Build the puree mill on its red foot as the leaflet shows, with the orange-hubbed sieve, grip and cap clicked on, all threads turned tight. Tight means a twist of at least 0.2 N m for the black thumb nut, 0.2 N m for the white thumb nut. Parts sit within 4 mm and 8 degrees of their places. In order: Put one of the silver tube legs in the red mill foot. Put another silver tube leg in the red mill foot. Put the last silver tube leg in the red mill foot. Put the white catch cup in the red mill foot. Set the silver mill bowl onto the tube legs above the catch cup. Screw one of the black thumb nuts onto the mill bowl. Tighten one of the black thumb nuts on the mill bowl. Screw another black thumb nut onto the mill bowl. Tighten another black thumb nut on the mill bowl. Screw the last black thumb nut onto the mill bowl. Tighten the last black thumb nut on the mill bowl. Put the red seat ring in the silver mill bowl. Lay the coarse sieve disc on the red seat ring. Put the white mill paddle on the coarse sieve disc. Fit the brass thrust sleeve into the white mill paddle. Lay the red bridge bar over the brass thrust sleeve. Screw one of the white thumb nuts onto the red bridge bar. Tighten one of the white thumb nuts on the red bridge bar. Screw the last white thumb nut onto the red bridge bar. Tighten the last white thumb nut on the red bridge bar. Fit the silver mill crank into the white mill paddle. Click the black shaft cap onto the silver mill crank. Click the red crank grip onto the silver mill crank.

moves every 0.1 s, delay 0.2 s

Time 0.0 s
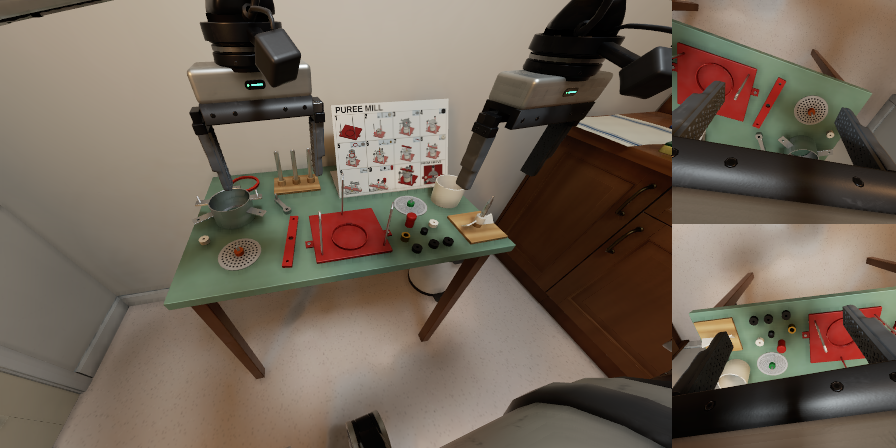C543 R559541321500600500405500470110e614497275 L479538317500600500405500470110e420499277 E482543

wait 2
R501500500500501500500
R502500500500502500500
R504500500500503501500
R505501500500504501500e503502495
R507501500500506501500e503500493
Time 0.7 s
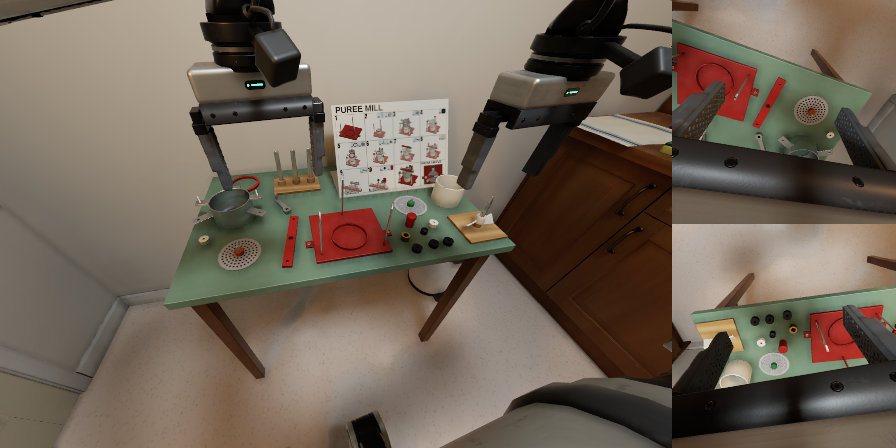C543 R559541321500600500404500472110e614497275 L479538317500600500405500470110e420499277 E482543

R508501500500507501500e504502493
R509501499500507501500e505505493
R509502499500508501500e505505493
R510503499500510502500e506507492
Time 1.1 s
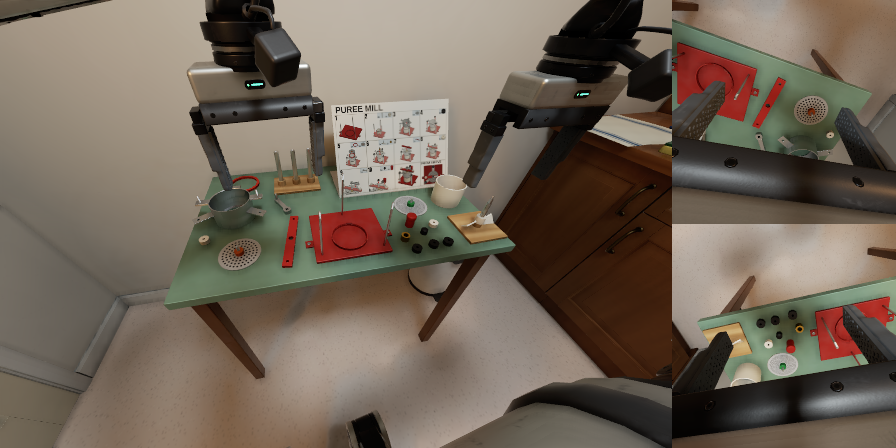C543 R563541321498600500402498481110e615499272 L479538317500600500405500470110e420498277 E482543

R510504499500511502500e507508491
R510504499500511502500e507509491
R510505499500511503500e506510491
R510506499499512503500e506511492
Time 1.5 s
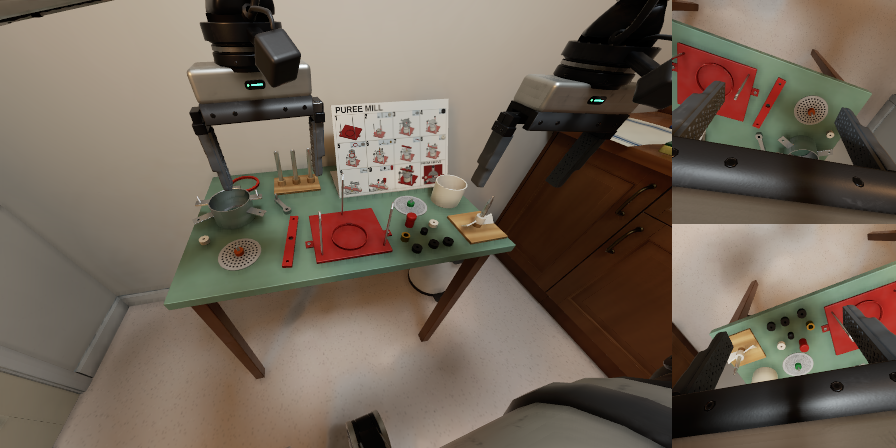C543 R567543320495600501400495495110e618502269 L479538317500600500405500470110e420499277 E482543

R509507498499512504500e506512492
R507508498498512504500e506513494
R505508499498512504500e505514496
R504509499498511504500e505516496
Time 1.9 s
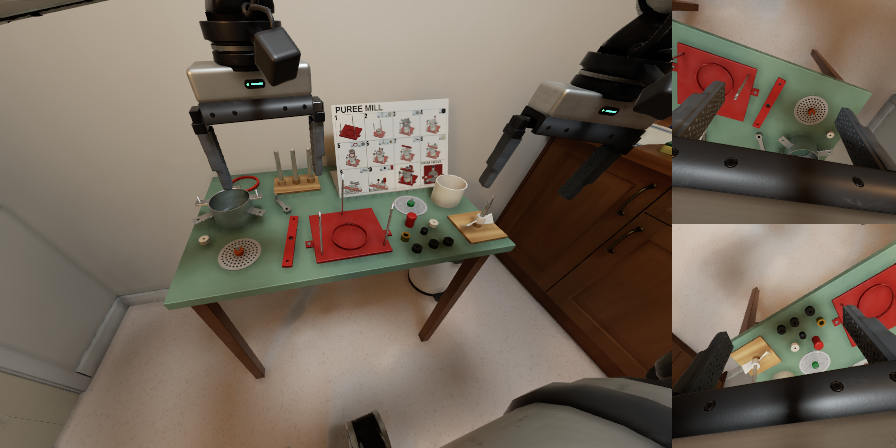C543 R570545320490600501401490511110e621507265 L479538317500600500405500470110e420498277 E482543

R502510499498511504500e504516498
R500510500497511504500e503516501
R498510500496510504500e502515503
R496511501496510504500e502517504
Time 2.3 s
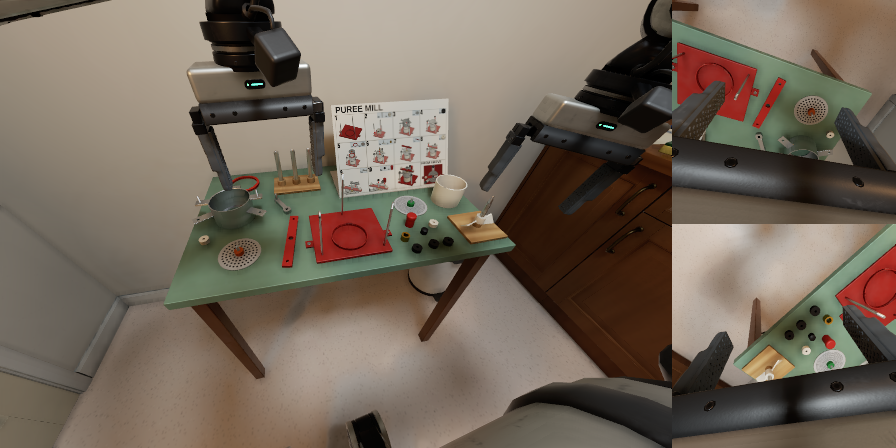C543 R572549319483599500406484530110e623513264 L479538317500600500405500470110e420499277 E482543

R494510501497509503500e501515505
R493509501497508503500e500514507
R491509502496508502500e500514509
R490508503497508501500e499511510
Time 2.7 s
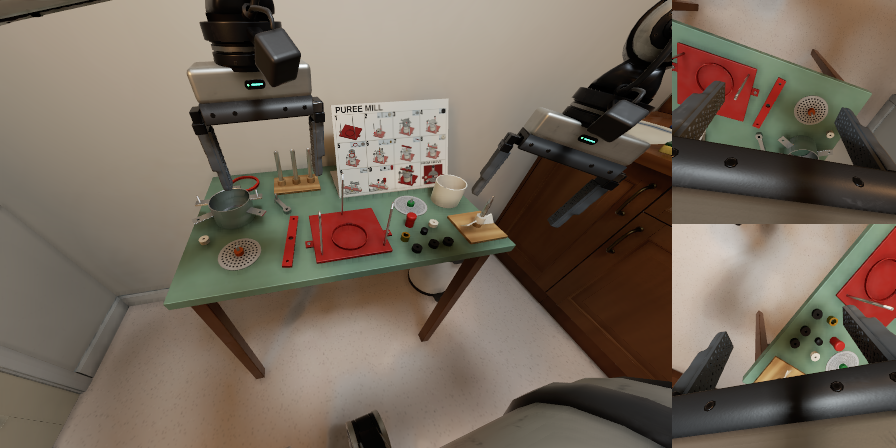C543 R570554319478597497412481544110e624520265 L479538317500600500405500470110e420498277 E482543

R490507502497507501500e498509510
R489506502497506500500e498507511
R489505503497506499500e496505513
R489504503497506499500
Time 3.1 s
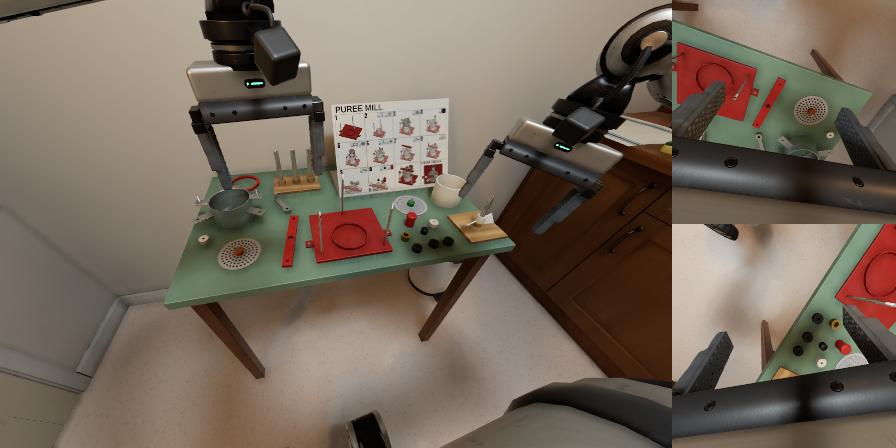C543 R566556320475597495418482555110e623524269 L478538317500600500405500470110e420498277 E482543

R490503503498506498500
R491502503498506497500e496500511
R492501503499505497500e495501512
R493500503499505496500e496494509 Le500500499
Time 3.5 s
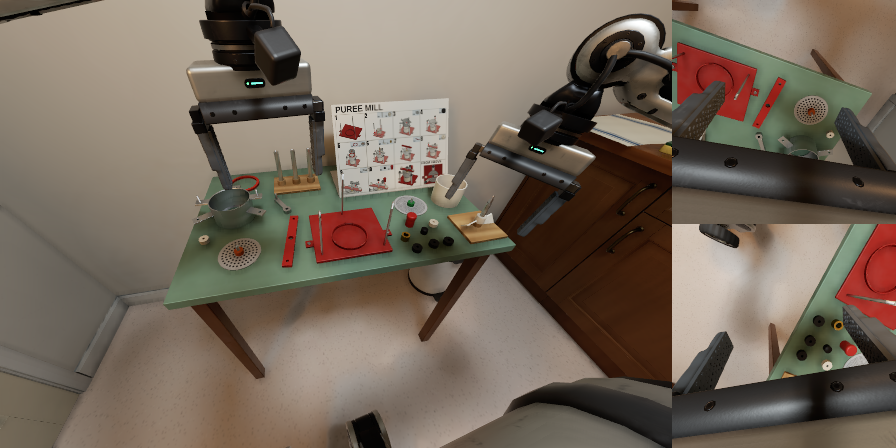C543 R561558322477597494423486563110e621527275 L479538317500600500405500470110e420499277 E482543

R495500503500506496500e495492508
R496498504500507495500e496487508 Le500499499
R496498504500508494500e494488509
R498497504500508493500e495487507
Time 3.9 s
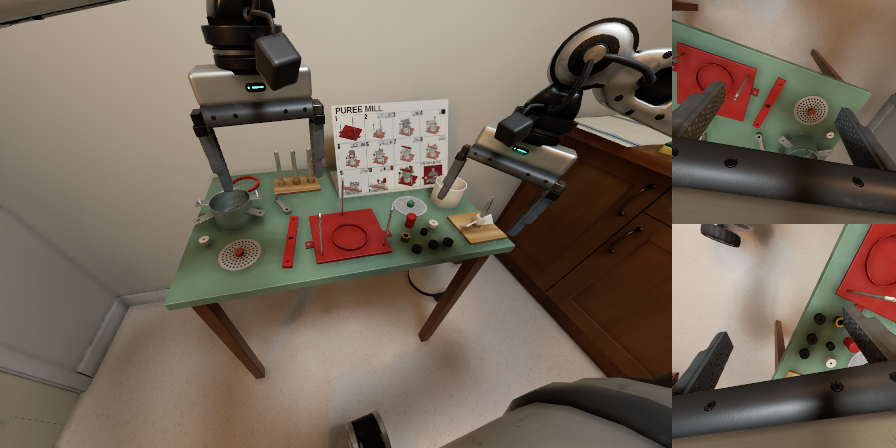C543 R559559323481598494427490568110e620527278 L479539317500600500405500470110e420499277 E482543

R500497504501507494500e495487506
R501498503501506495500e497491504
R501498502501505495500
R502498502501505496500e498491501
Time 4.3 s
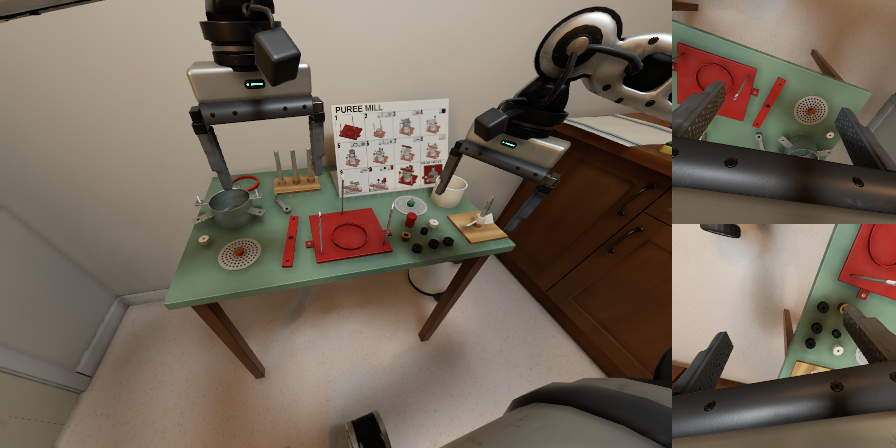C543 R558558324489599496434496575110e618521281 L479538317500600500405500470110e420498277 E482543

R503497502501505496500
R503496502501505497500
R503498502501504497500
R503499502501503497500e499494500
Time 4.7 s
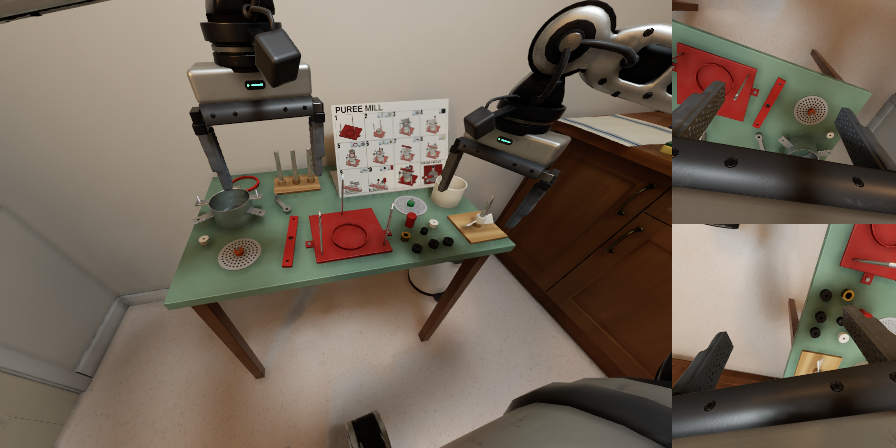C543 R559557325496600498440499580110e617518282 L479538317500600500405500470110e420498277 E482543

R502498501501503498500
R501498500501502498500
R501500500500501499500
R501500500500501499500
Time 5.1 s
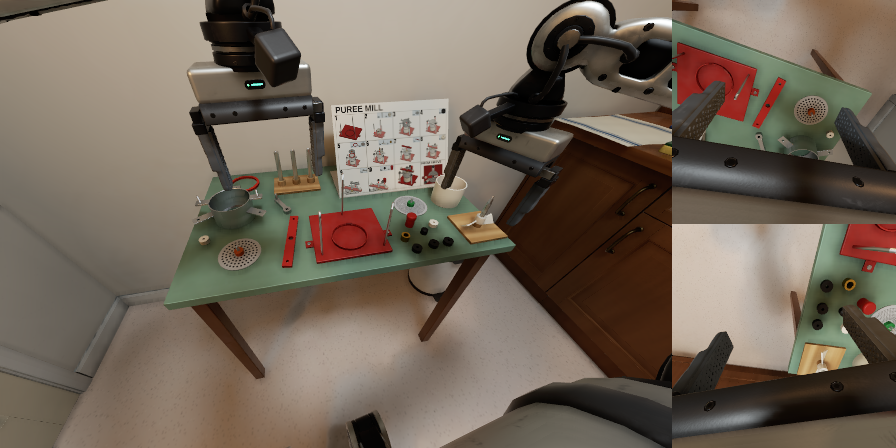C543 R560556326499600500444500583110e616516283 L479538317500600500405500470110e420498277 E482543

hold
hold
hold
B500500498
B500500491
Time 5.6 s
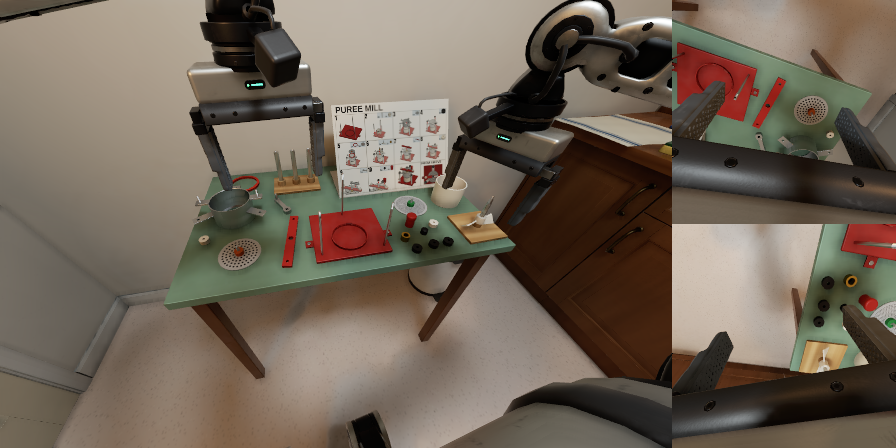C543 R560556326500600500445500584110e616516283 L479538317500600500405500470110e420498277 E482543

B500500480
R501500500 L501500500 B500500469
B500500459
R501500500 B500500450
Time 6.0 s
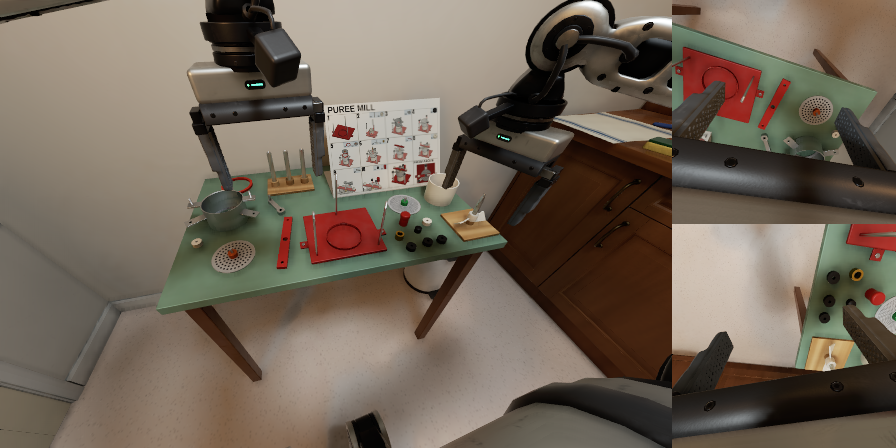C543 R560556326500600500445500584110e615516284 L479538317500600500405500470110e420498276 E482543

B500500442
L501500500 B500500436
B500500430
B500500425
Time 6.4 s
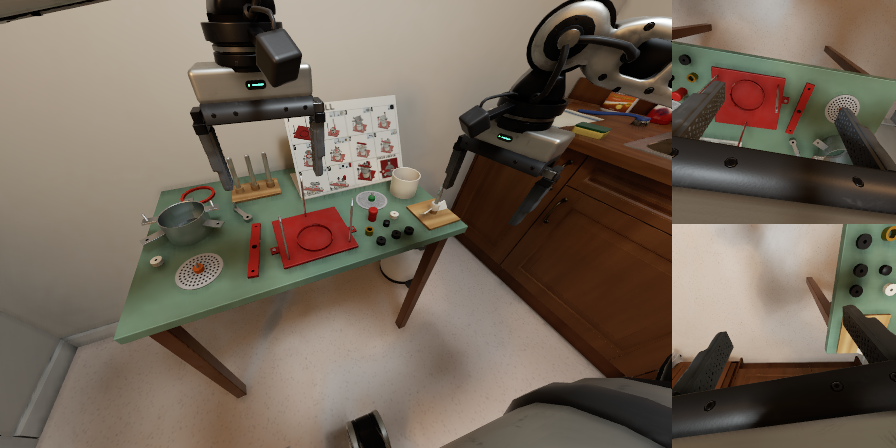C543 R561556326500600500445500584110e615516285 L479538317500600500405500470110e419498275 E482543

R501500499 B500500422
B500500420
B500500420
B500500421
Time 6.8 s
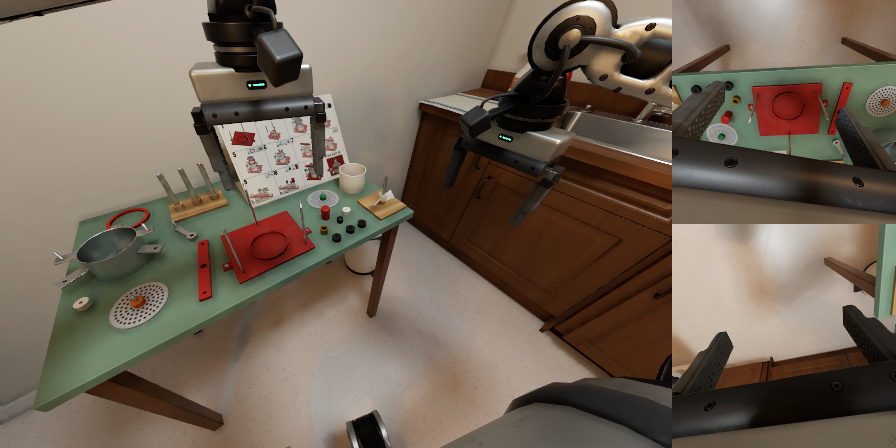C543 R561556326500600500445500584110e614516286 L479538317500600500405500470110e419498274 E482543

B500500424
B500500428
B500500433
B500500439
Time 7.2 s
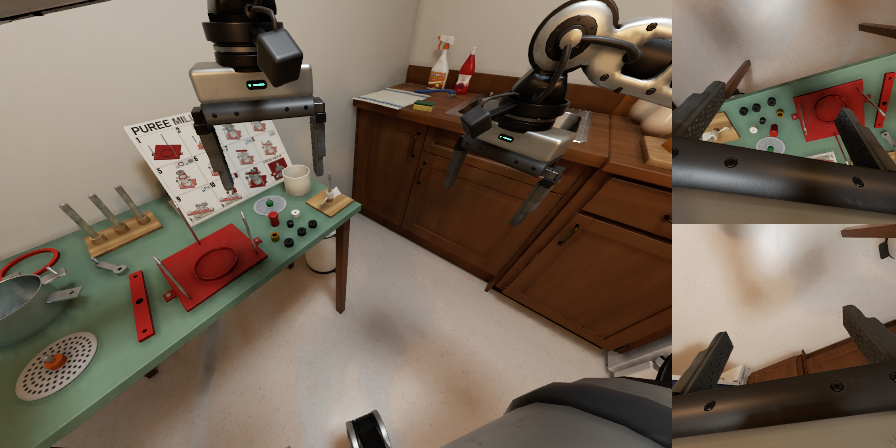C543 R561556326500600500445500584110e615516285 L479538317500600500405500470110e419498275 E482543

R499500501 B500500447
B500500456
L499500500 B500500465
B500500475
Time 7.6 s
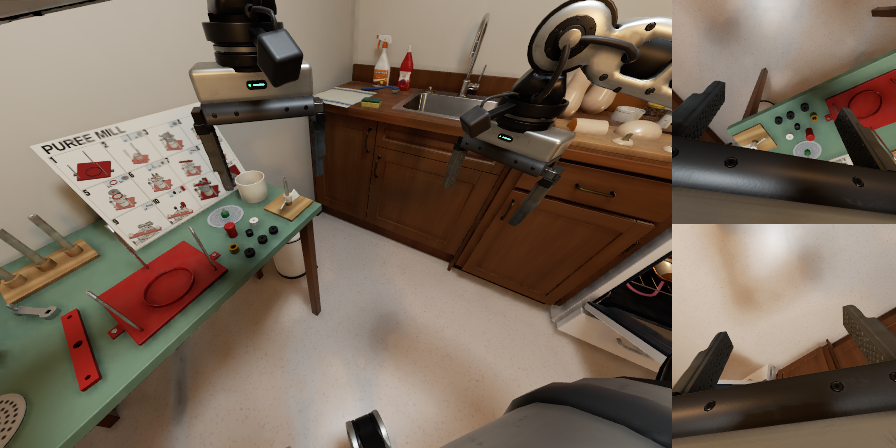C543 R561556326500600500445500584110e615516284 L479538317500600500405500470110e419498276 E482543

R499500500 B500500486
L499500500 B501500497
B507500509
B516500522
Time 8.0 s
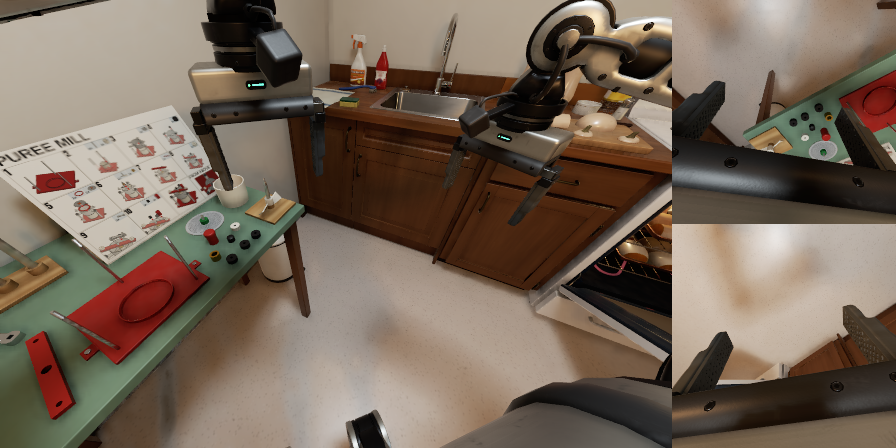C543 R560556326500600500445500584110e616516283 L479538317500600500405500470110e420498277 E482543

R499501502 B526501534
R498501502 L498501502 B535502545
B543502555
B548502563
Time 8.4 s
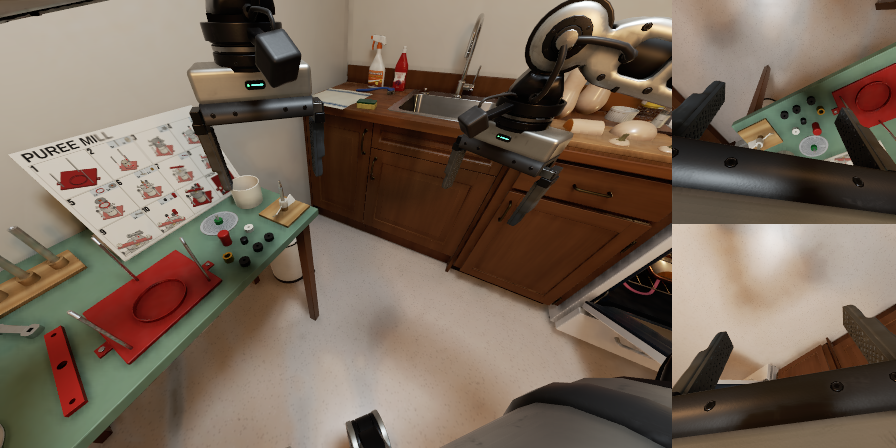C543 R560556326500600500445500584110e618516279 L478538317500600500405500470110e422498277 E482543

R499500501 B553503569
L499500500 B556504574
B558504577
B558504577
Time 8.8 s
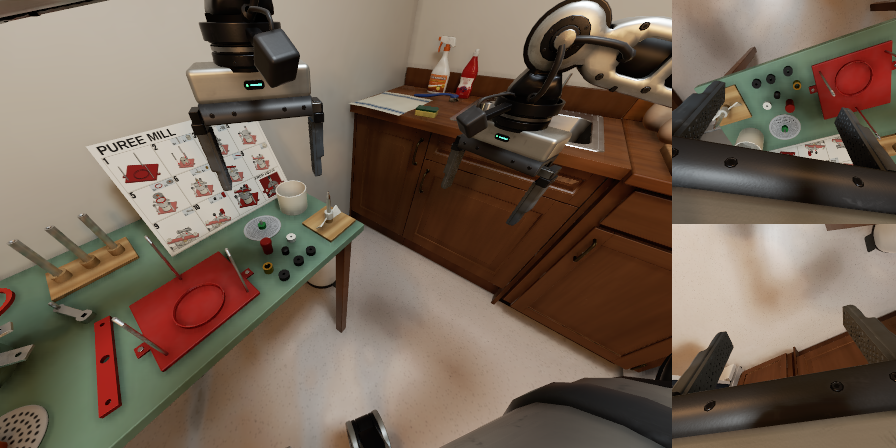C543 R560556326500600500445500584110e618515277 L478538317500600500405500470110e422498276 E482543

L500500499 B557504575
B554504571
B549503564
B543503556
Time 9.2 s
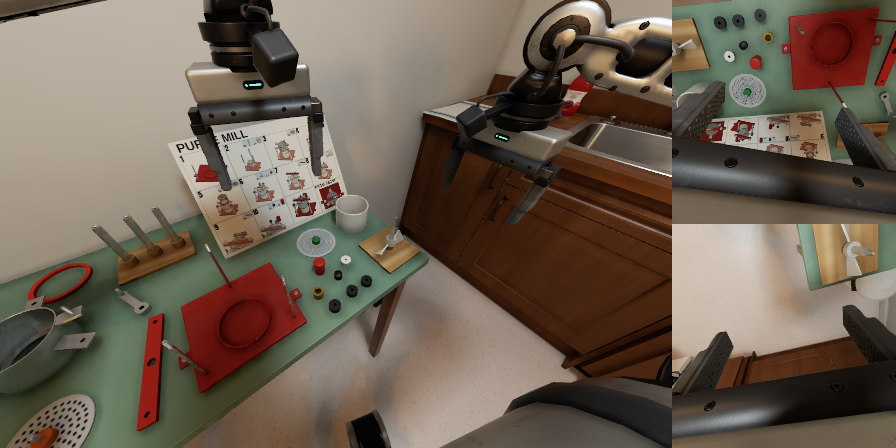C543 R560556326500600500445501584110e618515277 L478538316500600500405500470110e422498276 E482543

L501499499 B536502547
R501500499 B527501537
B518500525
B509500512
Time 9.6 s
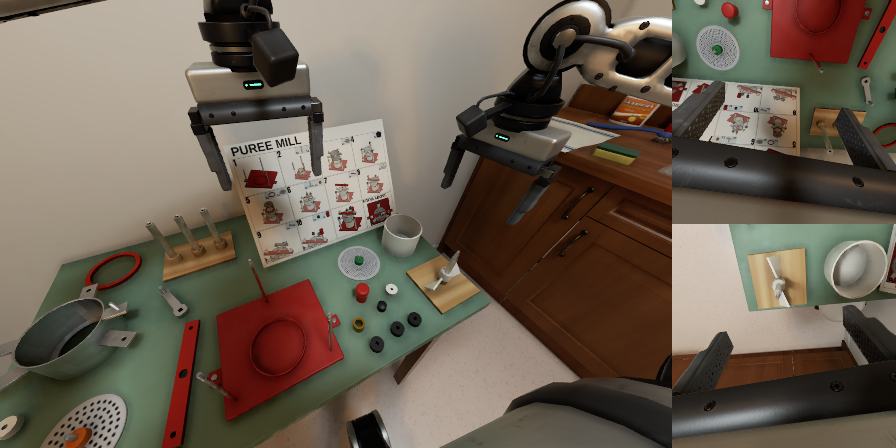C543 R560556326501600500445501584110e617515280 L478538316500600500405500470110e421498276 E482543

R502499498 L502499499
hold
hold
R499500501
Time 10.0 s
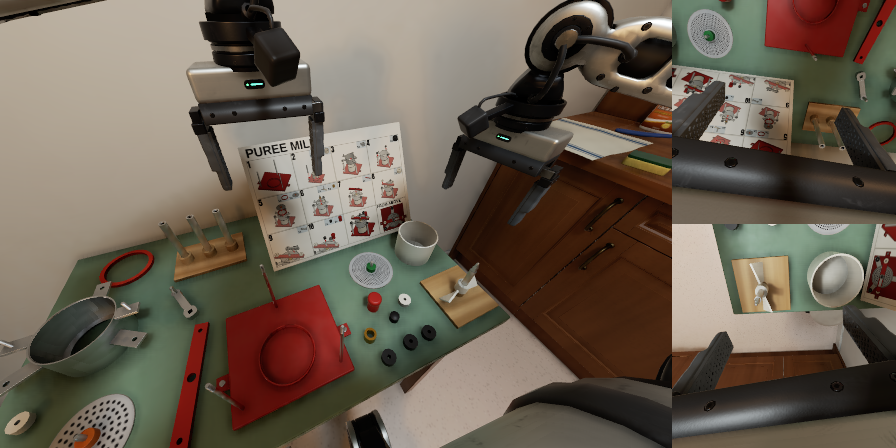C543 R561556326501600500445501584110e616515283 L479538316500600500405500470110e420498277 E482543

hold
hold
hold
E504501
E522504
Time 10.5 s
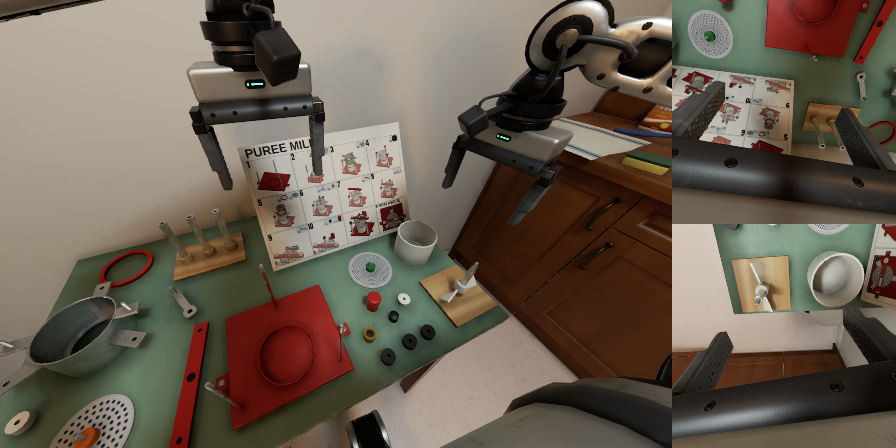C543 R560556326500600500445500584110e616516283 L479538317500600500405500470110e420498277 E482543

E547508
E566512
E565512
E544508
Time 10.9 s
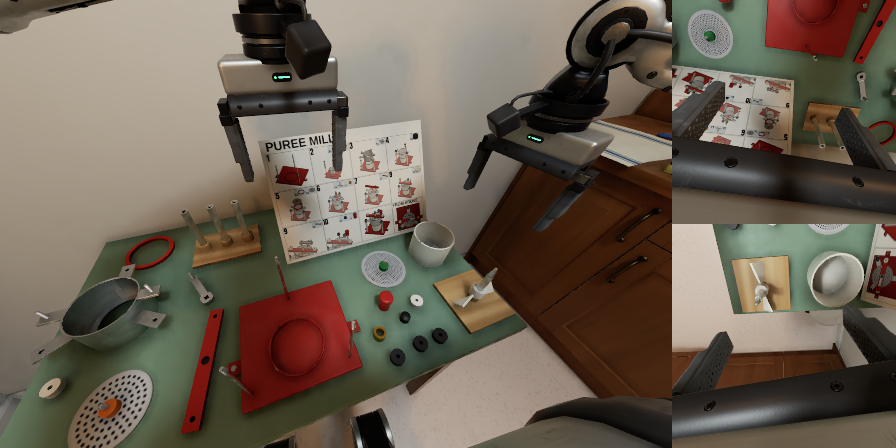C544 R568555321500600500452500587110e620515274 L485538318500600500403500477110e424498283 E487543

hold
hold
hold
hold
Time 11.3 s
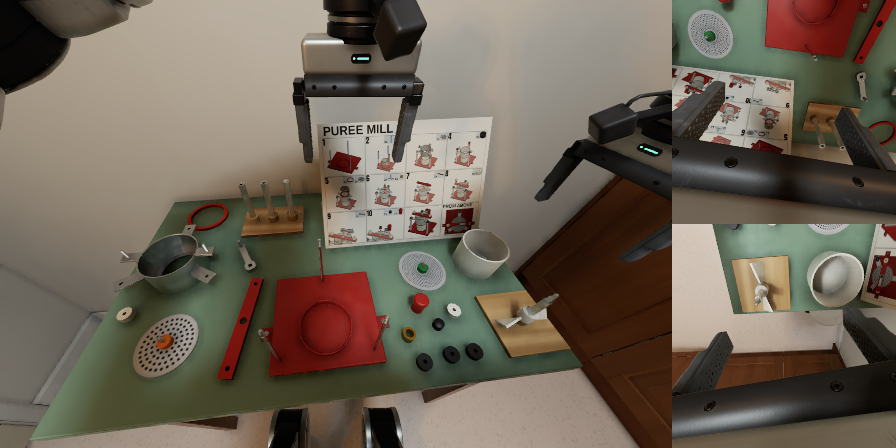C546 R587554304500600500472500596110e627514247 L506537320500600500400500499110e438497299 E500546

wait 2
L497504504500494500500
L492508510500485500491
L485515519500473500500
L480521527500462500476
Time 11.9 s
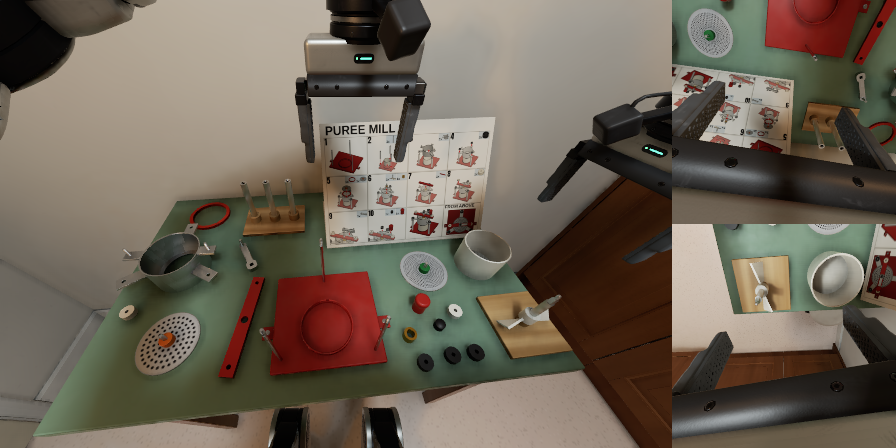C546 R587554304500600500473500596110e627514246 L506537320500600500400500496110e438497299 E500546

L476525532500454500500
L474528534500450500475
L472529535500448500500
L472529536500448500488
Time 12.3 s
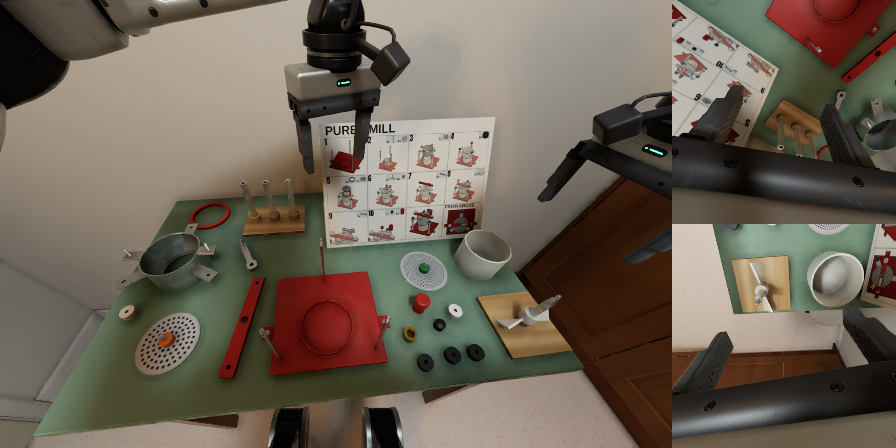C546 R587554304500600500473500596110e627514246 L499544329500600500411500455077e433501300 E500546

L473528536501448500500e495509502
L473528536501448500500
L473528536501448500500
L473529535500448500500
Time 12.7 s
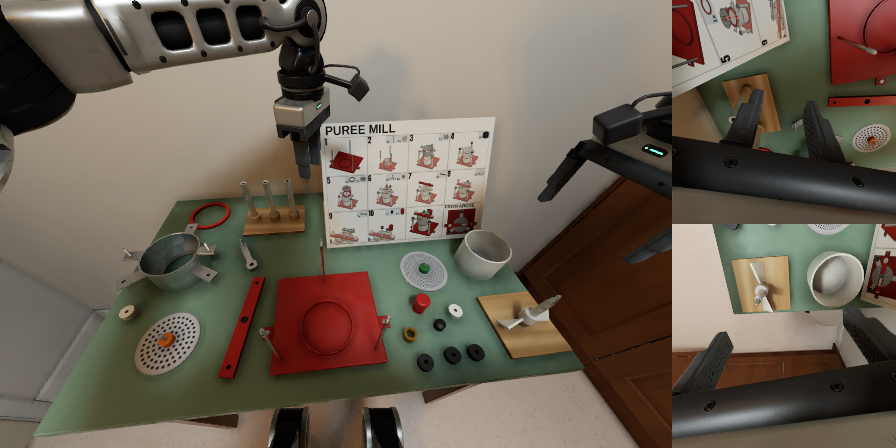C546 R587554304500600500473500596110e627514246 L487557344500600499468499405040e430506301 E500546

L475526533500452500500
L478523529501457501500
L484517521501468501500
L490511513500480500500
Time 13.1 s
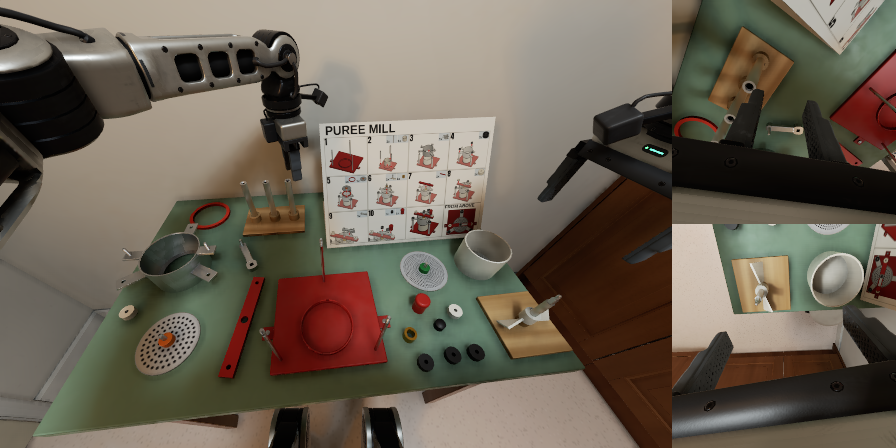C546 R587554304500600500473500596110e627514246 L474570361501600499551499414040e431513303 E500546

L495504507500491500500
L499501502
hold
hold
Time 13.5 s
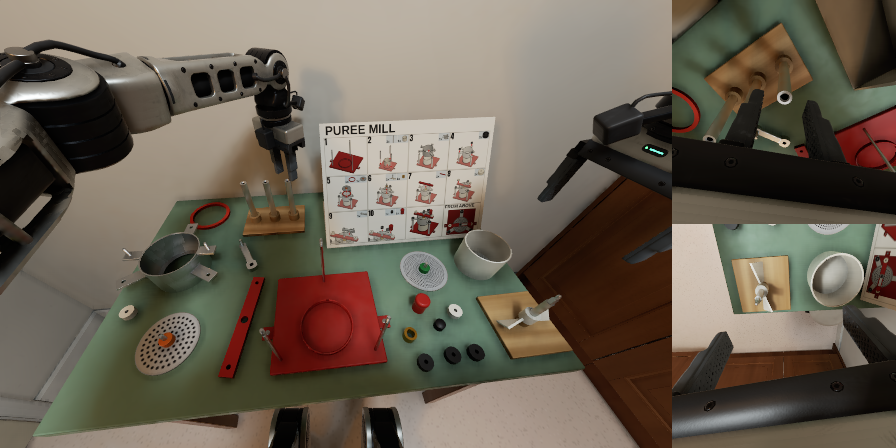C546 R587554304500600500473500596110e627514246 L469576368500600499577499436040e435517305 E500546

L500504500501500500500
L501510499
L501517499
L500522499
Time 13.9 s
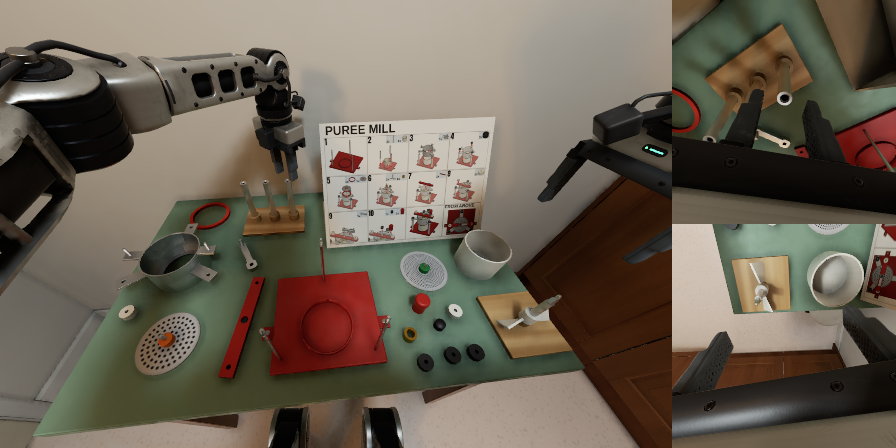C546 R587554304500600500473500596110e627514246 L469576368500600500577500436040e434517305 E500546

L500525499
L500523500
L500518500
L500511500
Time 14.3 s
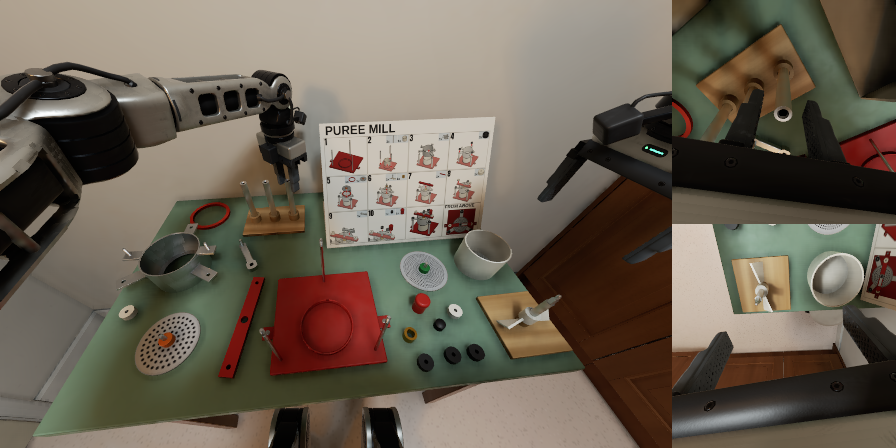C546 R587554304500600500473500596110e627514246 L469585367500600500577500436040e434521305 E500546

L500505500
hold
hold
L500500500500500500460
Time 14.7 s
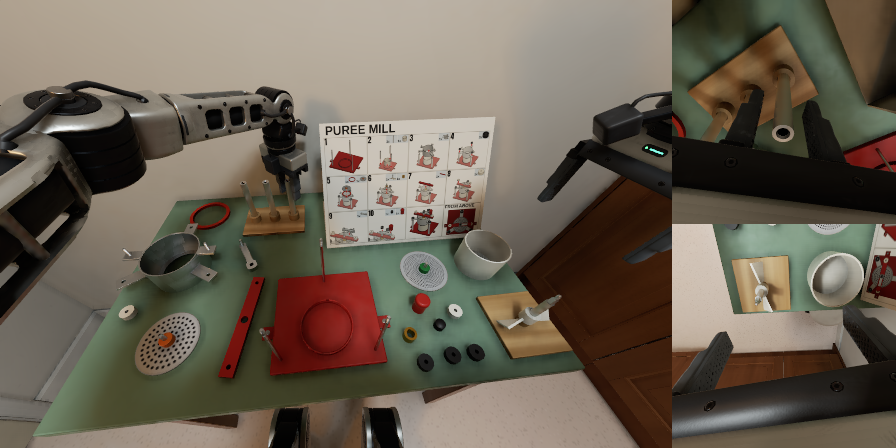C546 R587554304500600500473500596110e627514246 L469590367500600500577500436040e434524305 E500546

hold
hold
hold
hold
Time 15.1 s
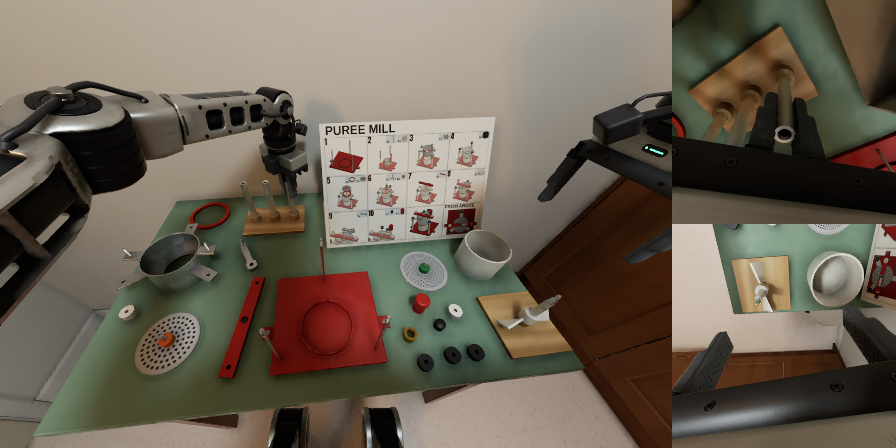C546 R587554304500600500473500596110e627514246 L469591367500600500577500436015e434524305 E500546

hold
L500495500
L500489500
L501479500
L502472497
L505467491
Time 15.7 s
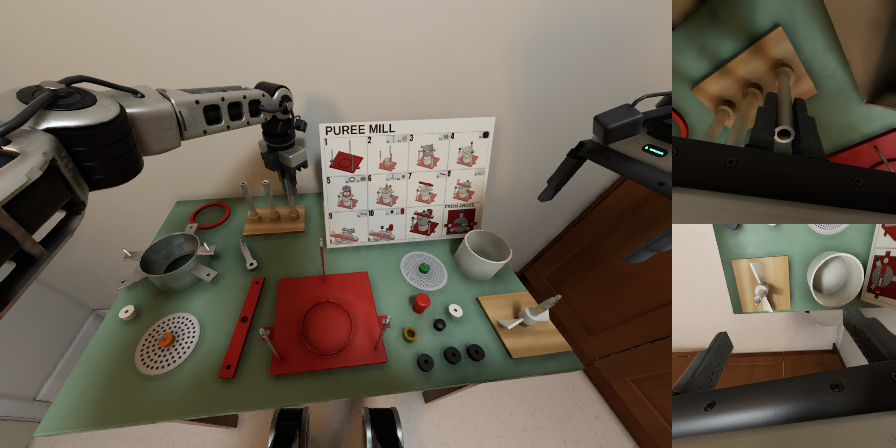C546 R587554304500600500473500596110e627514246 L469588367500600500577500436015e434523305 E500546

L509468483500499500500
L514470474500497500500e486475493
L519473466500497500500e486475492
L521474461499497500500e489477492
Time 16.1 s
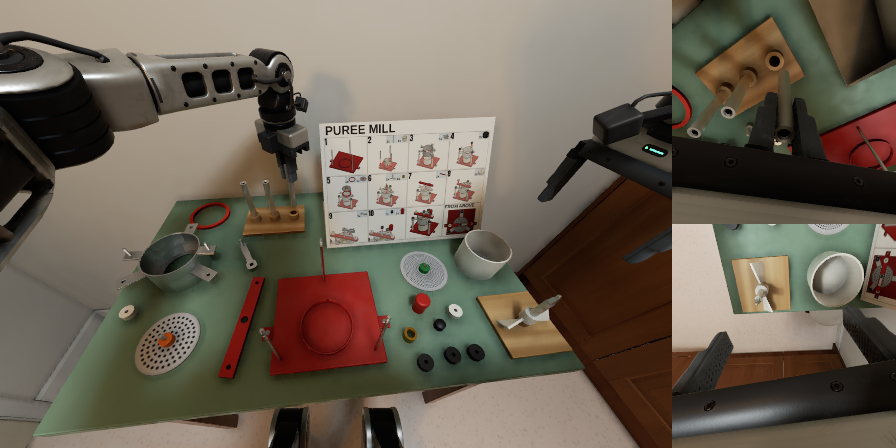C546 R587554304500600500473500596110e627514246 L472574362500600501578501437015e431515304 E500546

L522475460499497500500
L522475460499496500500
L523475459499496500500
L523475459499497499500
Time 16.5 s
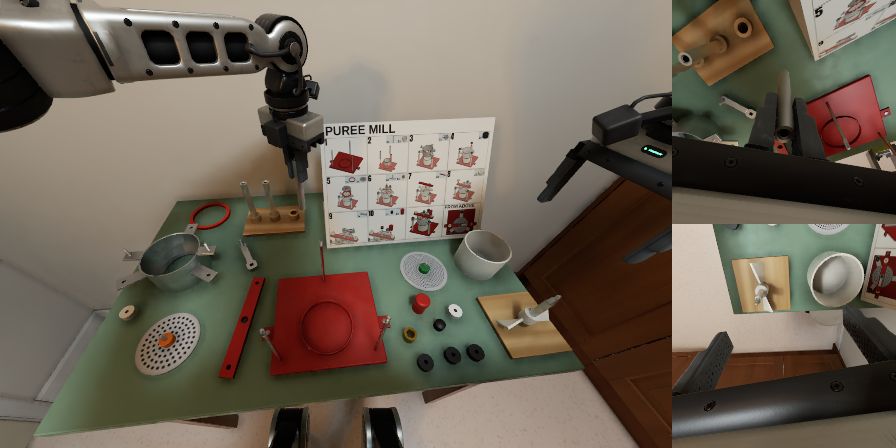C546 R587555304500600500473500596110e627514246 L480564348500600501580501441015e426505300 E500546

L523475460500497500500
L523475460500496500500
L523477459499496500500
L523482458499497500500e510481492
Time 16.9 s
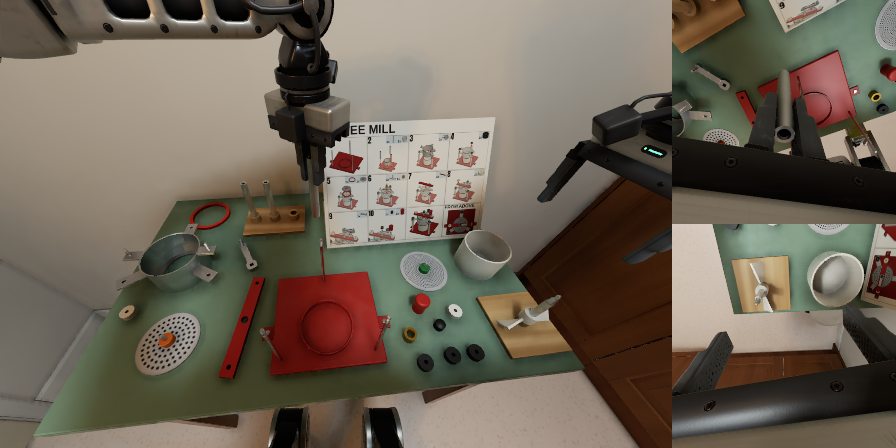C546 R587555304500600500473500596110e627514246 L491552328500600501584501446015e426497297 E500546

L524487458500497500500
L525492456500496500500
L525496455500496499500
L525499455499496500500
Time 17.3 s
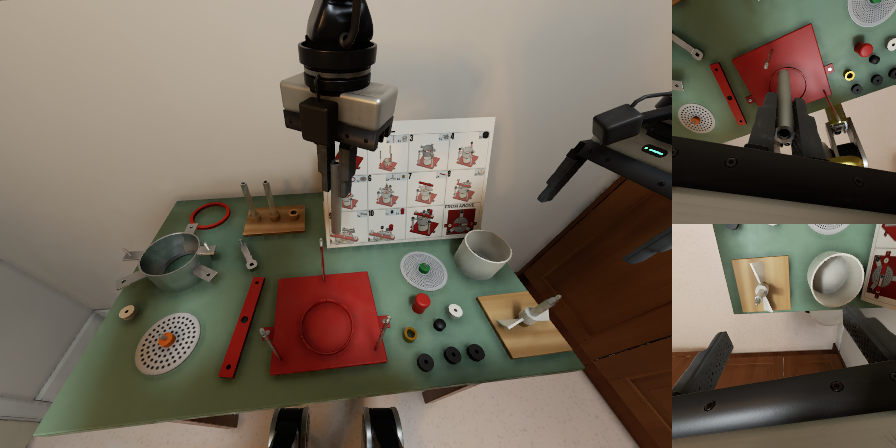C546 R587554304500600500473500596110e627514246 L501545310500600501587501450015e430489294 E500546

L525500455499496500500
L524502458500497500500
L521505463500497499500
L515511472
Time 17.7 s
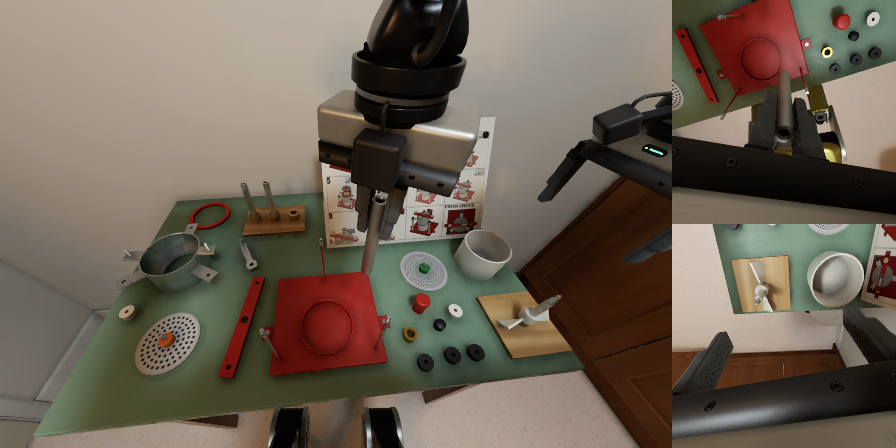C546 R587554304500600500473500596110e627514246 L511544293500600501589501455015e439483292 E500546

L509515482499499500500
L504515492
L502511498
L500506500
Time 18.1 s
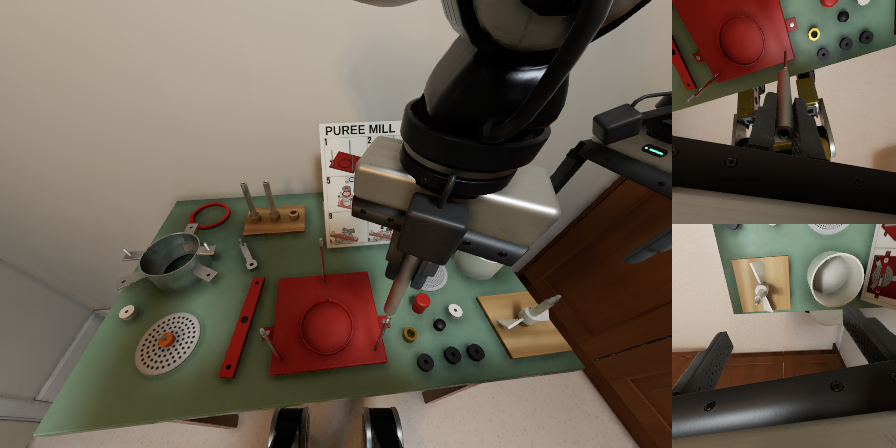C546 R587554304500600500473500596110e627514246 L518549280500600501591501458015e447481290 E500546

hold
hold
hold
L500500501e500497497
L500502501500499499500e500497498
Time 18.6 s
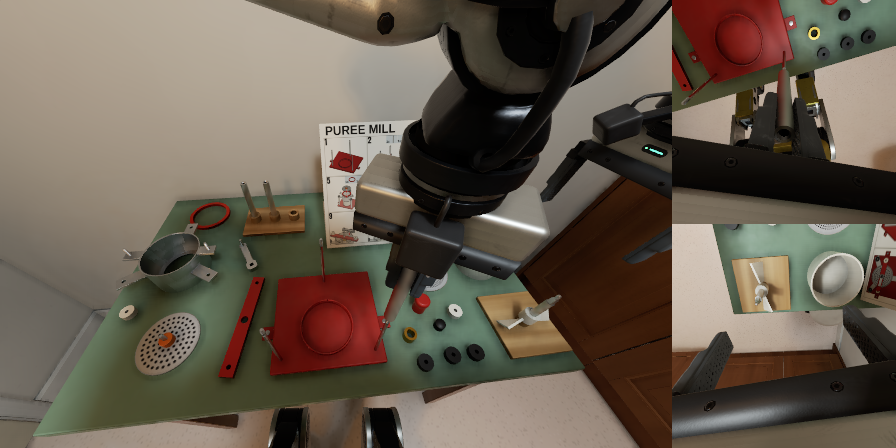C546 R587554304500600500473500596110e627514246 L518552280500600500591500458015e448482291 E500546

L500504501
L500505501
L500505500
L500505499
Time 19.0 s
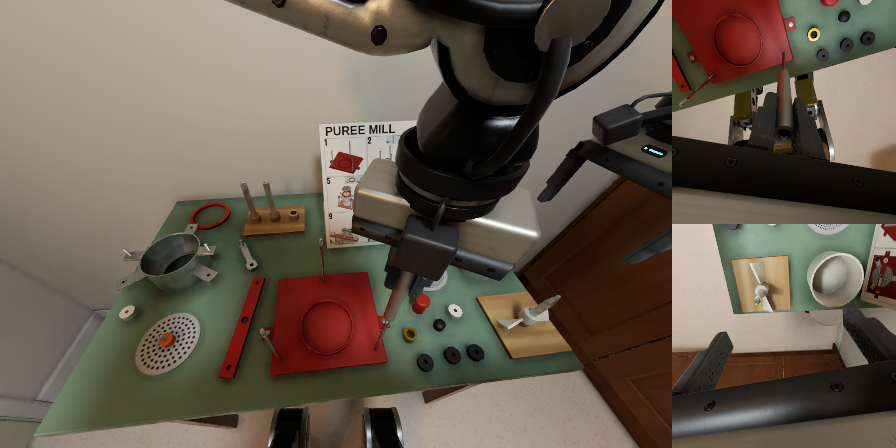C546 R587555304500600500473500596110e627514246 L518553280501600500591500459015e448482291 E500546

L500504500
hold
hold
hold
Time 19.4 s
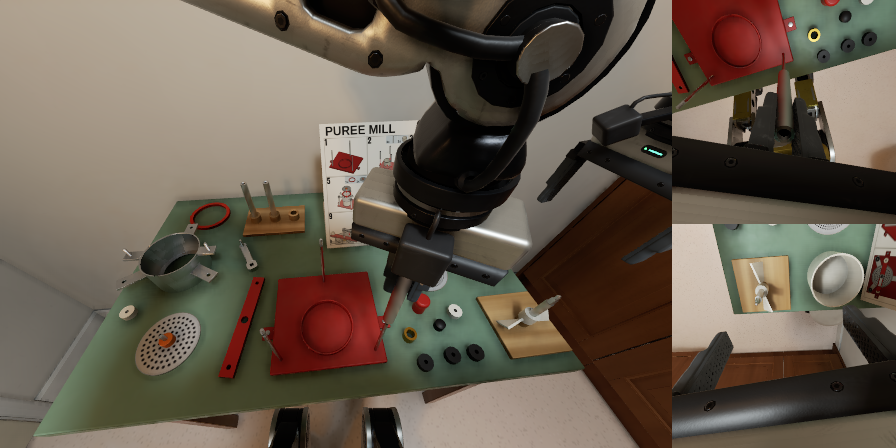C546 R587555304500600500473500596110e627514246 L518555280501600500591499459015e448483291 E500546

L500505500
L500513500
L500524500
L500532499
L500537500
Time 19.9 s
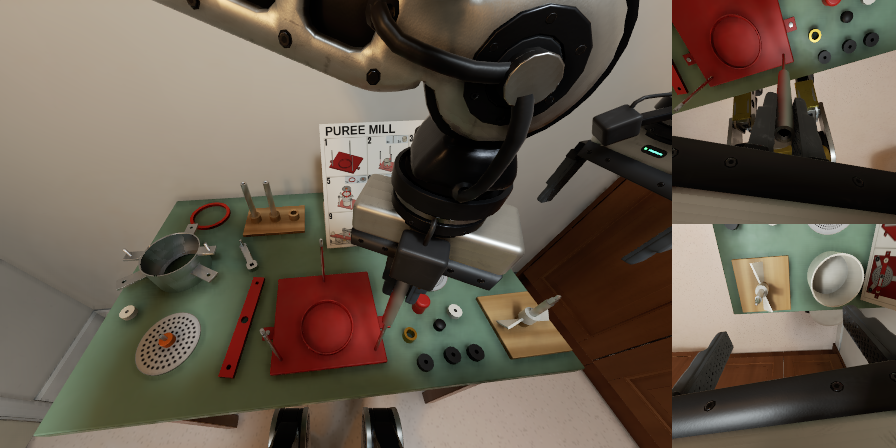C546 R587555304500600500473500596110e627514246 L518558280501600500591500459015e449484292 E500546

L500539500501500500500
L500540500
L500539499
L500534500500500500500
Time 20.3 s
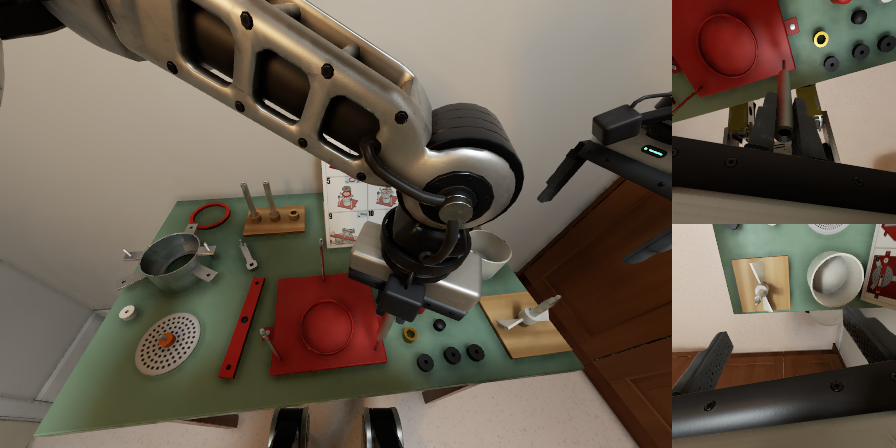C546 R587555304500600500473500596110e627514246 L518573280500600500591500459015e453489295 E500546

L500528500
L500518500
L500509500
L500503500
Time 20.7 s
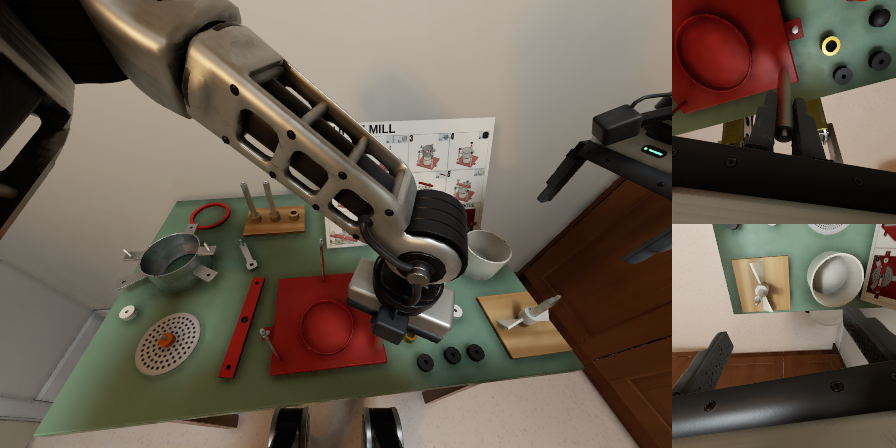C546 R587555304500600500473500596110e627514246 L518587280500600501591500459015e459496297 E500546

L500501500500500500525
hold
hold
hold
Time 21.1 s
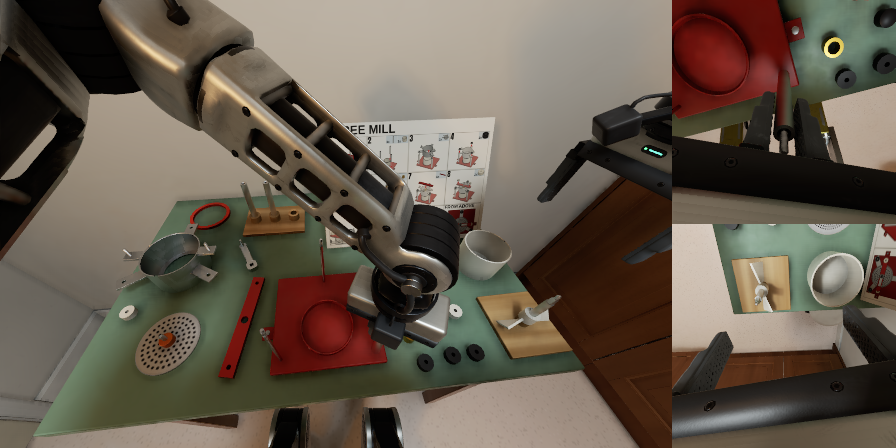C546 R587555304500600500473500596110e627514246 L518591280500600501591500459036e460497298 E500546

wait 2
L500495500
L500489500
L500479500
L499472501
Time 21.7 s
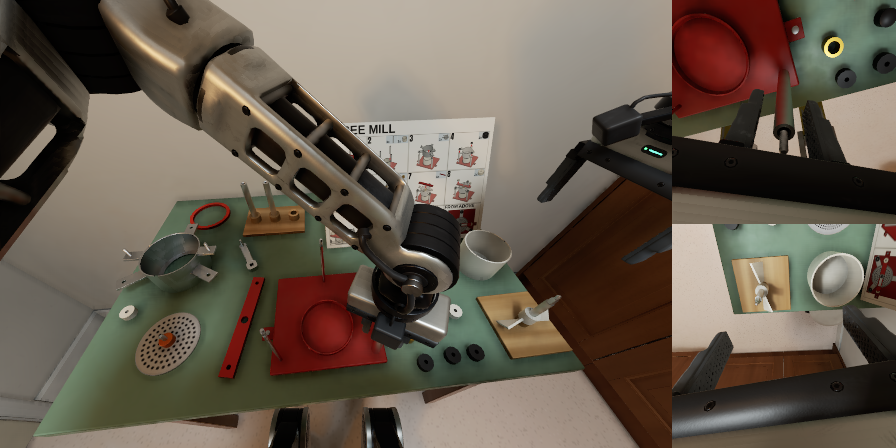C546 R587555304500600500473500596110e627514246 L518591280500600501591500459040e460496297 E500546

L497467504500502500500
L493466509500503501500
L486472520500506501500
L479480530500510500500
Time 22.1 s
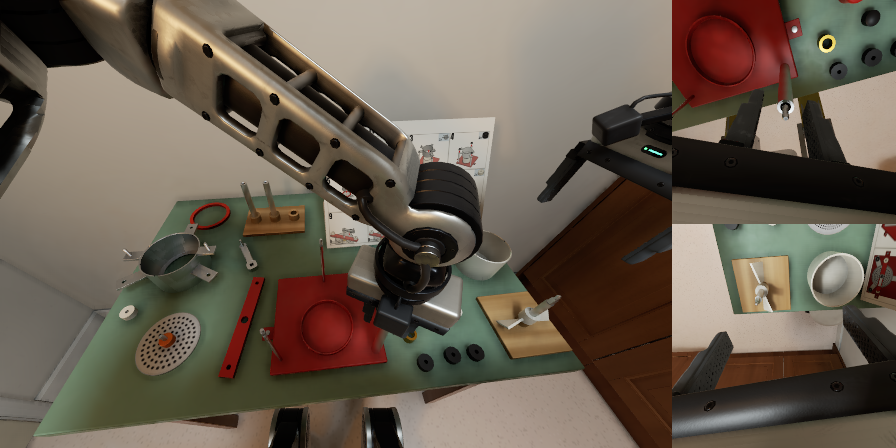C546 R587555304500600500473500596110e627514246 L517579280500600501591500458040e455491296 E500546

L473490538499513500500
L469497542499515500500
L468500545500516500500
L467500545500516500500
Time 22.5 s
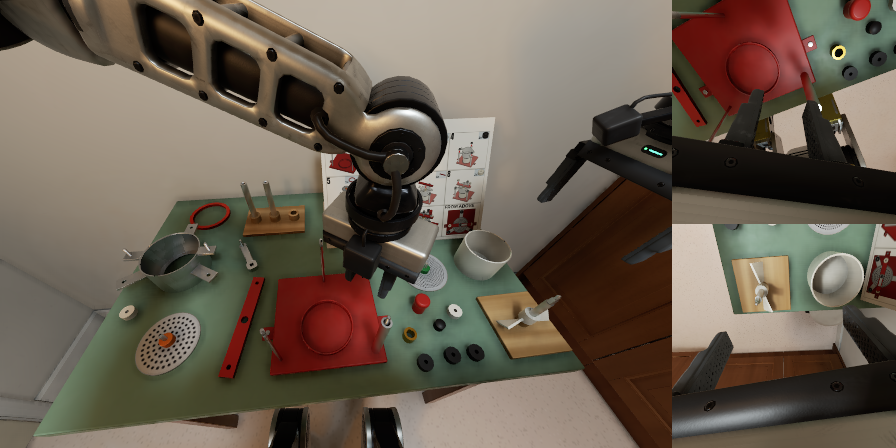C546 R587555304500600500473500596110e627514246 L511570290500600501585500448040e441491297 E500546

L467501545500516501500
L468501545501516501500e476510498
L468501545501516500500e481510498
L467502545500516500500e482512498
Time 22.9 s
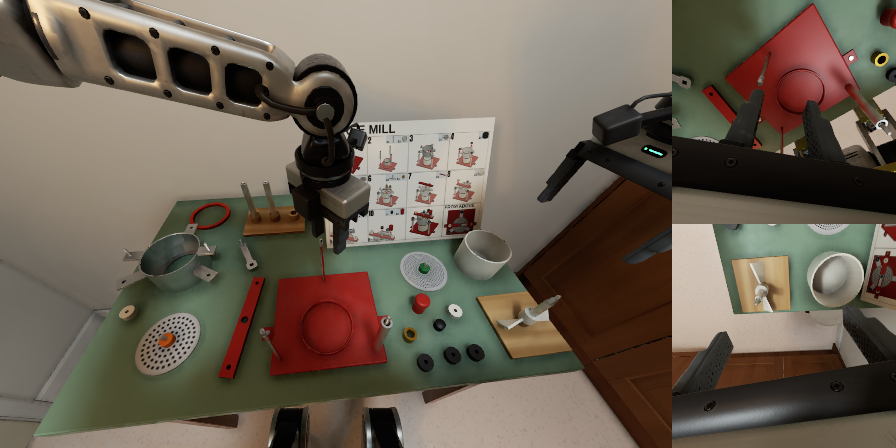C546 R587555304500600500473500596110e627514246 L497569309501600500571500430040e426498298 E500546

L467504545500516500500
L468504545501516500500
L469505545501516500500
L468505545500516500500
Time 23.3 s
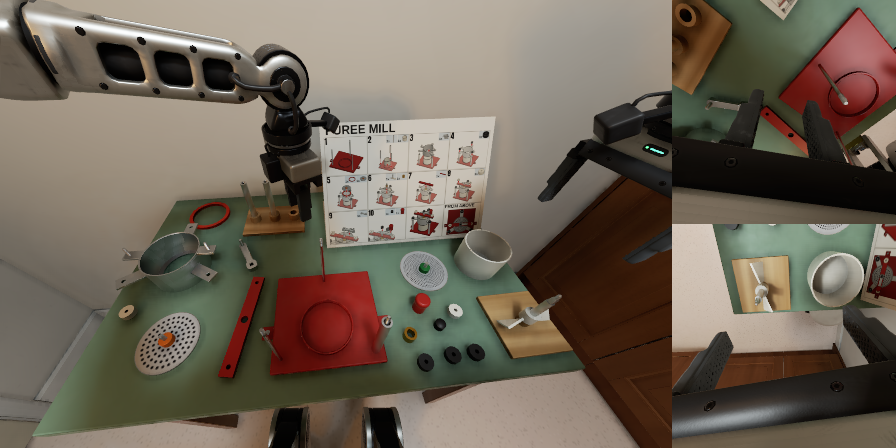C546 R587554304500600500473500596110e627514246 L481570331500600500550500413040e418503297 E500546

L468505545500516501500
L469505544501515501500
L472505539501514500500
L476506533501512500500
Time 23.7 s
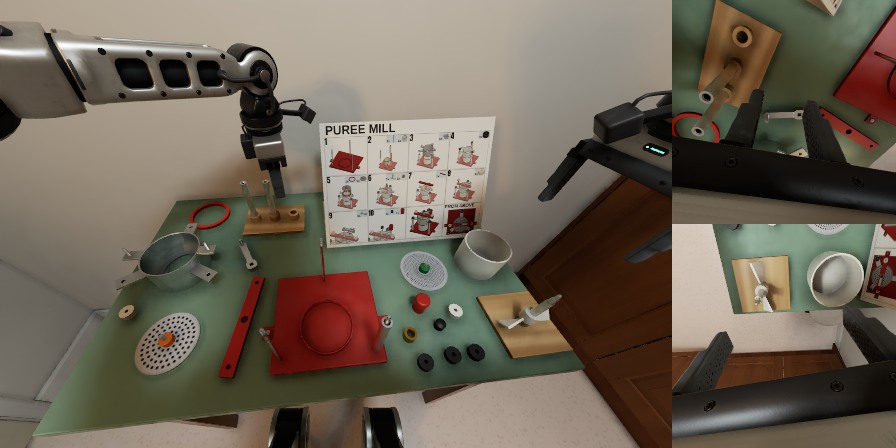C546 R587554304500600500473500596110e627514246 L468572348501600499531499405040e417509299 E500546

L484506523501509500500
L492505513501505500500
L498502506
hold
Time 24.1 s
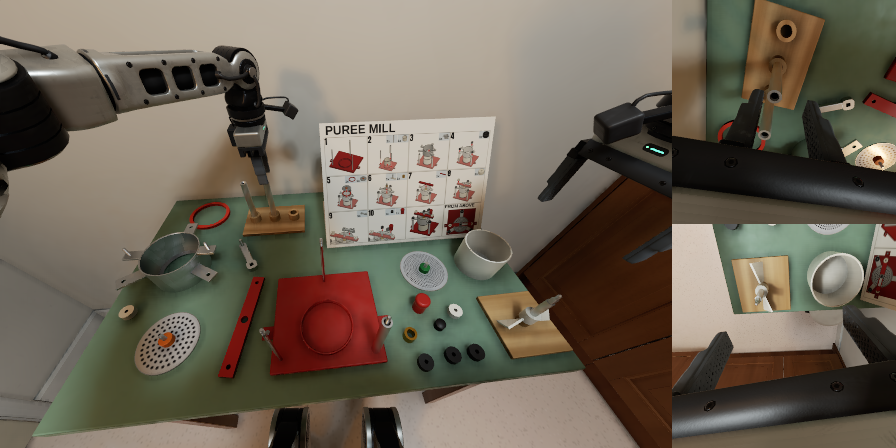C546 R587554304500600500473500596110e627514246 L456575365500600500511500401040e422515301 E500546

hold
L500500500
L500501500
L500504500
L500509500499501501500
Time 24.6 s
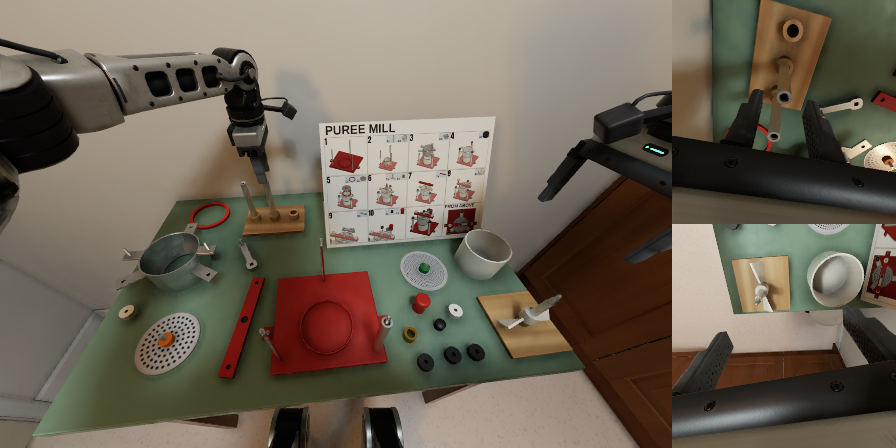C546 R587554304500600500473500596110e627514246 L455575366500600500510500400040e423516302 E500546

L500517500
L501523500
L500525500
L500523500
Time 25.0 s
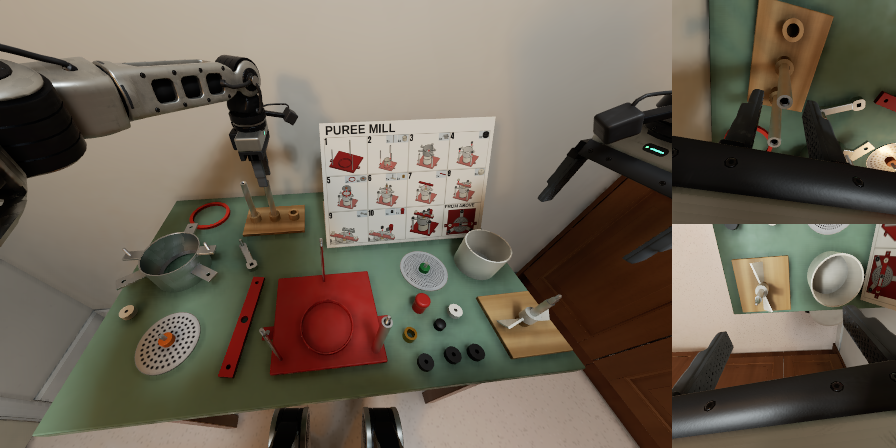C546 R587554304500600500473500596110e627514246 L455579366500600500509500400040e423517302 E500546

L500518500
L500511500
L500505500
hold
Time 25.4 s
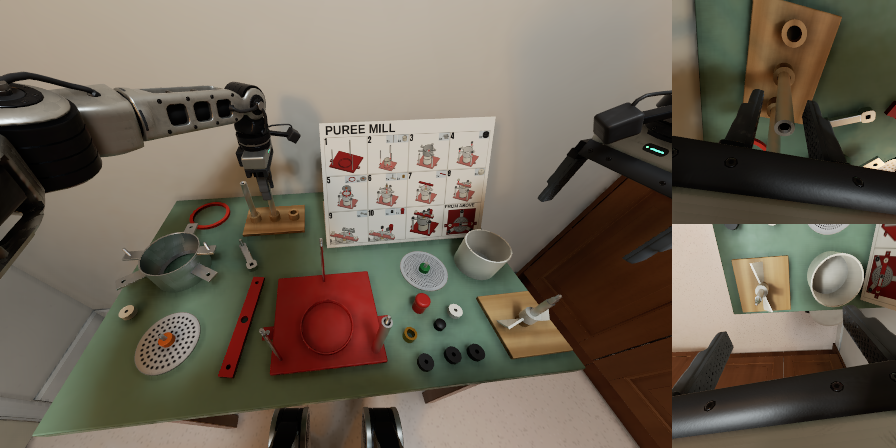C546 R587554304500600500473500596110e627514246 L455589366499600499509499400040e424522303 E500546

hold
hold
L500500500500500500460
hold
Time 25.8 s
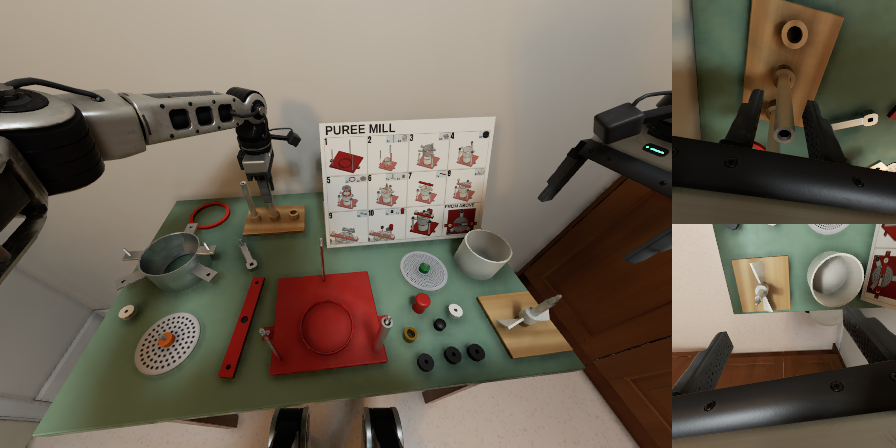C546 R587554304500600500473500596110e627514246 L455590366500600500509500400040e424523303 E500546

hold
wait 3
L500495500
L500489500
L501479500
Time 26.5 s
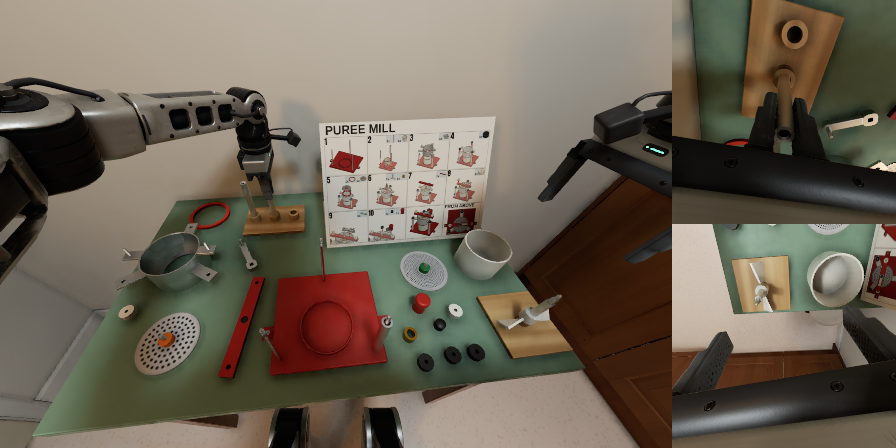C546 R587554304500600500473500596110e627514246 L455590366500600500509500400015e424523303 E500546

L502472498e500482499
L505469492500503500500
L510469485500507500500
L517471477500510500500
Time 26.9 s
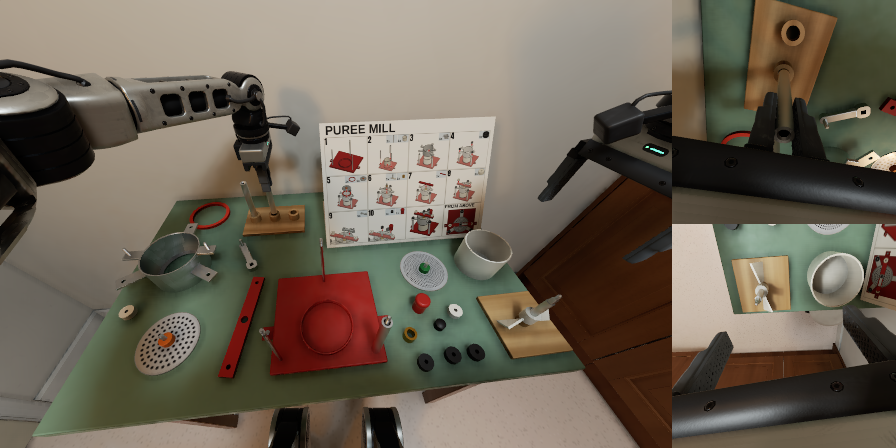C546 R587554304500600500473500596110e627514246 L456584366500600500509500400015e423518302 E500546

L522473470500513500500
L525475466499515500500
L526476464499516500500
L526476464499516500500
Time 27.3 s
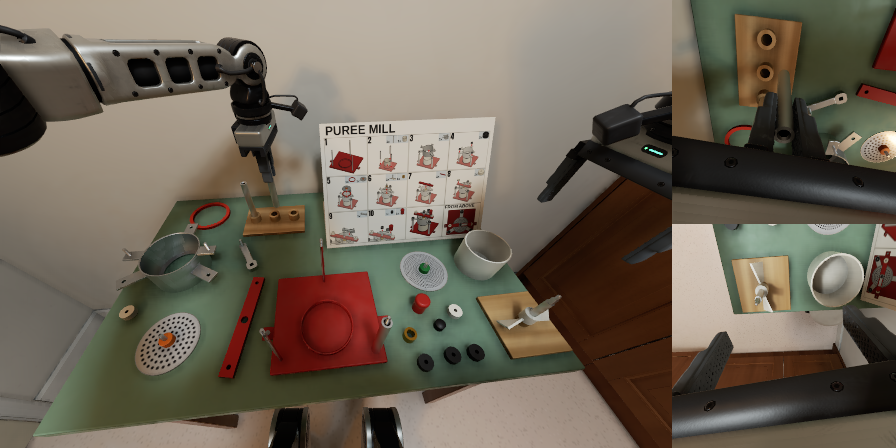C546 R587555304500600500473500596110e627514246 L463570357499600501495501400015e419510299 E500546

L526476464499515500500
L527476464500515499500
L527476464500516500500
L526476464499516500500e508483496
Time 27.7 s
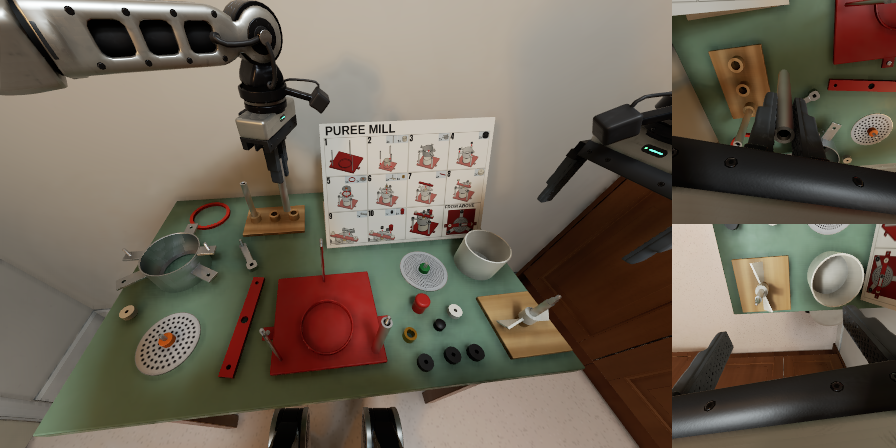C546 R587554304500600500473500596110e627514246 L474560341499600500472500404015e417503297 E500546

L526477464499516500500
L525482466499515500500
L522489470499513500500
L516501478500510499500
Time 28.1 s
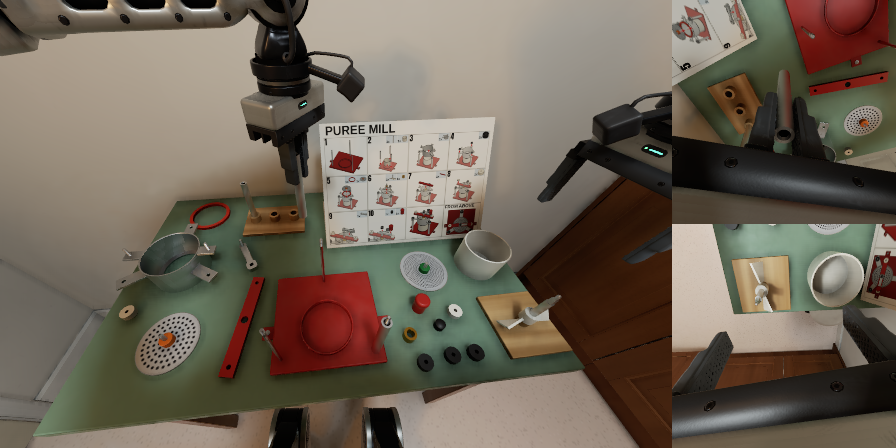C546 R587554304500600500473500596110e627514246 L484551327499600500452500412015e420497295 E500546

L510510486500506499500
L505513494
L502511498500501500500
hold
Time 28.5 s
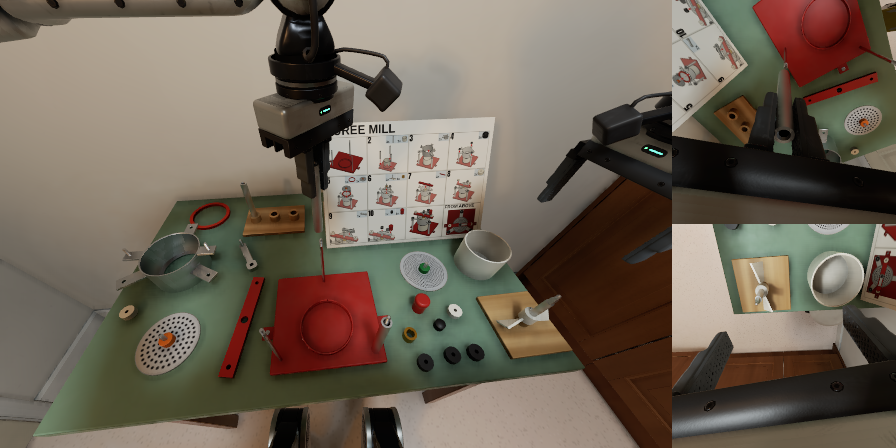C546 R587554304500600500473500596110e627514246 L492549315500600500437500422015e423495295 E500546

hold
hold
L499501501
L499504501
L499506500
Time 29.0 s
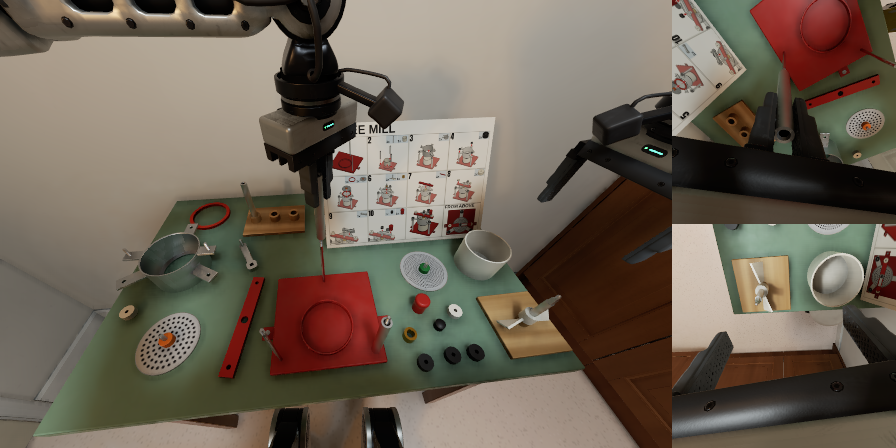C546 R587554304500600500473500596110e627514246 L493551315500600500436500423015e423496296 E500546

L500506500
L500505500
L500505500
L500504500
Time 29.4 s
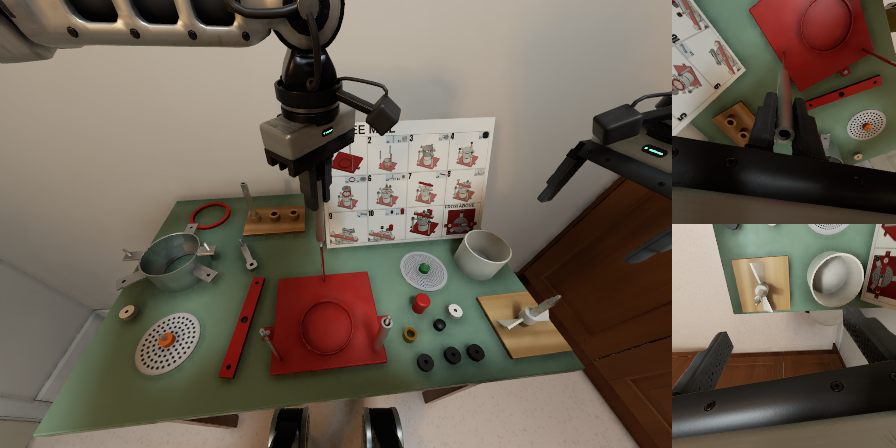C546 R587554304500600500473500596110e627514246 L493554315500600500436500423015e423498296 E500546

hold
hold
hold
L500506500
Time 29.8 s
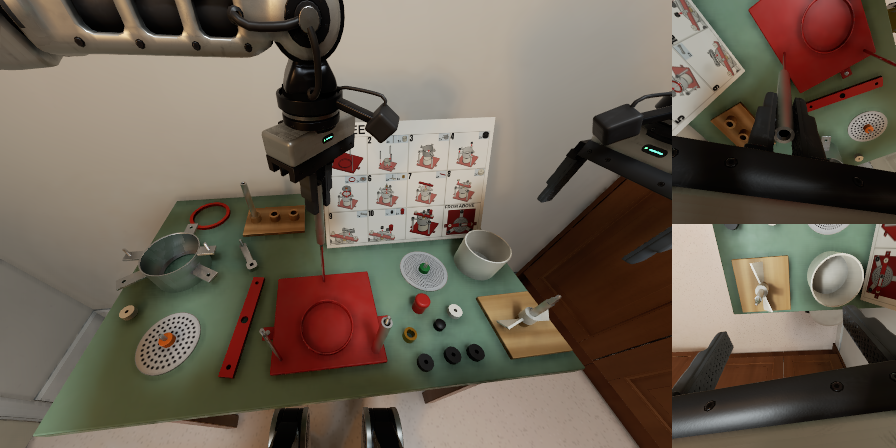C546 R587554304500600500473500596110e627514246 L493555315500600500436500423015e423498297 E500546

L500513500
L500523500499500500500
L500532500e502511505
L500538500
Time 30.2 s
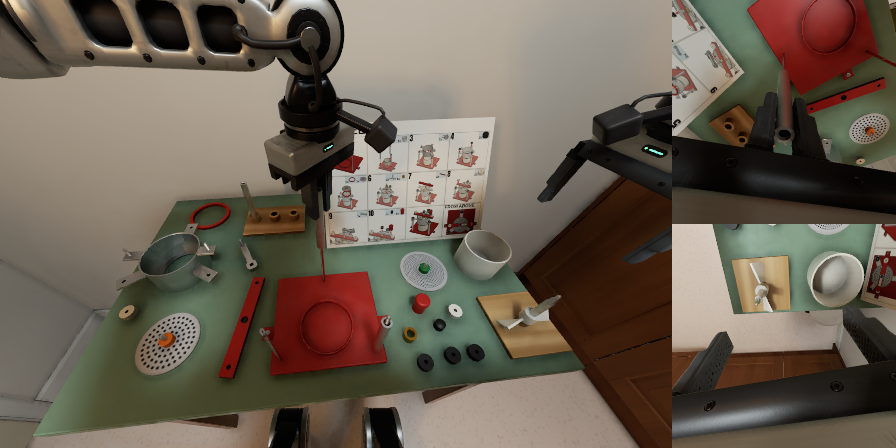C546 R587554304500600500473500596110e627514246 L493559315500600500436500423015e423499297 E500546

L500539500
L500539500
L500539500
L500535500
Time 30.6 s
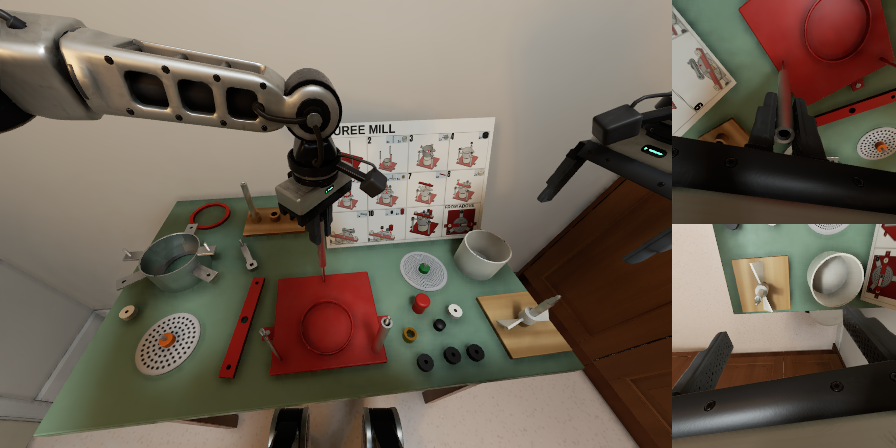C546 R587555304500600500473500596110e627514246 L493576315500600499436499423015e423506300 E500546

L500528500
L500517500
L500509500
hold
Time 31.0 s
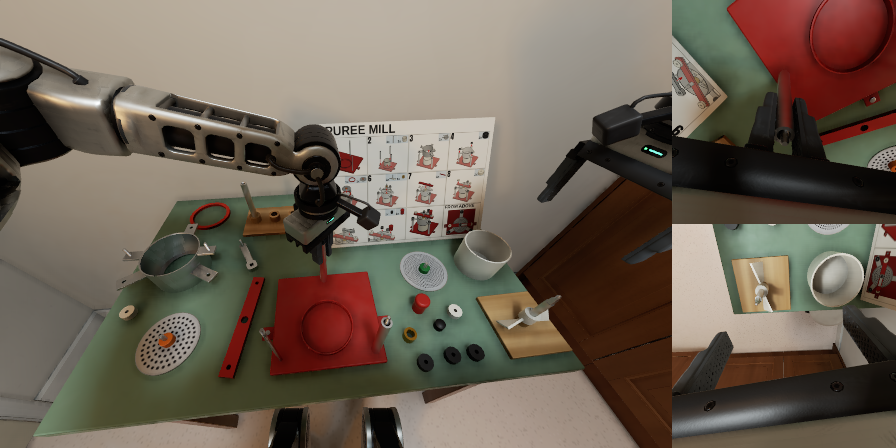C546 R587555304500600500473500596110e627514246 L493589315500600499436499423015e425514302 E500546

L500501500500500501525
hold
L500500500500500500500
hold
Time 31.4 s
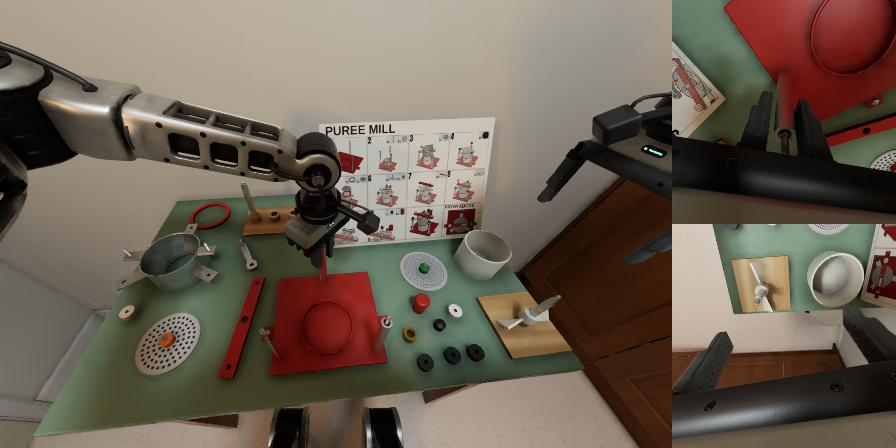C546 R587555304500600500473500596110e627514246 L493591315499600500436499423024e425515302 E500546

hold
hold
L500495500
L500488500
L500479501
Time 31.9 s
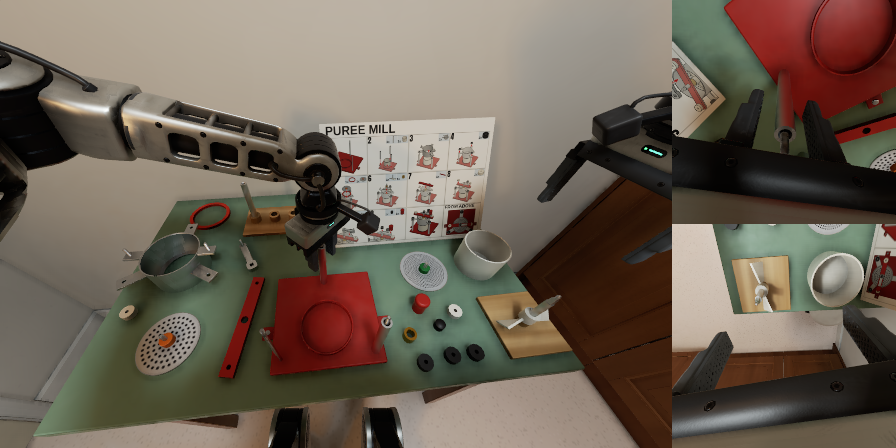C546 R587555304500600500473500596110e627514246 L493591315499600500436499423040e425515302 E500546

L497473502
L491472509500499500500e492485494
L482477517500497500500e486487492
L472486527500495500500
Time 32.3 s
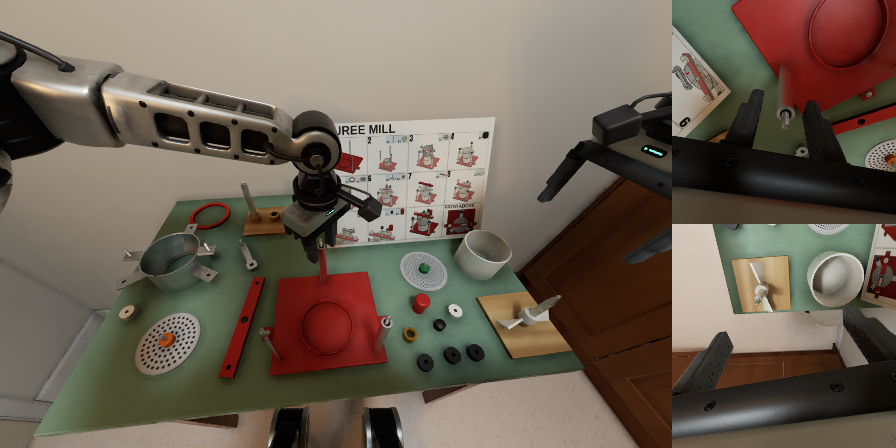C546 R587555304500600500473500596110e627514246 L493584315500600500436500423040e424511301 E500546

L464494535500495500500
L460499540500494500500
L458500541500494500500
L457501541500494500500
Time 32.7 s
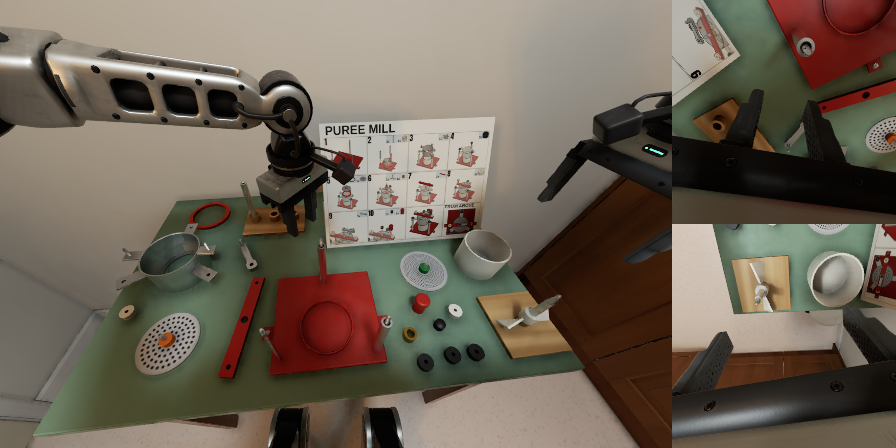C546 R587554304500600500473500596110e627514246 L481575326500600500441500419040e416508298 E500546

L457500542500494500500
L458500542500493501500
L459500541501493501500
L461500538501494500500
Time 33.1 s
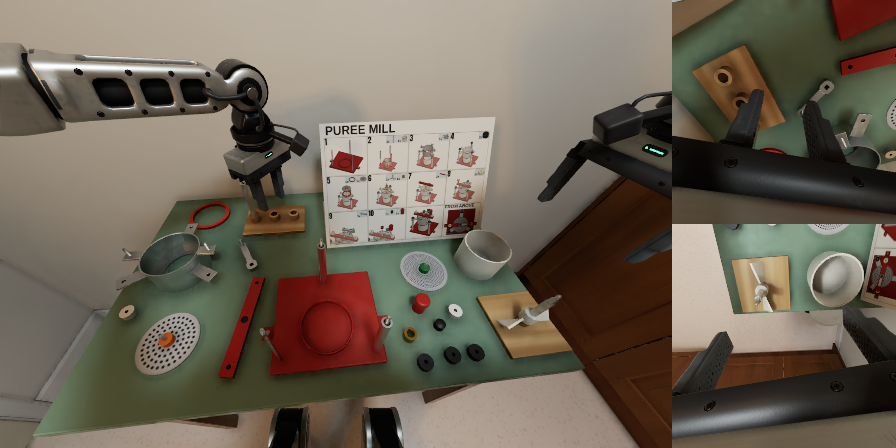C546 R587554304500600500473500596110e627514246 L463576344500600499449499414040e410512296 E500546

L465500534501495500500
L475500525
L485500516501498501500
L494500508
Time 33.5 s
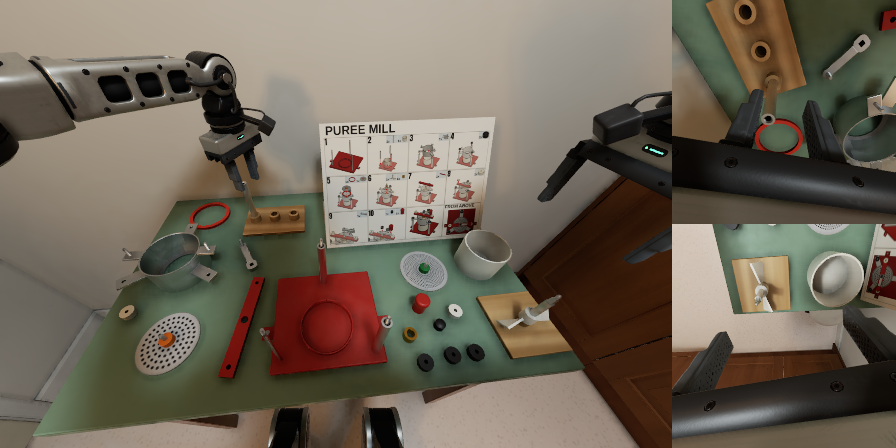C546 R587554304500600500473500596110e627514246 L446576361500600499457500410040e412515297 E500546

hold
L501500500500500500500
hold
hold
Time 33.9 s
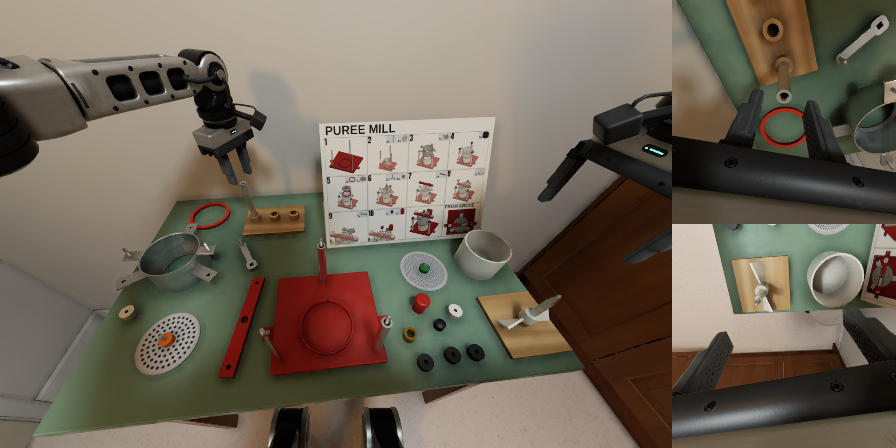C546 R587554304500600500473500596110e627514246 L442576365500600500459500409040e414516299 E500546

L500504500
L500510500
L500517500
L500522500
L500525500
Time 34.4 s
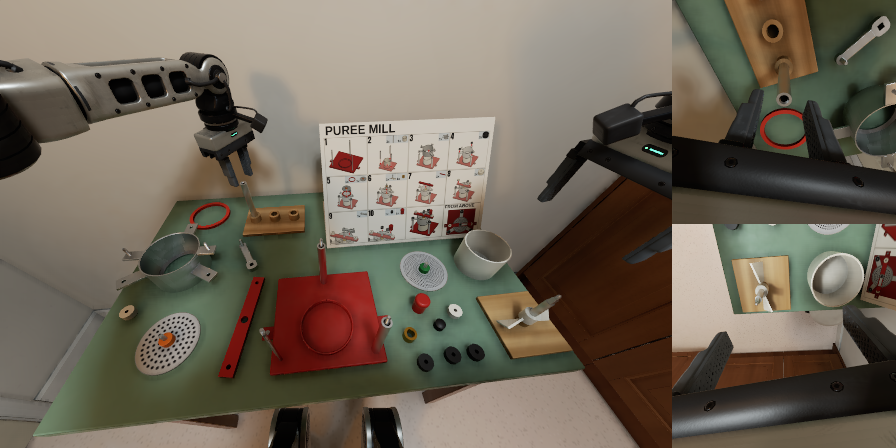C546 R587554304500600500473500596110e627514246 L442577365500600500459500409040e414517299 E500546

L501524500
L500518500e501504500
L500511500
hold
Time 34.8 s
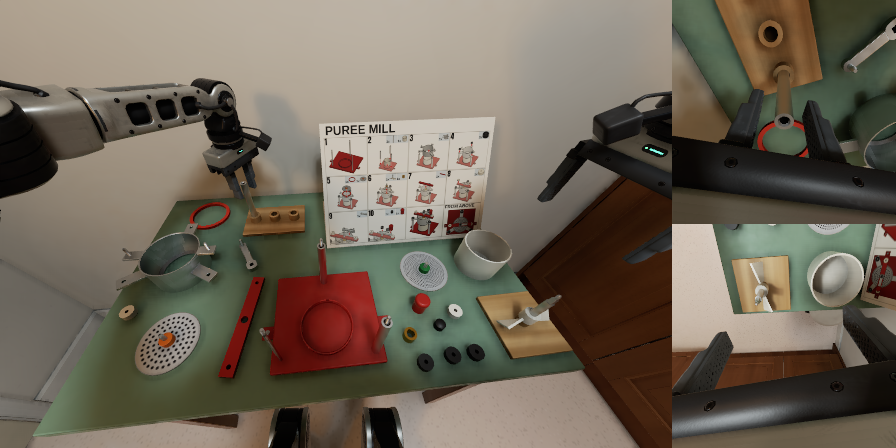C546 R587554304500600500473500596110e627514246 L442588365500600500459500409040e414522299 E500546

L500502500
hold
hold
L500500500500500500460
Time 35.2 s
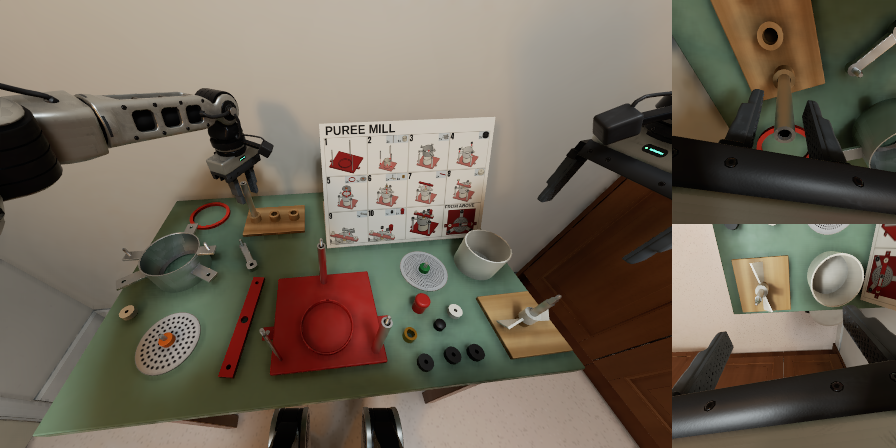C546 R587554304500600500473500596110e627514246 L442590365500600500459500409040e414522300 E500546

hold
hold
hold
hold
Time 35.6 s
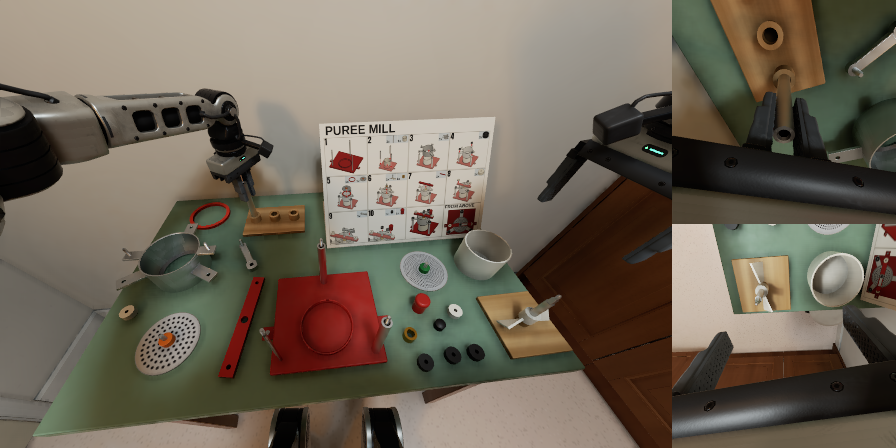C546 R587554304500600500473500596110e627514246 L442591365500600500459500409015e414522300 E500546

hold
L500495500
L500488500
L501479499
L502472497
L505469489
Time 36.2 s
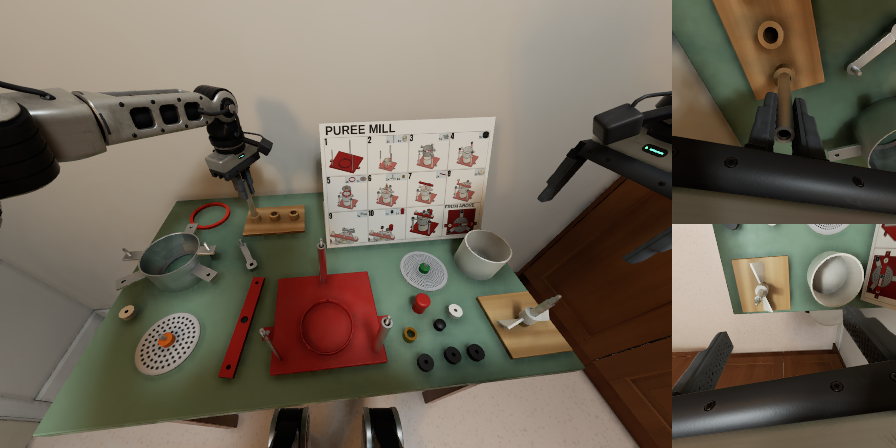C546 R587554304500600500473500596110e627514246 L442588365500600500459500409015e414521299 E500546

L508471480
L513477469
L517481461
L519483455
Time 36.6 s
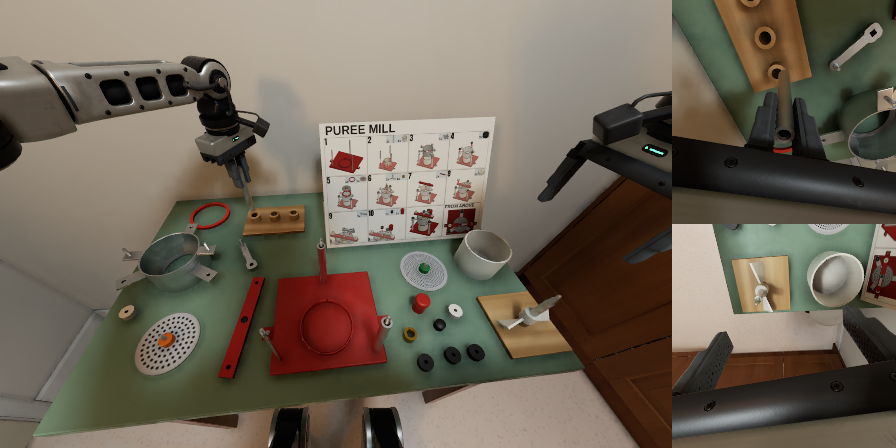C546 R587554304500600500473500596110e627514246 L444576360500600500458500409015e410515297 E500546

L519484454
L520485453
L520485453e490487488
L520484454e493485489
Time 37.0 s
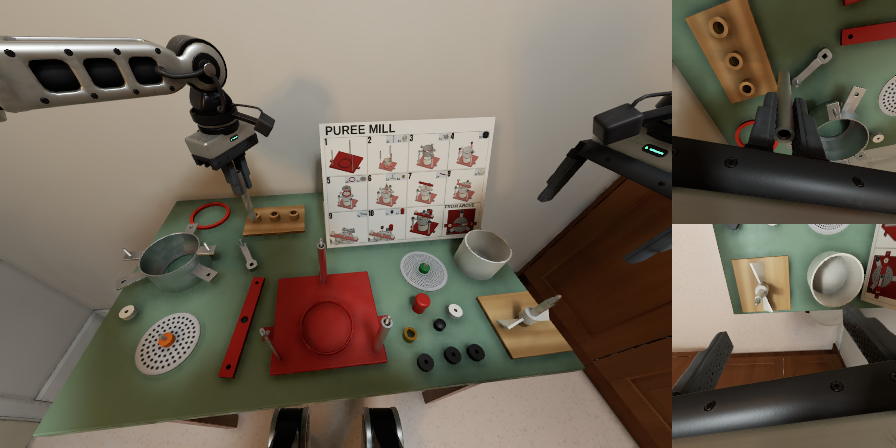C546 R587554304500600500473500596110e627514246 L452568342500600500459500409015e402509290 E500546

L520484454e495487491
L521484453e497488492
L521484453e500487494
L520484454e503485495
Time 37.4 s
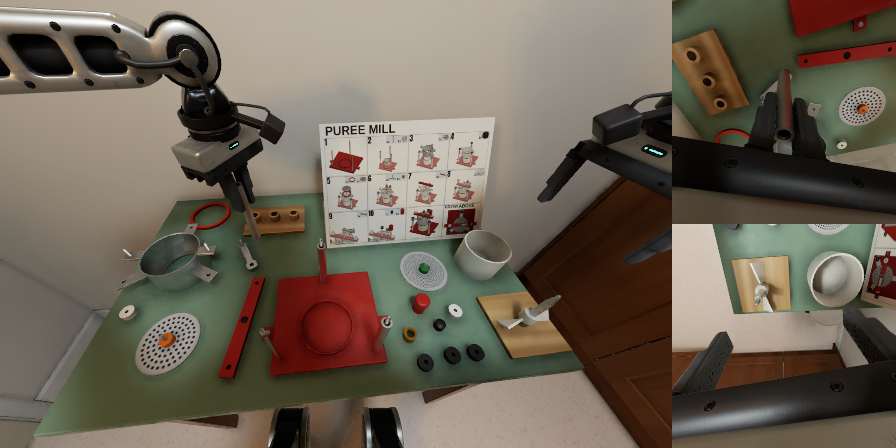C546 R587555304500600500473500596110e627514246 L460562322500600500459500409015e398503285 E500546

L520485455e505484496
L519486457e508485498
L518487461499500499500e509486499
L513490472e508488499
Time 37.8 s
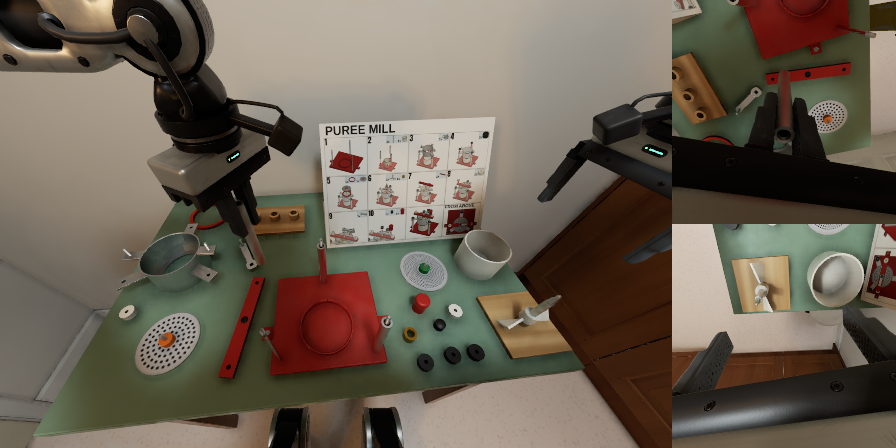C546 R587554304500600500473500596110e627514246 L469555302500600500459500409015e399497283 E500546

L509494483
L505497492
hold
hold
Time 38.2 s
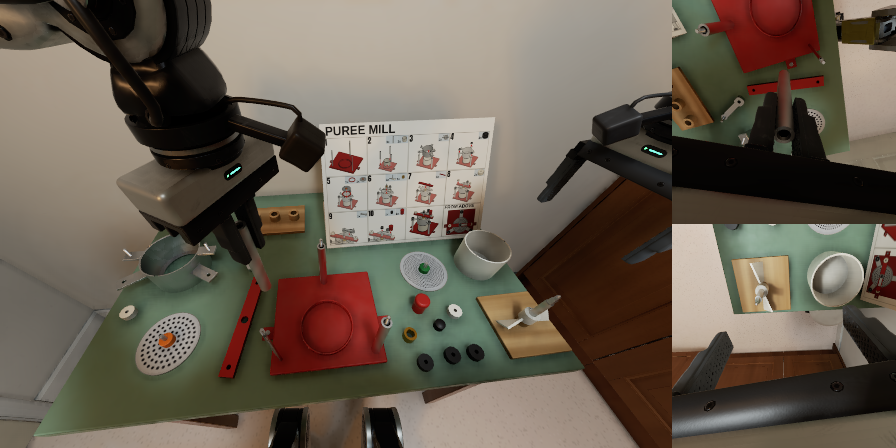C546 R587555304500600500473500596110e627514246 L474551290500600500459500409015e402492282 E500546

L500500500
B499500500
B490500499
B476500499
B466500498
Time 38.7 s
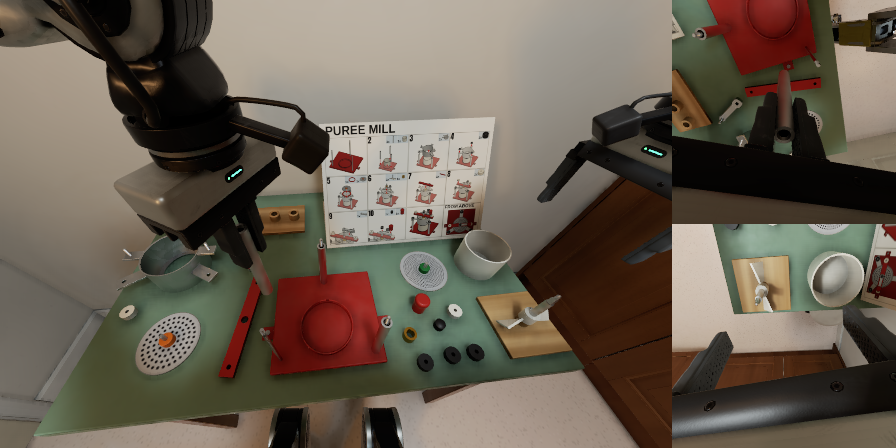C546 R587555304500600500473500596110e627514246 L475551289501600499459500409015e403492282 E500546

B468500498
B480500499
hold
hold
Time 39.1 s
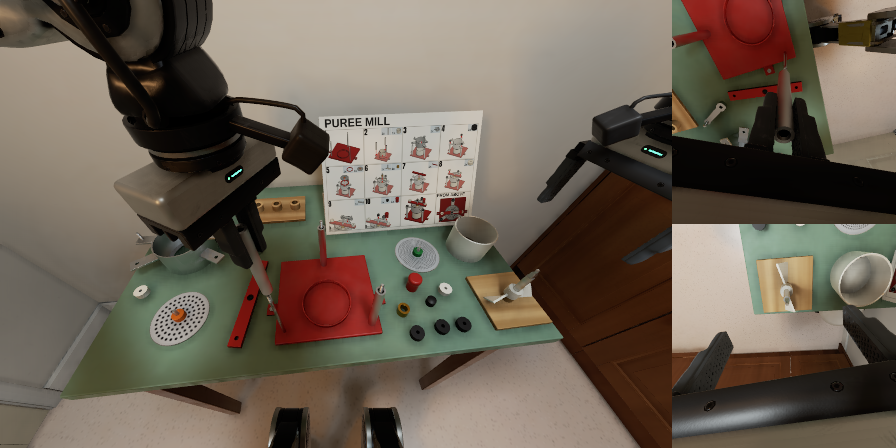C546 R587554304500600500473500596110e627515248 L475551289501600500459500409015e403492284 E500546

hold
hold
hold
hold
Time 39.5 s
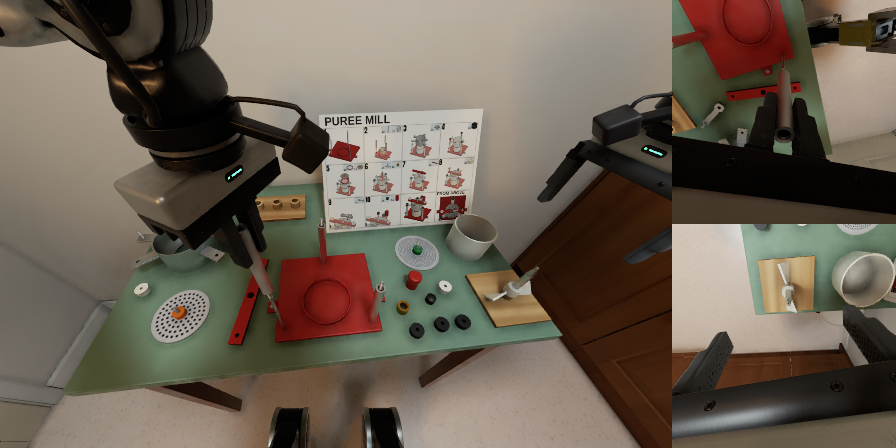C546 R587555304500600500473500596110e627514246 L475551289501600499459500409015e403492282 E500546

hold
L500499500
L500500500
L500502501
L499503501
L500503500
hold
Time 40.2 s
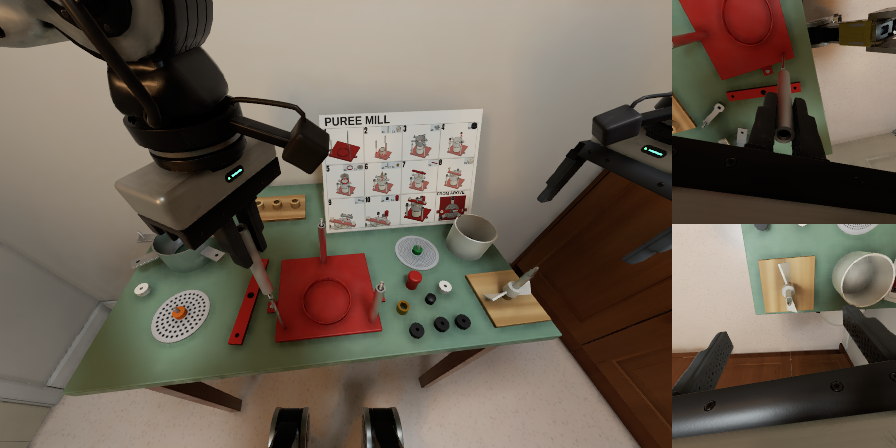C546 R587555304500600500473500596110e627514246 L475551289501600500459500409015e403492282 E500546

hold
hold
L500501500
L499503500500499501500
L499505500
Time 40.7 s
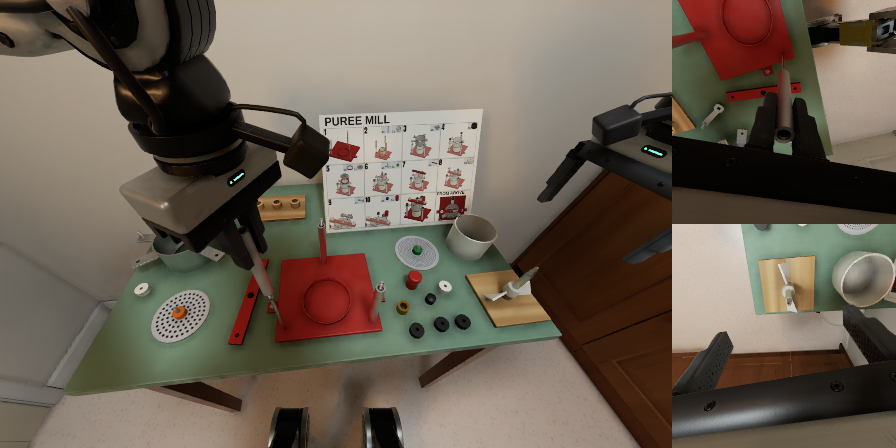C546 R587555304500600500473500596110e627514246 L475552289501600500459500409015e403492283 E500546

L500505500
L500505500
L500505500
L500503500
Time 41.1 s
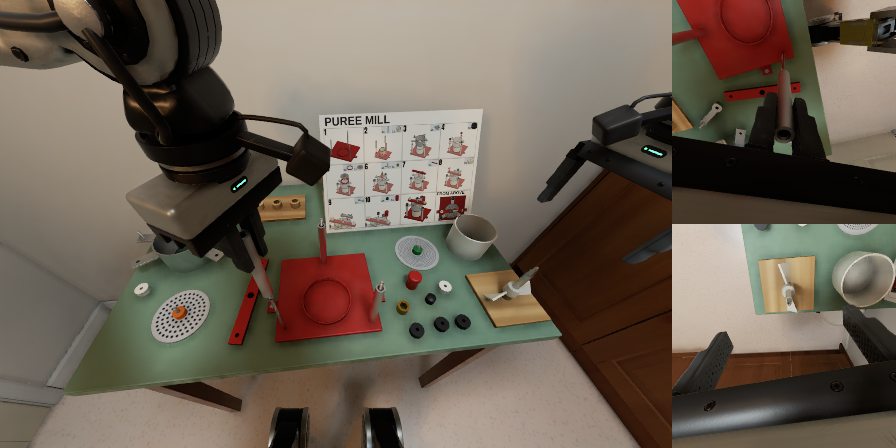C546 R587555304500600500473500596110e627514246 L474553289500600499459499409015e403493283 E500546

L500501500
hold
hold
L500506500
L500513500
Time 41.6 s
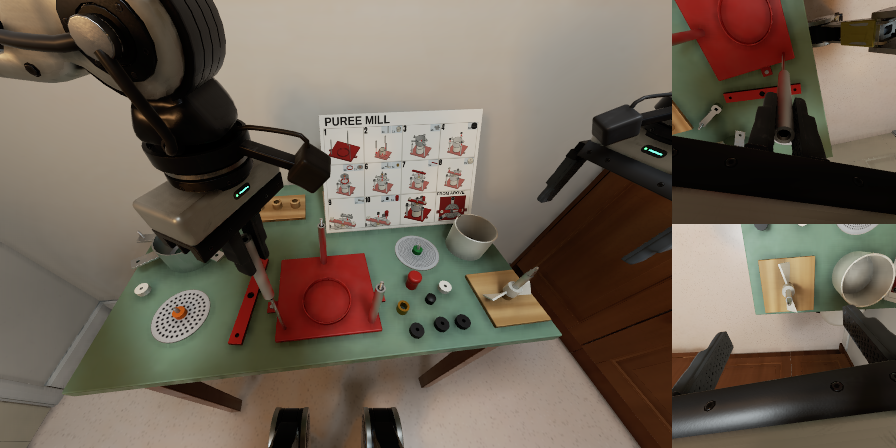C546 R587555304500600500473500596110e627514246 L474555289500600500459500409015e403493284 E500546

L500524500
L500532500
L500537500e504514510
L500539500e504513510
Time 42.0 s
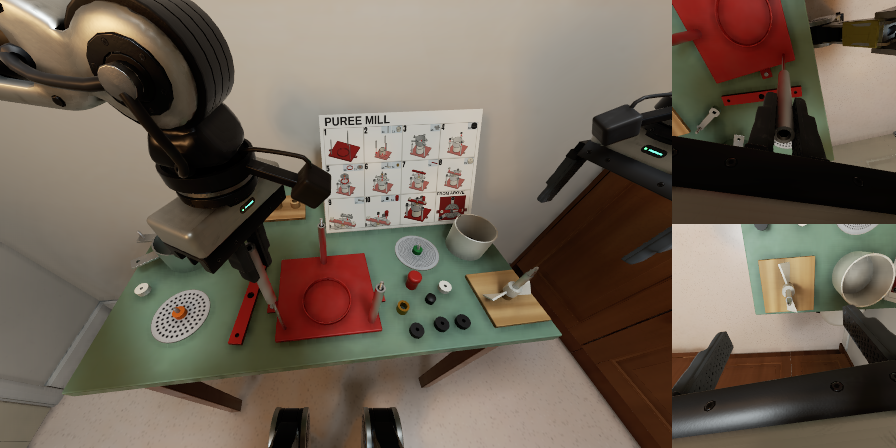C546 R587555304500600500473500596110e627514246 L474561289500600500459500409015e403496285 E500546

L500540500
L500539500
L500534500
L500528500
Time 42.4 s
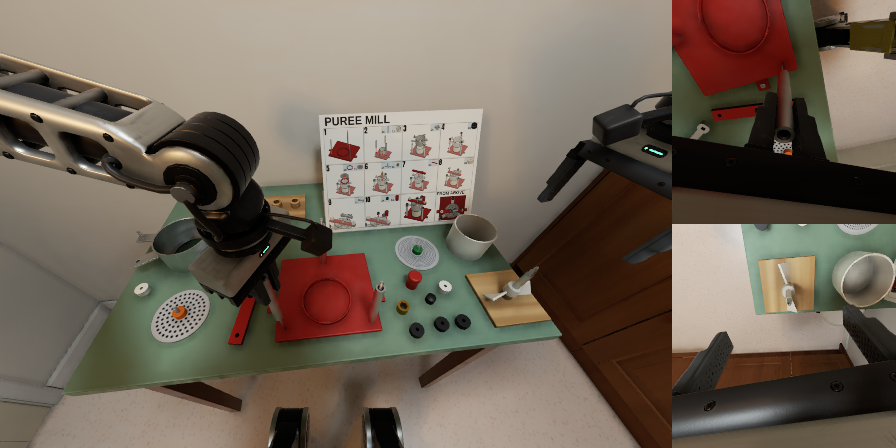C546 R587554304500600500473500596110e627514246 L474578289500600499459499409015e405502290 E500546

L500518500
L500509500
L500503500500501500500
L500500500500501500525
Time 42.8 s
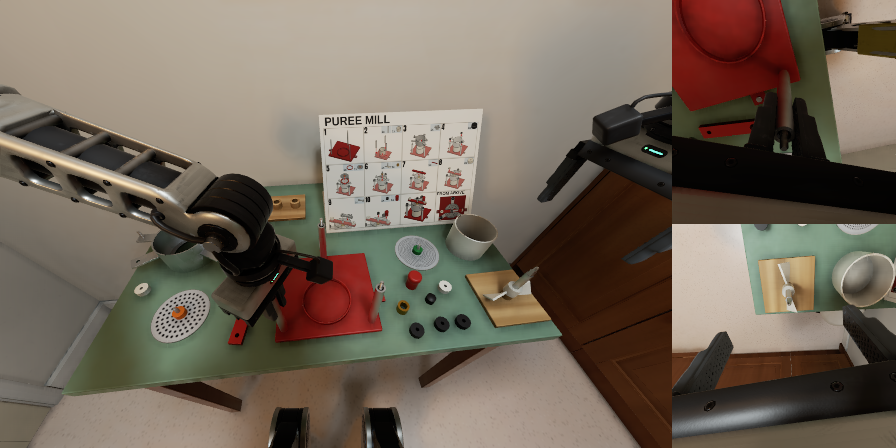C546 R587555304500600500473500596110e627514246 L474590289500600500459499409015e407509294 E500546

hold
hold
hold
hold
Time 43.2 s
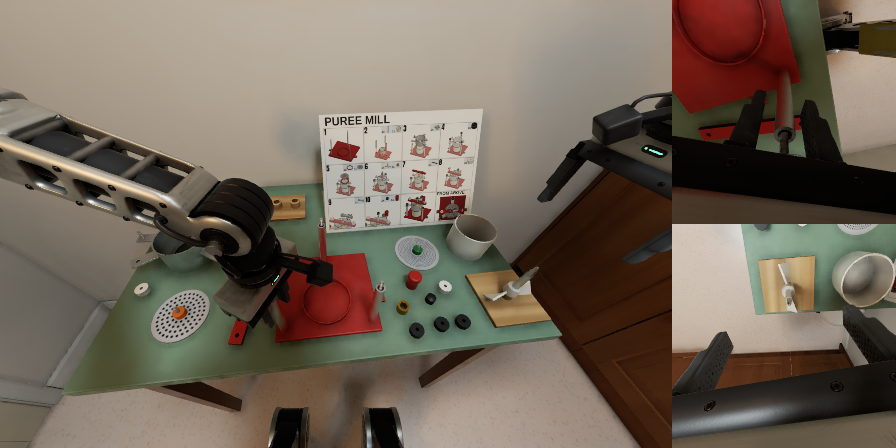C546 R587555304500600500473500596110e627514246 L474591289500600500459500409036e407510294 E500546

hold
R500505505500501500500 L500495500
R499511512 L500489500
R499520522500503500500 L500480501
R498527530500504500500 L498473501500499500500
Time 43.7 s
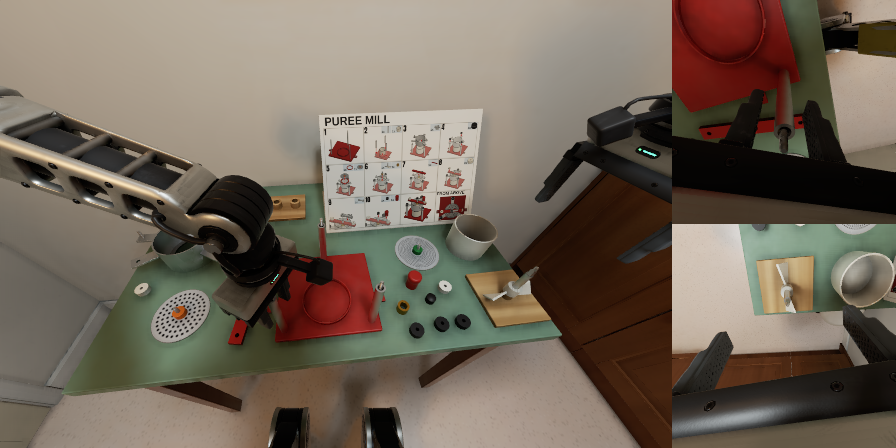C546 R587556305500600500474500596110e627514247 L474589289500600500459499409040e407509294 E500546

R497533537500505500500 L490471502500495500500e484483484
R497537541501505500500 L480474504500490500506
R497538542501505500500 L468479508500484500500
R497538541501505500500 L457484510500480500513
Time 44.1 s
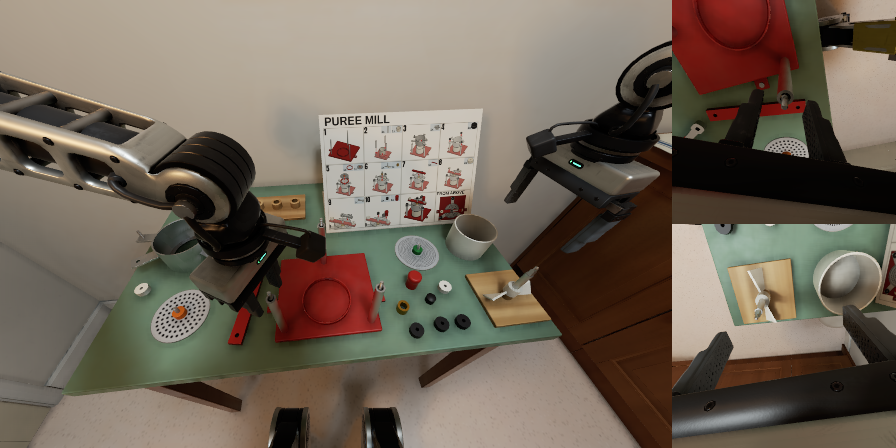C546 R586566317500600499479501598110e624511256 L473579289500600500462500408040e403504289 E500546

R497535539501505500500 L450487512500477500500
R497531535501505500500 L448488512500475500507
R498523526 L447488513500474501500e469514456
R499514516501502501500 L447489513500474501500e475514458
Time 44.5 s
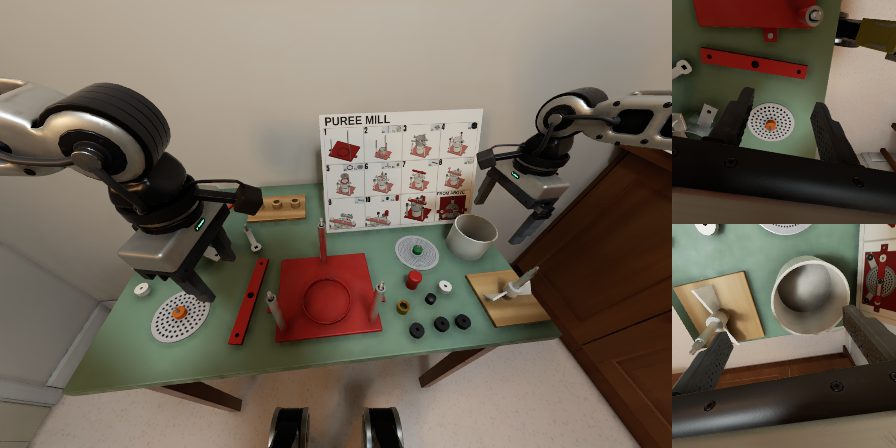C546 R585584336500600499487501599110e616512271 L453571294501600500493500400064e387505274 E500546

R499506508 L447489513500474501500
L447489512500474501500
R500500501 L450489512500476501500
L456491511500479501500
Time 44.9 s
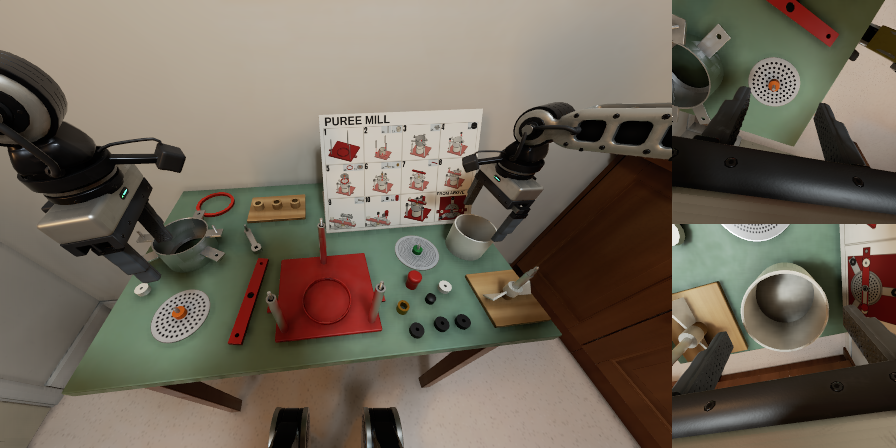C546 R584590342499600500490500599110e612514278 L430566300501600500532500405064e375512255 E500546

L467493509500484501500
L479495506500490501500
L490498503
L497500501500499501500
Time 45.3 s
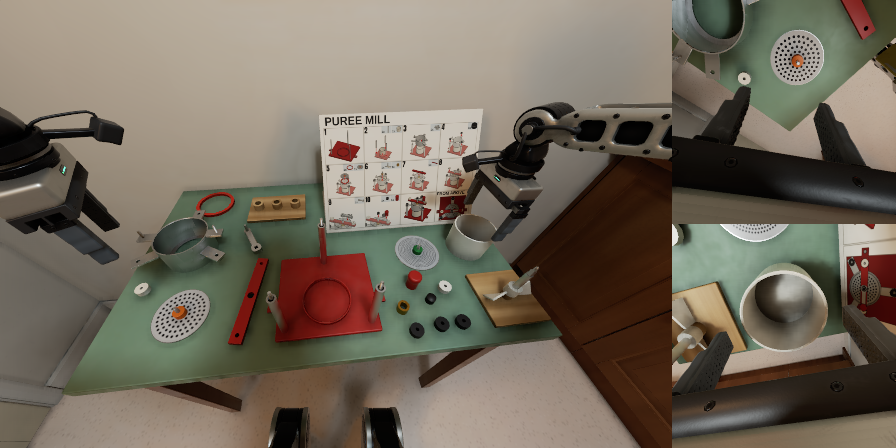C546 R585589342499600500490500599110e612514278 L415563303501600500555500417064e371518246 E500546

hold
hold
R500504500
R500508500500500499500
R500515500
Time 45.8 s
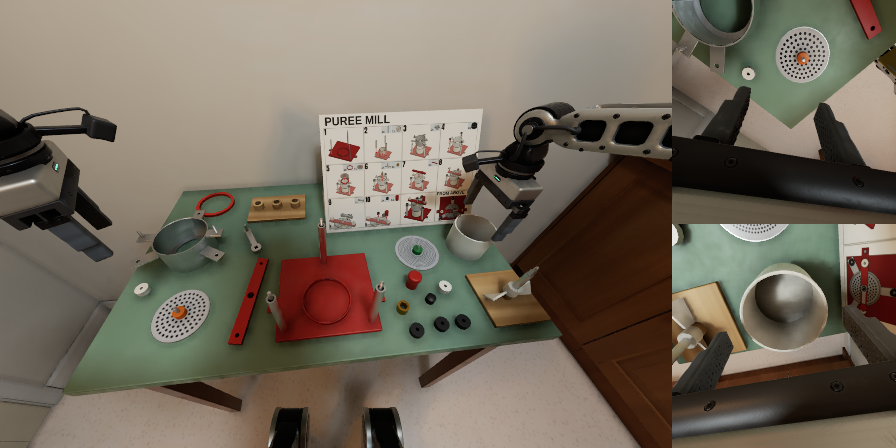C546 R585589342499600500490500599110e612514278 L412562304500600500558500419064e371519245 E500546

R499520500
R500522500
R500520500
R500516500
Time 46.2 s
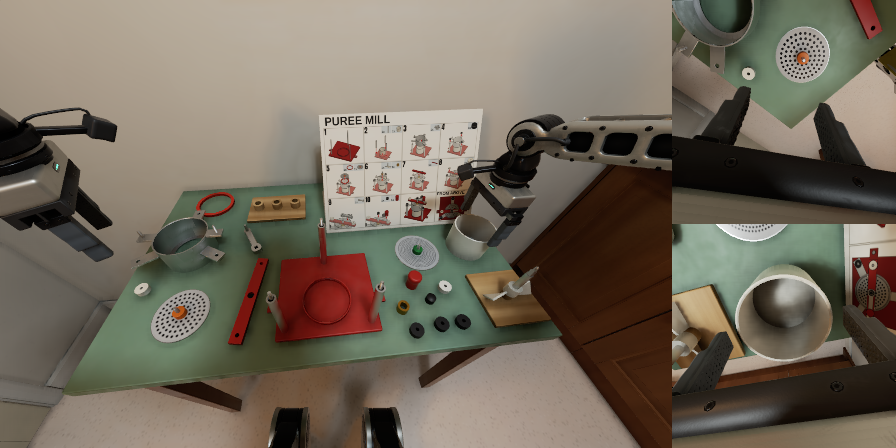C546 R584595342500600500490500599110e611517280 L412562304500600500558500419064e371519245 E500546

R500510500
R500505500
hold
hold
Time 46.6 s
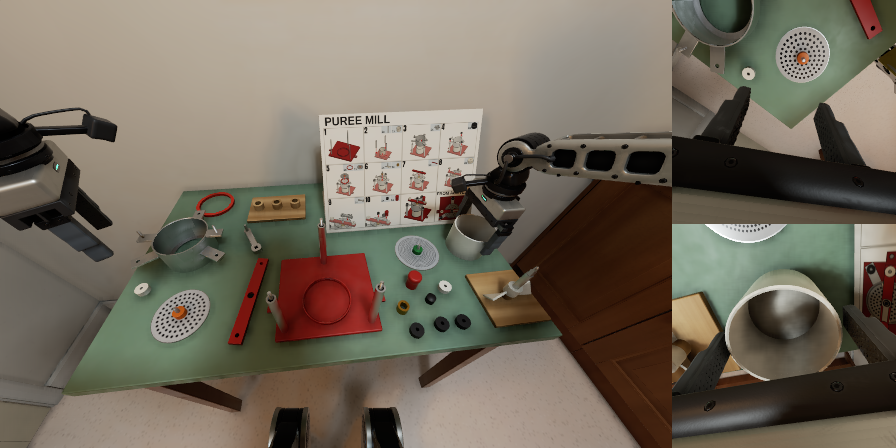C546 R584602342500600500490500599110e610520281 L412562304500600500558500419064e371519245 E500546

hold
R500500500500500500460
R500500500500500500460
R500500500500500500460
R500500499500500500490
R500500499500500500490
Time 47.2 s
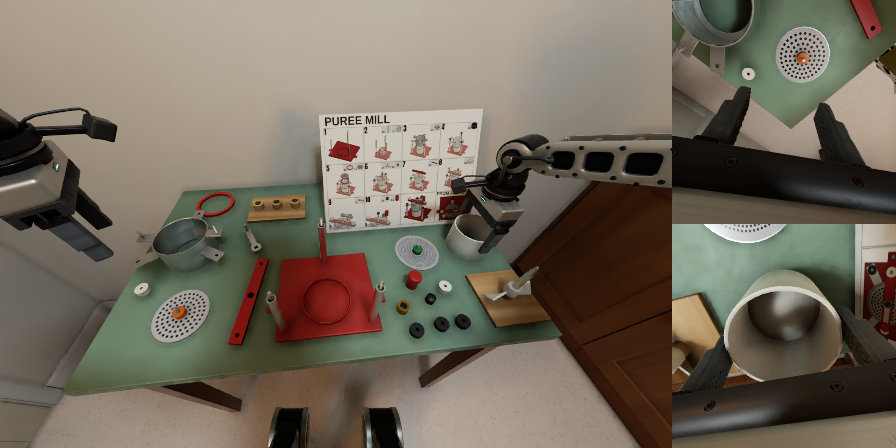C546 R584603342500600500490500599097e610520281 L412562304500600500558500419064e371519245 E500546

R500500500500500500490
hold
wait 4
R498495500
R494490499
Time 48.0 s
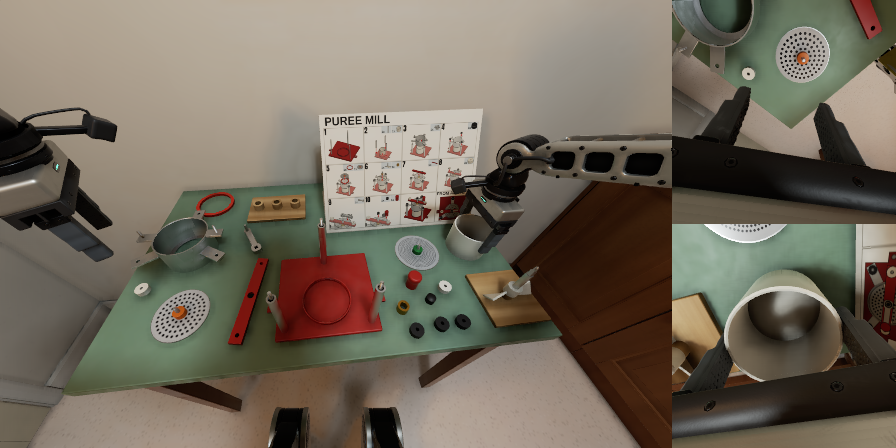C546 R584603342500600500490500599095e610520281 L412562304500600500558500419064e371519245 E500546

R485484498
R475481496
R463480494
R455482492
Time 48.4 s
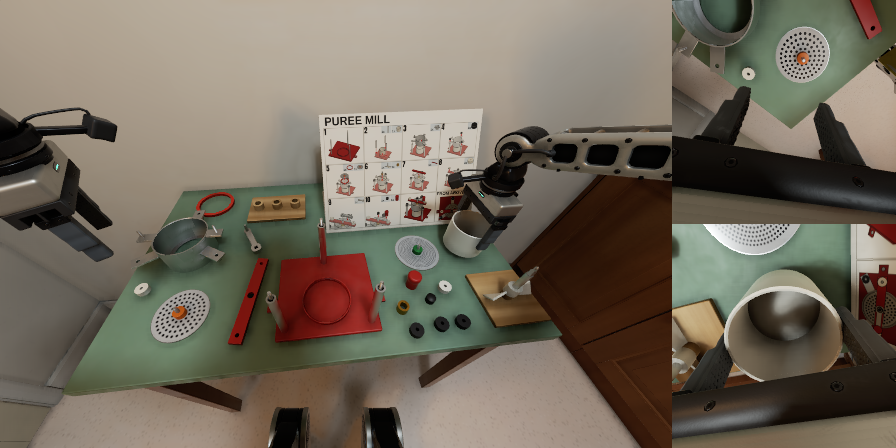C546 R580598341500600500490500599095e610518281 L412562304500600500558500419064e371519245 E500546

R451486489
R450489487e482488514
R450492485e481490514
R450495483e478491515 L500500500
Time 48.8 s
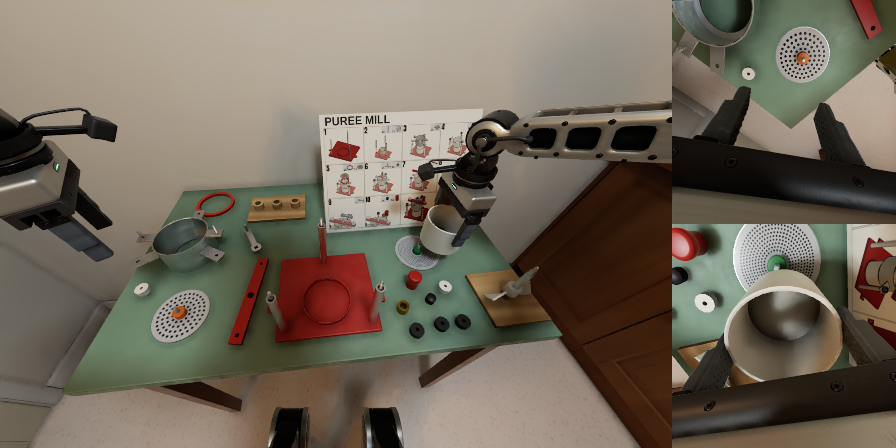C546 R560591337501600500490500599095e606514285 L412562304500600500558500419064e371519245 E500546

R451497481
R451498480
R452501478
R453504476
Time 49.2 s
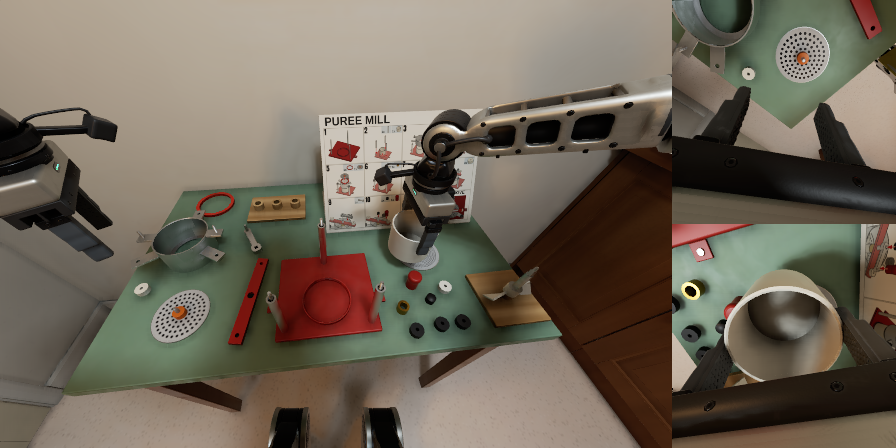C546 R539589330501600500490500599095e596509291 L412562304500600500558500419064e371519245 E500546

R454506475
R454507474e465498514
R455507473e464497512
R457507472
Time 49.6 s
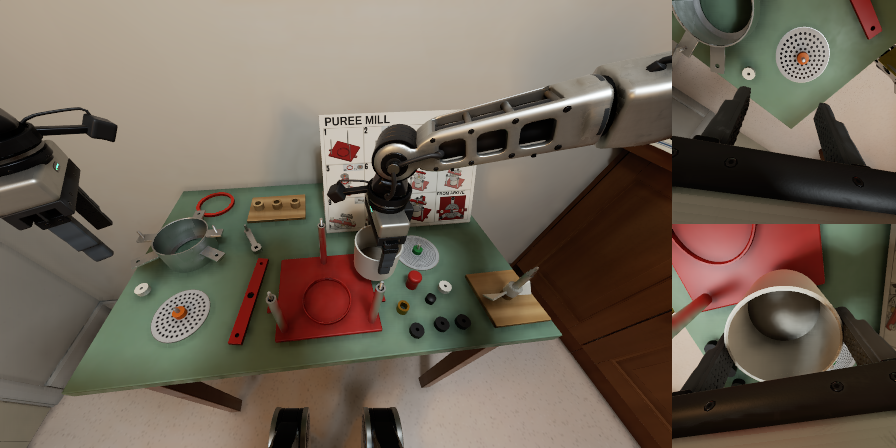C546 R521590321501600500490500599095e584509298 L412562304500600500558500419064e371519245 E500546

R460507473
R465506476
R475505482
R485503489
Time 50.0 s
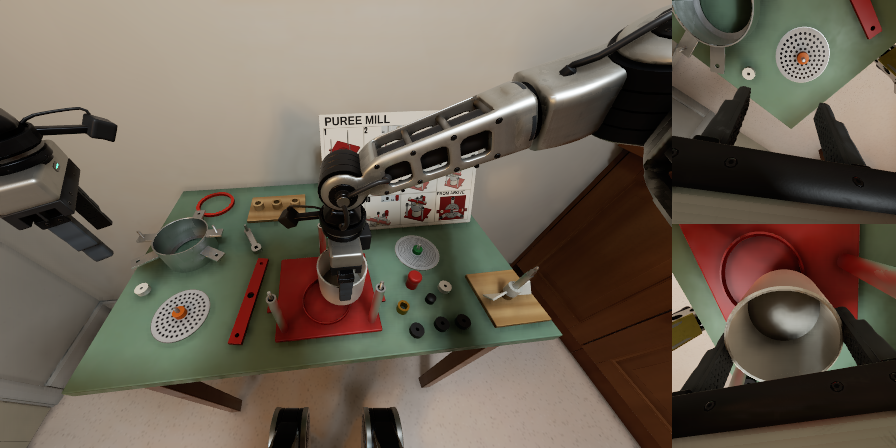C546 R500594308501600500490500599095e567509303 L412562304500600500558500419064e371519245 E500546

R493501495
hold
hold
hold
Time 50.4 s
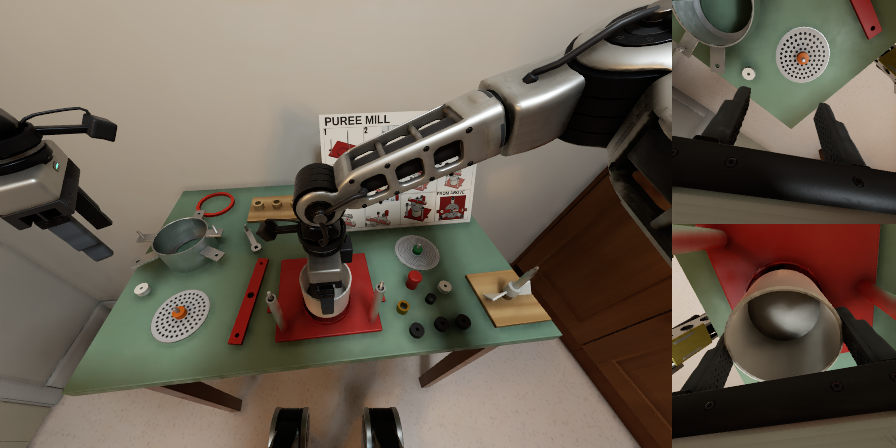C546 R495595304501600500490500599095e560510304 L412562304500600500558500419064e371519245 E500546

R500502500
R500506500
R500509500
R500511500
R500509500
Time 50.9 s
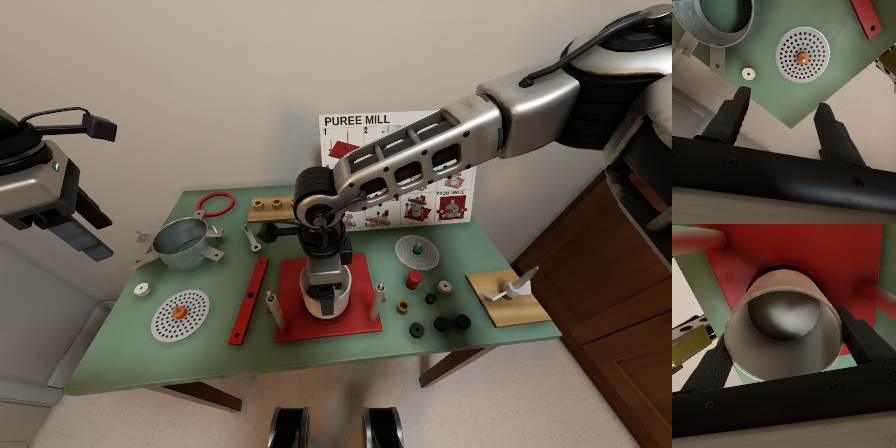C546 R495597304500600500490500599095e560510304 L412562304500600500558500419064e371519245 E500546

R500505500
hold
R500501500500500500515
hold
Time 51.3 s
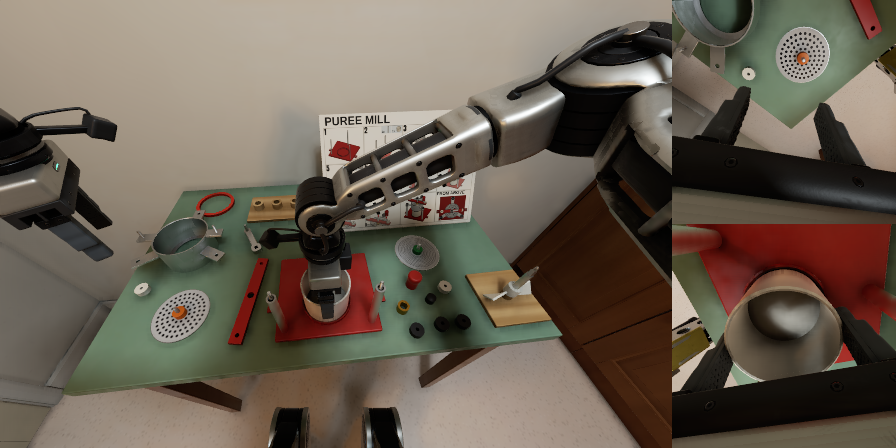C546 R495600304500600500490500599095e559513304 L412562304500600500558500419064e371519245 E500546

hold
hold
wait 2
R500495500 L499504506
R500489500 L498510514
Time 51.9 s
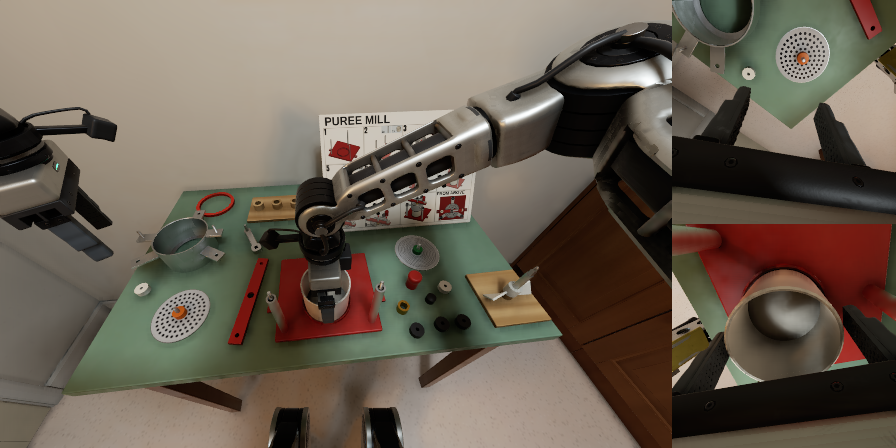C546 R495600304501600500490500599110e559513304 L412562304500600500558500419064e371519245 E500546

R501480501 L496519525
R503472500 L495526535e508489524
R508466500 L494532543
R515464500500499500500e520477491 L493533546
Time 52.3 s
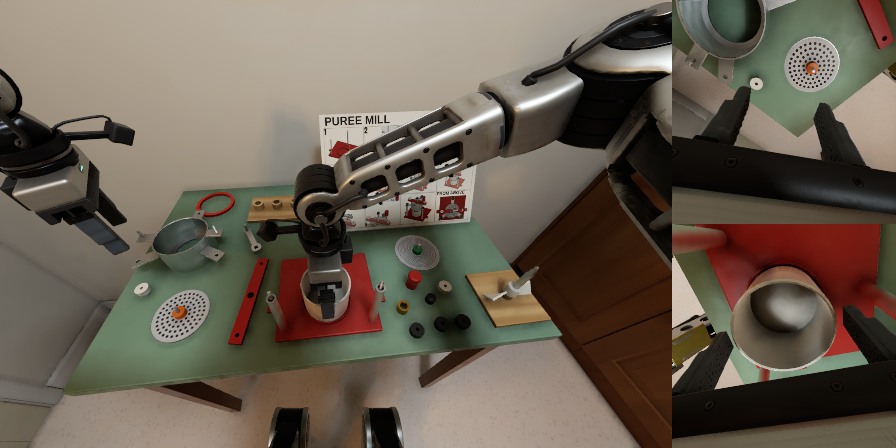C546 R495594304500600500490500599110e560510304 L411568312500600500558500419064e372518249 E500546

R524462500500498500500 L494533544
R532462500500497500487 L495529540
R539467500499497500500 L496522530
R542473500499496500477 L497513519
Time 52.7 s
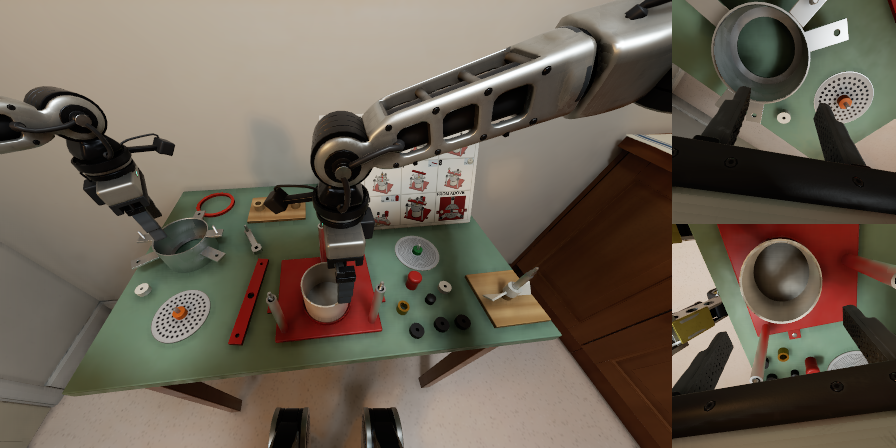C546 R503578304500600501488499599110e569501300 L408582330500600499558499419064e378514264 E500546

R547481500500496499500 L499506509
R551488500500496499479
R553493500499496500500e547506469
R554495501500496500489e544509466
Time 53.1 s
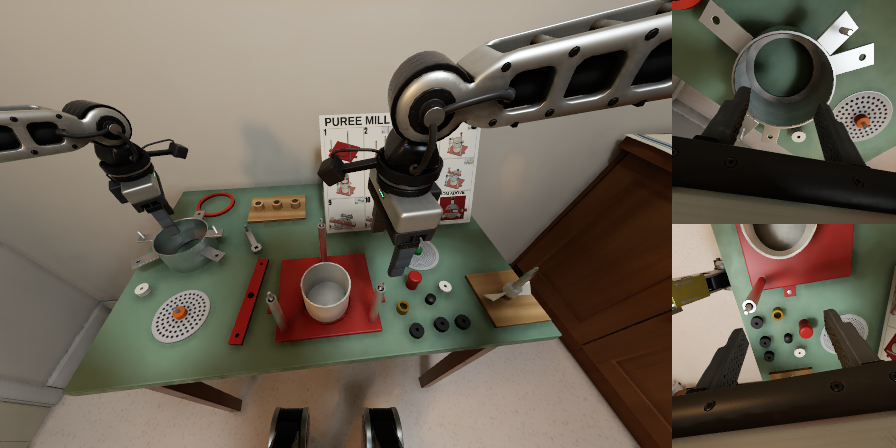C546 R522568304500600500482500598062e589498291 L407587338500600500558500419064e383516272 E500546

R554496500500496499500e543513464
R554497500500495499500e539516462
R555497501499495499500e536519460
R555496501499496499500e530519460
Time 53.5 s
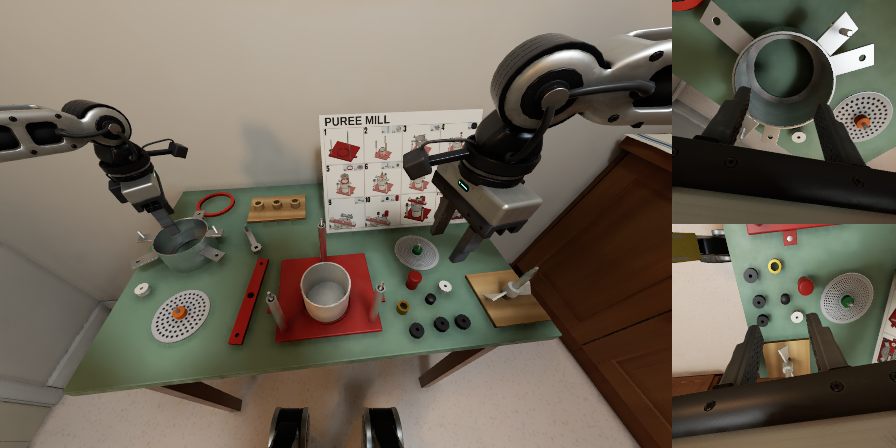C546 R545565304500600500476500597044e609502276 L407587338500600500558500419064e382516272 E500546

R555496501500496499500
R554497501500496499497
R551497500500496499500
R545497501500496499500
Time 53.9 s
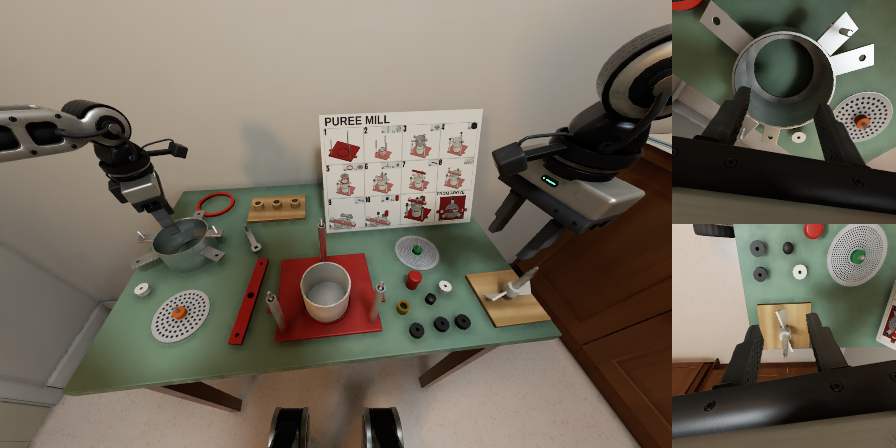C546 R566563304500600500470500595044e622510259 L407587338500600500558500419064e382516272 E500546

R534497501
R522498501500499500500
R510499501
hold
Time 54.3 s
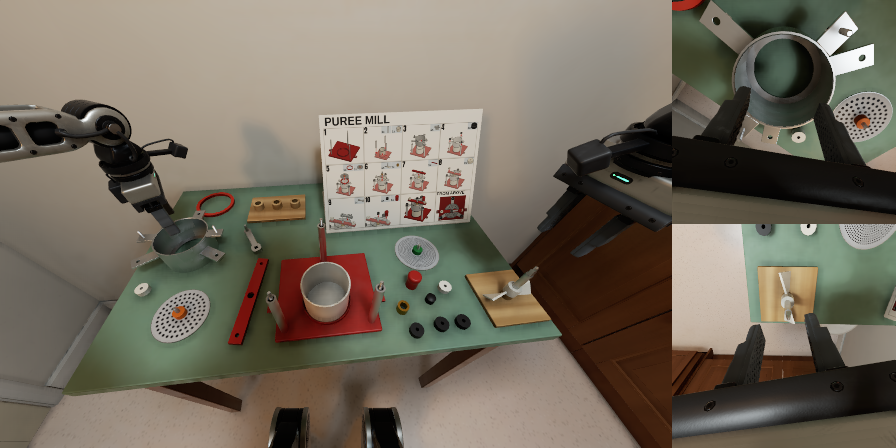C546 R584562304500600500465500594041e628518247 L407587338500600500558500419064e382516272 E500546

R500500500500500499500
hold
L500501500
L499504500
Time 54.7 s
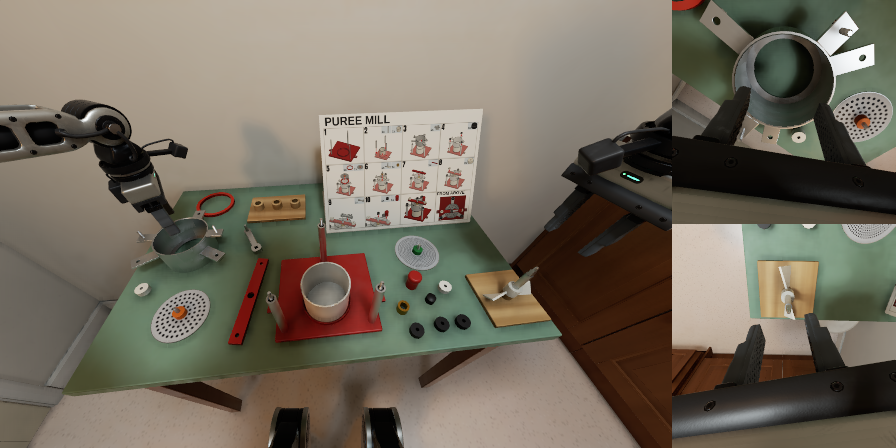C546 R587562304499600500465500594041e628519245 L407587338500600500558500419064e382516272 E500546

L499509500
L499515500
L500521500
L500523500
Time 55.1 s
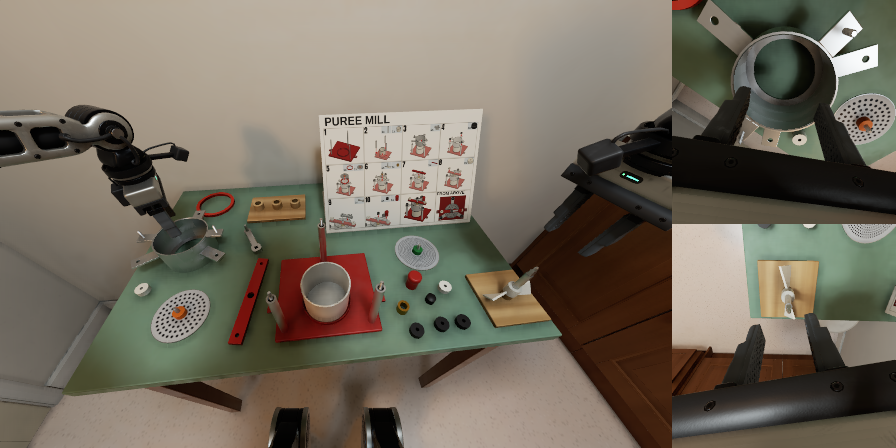C546 R587562304500600500465500594041e628519245 L407590338500600500558500419064e382516272 E500546

L500524500
L500523500
L500522500
L500516500
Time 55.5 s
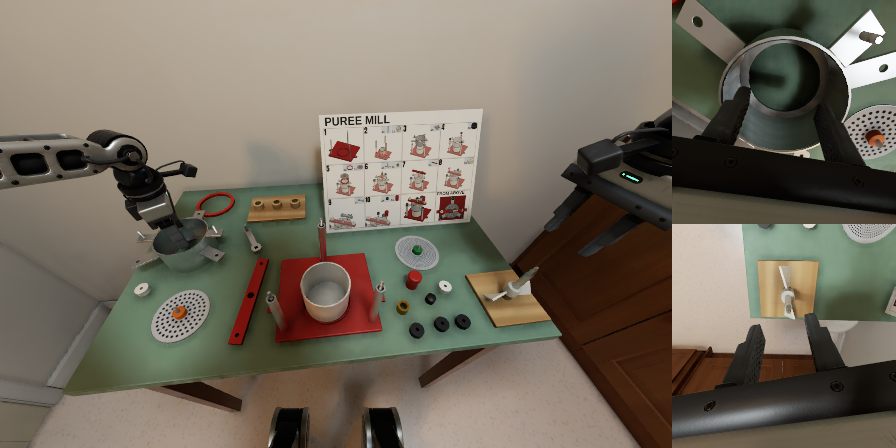C546 R587562304500600500465500594041e628519245 L407600338500600500558500419064e383520274 E500546

L500510500
L500505500
hold
hold
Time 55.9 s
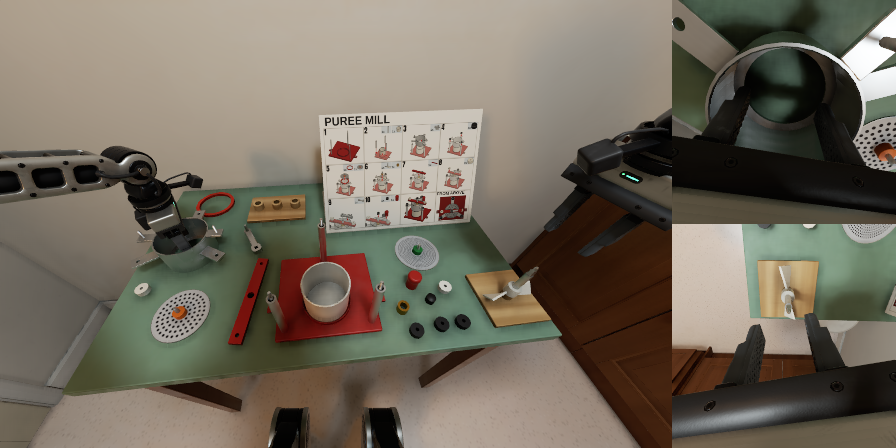C546 R587562304500600500465500594041e628519245 L407606338500600500558500419064e384523275 E500546

hold
L500500500500499500535
L500501500
hold
hold
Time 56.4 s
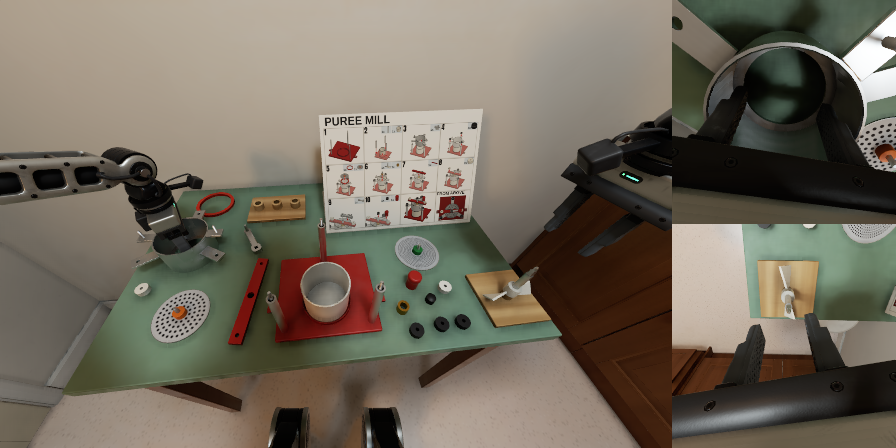C546 R587562304500600500465500594041e628519245 L407606337500600500558500419069e384523275 E500546

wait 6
L501496500
L503491499
L510484497e500490499
R501500500 L519480493
L530479489
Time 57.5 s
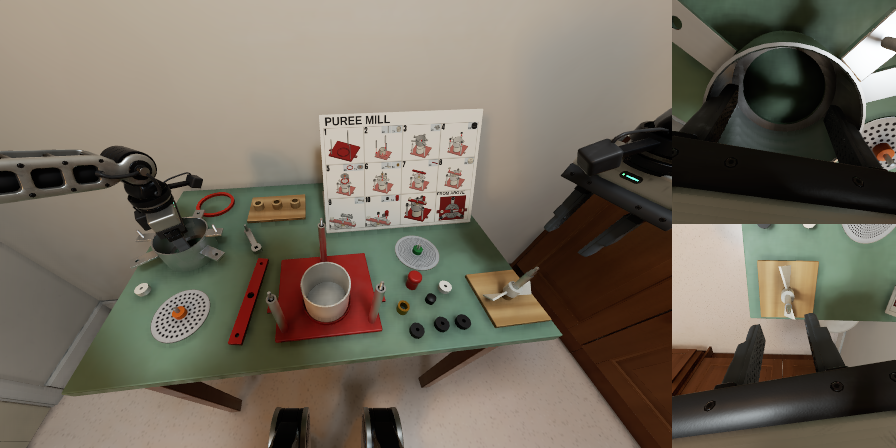C546 R587562304500600500465500594041e628519245 L407605337500600500559500419086e384522275 E500546

L538481486
L543482484
L544483483
L544483483e510488510
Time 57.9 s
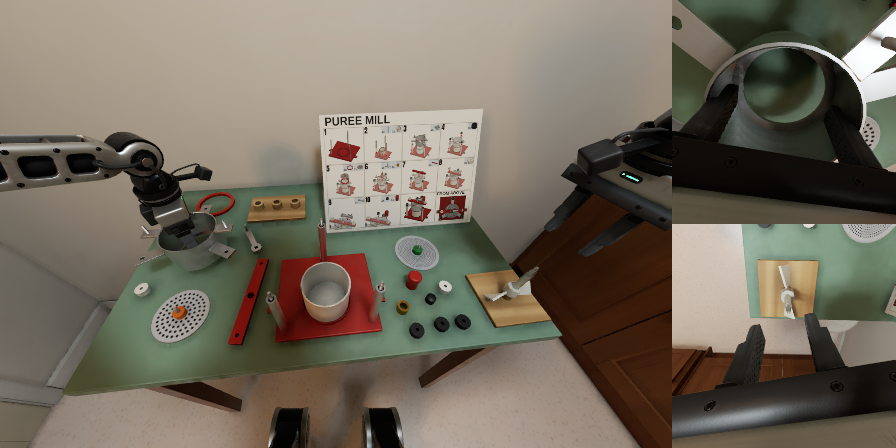C546 R587562304500600500465500594041e628519245 L419597333500600500559500419086e384518275 E500546

L545483483e513486512
L545483483
L544483483
L544483483
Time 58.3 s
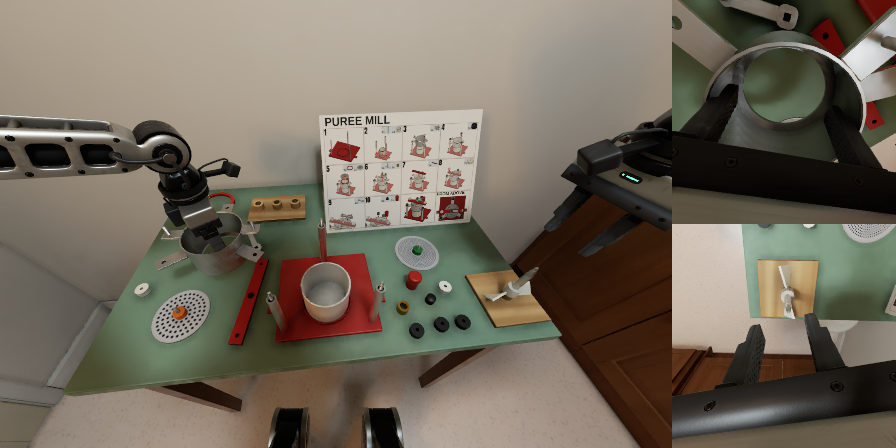C546 R587562304500600500465500594041e628520245 L436591326500600500559501419086e388513279 E500546

L545483483
L545483483e525485517
L544483483e527484516
L544483483e529485515
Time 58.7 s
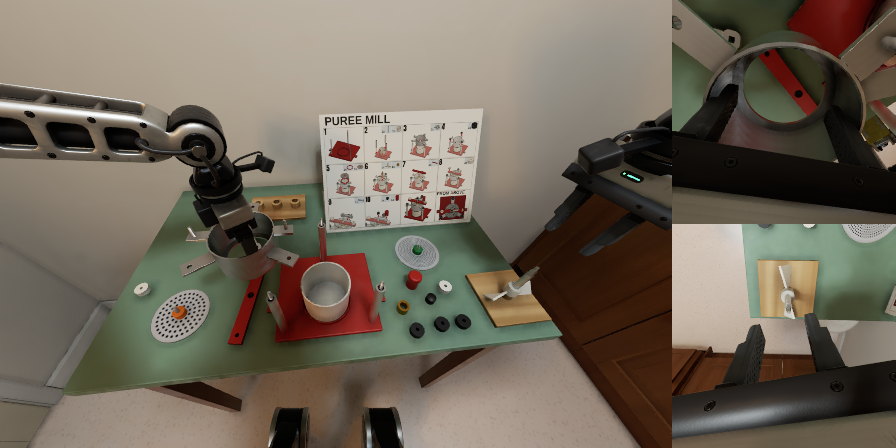C546 R587562304500600500465500594041e628519245 L455584319500600500559501419086e397508286 E500546

L544484483e533487515
L544485483e535487514
L543487484e535489512
L536493486e531493510
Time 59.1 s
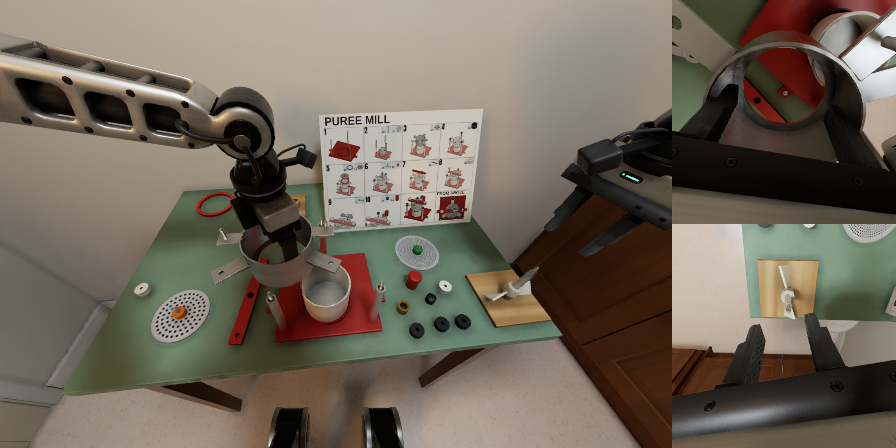C546 R587562304500600500465500594041e628519245 L477576311500600500559501419086e410502293 E500546

L528500489e525498508
L517504493e516500505
L508505497
L503503499
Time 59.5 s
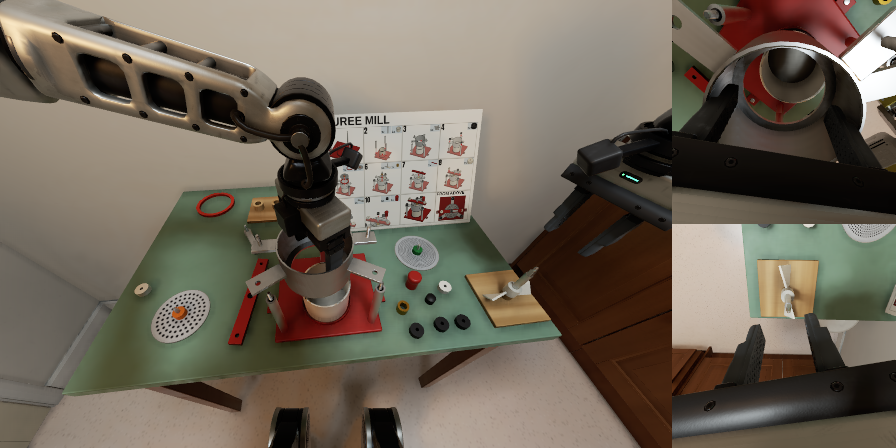C546 R587562304500600500465500594041e628519245 L493573305500600500559500419086e424499297 E500546

hold
hold
hold
hold
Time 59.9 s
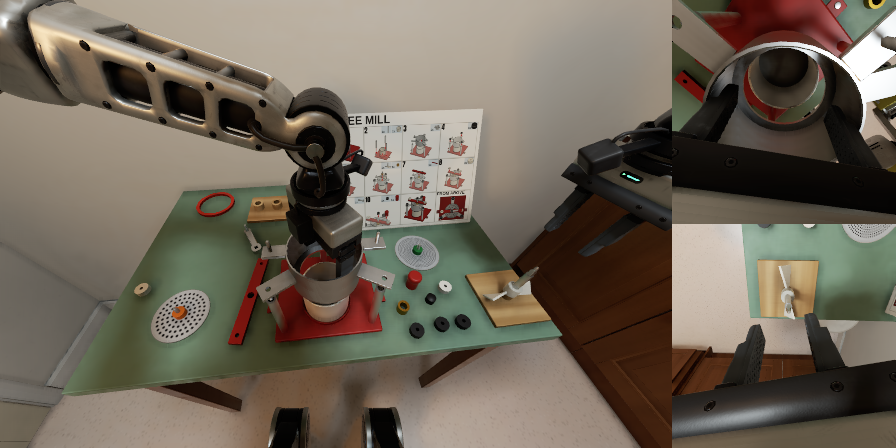C546 R587562304500600500465500594041e628519245 L495575304500600500559500419086e426499298 E500546

L499500500
L499501500
L499503500
L499504500
L499504500
L500503500
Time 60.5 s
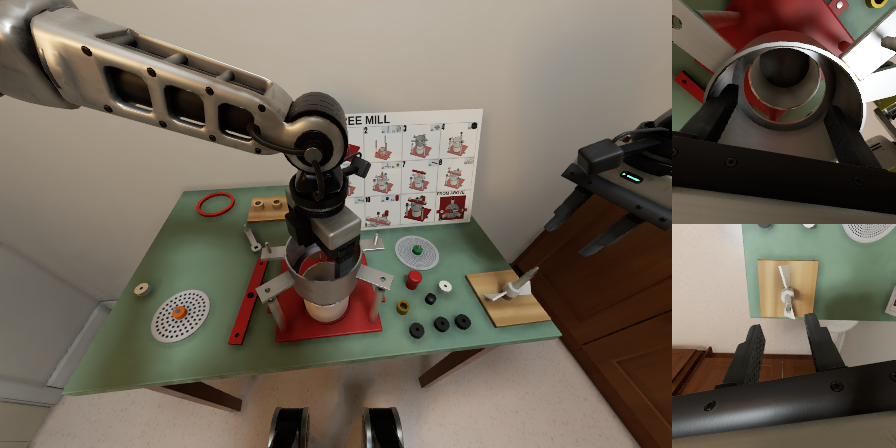C546 R587562304500600500465500594041e628519245 L495576304500600500559500419086e426500298 E500546

L500503500
L500504500
L500504500
L500504500
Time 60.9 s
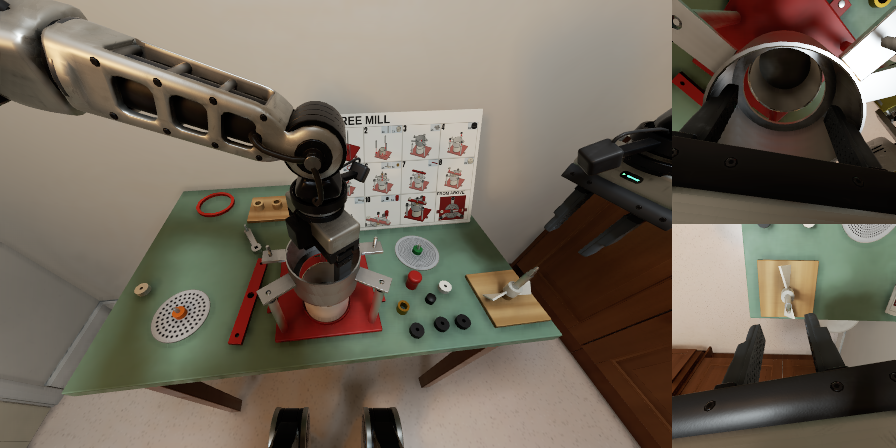C546 R587562304500600500465500594041e628519245 L494578304500600500559500419086e426501299 E500546

L500504500
L500504500
L500503499
hold
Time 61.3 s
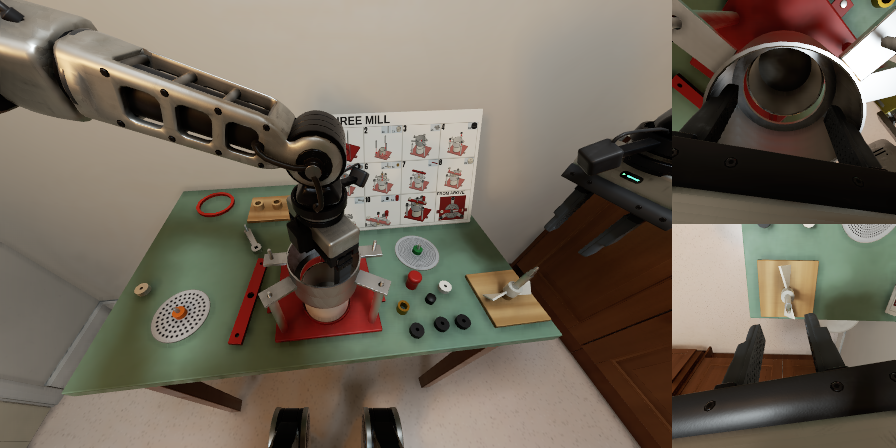C546 R587562304500600500465500594041e628519245 L494580304500600500559500419086e426502299 E500546

L500499500
hold
L500499500500500499490
L500499500500500499490
L500499500500500500487
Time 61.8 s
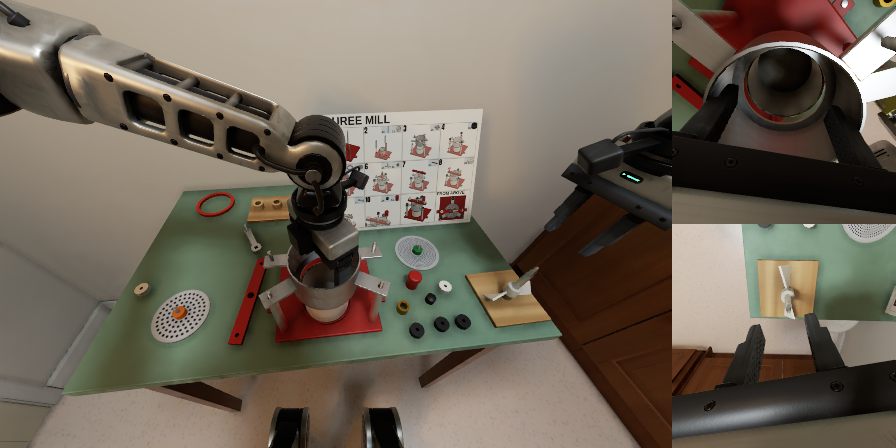C546 R587562304500600500465500594041e628519245 L494581304500600500559500419086e427502299 E500546

hold
hold
hold
hold
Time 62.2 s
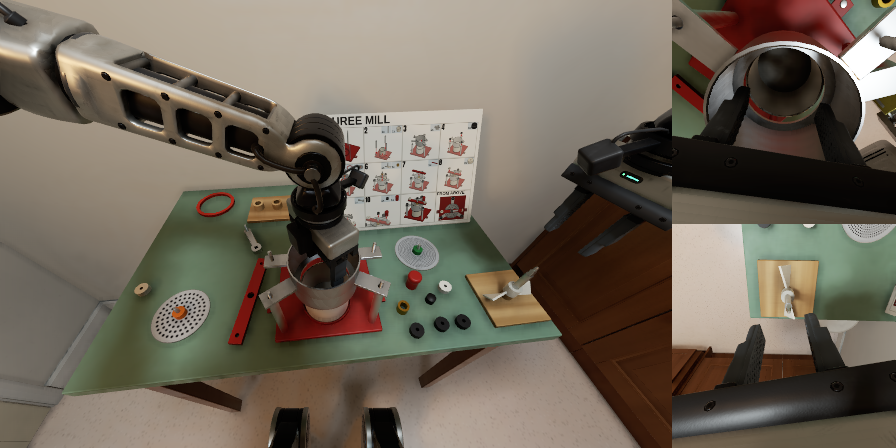C546 R587562304500600500465500594041e628519245 L494581304500600500559500419065e426502299 E500546

hold
R497505499 L500495500
R492512497 L499489500
R486523493 L494480500500502500500
R481532490 L487474500500504500500
R477538488 L476474500500506500500
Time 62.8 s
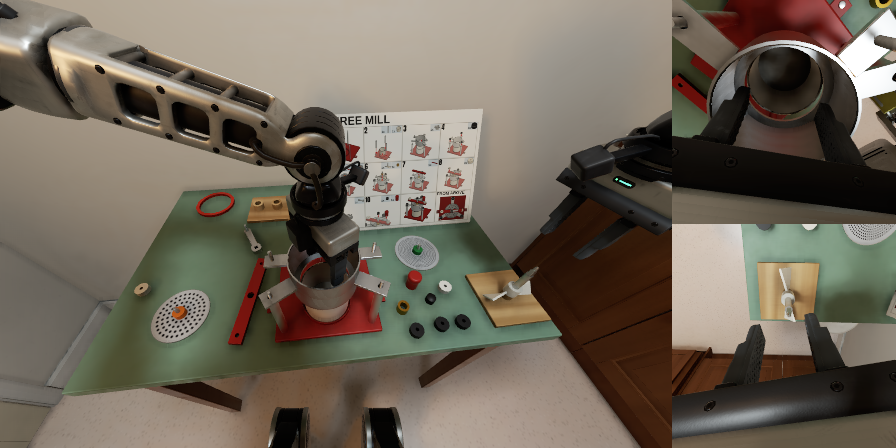C546 R586563304500600500465500594041e628520246 L495579304500600500559500419065e426501299 E500546

R475542488e498500509 L465479500500509500496
R473543488 L456486500500512500500
R474542487500500500500 L449492500500514500497
R476540487 L447495500500515501500e453508470
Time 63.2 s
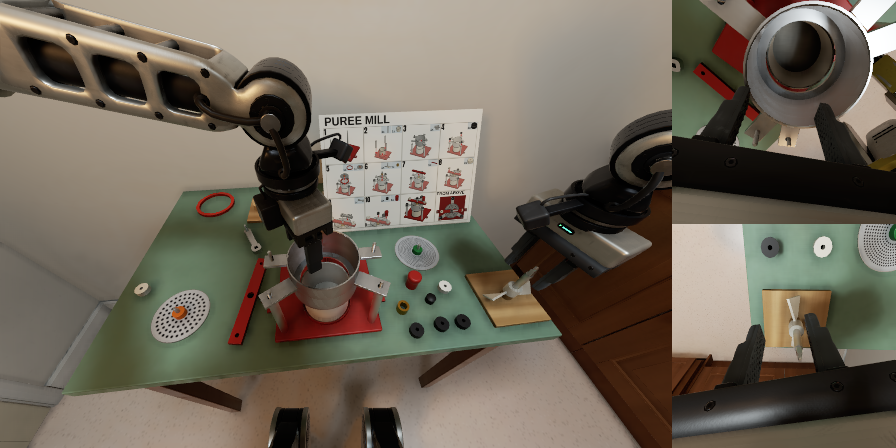C546 R578578299500600500465500594041e627521248 L487569304501600500553500415065e414498293 E500546

R478535489e493507522 L447496500499515501497e456510467
R484525492e494508517 L447496500499515501500e458514464
R490516495 L446497500500515501500e462517462
R496507498 L446497500500515501500e466518460
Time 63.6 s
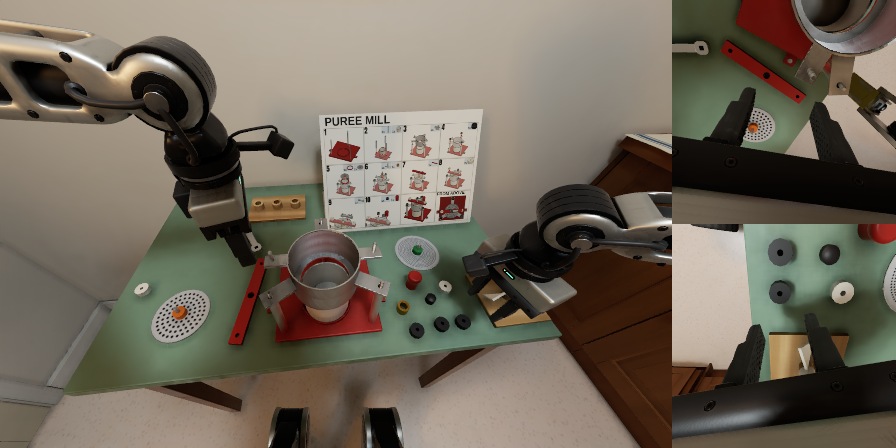C546 R566598293501600500465501594041e625522258 L462565304501600500531500405055e394502280 E500546

R499502500 L446496500500515501500e471519460
L446496501500514501500
R500500500 L447497501500514501500
L450497501500514501500
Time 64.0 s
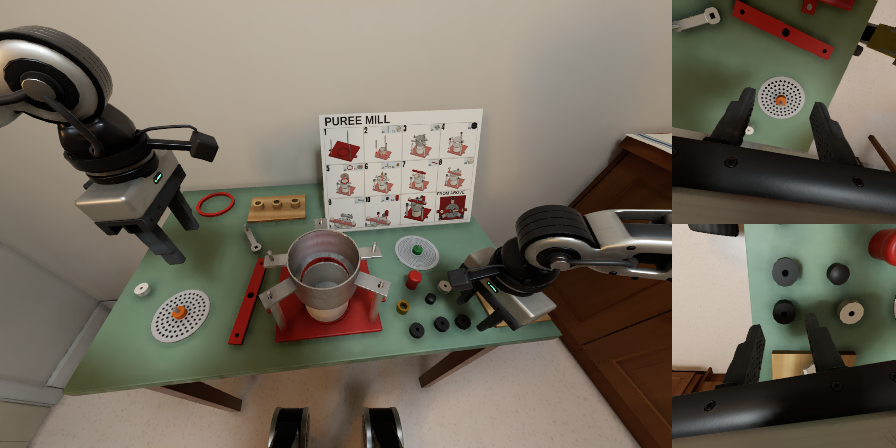C546 R563602292500600500465500594041e624523261 L442564304501600500512500401055e379510263 E500546

L455497501500512501500
L467498501500509501500
L479499500499506501500
L490499500
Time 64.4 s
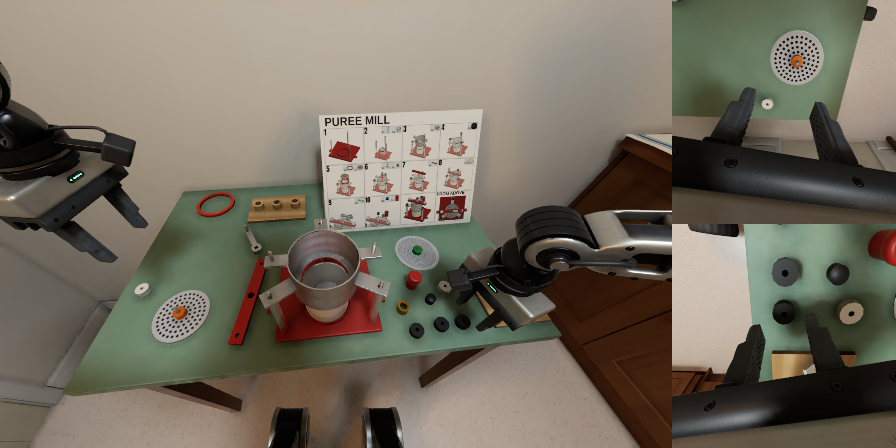C546 R563602292500600500465500594041e624524261 L420563304501600500491500400055e372518248 E500546

hold
hold
hold
hold
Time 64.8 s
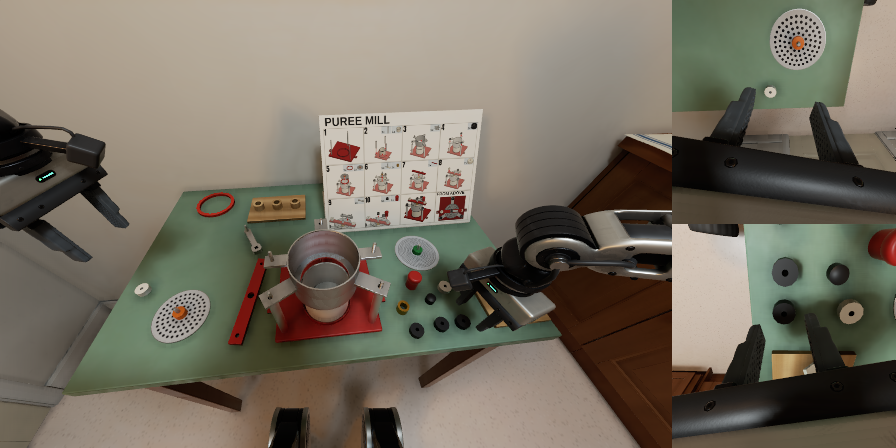C546 R563602292500600500465500594041e624524261 L412562304500600500484500401055e371520246 E500546

R500503500
R500508500
R500513500
R500517500
R500519500
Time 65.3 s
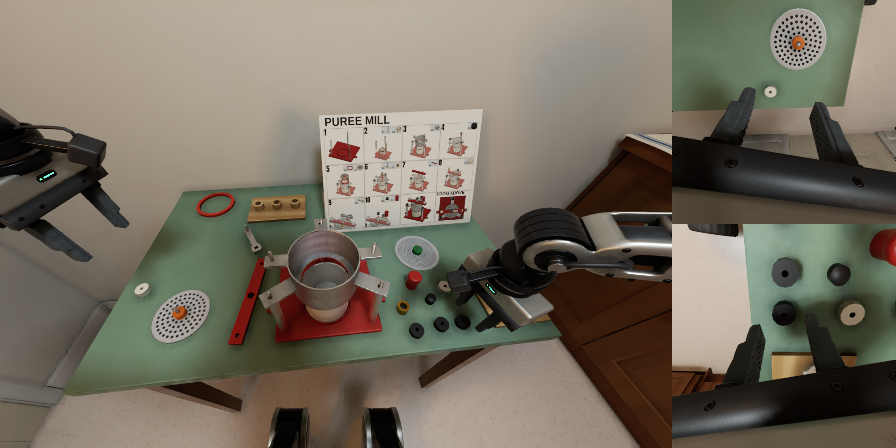C546 R563604292500600500465500594041e623524261 L412562304500600500484500401055e371520246 E500546

R500518500e499512502 Le500500500
R500513500
R501508500
R500504500
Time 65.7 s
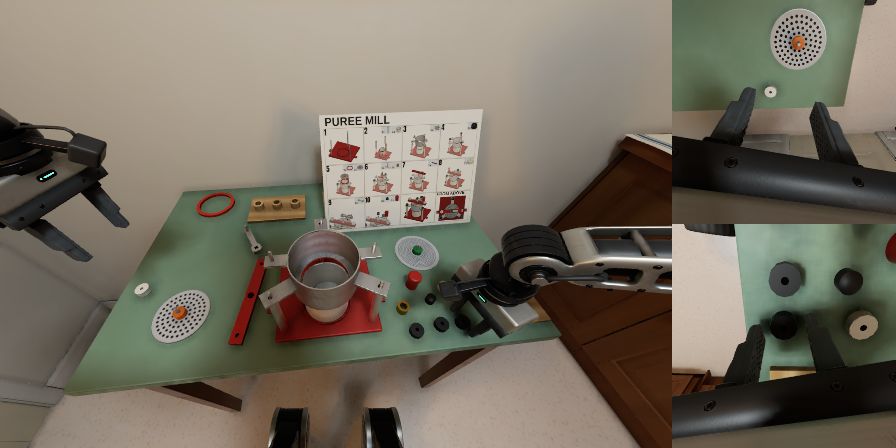C546 R563610292500600500465500594041e623527263 L412562304500600500484500401055e371520246 E500546

hold
hold
hold
R500499500500500500460
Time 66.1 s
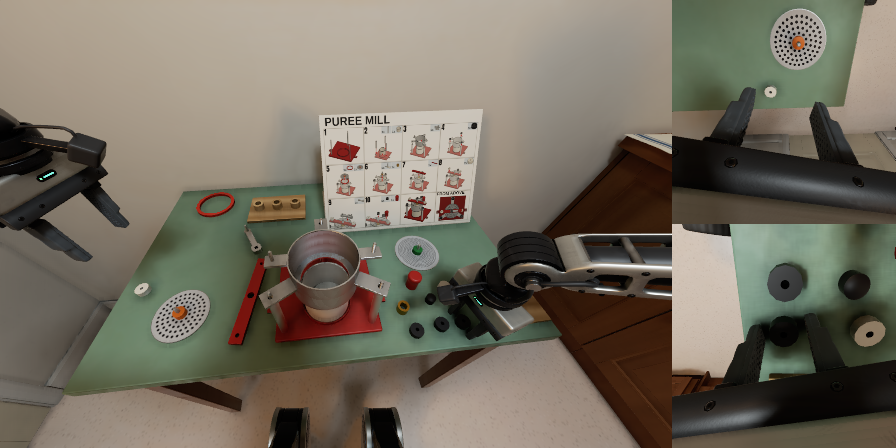C546 R563614292500600500465500594041e622529264 L412562304500600500484500401055e371520246 E500546

hold
hold
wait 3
R499496501500499500500
R497490503500497500500
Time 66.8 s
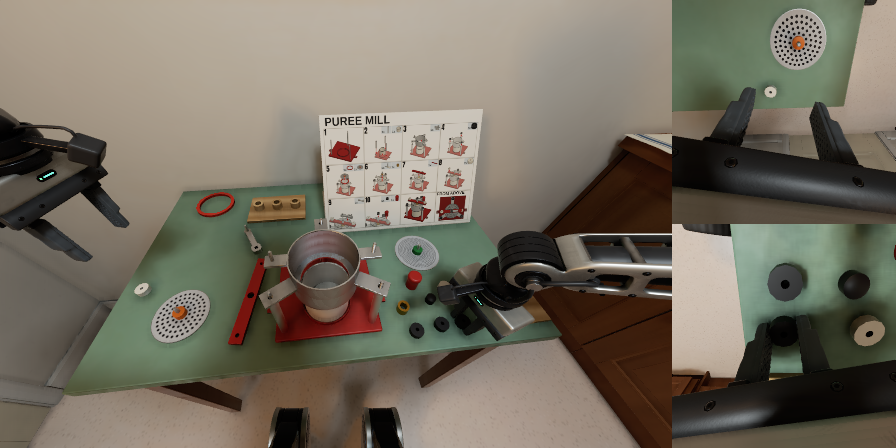C546 R563613292500600500465500594025e622529264 L412562304500600500484500401055e371520246 E500546

R491483508500492500500
R484478514500487500500
R476476521500480500500
R470476526500475500500
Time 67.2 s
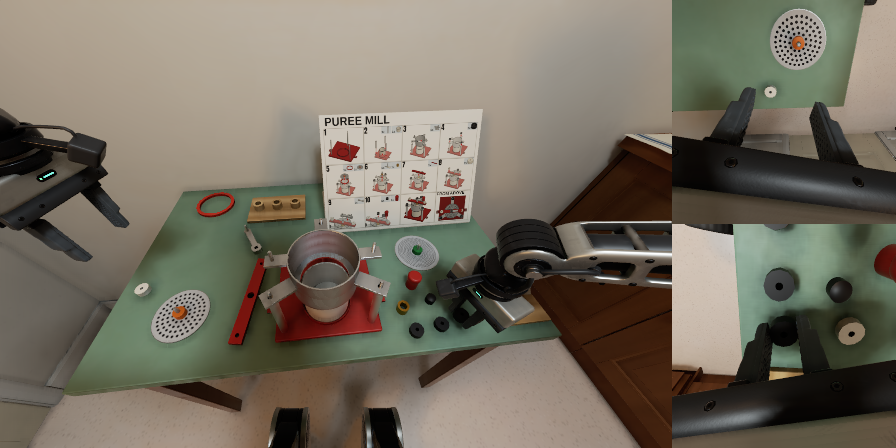C546 R561609294500600500459500591025e622527265 L412562304500600500484500401055e371520246 E500546

R466477527500472500500
R464478527500471500500
R463477526500470500500e468485532
R463477525500469500500e466485529
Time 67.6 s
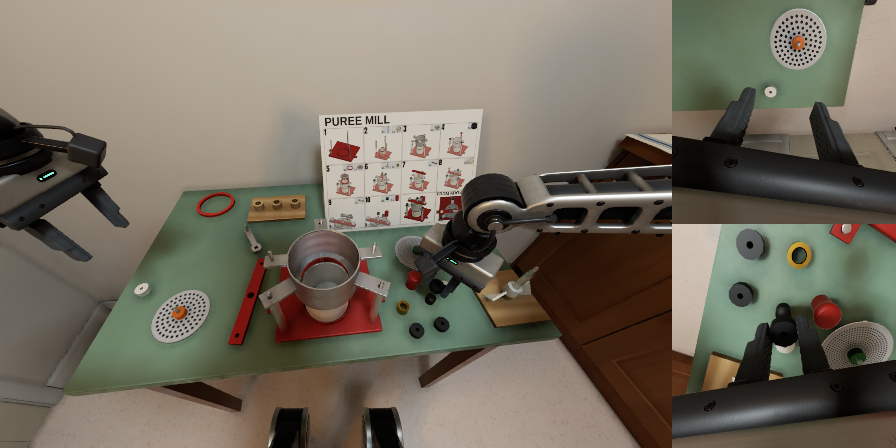C546 R547598305500600500427500568025e613522278 L412562304500600500484500401055e371520246 E500546

R462477523500469500500e467487525
R462476522500468501500e467490522
R461475520500467501500
R461476518500467500500
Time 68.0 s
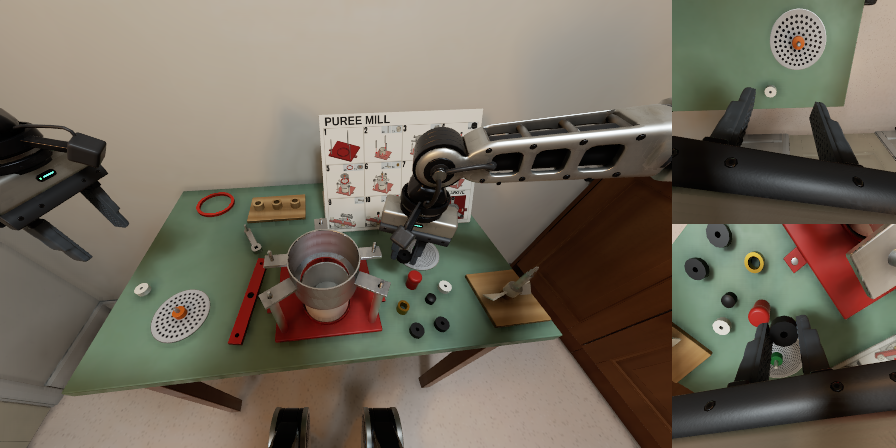C546 R531588316501600500404501528025e599516291 L412562304500600500484500401055e371520246 E500546

R460476516501467500500
R459475515501466500500
R459477513500465500500
R459481511500466500500
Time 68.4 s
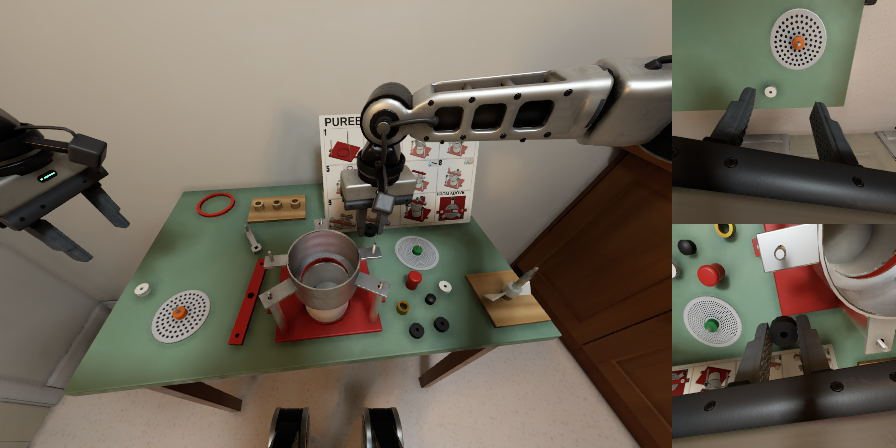C546 R516579323500600500401500485025e583513299 L412562304500600500484500401055e371520246 E500546

R462490508501469500500
R468498506501473500500
R479503504500481500500
R488504502500490501500
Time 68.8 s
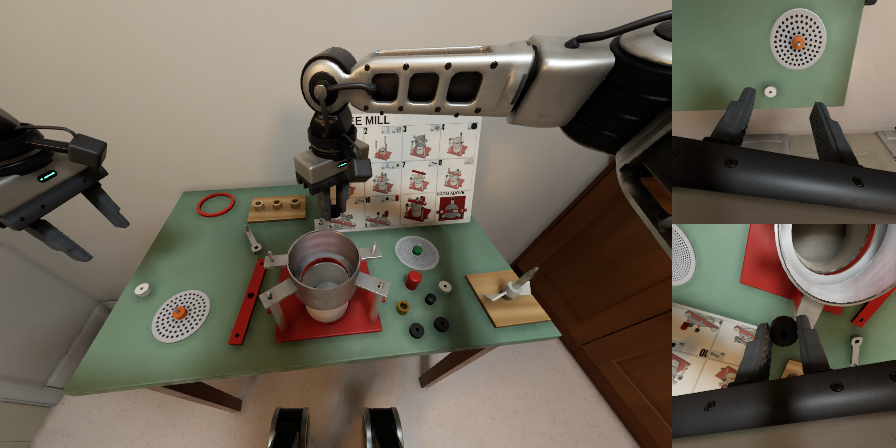C546 R499571327501600500421500439025e566512304 L412562304500600500484500401055e371520246 E500546

R495504501500496501500
hold
hold
hold
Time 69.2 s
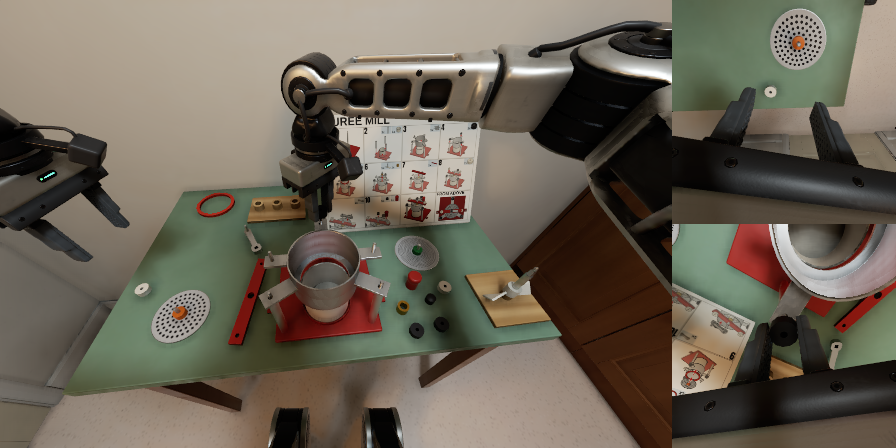C546 R492572329500600500434500425025e560514305 L412562304500600500484500401055e371520246 E500546

hold
R501502499
R501505499
R500506499
R500505500
R500505500
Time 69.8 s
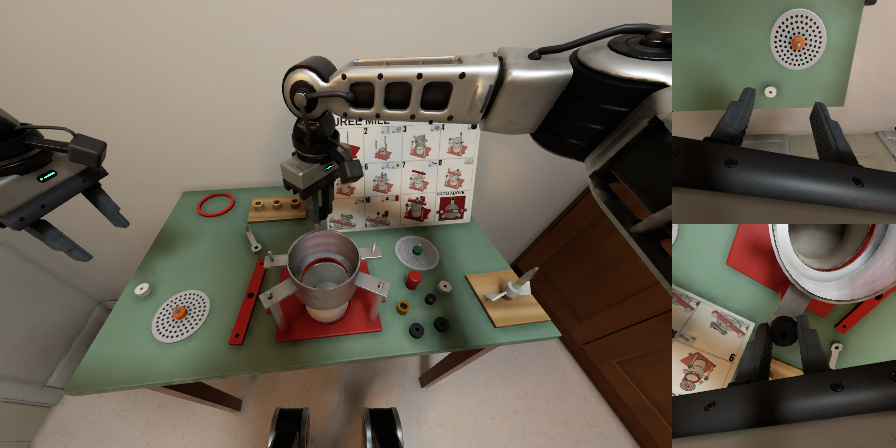C546 R492573328500600500434500425025e560514305 L412562304500600500484500401055e371520246 E500546

R500505500
R500506500
R500505500e498499500
hold
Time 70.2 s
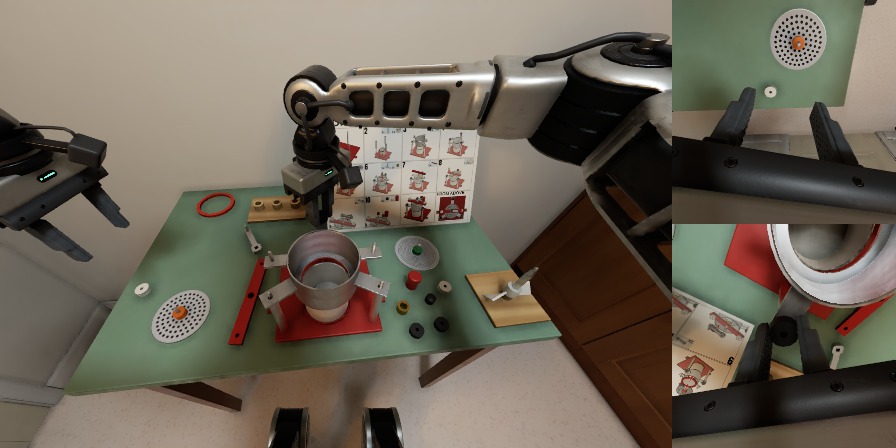C546 R492575328500600500434500425025e560515305 L412562304500600500484500401055e371520246 E500546

hold
hold
R501500499500524500500
R501500499500549500500
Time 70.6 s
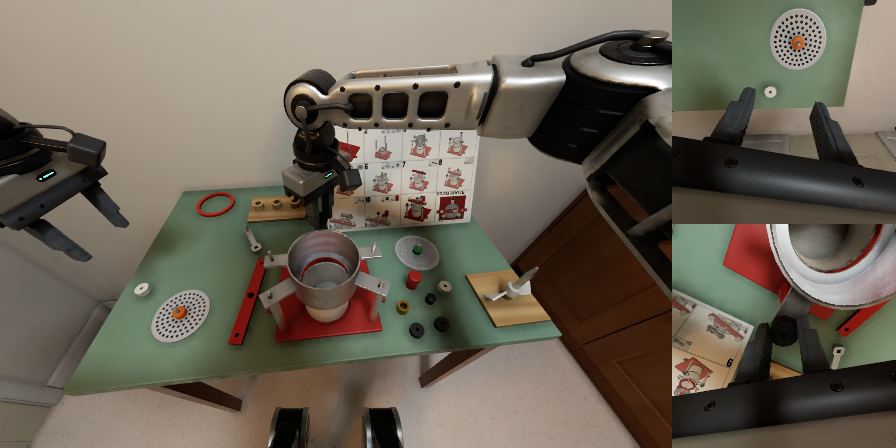C546 R492576329500600500434500425025e560515305 L412562304500600500484500401055e371520246 E500546

R501501499500560499500
R500501499500561499500
R500501499500561500500e498490498
R500501499500560500500
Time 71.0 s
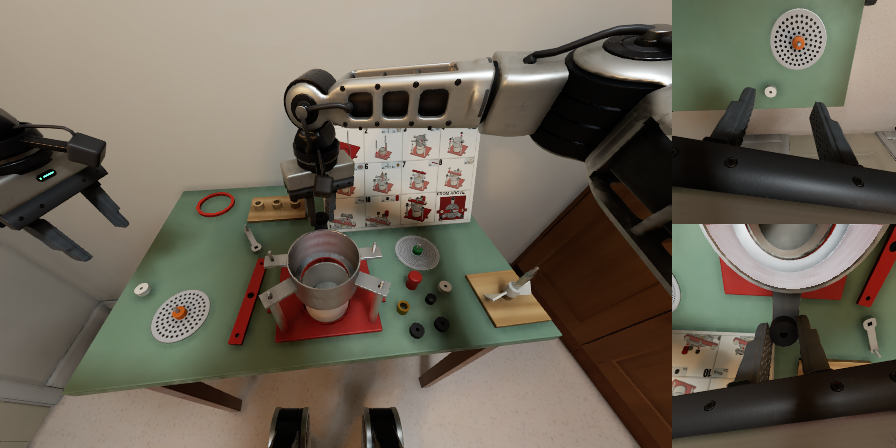C546 R492576328500600500404500473026e560514304 L412562304500600500484500401055e371520246 E500546

R500501499500560500500
R500501499500560500500
R500501499499560500500
R500501499499561500500
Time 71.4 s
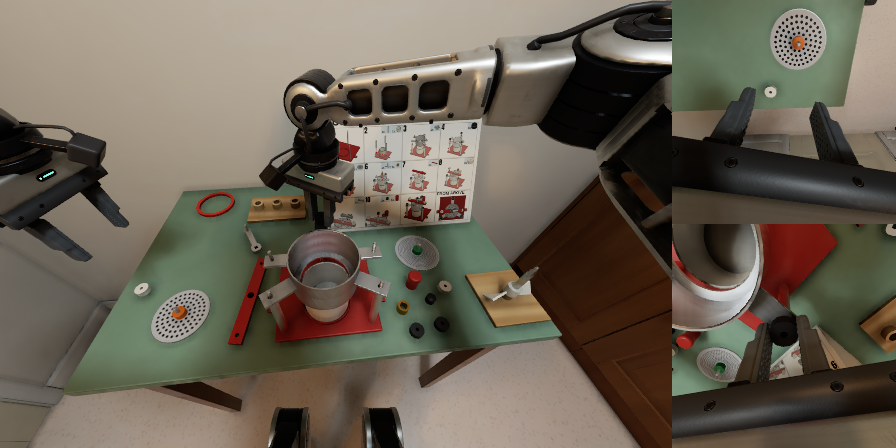C546 R492576329500600500413500549025e559510304 L412562304500600500484500401055e371520246 E500546

R500501499500560500500
R500501499500560500500e497489497
R500501499499560500500
R500501499500560500500
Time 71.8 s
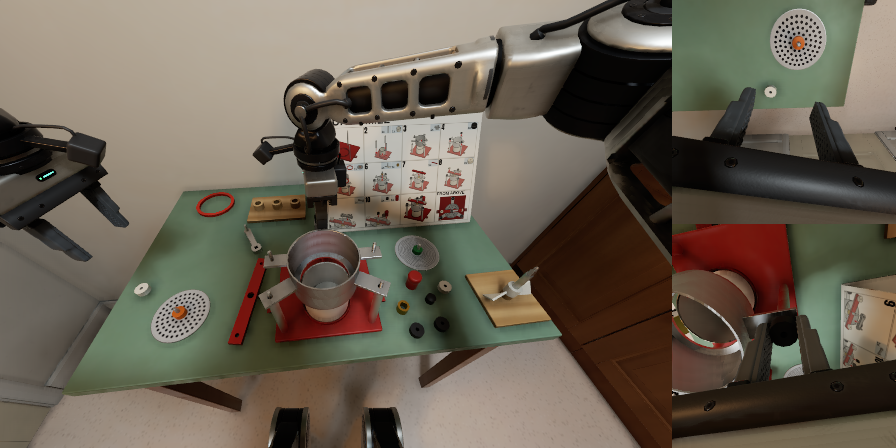C546 R492576328500600500495500600025e559507303 L412562304500600500484500401055e371520246 E500546

R500501499500560500500
R500501499499560500500e495488496
R500501499500560500500
R500501499500561500500
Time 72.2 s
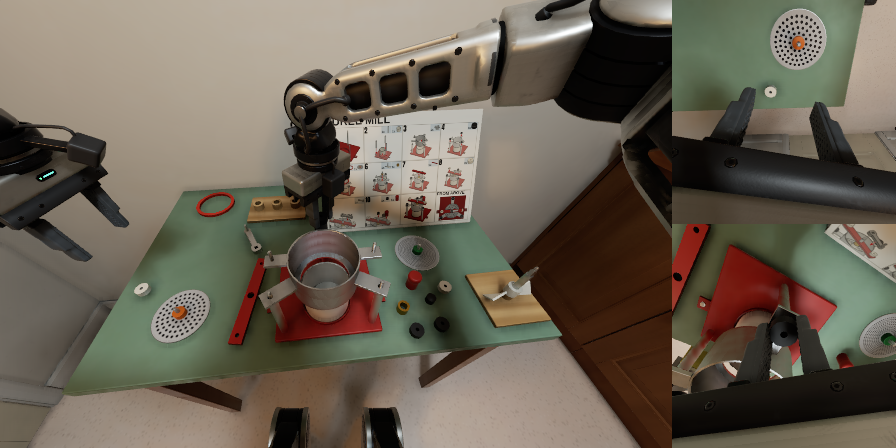C546 R492576328500600500575500566025e557503302 L412562304500600500484500401055e371520246 E500546

R500501499500561500500
R500501500500560500500
R500501500500560500500
R500501500500560500500
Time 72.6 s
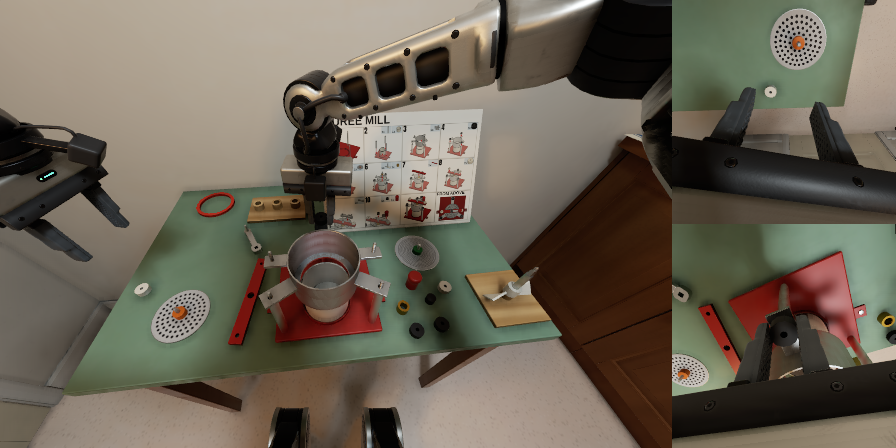C546 R492576328500600500598500482025e554498300 L412562304500600500484500401055e371520246 E500546

R500501499500560500500e490486492
R500501499500556500500
R501501499500535500500
R501501499500513500500
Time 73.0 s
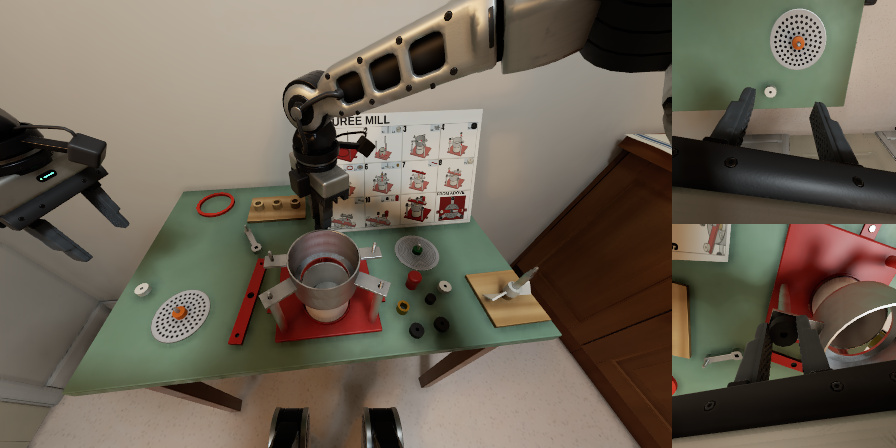C546 R492576328500600500548500412025e551492297 L412562304500600500484500401055e371520246 E500546

hold
hold
R500500500500500500500
hold
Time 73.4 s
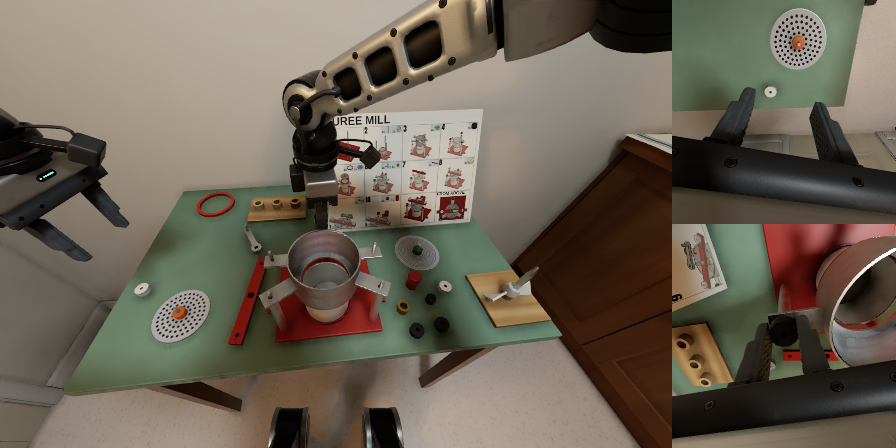C546 R492576328500600500517500401025e549490296 L412562304500600500484500401055e371520246 E500546

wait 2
R500500500500474500510
R501501500500450500500
R501501500500441500500
R500500500500441500500
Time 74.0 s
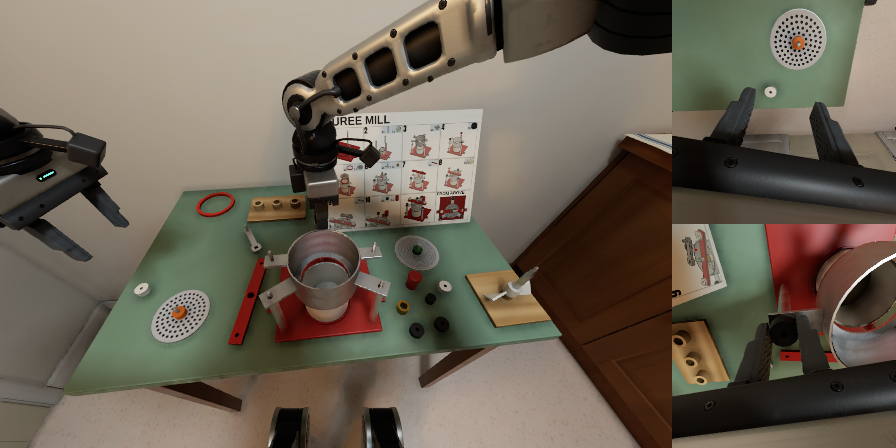C546 R492576328500600500531500405025e550491297 L412562304500600500484500401055e371520246 E500546

R499500500500441500500
R500500500500441500500
R500500500500441500500
R500500500500441500500
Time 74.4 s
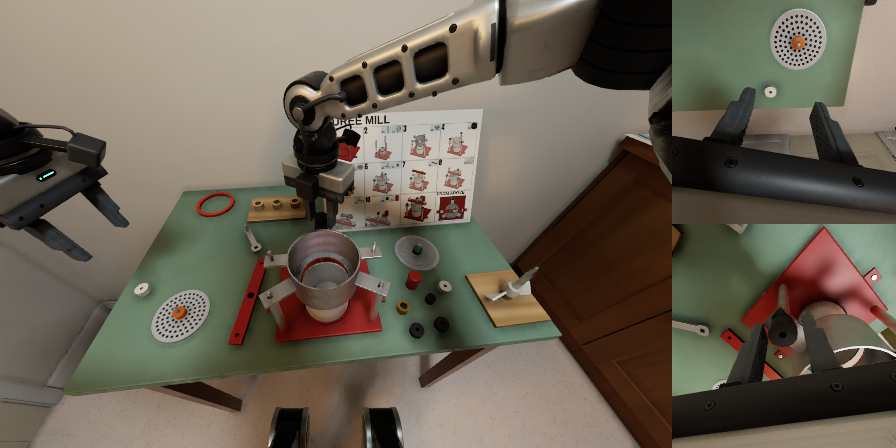C546 R492577328500600500588500453035e554497300 L412562304500600500484500401055e371520246 E500546

R500500500500440500500e505509503
R500500500500440500500
R500500500500441500500
R500500500500441500500
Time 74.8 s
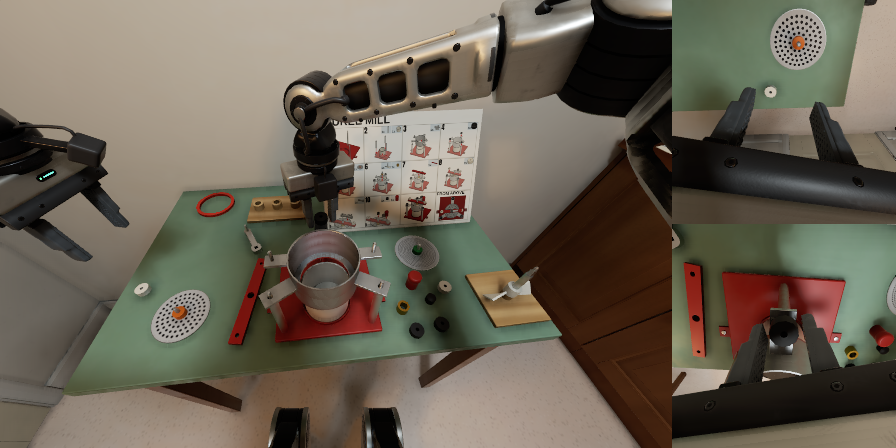C546 R492577328500600500587500549035e557502302 L412562304500600500484500401055e371520246 E500546

R500500500500441500500
R500500500500441500500e502507502
R500500500500441500500
R500500500499441500500
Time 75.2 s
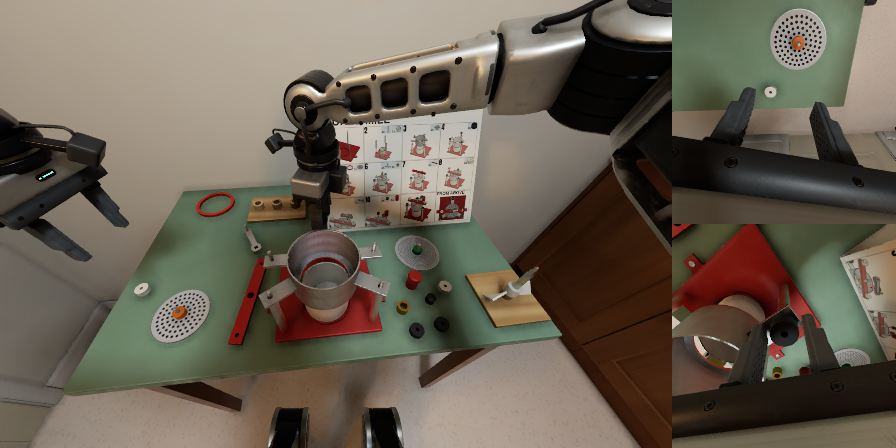C546 R492576328500600500518500598035e558507303 L412562304500600500484500401055e371520246 E500546

R500501500500440500500
R500500501500440500500
R500500500500441500500
R500500500500441500500e500504501
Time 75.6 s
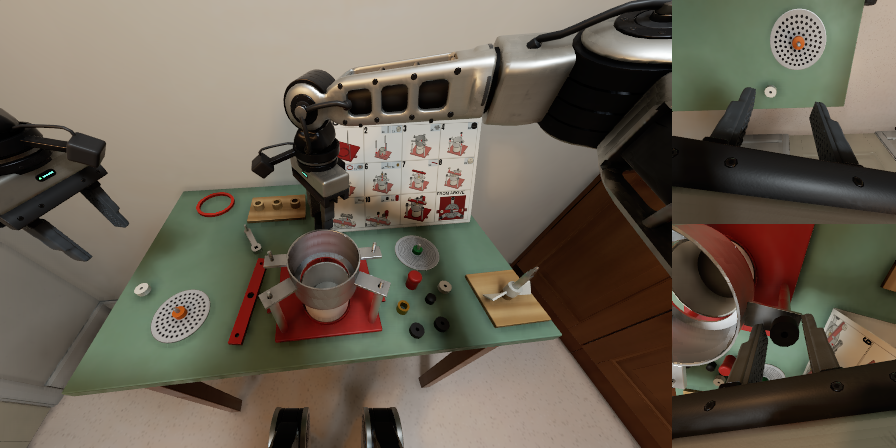C546 R492577328500600500435500576035e559510304 L412562304500600500484500401055e371520246 E500546

R500501500500441500500
R500500500500441500500
R500500500500441500500
R500500500500444500500
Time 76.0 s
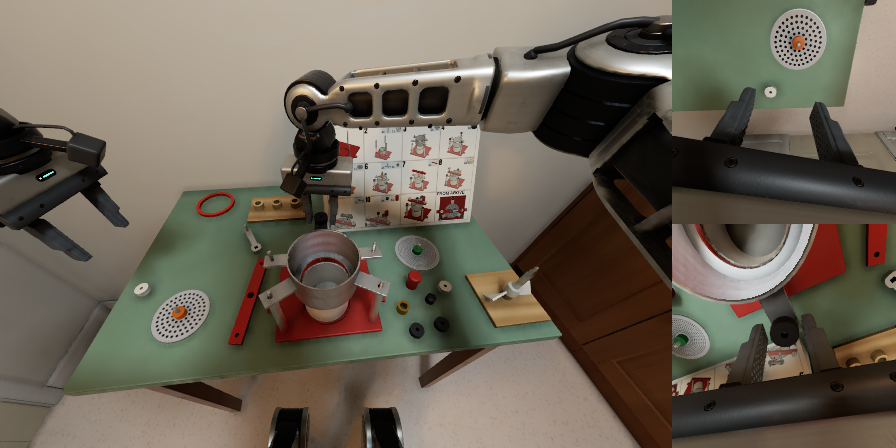C546 R492577328500600500400500498035e560513304 L412562304500600500484500401055e371520246 E500546

R500500500500465500500
R500500500500491500465
R500500500500523500500
R500500500500548499500e497493499
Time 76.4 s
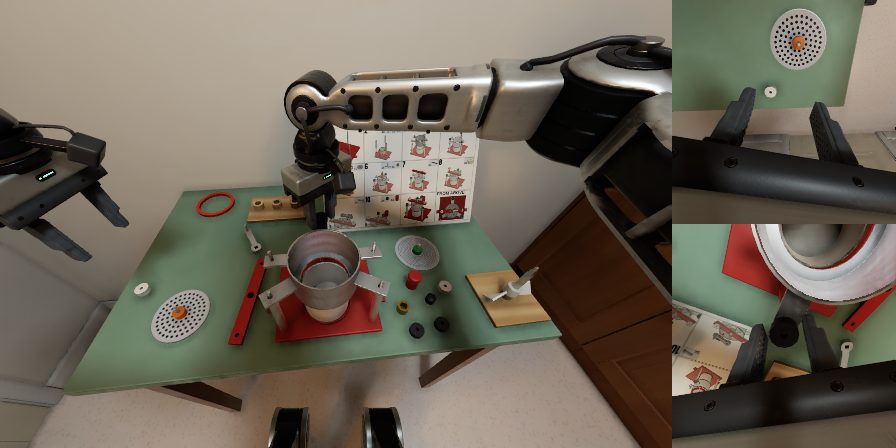C546 R492576328500600500427500431035e560516305 L412562304500600500484500401055e371520246 E500546

R500500500500558499500
R500500500500560500500
R500500500500560500500
R501500500500560499500e499491498
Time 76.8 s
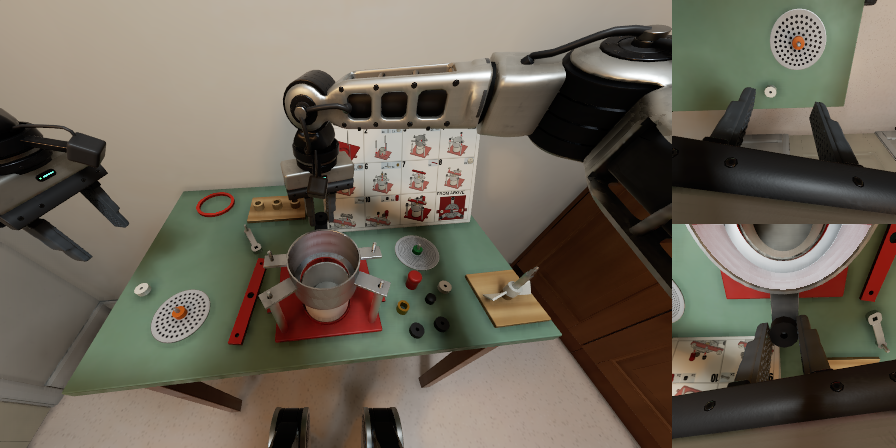C546 R492576328500600500402500480026e560514305 L412562304500600500484500401055e371520246 E500546

R501500500500560500500
R501500500500561500500
R501500500500561499500
R501500500500560499500e496491498
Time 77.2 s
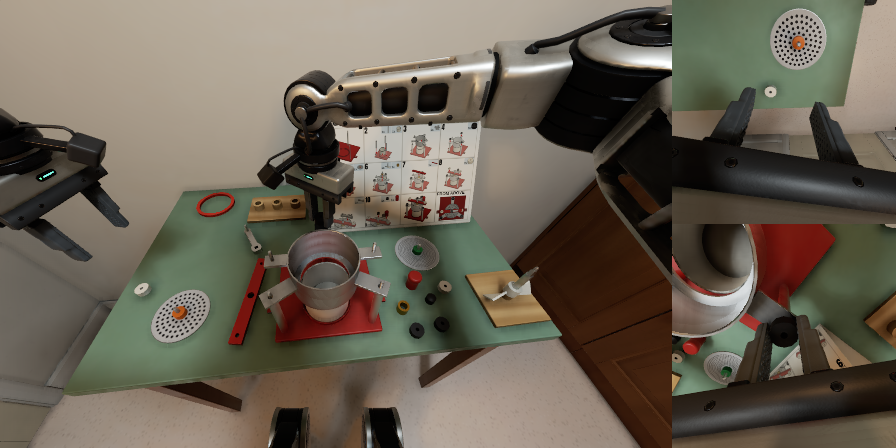C546 R492577328500600500417500555026e560511304 L412562304500600500484500401055e371520246 E500546

R501501500500560500500
R501501500500560500500
R501501499499560500500e496489497
R501501499499560500500
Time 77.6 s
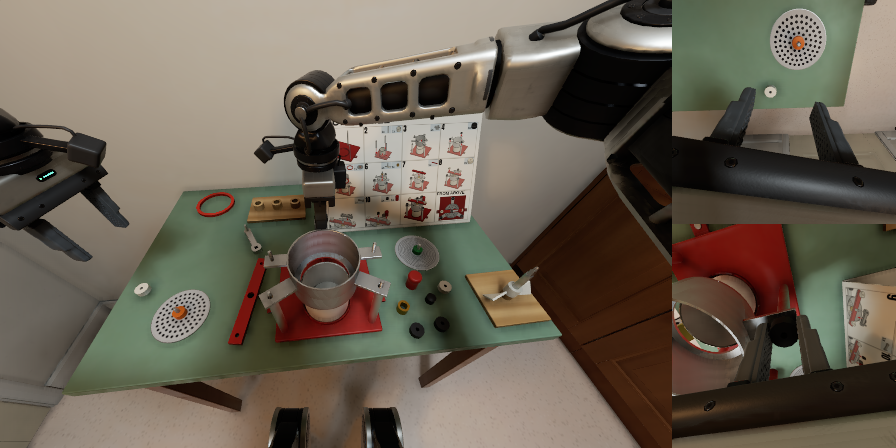C546 R492577329500600500503500600026e559507303 L412562304500600500484500401055e371520246 E500546

R501501499499561500500
R501501499499561500500
R500501499499560500500
R500501499500560500500
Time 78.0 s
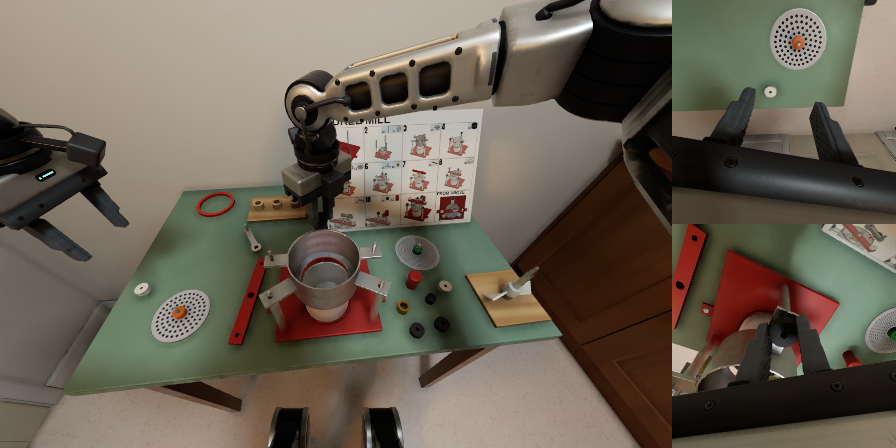C546 R492576329499600500580500560026e557503302 L412562304500600500484500401055e371520246 E500546

R500501499500560500500
R500501499499560500500e493486494
R500501499500560500500
R500501499500560500500
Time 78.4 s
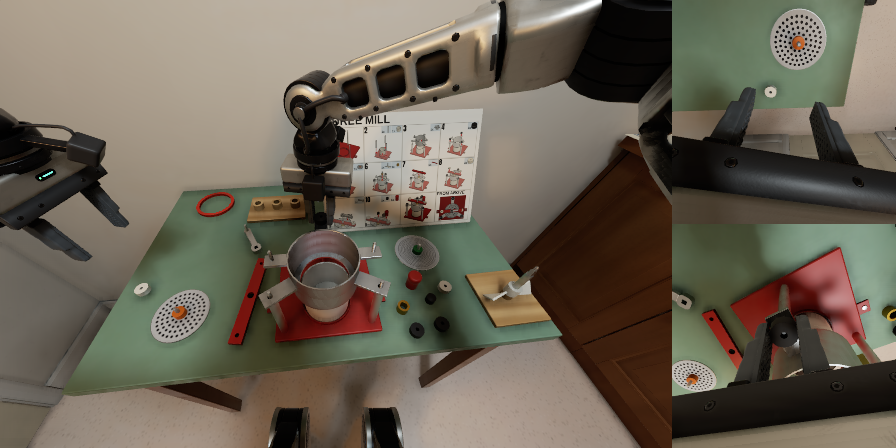C546 R492577329500600500597500475026e555498300 L412562304500600500484500401055e371520246 E500546

R500501499500560500500
R500501499500556500500
R500501500500535500500
R500501500500513500500
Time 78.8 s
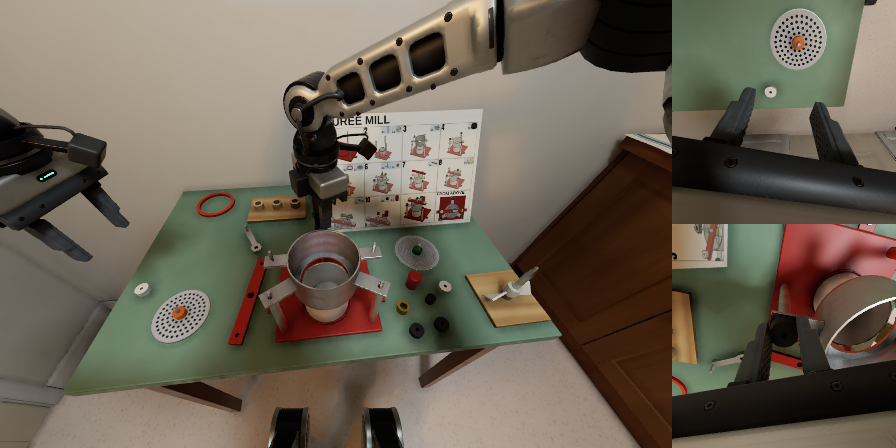C546 R492577329500600501551500414026e551493297 L412562304500600500484500401055e371520246 E500546

hold
hold
R500501500500474500510
R500501499500449500500
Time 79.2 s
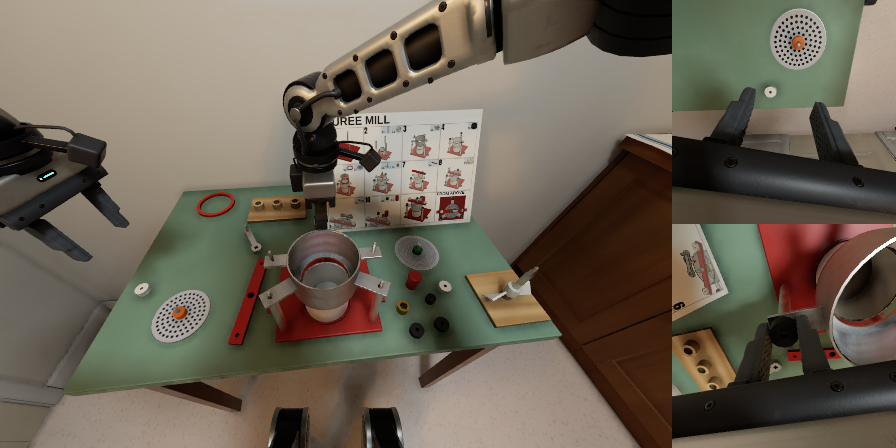C546 R492577329500600500510500401026e549491296 L412562304500600500484500401055e371520246 E500546

R500500500500440500500
R500499501500440500500
R500500501500440500500
R500500500500440500500
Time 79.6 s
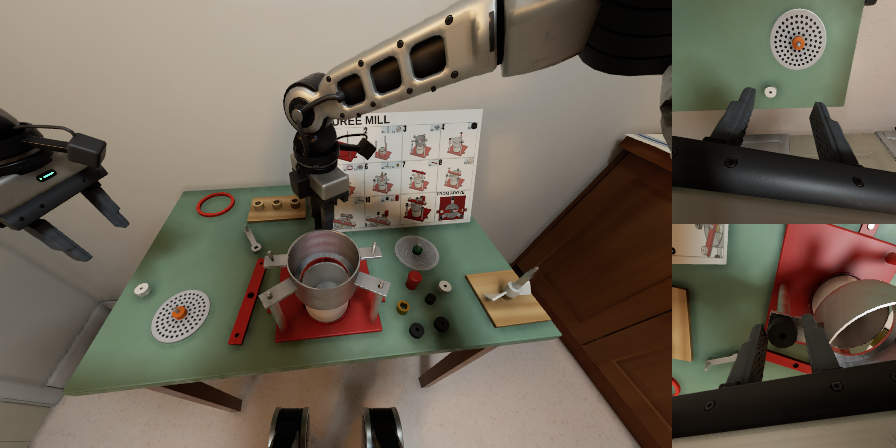C546 R492577328500600500564500423036e552495298 L412562304500600500484500401055e371520246 E500546

R500500500500440500500
R500500500500440500500e505509503
R500500500500440500500
R500500500500440500500
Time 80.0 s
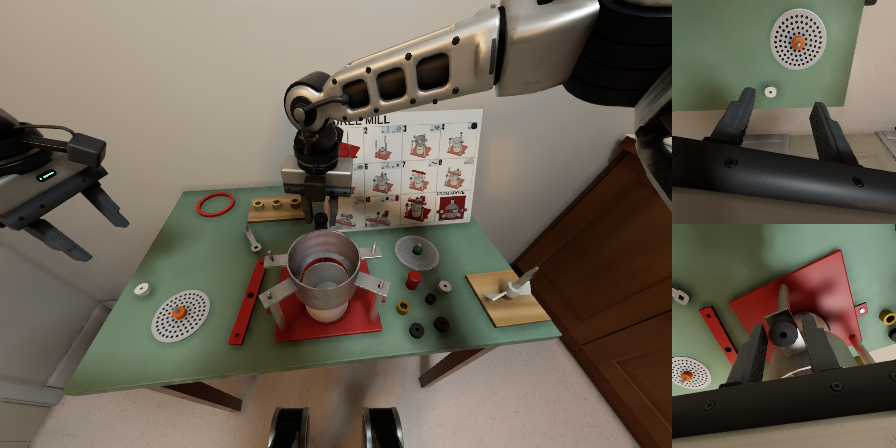C546 R492577328500600500600500502036e556501301 L412562304500600500484500401055e371520246 E500546

R500500500500440500500
R500500500500440500500
R500500500500440500500
R500501500500440500500e502507502
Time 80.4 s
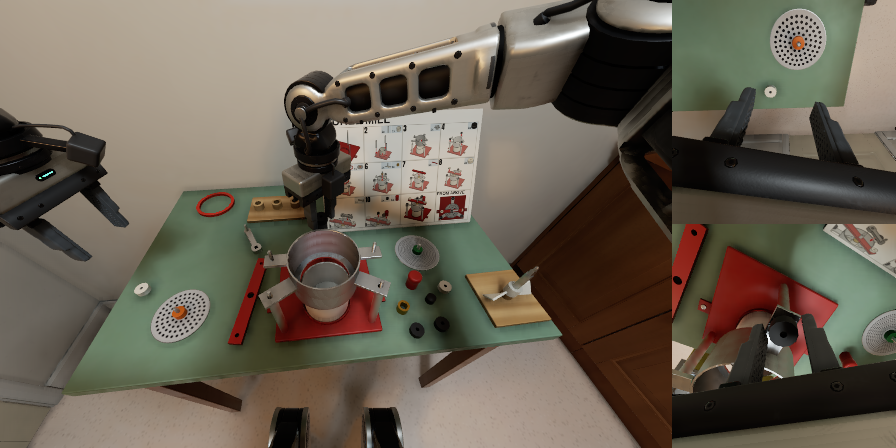C546 R492577328500600500561500579036e558505303 L412562304500600500484500401055e371520246 E500546

R500500500500440500500
R500500500500440500500
R500500500500440500500
R500501500500440500500
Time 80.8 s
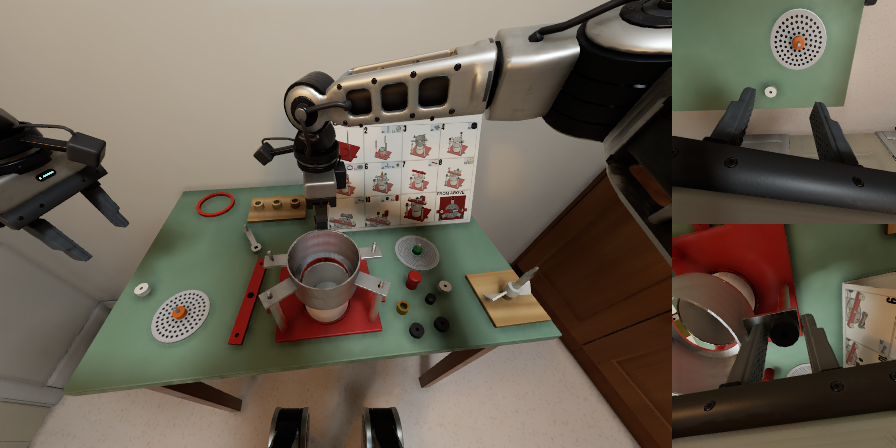C546 R492577328500600500488500599036e559509304 L412562304500600500484500401055e371520246 E500546

R500500500500440500500
R500500500500440499500e499504501
R500500500500440500500
R500500500500440500500
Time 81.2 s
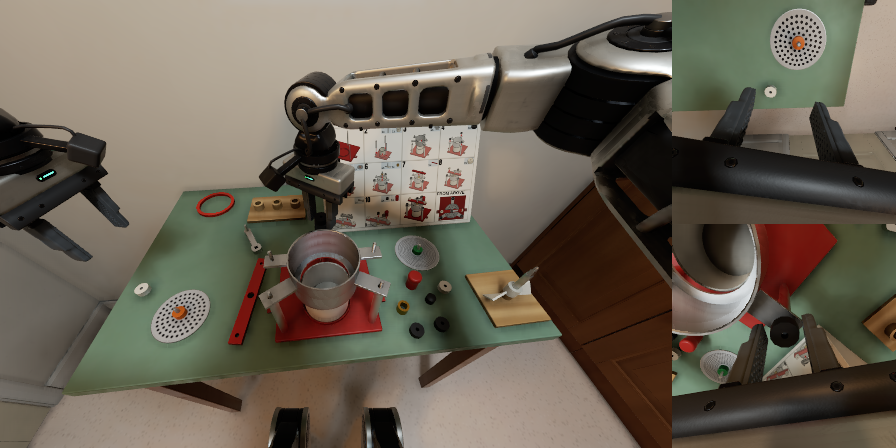C546 R493577328500600500409500542036e560513304 L412562304500600500484500401055e371520246 E500546

R500500500500439500500
R500500500500444500500
R500500500500465500500
R500500500500491499465
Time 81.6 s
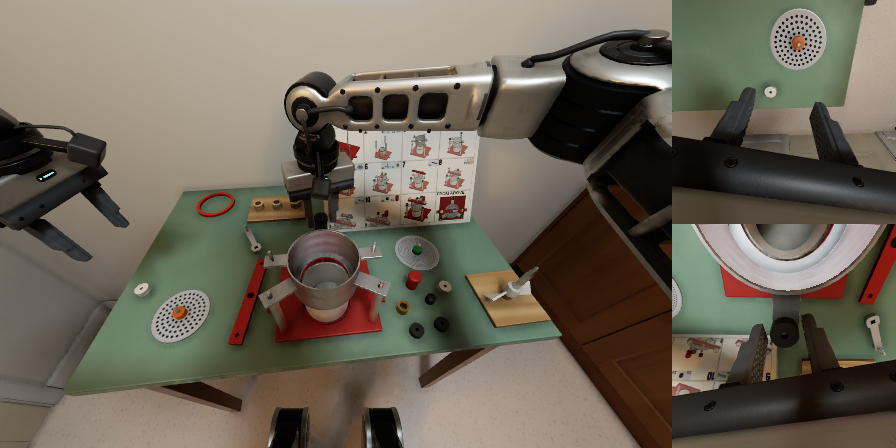C546 R492577328500600500411500455036e560515305 L412562304500600500484500401055e371520246 E500546

R500500500500523499500
R500500500500548500500e499493499
R500500500500558500500
R500500500500560500500
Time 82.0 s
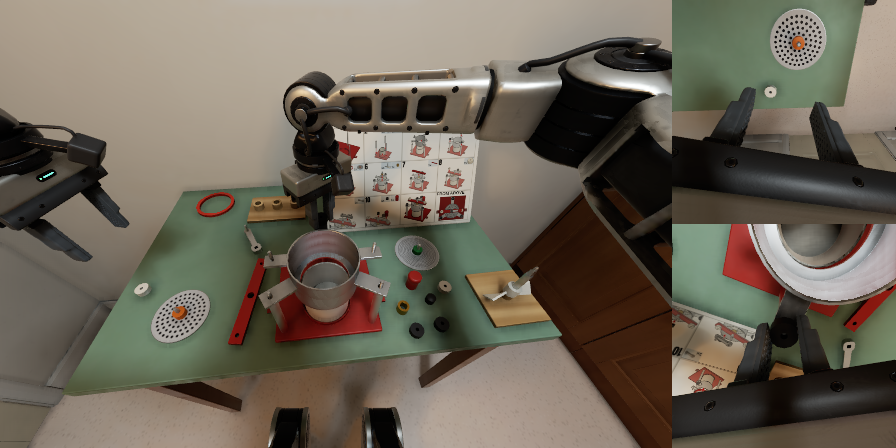C546 R492577328501600500424500435026e560516305 L412562304500600500484500401055e371520246 E500546

R500501500500560500500
R500501500500560500500e498491498
R501501500500560500500
R501501500500560500500
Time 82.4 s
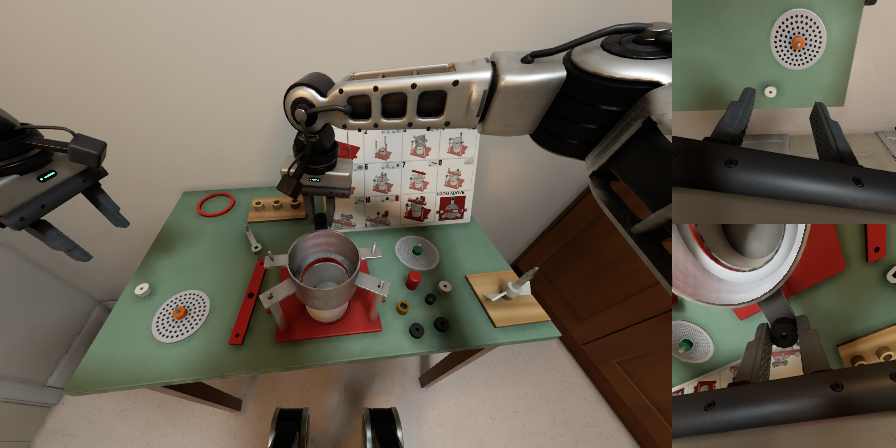C546 R492577328500600500403500525026e560513305 L412562304500600500484500401055e371520246 E500546

R501501500500560500500
R501501500500561500500
R501501500500561500500
R501501500500560500500
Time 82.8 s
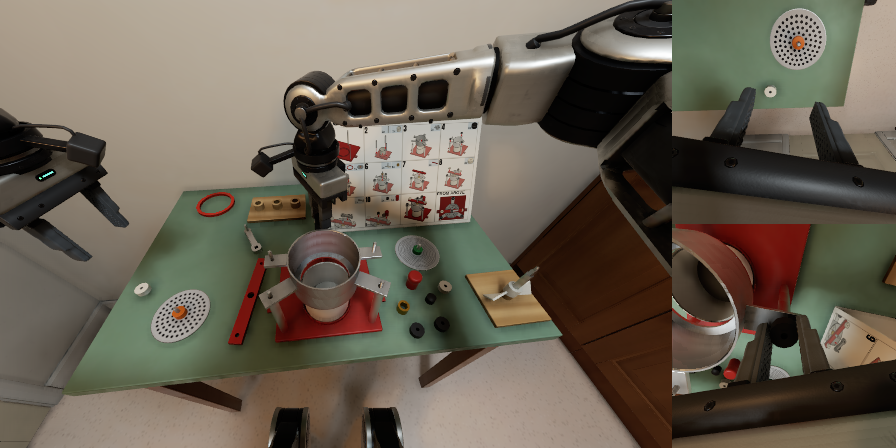C546 R492577328500600500459500591026e559509304 L412562304500600500484500401055e371520246 E500546

R501501499500560500500e497489497
R501501499500560500500
R501501499500560500500
R501501499500560500500
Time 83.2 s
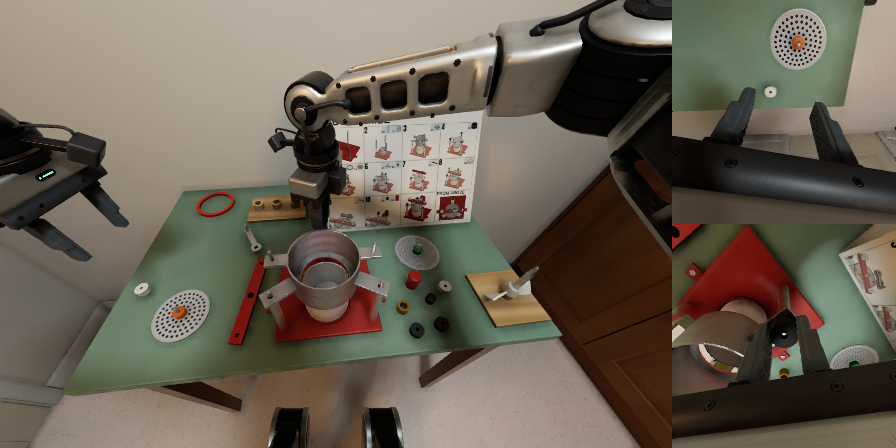C546 R492577329500600500546500589026e558506303 L412562304500600500484500401055e371520246 E500546

R501501499499560500500
R501501499499560500500e495488496
R500501499500560500500
R500501499500560500500
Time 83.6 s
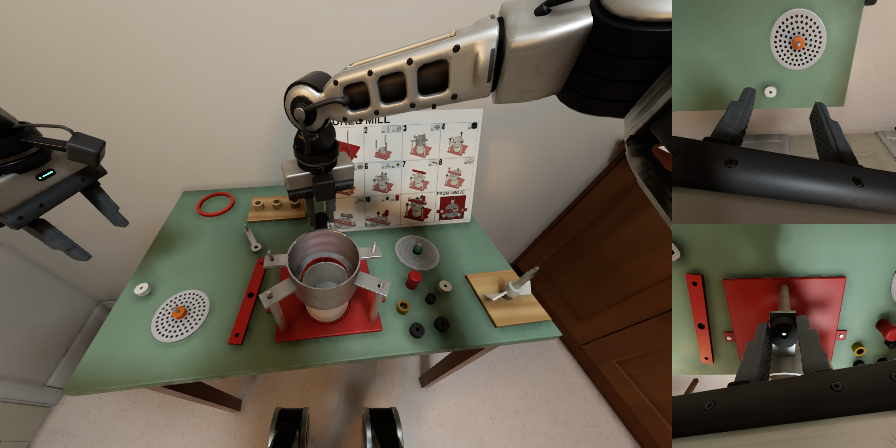C546 R492577329500600500598500520026e556502302 L412562304500600500484500401055e371520246 E500546

R500501499500560500500
R500501499500560500500
R500501499500560500500e490485492
R500501499500556500500
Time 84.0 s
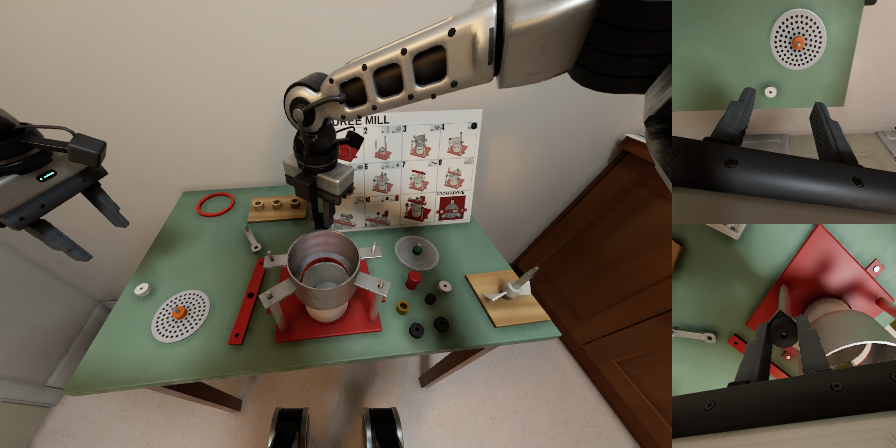C546 R492577329500600500577500436025e553497299 L412562304500600500484500401055e371520246 E500546

R500501499500535500500
R500501500500513500500
hold
hold
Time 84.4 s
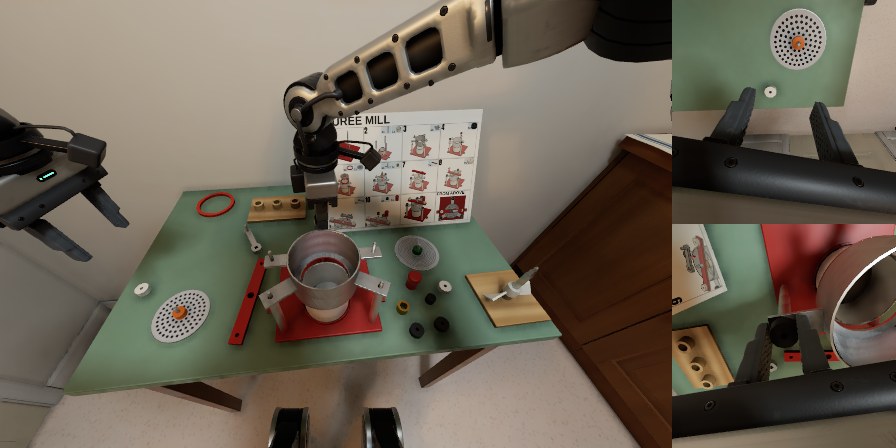C546 R493577329500600500513500401026e550492297 L412562304500600500484500401055e371520246 E500546

R500501500500475500510
R500501499500450500500
R500501499500439500500
R500501499500438500500
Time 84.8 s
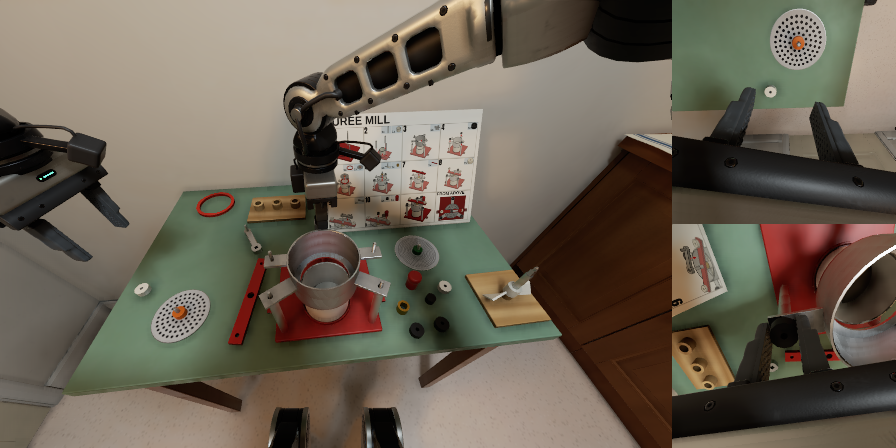C546 R493577329500600500524500403026e550492297 L412562304500600500484500401055e371520246 E500546

R500501499500439500500 L500500500
R499500501500439501500
R500500501500440500500
R500500501500440500500
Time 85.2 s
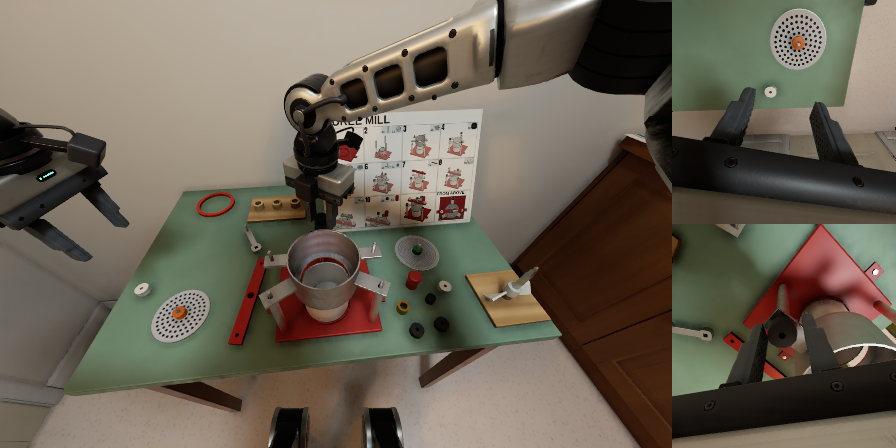C546 R492577328500600500591500458036e554498300 L412562304500600500484500401055e371520246 E500546

R500499500500440500500e504509503
R500500500500440500500
R500500500500440500500
R500500500500440501500
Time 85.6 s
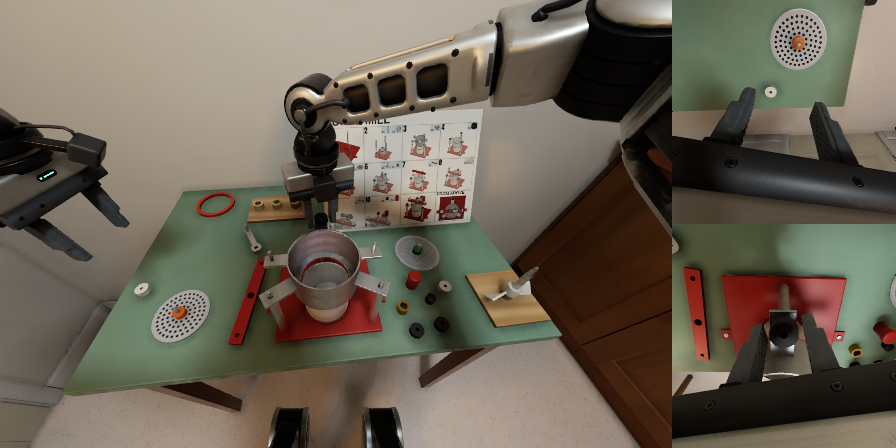C546 R492577328500600500589500545036e557503302 L412562304500600500484500401055e371520246 E500546

R500500500500440500500
R500500500500440500500e501507502
R500500500500440500500
R500500500500440500500
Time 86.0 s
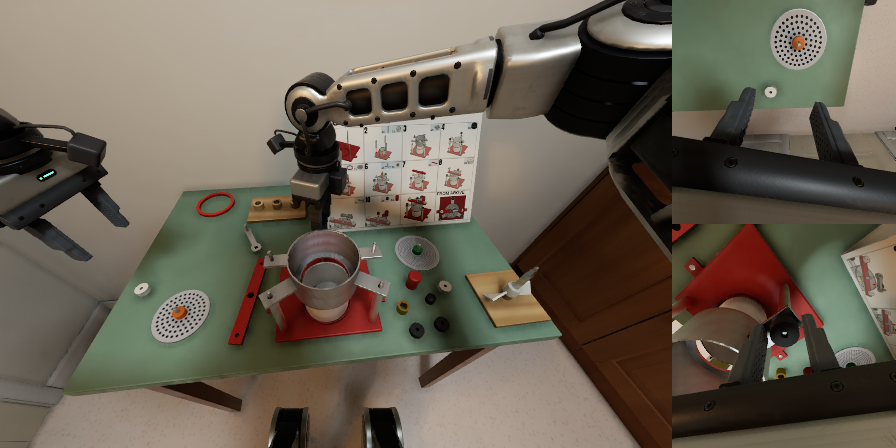C546 R492577328500600499532501595036e558508303 L412562304500600500484500401055e371520246 E500546

R500500500500440500500
R500500500500440500500
R500500500500440500500e500504501
R500501500500440500500
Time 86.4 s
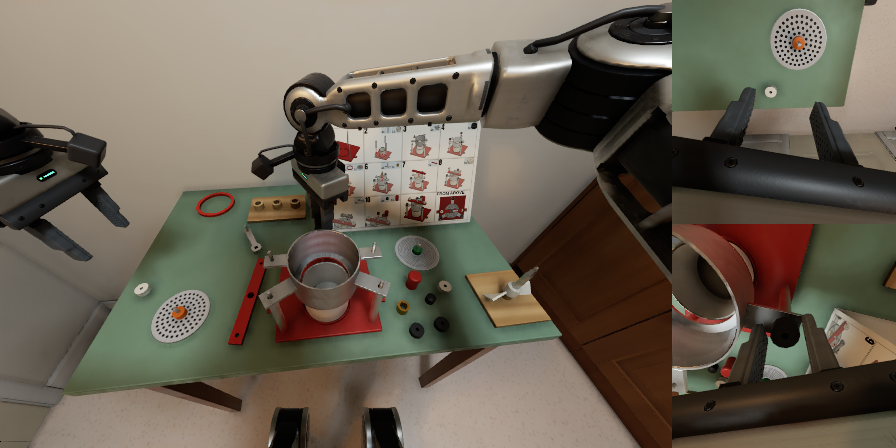C546 R492577328500600500446501584036e559511304 L412562304500600500484500401055e371520246 E500546

R500500500500440500500
R500500500500440500500
R500500500500440500500
R500500500500444500500
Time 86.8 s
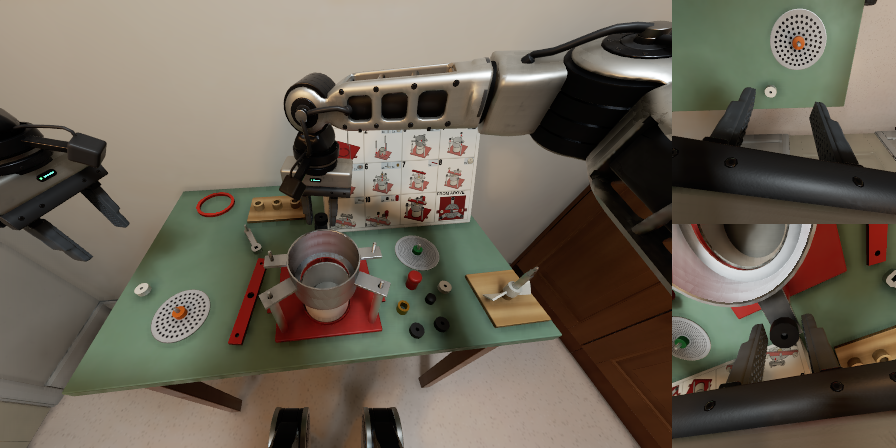C546 R492577328500600500400500499036e560514305 L412562304500600500484500401055e371520246 E500546

R500500500500464500500
R500500500500491500465
R500500500500523500500e500495499
R500500500500548500500
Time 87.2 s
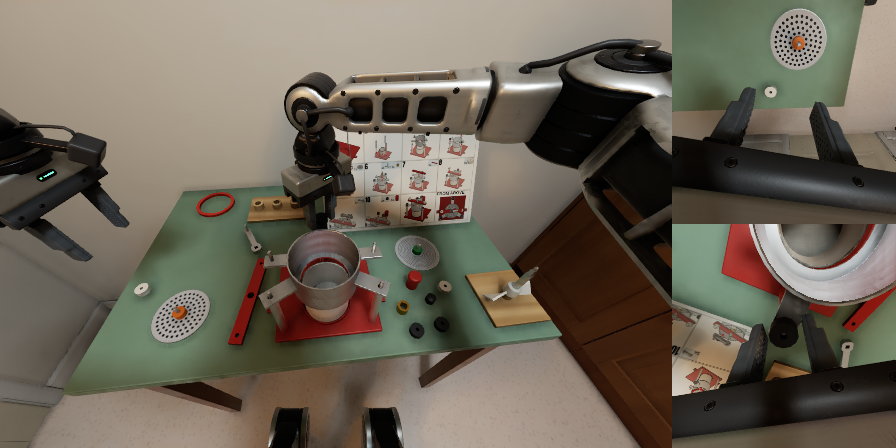C546 R492577328500600500428500431036e560516305 L412562304500600500484500401055e371520246 E500546

R500500500500558500500
R500500500500560500500
R500500500500560500500
R501500500500560500500e498492499
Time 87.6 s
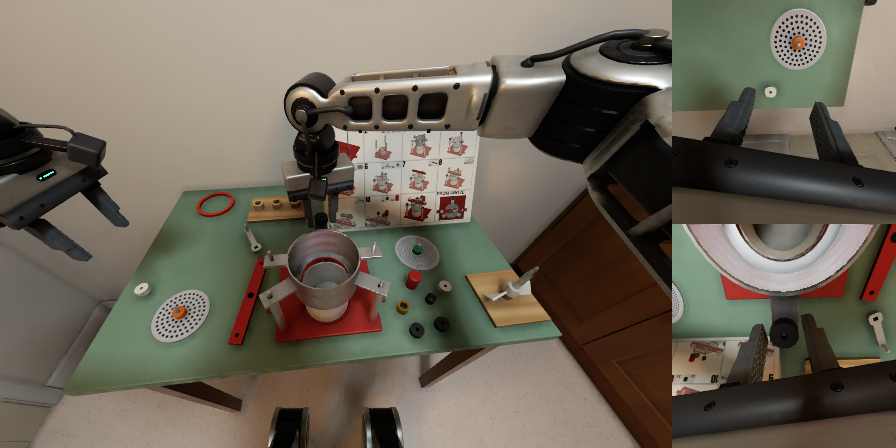C546 R492577328500600500402500481036e560514305 L412562304500600500484500401055e371520246 E500546

R501500500500560500500
R501501500500560500500
R501501500500560500500
R501501500500560500500e498491498
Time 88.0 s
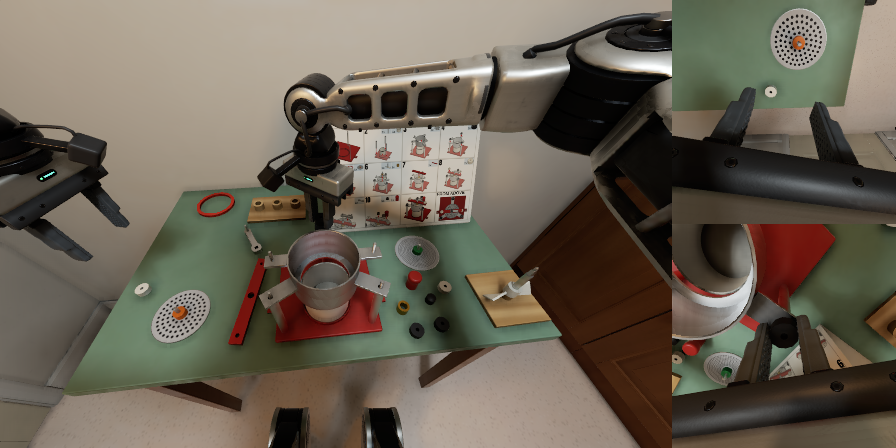C546 R492577328500600500417500556026e559512304 L412562304500600500484500401055e371520246 E500546

R501501500500560500500
R501501500500561500500
R501501499500561500500
R501501499500560500500e498490497
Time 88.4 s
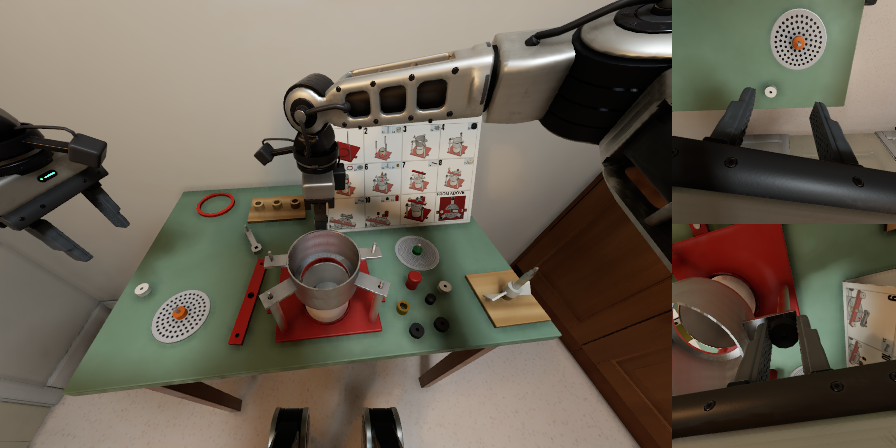C546 R492577328500600500502500600026e558509304 L412562304500600500484500401055e371520246 E500546

R501501499500560500500
R501501499500560500500
R501501499500560500500
R501501499500560500500e495487495
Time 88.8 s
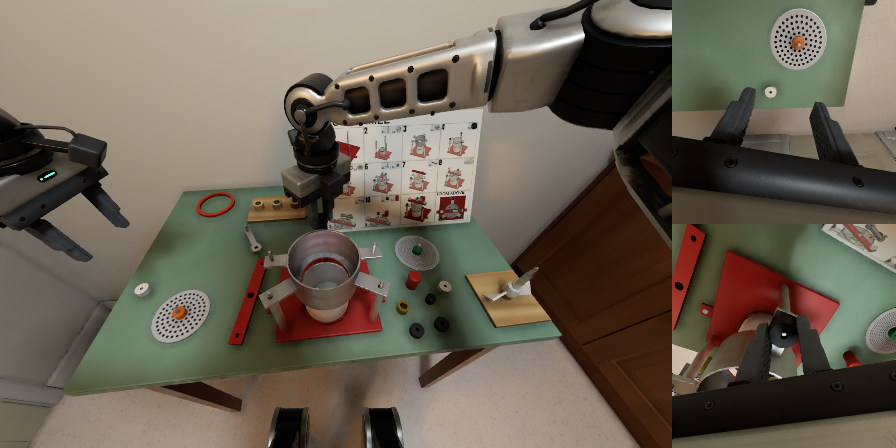C546 R492577329500600500580500560026e557505302 L412562304500600500484499401055e371520246 E500546

R500501499500560500500
R500501499500560500500
R500501499500560500500
R500501499500560501500
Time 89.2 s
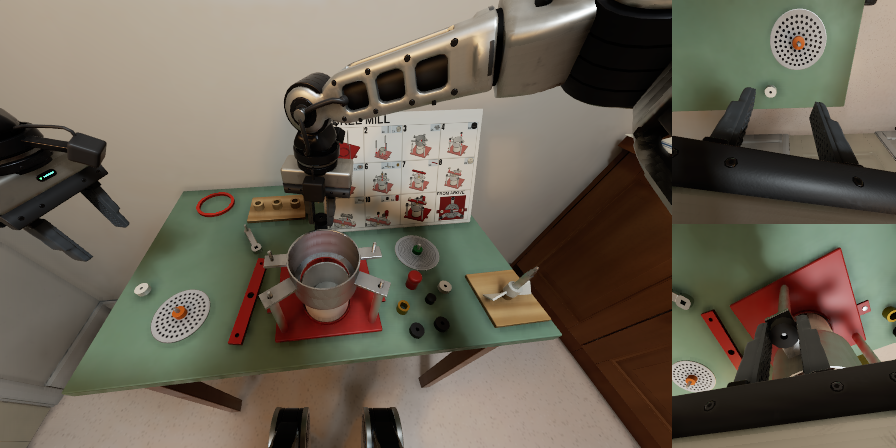C546 R492577329500600500597500475026e555499301 L412562304500600500484500401055e371520246 E500546

R500501499500560501500
R500501499500556500500e489486493
R500501499500536500500
hold
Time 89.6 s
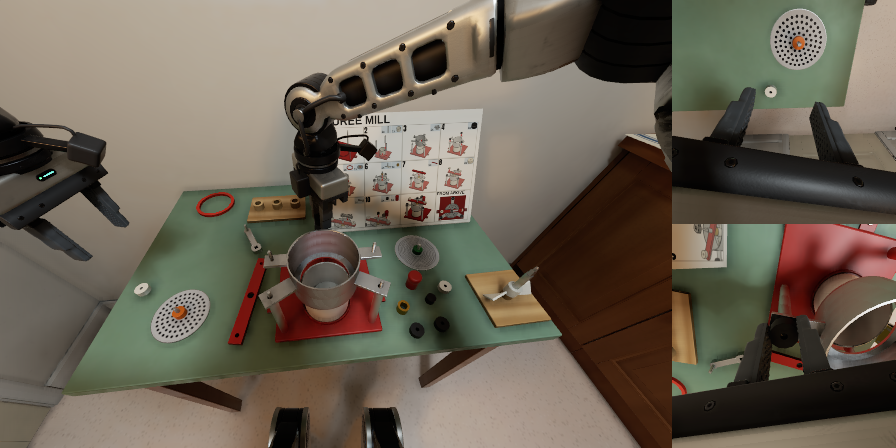C546 R492577329500600500541501409026e552495298 L412562304500600500484500401055e371520246 E500546

hold
hold
R500501500500475500510
R500501499500450500509
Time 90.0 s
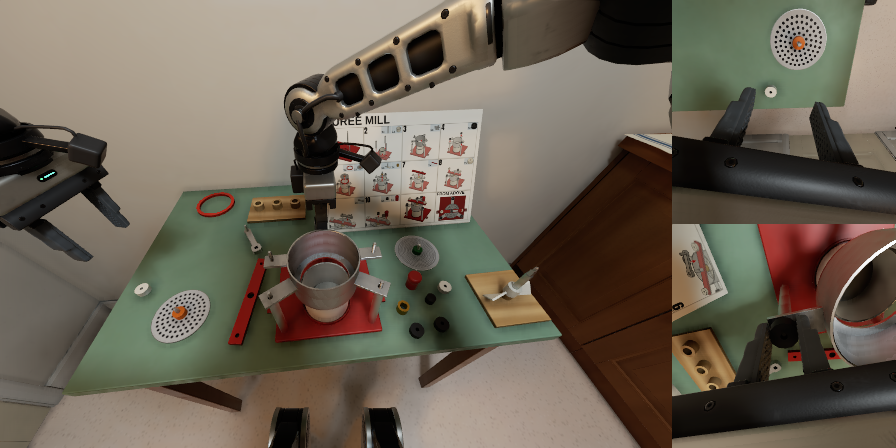C546 R492577328500600501510501401026e550492297 L412562304500600500484500401055e371520246 E500546

R500500500500440500500
R500499501500439500500
R500500501500439500500
R500500500500440500500
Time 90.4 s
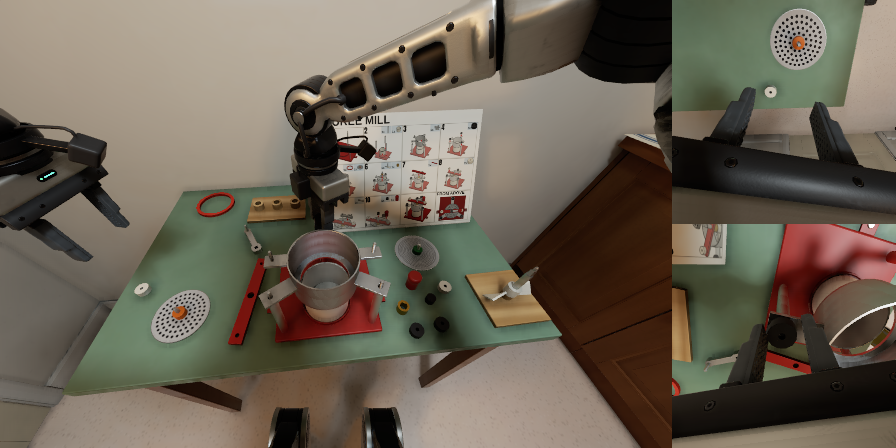C546 R492578328500600500563500423035e553496299 L412562304500600500484500401055e371520246 E500546

R500500500500440500500
R499500500500440500500
R500500500500440501500e504508503
R500500500500440501500
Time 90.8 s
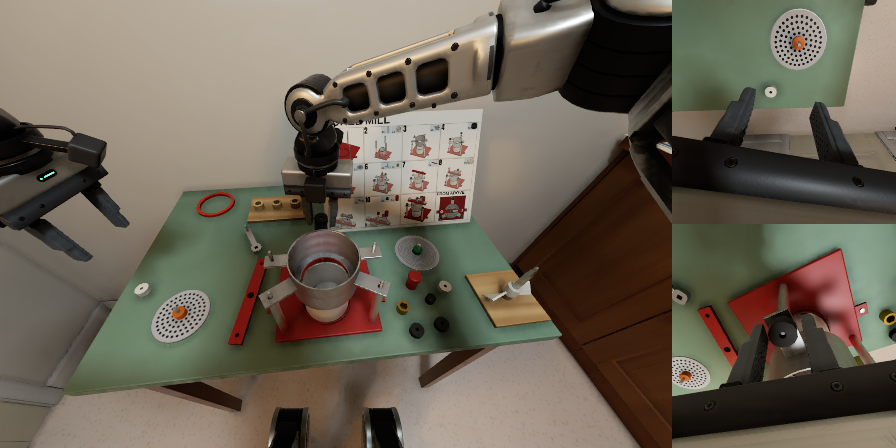C546 R492578328500600500600500502035e556502302 L412562304500600500484500401055e371520246 E500546

R500500500500440500500
R500500500500440500500
R500500500500440500500
R500500500500440500500
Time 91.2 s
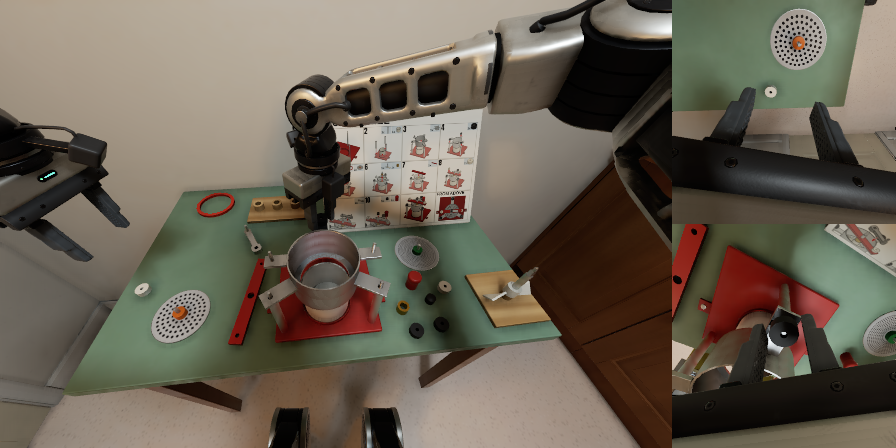C546 R492578328500600499561501579035e558506303 L412562304500600500484500401055e371520246 E500546

R500500500500440500500
R500500500500443500500
R500501500500457500500e501502500
R500500500500471500500
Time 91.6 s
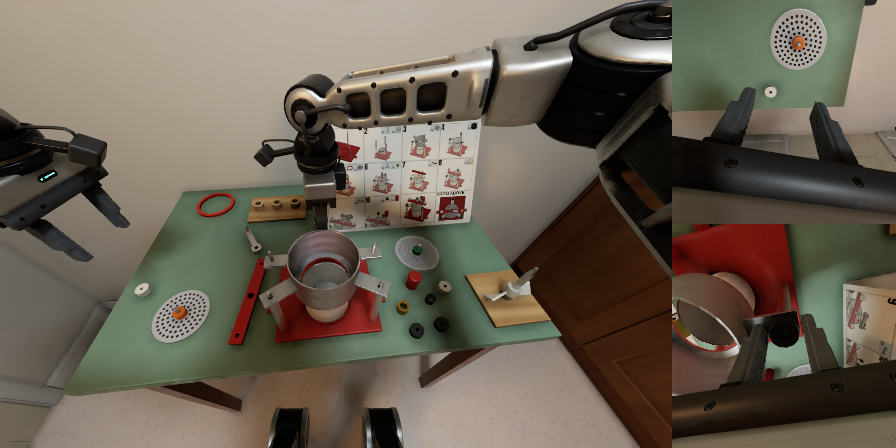C546 R492578328500600499476501597035e559510304 L412562304500600500484500401055e371520246 E500546

R500500500500478500500
R500500500500480500500
R500500500500481500500
R500500500500478500500
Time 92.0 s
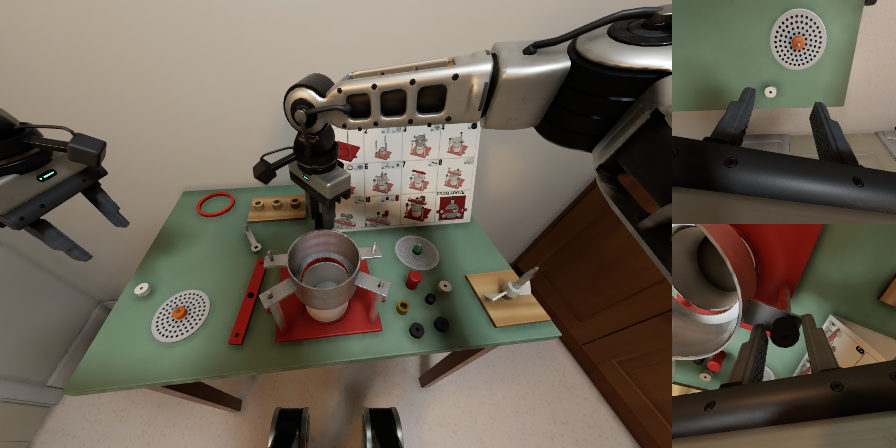C546 R492577328501600500432501573035e559511304 L412562304500600500484500401055e371520246 E500546

R500500500500464500500
R500500500500449500500
R500500500500441500500
R500501500500440500500
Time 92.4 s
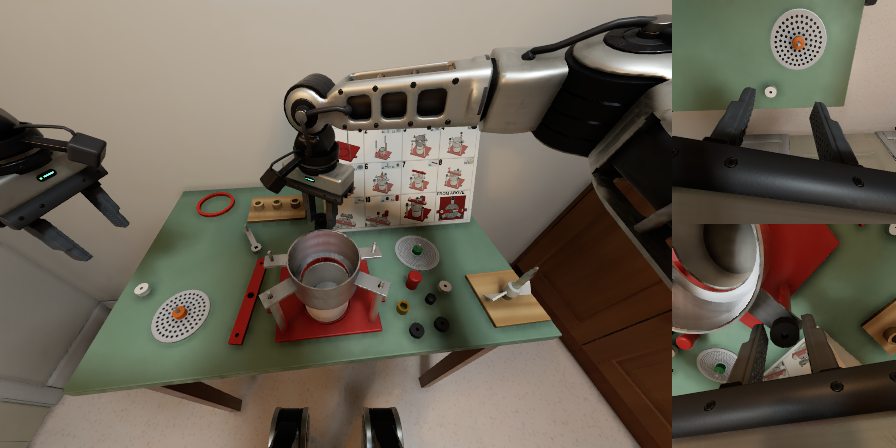C546 R492577328501600500413501549035e560513304 L412562304500600500484500401055e371520246 E500546

R500500500500440500500
R500500500500444500500e501501500
R500500500500465500500
R500500500500491500465
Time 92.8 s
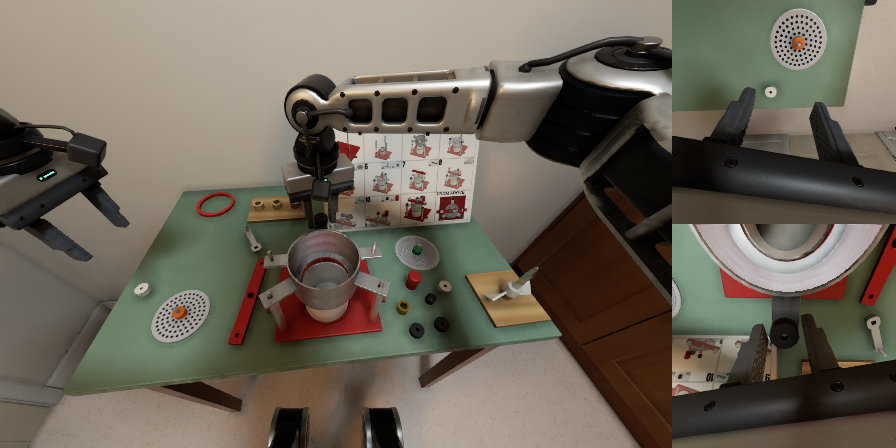C546 R492577328500600500410500456035e560516305 L412562304500600500484500401055e371520246 E500546

R500500500500523500500
R500500500500548500500
R500500500500558500500
R500500500500560500500
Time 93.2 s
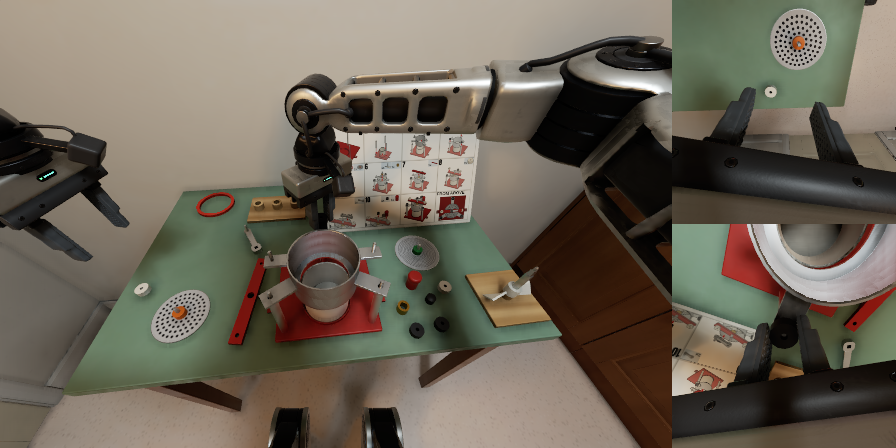C546 R492577328500600500419500441026e560515305 L412562304500600500484500401055e371520246 E500546

R500500500500560500500
R500500500500560500500e497492499
R501500500500560500500
R501500500500558500500 L500500500
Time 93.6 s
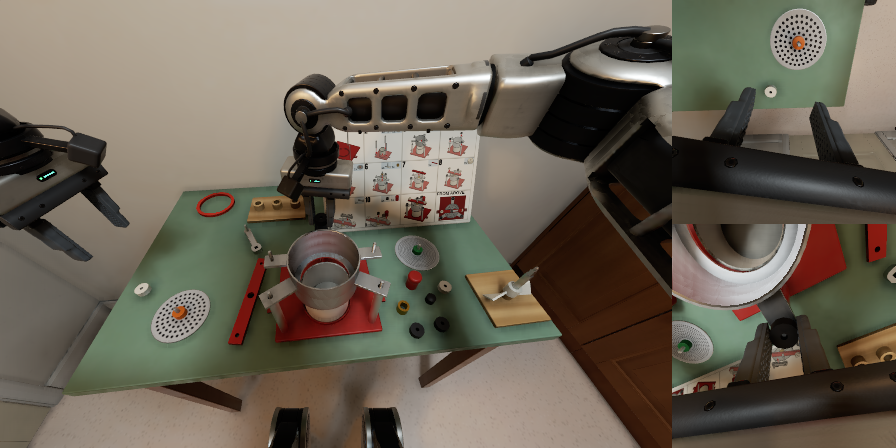C546 R492577328500600500403500525026e560514305 L412562304500600500484500401055e371520246 E500546

R501500500500544500500
R501500500500529500500
R501500500500521500500
R501500500500520500500
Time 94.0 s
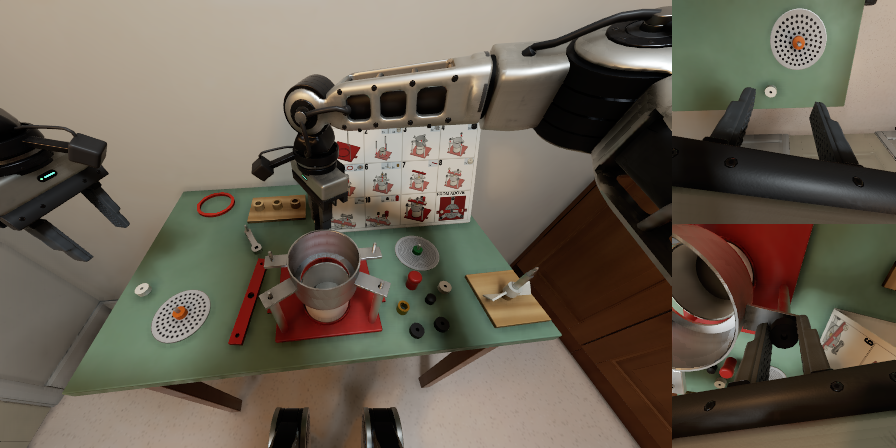C546 R492578328500600500450500587026e559511304 L412562304500600500484500401055e371520246 E500546

R501500500500520500500
R501500500500523500500
R501500500500536500500e499492498
R501500500500551500500
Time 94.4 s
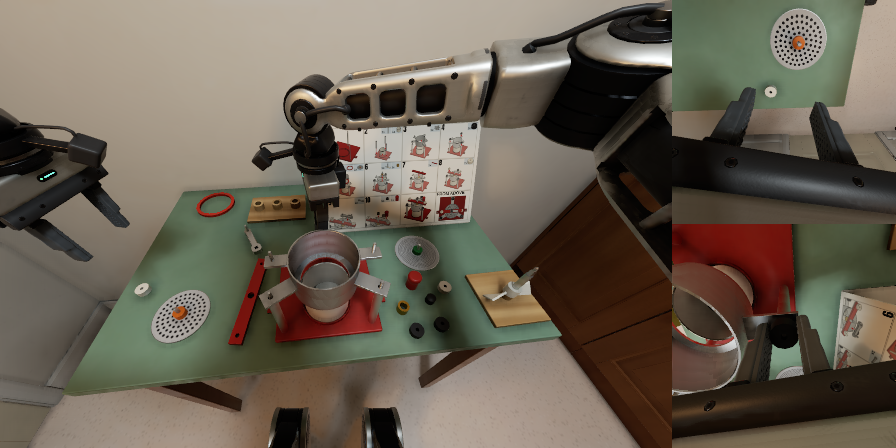C546 R492578328500600500479500598026e559510304 L412562304500600500484500401055e371520246 E500546

R501500499500558500500
R501500499500560500500
R501500499500560500500
R501501499500560500500e497488496
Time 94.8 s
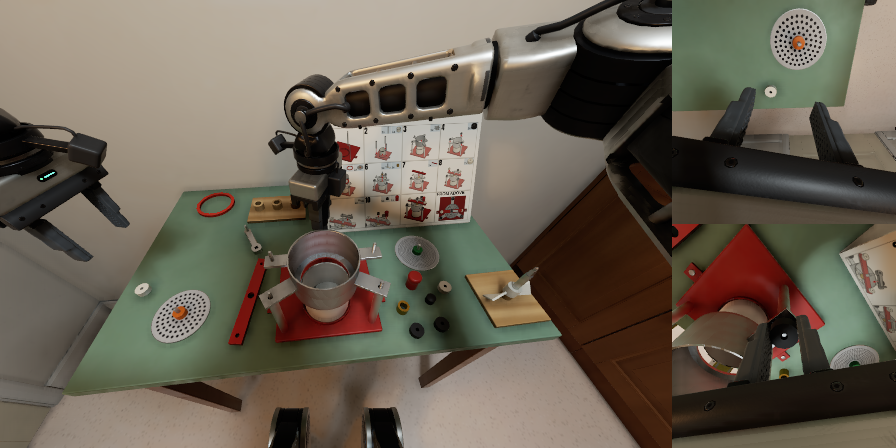C546 R492578329500600500546500589026e558507303 L412562304500600500484500401055e371520246 E500546

R501501499500560500500
R501501499500560500500
R500501499500560500500
R500501499500558500500
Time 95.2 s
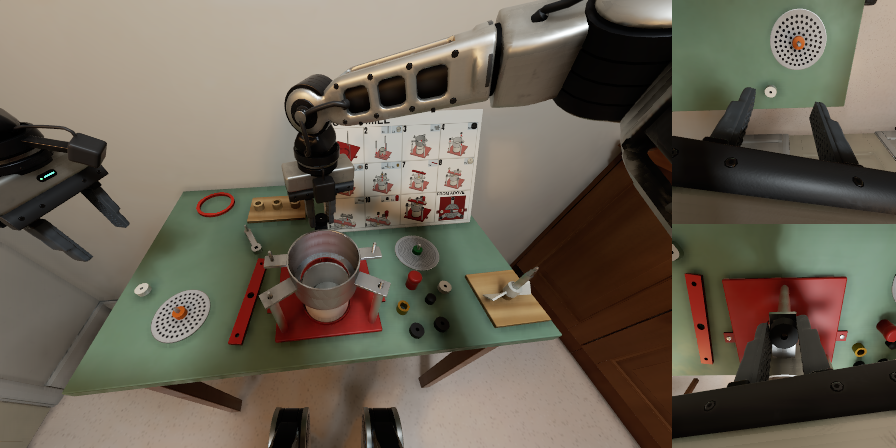C546 R492578329500600500598500520026e557503302 L412562304500600500484500401055e371520246 E500546

R500501499500544500500
R500501499500528500500
R500501499500521500500
R500501499500520500500
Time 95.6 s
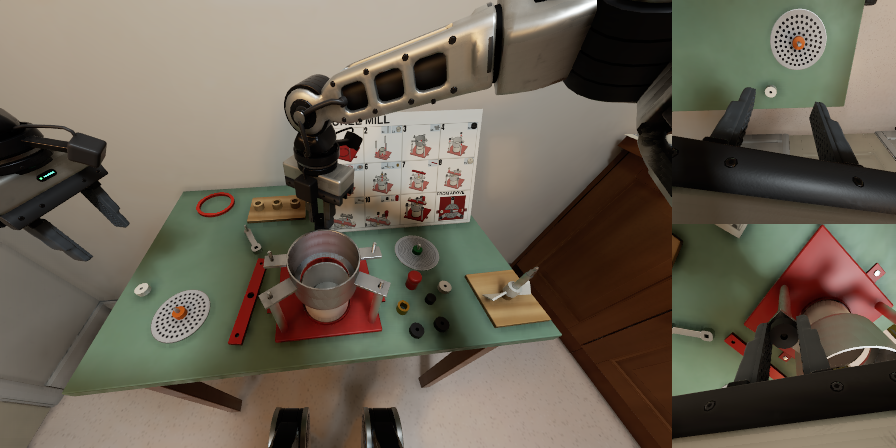C546 R492578329500600500586500448026e554499300 L412562304500600500484500401055e371520246 E500546

R500501499500520500500
R500501499500522500500e496492496
R500501499500536500500
R500501499500547500500
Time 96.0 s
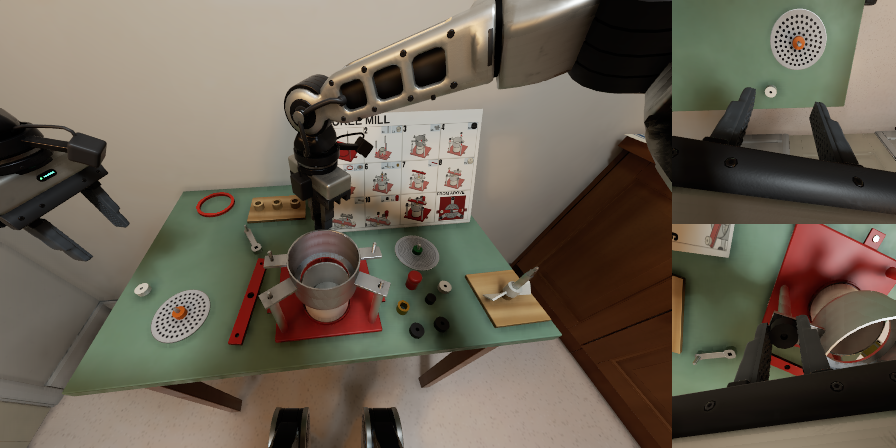C546 R492578329500600500564500423026e553497300 L412562304500600500484500401055e371520246 E500546

R500501499500534500500
R500501499500513500500
hold
hold
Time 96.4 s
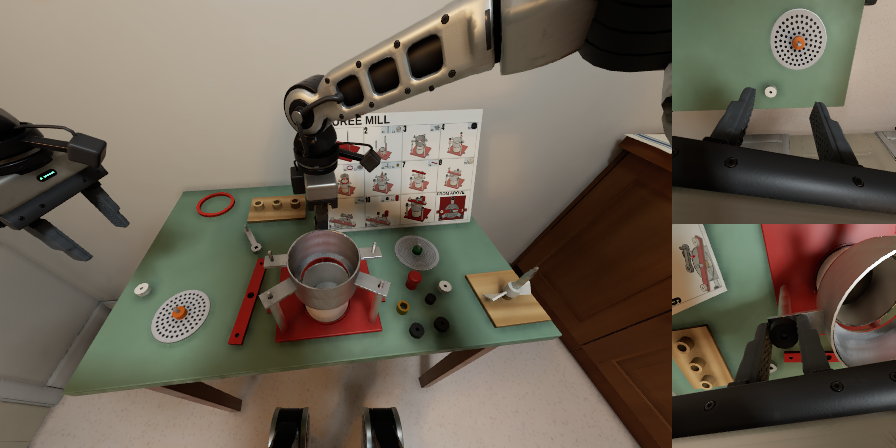C546 R493578329500600500513500401026e551493298 L412562304500600500484500401055e371520246 E500546

R500501500500494500500
R500501500500489500500
R499501500500491500500
hold
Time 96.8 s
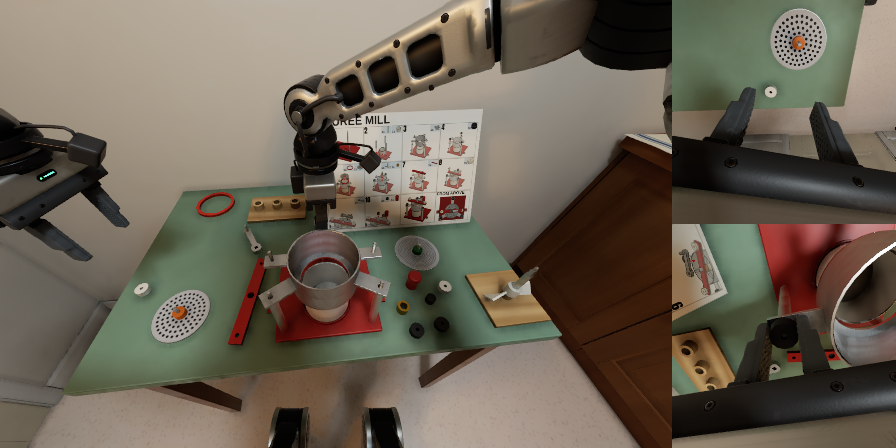C546 R493578329500600500513500401026e551493298 L412562304500600500484500401055e371520246 E500546

hold
R499501499500507500500
R499501499500515500500
R499501499500519500500
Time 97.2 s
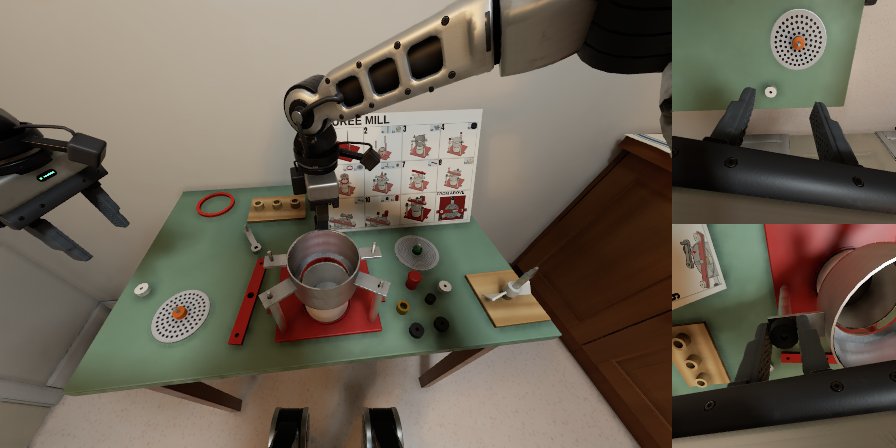C546 R492578329500600500520500402026e551494298 L412562304500600500484500401055e371520246 E500546

R499501500500519500500
R499501500500513500500
hold
hold
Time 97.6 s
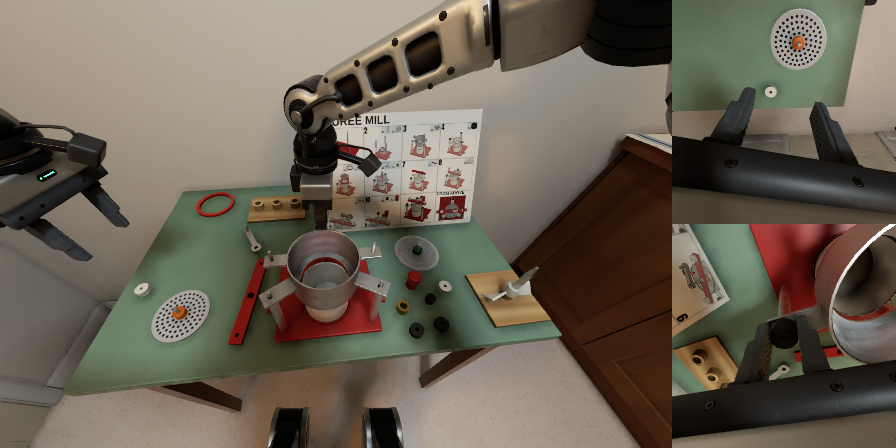C546 R492578329500600500496500400026e550492297 L412562304500600500484500401055e371520246 E500546

R500500500500500500500
hold
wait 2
R500500500500500500510
hold
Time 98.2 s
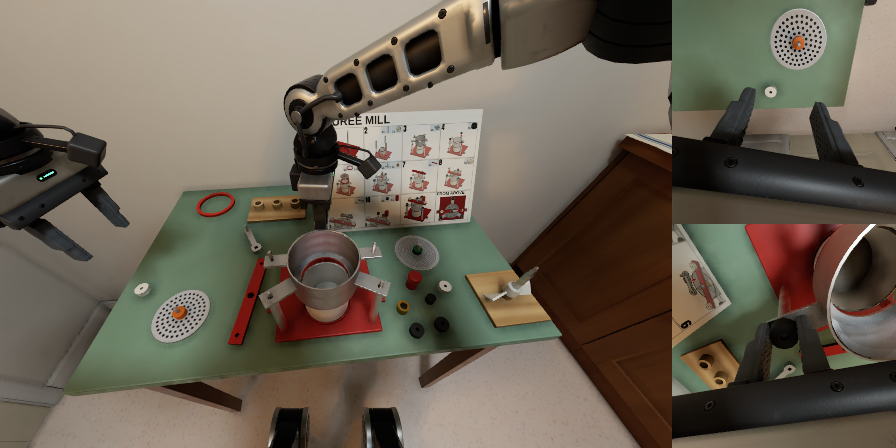C546 R493578328500600500492500400026e550492297 L412562304500600500484500401055e371520246 E500546

R500500500500498500500
R499500500500480500500
R499500500500457501500
R500500501500444501500
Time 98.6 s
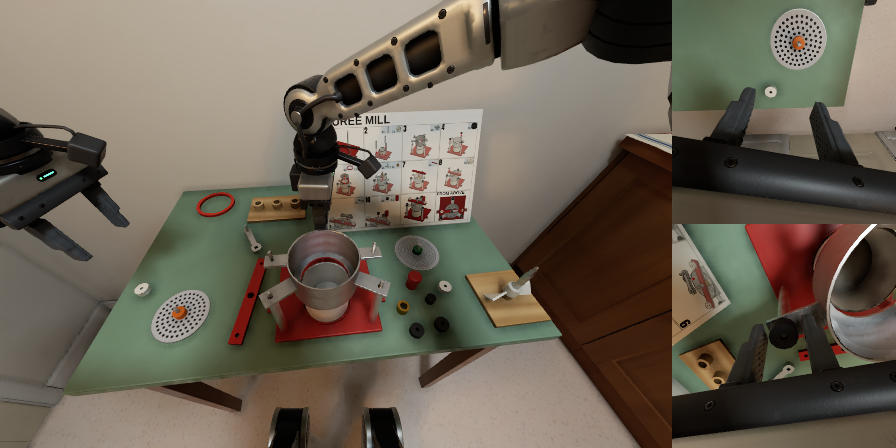C546 R492578328500600500497500400036e550492297 L412562304500600500484500401055e371520246 E500546

R500501500500443500500
R500500500501461500500
R500500500501484500465
R500500500500497500500
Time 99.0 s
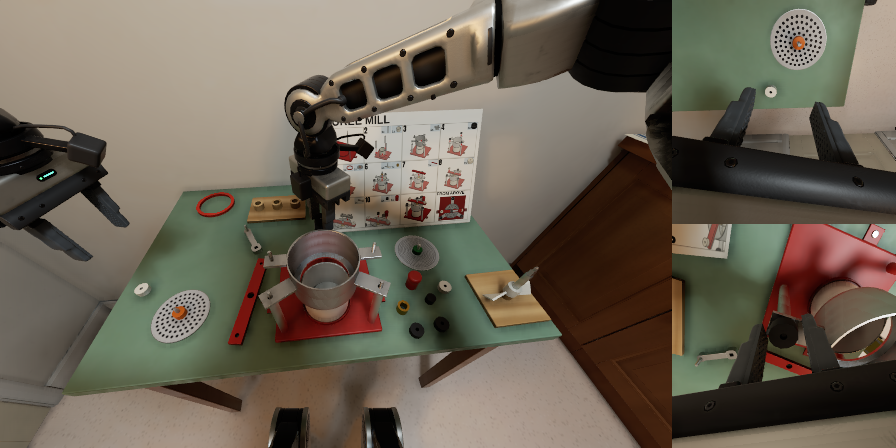C546 R492578328500600500567500426036e553497300 L412562304500600500484500401055e371520246 E500546

hold
hold
hold
R500500500500506500500
R500500500500513500500
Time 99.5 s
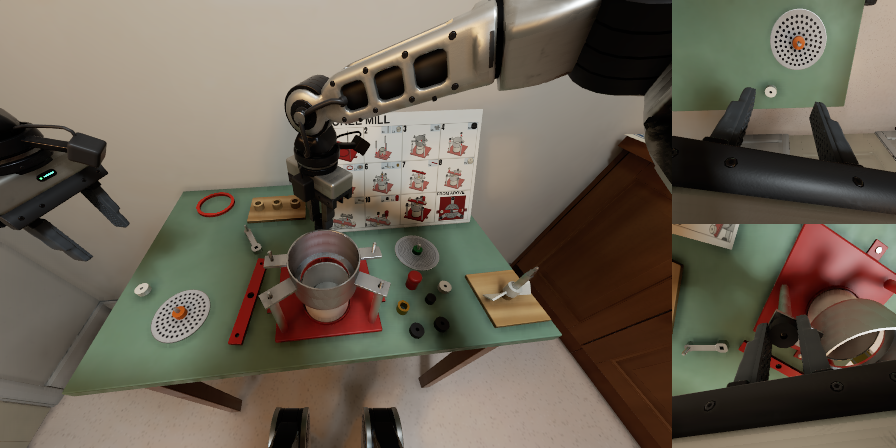C546 R492578328499600501572501431026e554498300 L412562304500600500484500401055e371520246 E500546

R500500500500517500500
R500500500500518500500
R500500500500513500500
hold
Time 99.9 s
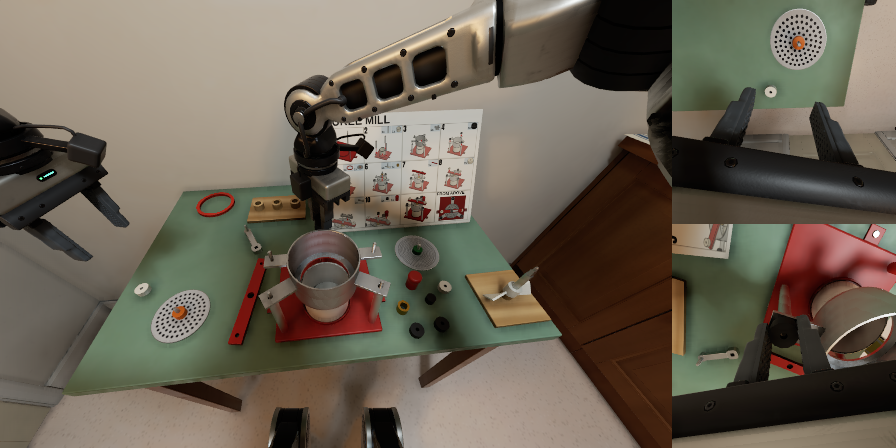C546 R492578328500600501559501419026e553497300 L412562304500600500484500401055e371520246 E500546

hold
R500500500500500500510
hold
hold
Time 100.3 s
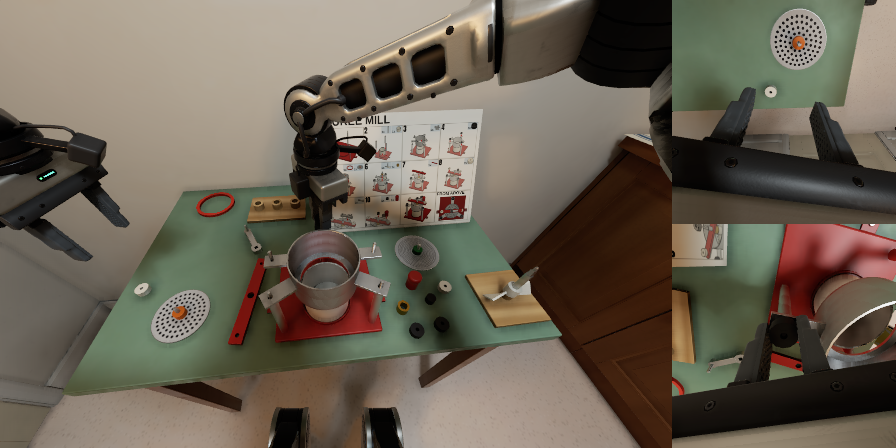C546 R492578328500600501552501415026e553496299 L412562304500600500484500401055e371520246 E500546

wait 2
R500496500
R501491500
R502483499500498500500
R504477497500493500500
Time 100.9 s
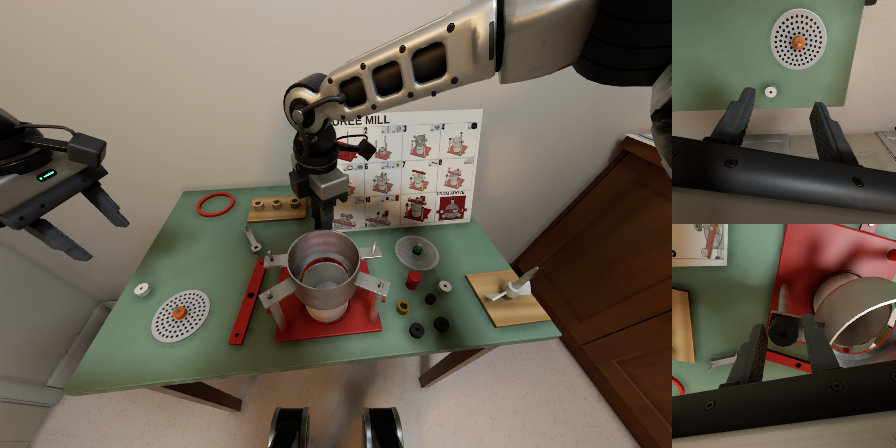C546 R492577328500600501552501415036e553496299 L412562304500600500484500401055e371520246 E500546

R510477493500482500500
R518481489499471500500
R525486485499460500500
R529490482500452500503
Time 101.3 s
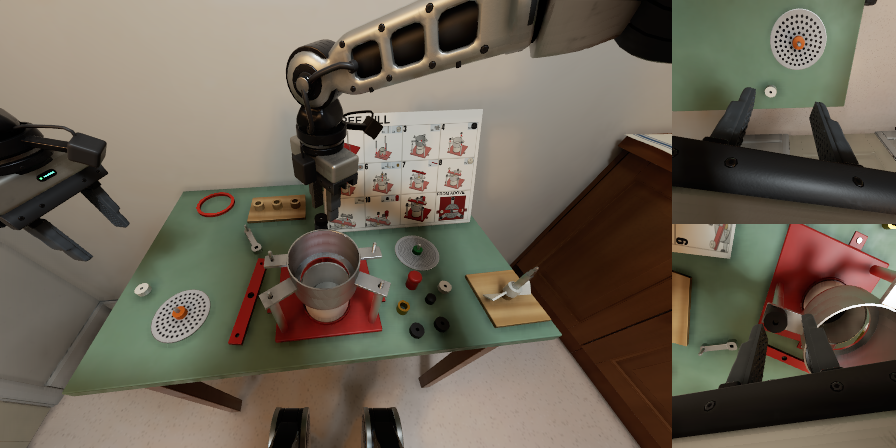C546 R496568326500600501568501426036e557492297 L412562304500600500484500401055e371520246 E500546

R531493481500448500500
R531493480500447500500e536502491
R531494480500447499500
R531495480500448499503
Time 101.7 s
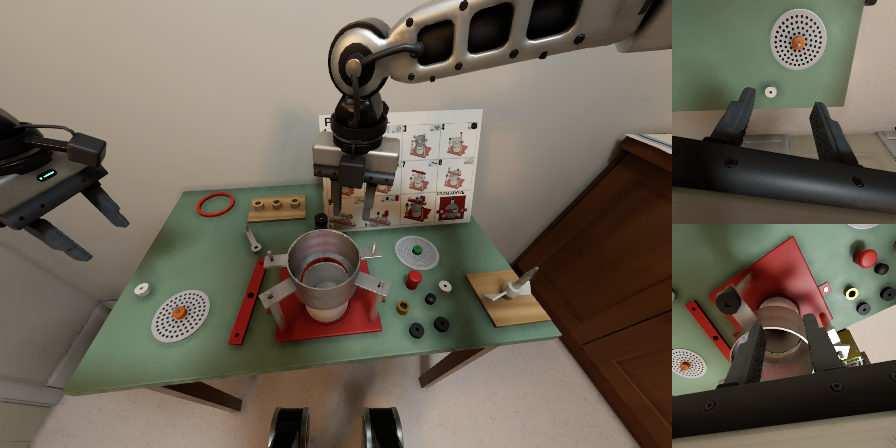C546 R508563319499600500599501489039e572492295 L412562304500600500484500401055e371520246 E500546

R531502481499448500500
R531510481499448500500
R531522481500448499500e532518489
R531532481500448499500e530521489
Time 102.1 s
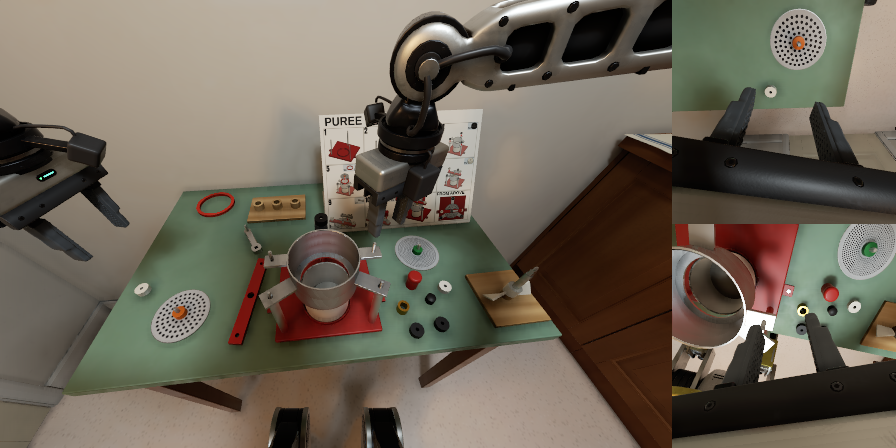C546 R522563310499600500578501562042e588495290 L412562304500600500484500401055e371520246 E500546

R530539481500449500500e529524488
R530542481500449500500
R530543481500449499500
R530543481500450499500
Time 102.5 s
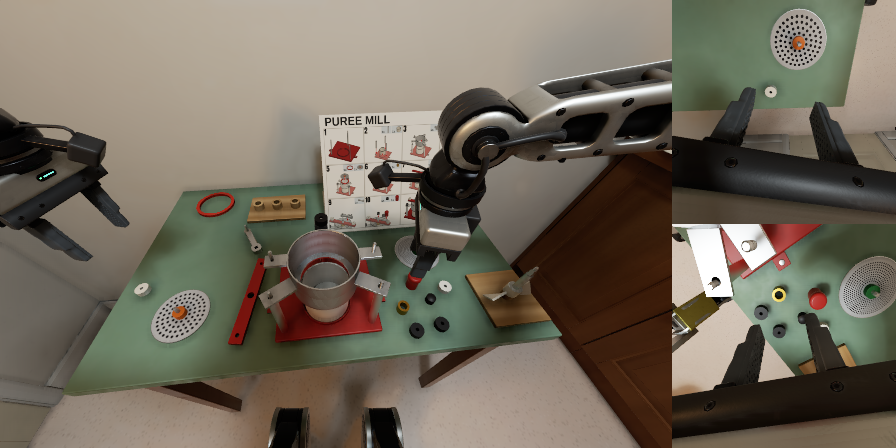C546 R533575303500600500522500597042e602504285 L412562304500600500484500401055e371520246 E500546

R528541482500452500500
R526537484500456500500e518519481
R520528488500467500500e512512485
R513518492500478500500e506505491
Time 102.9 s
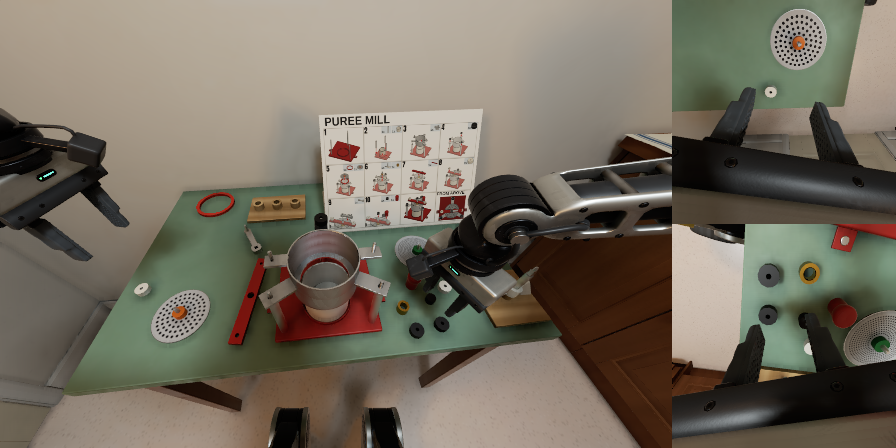C546 R547595294500600500443500582042e613517278 L412562304500600500484500401055e371520246 E500546

R506509496500489499500e503502497
R502503499
R500500500499500500500
hold
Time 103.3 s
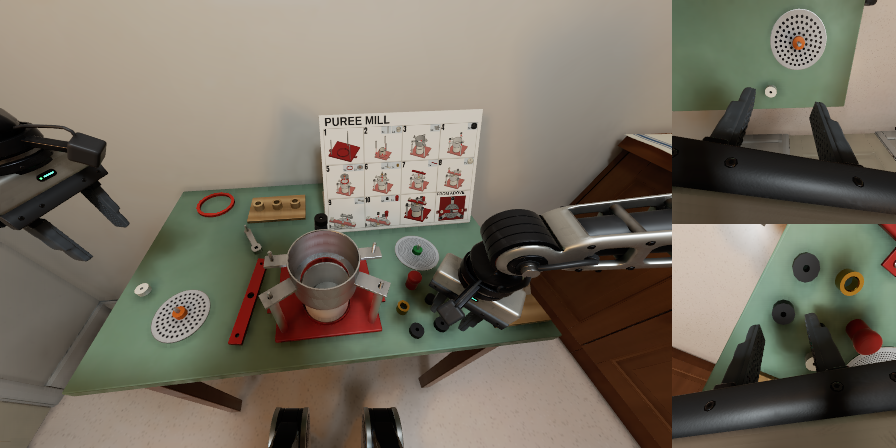C546 R552602291500600501423500564042e616520273 L412562304500600500484500401055e371520246 E500546

R500500500500500500500
R500500500
hold
R500502500
R500506500
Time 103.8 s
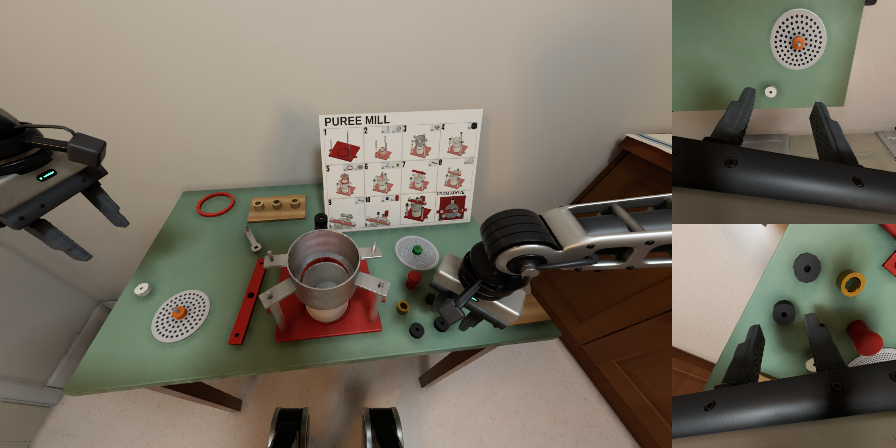C546 R552602291500600500423500563042e617520273 L412562304500600500484500401055e371520246 E500546

R501512500e500510501
R501516500e502515500
R501518501e501515501
R500518500e498510504
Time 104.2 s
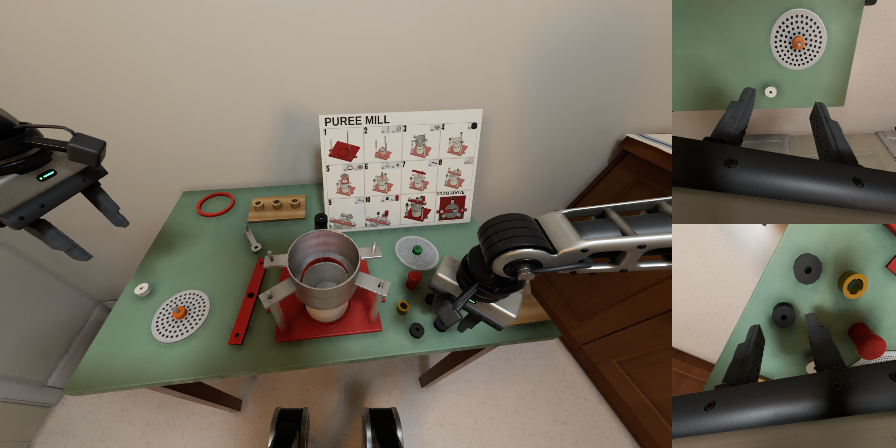C546 R552605291500600500423500563042e616522274 L412562304500600500484500401055e371520246 E500546

R499514500
R500509500
R500505500
hold
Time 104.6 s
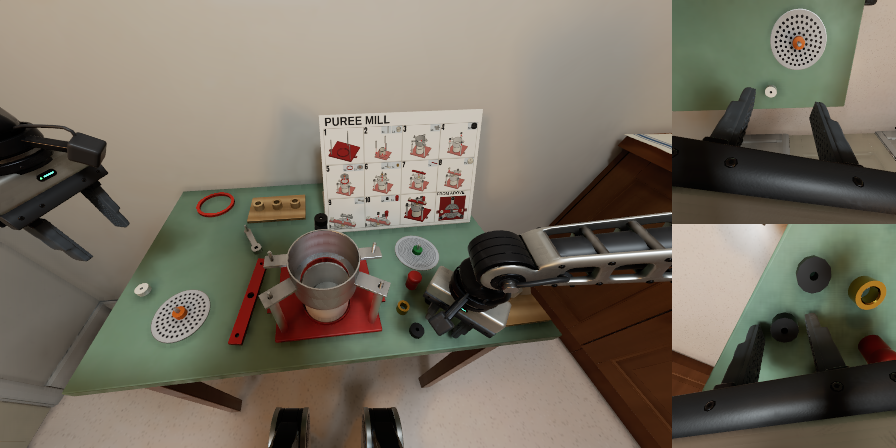C546 R552612291500600500423500563042e616527275 L412562304500600500484500401055e371520246 E500546

hold
R500500500500500500460
hold
hold
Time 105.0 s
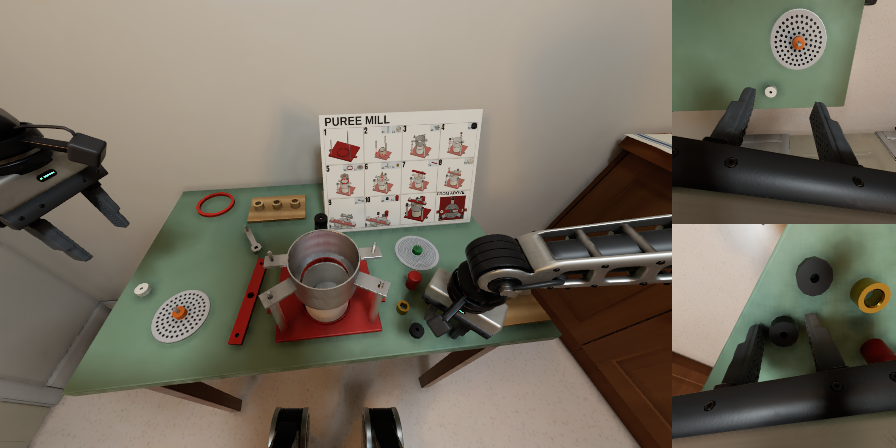C546 R552614291500600500423500563042e615527275 L412562304500600500484500401055e371520246 E500546

hold
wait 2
R499495500500498500500
R497488500500495500500
R492478500500487500500
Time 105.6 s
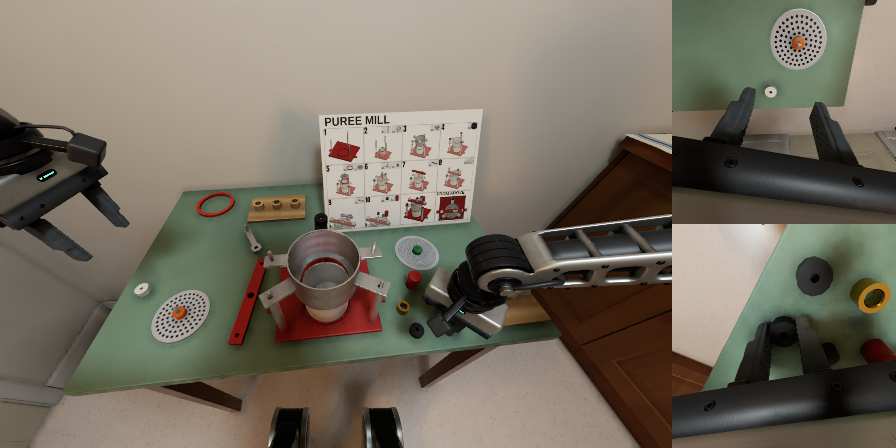C546 R552613291500600500422500563025e615527275 L412562304500600500484500401055e371520246 E500546

R485470501500477500500
R479463502500467500500
R475460502500461500500
R473459502500457500500e480473517
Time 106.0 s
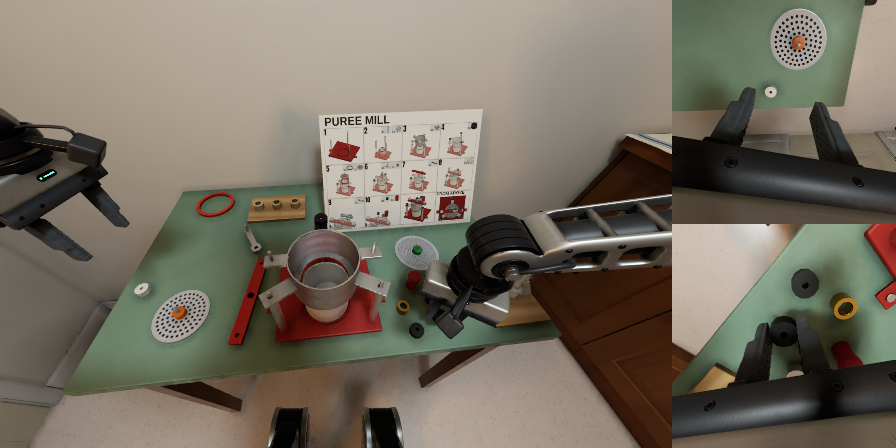C546 R549605291500600500412500547025e614523277 L412562304500600500484500401055e371520246 E500546

R472459501500456500500e478472516
R471459502500456500500e479474514
R472461502499455500500e477478513
R471467502499453500500
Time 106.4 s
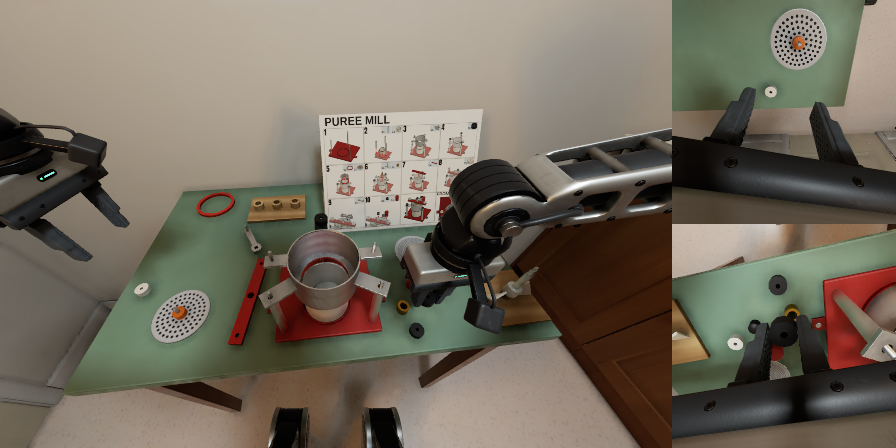C546 R536585292500600501402500478025e606512284 L412562304500600500484500401055e371520246 E500546

R470475502500453500500
R473486502500457500500
R478495502500464500500
R485501501500476500500e486500509
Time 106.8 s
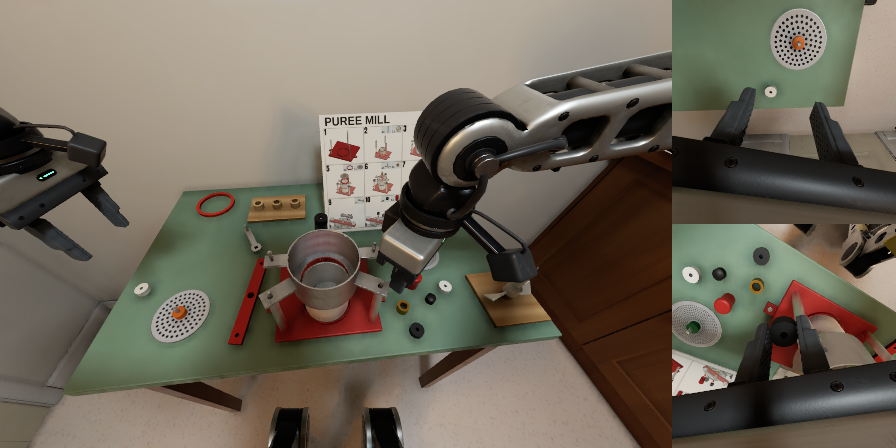C546 R523572293500600500438500421025e596505290 L412562304500600500484500401055e371520246 E500546

R492503501500487501500e492499504
R497503500500494501500e498500501
hold
R500500500
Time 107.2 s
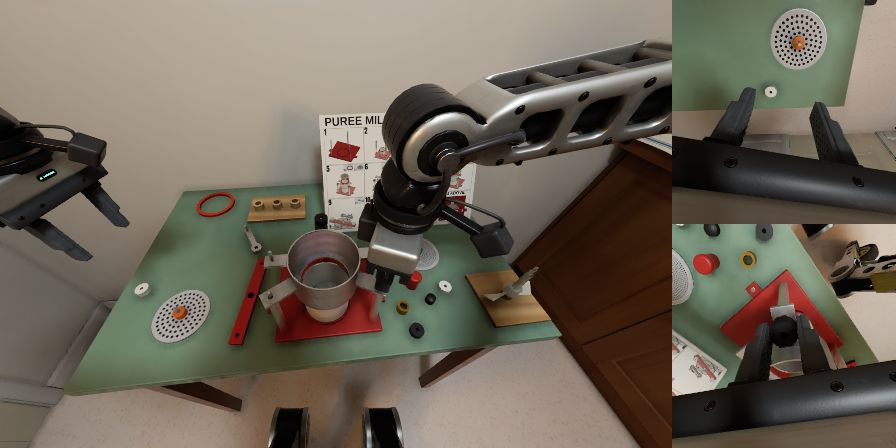C546 R518572293500600500465500406025e589505294 L412562304500600500484500401055e371520246 E500546

hold
R500500500
R500502500501501499500
R500504501
R500505501
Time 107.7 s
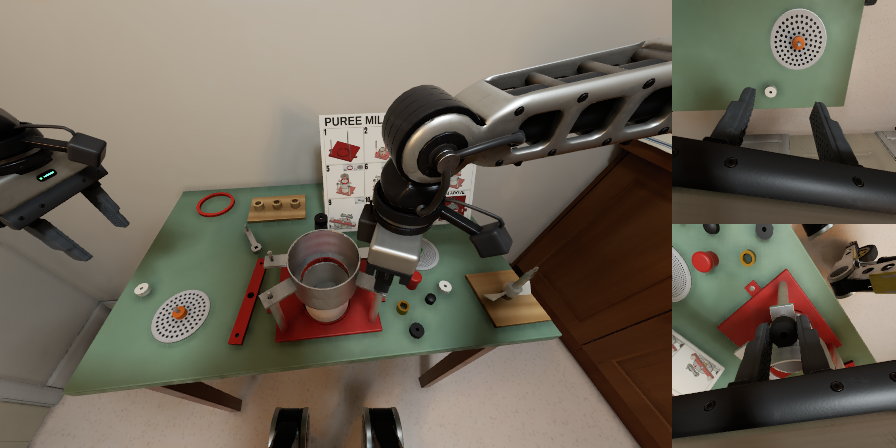C546 R518572293499600500467500406025e589505294 L412562304500600500484500401055e371520246 E500546

R500506500
R500506500
R500505500
R500505500
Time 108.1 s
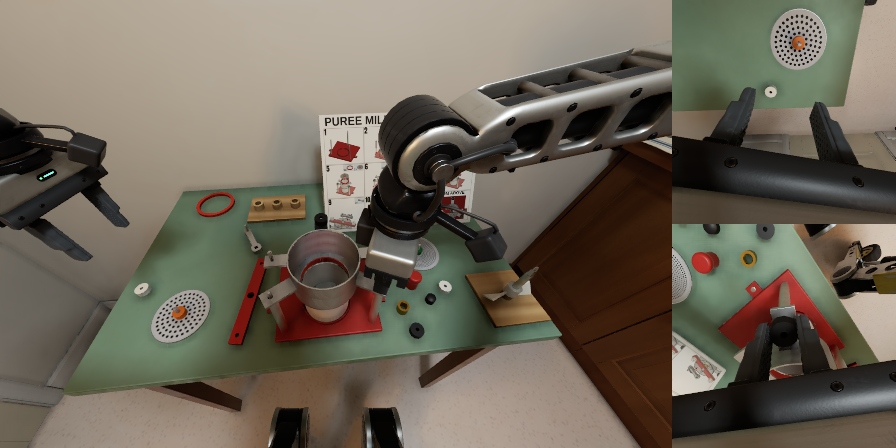C546 R518574294500600501466501406025e588506295 L412562304500600500484500401055e371520246 E500546

R500504500
R500503500
hold
hold
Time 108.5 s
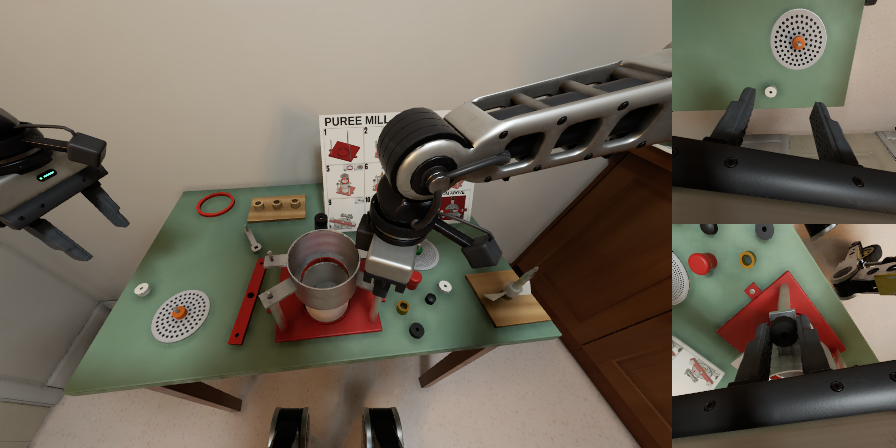C546 R518576293500600500466501406026e588507295 L412562304500600500484500401055e371520246 E500546

R500501500500525500500
R500501500500550500500
R500501500500560500500e497490498
R500501500500560500500
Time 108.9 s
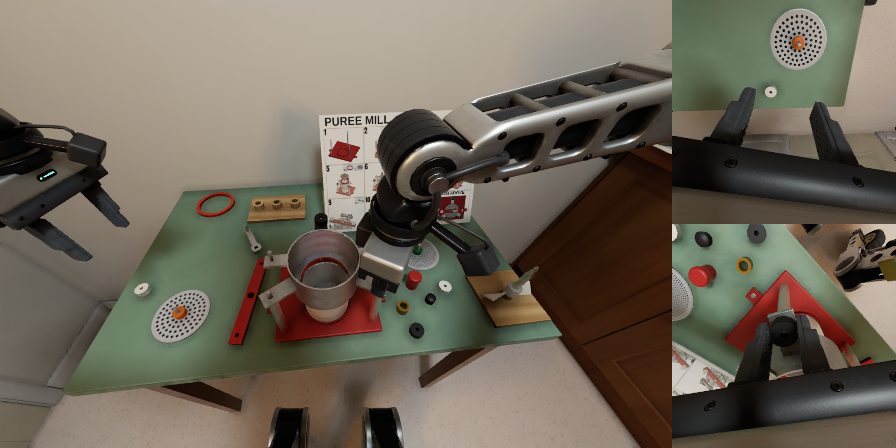C546 R518576293500600500453501412025e588507295 L412562304500600500484500401055e371520246 E500546

R500501500500560500500
R500501500500561500500
R500501500500561500500e497491498
R500501500500560500500
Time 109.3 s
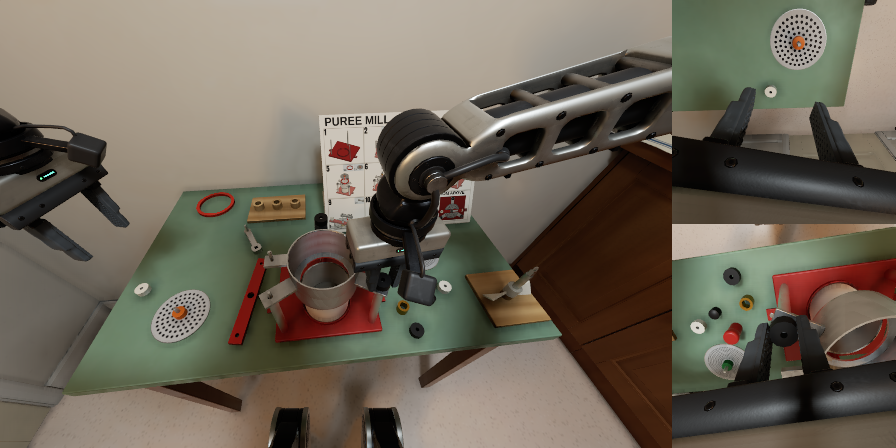C546 R518576293501600500400501491025e587503294 L412562304500600500484500401055e371520246 E500546

R499501500500560500500e497489497
R499501500500560500500
R499501500500560500500
R499501500500560500500e497489497
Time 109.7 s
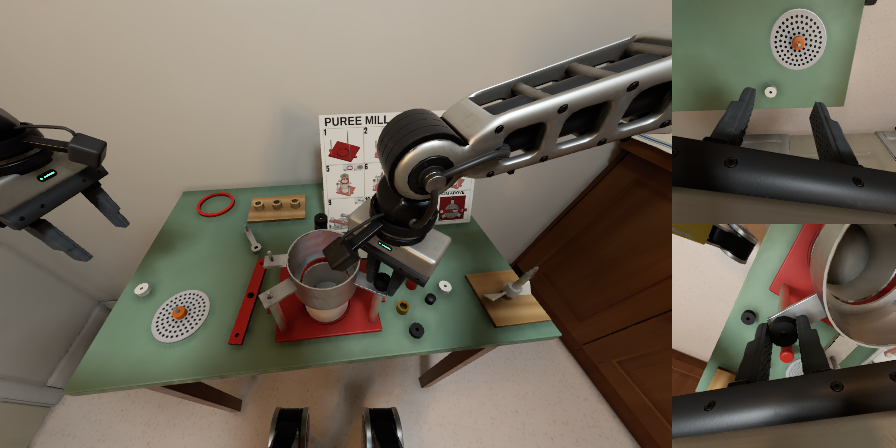C546 R518576293500600500431501573025e586499293 L412562304500600500484500401055e371520246 E500546

R499501500500561500500
R499501500500561500500e495487496
R499501500500560501500
R499501500500560500500
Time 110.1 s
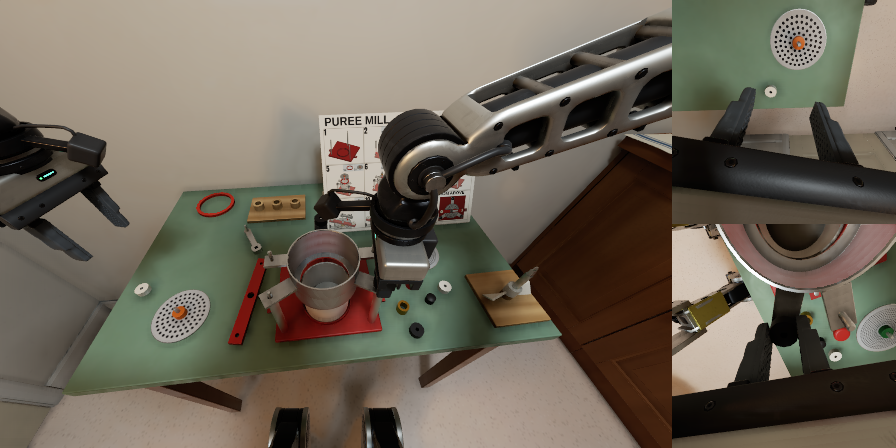C546 R518576293500600499515501599025e585495292 L412562304500600500484500401055e371520246 E500546

R499501500500560500500e493486495
R499501500500560500500
R499501500500560500500
R499501500500560500500e490484493
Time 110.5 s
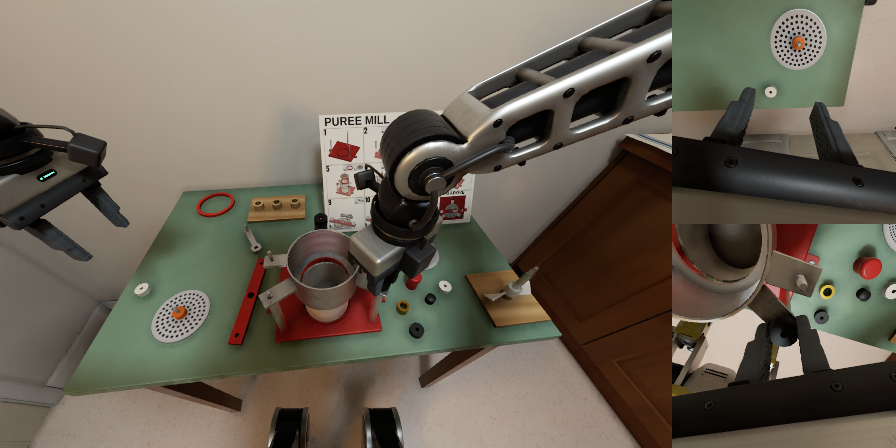C546 R518576293500600500586500551025e582490290 L412562304500600500484500401055e371520246 E500546

R499501500500560500500
R499501500500560500500
R500501500500560500500
R500501500500556500500e484482490
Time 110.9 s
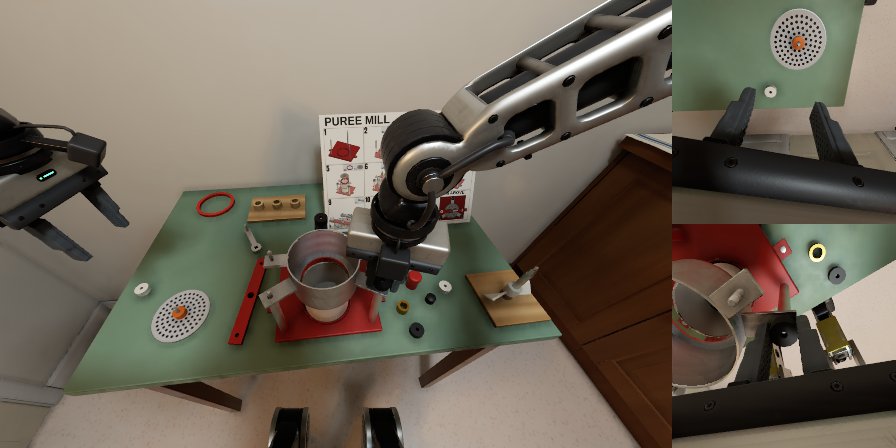C546 R518576293500600500597500475025e579483287 L412562304500600500484500401055e371520246 E500546

R500501500500536500500
hold
R500501500500502500500
hold
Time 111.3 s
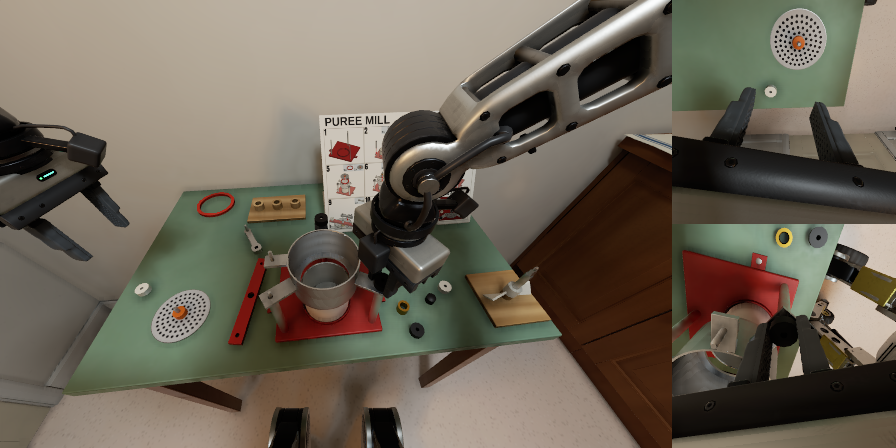C546 R518577293500600500553500415025e573477283 L412562304500600500484500401055e371520246 E500546

R500501500500496500510
R500501500500475500500
R500501500500453500500
R500500500500442500500
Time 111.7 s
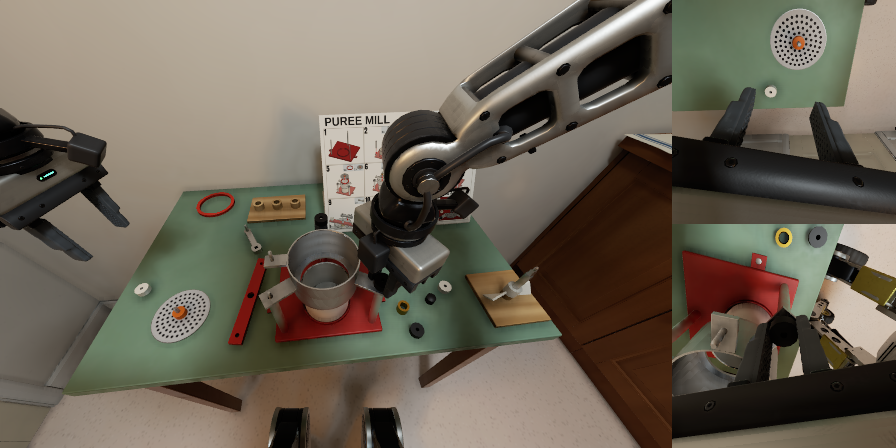C546 R518577293500600500558500418035e573477283 L412562304500600500484500401055e371520246 E500546

R500500500501441500500
R499500500501441500500
R500500500500441500500e509514507
R500500501500441500500
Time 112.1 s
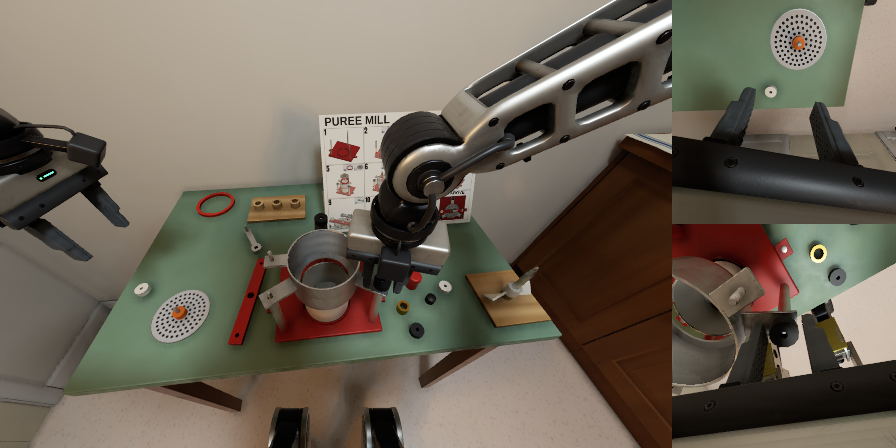C546 R518577293500600500597501478035e579484287 L412562304500600500484500401055e371520246 E500546

R500500501500441500500
R500500500500441500500
R500500500500441500500e505511504
R500500499500441500500
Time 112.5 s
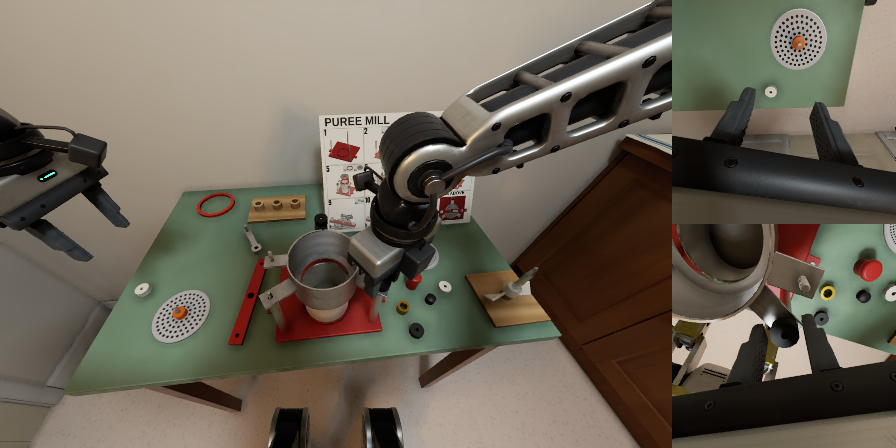C546 R517577293499600500572501569035e583490290 L412562304500600500484500401055e371520246 E500546

R500500500500441500500
R500501500500441500500e504511504
R500500500500441500500
R500500500500441500500
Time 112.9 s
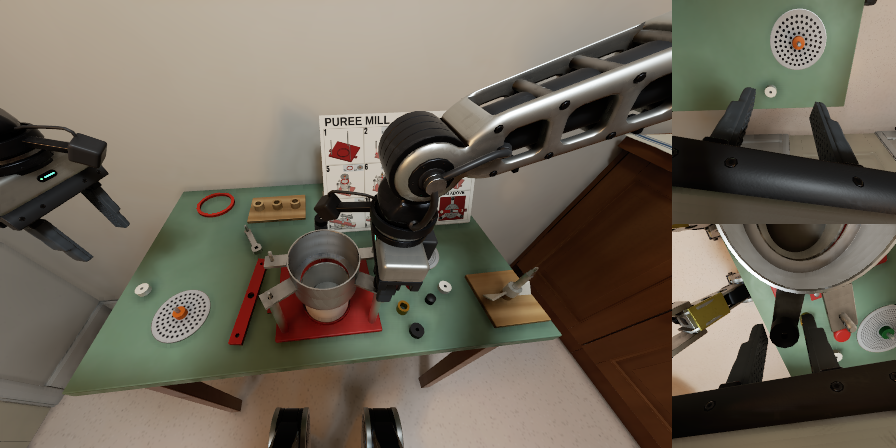C546 R517577293500600499492501600035e585496292 L412562304500600500484500401055e371520246 E500546

R500500500500441500500e502510503
R500500500500441500500
R500500500500441500500e501507502
R500500500500441500500
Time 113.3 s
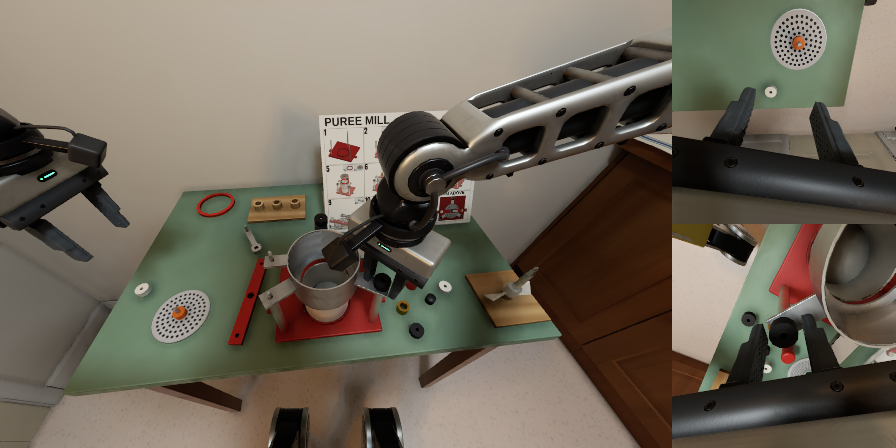C546 R517577293500600500418500558035e586500294 L412562304500600500484500401055e371520246 E500546

R500500500500441500500
R500500500500441500500e501507502
R500501500500440500500
R500500500500440500500
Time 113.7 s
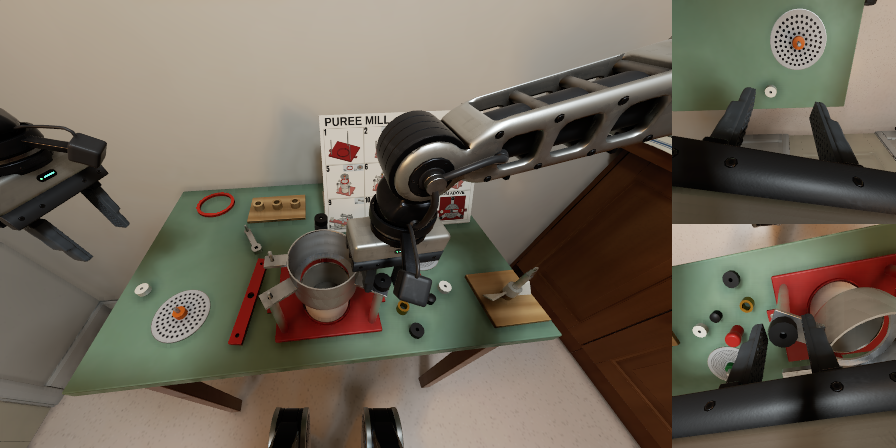C546 R517577293500600500401500484035e587504295 L412562304500600500484500401055e371520246 E500546

R500500500500445500500e501506501
R500500500501466500500
R500500500500492499465
R500500500500523500500
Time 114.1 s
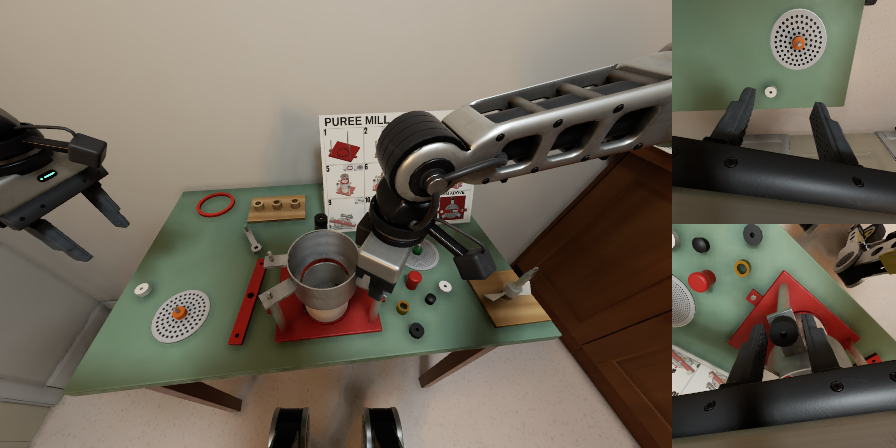C546 R517577293500600500453500411035e588507295 L412562304500600500484499401055e371520246 E500546

R500500500500547500500
R500500500500558500500e498492498
R500500500500560500500
R500500499500560500500
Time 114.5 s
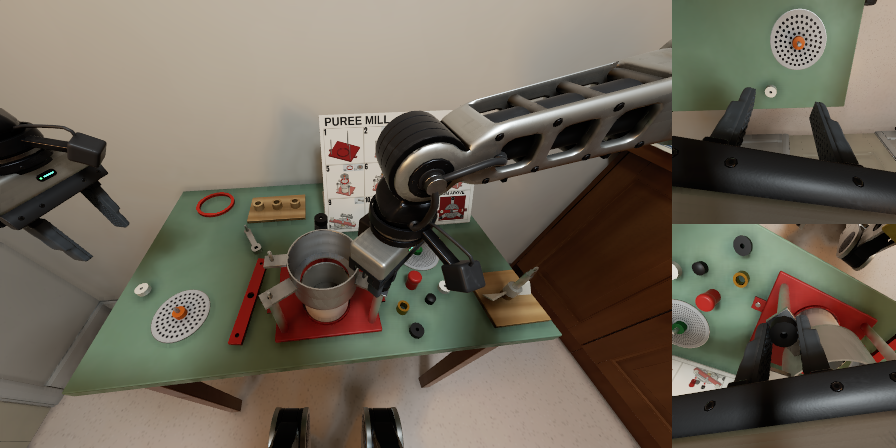C546 R518577293501600500421501438026e588506295 L412562304500600500484500401055e371520246 E500546

R500500499500560500500e498491498
R500500499500560500500
R499500499500561500500e498491498
R499500499500561500500e497489497
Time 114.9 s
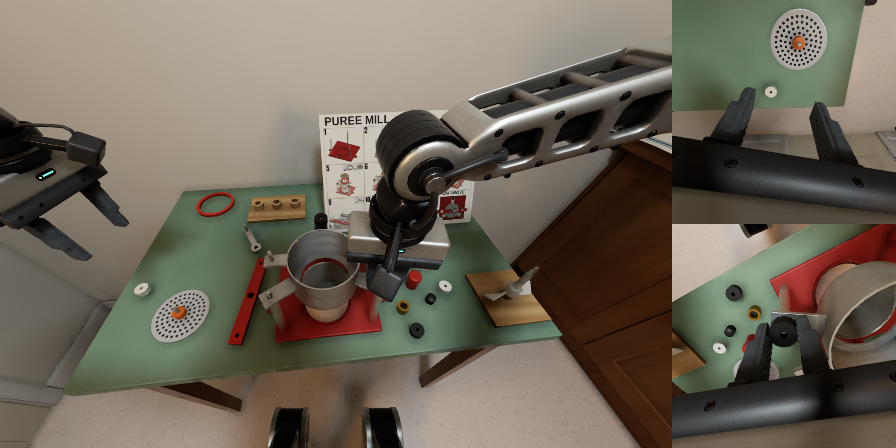C546 R518577293501600500403501523025e587503294 L412562304500600500484500401055e371520246 E500546

R499500499500560500500
R499500499500560500500
R499500500500560500500e496489497
R499500500500560500500
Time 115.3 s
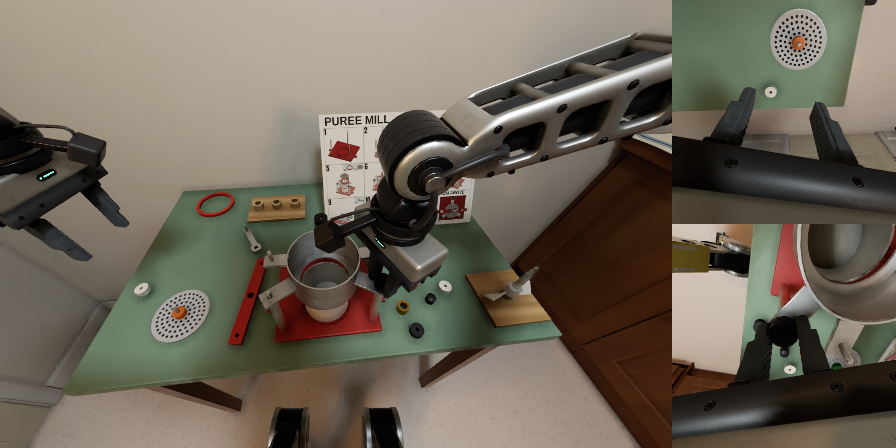C546 R518577293500600499457501590025e586499293 L412562304500600500484499401055e371520246 E500546

R499500500500560500500e495487496
R499500500500560501500
R499500500500560500500
R499500500500560500500e492486495
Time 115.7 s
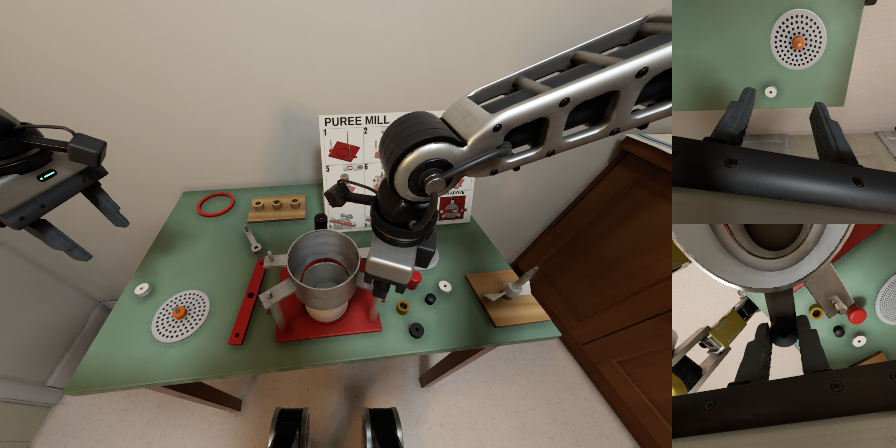C546 R518577293500600499534501594025e584494292 L412562304500600500484500401055e371520246 E500546

R499500500500560500500
R499501500500560500500
R499501500500561500500e490484493
R499501500500561500500
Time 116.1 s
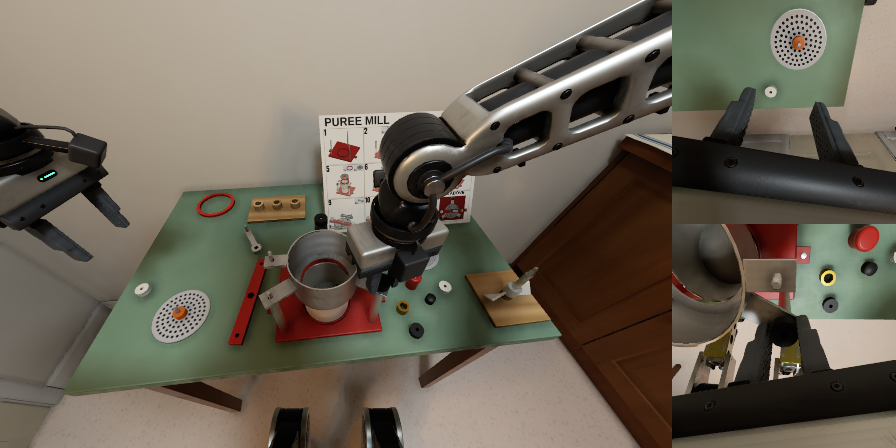C546 R518577293500600500598500522025e581488289 L412562304500600500484500401055e371520246 E500546

R500501500500560500500
R500501500500560500500
R500501500500556500500e485483490
R500501500500535500500
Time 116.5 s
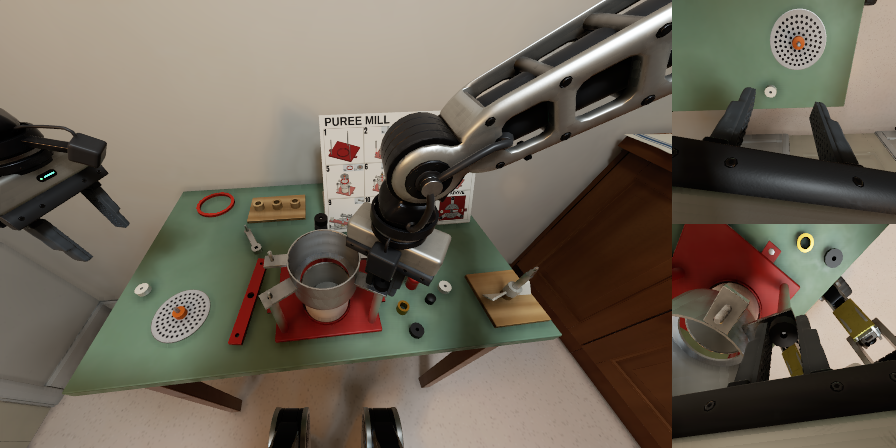C546 R518577293500600500578500437025e577482286 L412562304500600500484500401055e371520246 E500546

R500501500500513500500
hold
hold
R500501500500475500510
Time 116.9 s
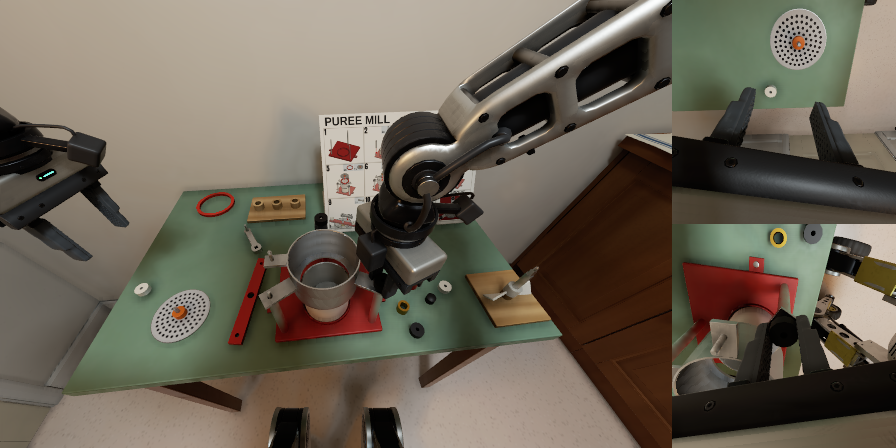C546 R518577293500600501544500410025e573477283 L412562304500600500484500401055e371520246 E500546

R500501500500450500500
R500500500500439500500
R500499500501439500500
R500500501501440500500
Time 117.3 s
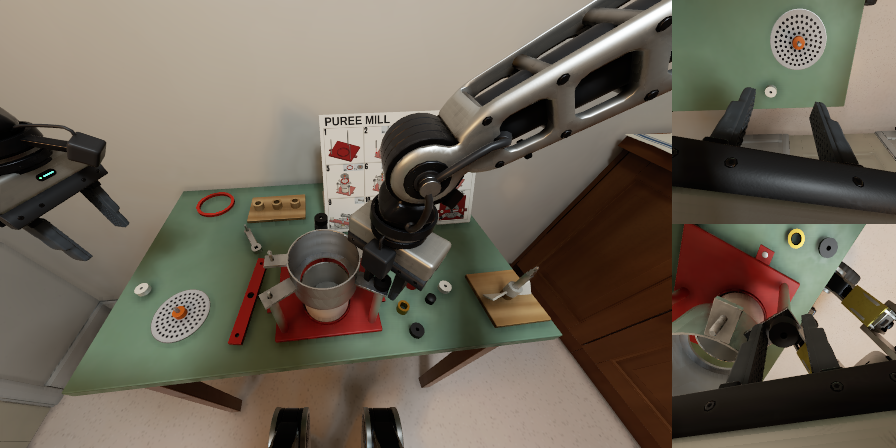C546 R518577293500600500580500440035e576480285 L412562304500600500484500401055e371520246 E500546

R500500500500440500500e509514507
R500500500500440500500
R500500500500440500500
R500500500500440500500e506513505
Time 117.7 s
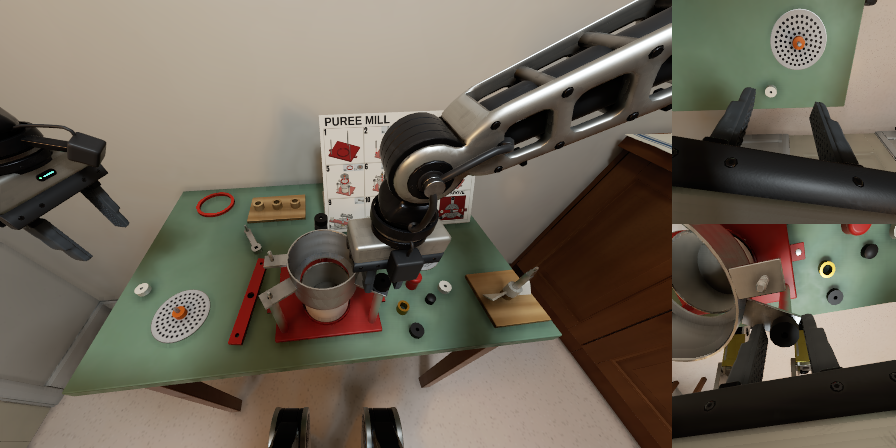C546 R517577293499600500599501515035e581487289 L412562304500600500484500401055e371520246 E500546

R500500501500440500500
R500500500500440500500
R500500500500440500500e504511504
R500501500500440500500
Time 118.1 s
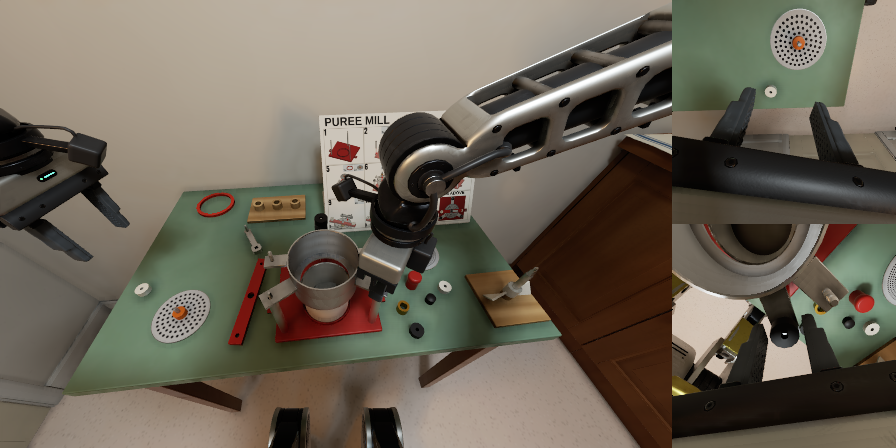C546 R517577293500600500550501586035e584493291 L412562304500600500484500401055e371520246 E500546

R500501500500440500500
R500500500500440500500e503510503
R500500500500440500500
R500500500500440500500e502508502
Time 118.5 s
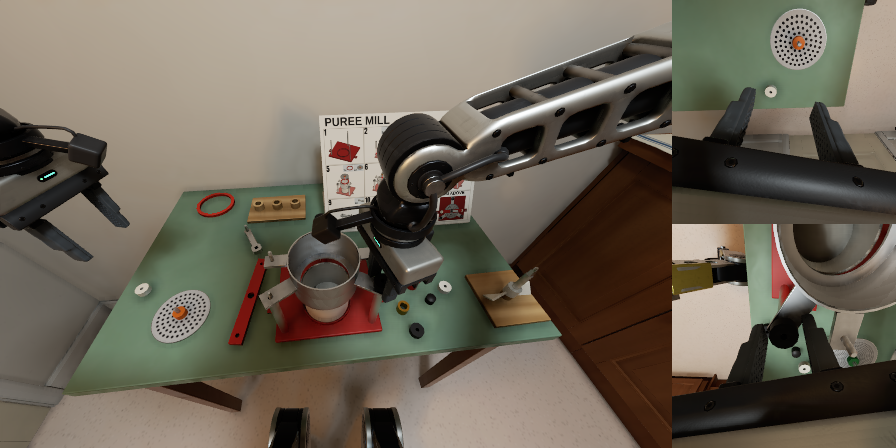C546 R517577293500600499454501589035e586499293 L412562304500600500484500401055e371520246 E500546

R500500500500440500500
R500500500500440500500
R500500500500440500500e501507502
R500500500500440500500
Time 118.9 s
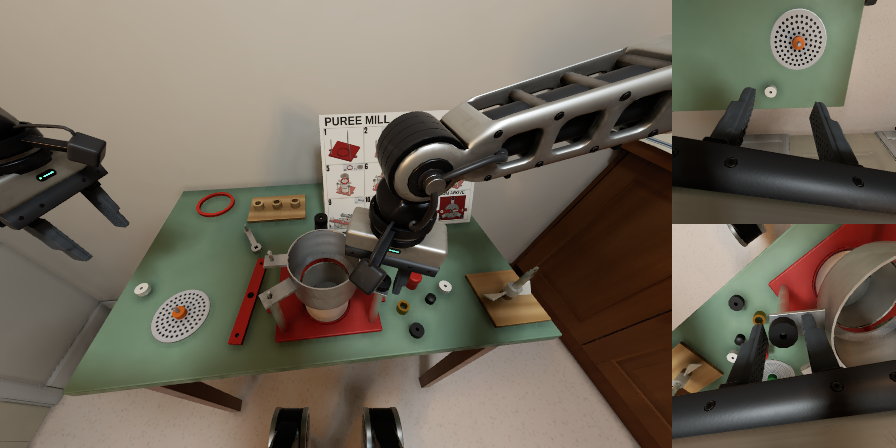C546 R517577293500600500402500519035e587502294 L412562304500600500484500401055e371520246 E500546

R500500500500439500500
R500500500500440500500e501505501
R500500500500444500500
R500500500501465500500
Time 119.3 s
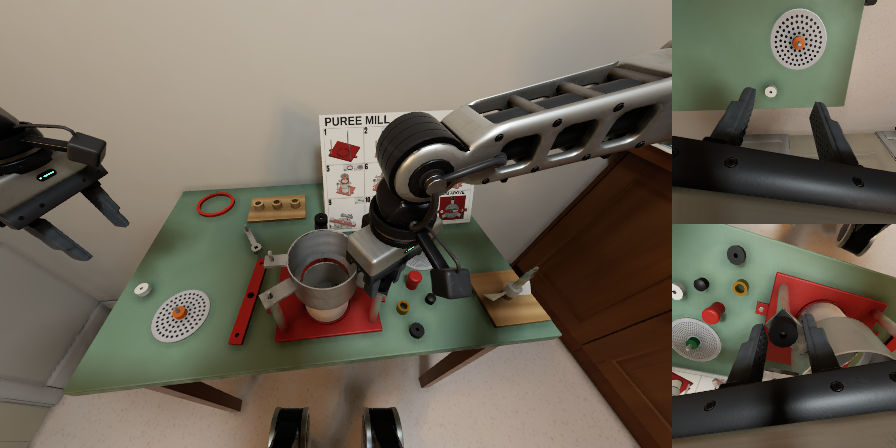C546 R517577293500600500417500444035e588506295 L412562304500600500484500401055e371520246 E500546

R501500500500491500465
R500500500500523500500
R500500500500548500500
R500500500500558500500e497490498
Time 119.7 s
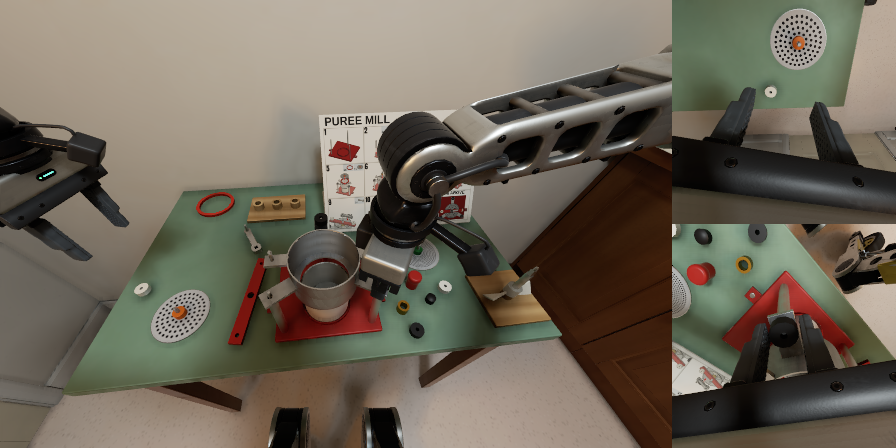C546 R518577293500600500452500412026e588507295 L412562304500600500484500401055e371520246 E500546

R500501500500560500500
R500501500500560500500
R500501500500560500500e497491498
R500501500500560500500
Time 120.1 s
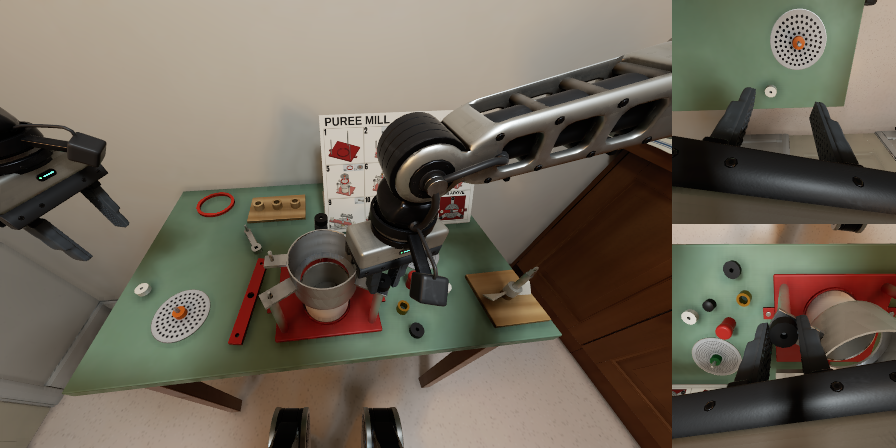C546 R518577293500600500402500479026e587504295 L412562304500600500484500401055e371520246 E500546

R500501500499560500500
R500501500499561500500e497492498
R500501500500561500500
R500501500500560500500
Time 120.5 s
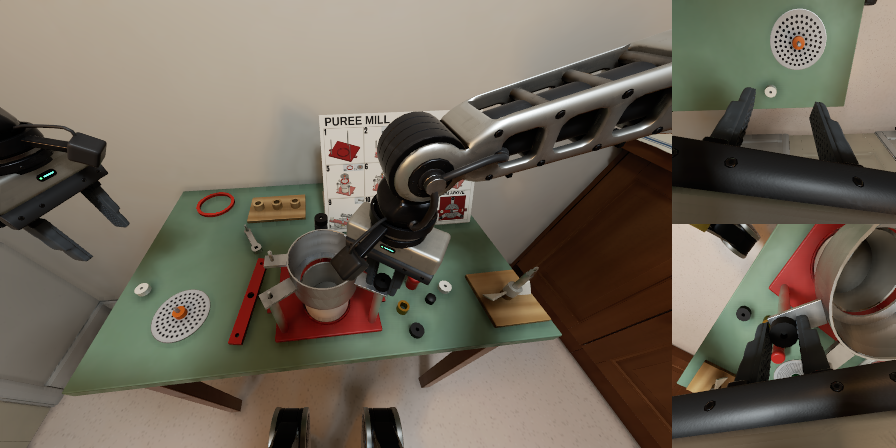C546 R518577293500600499422501563026e587501294 L412562304500600500484500401055e371520246 E500546

R500501500500560500500e496488496
R499501500500560500500
R499501500500560500500
R499501500500560500500
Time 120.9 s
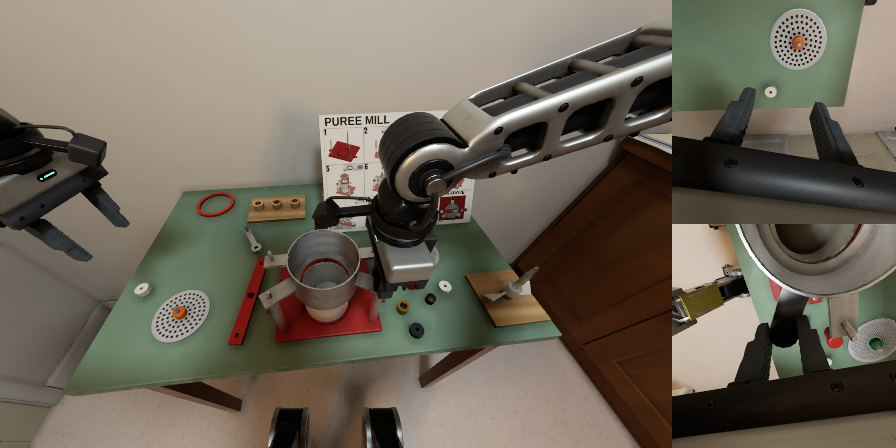C546 R518577293500600500501500600026e585497293 L412562304500600500484500401055e371520246 E500546

R499501500500560500500e494487496
R499501500500560500500
R499501500500560500500
R499501500500560500500e491485494
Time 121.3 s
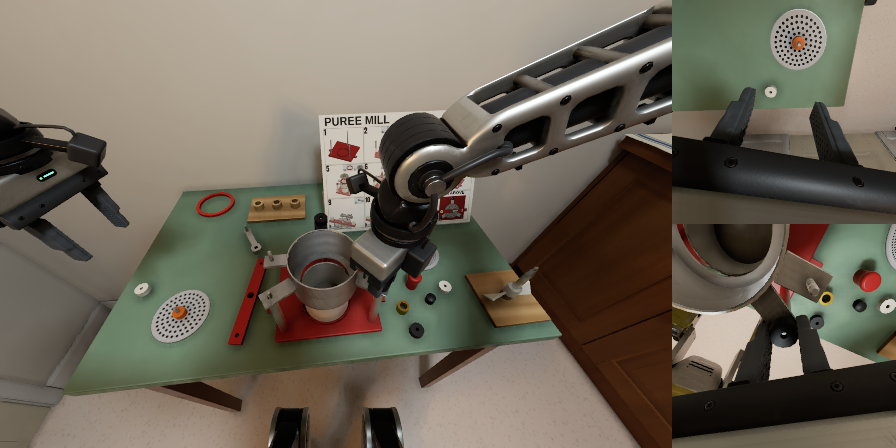C546 R518577293499600500579500562026e583492291 L412562304500600500484500401055e371520246 E500546

R499501500500560500500
R499501500500560500500
R499501500500560500500e488483493
R499501500500560500500
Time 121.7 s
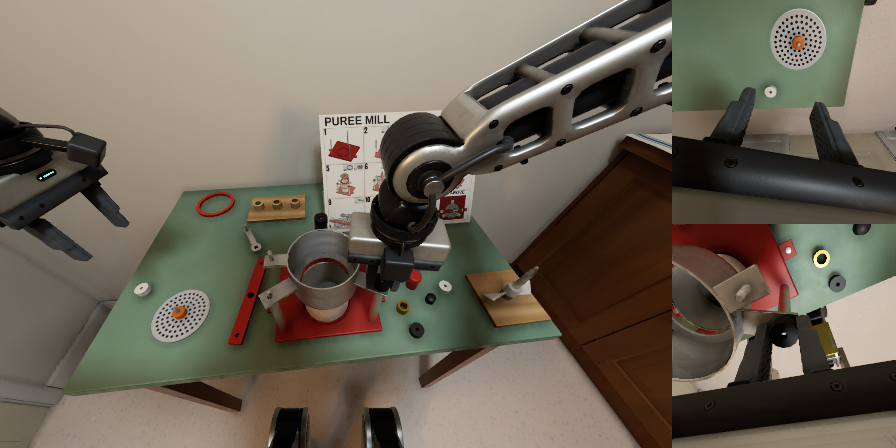C546 R518577293500600500597500477026e580486288 L412562304500600500484500401055e371520246 E500546

R499501500500556500500
R499501500500536500500
hold
hold
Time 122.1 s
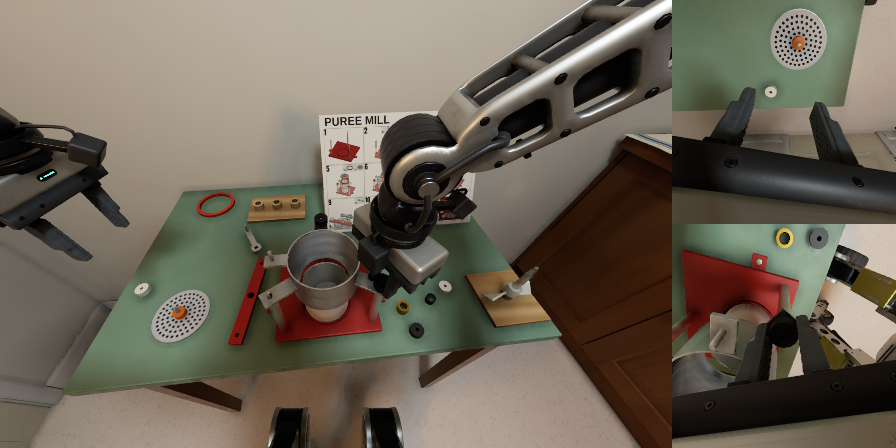C546 R518577293500600501549500413026e575479285 L412562304500600500484500401055e371520246 E500546

hold
R500500500500500500500
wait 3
R500500500500474500510
R499501500500449500500
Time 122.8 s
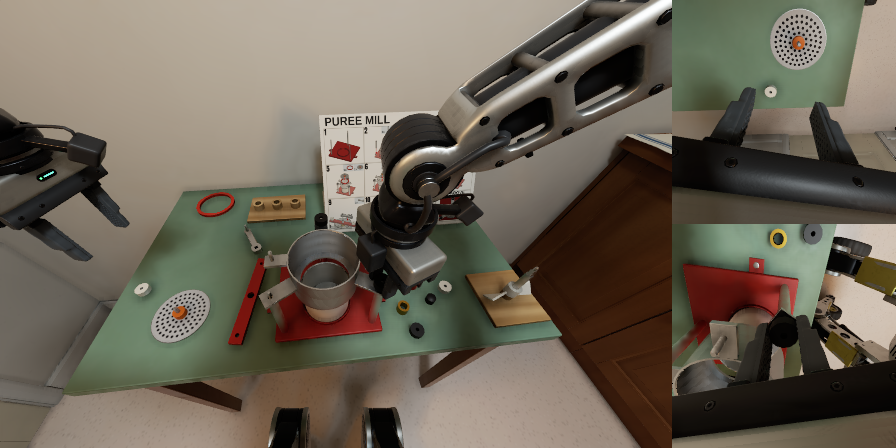C546 R518577293500600501544500410026e574478284 L412562304500600500484500401055e371520246 E500546

R500501500500440500500
R500500500500440500500
R500500500500440500500e510514506
R500500500500440500500
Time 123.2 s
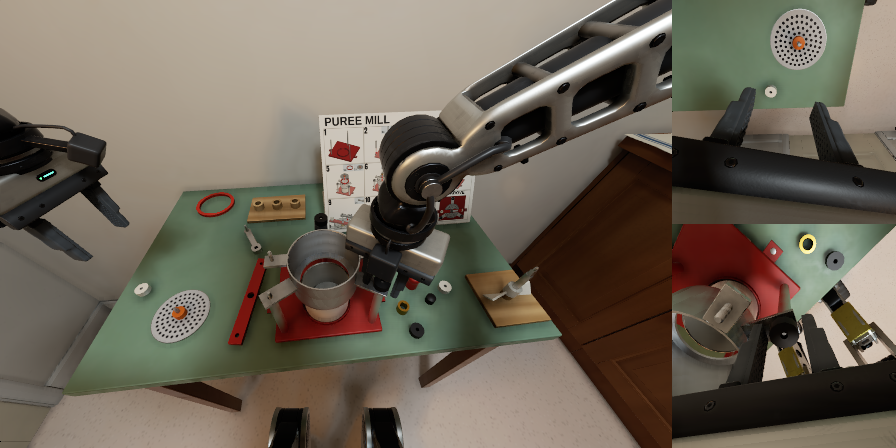C546 R518577293500600500592500460036e578483287 L412562304500600500484500401055e371520246 E500546

R500500500500440500500
R500500500500440500500
R500500500500440500500e506512505
R500500500500440500500
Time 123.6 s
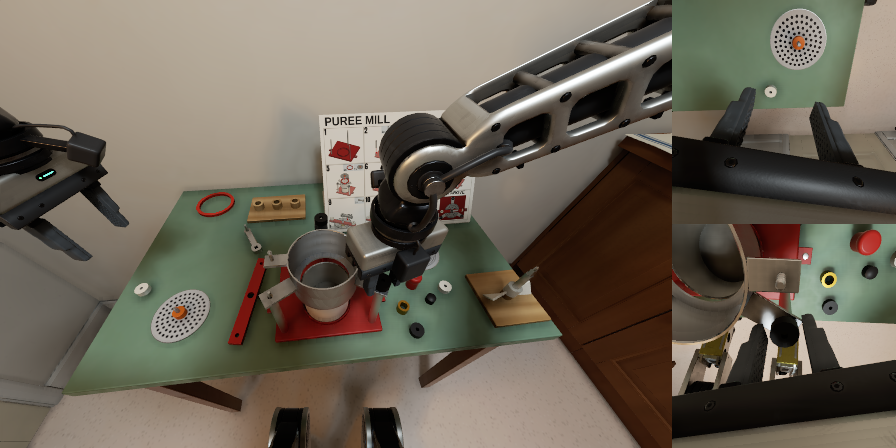C546 R518577293500600500593500537036e582490290 L412562304500600500484500401055e371520246 E500546

R500500500500440500500e504511504
R500501500500440500500
R500500500500440500500e503509503
R500500500500440500500
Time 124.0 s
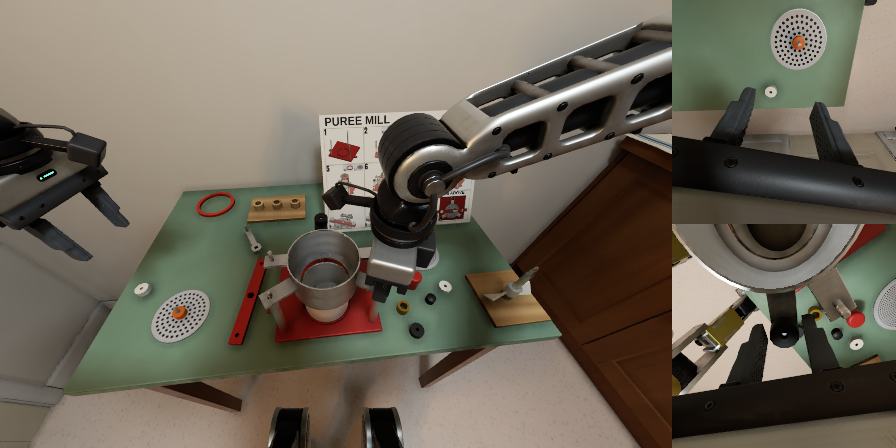C546 R518577293500600499530501596036e585495292 L412562304500600500484500401055e371520246 E500546

R500500500500440500500
R500500500500440500500e503509503
R500500500500440500500
R500500500500440500500e501507502
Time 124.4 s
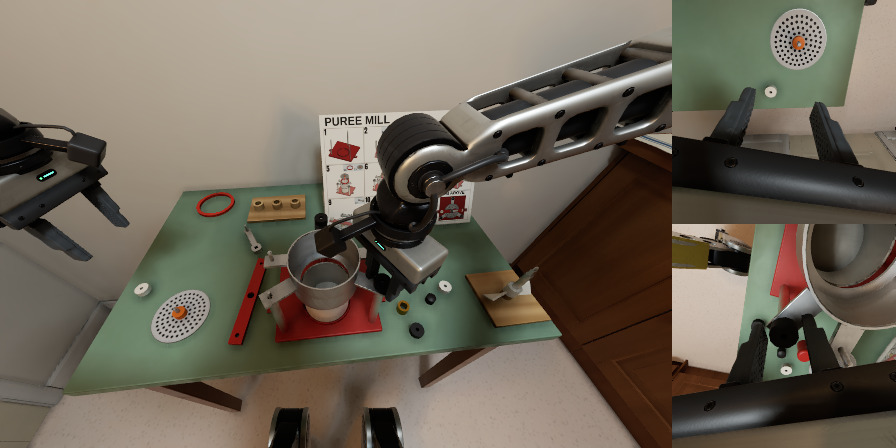C546 R518577293500600500444500583036e586500294 L412562304500600500484500401055e371520246 E500546

R500501500499440500500
R500500500500440500500
R500500500500440500500e501508502
R500500500500440500500
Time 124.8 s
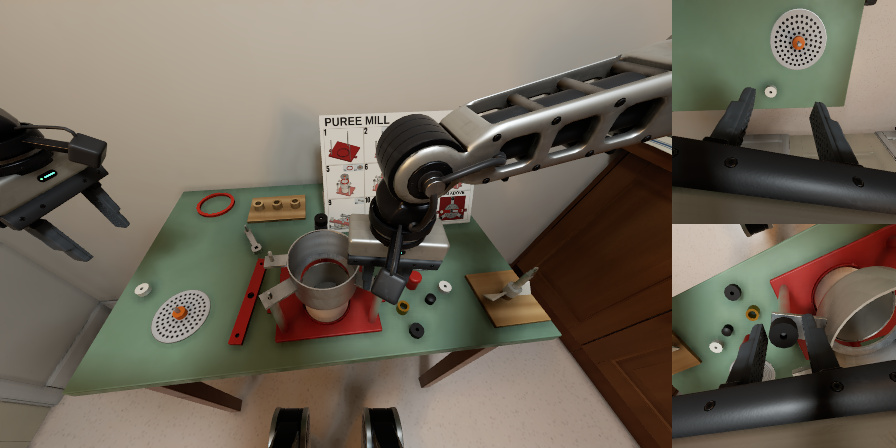C546 R518577293500600499400500497036e587504295 L412562304500600500484500401055e371520246 E500546

R500500500500440500500e501505501
R500500500500444500500
R500500500501465500500
R500501500500491500465
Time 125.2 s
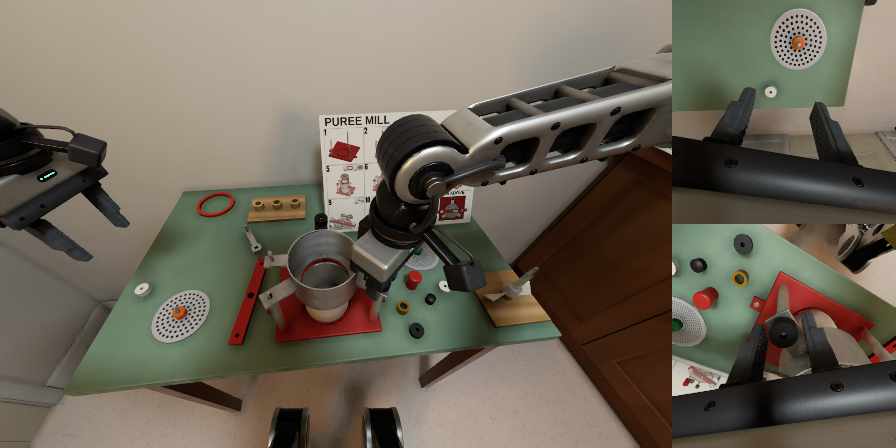C546 R518577293500600500440500420036e588507295 L412562304500600500484500401055e371520246 E500546

R500500500500522500500
R500500500500547500500e498494499
R500500500500559500500
R500500500500561500500e497491498
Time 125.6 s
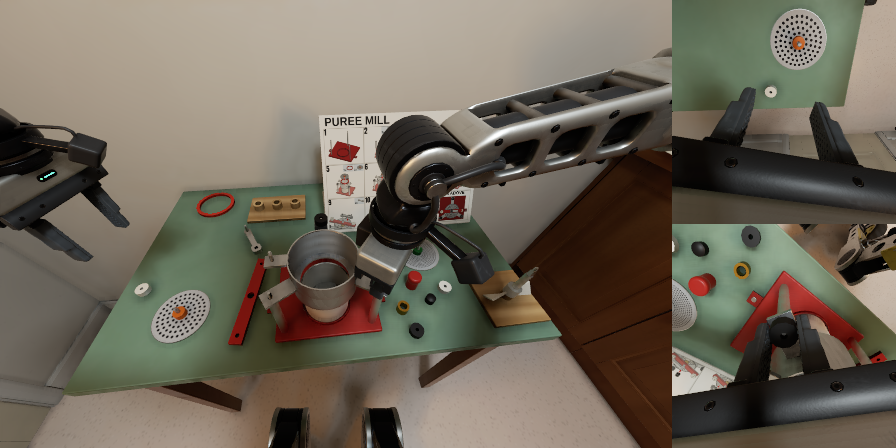C546 R518578293500600500437500422026e588508295 L412562304500600500484500401055e371520246 E500546

R500500500500560500500
R500500500500560500500
R500500500500560500500e497491498
R500500499500560500500
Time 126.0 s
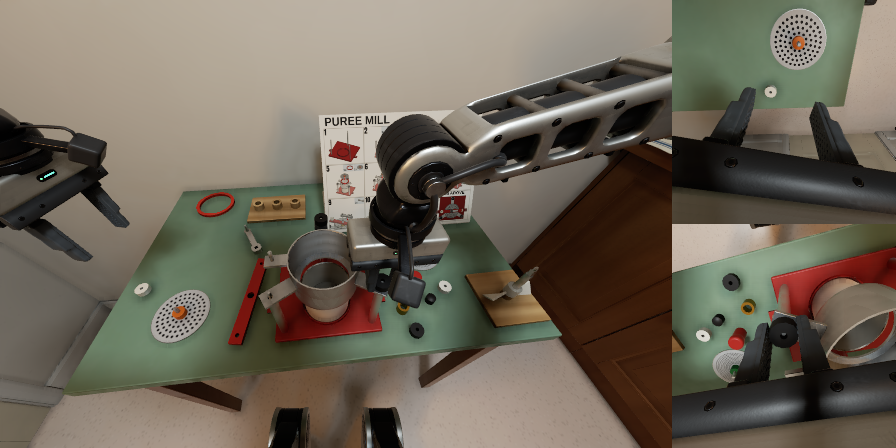C546 R518577293500600500401500490026e587504295 L412562304500600500484500401055e371520246 E500546

R499500499500560500500e497489497
R499500500500560500500
R499500500500560500500
R499500500500560501500e498490497
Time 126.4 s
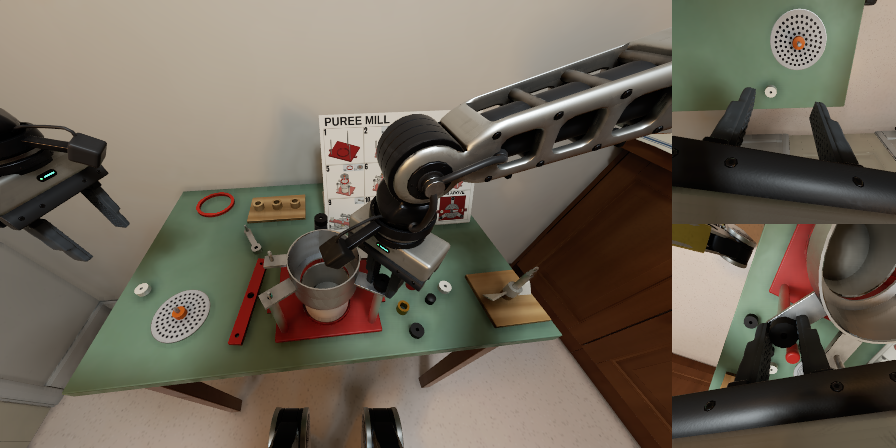C546 R518577293500600500430501571026e586500294 L412562304500600500484499401055e371520246 E500546

R499500500500561501500
R499500500500561500500
R499500500500560500500e495488496
R499500500500560500500
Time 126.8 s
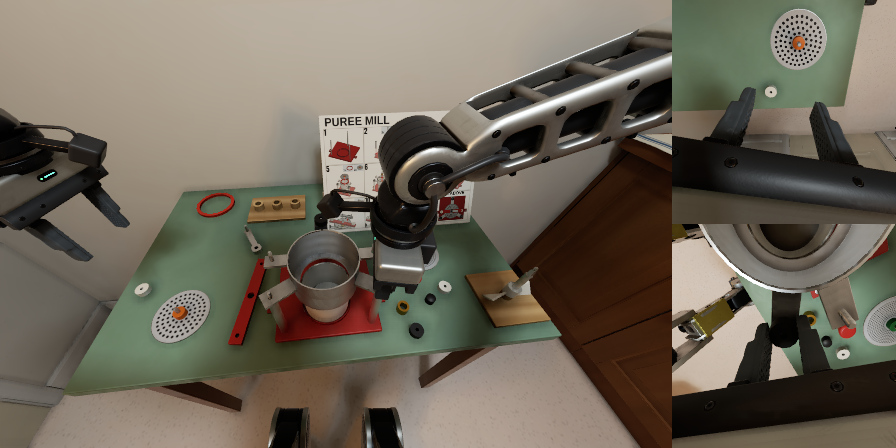C546 R518578293500600500523501597026e585497293 L412562304500600500484500401055e371520246 E500546

R499500500500560500500e494486495
R499500500500560500500
R499500500500560500500
R499500500500560500500e491485494
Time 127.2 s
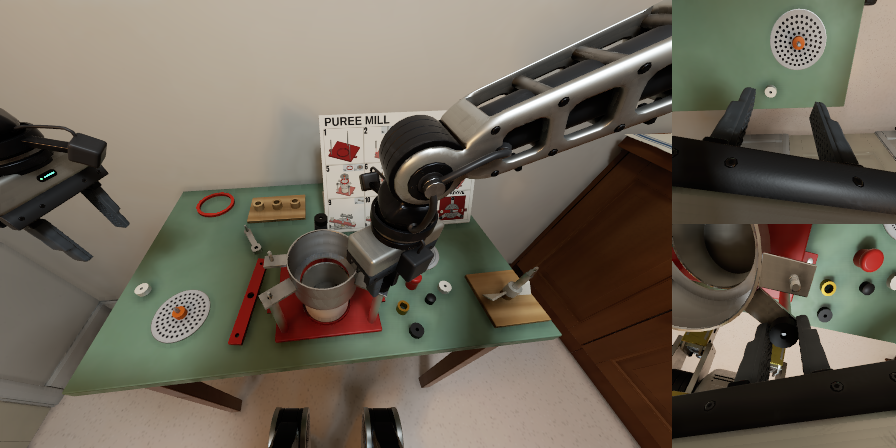C546 R518578293499600500590501543026e583491291 L412562304500600500484500401055e371520246 E500546

R499500500500560500500
R500500500500560500500
R500500500500560500500e487483492
R500500500500556500500
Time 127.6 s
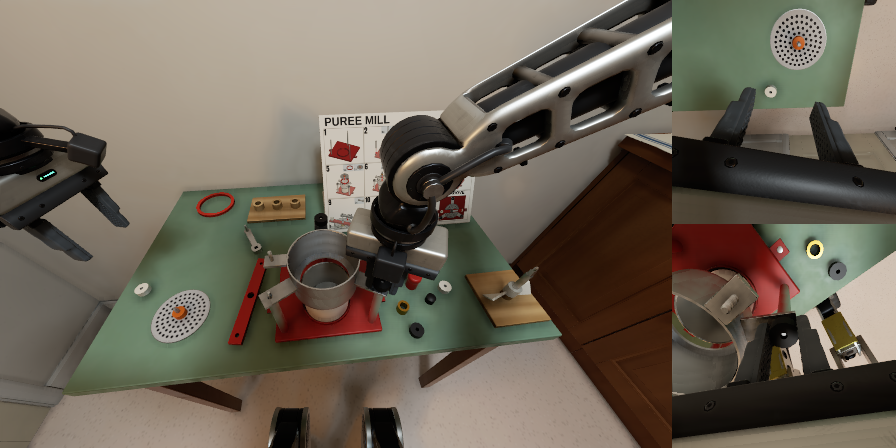C546 R518578293499600500590501456026e579485288 L412562304500600500484500401055e371520246 E500546

R500500500500536500500
hold
R500500500500502500500
hold
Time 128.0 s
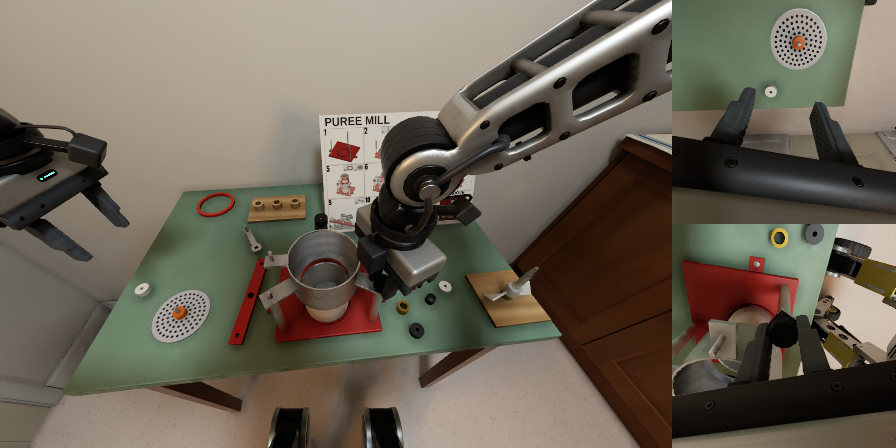C546 R518578293500600501545501411026e575479285 L412562304500600500484500401055e371520246 E500546

R500500500500496500510
R500500500500475500500
R500500500500452500500
R500500500500442500500
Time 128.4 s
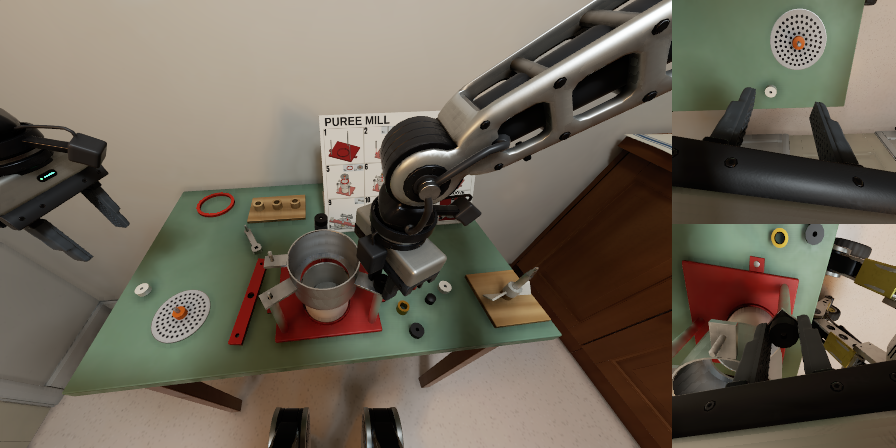C546 R518578293500600501546501411027e575479285 L412562304500600500484500401055e371520246 E500546

R500500500500440500500
R500500500500440500500e508514506
R500501500500440500500
R500500500501440500500
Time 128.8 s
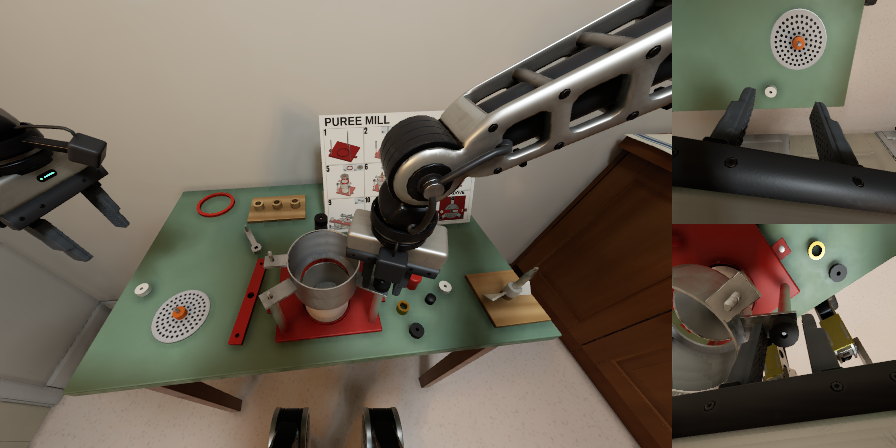C546 R518578293499600500598501481036e580486289 L412562304500600500484500401055e371520246 E500546

R500500500501440500500
R500500500500440500500e505511504
R500500500500440500500
R500500500500440500500
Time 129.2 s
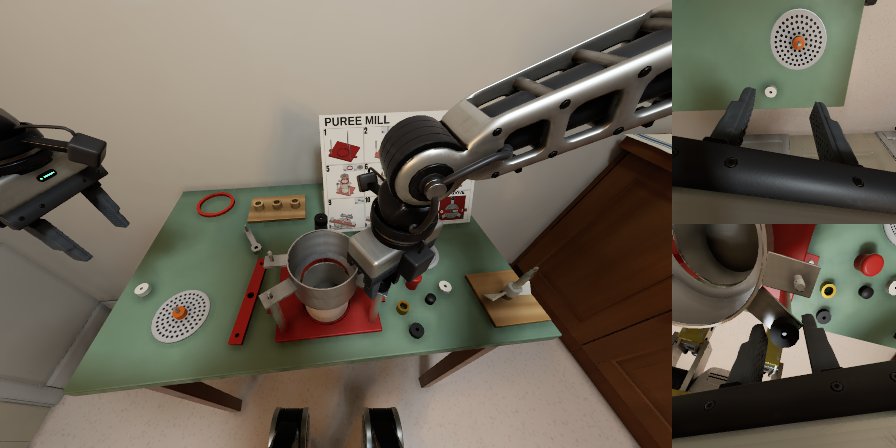C546 R518578293499600500576500565036e583492291 L412562304500600500484500401055e371520246 E500546

R500501500500440500500e503511504
R500500500500440500500
R500500500500440500500
R500500500500440500500e502509503
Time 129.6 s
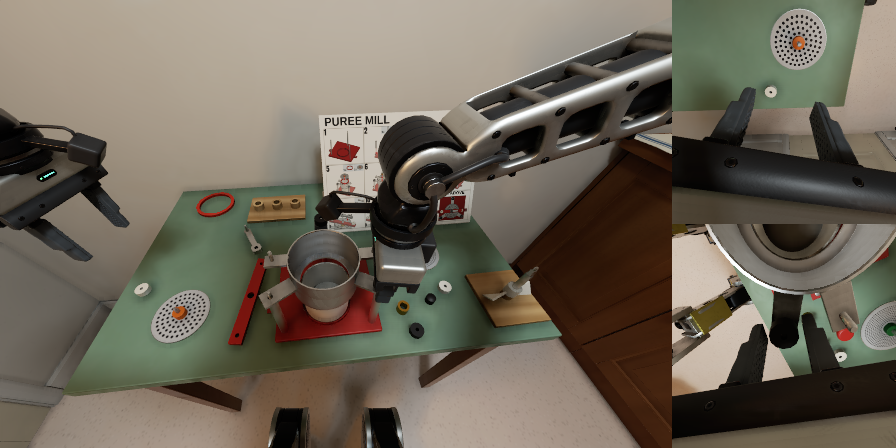C546 R517578293500600500497500600036e585497293 L412562304500600500484500401055e371520246 E500546

R500500500500440500500
R500500500500440500500
R500500500500440500500e501507502
R500500500500440500500
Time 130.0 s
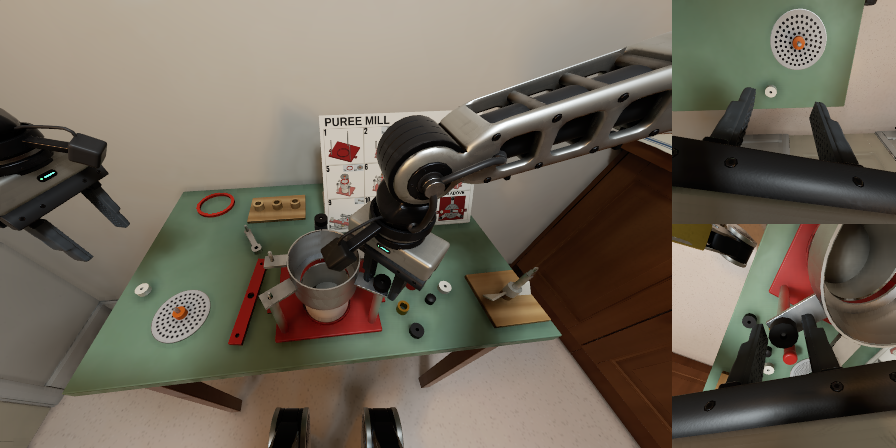C546 R518578293500600499420500560036e586501294 L412562304500600500484500401055e371520246 E500546

R500500500500439500500
R500501500500440500500e501508502
R500500500500440500500
R500500500500440500500
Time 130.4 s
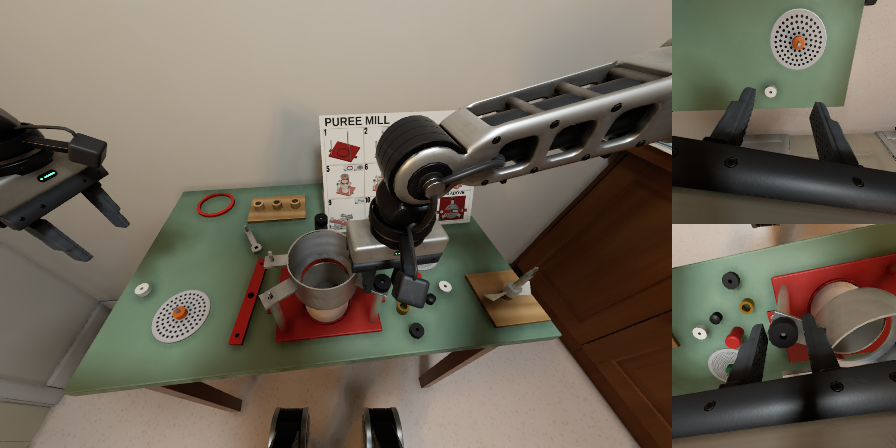C546 R518578293500600500403500474036e587505295 L412562304500600500484500401055e371520246 E500546

R500500500501444500500e501505501
R500500500501465500500
R500500500500491500465
R500500500500523500500
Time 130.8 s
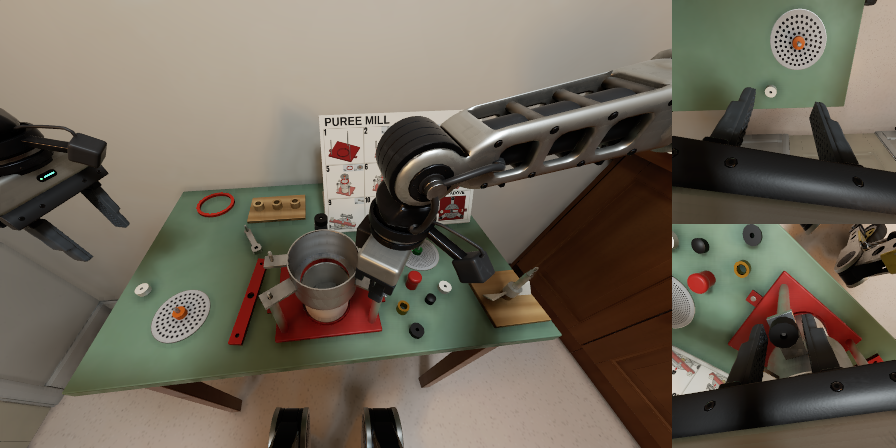C546 R518578293500600500447500415036e588508296 L412562304500600500484500401055e371520246 E500546

R500500500500547500500e498493499
R500500500499558500500
R500500499499560500500
R500500499500561500500e498492498
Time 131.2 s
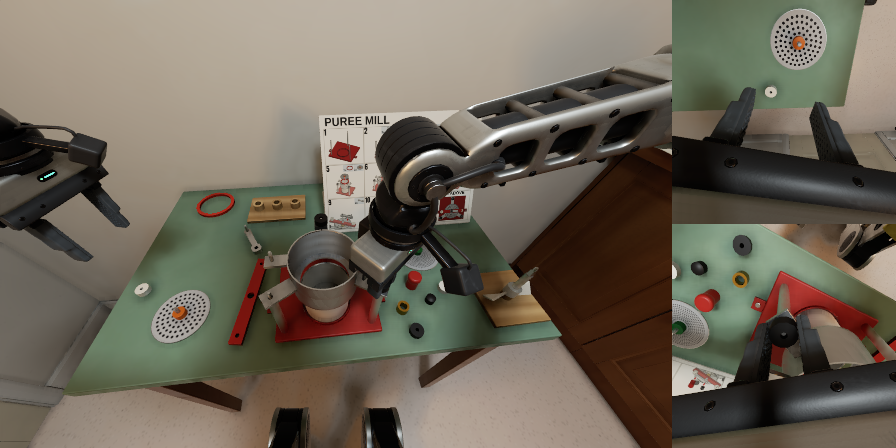C546 R518578293501600500422501438026e588507295 L412562304500600500484500401055e371520246 E500546

R500500499500560500500
R500500499500560500500e498492498
R500500499500560500500
R499500499500560500500e497489497
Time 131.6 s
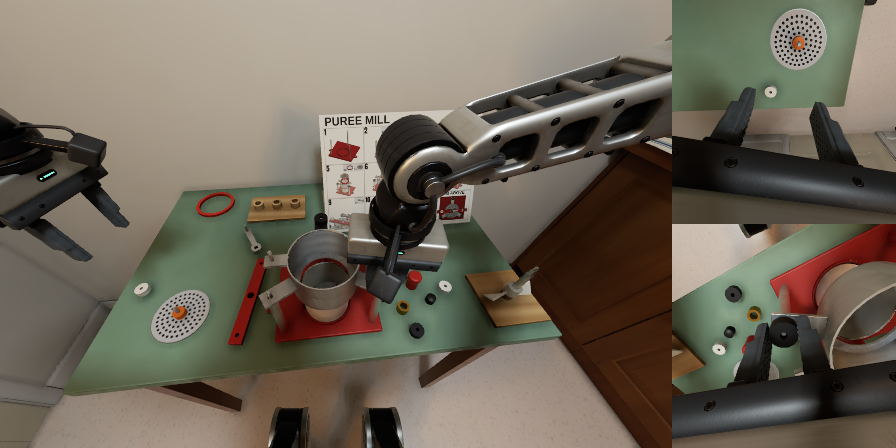C546 R518578293501600500403501523026e587504295 L412562304500600499484499401055e371520246 E500546

R499500499500560500500
R499500499500560500500
R499501500500560500500e497491498
R499501500500560500500
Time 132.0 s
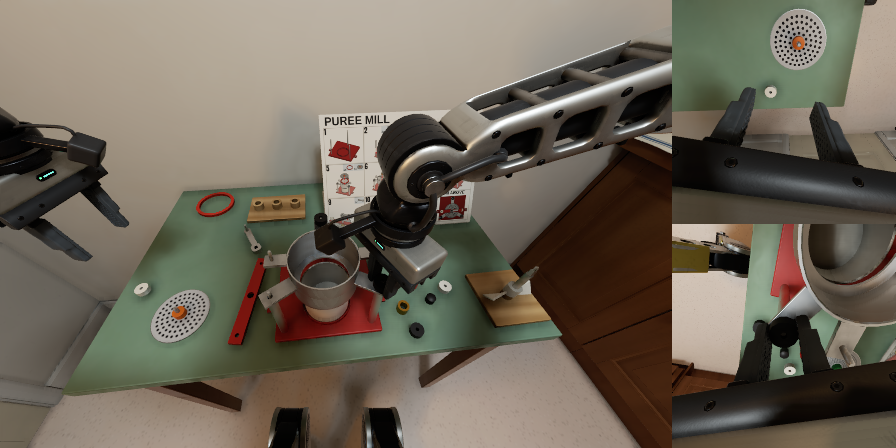C546 R518577293500600499457501590026e586500294 L412562304500600500484499401055e371520246 E500546

R499501500500561500500e496488496
R499501500500560500500
R499501500500560500500
R499501500500560500500e494487496
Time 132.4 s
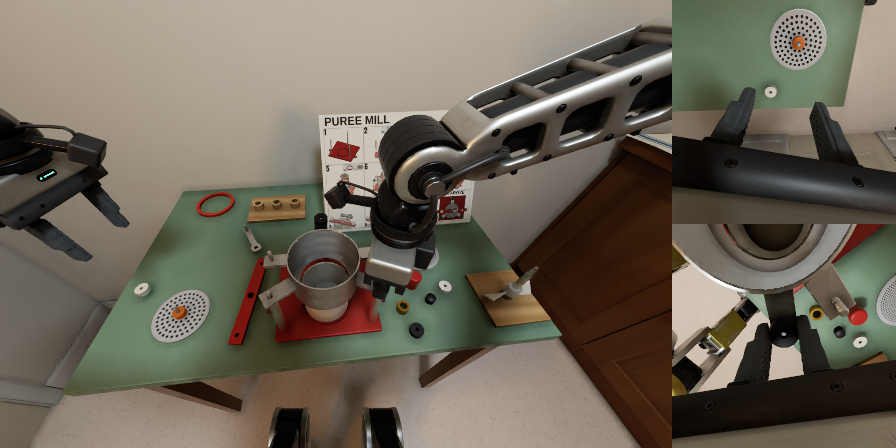C546 R518577293500600499544501590026e585495292 L412562304500600500484499401055e371520246 E500546

R499501500500560500500
R499501500500561500500
R499501500500561500500
R500500500500561500500e490485494
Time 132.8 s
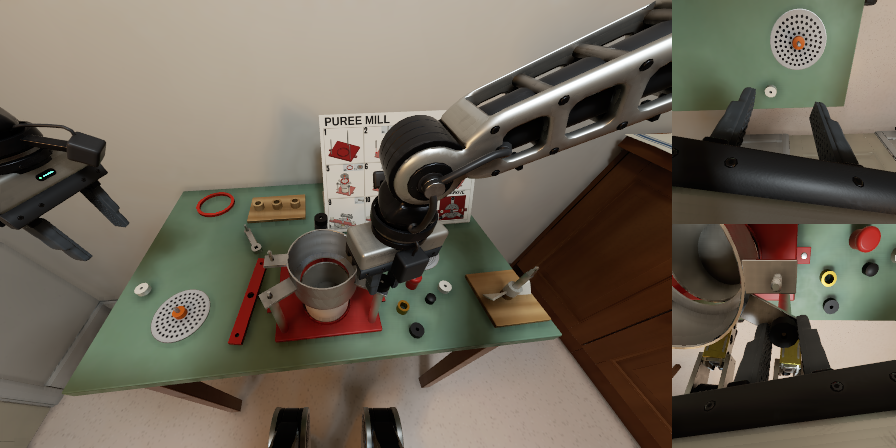C546 R518578293500600500597500522026e582490290 L412562304500600500484500401055e371520246 E500546

R499500500500558500500
R500500500500490500500
hold
hold
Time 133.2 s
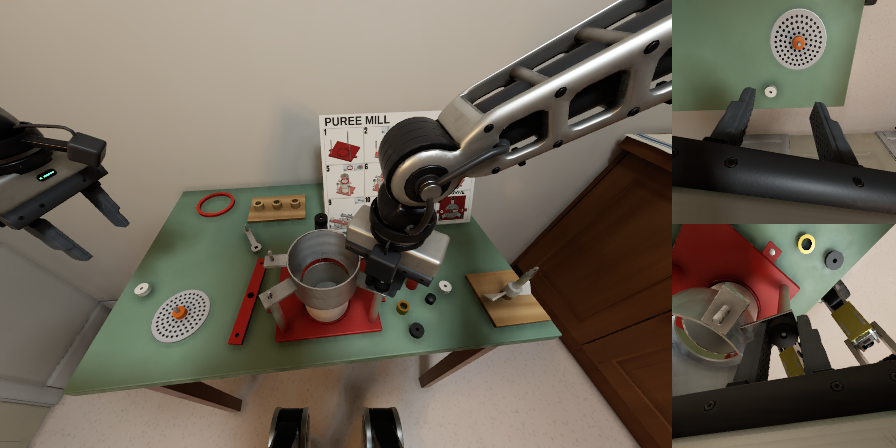C546 R518578293500600501586500449027e579485288 L412562304500600500484500401055e371520246 E500546

hold
hold
R500500501500508500500
R500500501500516500500
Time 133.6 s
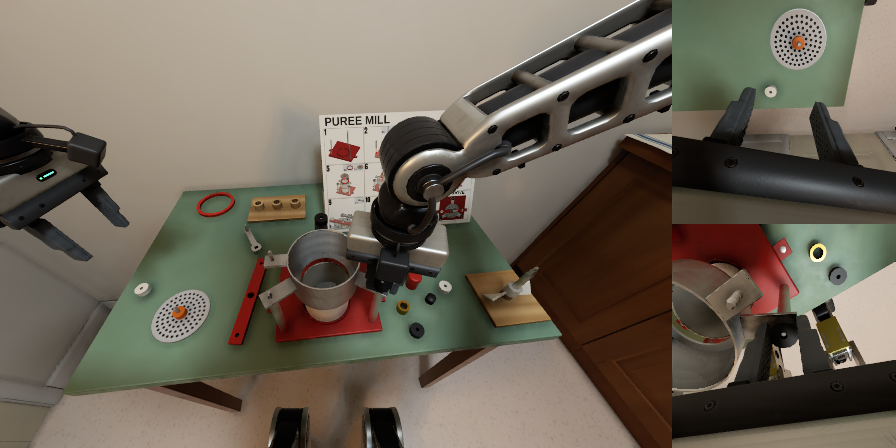C546 R518578293500600500597500475026e581487289 L412562304500600500484500401055e371520246 E500546

R500500500500520500500
R500500499500520500500
R500500499500514500500
R500500500
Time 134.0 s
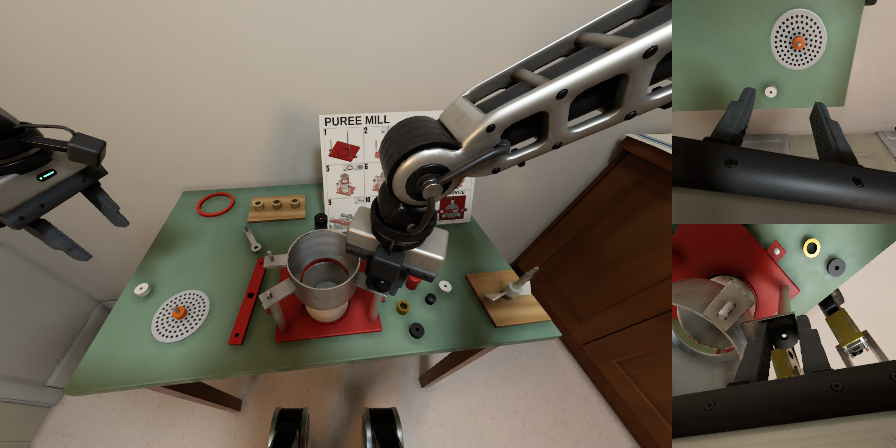C546 R518578293500600500590500456026e580486289 L412562304500600500484500401055e371520246 E500546

hold
hold
R500500501500508500500
R500500501500515500500
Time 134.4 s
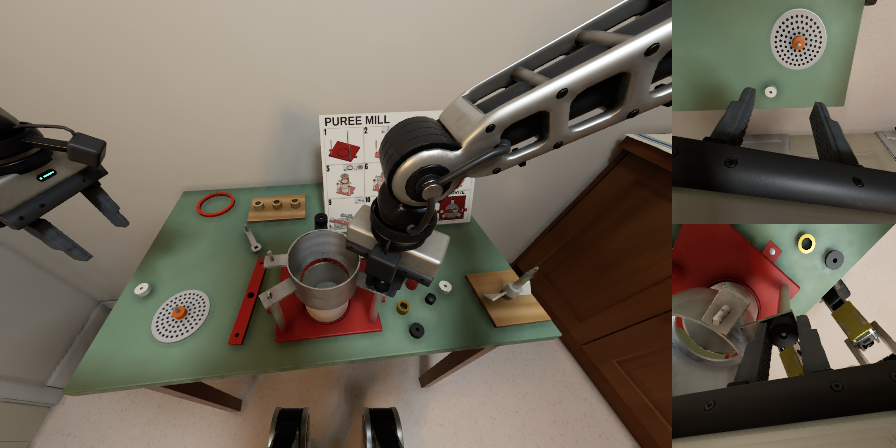C546 R518578293500600500586500449026e579485288 L412562304500600500484500401055e371520246 E500546

R500500500500518500500
R500500500500517500500
R500500500500510500500
hold
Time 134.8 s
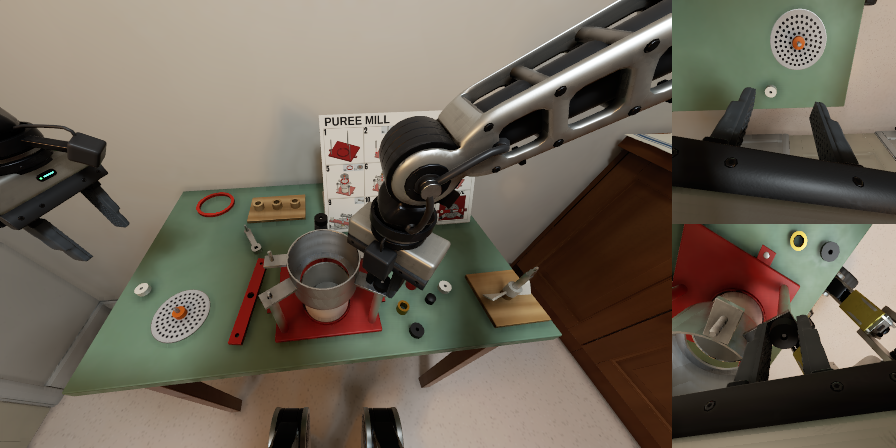C546 R518578293500600500574500433026e578484288 L412562304500600500484500401055e371520246 E500546

hold
R500500500500501500511
hold
hold
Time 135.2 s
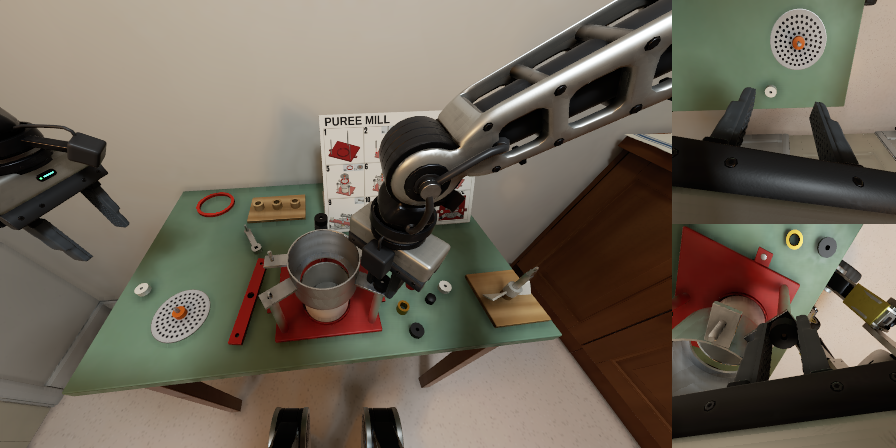C546 R518578293500600500570500429026e578484288 L412562304500600500484500401055e371520246 E500546

hold
R500499500
R500495500
R500489500
R500482500500497500500
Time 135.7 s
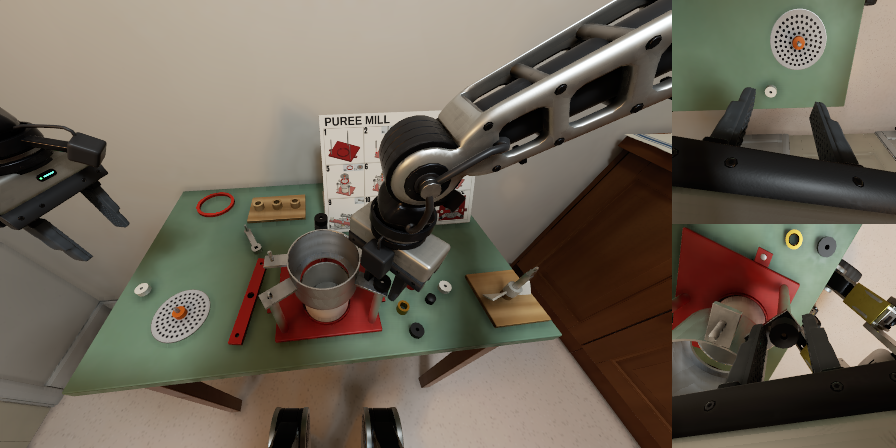C546 R518577293500600500570500428037e578484287 L412562304500600500484500401055e371520246 E500546

R501478499500491500500
R503481499500481500500
R505487499500469500500e513503495
R507495498500458500500e514508499
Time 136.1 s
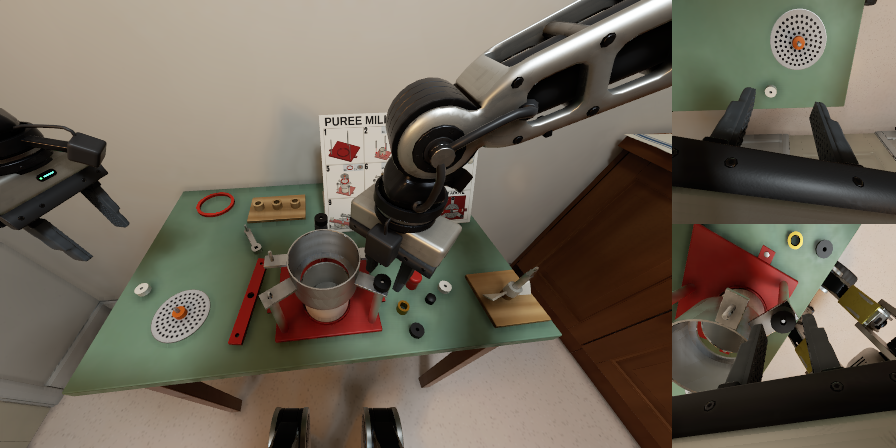C546 R518570293500600500576500435037e581482285 L412562304500600500484500401055e371520246 E500546

R508500498500451500500
R508502498500448500500
R508502498500448500503
R509502498500448500500e513514501
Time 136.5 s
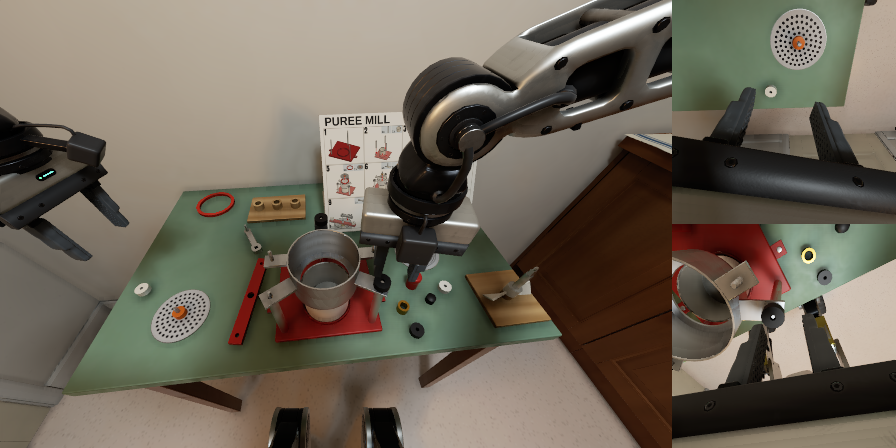C546 R521567293500600500599500484037e587485284 L412562304500600500484500401055e371520246 E500546

R509503498500447500500e512513500
R508503498500447500500e512513500
R508504497500447500500e511514500
R509505498500447500500e511514500
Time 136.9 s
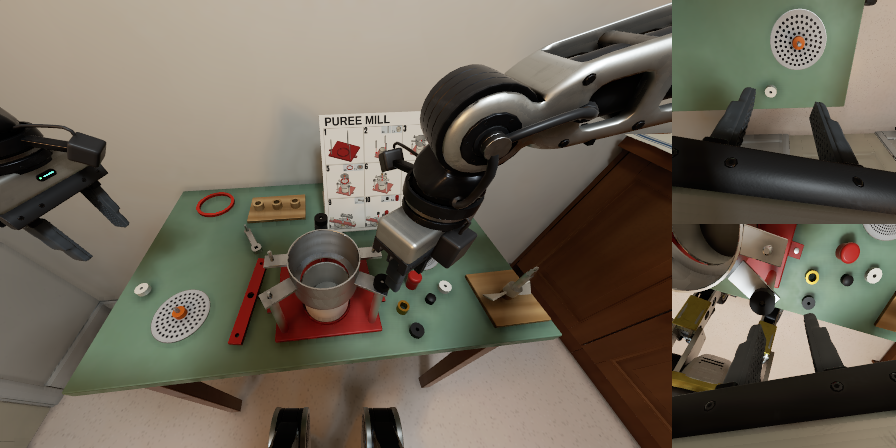C546 R524568292499600500581500559040e593492285 L412562304500600500484500401055e371520246 E500546

R509505498500447500503e511512499
R509505498500447500500
R508506498500447500500
R508508498500448500500
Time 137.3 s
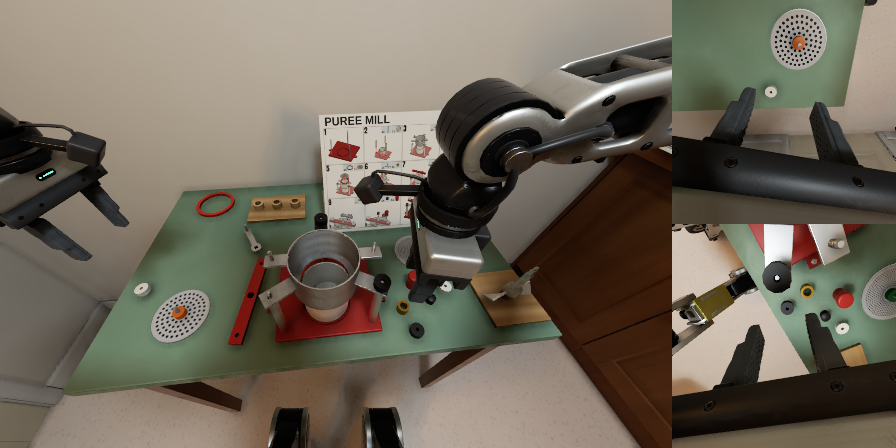C546 R529571291500600500505500600043e598498285 L412562304500600500484500401055e371520246 E500546

R509510497500448500500e509512498
R509514498500447500500e508512498
R509519498500447500500e507514499
R509522498500447500500e508516499
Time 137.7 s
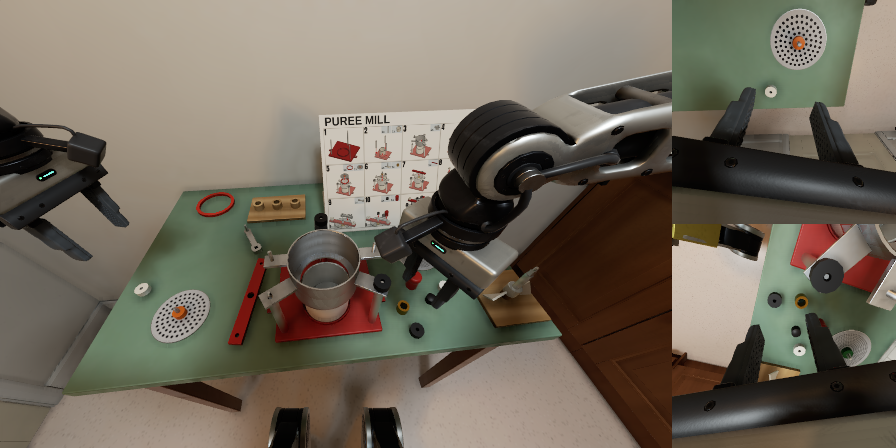C546 R532574290500600499441500581043e602504284 L412562304500600500484500401055e371520246 E500546

R508524498500447500500e506516500
R508527498500449500500e506516500
R508530498500451500500e506517500
R507533498501457500500e503518502
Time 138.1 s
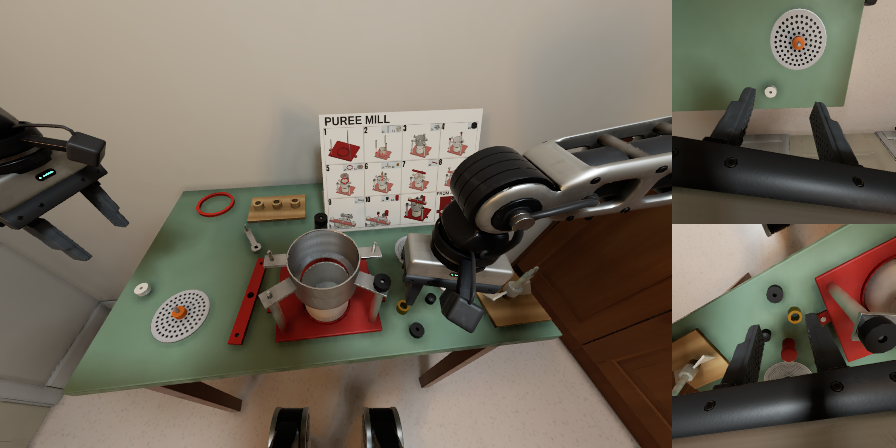C546 R536583289500600499401500515043e605510284 L412562304500600500484500401055e371520246 E500546

R505534498501465500500e499518504
R504527499500476500500e499513503
R502519500500486500500
R501510500500494500500
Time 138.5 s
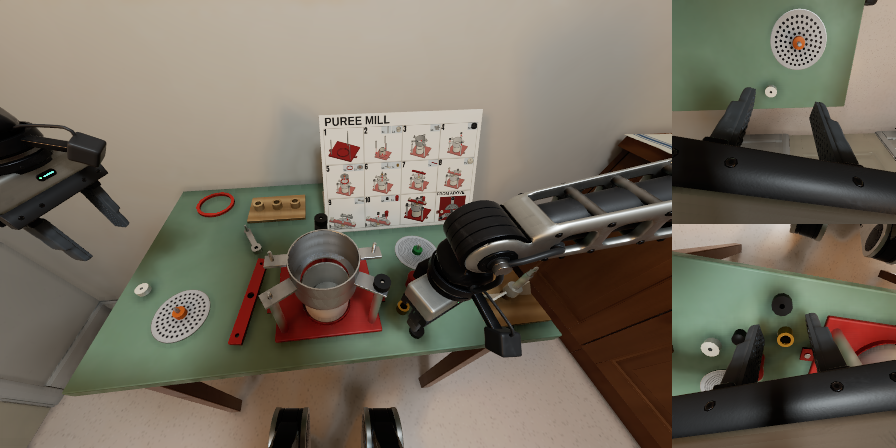C546 R539599288500600500414500449043e606518285 L412562304500600500484500401055e371520246 E500546

hold
hold
hold
R500503500
R500507500
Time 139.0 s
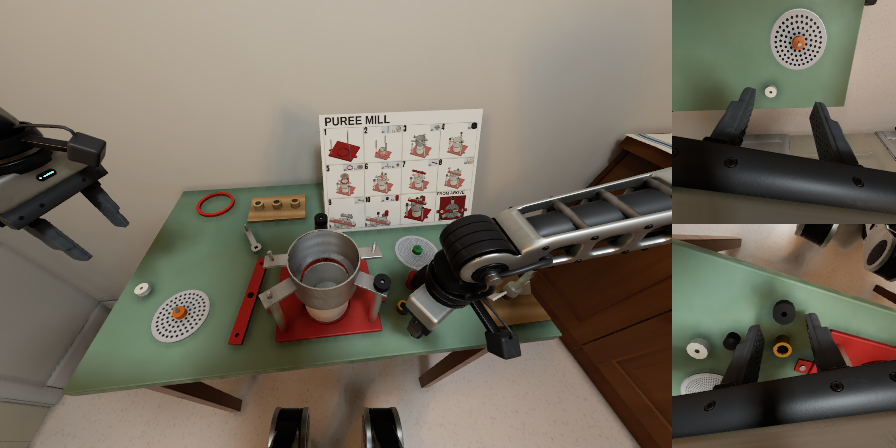C546 R539602288500600500419500442043e606521285 L412562304500600500484500401055e371520246 E500546

R500513500
R500517500
R500518500
R500517500
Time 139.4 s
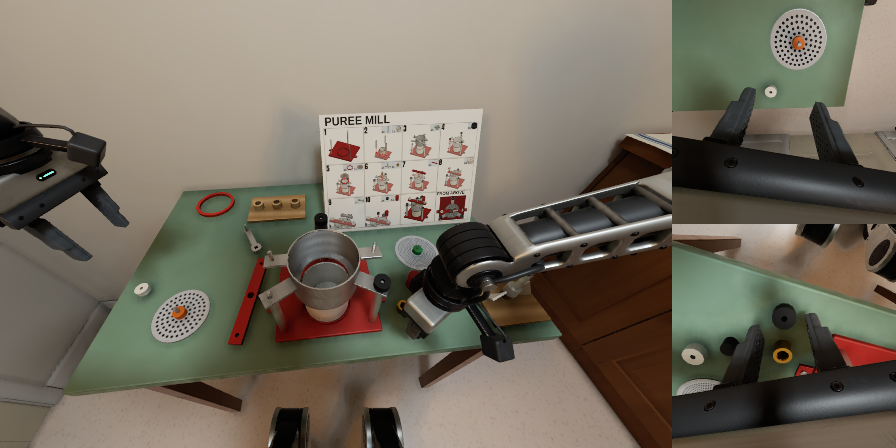C546 R539606288500600500419500442043e606523286 L412562304500600500484500401055e371520246 E500546

R500513500
R500509500
hold
hold
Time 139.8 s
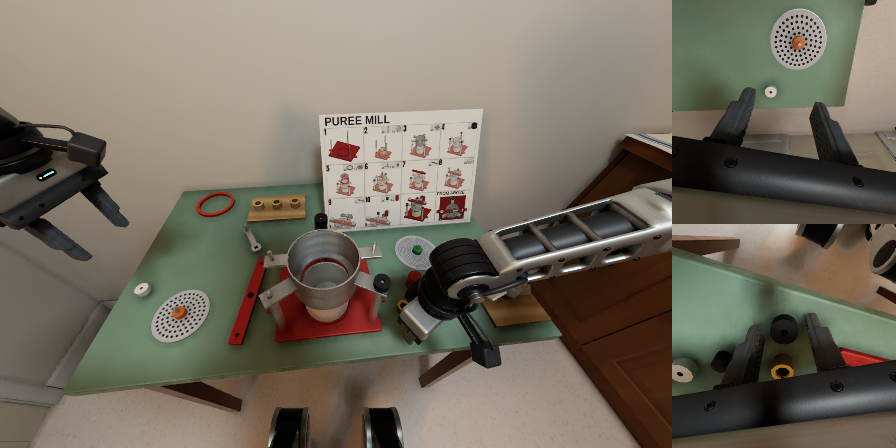C546 R539613288500600500419500442043e604527287 L412562304500600500484500401055e371520246 E500546

hold
R500500500501499501460
R500500500501499500460
R500500500500500500472
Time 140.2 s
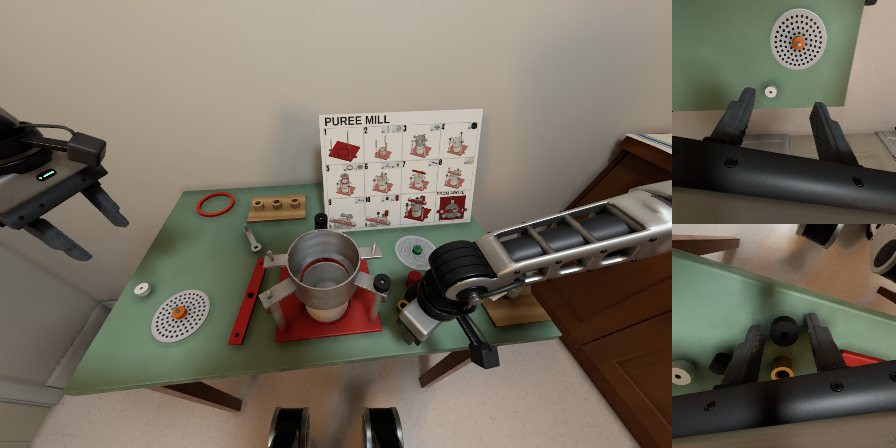C546 R539613288500600500419500442042e604528287 L412562304500600500484500401055e371520246 E500546

hold
hold
hold
R500495500
R499488499
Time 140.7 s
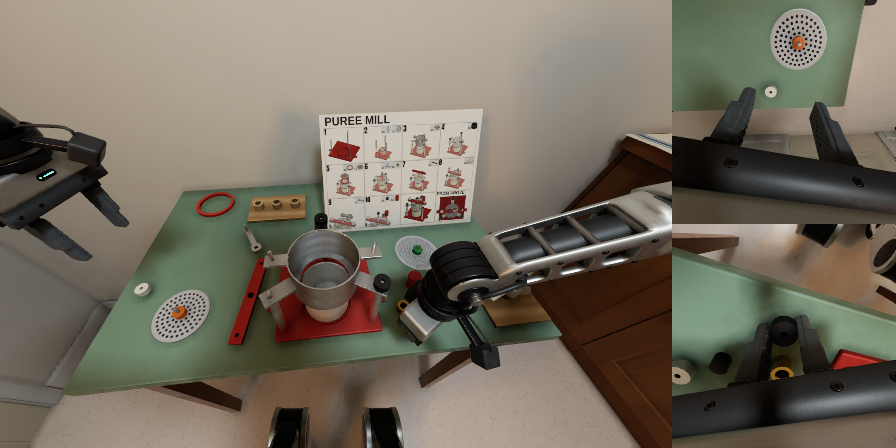C546 R539613288500600500419500442026e605528287 L412562304500600500484500401055e371520246 E500546

R497477498500499500500
R495467497500498500500
R491460495500497500500e495473501
R486457493500495500500e490472504
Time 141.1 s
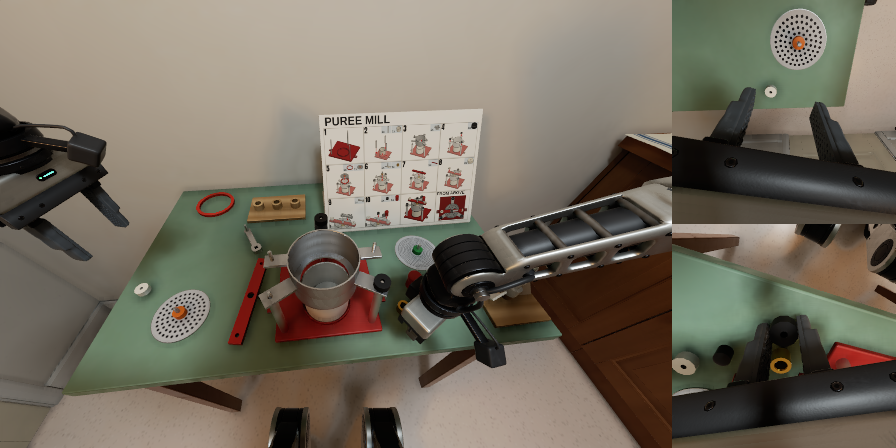C546 R539610288500600500419500441026e605525287 L412562304500600500484500401055e371520246 E500546

R480459490499493499500
R474463488499491500500
R468466488500489500500
R465468489500488500500
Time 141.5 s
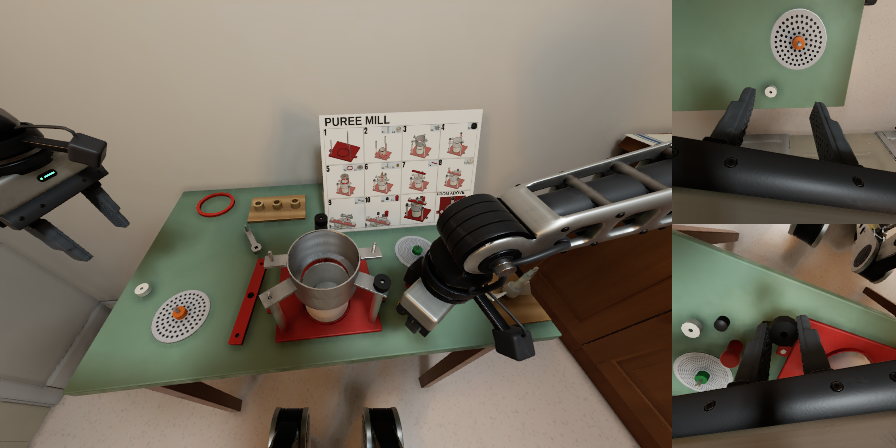C546 R534592285500600501423500437026e602514288 L412562304500600500484500401055e371520246 E500546

R461472491499487500500
R458477493499486500500e456483515
R455482496500485501500e453485512
R453486500500484501500
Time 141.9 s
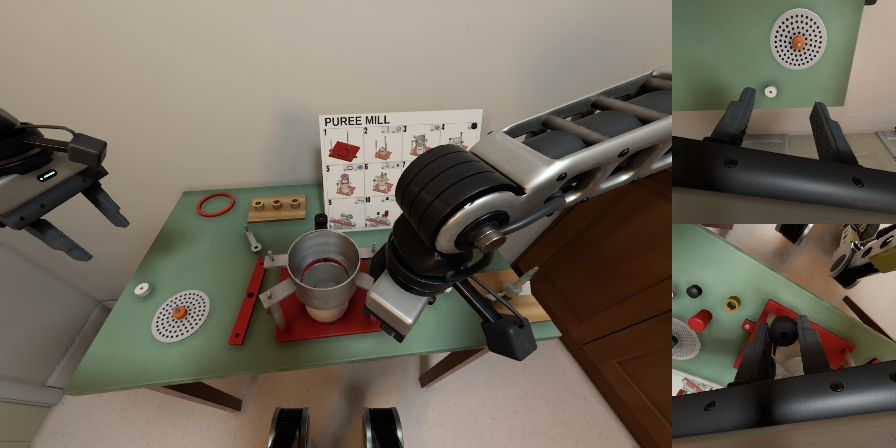C546 R518576280500600500436500423026e586505295 L412562304500600500484500401055e371520246 E500546

R453489505500484501500
R453492509500484500500
R453496514500484500500
R456499517500485501500
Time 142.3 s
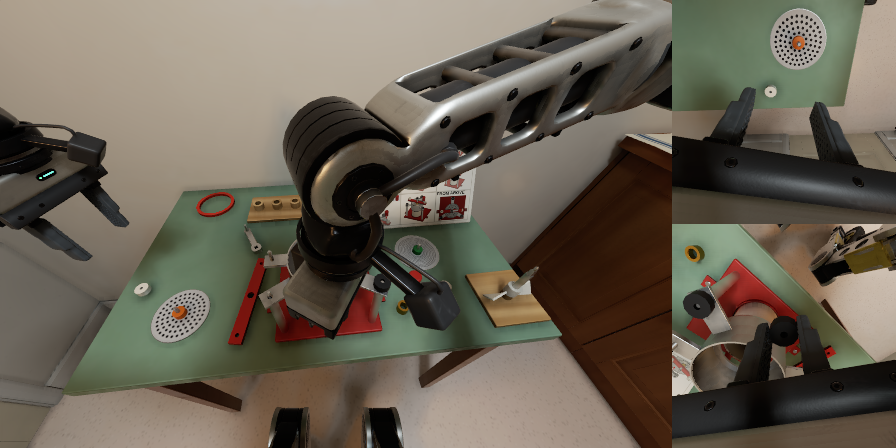C546 R498569280500600500456500410026e566501300 L412562304500600500484500401055e371520246 E500546

R463503517501487501500
R472507515501490501500e476506500
R483508510501494501500
R492507505
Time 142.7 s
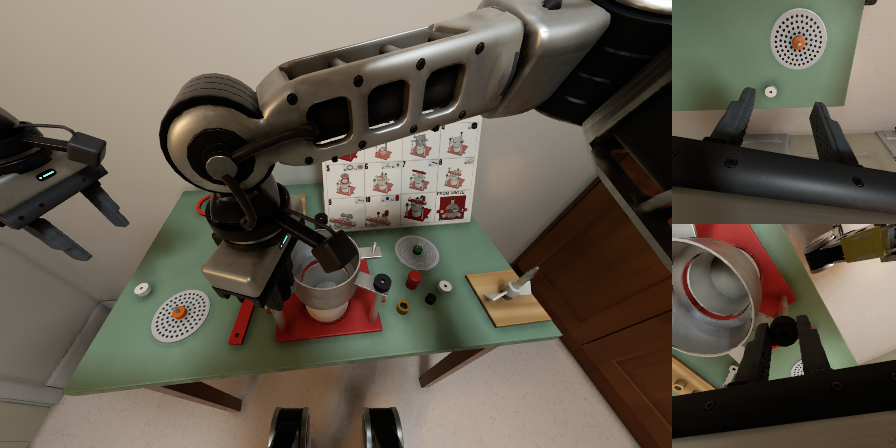C546 R479569286500600500477500403026e549504302 L412562304500600500484500401055e371520246 E500546

R498504502
R499502501500500500500
hold
hold
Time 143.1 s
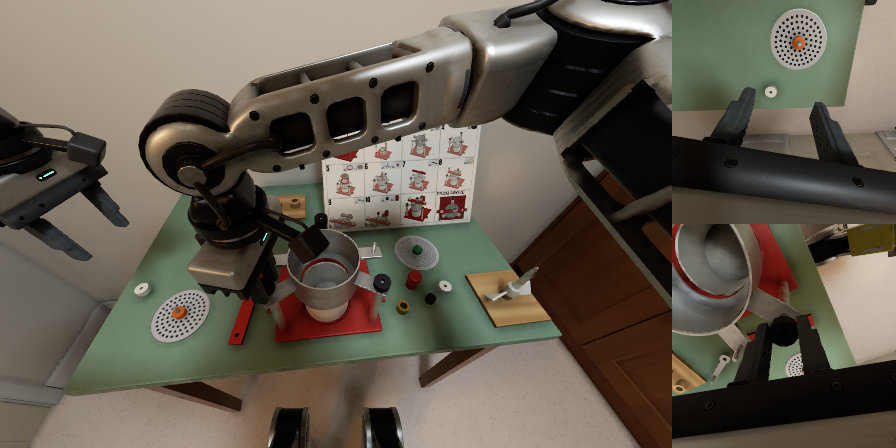C546 R474571289499600500482500402026e545506302 L412562304500600500484500401055e371520246 E500546

R501500500
R501502500
R501504500
R500505499
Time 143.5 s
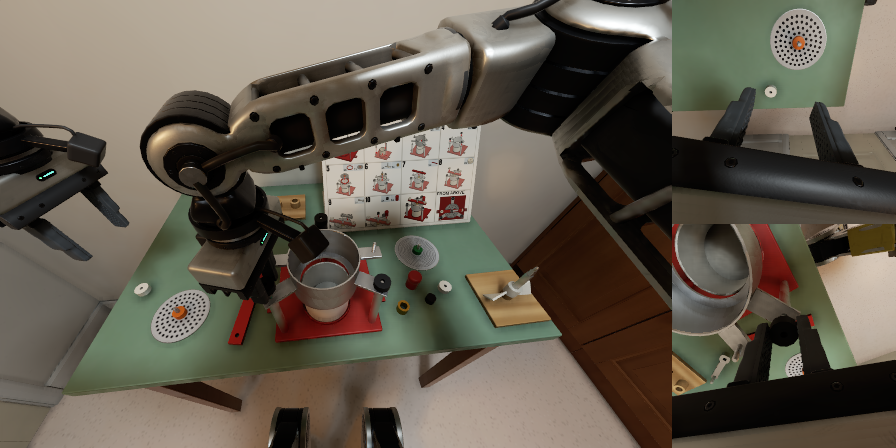C546 R474572289500600500482500402026e545506302 L412562304500600500484500401055e371520246 E500546

R500505499
R500505500
R500505500
R500505500
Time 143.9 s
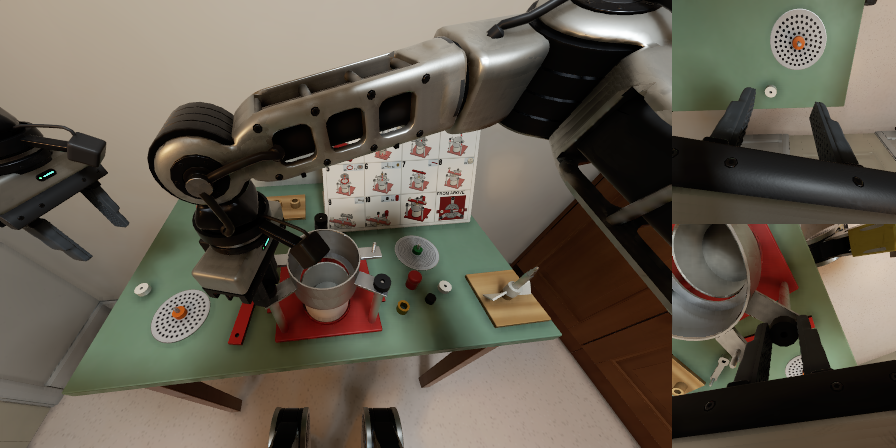C546 R475574289500600500482500402026e545507302 L412562304500600500484500401055e371520246 E500546

R500505500
R500503500
hold
hold
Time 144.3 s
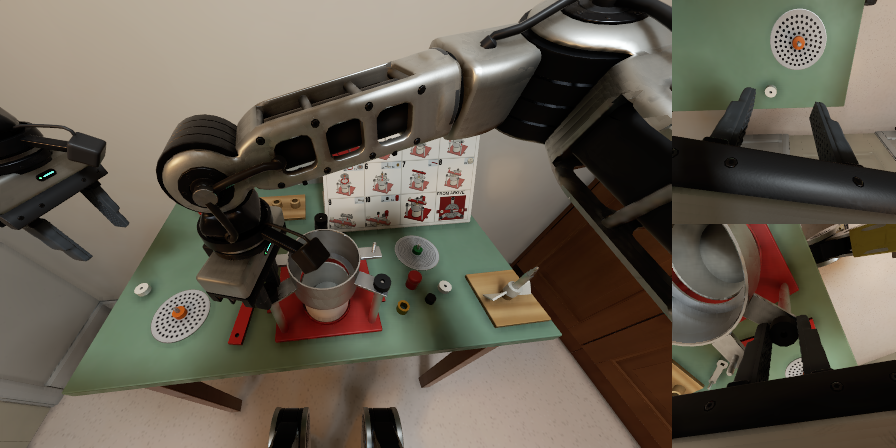C546 R475576289500600500482500402026e545508303 L412562304500600500484500401055e371520246 E500546

R500500500500524500500
R500500500500549500500
R500501500500559500500e497488496
R500501500500560500500
R500501500500560500500
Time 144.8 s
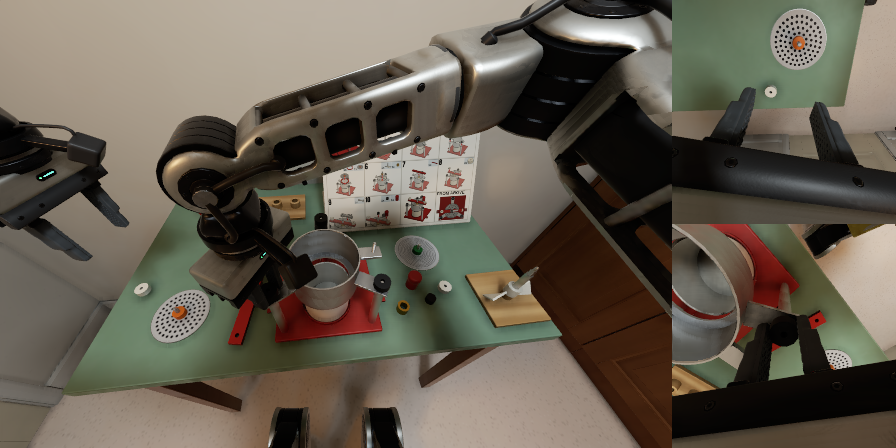C546 R475576289500600500449500414026e544507302 L412562304500600500484500401055e371520246 E500546

R500501500500560500500e497487495
R500501500500560500500
R500501500500561500500
R500501500500561501500e496485492
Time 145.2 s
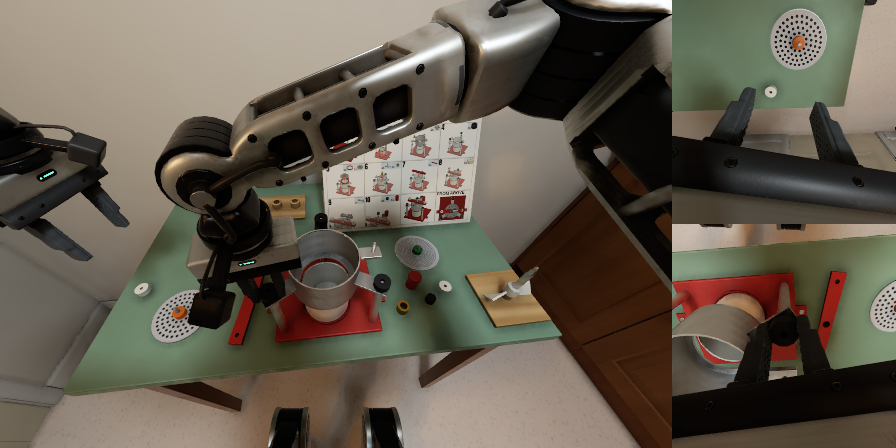C546 R474576289500600501401500485026e543501300 L412562304500600500484500401055e371520246 E500546

R500501500500560501500
R500501500500560500500
R500501500500560500500e493483490
R500501500500560500500
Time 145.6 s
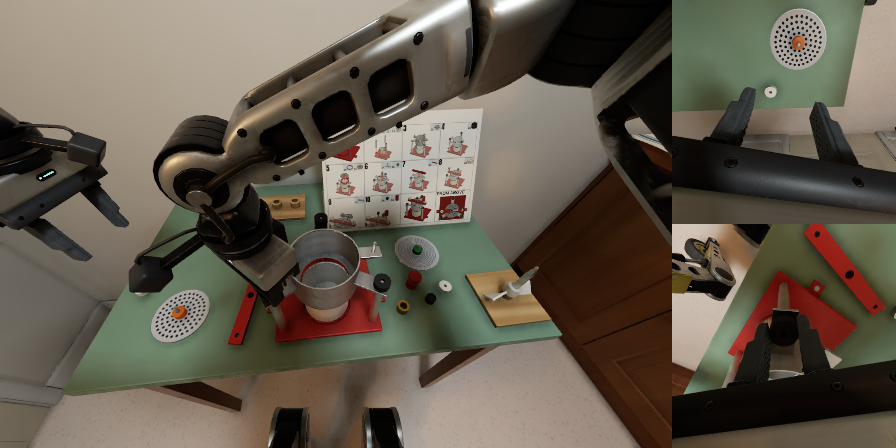C546 R475576289500600500420500560026e541495297 L412562304500600500484499401055e371520246 E500546

R500501500500560500500
R500501500500560500500
R500501500500560500500e490482484
R500501500500560500500
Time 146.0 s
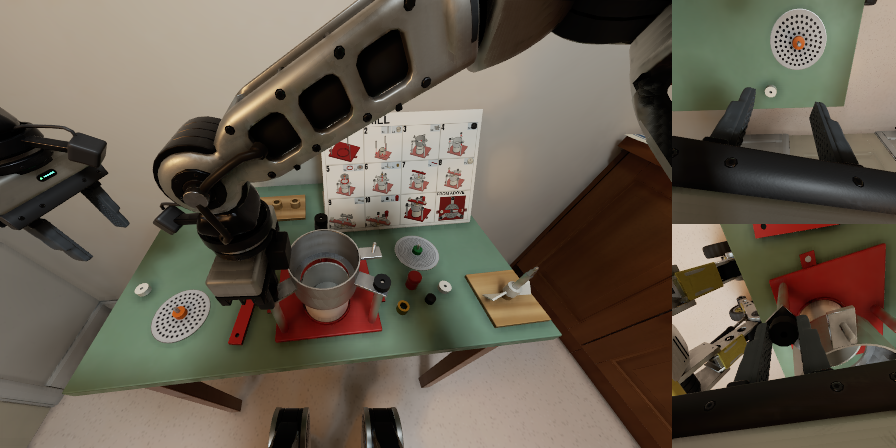C546 R475576289500600500508500600026e538488293 L412562304500600500484500401055e371520246 E500546

R500501500500560500500
R500501500500560500500
R500501500500560500500e489488484
R500501500500560500500e493493490
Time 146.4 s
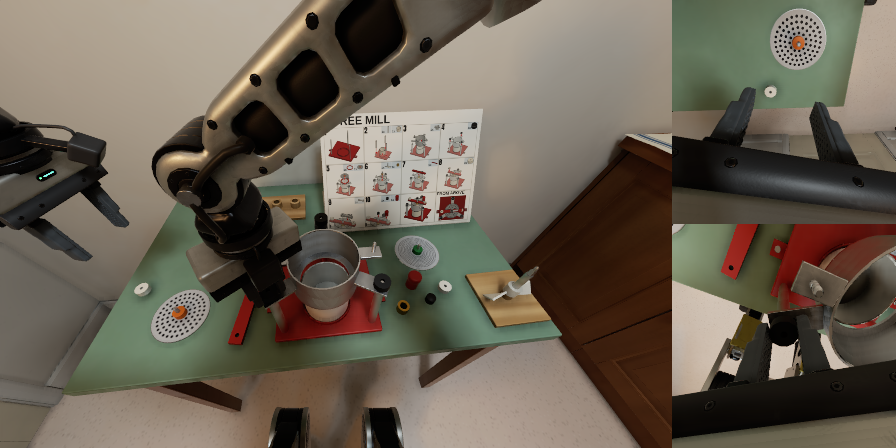C546 R475576289500600500583500556026e534481286 L412562304500600500484500401055e371520246 E500546

R500501500500560500500e496497495
R500501500500560500500e498499499
R500501500500556500500e498499498
R500501500500535500500
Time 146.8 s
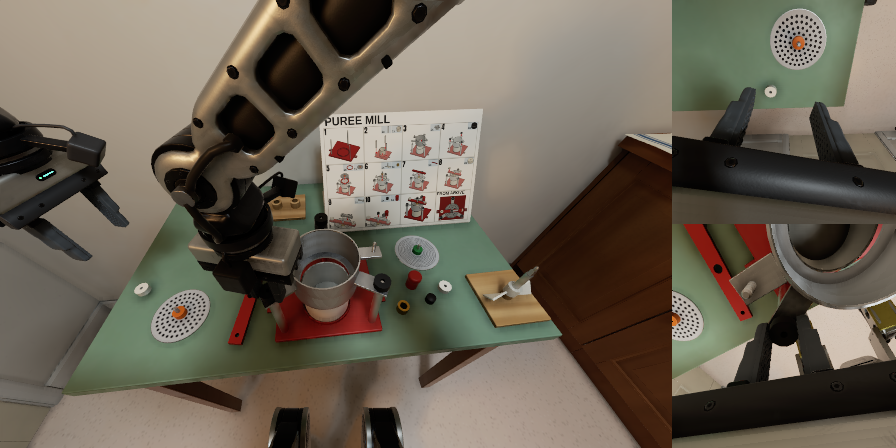C546 R475576289500600500595500470026e531477281 L412562304500600500484500401055e371520246 E500546

R500501500500513500500
hold
hold
R500501500500476500510e511513518
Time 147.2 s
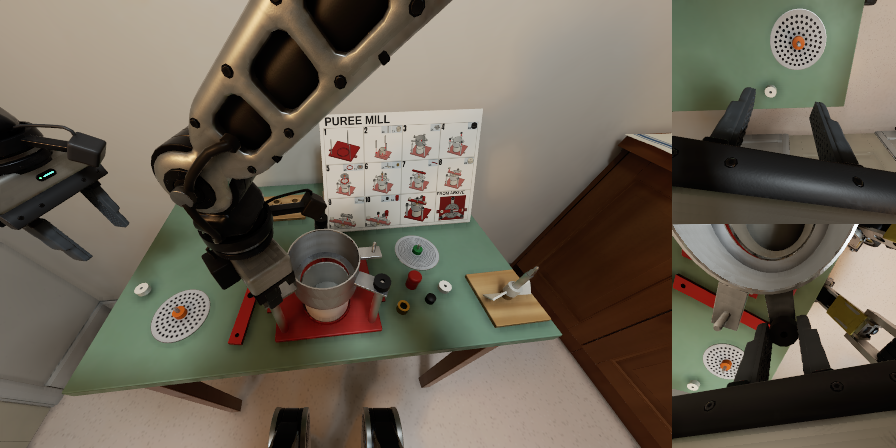C546 R475576289500600500566500425026e530476280 L412562304500600500484500401055e371520246 E500546

R500501500500452500509
R500501500500442500500
R500499500500442500500
R499499500500443500500
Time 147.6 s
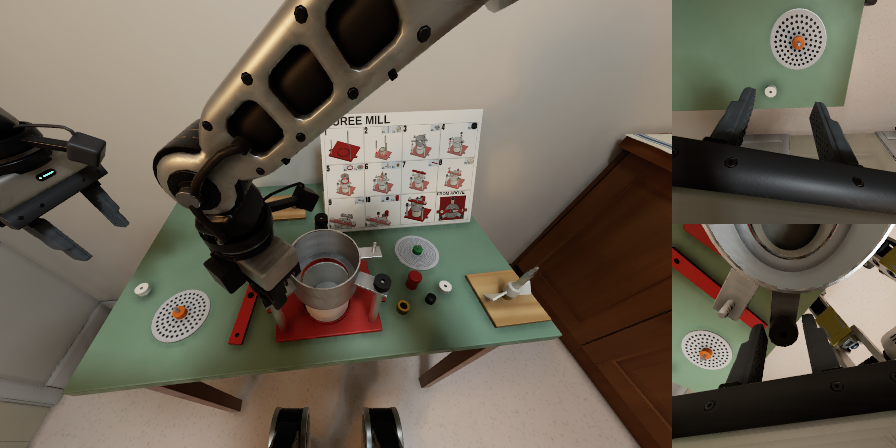C546 R475577289500600499587500451035e534480285 L412562304500600500484500401055e371520246 E500546

R500500501500444500500
R500500500500443500500
R500500500500443500500
R500500500500443500500
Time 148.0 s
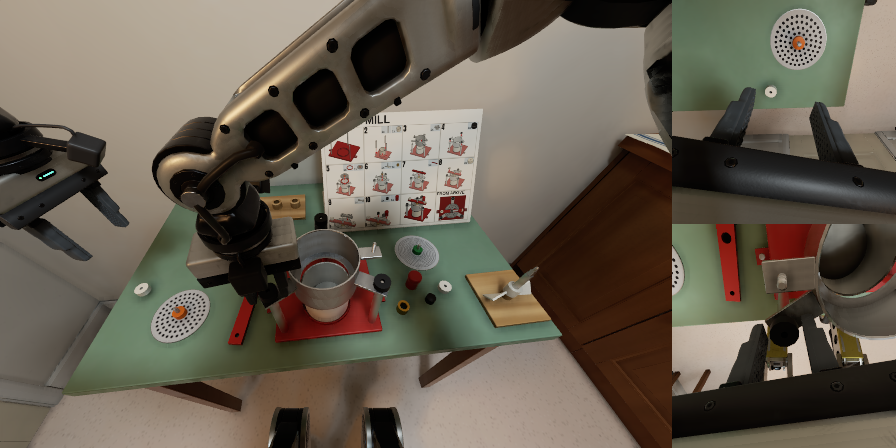C546 R474576289500600500597500524035e538488292 L412562304500600500484500401055e371520246 E500546

R500500500500443501500
R500500500500443501500
R500501500500443500500e503512506
R500501500500443500500
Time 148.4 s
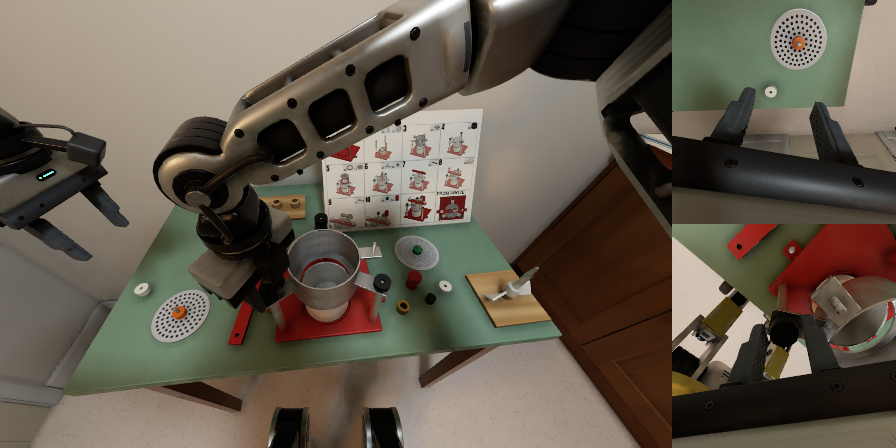C546 R475576289501600500546500589035e541495297 L412562304500600500484500401055e371520246 E500546

R499500500500443500500
R500500500500444500500
R500500500500444500500
R500500500500443500500
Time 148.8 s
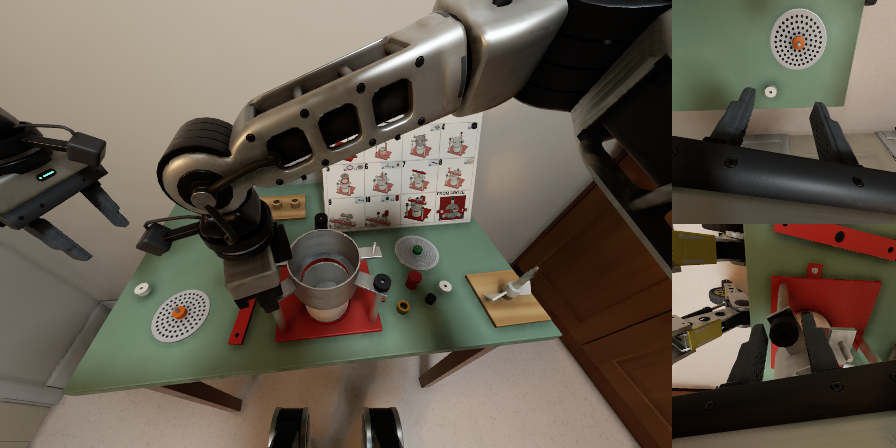C546 R475576289500600500453500589035e543501300 L412562304500600500484500401055e371520246 E500546

R500500500500443500500e501509503
R500500500500443500500
R500500500500443500500
R500500500500443500500
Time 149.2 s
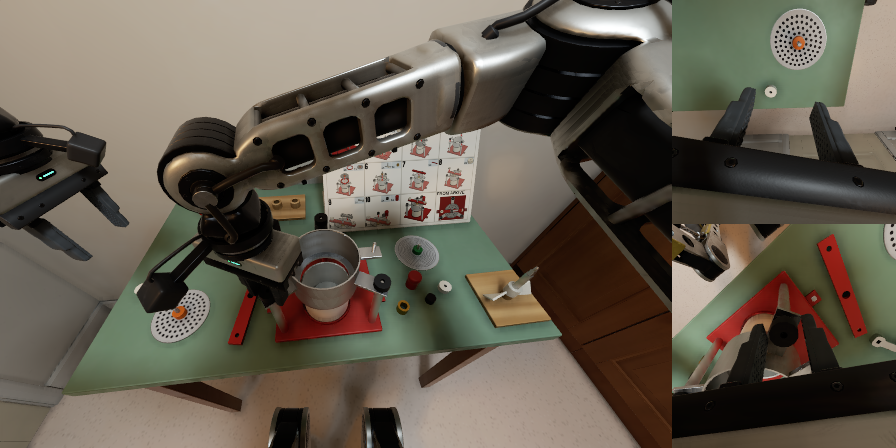C546 R475576289500600500403500524035e544506302 L412562304500600500484500401055e371520246 E500546

R500500500501443500500
R500500500500443500500
R500501500500447500500e500505501
R500500500500467500500
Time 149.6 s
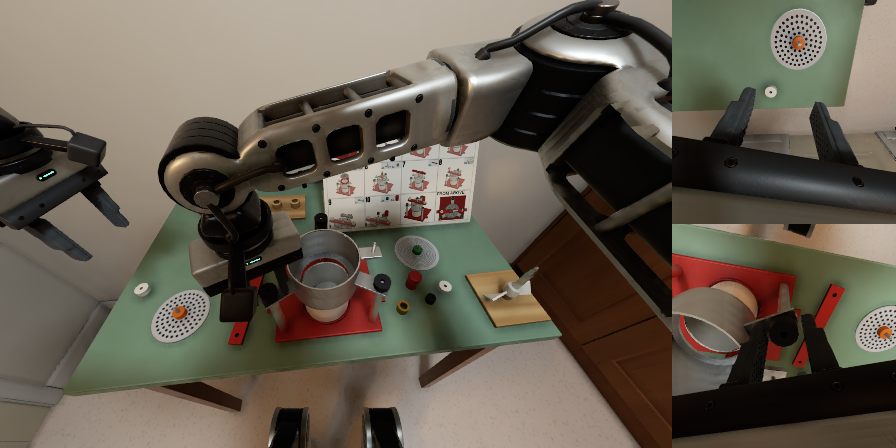C546 R474576289500600500418500443035e545511303 L412562304500600500484500401055e371520246 E500546

R500500500500492500465
R500500500500523500500
R500500500500547500500
R500500500500558500500
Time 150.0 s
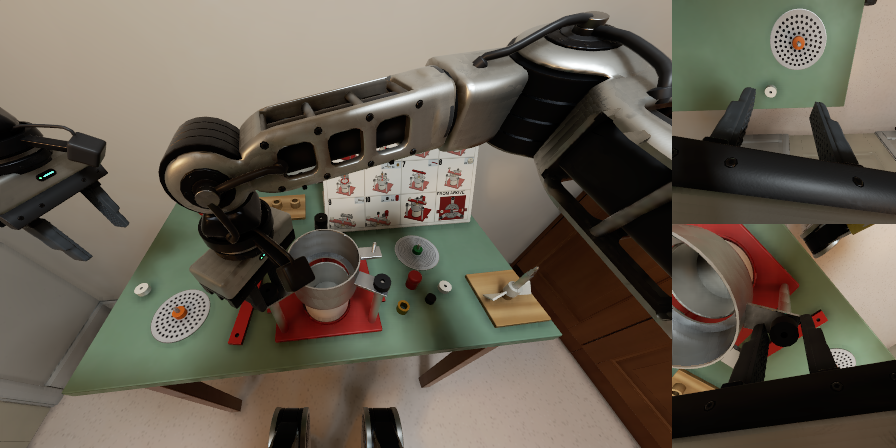C546 R475576289500600500455500411026e545512304 L412562304500600500484500401055e371520246 E500546

R500500500500560500500
R500500500500560500500e499489497
R500500500500560500500
R500500500500560500500
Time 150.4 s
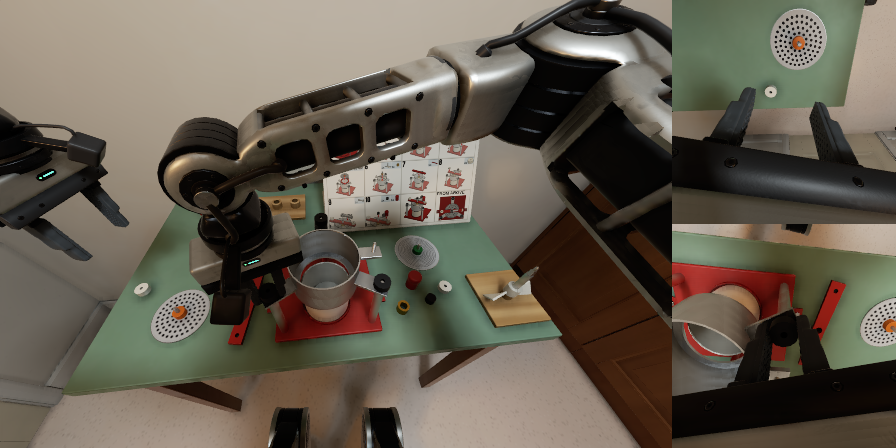C546 R475576289500600500409500458026e544509303 L412562304500600500484500401055e371520246 E500546

R500500500500561500500
R500500500500561500500e497486495
R500500500500560500500
R500501500500560500500
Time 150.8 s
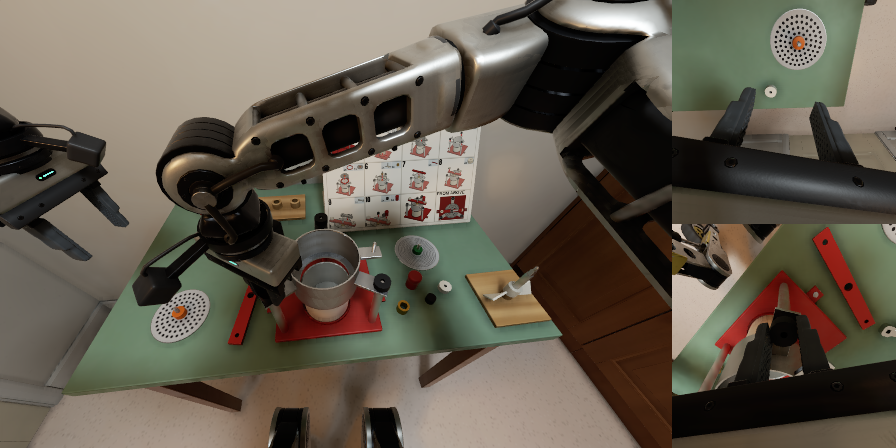C546 R475576289500600500416500555026e544505302 L412562304500600500484500401055e371520246 E500546

R500501500500560500500
R500501500500560500500e495484492
R500501500500560500500
R500501500500560500500
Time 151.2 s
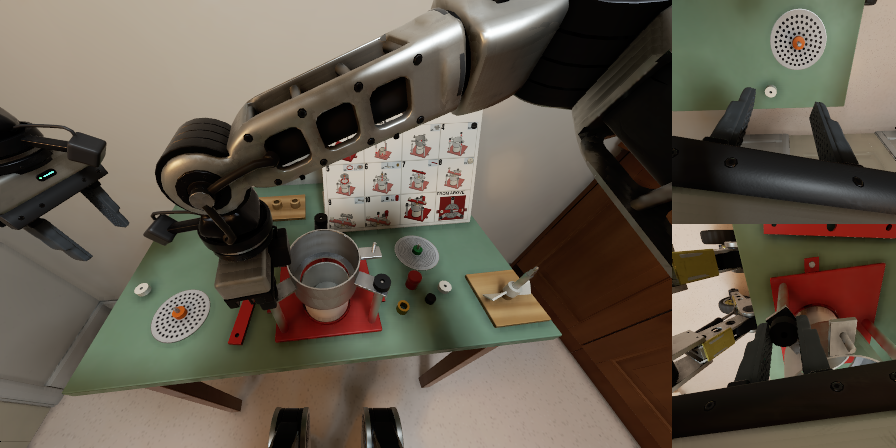C546 R475577289500600500480500598026e542499299 L412562304500600500484500401055e371520246 E500546

R500501500500560500500
R500501500500560500500
R500501500500560500500
R500501500500560500500e490481485
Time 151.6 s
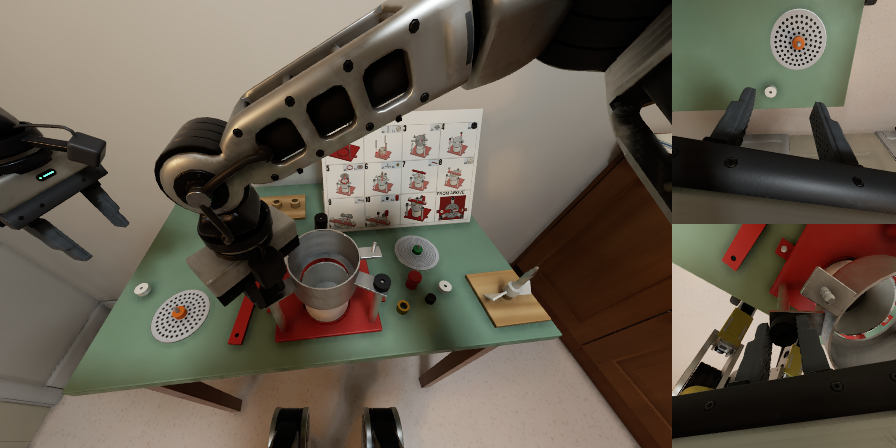C546 R475576289500600500564500577026e540492295 L412562304500600500484500401055e371520246 E500546

R500501500500560500500
R500501500500560500500
R500501500500560500500
R500501500500560500500
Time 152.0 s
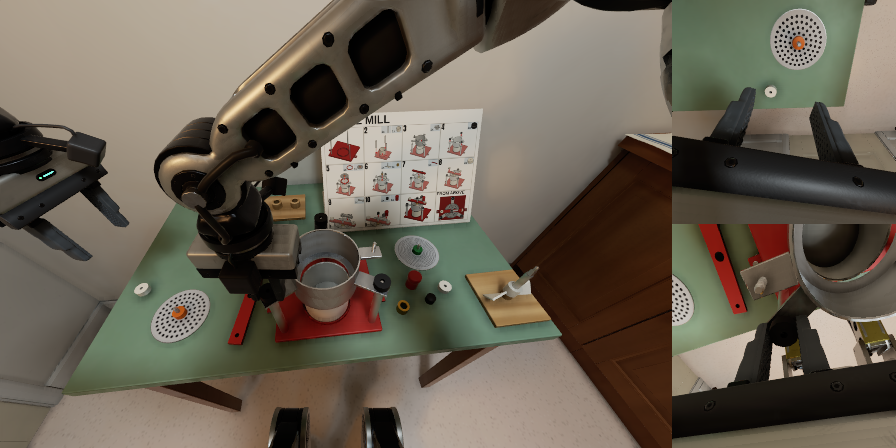C546 R475577289500600500599500487026e536484290 L412562304500600500484500401055e371520246 E500546

R500501500500556500500
R500501500500536500500
hold
hold
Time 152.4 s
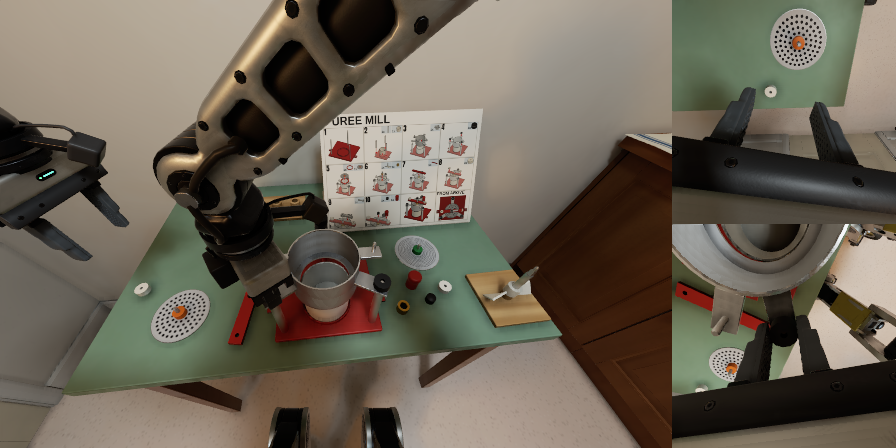C546 R475577289500600500554500416026e531478282 L412562304500600500484500401055e371520246 E500546

hold
R500501500500475500510
R500501500500450500500
R500500500500439500500
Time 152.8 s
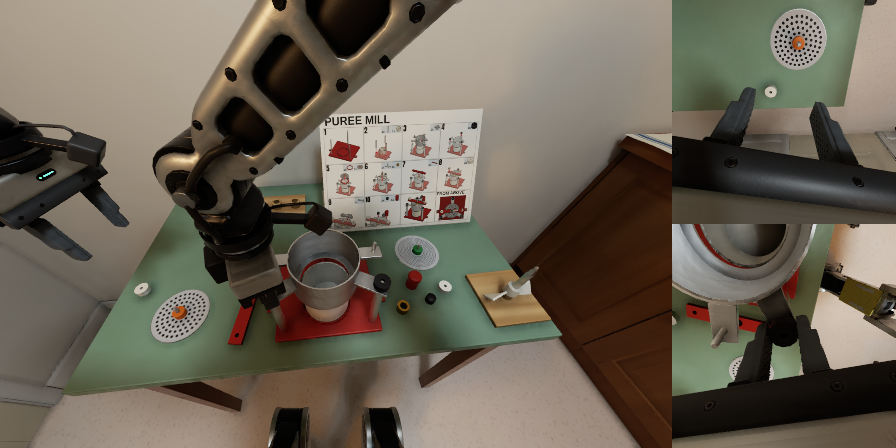C546 R474577289500600500543500410026e531477281 L412562304500600500484500401055e371520246 E500546

R500499500500439500500
R499500500500440500500
R500500500500440500500
R500500501500440500500
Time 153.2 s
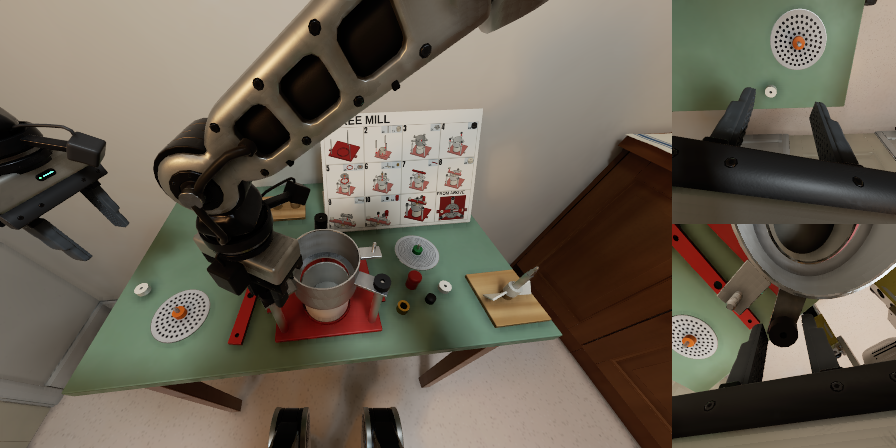C546 R475577289500600499595500469036e536483288 L412562304500600500484500401055e371520246 E500546

R500500500500440501500
R500500500500440501500
R500500500500440500500
R500500500501440500500
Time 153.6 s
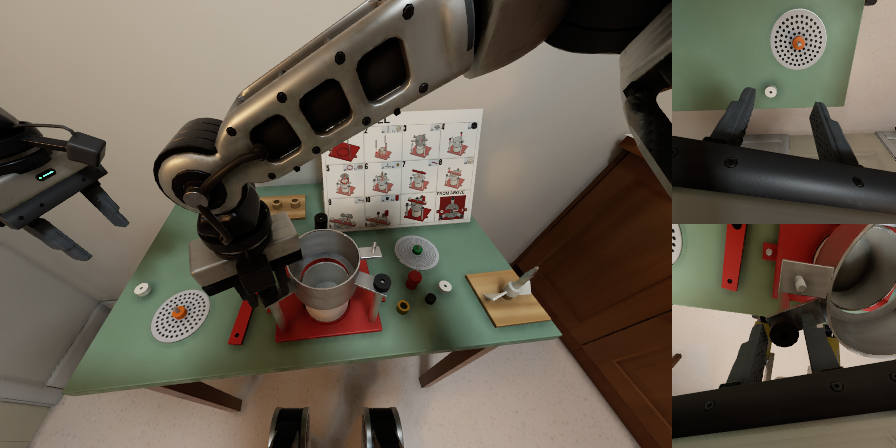C546 R474577289501600499589500546036e540491295 L412562304500600500484500401055e371520246 E500546

R500501500500440500500e503512506
R500500500500440500500
R500500500500440500500
R500500500500440500500
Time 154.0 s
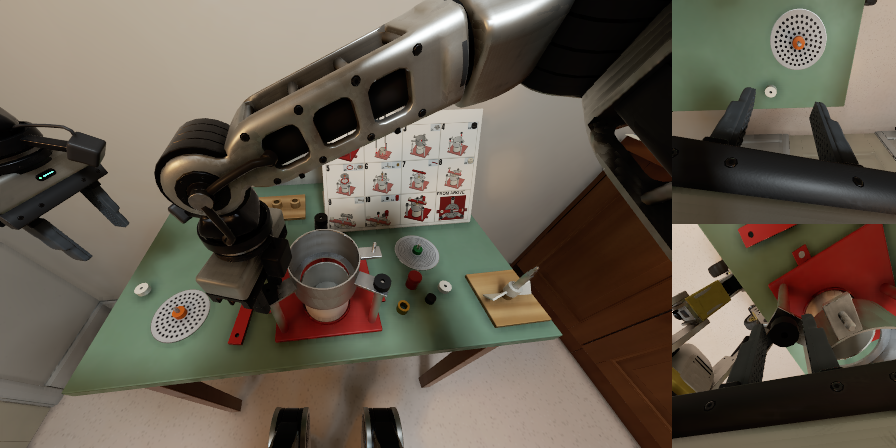C546 R475577289500600500509500600036e542498299 L412562304500600500484500401055e371520246 E500546

R500500500500440500500
R500500500500440500500
R500501500500440500500e502509503
R500501500500440500500
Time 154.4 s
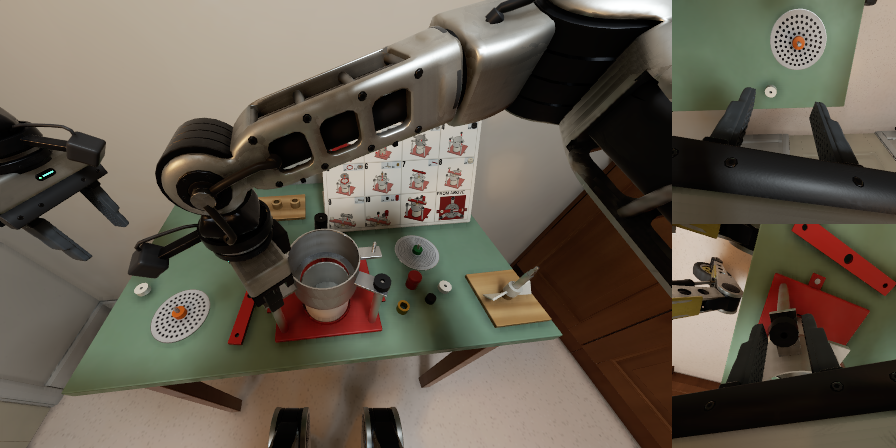C546 R475576289500600500428500569036e543504301 L412562304500600500484500401055e371520246 E500546

R500500500500440500500
R500500500500440500500
R500500500500440500500
R500500500500440500500
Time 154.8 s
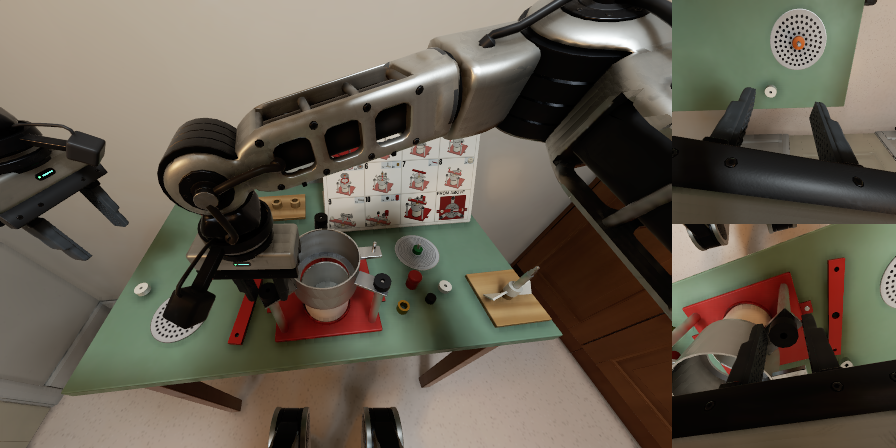C546 R475576289500600500401500487036e544508303 L412562304500600500484500401055e371520246 E500546

R500500500500444500500
R500500500500465500500
R500500500501491500465e498496499
R500500500500523500500
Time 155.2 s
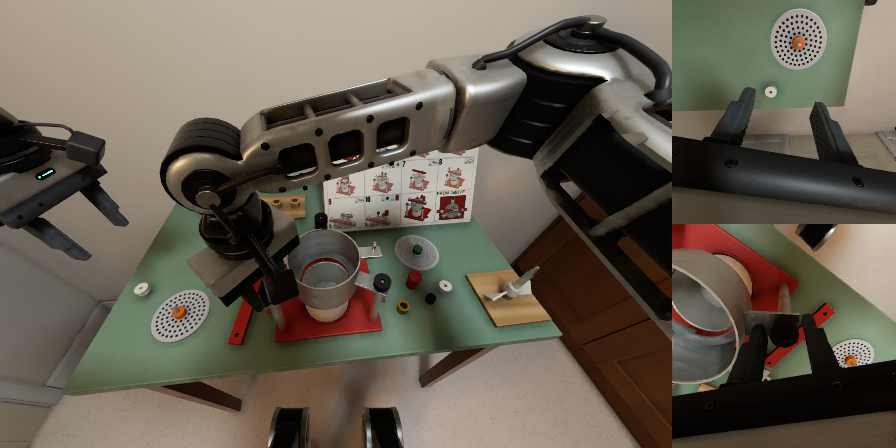C546 R475577289500600500447499415036e545513304 L412562304500600500484500401055e371520246 E500546

R500500500500547500500
R500500500500558500500
R500500500500560500500
R500500500500561500500
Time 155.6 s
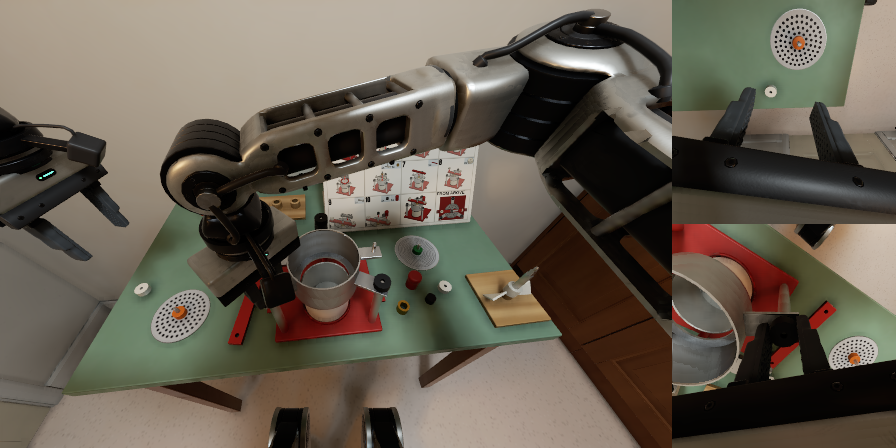C546 R474577289500600500428500431026e545511304 L412562304500600500484500401055e371520246 E500546

R500500500500560500500e497487496
R500500500500560500500
R500500500500560500500
R500500500500560500500
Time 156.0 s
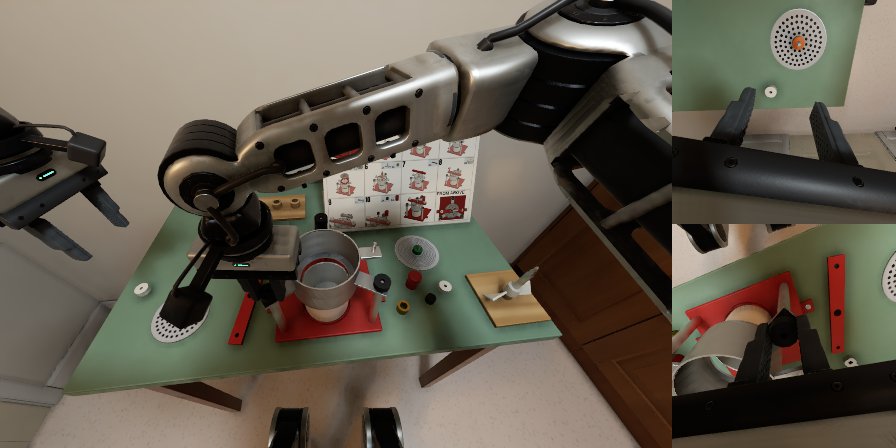C546 R475577289500600500400500502026e544507302 L412562304500600500484500401055e371520246 E500546

R500500500500560500500
R500500500500561500500e497486494
R500500500500561500500
R500500500500560500500
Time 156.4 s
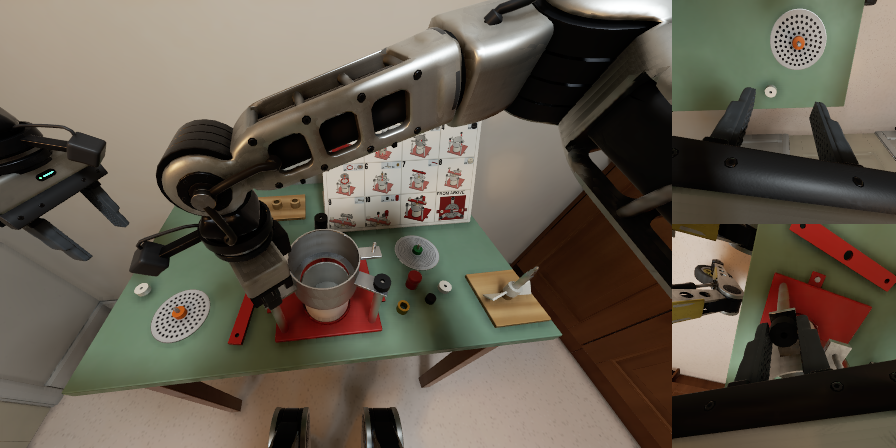C546 R475577289501600500448500585026e543503301 L412562304500600500484500401055e371520246 E500546

R500500500500560500500
R500500500500560500500
R500500500500560500500e494482490
R500500500500560500500
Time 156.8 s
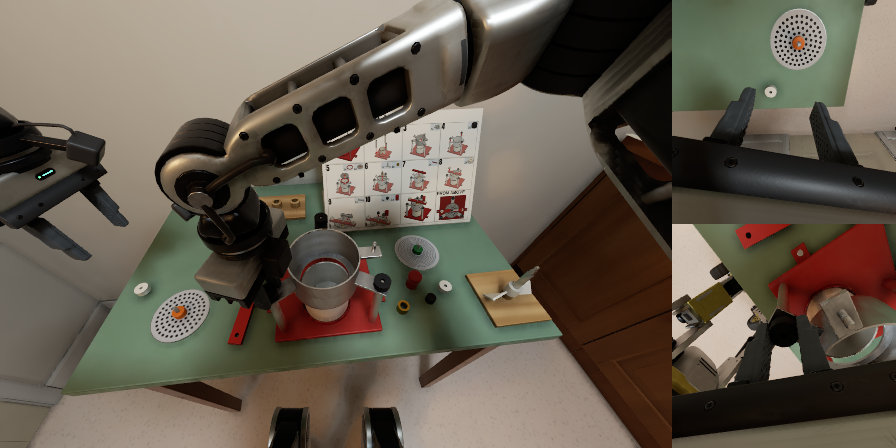C546 R475577289501600500524500597026e541496298 L412562304500600500484500401055e371520246 E500546

R500500500500560500500
R500500500500560500500
R500500500500560500500
R500500500500560500500
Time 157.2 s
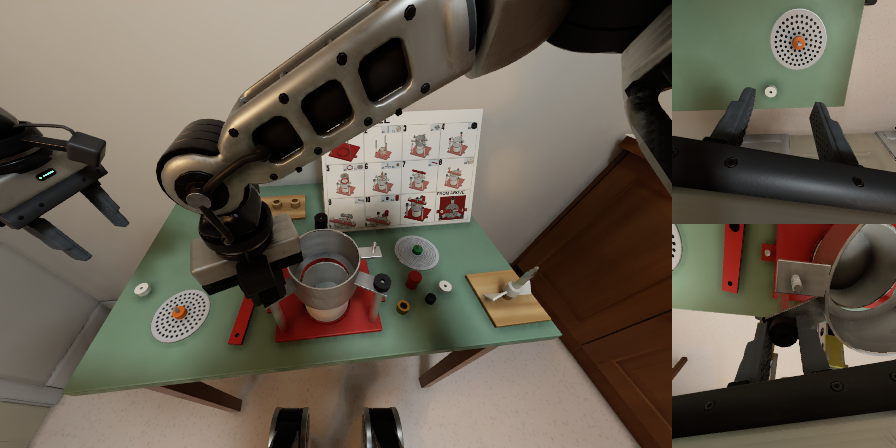C546 R475577289500600499595500531026e539489294 L412562304500600500484500401055e371520246 E500546

R500500500500560500500
R500501500500560499500
R500501500500556499500
R500500500500535500500
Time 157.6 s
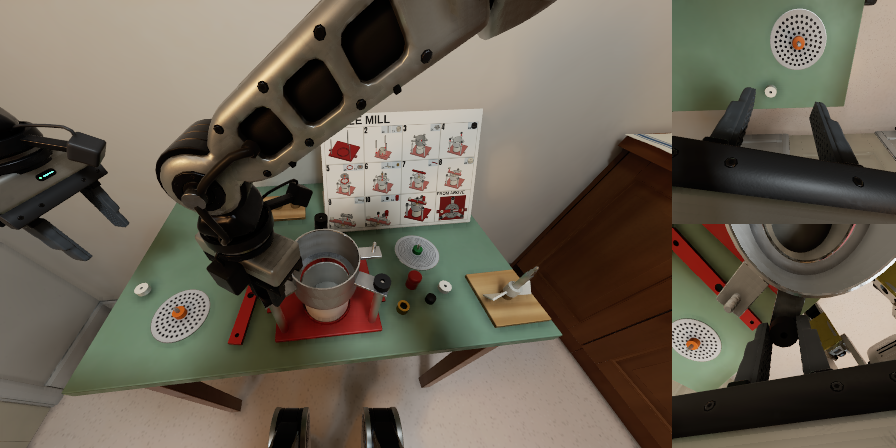C546 R475577289500600499584500445026e535482287 L412562304500600500484500401055e371520246 E500546

R500500500500513500500
hold
hold
R500500500500475499510
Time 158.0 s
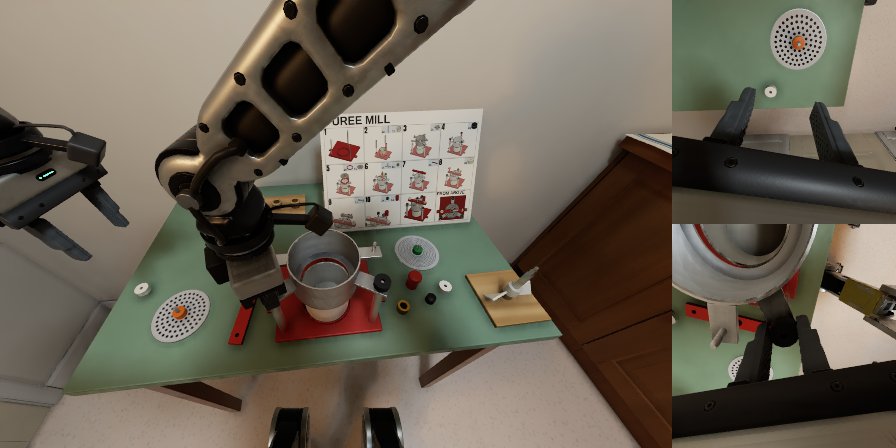C546 R475577289499600500544500410026e532478282 L412562304500600500484500401055e371520246 E500546

R500500500500450499500
R500501500500440500500
R500500500500440500500
R500500500500440500500
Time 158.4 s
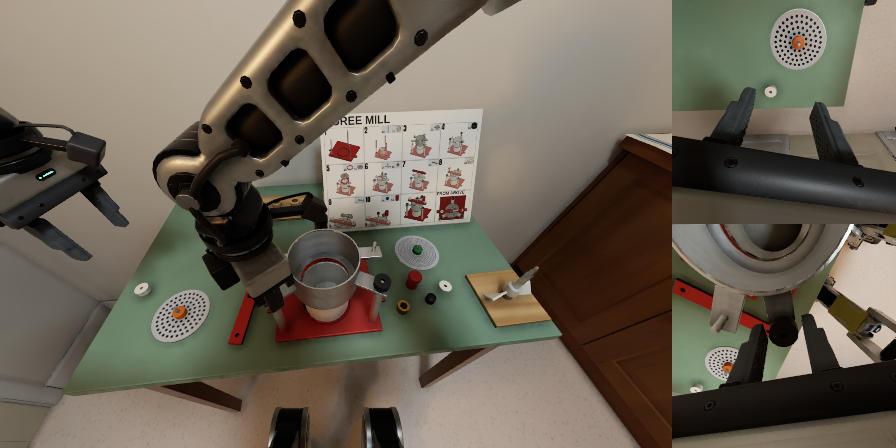C546 R475577289500600500572500431036e534481286 L412562304500600500484500401055e371520246 E500546

R500500500500440500500
R500500500500440500500
R500500500500440500500
R500500500500440500500e506514509
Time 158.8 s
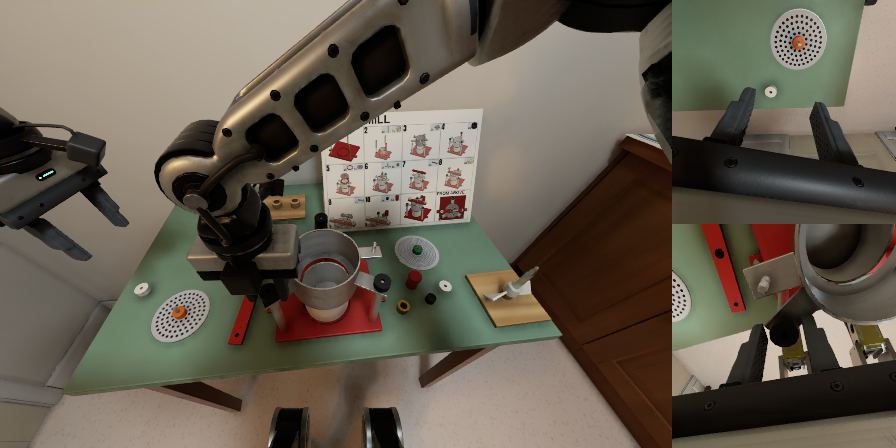C546 R475577289500600500599500514036e538488293 L412562304500600500484500401055e371520246 E500546

R500500500500440500500
R500500500500440500500
R500501500500440500500
R500501500500440500500
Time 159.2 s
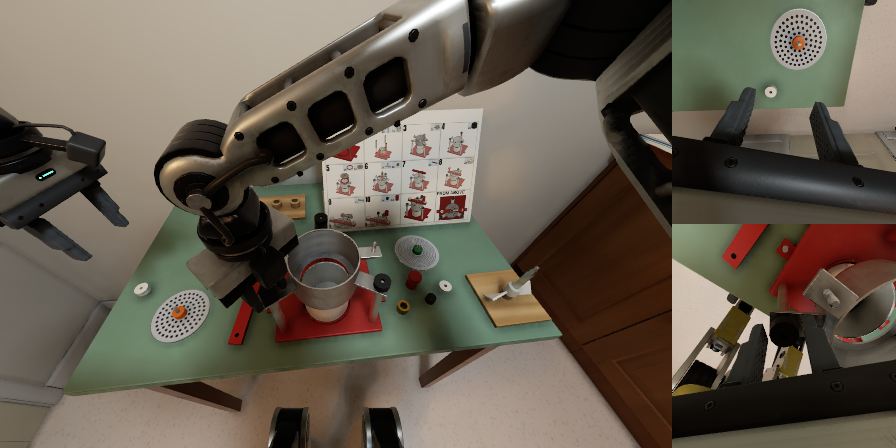C546 R475577289501600500551500586036e541495297 L412562304500600500484500401055e371520246 E500546

R500500500500440500500
R500500500500440500500e503509504
R500500500500440500500
R500500500500440500500
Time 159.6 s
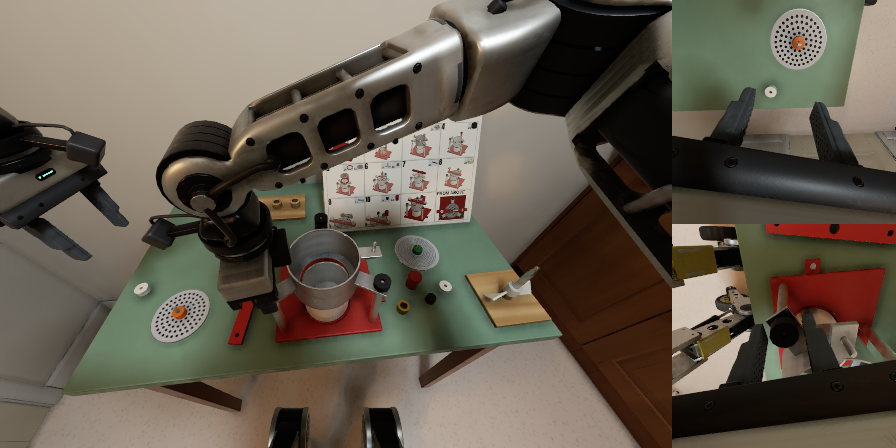C546 R475577289500600501465500594036e543502301 L412562304500600500484500401055e371520246 E500546

R500500500500440500500
R500500500500440500500
R500500500500440500500
R500500500500440500500
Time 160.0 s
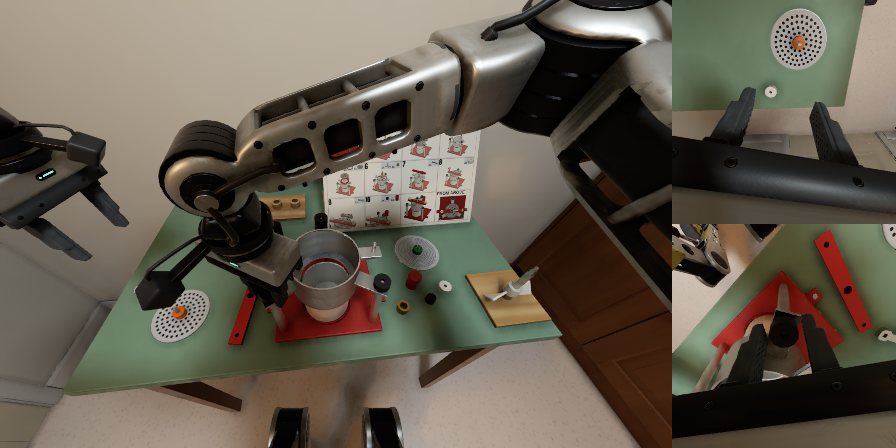C546 R475577289500600501405500531036e544507302 L412562304500600500484500401055e371520246 E500546

R500500500500440499500e501507502
R499500500500440500500
R499501500500444500500
R500500500500465500500
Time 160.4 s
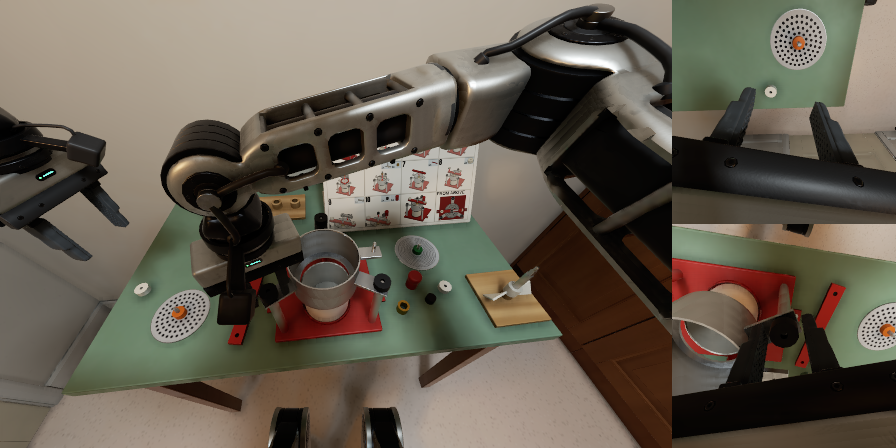C546 R475577289499600500411499455036e545511303 L412562304500600500484500401055e371520246 E500546

R500500500500491500465
R500500500500523500500
R500500500500547500500
R500501500500558500500e498488497
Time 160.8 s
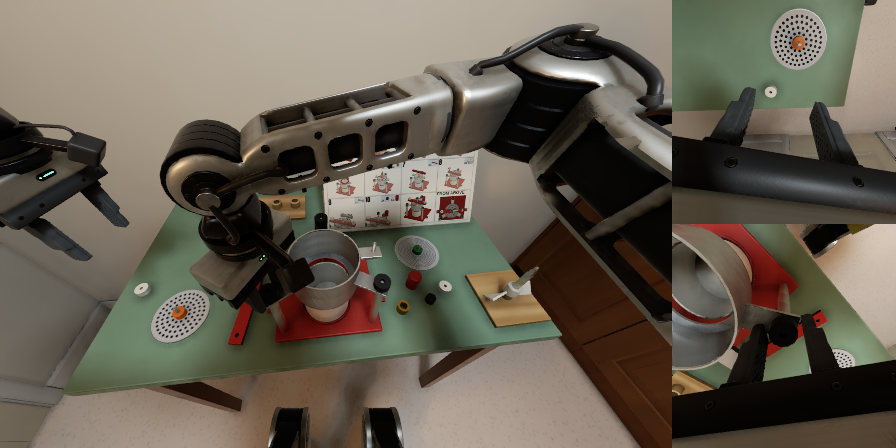C546 R474577289499600500456499410035e545514304 L412562304500600500484500401055e371520246 E500546

R500501499500560500500
R500501499500561500500
R500501499500560500500
R500501499500560500500
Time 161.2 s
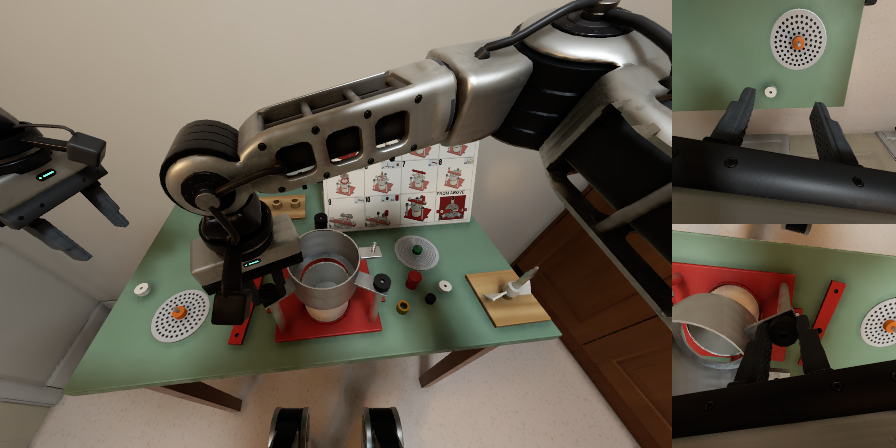C546 R474577289500600500405500469026e544509303 L412562304500600500484500401055e371520246 E500546

R500501499500560500500
R500501499500560500500e497488496
R499501499500560500500
R499501499500560500500
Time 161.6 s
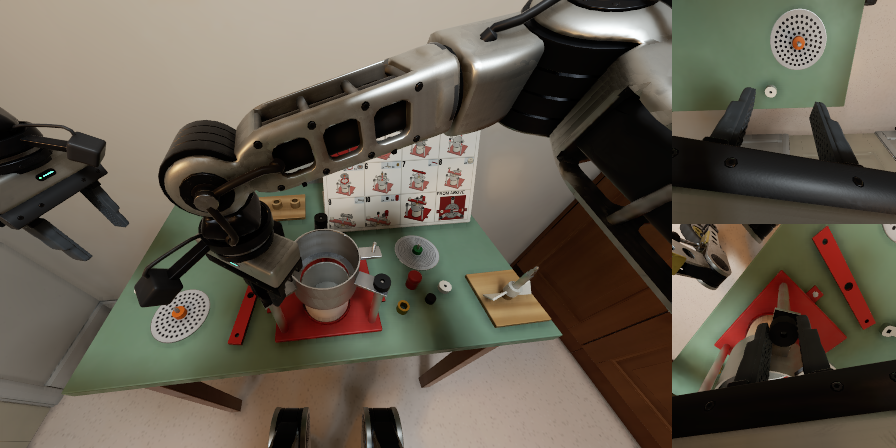C546 R475577289500600501411500545026e544506302 L412562304500600500484500401055e371520246 E500546

R499501500500560500500
R499501500500560500500e496485493
R499501500500560500500
R499501500500561500500
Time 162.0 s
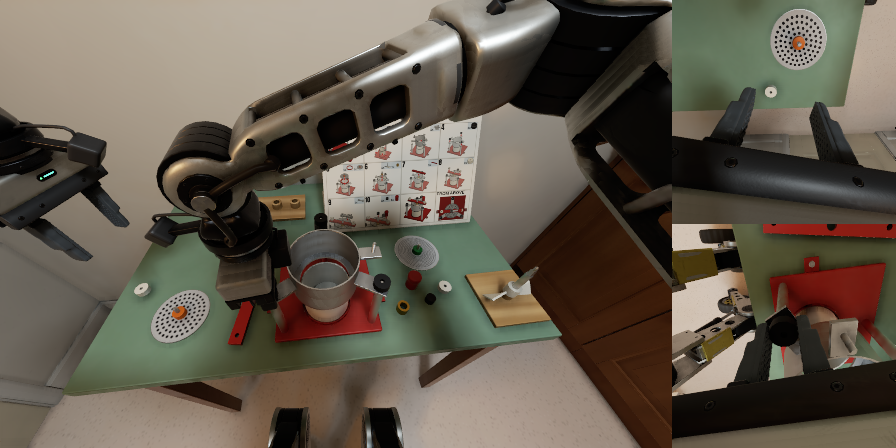C546 R475577289501600500490500600026e542501300 L412562304500600500484500401055e371520246 E500546

R499501500500561501500
R499501500500560501500
R499501500500560500500e493482488
R499501500500560500500
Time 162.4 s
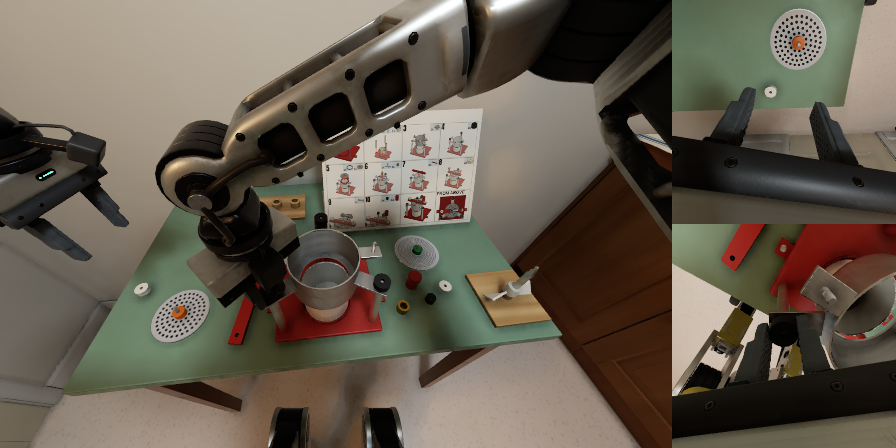C546 R475577289501600500564500577026e540494297 L412562304500600500484500401055e371520246 E500546

R499501500500560500500
R500501500500560500500
R500501500500560500500
R500501500500560500500
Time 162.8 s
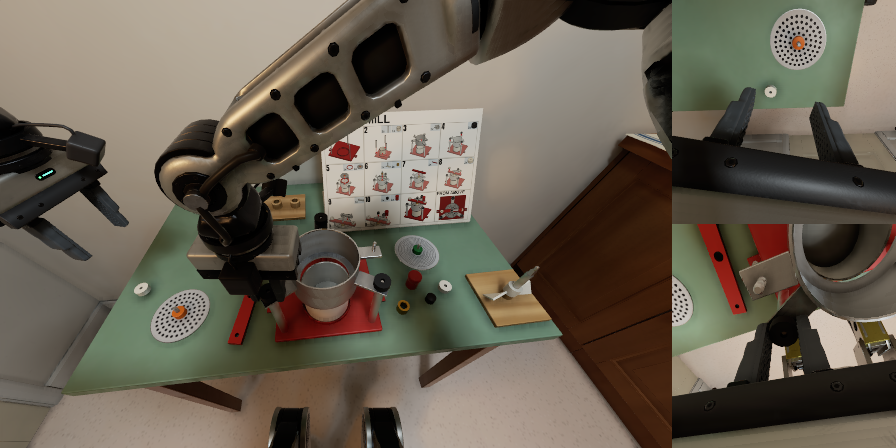C546 R474577289500600500599500487026e537486291 L412562304500600500484500401055e371520246 E500546

R500501500500556500500
R500501500500535500500
R500501500500513500500
hold
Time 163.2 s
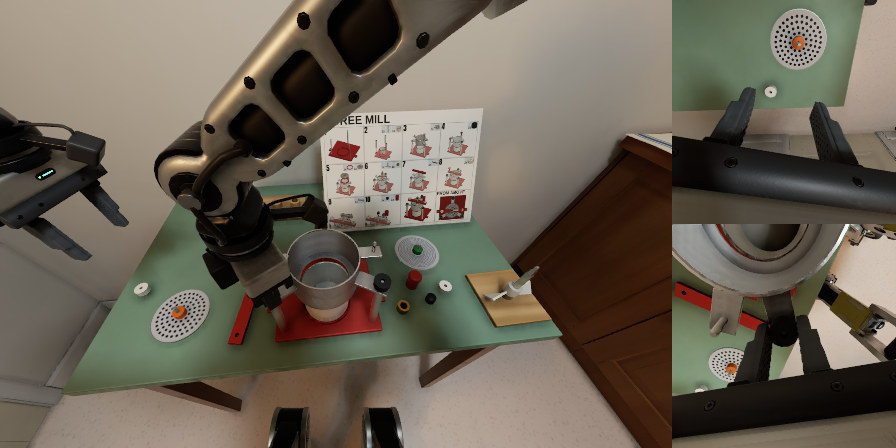C546 R474577289500600500554500416026e533479284 L412562304500600500484500401055e371520246 E500546

hold
R500501500500474500510
R500501500500449500509
R500500501500440500500
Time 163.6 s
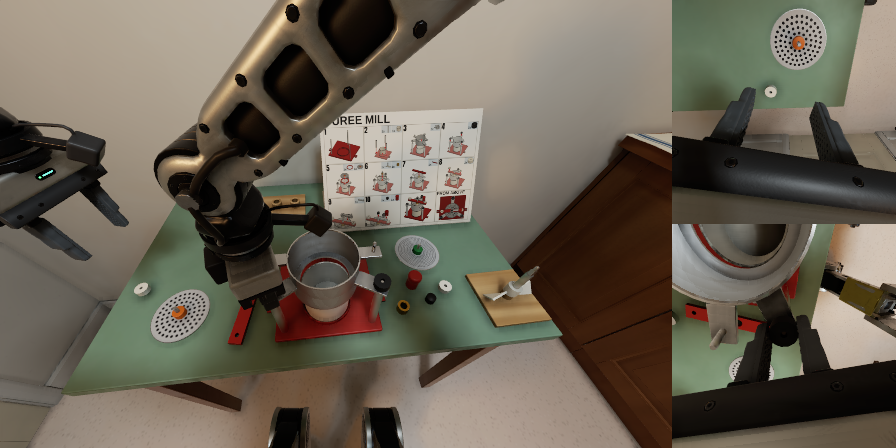C546 R474577289500600500543500410026e532479283 L412562304500600500484500401055e371520246 E500546

R500499501501440500500
R500500500501440500500
R500500500500440500500
R500500500500440500500
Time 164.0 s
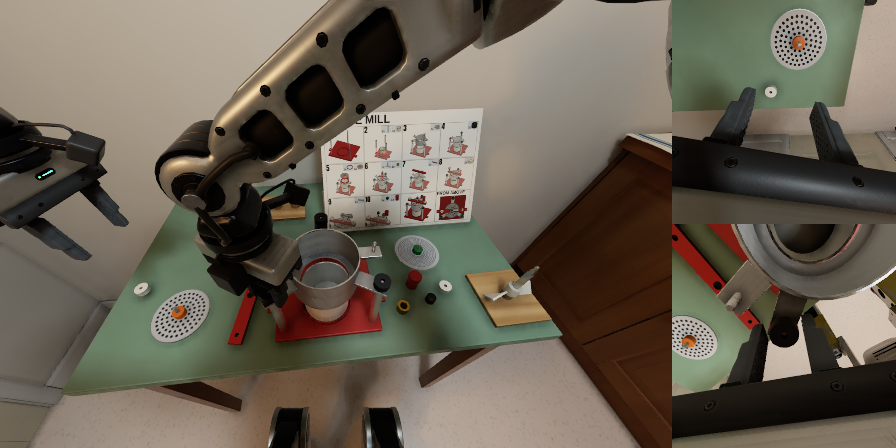C546 R474577289500600500595500469035e537485290 L412562304500600500484500401055e371520246 E500546

R500500500500440500500
R500500500500440500500
R500500501500440500500e505513508
R500500500500440500500
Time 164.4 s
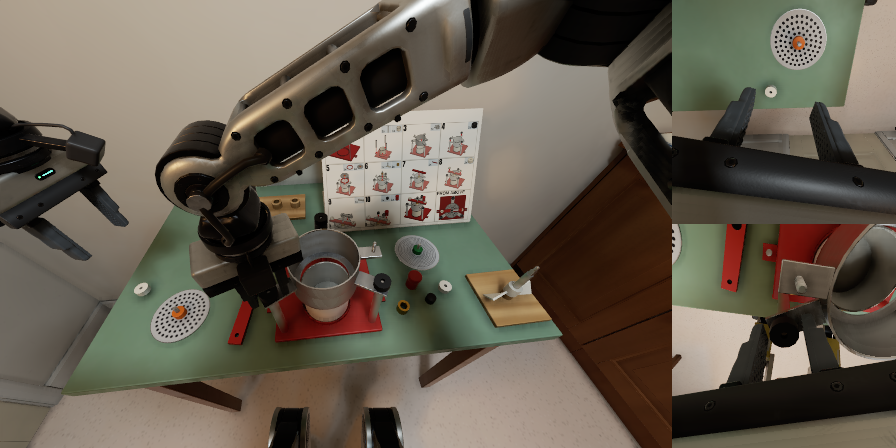C546 R474577289500600500583500555035e540493296 L412562304500600500484500401055e371520246 E500546

R500500499500440500500
R500501500500440500500
R500500500500440500500
R500500500500440500500
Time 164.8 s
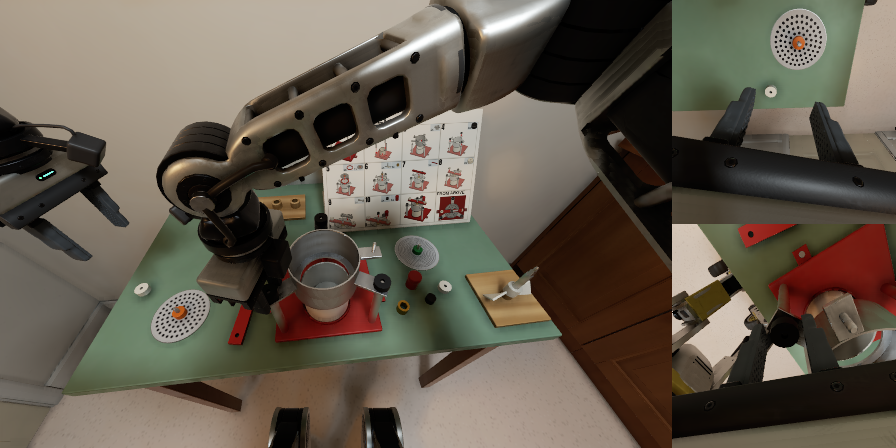C546 R474577289500600500509500600035e542499299 L412562304500600500484500401055e371520246 E500546

R500500500500440500500e502511504
R500501500500440500500
R500500500500440500500
R500500500500440500500
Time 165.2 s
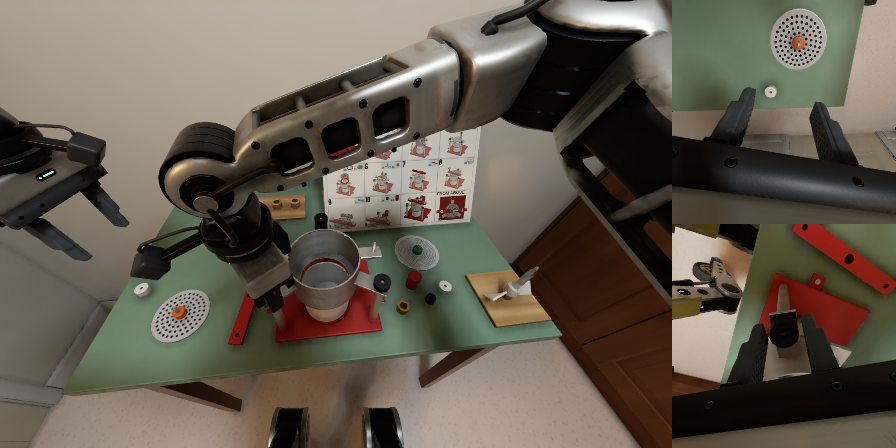C546 R474577289500600500428500569035e543505302 L412562304500600500484500401055e371520246 E500546

R500500500500440500500
R500500500500440500500e502507502
R500500500500440500500
R500500500500440500500
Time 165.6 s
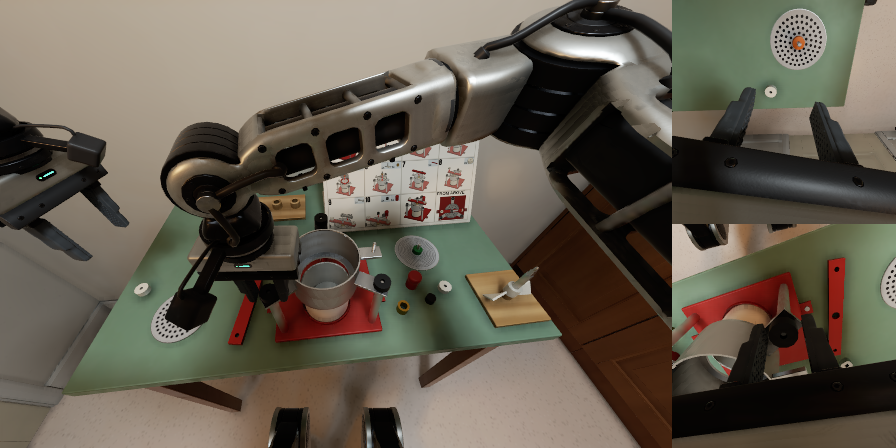C546 R474577289500600500401500487035e544510303 L412562304500600500484500401055e371520246 E500546

R500500500500444500500
R500500500501465500500
R500500500500491500465
R500500500500522500500
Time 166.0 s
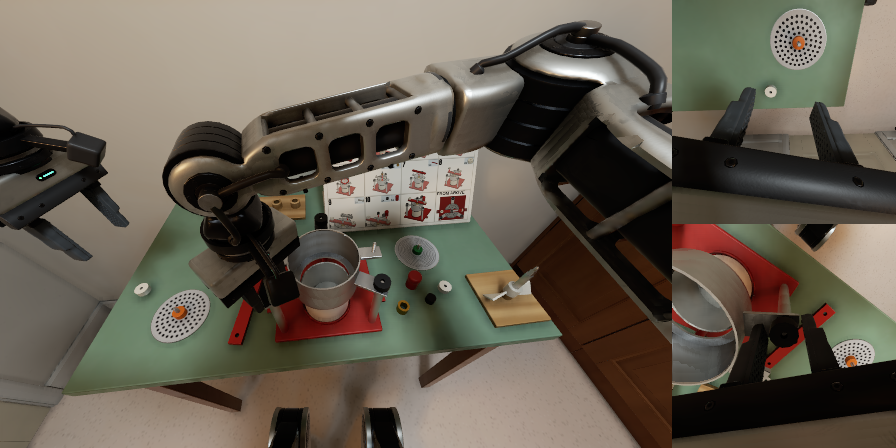C546 R475577289500600500439499421035e545514304 L412562304500600500484500401055e371520246 E500546

R500500500500548500500e498491498
R500500500500559500500
R500501500500560500500
R500501500500560500500
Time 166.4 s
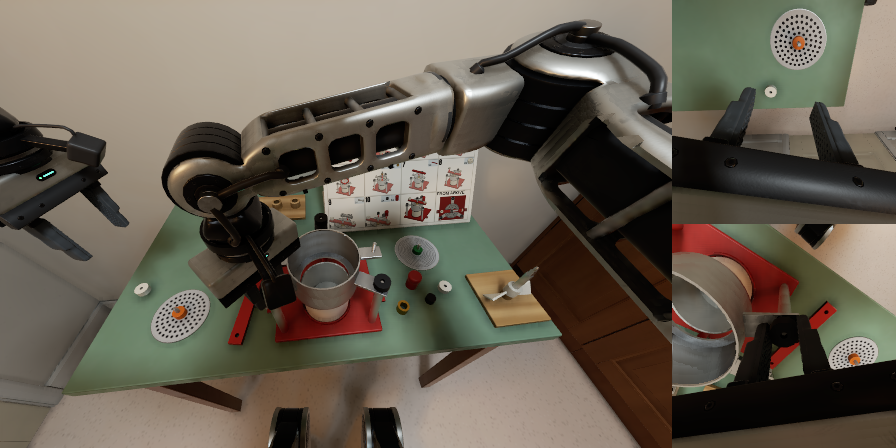C546 R474577289500600500428500431026e545512304 L412562304500600500484500401055e371520246 E500546

R500501500500560500500e498489497
R500501500500560500500
R500501500500560500500
R500501500500560500500
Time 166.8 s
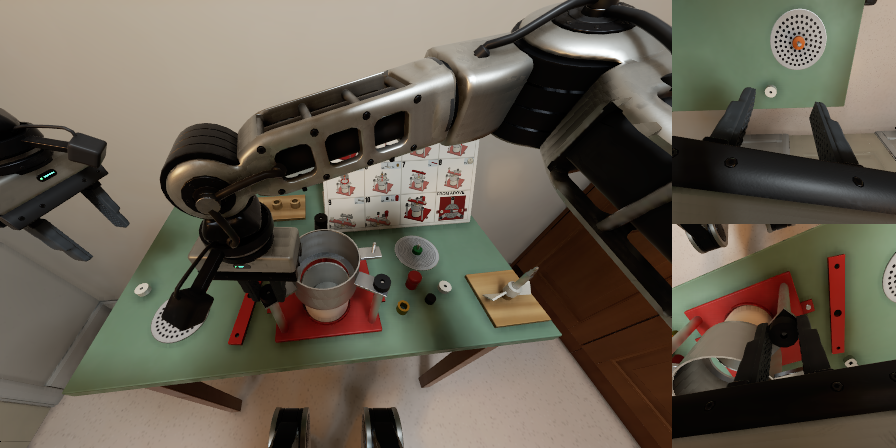C546 R475577289500600501401500513026e544508303 L412562304500600500484500401055e371520246 E500546

R500501500500560500500e498489496
R500501500500560500500
R500501500500561501500
R500501500500561501500e497485494
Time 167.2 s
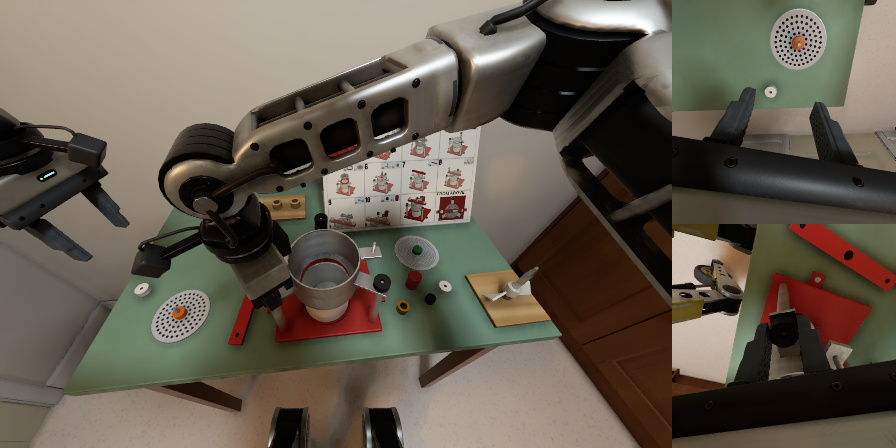C546 R475577289501600500448500586026e543504301 L412562304500600500484500401055e371520246 E500546

R500501500500560500500
R500501500500560500500
R500501500500560500500
R500501500500560500500
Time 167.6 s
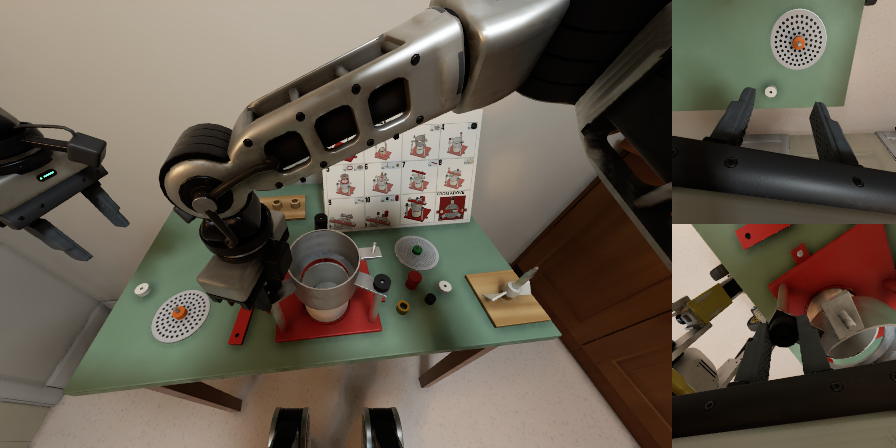C546 R475578289500600500535500594026e542498299 L412562304500600500484500401055e371520246 E500546

R500501500500560500500e493483489
R500501500500560500500
R500501500500561500500
R500501500500561500500
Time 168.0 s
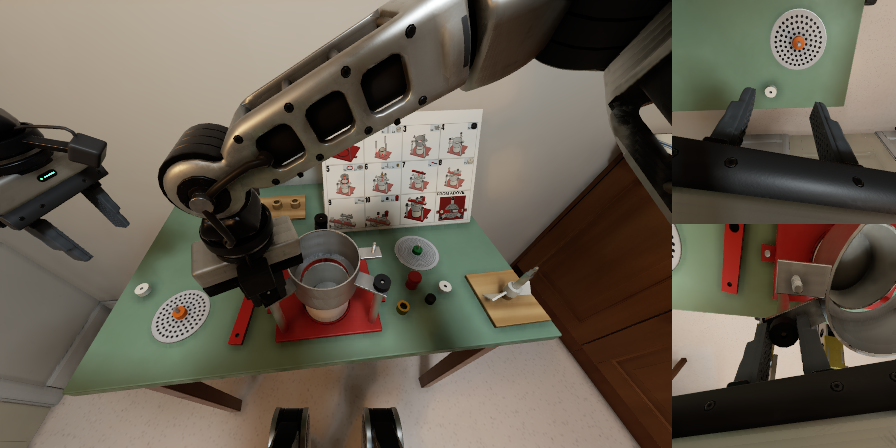C546 R475578289500600500595500532026e539492295 L412562304500600500484500401055e371520246 E500546

R500501500500558500500
R500500500500544500500
R500500500500493500500
hold
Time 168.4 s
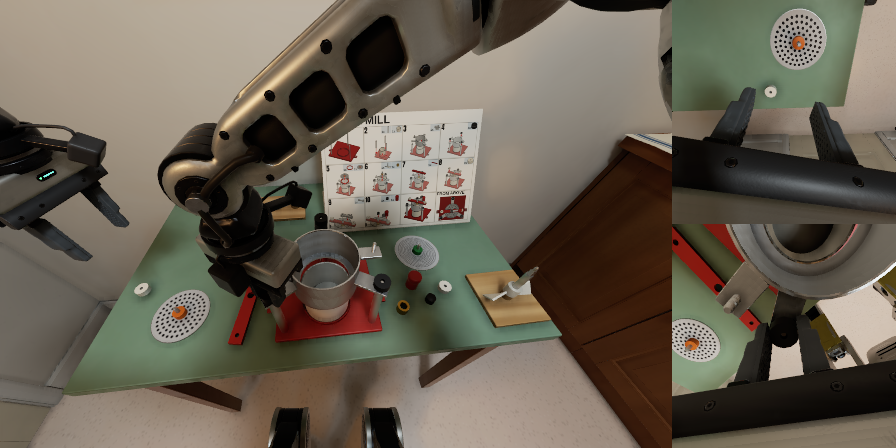C546 R475578289500600500585500447026e536484289 L412562304500600500484500401055e371520246 E500546

hold
hold
hold
R500500501500507500500
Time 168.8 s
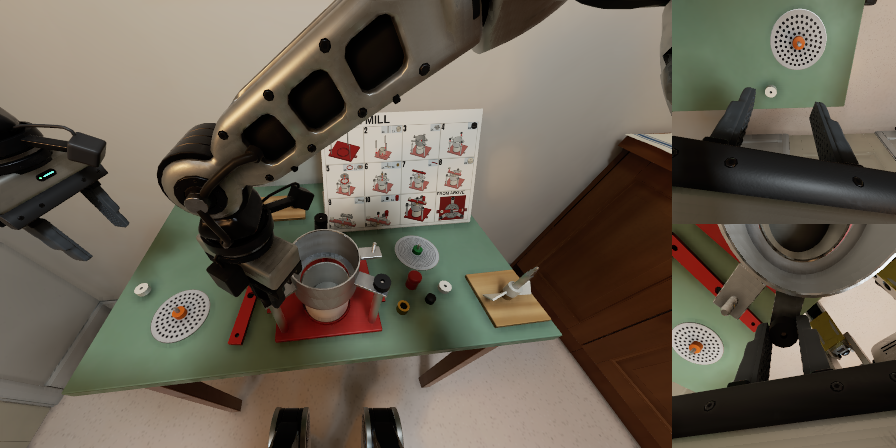C546 R475578289500600500588500452026e536485290 L412562304500600500484500401055e371520246 E500546

R500500501500516500500
R500500500500521500500
R500500500500520500500
R500500500500513500500
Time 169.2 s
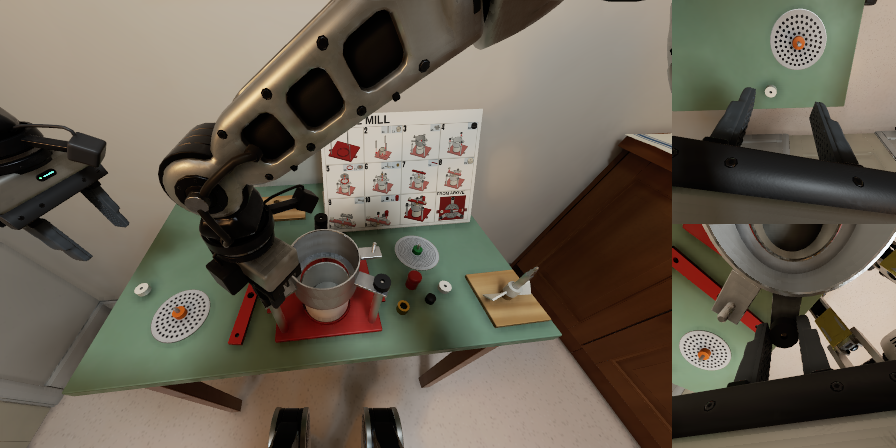C546 R475578289500600500580500440026e536484289 L412562304500600500484500401055e371520246 E500546

R500500500500506500500
hold
hold
R500500500500501500510 L499504506
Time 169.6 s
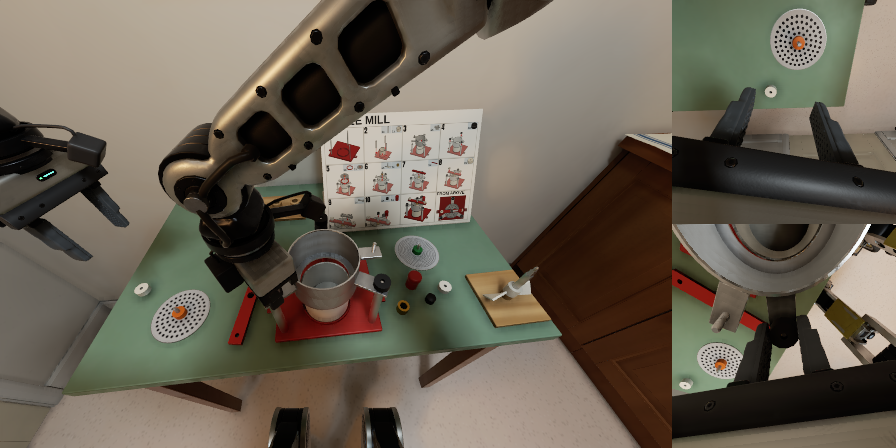C546 R475578289500600500570500429026e535483288 L412562304500600500484500401055e371520246 E500546

R500499500 L498510514
R500495500500500500500 L497518525
R500489500 L495525536
R504482501500498500500 L494531544
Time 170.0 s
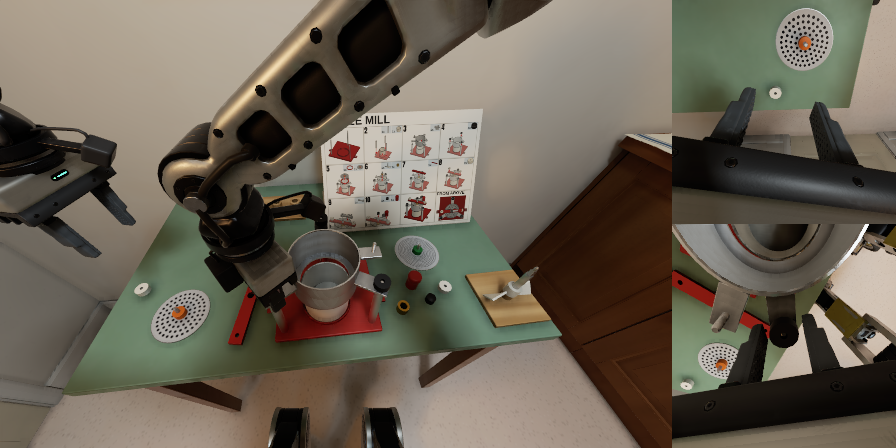C546 R475577289500600500570500429036e535483288 L412565308500600499484499401055e372519248 E500546

R511478502500495500500 L493533548
R524480503500488500500 L493534549
R536485505500482500500 L493534550e520501538
R547491507500477500500 L494534550e524505540
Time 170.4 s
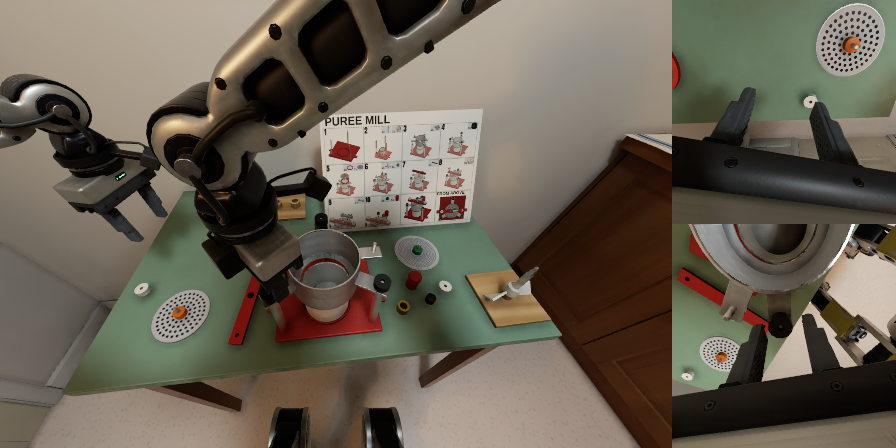C546 R478569289500600500574500433036e540480287 L409578327500600499484499401055e376518261 E500546

R555495507500473499500 L494533550e528509540
R558498507500471499500 L494532546
R558498508500471500500 L494529541
R557498508500472500500 L496521531
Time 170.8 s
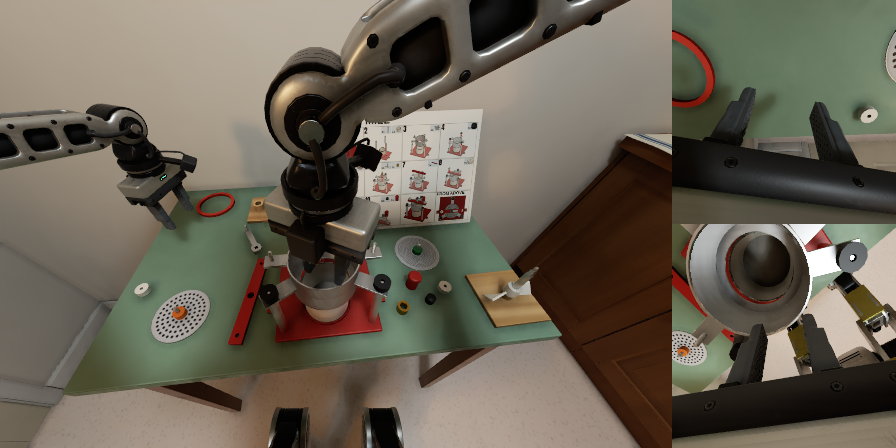C546 R499566292500600500593500464036e560479288 L406593348500600499484499401055e387521278 E500546

R558498508500472499500 L498513520
R558498507500471499500 L499505509
R558498508500471499500e555522472
R558498508500471499500e551523467
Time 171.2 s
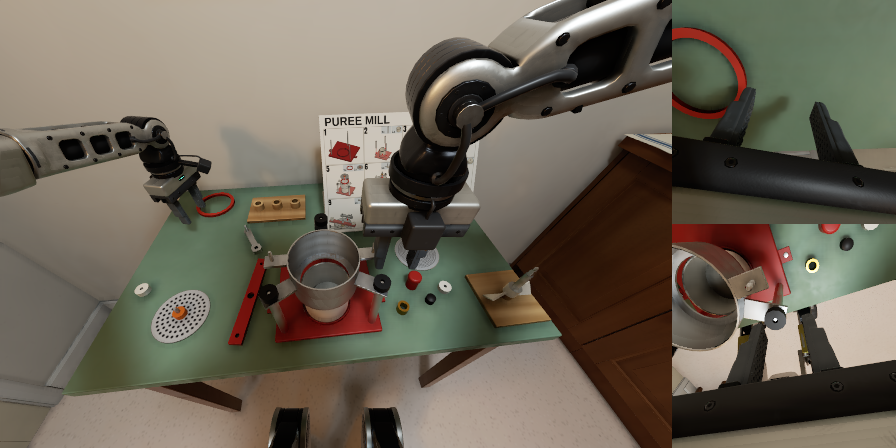C546 R521565295499600500600501500036e588485283 L405601359500600499484499401055e398527290 E500546

R558497508500471499500e547527464
R558497508500471499500e542530463 L500500501
R558497509500472499500e536531462
R558498509500472499500e529531463
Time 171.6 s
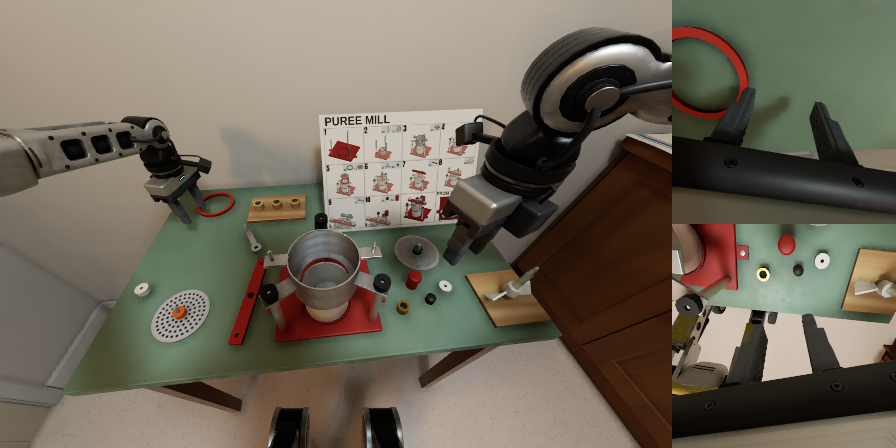C546 R549564299499600500588501547036e611496270 L404601359500600499484499401055e398527290 E500546

R557498508500472499500e523531465
R554497508500473499500e517526469
R549497507500476499500e511520475
R536498506500483499500
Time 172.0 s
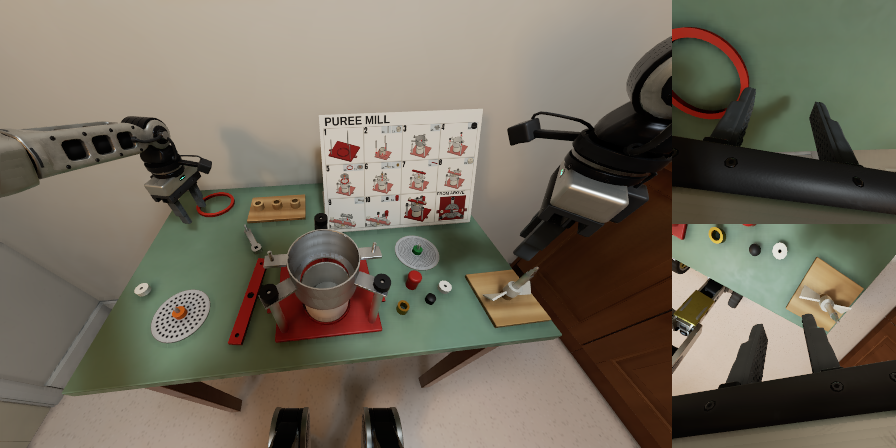C546 R573563302499600500561501579036e624510253 L404601360500600500484500401055e398528290 E500546

R523499504500489499500
R511499503
hold
R500499500500500500500
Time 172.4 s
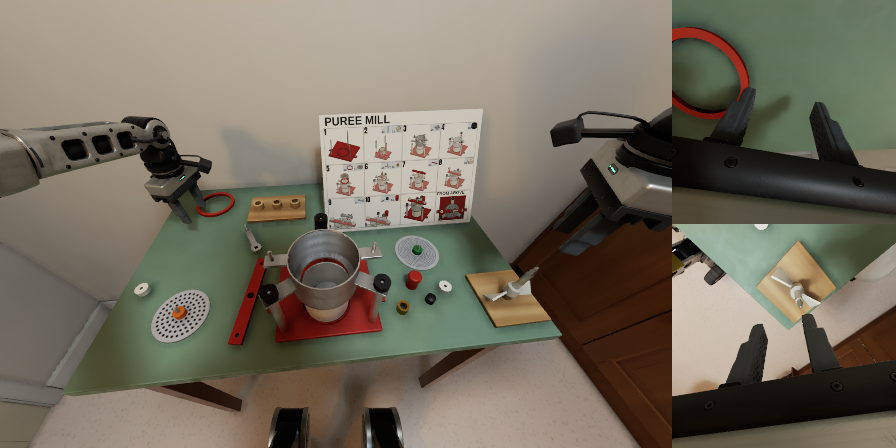C546 R587562304500600500541500591036e628517245 L404601360500600500484500401055e398528290 E500546

R500500500
hold
B501500500
B510500500
B525500500
B539500500
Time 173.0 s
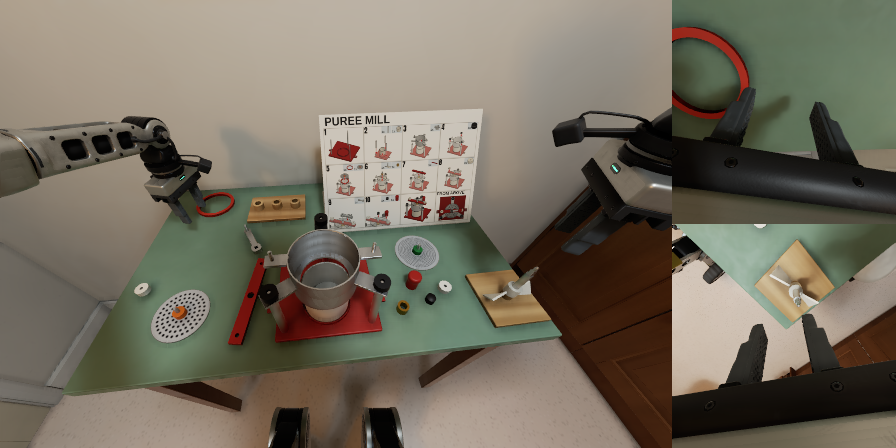C546 R587562304500600500541500591036e628517245 L404601360500600500484500401055e398528290 E500546

B547500499
B546500499
B536500500
B519500500
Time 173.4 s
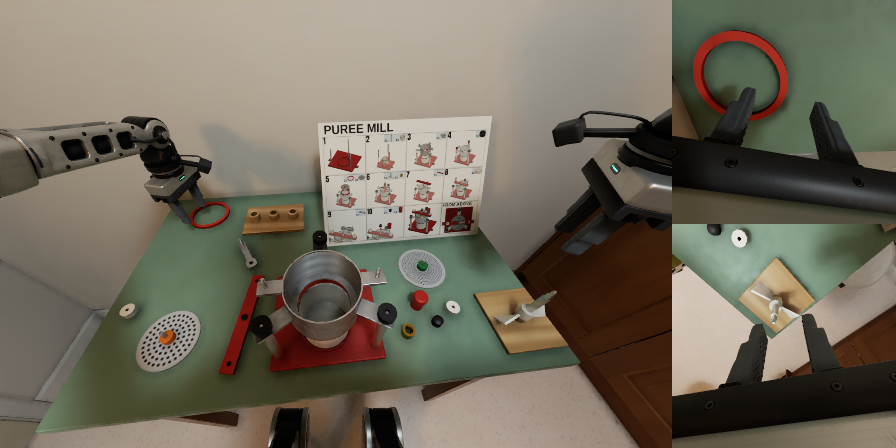C546 R587562304500600500541500591036e628517245 L404601360500600500484500401055e398528290 E500546

hold
hold
hold
hold
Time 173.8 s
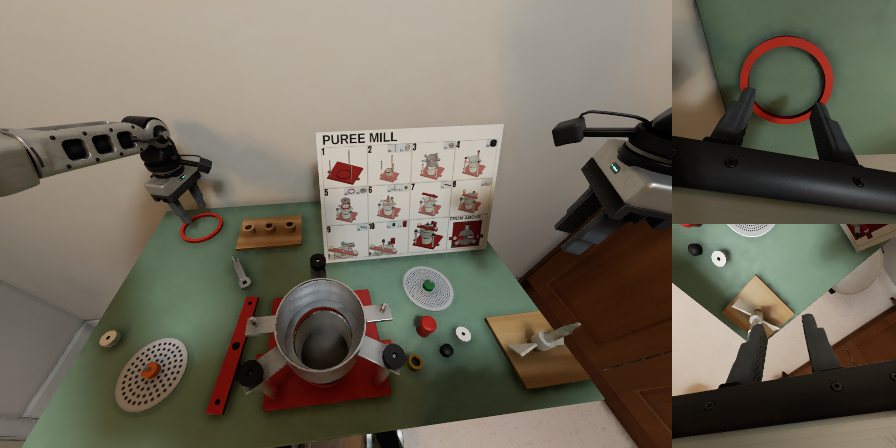C546 R587562304500600500541501591036e628517245 L405601360500600499484499401055e399528290 E500546

hold
hold
L500504500
L499509501
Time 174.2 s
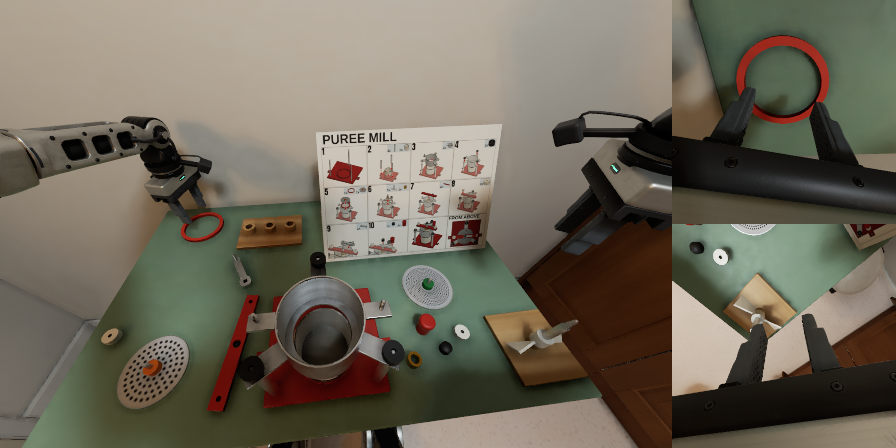C546 R587562304500600500541500591036e628517245 L404601360500600500484500401055e398528290 E500546

L499515501
L499519500
L500521500
L500520500501500500500
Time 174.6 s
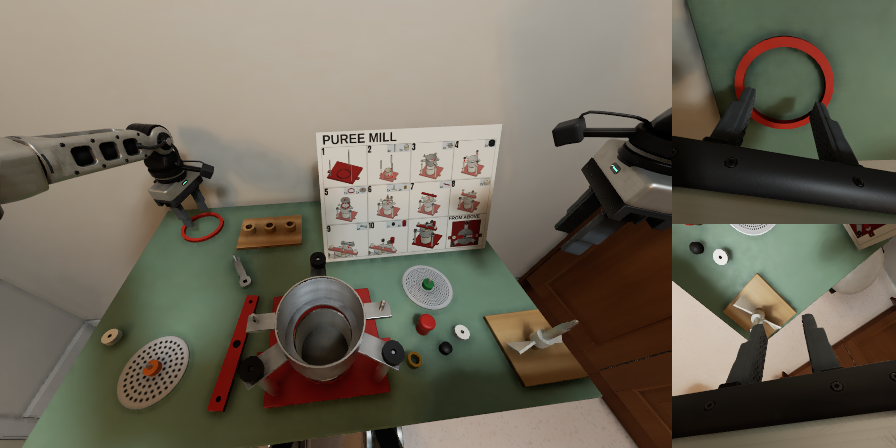C546 R587562304500600500541500591036e628517245 L404605360500600499484499401055e399530291 E500546

L500515500
L499510500
hold
hold
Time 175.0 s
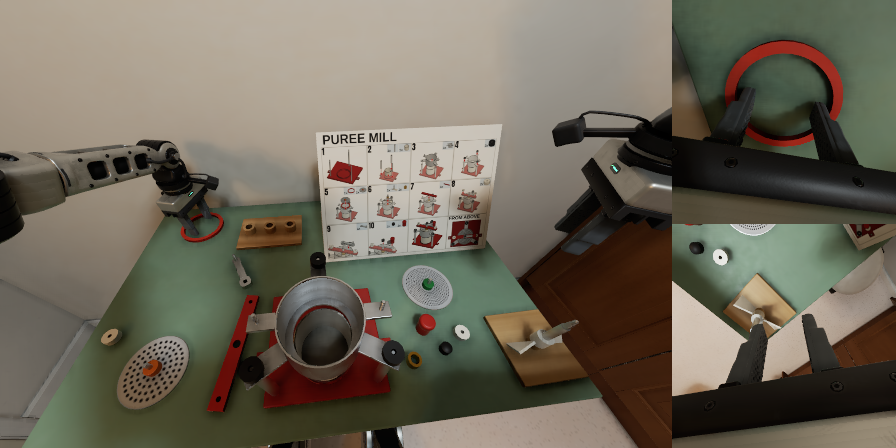C546 R587562304500600500541500591036e628517245 L404613360500600500484500401055e401534292 E500546

hold
L500500500500500500535
L500501500
hold
hold
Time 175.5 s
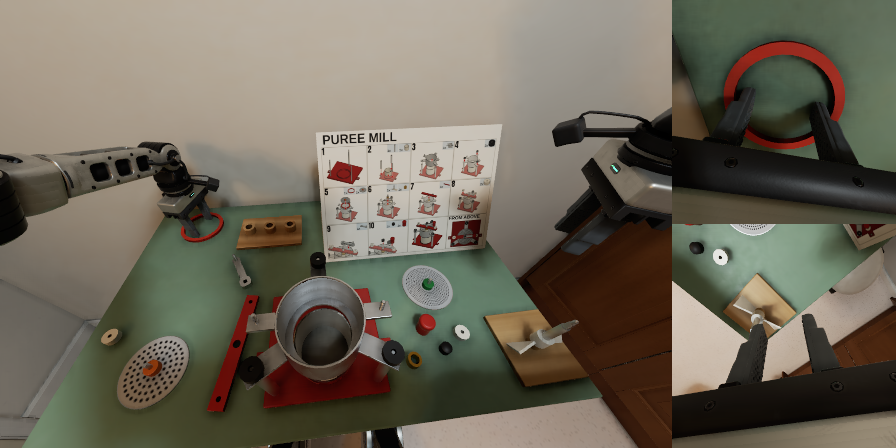C546 R587562304500600500541500591036e628517245 L404614360500600500484500401055e401535292 E500546

hold
L500501500
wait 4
L501496499
L503491497
L509482492500501500500
L517477486
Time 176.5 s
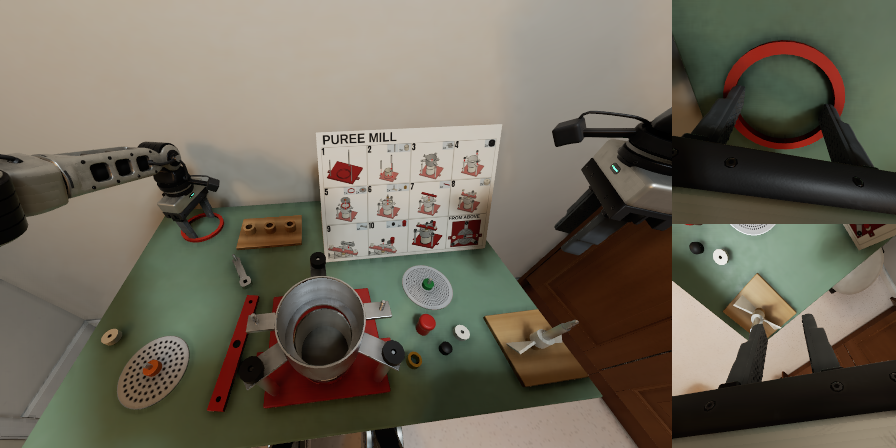C546 R587562304500600500541500591036e628517245 L404613360500600500484500401074e401534292 E500546

L525474478500502500500
L532475471500503500500
L535475468500503500500
L537475467499503499500
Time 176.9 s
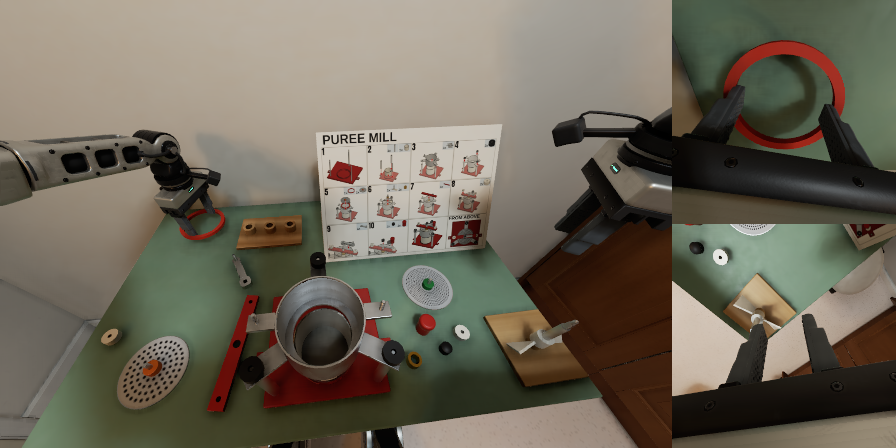C546 R587562304500600500541500591036e628517245 L411604354500600500482500402074e394527287 E500546

L538475467499503499500e493485491
L537476467499503500500e496483493
L537476467499503500500
L537476467499503500500
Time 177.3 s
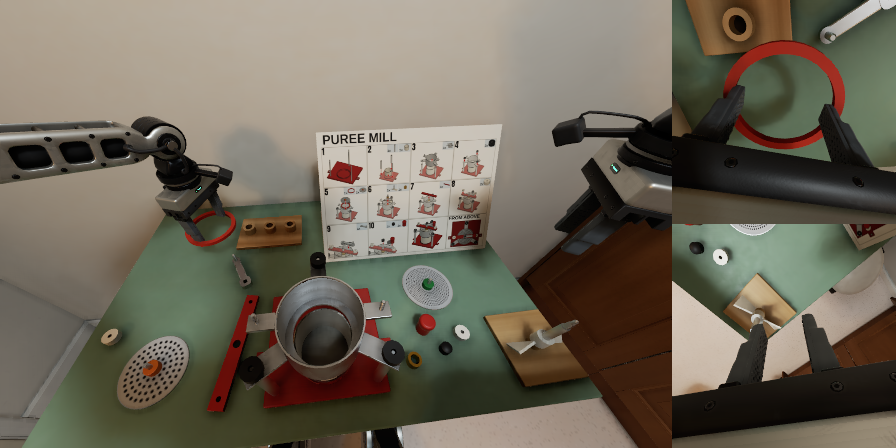C546 R587562304500600500541500591036e628517245 L427593340500600501478501403075e389520281 E500546

L538475467500503500500
L538476467499503500500
L538476467499503499500
L537476467499503499500
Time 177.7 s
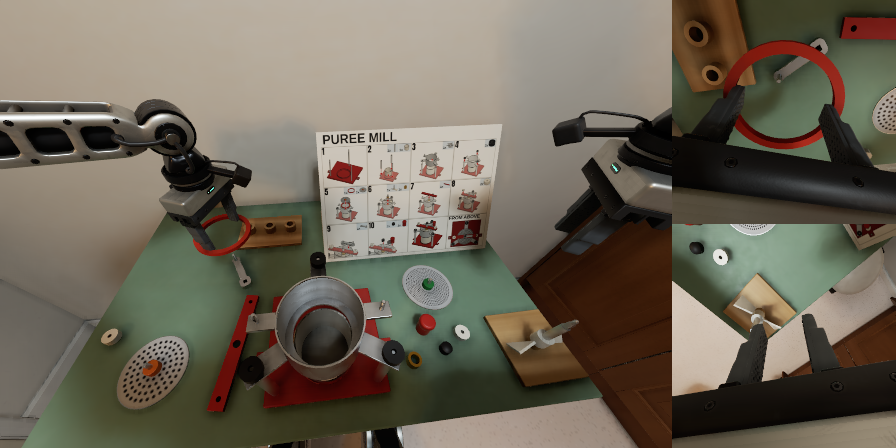C546 R587562304500600500541500591036e628517245 L443583325499600501473501404075e389514280 E500546

L537475467499503500500
L538475467500504500500e519479511
L538476467500504500500e522477511
L537477467499503500500e525479512
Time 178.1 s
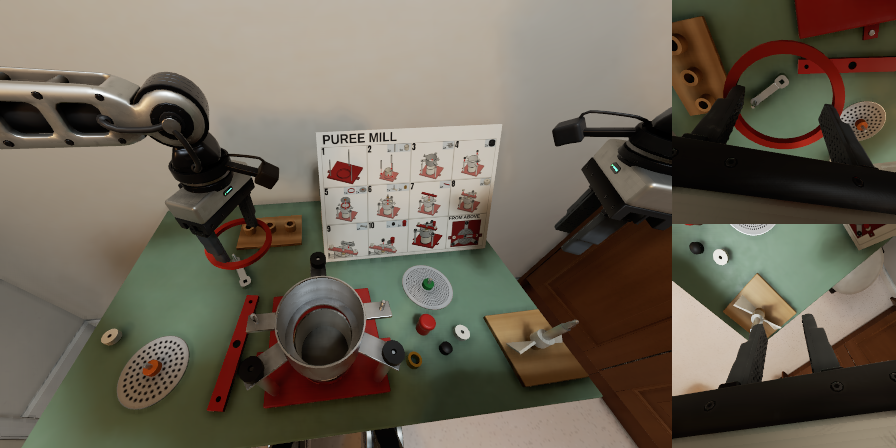C546 R587562304500600500541500591036e628517245 L459572311500600500469500405075e393508283 E500546

L538481467499503499500e529481513
L539486466500503499500e533481513
L539495465500503499500e538484514
L537503467499503500500e541489515
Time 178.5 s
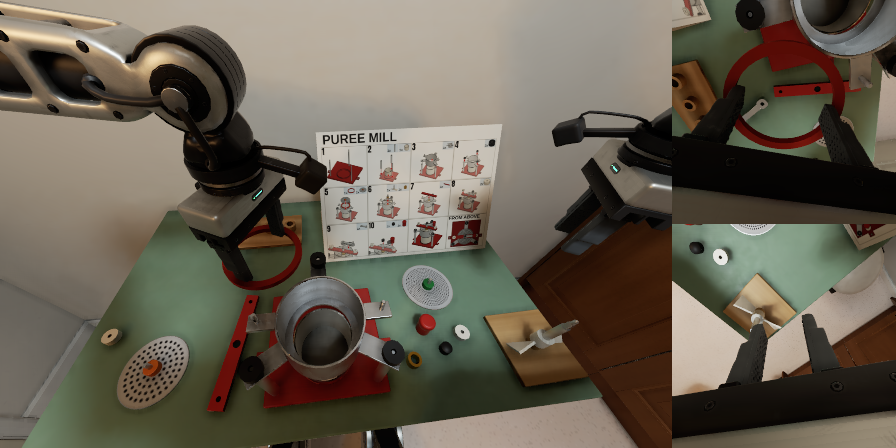C546 R587562304500600500541500591036e628517245 L475563297500600500464500407075e404499288 E500546

L531512473499503500500e538495514
L524518479e532500512
L514518487500501499500
L507513494500501499500
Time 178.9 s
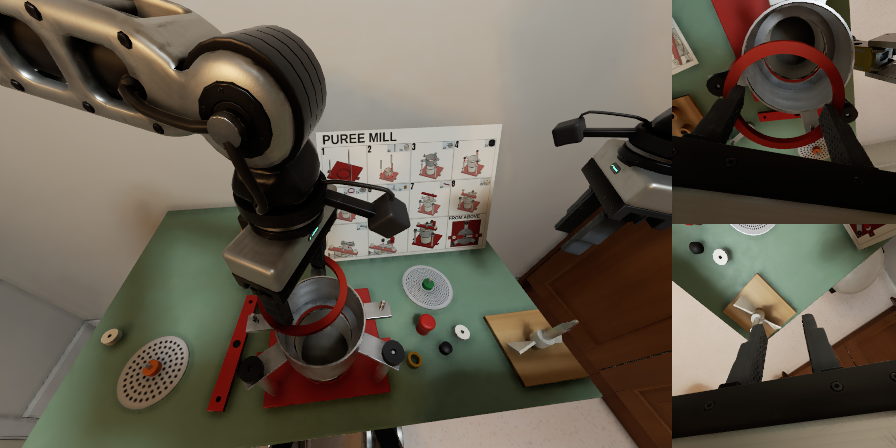C546 R587562304500600500541500591036e628517245 L489562284499600500461500408075e421493294 E500546

hold
L501502500
hold
L500500500
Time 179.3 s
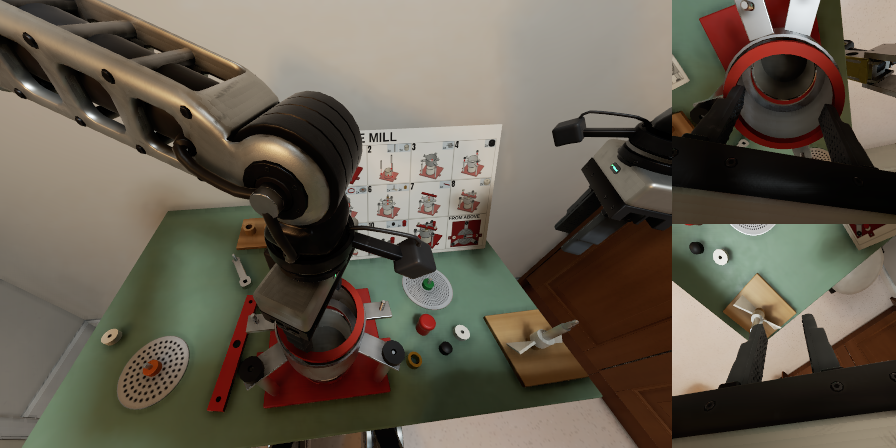C546 R587562304500600500541500591036e628517245 L495569279500600500459500409075e427495296 E500546

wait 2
L500502501
L499505501
L499512501
L499519500
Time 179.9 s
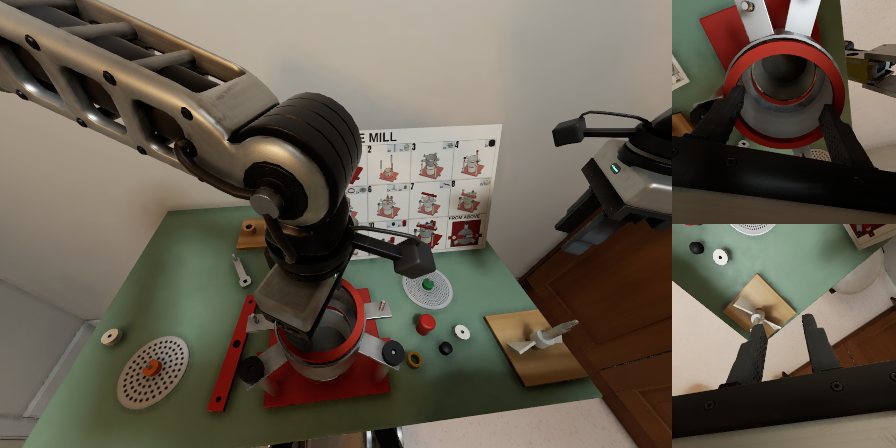C546 R587562304500600500541500591036e628517245 L495570279500600500459500409075e427495297 E500546

L500524500
L500526500
L500525500
L500523500
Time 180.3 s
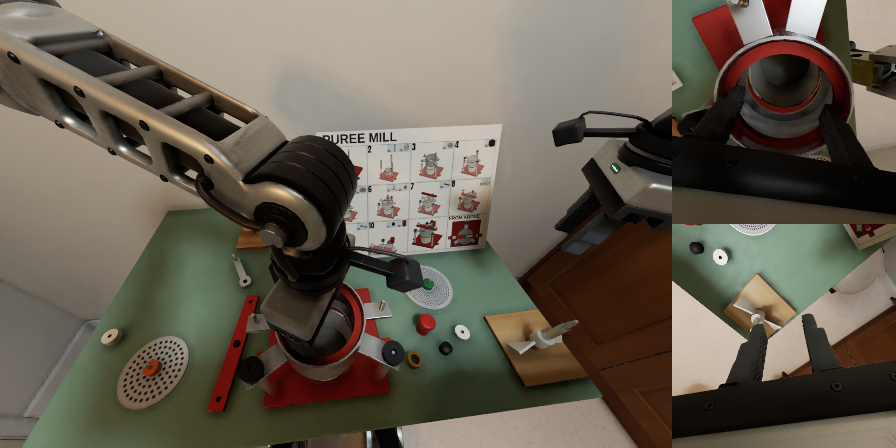C546 R587562304500600500541500591036e628517245 L494577279500600500459500409075e429499299 E500546

L500516500
L500509500e503502501
L500504500
hold
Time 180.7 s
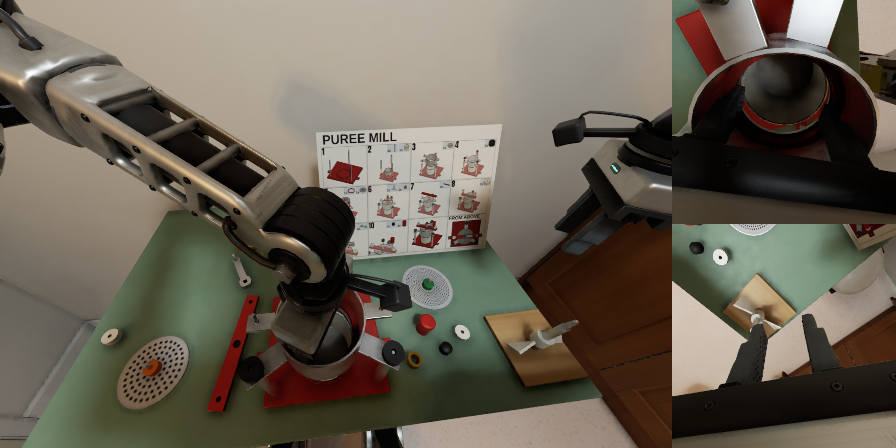C546 R587562304500600500541500591036e628517245 L494587279500600500459500409075e431504301 E500546

hold
L500500500500500500490
L500500500500500500490
L500500500500500500495
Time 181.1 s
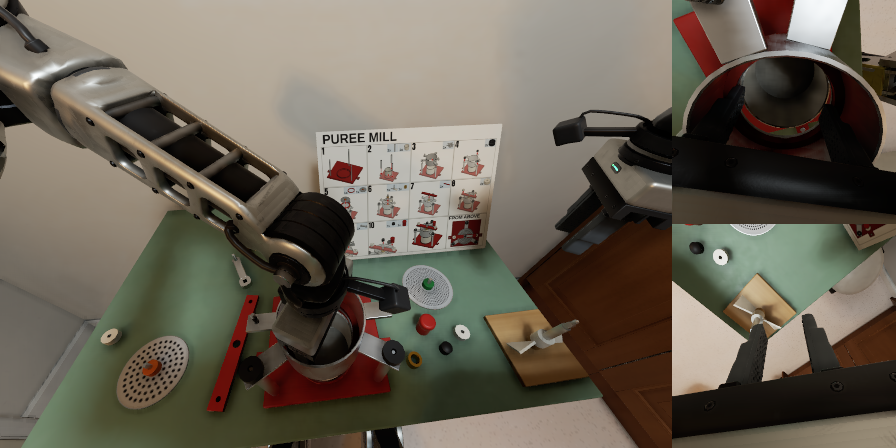C546 R587562304500600500541500591036e628517245 L494587279500600500459500409075e432504301 E500546

hold
hold
hold
hold
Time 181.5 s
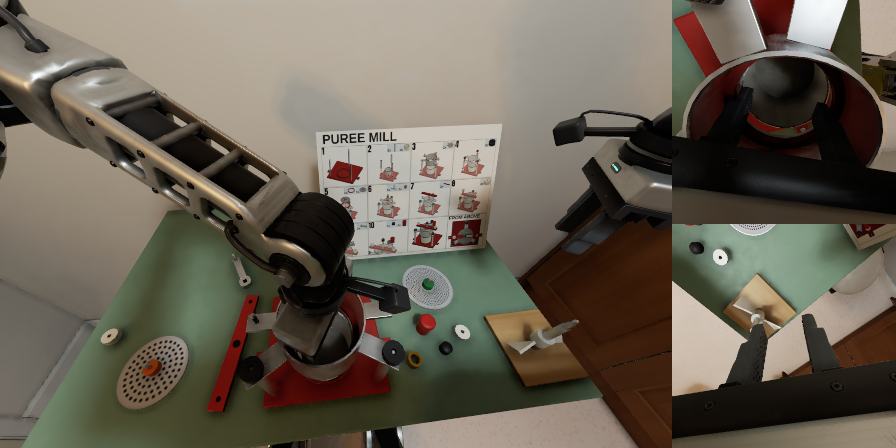C546 R587562304500600500541500591036e628517245 L494587279500600500459500409059e432504301 E500546

hold
L500495500
L500489500
L499480500
L498471501
L493465502
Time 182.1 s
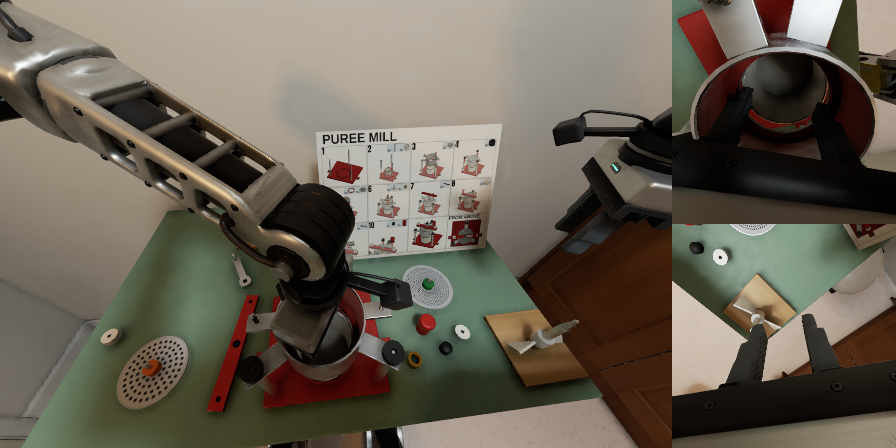C546 R587562304500600500541500591036e628517245 L494584279500600500459500409059e431503301 E500546

L486463503500501500497
L474467505
L464474508499502501494e455494478
L457486510e450503476
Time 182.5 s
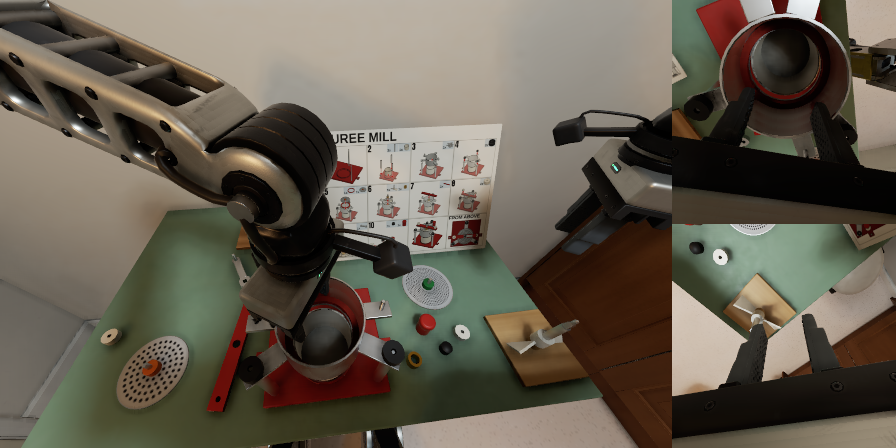C546 R587562304499600500541500591036e628517245 L491571280500600501459501409056e423496296 E500546

L453499510500502500494e449512473
L453513510500502500500
L455523510500502501496
L457530510500502501500
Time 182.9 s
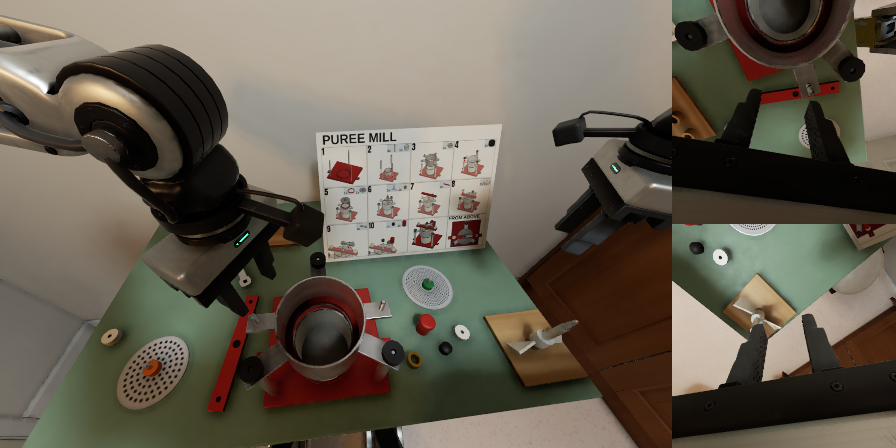C546 R587562304499600500541500591036e628517245 L473565284501600500456500410044e402498285 E500546

L459533510
L459534509500501501500
L459534509500502501500
L459534509
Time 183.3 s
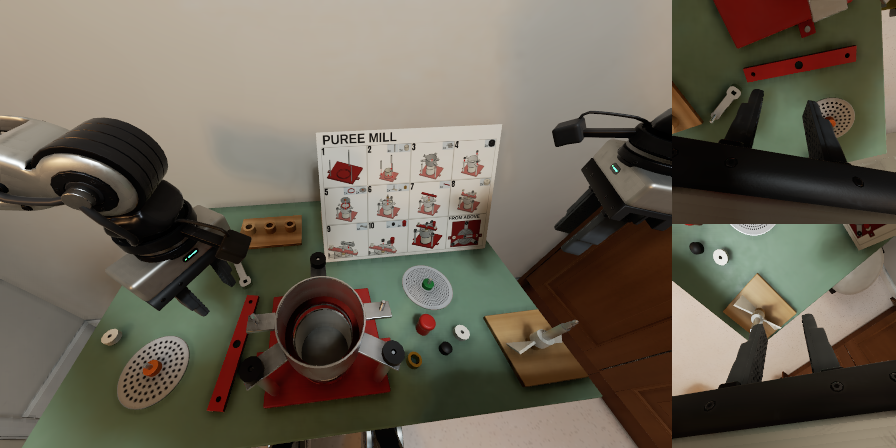C546 R587562304499600500541500591036e628517245 L453578289501600500454500411040e385511273 E500546

L459534509501502500500
L462531509
L466527508500501501500
L475520506500501501500
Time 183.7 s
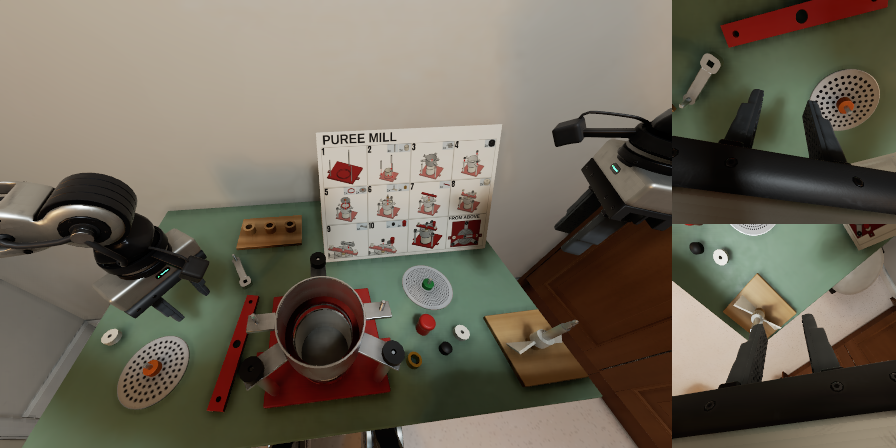C546 R587562304499600500541500591036e628517245 L435593293501600500451500413040e375522258 E500546

L484513504
L492506502
hold
hold
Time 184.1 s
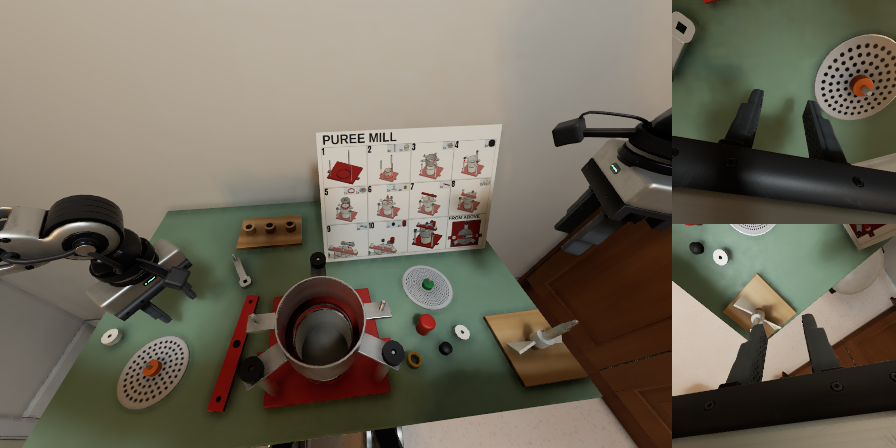C546 R587562304500600500541500591036e628517245 L425601295500600500450500413040e372526251 E500546

L501500500
B498500501
B490500510
B476500523
L499499498 B465499534
R499499498 B465499534
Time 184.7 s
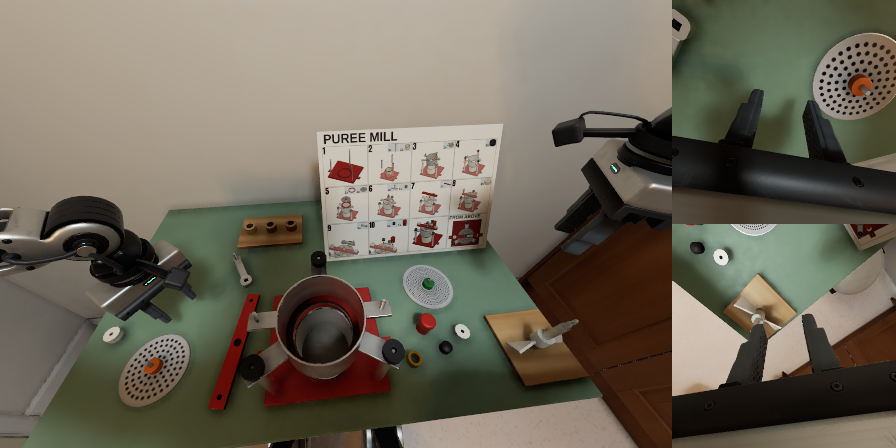C546 R587562304500600500541501591036e628517245 L425601295500600500450500413040e372526250 E500546

B476499524
hold
R501501502 L501501502
hold
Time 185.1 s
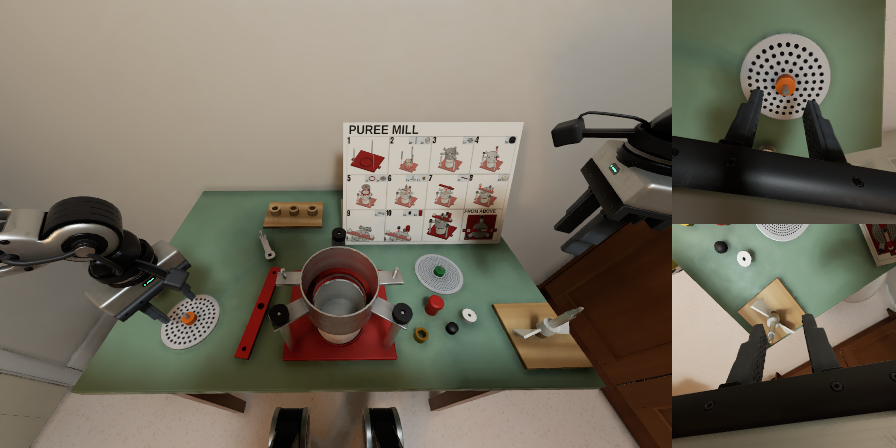C546 R587562304500600500541500591036e628517246 L425601295500600500450500413040e372526249 E500546

hold
hold
hold
L500504500
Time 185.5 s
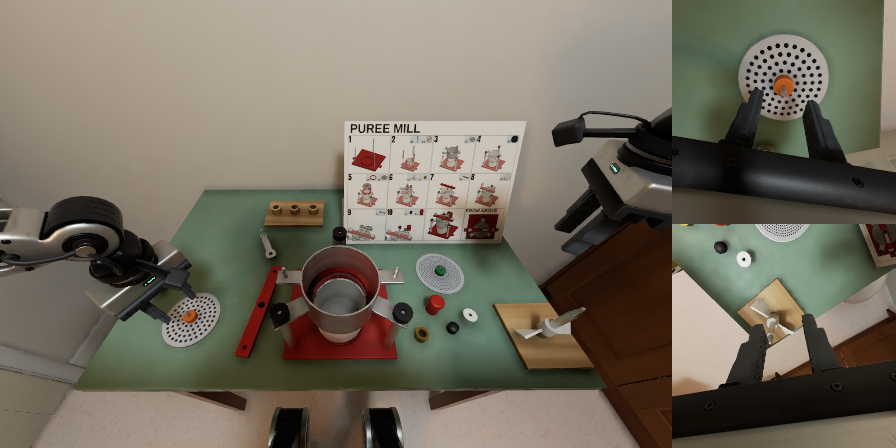C546 R587562304500600500541500591036e628517245 L425601295500600500450500413040e372526250 E500546

L500508500
L500514500
L500518500
L500520500
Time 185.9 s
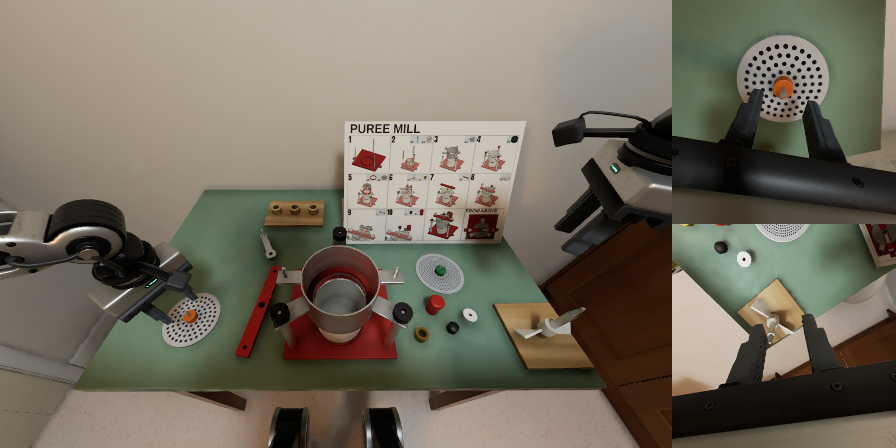C546 R587562304500600500541500591036e628517245 L425603295500600500450500413040e372526251 E500546

L500519500
L500514500
L500509500
L500505500
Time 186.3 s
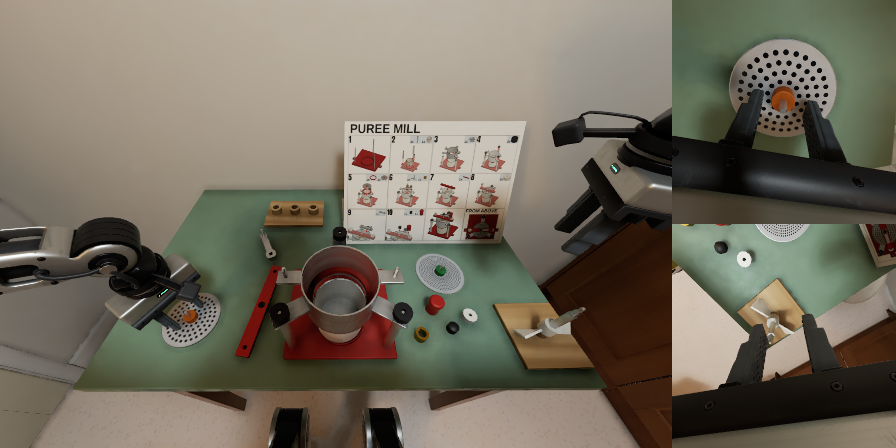C546 R587562304500600500541500591036e628517245 L425610295500600500450500413040e373528254 E500546

hold
hold
hold
L500499500500500500460
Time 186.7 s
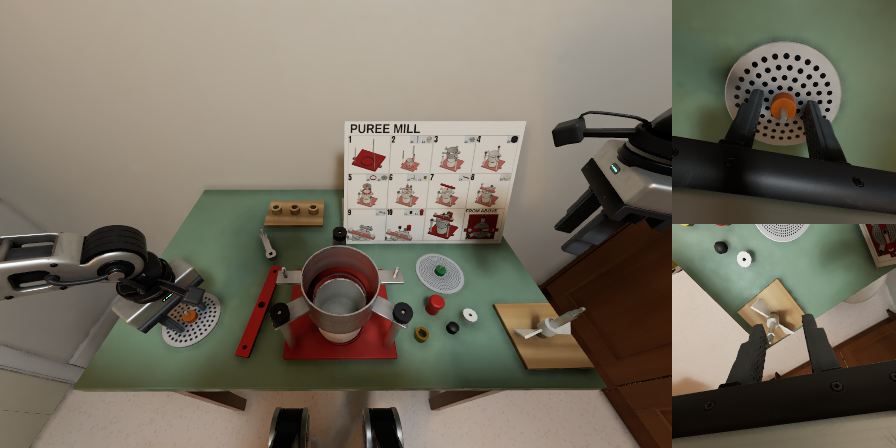C546 R587562304500600500541500591036e628517245 L425613295500600500450500413040e373528255 E500546

hold
L500500500
hold
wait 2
L501495500
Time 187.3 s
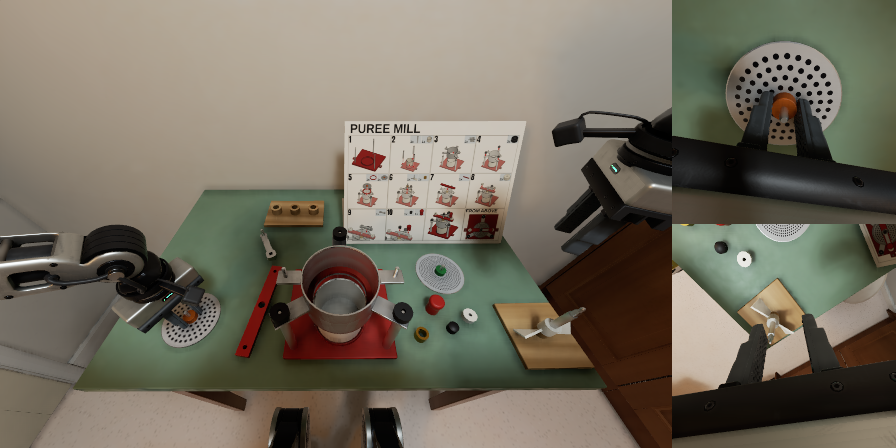C546 R587562304500600500541500591036e628517245 L425613295500600500450500413023e373528255 E500546

L504488500
L512478500
L519469500
L527462500
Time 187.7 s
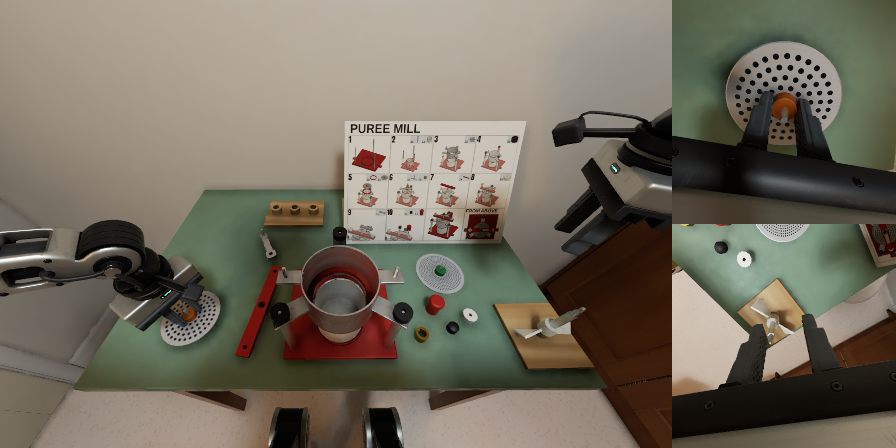C546 R587562304500600500541500591036e628517245 L427610295500600500450500413023e373528254 E500546

L532459500e511483524
L534459500e514479528
L535458500
L535458499
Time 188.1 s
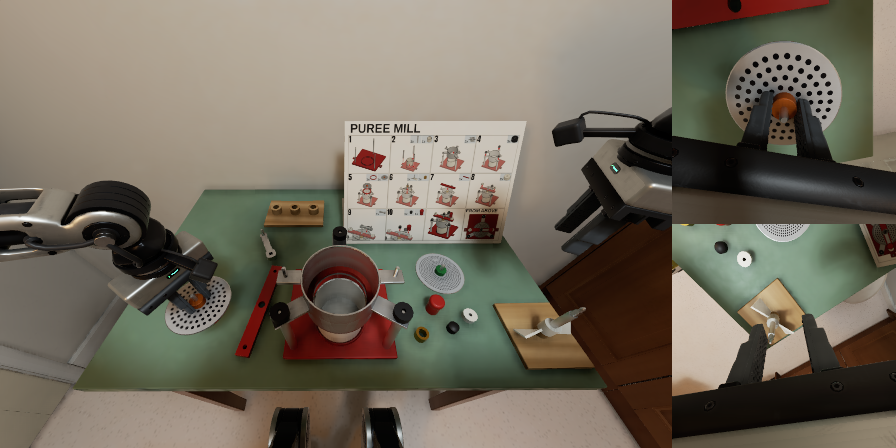C546 R587562304500600500541500591036e628517245 L439593295500600500450500413023e376523261 E500546

L535459499
L535459500
L536461500e528471524
L539467500
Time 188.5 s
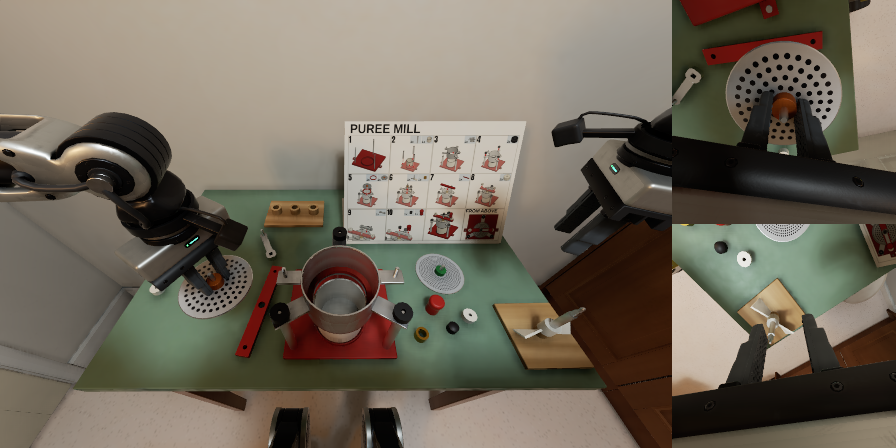C546 R587562304500600500541500591036e628517245 L454575295499600500450500413023e384514273 E500546

L543475500
L547485500
L551493500
L553500500e551488525
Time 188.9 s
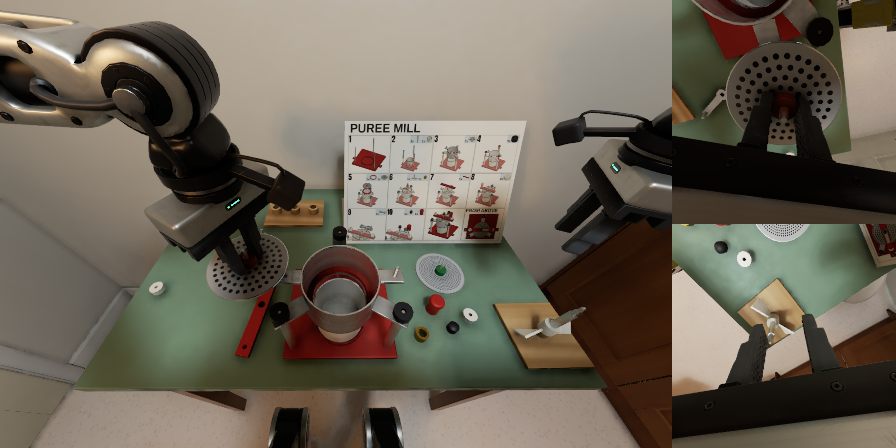C546 R587562304500600500541500591036e628517245 L471562294499600500450500413023e398502284 E500546

L551505499e551492521
L543510500e544499516
L534515500e535506513
L521516500e522506508
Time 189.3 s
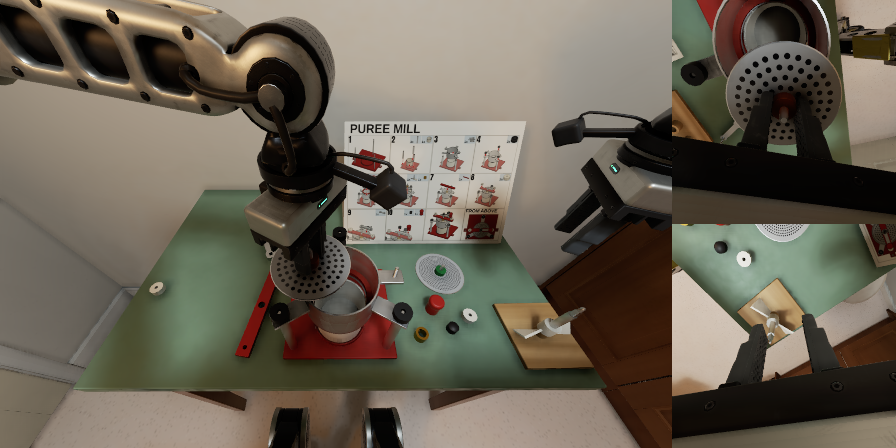C546 R587562304500600500541500591036e628517245 L493563294499600500450499413023e420497295 E500546

L510512500
L503506500
L501502501
hold
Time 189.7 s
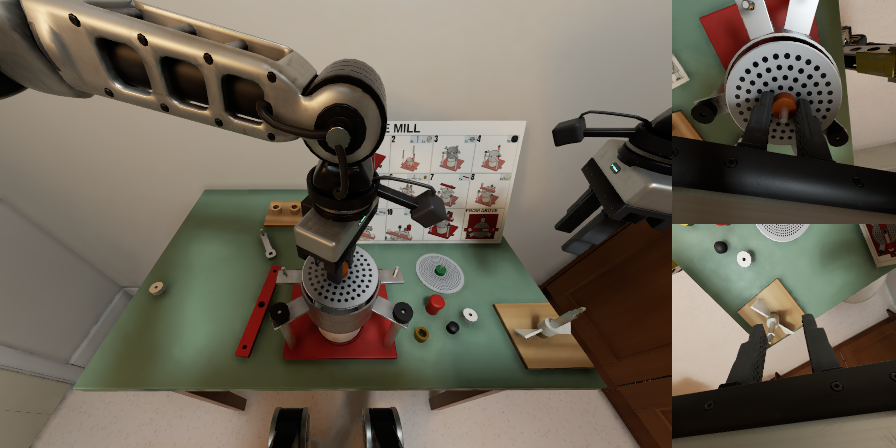C546 R587562304500600500541500591036e628517245 L501568294500600500450500413023e431499299 E500546

hold
L499503500
L499506500
L499512500499501500500
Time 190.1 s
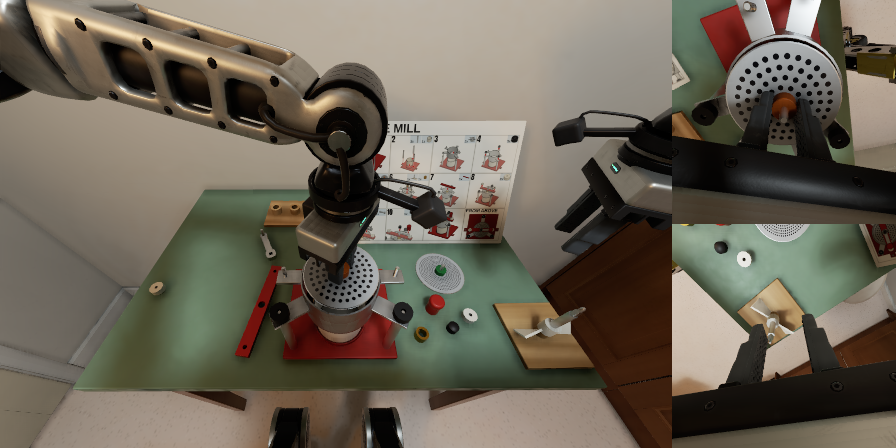C546 R587562304500600500541500591036e628517245 L502569294500600500450500413023e431499299 E500546

L499518500
L500523501
L500525500
L500523500
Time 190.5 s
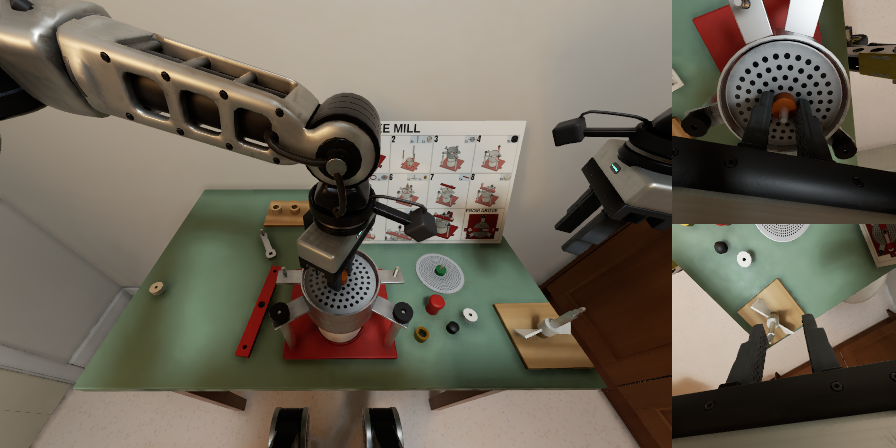C546 R587562304500600500541500591036e628517245 L501575294500600499449499414023e431502300 E500546

L500518500
L500512500
L500506500
L500502500
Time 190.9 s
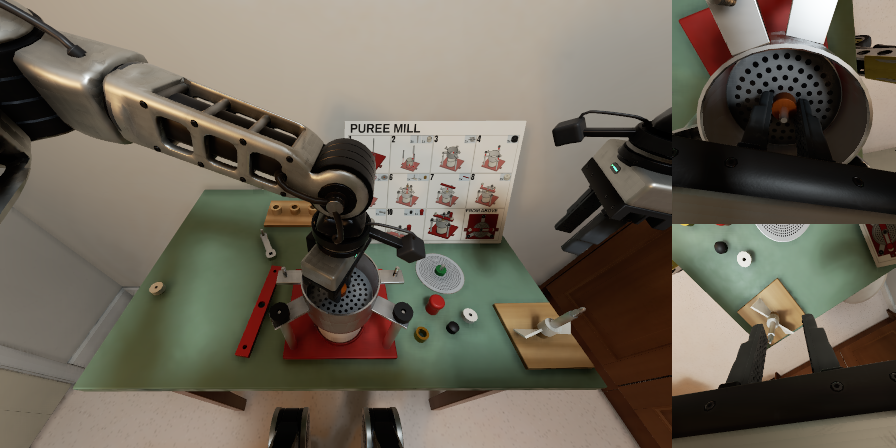C546 R587562304500600500541500591036e628517245 L501584294500600499449499414023e433507302 E500546

L500501500500500500517
hold
hold
hold
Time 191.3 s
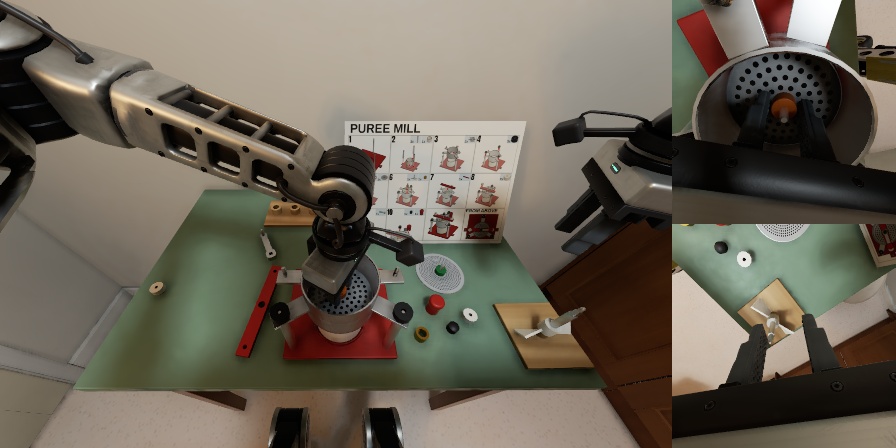C546 R587562304500600500541500591036e628517245 L501585294500600500449500414028e433508303 E500546

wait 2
R503505496500501500500 L500495500
R507511490500502500500 L499489500
R513520482500503500500 L496478500500501500500
R518528475500504500500 L491469501500502500500e487482492
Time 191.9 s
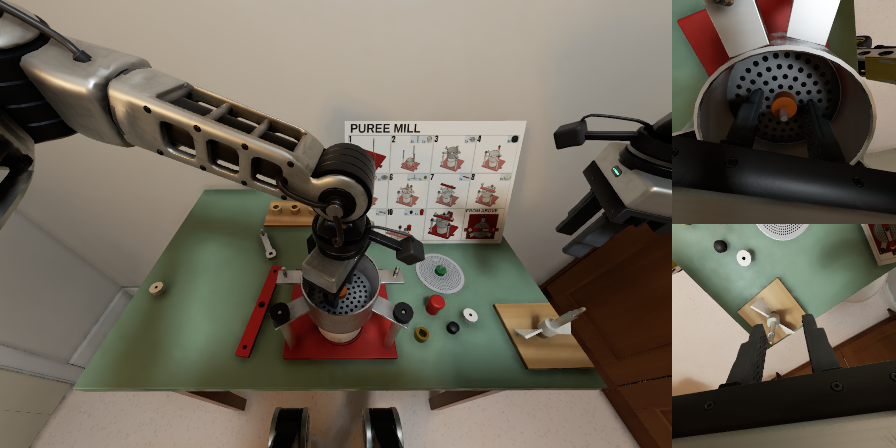C546 R587563303500600500541500591036e628518244 L501585294500600499449499414040e433508302 E500546

R520532471500505500500 L482464502500504500500
R520531472500505499500e499529461 L474463502500506500500
R515523479500503499500 L464470504500509500500
R510514487500502499500 L457479505500511500500
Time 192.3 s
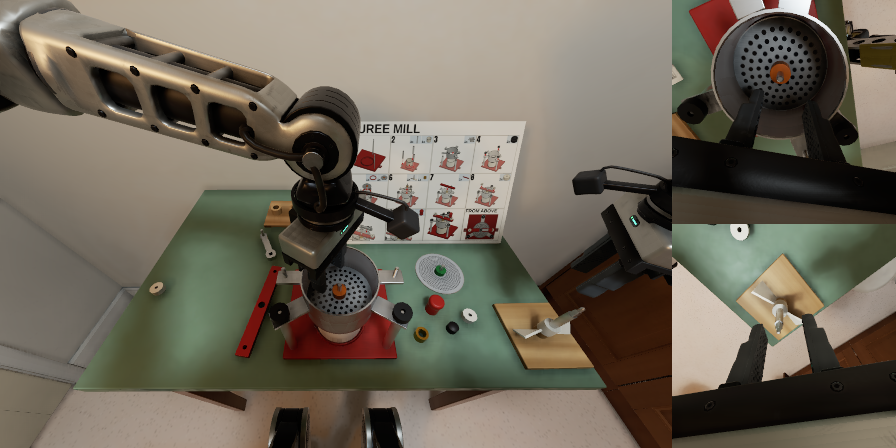C546 R595576292499600500547500588036e629531232 L495571295500600499446500416040e426502299 E500546

R504506495 L451489505500512501500
R501502498 L448496505500512501500
R500500499499500500500 L447499506500512500500e453512469
R500500500 L446500506500513500500e455513464
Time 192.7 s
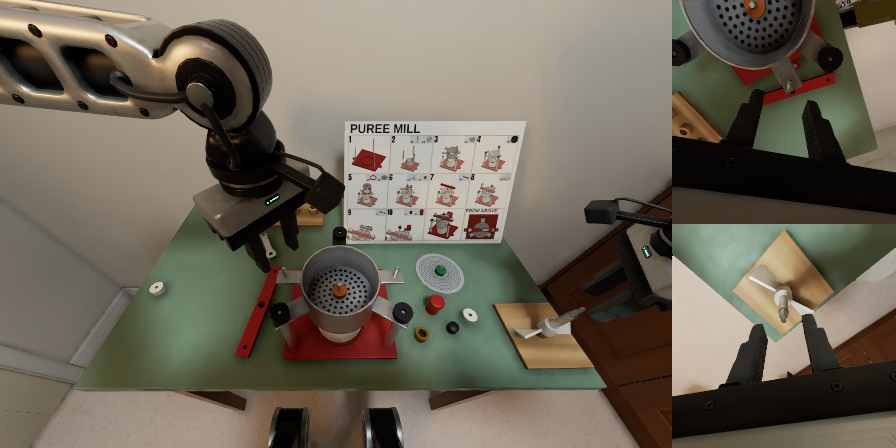C546 R599581287500600500550499587036e629536222 L476562297500600500433500426040e407501291 E500546

L446500506500513501500
L446500505500513501500
L447500505500513501500
L447500506500513501500
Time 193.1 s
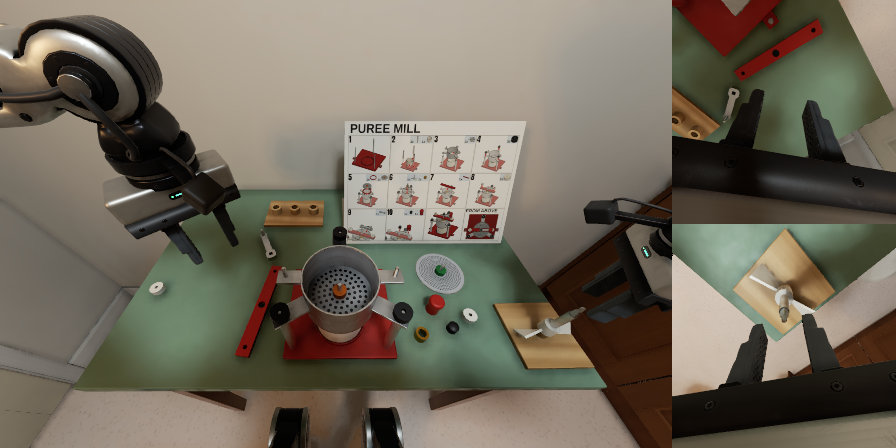C546 R599581287500600500550500587036e629536222 L453562299500600500420500440040e387507276 E500546

L446500507500513501500
L447500506500512501500
L450500505500512501500
L456500505500511501500
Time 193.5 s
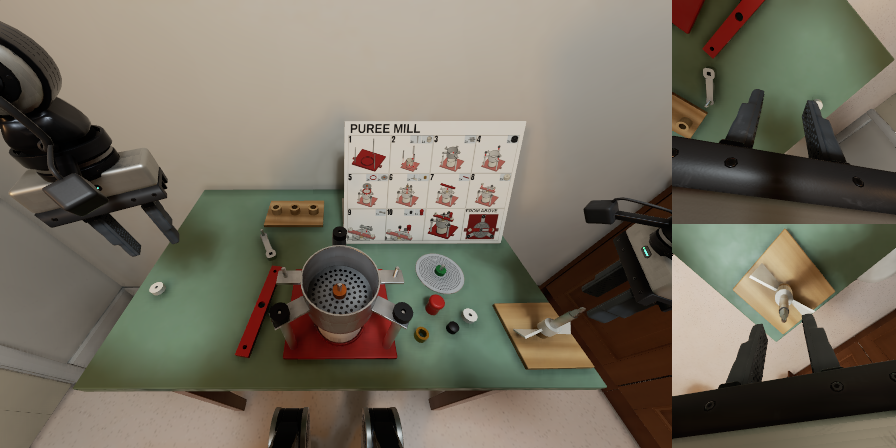C546 R599581287500600500550500587036e629536222 L430562302501600500410500457040e376516258 E500546

L467500504500508501500
L479500503500505501500
L490500502
hold
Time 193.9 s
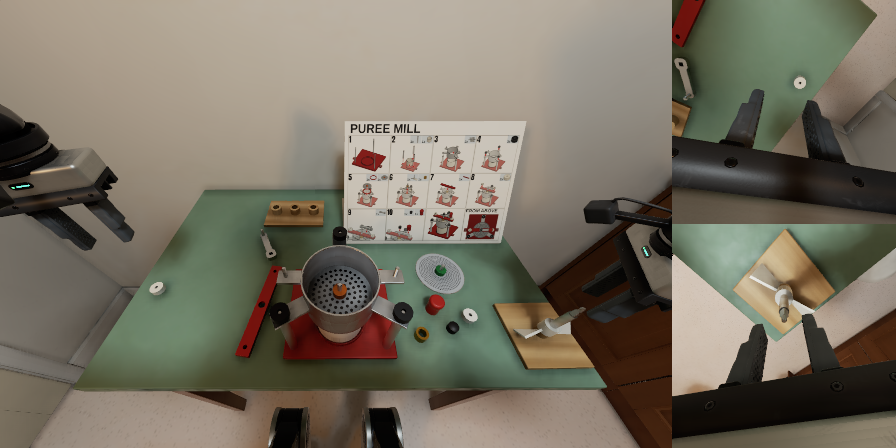C546 R599581287500600500550500587036e629536222 L415562303500600500405500469040e371521247 E500546

hold
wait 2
R500504500
R500509500
R500516500
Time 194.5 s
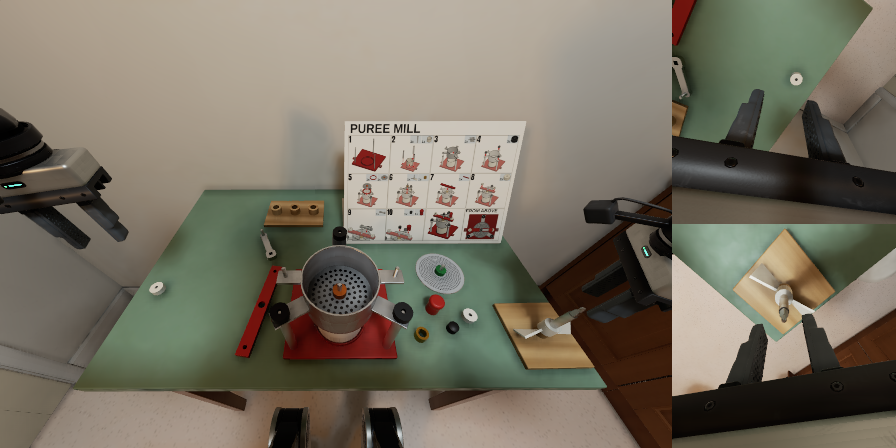C546 R599581287500600500550500587036e629536222 L412562304500600500404500471040e371522246 E500546

R500522500501500501500
R500525500
R500525500
R500524500e501491503
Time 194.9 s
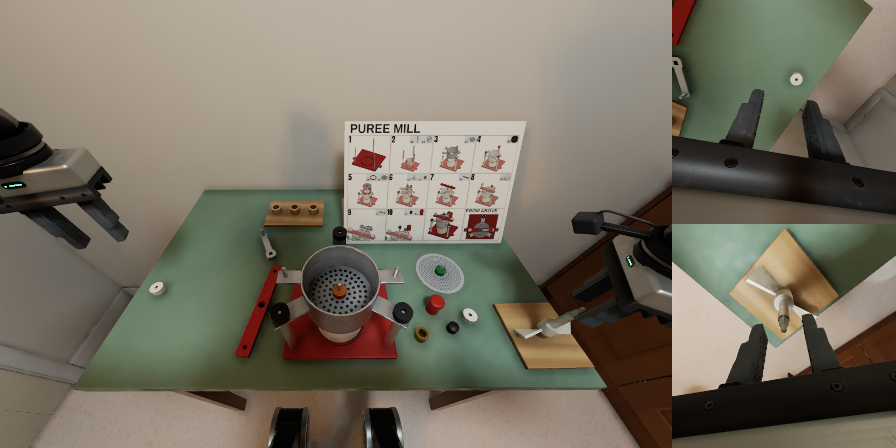C546 R599588287500600500550500587036e629536221 L412562304500600500404500471040e371522246 E500546

R500522500
R500517500
R500511500
R500505500
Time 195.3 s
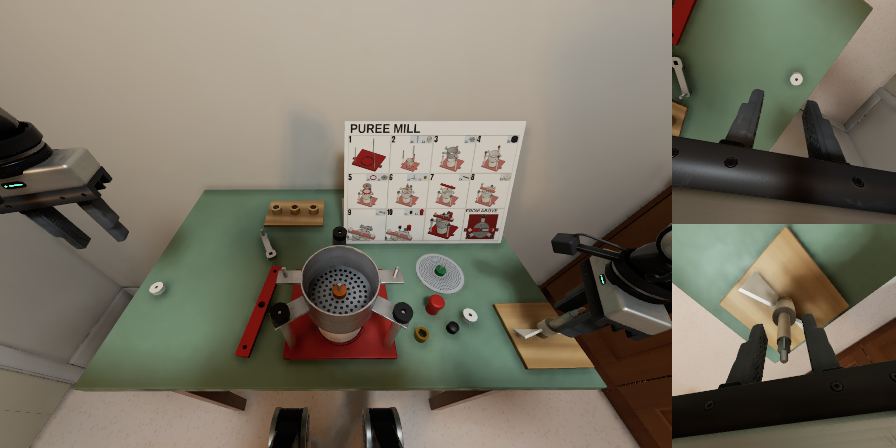C546 R599598287500600500550500587036e629534222 L412562304500600500404500471040e371522246 E500546

hold
hold
R500500500500500500464
hold
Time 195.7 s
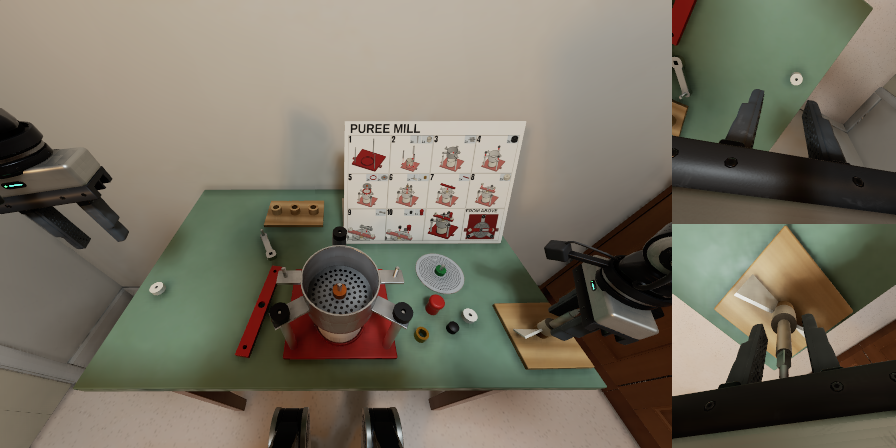C546 R599601287499600500550500587036e629533222 L412562304500600500404500471040e371522246 E500546

hold
hold
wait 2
R500495500
R499488500
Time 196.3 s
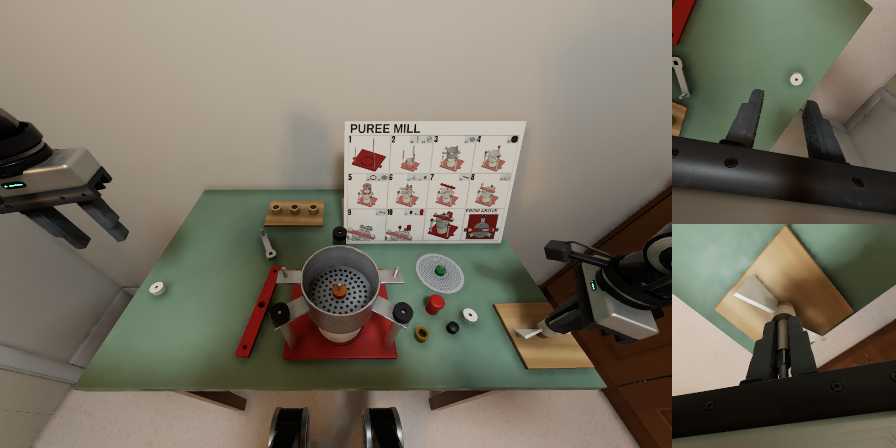C546 R599601287499600500550500587012e629533222 L412562304500600500404500471040e371522246 E500546

R496480500
R491473501
R481470502
R471469502
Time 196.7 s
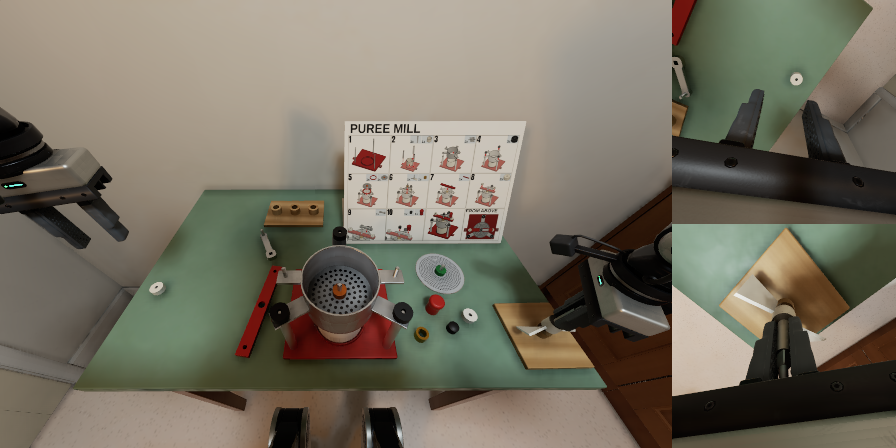C546 R598596287499600500550500587012e629534222 L412562304500600500404500471040e371522246 E500546

R463470503
R458471503500501500500
R455472503
R455472503
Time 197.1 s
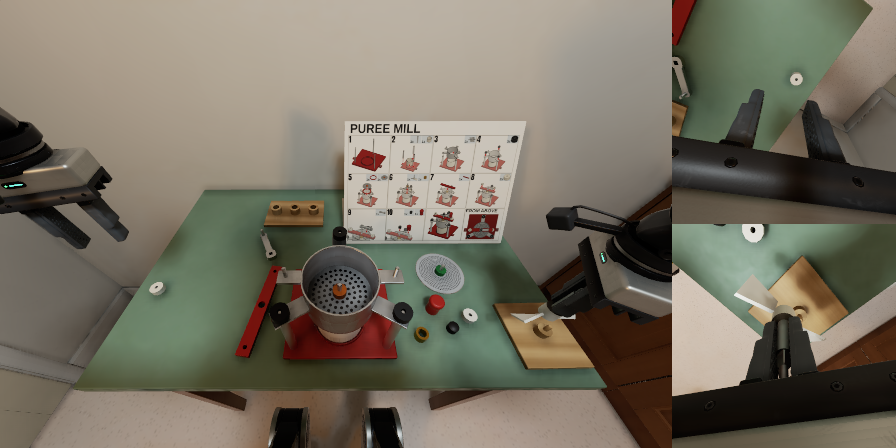C546 R589585288500600501550500587012e630530230 L412562304500600500404499471040e371522246 E500546

R455472504e490470546
R455473504e485466545
R455472504e481465543
R455472503e475466541
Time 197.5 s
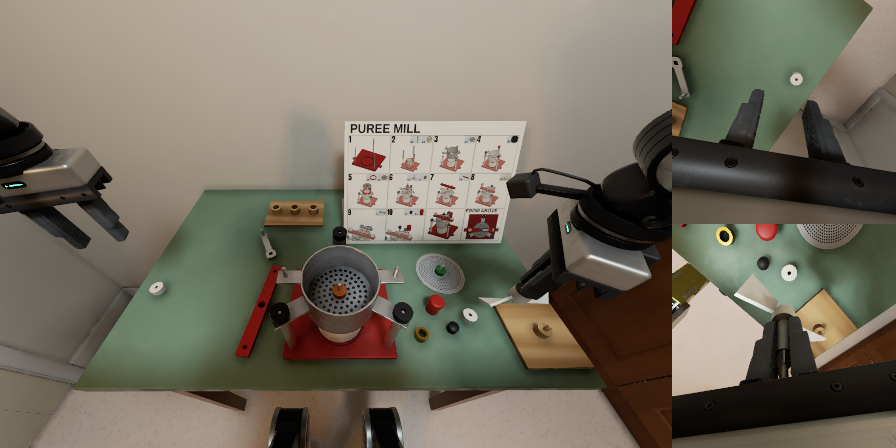C546 R568571290500600501550499586012e627520249 L412562304499600500404499471040e371522246 E500546

R455473503e471466538
R455476504499501501500e467468535
R453481504
R451487504500500501500
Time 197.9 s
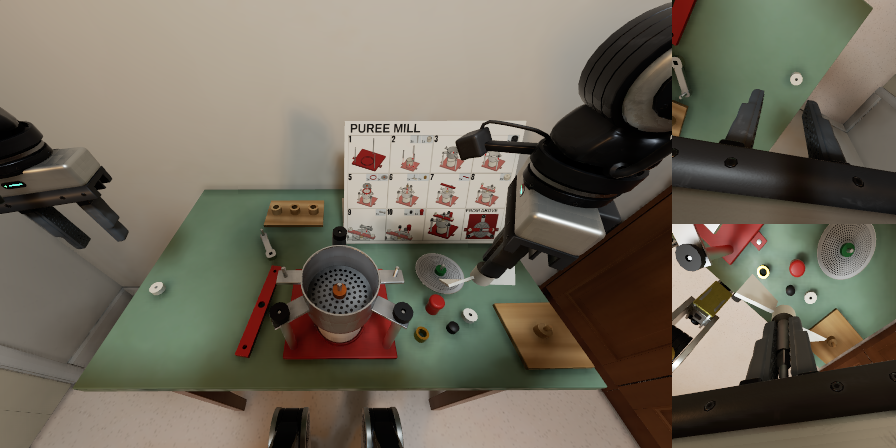C546 R548559291500600501551499586012e616504267 L412562304499600500404499471040e371522246 E500546

R449493504
R448498504
R448502504e451486525
R451506504e452490521
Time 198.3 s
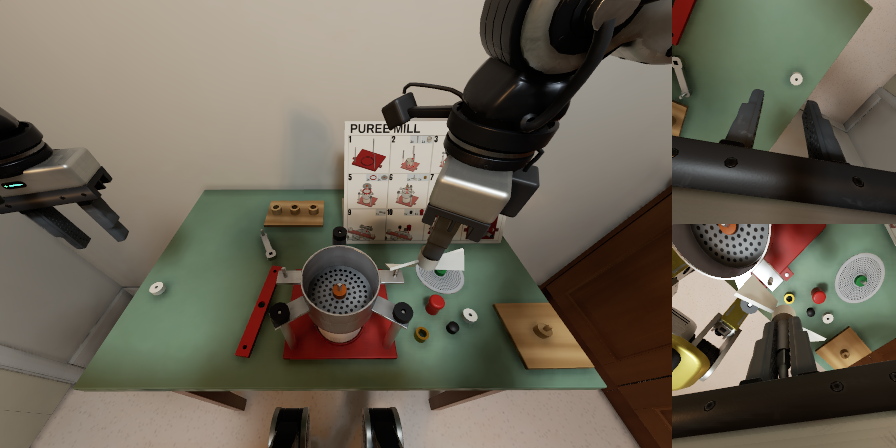C546 R527553292500600500551500586012e599493282 L412562304499600500404499471040e371522246 E500546

R459512504501501501500e460497517
R469517503e468503514
R481516503500500501500e480505510
R490512502
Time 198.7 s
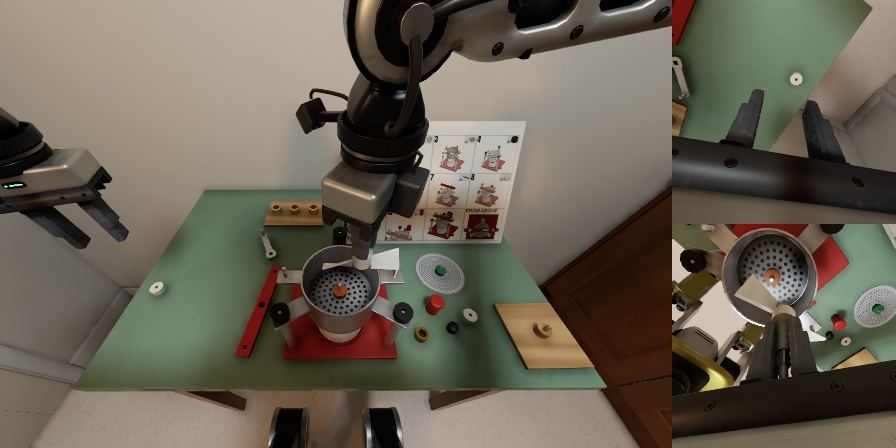C546 R507555294500600500552500586012e578489291 L412562304500600500404499471040e371522246 E500546

R497507501
hold
hold
hold
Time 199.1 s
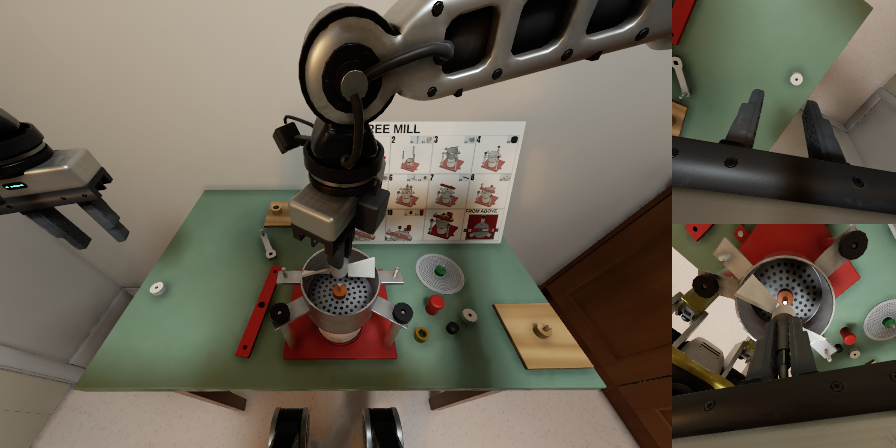C546 R501561294499600500552500586012e572491294 L412562304500600500404500471040e371522246 E500546

hold
R500500500
R501502500
R501504500
R501505500499501500500
R500505500
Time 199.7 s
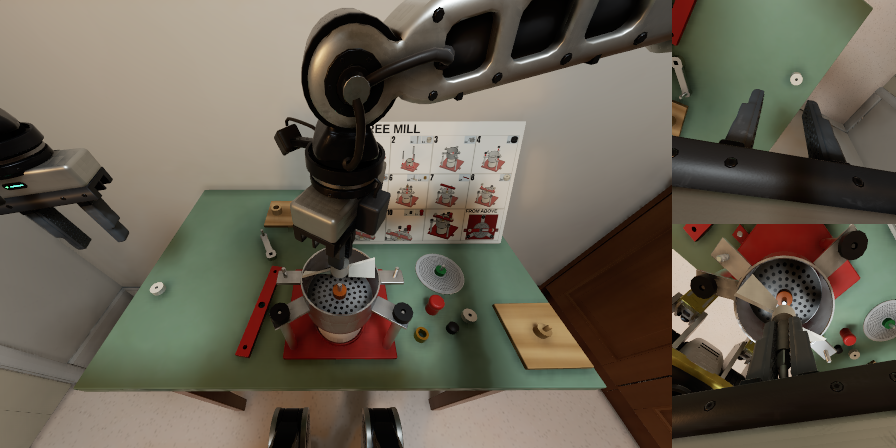C546 R501561295499600500552500586012e572491294 L412562304500600500404500471040e371522246 E500546

R500505500
R500505500
R500505500
R500505500
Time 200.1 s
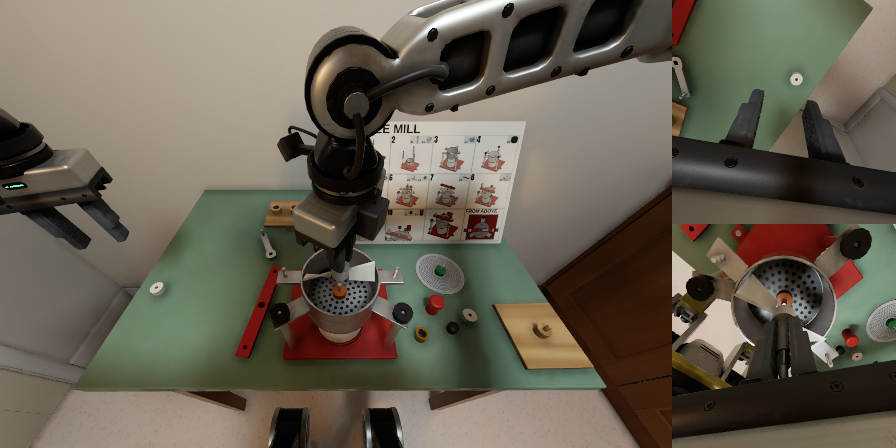C546 R501564295499600499552501585012e572492295 L412562304500600500404500471040e371522246 E500546

R500505500
R500506499
R500506499
R500505500
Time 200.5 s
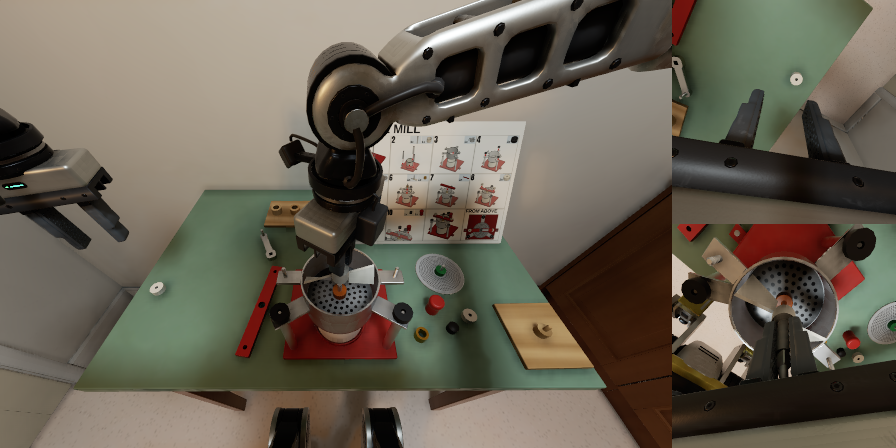C546 R501566295499600499552501585012e572493296 L412562304500600500404500471040e371522246 E500546

R500505501
R500505500
R500505500
R500505500
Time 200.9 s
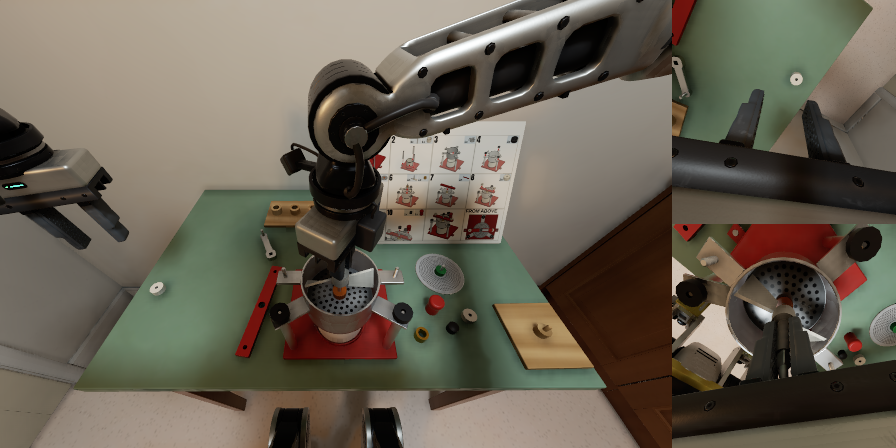C546 R501568295499600499552501585012e572494296 L412562304500600500404500471040e371522246 E500546

R500505500
R500505500
R500505500
R500505500
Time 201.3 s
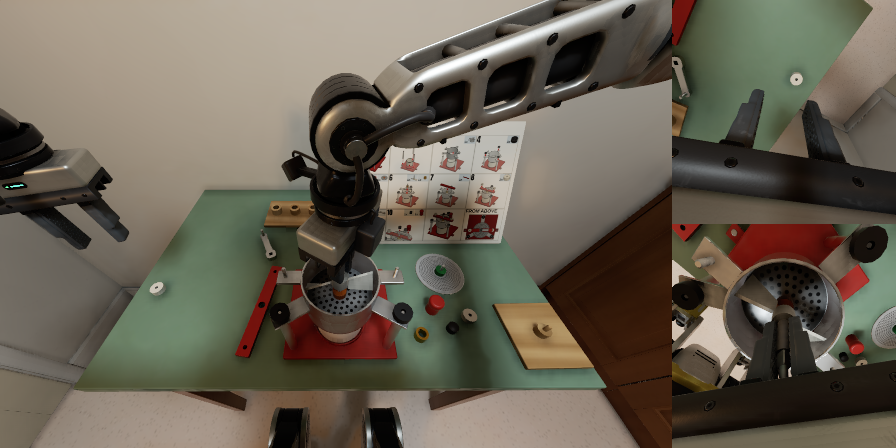C546 R501571294499600499552501585012e571495297 L412562304500600500404500471040e371522246 E500546

R500505500
R500505500
R500505500
R500505500
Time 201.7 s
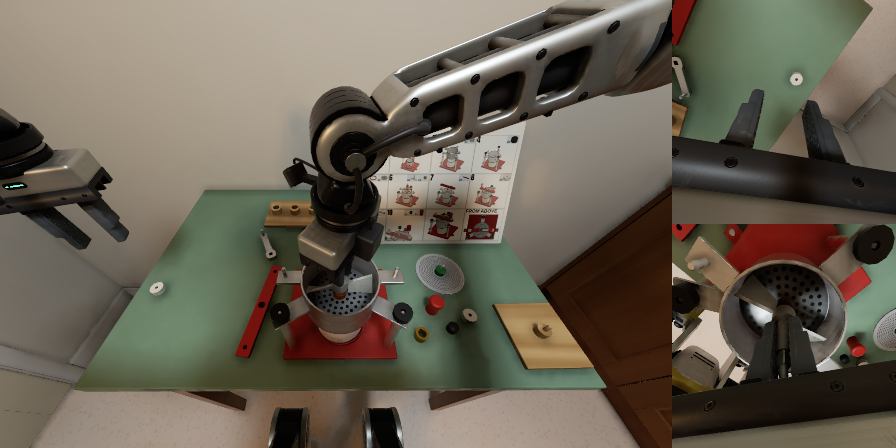C546 R501573294499600499552501585012e571496298 L412562304500600500404500471040e371522246 E500546

R500505500
R500505500
R500503500
R500501500500500500524
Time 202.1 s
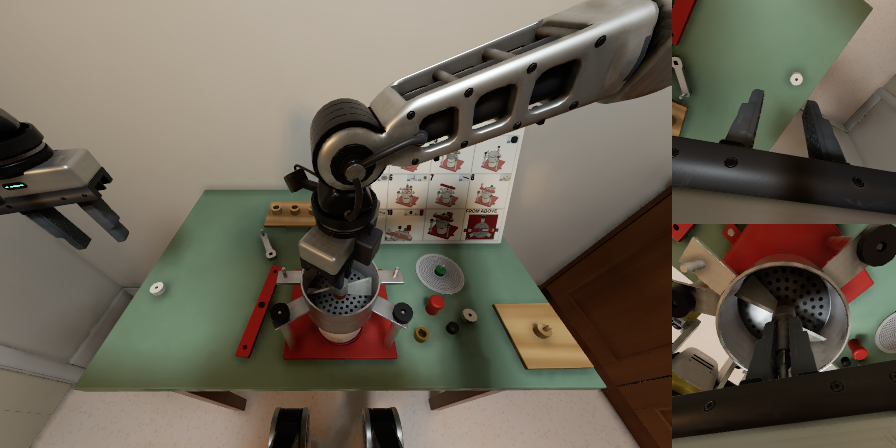C546 R501575295499600499552501585012e571497298 L412562304500600500404500471040e371522246 E500546

hold
hold
hold
hold
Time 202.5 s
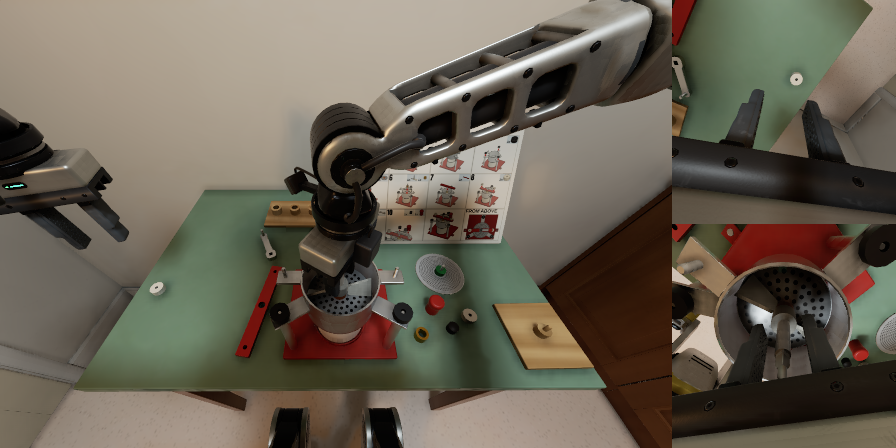C546 R501576294499600499552501585036e570498298 L412562304500600500404500471040e371522246 E500546

hold
R500495500
R500489500
R500480500
R500472500
R504468499500505500500e507482488
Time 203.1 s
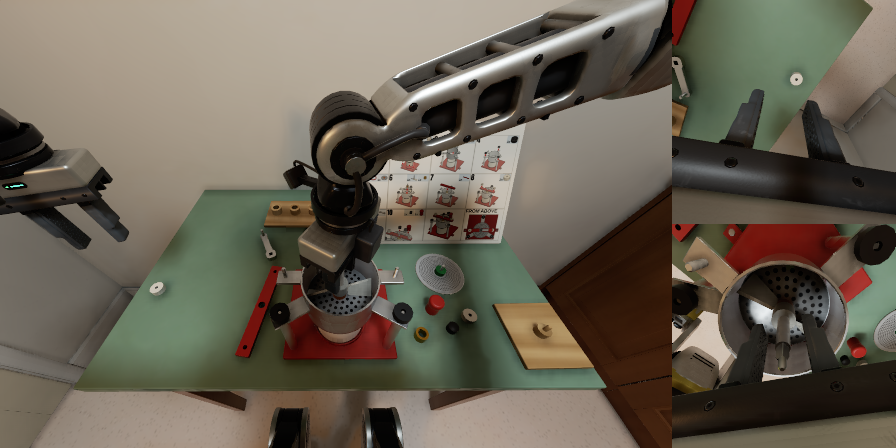C546 R501573295499600499552501585036e571497298 L412562304500600500404500471040e371522246 E500546

R508468498500512500500e510481486
R516476497500524499500
R524486495500536499503
R530497494500545500500
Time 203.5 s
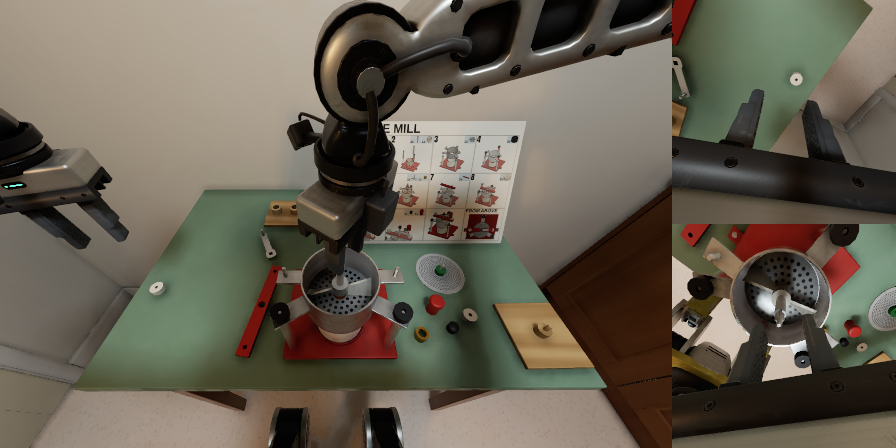C546 R504559294499600500563501578036e574490293 L412562304500600500404500471040e371522246 E500546

R533505493500549500500
R534509493499551499500e526491478
R534511493499552499500e525492477
R534514493500551500500e525496478
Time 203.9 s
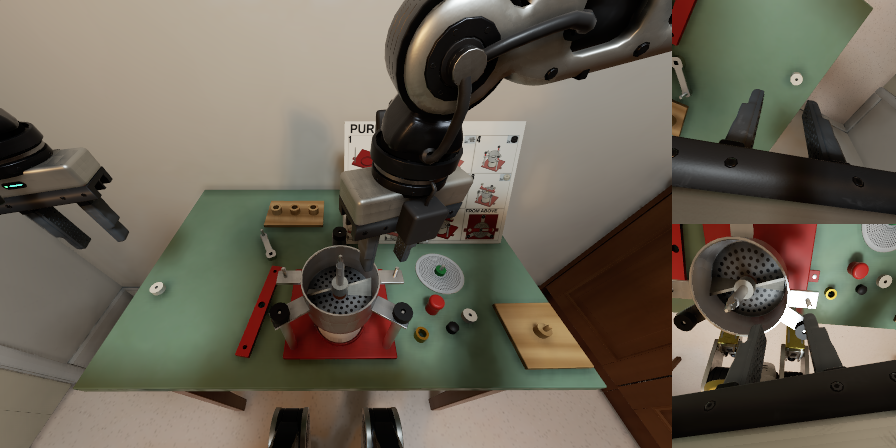C546 R515558292499600501595501531039e585486285 L412562304500600500404500471040e371522246 E500546

R533519493500549500500e523500481
R530528494500545499500
R526536495499540499500e515515498
R520544495499532500500e517531510
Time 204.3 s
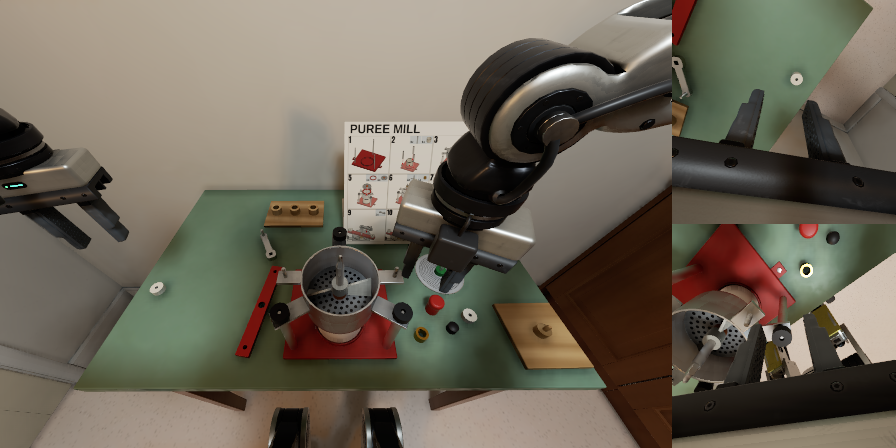C546 R531566288499600500586501449039e596484276 L412562304500600500404500471040e371522246 E500546

R516548496500524500500e516544517
R511547498500516499500e512546518
R507543499500511500500e508544514
R503536499501506500500e505538511
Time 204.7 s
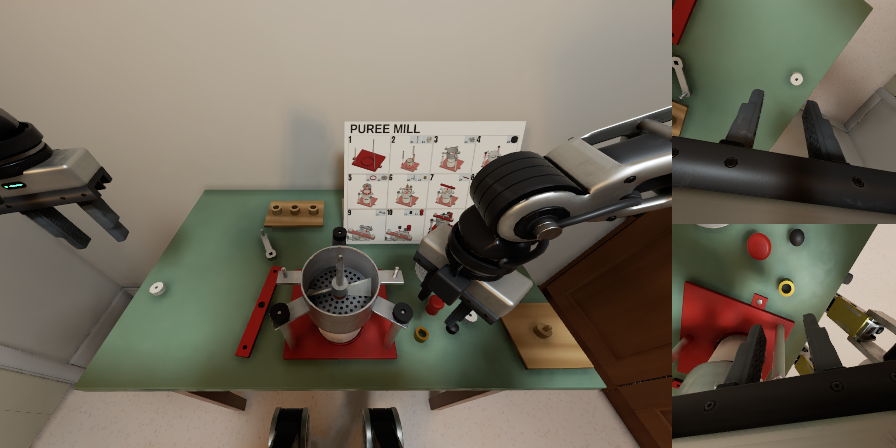C546 R540585286500600499556499417039e603496279 L412562304500600500404500471040e371522246 E500546

R501529499e502532509
R500521500e500523506
R500513501e502515502
hold
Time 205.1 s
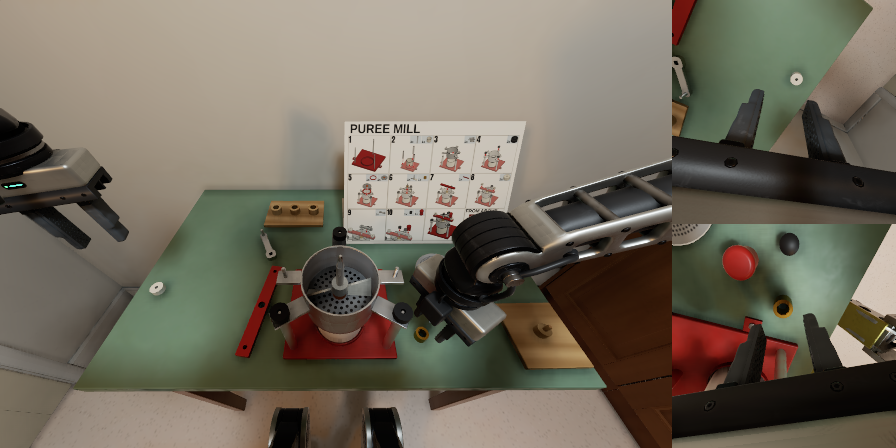C546 R541600286500600500550500413039e606513284 L412562304500600500404500471040e371522246 E500546

R500501500
R500500500
hold
R500501500
R500503500
R500507500e502511500
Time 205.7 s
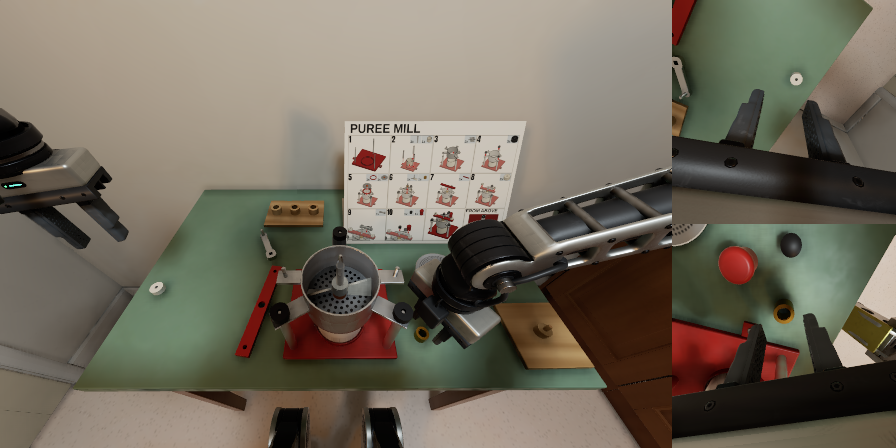C546 R541602286500600500550500414039e606516285 L412562304500600500404500471040e371522246 E500546

R500513500e503519500
R500518500e504523500
R500519500e502523500
R500518500e500519500 Le500500500
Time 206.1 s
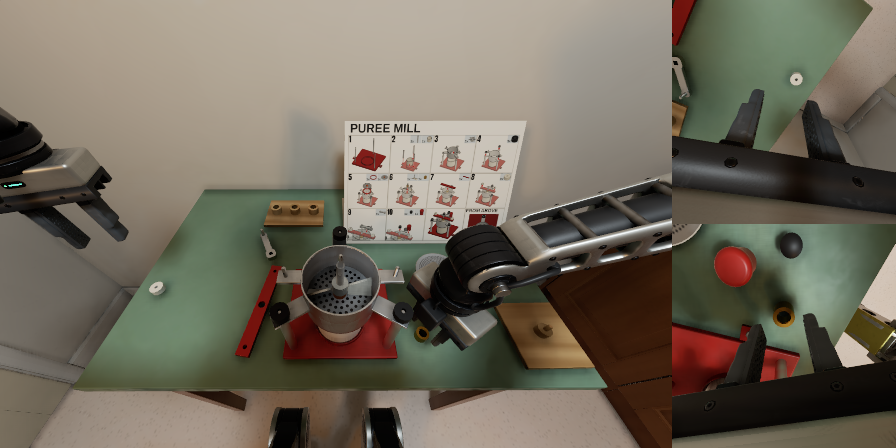C546 R541605286500600500550500414039e607521285 L412562304500600500404500471040e371522246 E500546

R500514500e501512500
R500509500e500511499
R500504500 Le500497498
hold
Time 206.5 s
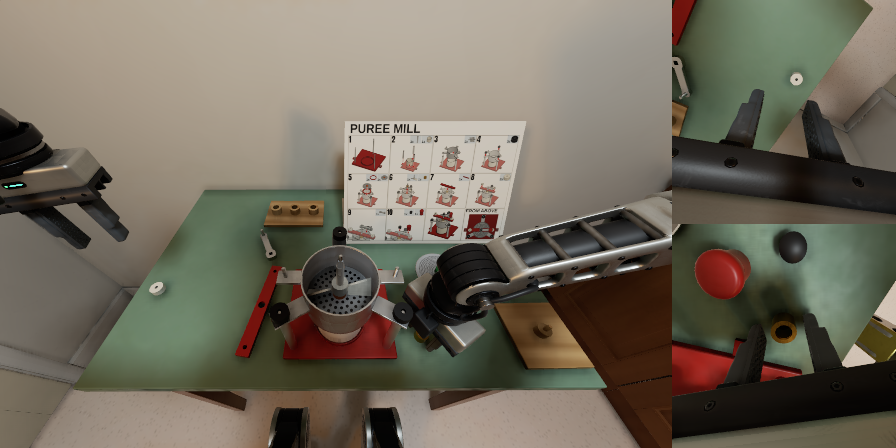C546 R541612286500600500550500414039e607529285 L412562304500600500404500471040e371522246 E500546

hold
hold
R500500500500500500462
hold
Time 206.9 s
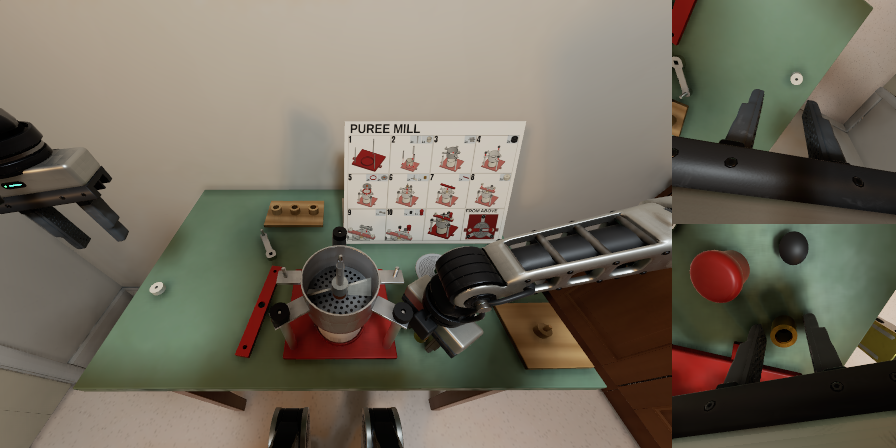C546 R541614286500600500550500414039e607530285 L412562304500600500404500471040e371521246 E500546

hold
hold
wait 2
R500495500
R500489500
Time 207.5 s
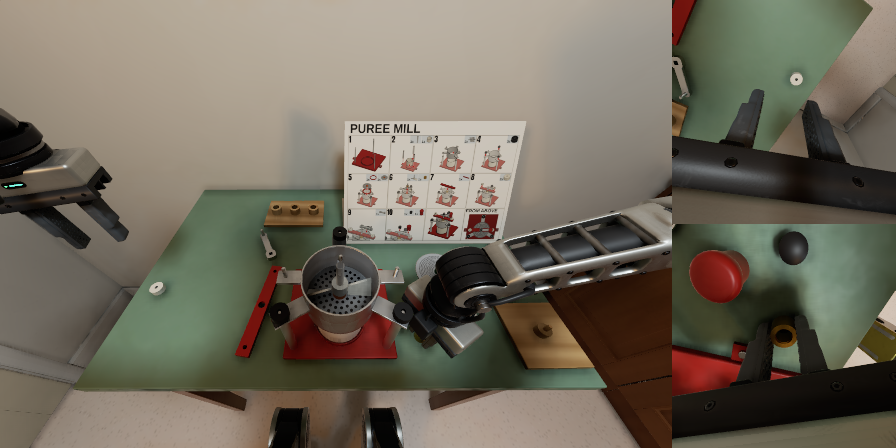C546 R541614286500600500550500414023e607530285 L412562304500600500404500471040e371521246 E500546

R500479500
R500472500
R500466500
R500463500
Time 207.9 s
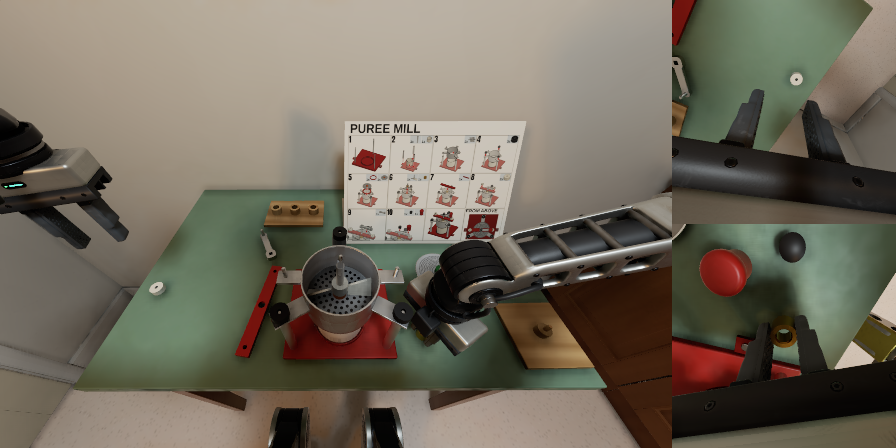C546 R541609286500600500550500414023e608528284 L412562304500600500404500471040e371521246 E500546

R497460500499497500500e501477496
R494459501499493500500e499475498
R490457502500487500500e494475501
R487456503500482500500e491475503
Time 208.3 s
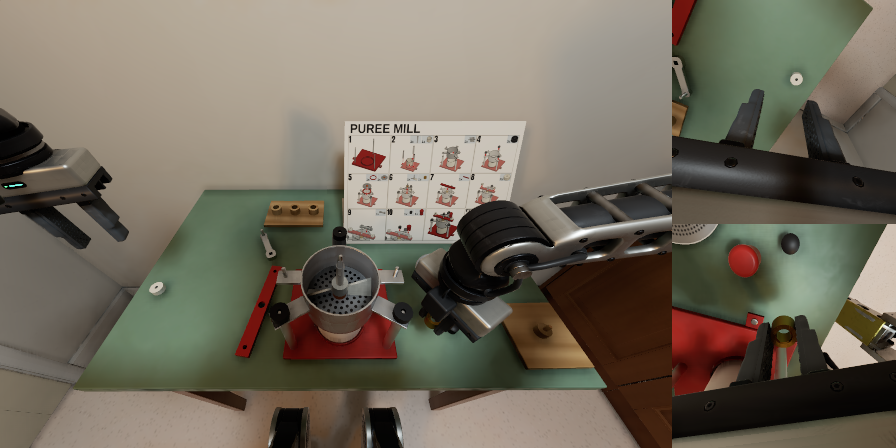C546 R540593286500600500552500414023e610520281 L412562304500600500404500471040e371521246 E500546

R483455504500477500500
R479457505500473499500
R474463506500466499500
R469470507500460500500
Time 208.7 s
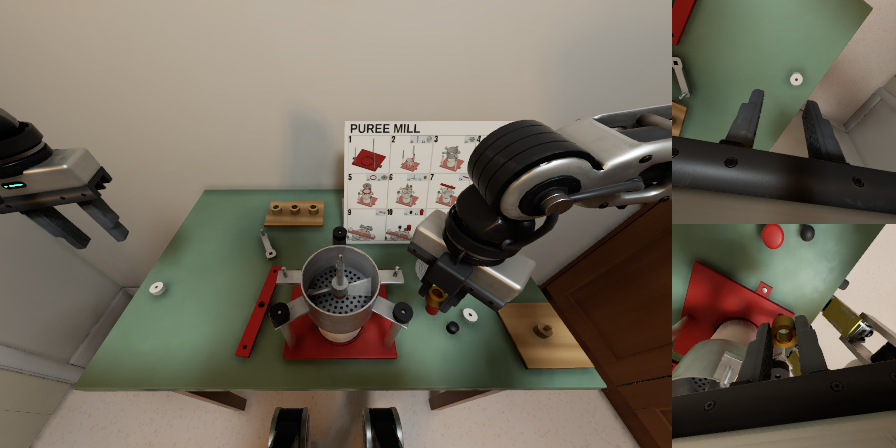C546 R535574287500600500572500430023e606509282 L412562304500600500404499471040e371521246 E500546

R465478507499455501500
R463483508500451500500
R462487508500449500500
R462489508500449500500e462499518
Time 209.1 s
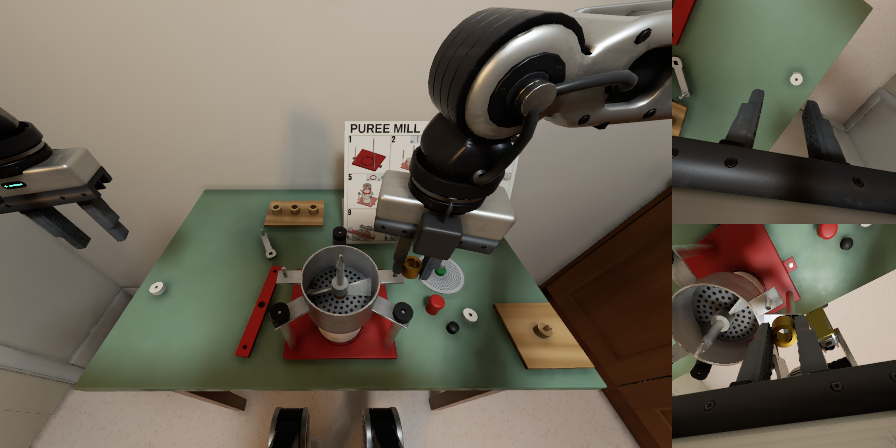C546 R522560290500600500598499481023e594503290 L412562304499600500404499471040e371521246 E500546

R466494507500455501500e467501514
R472499506500464501500
R482503504500476501500
R491504502501487501500
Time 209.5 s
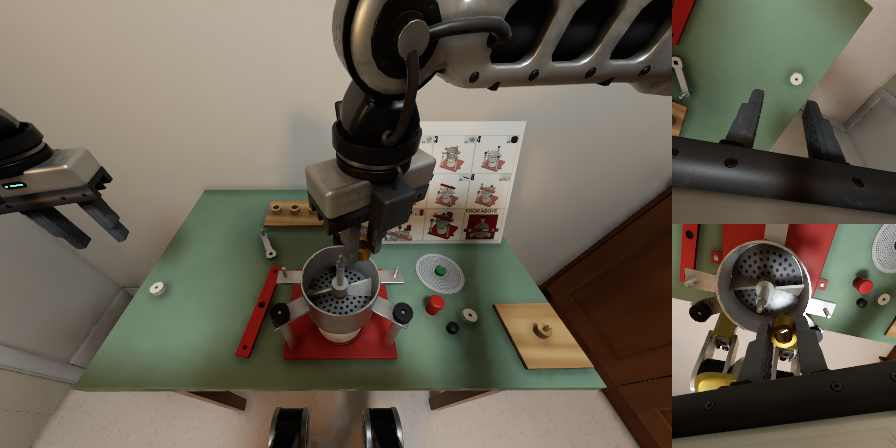C546 R506556293501600500586499551023e578503298 L412562304500600500404499471040e371521246 E500546

R497503501501495500500
R499501500500498500500
hold
hold
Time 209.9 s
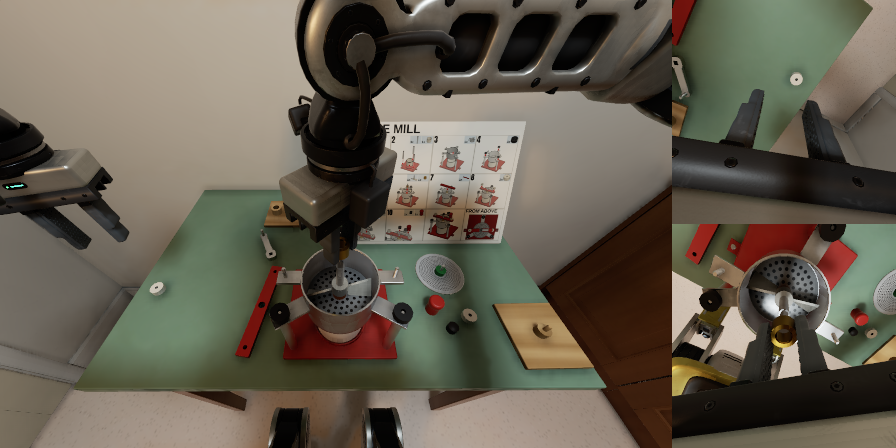C546 R501557294500600500571499571023e573505300 L412562304500600500404499471040e371521246 E500546

hold
R501502500
R501504500
R500505500
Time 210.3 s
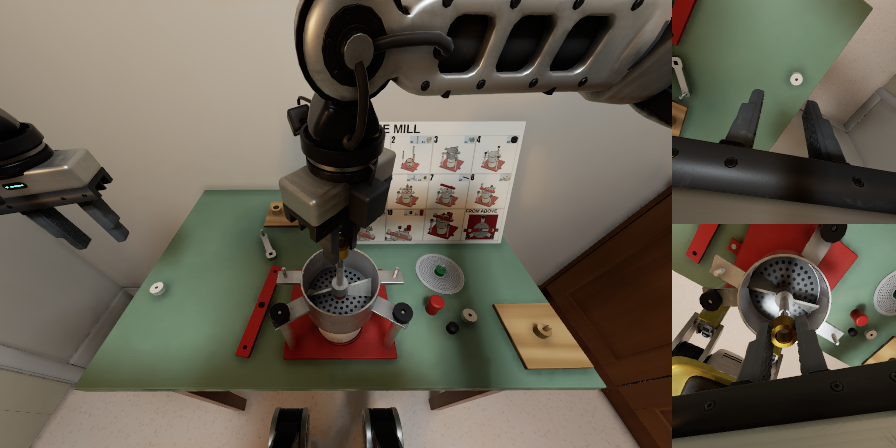C546 R501557295500600500570500571023e573505300 L412562304500600500404500471040e371521246 E500546

R500505500
R500505500
R500505500
R500505500
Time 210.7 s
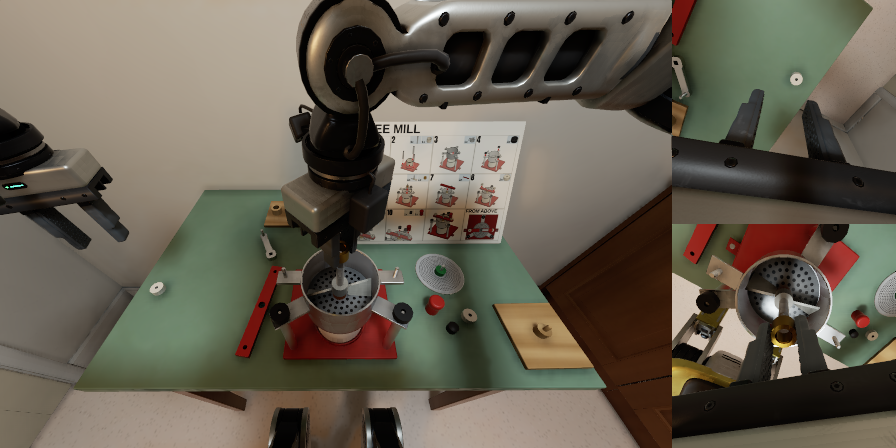C546 R501559295500600500571500571023e573506301 L412562304500600500404500471040e371521246 E500546

R500505500
R500505500
R500505500
R500505500
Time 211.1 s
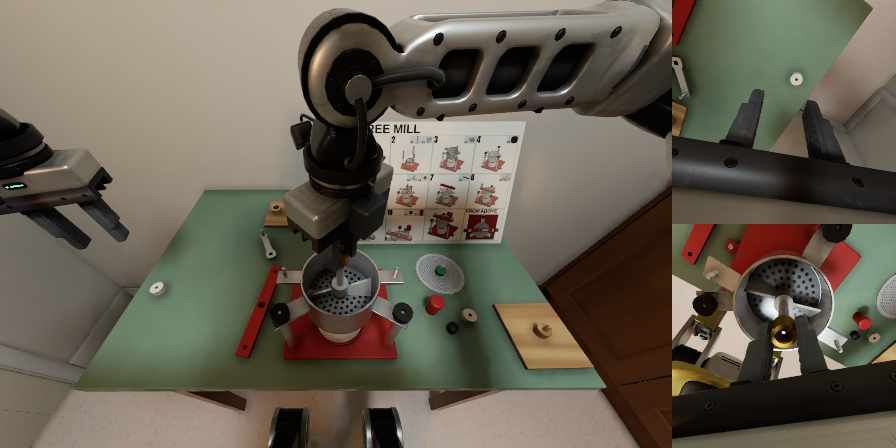C546 R501561295500600500571500571023e573507301 L412562304500600500404500471040e371521246 E500546

R500505500
R500505500
R500505500
R500504500
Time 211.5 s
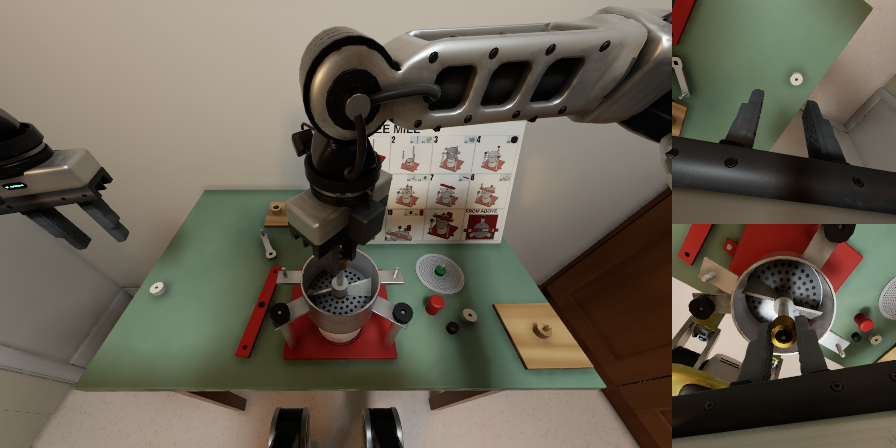C546 R501564295500600500571500571023e573508301 L412562304500600500404500471040e371521246 E500546

R500504499
R500503499
R500501500
hold
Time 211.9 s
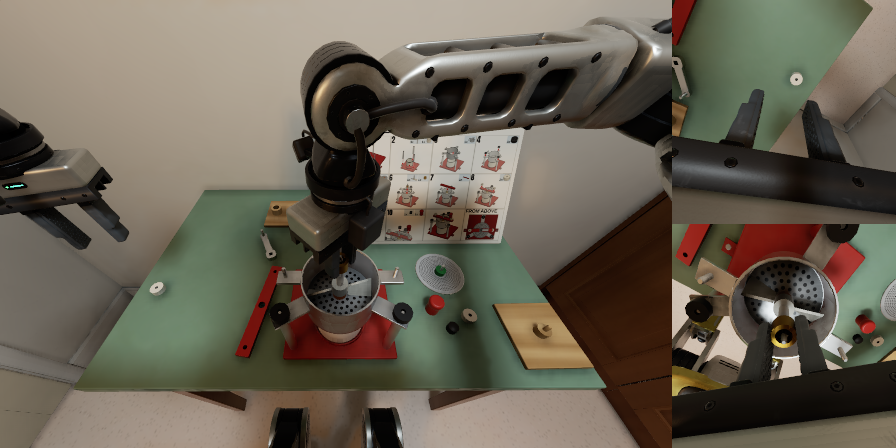C546 R501566294500600500571500571023e573509301 L412562304500600500404500471040e371521246 E500546

hold
R500503500
R500507500
R500514500
R500518500
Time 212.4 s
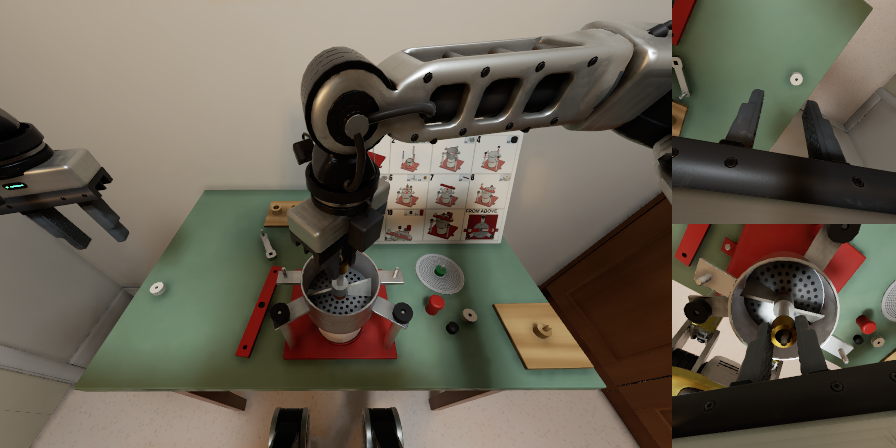C546 R501567294500600500571500571023e573509302 L412562304500600500404500471040e371521246 E500546

R500519500499500501500
R500516500
R500511500
R500506499
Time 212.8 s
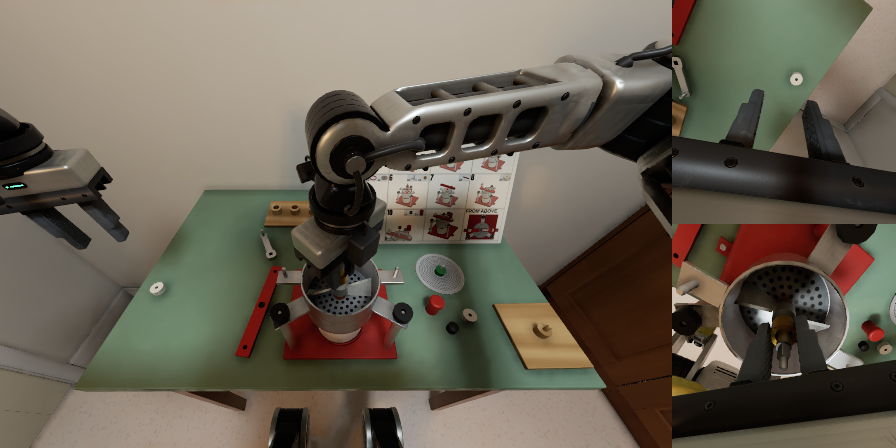C546 R501574294500600499571501571023e573513302 L412562304500600500404500471040e371521246 E500546

R500502500
R500500500500500500516
hold
R500500500
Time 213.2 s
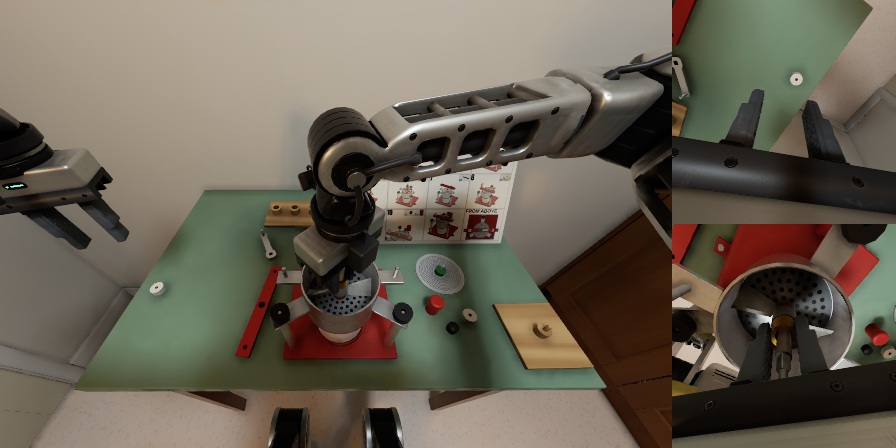C546 R501576294499600499571501571024e573515303 L412562304500600500404500471040e371521246 E500546

hold
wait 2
R500495500 L505504501500501500500
R500489500 L512510501500503500500
R500480500 L523518502500506500500
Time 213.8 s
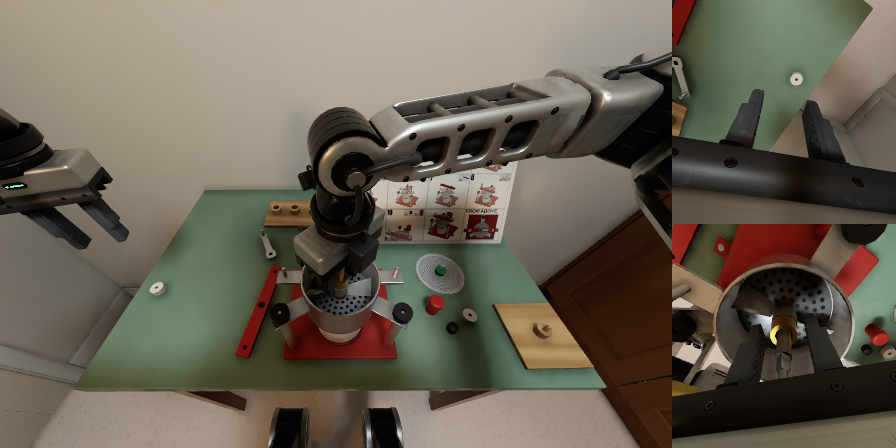C546 R501576294499600499571501571039e573515303 L412562304500600500404500471040e371521246 E500546

R501472500500499500500 L532525503500508500500
R507467501500496500500 L539530504500510499500
R515467502500491500500 L542533505500511499500
R528473503500483500500 L543534504500512500500
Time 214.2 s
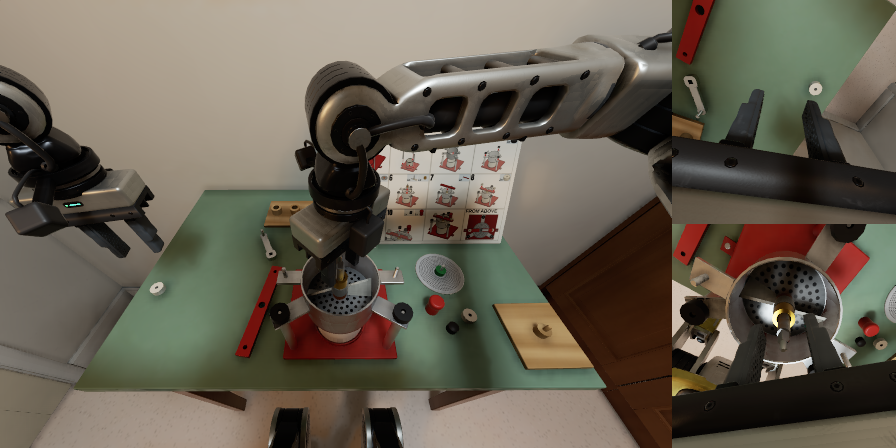C546 R502566294499600499570501572039e574511302 L423571305499600500402499480040e373520252 E500546

R540483504500476499500 L544534504501512500500
R548493506500471499500 L544533505501511499500
R552501506500468500503e549512475 L543533505500511499500
R555505506500466500500e550517470 L540531504500510500500
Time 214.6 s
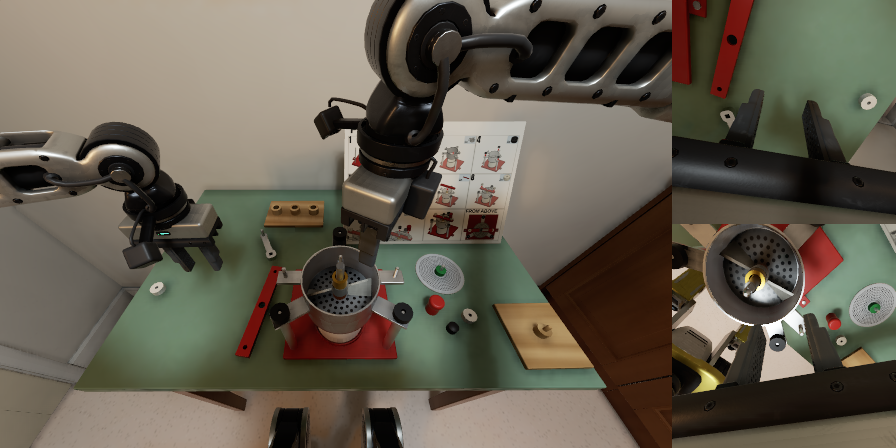C546 R515556296500600500547500588039e585508297 L442586307499600500400499498040e380520268 E500546

R555505506500466499500e546517467 L536528503501509500500
R555505506500466499500 L526520503501507499500
R554505506500466499500 L516513502500505499500
R555505506500466500500 L508506501
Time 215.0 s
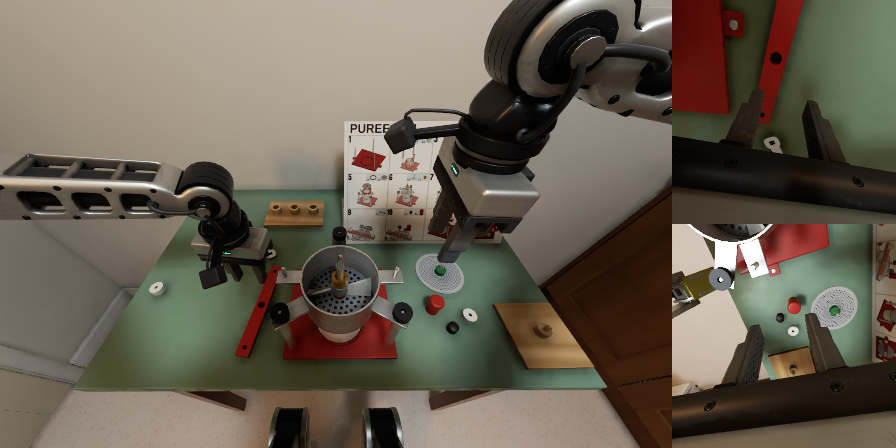C546 R536558298500600500505500600042e606515285 L457597308499600500401499511040e392524284 E500546

R555504506500466500500 Le502498502
R555504507501466499500
R554505506500466499500
R550505506500468499500
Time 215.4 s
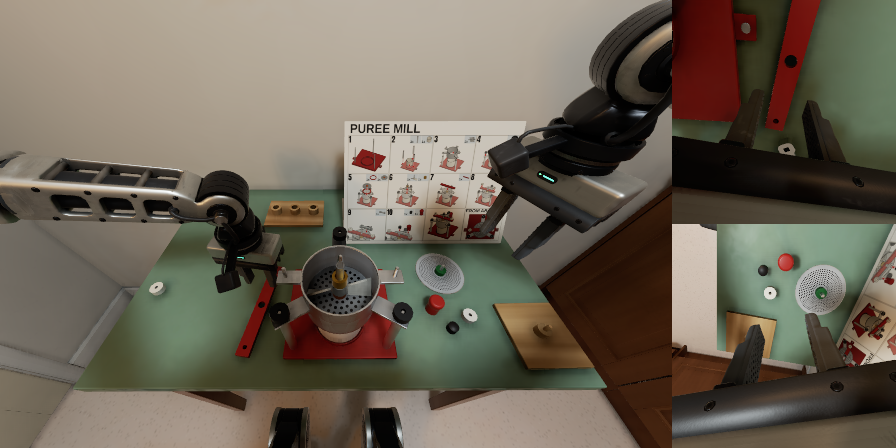C546 R563560301499600500451500587042e621522266 L461601309500600500401500515040e395526288 E500546

R545504505500471500500
R533502504500479500500
R521501503500487499500
R509501502500493499500
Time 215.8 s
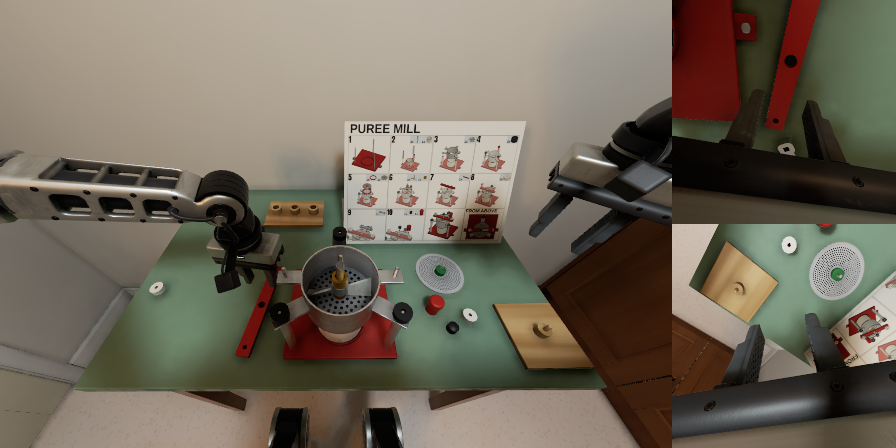C546 R581562303499600500420500561042e627525250 L461601309500600500401500515040e395525288 E500546

hold
R500500500
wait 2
L500504500
L500509500
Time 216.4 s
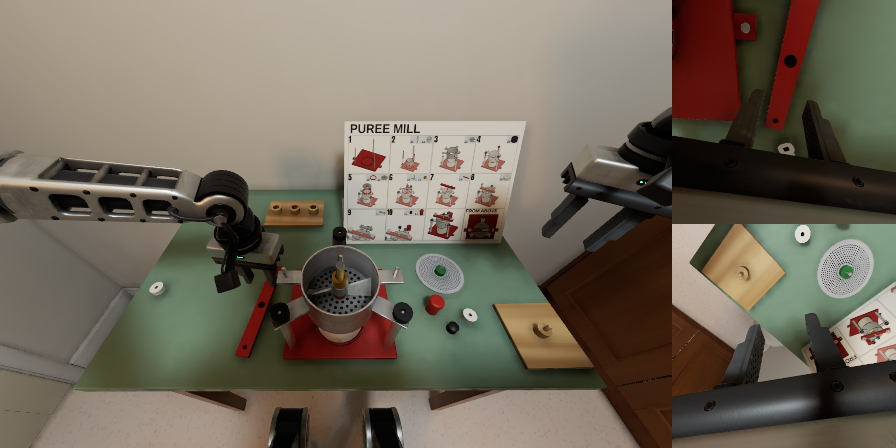C546 R587562304500600500413500550042e628525247 L461601309500600500401500515040e395525288 E500546

L499515500
L499519501
L500521500
L501521500
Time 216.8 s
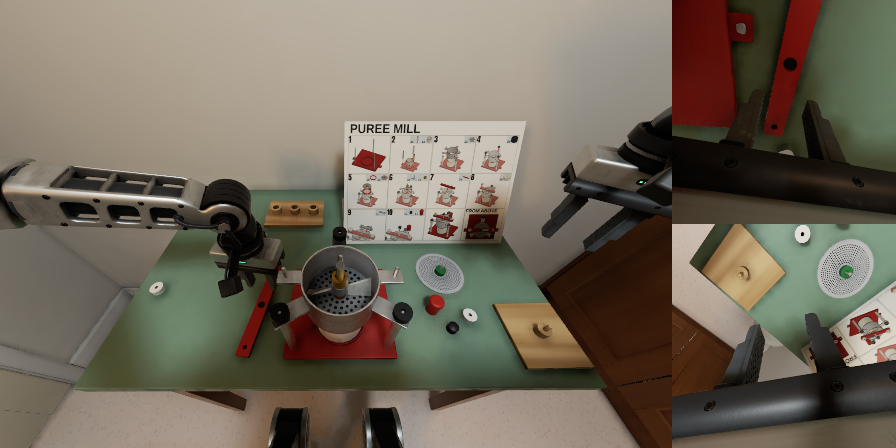C546 R587562304500600500413500550042e628525248 L461604309500600500401500515040e396527288 E500546

L501516500
L500510500
hold
L500501500
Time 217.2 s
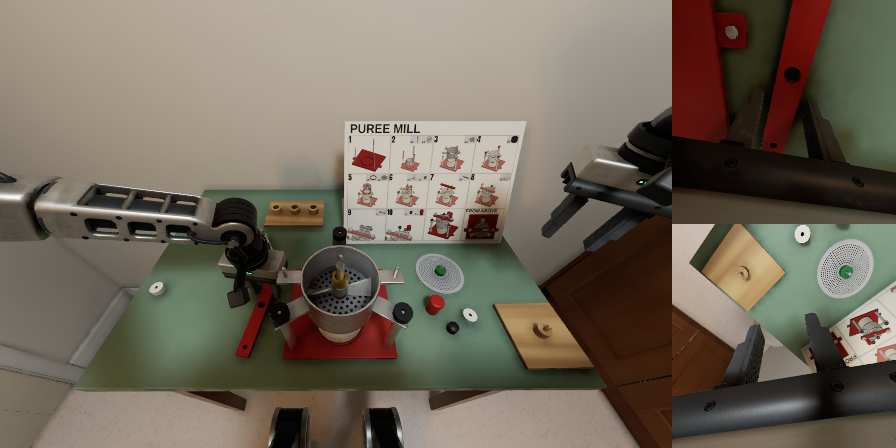C546 R587562304500600500413500550042e628525247 L461613309500600500401500515040e397532289 E500546

hold
hold
L500500500500500500460
hold
hold
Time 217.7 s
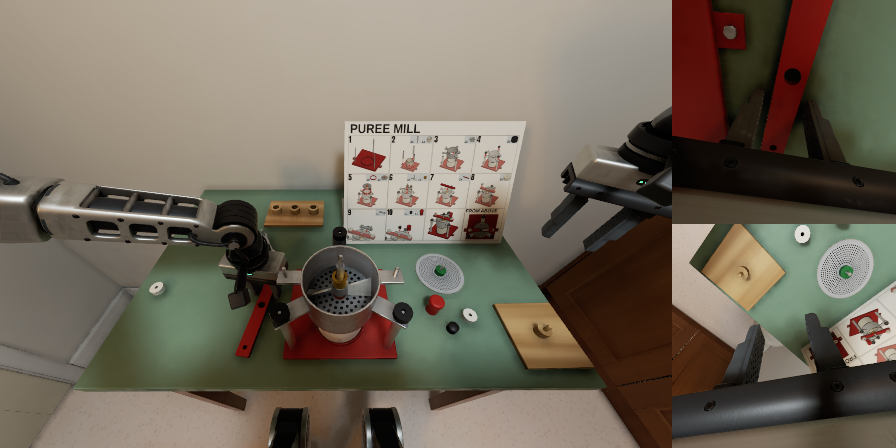C546 R587562304500600500413500550042e628525248 L461614309500600500401500515037e397532289 E500546

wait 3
L500495500
L500487500
L501474500500499500500
Re500501500 L501463499500498500500e497479498
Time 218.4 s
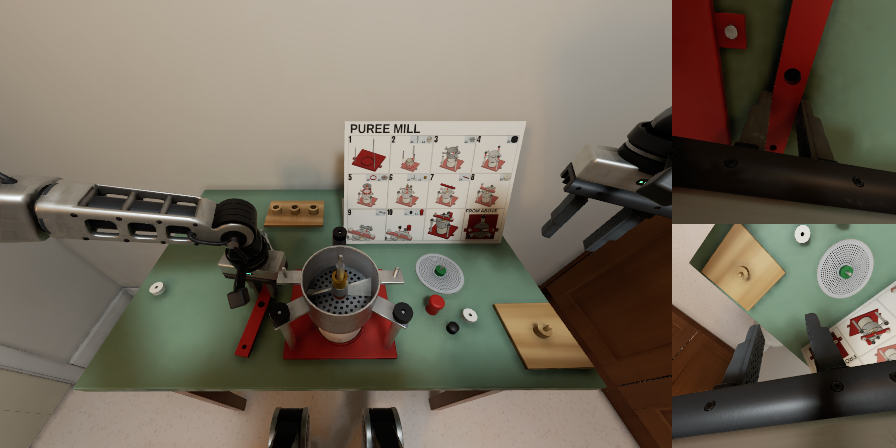C546 R587562304500600500413500550042e628525247 L461613309500600500401500515025e397532289 E500546

L502454499500496500500
L504449498500494500500
L506448497499491501500
L509449496499487501500
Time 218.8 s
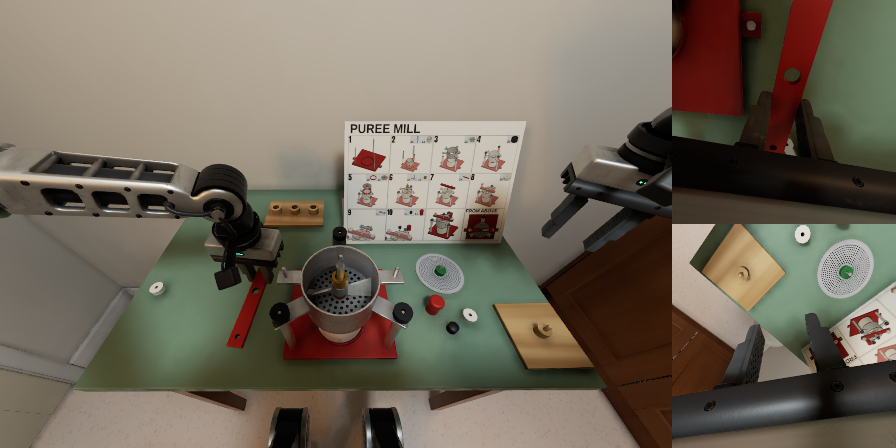C546 R587562304500600500413500550042e628525248 L462596309500600501401500511025e395524288 E500546

L512450495500482500500
L515452493500477500500e509472501
L519458491500472500500
L522465490499467500500
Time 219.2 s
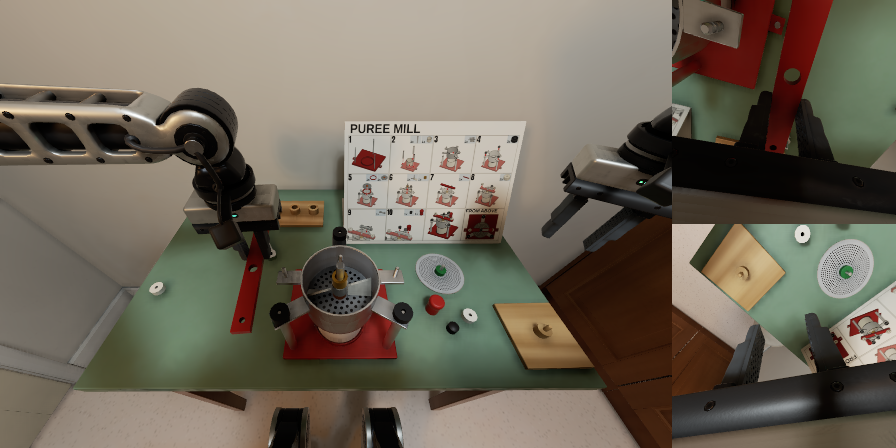C546 R587562304500600500413500550042e628525248 L466573307500600501401500488025e396514287 E500546

L524473490499464500500
L525480490500462500500
L525485489500461500500e522478504
L525489489500461499500e522478502
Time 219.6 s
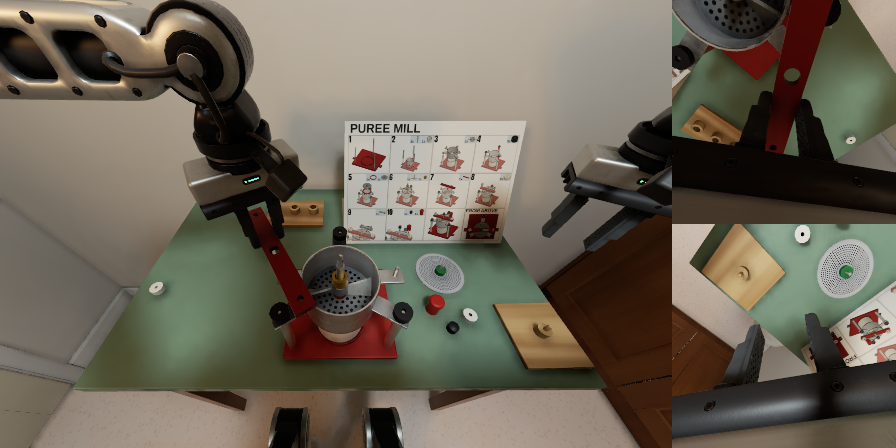C546 R587562304500600500413500550042e628525248 L476559302499600500419499442025e404503289 E500546

L525493489500462499500
L524497489500462500500
L522501490500466500500
L518503492500472500500
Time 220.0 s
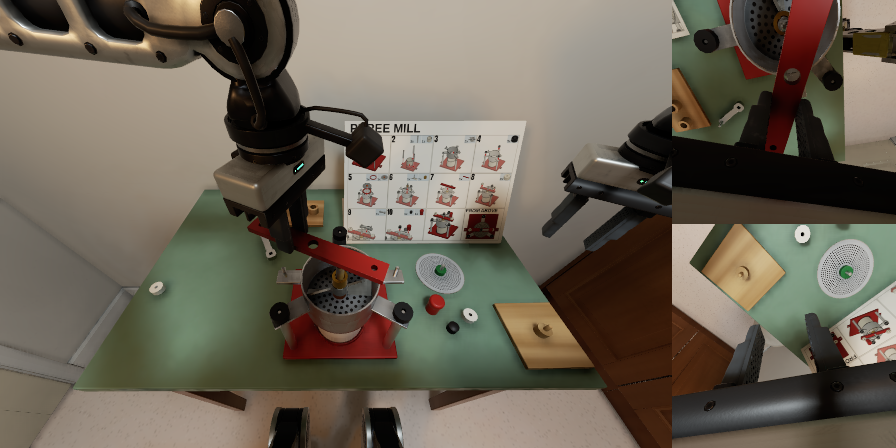C546 R587562304500600500413500550042e628525248 L485555298500600500457500410025e414494291 E500546

L511505495500482499500
L506505498500490499500
L502503499500496500500
hold
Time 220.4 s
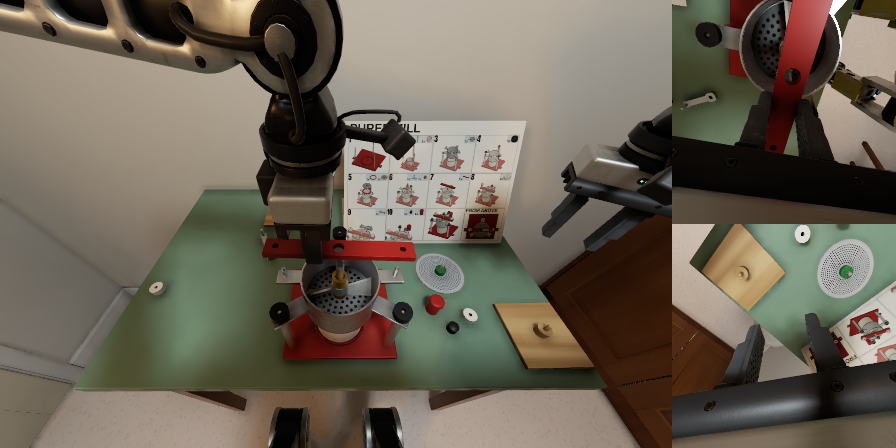C546 R587562304500600500413500550042e628525248 L493556295500600500498500400025e422490292 E500546

hold
hold
L500501500501500500500
L501504500
L501505500
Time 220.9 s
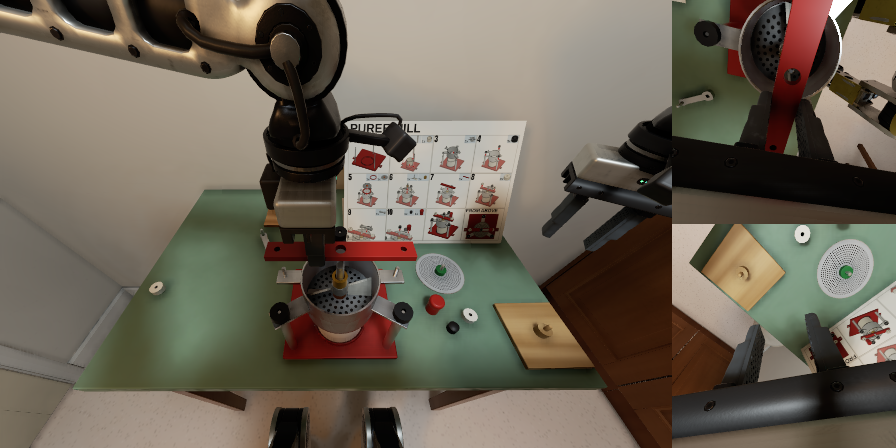C546 R587562304500600500413500550042e628525248 L494557294500600500500500400025e423490292 E500546

L500505500
L500505500
L500505500
L500505500e500499500
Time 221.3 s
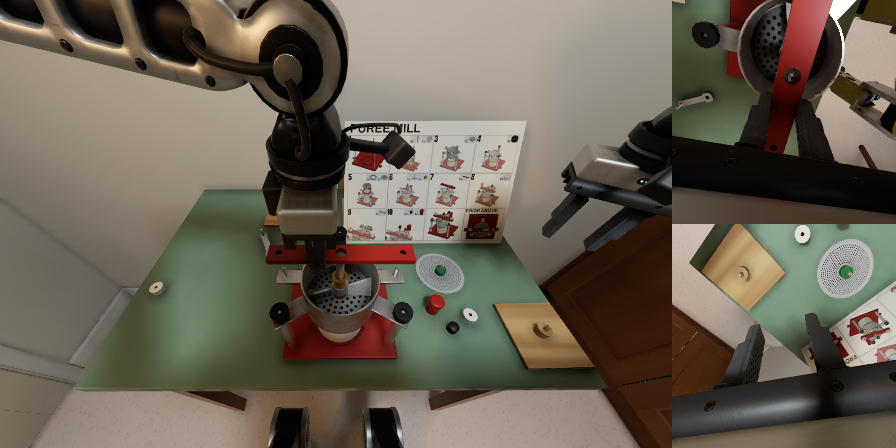C546 R587562304500600500413500550042e628525248 L494559294500600501500501400025e423491293 E500546

L500505500
L500504500
L500505499
L500505499
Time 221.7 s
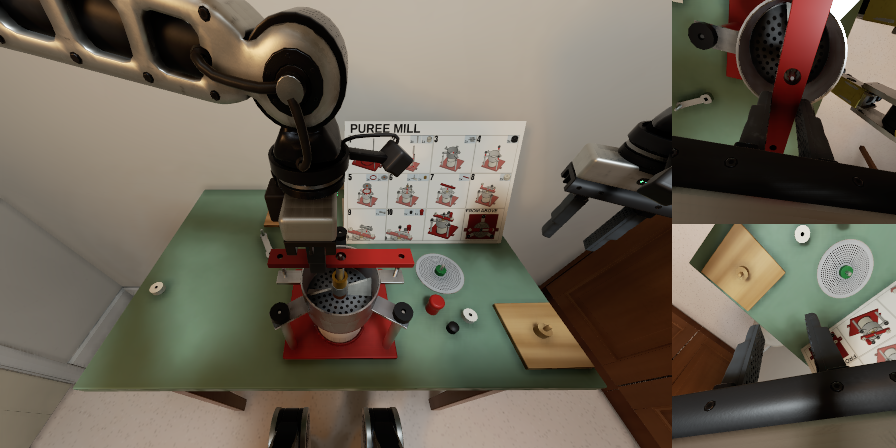C546 R587562304500600500413500550042e628525248 L494561294500600501500501400025e423491293 E500546

L500504500
hold
L500501500
hold
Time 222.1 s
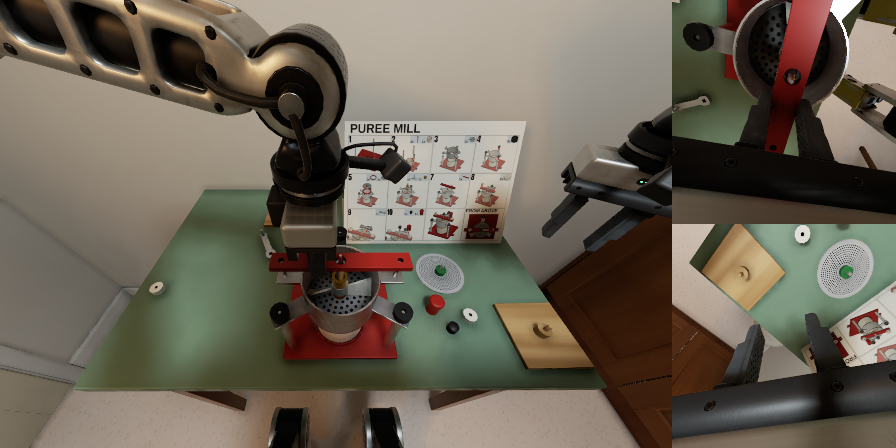C546 R587562304500600500413500550042e628525248 L494563294500600501501501400025e424492294 E500546

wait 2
L500502501500500499500
L499504501
L499505500
L500505500
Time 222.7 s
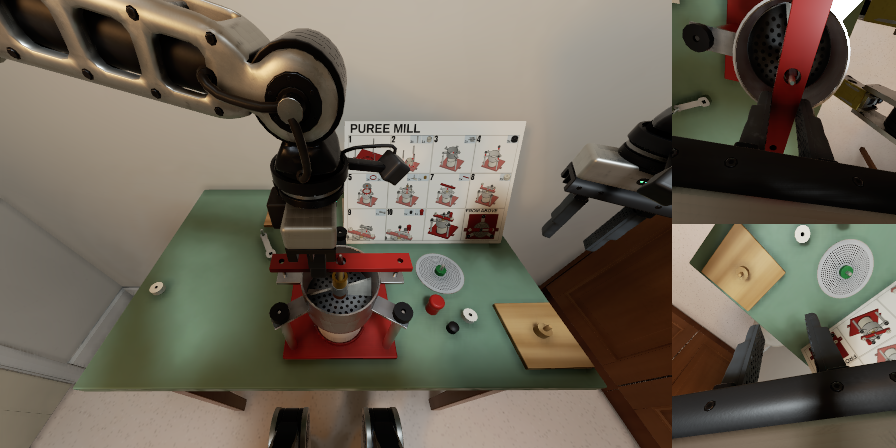C546 R587562304500600500413500550042e628525248 L494564294500600501500501400025e423492294 E500546

L501505500
L500505500
L500505500
L500506500
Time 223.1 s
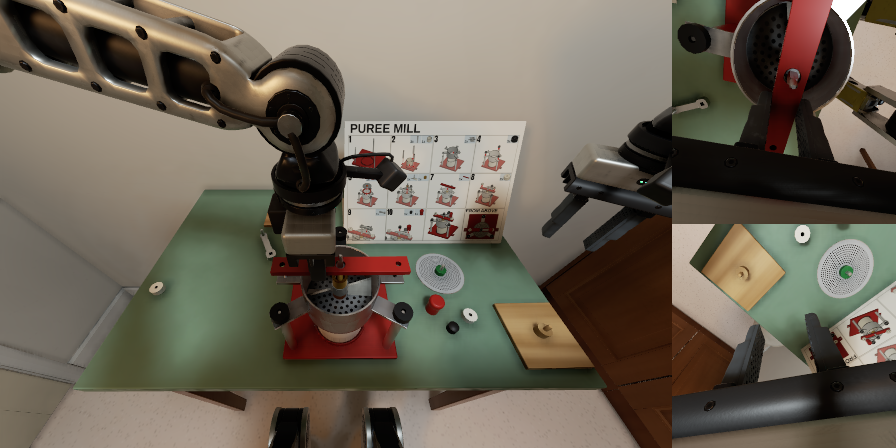C546 R587562304500600500413500550042e628525248 L494566294501600501500501400025e423493294 E500546

L500506499
L500505500
L500505500
L500505500
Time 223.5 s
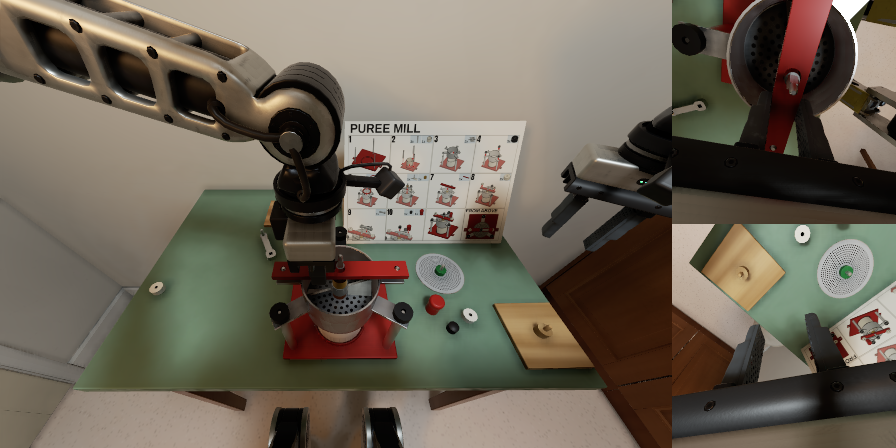C546 R587562304500600500413500550042e628525248 L494569294500600501500501400025e424494295 E500546

L500505500
L500505500
hold
hold
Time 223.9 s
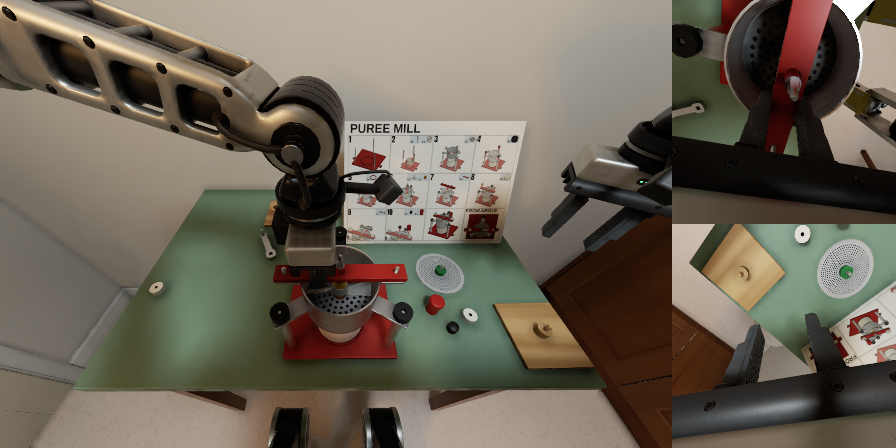C546 R587562304500600500413500550042e628525248 L494571294501600501501501400025e424495296 E500546

hold
L499500500500500500513
hold
hold
hold
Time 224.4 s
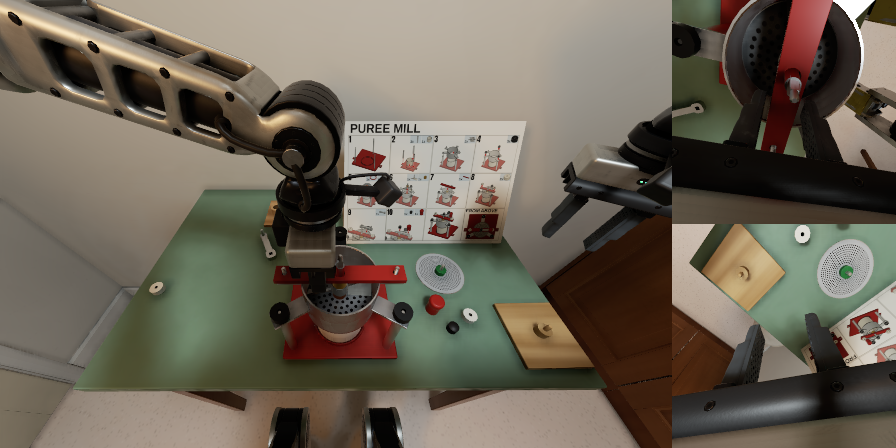C546 R587562304500600500413500550042e628525248 L494571294500600500501500400036e424496296 E500546

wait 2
L500495500
L498490501500498500500
L490484502500493500500
L480481503499487500500
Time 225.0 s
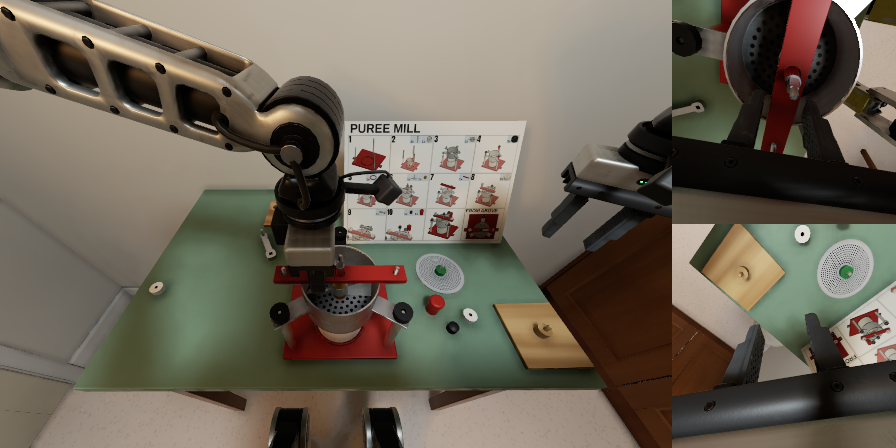C546 R587562304500600500413500550042e628525248 L493570294500600501501501400038e424495296 E500546

L466483506500479500500e465491480
L455489508500472500500e457495474
L450500508500467500500e454503473
L448510509500466500503e456511473
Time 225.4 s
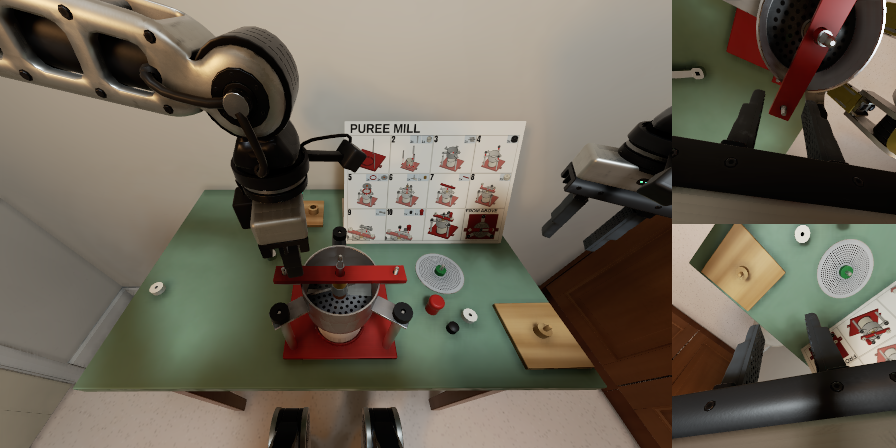C546 R587562304500600500413500550042e628525248 L482563296501600501525500403038e414492290 E500546

L448519509500467500500e459516473
L449525509500468501500e463520474
L450528509500468501500e468523475
L451528509500468501500
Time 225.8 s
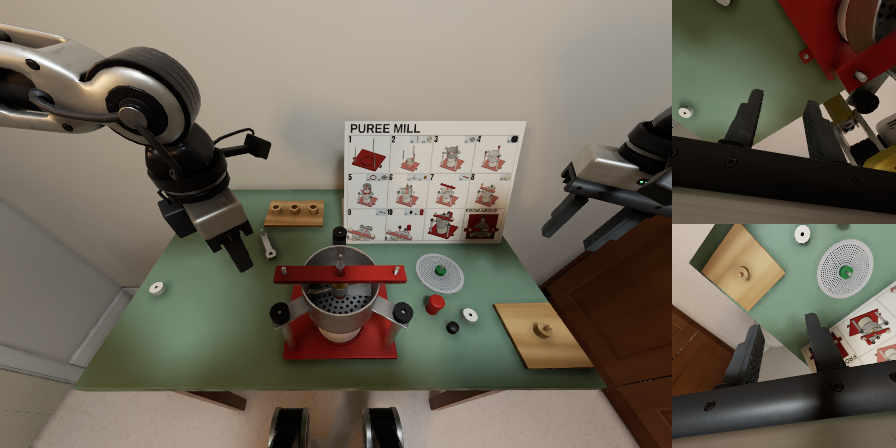C546 R587562304500600500413500550042e628525248 L460568300501600501569500427041e395496278 E500546

L450528509500468501500e470533472
L450529509500468500500e474537471
L450529509500468500500e478532469
L450528509500469501500e483527471
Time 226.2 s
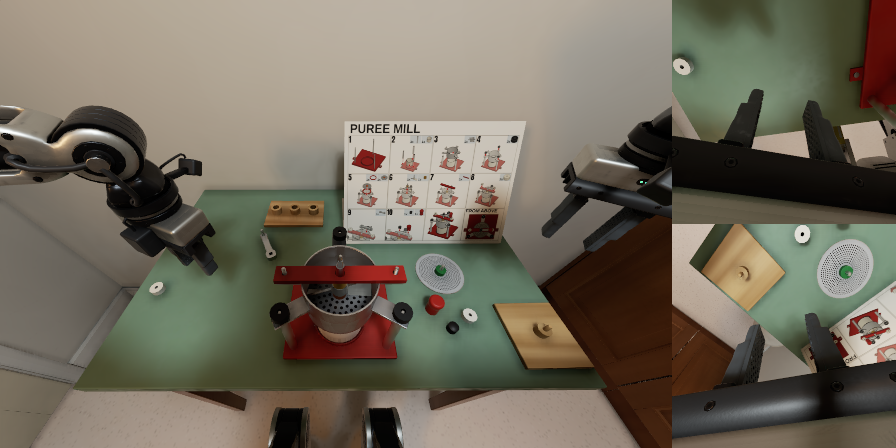C546 R587562304500600500413500550042e628525248 L441579304501600500592500462041e381508266 E500546

L450528508500468501500e489524476
L450528508500468501500
L454526508500471501500
L459522508500474500500
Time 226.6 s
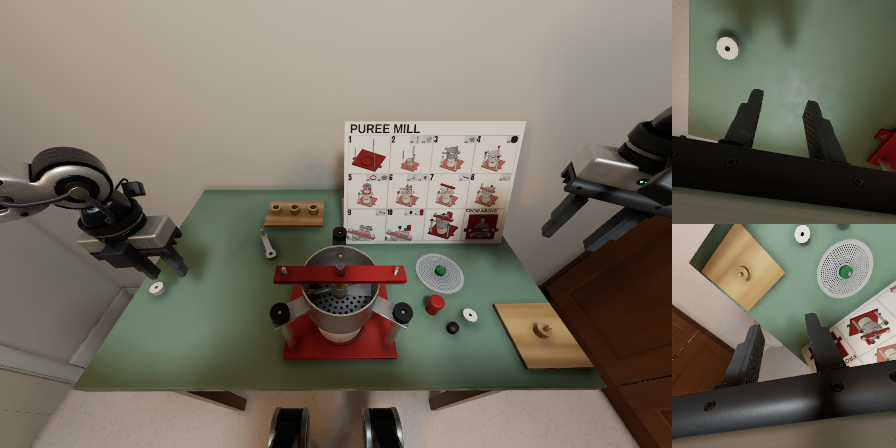C546 R587562304500600500413500550042e628525248 L420591307501600500600499509041e373521254 E500546

L470516506500481500500
L481510503500488501500
L491505502501494501500
hold
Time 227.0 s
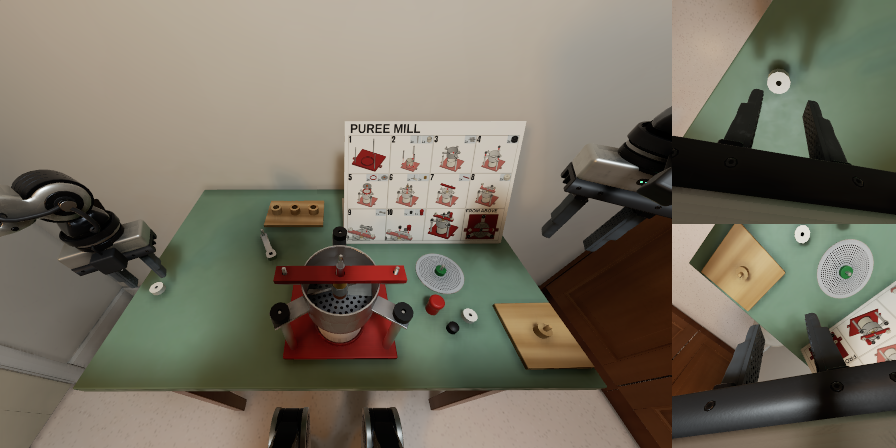C546 R587562304500600500413500550042e628525248 L401601310500600500588500547041e372525248 E500546

hold
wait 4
L501499501
hold
L500500500
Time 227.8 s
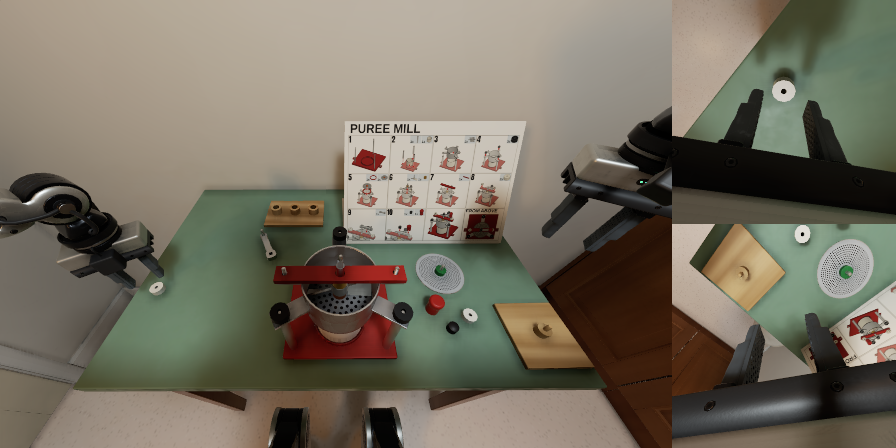C546 R587562304500600500413500550042e628525248 L400602311500600501586500550041e371525248 E500546

hold
hold
L500503499
L500508499499500500500
L500513499
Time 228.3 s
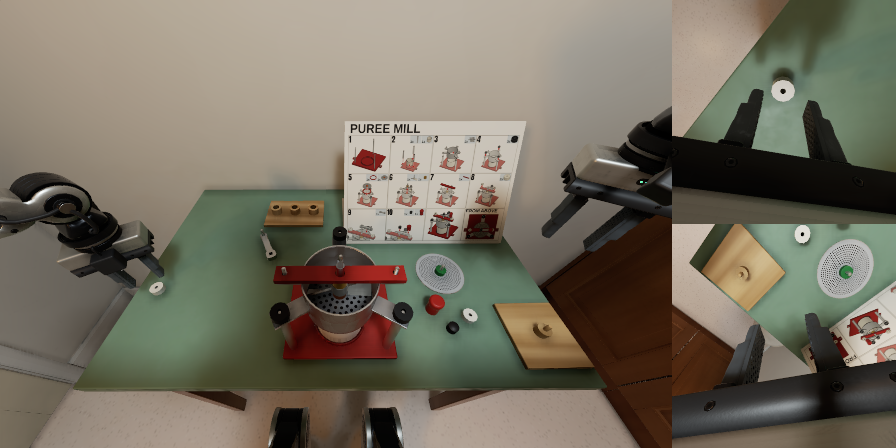C546 R587562304500600500413500550042e628525248 L400602311500600501586500550041e371525248 E500546

L500517499
L500519499
L500518500
L500513500
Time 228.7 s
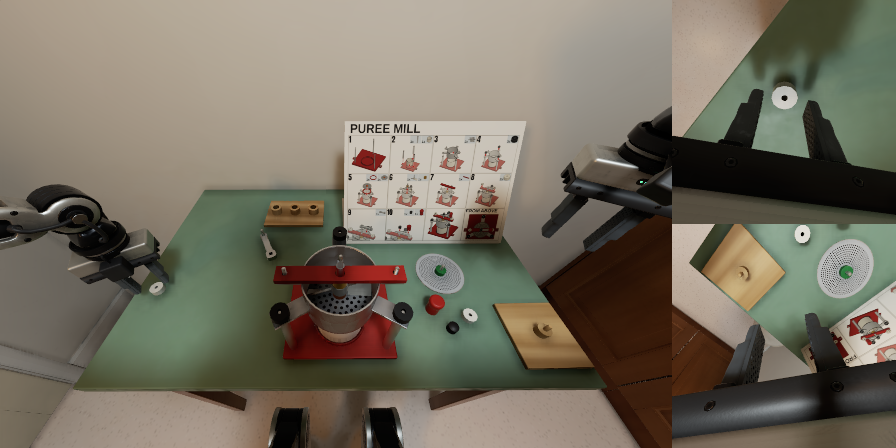C546 R587562304500600500413500550042e628525248 L400608310500600500586500550041e372526250 E500546

L500508500
L500504500
hold
hold
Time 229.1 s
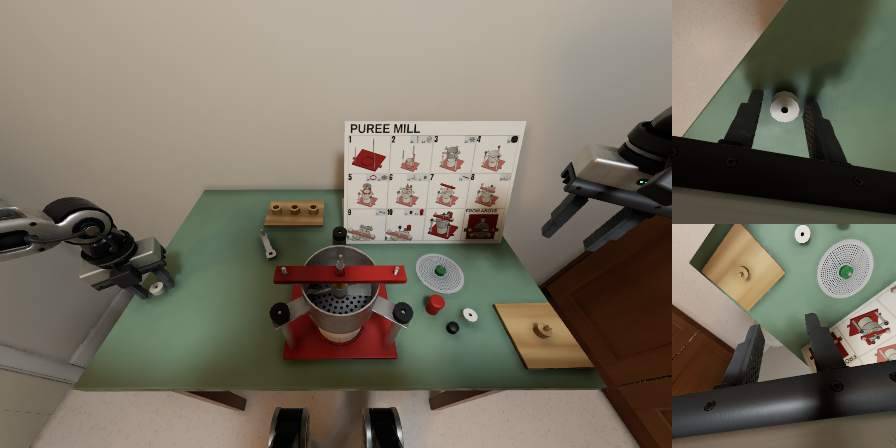C546 R587562304500600500413500550042e628525248 L400613310500600500586500550041e372526252 E500546

hold
L500500500500500499460
hold
L500500500500500500500
hold
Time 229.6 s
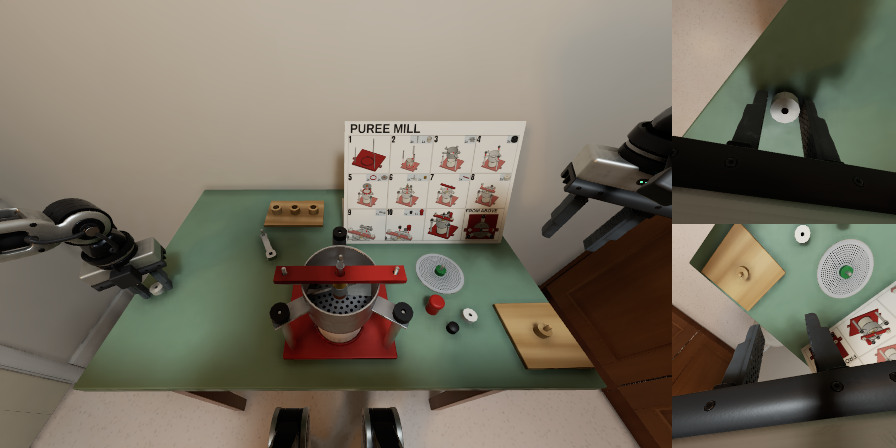C546 R587562304500600500413500550042e628525248 L400614310501600500587500550025e372527252 E500546

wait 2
L502496500
L506490499500499500500
L514483497500498500500
L522477496500496500500
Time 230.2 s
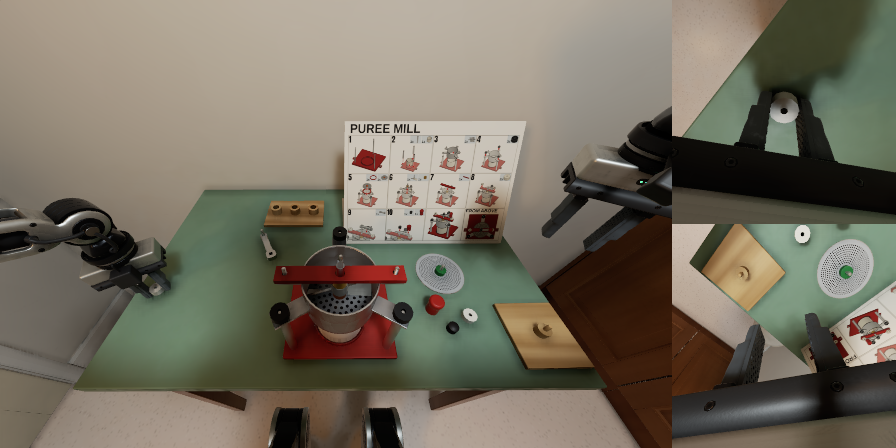C546 R587562304500600500413500550042e628525248 L400613310500600500587500550025e372527252 E500546

L532474494500494500500
L539473493500493500500
L543473491499493500500
L543473491499493500500
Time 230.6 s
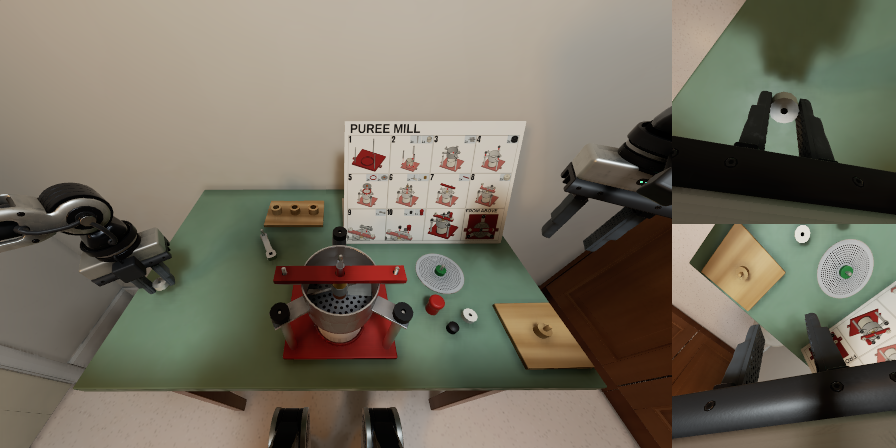C546 R587562304500600500413500550042e628525248 L407605309500600500584500554025e372525251 E500546

L543473492500493499500
L543473492500492499500
L544473491499492500500
L544473491499493500500
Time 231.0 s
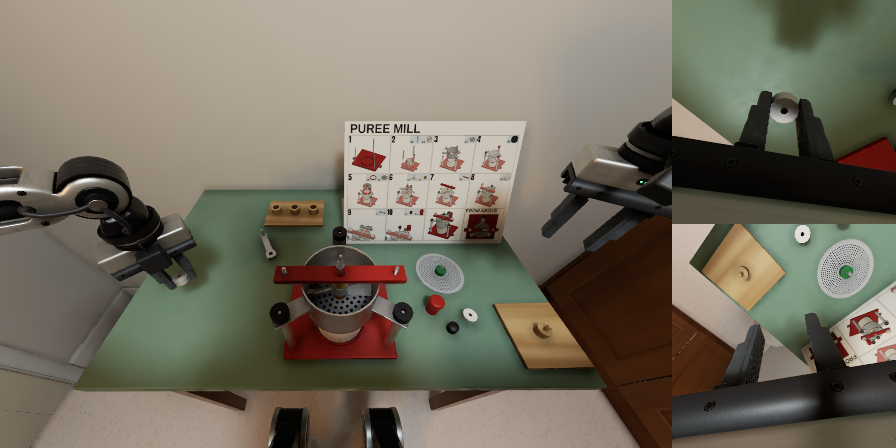C546 R587562304500600500413500550042e628525248 L428592305500600500577500564025e375522258 E500546

L543473492500493499500e521479529
L543473492500492499500
L543473491500492500500
L543473491500492500500
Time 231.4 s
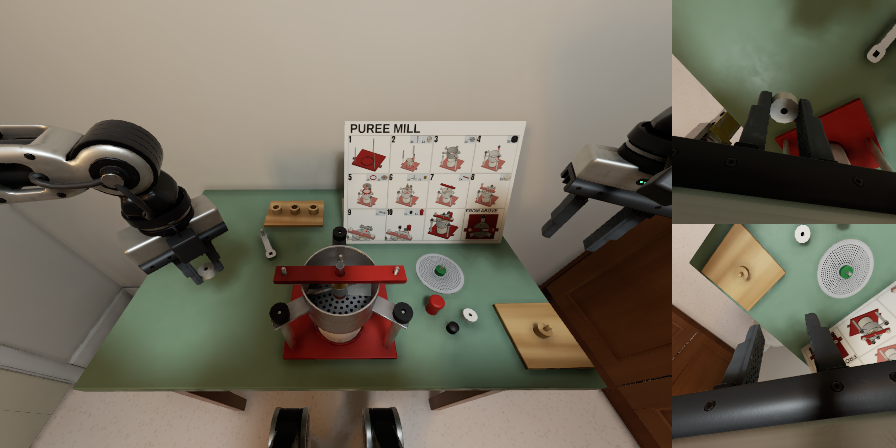C546 R587562304500600500413500550042e628525248 L447580301500600500570500572025e382514271 E500546

L543474492500492499500
L543476492499493499500
L539482492499494499500
L532489494500494500500e530483514
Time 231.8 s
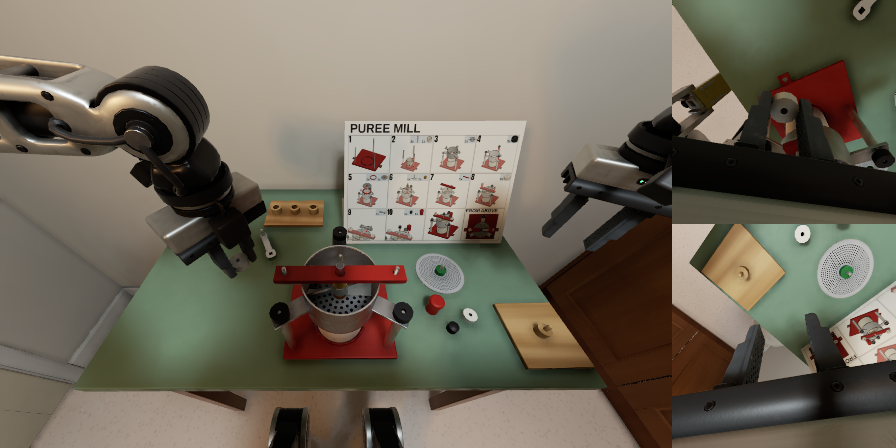C546 R587562304500600500413500550042e628525248 L466568297500600500560500580025e395505283 E500546

L521497496500496500500
L512501498500498499500
L505502499
hold
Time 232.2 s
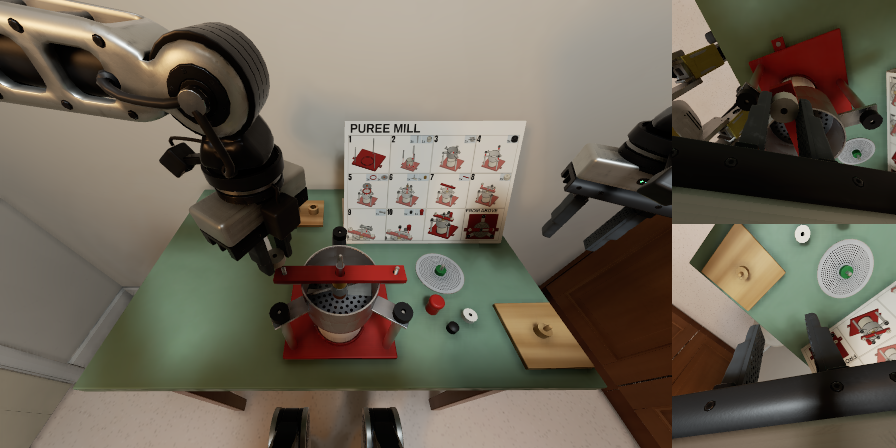C546 R587562304500600500413500550042e628525248 L479563295500600500554500584025e408498290 E500546

hold
L500501500
L500503500
L499504500
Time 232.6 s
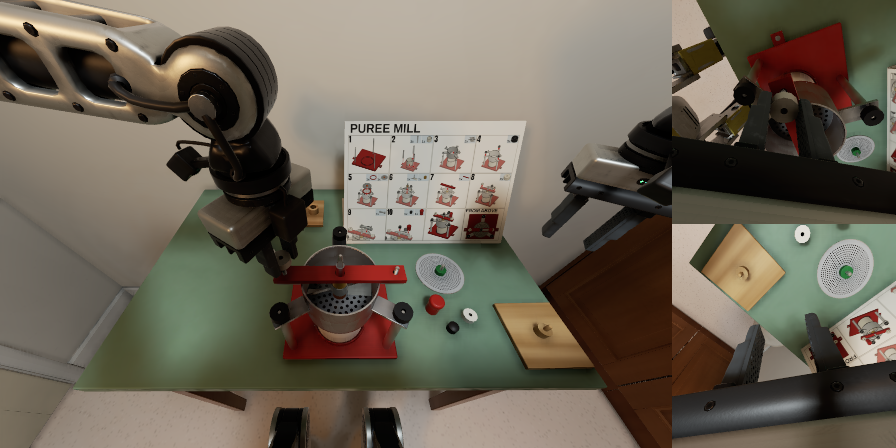C546 R587562304500600500413500550042e628525248 L481563294501600500553500585025e409498290 E500546

L499505500
L500505500
L500505500
L500505500
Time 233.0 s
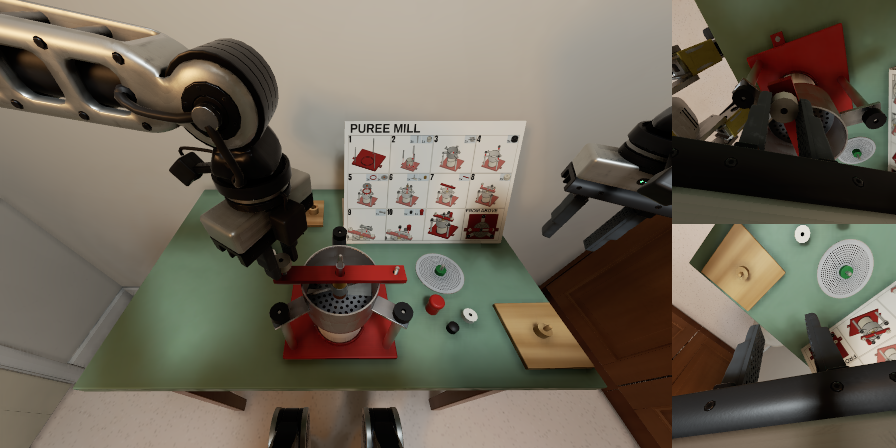C546 R587562304500600500413500550042e628525248 L481565294501600500553500585025e409499291 E500546

L500505500
L500505500
hold
L500501500
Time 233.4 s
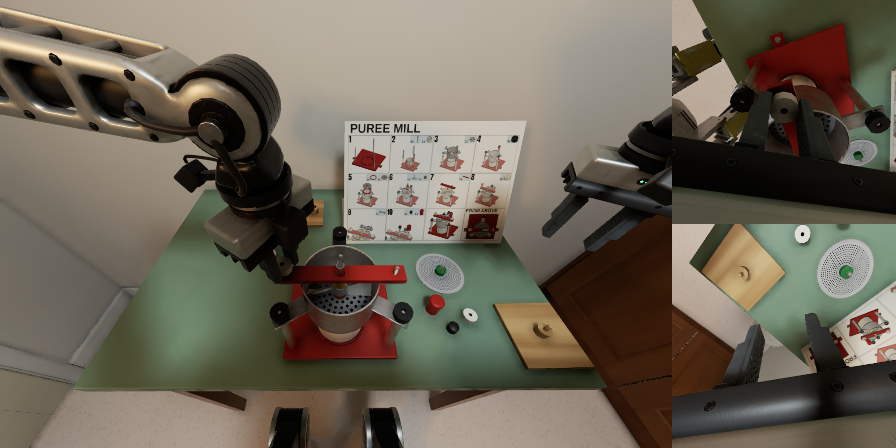C546 R587562304500600500413500550042e628525248 L481567294501600500553500585025e409500291 E500546

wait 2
L500501500500524500500
L500501500500549500500
L500501500501559500500
L500501500501560500500e500508503
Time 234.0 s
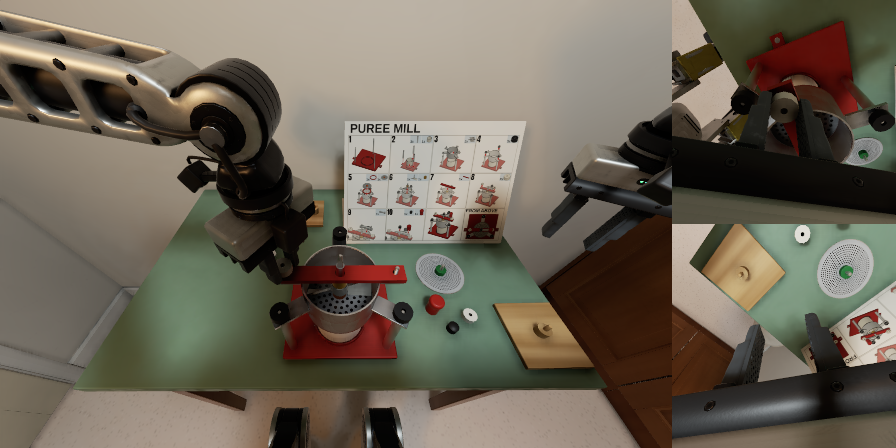C546 R587562304500600500413500550042e628525248 L481568294501600500564500577025e409501292 E500546

L500501500500560500500
L501501501500560500500
L501501501500560500500
L501501500500560500500
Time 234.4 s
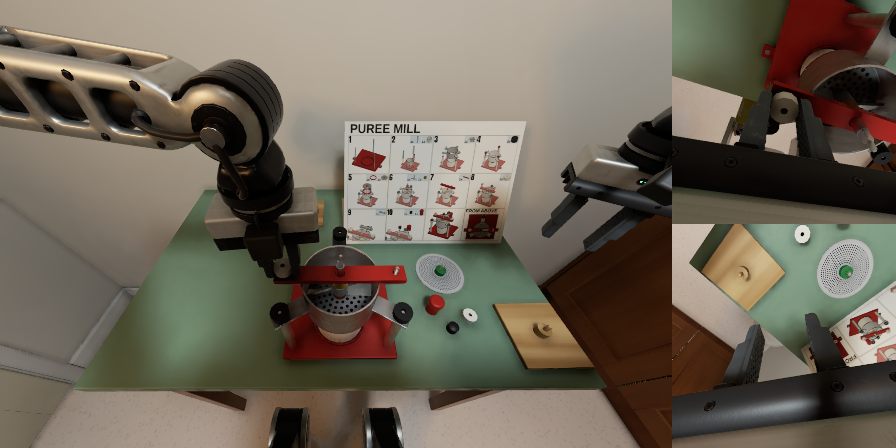C546 R587562304500600500413500550042e628525248 L481568294500600499600500500025e409505293 E500546

L501501500500560500500e499506502
L501501500500560500500
L501501500500560499500
L501501500500560499500
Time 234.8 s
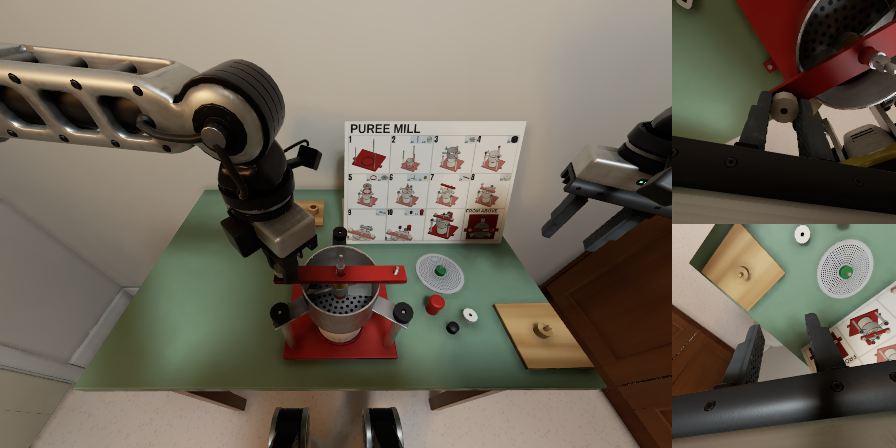C546 R587562304500600500413500550042e628525248 L481568294500600500572500430025e409509295 E500546

L501501500500560500500
L501501500500560500500e501507502
L501501500500560500500
L501501500500560500500
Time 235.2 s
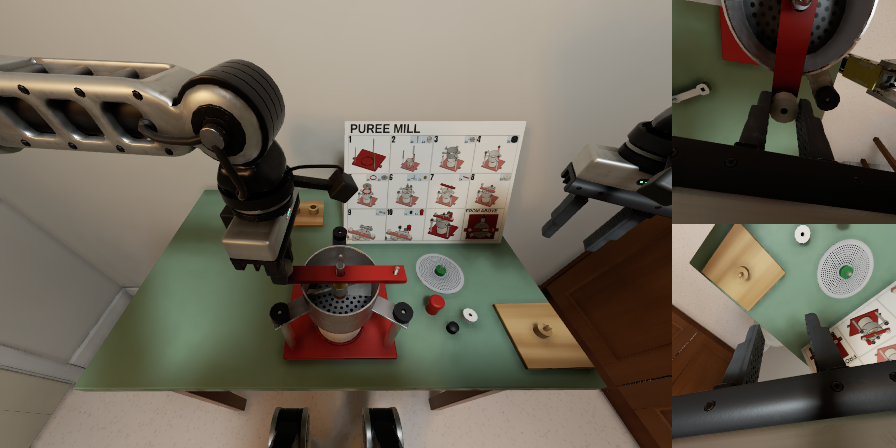C546 R587562304500600500413500550042e628525248 L480568294499600500481500402025e409513295 E500546

L501501500499560500500
L501501500500560500500e500505501
L501501500500560500500
L501501500500560500500
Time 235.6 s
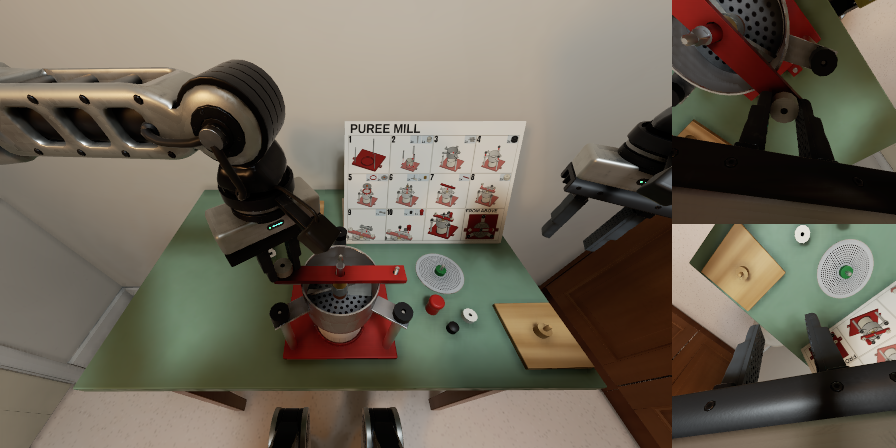C546 R587562304500600500413500550042e628525248 L481568294499600500412500452025e409517296 E500546

L501501500500560500500
L501501500500560500500
L501501500500560500500e501506501
L500501500500556500500
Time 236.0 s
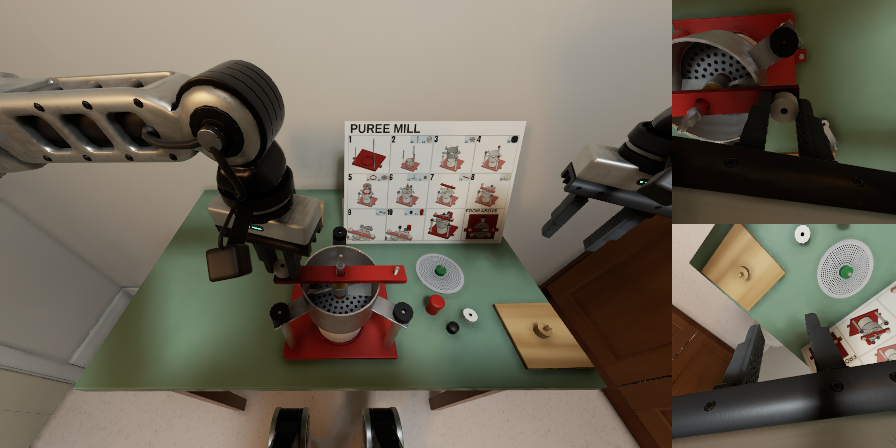C546 R587562304500600500413500550042e628525248 L481568294500600501408500538025e409519297 E500546

L500501500500535500500
L500501500500513500500
hold
hold
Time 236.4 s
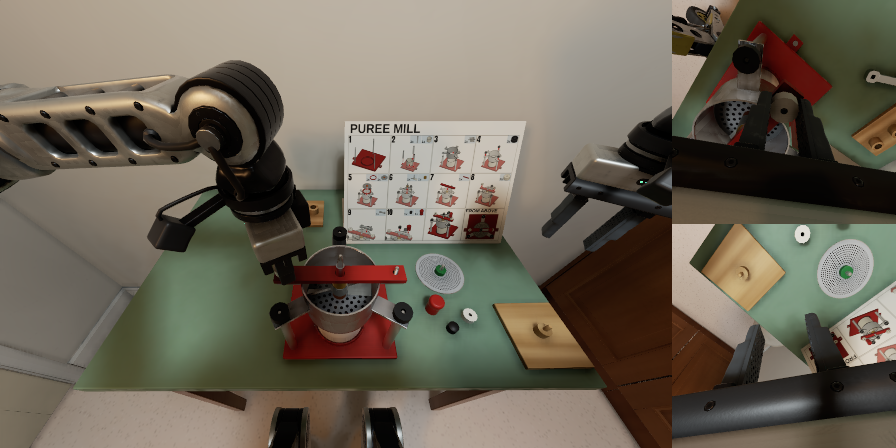C546 R587562304500600500413500550042e628525248 L481568294500600501457500590025e409522297 E500546

L500501500500475500510
L500501500500450500500e500492499
L500501500500440500500
L500500500500440500500
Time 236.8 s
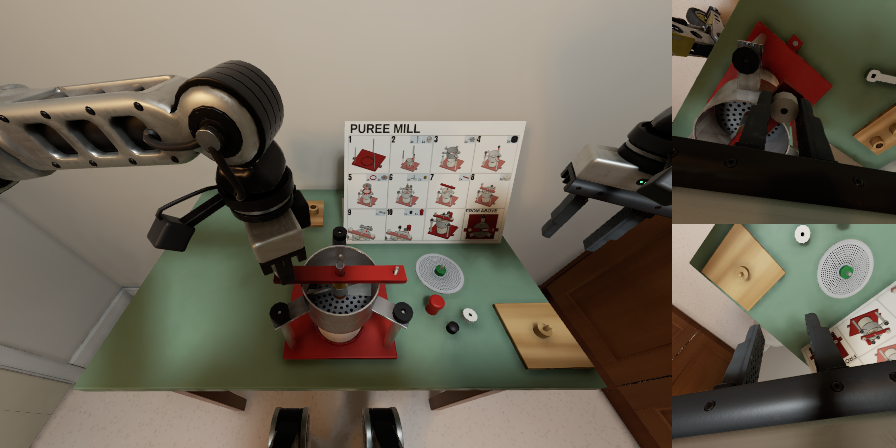C546 R587562304500600500413500550042e628525248 L481568294500600501447500585035e409521297 E500546

L500500500500440500500
L500500500500440500500
L500500500500440500500e499492499
L500500500500440500500
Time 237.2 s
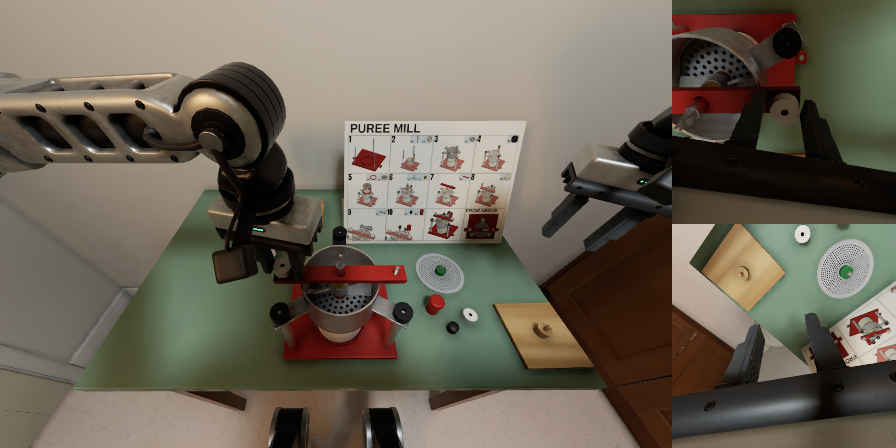C546 R587562304500600500413500550042e628525248 L481568294500600501401500512035e409518297 E500546

L500500500500440500500
L500500500500440499500e499491497
L500499500500440499500
L500499500500440500500
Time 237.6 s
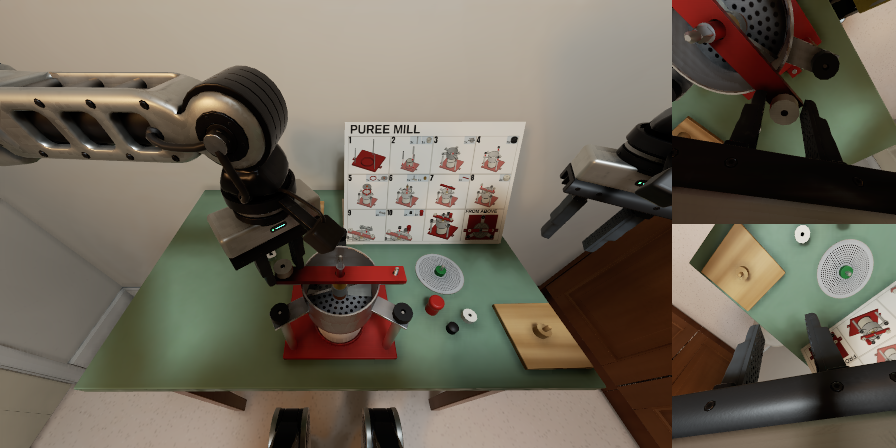C546 R587562304500600500413500550042e628525248 L481569294499600500428499430035e409516296 E500546

L500500500500439500500
L500501500500439500500
L500500500500440500500e501491498
L500500500500440500500
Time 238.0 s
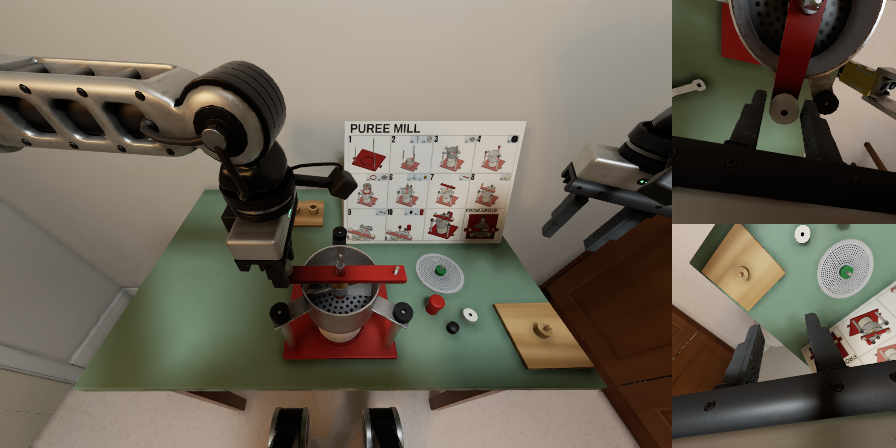C546 R587562304500600500413500550042e628525248 L481568294500600500510500401035e409512295 E500546

L500500500500440500500
L500500500500440500500e500489497
L500500500500440500500
L500500499500440500500
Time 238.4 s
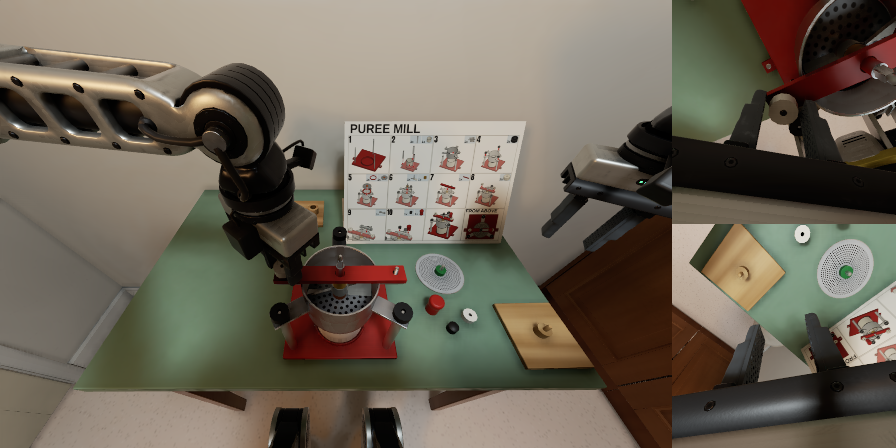C546 R587562304500600500413500550042e628525248 L481569294500600500584500446035e409509294 E500546

L500500500500440500500
L500500500500440500500e502488496
L501500500500440500500
L500499500500444500500
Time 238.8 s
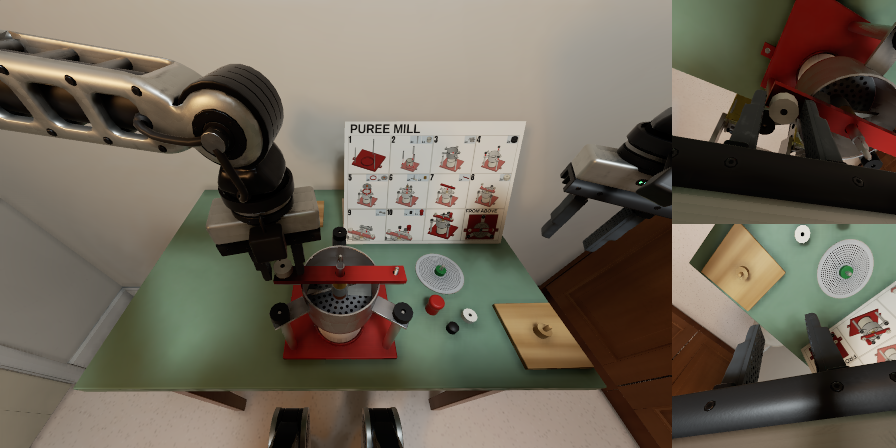C546 R587562304500600500413500550042e628525248 L481569294500600500595500532035e409505293 E500546

L500499500500465500500
L500500500500491500465
L500501500500523500500
L500500500500548500500
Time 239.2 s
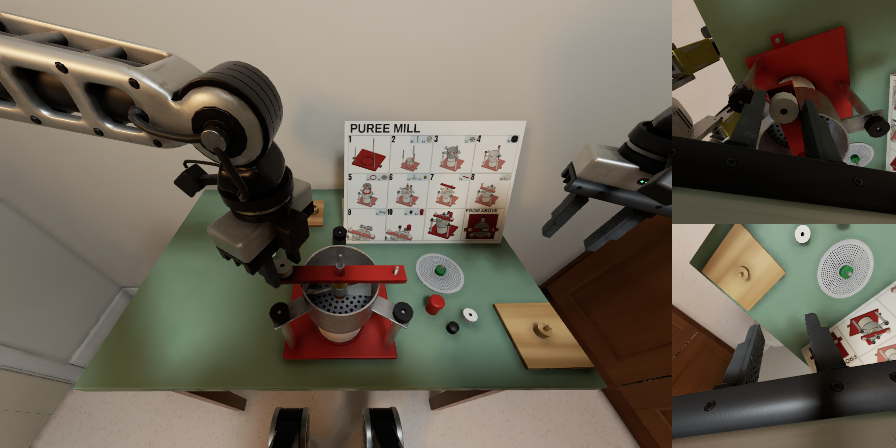C546 R587562304500600500413500550042e628525248 L481568294500600500548499588035e410500292 E500546

L500500501500558500500e499509503
L500500501500560500500
L500500501500560500500
L500500501500560500500
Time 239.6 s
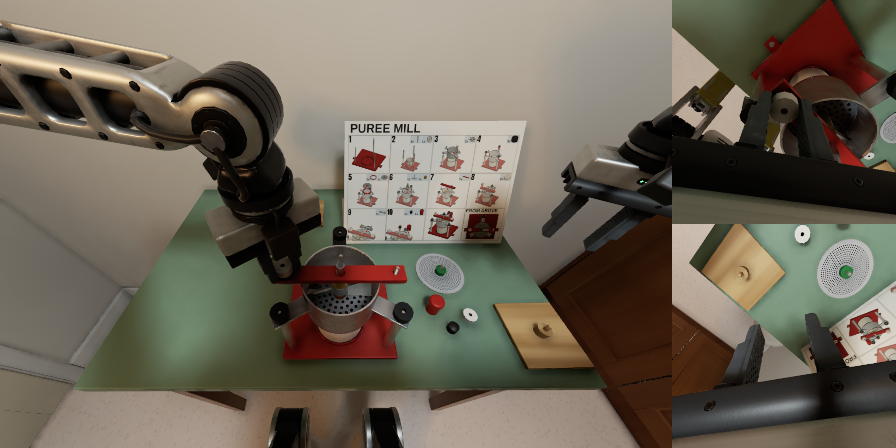C546 R587562304500600500413500550042e628525248 L481568294500600500587500549025e409503293 E500546

L501500501500560500500e500508503
L501500501500560500500
L501501501500561500500
L501501501500561500500
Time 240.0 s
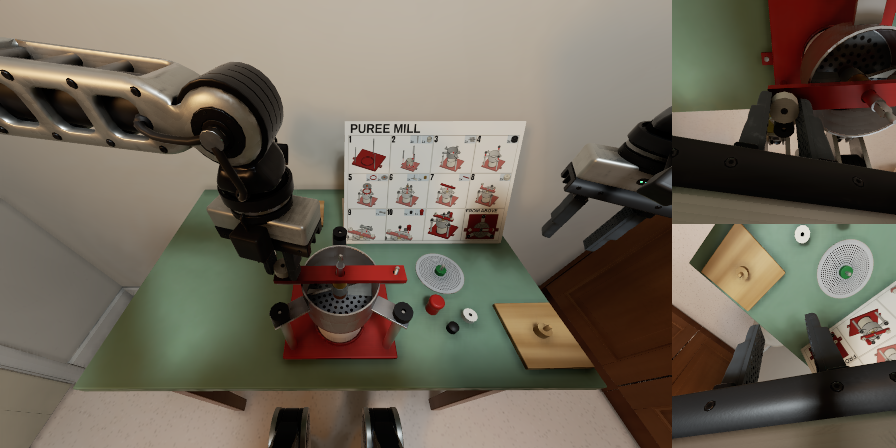C546 R587562304500600500413500550042e628525248 L481568294500600500596500473025e409508294 E500546

L501501501500560500500e501507502
L501501501500560500500
L502501500500560500500
L502501500500560500500
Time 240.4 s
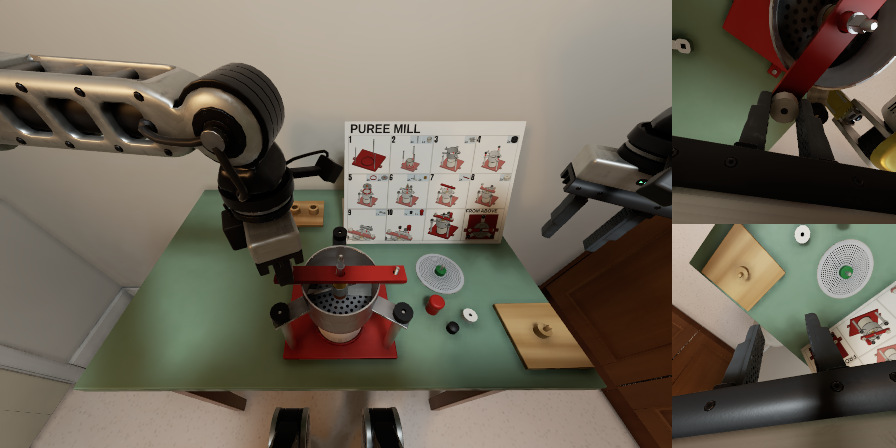C546 R587562304500600500413500550042e628525248 L480568294500600500528500404025e409511295 E500546

L502501500500560500500e500505502
L502501500500561499500
L501501500500561499500
L501501499500560500500
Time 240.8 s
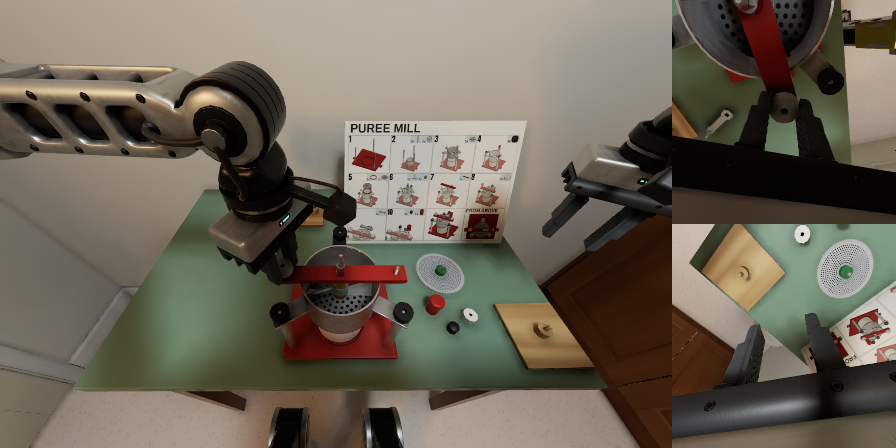C546 R587562304500600500413500550042e628525248 L480568294499600500443500418025e409514296 E500546

L501501499500560500500
L501501499500560500500e500505501
L501501499500561500500
L501501499499561500500
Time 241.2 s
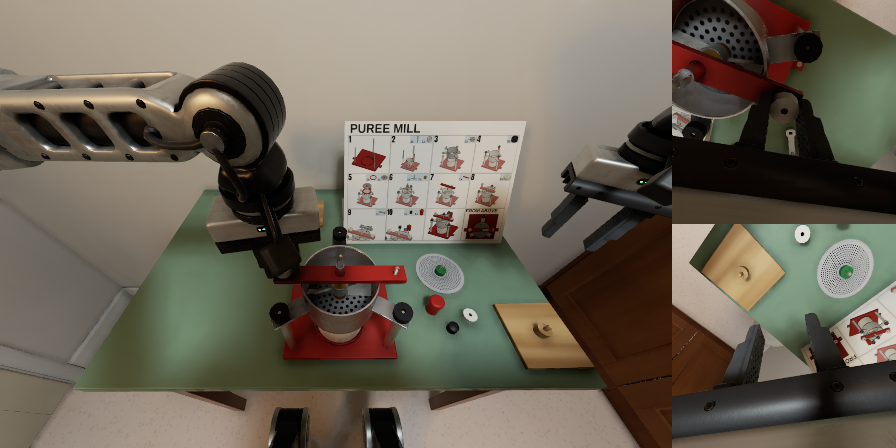C546 R587562304500600500413500550042e628525248 L481568294500600501400500493025e409518296 E500546

L500501499499560500500
L500501499500556500500e499504500
Re499497498 L500501499500535500500
L500501500499513500500
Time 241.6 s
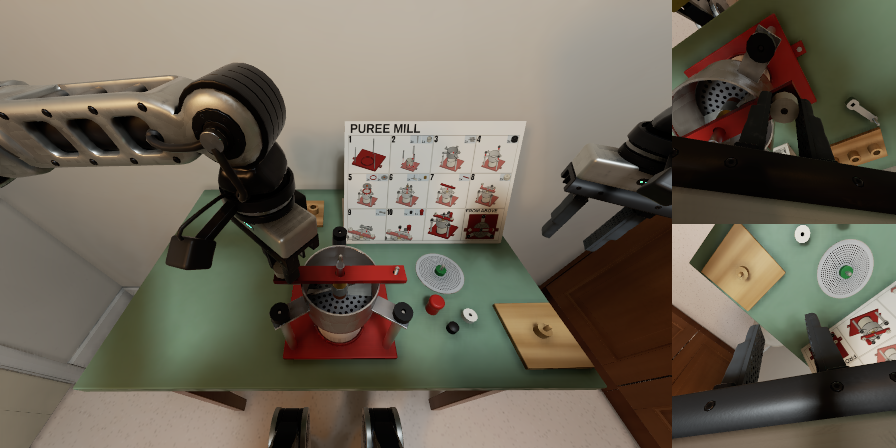C546 R587562304500600500413500550042e628525248 L481569294500600500425500566025e409521297 E500546

hold
L500501500500500500500
hold
L500501500500496500510
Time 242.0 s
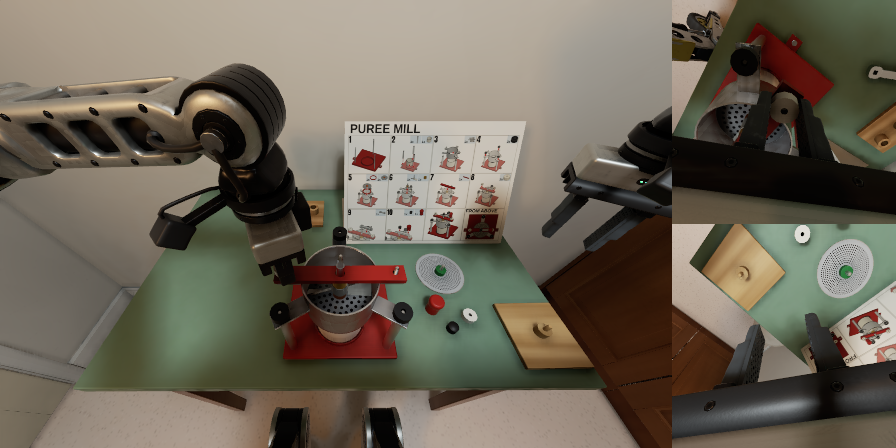C546 R587562304500600500413500550042e628525247 L481569294500600501459500591025e409521297 E500546

L500501500500475500500
L500500500500452500500
L500499500500441500500
L500500500500443500500
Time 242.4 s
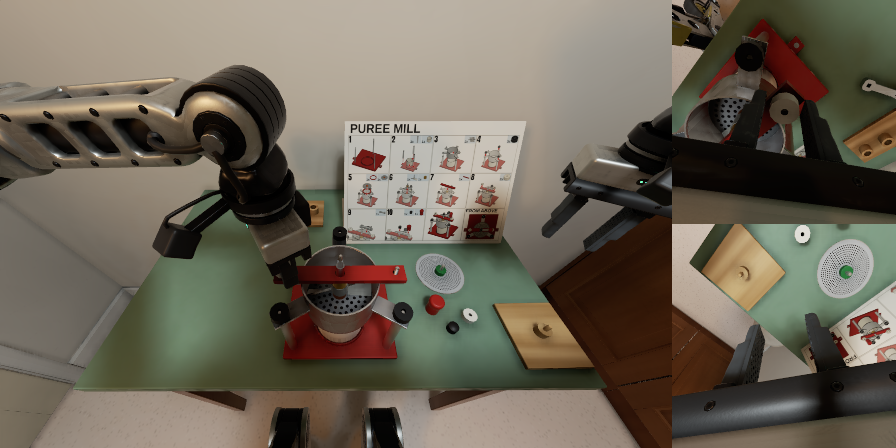C546 R587562304500600500413500550042e628525247 L481569294500600501446499584035e409521297 E500546

L500500500500457499500
L500500500500471499500
L500500500500478500500e499494499
L500500500500480500500
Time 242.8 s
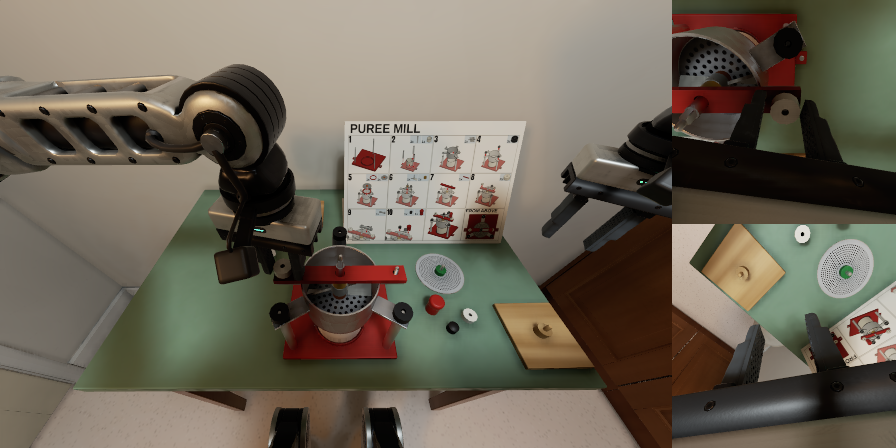C546 R587562304500600500413500550042e628525247 L481569294500600501402500518035e409519297 E500546

L500500500500481500500
L500500500500478500500
L500500500500464500500
L500500500500449500500
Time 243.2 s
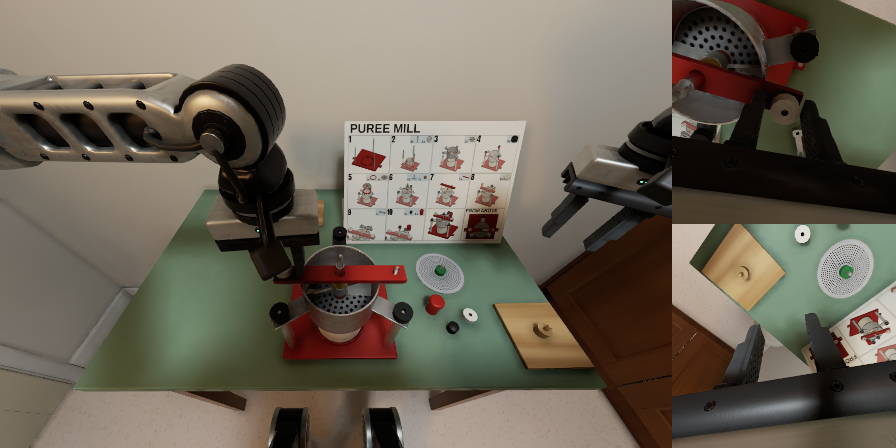C546 R587562304500600500413500550042e628525247 L481569294500600500400500491035e409518296 E500546

L500500500500441500500
L500500500500440500500e499490498
L500500500500440500500
L500500500500440500500
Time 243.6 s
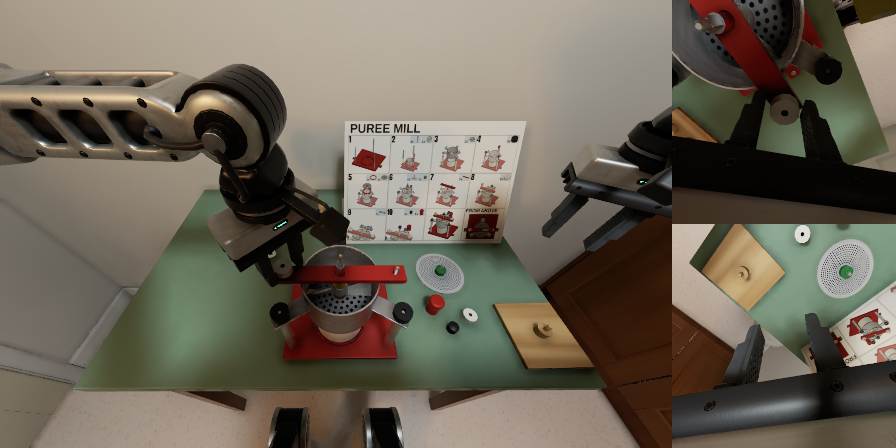C546 R587562304500600500413500550042e628525247 L481569294500600500429500430035e409516296 E500546

L500500500500440500500
L500500500500440500500
L500500500500440500500e498489497
L500500500500440500500
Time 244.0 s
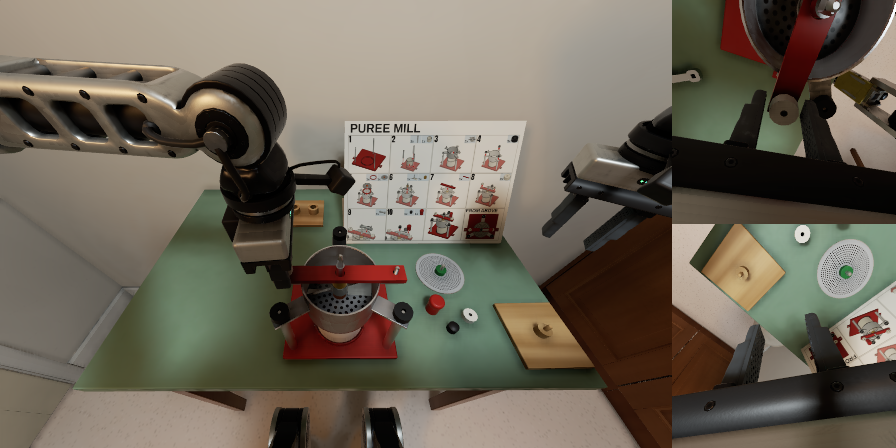C546 R587562304500600500413500550042e628525247 L481569294499600500510500400035e409512295 E500546

L500500500500440500500
L500500500500440500500
L500500500500439500500
L500500499500439500500e502489497
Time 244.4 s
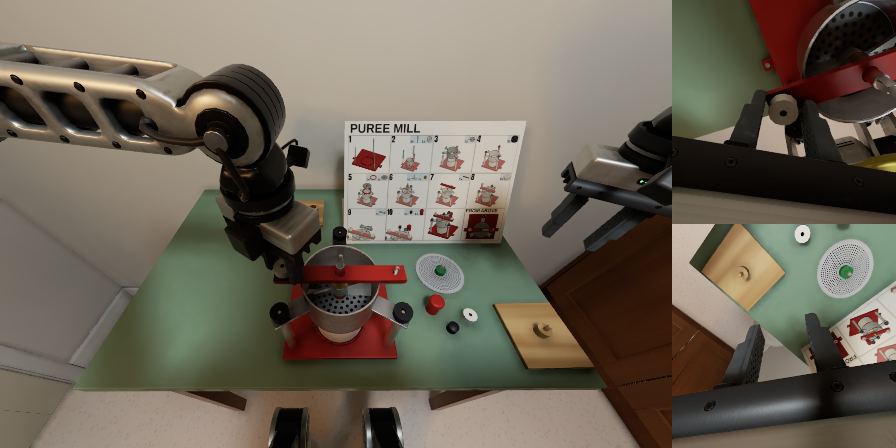C546 R587562304500600500413500550042e628525247 L481569294500600499584500446035e409509294 E500546

L500500500500440500500
L500499500500440500500
L500500500500440500500
L500500500500444500500e503487496
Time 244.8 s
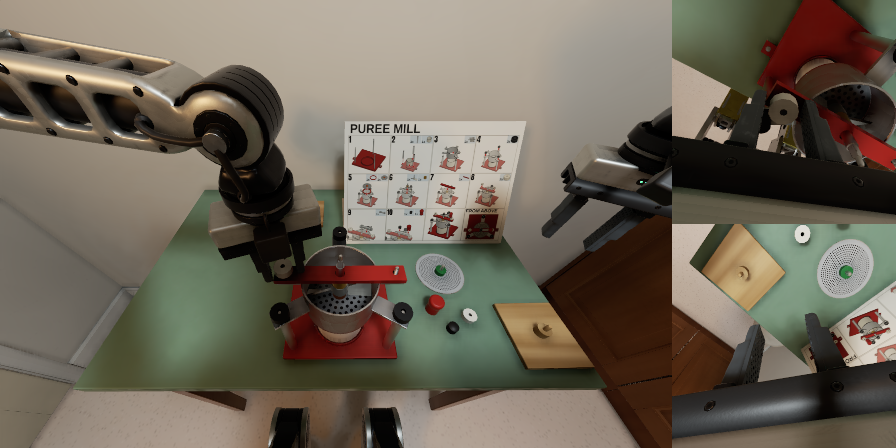C546 R587562304500600500413500550042e628525247 L481569294501600500591500542035e409505293 E500546

L500500500500465500500
L500500500500491500465
L500500500500523500500
L500500500500545500500
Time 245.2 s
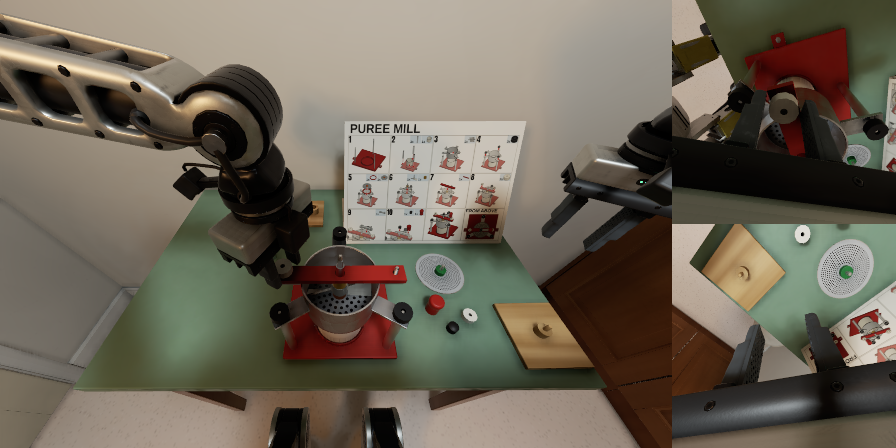C546 R587562304500600500413500550042e628525247 L481569294501600500547499588035e409500292 E500546

L500500501500542500500
L500500501500529500500
L500500501500521500500
L500500501500520500500
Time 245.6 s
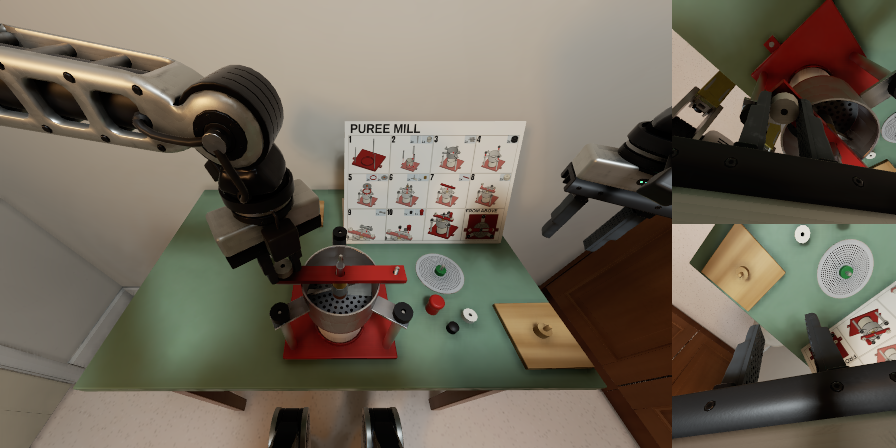C546 R587562304500600500413500550042e628525247 L481569294501600500585500553026e409503293 E500546

L500500501500520500500
L500500501500519500500
L500500501500519500500
L501500501500520500500
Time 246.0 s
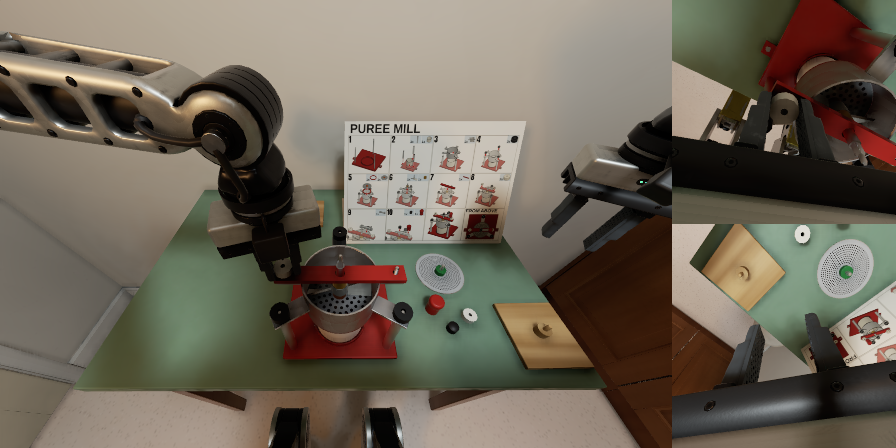C546 R587562304500600500413500550042e628525247 L481569294501600500597500525026e409505293 E500546

L501500501500520500500
L501500501500520500500
L501500501500520500500
L501500501500522500500e501501501
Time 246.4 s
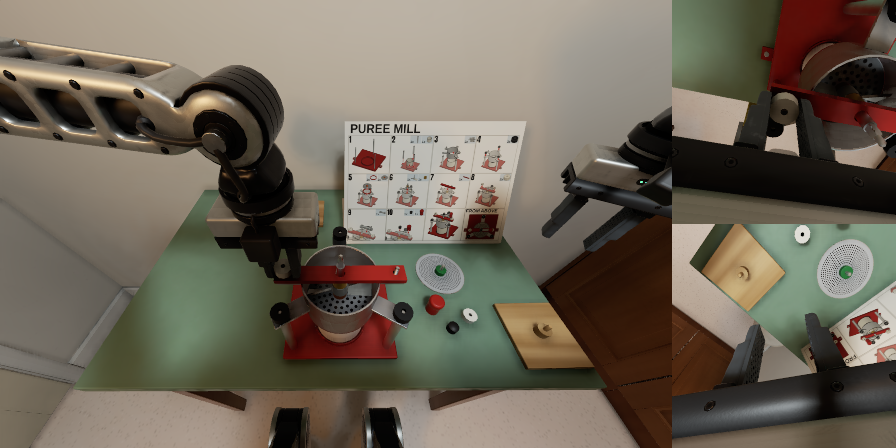C546 R587562304500600500413500550042e628525247 L481569294500600499600500496026e409507294 E500546

L501500501500536500500
L501500501501549500500
L501500501501542500500
L501500501500528500500
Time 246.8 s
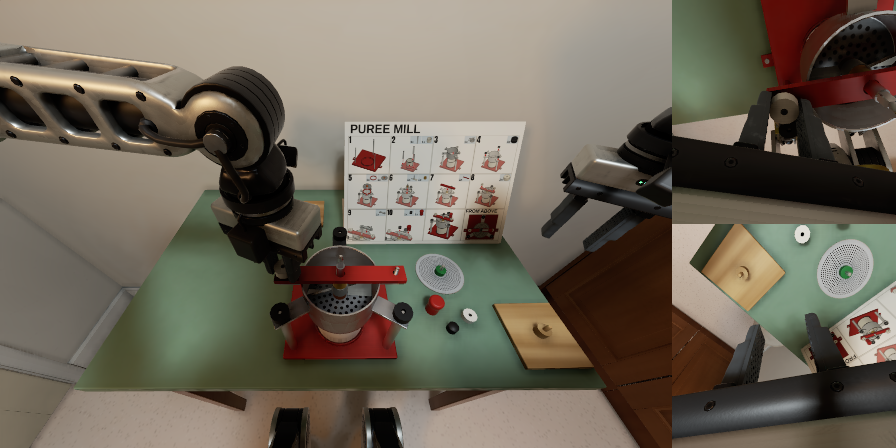C546 R587562304500600500413500550042e628525247 L481569294500600499592500461026e409509294 E500546

L501500501500521500500
L501500501500520500500e501499500
L501500501500520500500
L501500500500523499500
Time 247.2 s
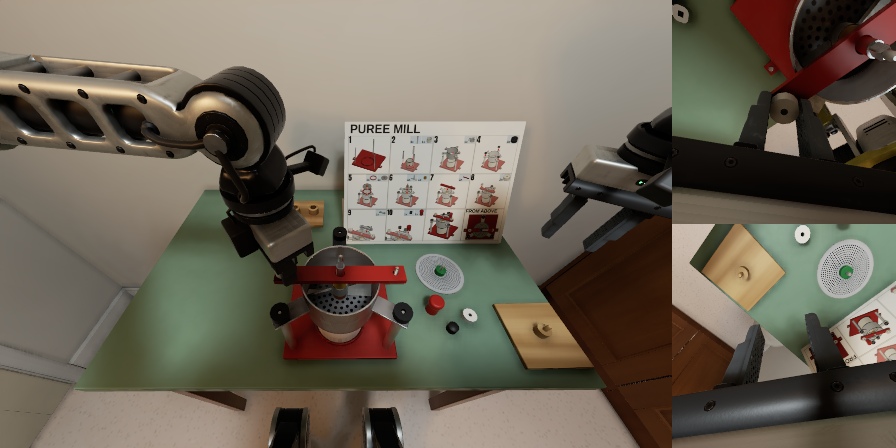C546 R587562304500600500413500550042e628525247 L480569294500600499562500422026e409511295 E500546

L501500500500537499500
L502500500500551500500
L502500500500558500500
L502500500500560499500e500505501
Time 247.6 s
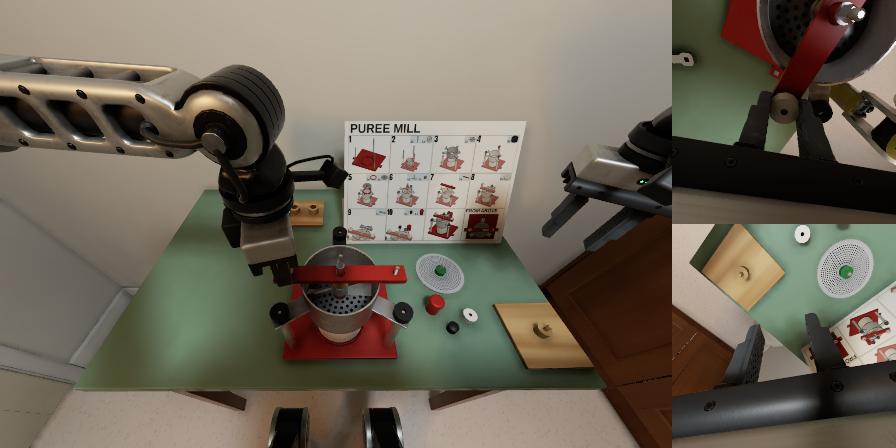C546 R587562304500600500413500550042e628525247 L480569294499600500517500401026e409512295 E500546

L501500500500561499500
L501500500500558499500
L501500500500544500500
L501500499500529500500
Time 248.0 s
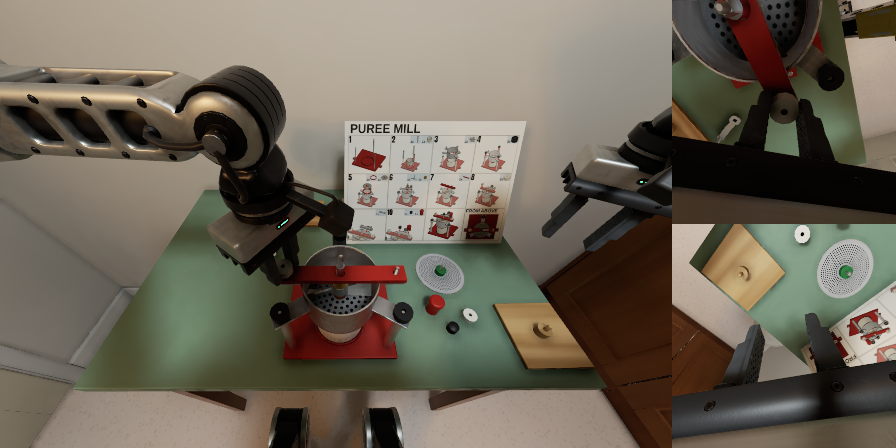C546 R587562304500600500413500550042e628525247 L480569294499600500434500425026e409515296 E500546

L501500499499521500500
L501500499499520500500
L501500499500520500500
L501500499500522500500
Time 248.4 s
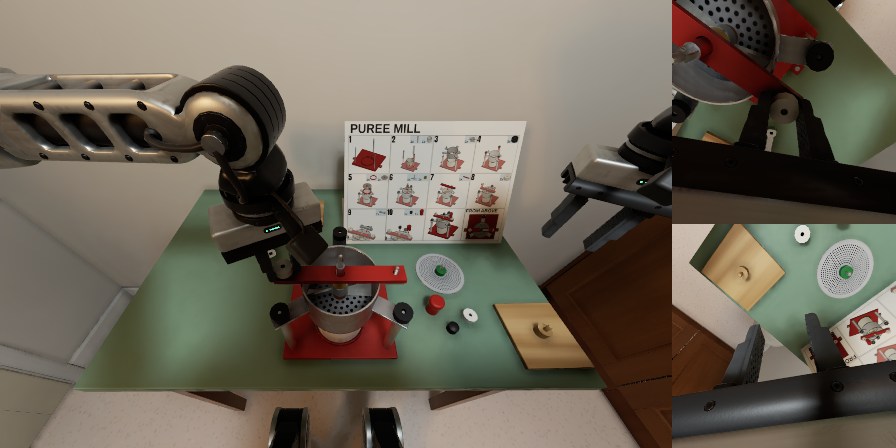C546 R587562304500600500413500550042e628525247 L481569294500600500408500460026e409517296 E500546

L501500499500536500500e499500500
L501500499499551500500
L501500499499559500500
L501500499500560500500
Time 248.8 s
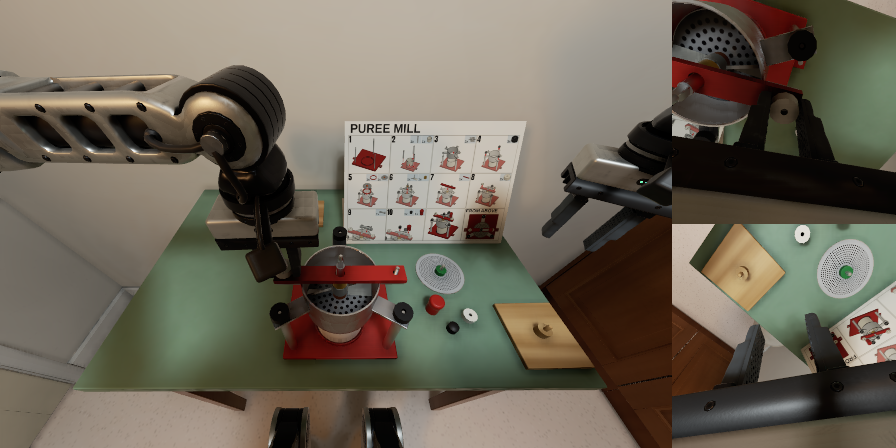C546 R587562304500600500413500550042e628525247 L481569294500600501400500505026e409518296 E500546

L500500499500560500500
L500500499500556500500e500503500
L500500499500536500500
hold
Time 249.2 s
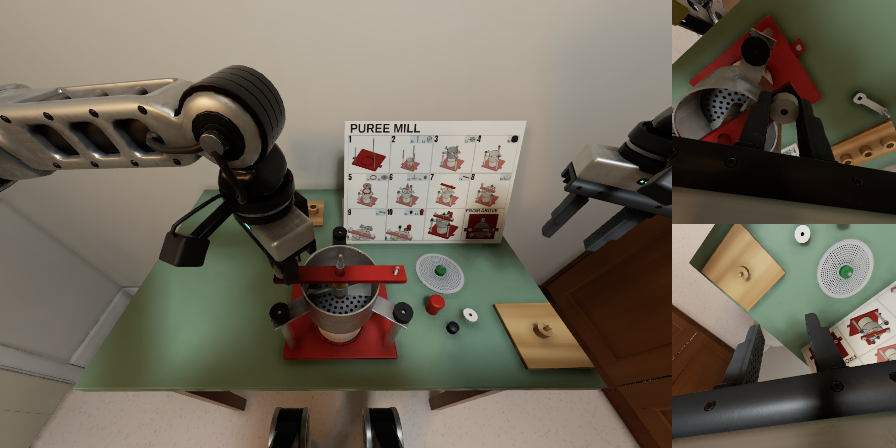C546 R587562304500600500413500550042e628525247 L481569294500600500441500580026e409521297 E500546

L500500500500502500500
hold
hold
L500500500500475500510
L500500500500450500509
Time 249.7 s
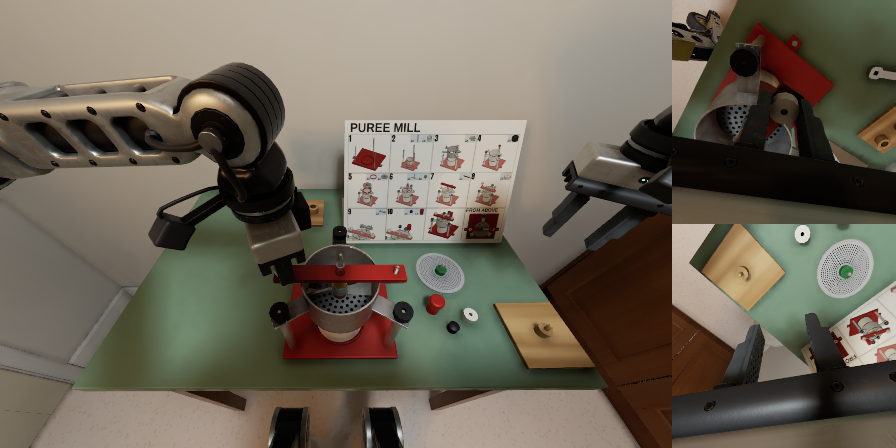C546 R587561304500600500413500550042e628525247 L481568294500600500459500591026e409521297 E500546

L500500500500441500500
L500500500500440500500
L500500500500440500500e499491499
L500500500500440500500
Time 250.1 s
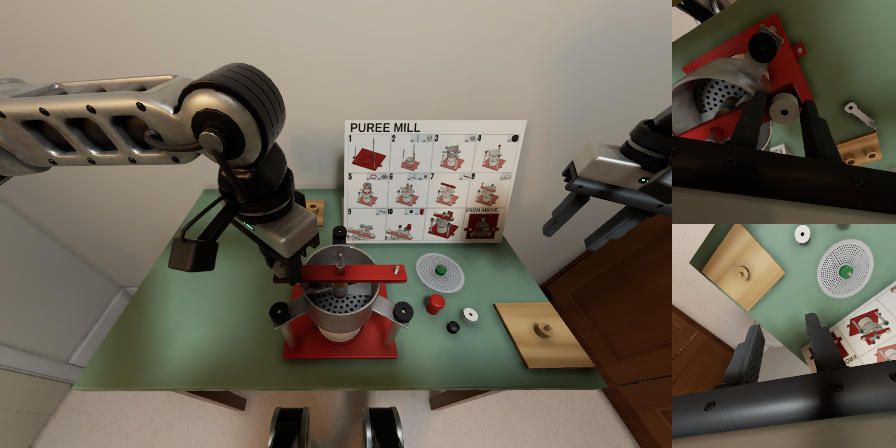C546 R587562304500600500413500550042e628525248 L481568294500600501416500554035e409520297 E500546

L500500500500440500500
L500500500500440500500
L500500500500439500500
L500500500500439500500e499491498
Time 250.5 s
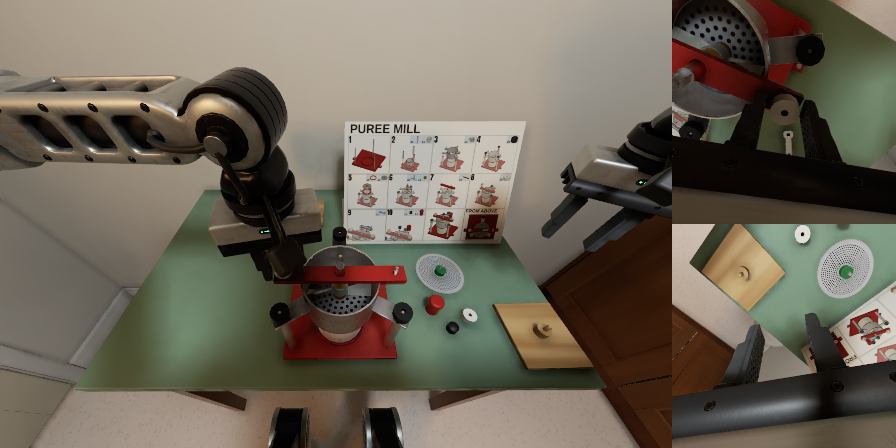C546 R587562304500600500413500550042e628525247 L481569294499600500405499468035e409517296 E500546

L500500500500440500500
L500500500500440500500
L500500500500440500500
L500500500501440500500e500491498
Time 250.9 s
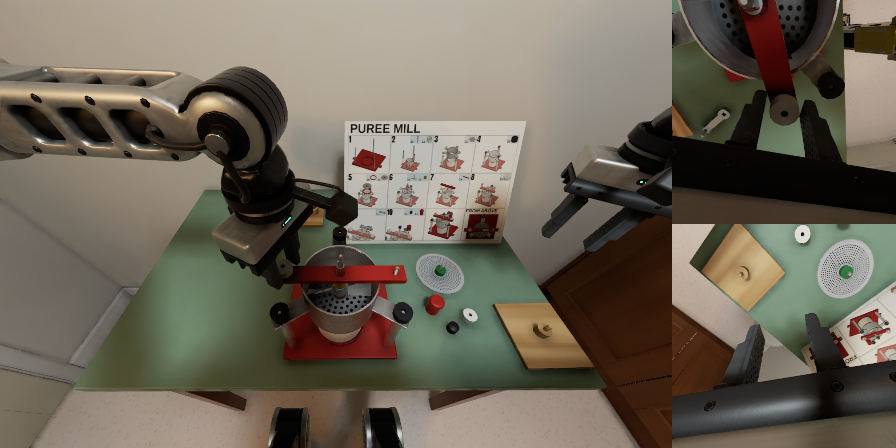C546 R587562304500600500413500550042e628525247 L481569294499600500466499406035e409514296 E500546

L500499500501440500500
L500500499500440500500
L500500500500440500500e500492498
L500500500500440500500
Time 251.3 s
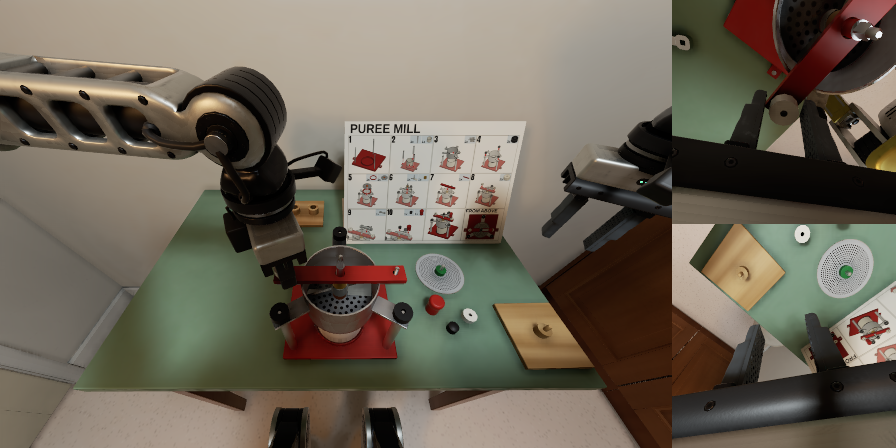C546 R587562304500600500413500550042e628525247 L481569294500600500552500415035e409511295 E500546

L500500500500440500500e500489497
L500500500500440500500
L500500500500440500500
L500500500500440500500
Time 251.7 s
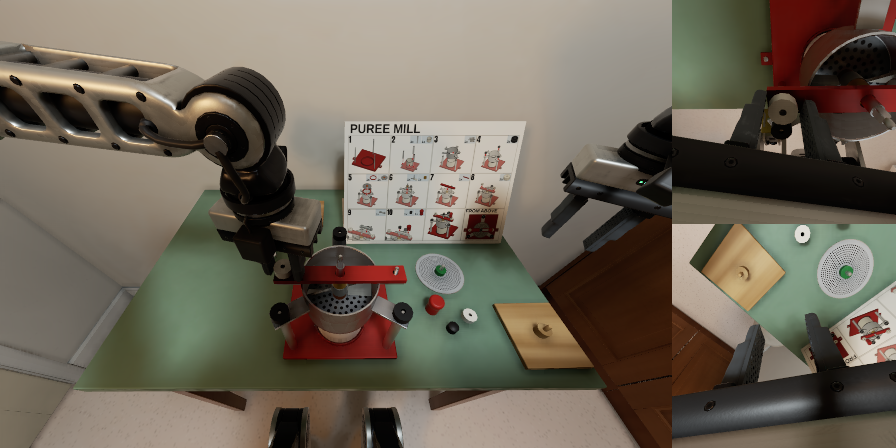C546 R587562304500600500413500550042e628525247 L481569294500600500599500488035e409507294 E500546

L500500500500440500500e502488496
L500500500500444500500
L500499500500465500500
L500500500500491500465
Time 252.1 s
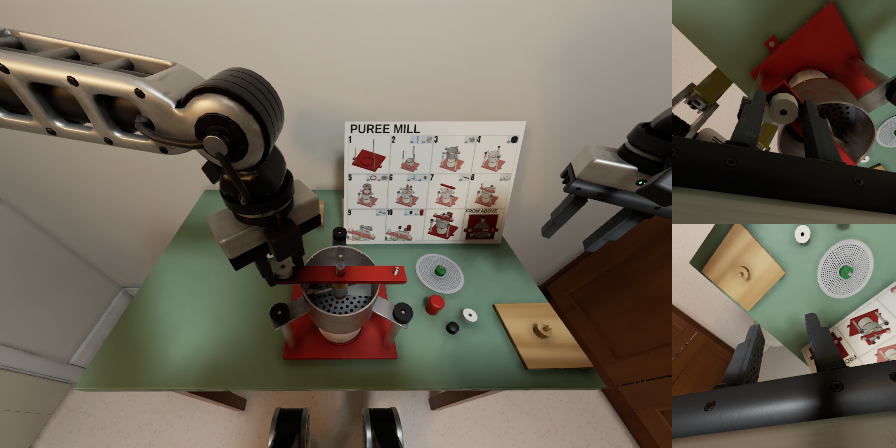C546 R587562304500600500413500550042e628525247 L481569294500600500572500570035e409503293 E500546

L500500500500522500500
L500500500500547500500
L500500500500559500500
L501500500500561500500
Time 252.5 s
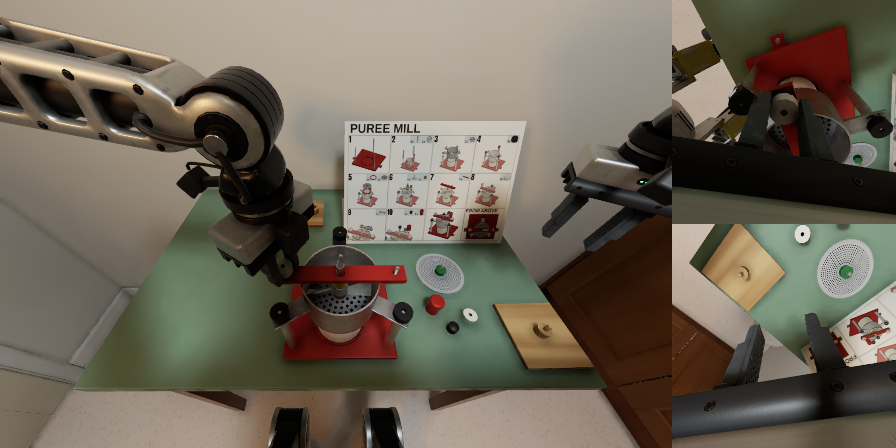C546 R587562304500600500413500550042e628525247 L481569294500600500559500581026e409502292 E500546

L501500500500560500500e500508503
L501500500500560500500
L501500500500560500500
L501500500500560500500
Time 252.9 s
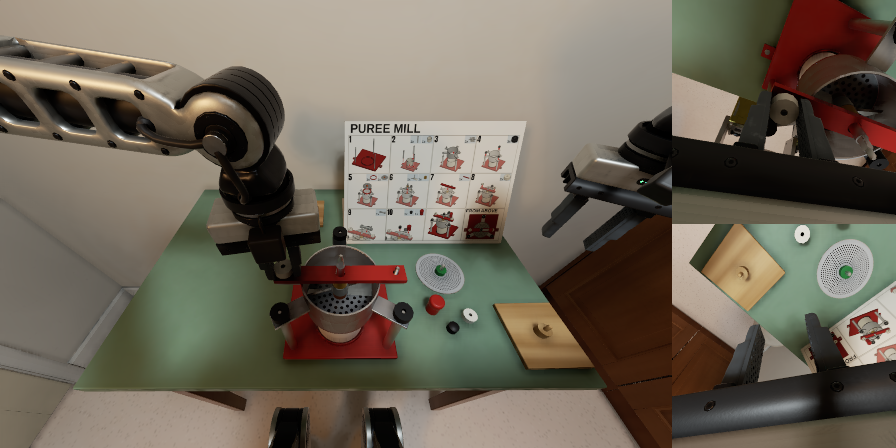C546 R587562304500600500413500550042e628525247 L481569294500600500600500506026e409507294 E500546

L501500500500560500500e500506502
L501500500500561500500
L501500500500561500500
L501500500500560500500
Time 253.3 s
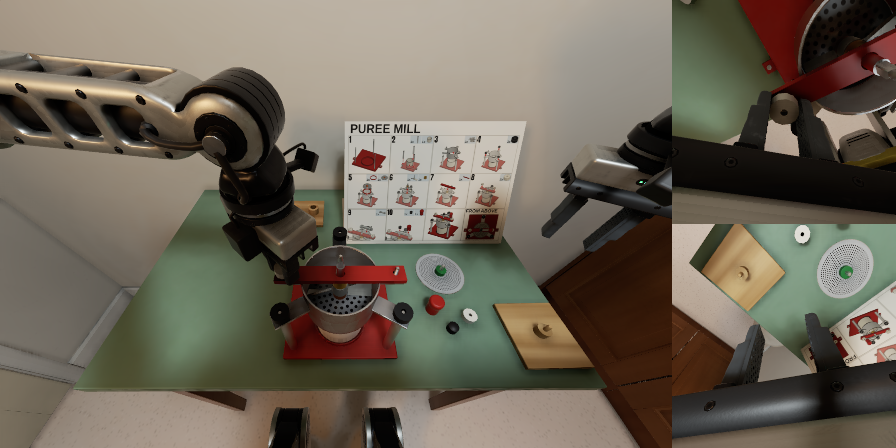C546 R587562304500600500413500550042e628525247 L481569294500600500575500434026e409510295 E500546

L501500500500560500500
L501500500500560500500e500504501
L501500500500560500500
L501500500500561500500
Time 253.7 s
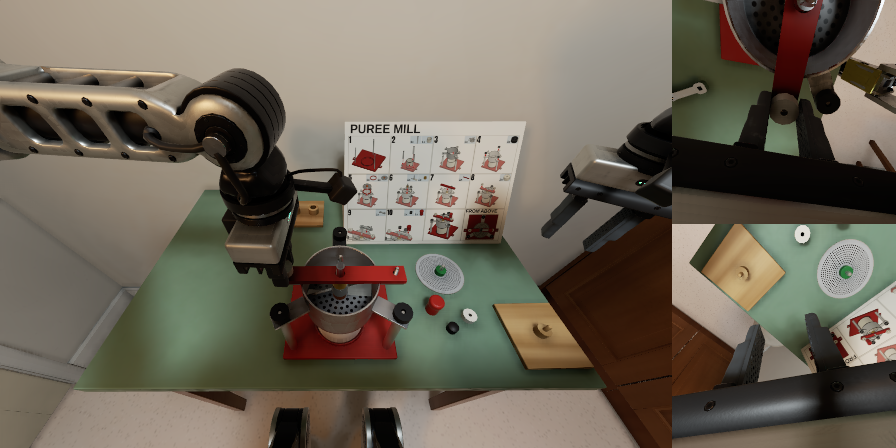C546 R587562304500600500413500550042e628525247 L481569294500600500495500400026e409515296 E500546

L501500500500561500500
L501500500500560500500
L501500500500560500500e501504501
L501500500500560500500
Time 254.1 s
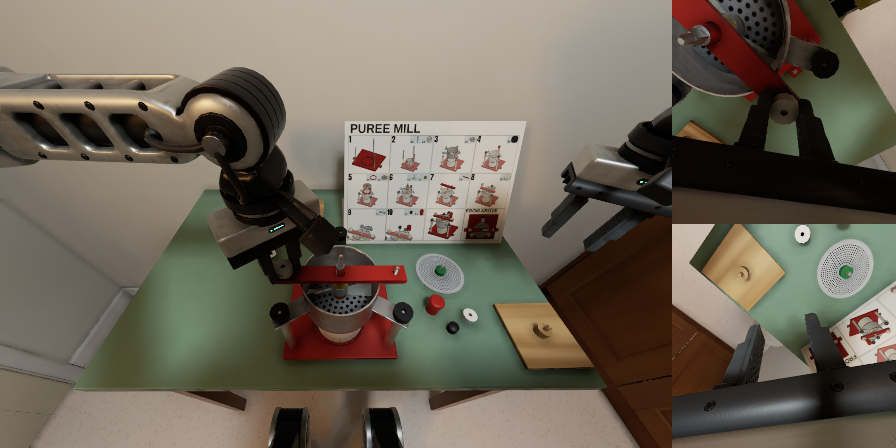C546 R587562304500600500413500550042e628525247 L481569294500600500419500442026e409517296 E500546

L501500500500560500500
L501500500500561500500
L501500500500561500500
L501500500500556500500e500504501
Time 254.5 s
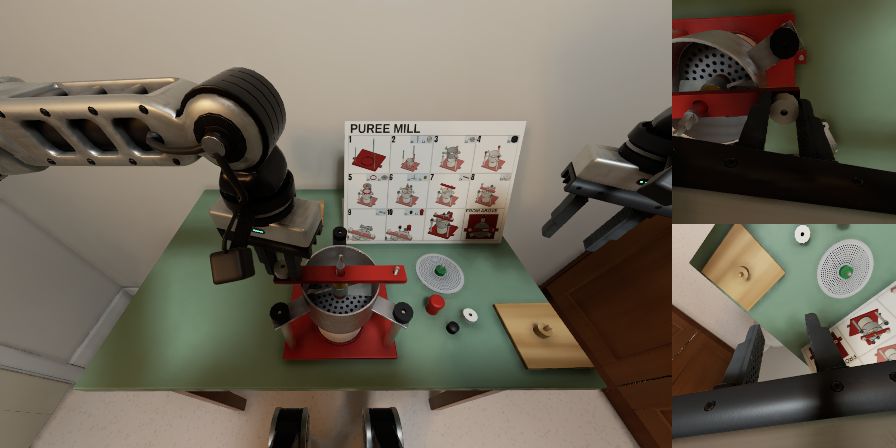C546 R587562304500600500413500550042e628525247 L481569294500600500407500537026e409520297 E500546

L500500500500535500500
L500500500500513500500
hold
hold
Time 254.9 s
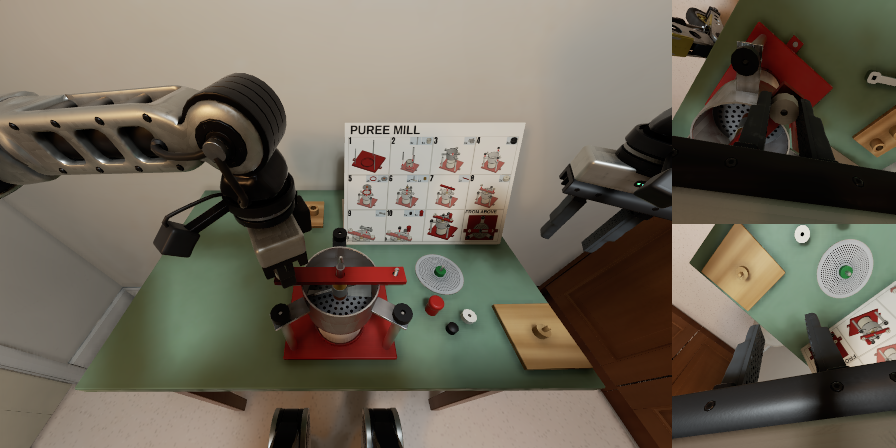C546 R587563304500600500413500550042e628525247 L481570294500600500457500591026e409523297 E500546

L500500500500475500510
L500500500500450500509
L500500500500440500500e500493499
L500500500500440500500
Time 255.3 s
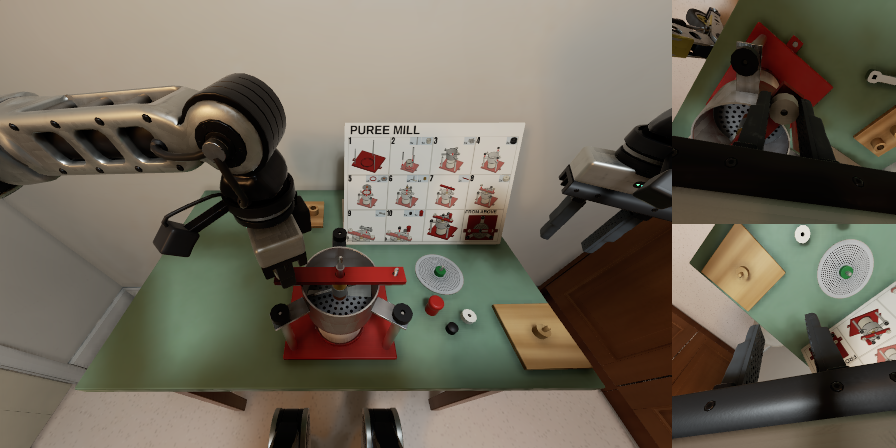C546 R587563304500600500413500550042e628525247 L481570294500600500447500585036e409523297 E500546

L500500500500440500500
L500500500500440500500e500492499
L500500500500440500500
L500500500500440500500
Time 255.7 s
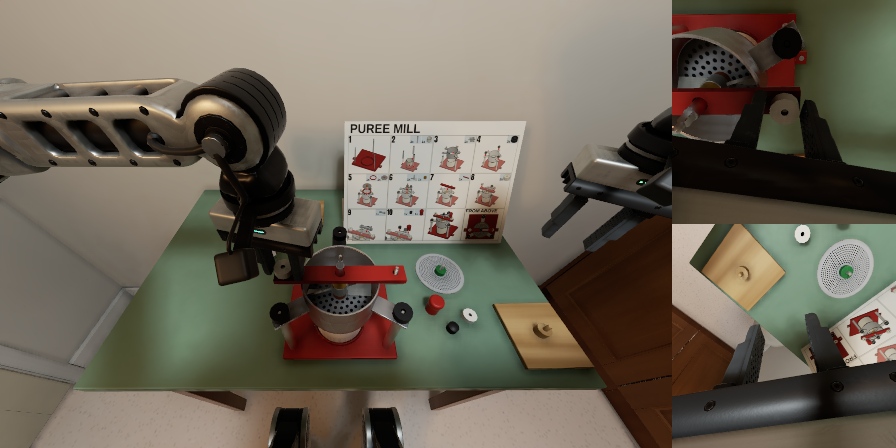C546 R587562304500600500414500550042e628525247 L481569294500600500401500512035e409519297 E500546

L500500500500440500500
L500500500500440500500e498491498
L500500500500440500500
L500500500500439500500
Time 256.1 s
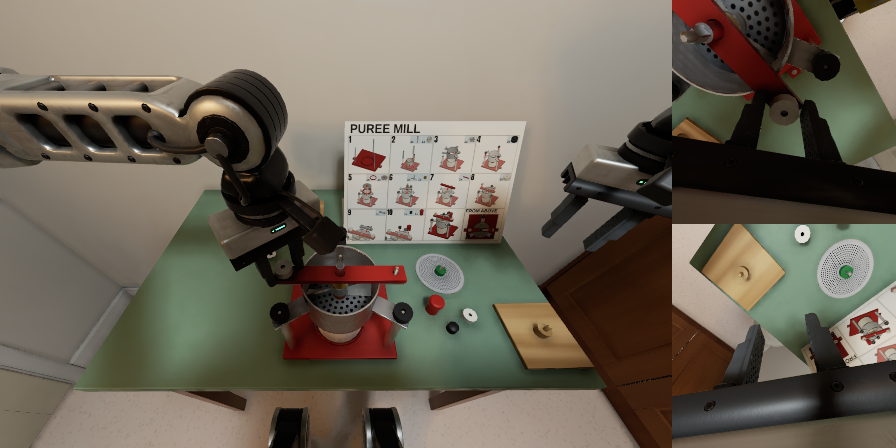C546 R587562304500600500413500550042e628525247 L481570294499600500421499439035e409517296 E500546

L500500500500439500500
L500500500500440500500
L500500500501440500500e501491498
L500500500501440500500
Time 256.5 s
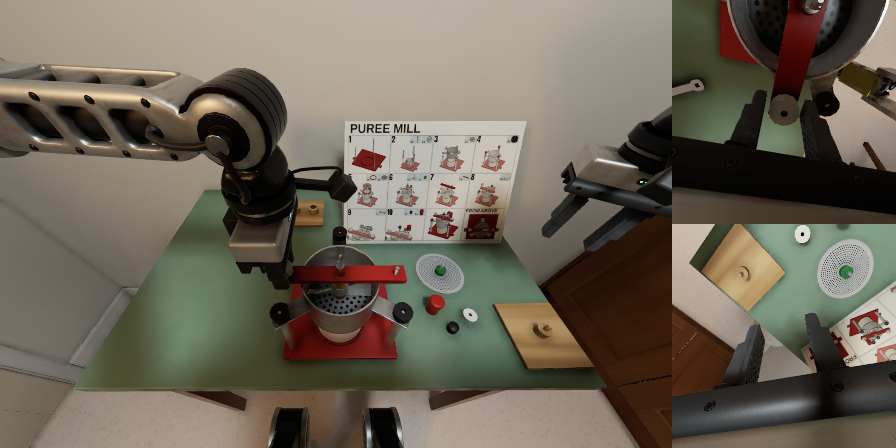C546 R587562304500600500413500550042e628525247 L481569294499600499511499401035e409513296 E500546

L501500499500440500500
L500500500500440500500e499489497
L500500500500440500500
L500499500500440500500
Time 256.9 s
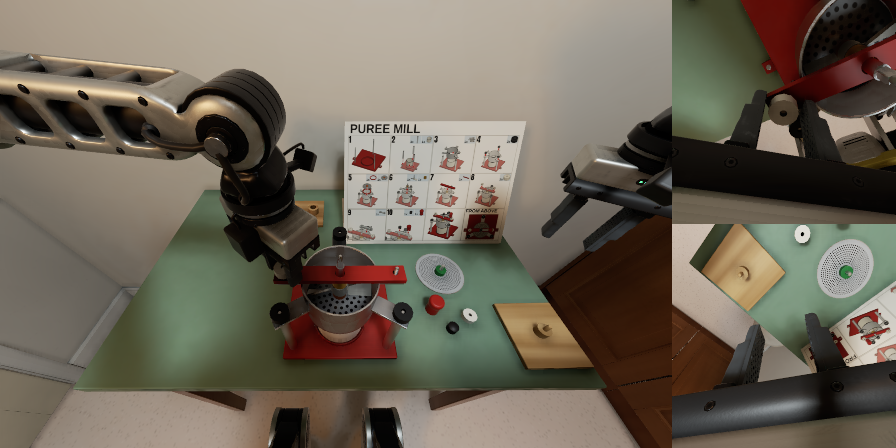C546 R587562304500600500413500550042e628525247 L481569294500600500584500446035e409510295 E500546

L500500500500440500500
L500500500500440500500
L500500500500440500500e503489497
L500500500500444500500
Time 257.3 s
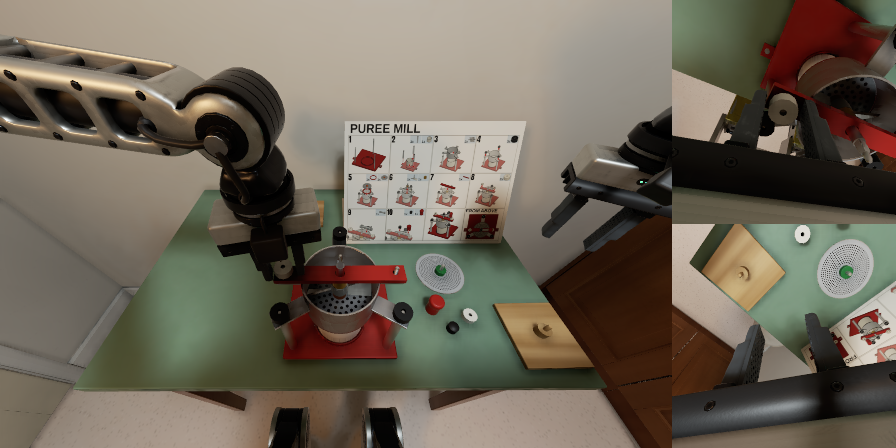C546 R587562304500600500413500550042e628525247 L481569294500600500595500532035e409506294 E500546

L500500500500465500500
L500500500500491500465
L500500500500523500500
L500500500500547500500
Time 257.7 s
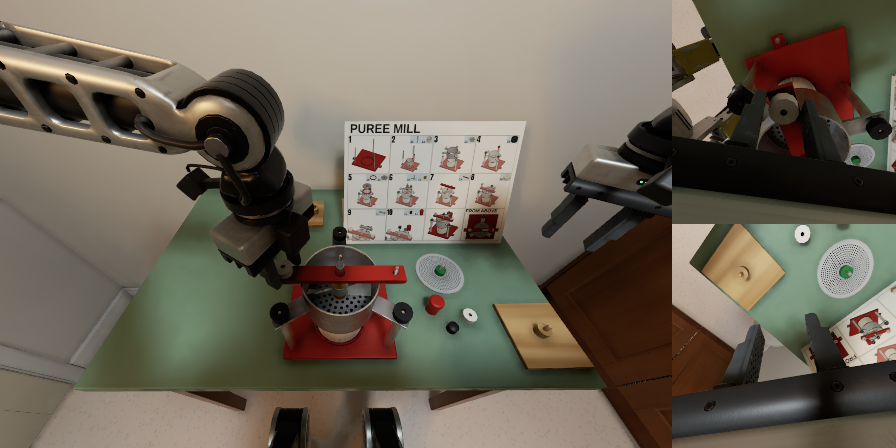C546 R587562304500600500413500550042e628525247 L481569294500600500548500588035e409502293 E500546

L500500500500558500500
L500500500500560500500e499507502
L500500500500560500500
L501500501500561500500
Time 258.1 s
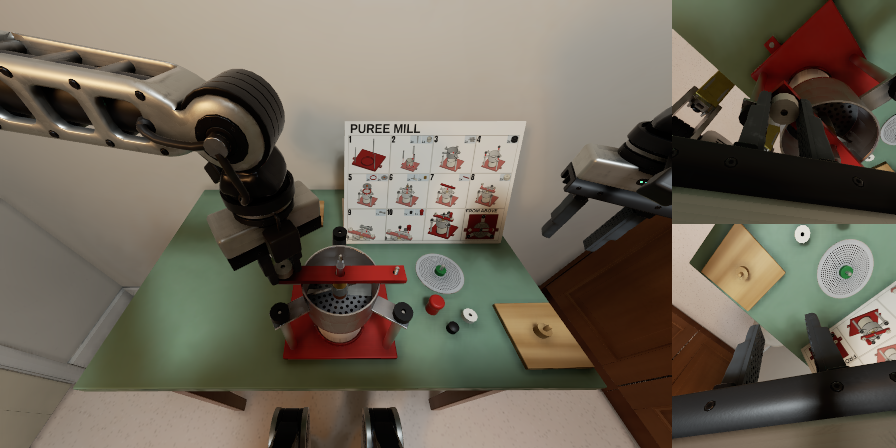C546 R587562304500600500413500550042e628525247 L481569294500600500587500549026e409505293 E500546

L501500501500561500500
L501500501500560500500
L501500501500560500500e500506502
L501500500500560500500
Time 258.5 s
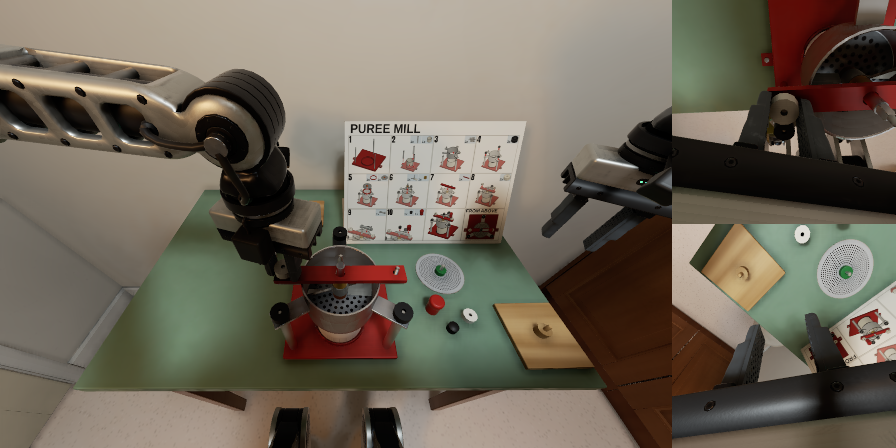C546 R587562304500600500413500550042e628525247 L481569294500600500592500462026e409509295 E500546

L501500500500560500500
L501500500500560500500
L501500500500561500500e502507502
L501500500500561500500
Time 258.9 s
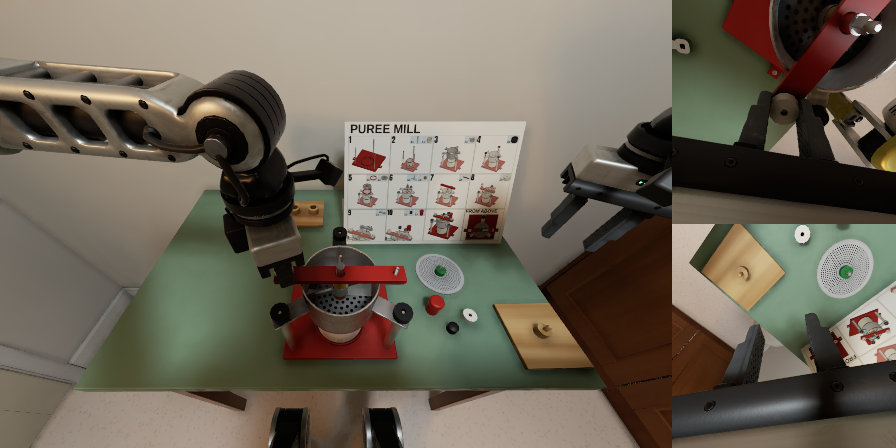C546 R587562304500600500413500550042e628525247 L480570294500600500528500404026e409513295 E500546

L501500500500560500500
L501500500500560500500e501505501
L501500500500560500500
L501500500500560500500
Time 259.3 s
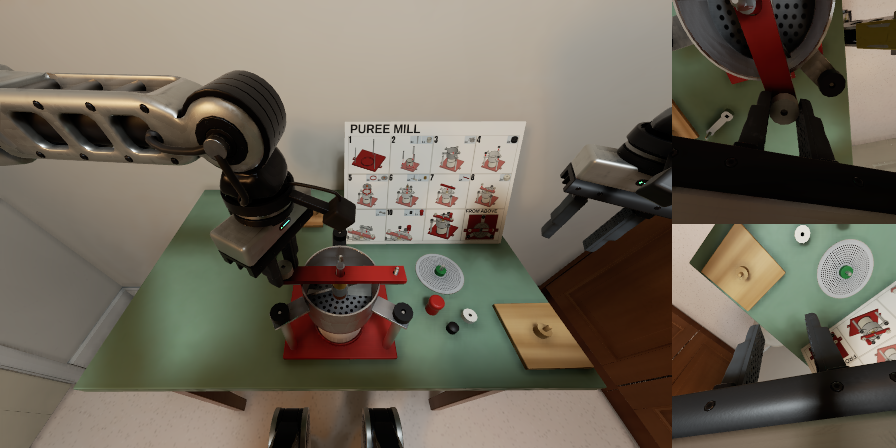C546 R587562304500600500413500550042e628525247 L480570294500600500452500412026e409516296 E500546

L501500500500561500500
L501500499500561500500e501504501
L501500499500561500500
L501500500500558500500
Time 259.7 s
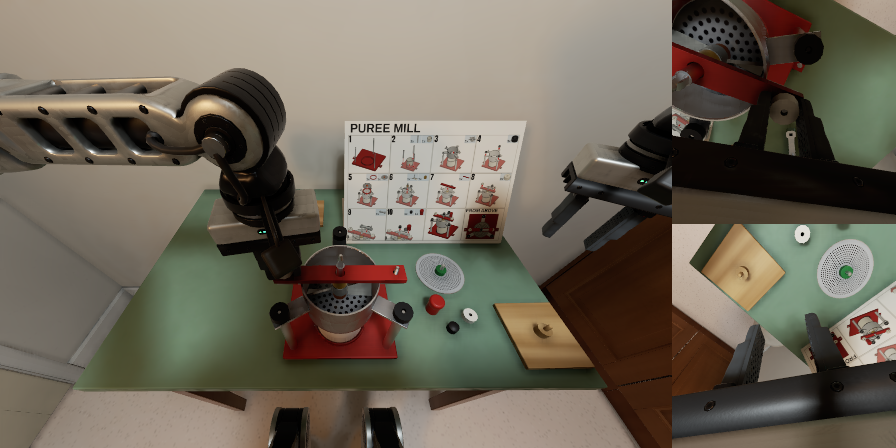C546 R587562304500600500413500550042e628525247 L481569294500600501400500493026e409519296 E500546

L501500500500544500500
L501500500500530500500
L500500500500492500500
hold
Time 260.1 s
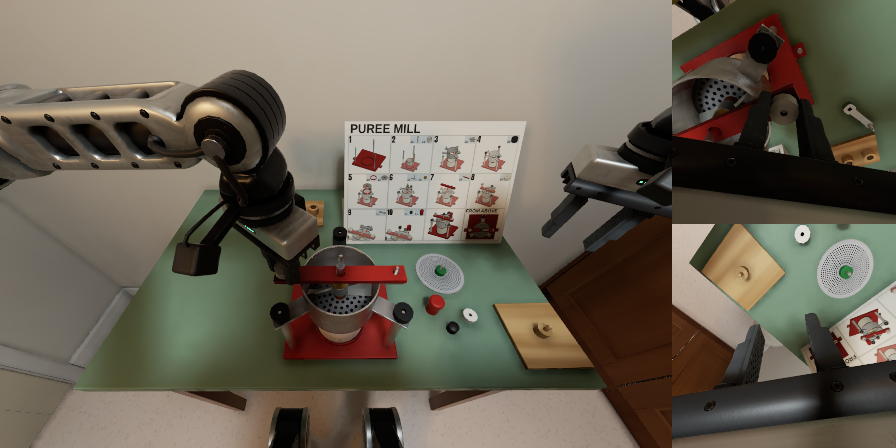C546 R587562304500600500413500550042e628525247 L481570294500600501421500562026e409521297 E500546

hold
hold
hold
L500500500500508500500
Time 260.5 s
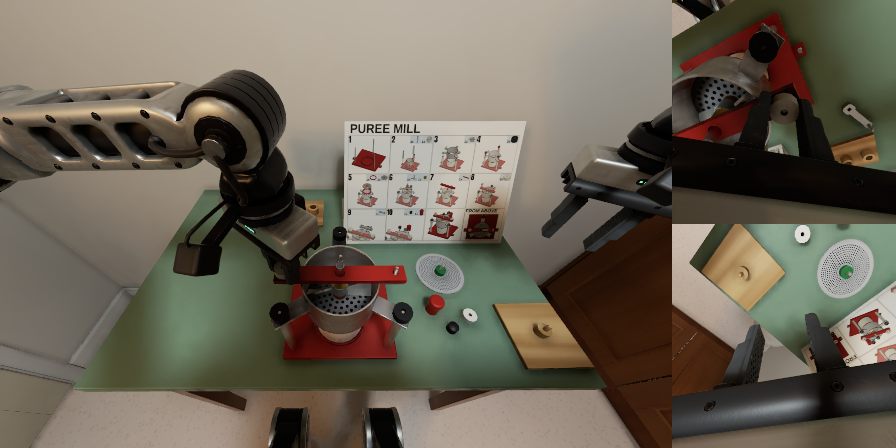C546 R587562304500600500413500550042e628525247 L481570294500600501421499561025e409521297 E500546

L500500500500516500500
L500500499500521500500
L500500499500521500500
L500500500500514500500
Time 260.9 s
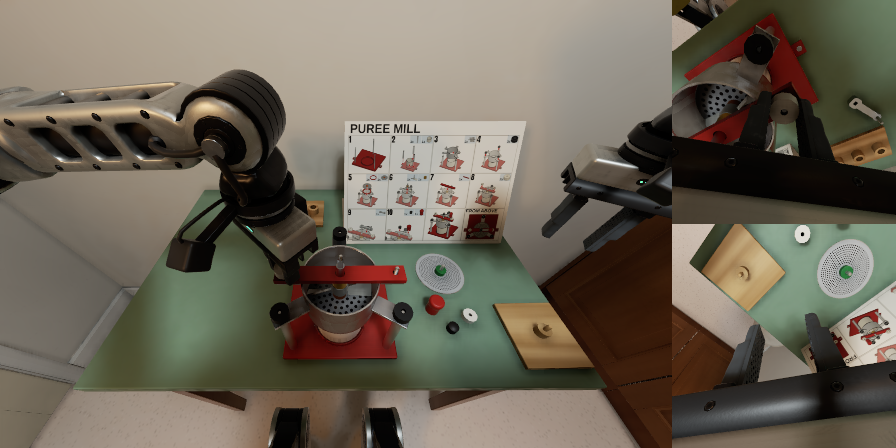C546 R587562304500600500413500550042e628525247 L481570294500600501427500568026e409522297 E500546

L500500500
hold
hold
hold
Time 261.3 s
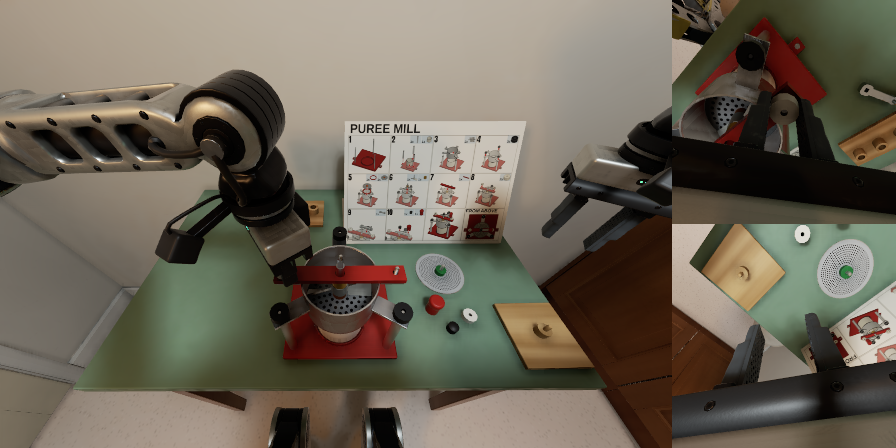C546 R587562304500600500413500550042e628525247 L481570294500600501442500581026e409522297 E500546

hold
L500500499
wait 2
L499500499500507500500
L499500499500515500500
L500500499500518500500
L500500500500517500500e502499500
L501500500500511500500
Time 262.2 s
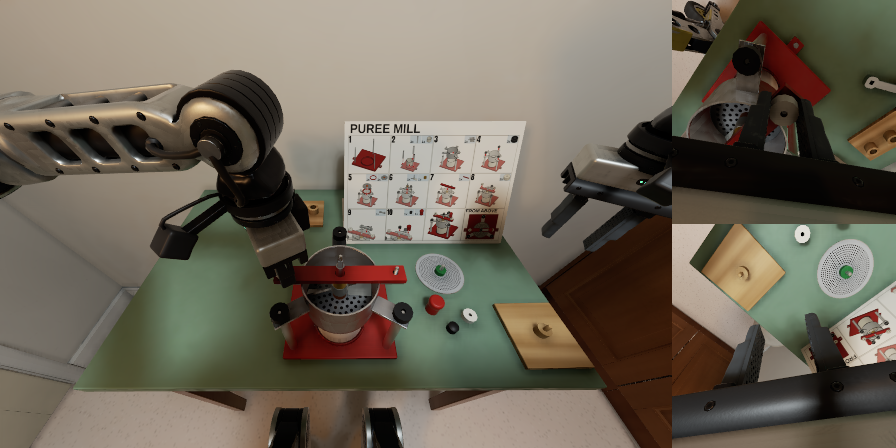C546 R587562304500600500413500550042e628525247 L480570294500600501450500587026e408523297 E500546

hold
hold
R497505499 L501500500500501500511
R494513497
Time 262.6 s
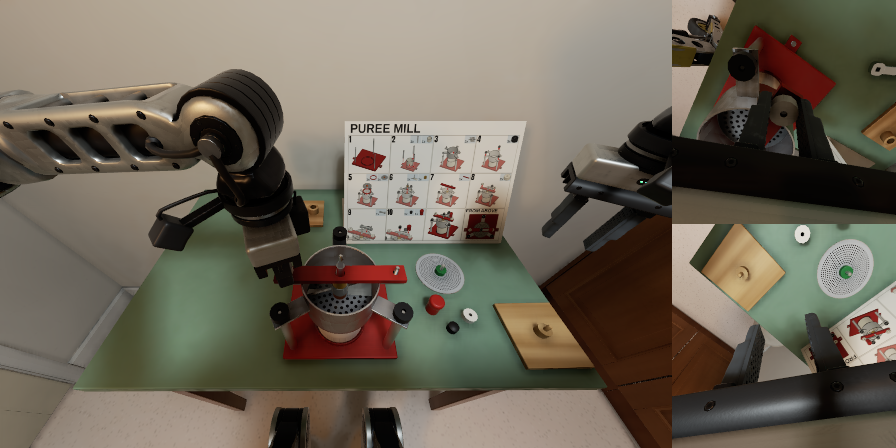C546 R587562304500600500413500550042e628525247 L480569294500600501464500593025e409523297 E500546

R489523495 L500495500
R485532493 L499489500
R482538491 L498482500500496500500
R480542490 L496478501500490500500
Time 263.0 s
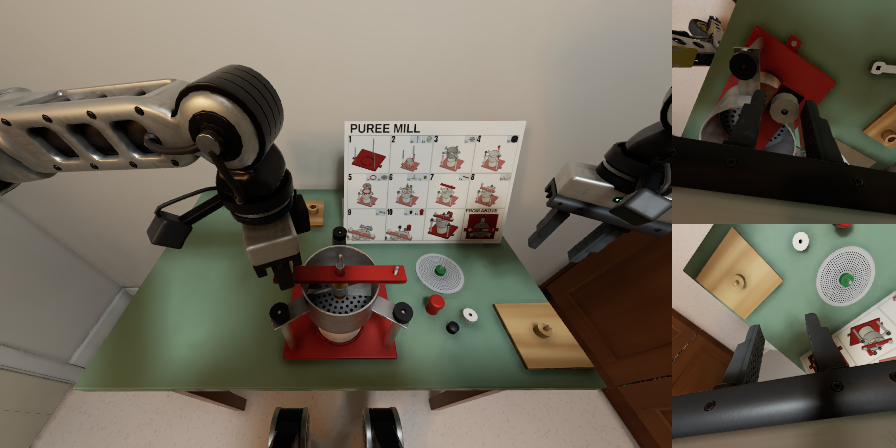C546 R583569303500600500413500550042e628526247 L480568294500600501465500594036e409522297 E500546

R479543490 L490480502500479500500
R479542491 L484486502500468500500
R480539491 L478493503500457500500e479491485
R482535492 L475498504499450500500e477492482
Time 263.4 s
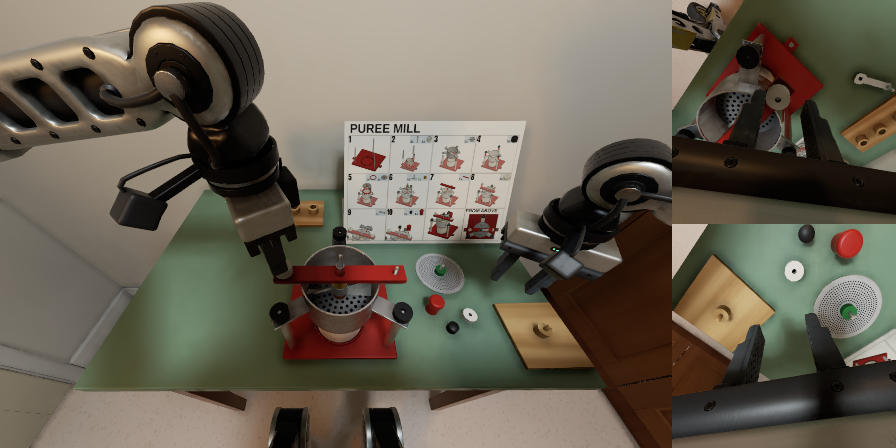C546 R576585299500600500414500550042e628529249 L478560294500600501450500587036e407518295 E500546

R487526494 L473500504499447500500
R492516497 L473501503500446500500
R496507498 L474502503500446500500
L474502504500446500497e479498478
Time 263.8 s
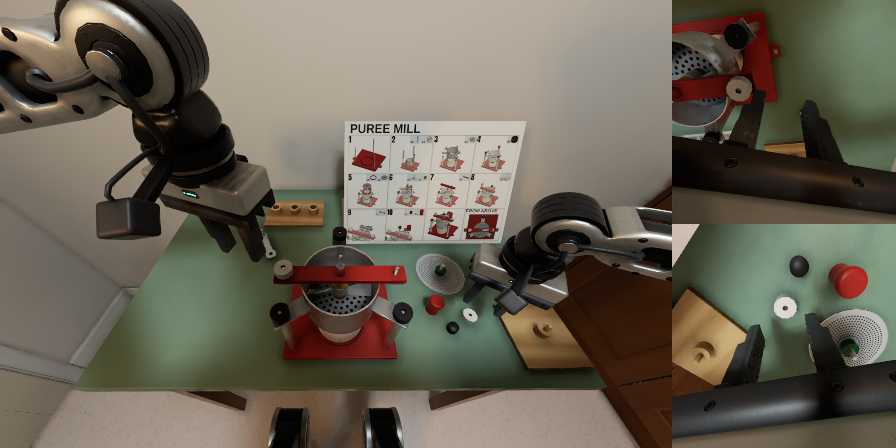C546 R568601295500600499414500550042e626533254 L466559296500600500403500524036e397515288 E500546

L474501504500446501500
L474501503500446501500
L473502503500446500500
L473502504500446500500
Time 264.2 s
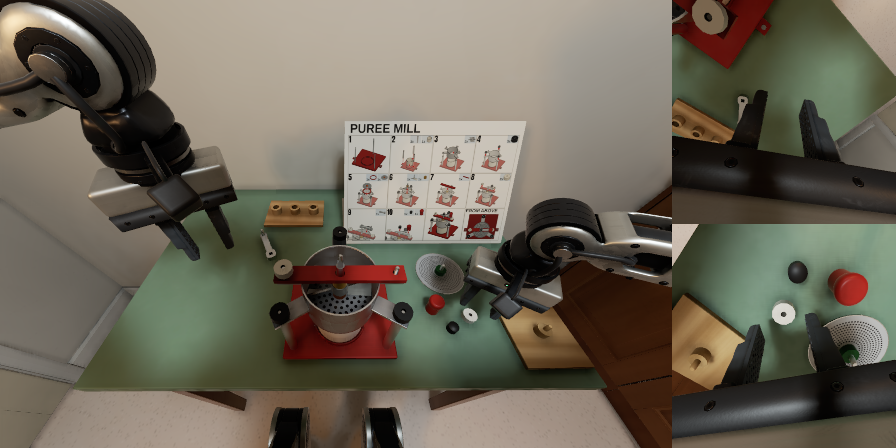C546 R568602295500600500413500550042e626534255 L455559298500600500416500446033e388515279 E500546

L474501504500446500500e485500477
L474501504500447500500
L474502503500447500500
L474502503500446500500
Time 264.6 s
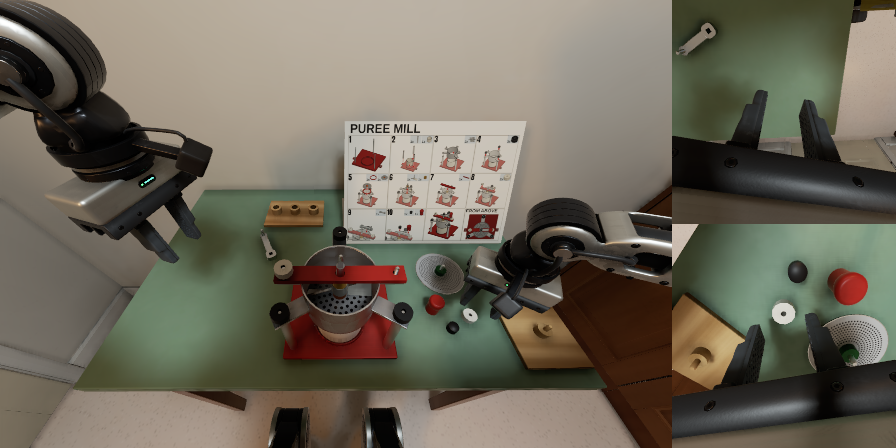C546 R568602295500600500413500550042e626534254 L444560299500600500481500402033e381516269 E500546

L474502504500446500500
L473502504500446500500
L473502503500446501500
L474501504500446501500
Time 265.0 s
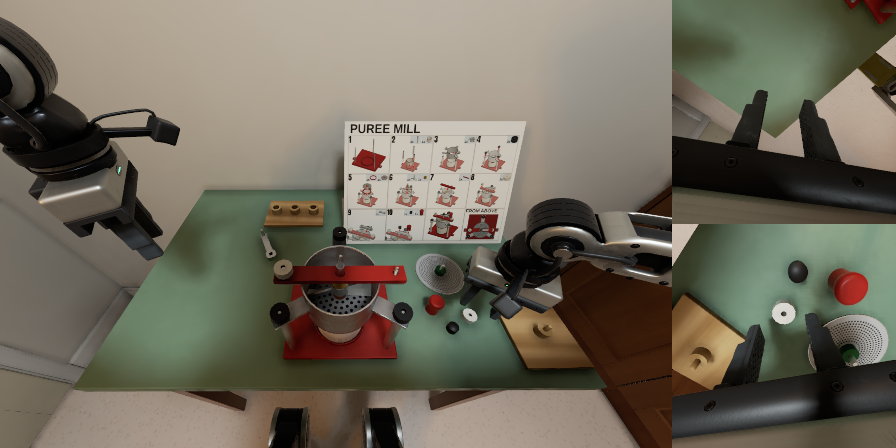C546 R568602295500600500413500550042e626534255 L432561301501600500558500418033e376519260 E500546

L474501504500446500500
L474501504500447500500
L476501503500451501500
L479501503500456501500
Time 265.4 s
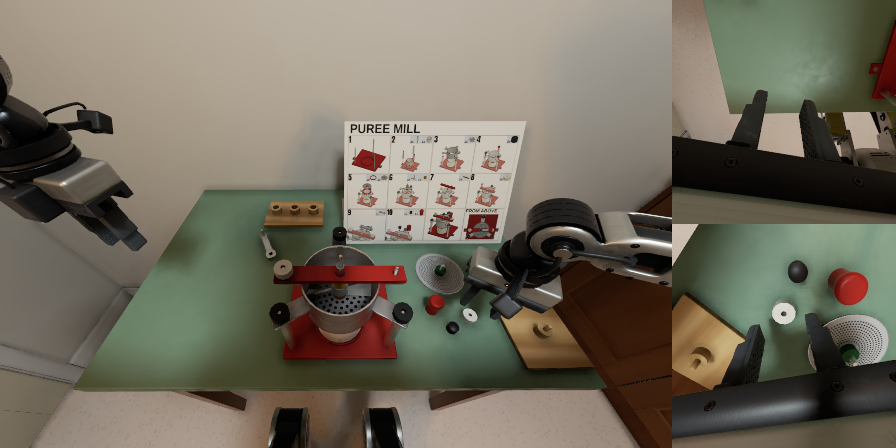C546 R568602295500600500413500550042e626534255 L422562302500600500597499476033e372521252 E500546

L484501502500467500500
L489501501500479500500
L495501501500490500500
hold
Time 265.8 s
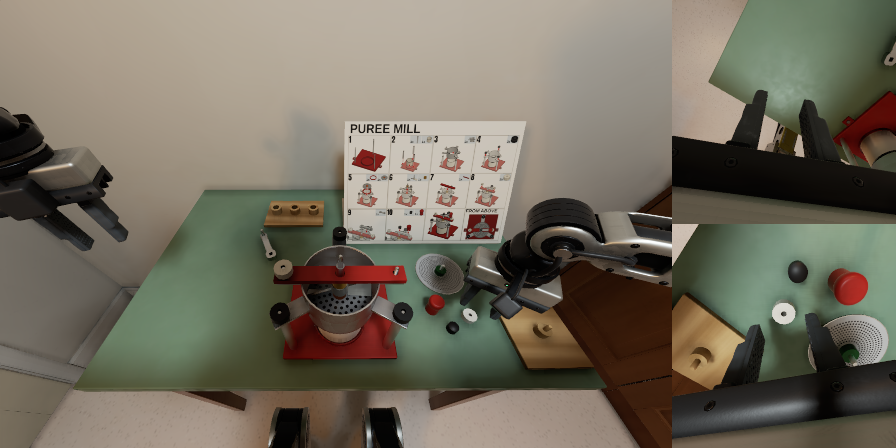C546 R568602295500600500413500550042e626534255 L413562303500600500591500542033e371523247 E500546

hold
hold
R500504500
R500508500
R500513500
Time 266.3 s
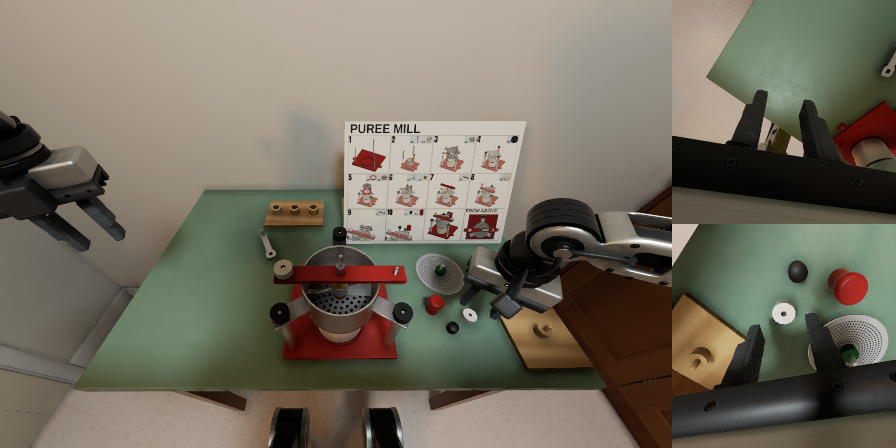C546 R568602295500600500413500550042e626534255 L412562304500600500588500547033e371523246 E500546

R500517500
R500519500
R500518500501500500500
R500514500
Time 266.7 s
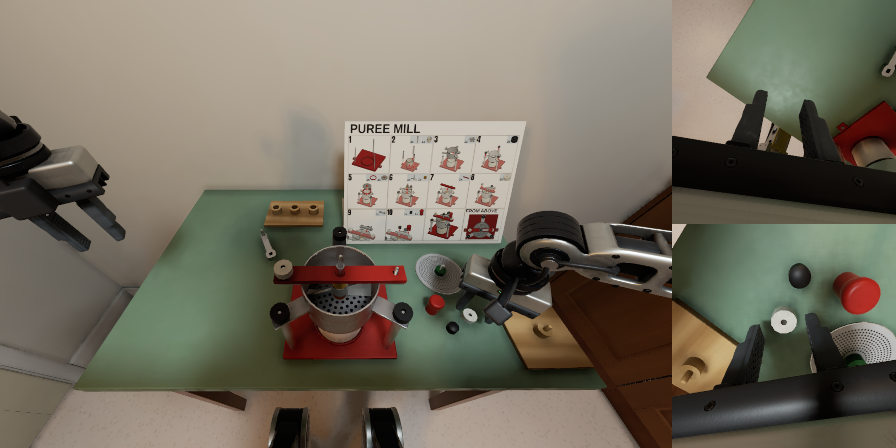C546 R568607295500600500413500550042e625535255 L412562304500600500588500547033e371523246 E500546

R500508500
R500504500
hold
hold
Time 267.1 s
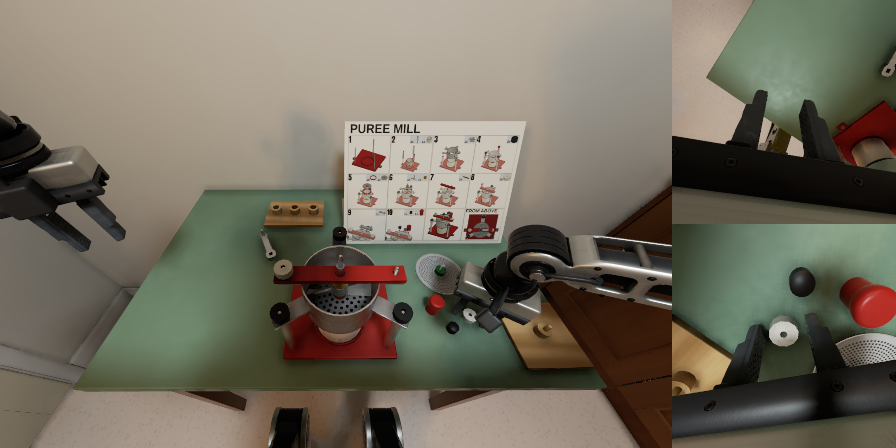C546 R568613295500600500413500550042e625537256 L412562304500600500588500547033e371523246 E500546

hold
R500500500500500500460
R500500500500500500460
R500500500500500500463
hold
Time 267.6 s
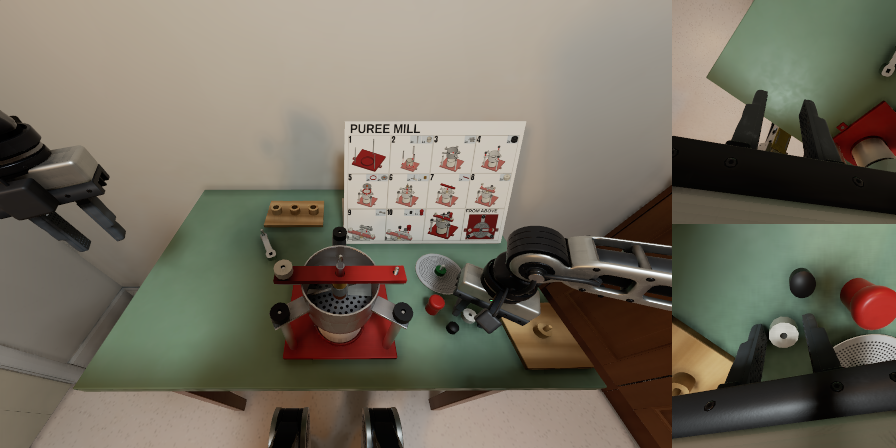C546 R568614295500600500413500550026e625537256 L412562304500600500588500547033e371523246 E500546

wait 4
R499495500500499500500
R498488500500497500500e500492502
R493479500500492500500e499493504
R486471500500486500500e498493508
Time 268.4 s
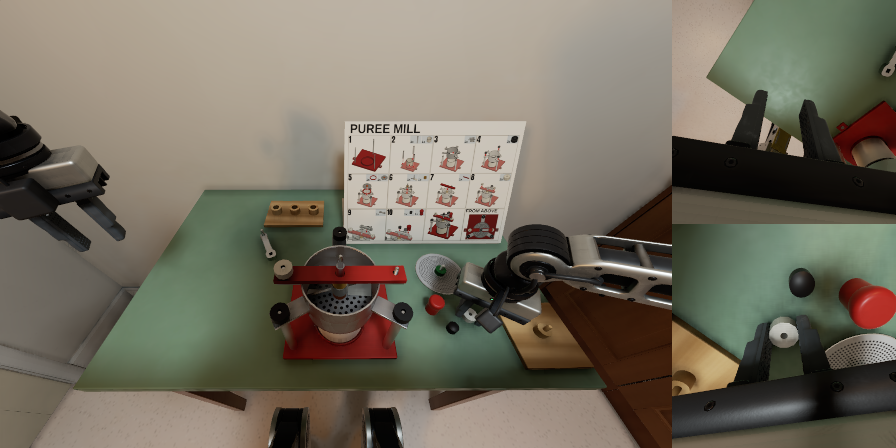C546 R567613295500600500413500550026e625537256 L412562304500600500588500547033e371523246 E500546

R479465500499479500500 Le501497499
R474461500499473500500
R471461499500470500500
R470462499500469500500
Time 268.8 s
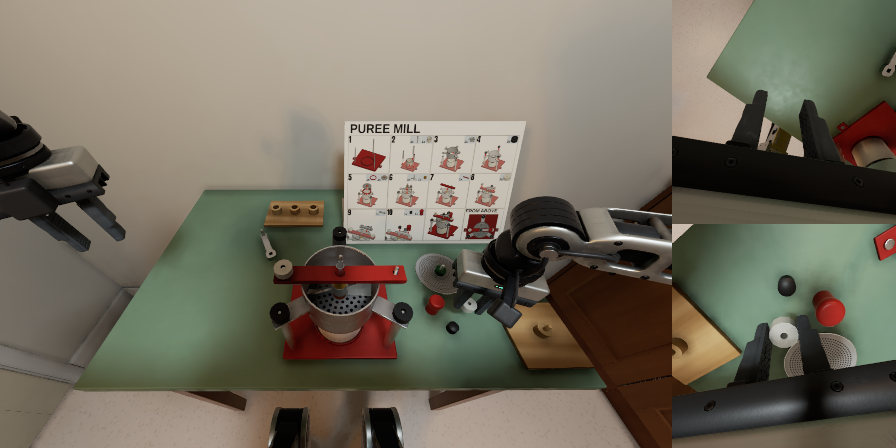C546 R561599295500600500403500526026e624534260 L412562304500600500588500547033e371523246 E500546

R470462500500468500500
R470462500500468500500
R469463499500468500500
R469463500499468500500
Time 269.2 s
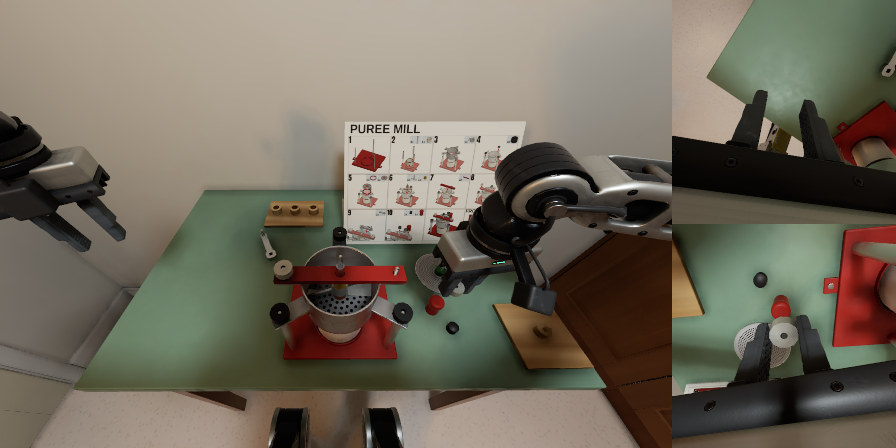C546 R548582295500600501402500479026e618530272 L412562303500600500588500547033e371523246 E500546

R467466500499466500500
R465471500500464500500e468484529
R467481499500465500500e468487525
R471491499500469500500e472493520
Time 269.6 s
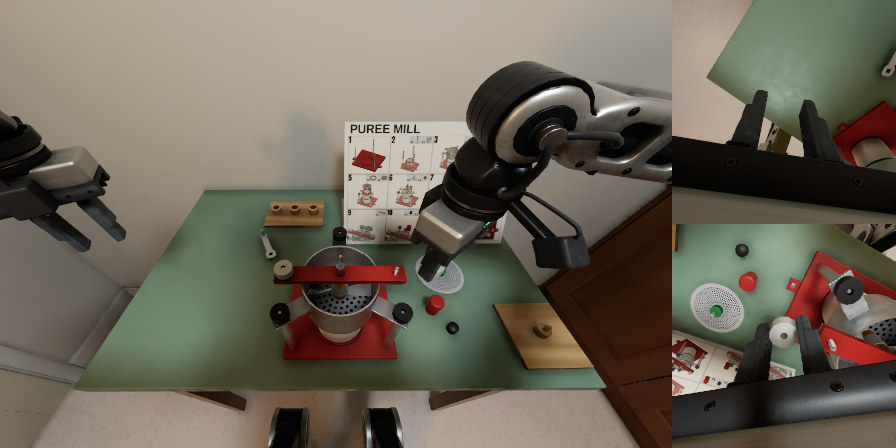C546 R534567295500600500425500434026e606523285 L412562304500600500588500547033e371523246 E500546

R480499500500479501500
R489502501500488501500
R495502500
hold
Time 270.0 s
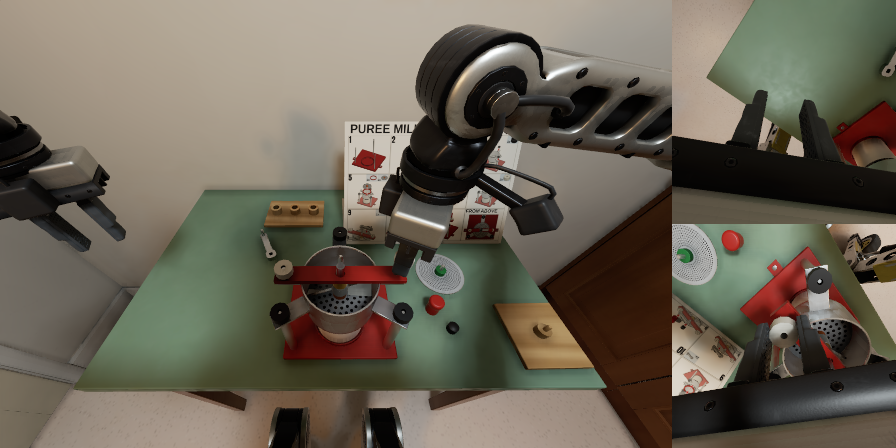C546 R523563295500600500454500411026e595519294 L412562304500600500588500547033e371523246 E500546

hold
hold
R501502500
R501504499501500500500
R500505499
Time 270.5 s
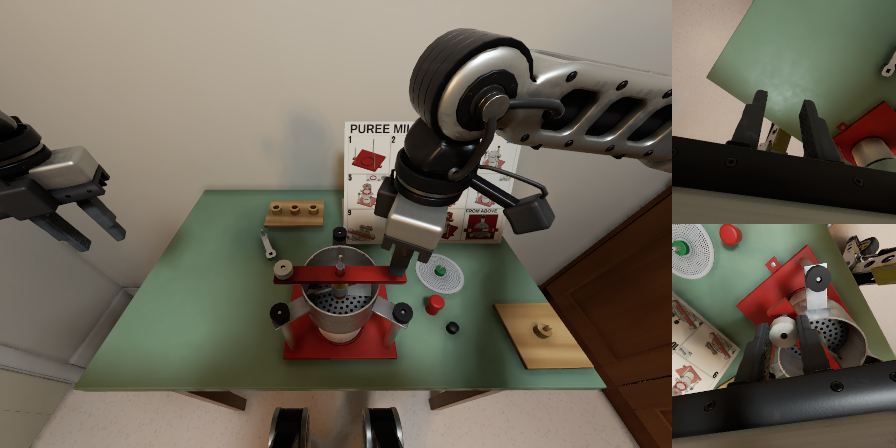C546 R522564295499600500458499409026e594520295 L412562304500600500588500547033e371523246 E500546

R500505500
R500505500
R500505500
R500506500
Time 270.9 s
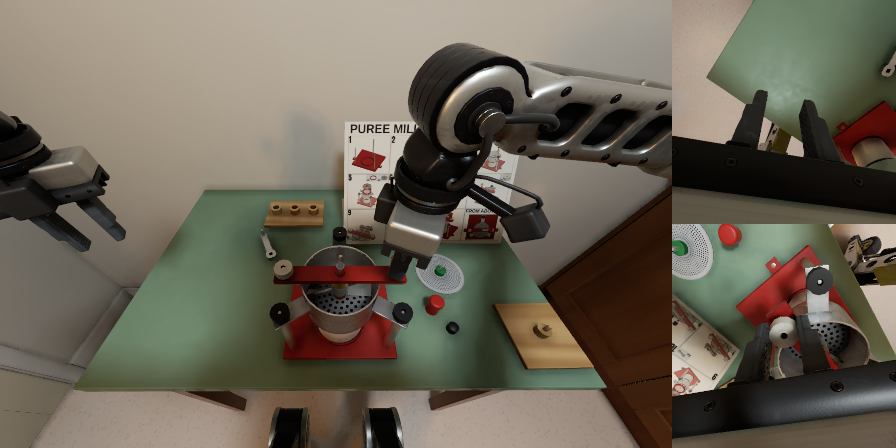C546 R522566294500600500458500409026e594521295 L412562304500600500588500547033e371523246 E500546

R500506500
R500504500
hold
hold
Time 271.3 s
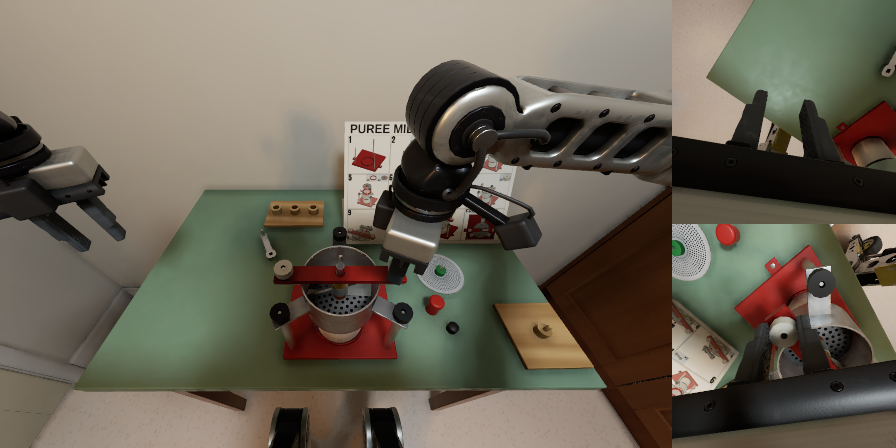C546 R522568294499600500458500409026e594522295 L412562304500600500588500547033e371523246 E500546

R500501500500525500500
R500502500500549500500
R500502500500559500500e500492499
R500502500499560500500
R500502500499560500500
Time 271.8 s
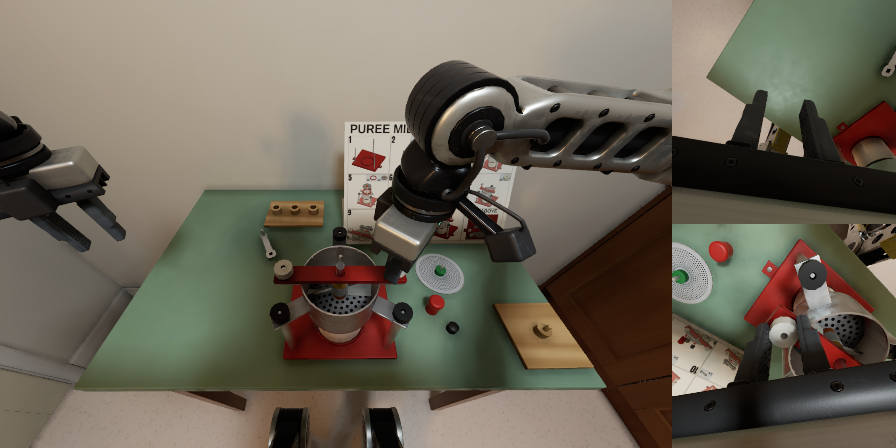C546 R522568294500600501429500429026e594522295 L412562304500600500588500547033e371523246 E500546

R500502500500560500500
R500502500500560500500
R500502500500560500500e501493499
R500502500500560500500
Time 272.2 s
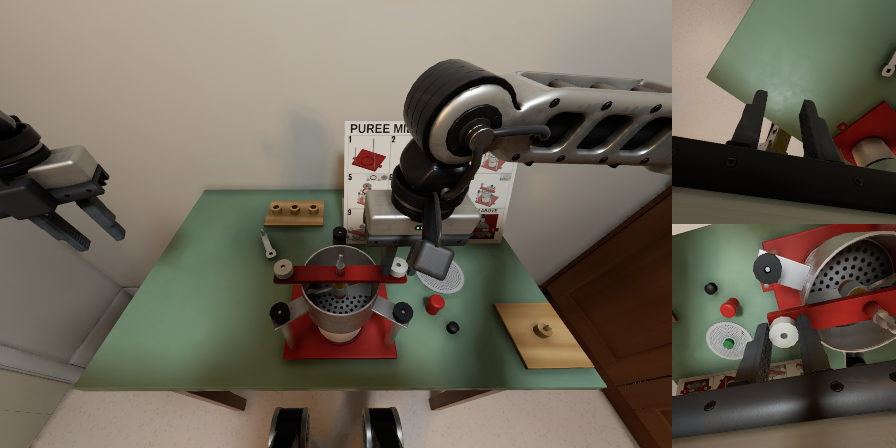C546 R522568294500600501400500510026e594519295 L412562304500600500588500547033e371523246 E500546

R500502500500561500500
R500502500500561500500e501494499
R500502500500560500500
R500502500500560500500
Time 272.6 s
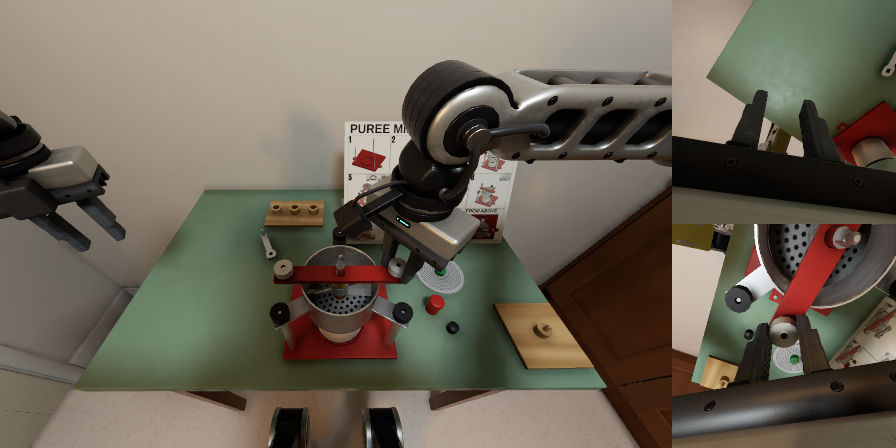C546 R522568294501600500445500583026e594516294 L412562304500600500588500547033e371523246 E500546

R500502500500560501500e501492497
R500502500500560501500
R500502500500560500500
R500502500500560500500
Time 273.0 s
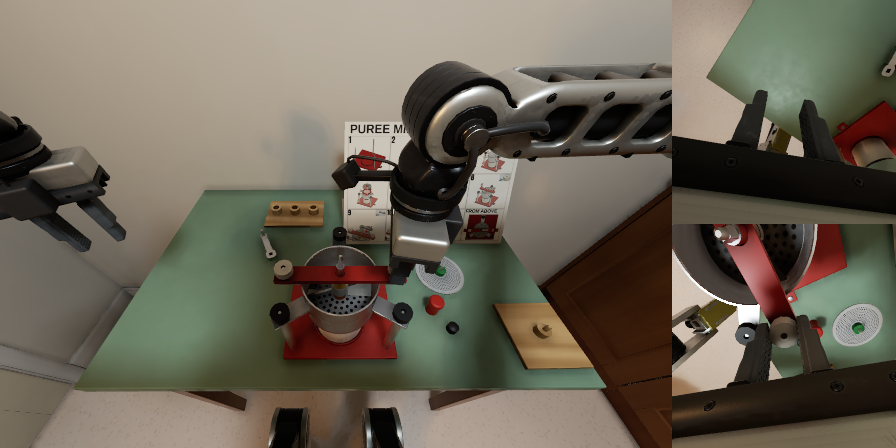C546 R522568294500600500530500595026e594513293 L412562304500600500588500547033e371523246 E500546

R500502500500561500500e500492498
R500502500500561500500
R500502500500560500500
R500502500500560500500e500490497
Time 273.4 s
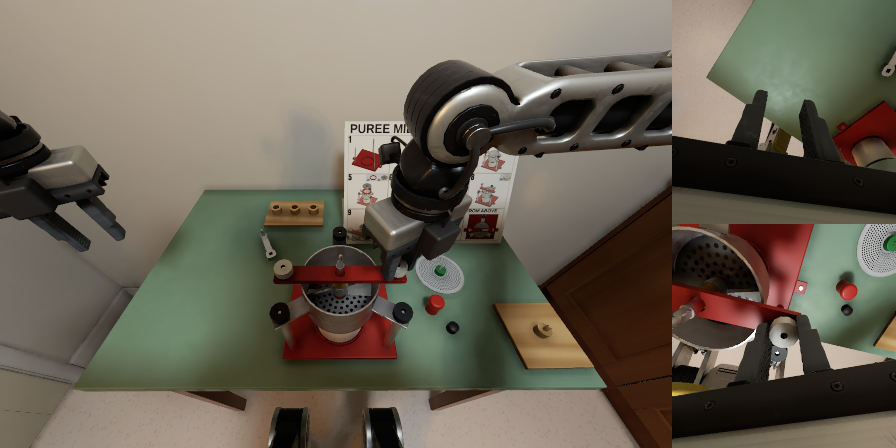C546 R522568294500600500593500537026e594510293 L412562304500600500588500547033e371523246 E500546

R500502500500560500500
R500502500500560500500
R500502500500556500500
R500502500500536500500
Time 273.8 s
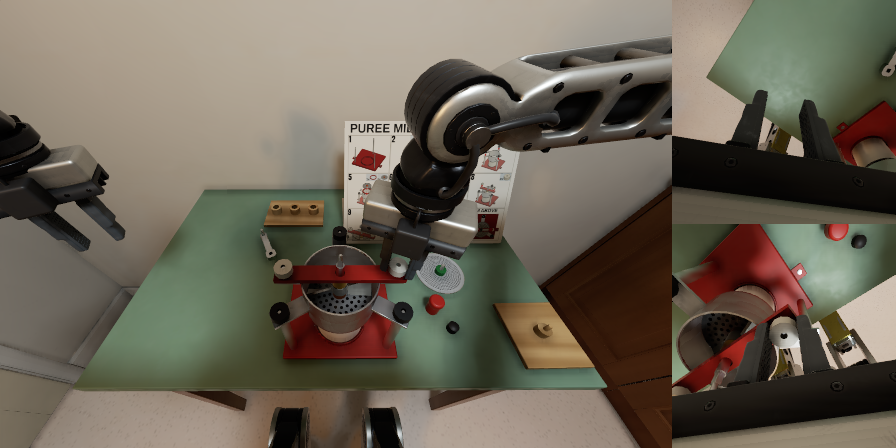C546 R522568294500600500587500451026e594505291 L412562304500600500588500547033e371523246 E500546

hold
hold
hold
R500500500
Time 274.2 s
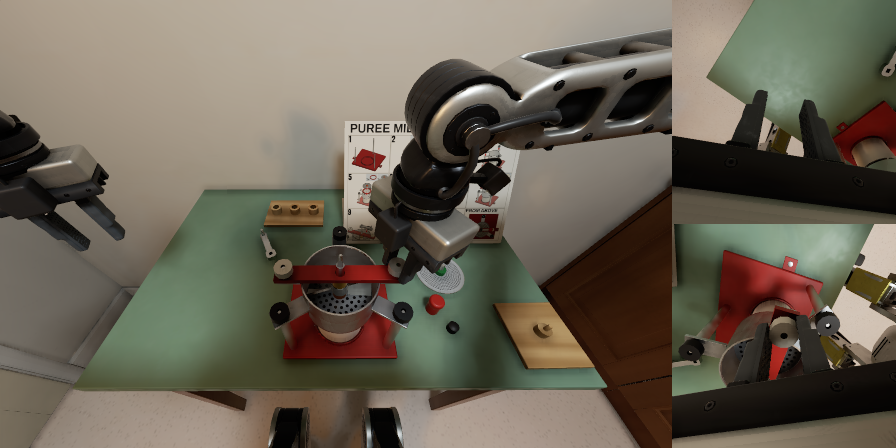C546 R522568294500600500550500414026e594504291 L412562304500600500588500547033e371523246 E500546

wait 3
R500501500500476500510
R500502500500451500509
R500502500500441500500
R500500500500440500500
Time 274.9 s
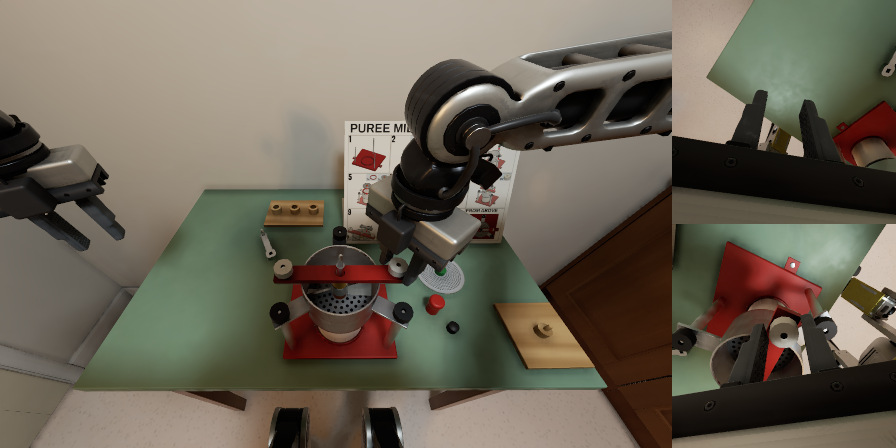C546 R522568294500600500570500428036e594504291 L412562304500600500588500547033e371523246 E500546

R500500500500439500500e501507502
R500500500500440500500
R500500500500440500500
R500500500500440500500
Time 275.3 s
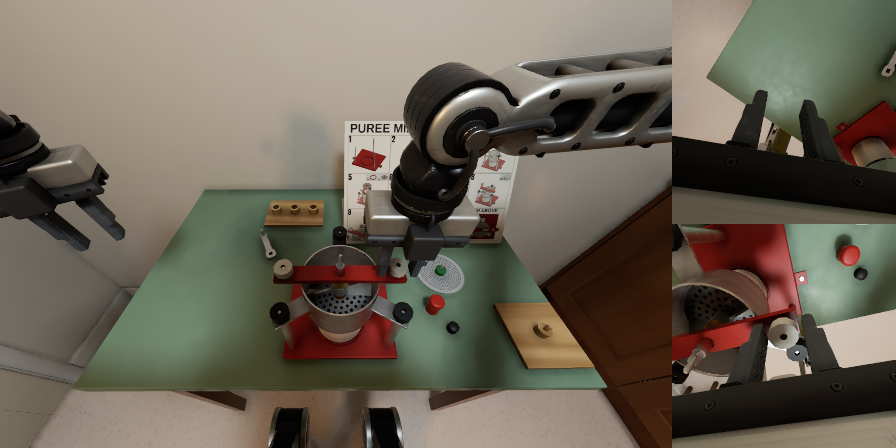C546 R522569294500600500600500510035e594509292 L412562304500600500588500547033e371523246 E500546

R500500500500440500500e501505501
R500500500500440500500
R500500500500440500500
R500500500500440500500
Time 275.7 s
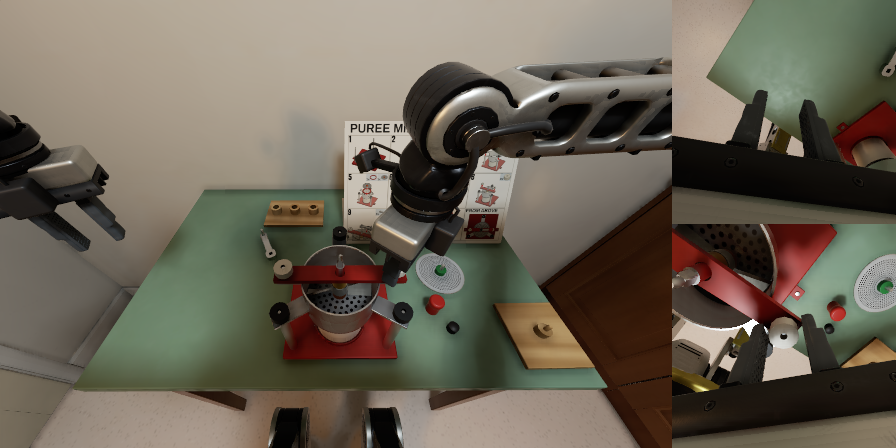C546 R522568294500600500555500583035e594512293 L412562303500600500588500547033e371523246 E500546

R500501500500440500500
R500500500500439500500e500505501
R500500500500439500500
R500500500500440500500
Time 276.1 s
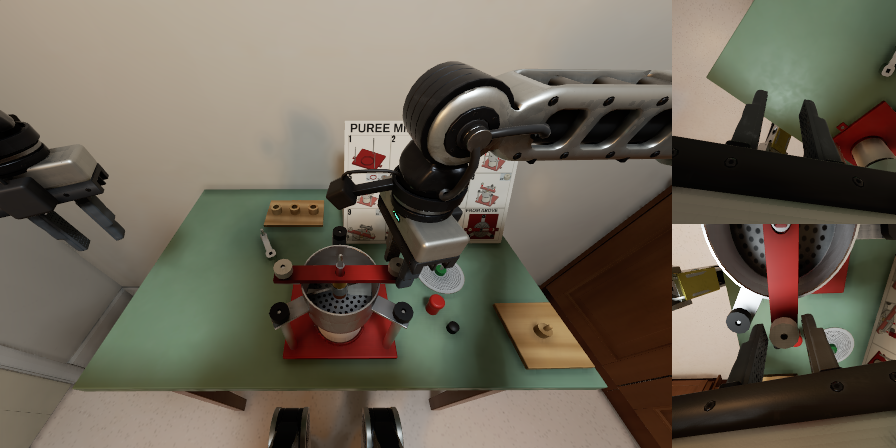C546 R522568294500600500480500598035e594516294 L412562304500600500588500547033e371523246 E500546

R500501500500440500500
R500500500500440500500
R500500500500440500500e499502500
R500500500500440500500
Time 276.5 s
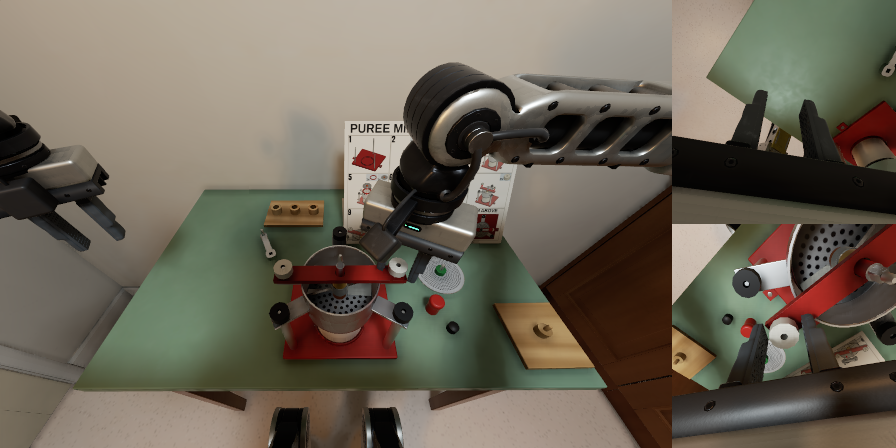C546 R522569294500600500406500535035e594519294 L412562304500600500588500547033e371523246 E500546

R500500500500440500500
R500500500500440500500
R500500500500440500500
R500500500501444500500e499502500
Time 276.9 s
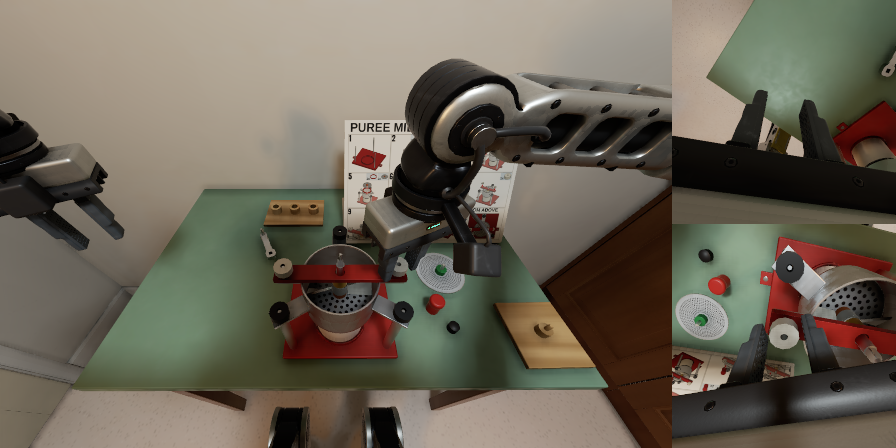C546 R522568294500600500414500449035e594521295 L412562304500600500588500547033e371523246 E500546

R500500500501465500500
R500500500500491500465
R500500500500523500500
R500500500500547500500
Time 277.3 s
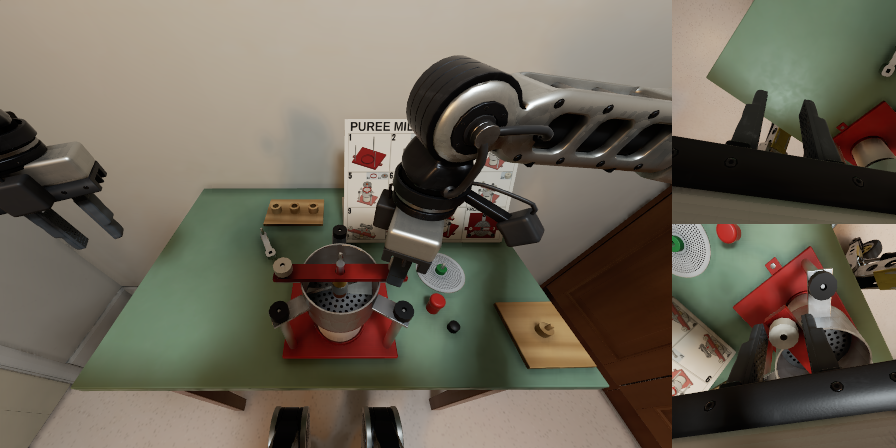C546 R522567294499600501462500408034e594522295 L412561304500600500588500547033e371522246 E500546

R500500500499558500500
R500500500499560500500
R500500500500561500500
R500500500500561500500e501490499
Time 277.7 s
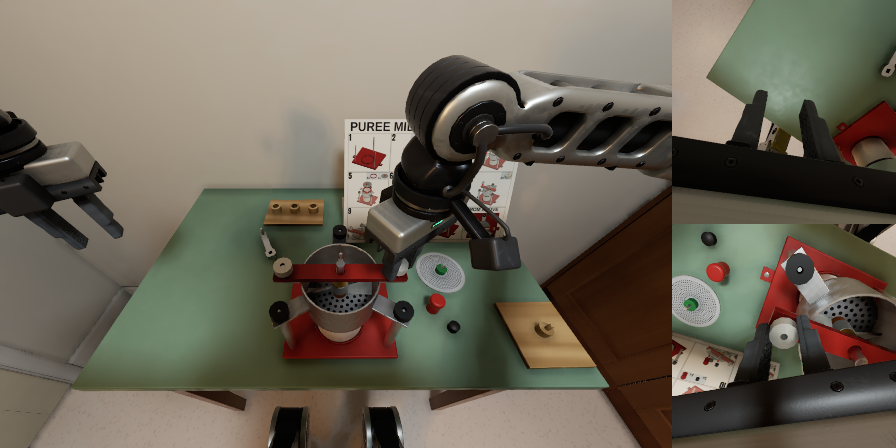C546 R522567294500600500412500452026e594521295 L412561304500600500588500547033e371522246 E500546

R500500500500560500500
R500500500500560500500
R500500500500560500500 L500500500
R500500500500560500500
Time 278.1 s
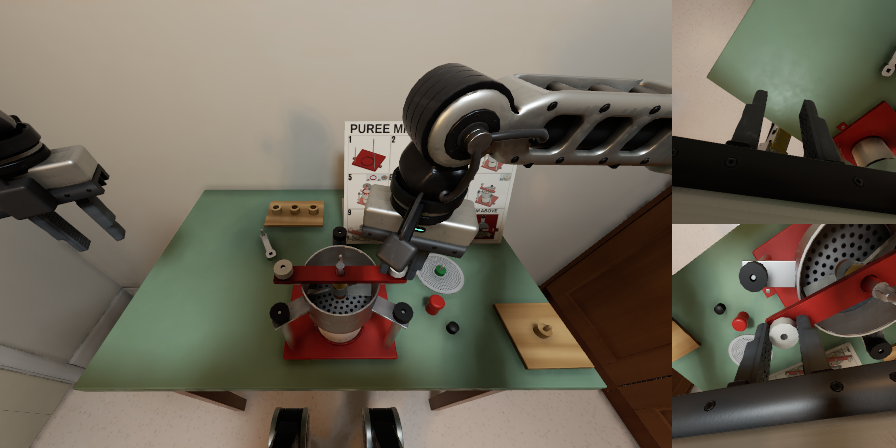C546 R522569294500600500408500539026e594518295 L412562303500600500588500547033e371523246 E500546

R500500500500560500500e502491498
R500500500500560500500
R500500500500561500500
R500500500500561500500
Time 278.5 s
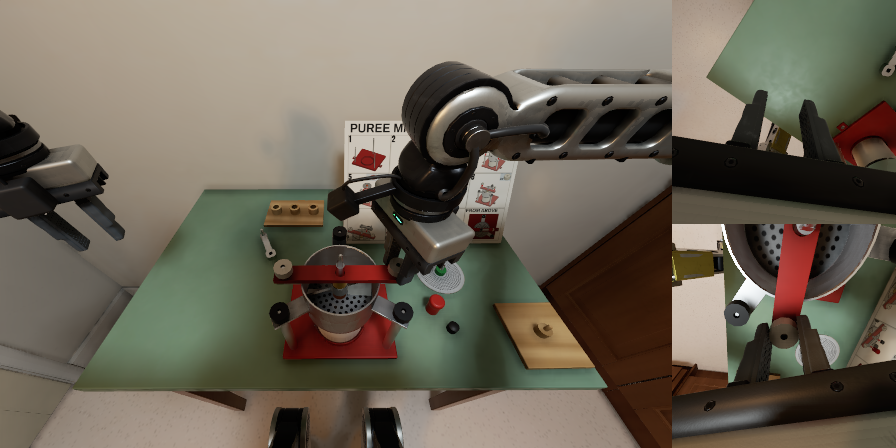C546 R522568294501600500473500596026e594516294 L412562303500600500588500547033e371523246 E500546

R500500500500560500500
R500500500500560500500e501492498
R500500500500560500500
R500500500500560500500
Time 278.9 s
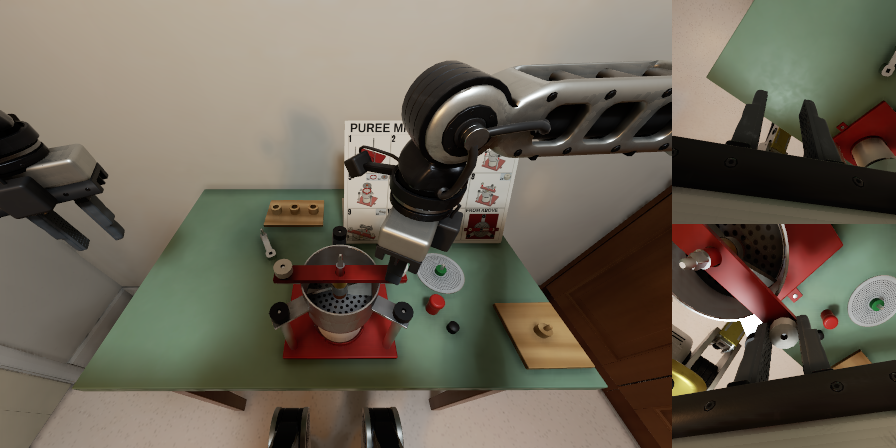C546 R522568294501600500549500587026e594513294 L412562303500600500588500547033e371523246 E500546

R500500500500560500500e501491497
R500500500500560500500
R500500500500560500500
R500500500500560500500
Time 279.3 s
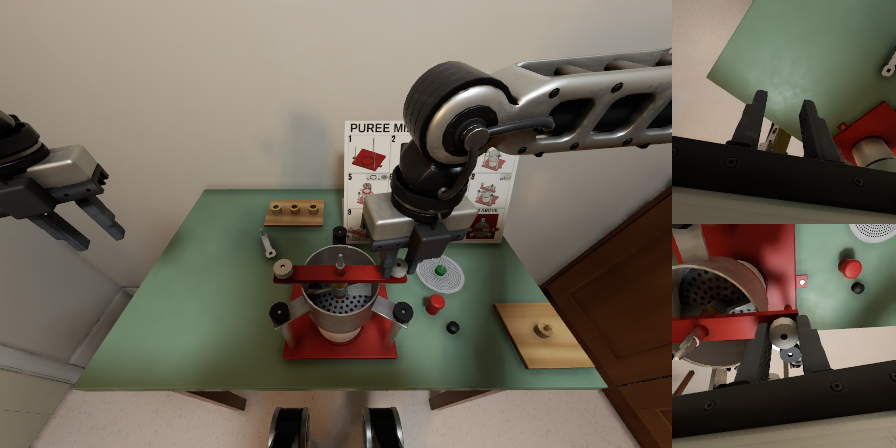C546 R522568294500600499599500516026e594510293 L412562303500600500588500547033e371523246 E500546

R500500500500560500500e499489497
R500500500500556500500
R500500500500536500500
hold
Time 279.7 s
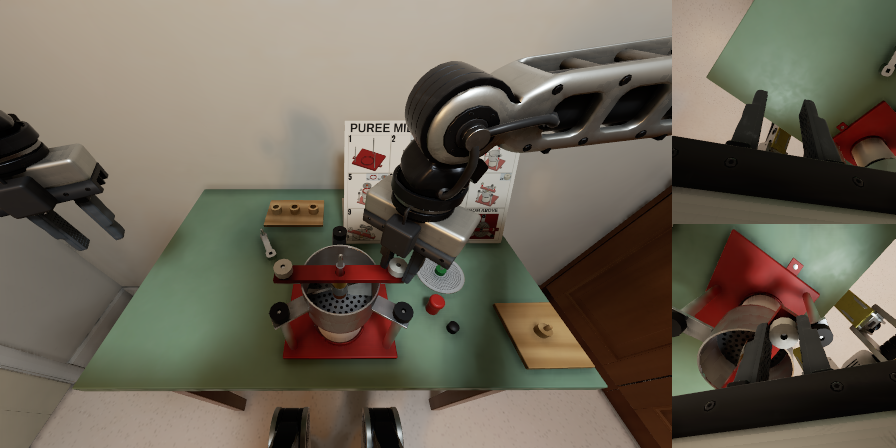C546 R522568294500600500567500426026e594506291 L412562304500600500588500547033e371523246 E500546

R500500500500502500500
hold
R500500500500496500510
R500500500500475500509
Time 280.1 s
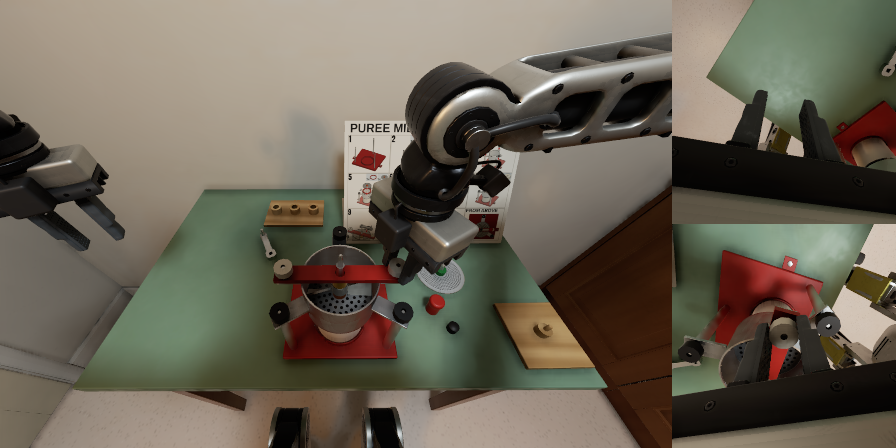C546 R522568294500600500550500413026e594504291 L412562303500600500588500547033e371523246 E500546

R500500500500453500500
R500500500500442500500
R500500500500440500500e500506502
R500500500501440500500
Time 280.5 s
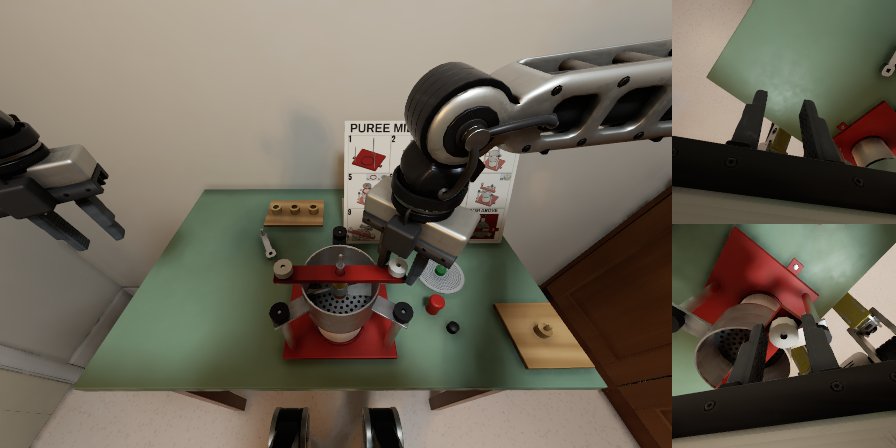C546 R522568294500600499584500445035e594506292 L412562303500600500588500547033e371523246 E500546

R500500500501440500500
R500500500500440500500
R500500500500440500500
R500500500500440500500e501505501
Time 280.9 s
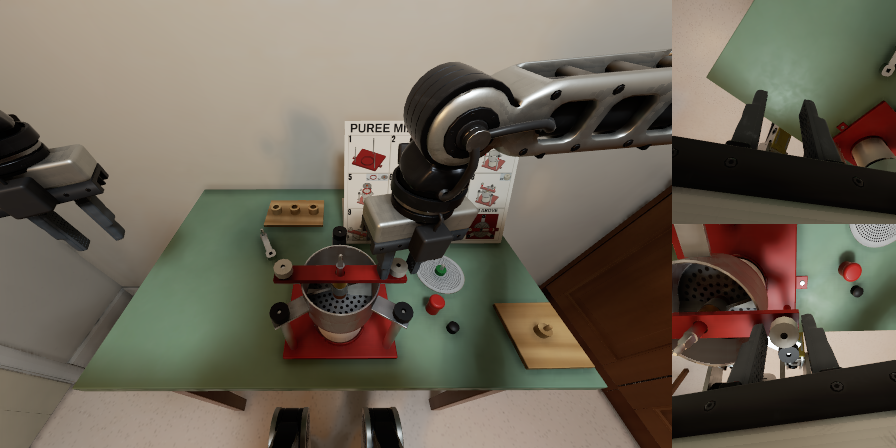C546 R522568294500600500595500531035e594510293 L412562303500600500588500547033e371523246 E500546

R500501500500440500500
R500500500500440500500
R500500500500440500500
R500500500500440500500
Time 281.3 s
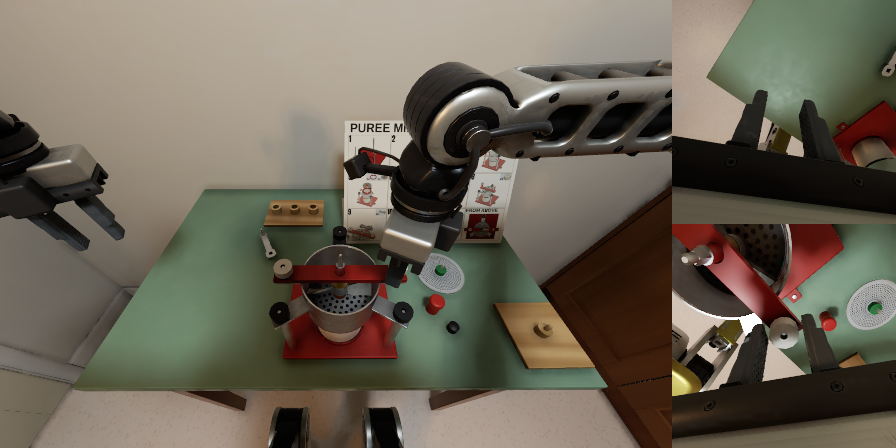C546 R522568294500600500535500594035e594513293 L412562303500600500588500547033e371523246 E500546

R500500500500439500500e499504501
R500500500500439500500
R500500500500440500500
R500501500500440500500
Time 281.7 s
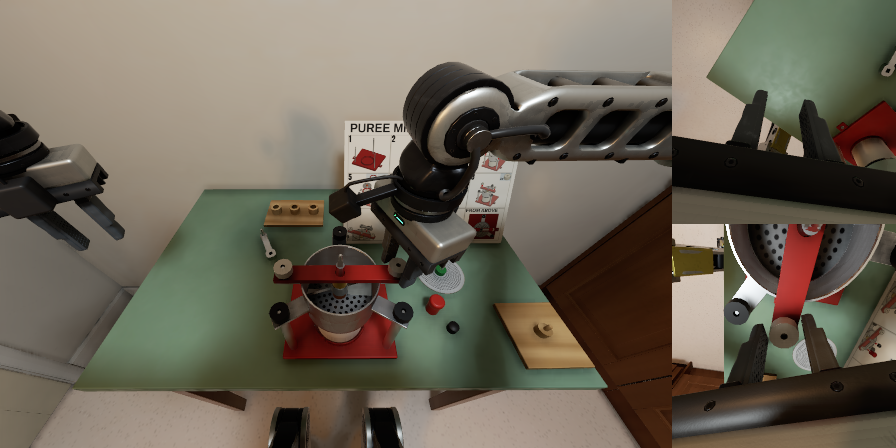C546 R522568294500600500448500586035e594516294 L412562304500600500588500547033e371523246 E500546

R500500500500440500500
R500500500500440500500e498505501
R500500500500440500500
R500500500500440500500
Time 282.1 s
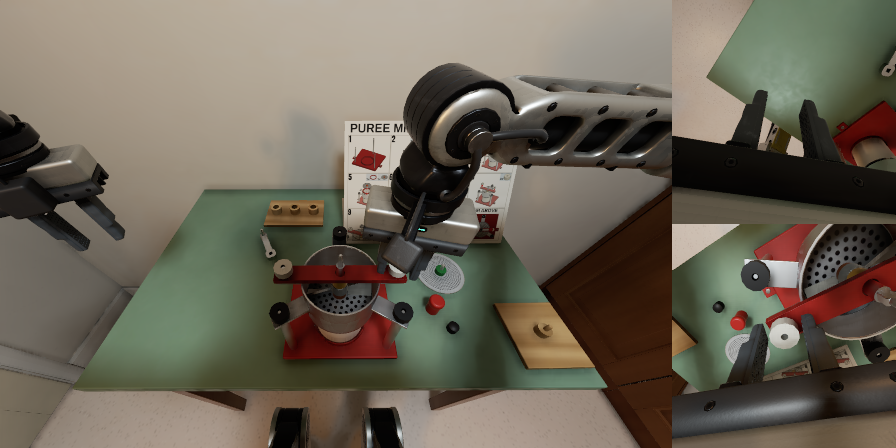C546 R522569294500600500403500524035e594520295 L412562303500600500588500547033e371523246 E500546

R500500500500440500500e499505501
R500500500501440500500
R500500500501444500500
R500500500500465500500
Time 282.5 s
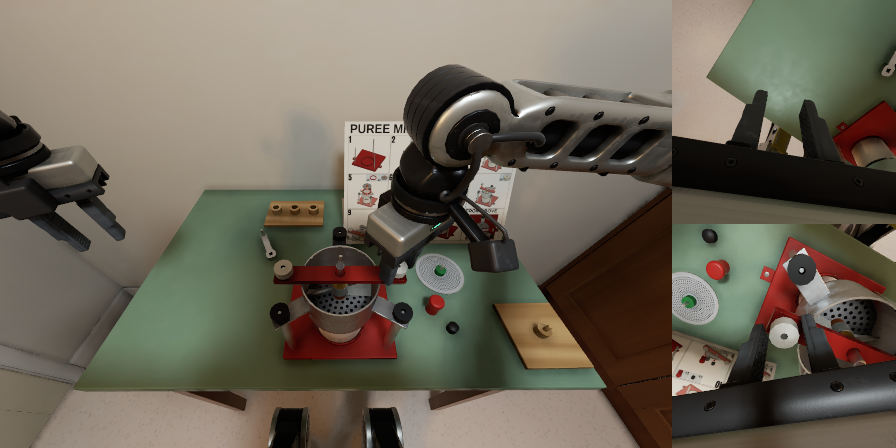C546 R522569294500600500420500439035e594522295 L412562303500600500588500547033e371523246 E500546

R500500500500491500465
R500500500500523500500
R500500500500547500500e500492499
R500500500500558500500
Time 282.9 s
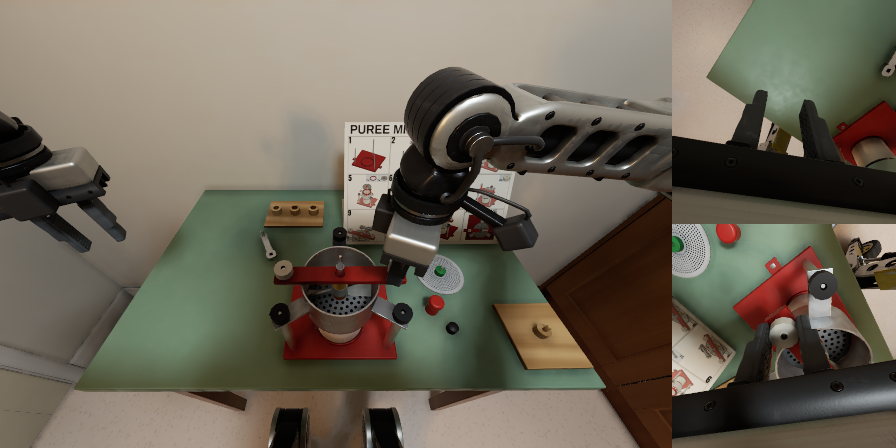C546 R522569294499600500457500410026e594524295 L412563303500600500588500547033e371523246 E500546

R500500500500560500500
R500500500500561500500
R500501500499561500500e500492499
R500501500499560500500
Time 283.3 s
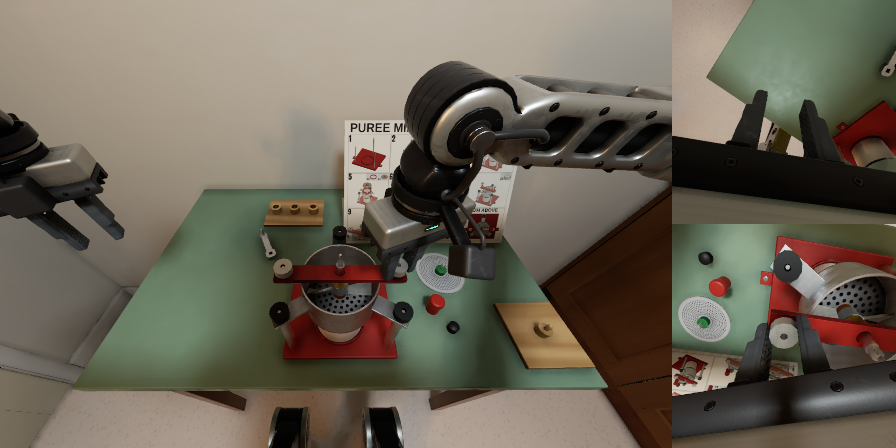C546 R522568294500600501404500473026e594521295 L412562303500600500588500547033e371523246 E500546

R500501500500560500500
R500501500500560500500
R500501500500560500500
R500501500500560500500e501493499
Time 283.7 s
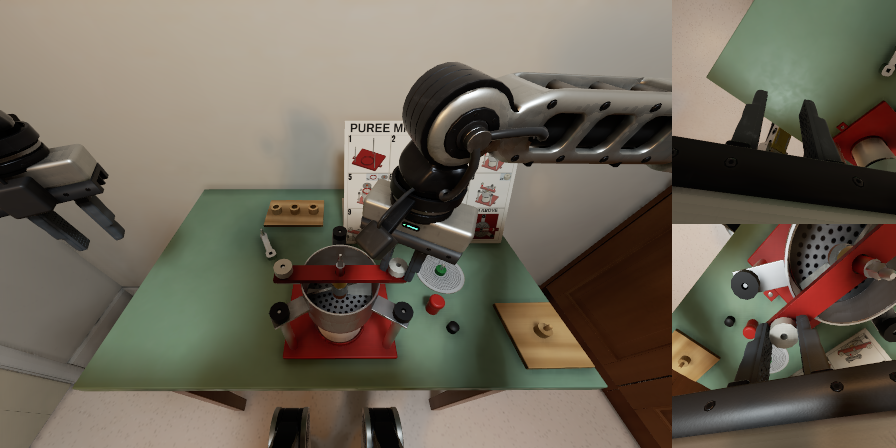C546 R522568294500600500419500558026e594518294 L412562303500600500588500547033e371523246 E500546

R500501500500560500500
R500501500500561500500
R500501500500561500500e501492498
R500501500500560500500
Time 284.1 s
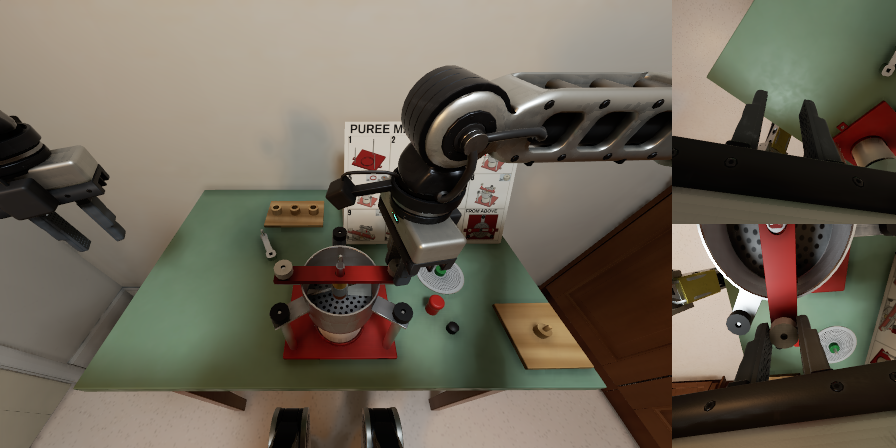C546 R522569294501600500483500599026e594516294 L412562304500600500588500547033e371523246 E500546

R500501500500560500500
R500501500500560500500
R500501500500560500500e502490497
R500501500500560500500
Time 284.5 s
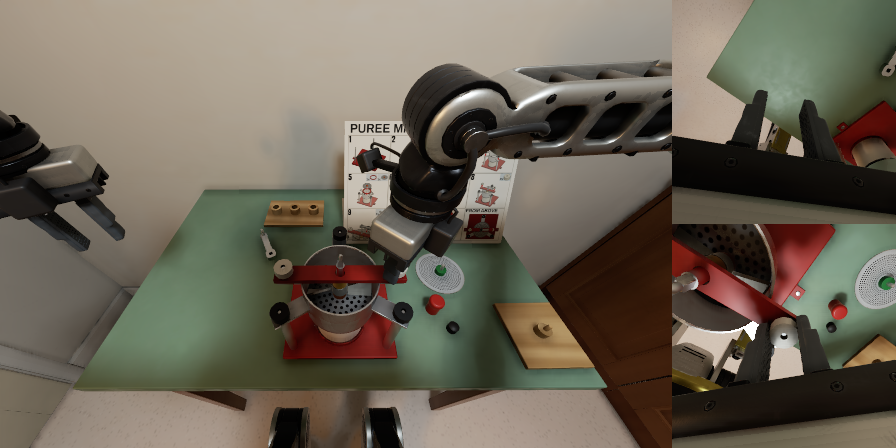C546 R522569294500600500575500566026e594513293 L412562303500600500588500547033e371523246 E500546

R500501500500560500500
R500501500500560500500
R500501500500560500500
R500501500500560500500e500490497
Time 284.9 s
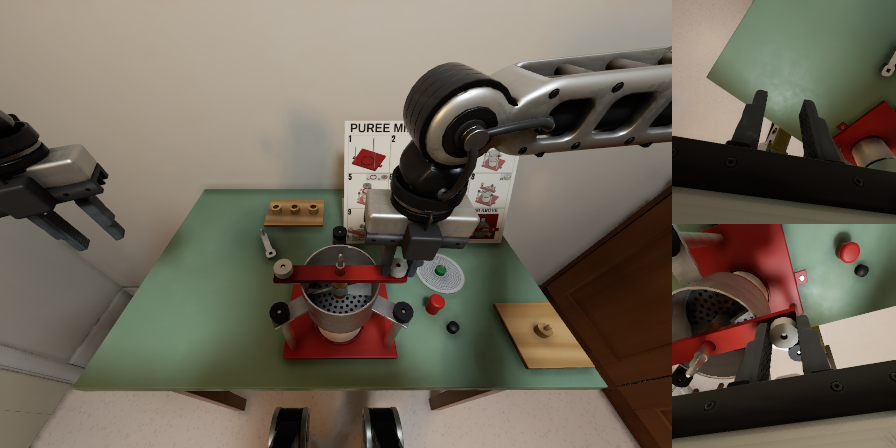C546 R522569294500600500599500483026e594509292 L412562303500600500588500547033e371523246 E500546

R500501500500556500500
R500501500500536500500
hold
hold
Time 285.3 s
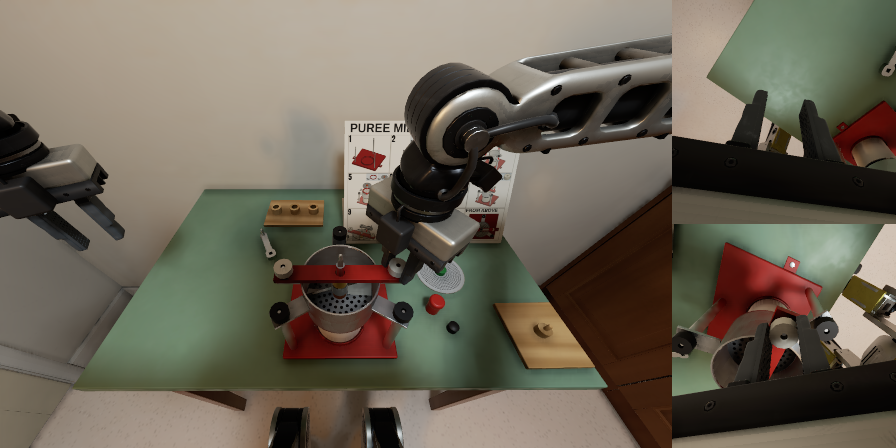C546 R522569294500600500554500416026e594505291 L412562304500600500588500547033e371523246 E500546

hold
R500501500500475500510
R500501500500450500500
R500501500500440500500
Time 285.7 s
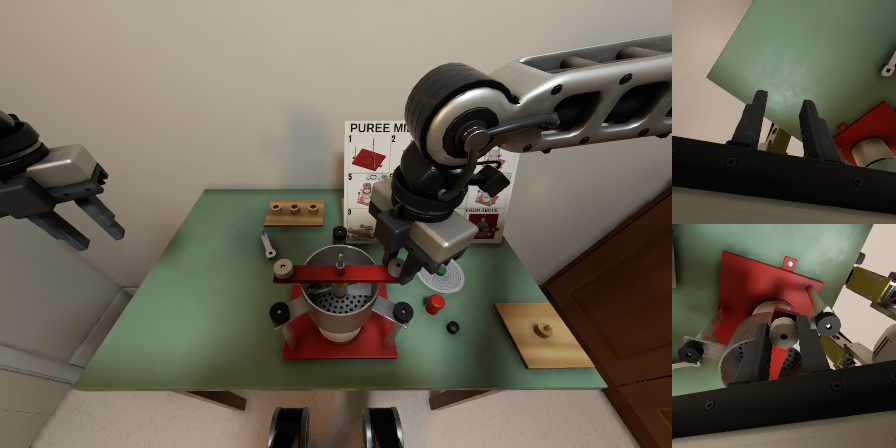C546 R522569294500600500550500413026e594505291 L412562303500600500588500547033e371523246 E500546

R500500500500439500500e501507502
R500499500500440500500
R500500500500440500500
R500500500500440501500
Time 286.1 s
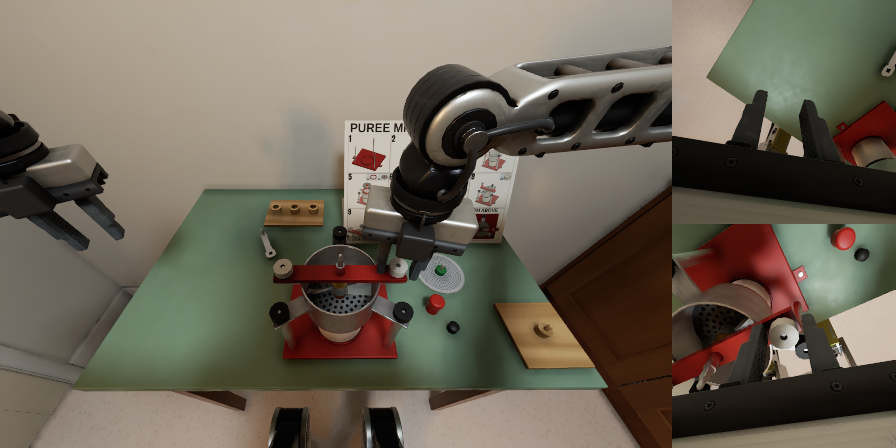C546 R522569294500600499599500487036e594508292 L412562303500600500588500547033e371523246 E500546

R500500500500440500500e500506502
R500500500500440500500
R500500500500440500500
R500500500500440500500
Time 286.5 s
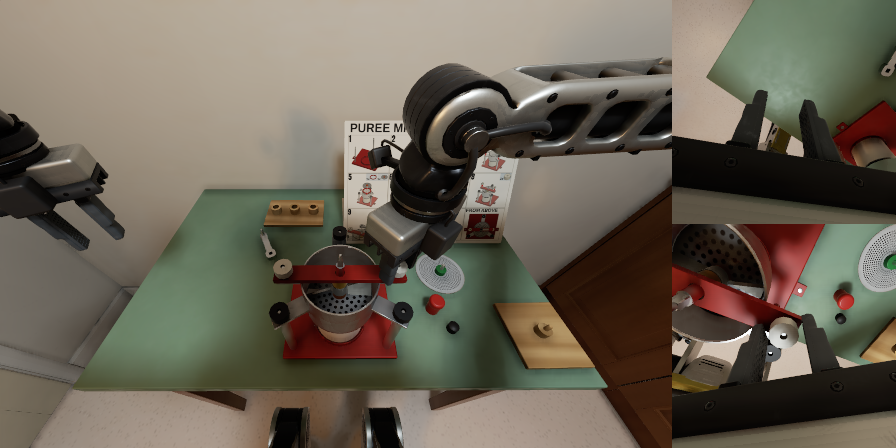C546 R522569294500600499572500569036e594512293 L412562304500600500588500547033e371523246 E500546

R500500500500439500500e500504501
R500500500500439500500
R500500500500440500500
R500501500500440500500
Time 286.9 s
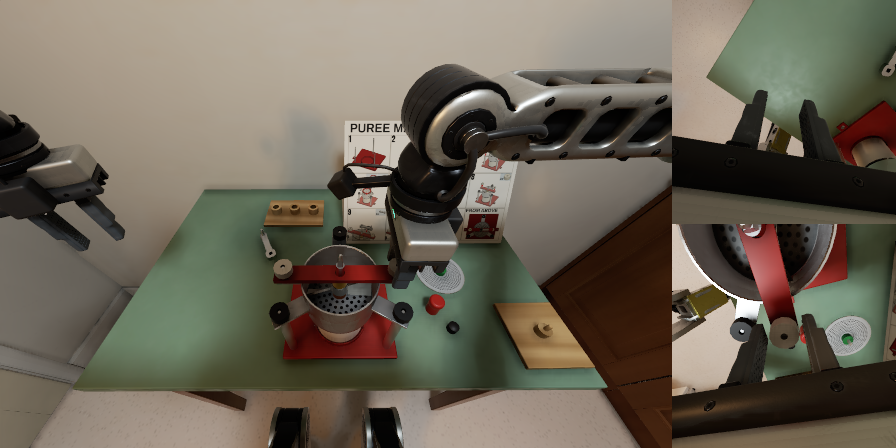C546 R522569294501600500490500600036e594515294 L412562303500600500588500547033e371523246 E500546

R500500500500440500500
R500500500500440500500e502503500
R500500500500440500500
R500500500500440500500
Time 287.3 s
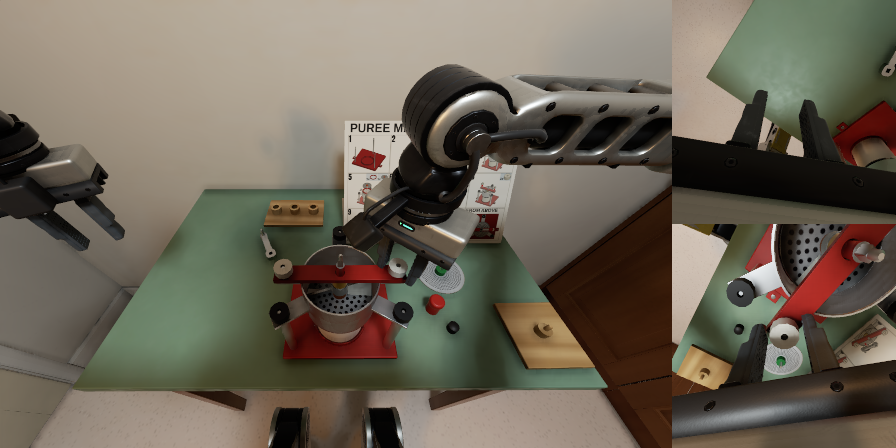C546 R522569294500600500416500555036e594518295 L412562303500600500588500547033e371523246 E500546

R500500500500440500500
R500500500500440500500
R500500500500440499500
R500500500500440499500e500503501
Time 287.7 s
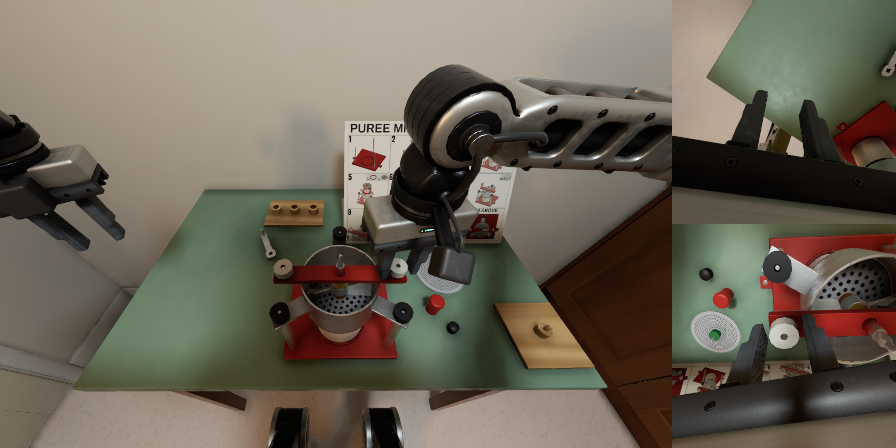C546 R522569294500600501405500469036e594521295 L412562303500600500588500547033e371523246 E500546

R500500500500444500500
R500500500500465500500
R500500500500491500465
R500500501500523500500
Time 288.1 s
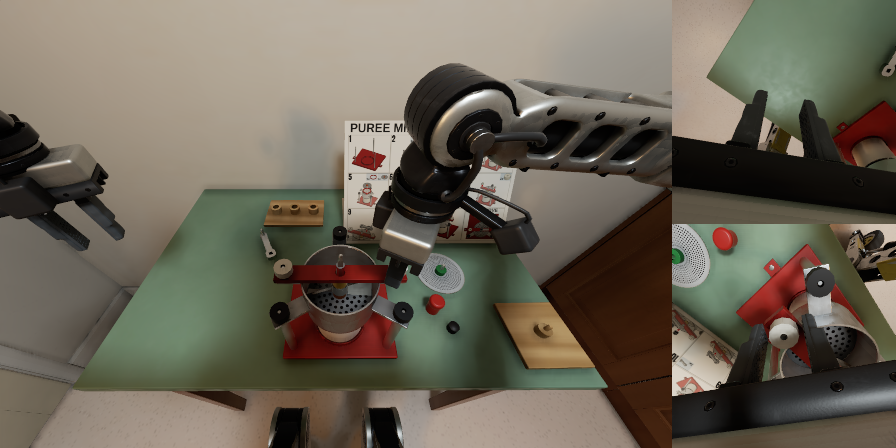C546 R522569294500600500458500409036e594523295 L412562303500600500588500547033e371523246 E500546

R500500500500547500500
R500500500500558500500e501492499
R500500500500560500500
R500500500500561500500
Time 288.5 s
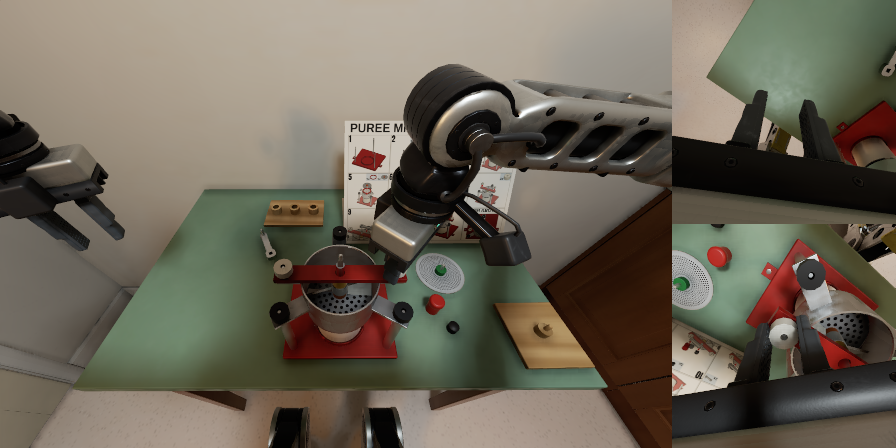C546 R522569294500600500425500434026e594523295 L412562303500600500588500547033e371523246 E500546

R500500500500561500500
R500500500500560500500
R500500500500560500500e501493499
R500500500500560500500
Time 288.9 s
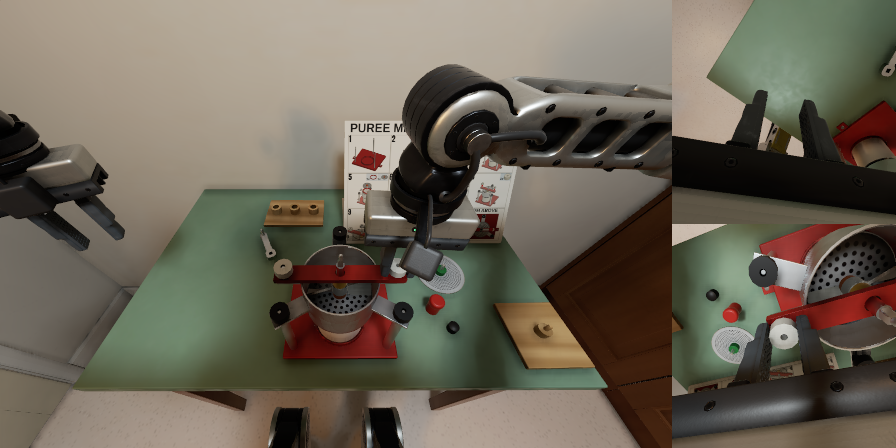C546 R522569294500600500402500518026e594520295 L412562303500600500588500547033e371523246 E500546

R500500500500560500500
R501500500500560500500e501492498
R501500500500560500500
R501500500500561500500
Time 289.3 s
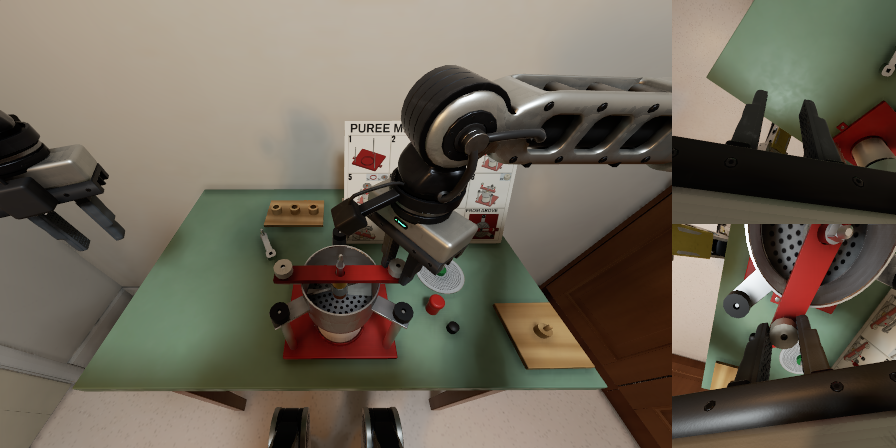C546 R522569294501600500452500588026e594518294 L412562303500600500588500547033e371523246 E500546

R501500500500561500500
R501500500500560500500e500492498
R500501500500560500500
R500501500500560500500
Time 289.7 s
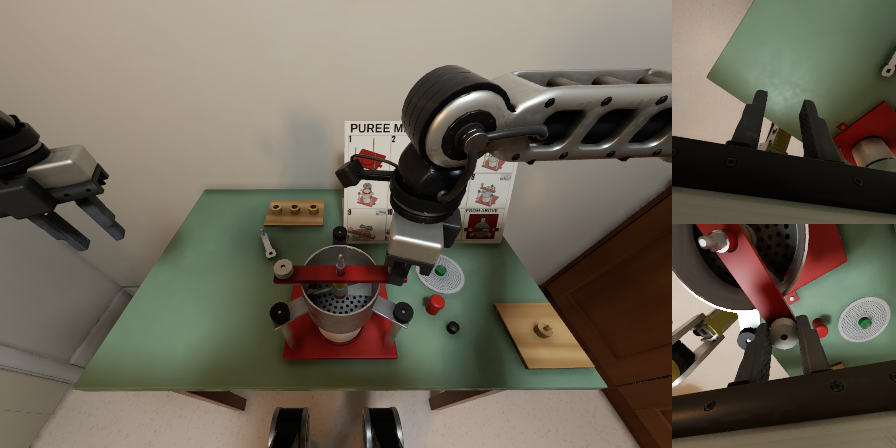C546 R522569294500600500529500596026e594515294 L412562303500600500588500547033e371523246 E500546

R500501500500560500500e502490497
R500501499500560500500
R500501499500560500500
R500501499500560500500
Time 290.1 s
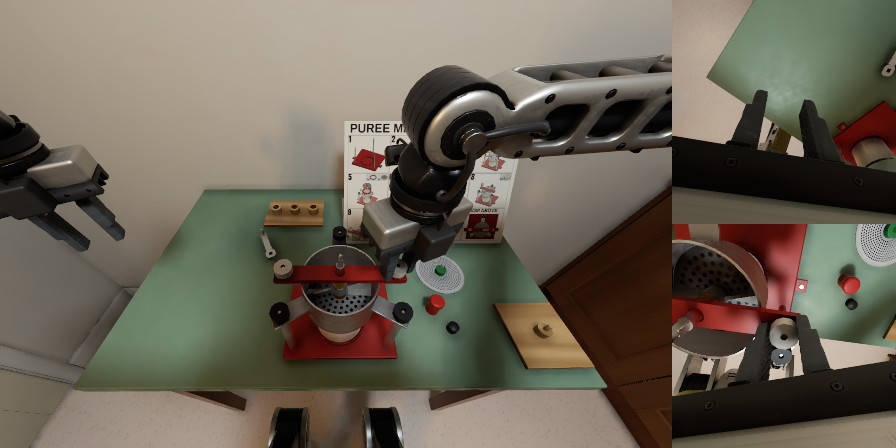C546 R522569294500600500596500527026e594511293 L412562303500600500588500547033e371523246 E500546

R500501499500560500500
R500501500500560500500
R500501500500556500500e500490497
R500501500500536500500
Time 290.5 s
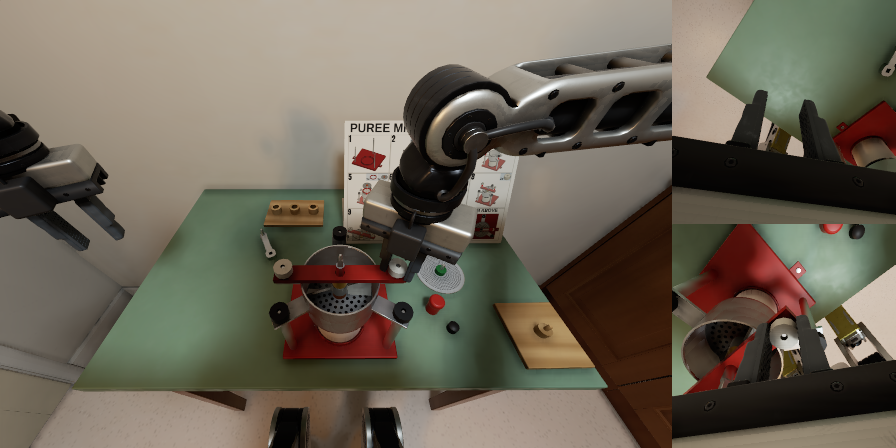C546 R522569294500600500587500451026e594508292 L412562303500600500588500547033e371523246 E500546

hold
hold
hold
R500501500500475500510
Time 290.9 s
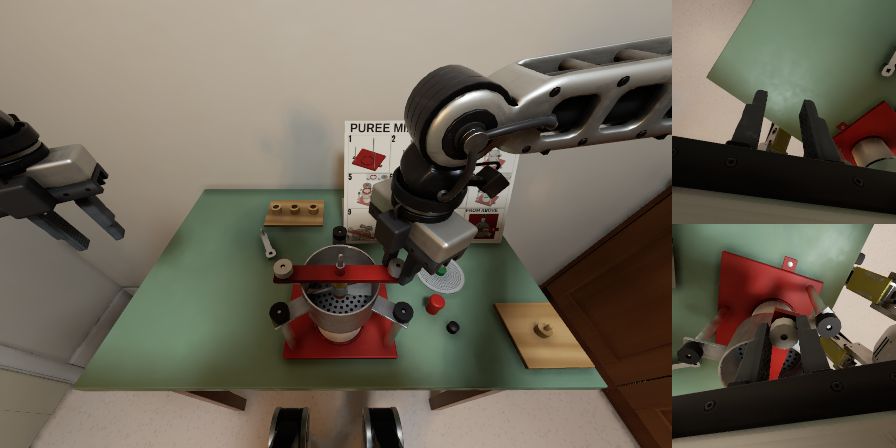C546 R522569294500600500550500413026e594505291 L412562303500600500588500547033e371523246 E500546

R500501500500450500500
R500501500500440500500
R500500500500439500500
R500499500500440501500e501506501
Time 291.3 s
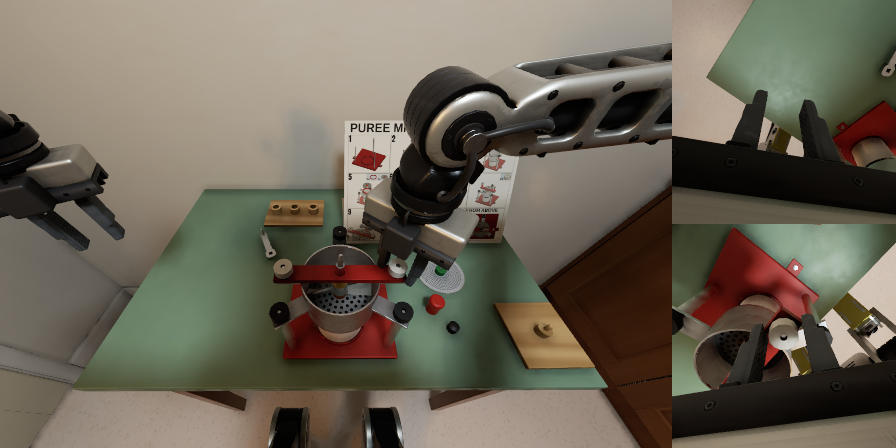C546 R522569294500600499583500445036e594507292 L412562303500600500588500547033e371523246 E500546

R500499500500440501500
R500500500501440500500
R500501500501440500500
R499500500500440500500
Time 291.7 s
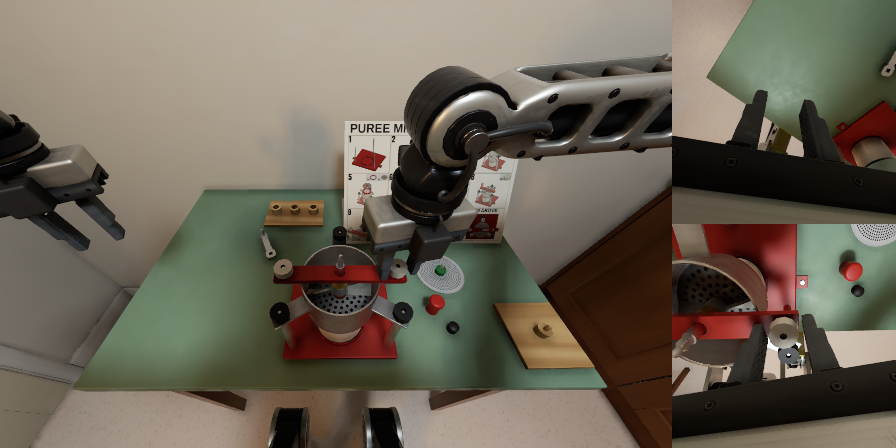C546 R522569294500600499598501520036e594510293 L412562304500600500588500547033e371523246 E500546

R500500500500440500500e499504501
R500500500500439500500
R500500500500439500500
R500500500500440500500
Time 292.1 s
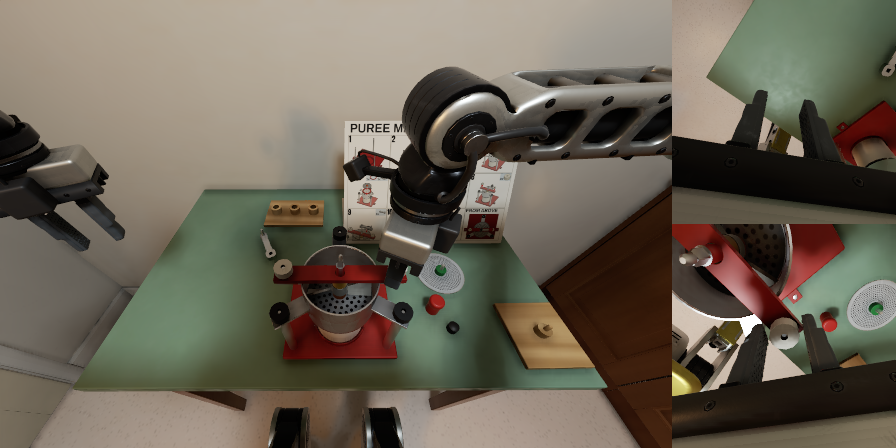C546 R522569294500600500545500589036e594514294 L412562303500600500588500547033e371523246 E500546

R500500500500440500500
R500500500500440500500e500505501
R500500500500440500500
R500500500500440500500
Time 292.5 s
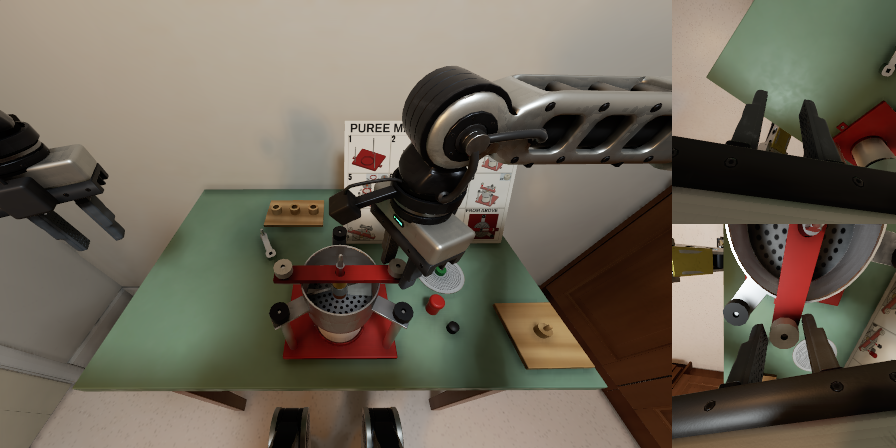C546 R522569294500600500448500586036e594517294 L412562303500600500588500547033e371523246 E500546

R500501500500440500500
R500500500500440500500e500503500
R500500500500440500500
R500500501500440500500
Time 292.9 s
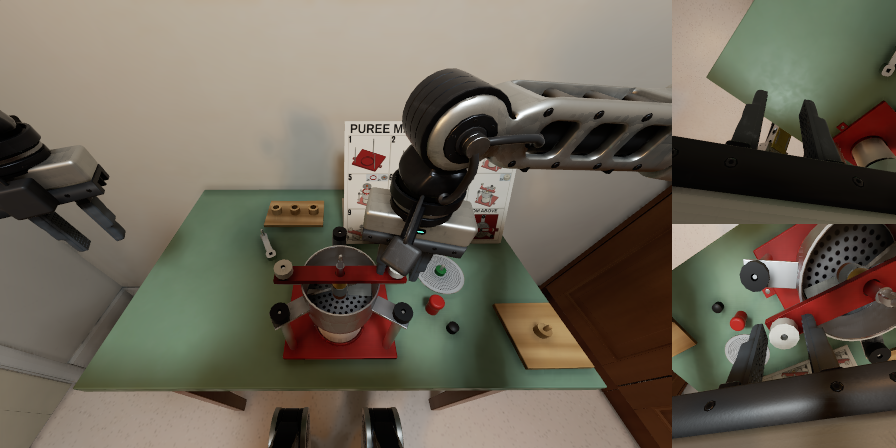C546 R522569294500600500401500513036e594520295 L412562303500600500588500547033e371523246 E500546

R500500501500440500500
R500500500500440500500
R500500499501444500500e501502500
R500500500501465500500
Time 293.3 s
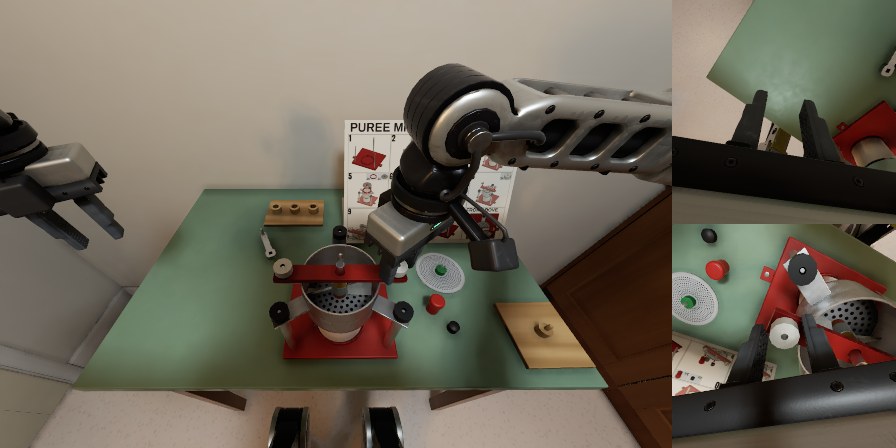C546 R522569294500600500428500431036e594522295 L412561303500600500588500547033e371523246 E500546

R500500500500491500465
R500500500500523500500
R500500500500547500500
R500500500500558500500
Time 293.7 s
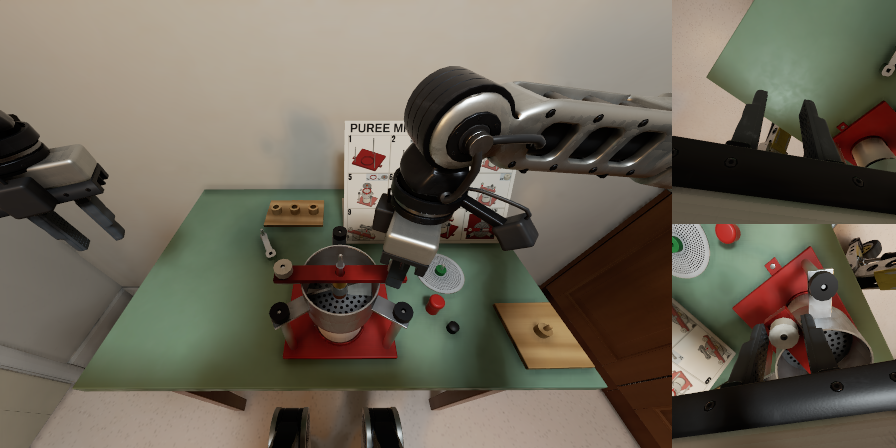C546 R522569294499600500457500410026e594523295 L412562303500600500588500547033e371523246 E500546

R500500500500560500500
R500500500500560500500e501491499
R500500500500561500500
R500500500500561500500
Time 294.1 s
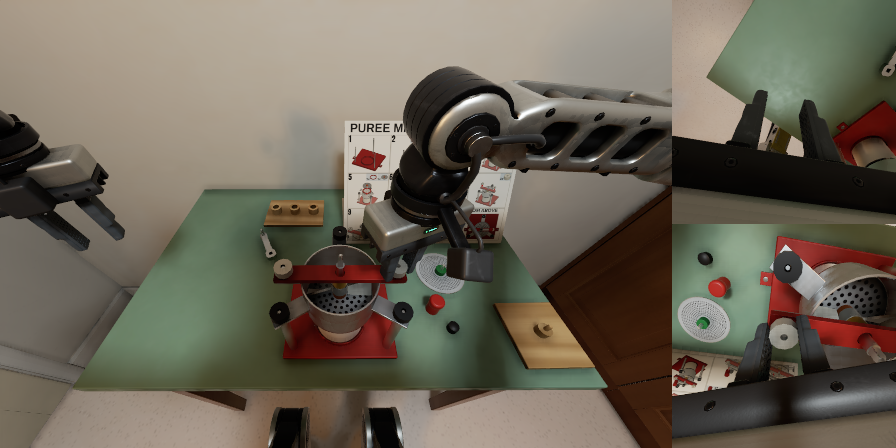C546 R522569294500600501404500473026e594522295 L412562303500600500588500547033e371523246 E500546

R500500500500560500500
R500500500500560500500
R500500500500560501500e501492498
R500500500500560501500
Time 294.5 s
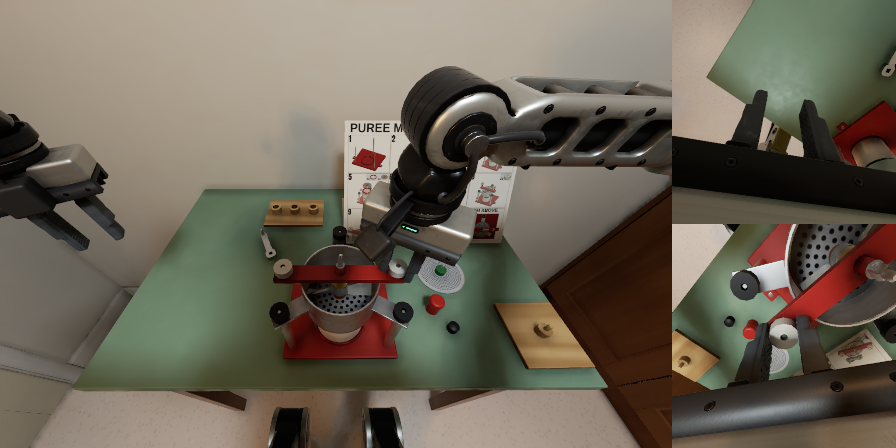C546 R522569294501600500419500558026e594519295 L412562303500600500588500547033e371523246 E500546

R500500500500560500500
R500500500500560500500
R500500500500560500500e501492498
R500500500500561500500
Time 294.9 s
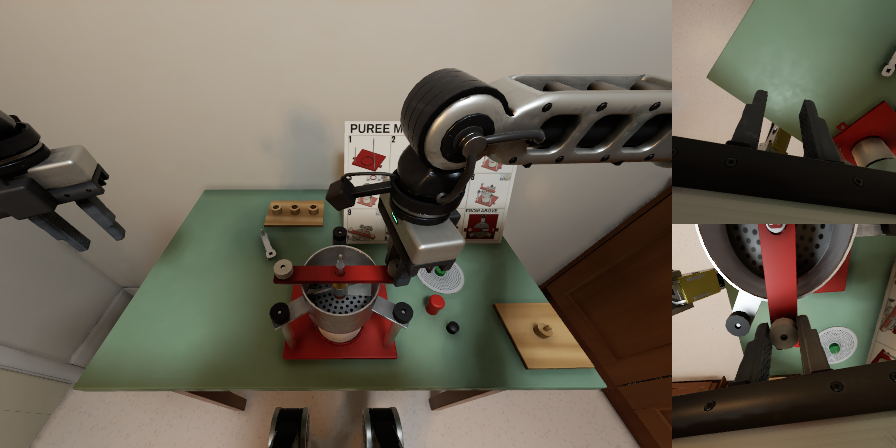C546 R522569294501600500484500599026e594516294 L412562303500600500588500547033e371523246 E500546

R500500500500561500500
R500500500500560500500
R500500500500560500500e501492498
R500500500500560500500
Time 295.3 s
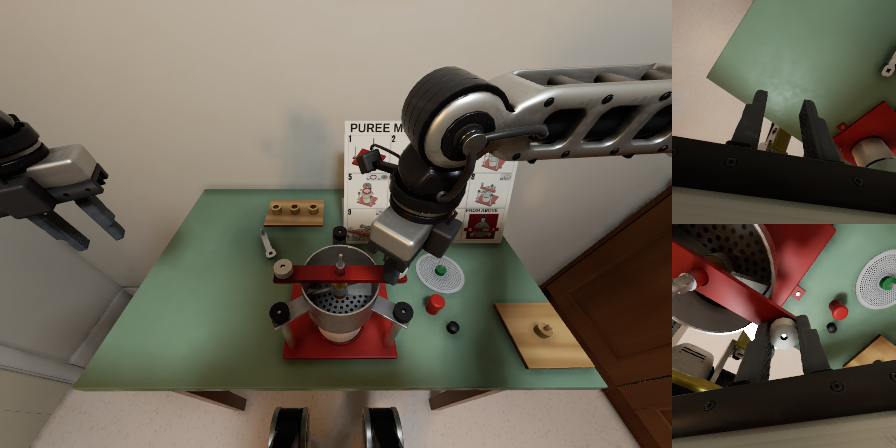C546 R522569294500600499575500566026e594513293 L412562303500600500588500547033e371523246 E500546

R500500500500560500500
R500500500500561500500e501490497
R500500500500558500500
R500501500500545500500
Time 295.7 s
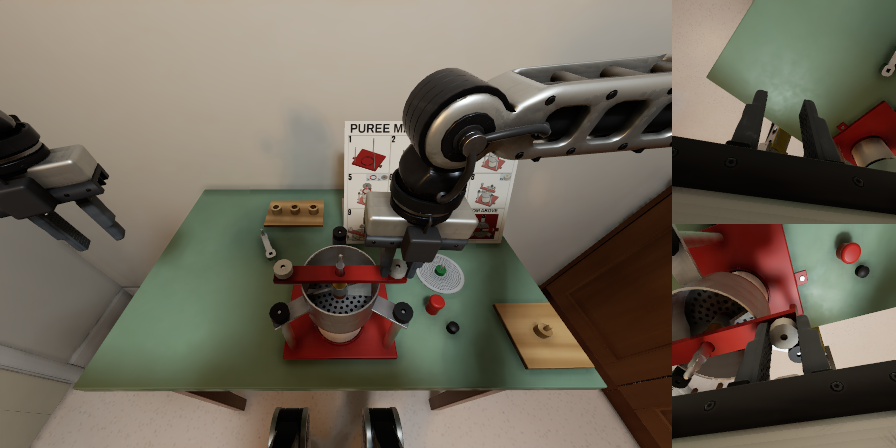C546 R522569294500600499599500484026e594510293 L412562303500600500588500547033e371523246 E500546

R500500500500486500500
hold
hold
hold
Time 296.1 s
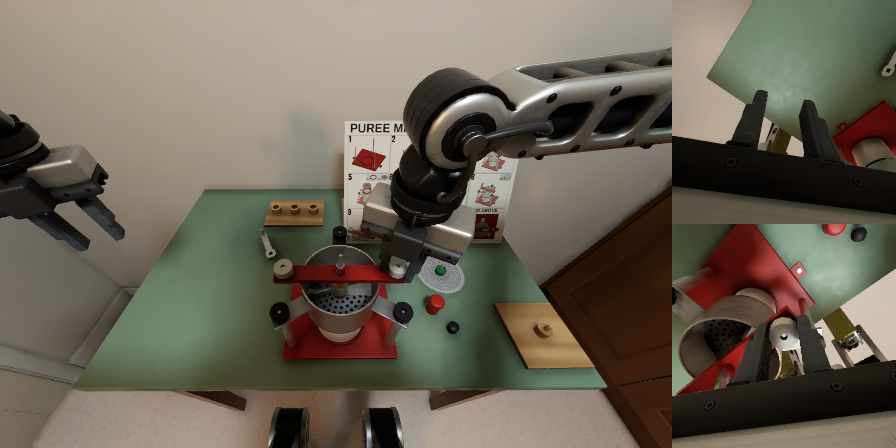C546 R522569294500600500589500455027e594508292 L412562303500600500588500547033e371523246 E500546

hold
R500500500500509500500
R500500500500517500500
R500500500500521500500
R500500500500520500500
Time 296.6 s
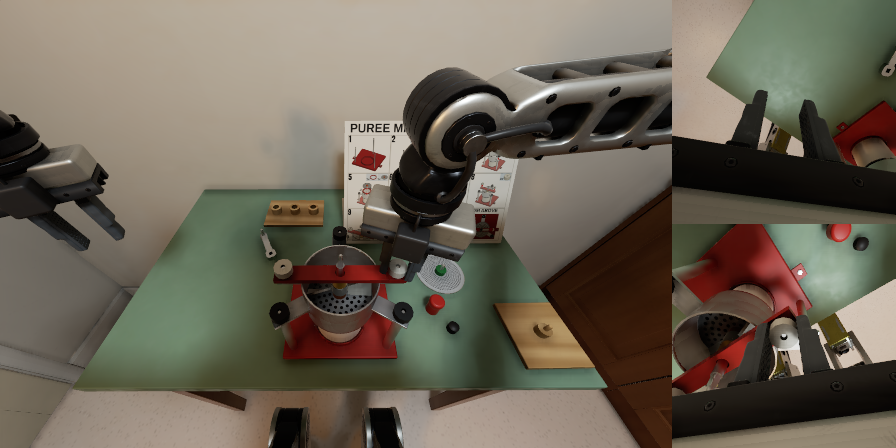C546 R522569294500600499592500461026e594509292 L412562303500600500588500547033e371523246 E500546

R500500500500513500500
hold
hold
R500500500500508500500e500496499
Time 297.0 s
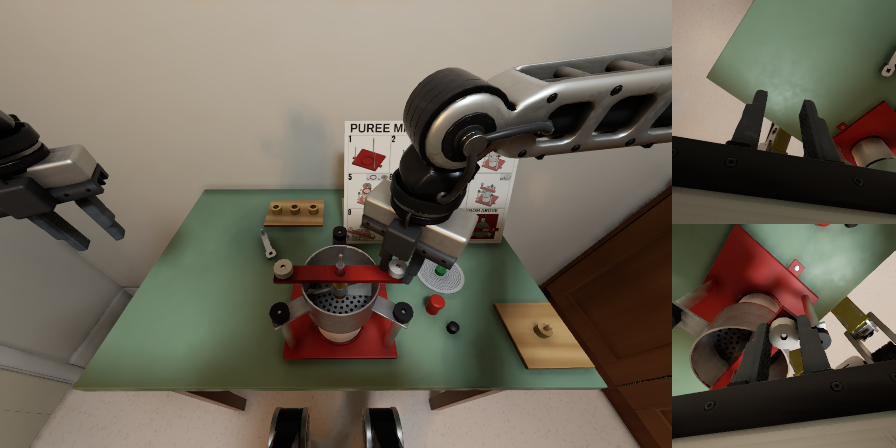C546 R522569294500600500580500440026e594508292 L412562303500600500588500547033e371523246 E500546

R500500500500515500500
R500500500500517500500
R500500500500516500500
R500500500500511500500
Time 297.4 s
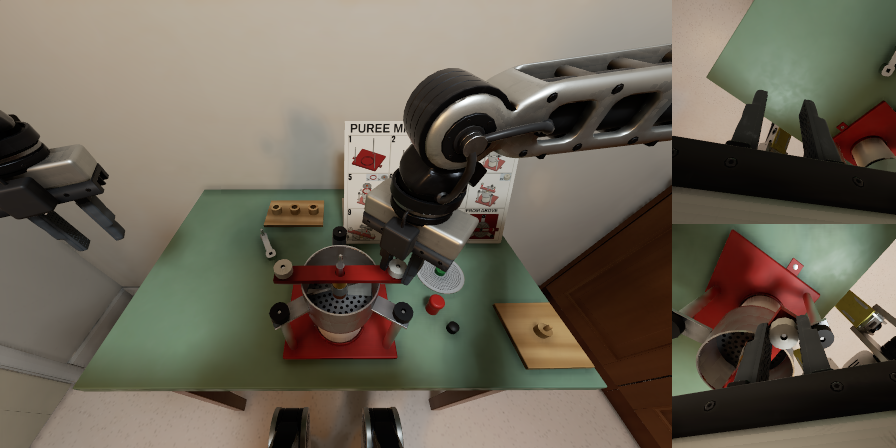C546 R522569294500600500572500431026e594507292 L412562303500600500588500547033e371523246 E500546

R501500501500505500500
hold
hold
R501500501500509500500
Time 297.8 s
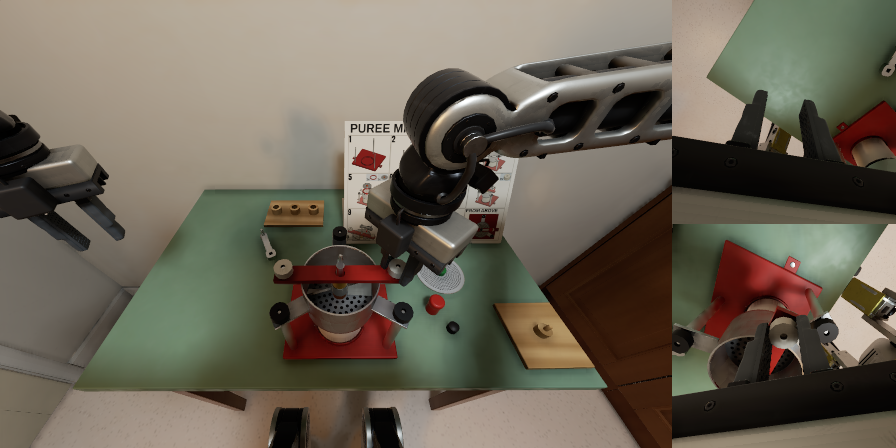C546 R522569294500600500562500421026e594507292 L412562303500600500588500547033e371523246 E500546

R500500501500516500500
R500500500500518500500
R500500500500517500500
R500500500500511500500
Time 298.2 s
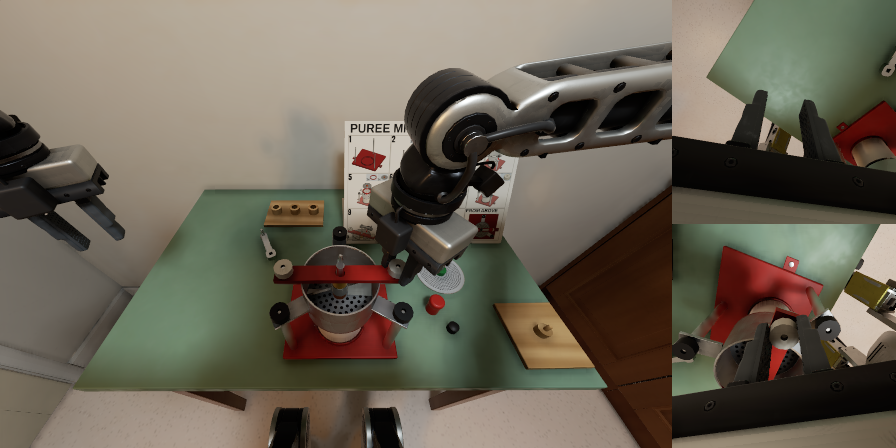C546 R522569294499600500553500415026e594506292 L412562303500600500588500547033e371523246 E500546

hold
hold
R500500500500501500510 L504504503
R500499500 L509508508
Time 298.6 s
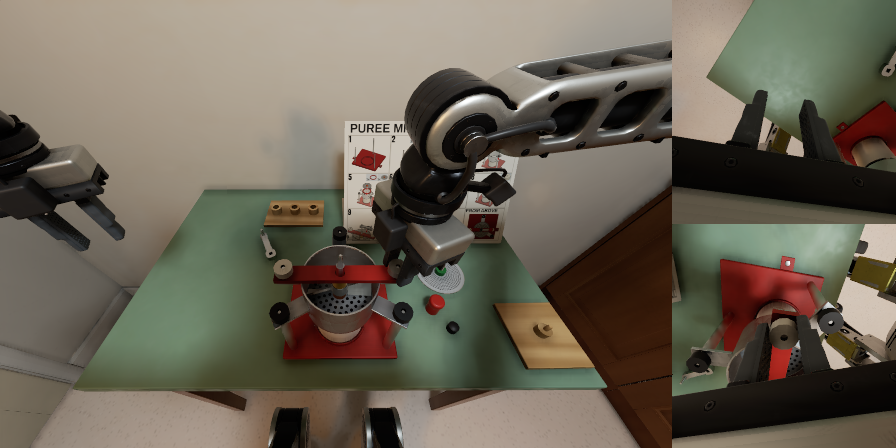C546 R522569294499600500539500408026e594506291 L412562303500600500588500547033e371523246 E500546

R500495500 L516515515
R500489500 L523521521
R501481501500498500500 L528526525
R504475501500495500500 L531528527
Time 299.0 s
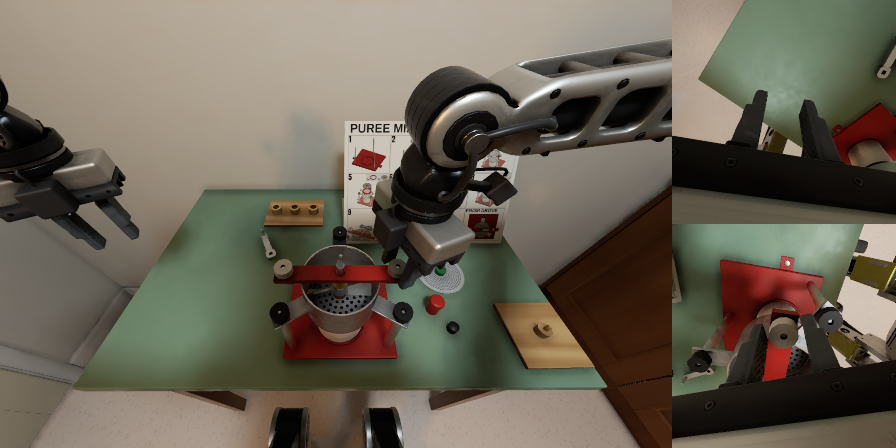C546 R522569294499600500538500407036e594505291 L416565307500600500588500547033e372522251 E500546

R514476502500487500500 L532528528
R525481503500476500500 L532528528
R537491505500464500500e532510477 L532528529
R546499507500455499500e537517472 L532528529
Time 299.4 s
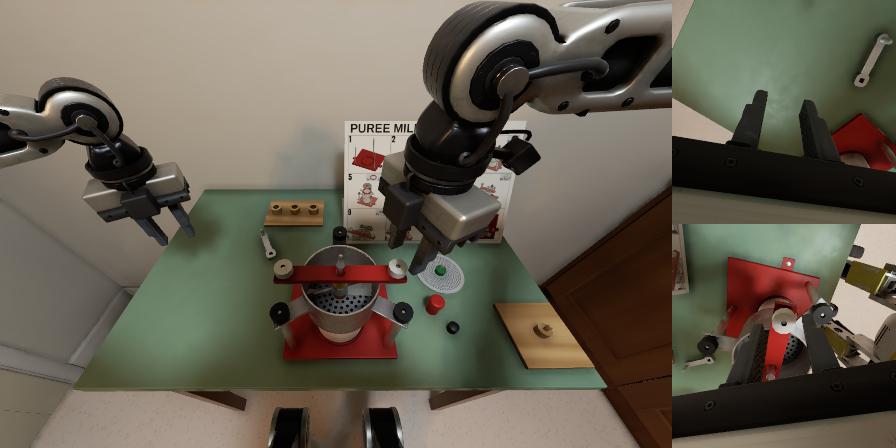C546 R525559295499600500547500411036e597502288 L429577318500600499588500547033e379522267 E500546

R551503508500450499500e537522468 L531528528
R551505507500450500500e534524465 L530527527
R549505507500451500500e529522465 L528525525
R548505507501451499500e524518465 L525522522
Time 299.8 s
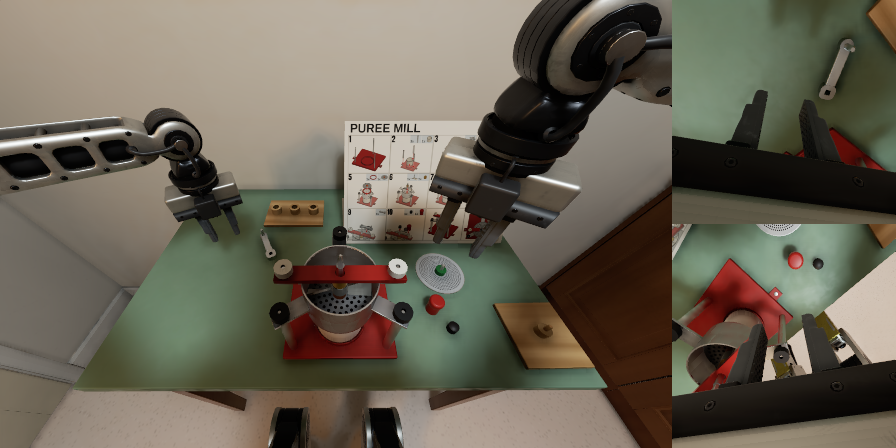C546 R543557298500600500589500455036e612509276 L442589331500600499589500547033e389526282 E500546

R548505507501451499500e520516465 L518517517
R548505507500452499500e516514467 L512512512
R547505507500453500500e513512468 L507506507
R545505507500455500500 L503502503
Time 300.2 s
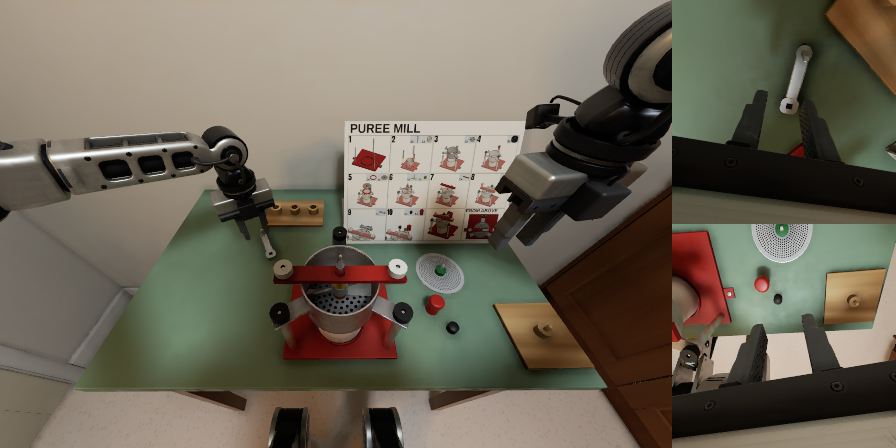C546 R564560301500600500597500526036e623518260 L453599340500600499588500547033e401530292 E500546

R538504505501462499500
R526502504501473499500
R514501502500485500500
R505501501500494500500
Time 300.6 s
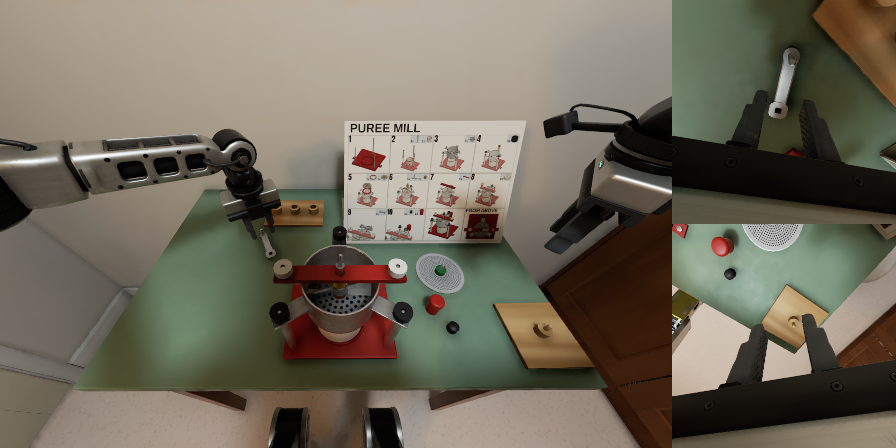C546 R583562303500600500562500578036e628522248 L454601342500600500588500547033e403531293 E500546

hold
hold
L500504500
L500509500
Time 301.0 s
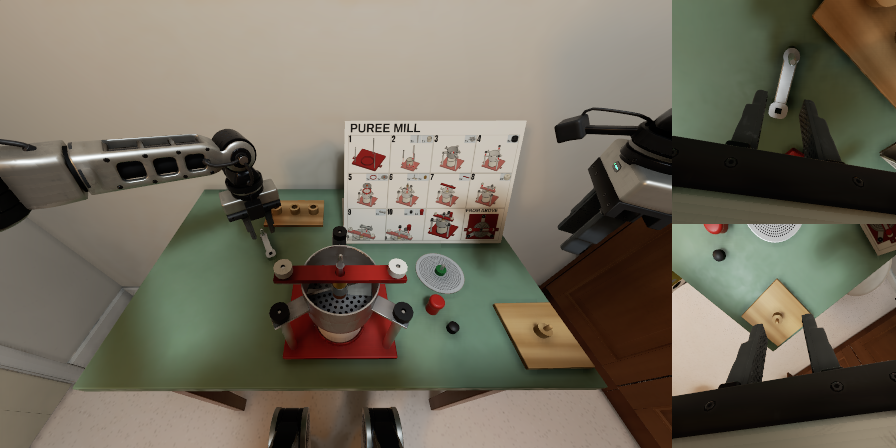C546 R587562304500600500551500586036e628523246 L454601342500600500588500547033e403531293 E500546

L500515500
L500519501
L500521501
L501521500e504505502
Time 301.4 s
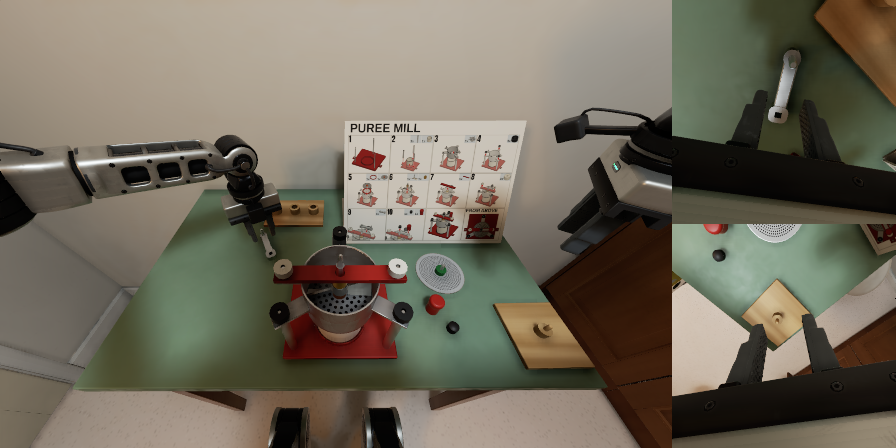C546 R587562304500600500551500586036e628523246 L454603342500600500588500547033e403533293 E500546

L500516500e504504502
L500509500
L500504500
hold
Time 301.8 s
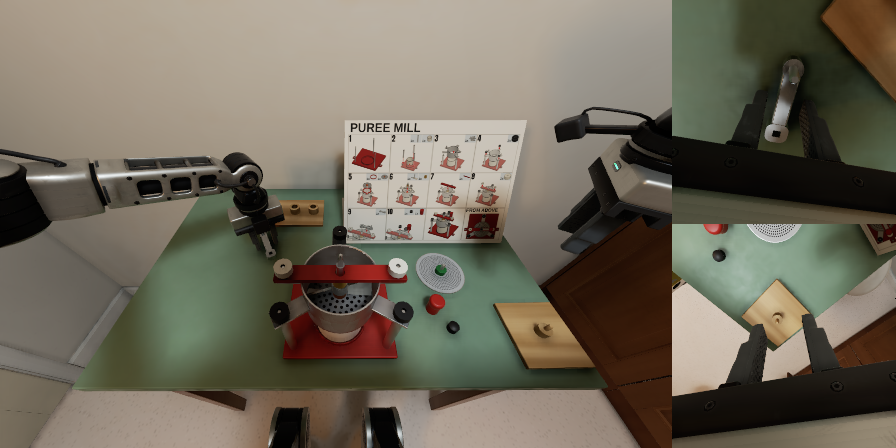C546 R587562304500600500551500586036e628523246 L455613342500600500588500547033e405536294 E500546

L500500500
hold
L500500500500500501467
hold
L500500500500500500500
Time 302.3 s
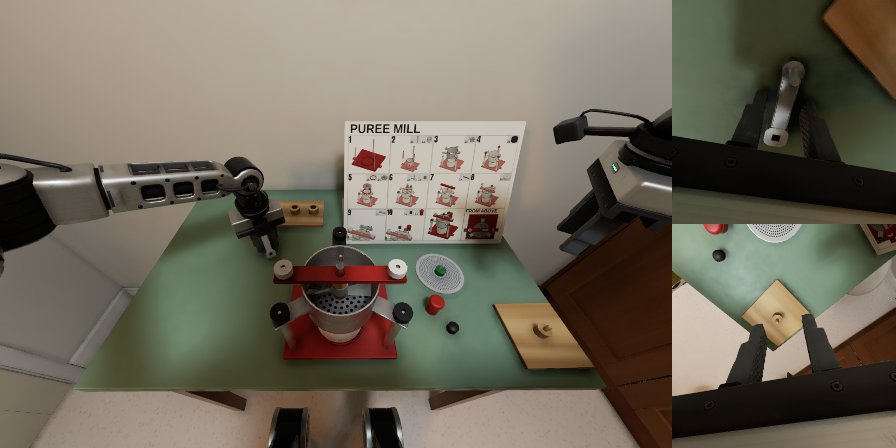C546 R587562304500600500551500586036e628523246 L455614342500600500588500547033e405537294 E500546

hold
hold
hold
L501495499500501500500
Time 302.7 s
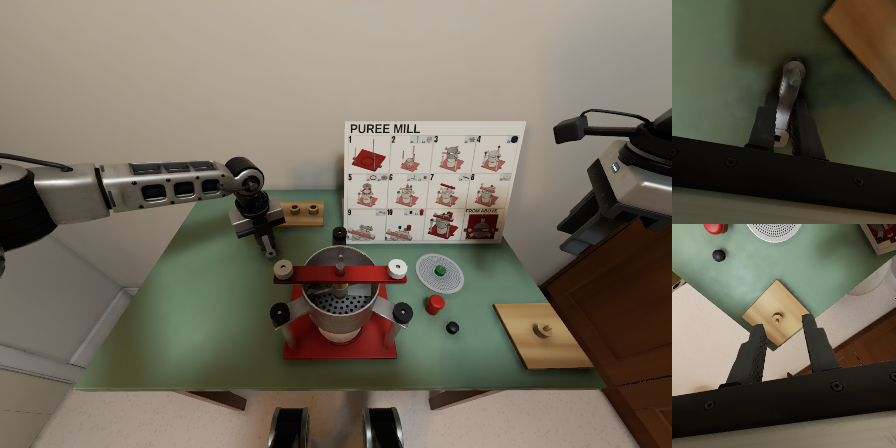C546 R587562304500600500551500586036e628523246 L455614342500600500588500547015e405537294 E500546

L503489497500503500500
L509480493500509500500
L515474487500516500500
L521468482500523500500
L526466478500528500500
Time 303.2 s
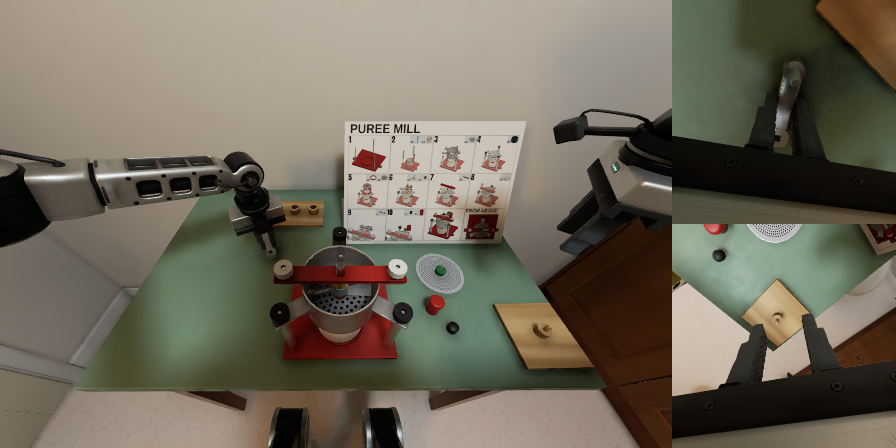C546 R587562304500600500551500586036e628523246 L456611341500600500590500543015e405535294 E500546

L528465476500530500500
L528465476499530500500
L528465476499530500500
L529466476499530500500
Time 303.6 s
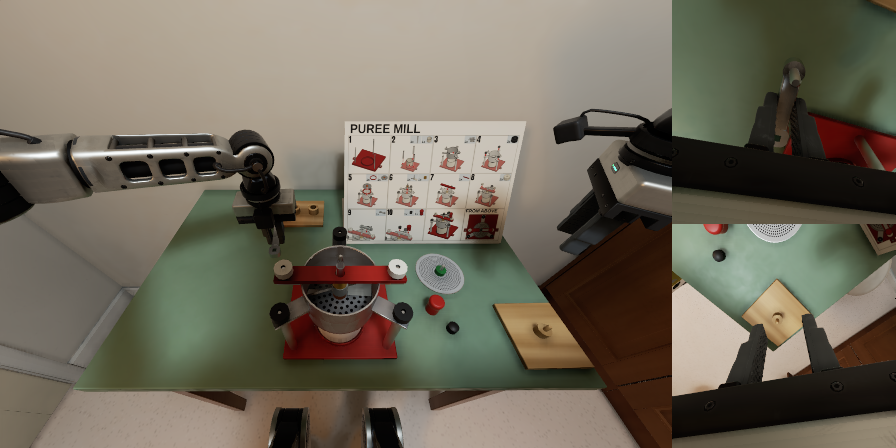C546 R587562304500600500551500586036e628523246 L467595331500600501600500503015e405528295 E500546

L529466476500529500500
L528465476500530500500e517479506
L528466475500530500500
L529467475499531500500
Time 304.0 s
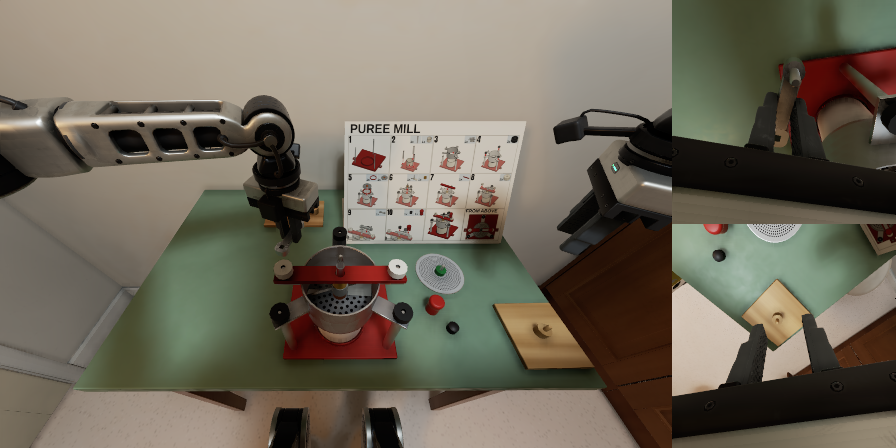C546 R587562304500600500551500586036e628523246 L479580321500600500591500459015e411521298 E500546

L530468474499532500500
L531470474500533500500
L532474473500534500500
L532478472499534500500
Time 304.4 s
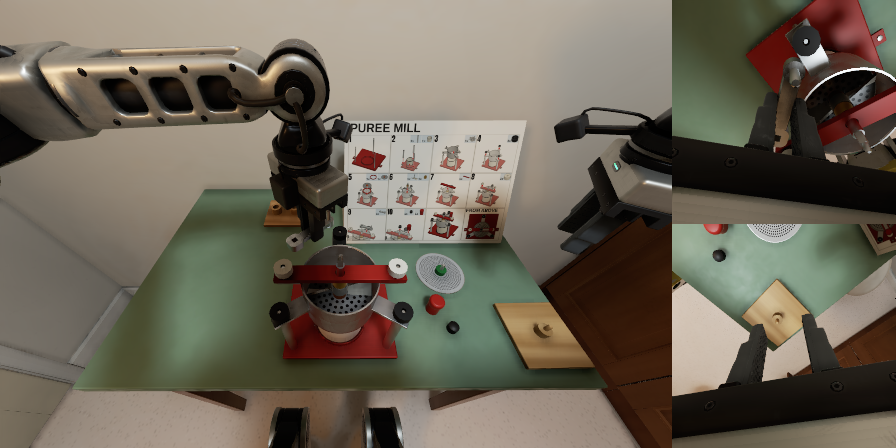C546 R587562304500600500551500586036e628523247 L492565310500600500562500422015e420513300 E500546

L529487475499531500500
L525495479500526499500
L517501486500518499500
L509503492500510500500
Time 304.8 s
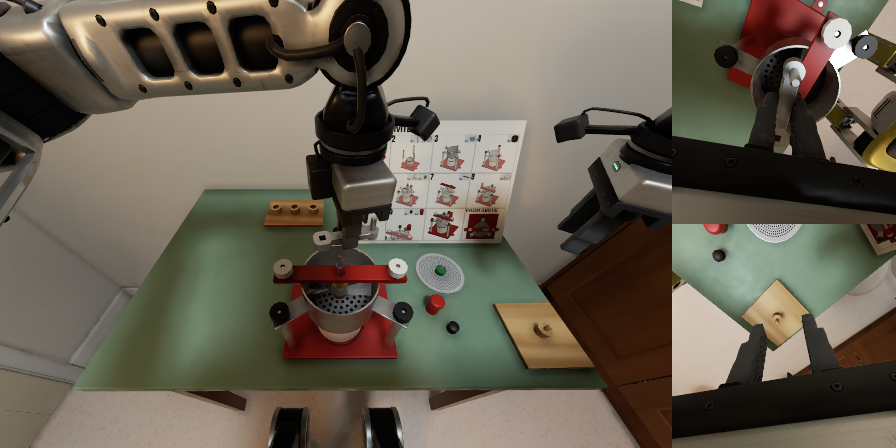C546 R587562304500600500551500586036e628523247 L504556300500600500523500403015e434508303 E500546

L504503497
hold
hold
hold
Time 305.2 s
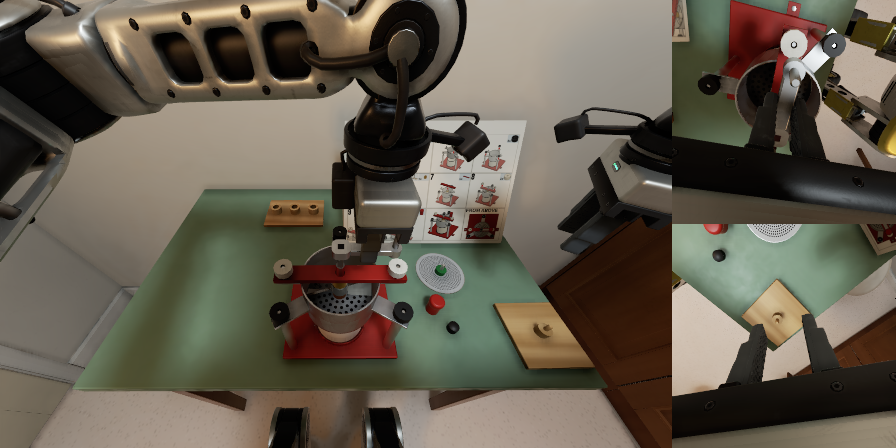C546 R587562304500600500551500586036e628523247 L510557294500600500499500400015e439509303 E500546

L500501500
L500502501500501499500
L500504501
L500505500
L500505500
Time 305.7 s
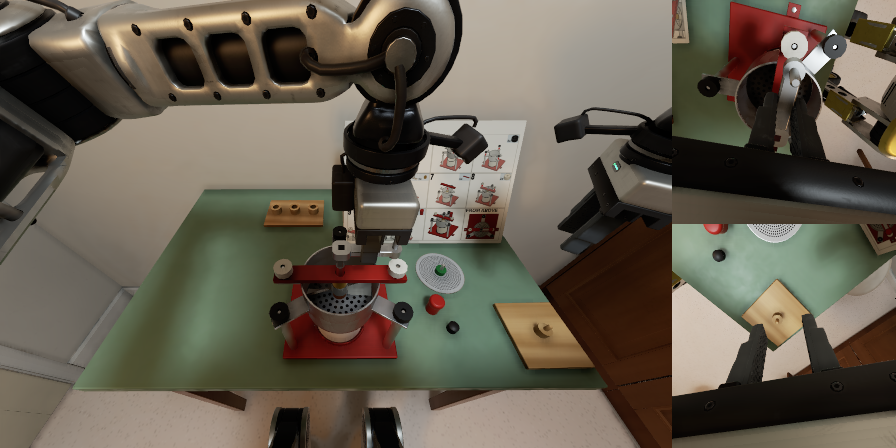C546 R587562304500600500551500586036e628523247 L510557295501600500499500400015e439509304 E500546

L500505500
L499505500
L499505500
L500504500
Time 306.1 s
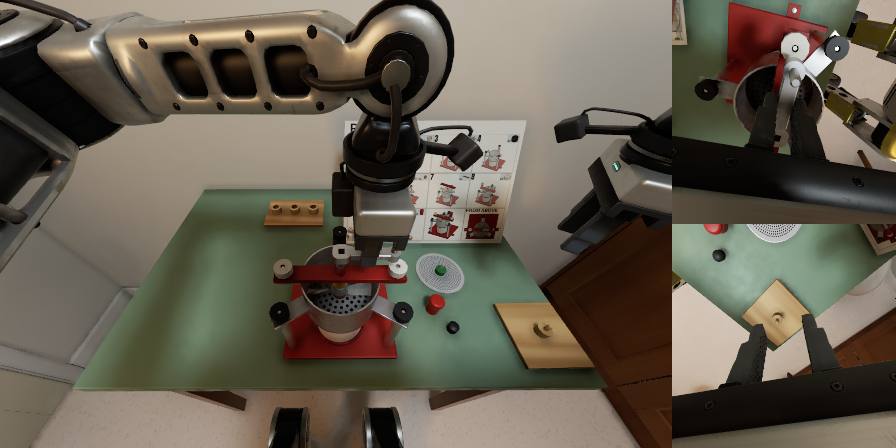C546 R587562304500600500551500586036e628523247 L510560294501600500499500400015e438511304 E500546

L500504500
L500505500
L500505500
L500505500
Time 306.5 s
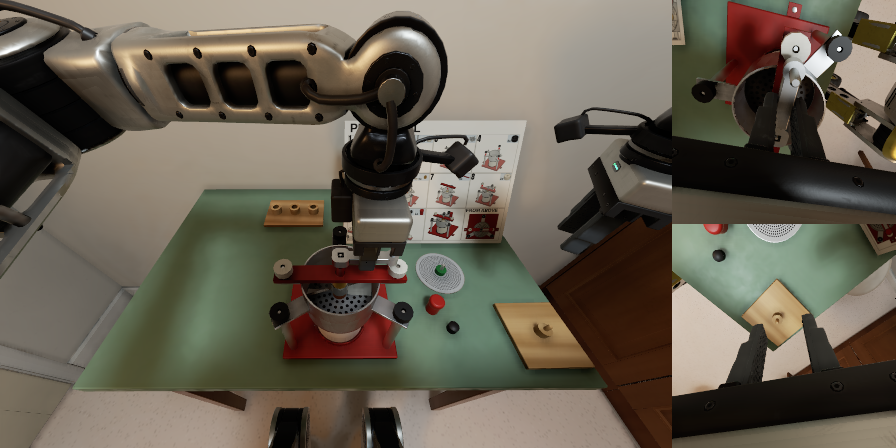C546 R587562304500600500551500586036e628523247 L510562294501600500499500400015e438512304 E500546

L500505500
L500504500
L500501500500499500500
hold
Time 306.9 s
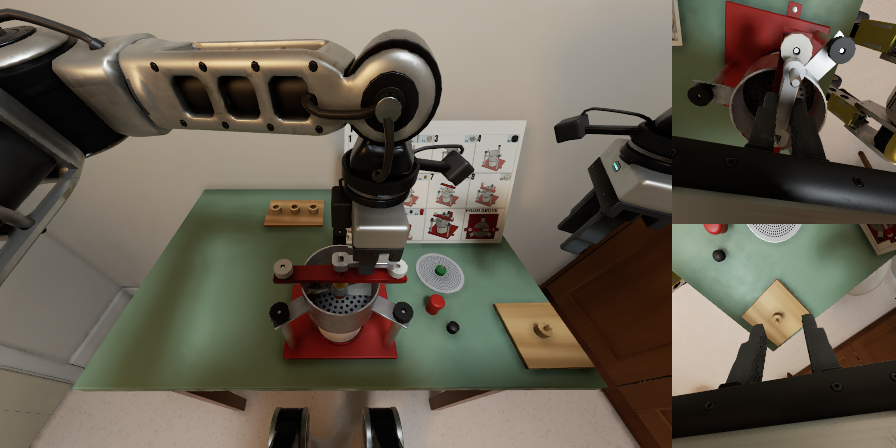C546 R587562304500600500551500586036e628523247 L510564294501600500499500400015e438513304 E500546

L500500501
L500500501500499500500
hold
L500500500500500500518
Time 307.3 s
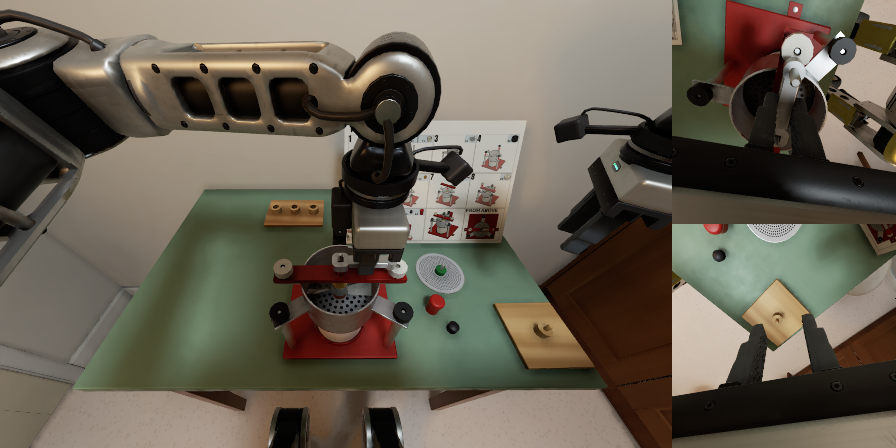C546 R587562304500600500551500586036e628523247 L510564295501600500500500400015e438513304 E500546

hold
hold
hold
hold
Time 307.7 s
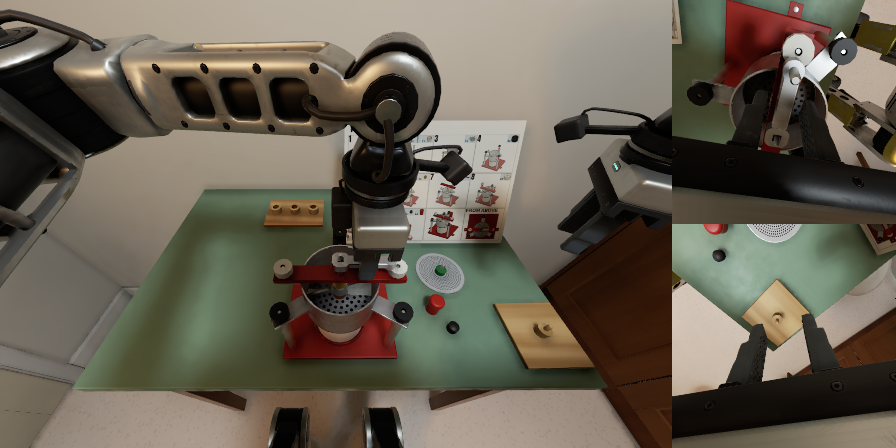C546 R587562304500600500551500586036e628523247 L510564295501600500500500400033e438513304 E500546

hold
R496505498 L500496500
R491512496 L498490500
R483523492 L490484501
R477531488 L480482502
R471538486 L467485503
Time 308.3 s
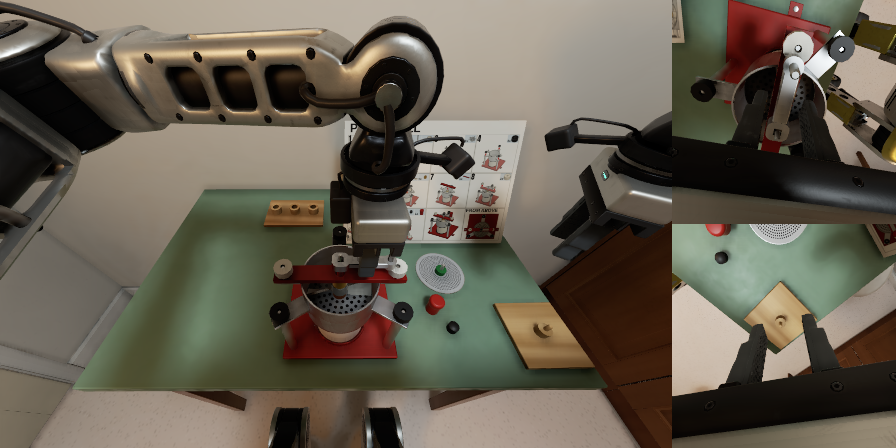C546 R585564303500600500551500586036e628523247 L510562295501600500500500400033e438512304 E500546

R468542485500499500500 L457490503500500500503
R467543484 L450496505
R468542484e495506521 L447501505
R471539486e491506524 L447504505
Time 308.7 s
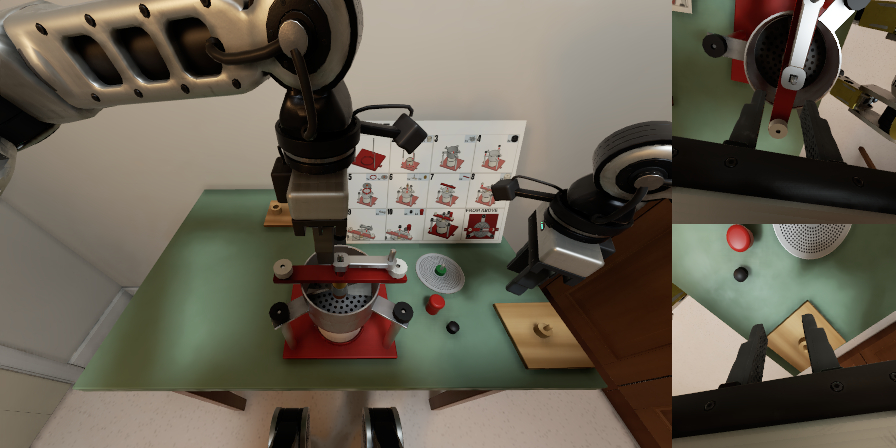C546 R574580297500600500550500586036e627526250 L496556296501600500500500400036e424510301 E500546

R474535488 L447504505500500501503
R481526490 L447505505
R488516493 L447505504e456508464
R494507497 L447504504
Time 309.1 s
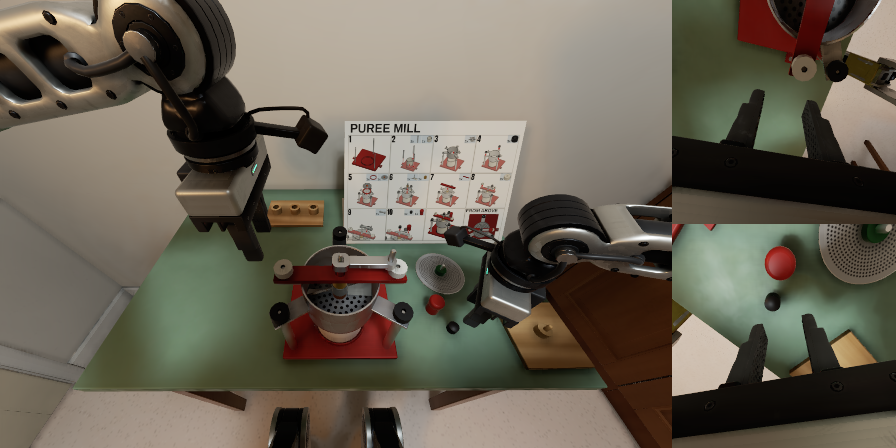C546 R561597291500600500550500586036e624529260 L474557298501600501500501400039e402515292 E500546

L447504505
L447504505
R500500500 L446504505
L446504505
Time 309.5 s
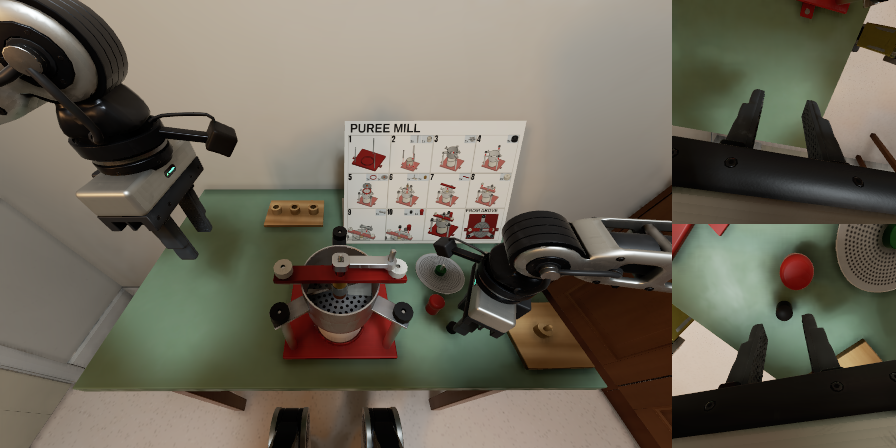C546 R558602289500600500550500586036e623531263 L448559300501600500500500400039e384519275 E500546

L447504505
L451504505
L457504504
L468502503
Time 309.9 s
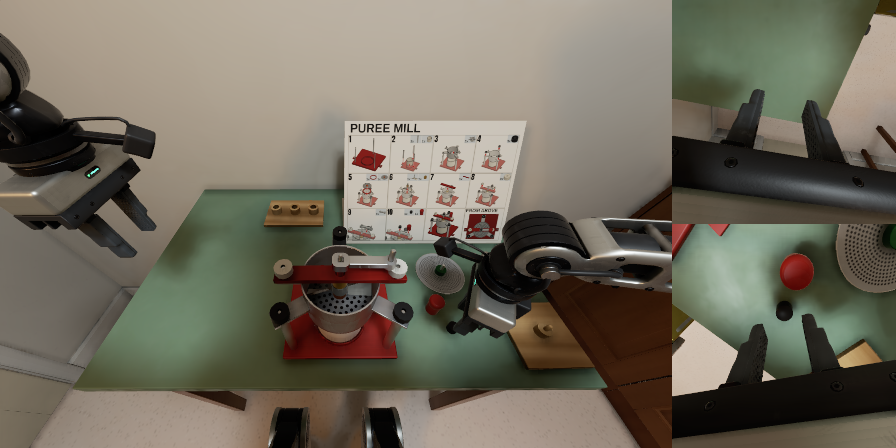C546 R557602289500600500550500586036e623531263 L424561302501600500500500400039e374524256 E500546

L480501502
L491501502
hold
L500500500
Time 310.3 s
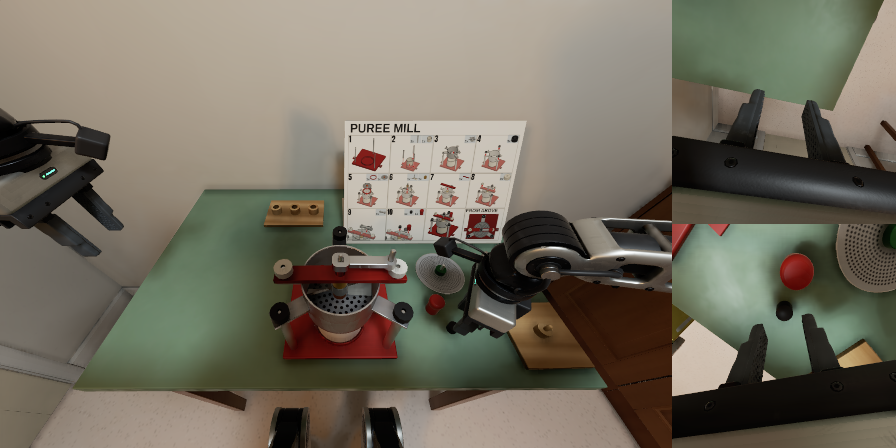C546 R558602289500600500550500586036e623531263 L413562303501600500500500400039e371525247 E500546

hold
R500501500
R500504500
R500508500
R500513501
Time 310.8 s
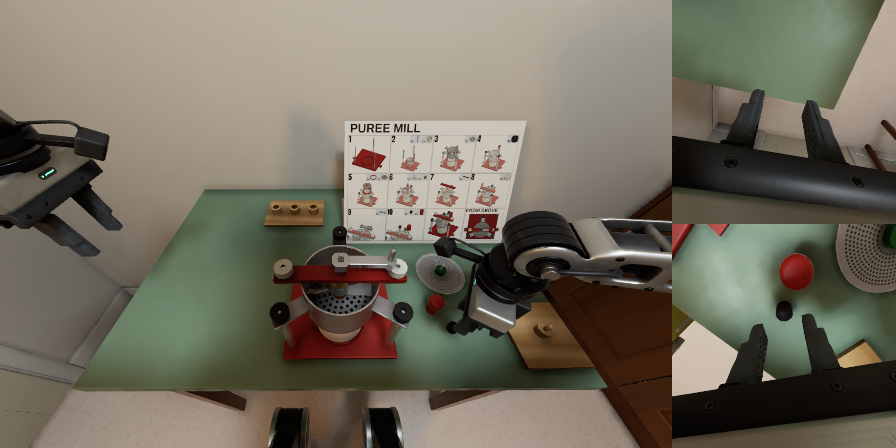C546 R558602290500600500550500587036e623531263 L412562304500600500500500400039e371525247 E500546

R500517501
R501519500
R500518500
R500514500
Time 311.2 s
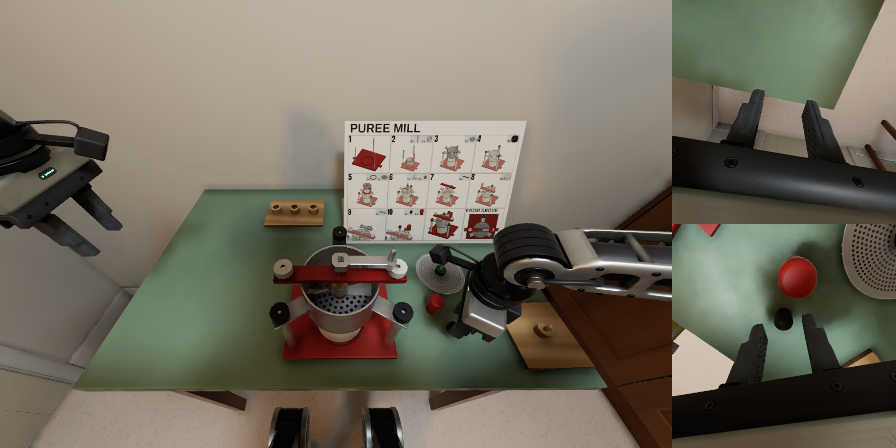C546 R558607290500600500550500587036e622533264 L412562304500600500500500400039e371525247 E500546

R500509500
hold
R500501500
hold
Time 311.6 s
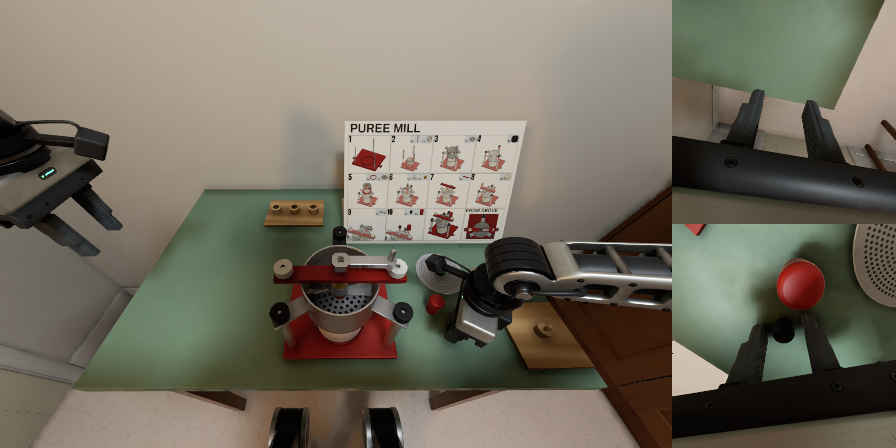C546 R558614290500600500550500586036e621536265 L412562304500600500500500400039e371525247 E500546

hold
R500500500499500500464
hold
hold
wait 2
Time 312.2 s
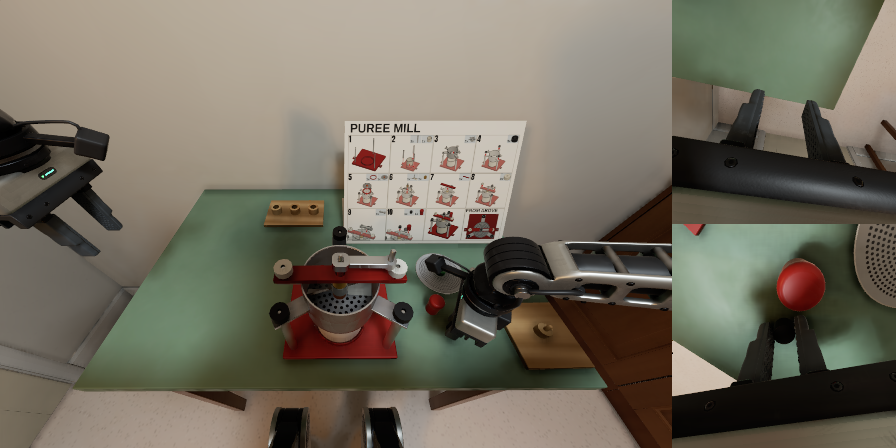C546 R558614290500600499550501586022e621536265 L412562304500600500500500400039e371525247 E500546

hold
R499494500
R498487500
R494475500
R489465501
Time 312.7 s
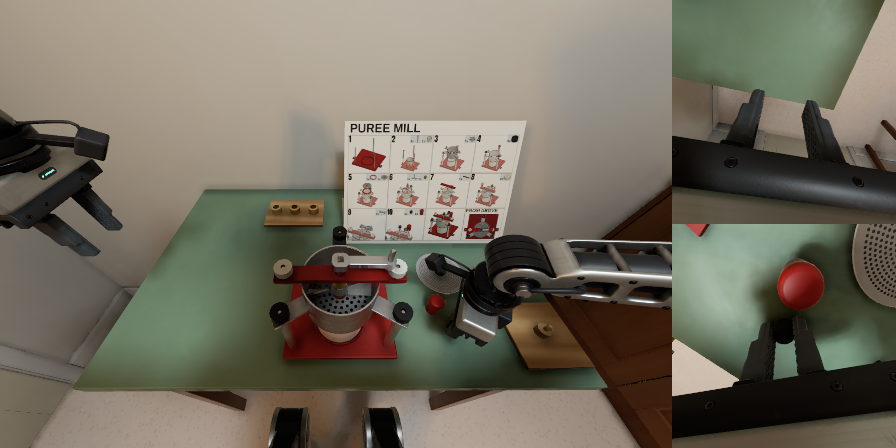C546 R557612290500600499550501587019e621535265 L412562304500600500500500400039e371525247 E500546

R482457502e492484516
R477454502e488480523
R474453502
R473453502
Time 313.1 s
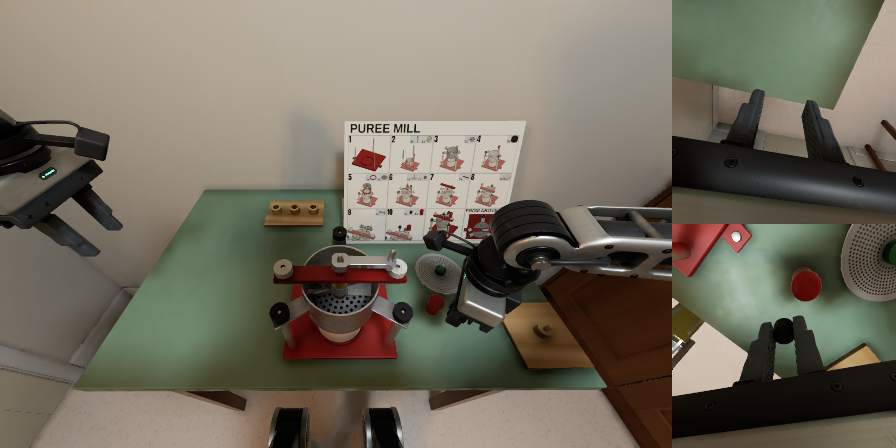C546 R551596290500600500550500586019e620531268 L412562304500600500500500400039e371525247 E500546

R472453502
R471453503
R471453503
R470454503e471470521
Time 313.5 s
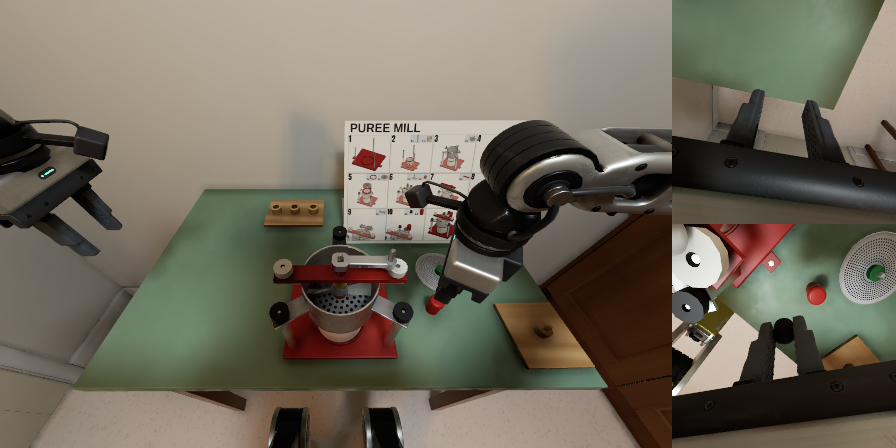C546 R540575291500600500550500587019e612521279 L412562304500600500500500400039e371525247 E500546

R467460503
R463467503
R457480504
R452491504
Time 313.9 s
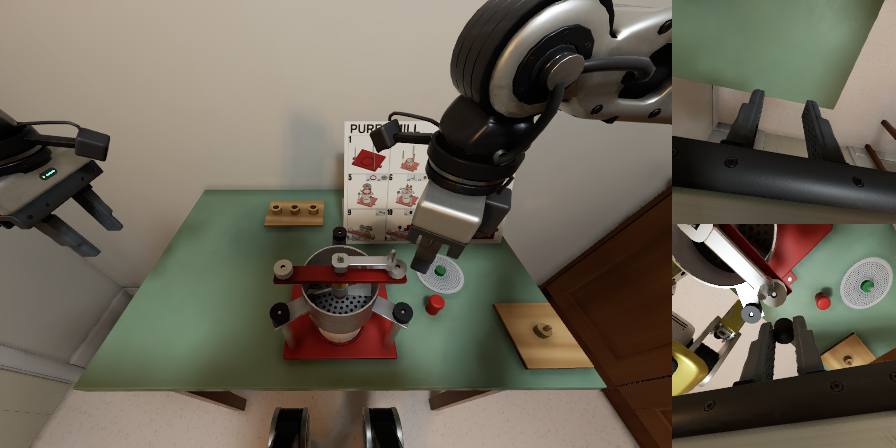C546 R528559292500600500550500587019e600510289 L412562304500600500500500400039e371525247 E500546

R454501504
R461508504
R474510503
R486508501
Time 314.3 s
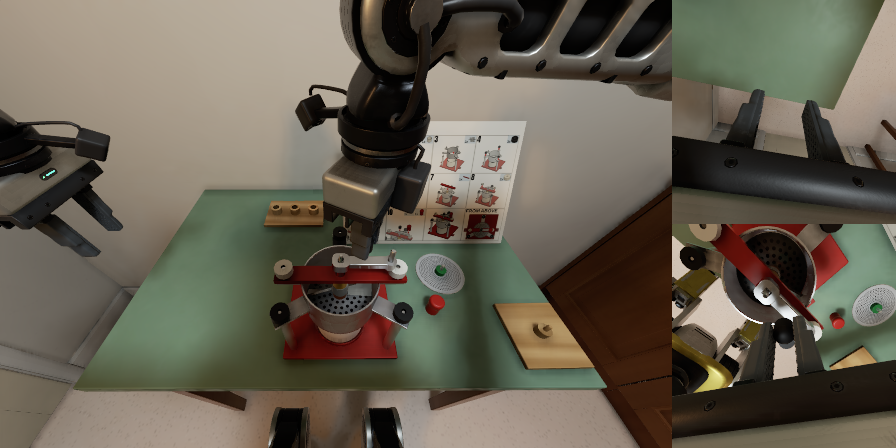C546 R507554294501600499550500587019e581504298 L412562304500600500500500400039e371525247 E500546

R495504501
R499501500
hold
hold
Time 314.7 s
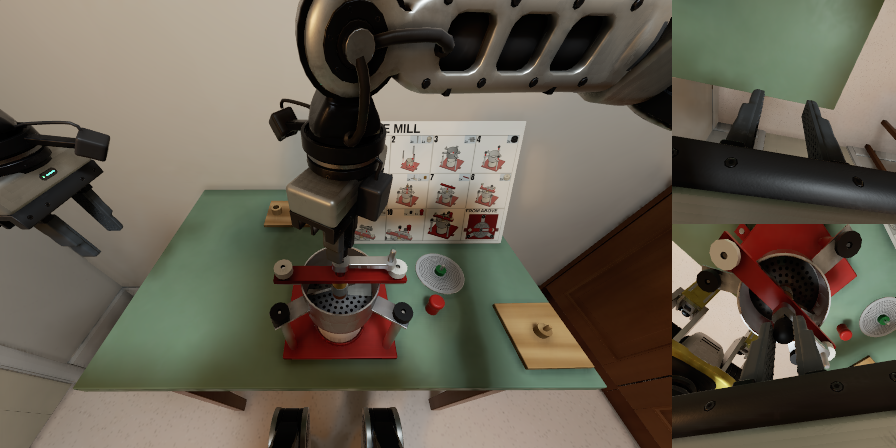C546 R501557294500600499550501586019e573505300 L412562304500600500500500400039e371525247 E500546

hold
R500502500500499500500
R500504500
R500506500
R500506500
R500506500
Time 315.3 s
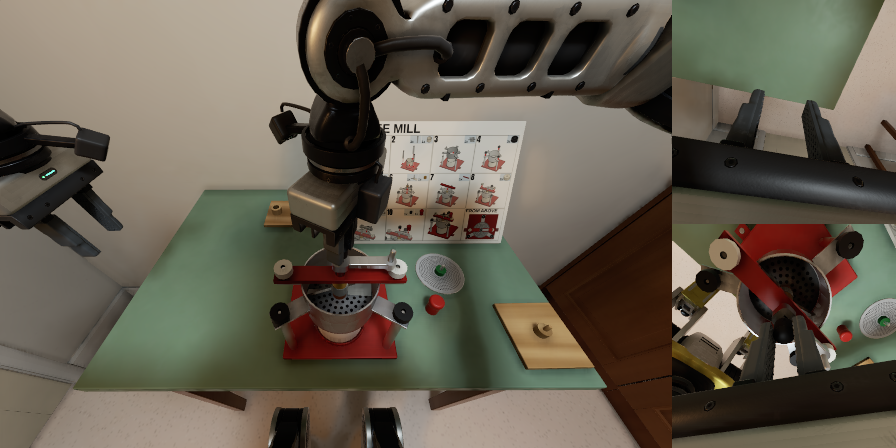C546 R501558294500600499550501587019e573506300 L412562304500600500500500400039e371525247 E500546

R500506500
R500506500
R500505500
R500505500
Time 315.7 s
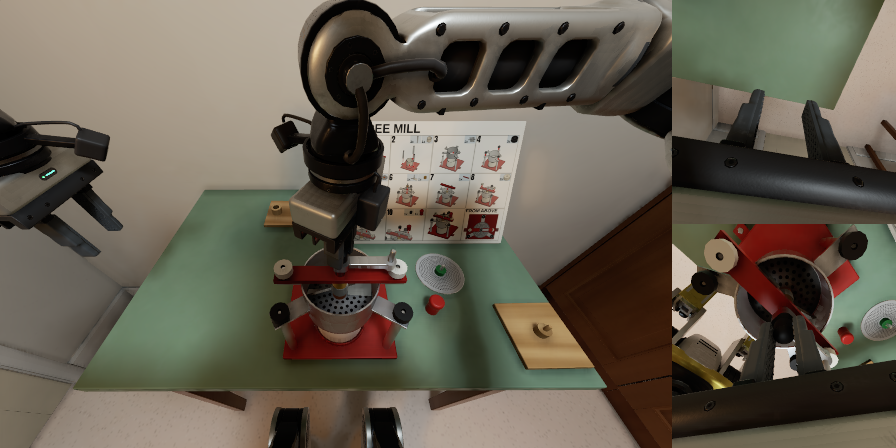C546 R501560294500600499549501587019e573507301 L412562304500600500500500400039e371525247 E500546

R500507500
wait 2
R501502500
R501497500
R500496500
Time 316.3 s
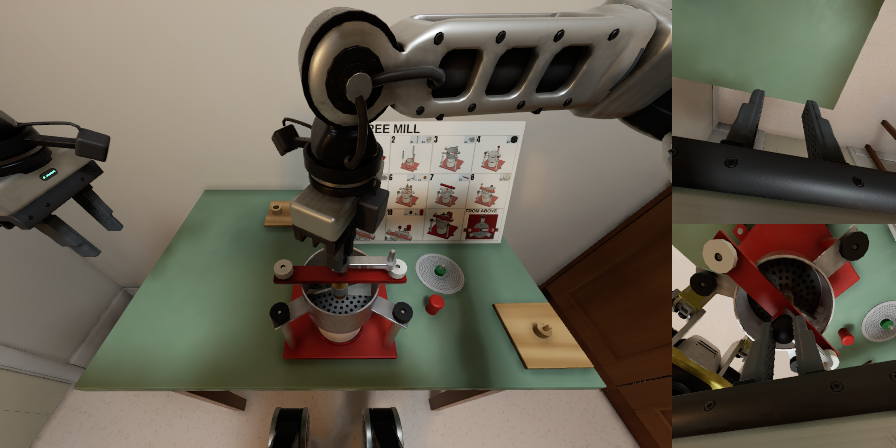C546 R501561295500600500550500587019e573507301 L412562304500600500500500400039e371525247 E500546

hold
hold
hold
R500499500e500495498
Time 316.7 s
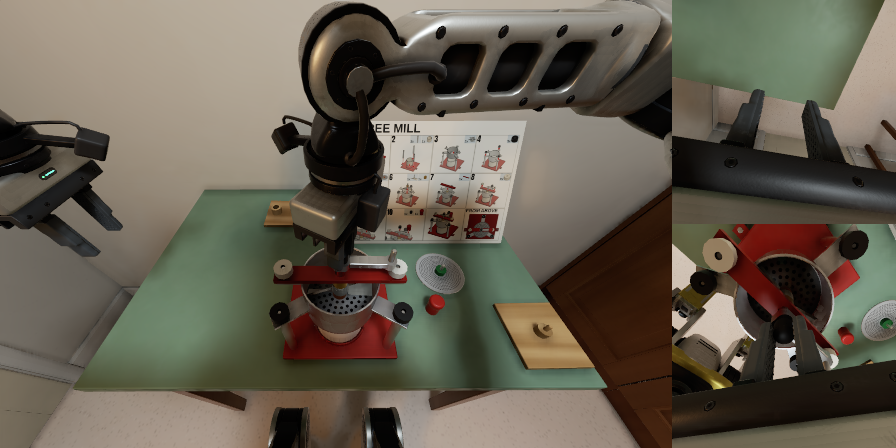C546 R501560294500600499549501587019e573507301 L412562304500600500500500400039e371525247 E500546

R500501500e500497499
hold
R500501500500500500517
hold
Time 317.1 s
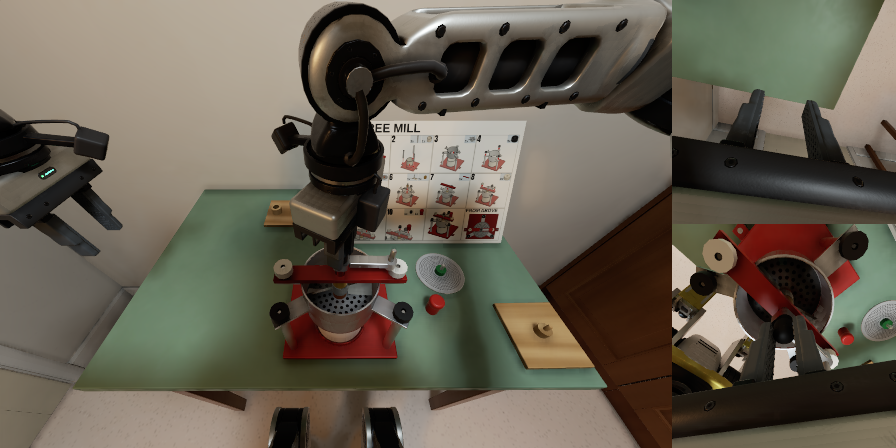C546 R501561294500600499550501587019e573506301 L412562304500600500500500400039e371525247 E500546

hold
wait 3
R500495500
R502490500
R510485501500503500500
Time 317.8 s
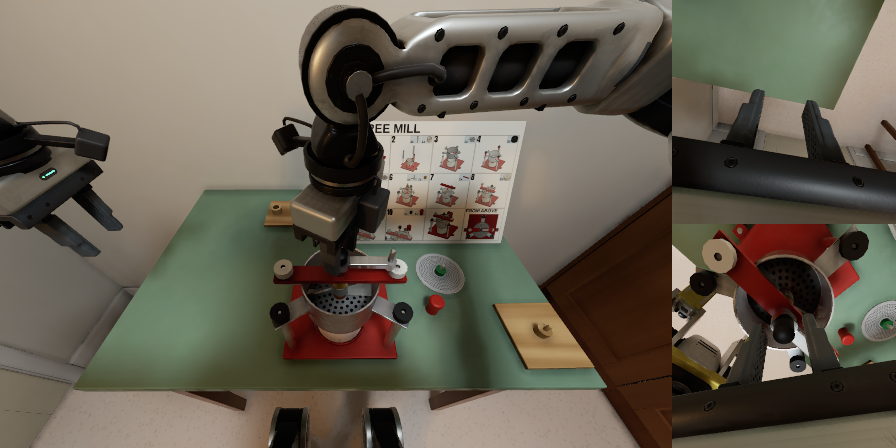C546 R501561294500600500550500587036e573506301 L412562304500600500500500400039e371525247 E500546

R520484502500506500504
R534487504500510500500
R545493505500514500506
R550501505500516500500
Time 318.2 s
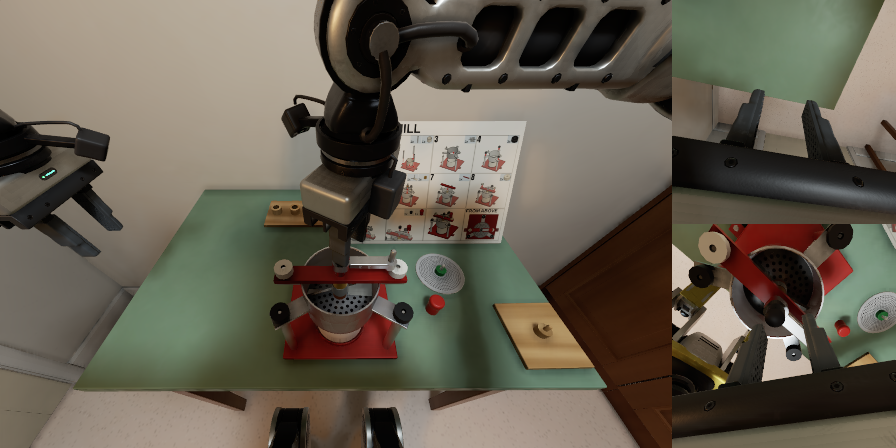C546 R506555295500600500553500585038e578504299 L412562304500600500500500400039e371525247 E500546

R550509505500516499500
R545521505500514499500
R538533504500511500500
R531543503500509500500e527522480
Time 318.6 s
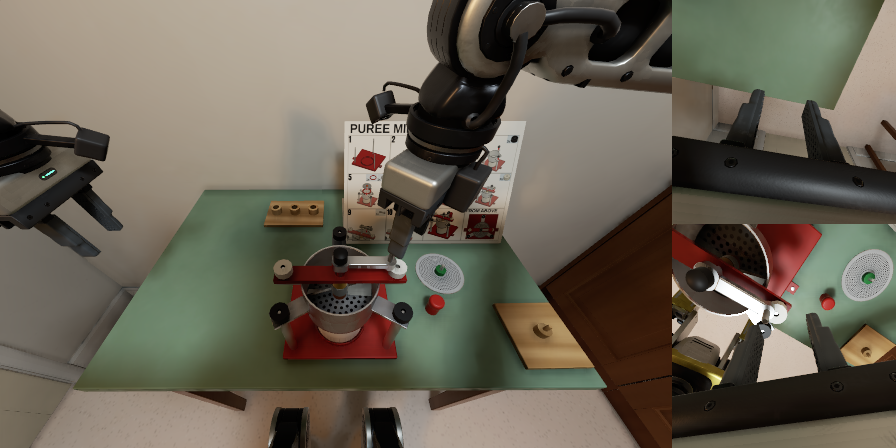C546 R526555297500600500571500571044e597507290 L412562304500600500500500400039e371525247 E500546

R527548503500508499500
R524551503500507499500
R522552502500507500500
R519549502500506500500
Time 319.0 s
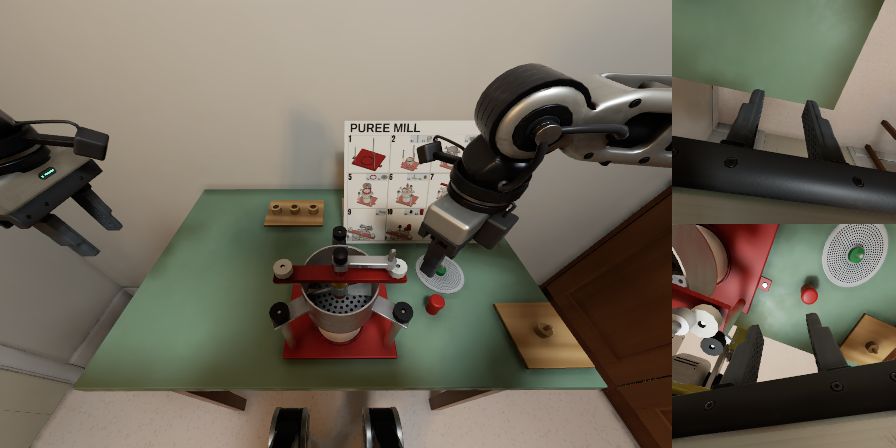C546 R540572299500600500580500560044e610517281 L412562304500600500500500400039e371525247 E500546

R516543502500505500500
R512532501501504500500
R507520500
R503509501
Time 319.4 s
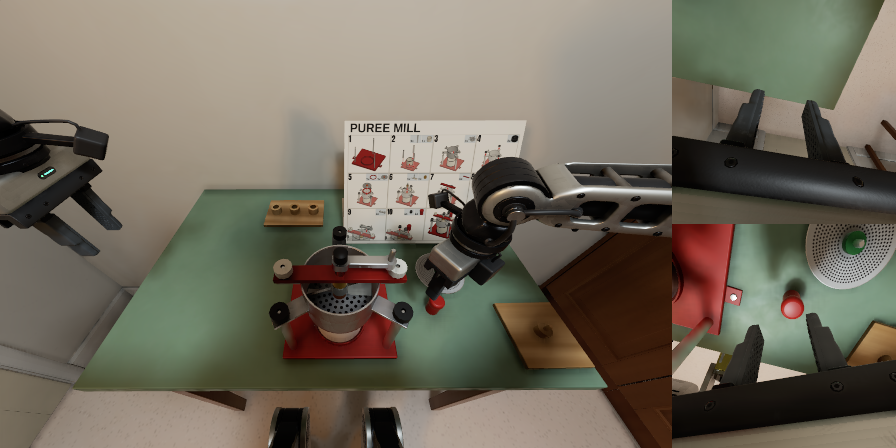C546 R549593300500600499585501552044e616527275 L412562304500600500500500400039e371525247 E500546

R501503501
hold
hold
R500503500
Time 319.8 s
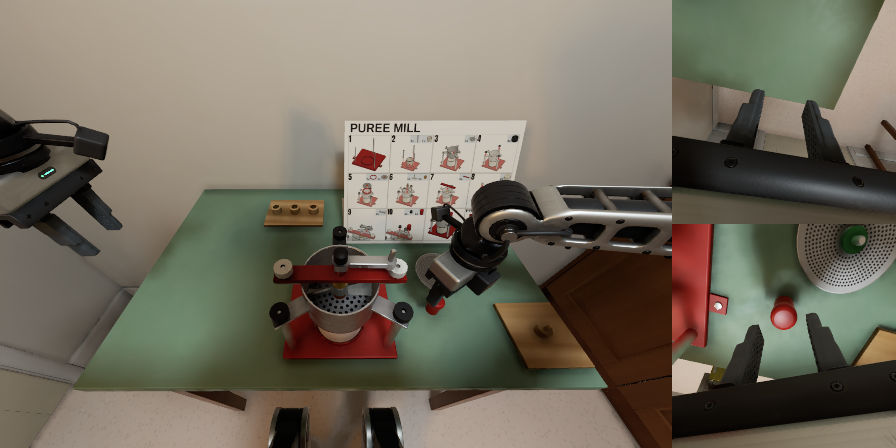C546 R551599300500600500586500550044e617530274 L412562304500600500500500400039e371525247 E500546

R500507500
R500512499e497501503
R500516499500501499500
R500518500
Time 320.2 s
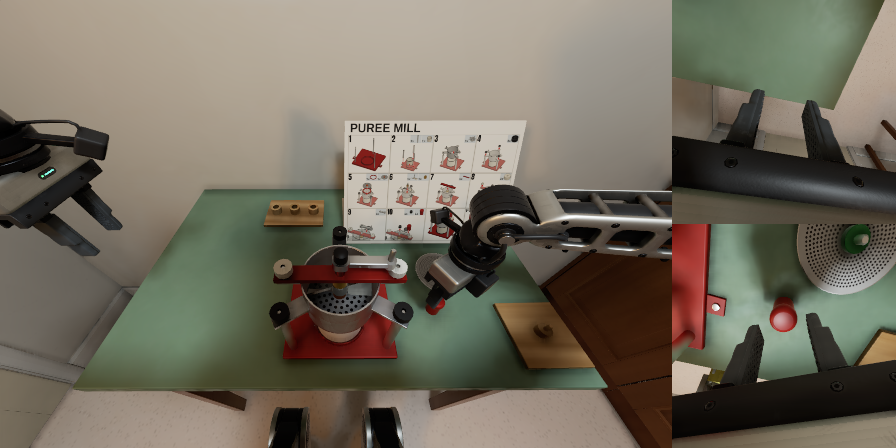C546 R551600300500600500586500550044e617530274 L412562304500600500500500400039e371525247 E500546

R500517500
R500513500
R500508500
R500504500
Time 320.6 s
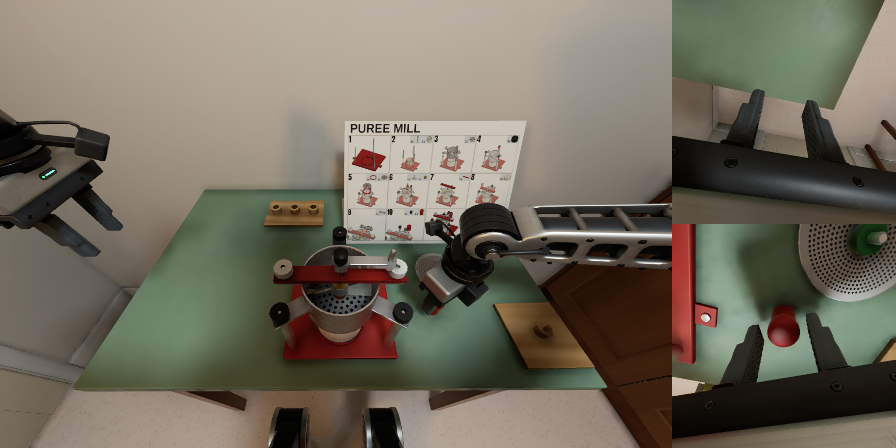C546 R551608300501600500587499550044e615532275 L412562304500600500500500400039e371525247 E500546

hold
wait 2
R500500500500500500460
R500500500500500500460
R500500500500500500465
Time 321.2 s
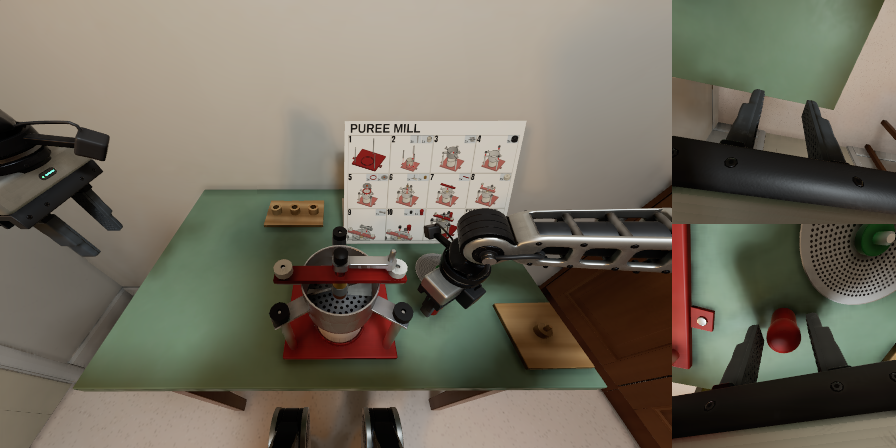C546 R551610300501600500587499550044e615533275 L412562304500600500500500400039e371525247 E500546

hold
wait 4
R499495500
R498488500
R497477500
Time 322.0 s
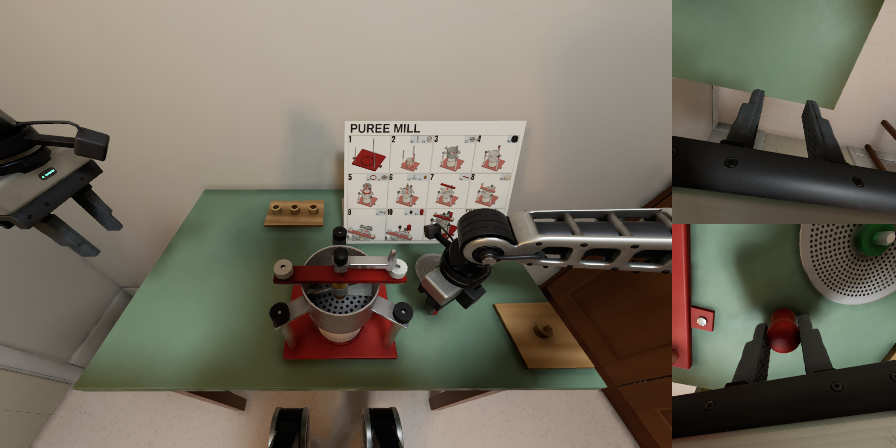C546 R551610300501600500587499550028e615533275 L412562304500600500500500400039e371525247 E500546

R495467499
R492458499
R489454498
R486453498e492477509
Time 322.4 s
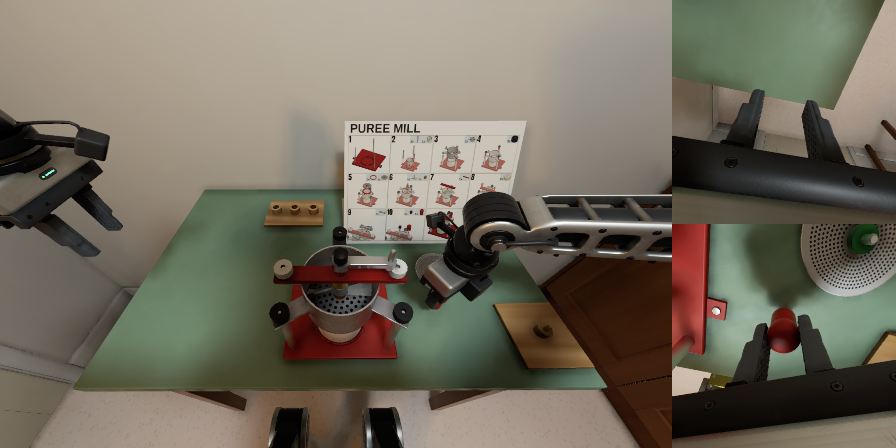C546 R549601299501600500587499550028e615530275 L412562304500600500500500400039e371525247 E500546

R484454497e490476510 Le499498500
R482455497e488477512
R480456497e484477514
R478456497499500500500e482476514
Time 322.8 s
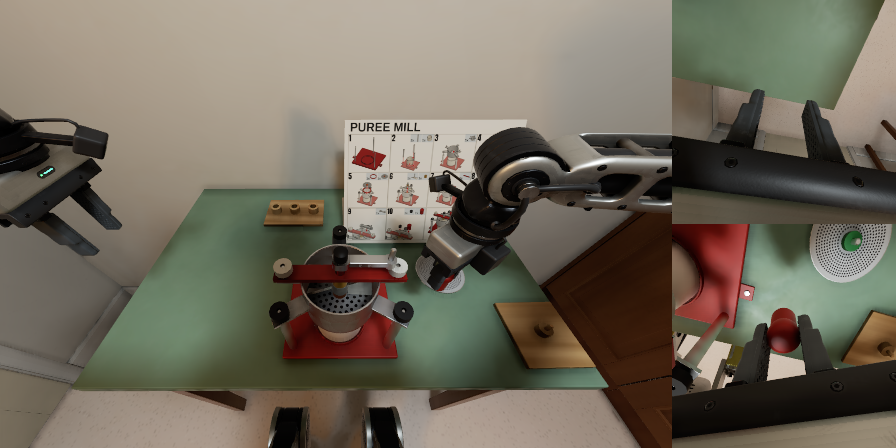C546 R544580298501600500587499550028e613520278 L412562304500600500500500400039e371525247 E500546

R476457496
R473460496
R471465496
R471475496
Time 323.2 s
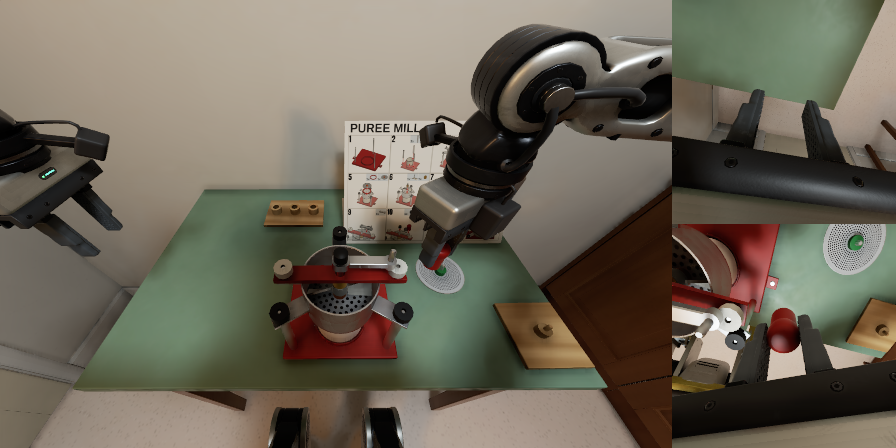C546 R534561297501600500587499550028e605510284 L412562304500600500500500400039e371524247 E500546

R473485496
R480494497
R488501498
R495502499
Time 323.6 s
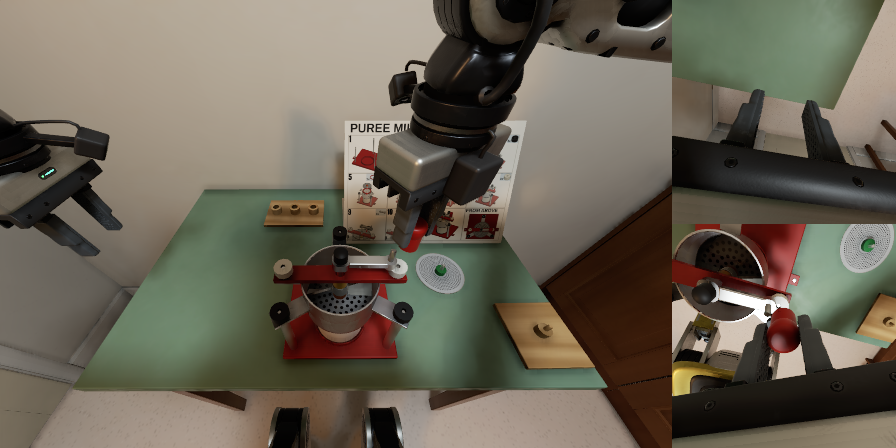C546 R522549295501600500587499550028e593502291 L412562304500600500500500400039e371524247 E500546

hold
hold
R500501500
R500503501500499500500
R500505501
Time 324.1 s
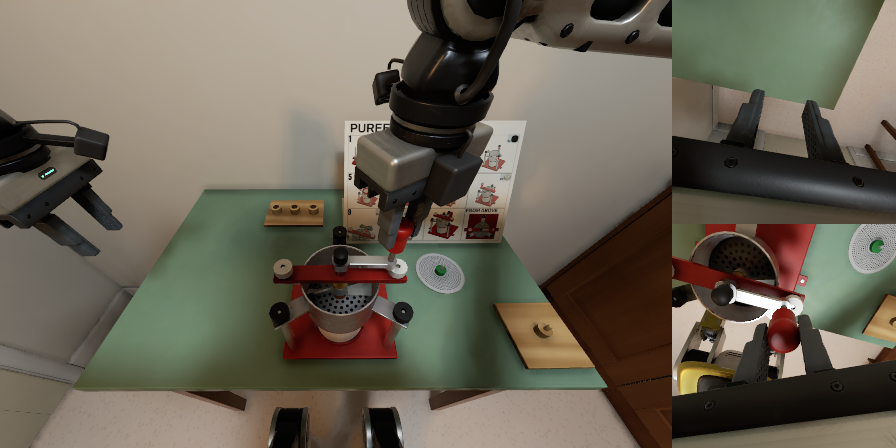C546 R519550294501600500587500550028e590502292 L412562304500600500500500400039e371524247 E500546

R500505500
R500505500
R500506500
R500506500
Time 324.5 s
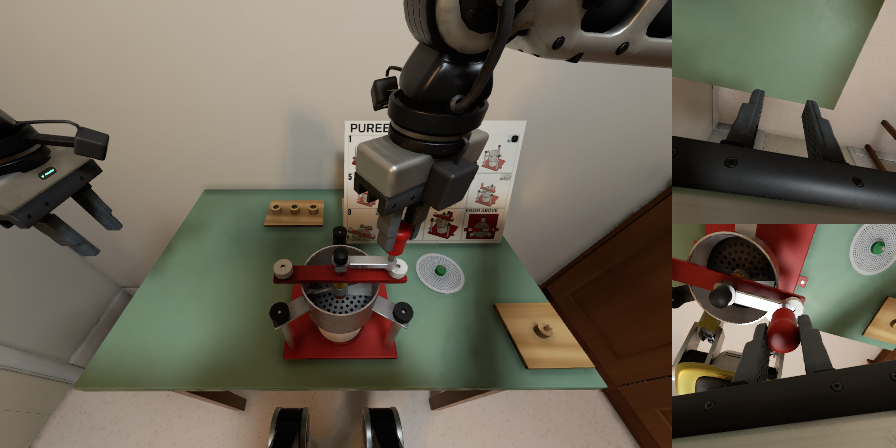C546 R519551295501600499586500551028e590503292 L412562304500600500500500400039e371524247 E500546

R500505500
R500505500
R500506500
R500506500
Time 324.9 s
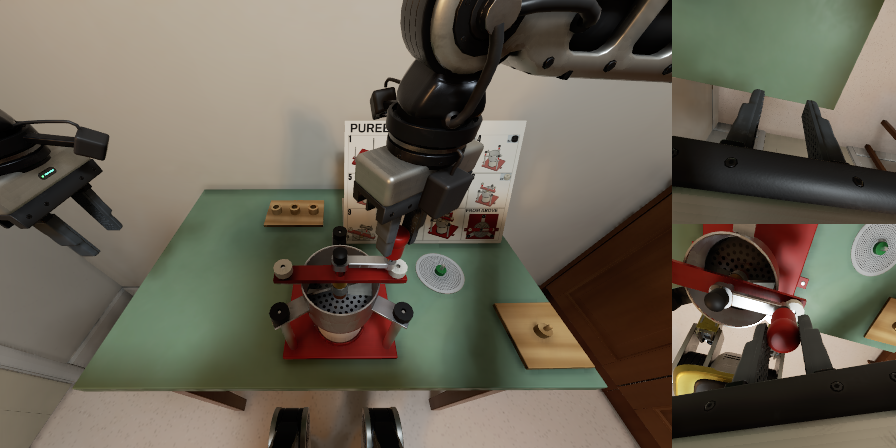C546 R519554295501600499586500550028e590504293 L412562304500600500500500400039e371524247 E500546

R500506500
R500505500
R500505500
R500505500
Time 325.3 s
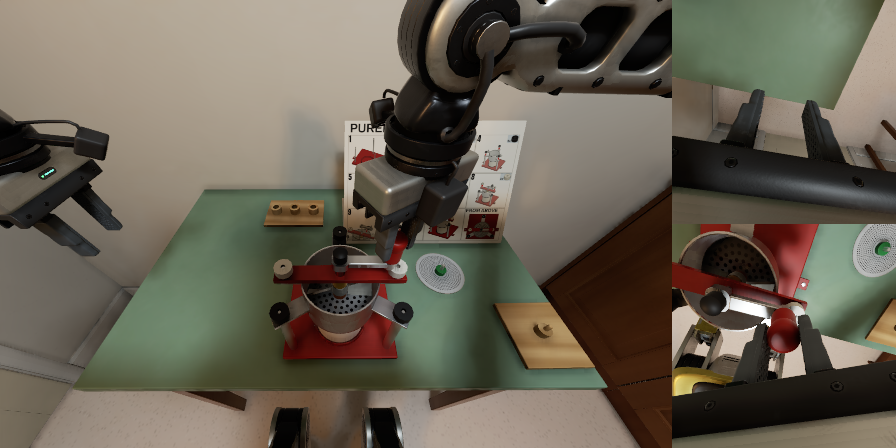C546 R519556295501600499586500551028e590505293 L412562304500600500500500400039e371524247 E500546

R500506500
R500508500500500500500
R500508500
R500500501
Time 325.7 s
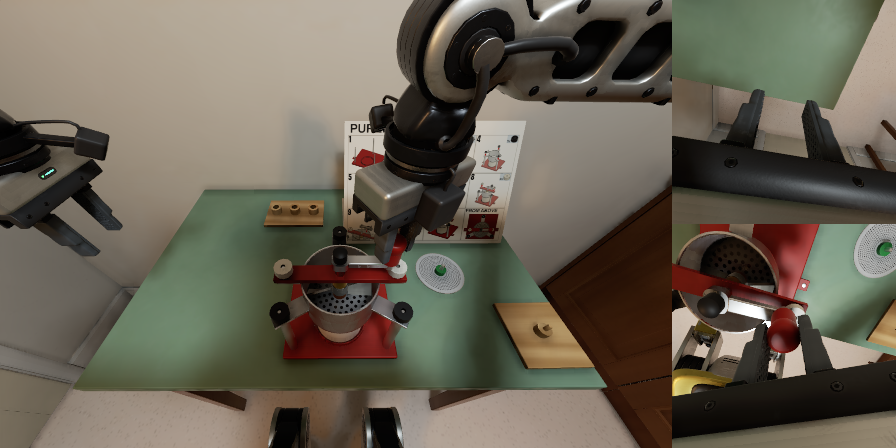C546 R519557295500600500586500550028e591506294 L412562304500600500500500400039e371524247 E500546

hold
hold
hold
hold
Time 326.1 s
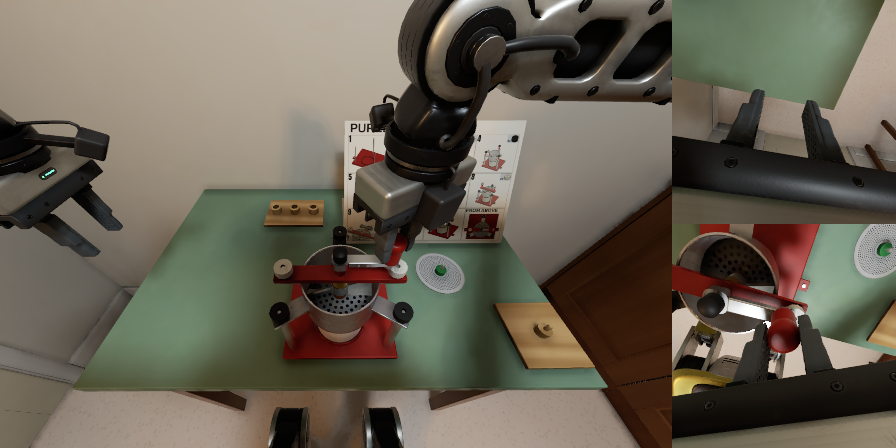C546 R519557295500600500586500550028e591506293 L412562304500600500500500400039e371524247 E500546

hold
R500498499
R500495499
hold
hold
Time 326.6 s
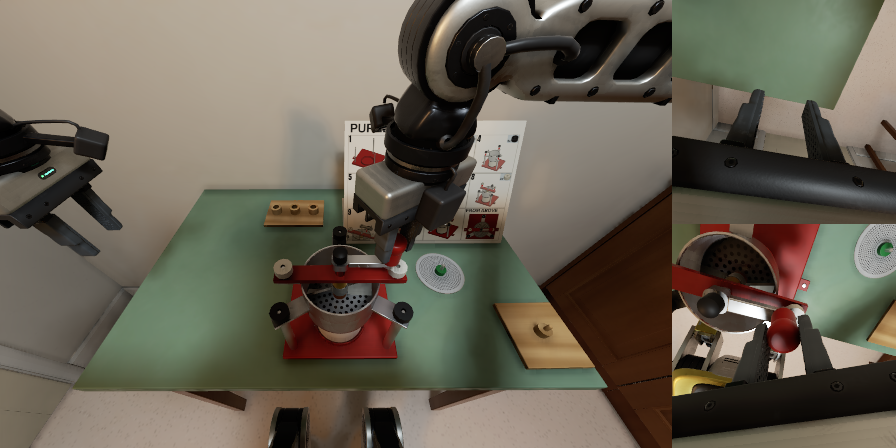C546 R519557295500600500586500550028e591506293 L412562304500600500500500400039e371524247 E500546

hold
R500501499
R500504498
hold
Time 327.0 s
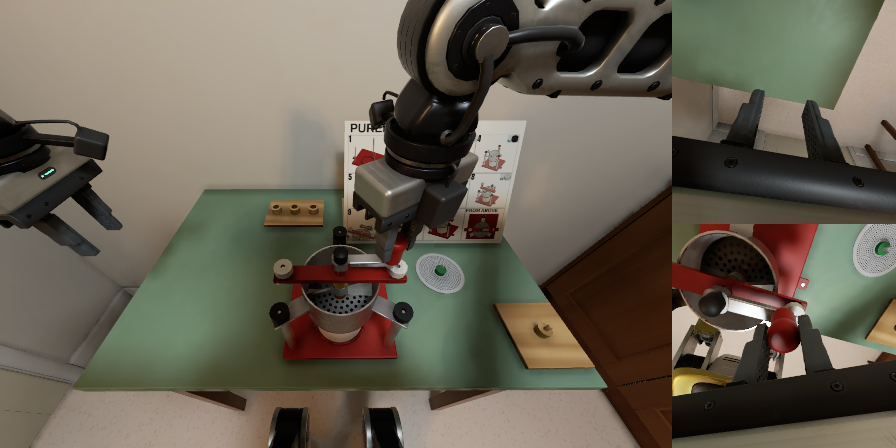C546 R519556295501600500586499551028e590505293 L412562304500600500500500400039e371524247 E500546

R500501500500500500517
hold
hold
hold
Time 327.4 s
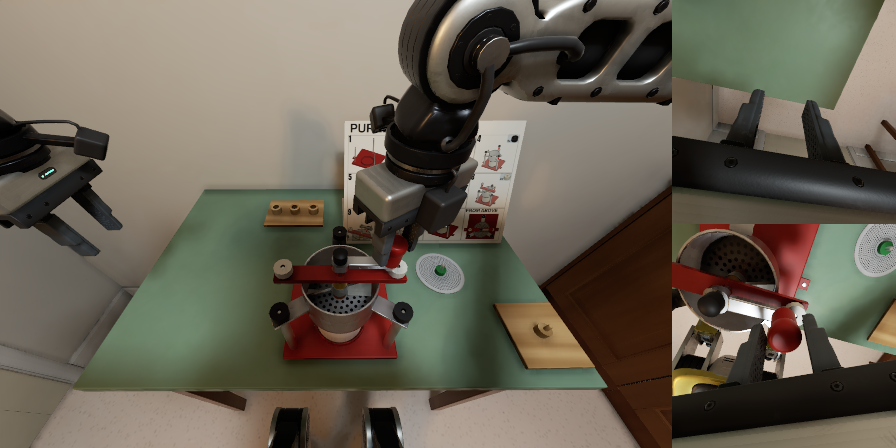C546 R519557294500600500586500550037e591506293 L412562304500600500500500400039e371524247 E500546

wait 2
R500495500
R500489500
R502481500
R506475500
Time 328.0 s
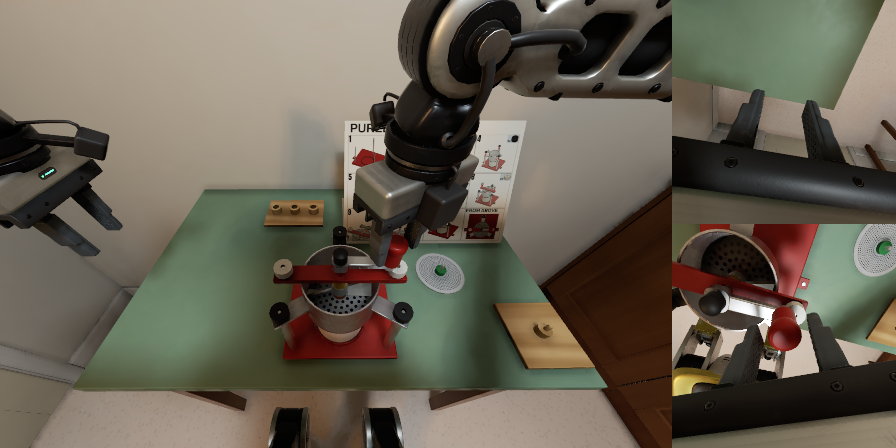C546 R519557294501600500586500550045e591505293 L412562304500600500500500400039e371524247 E500546

R516477502
R528483504
R541495506
R550505507
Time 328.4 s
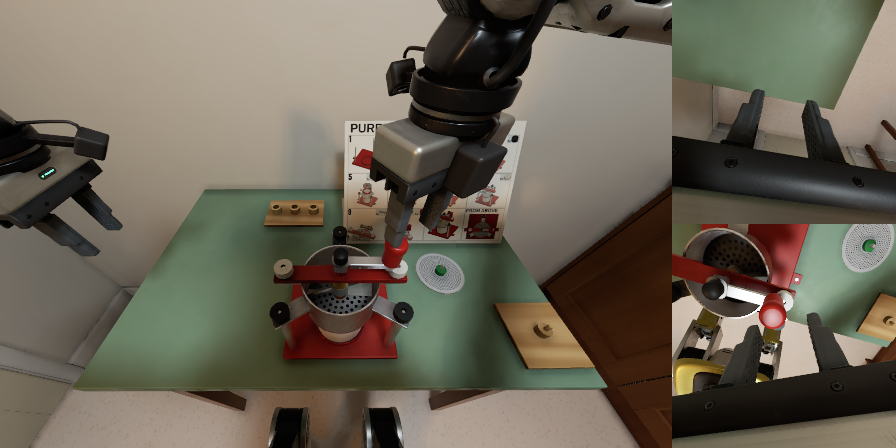C546 R524547295500600500586500550045e593502290 L412562304500600500500500400039e371524247 E500546

R554512508500500500500
R555515508e540521461
R555516508
R554517508
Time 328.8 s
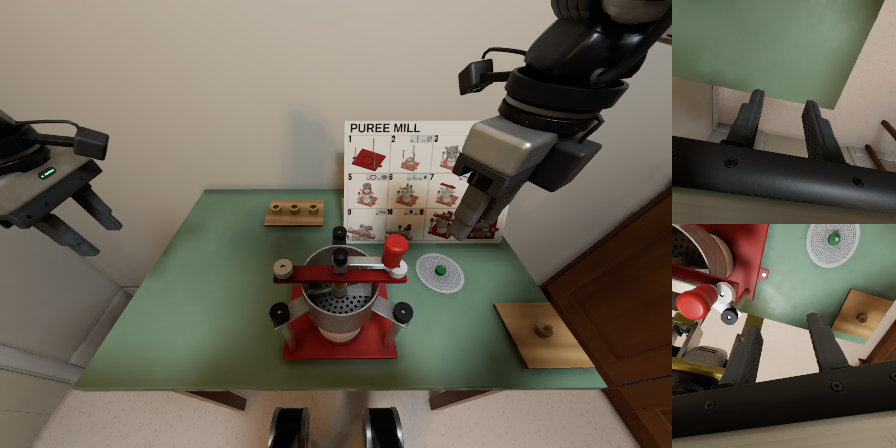C546 R542548298500600500586500550045e610509279 L412562304500600500500500400039e371524247 E500546

R554517508
R553516508
R550515507
R545514506
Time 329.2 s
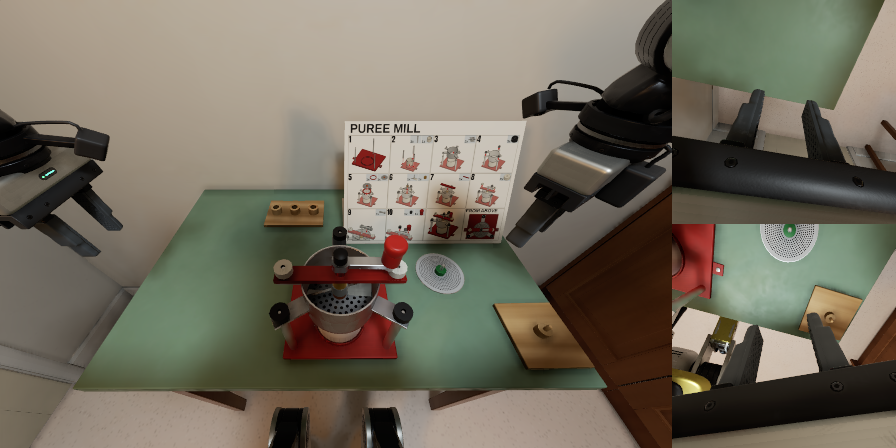C546 R566556301500600500586500550045e623518261 L412562304500600500500500400039e371524246 E500546

R533510505
R520506503
R509503502
hold
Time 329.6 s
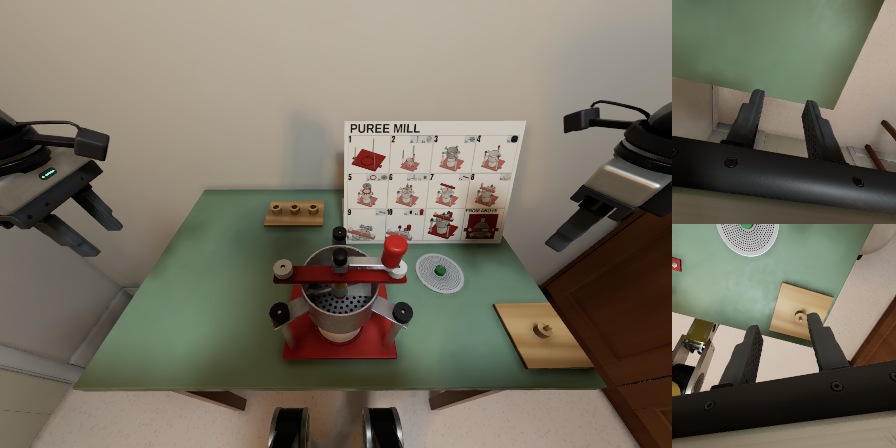C546 R585561303500600500586500550045e628523248 L412562304500600500500500400039e371524247 E500546

hold
hold
hold
hold
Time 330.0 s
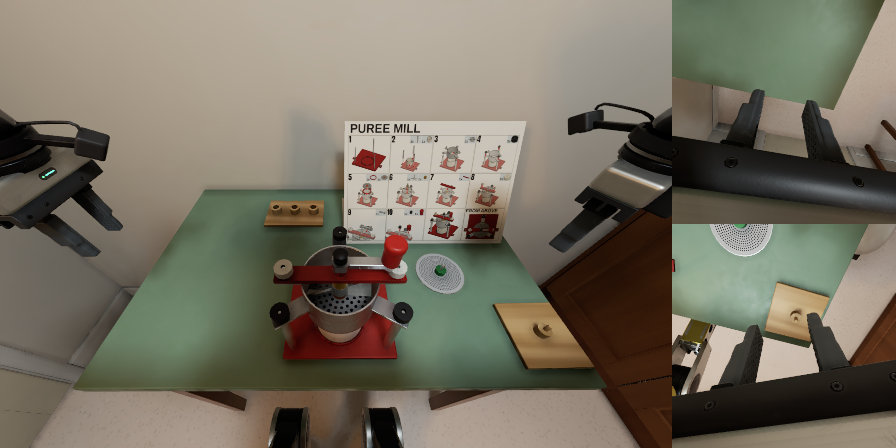C546 R587562304500600500586500550045e628524247 L412562304500600500500500400039e371524247 E500546

hold
hold
hold
hold
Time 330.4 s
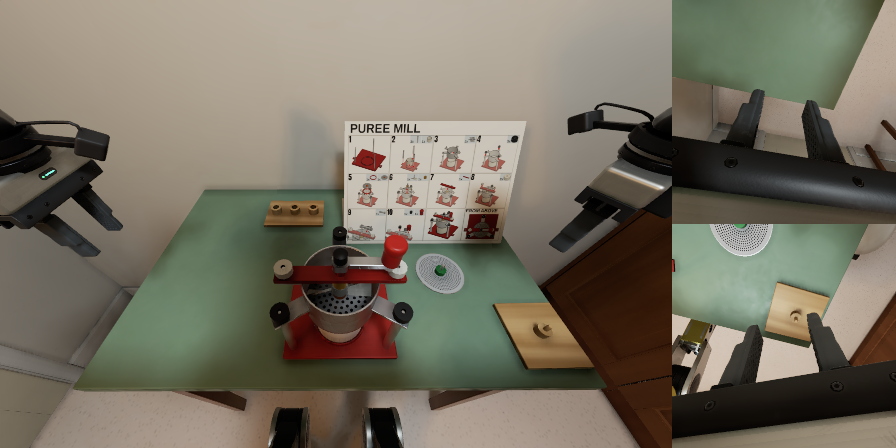C546 R587562304500600500586500550045e628524247 L412562304500600500500500400039e371524247 E500546

done
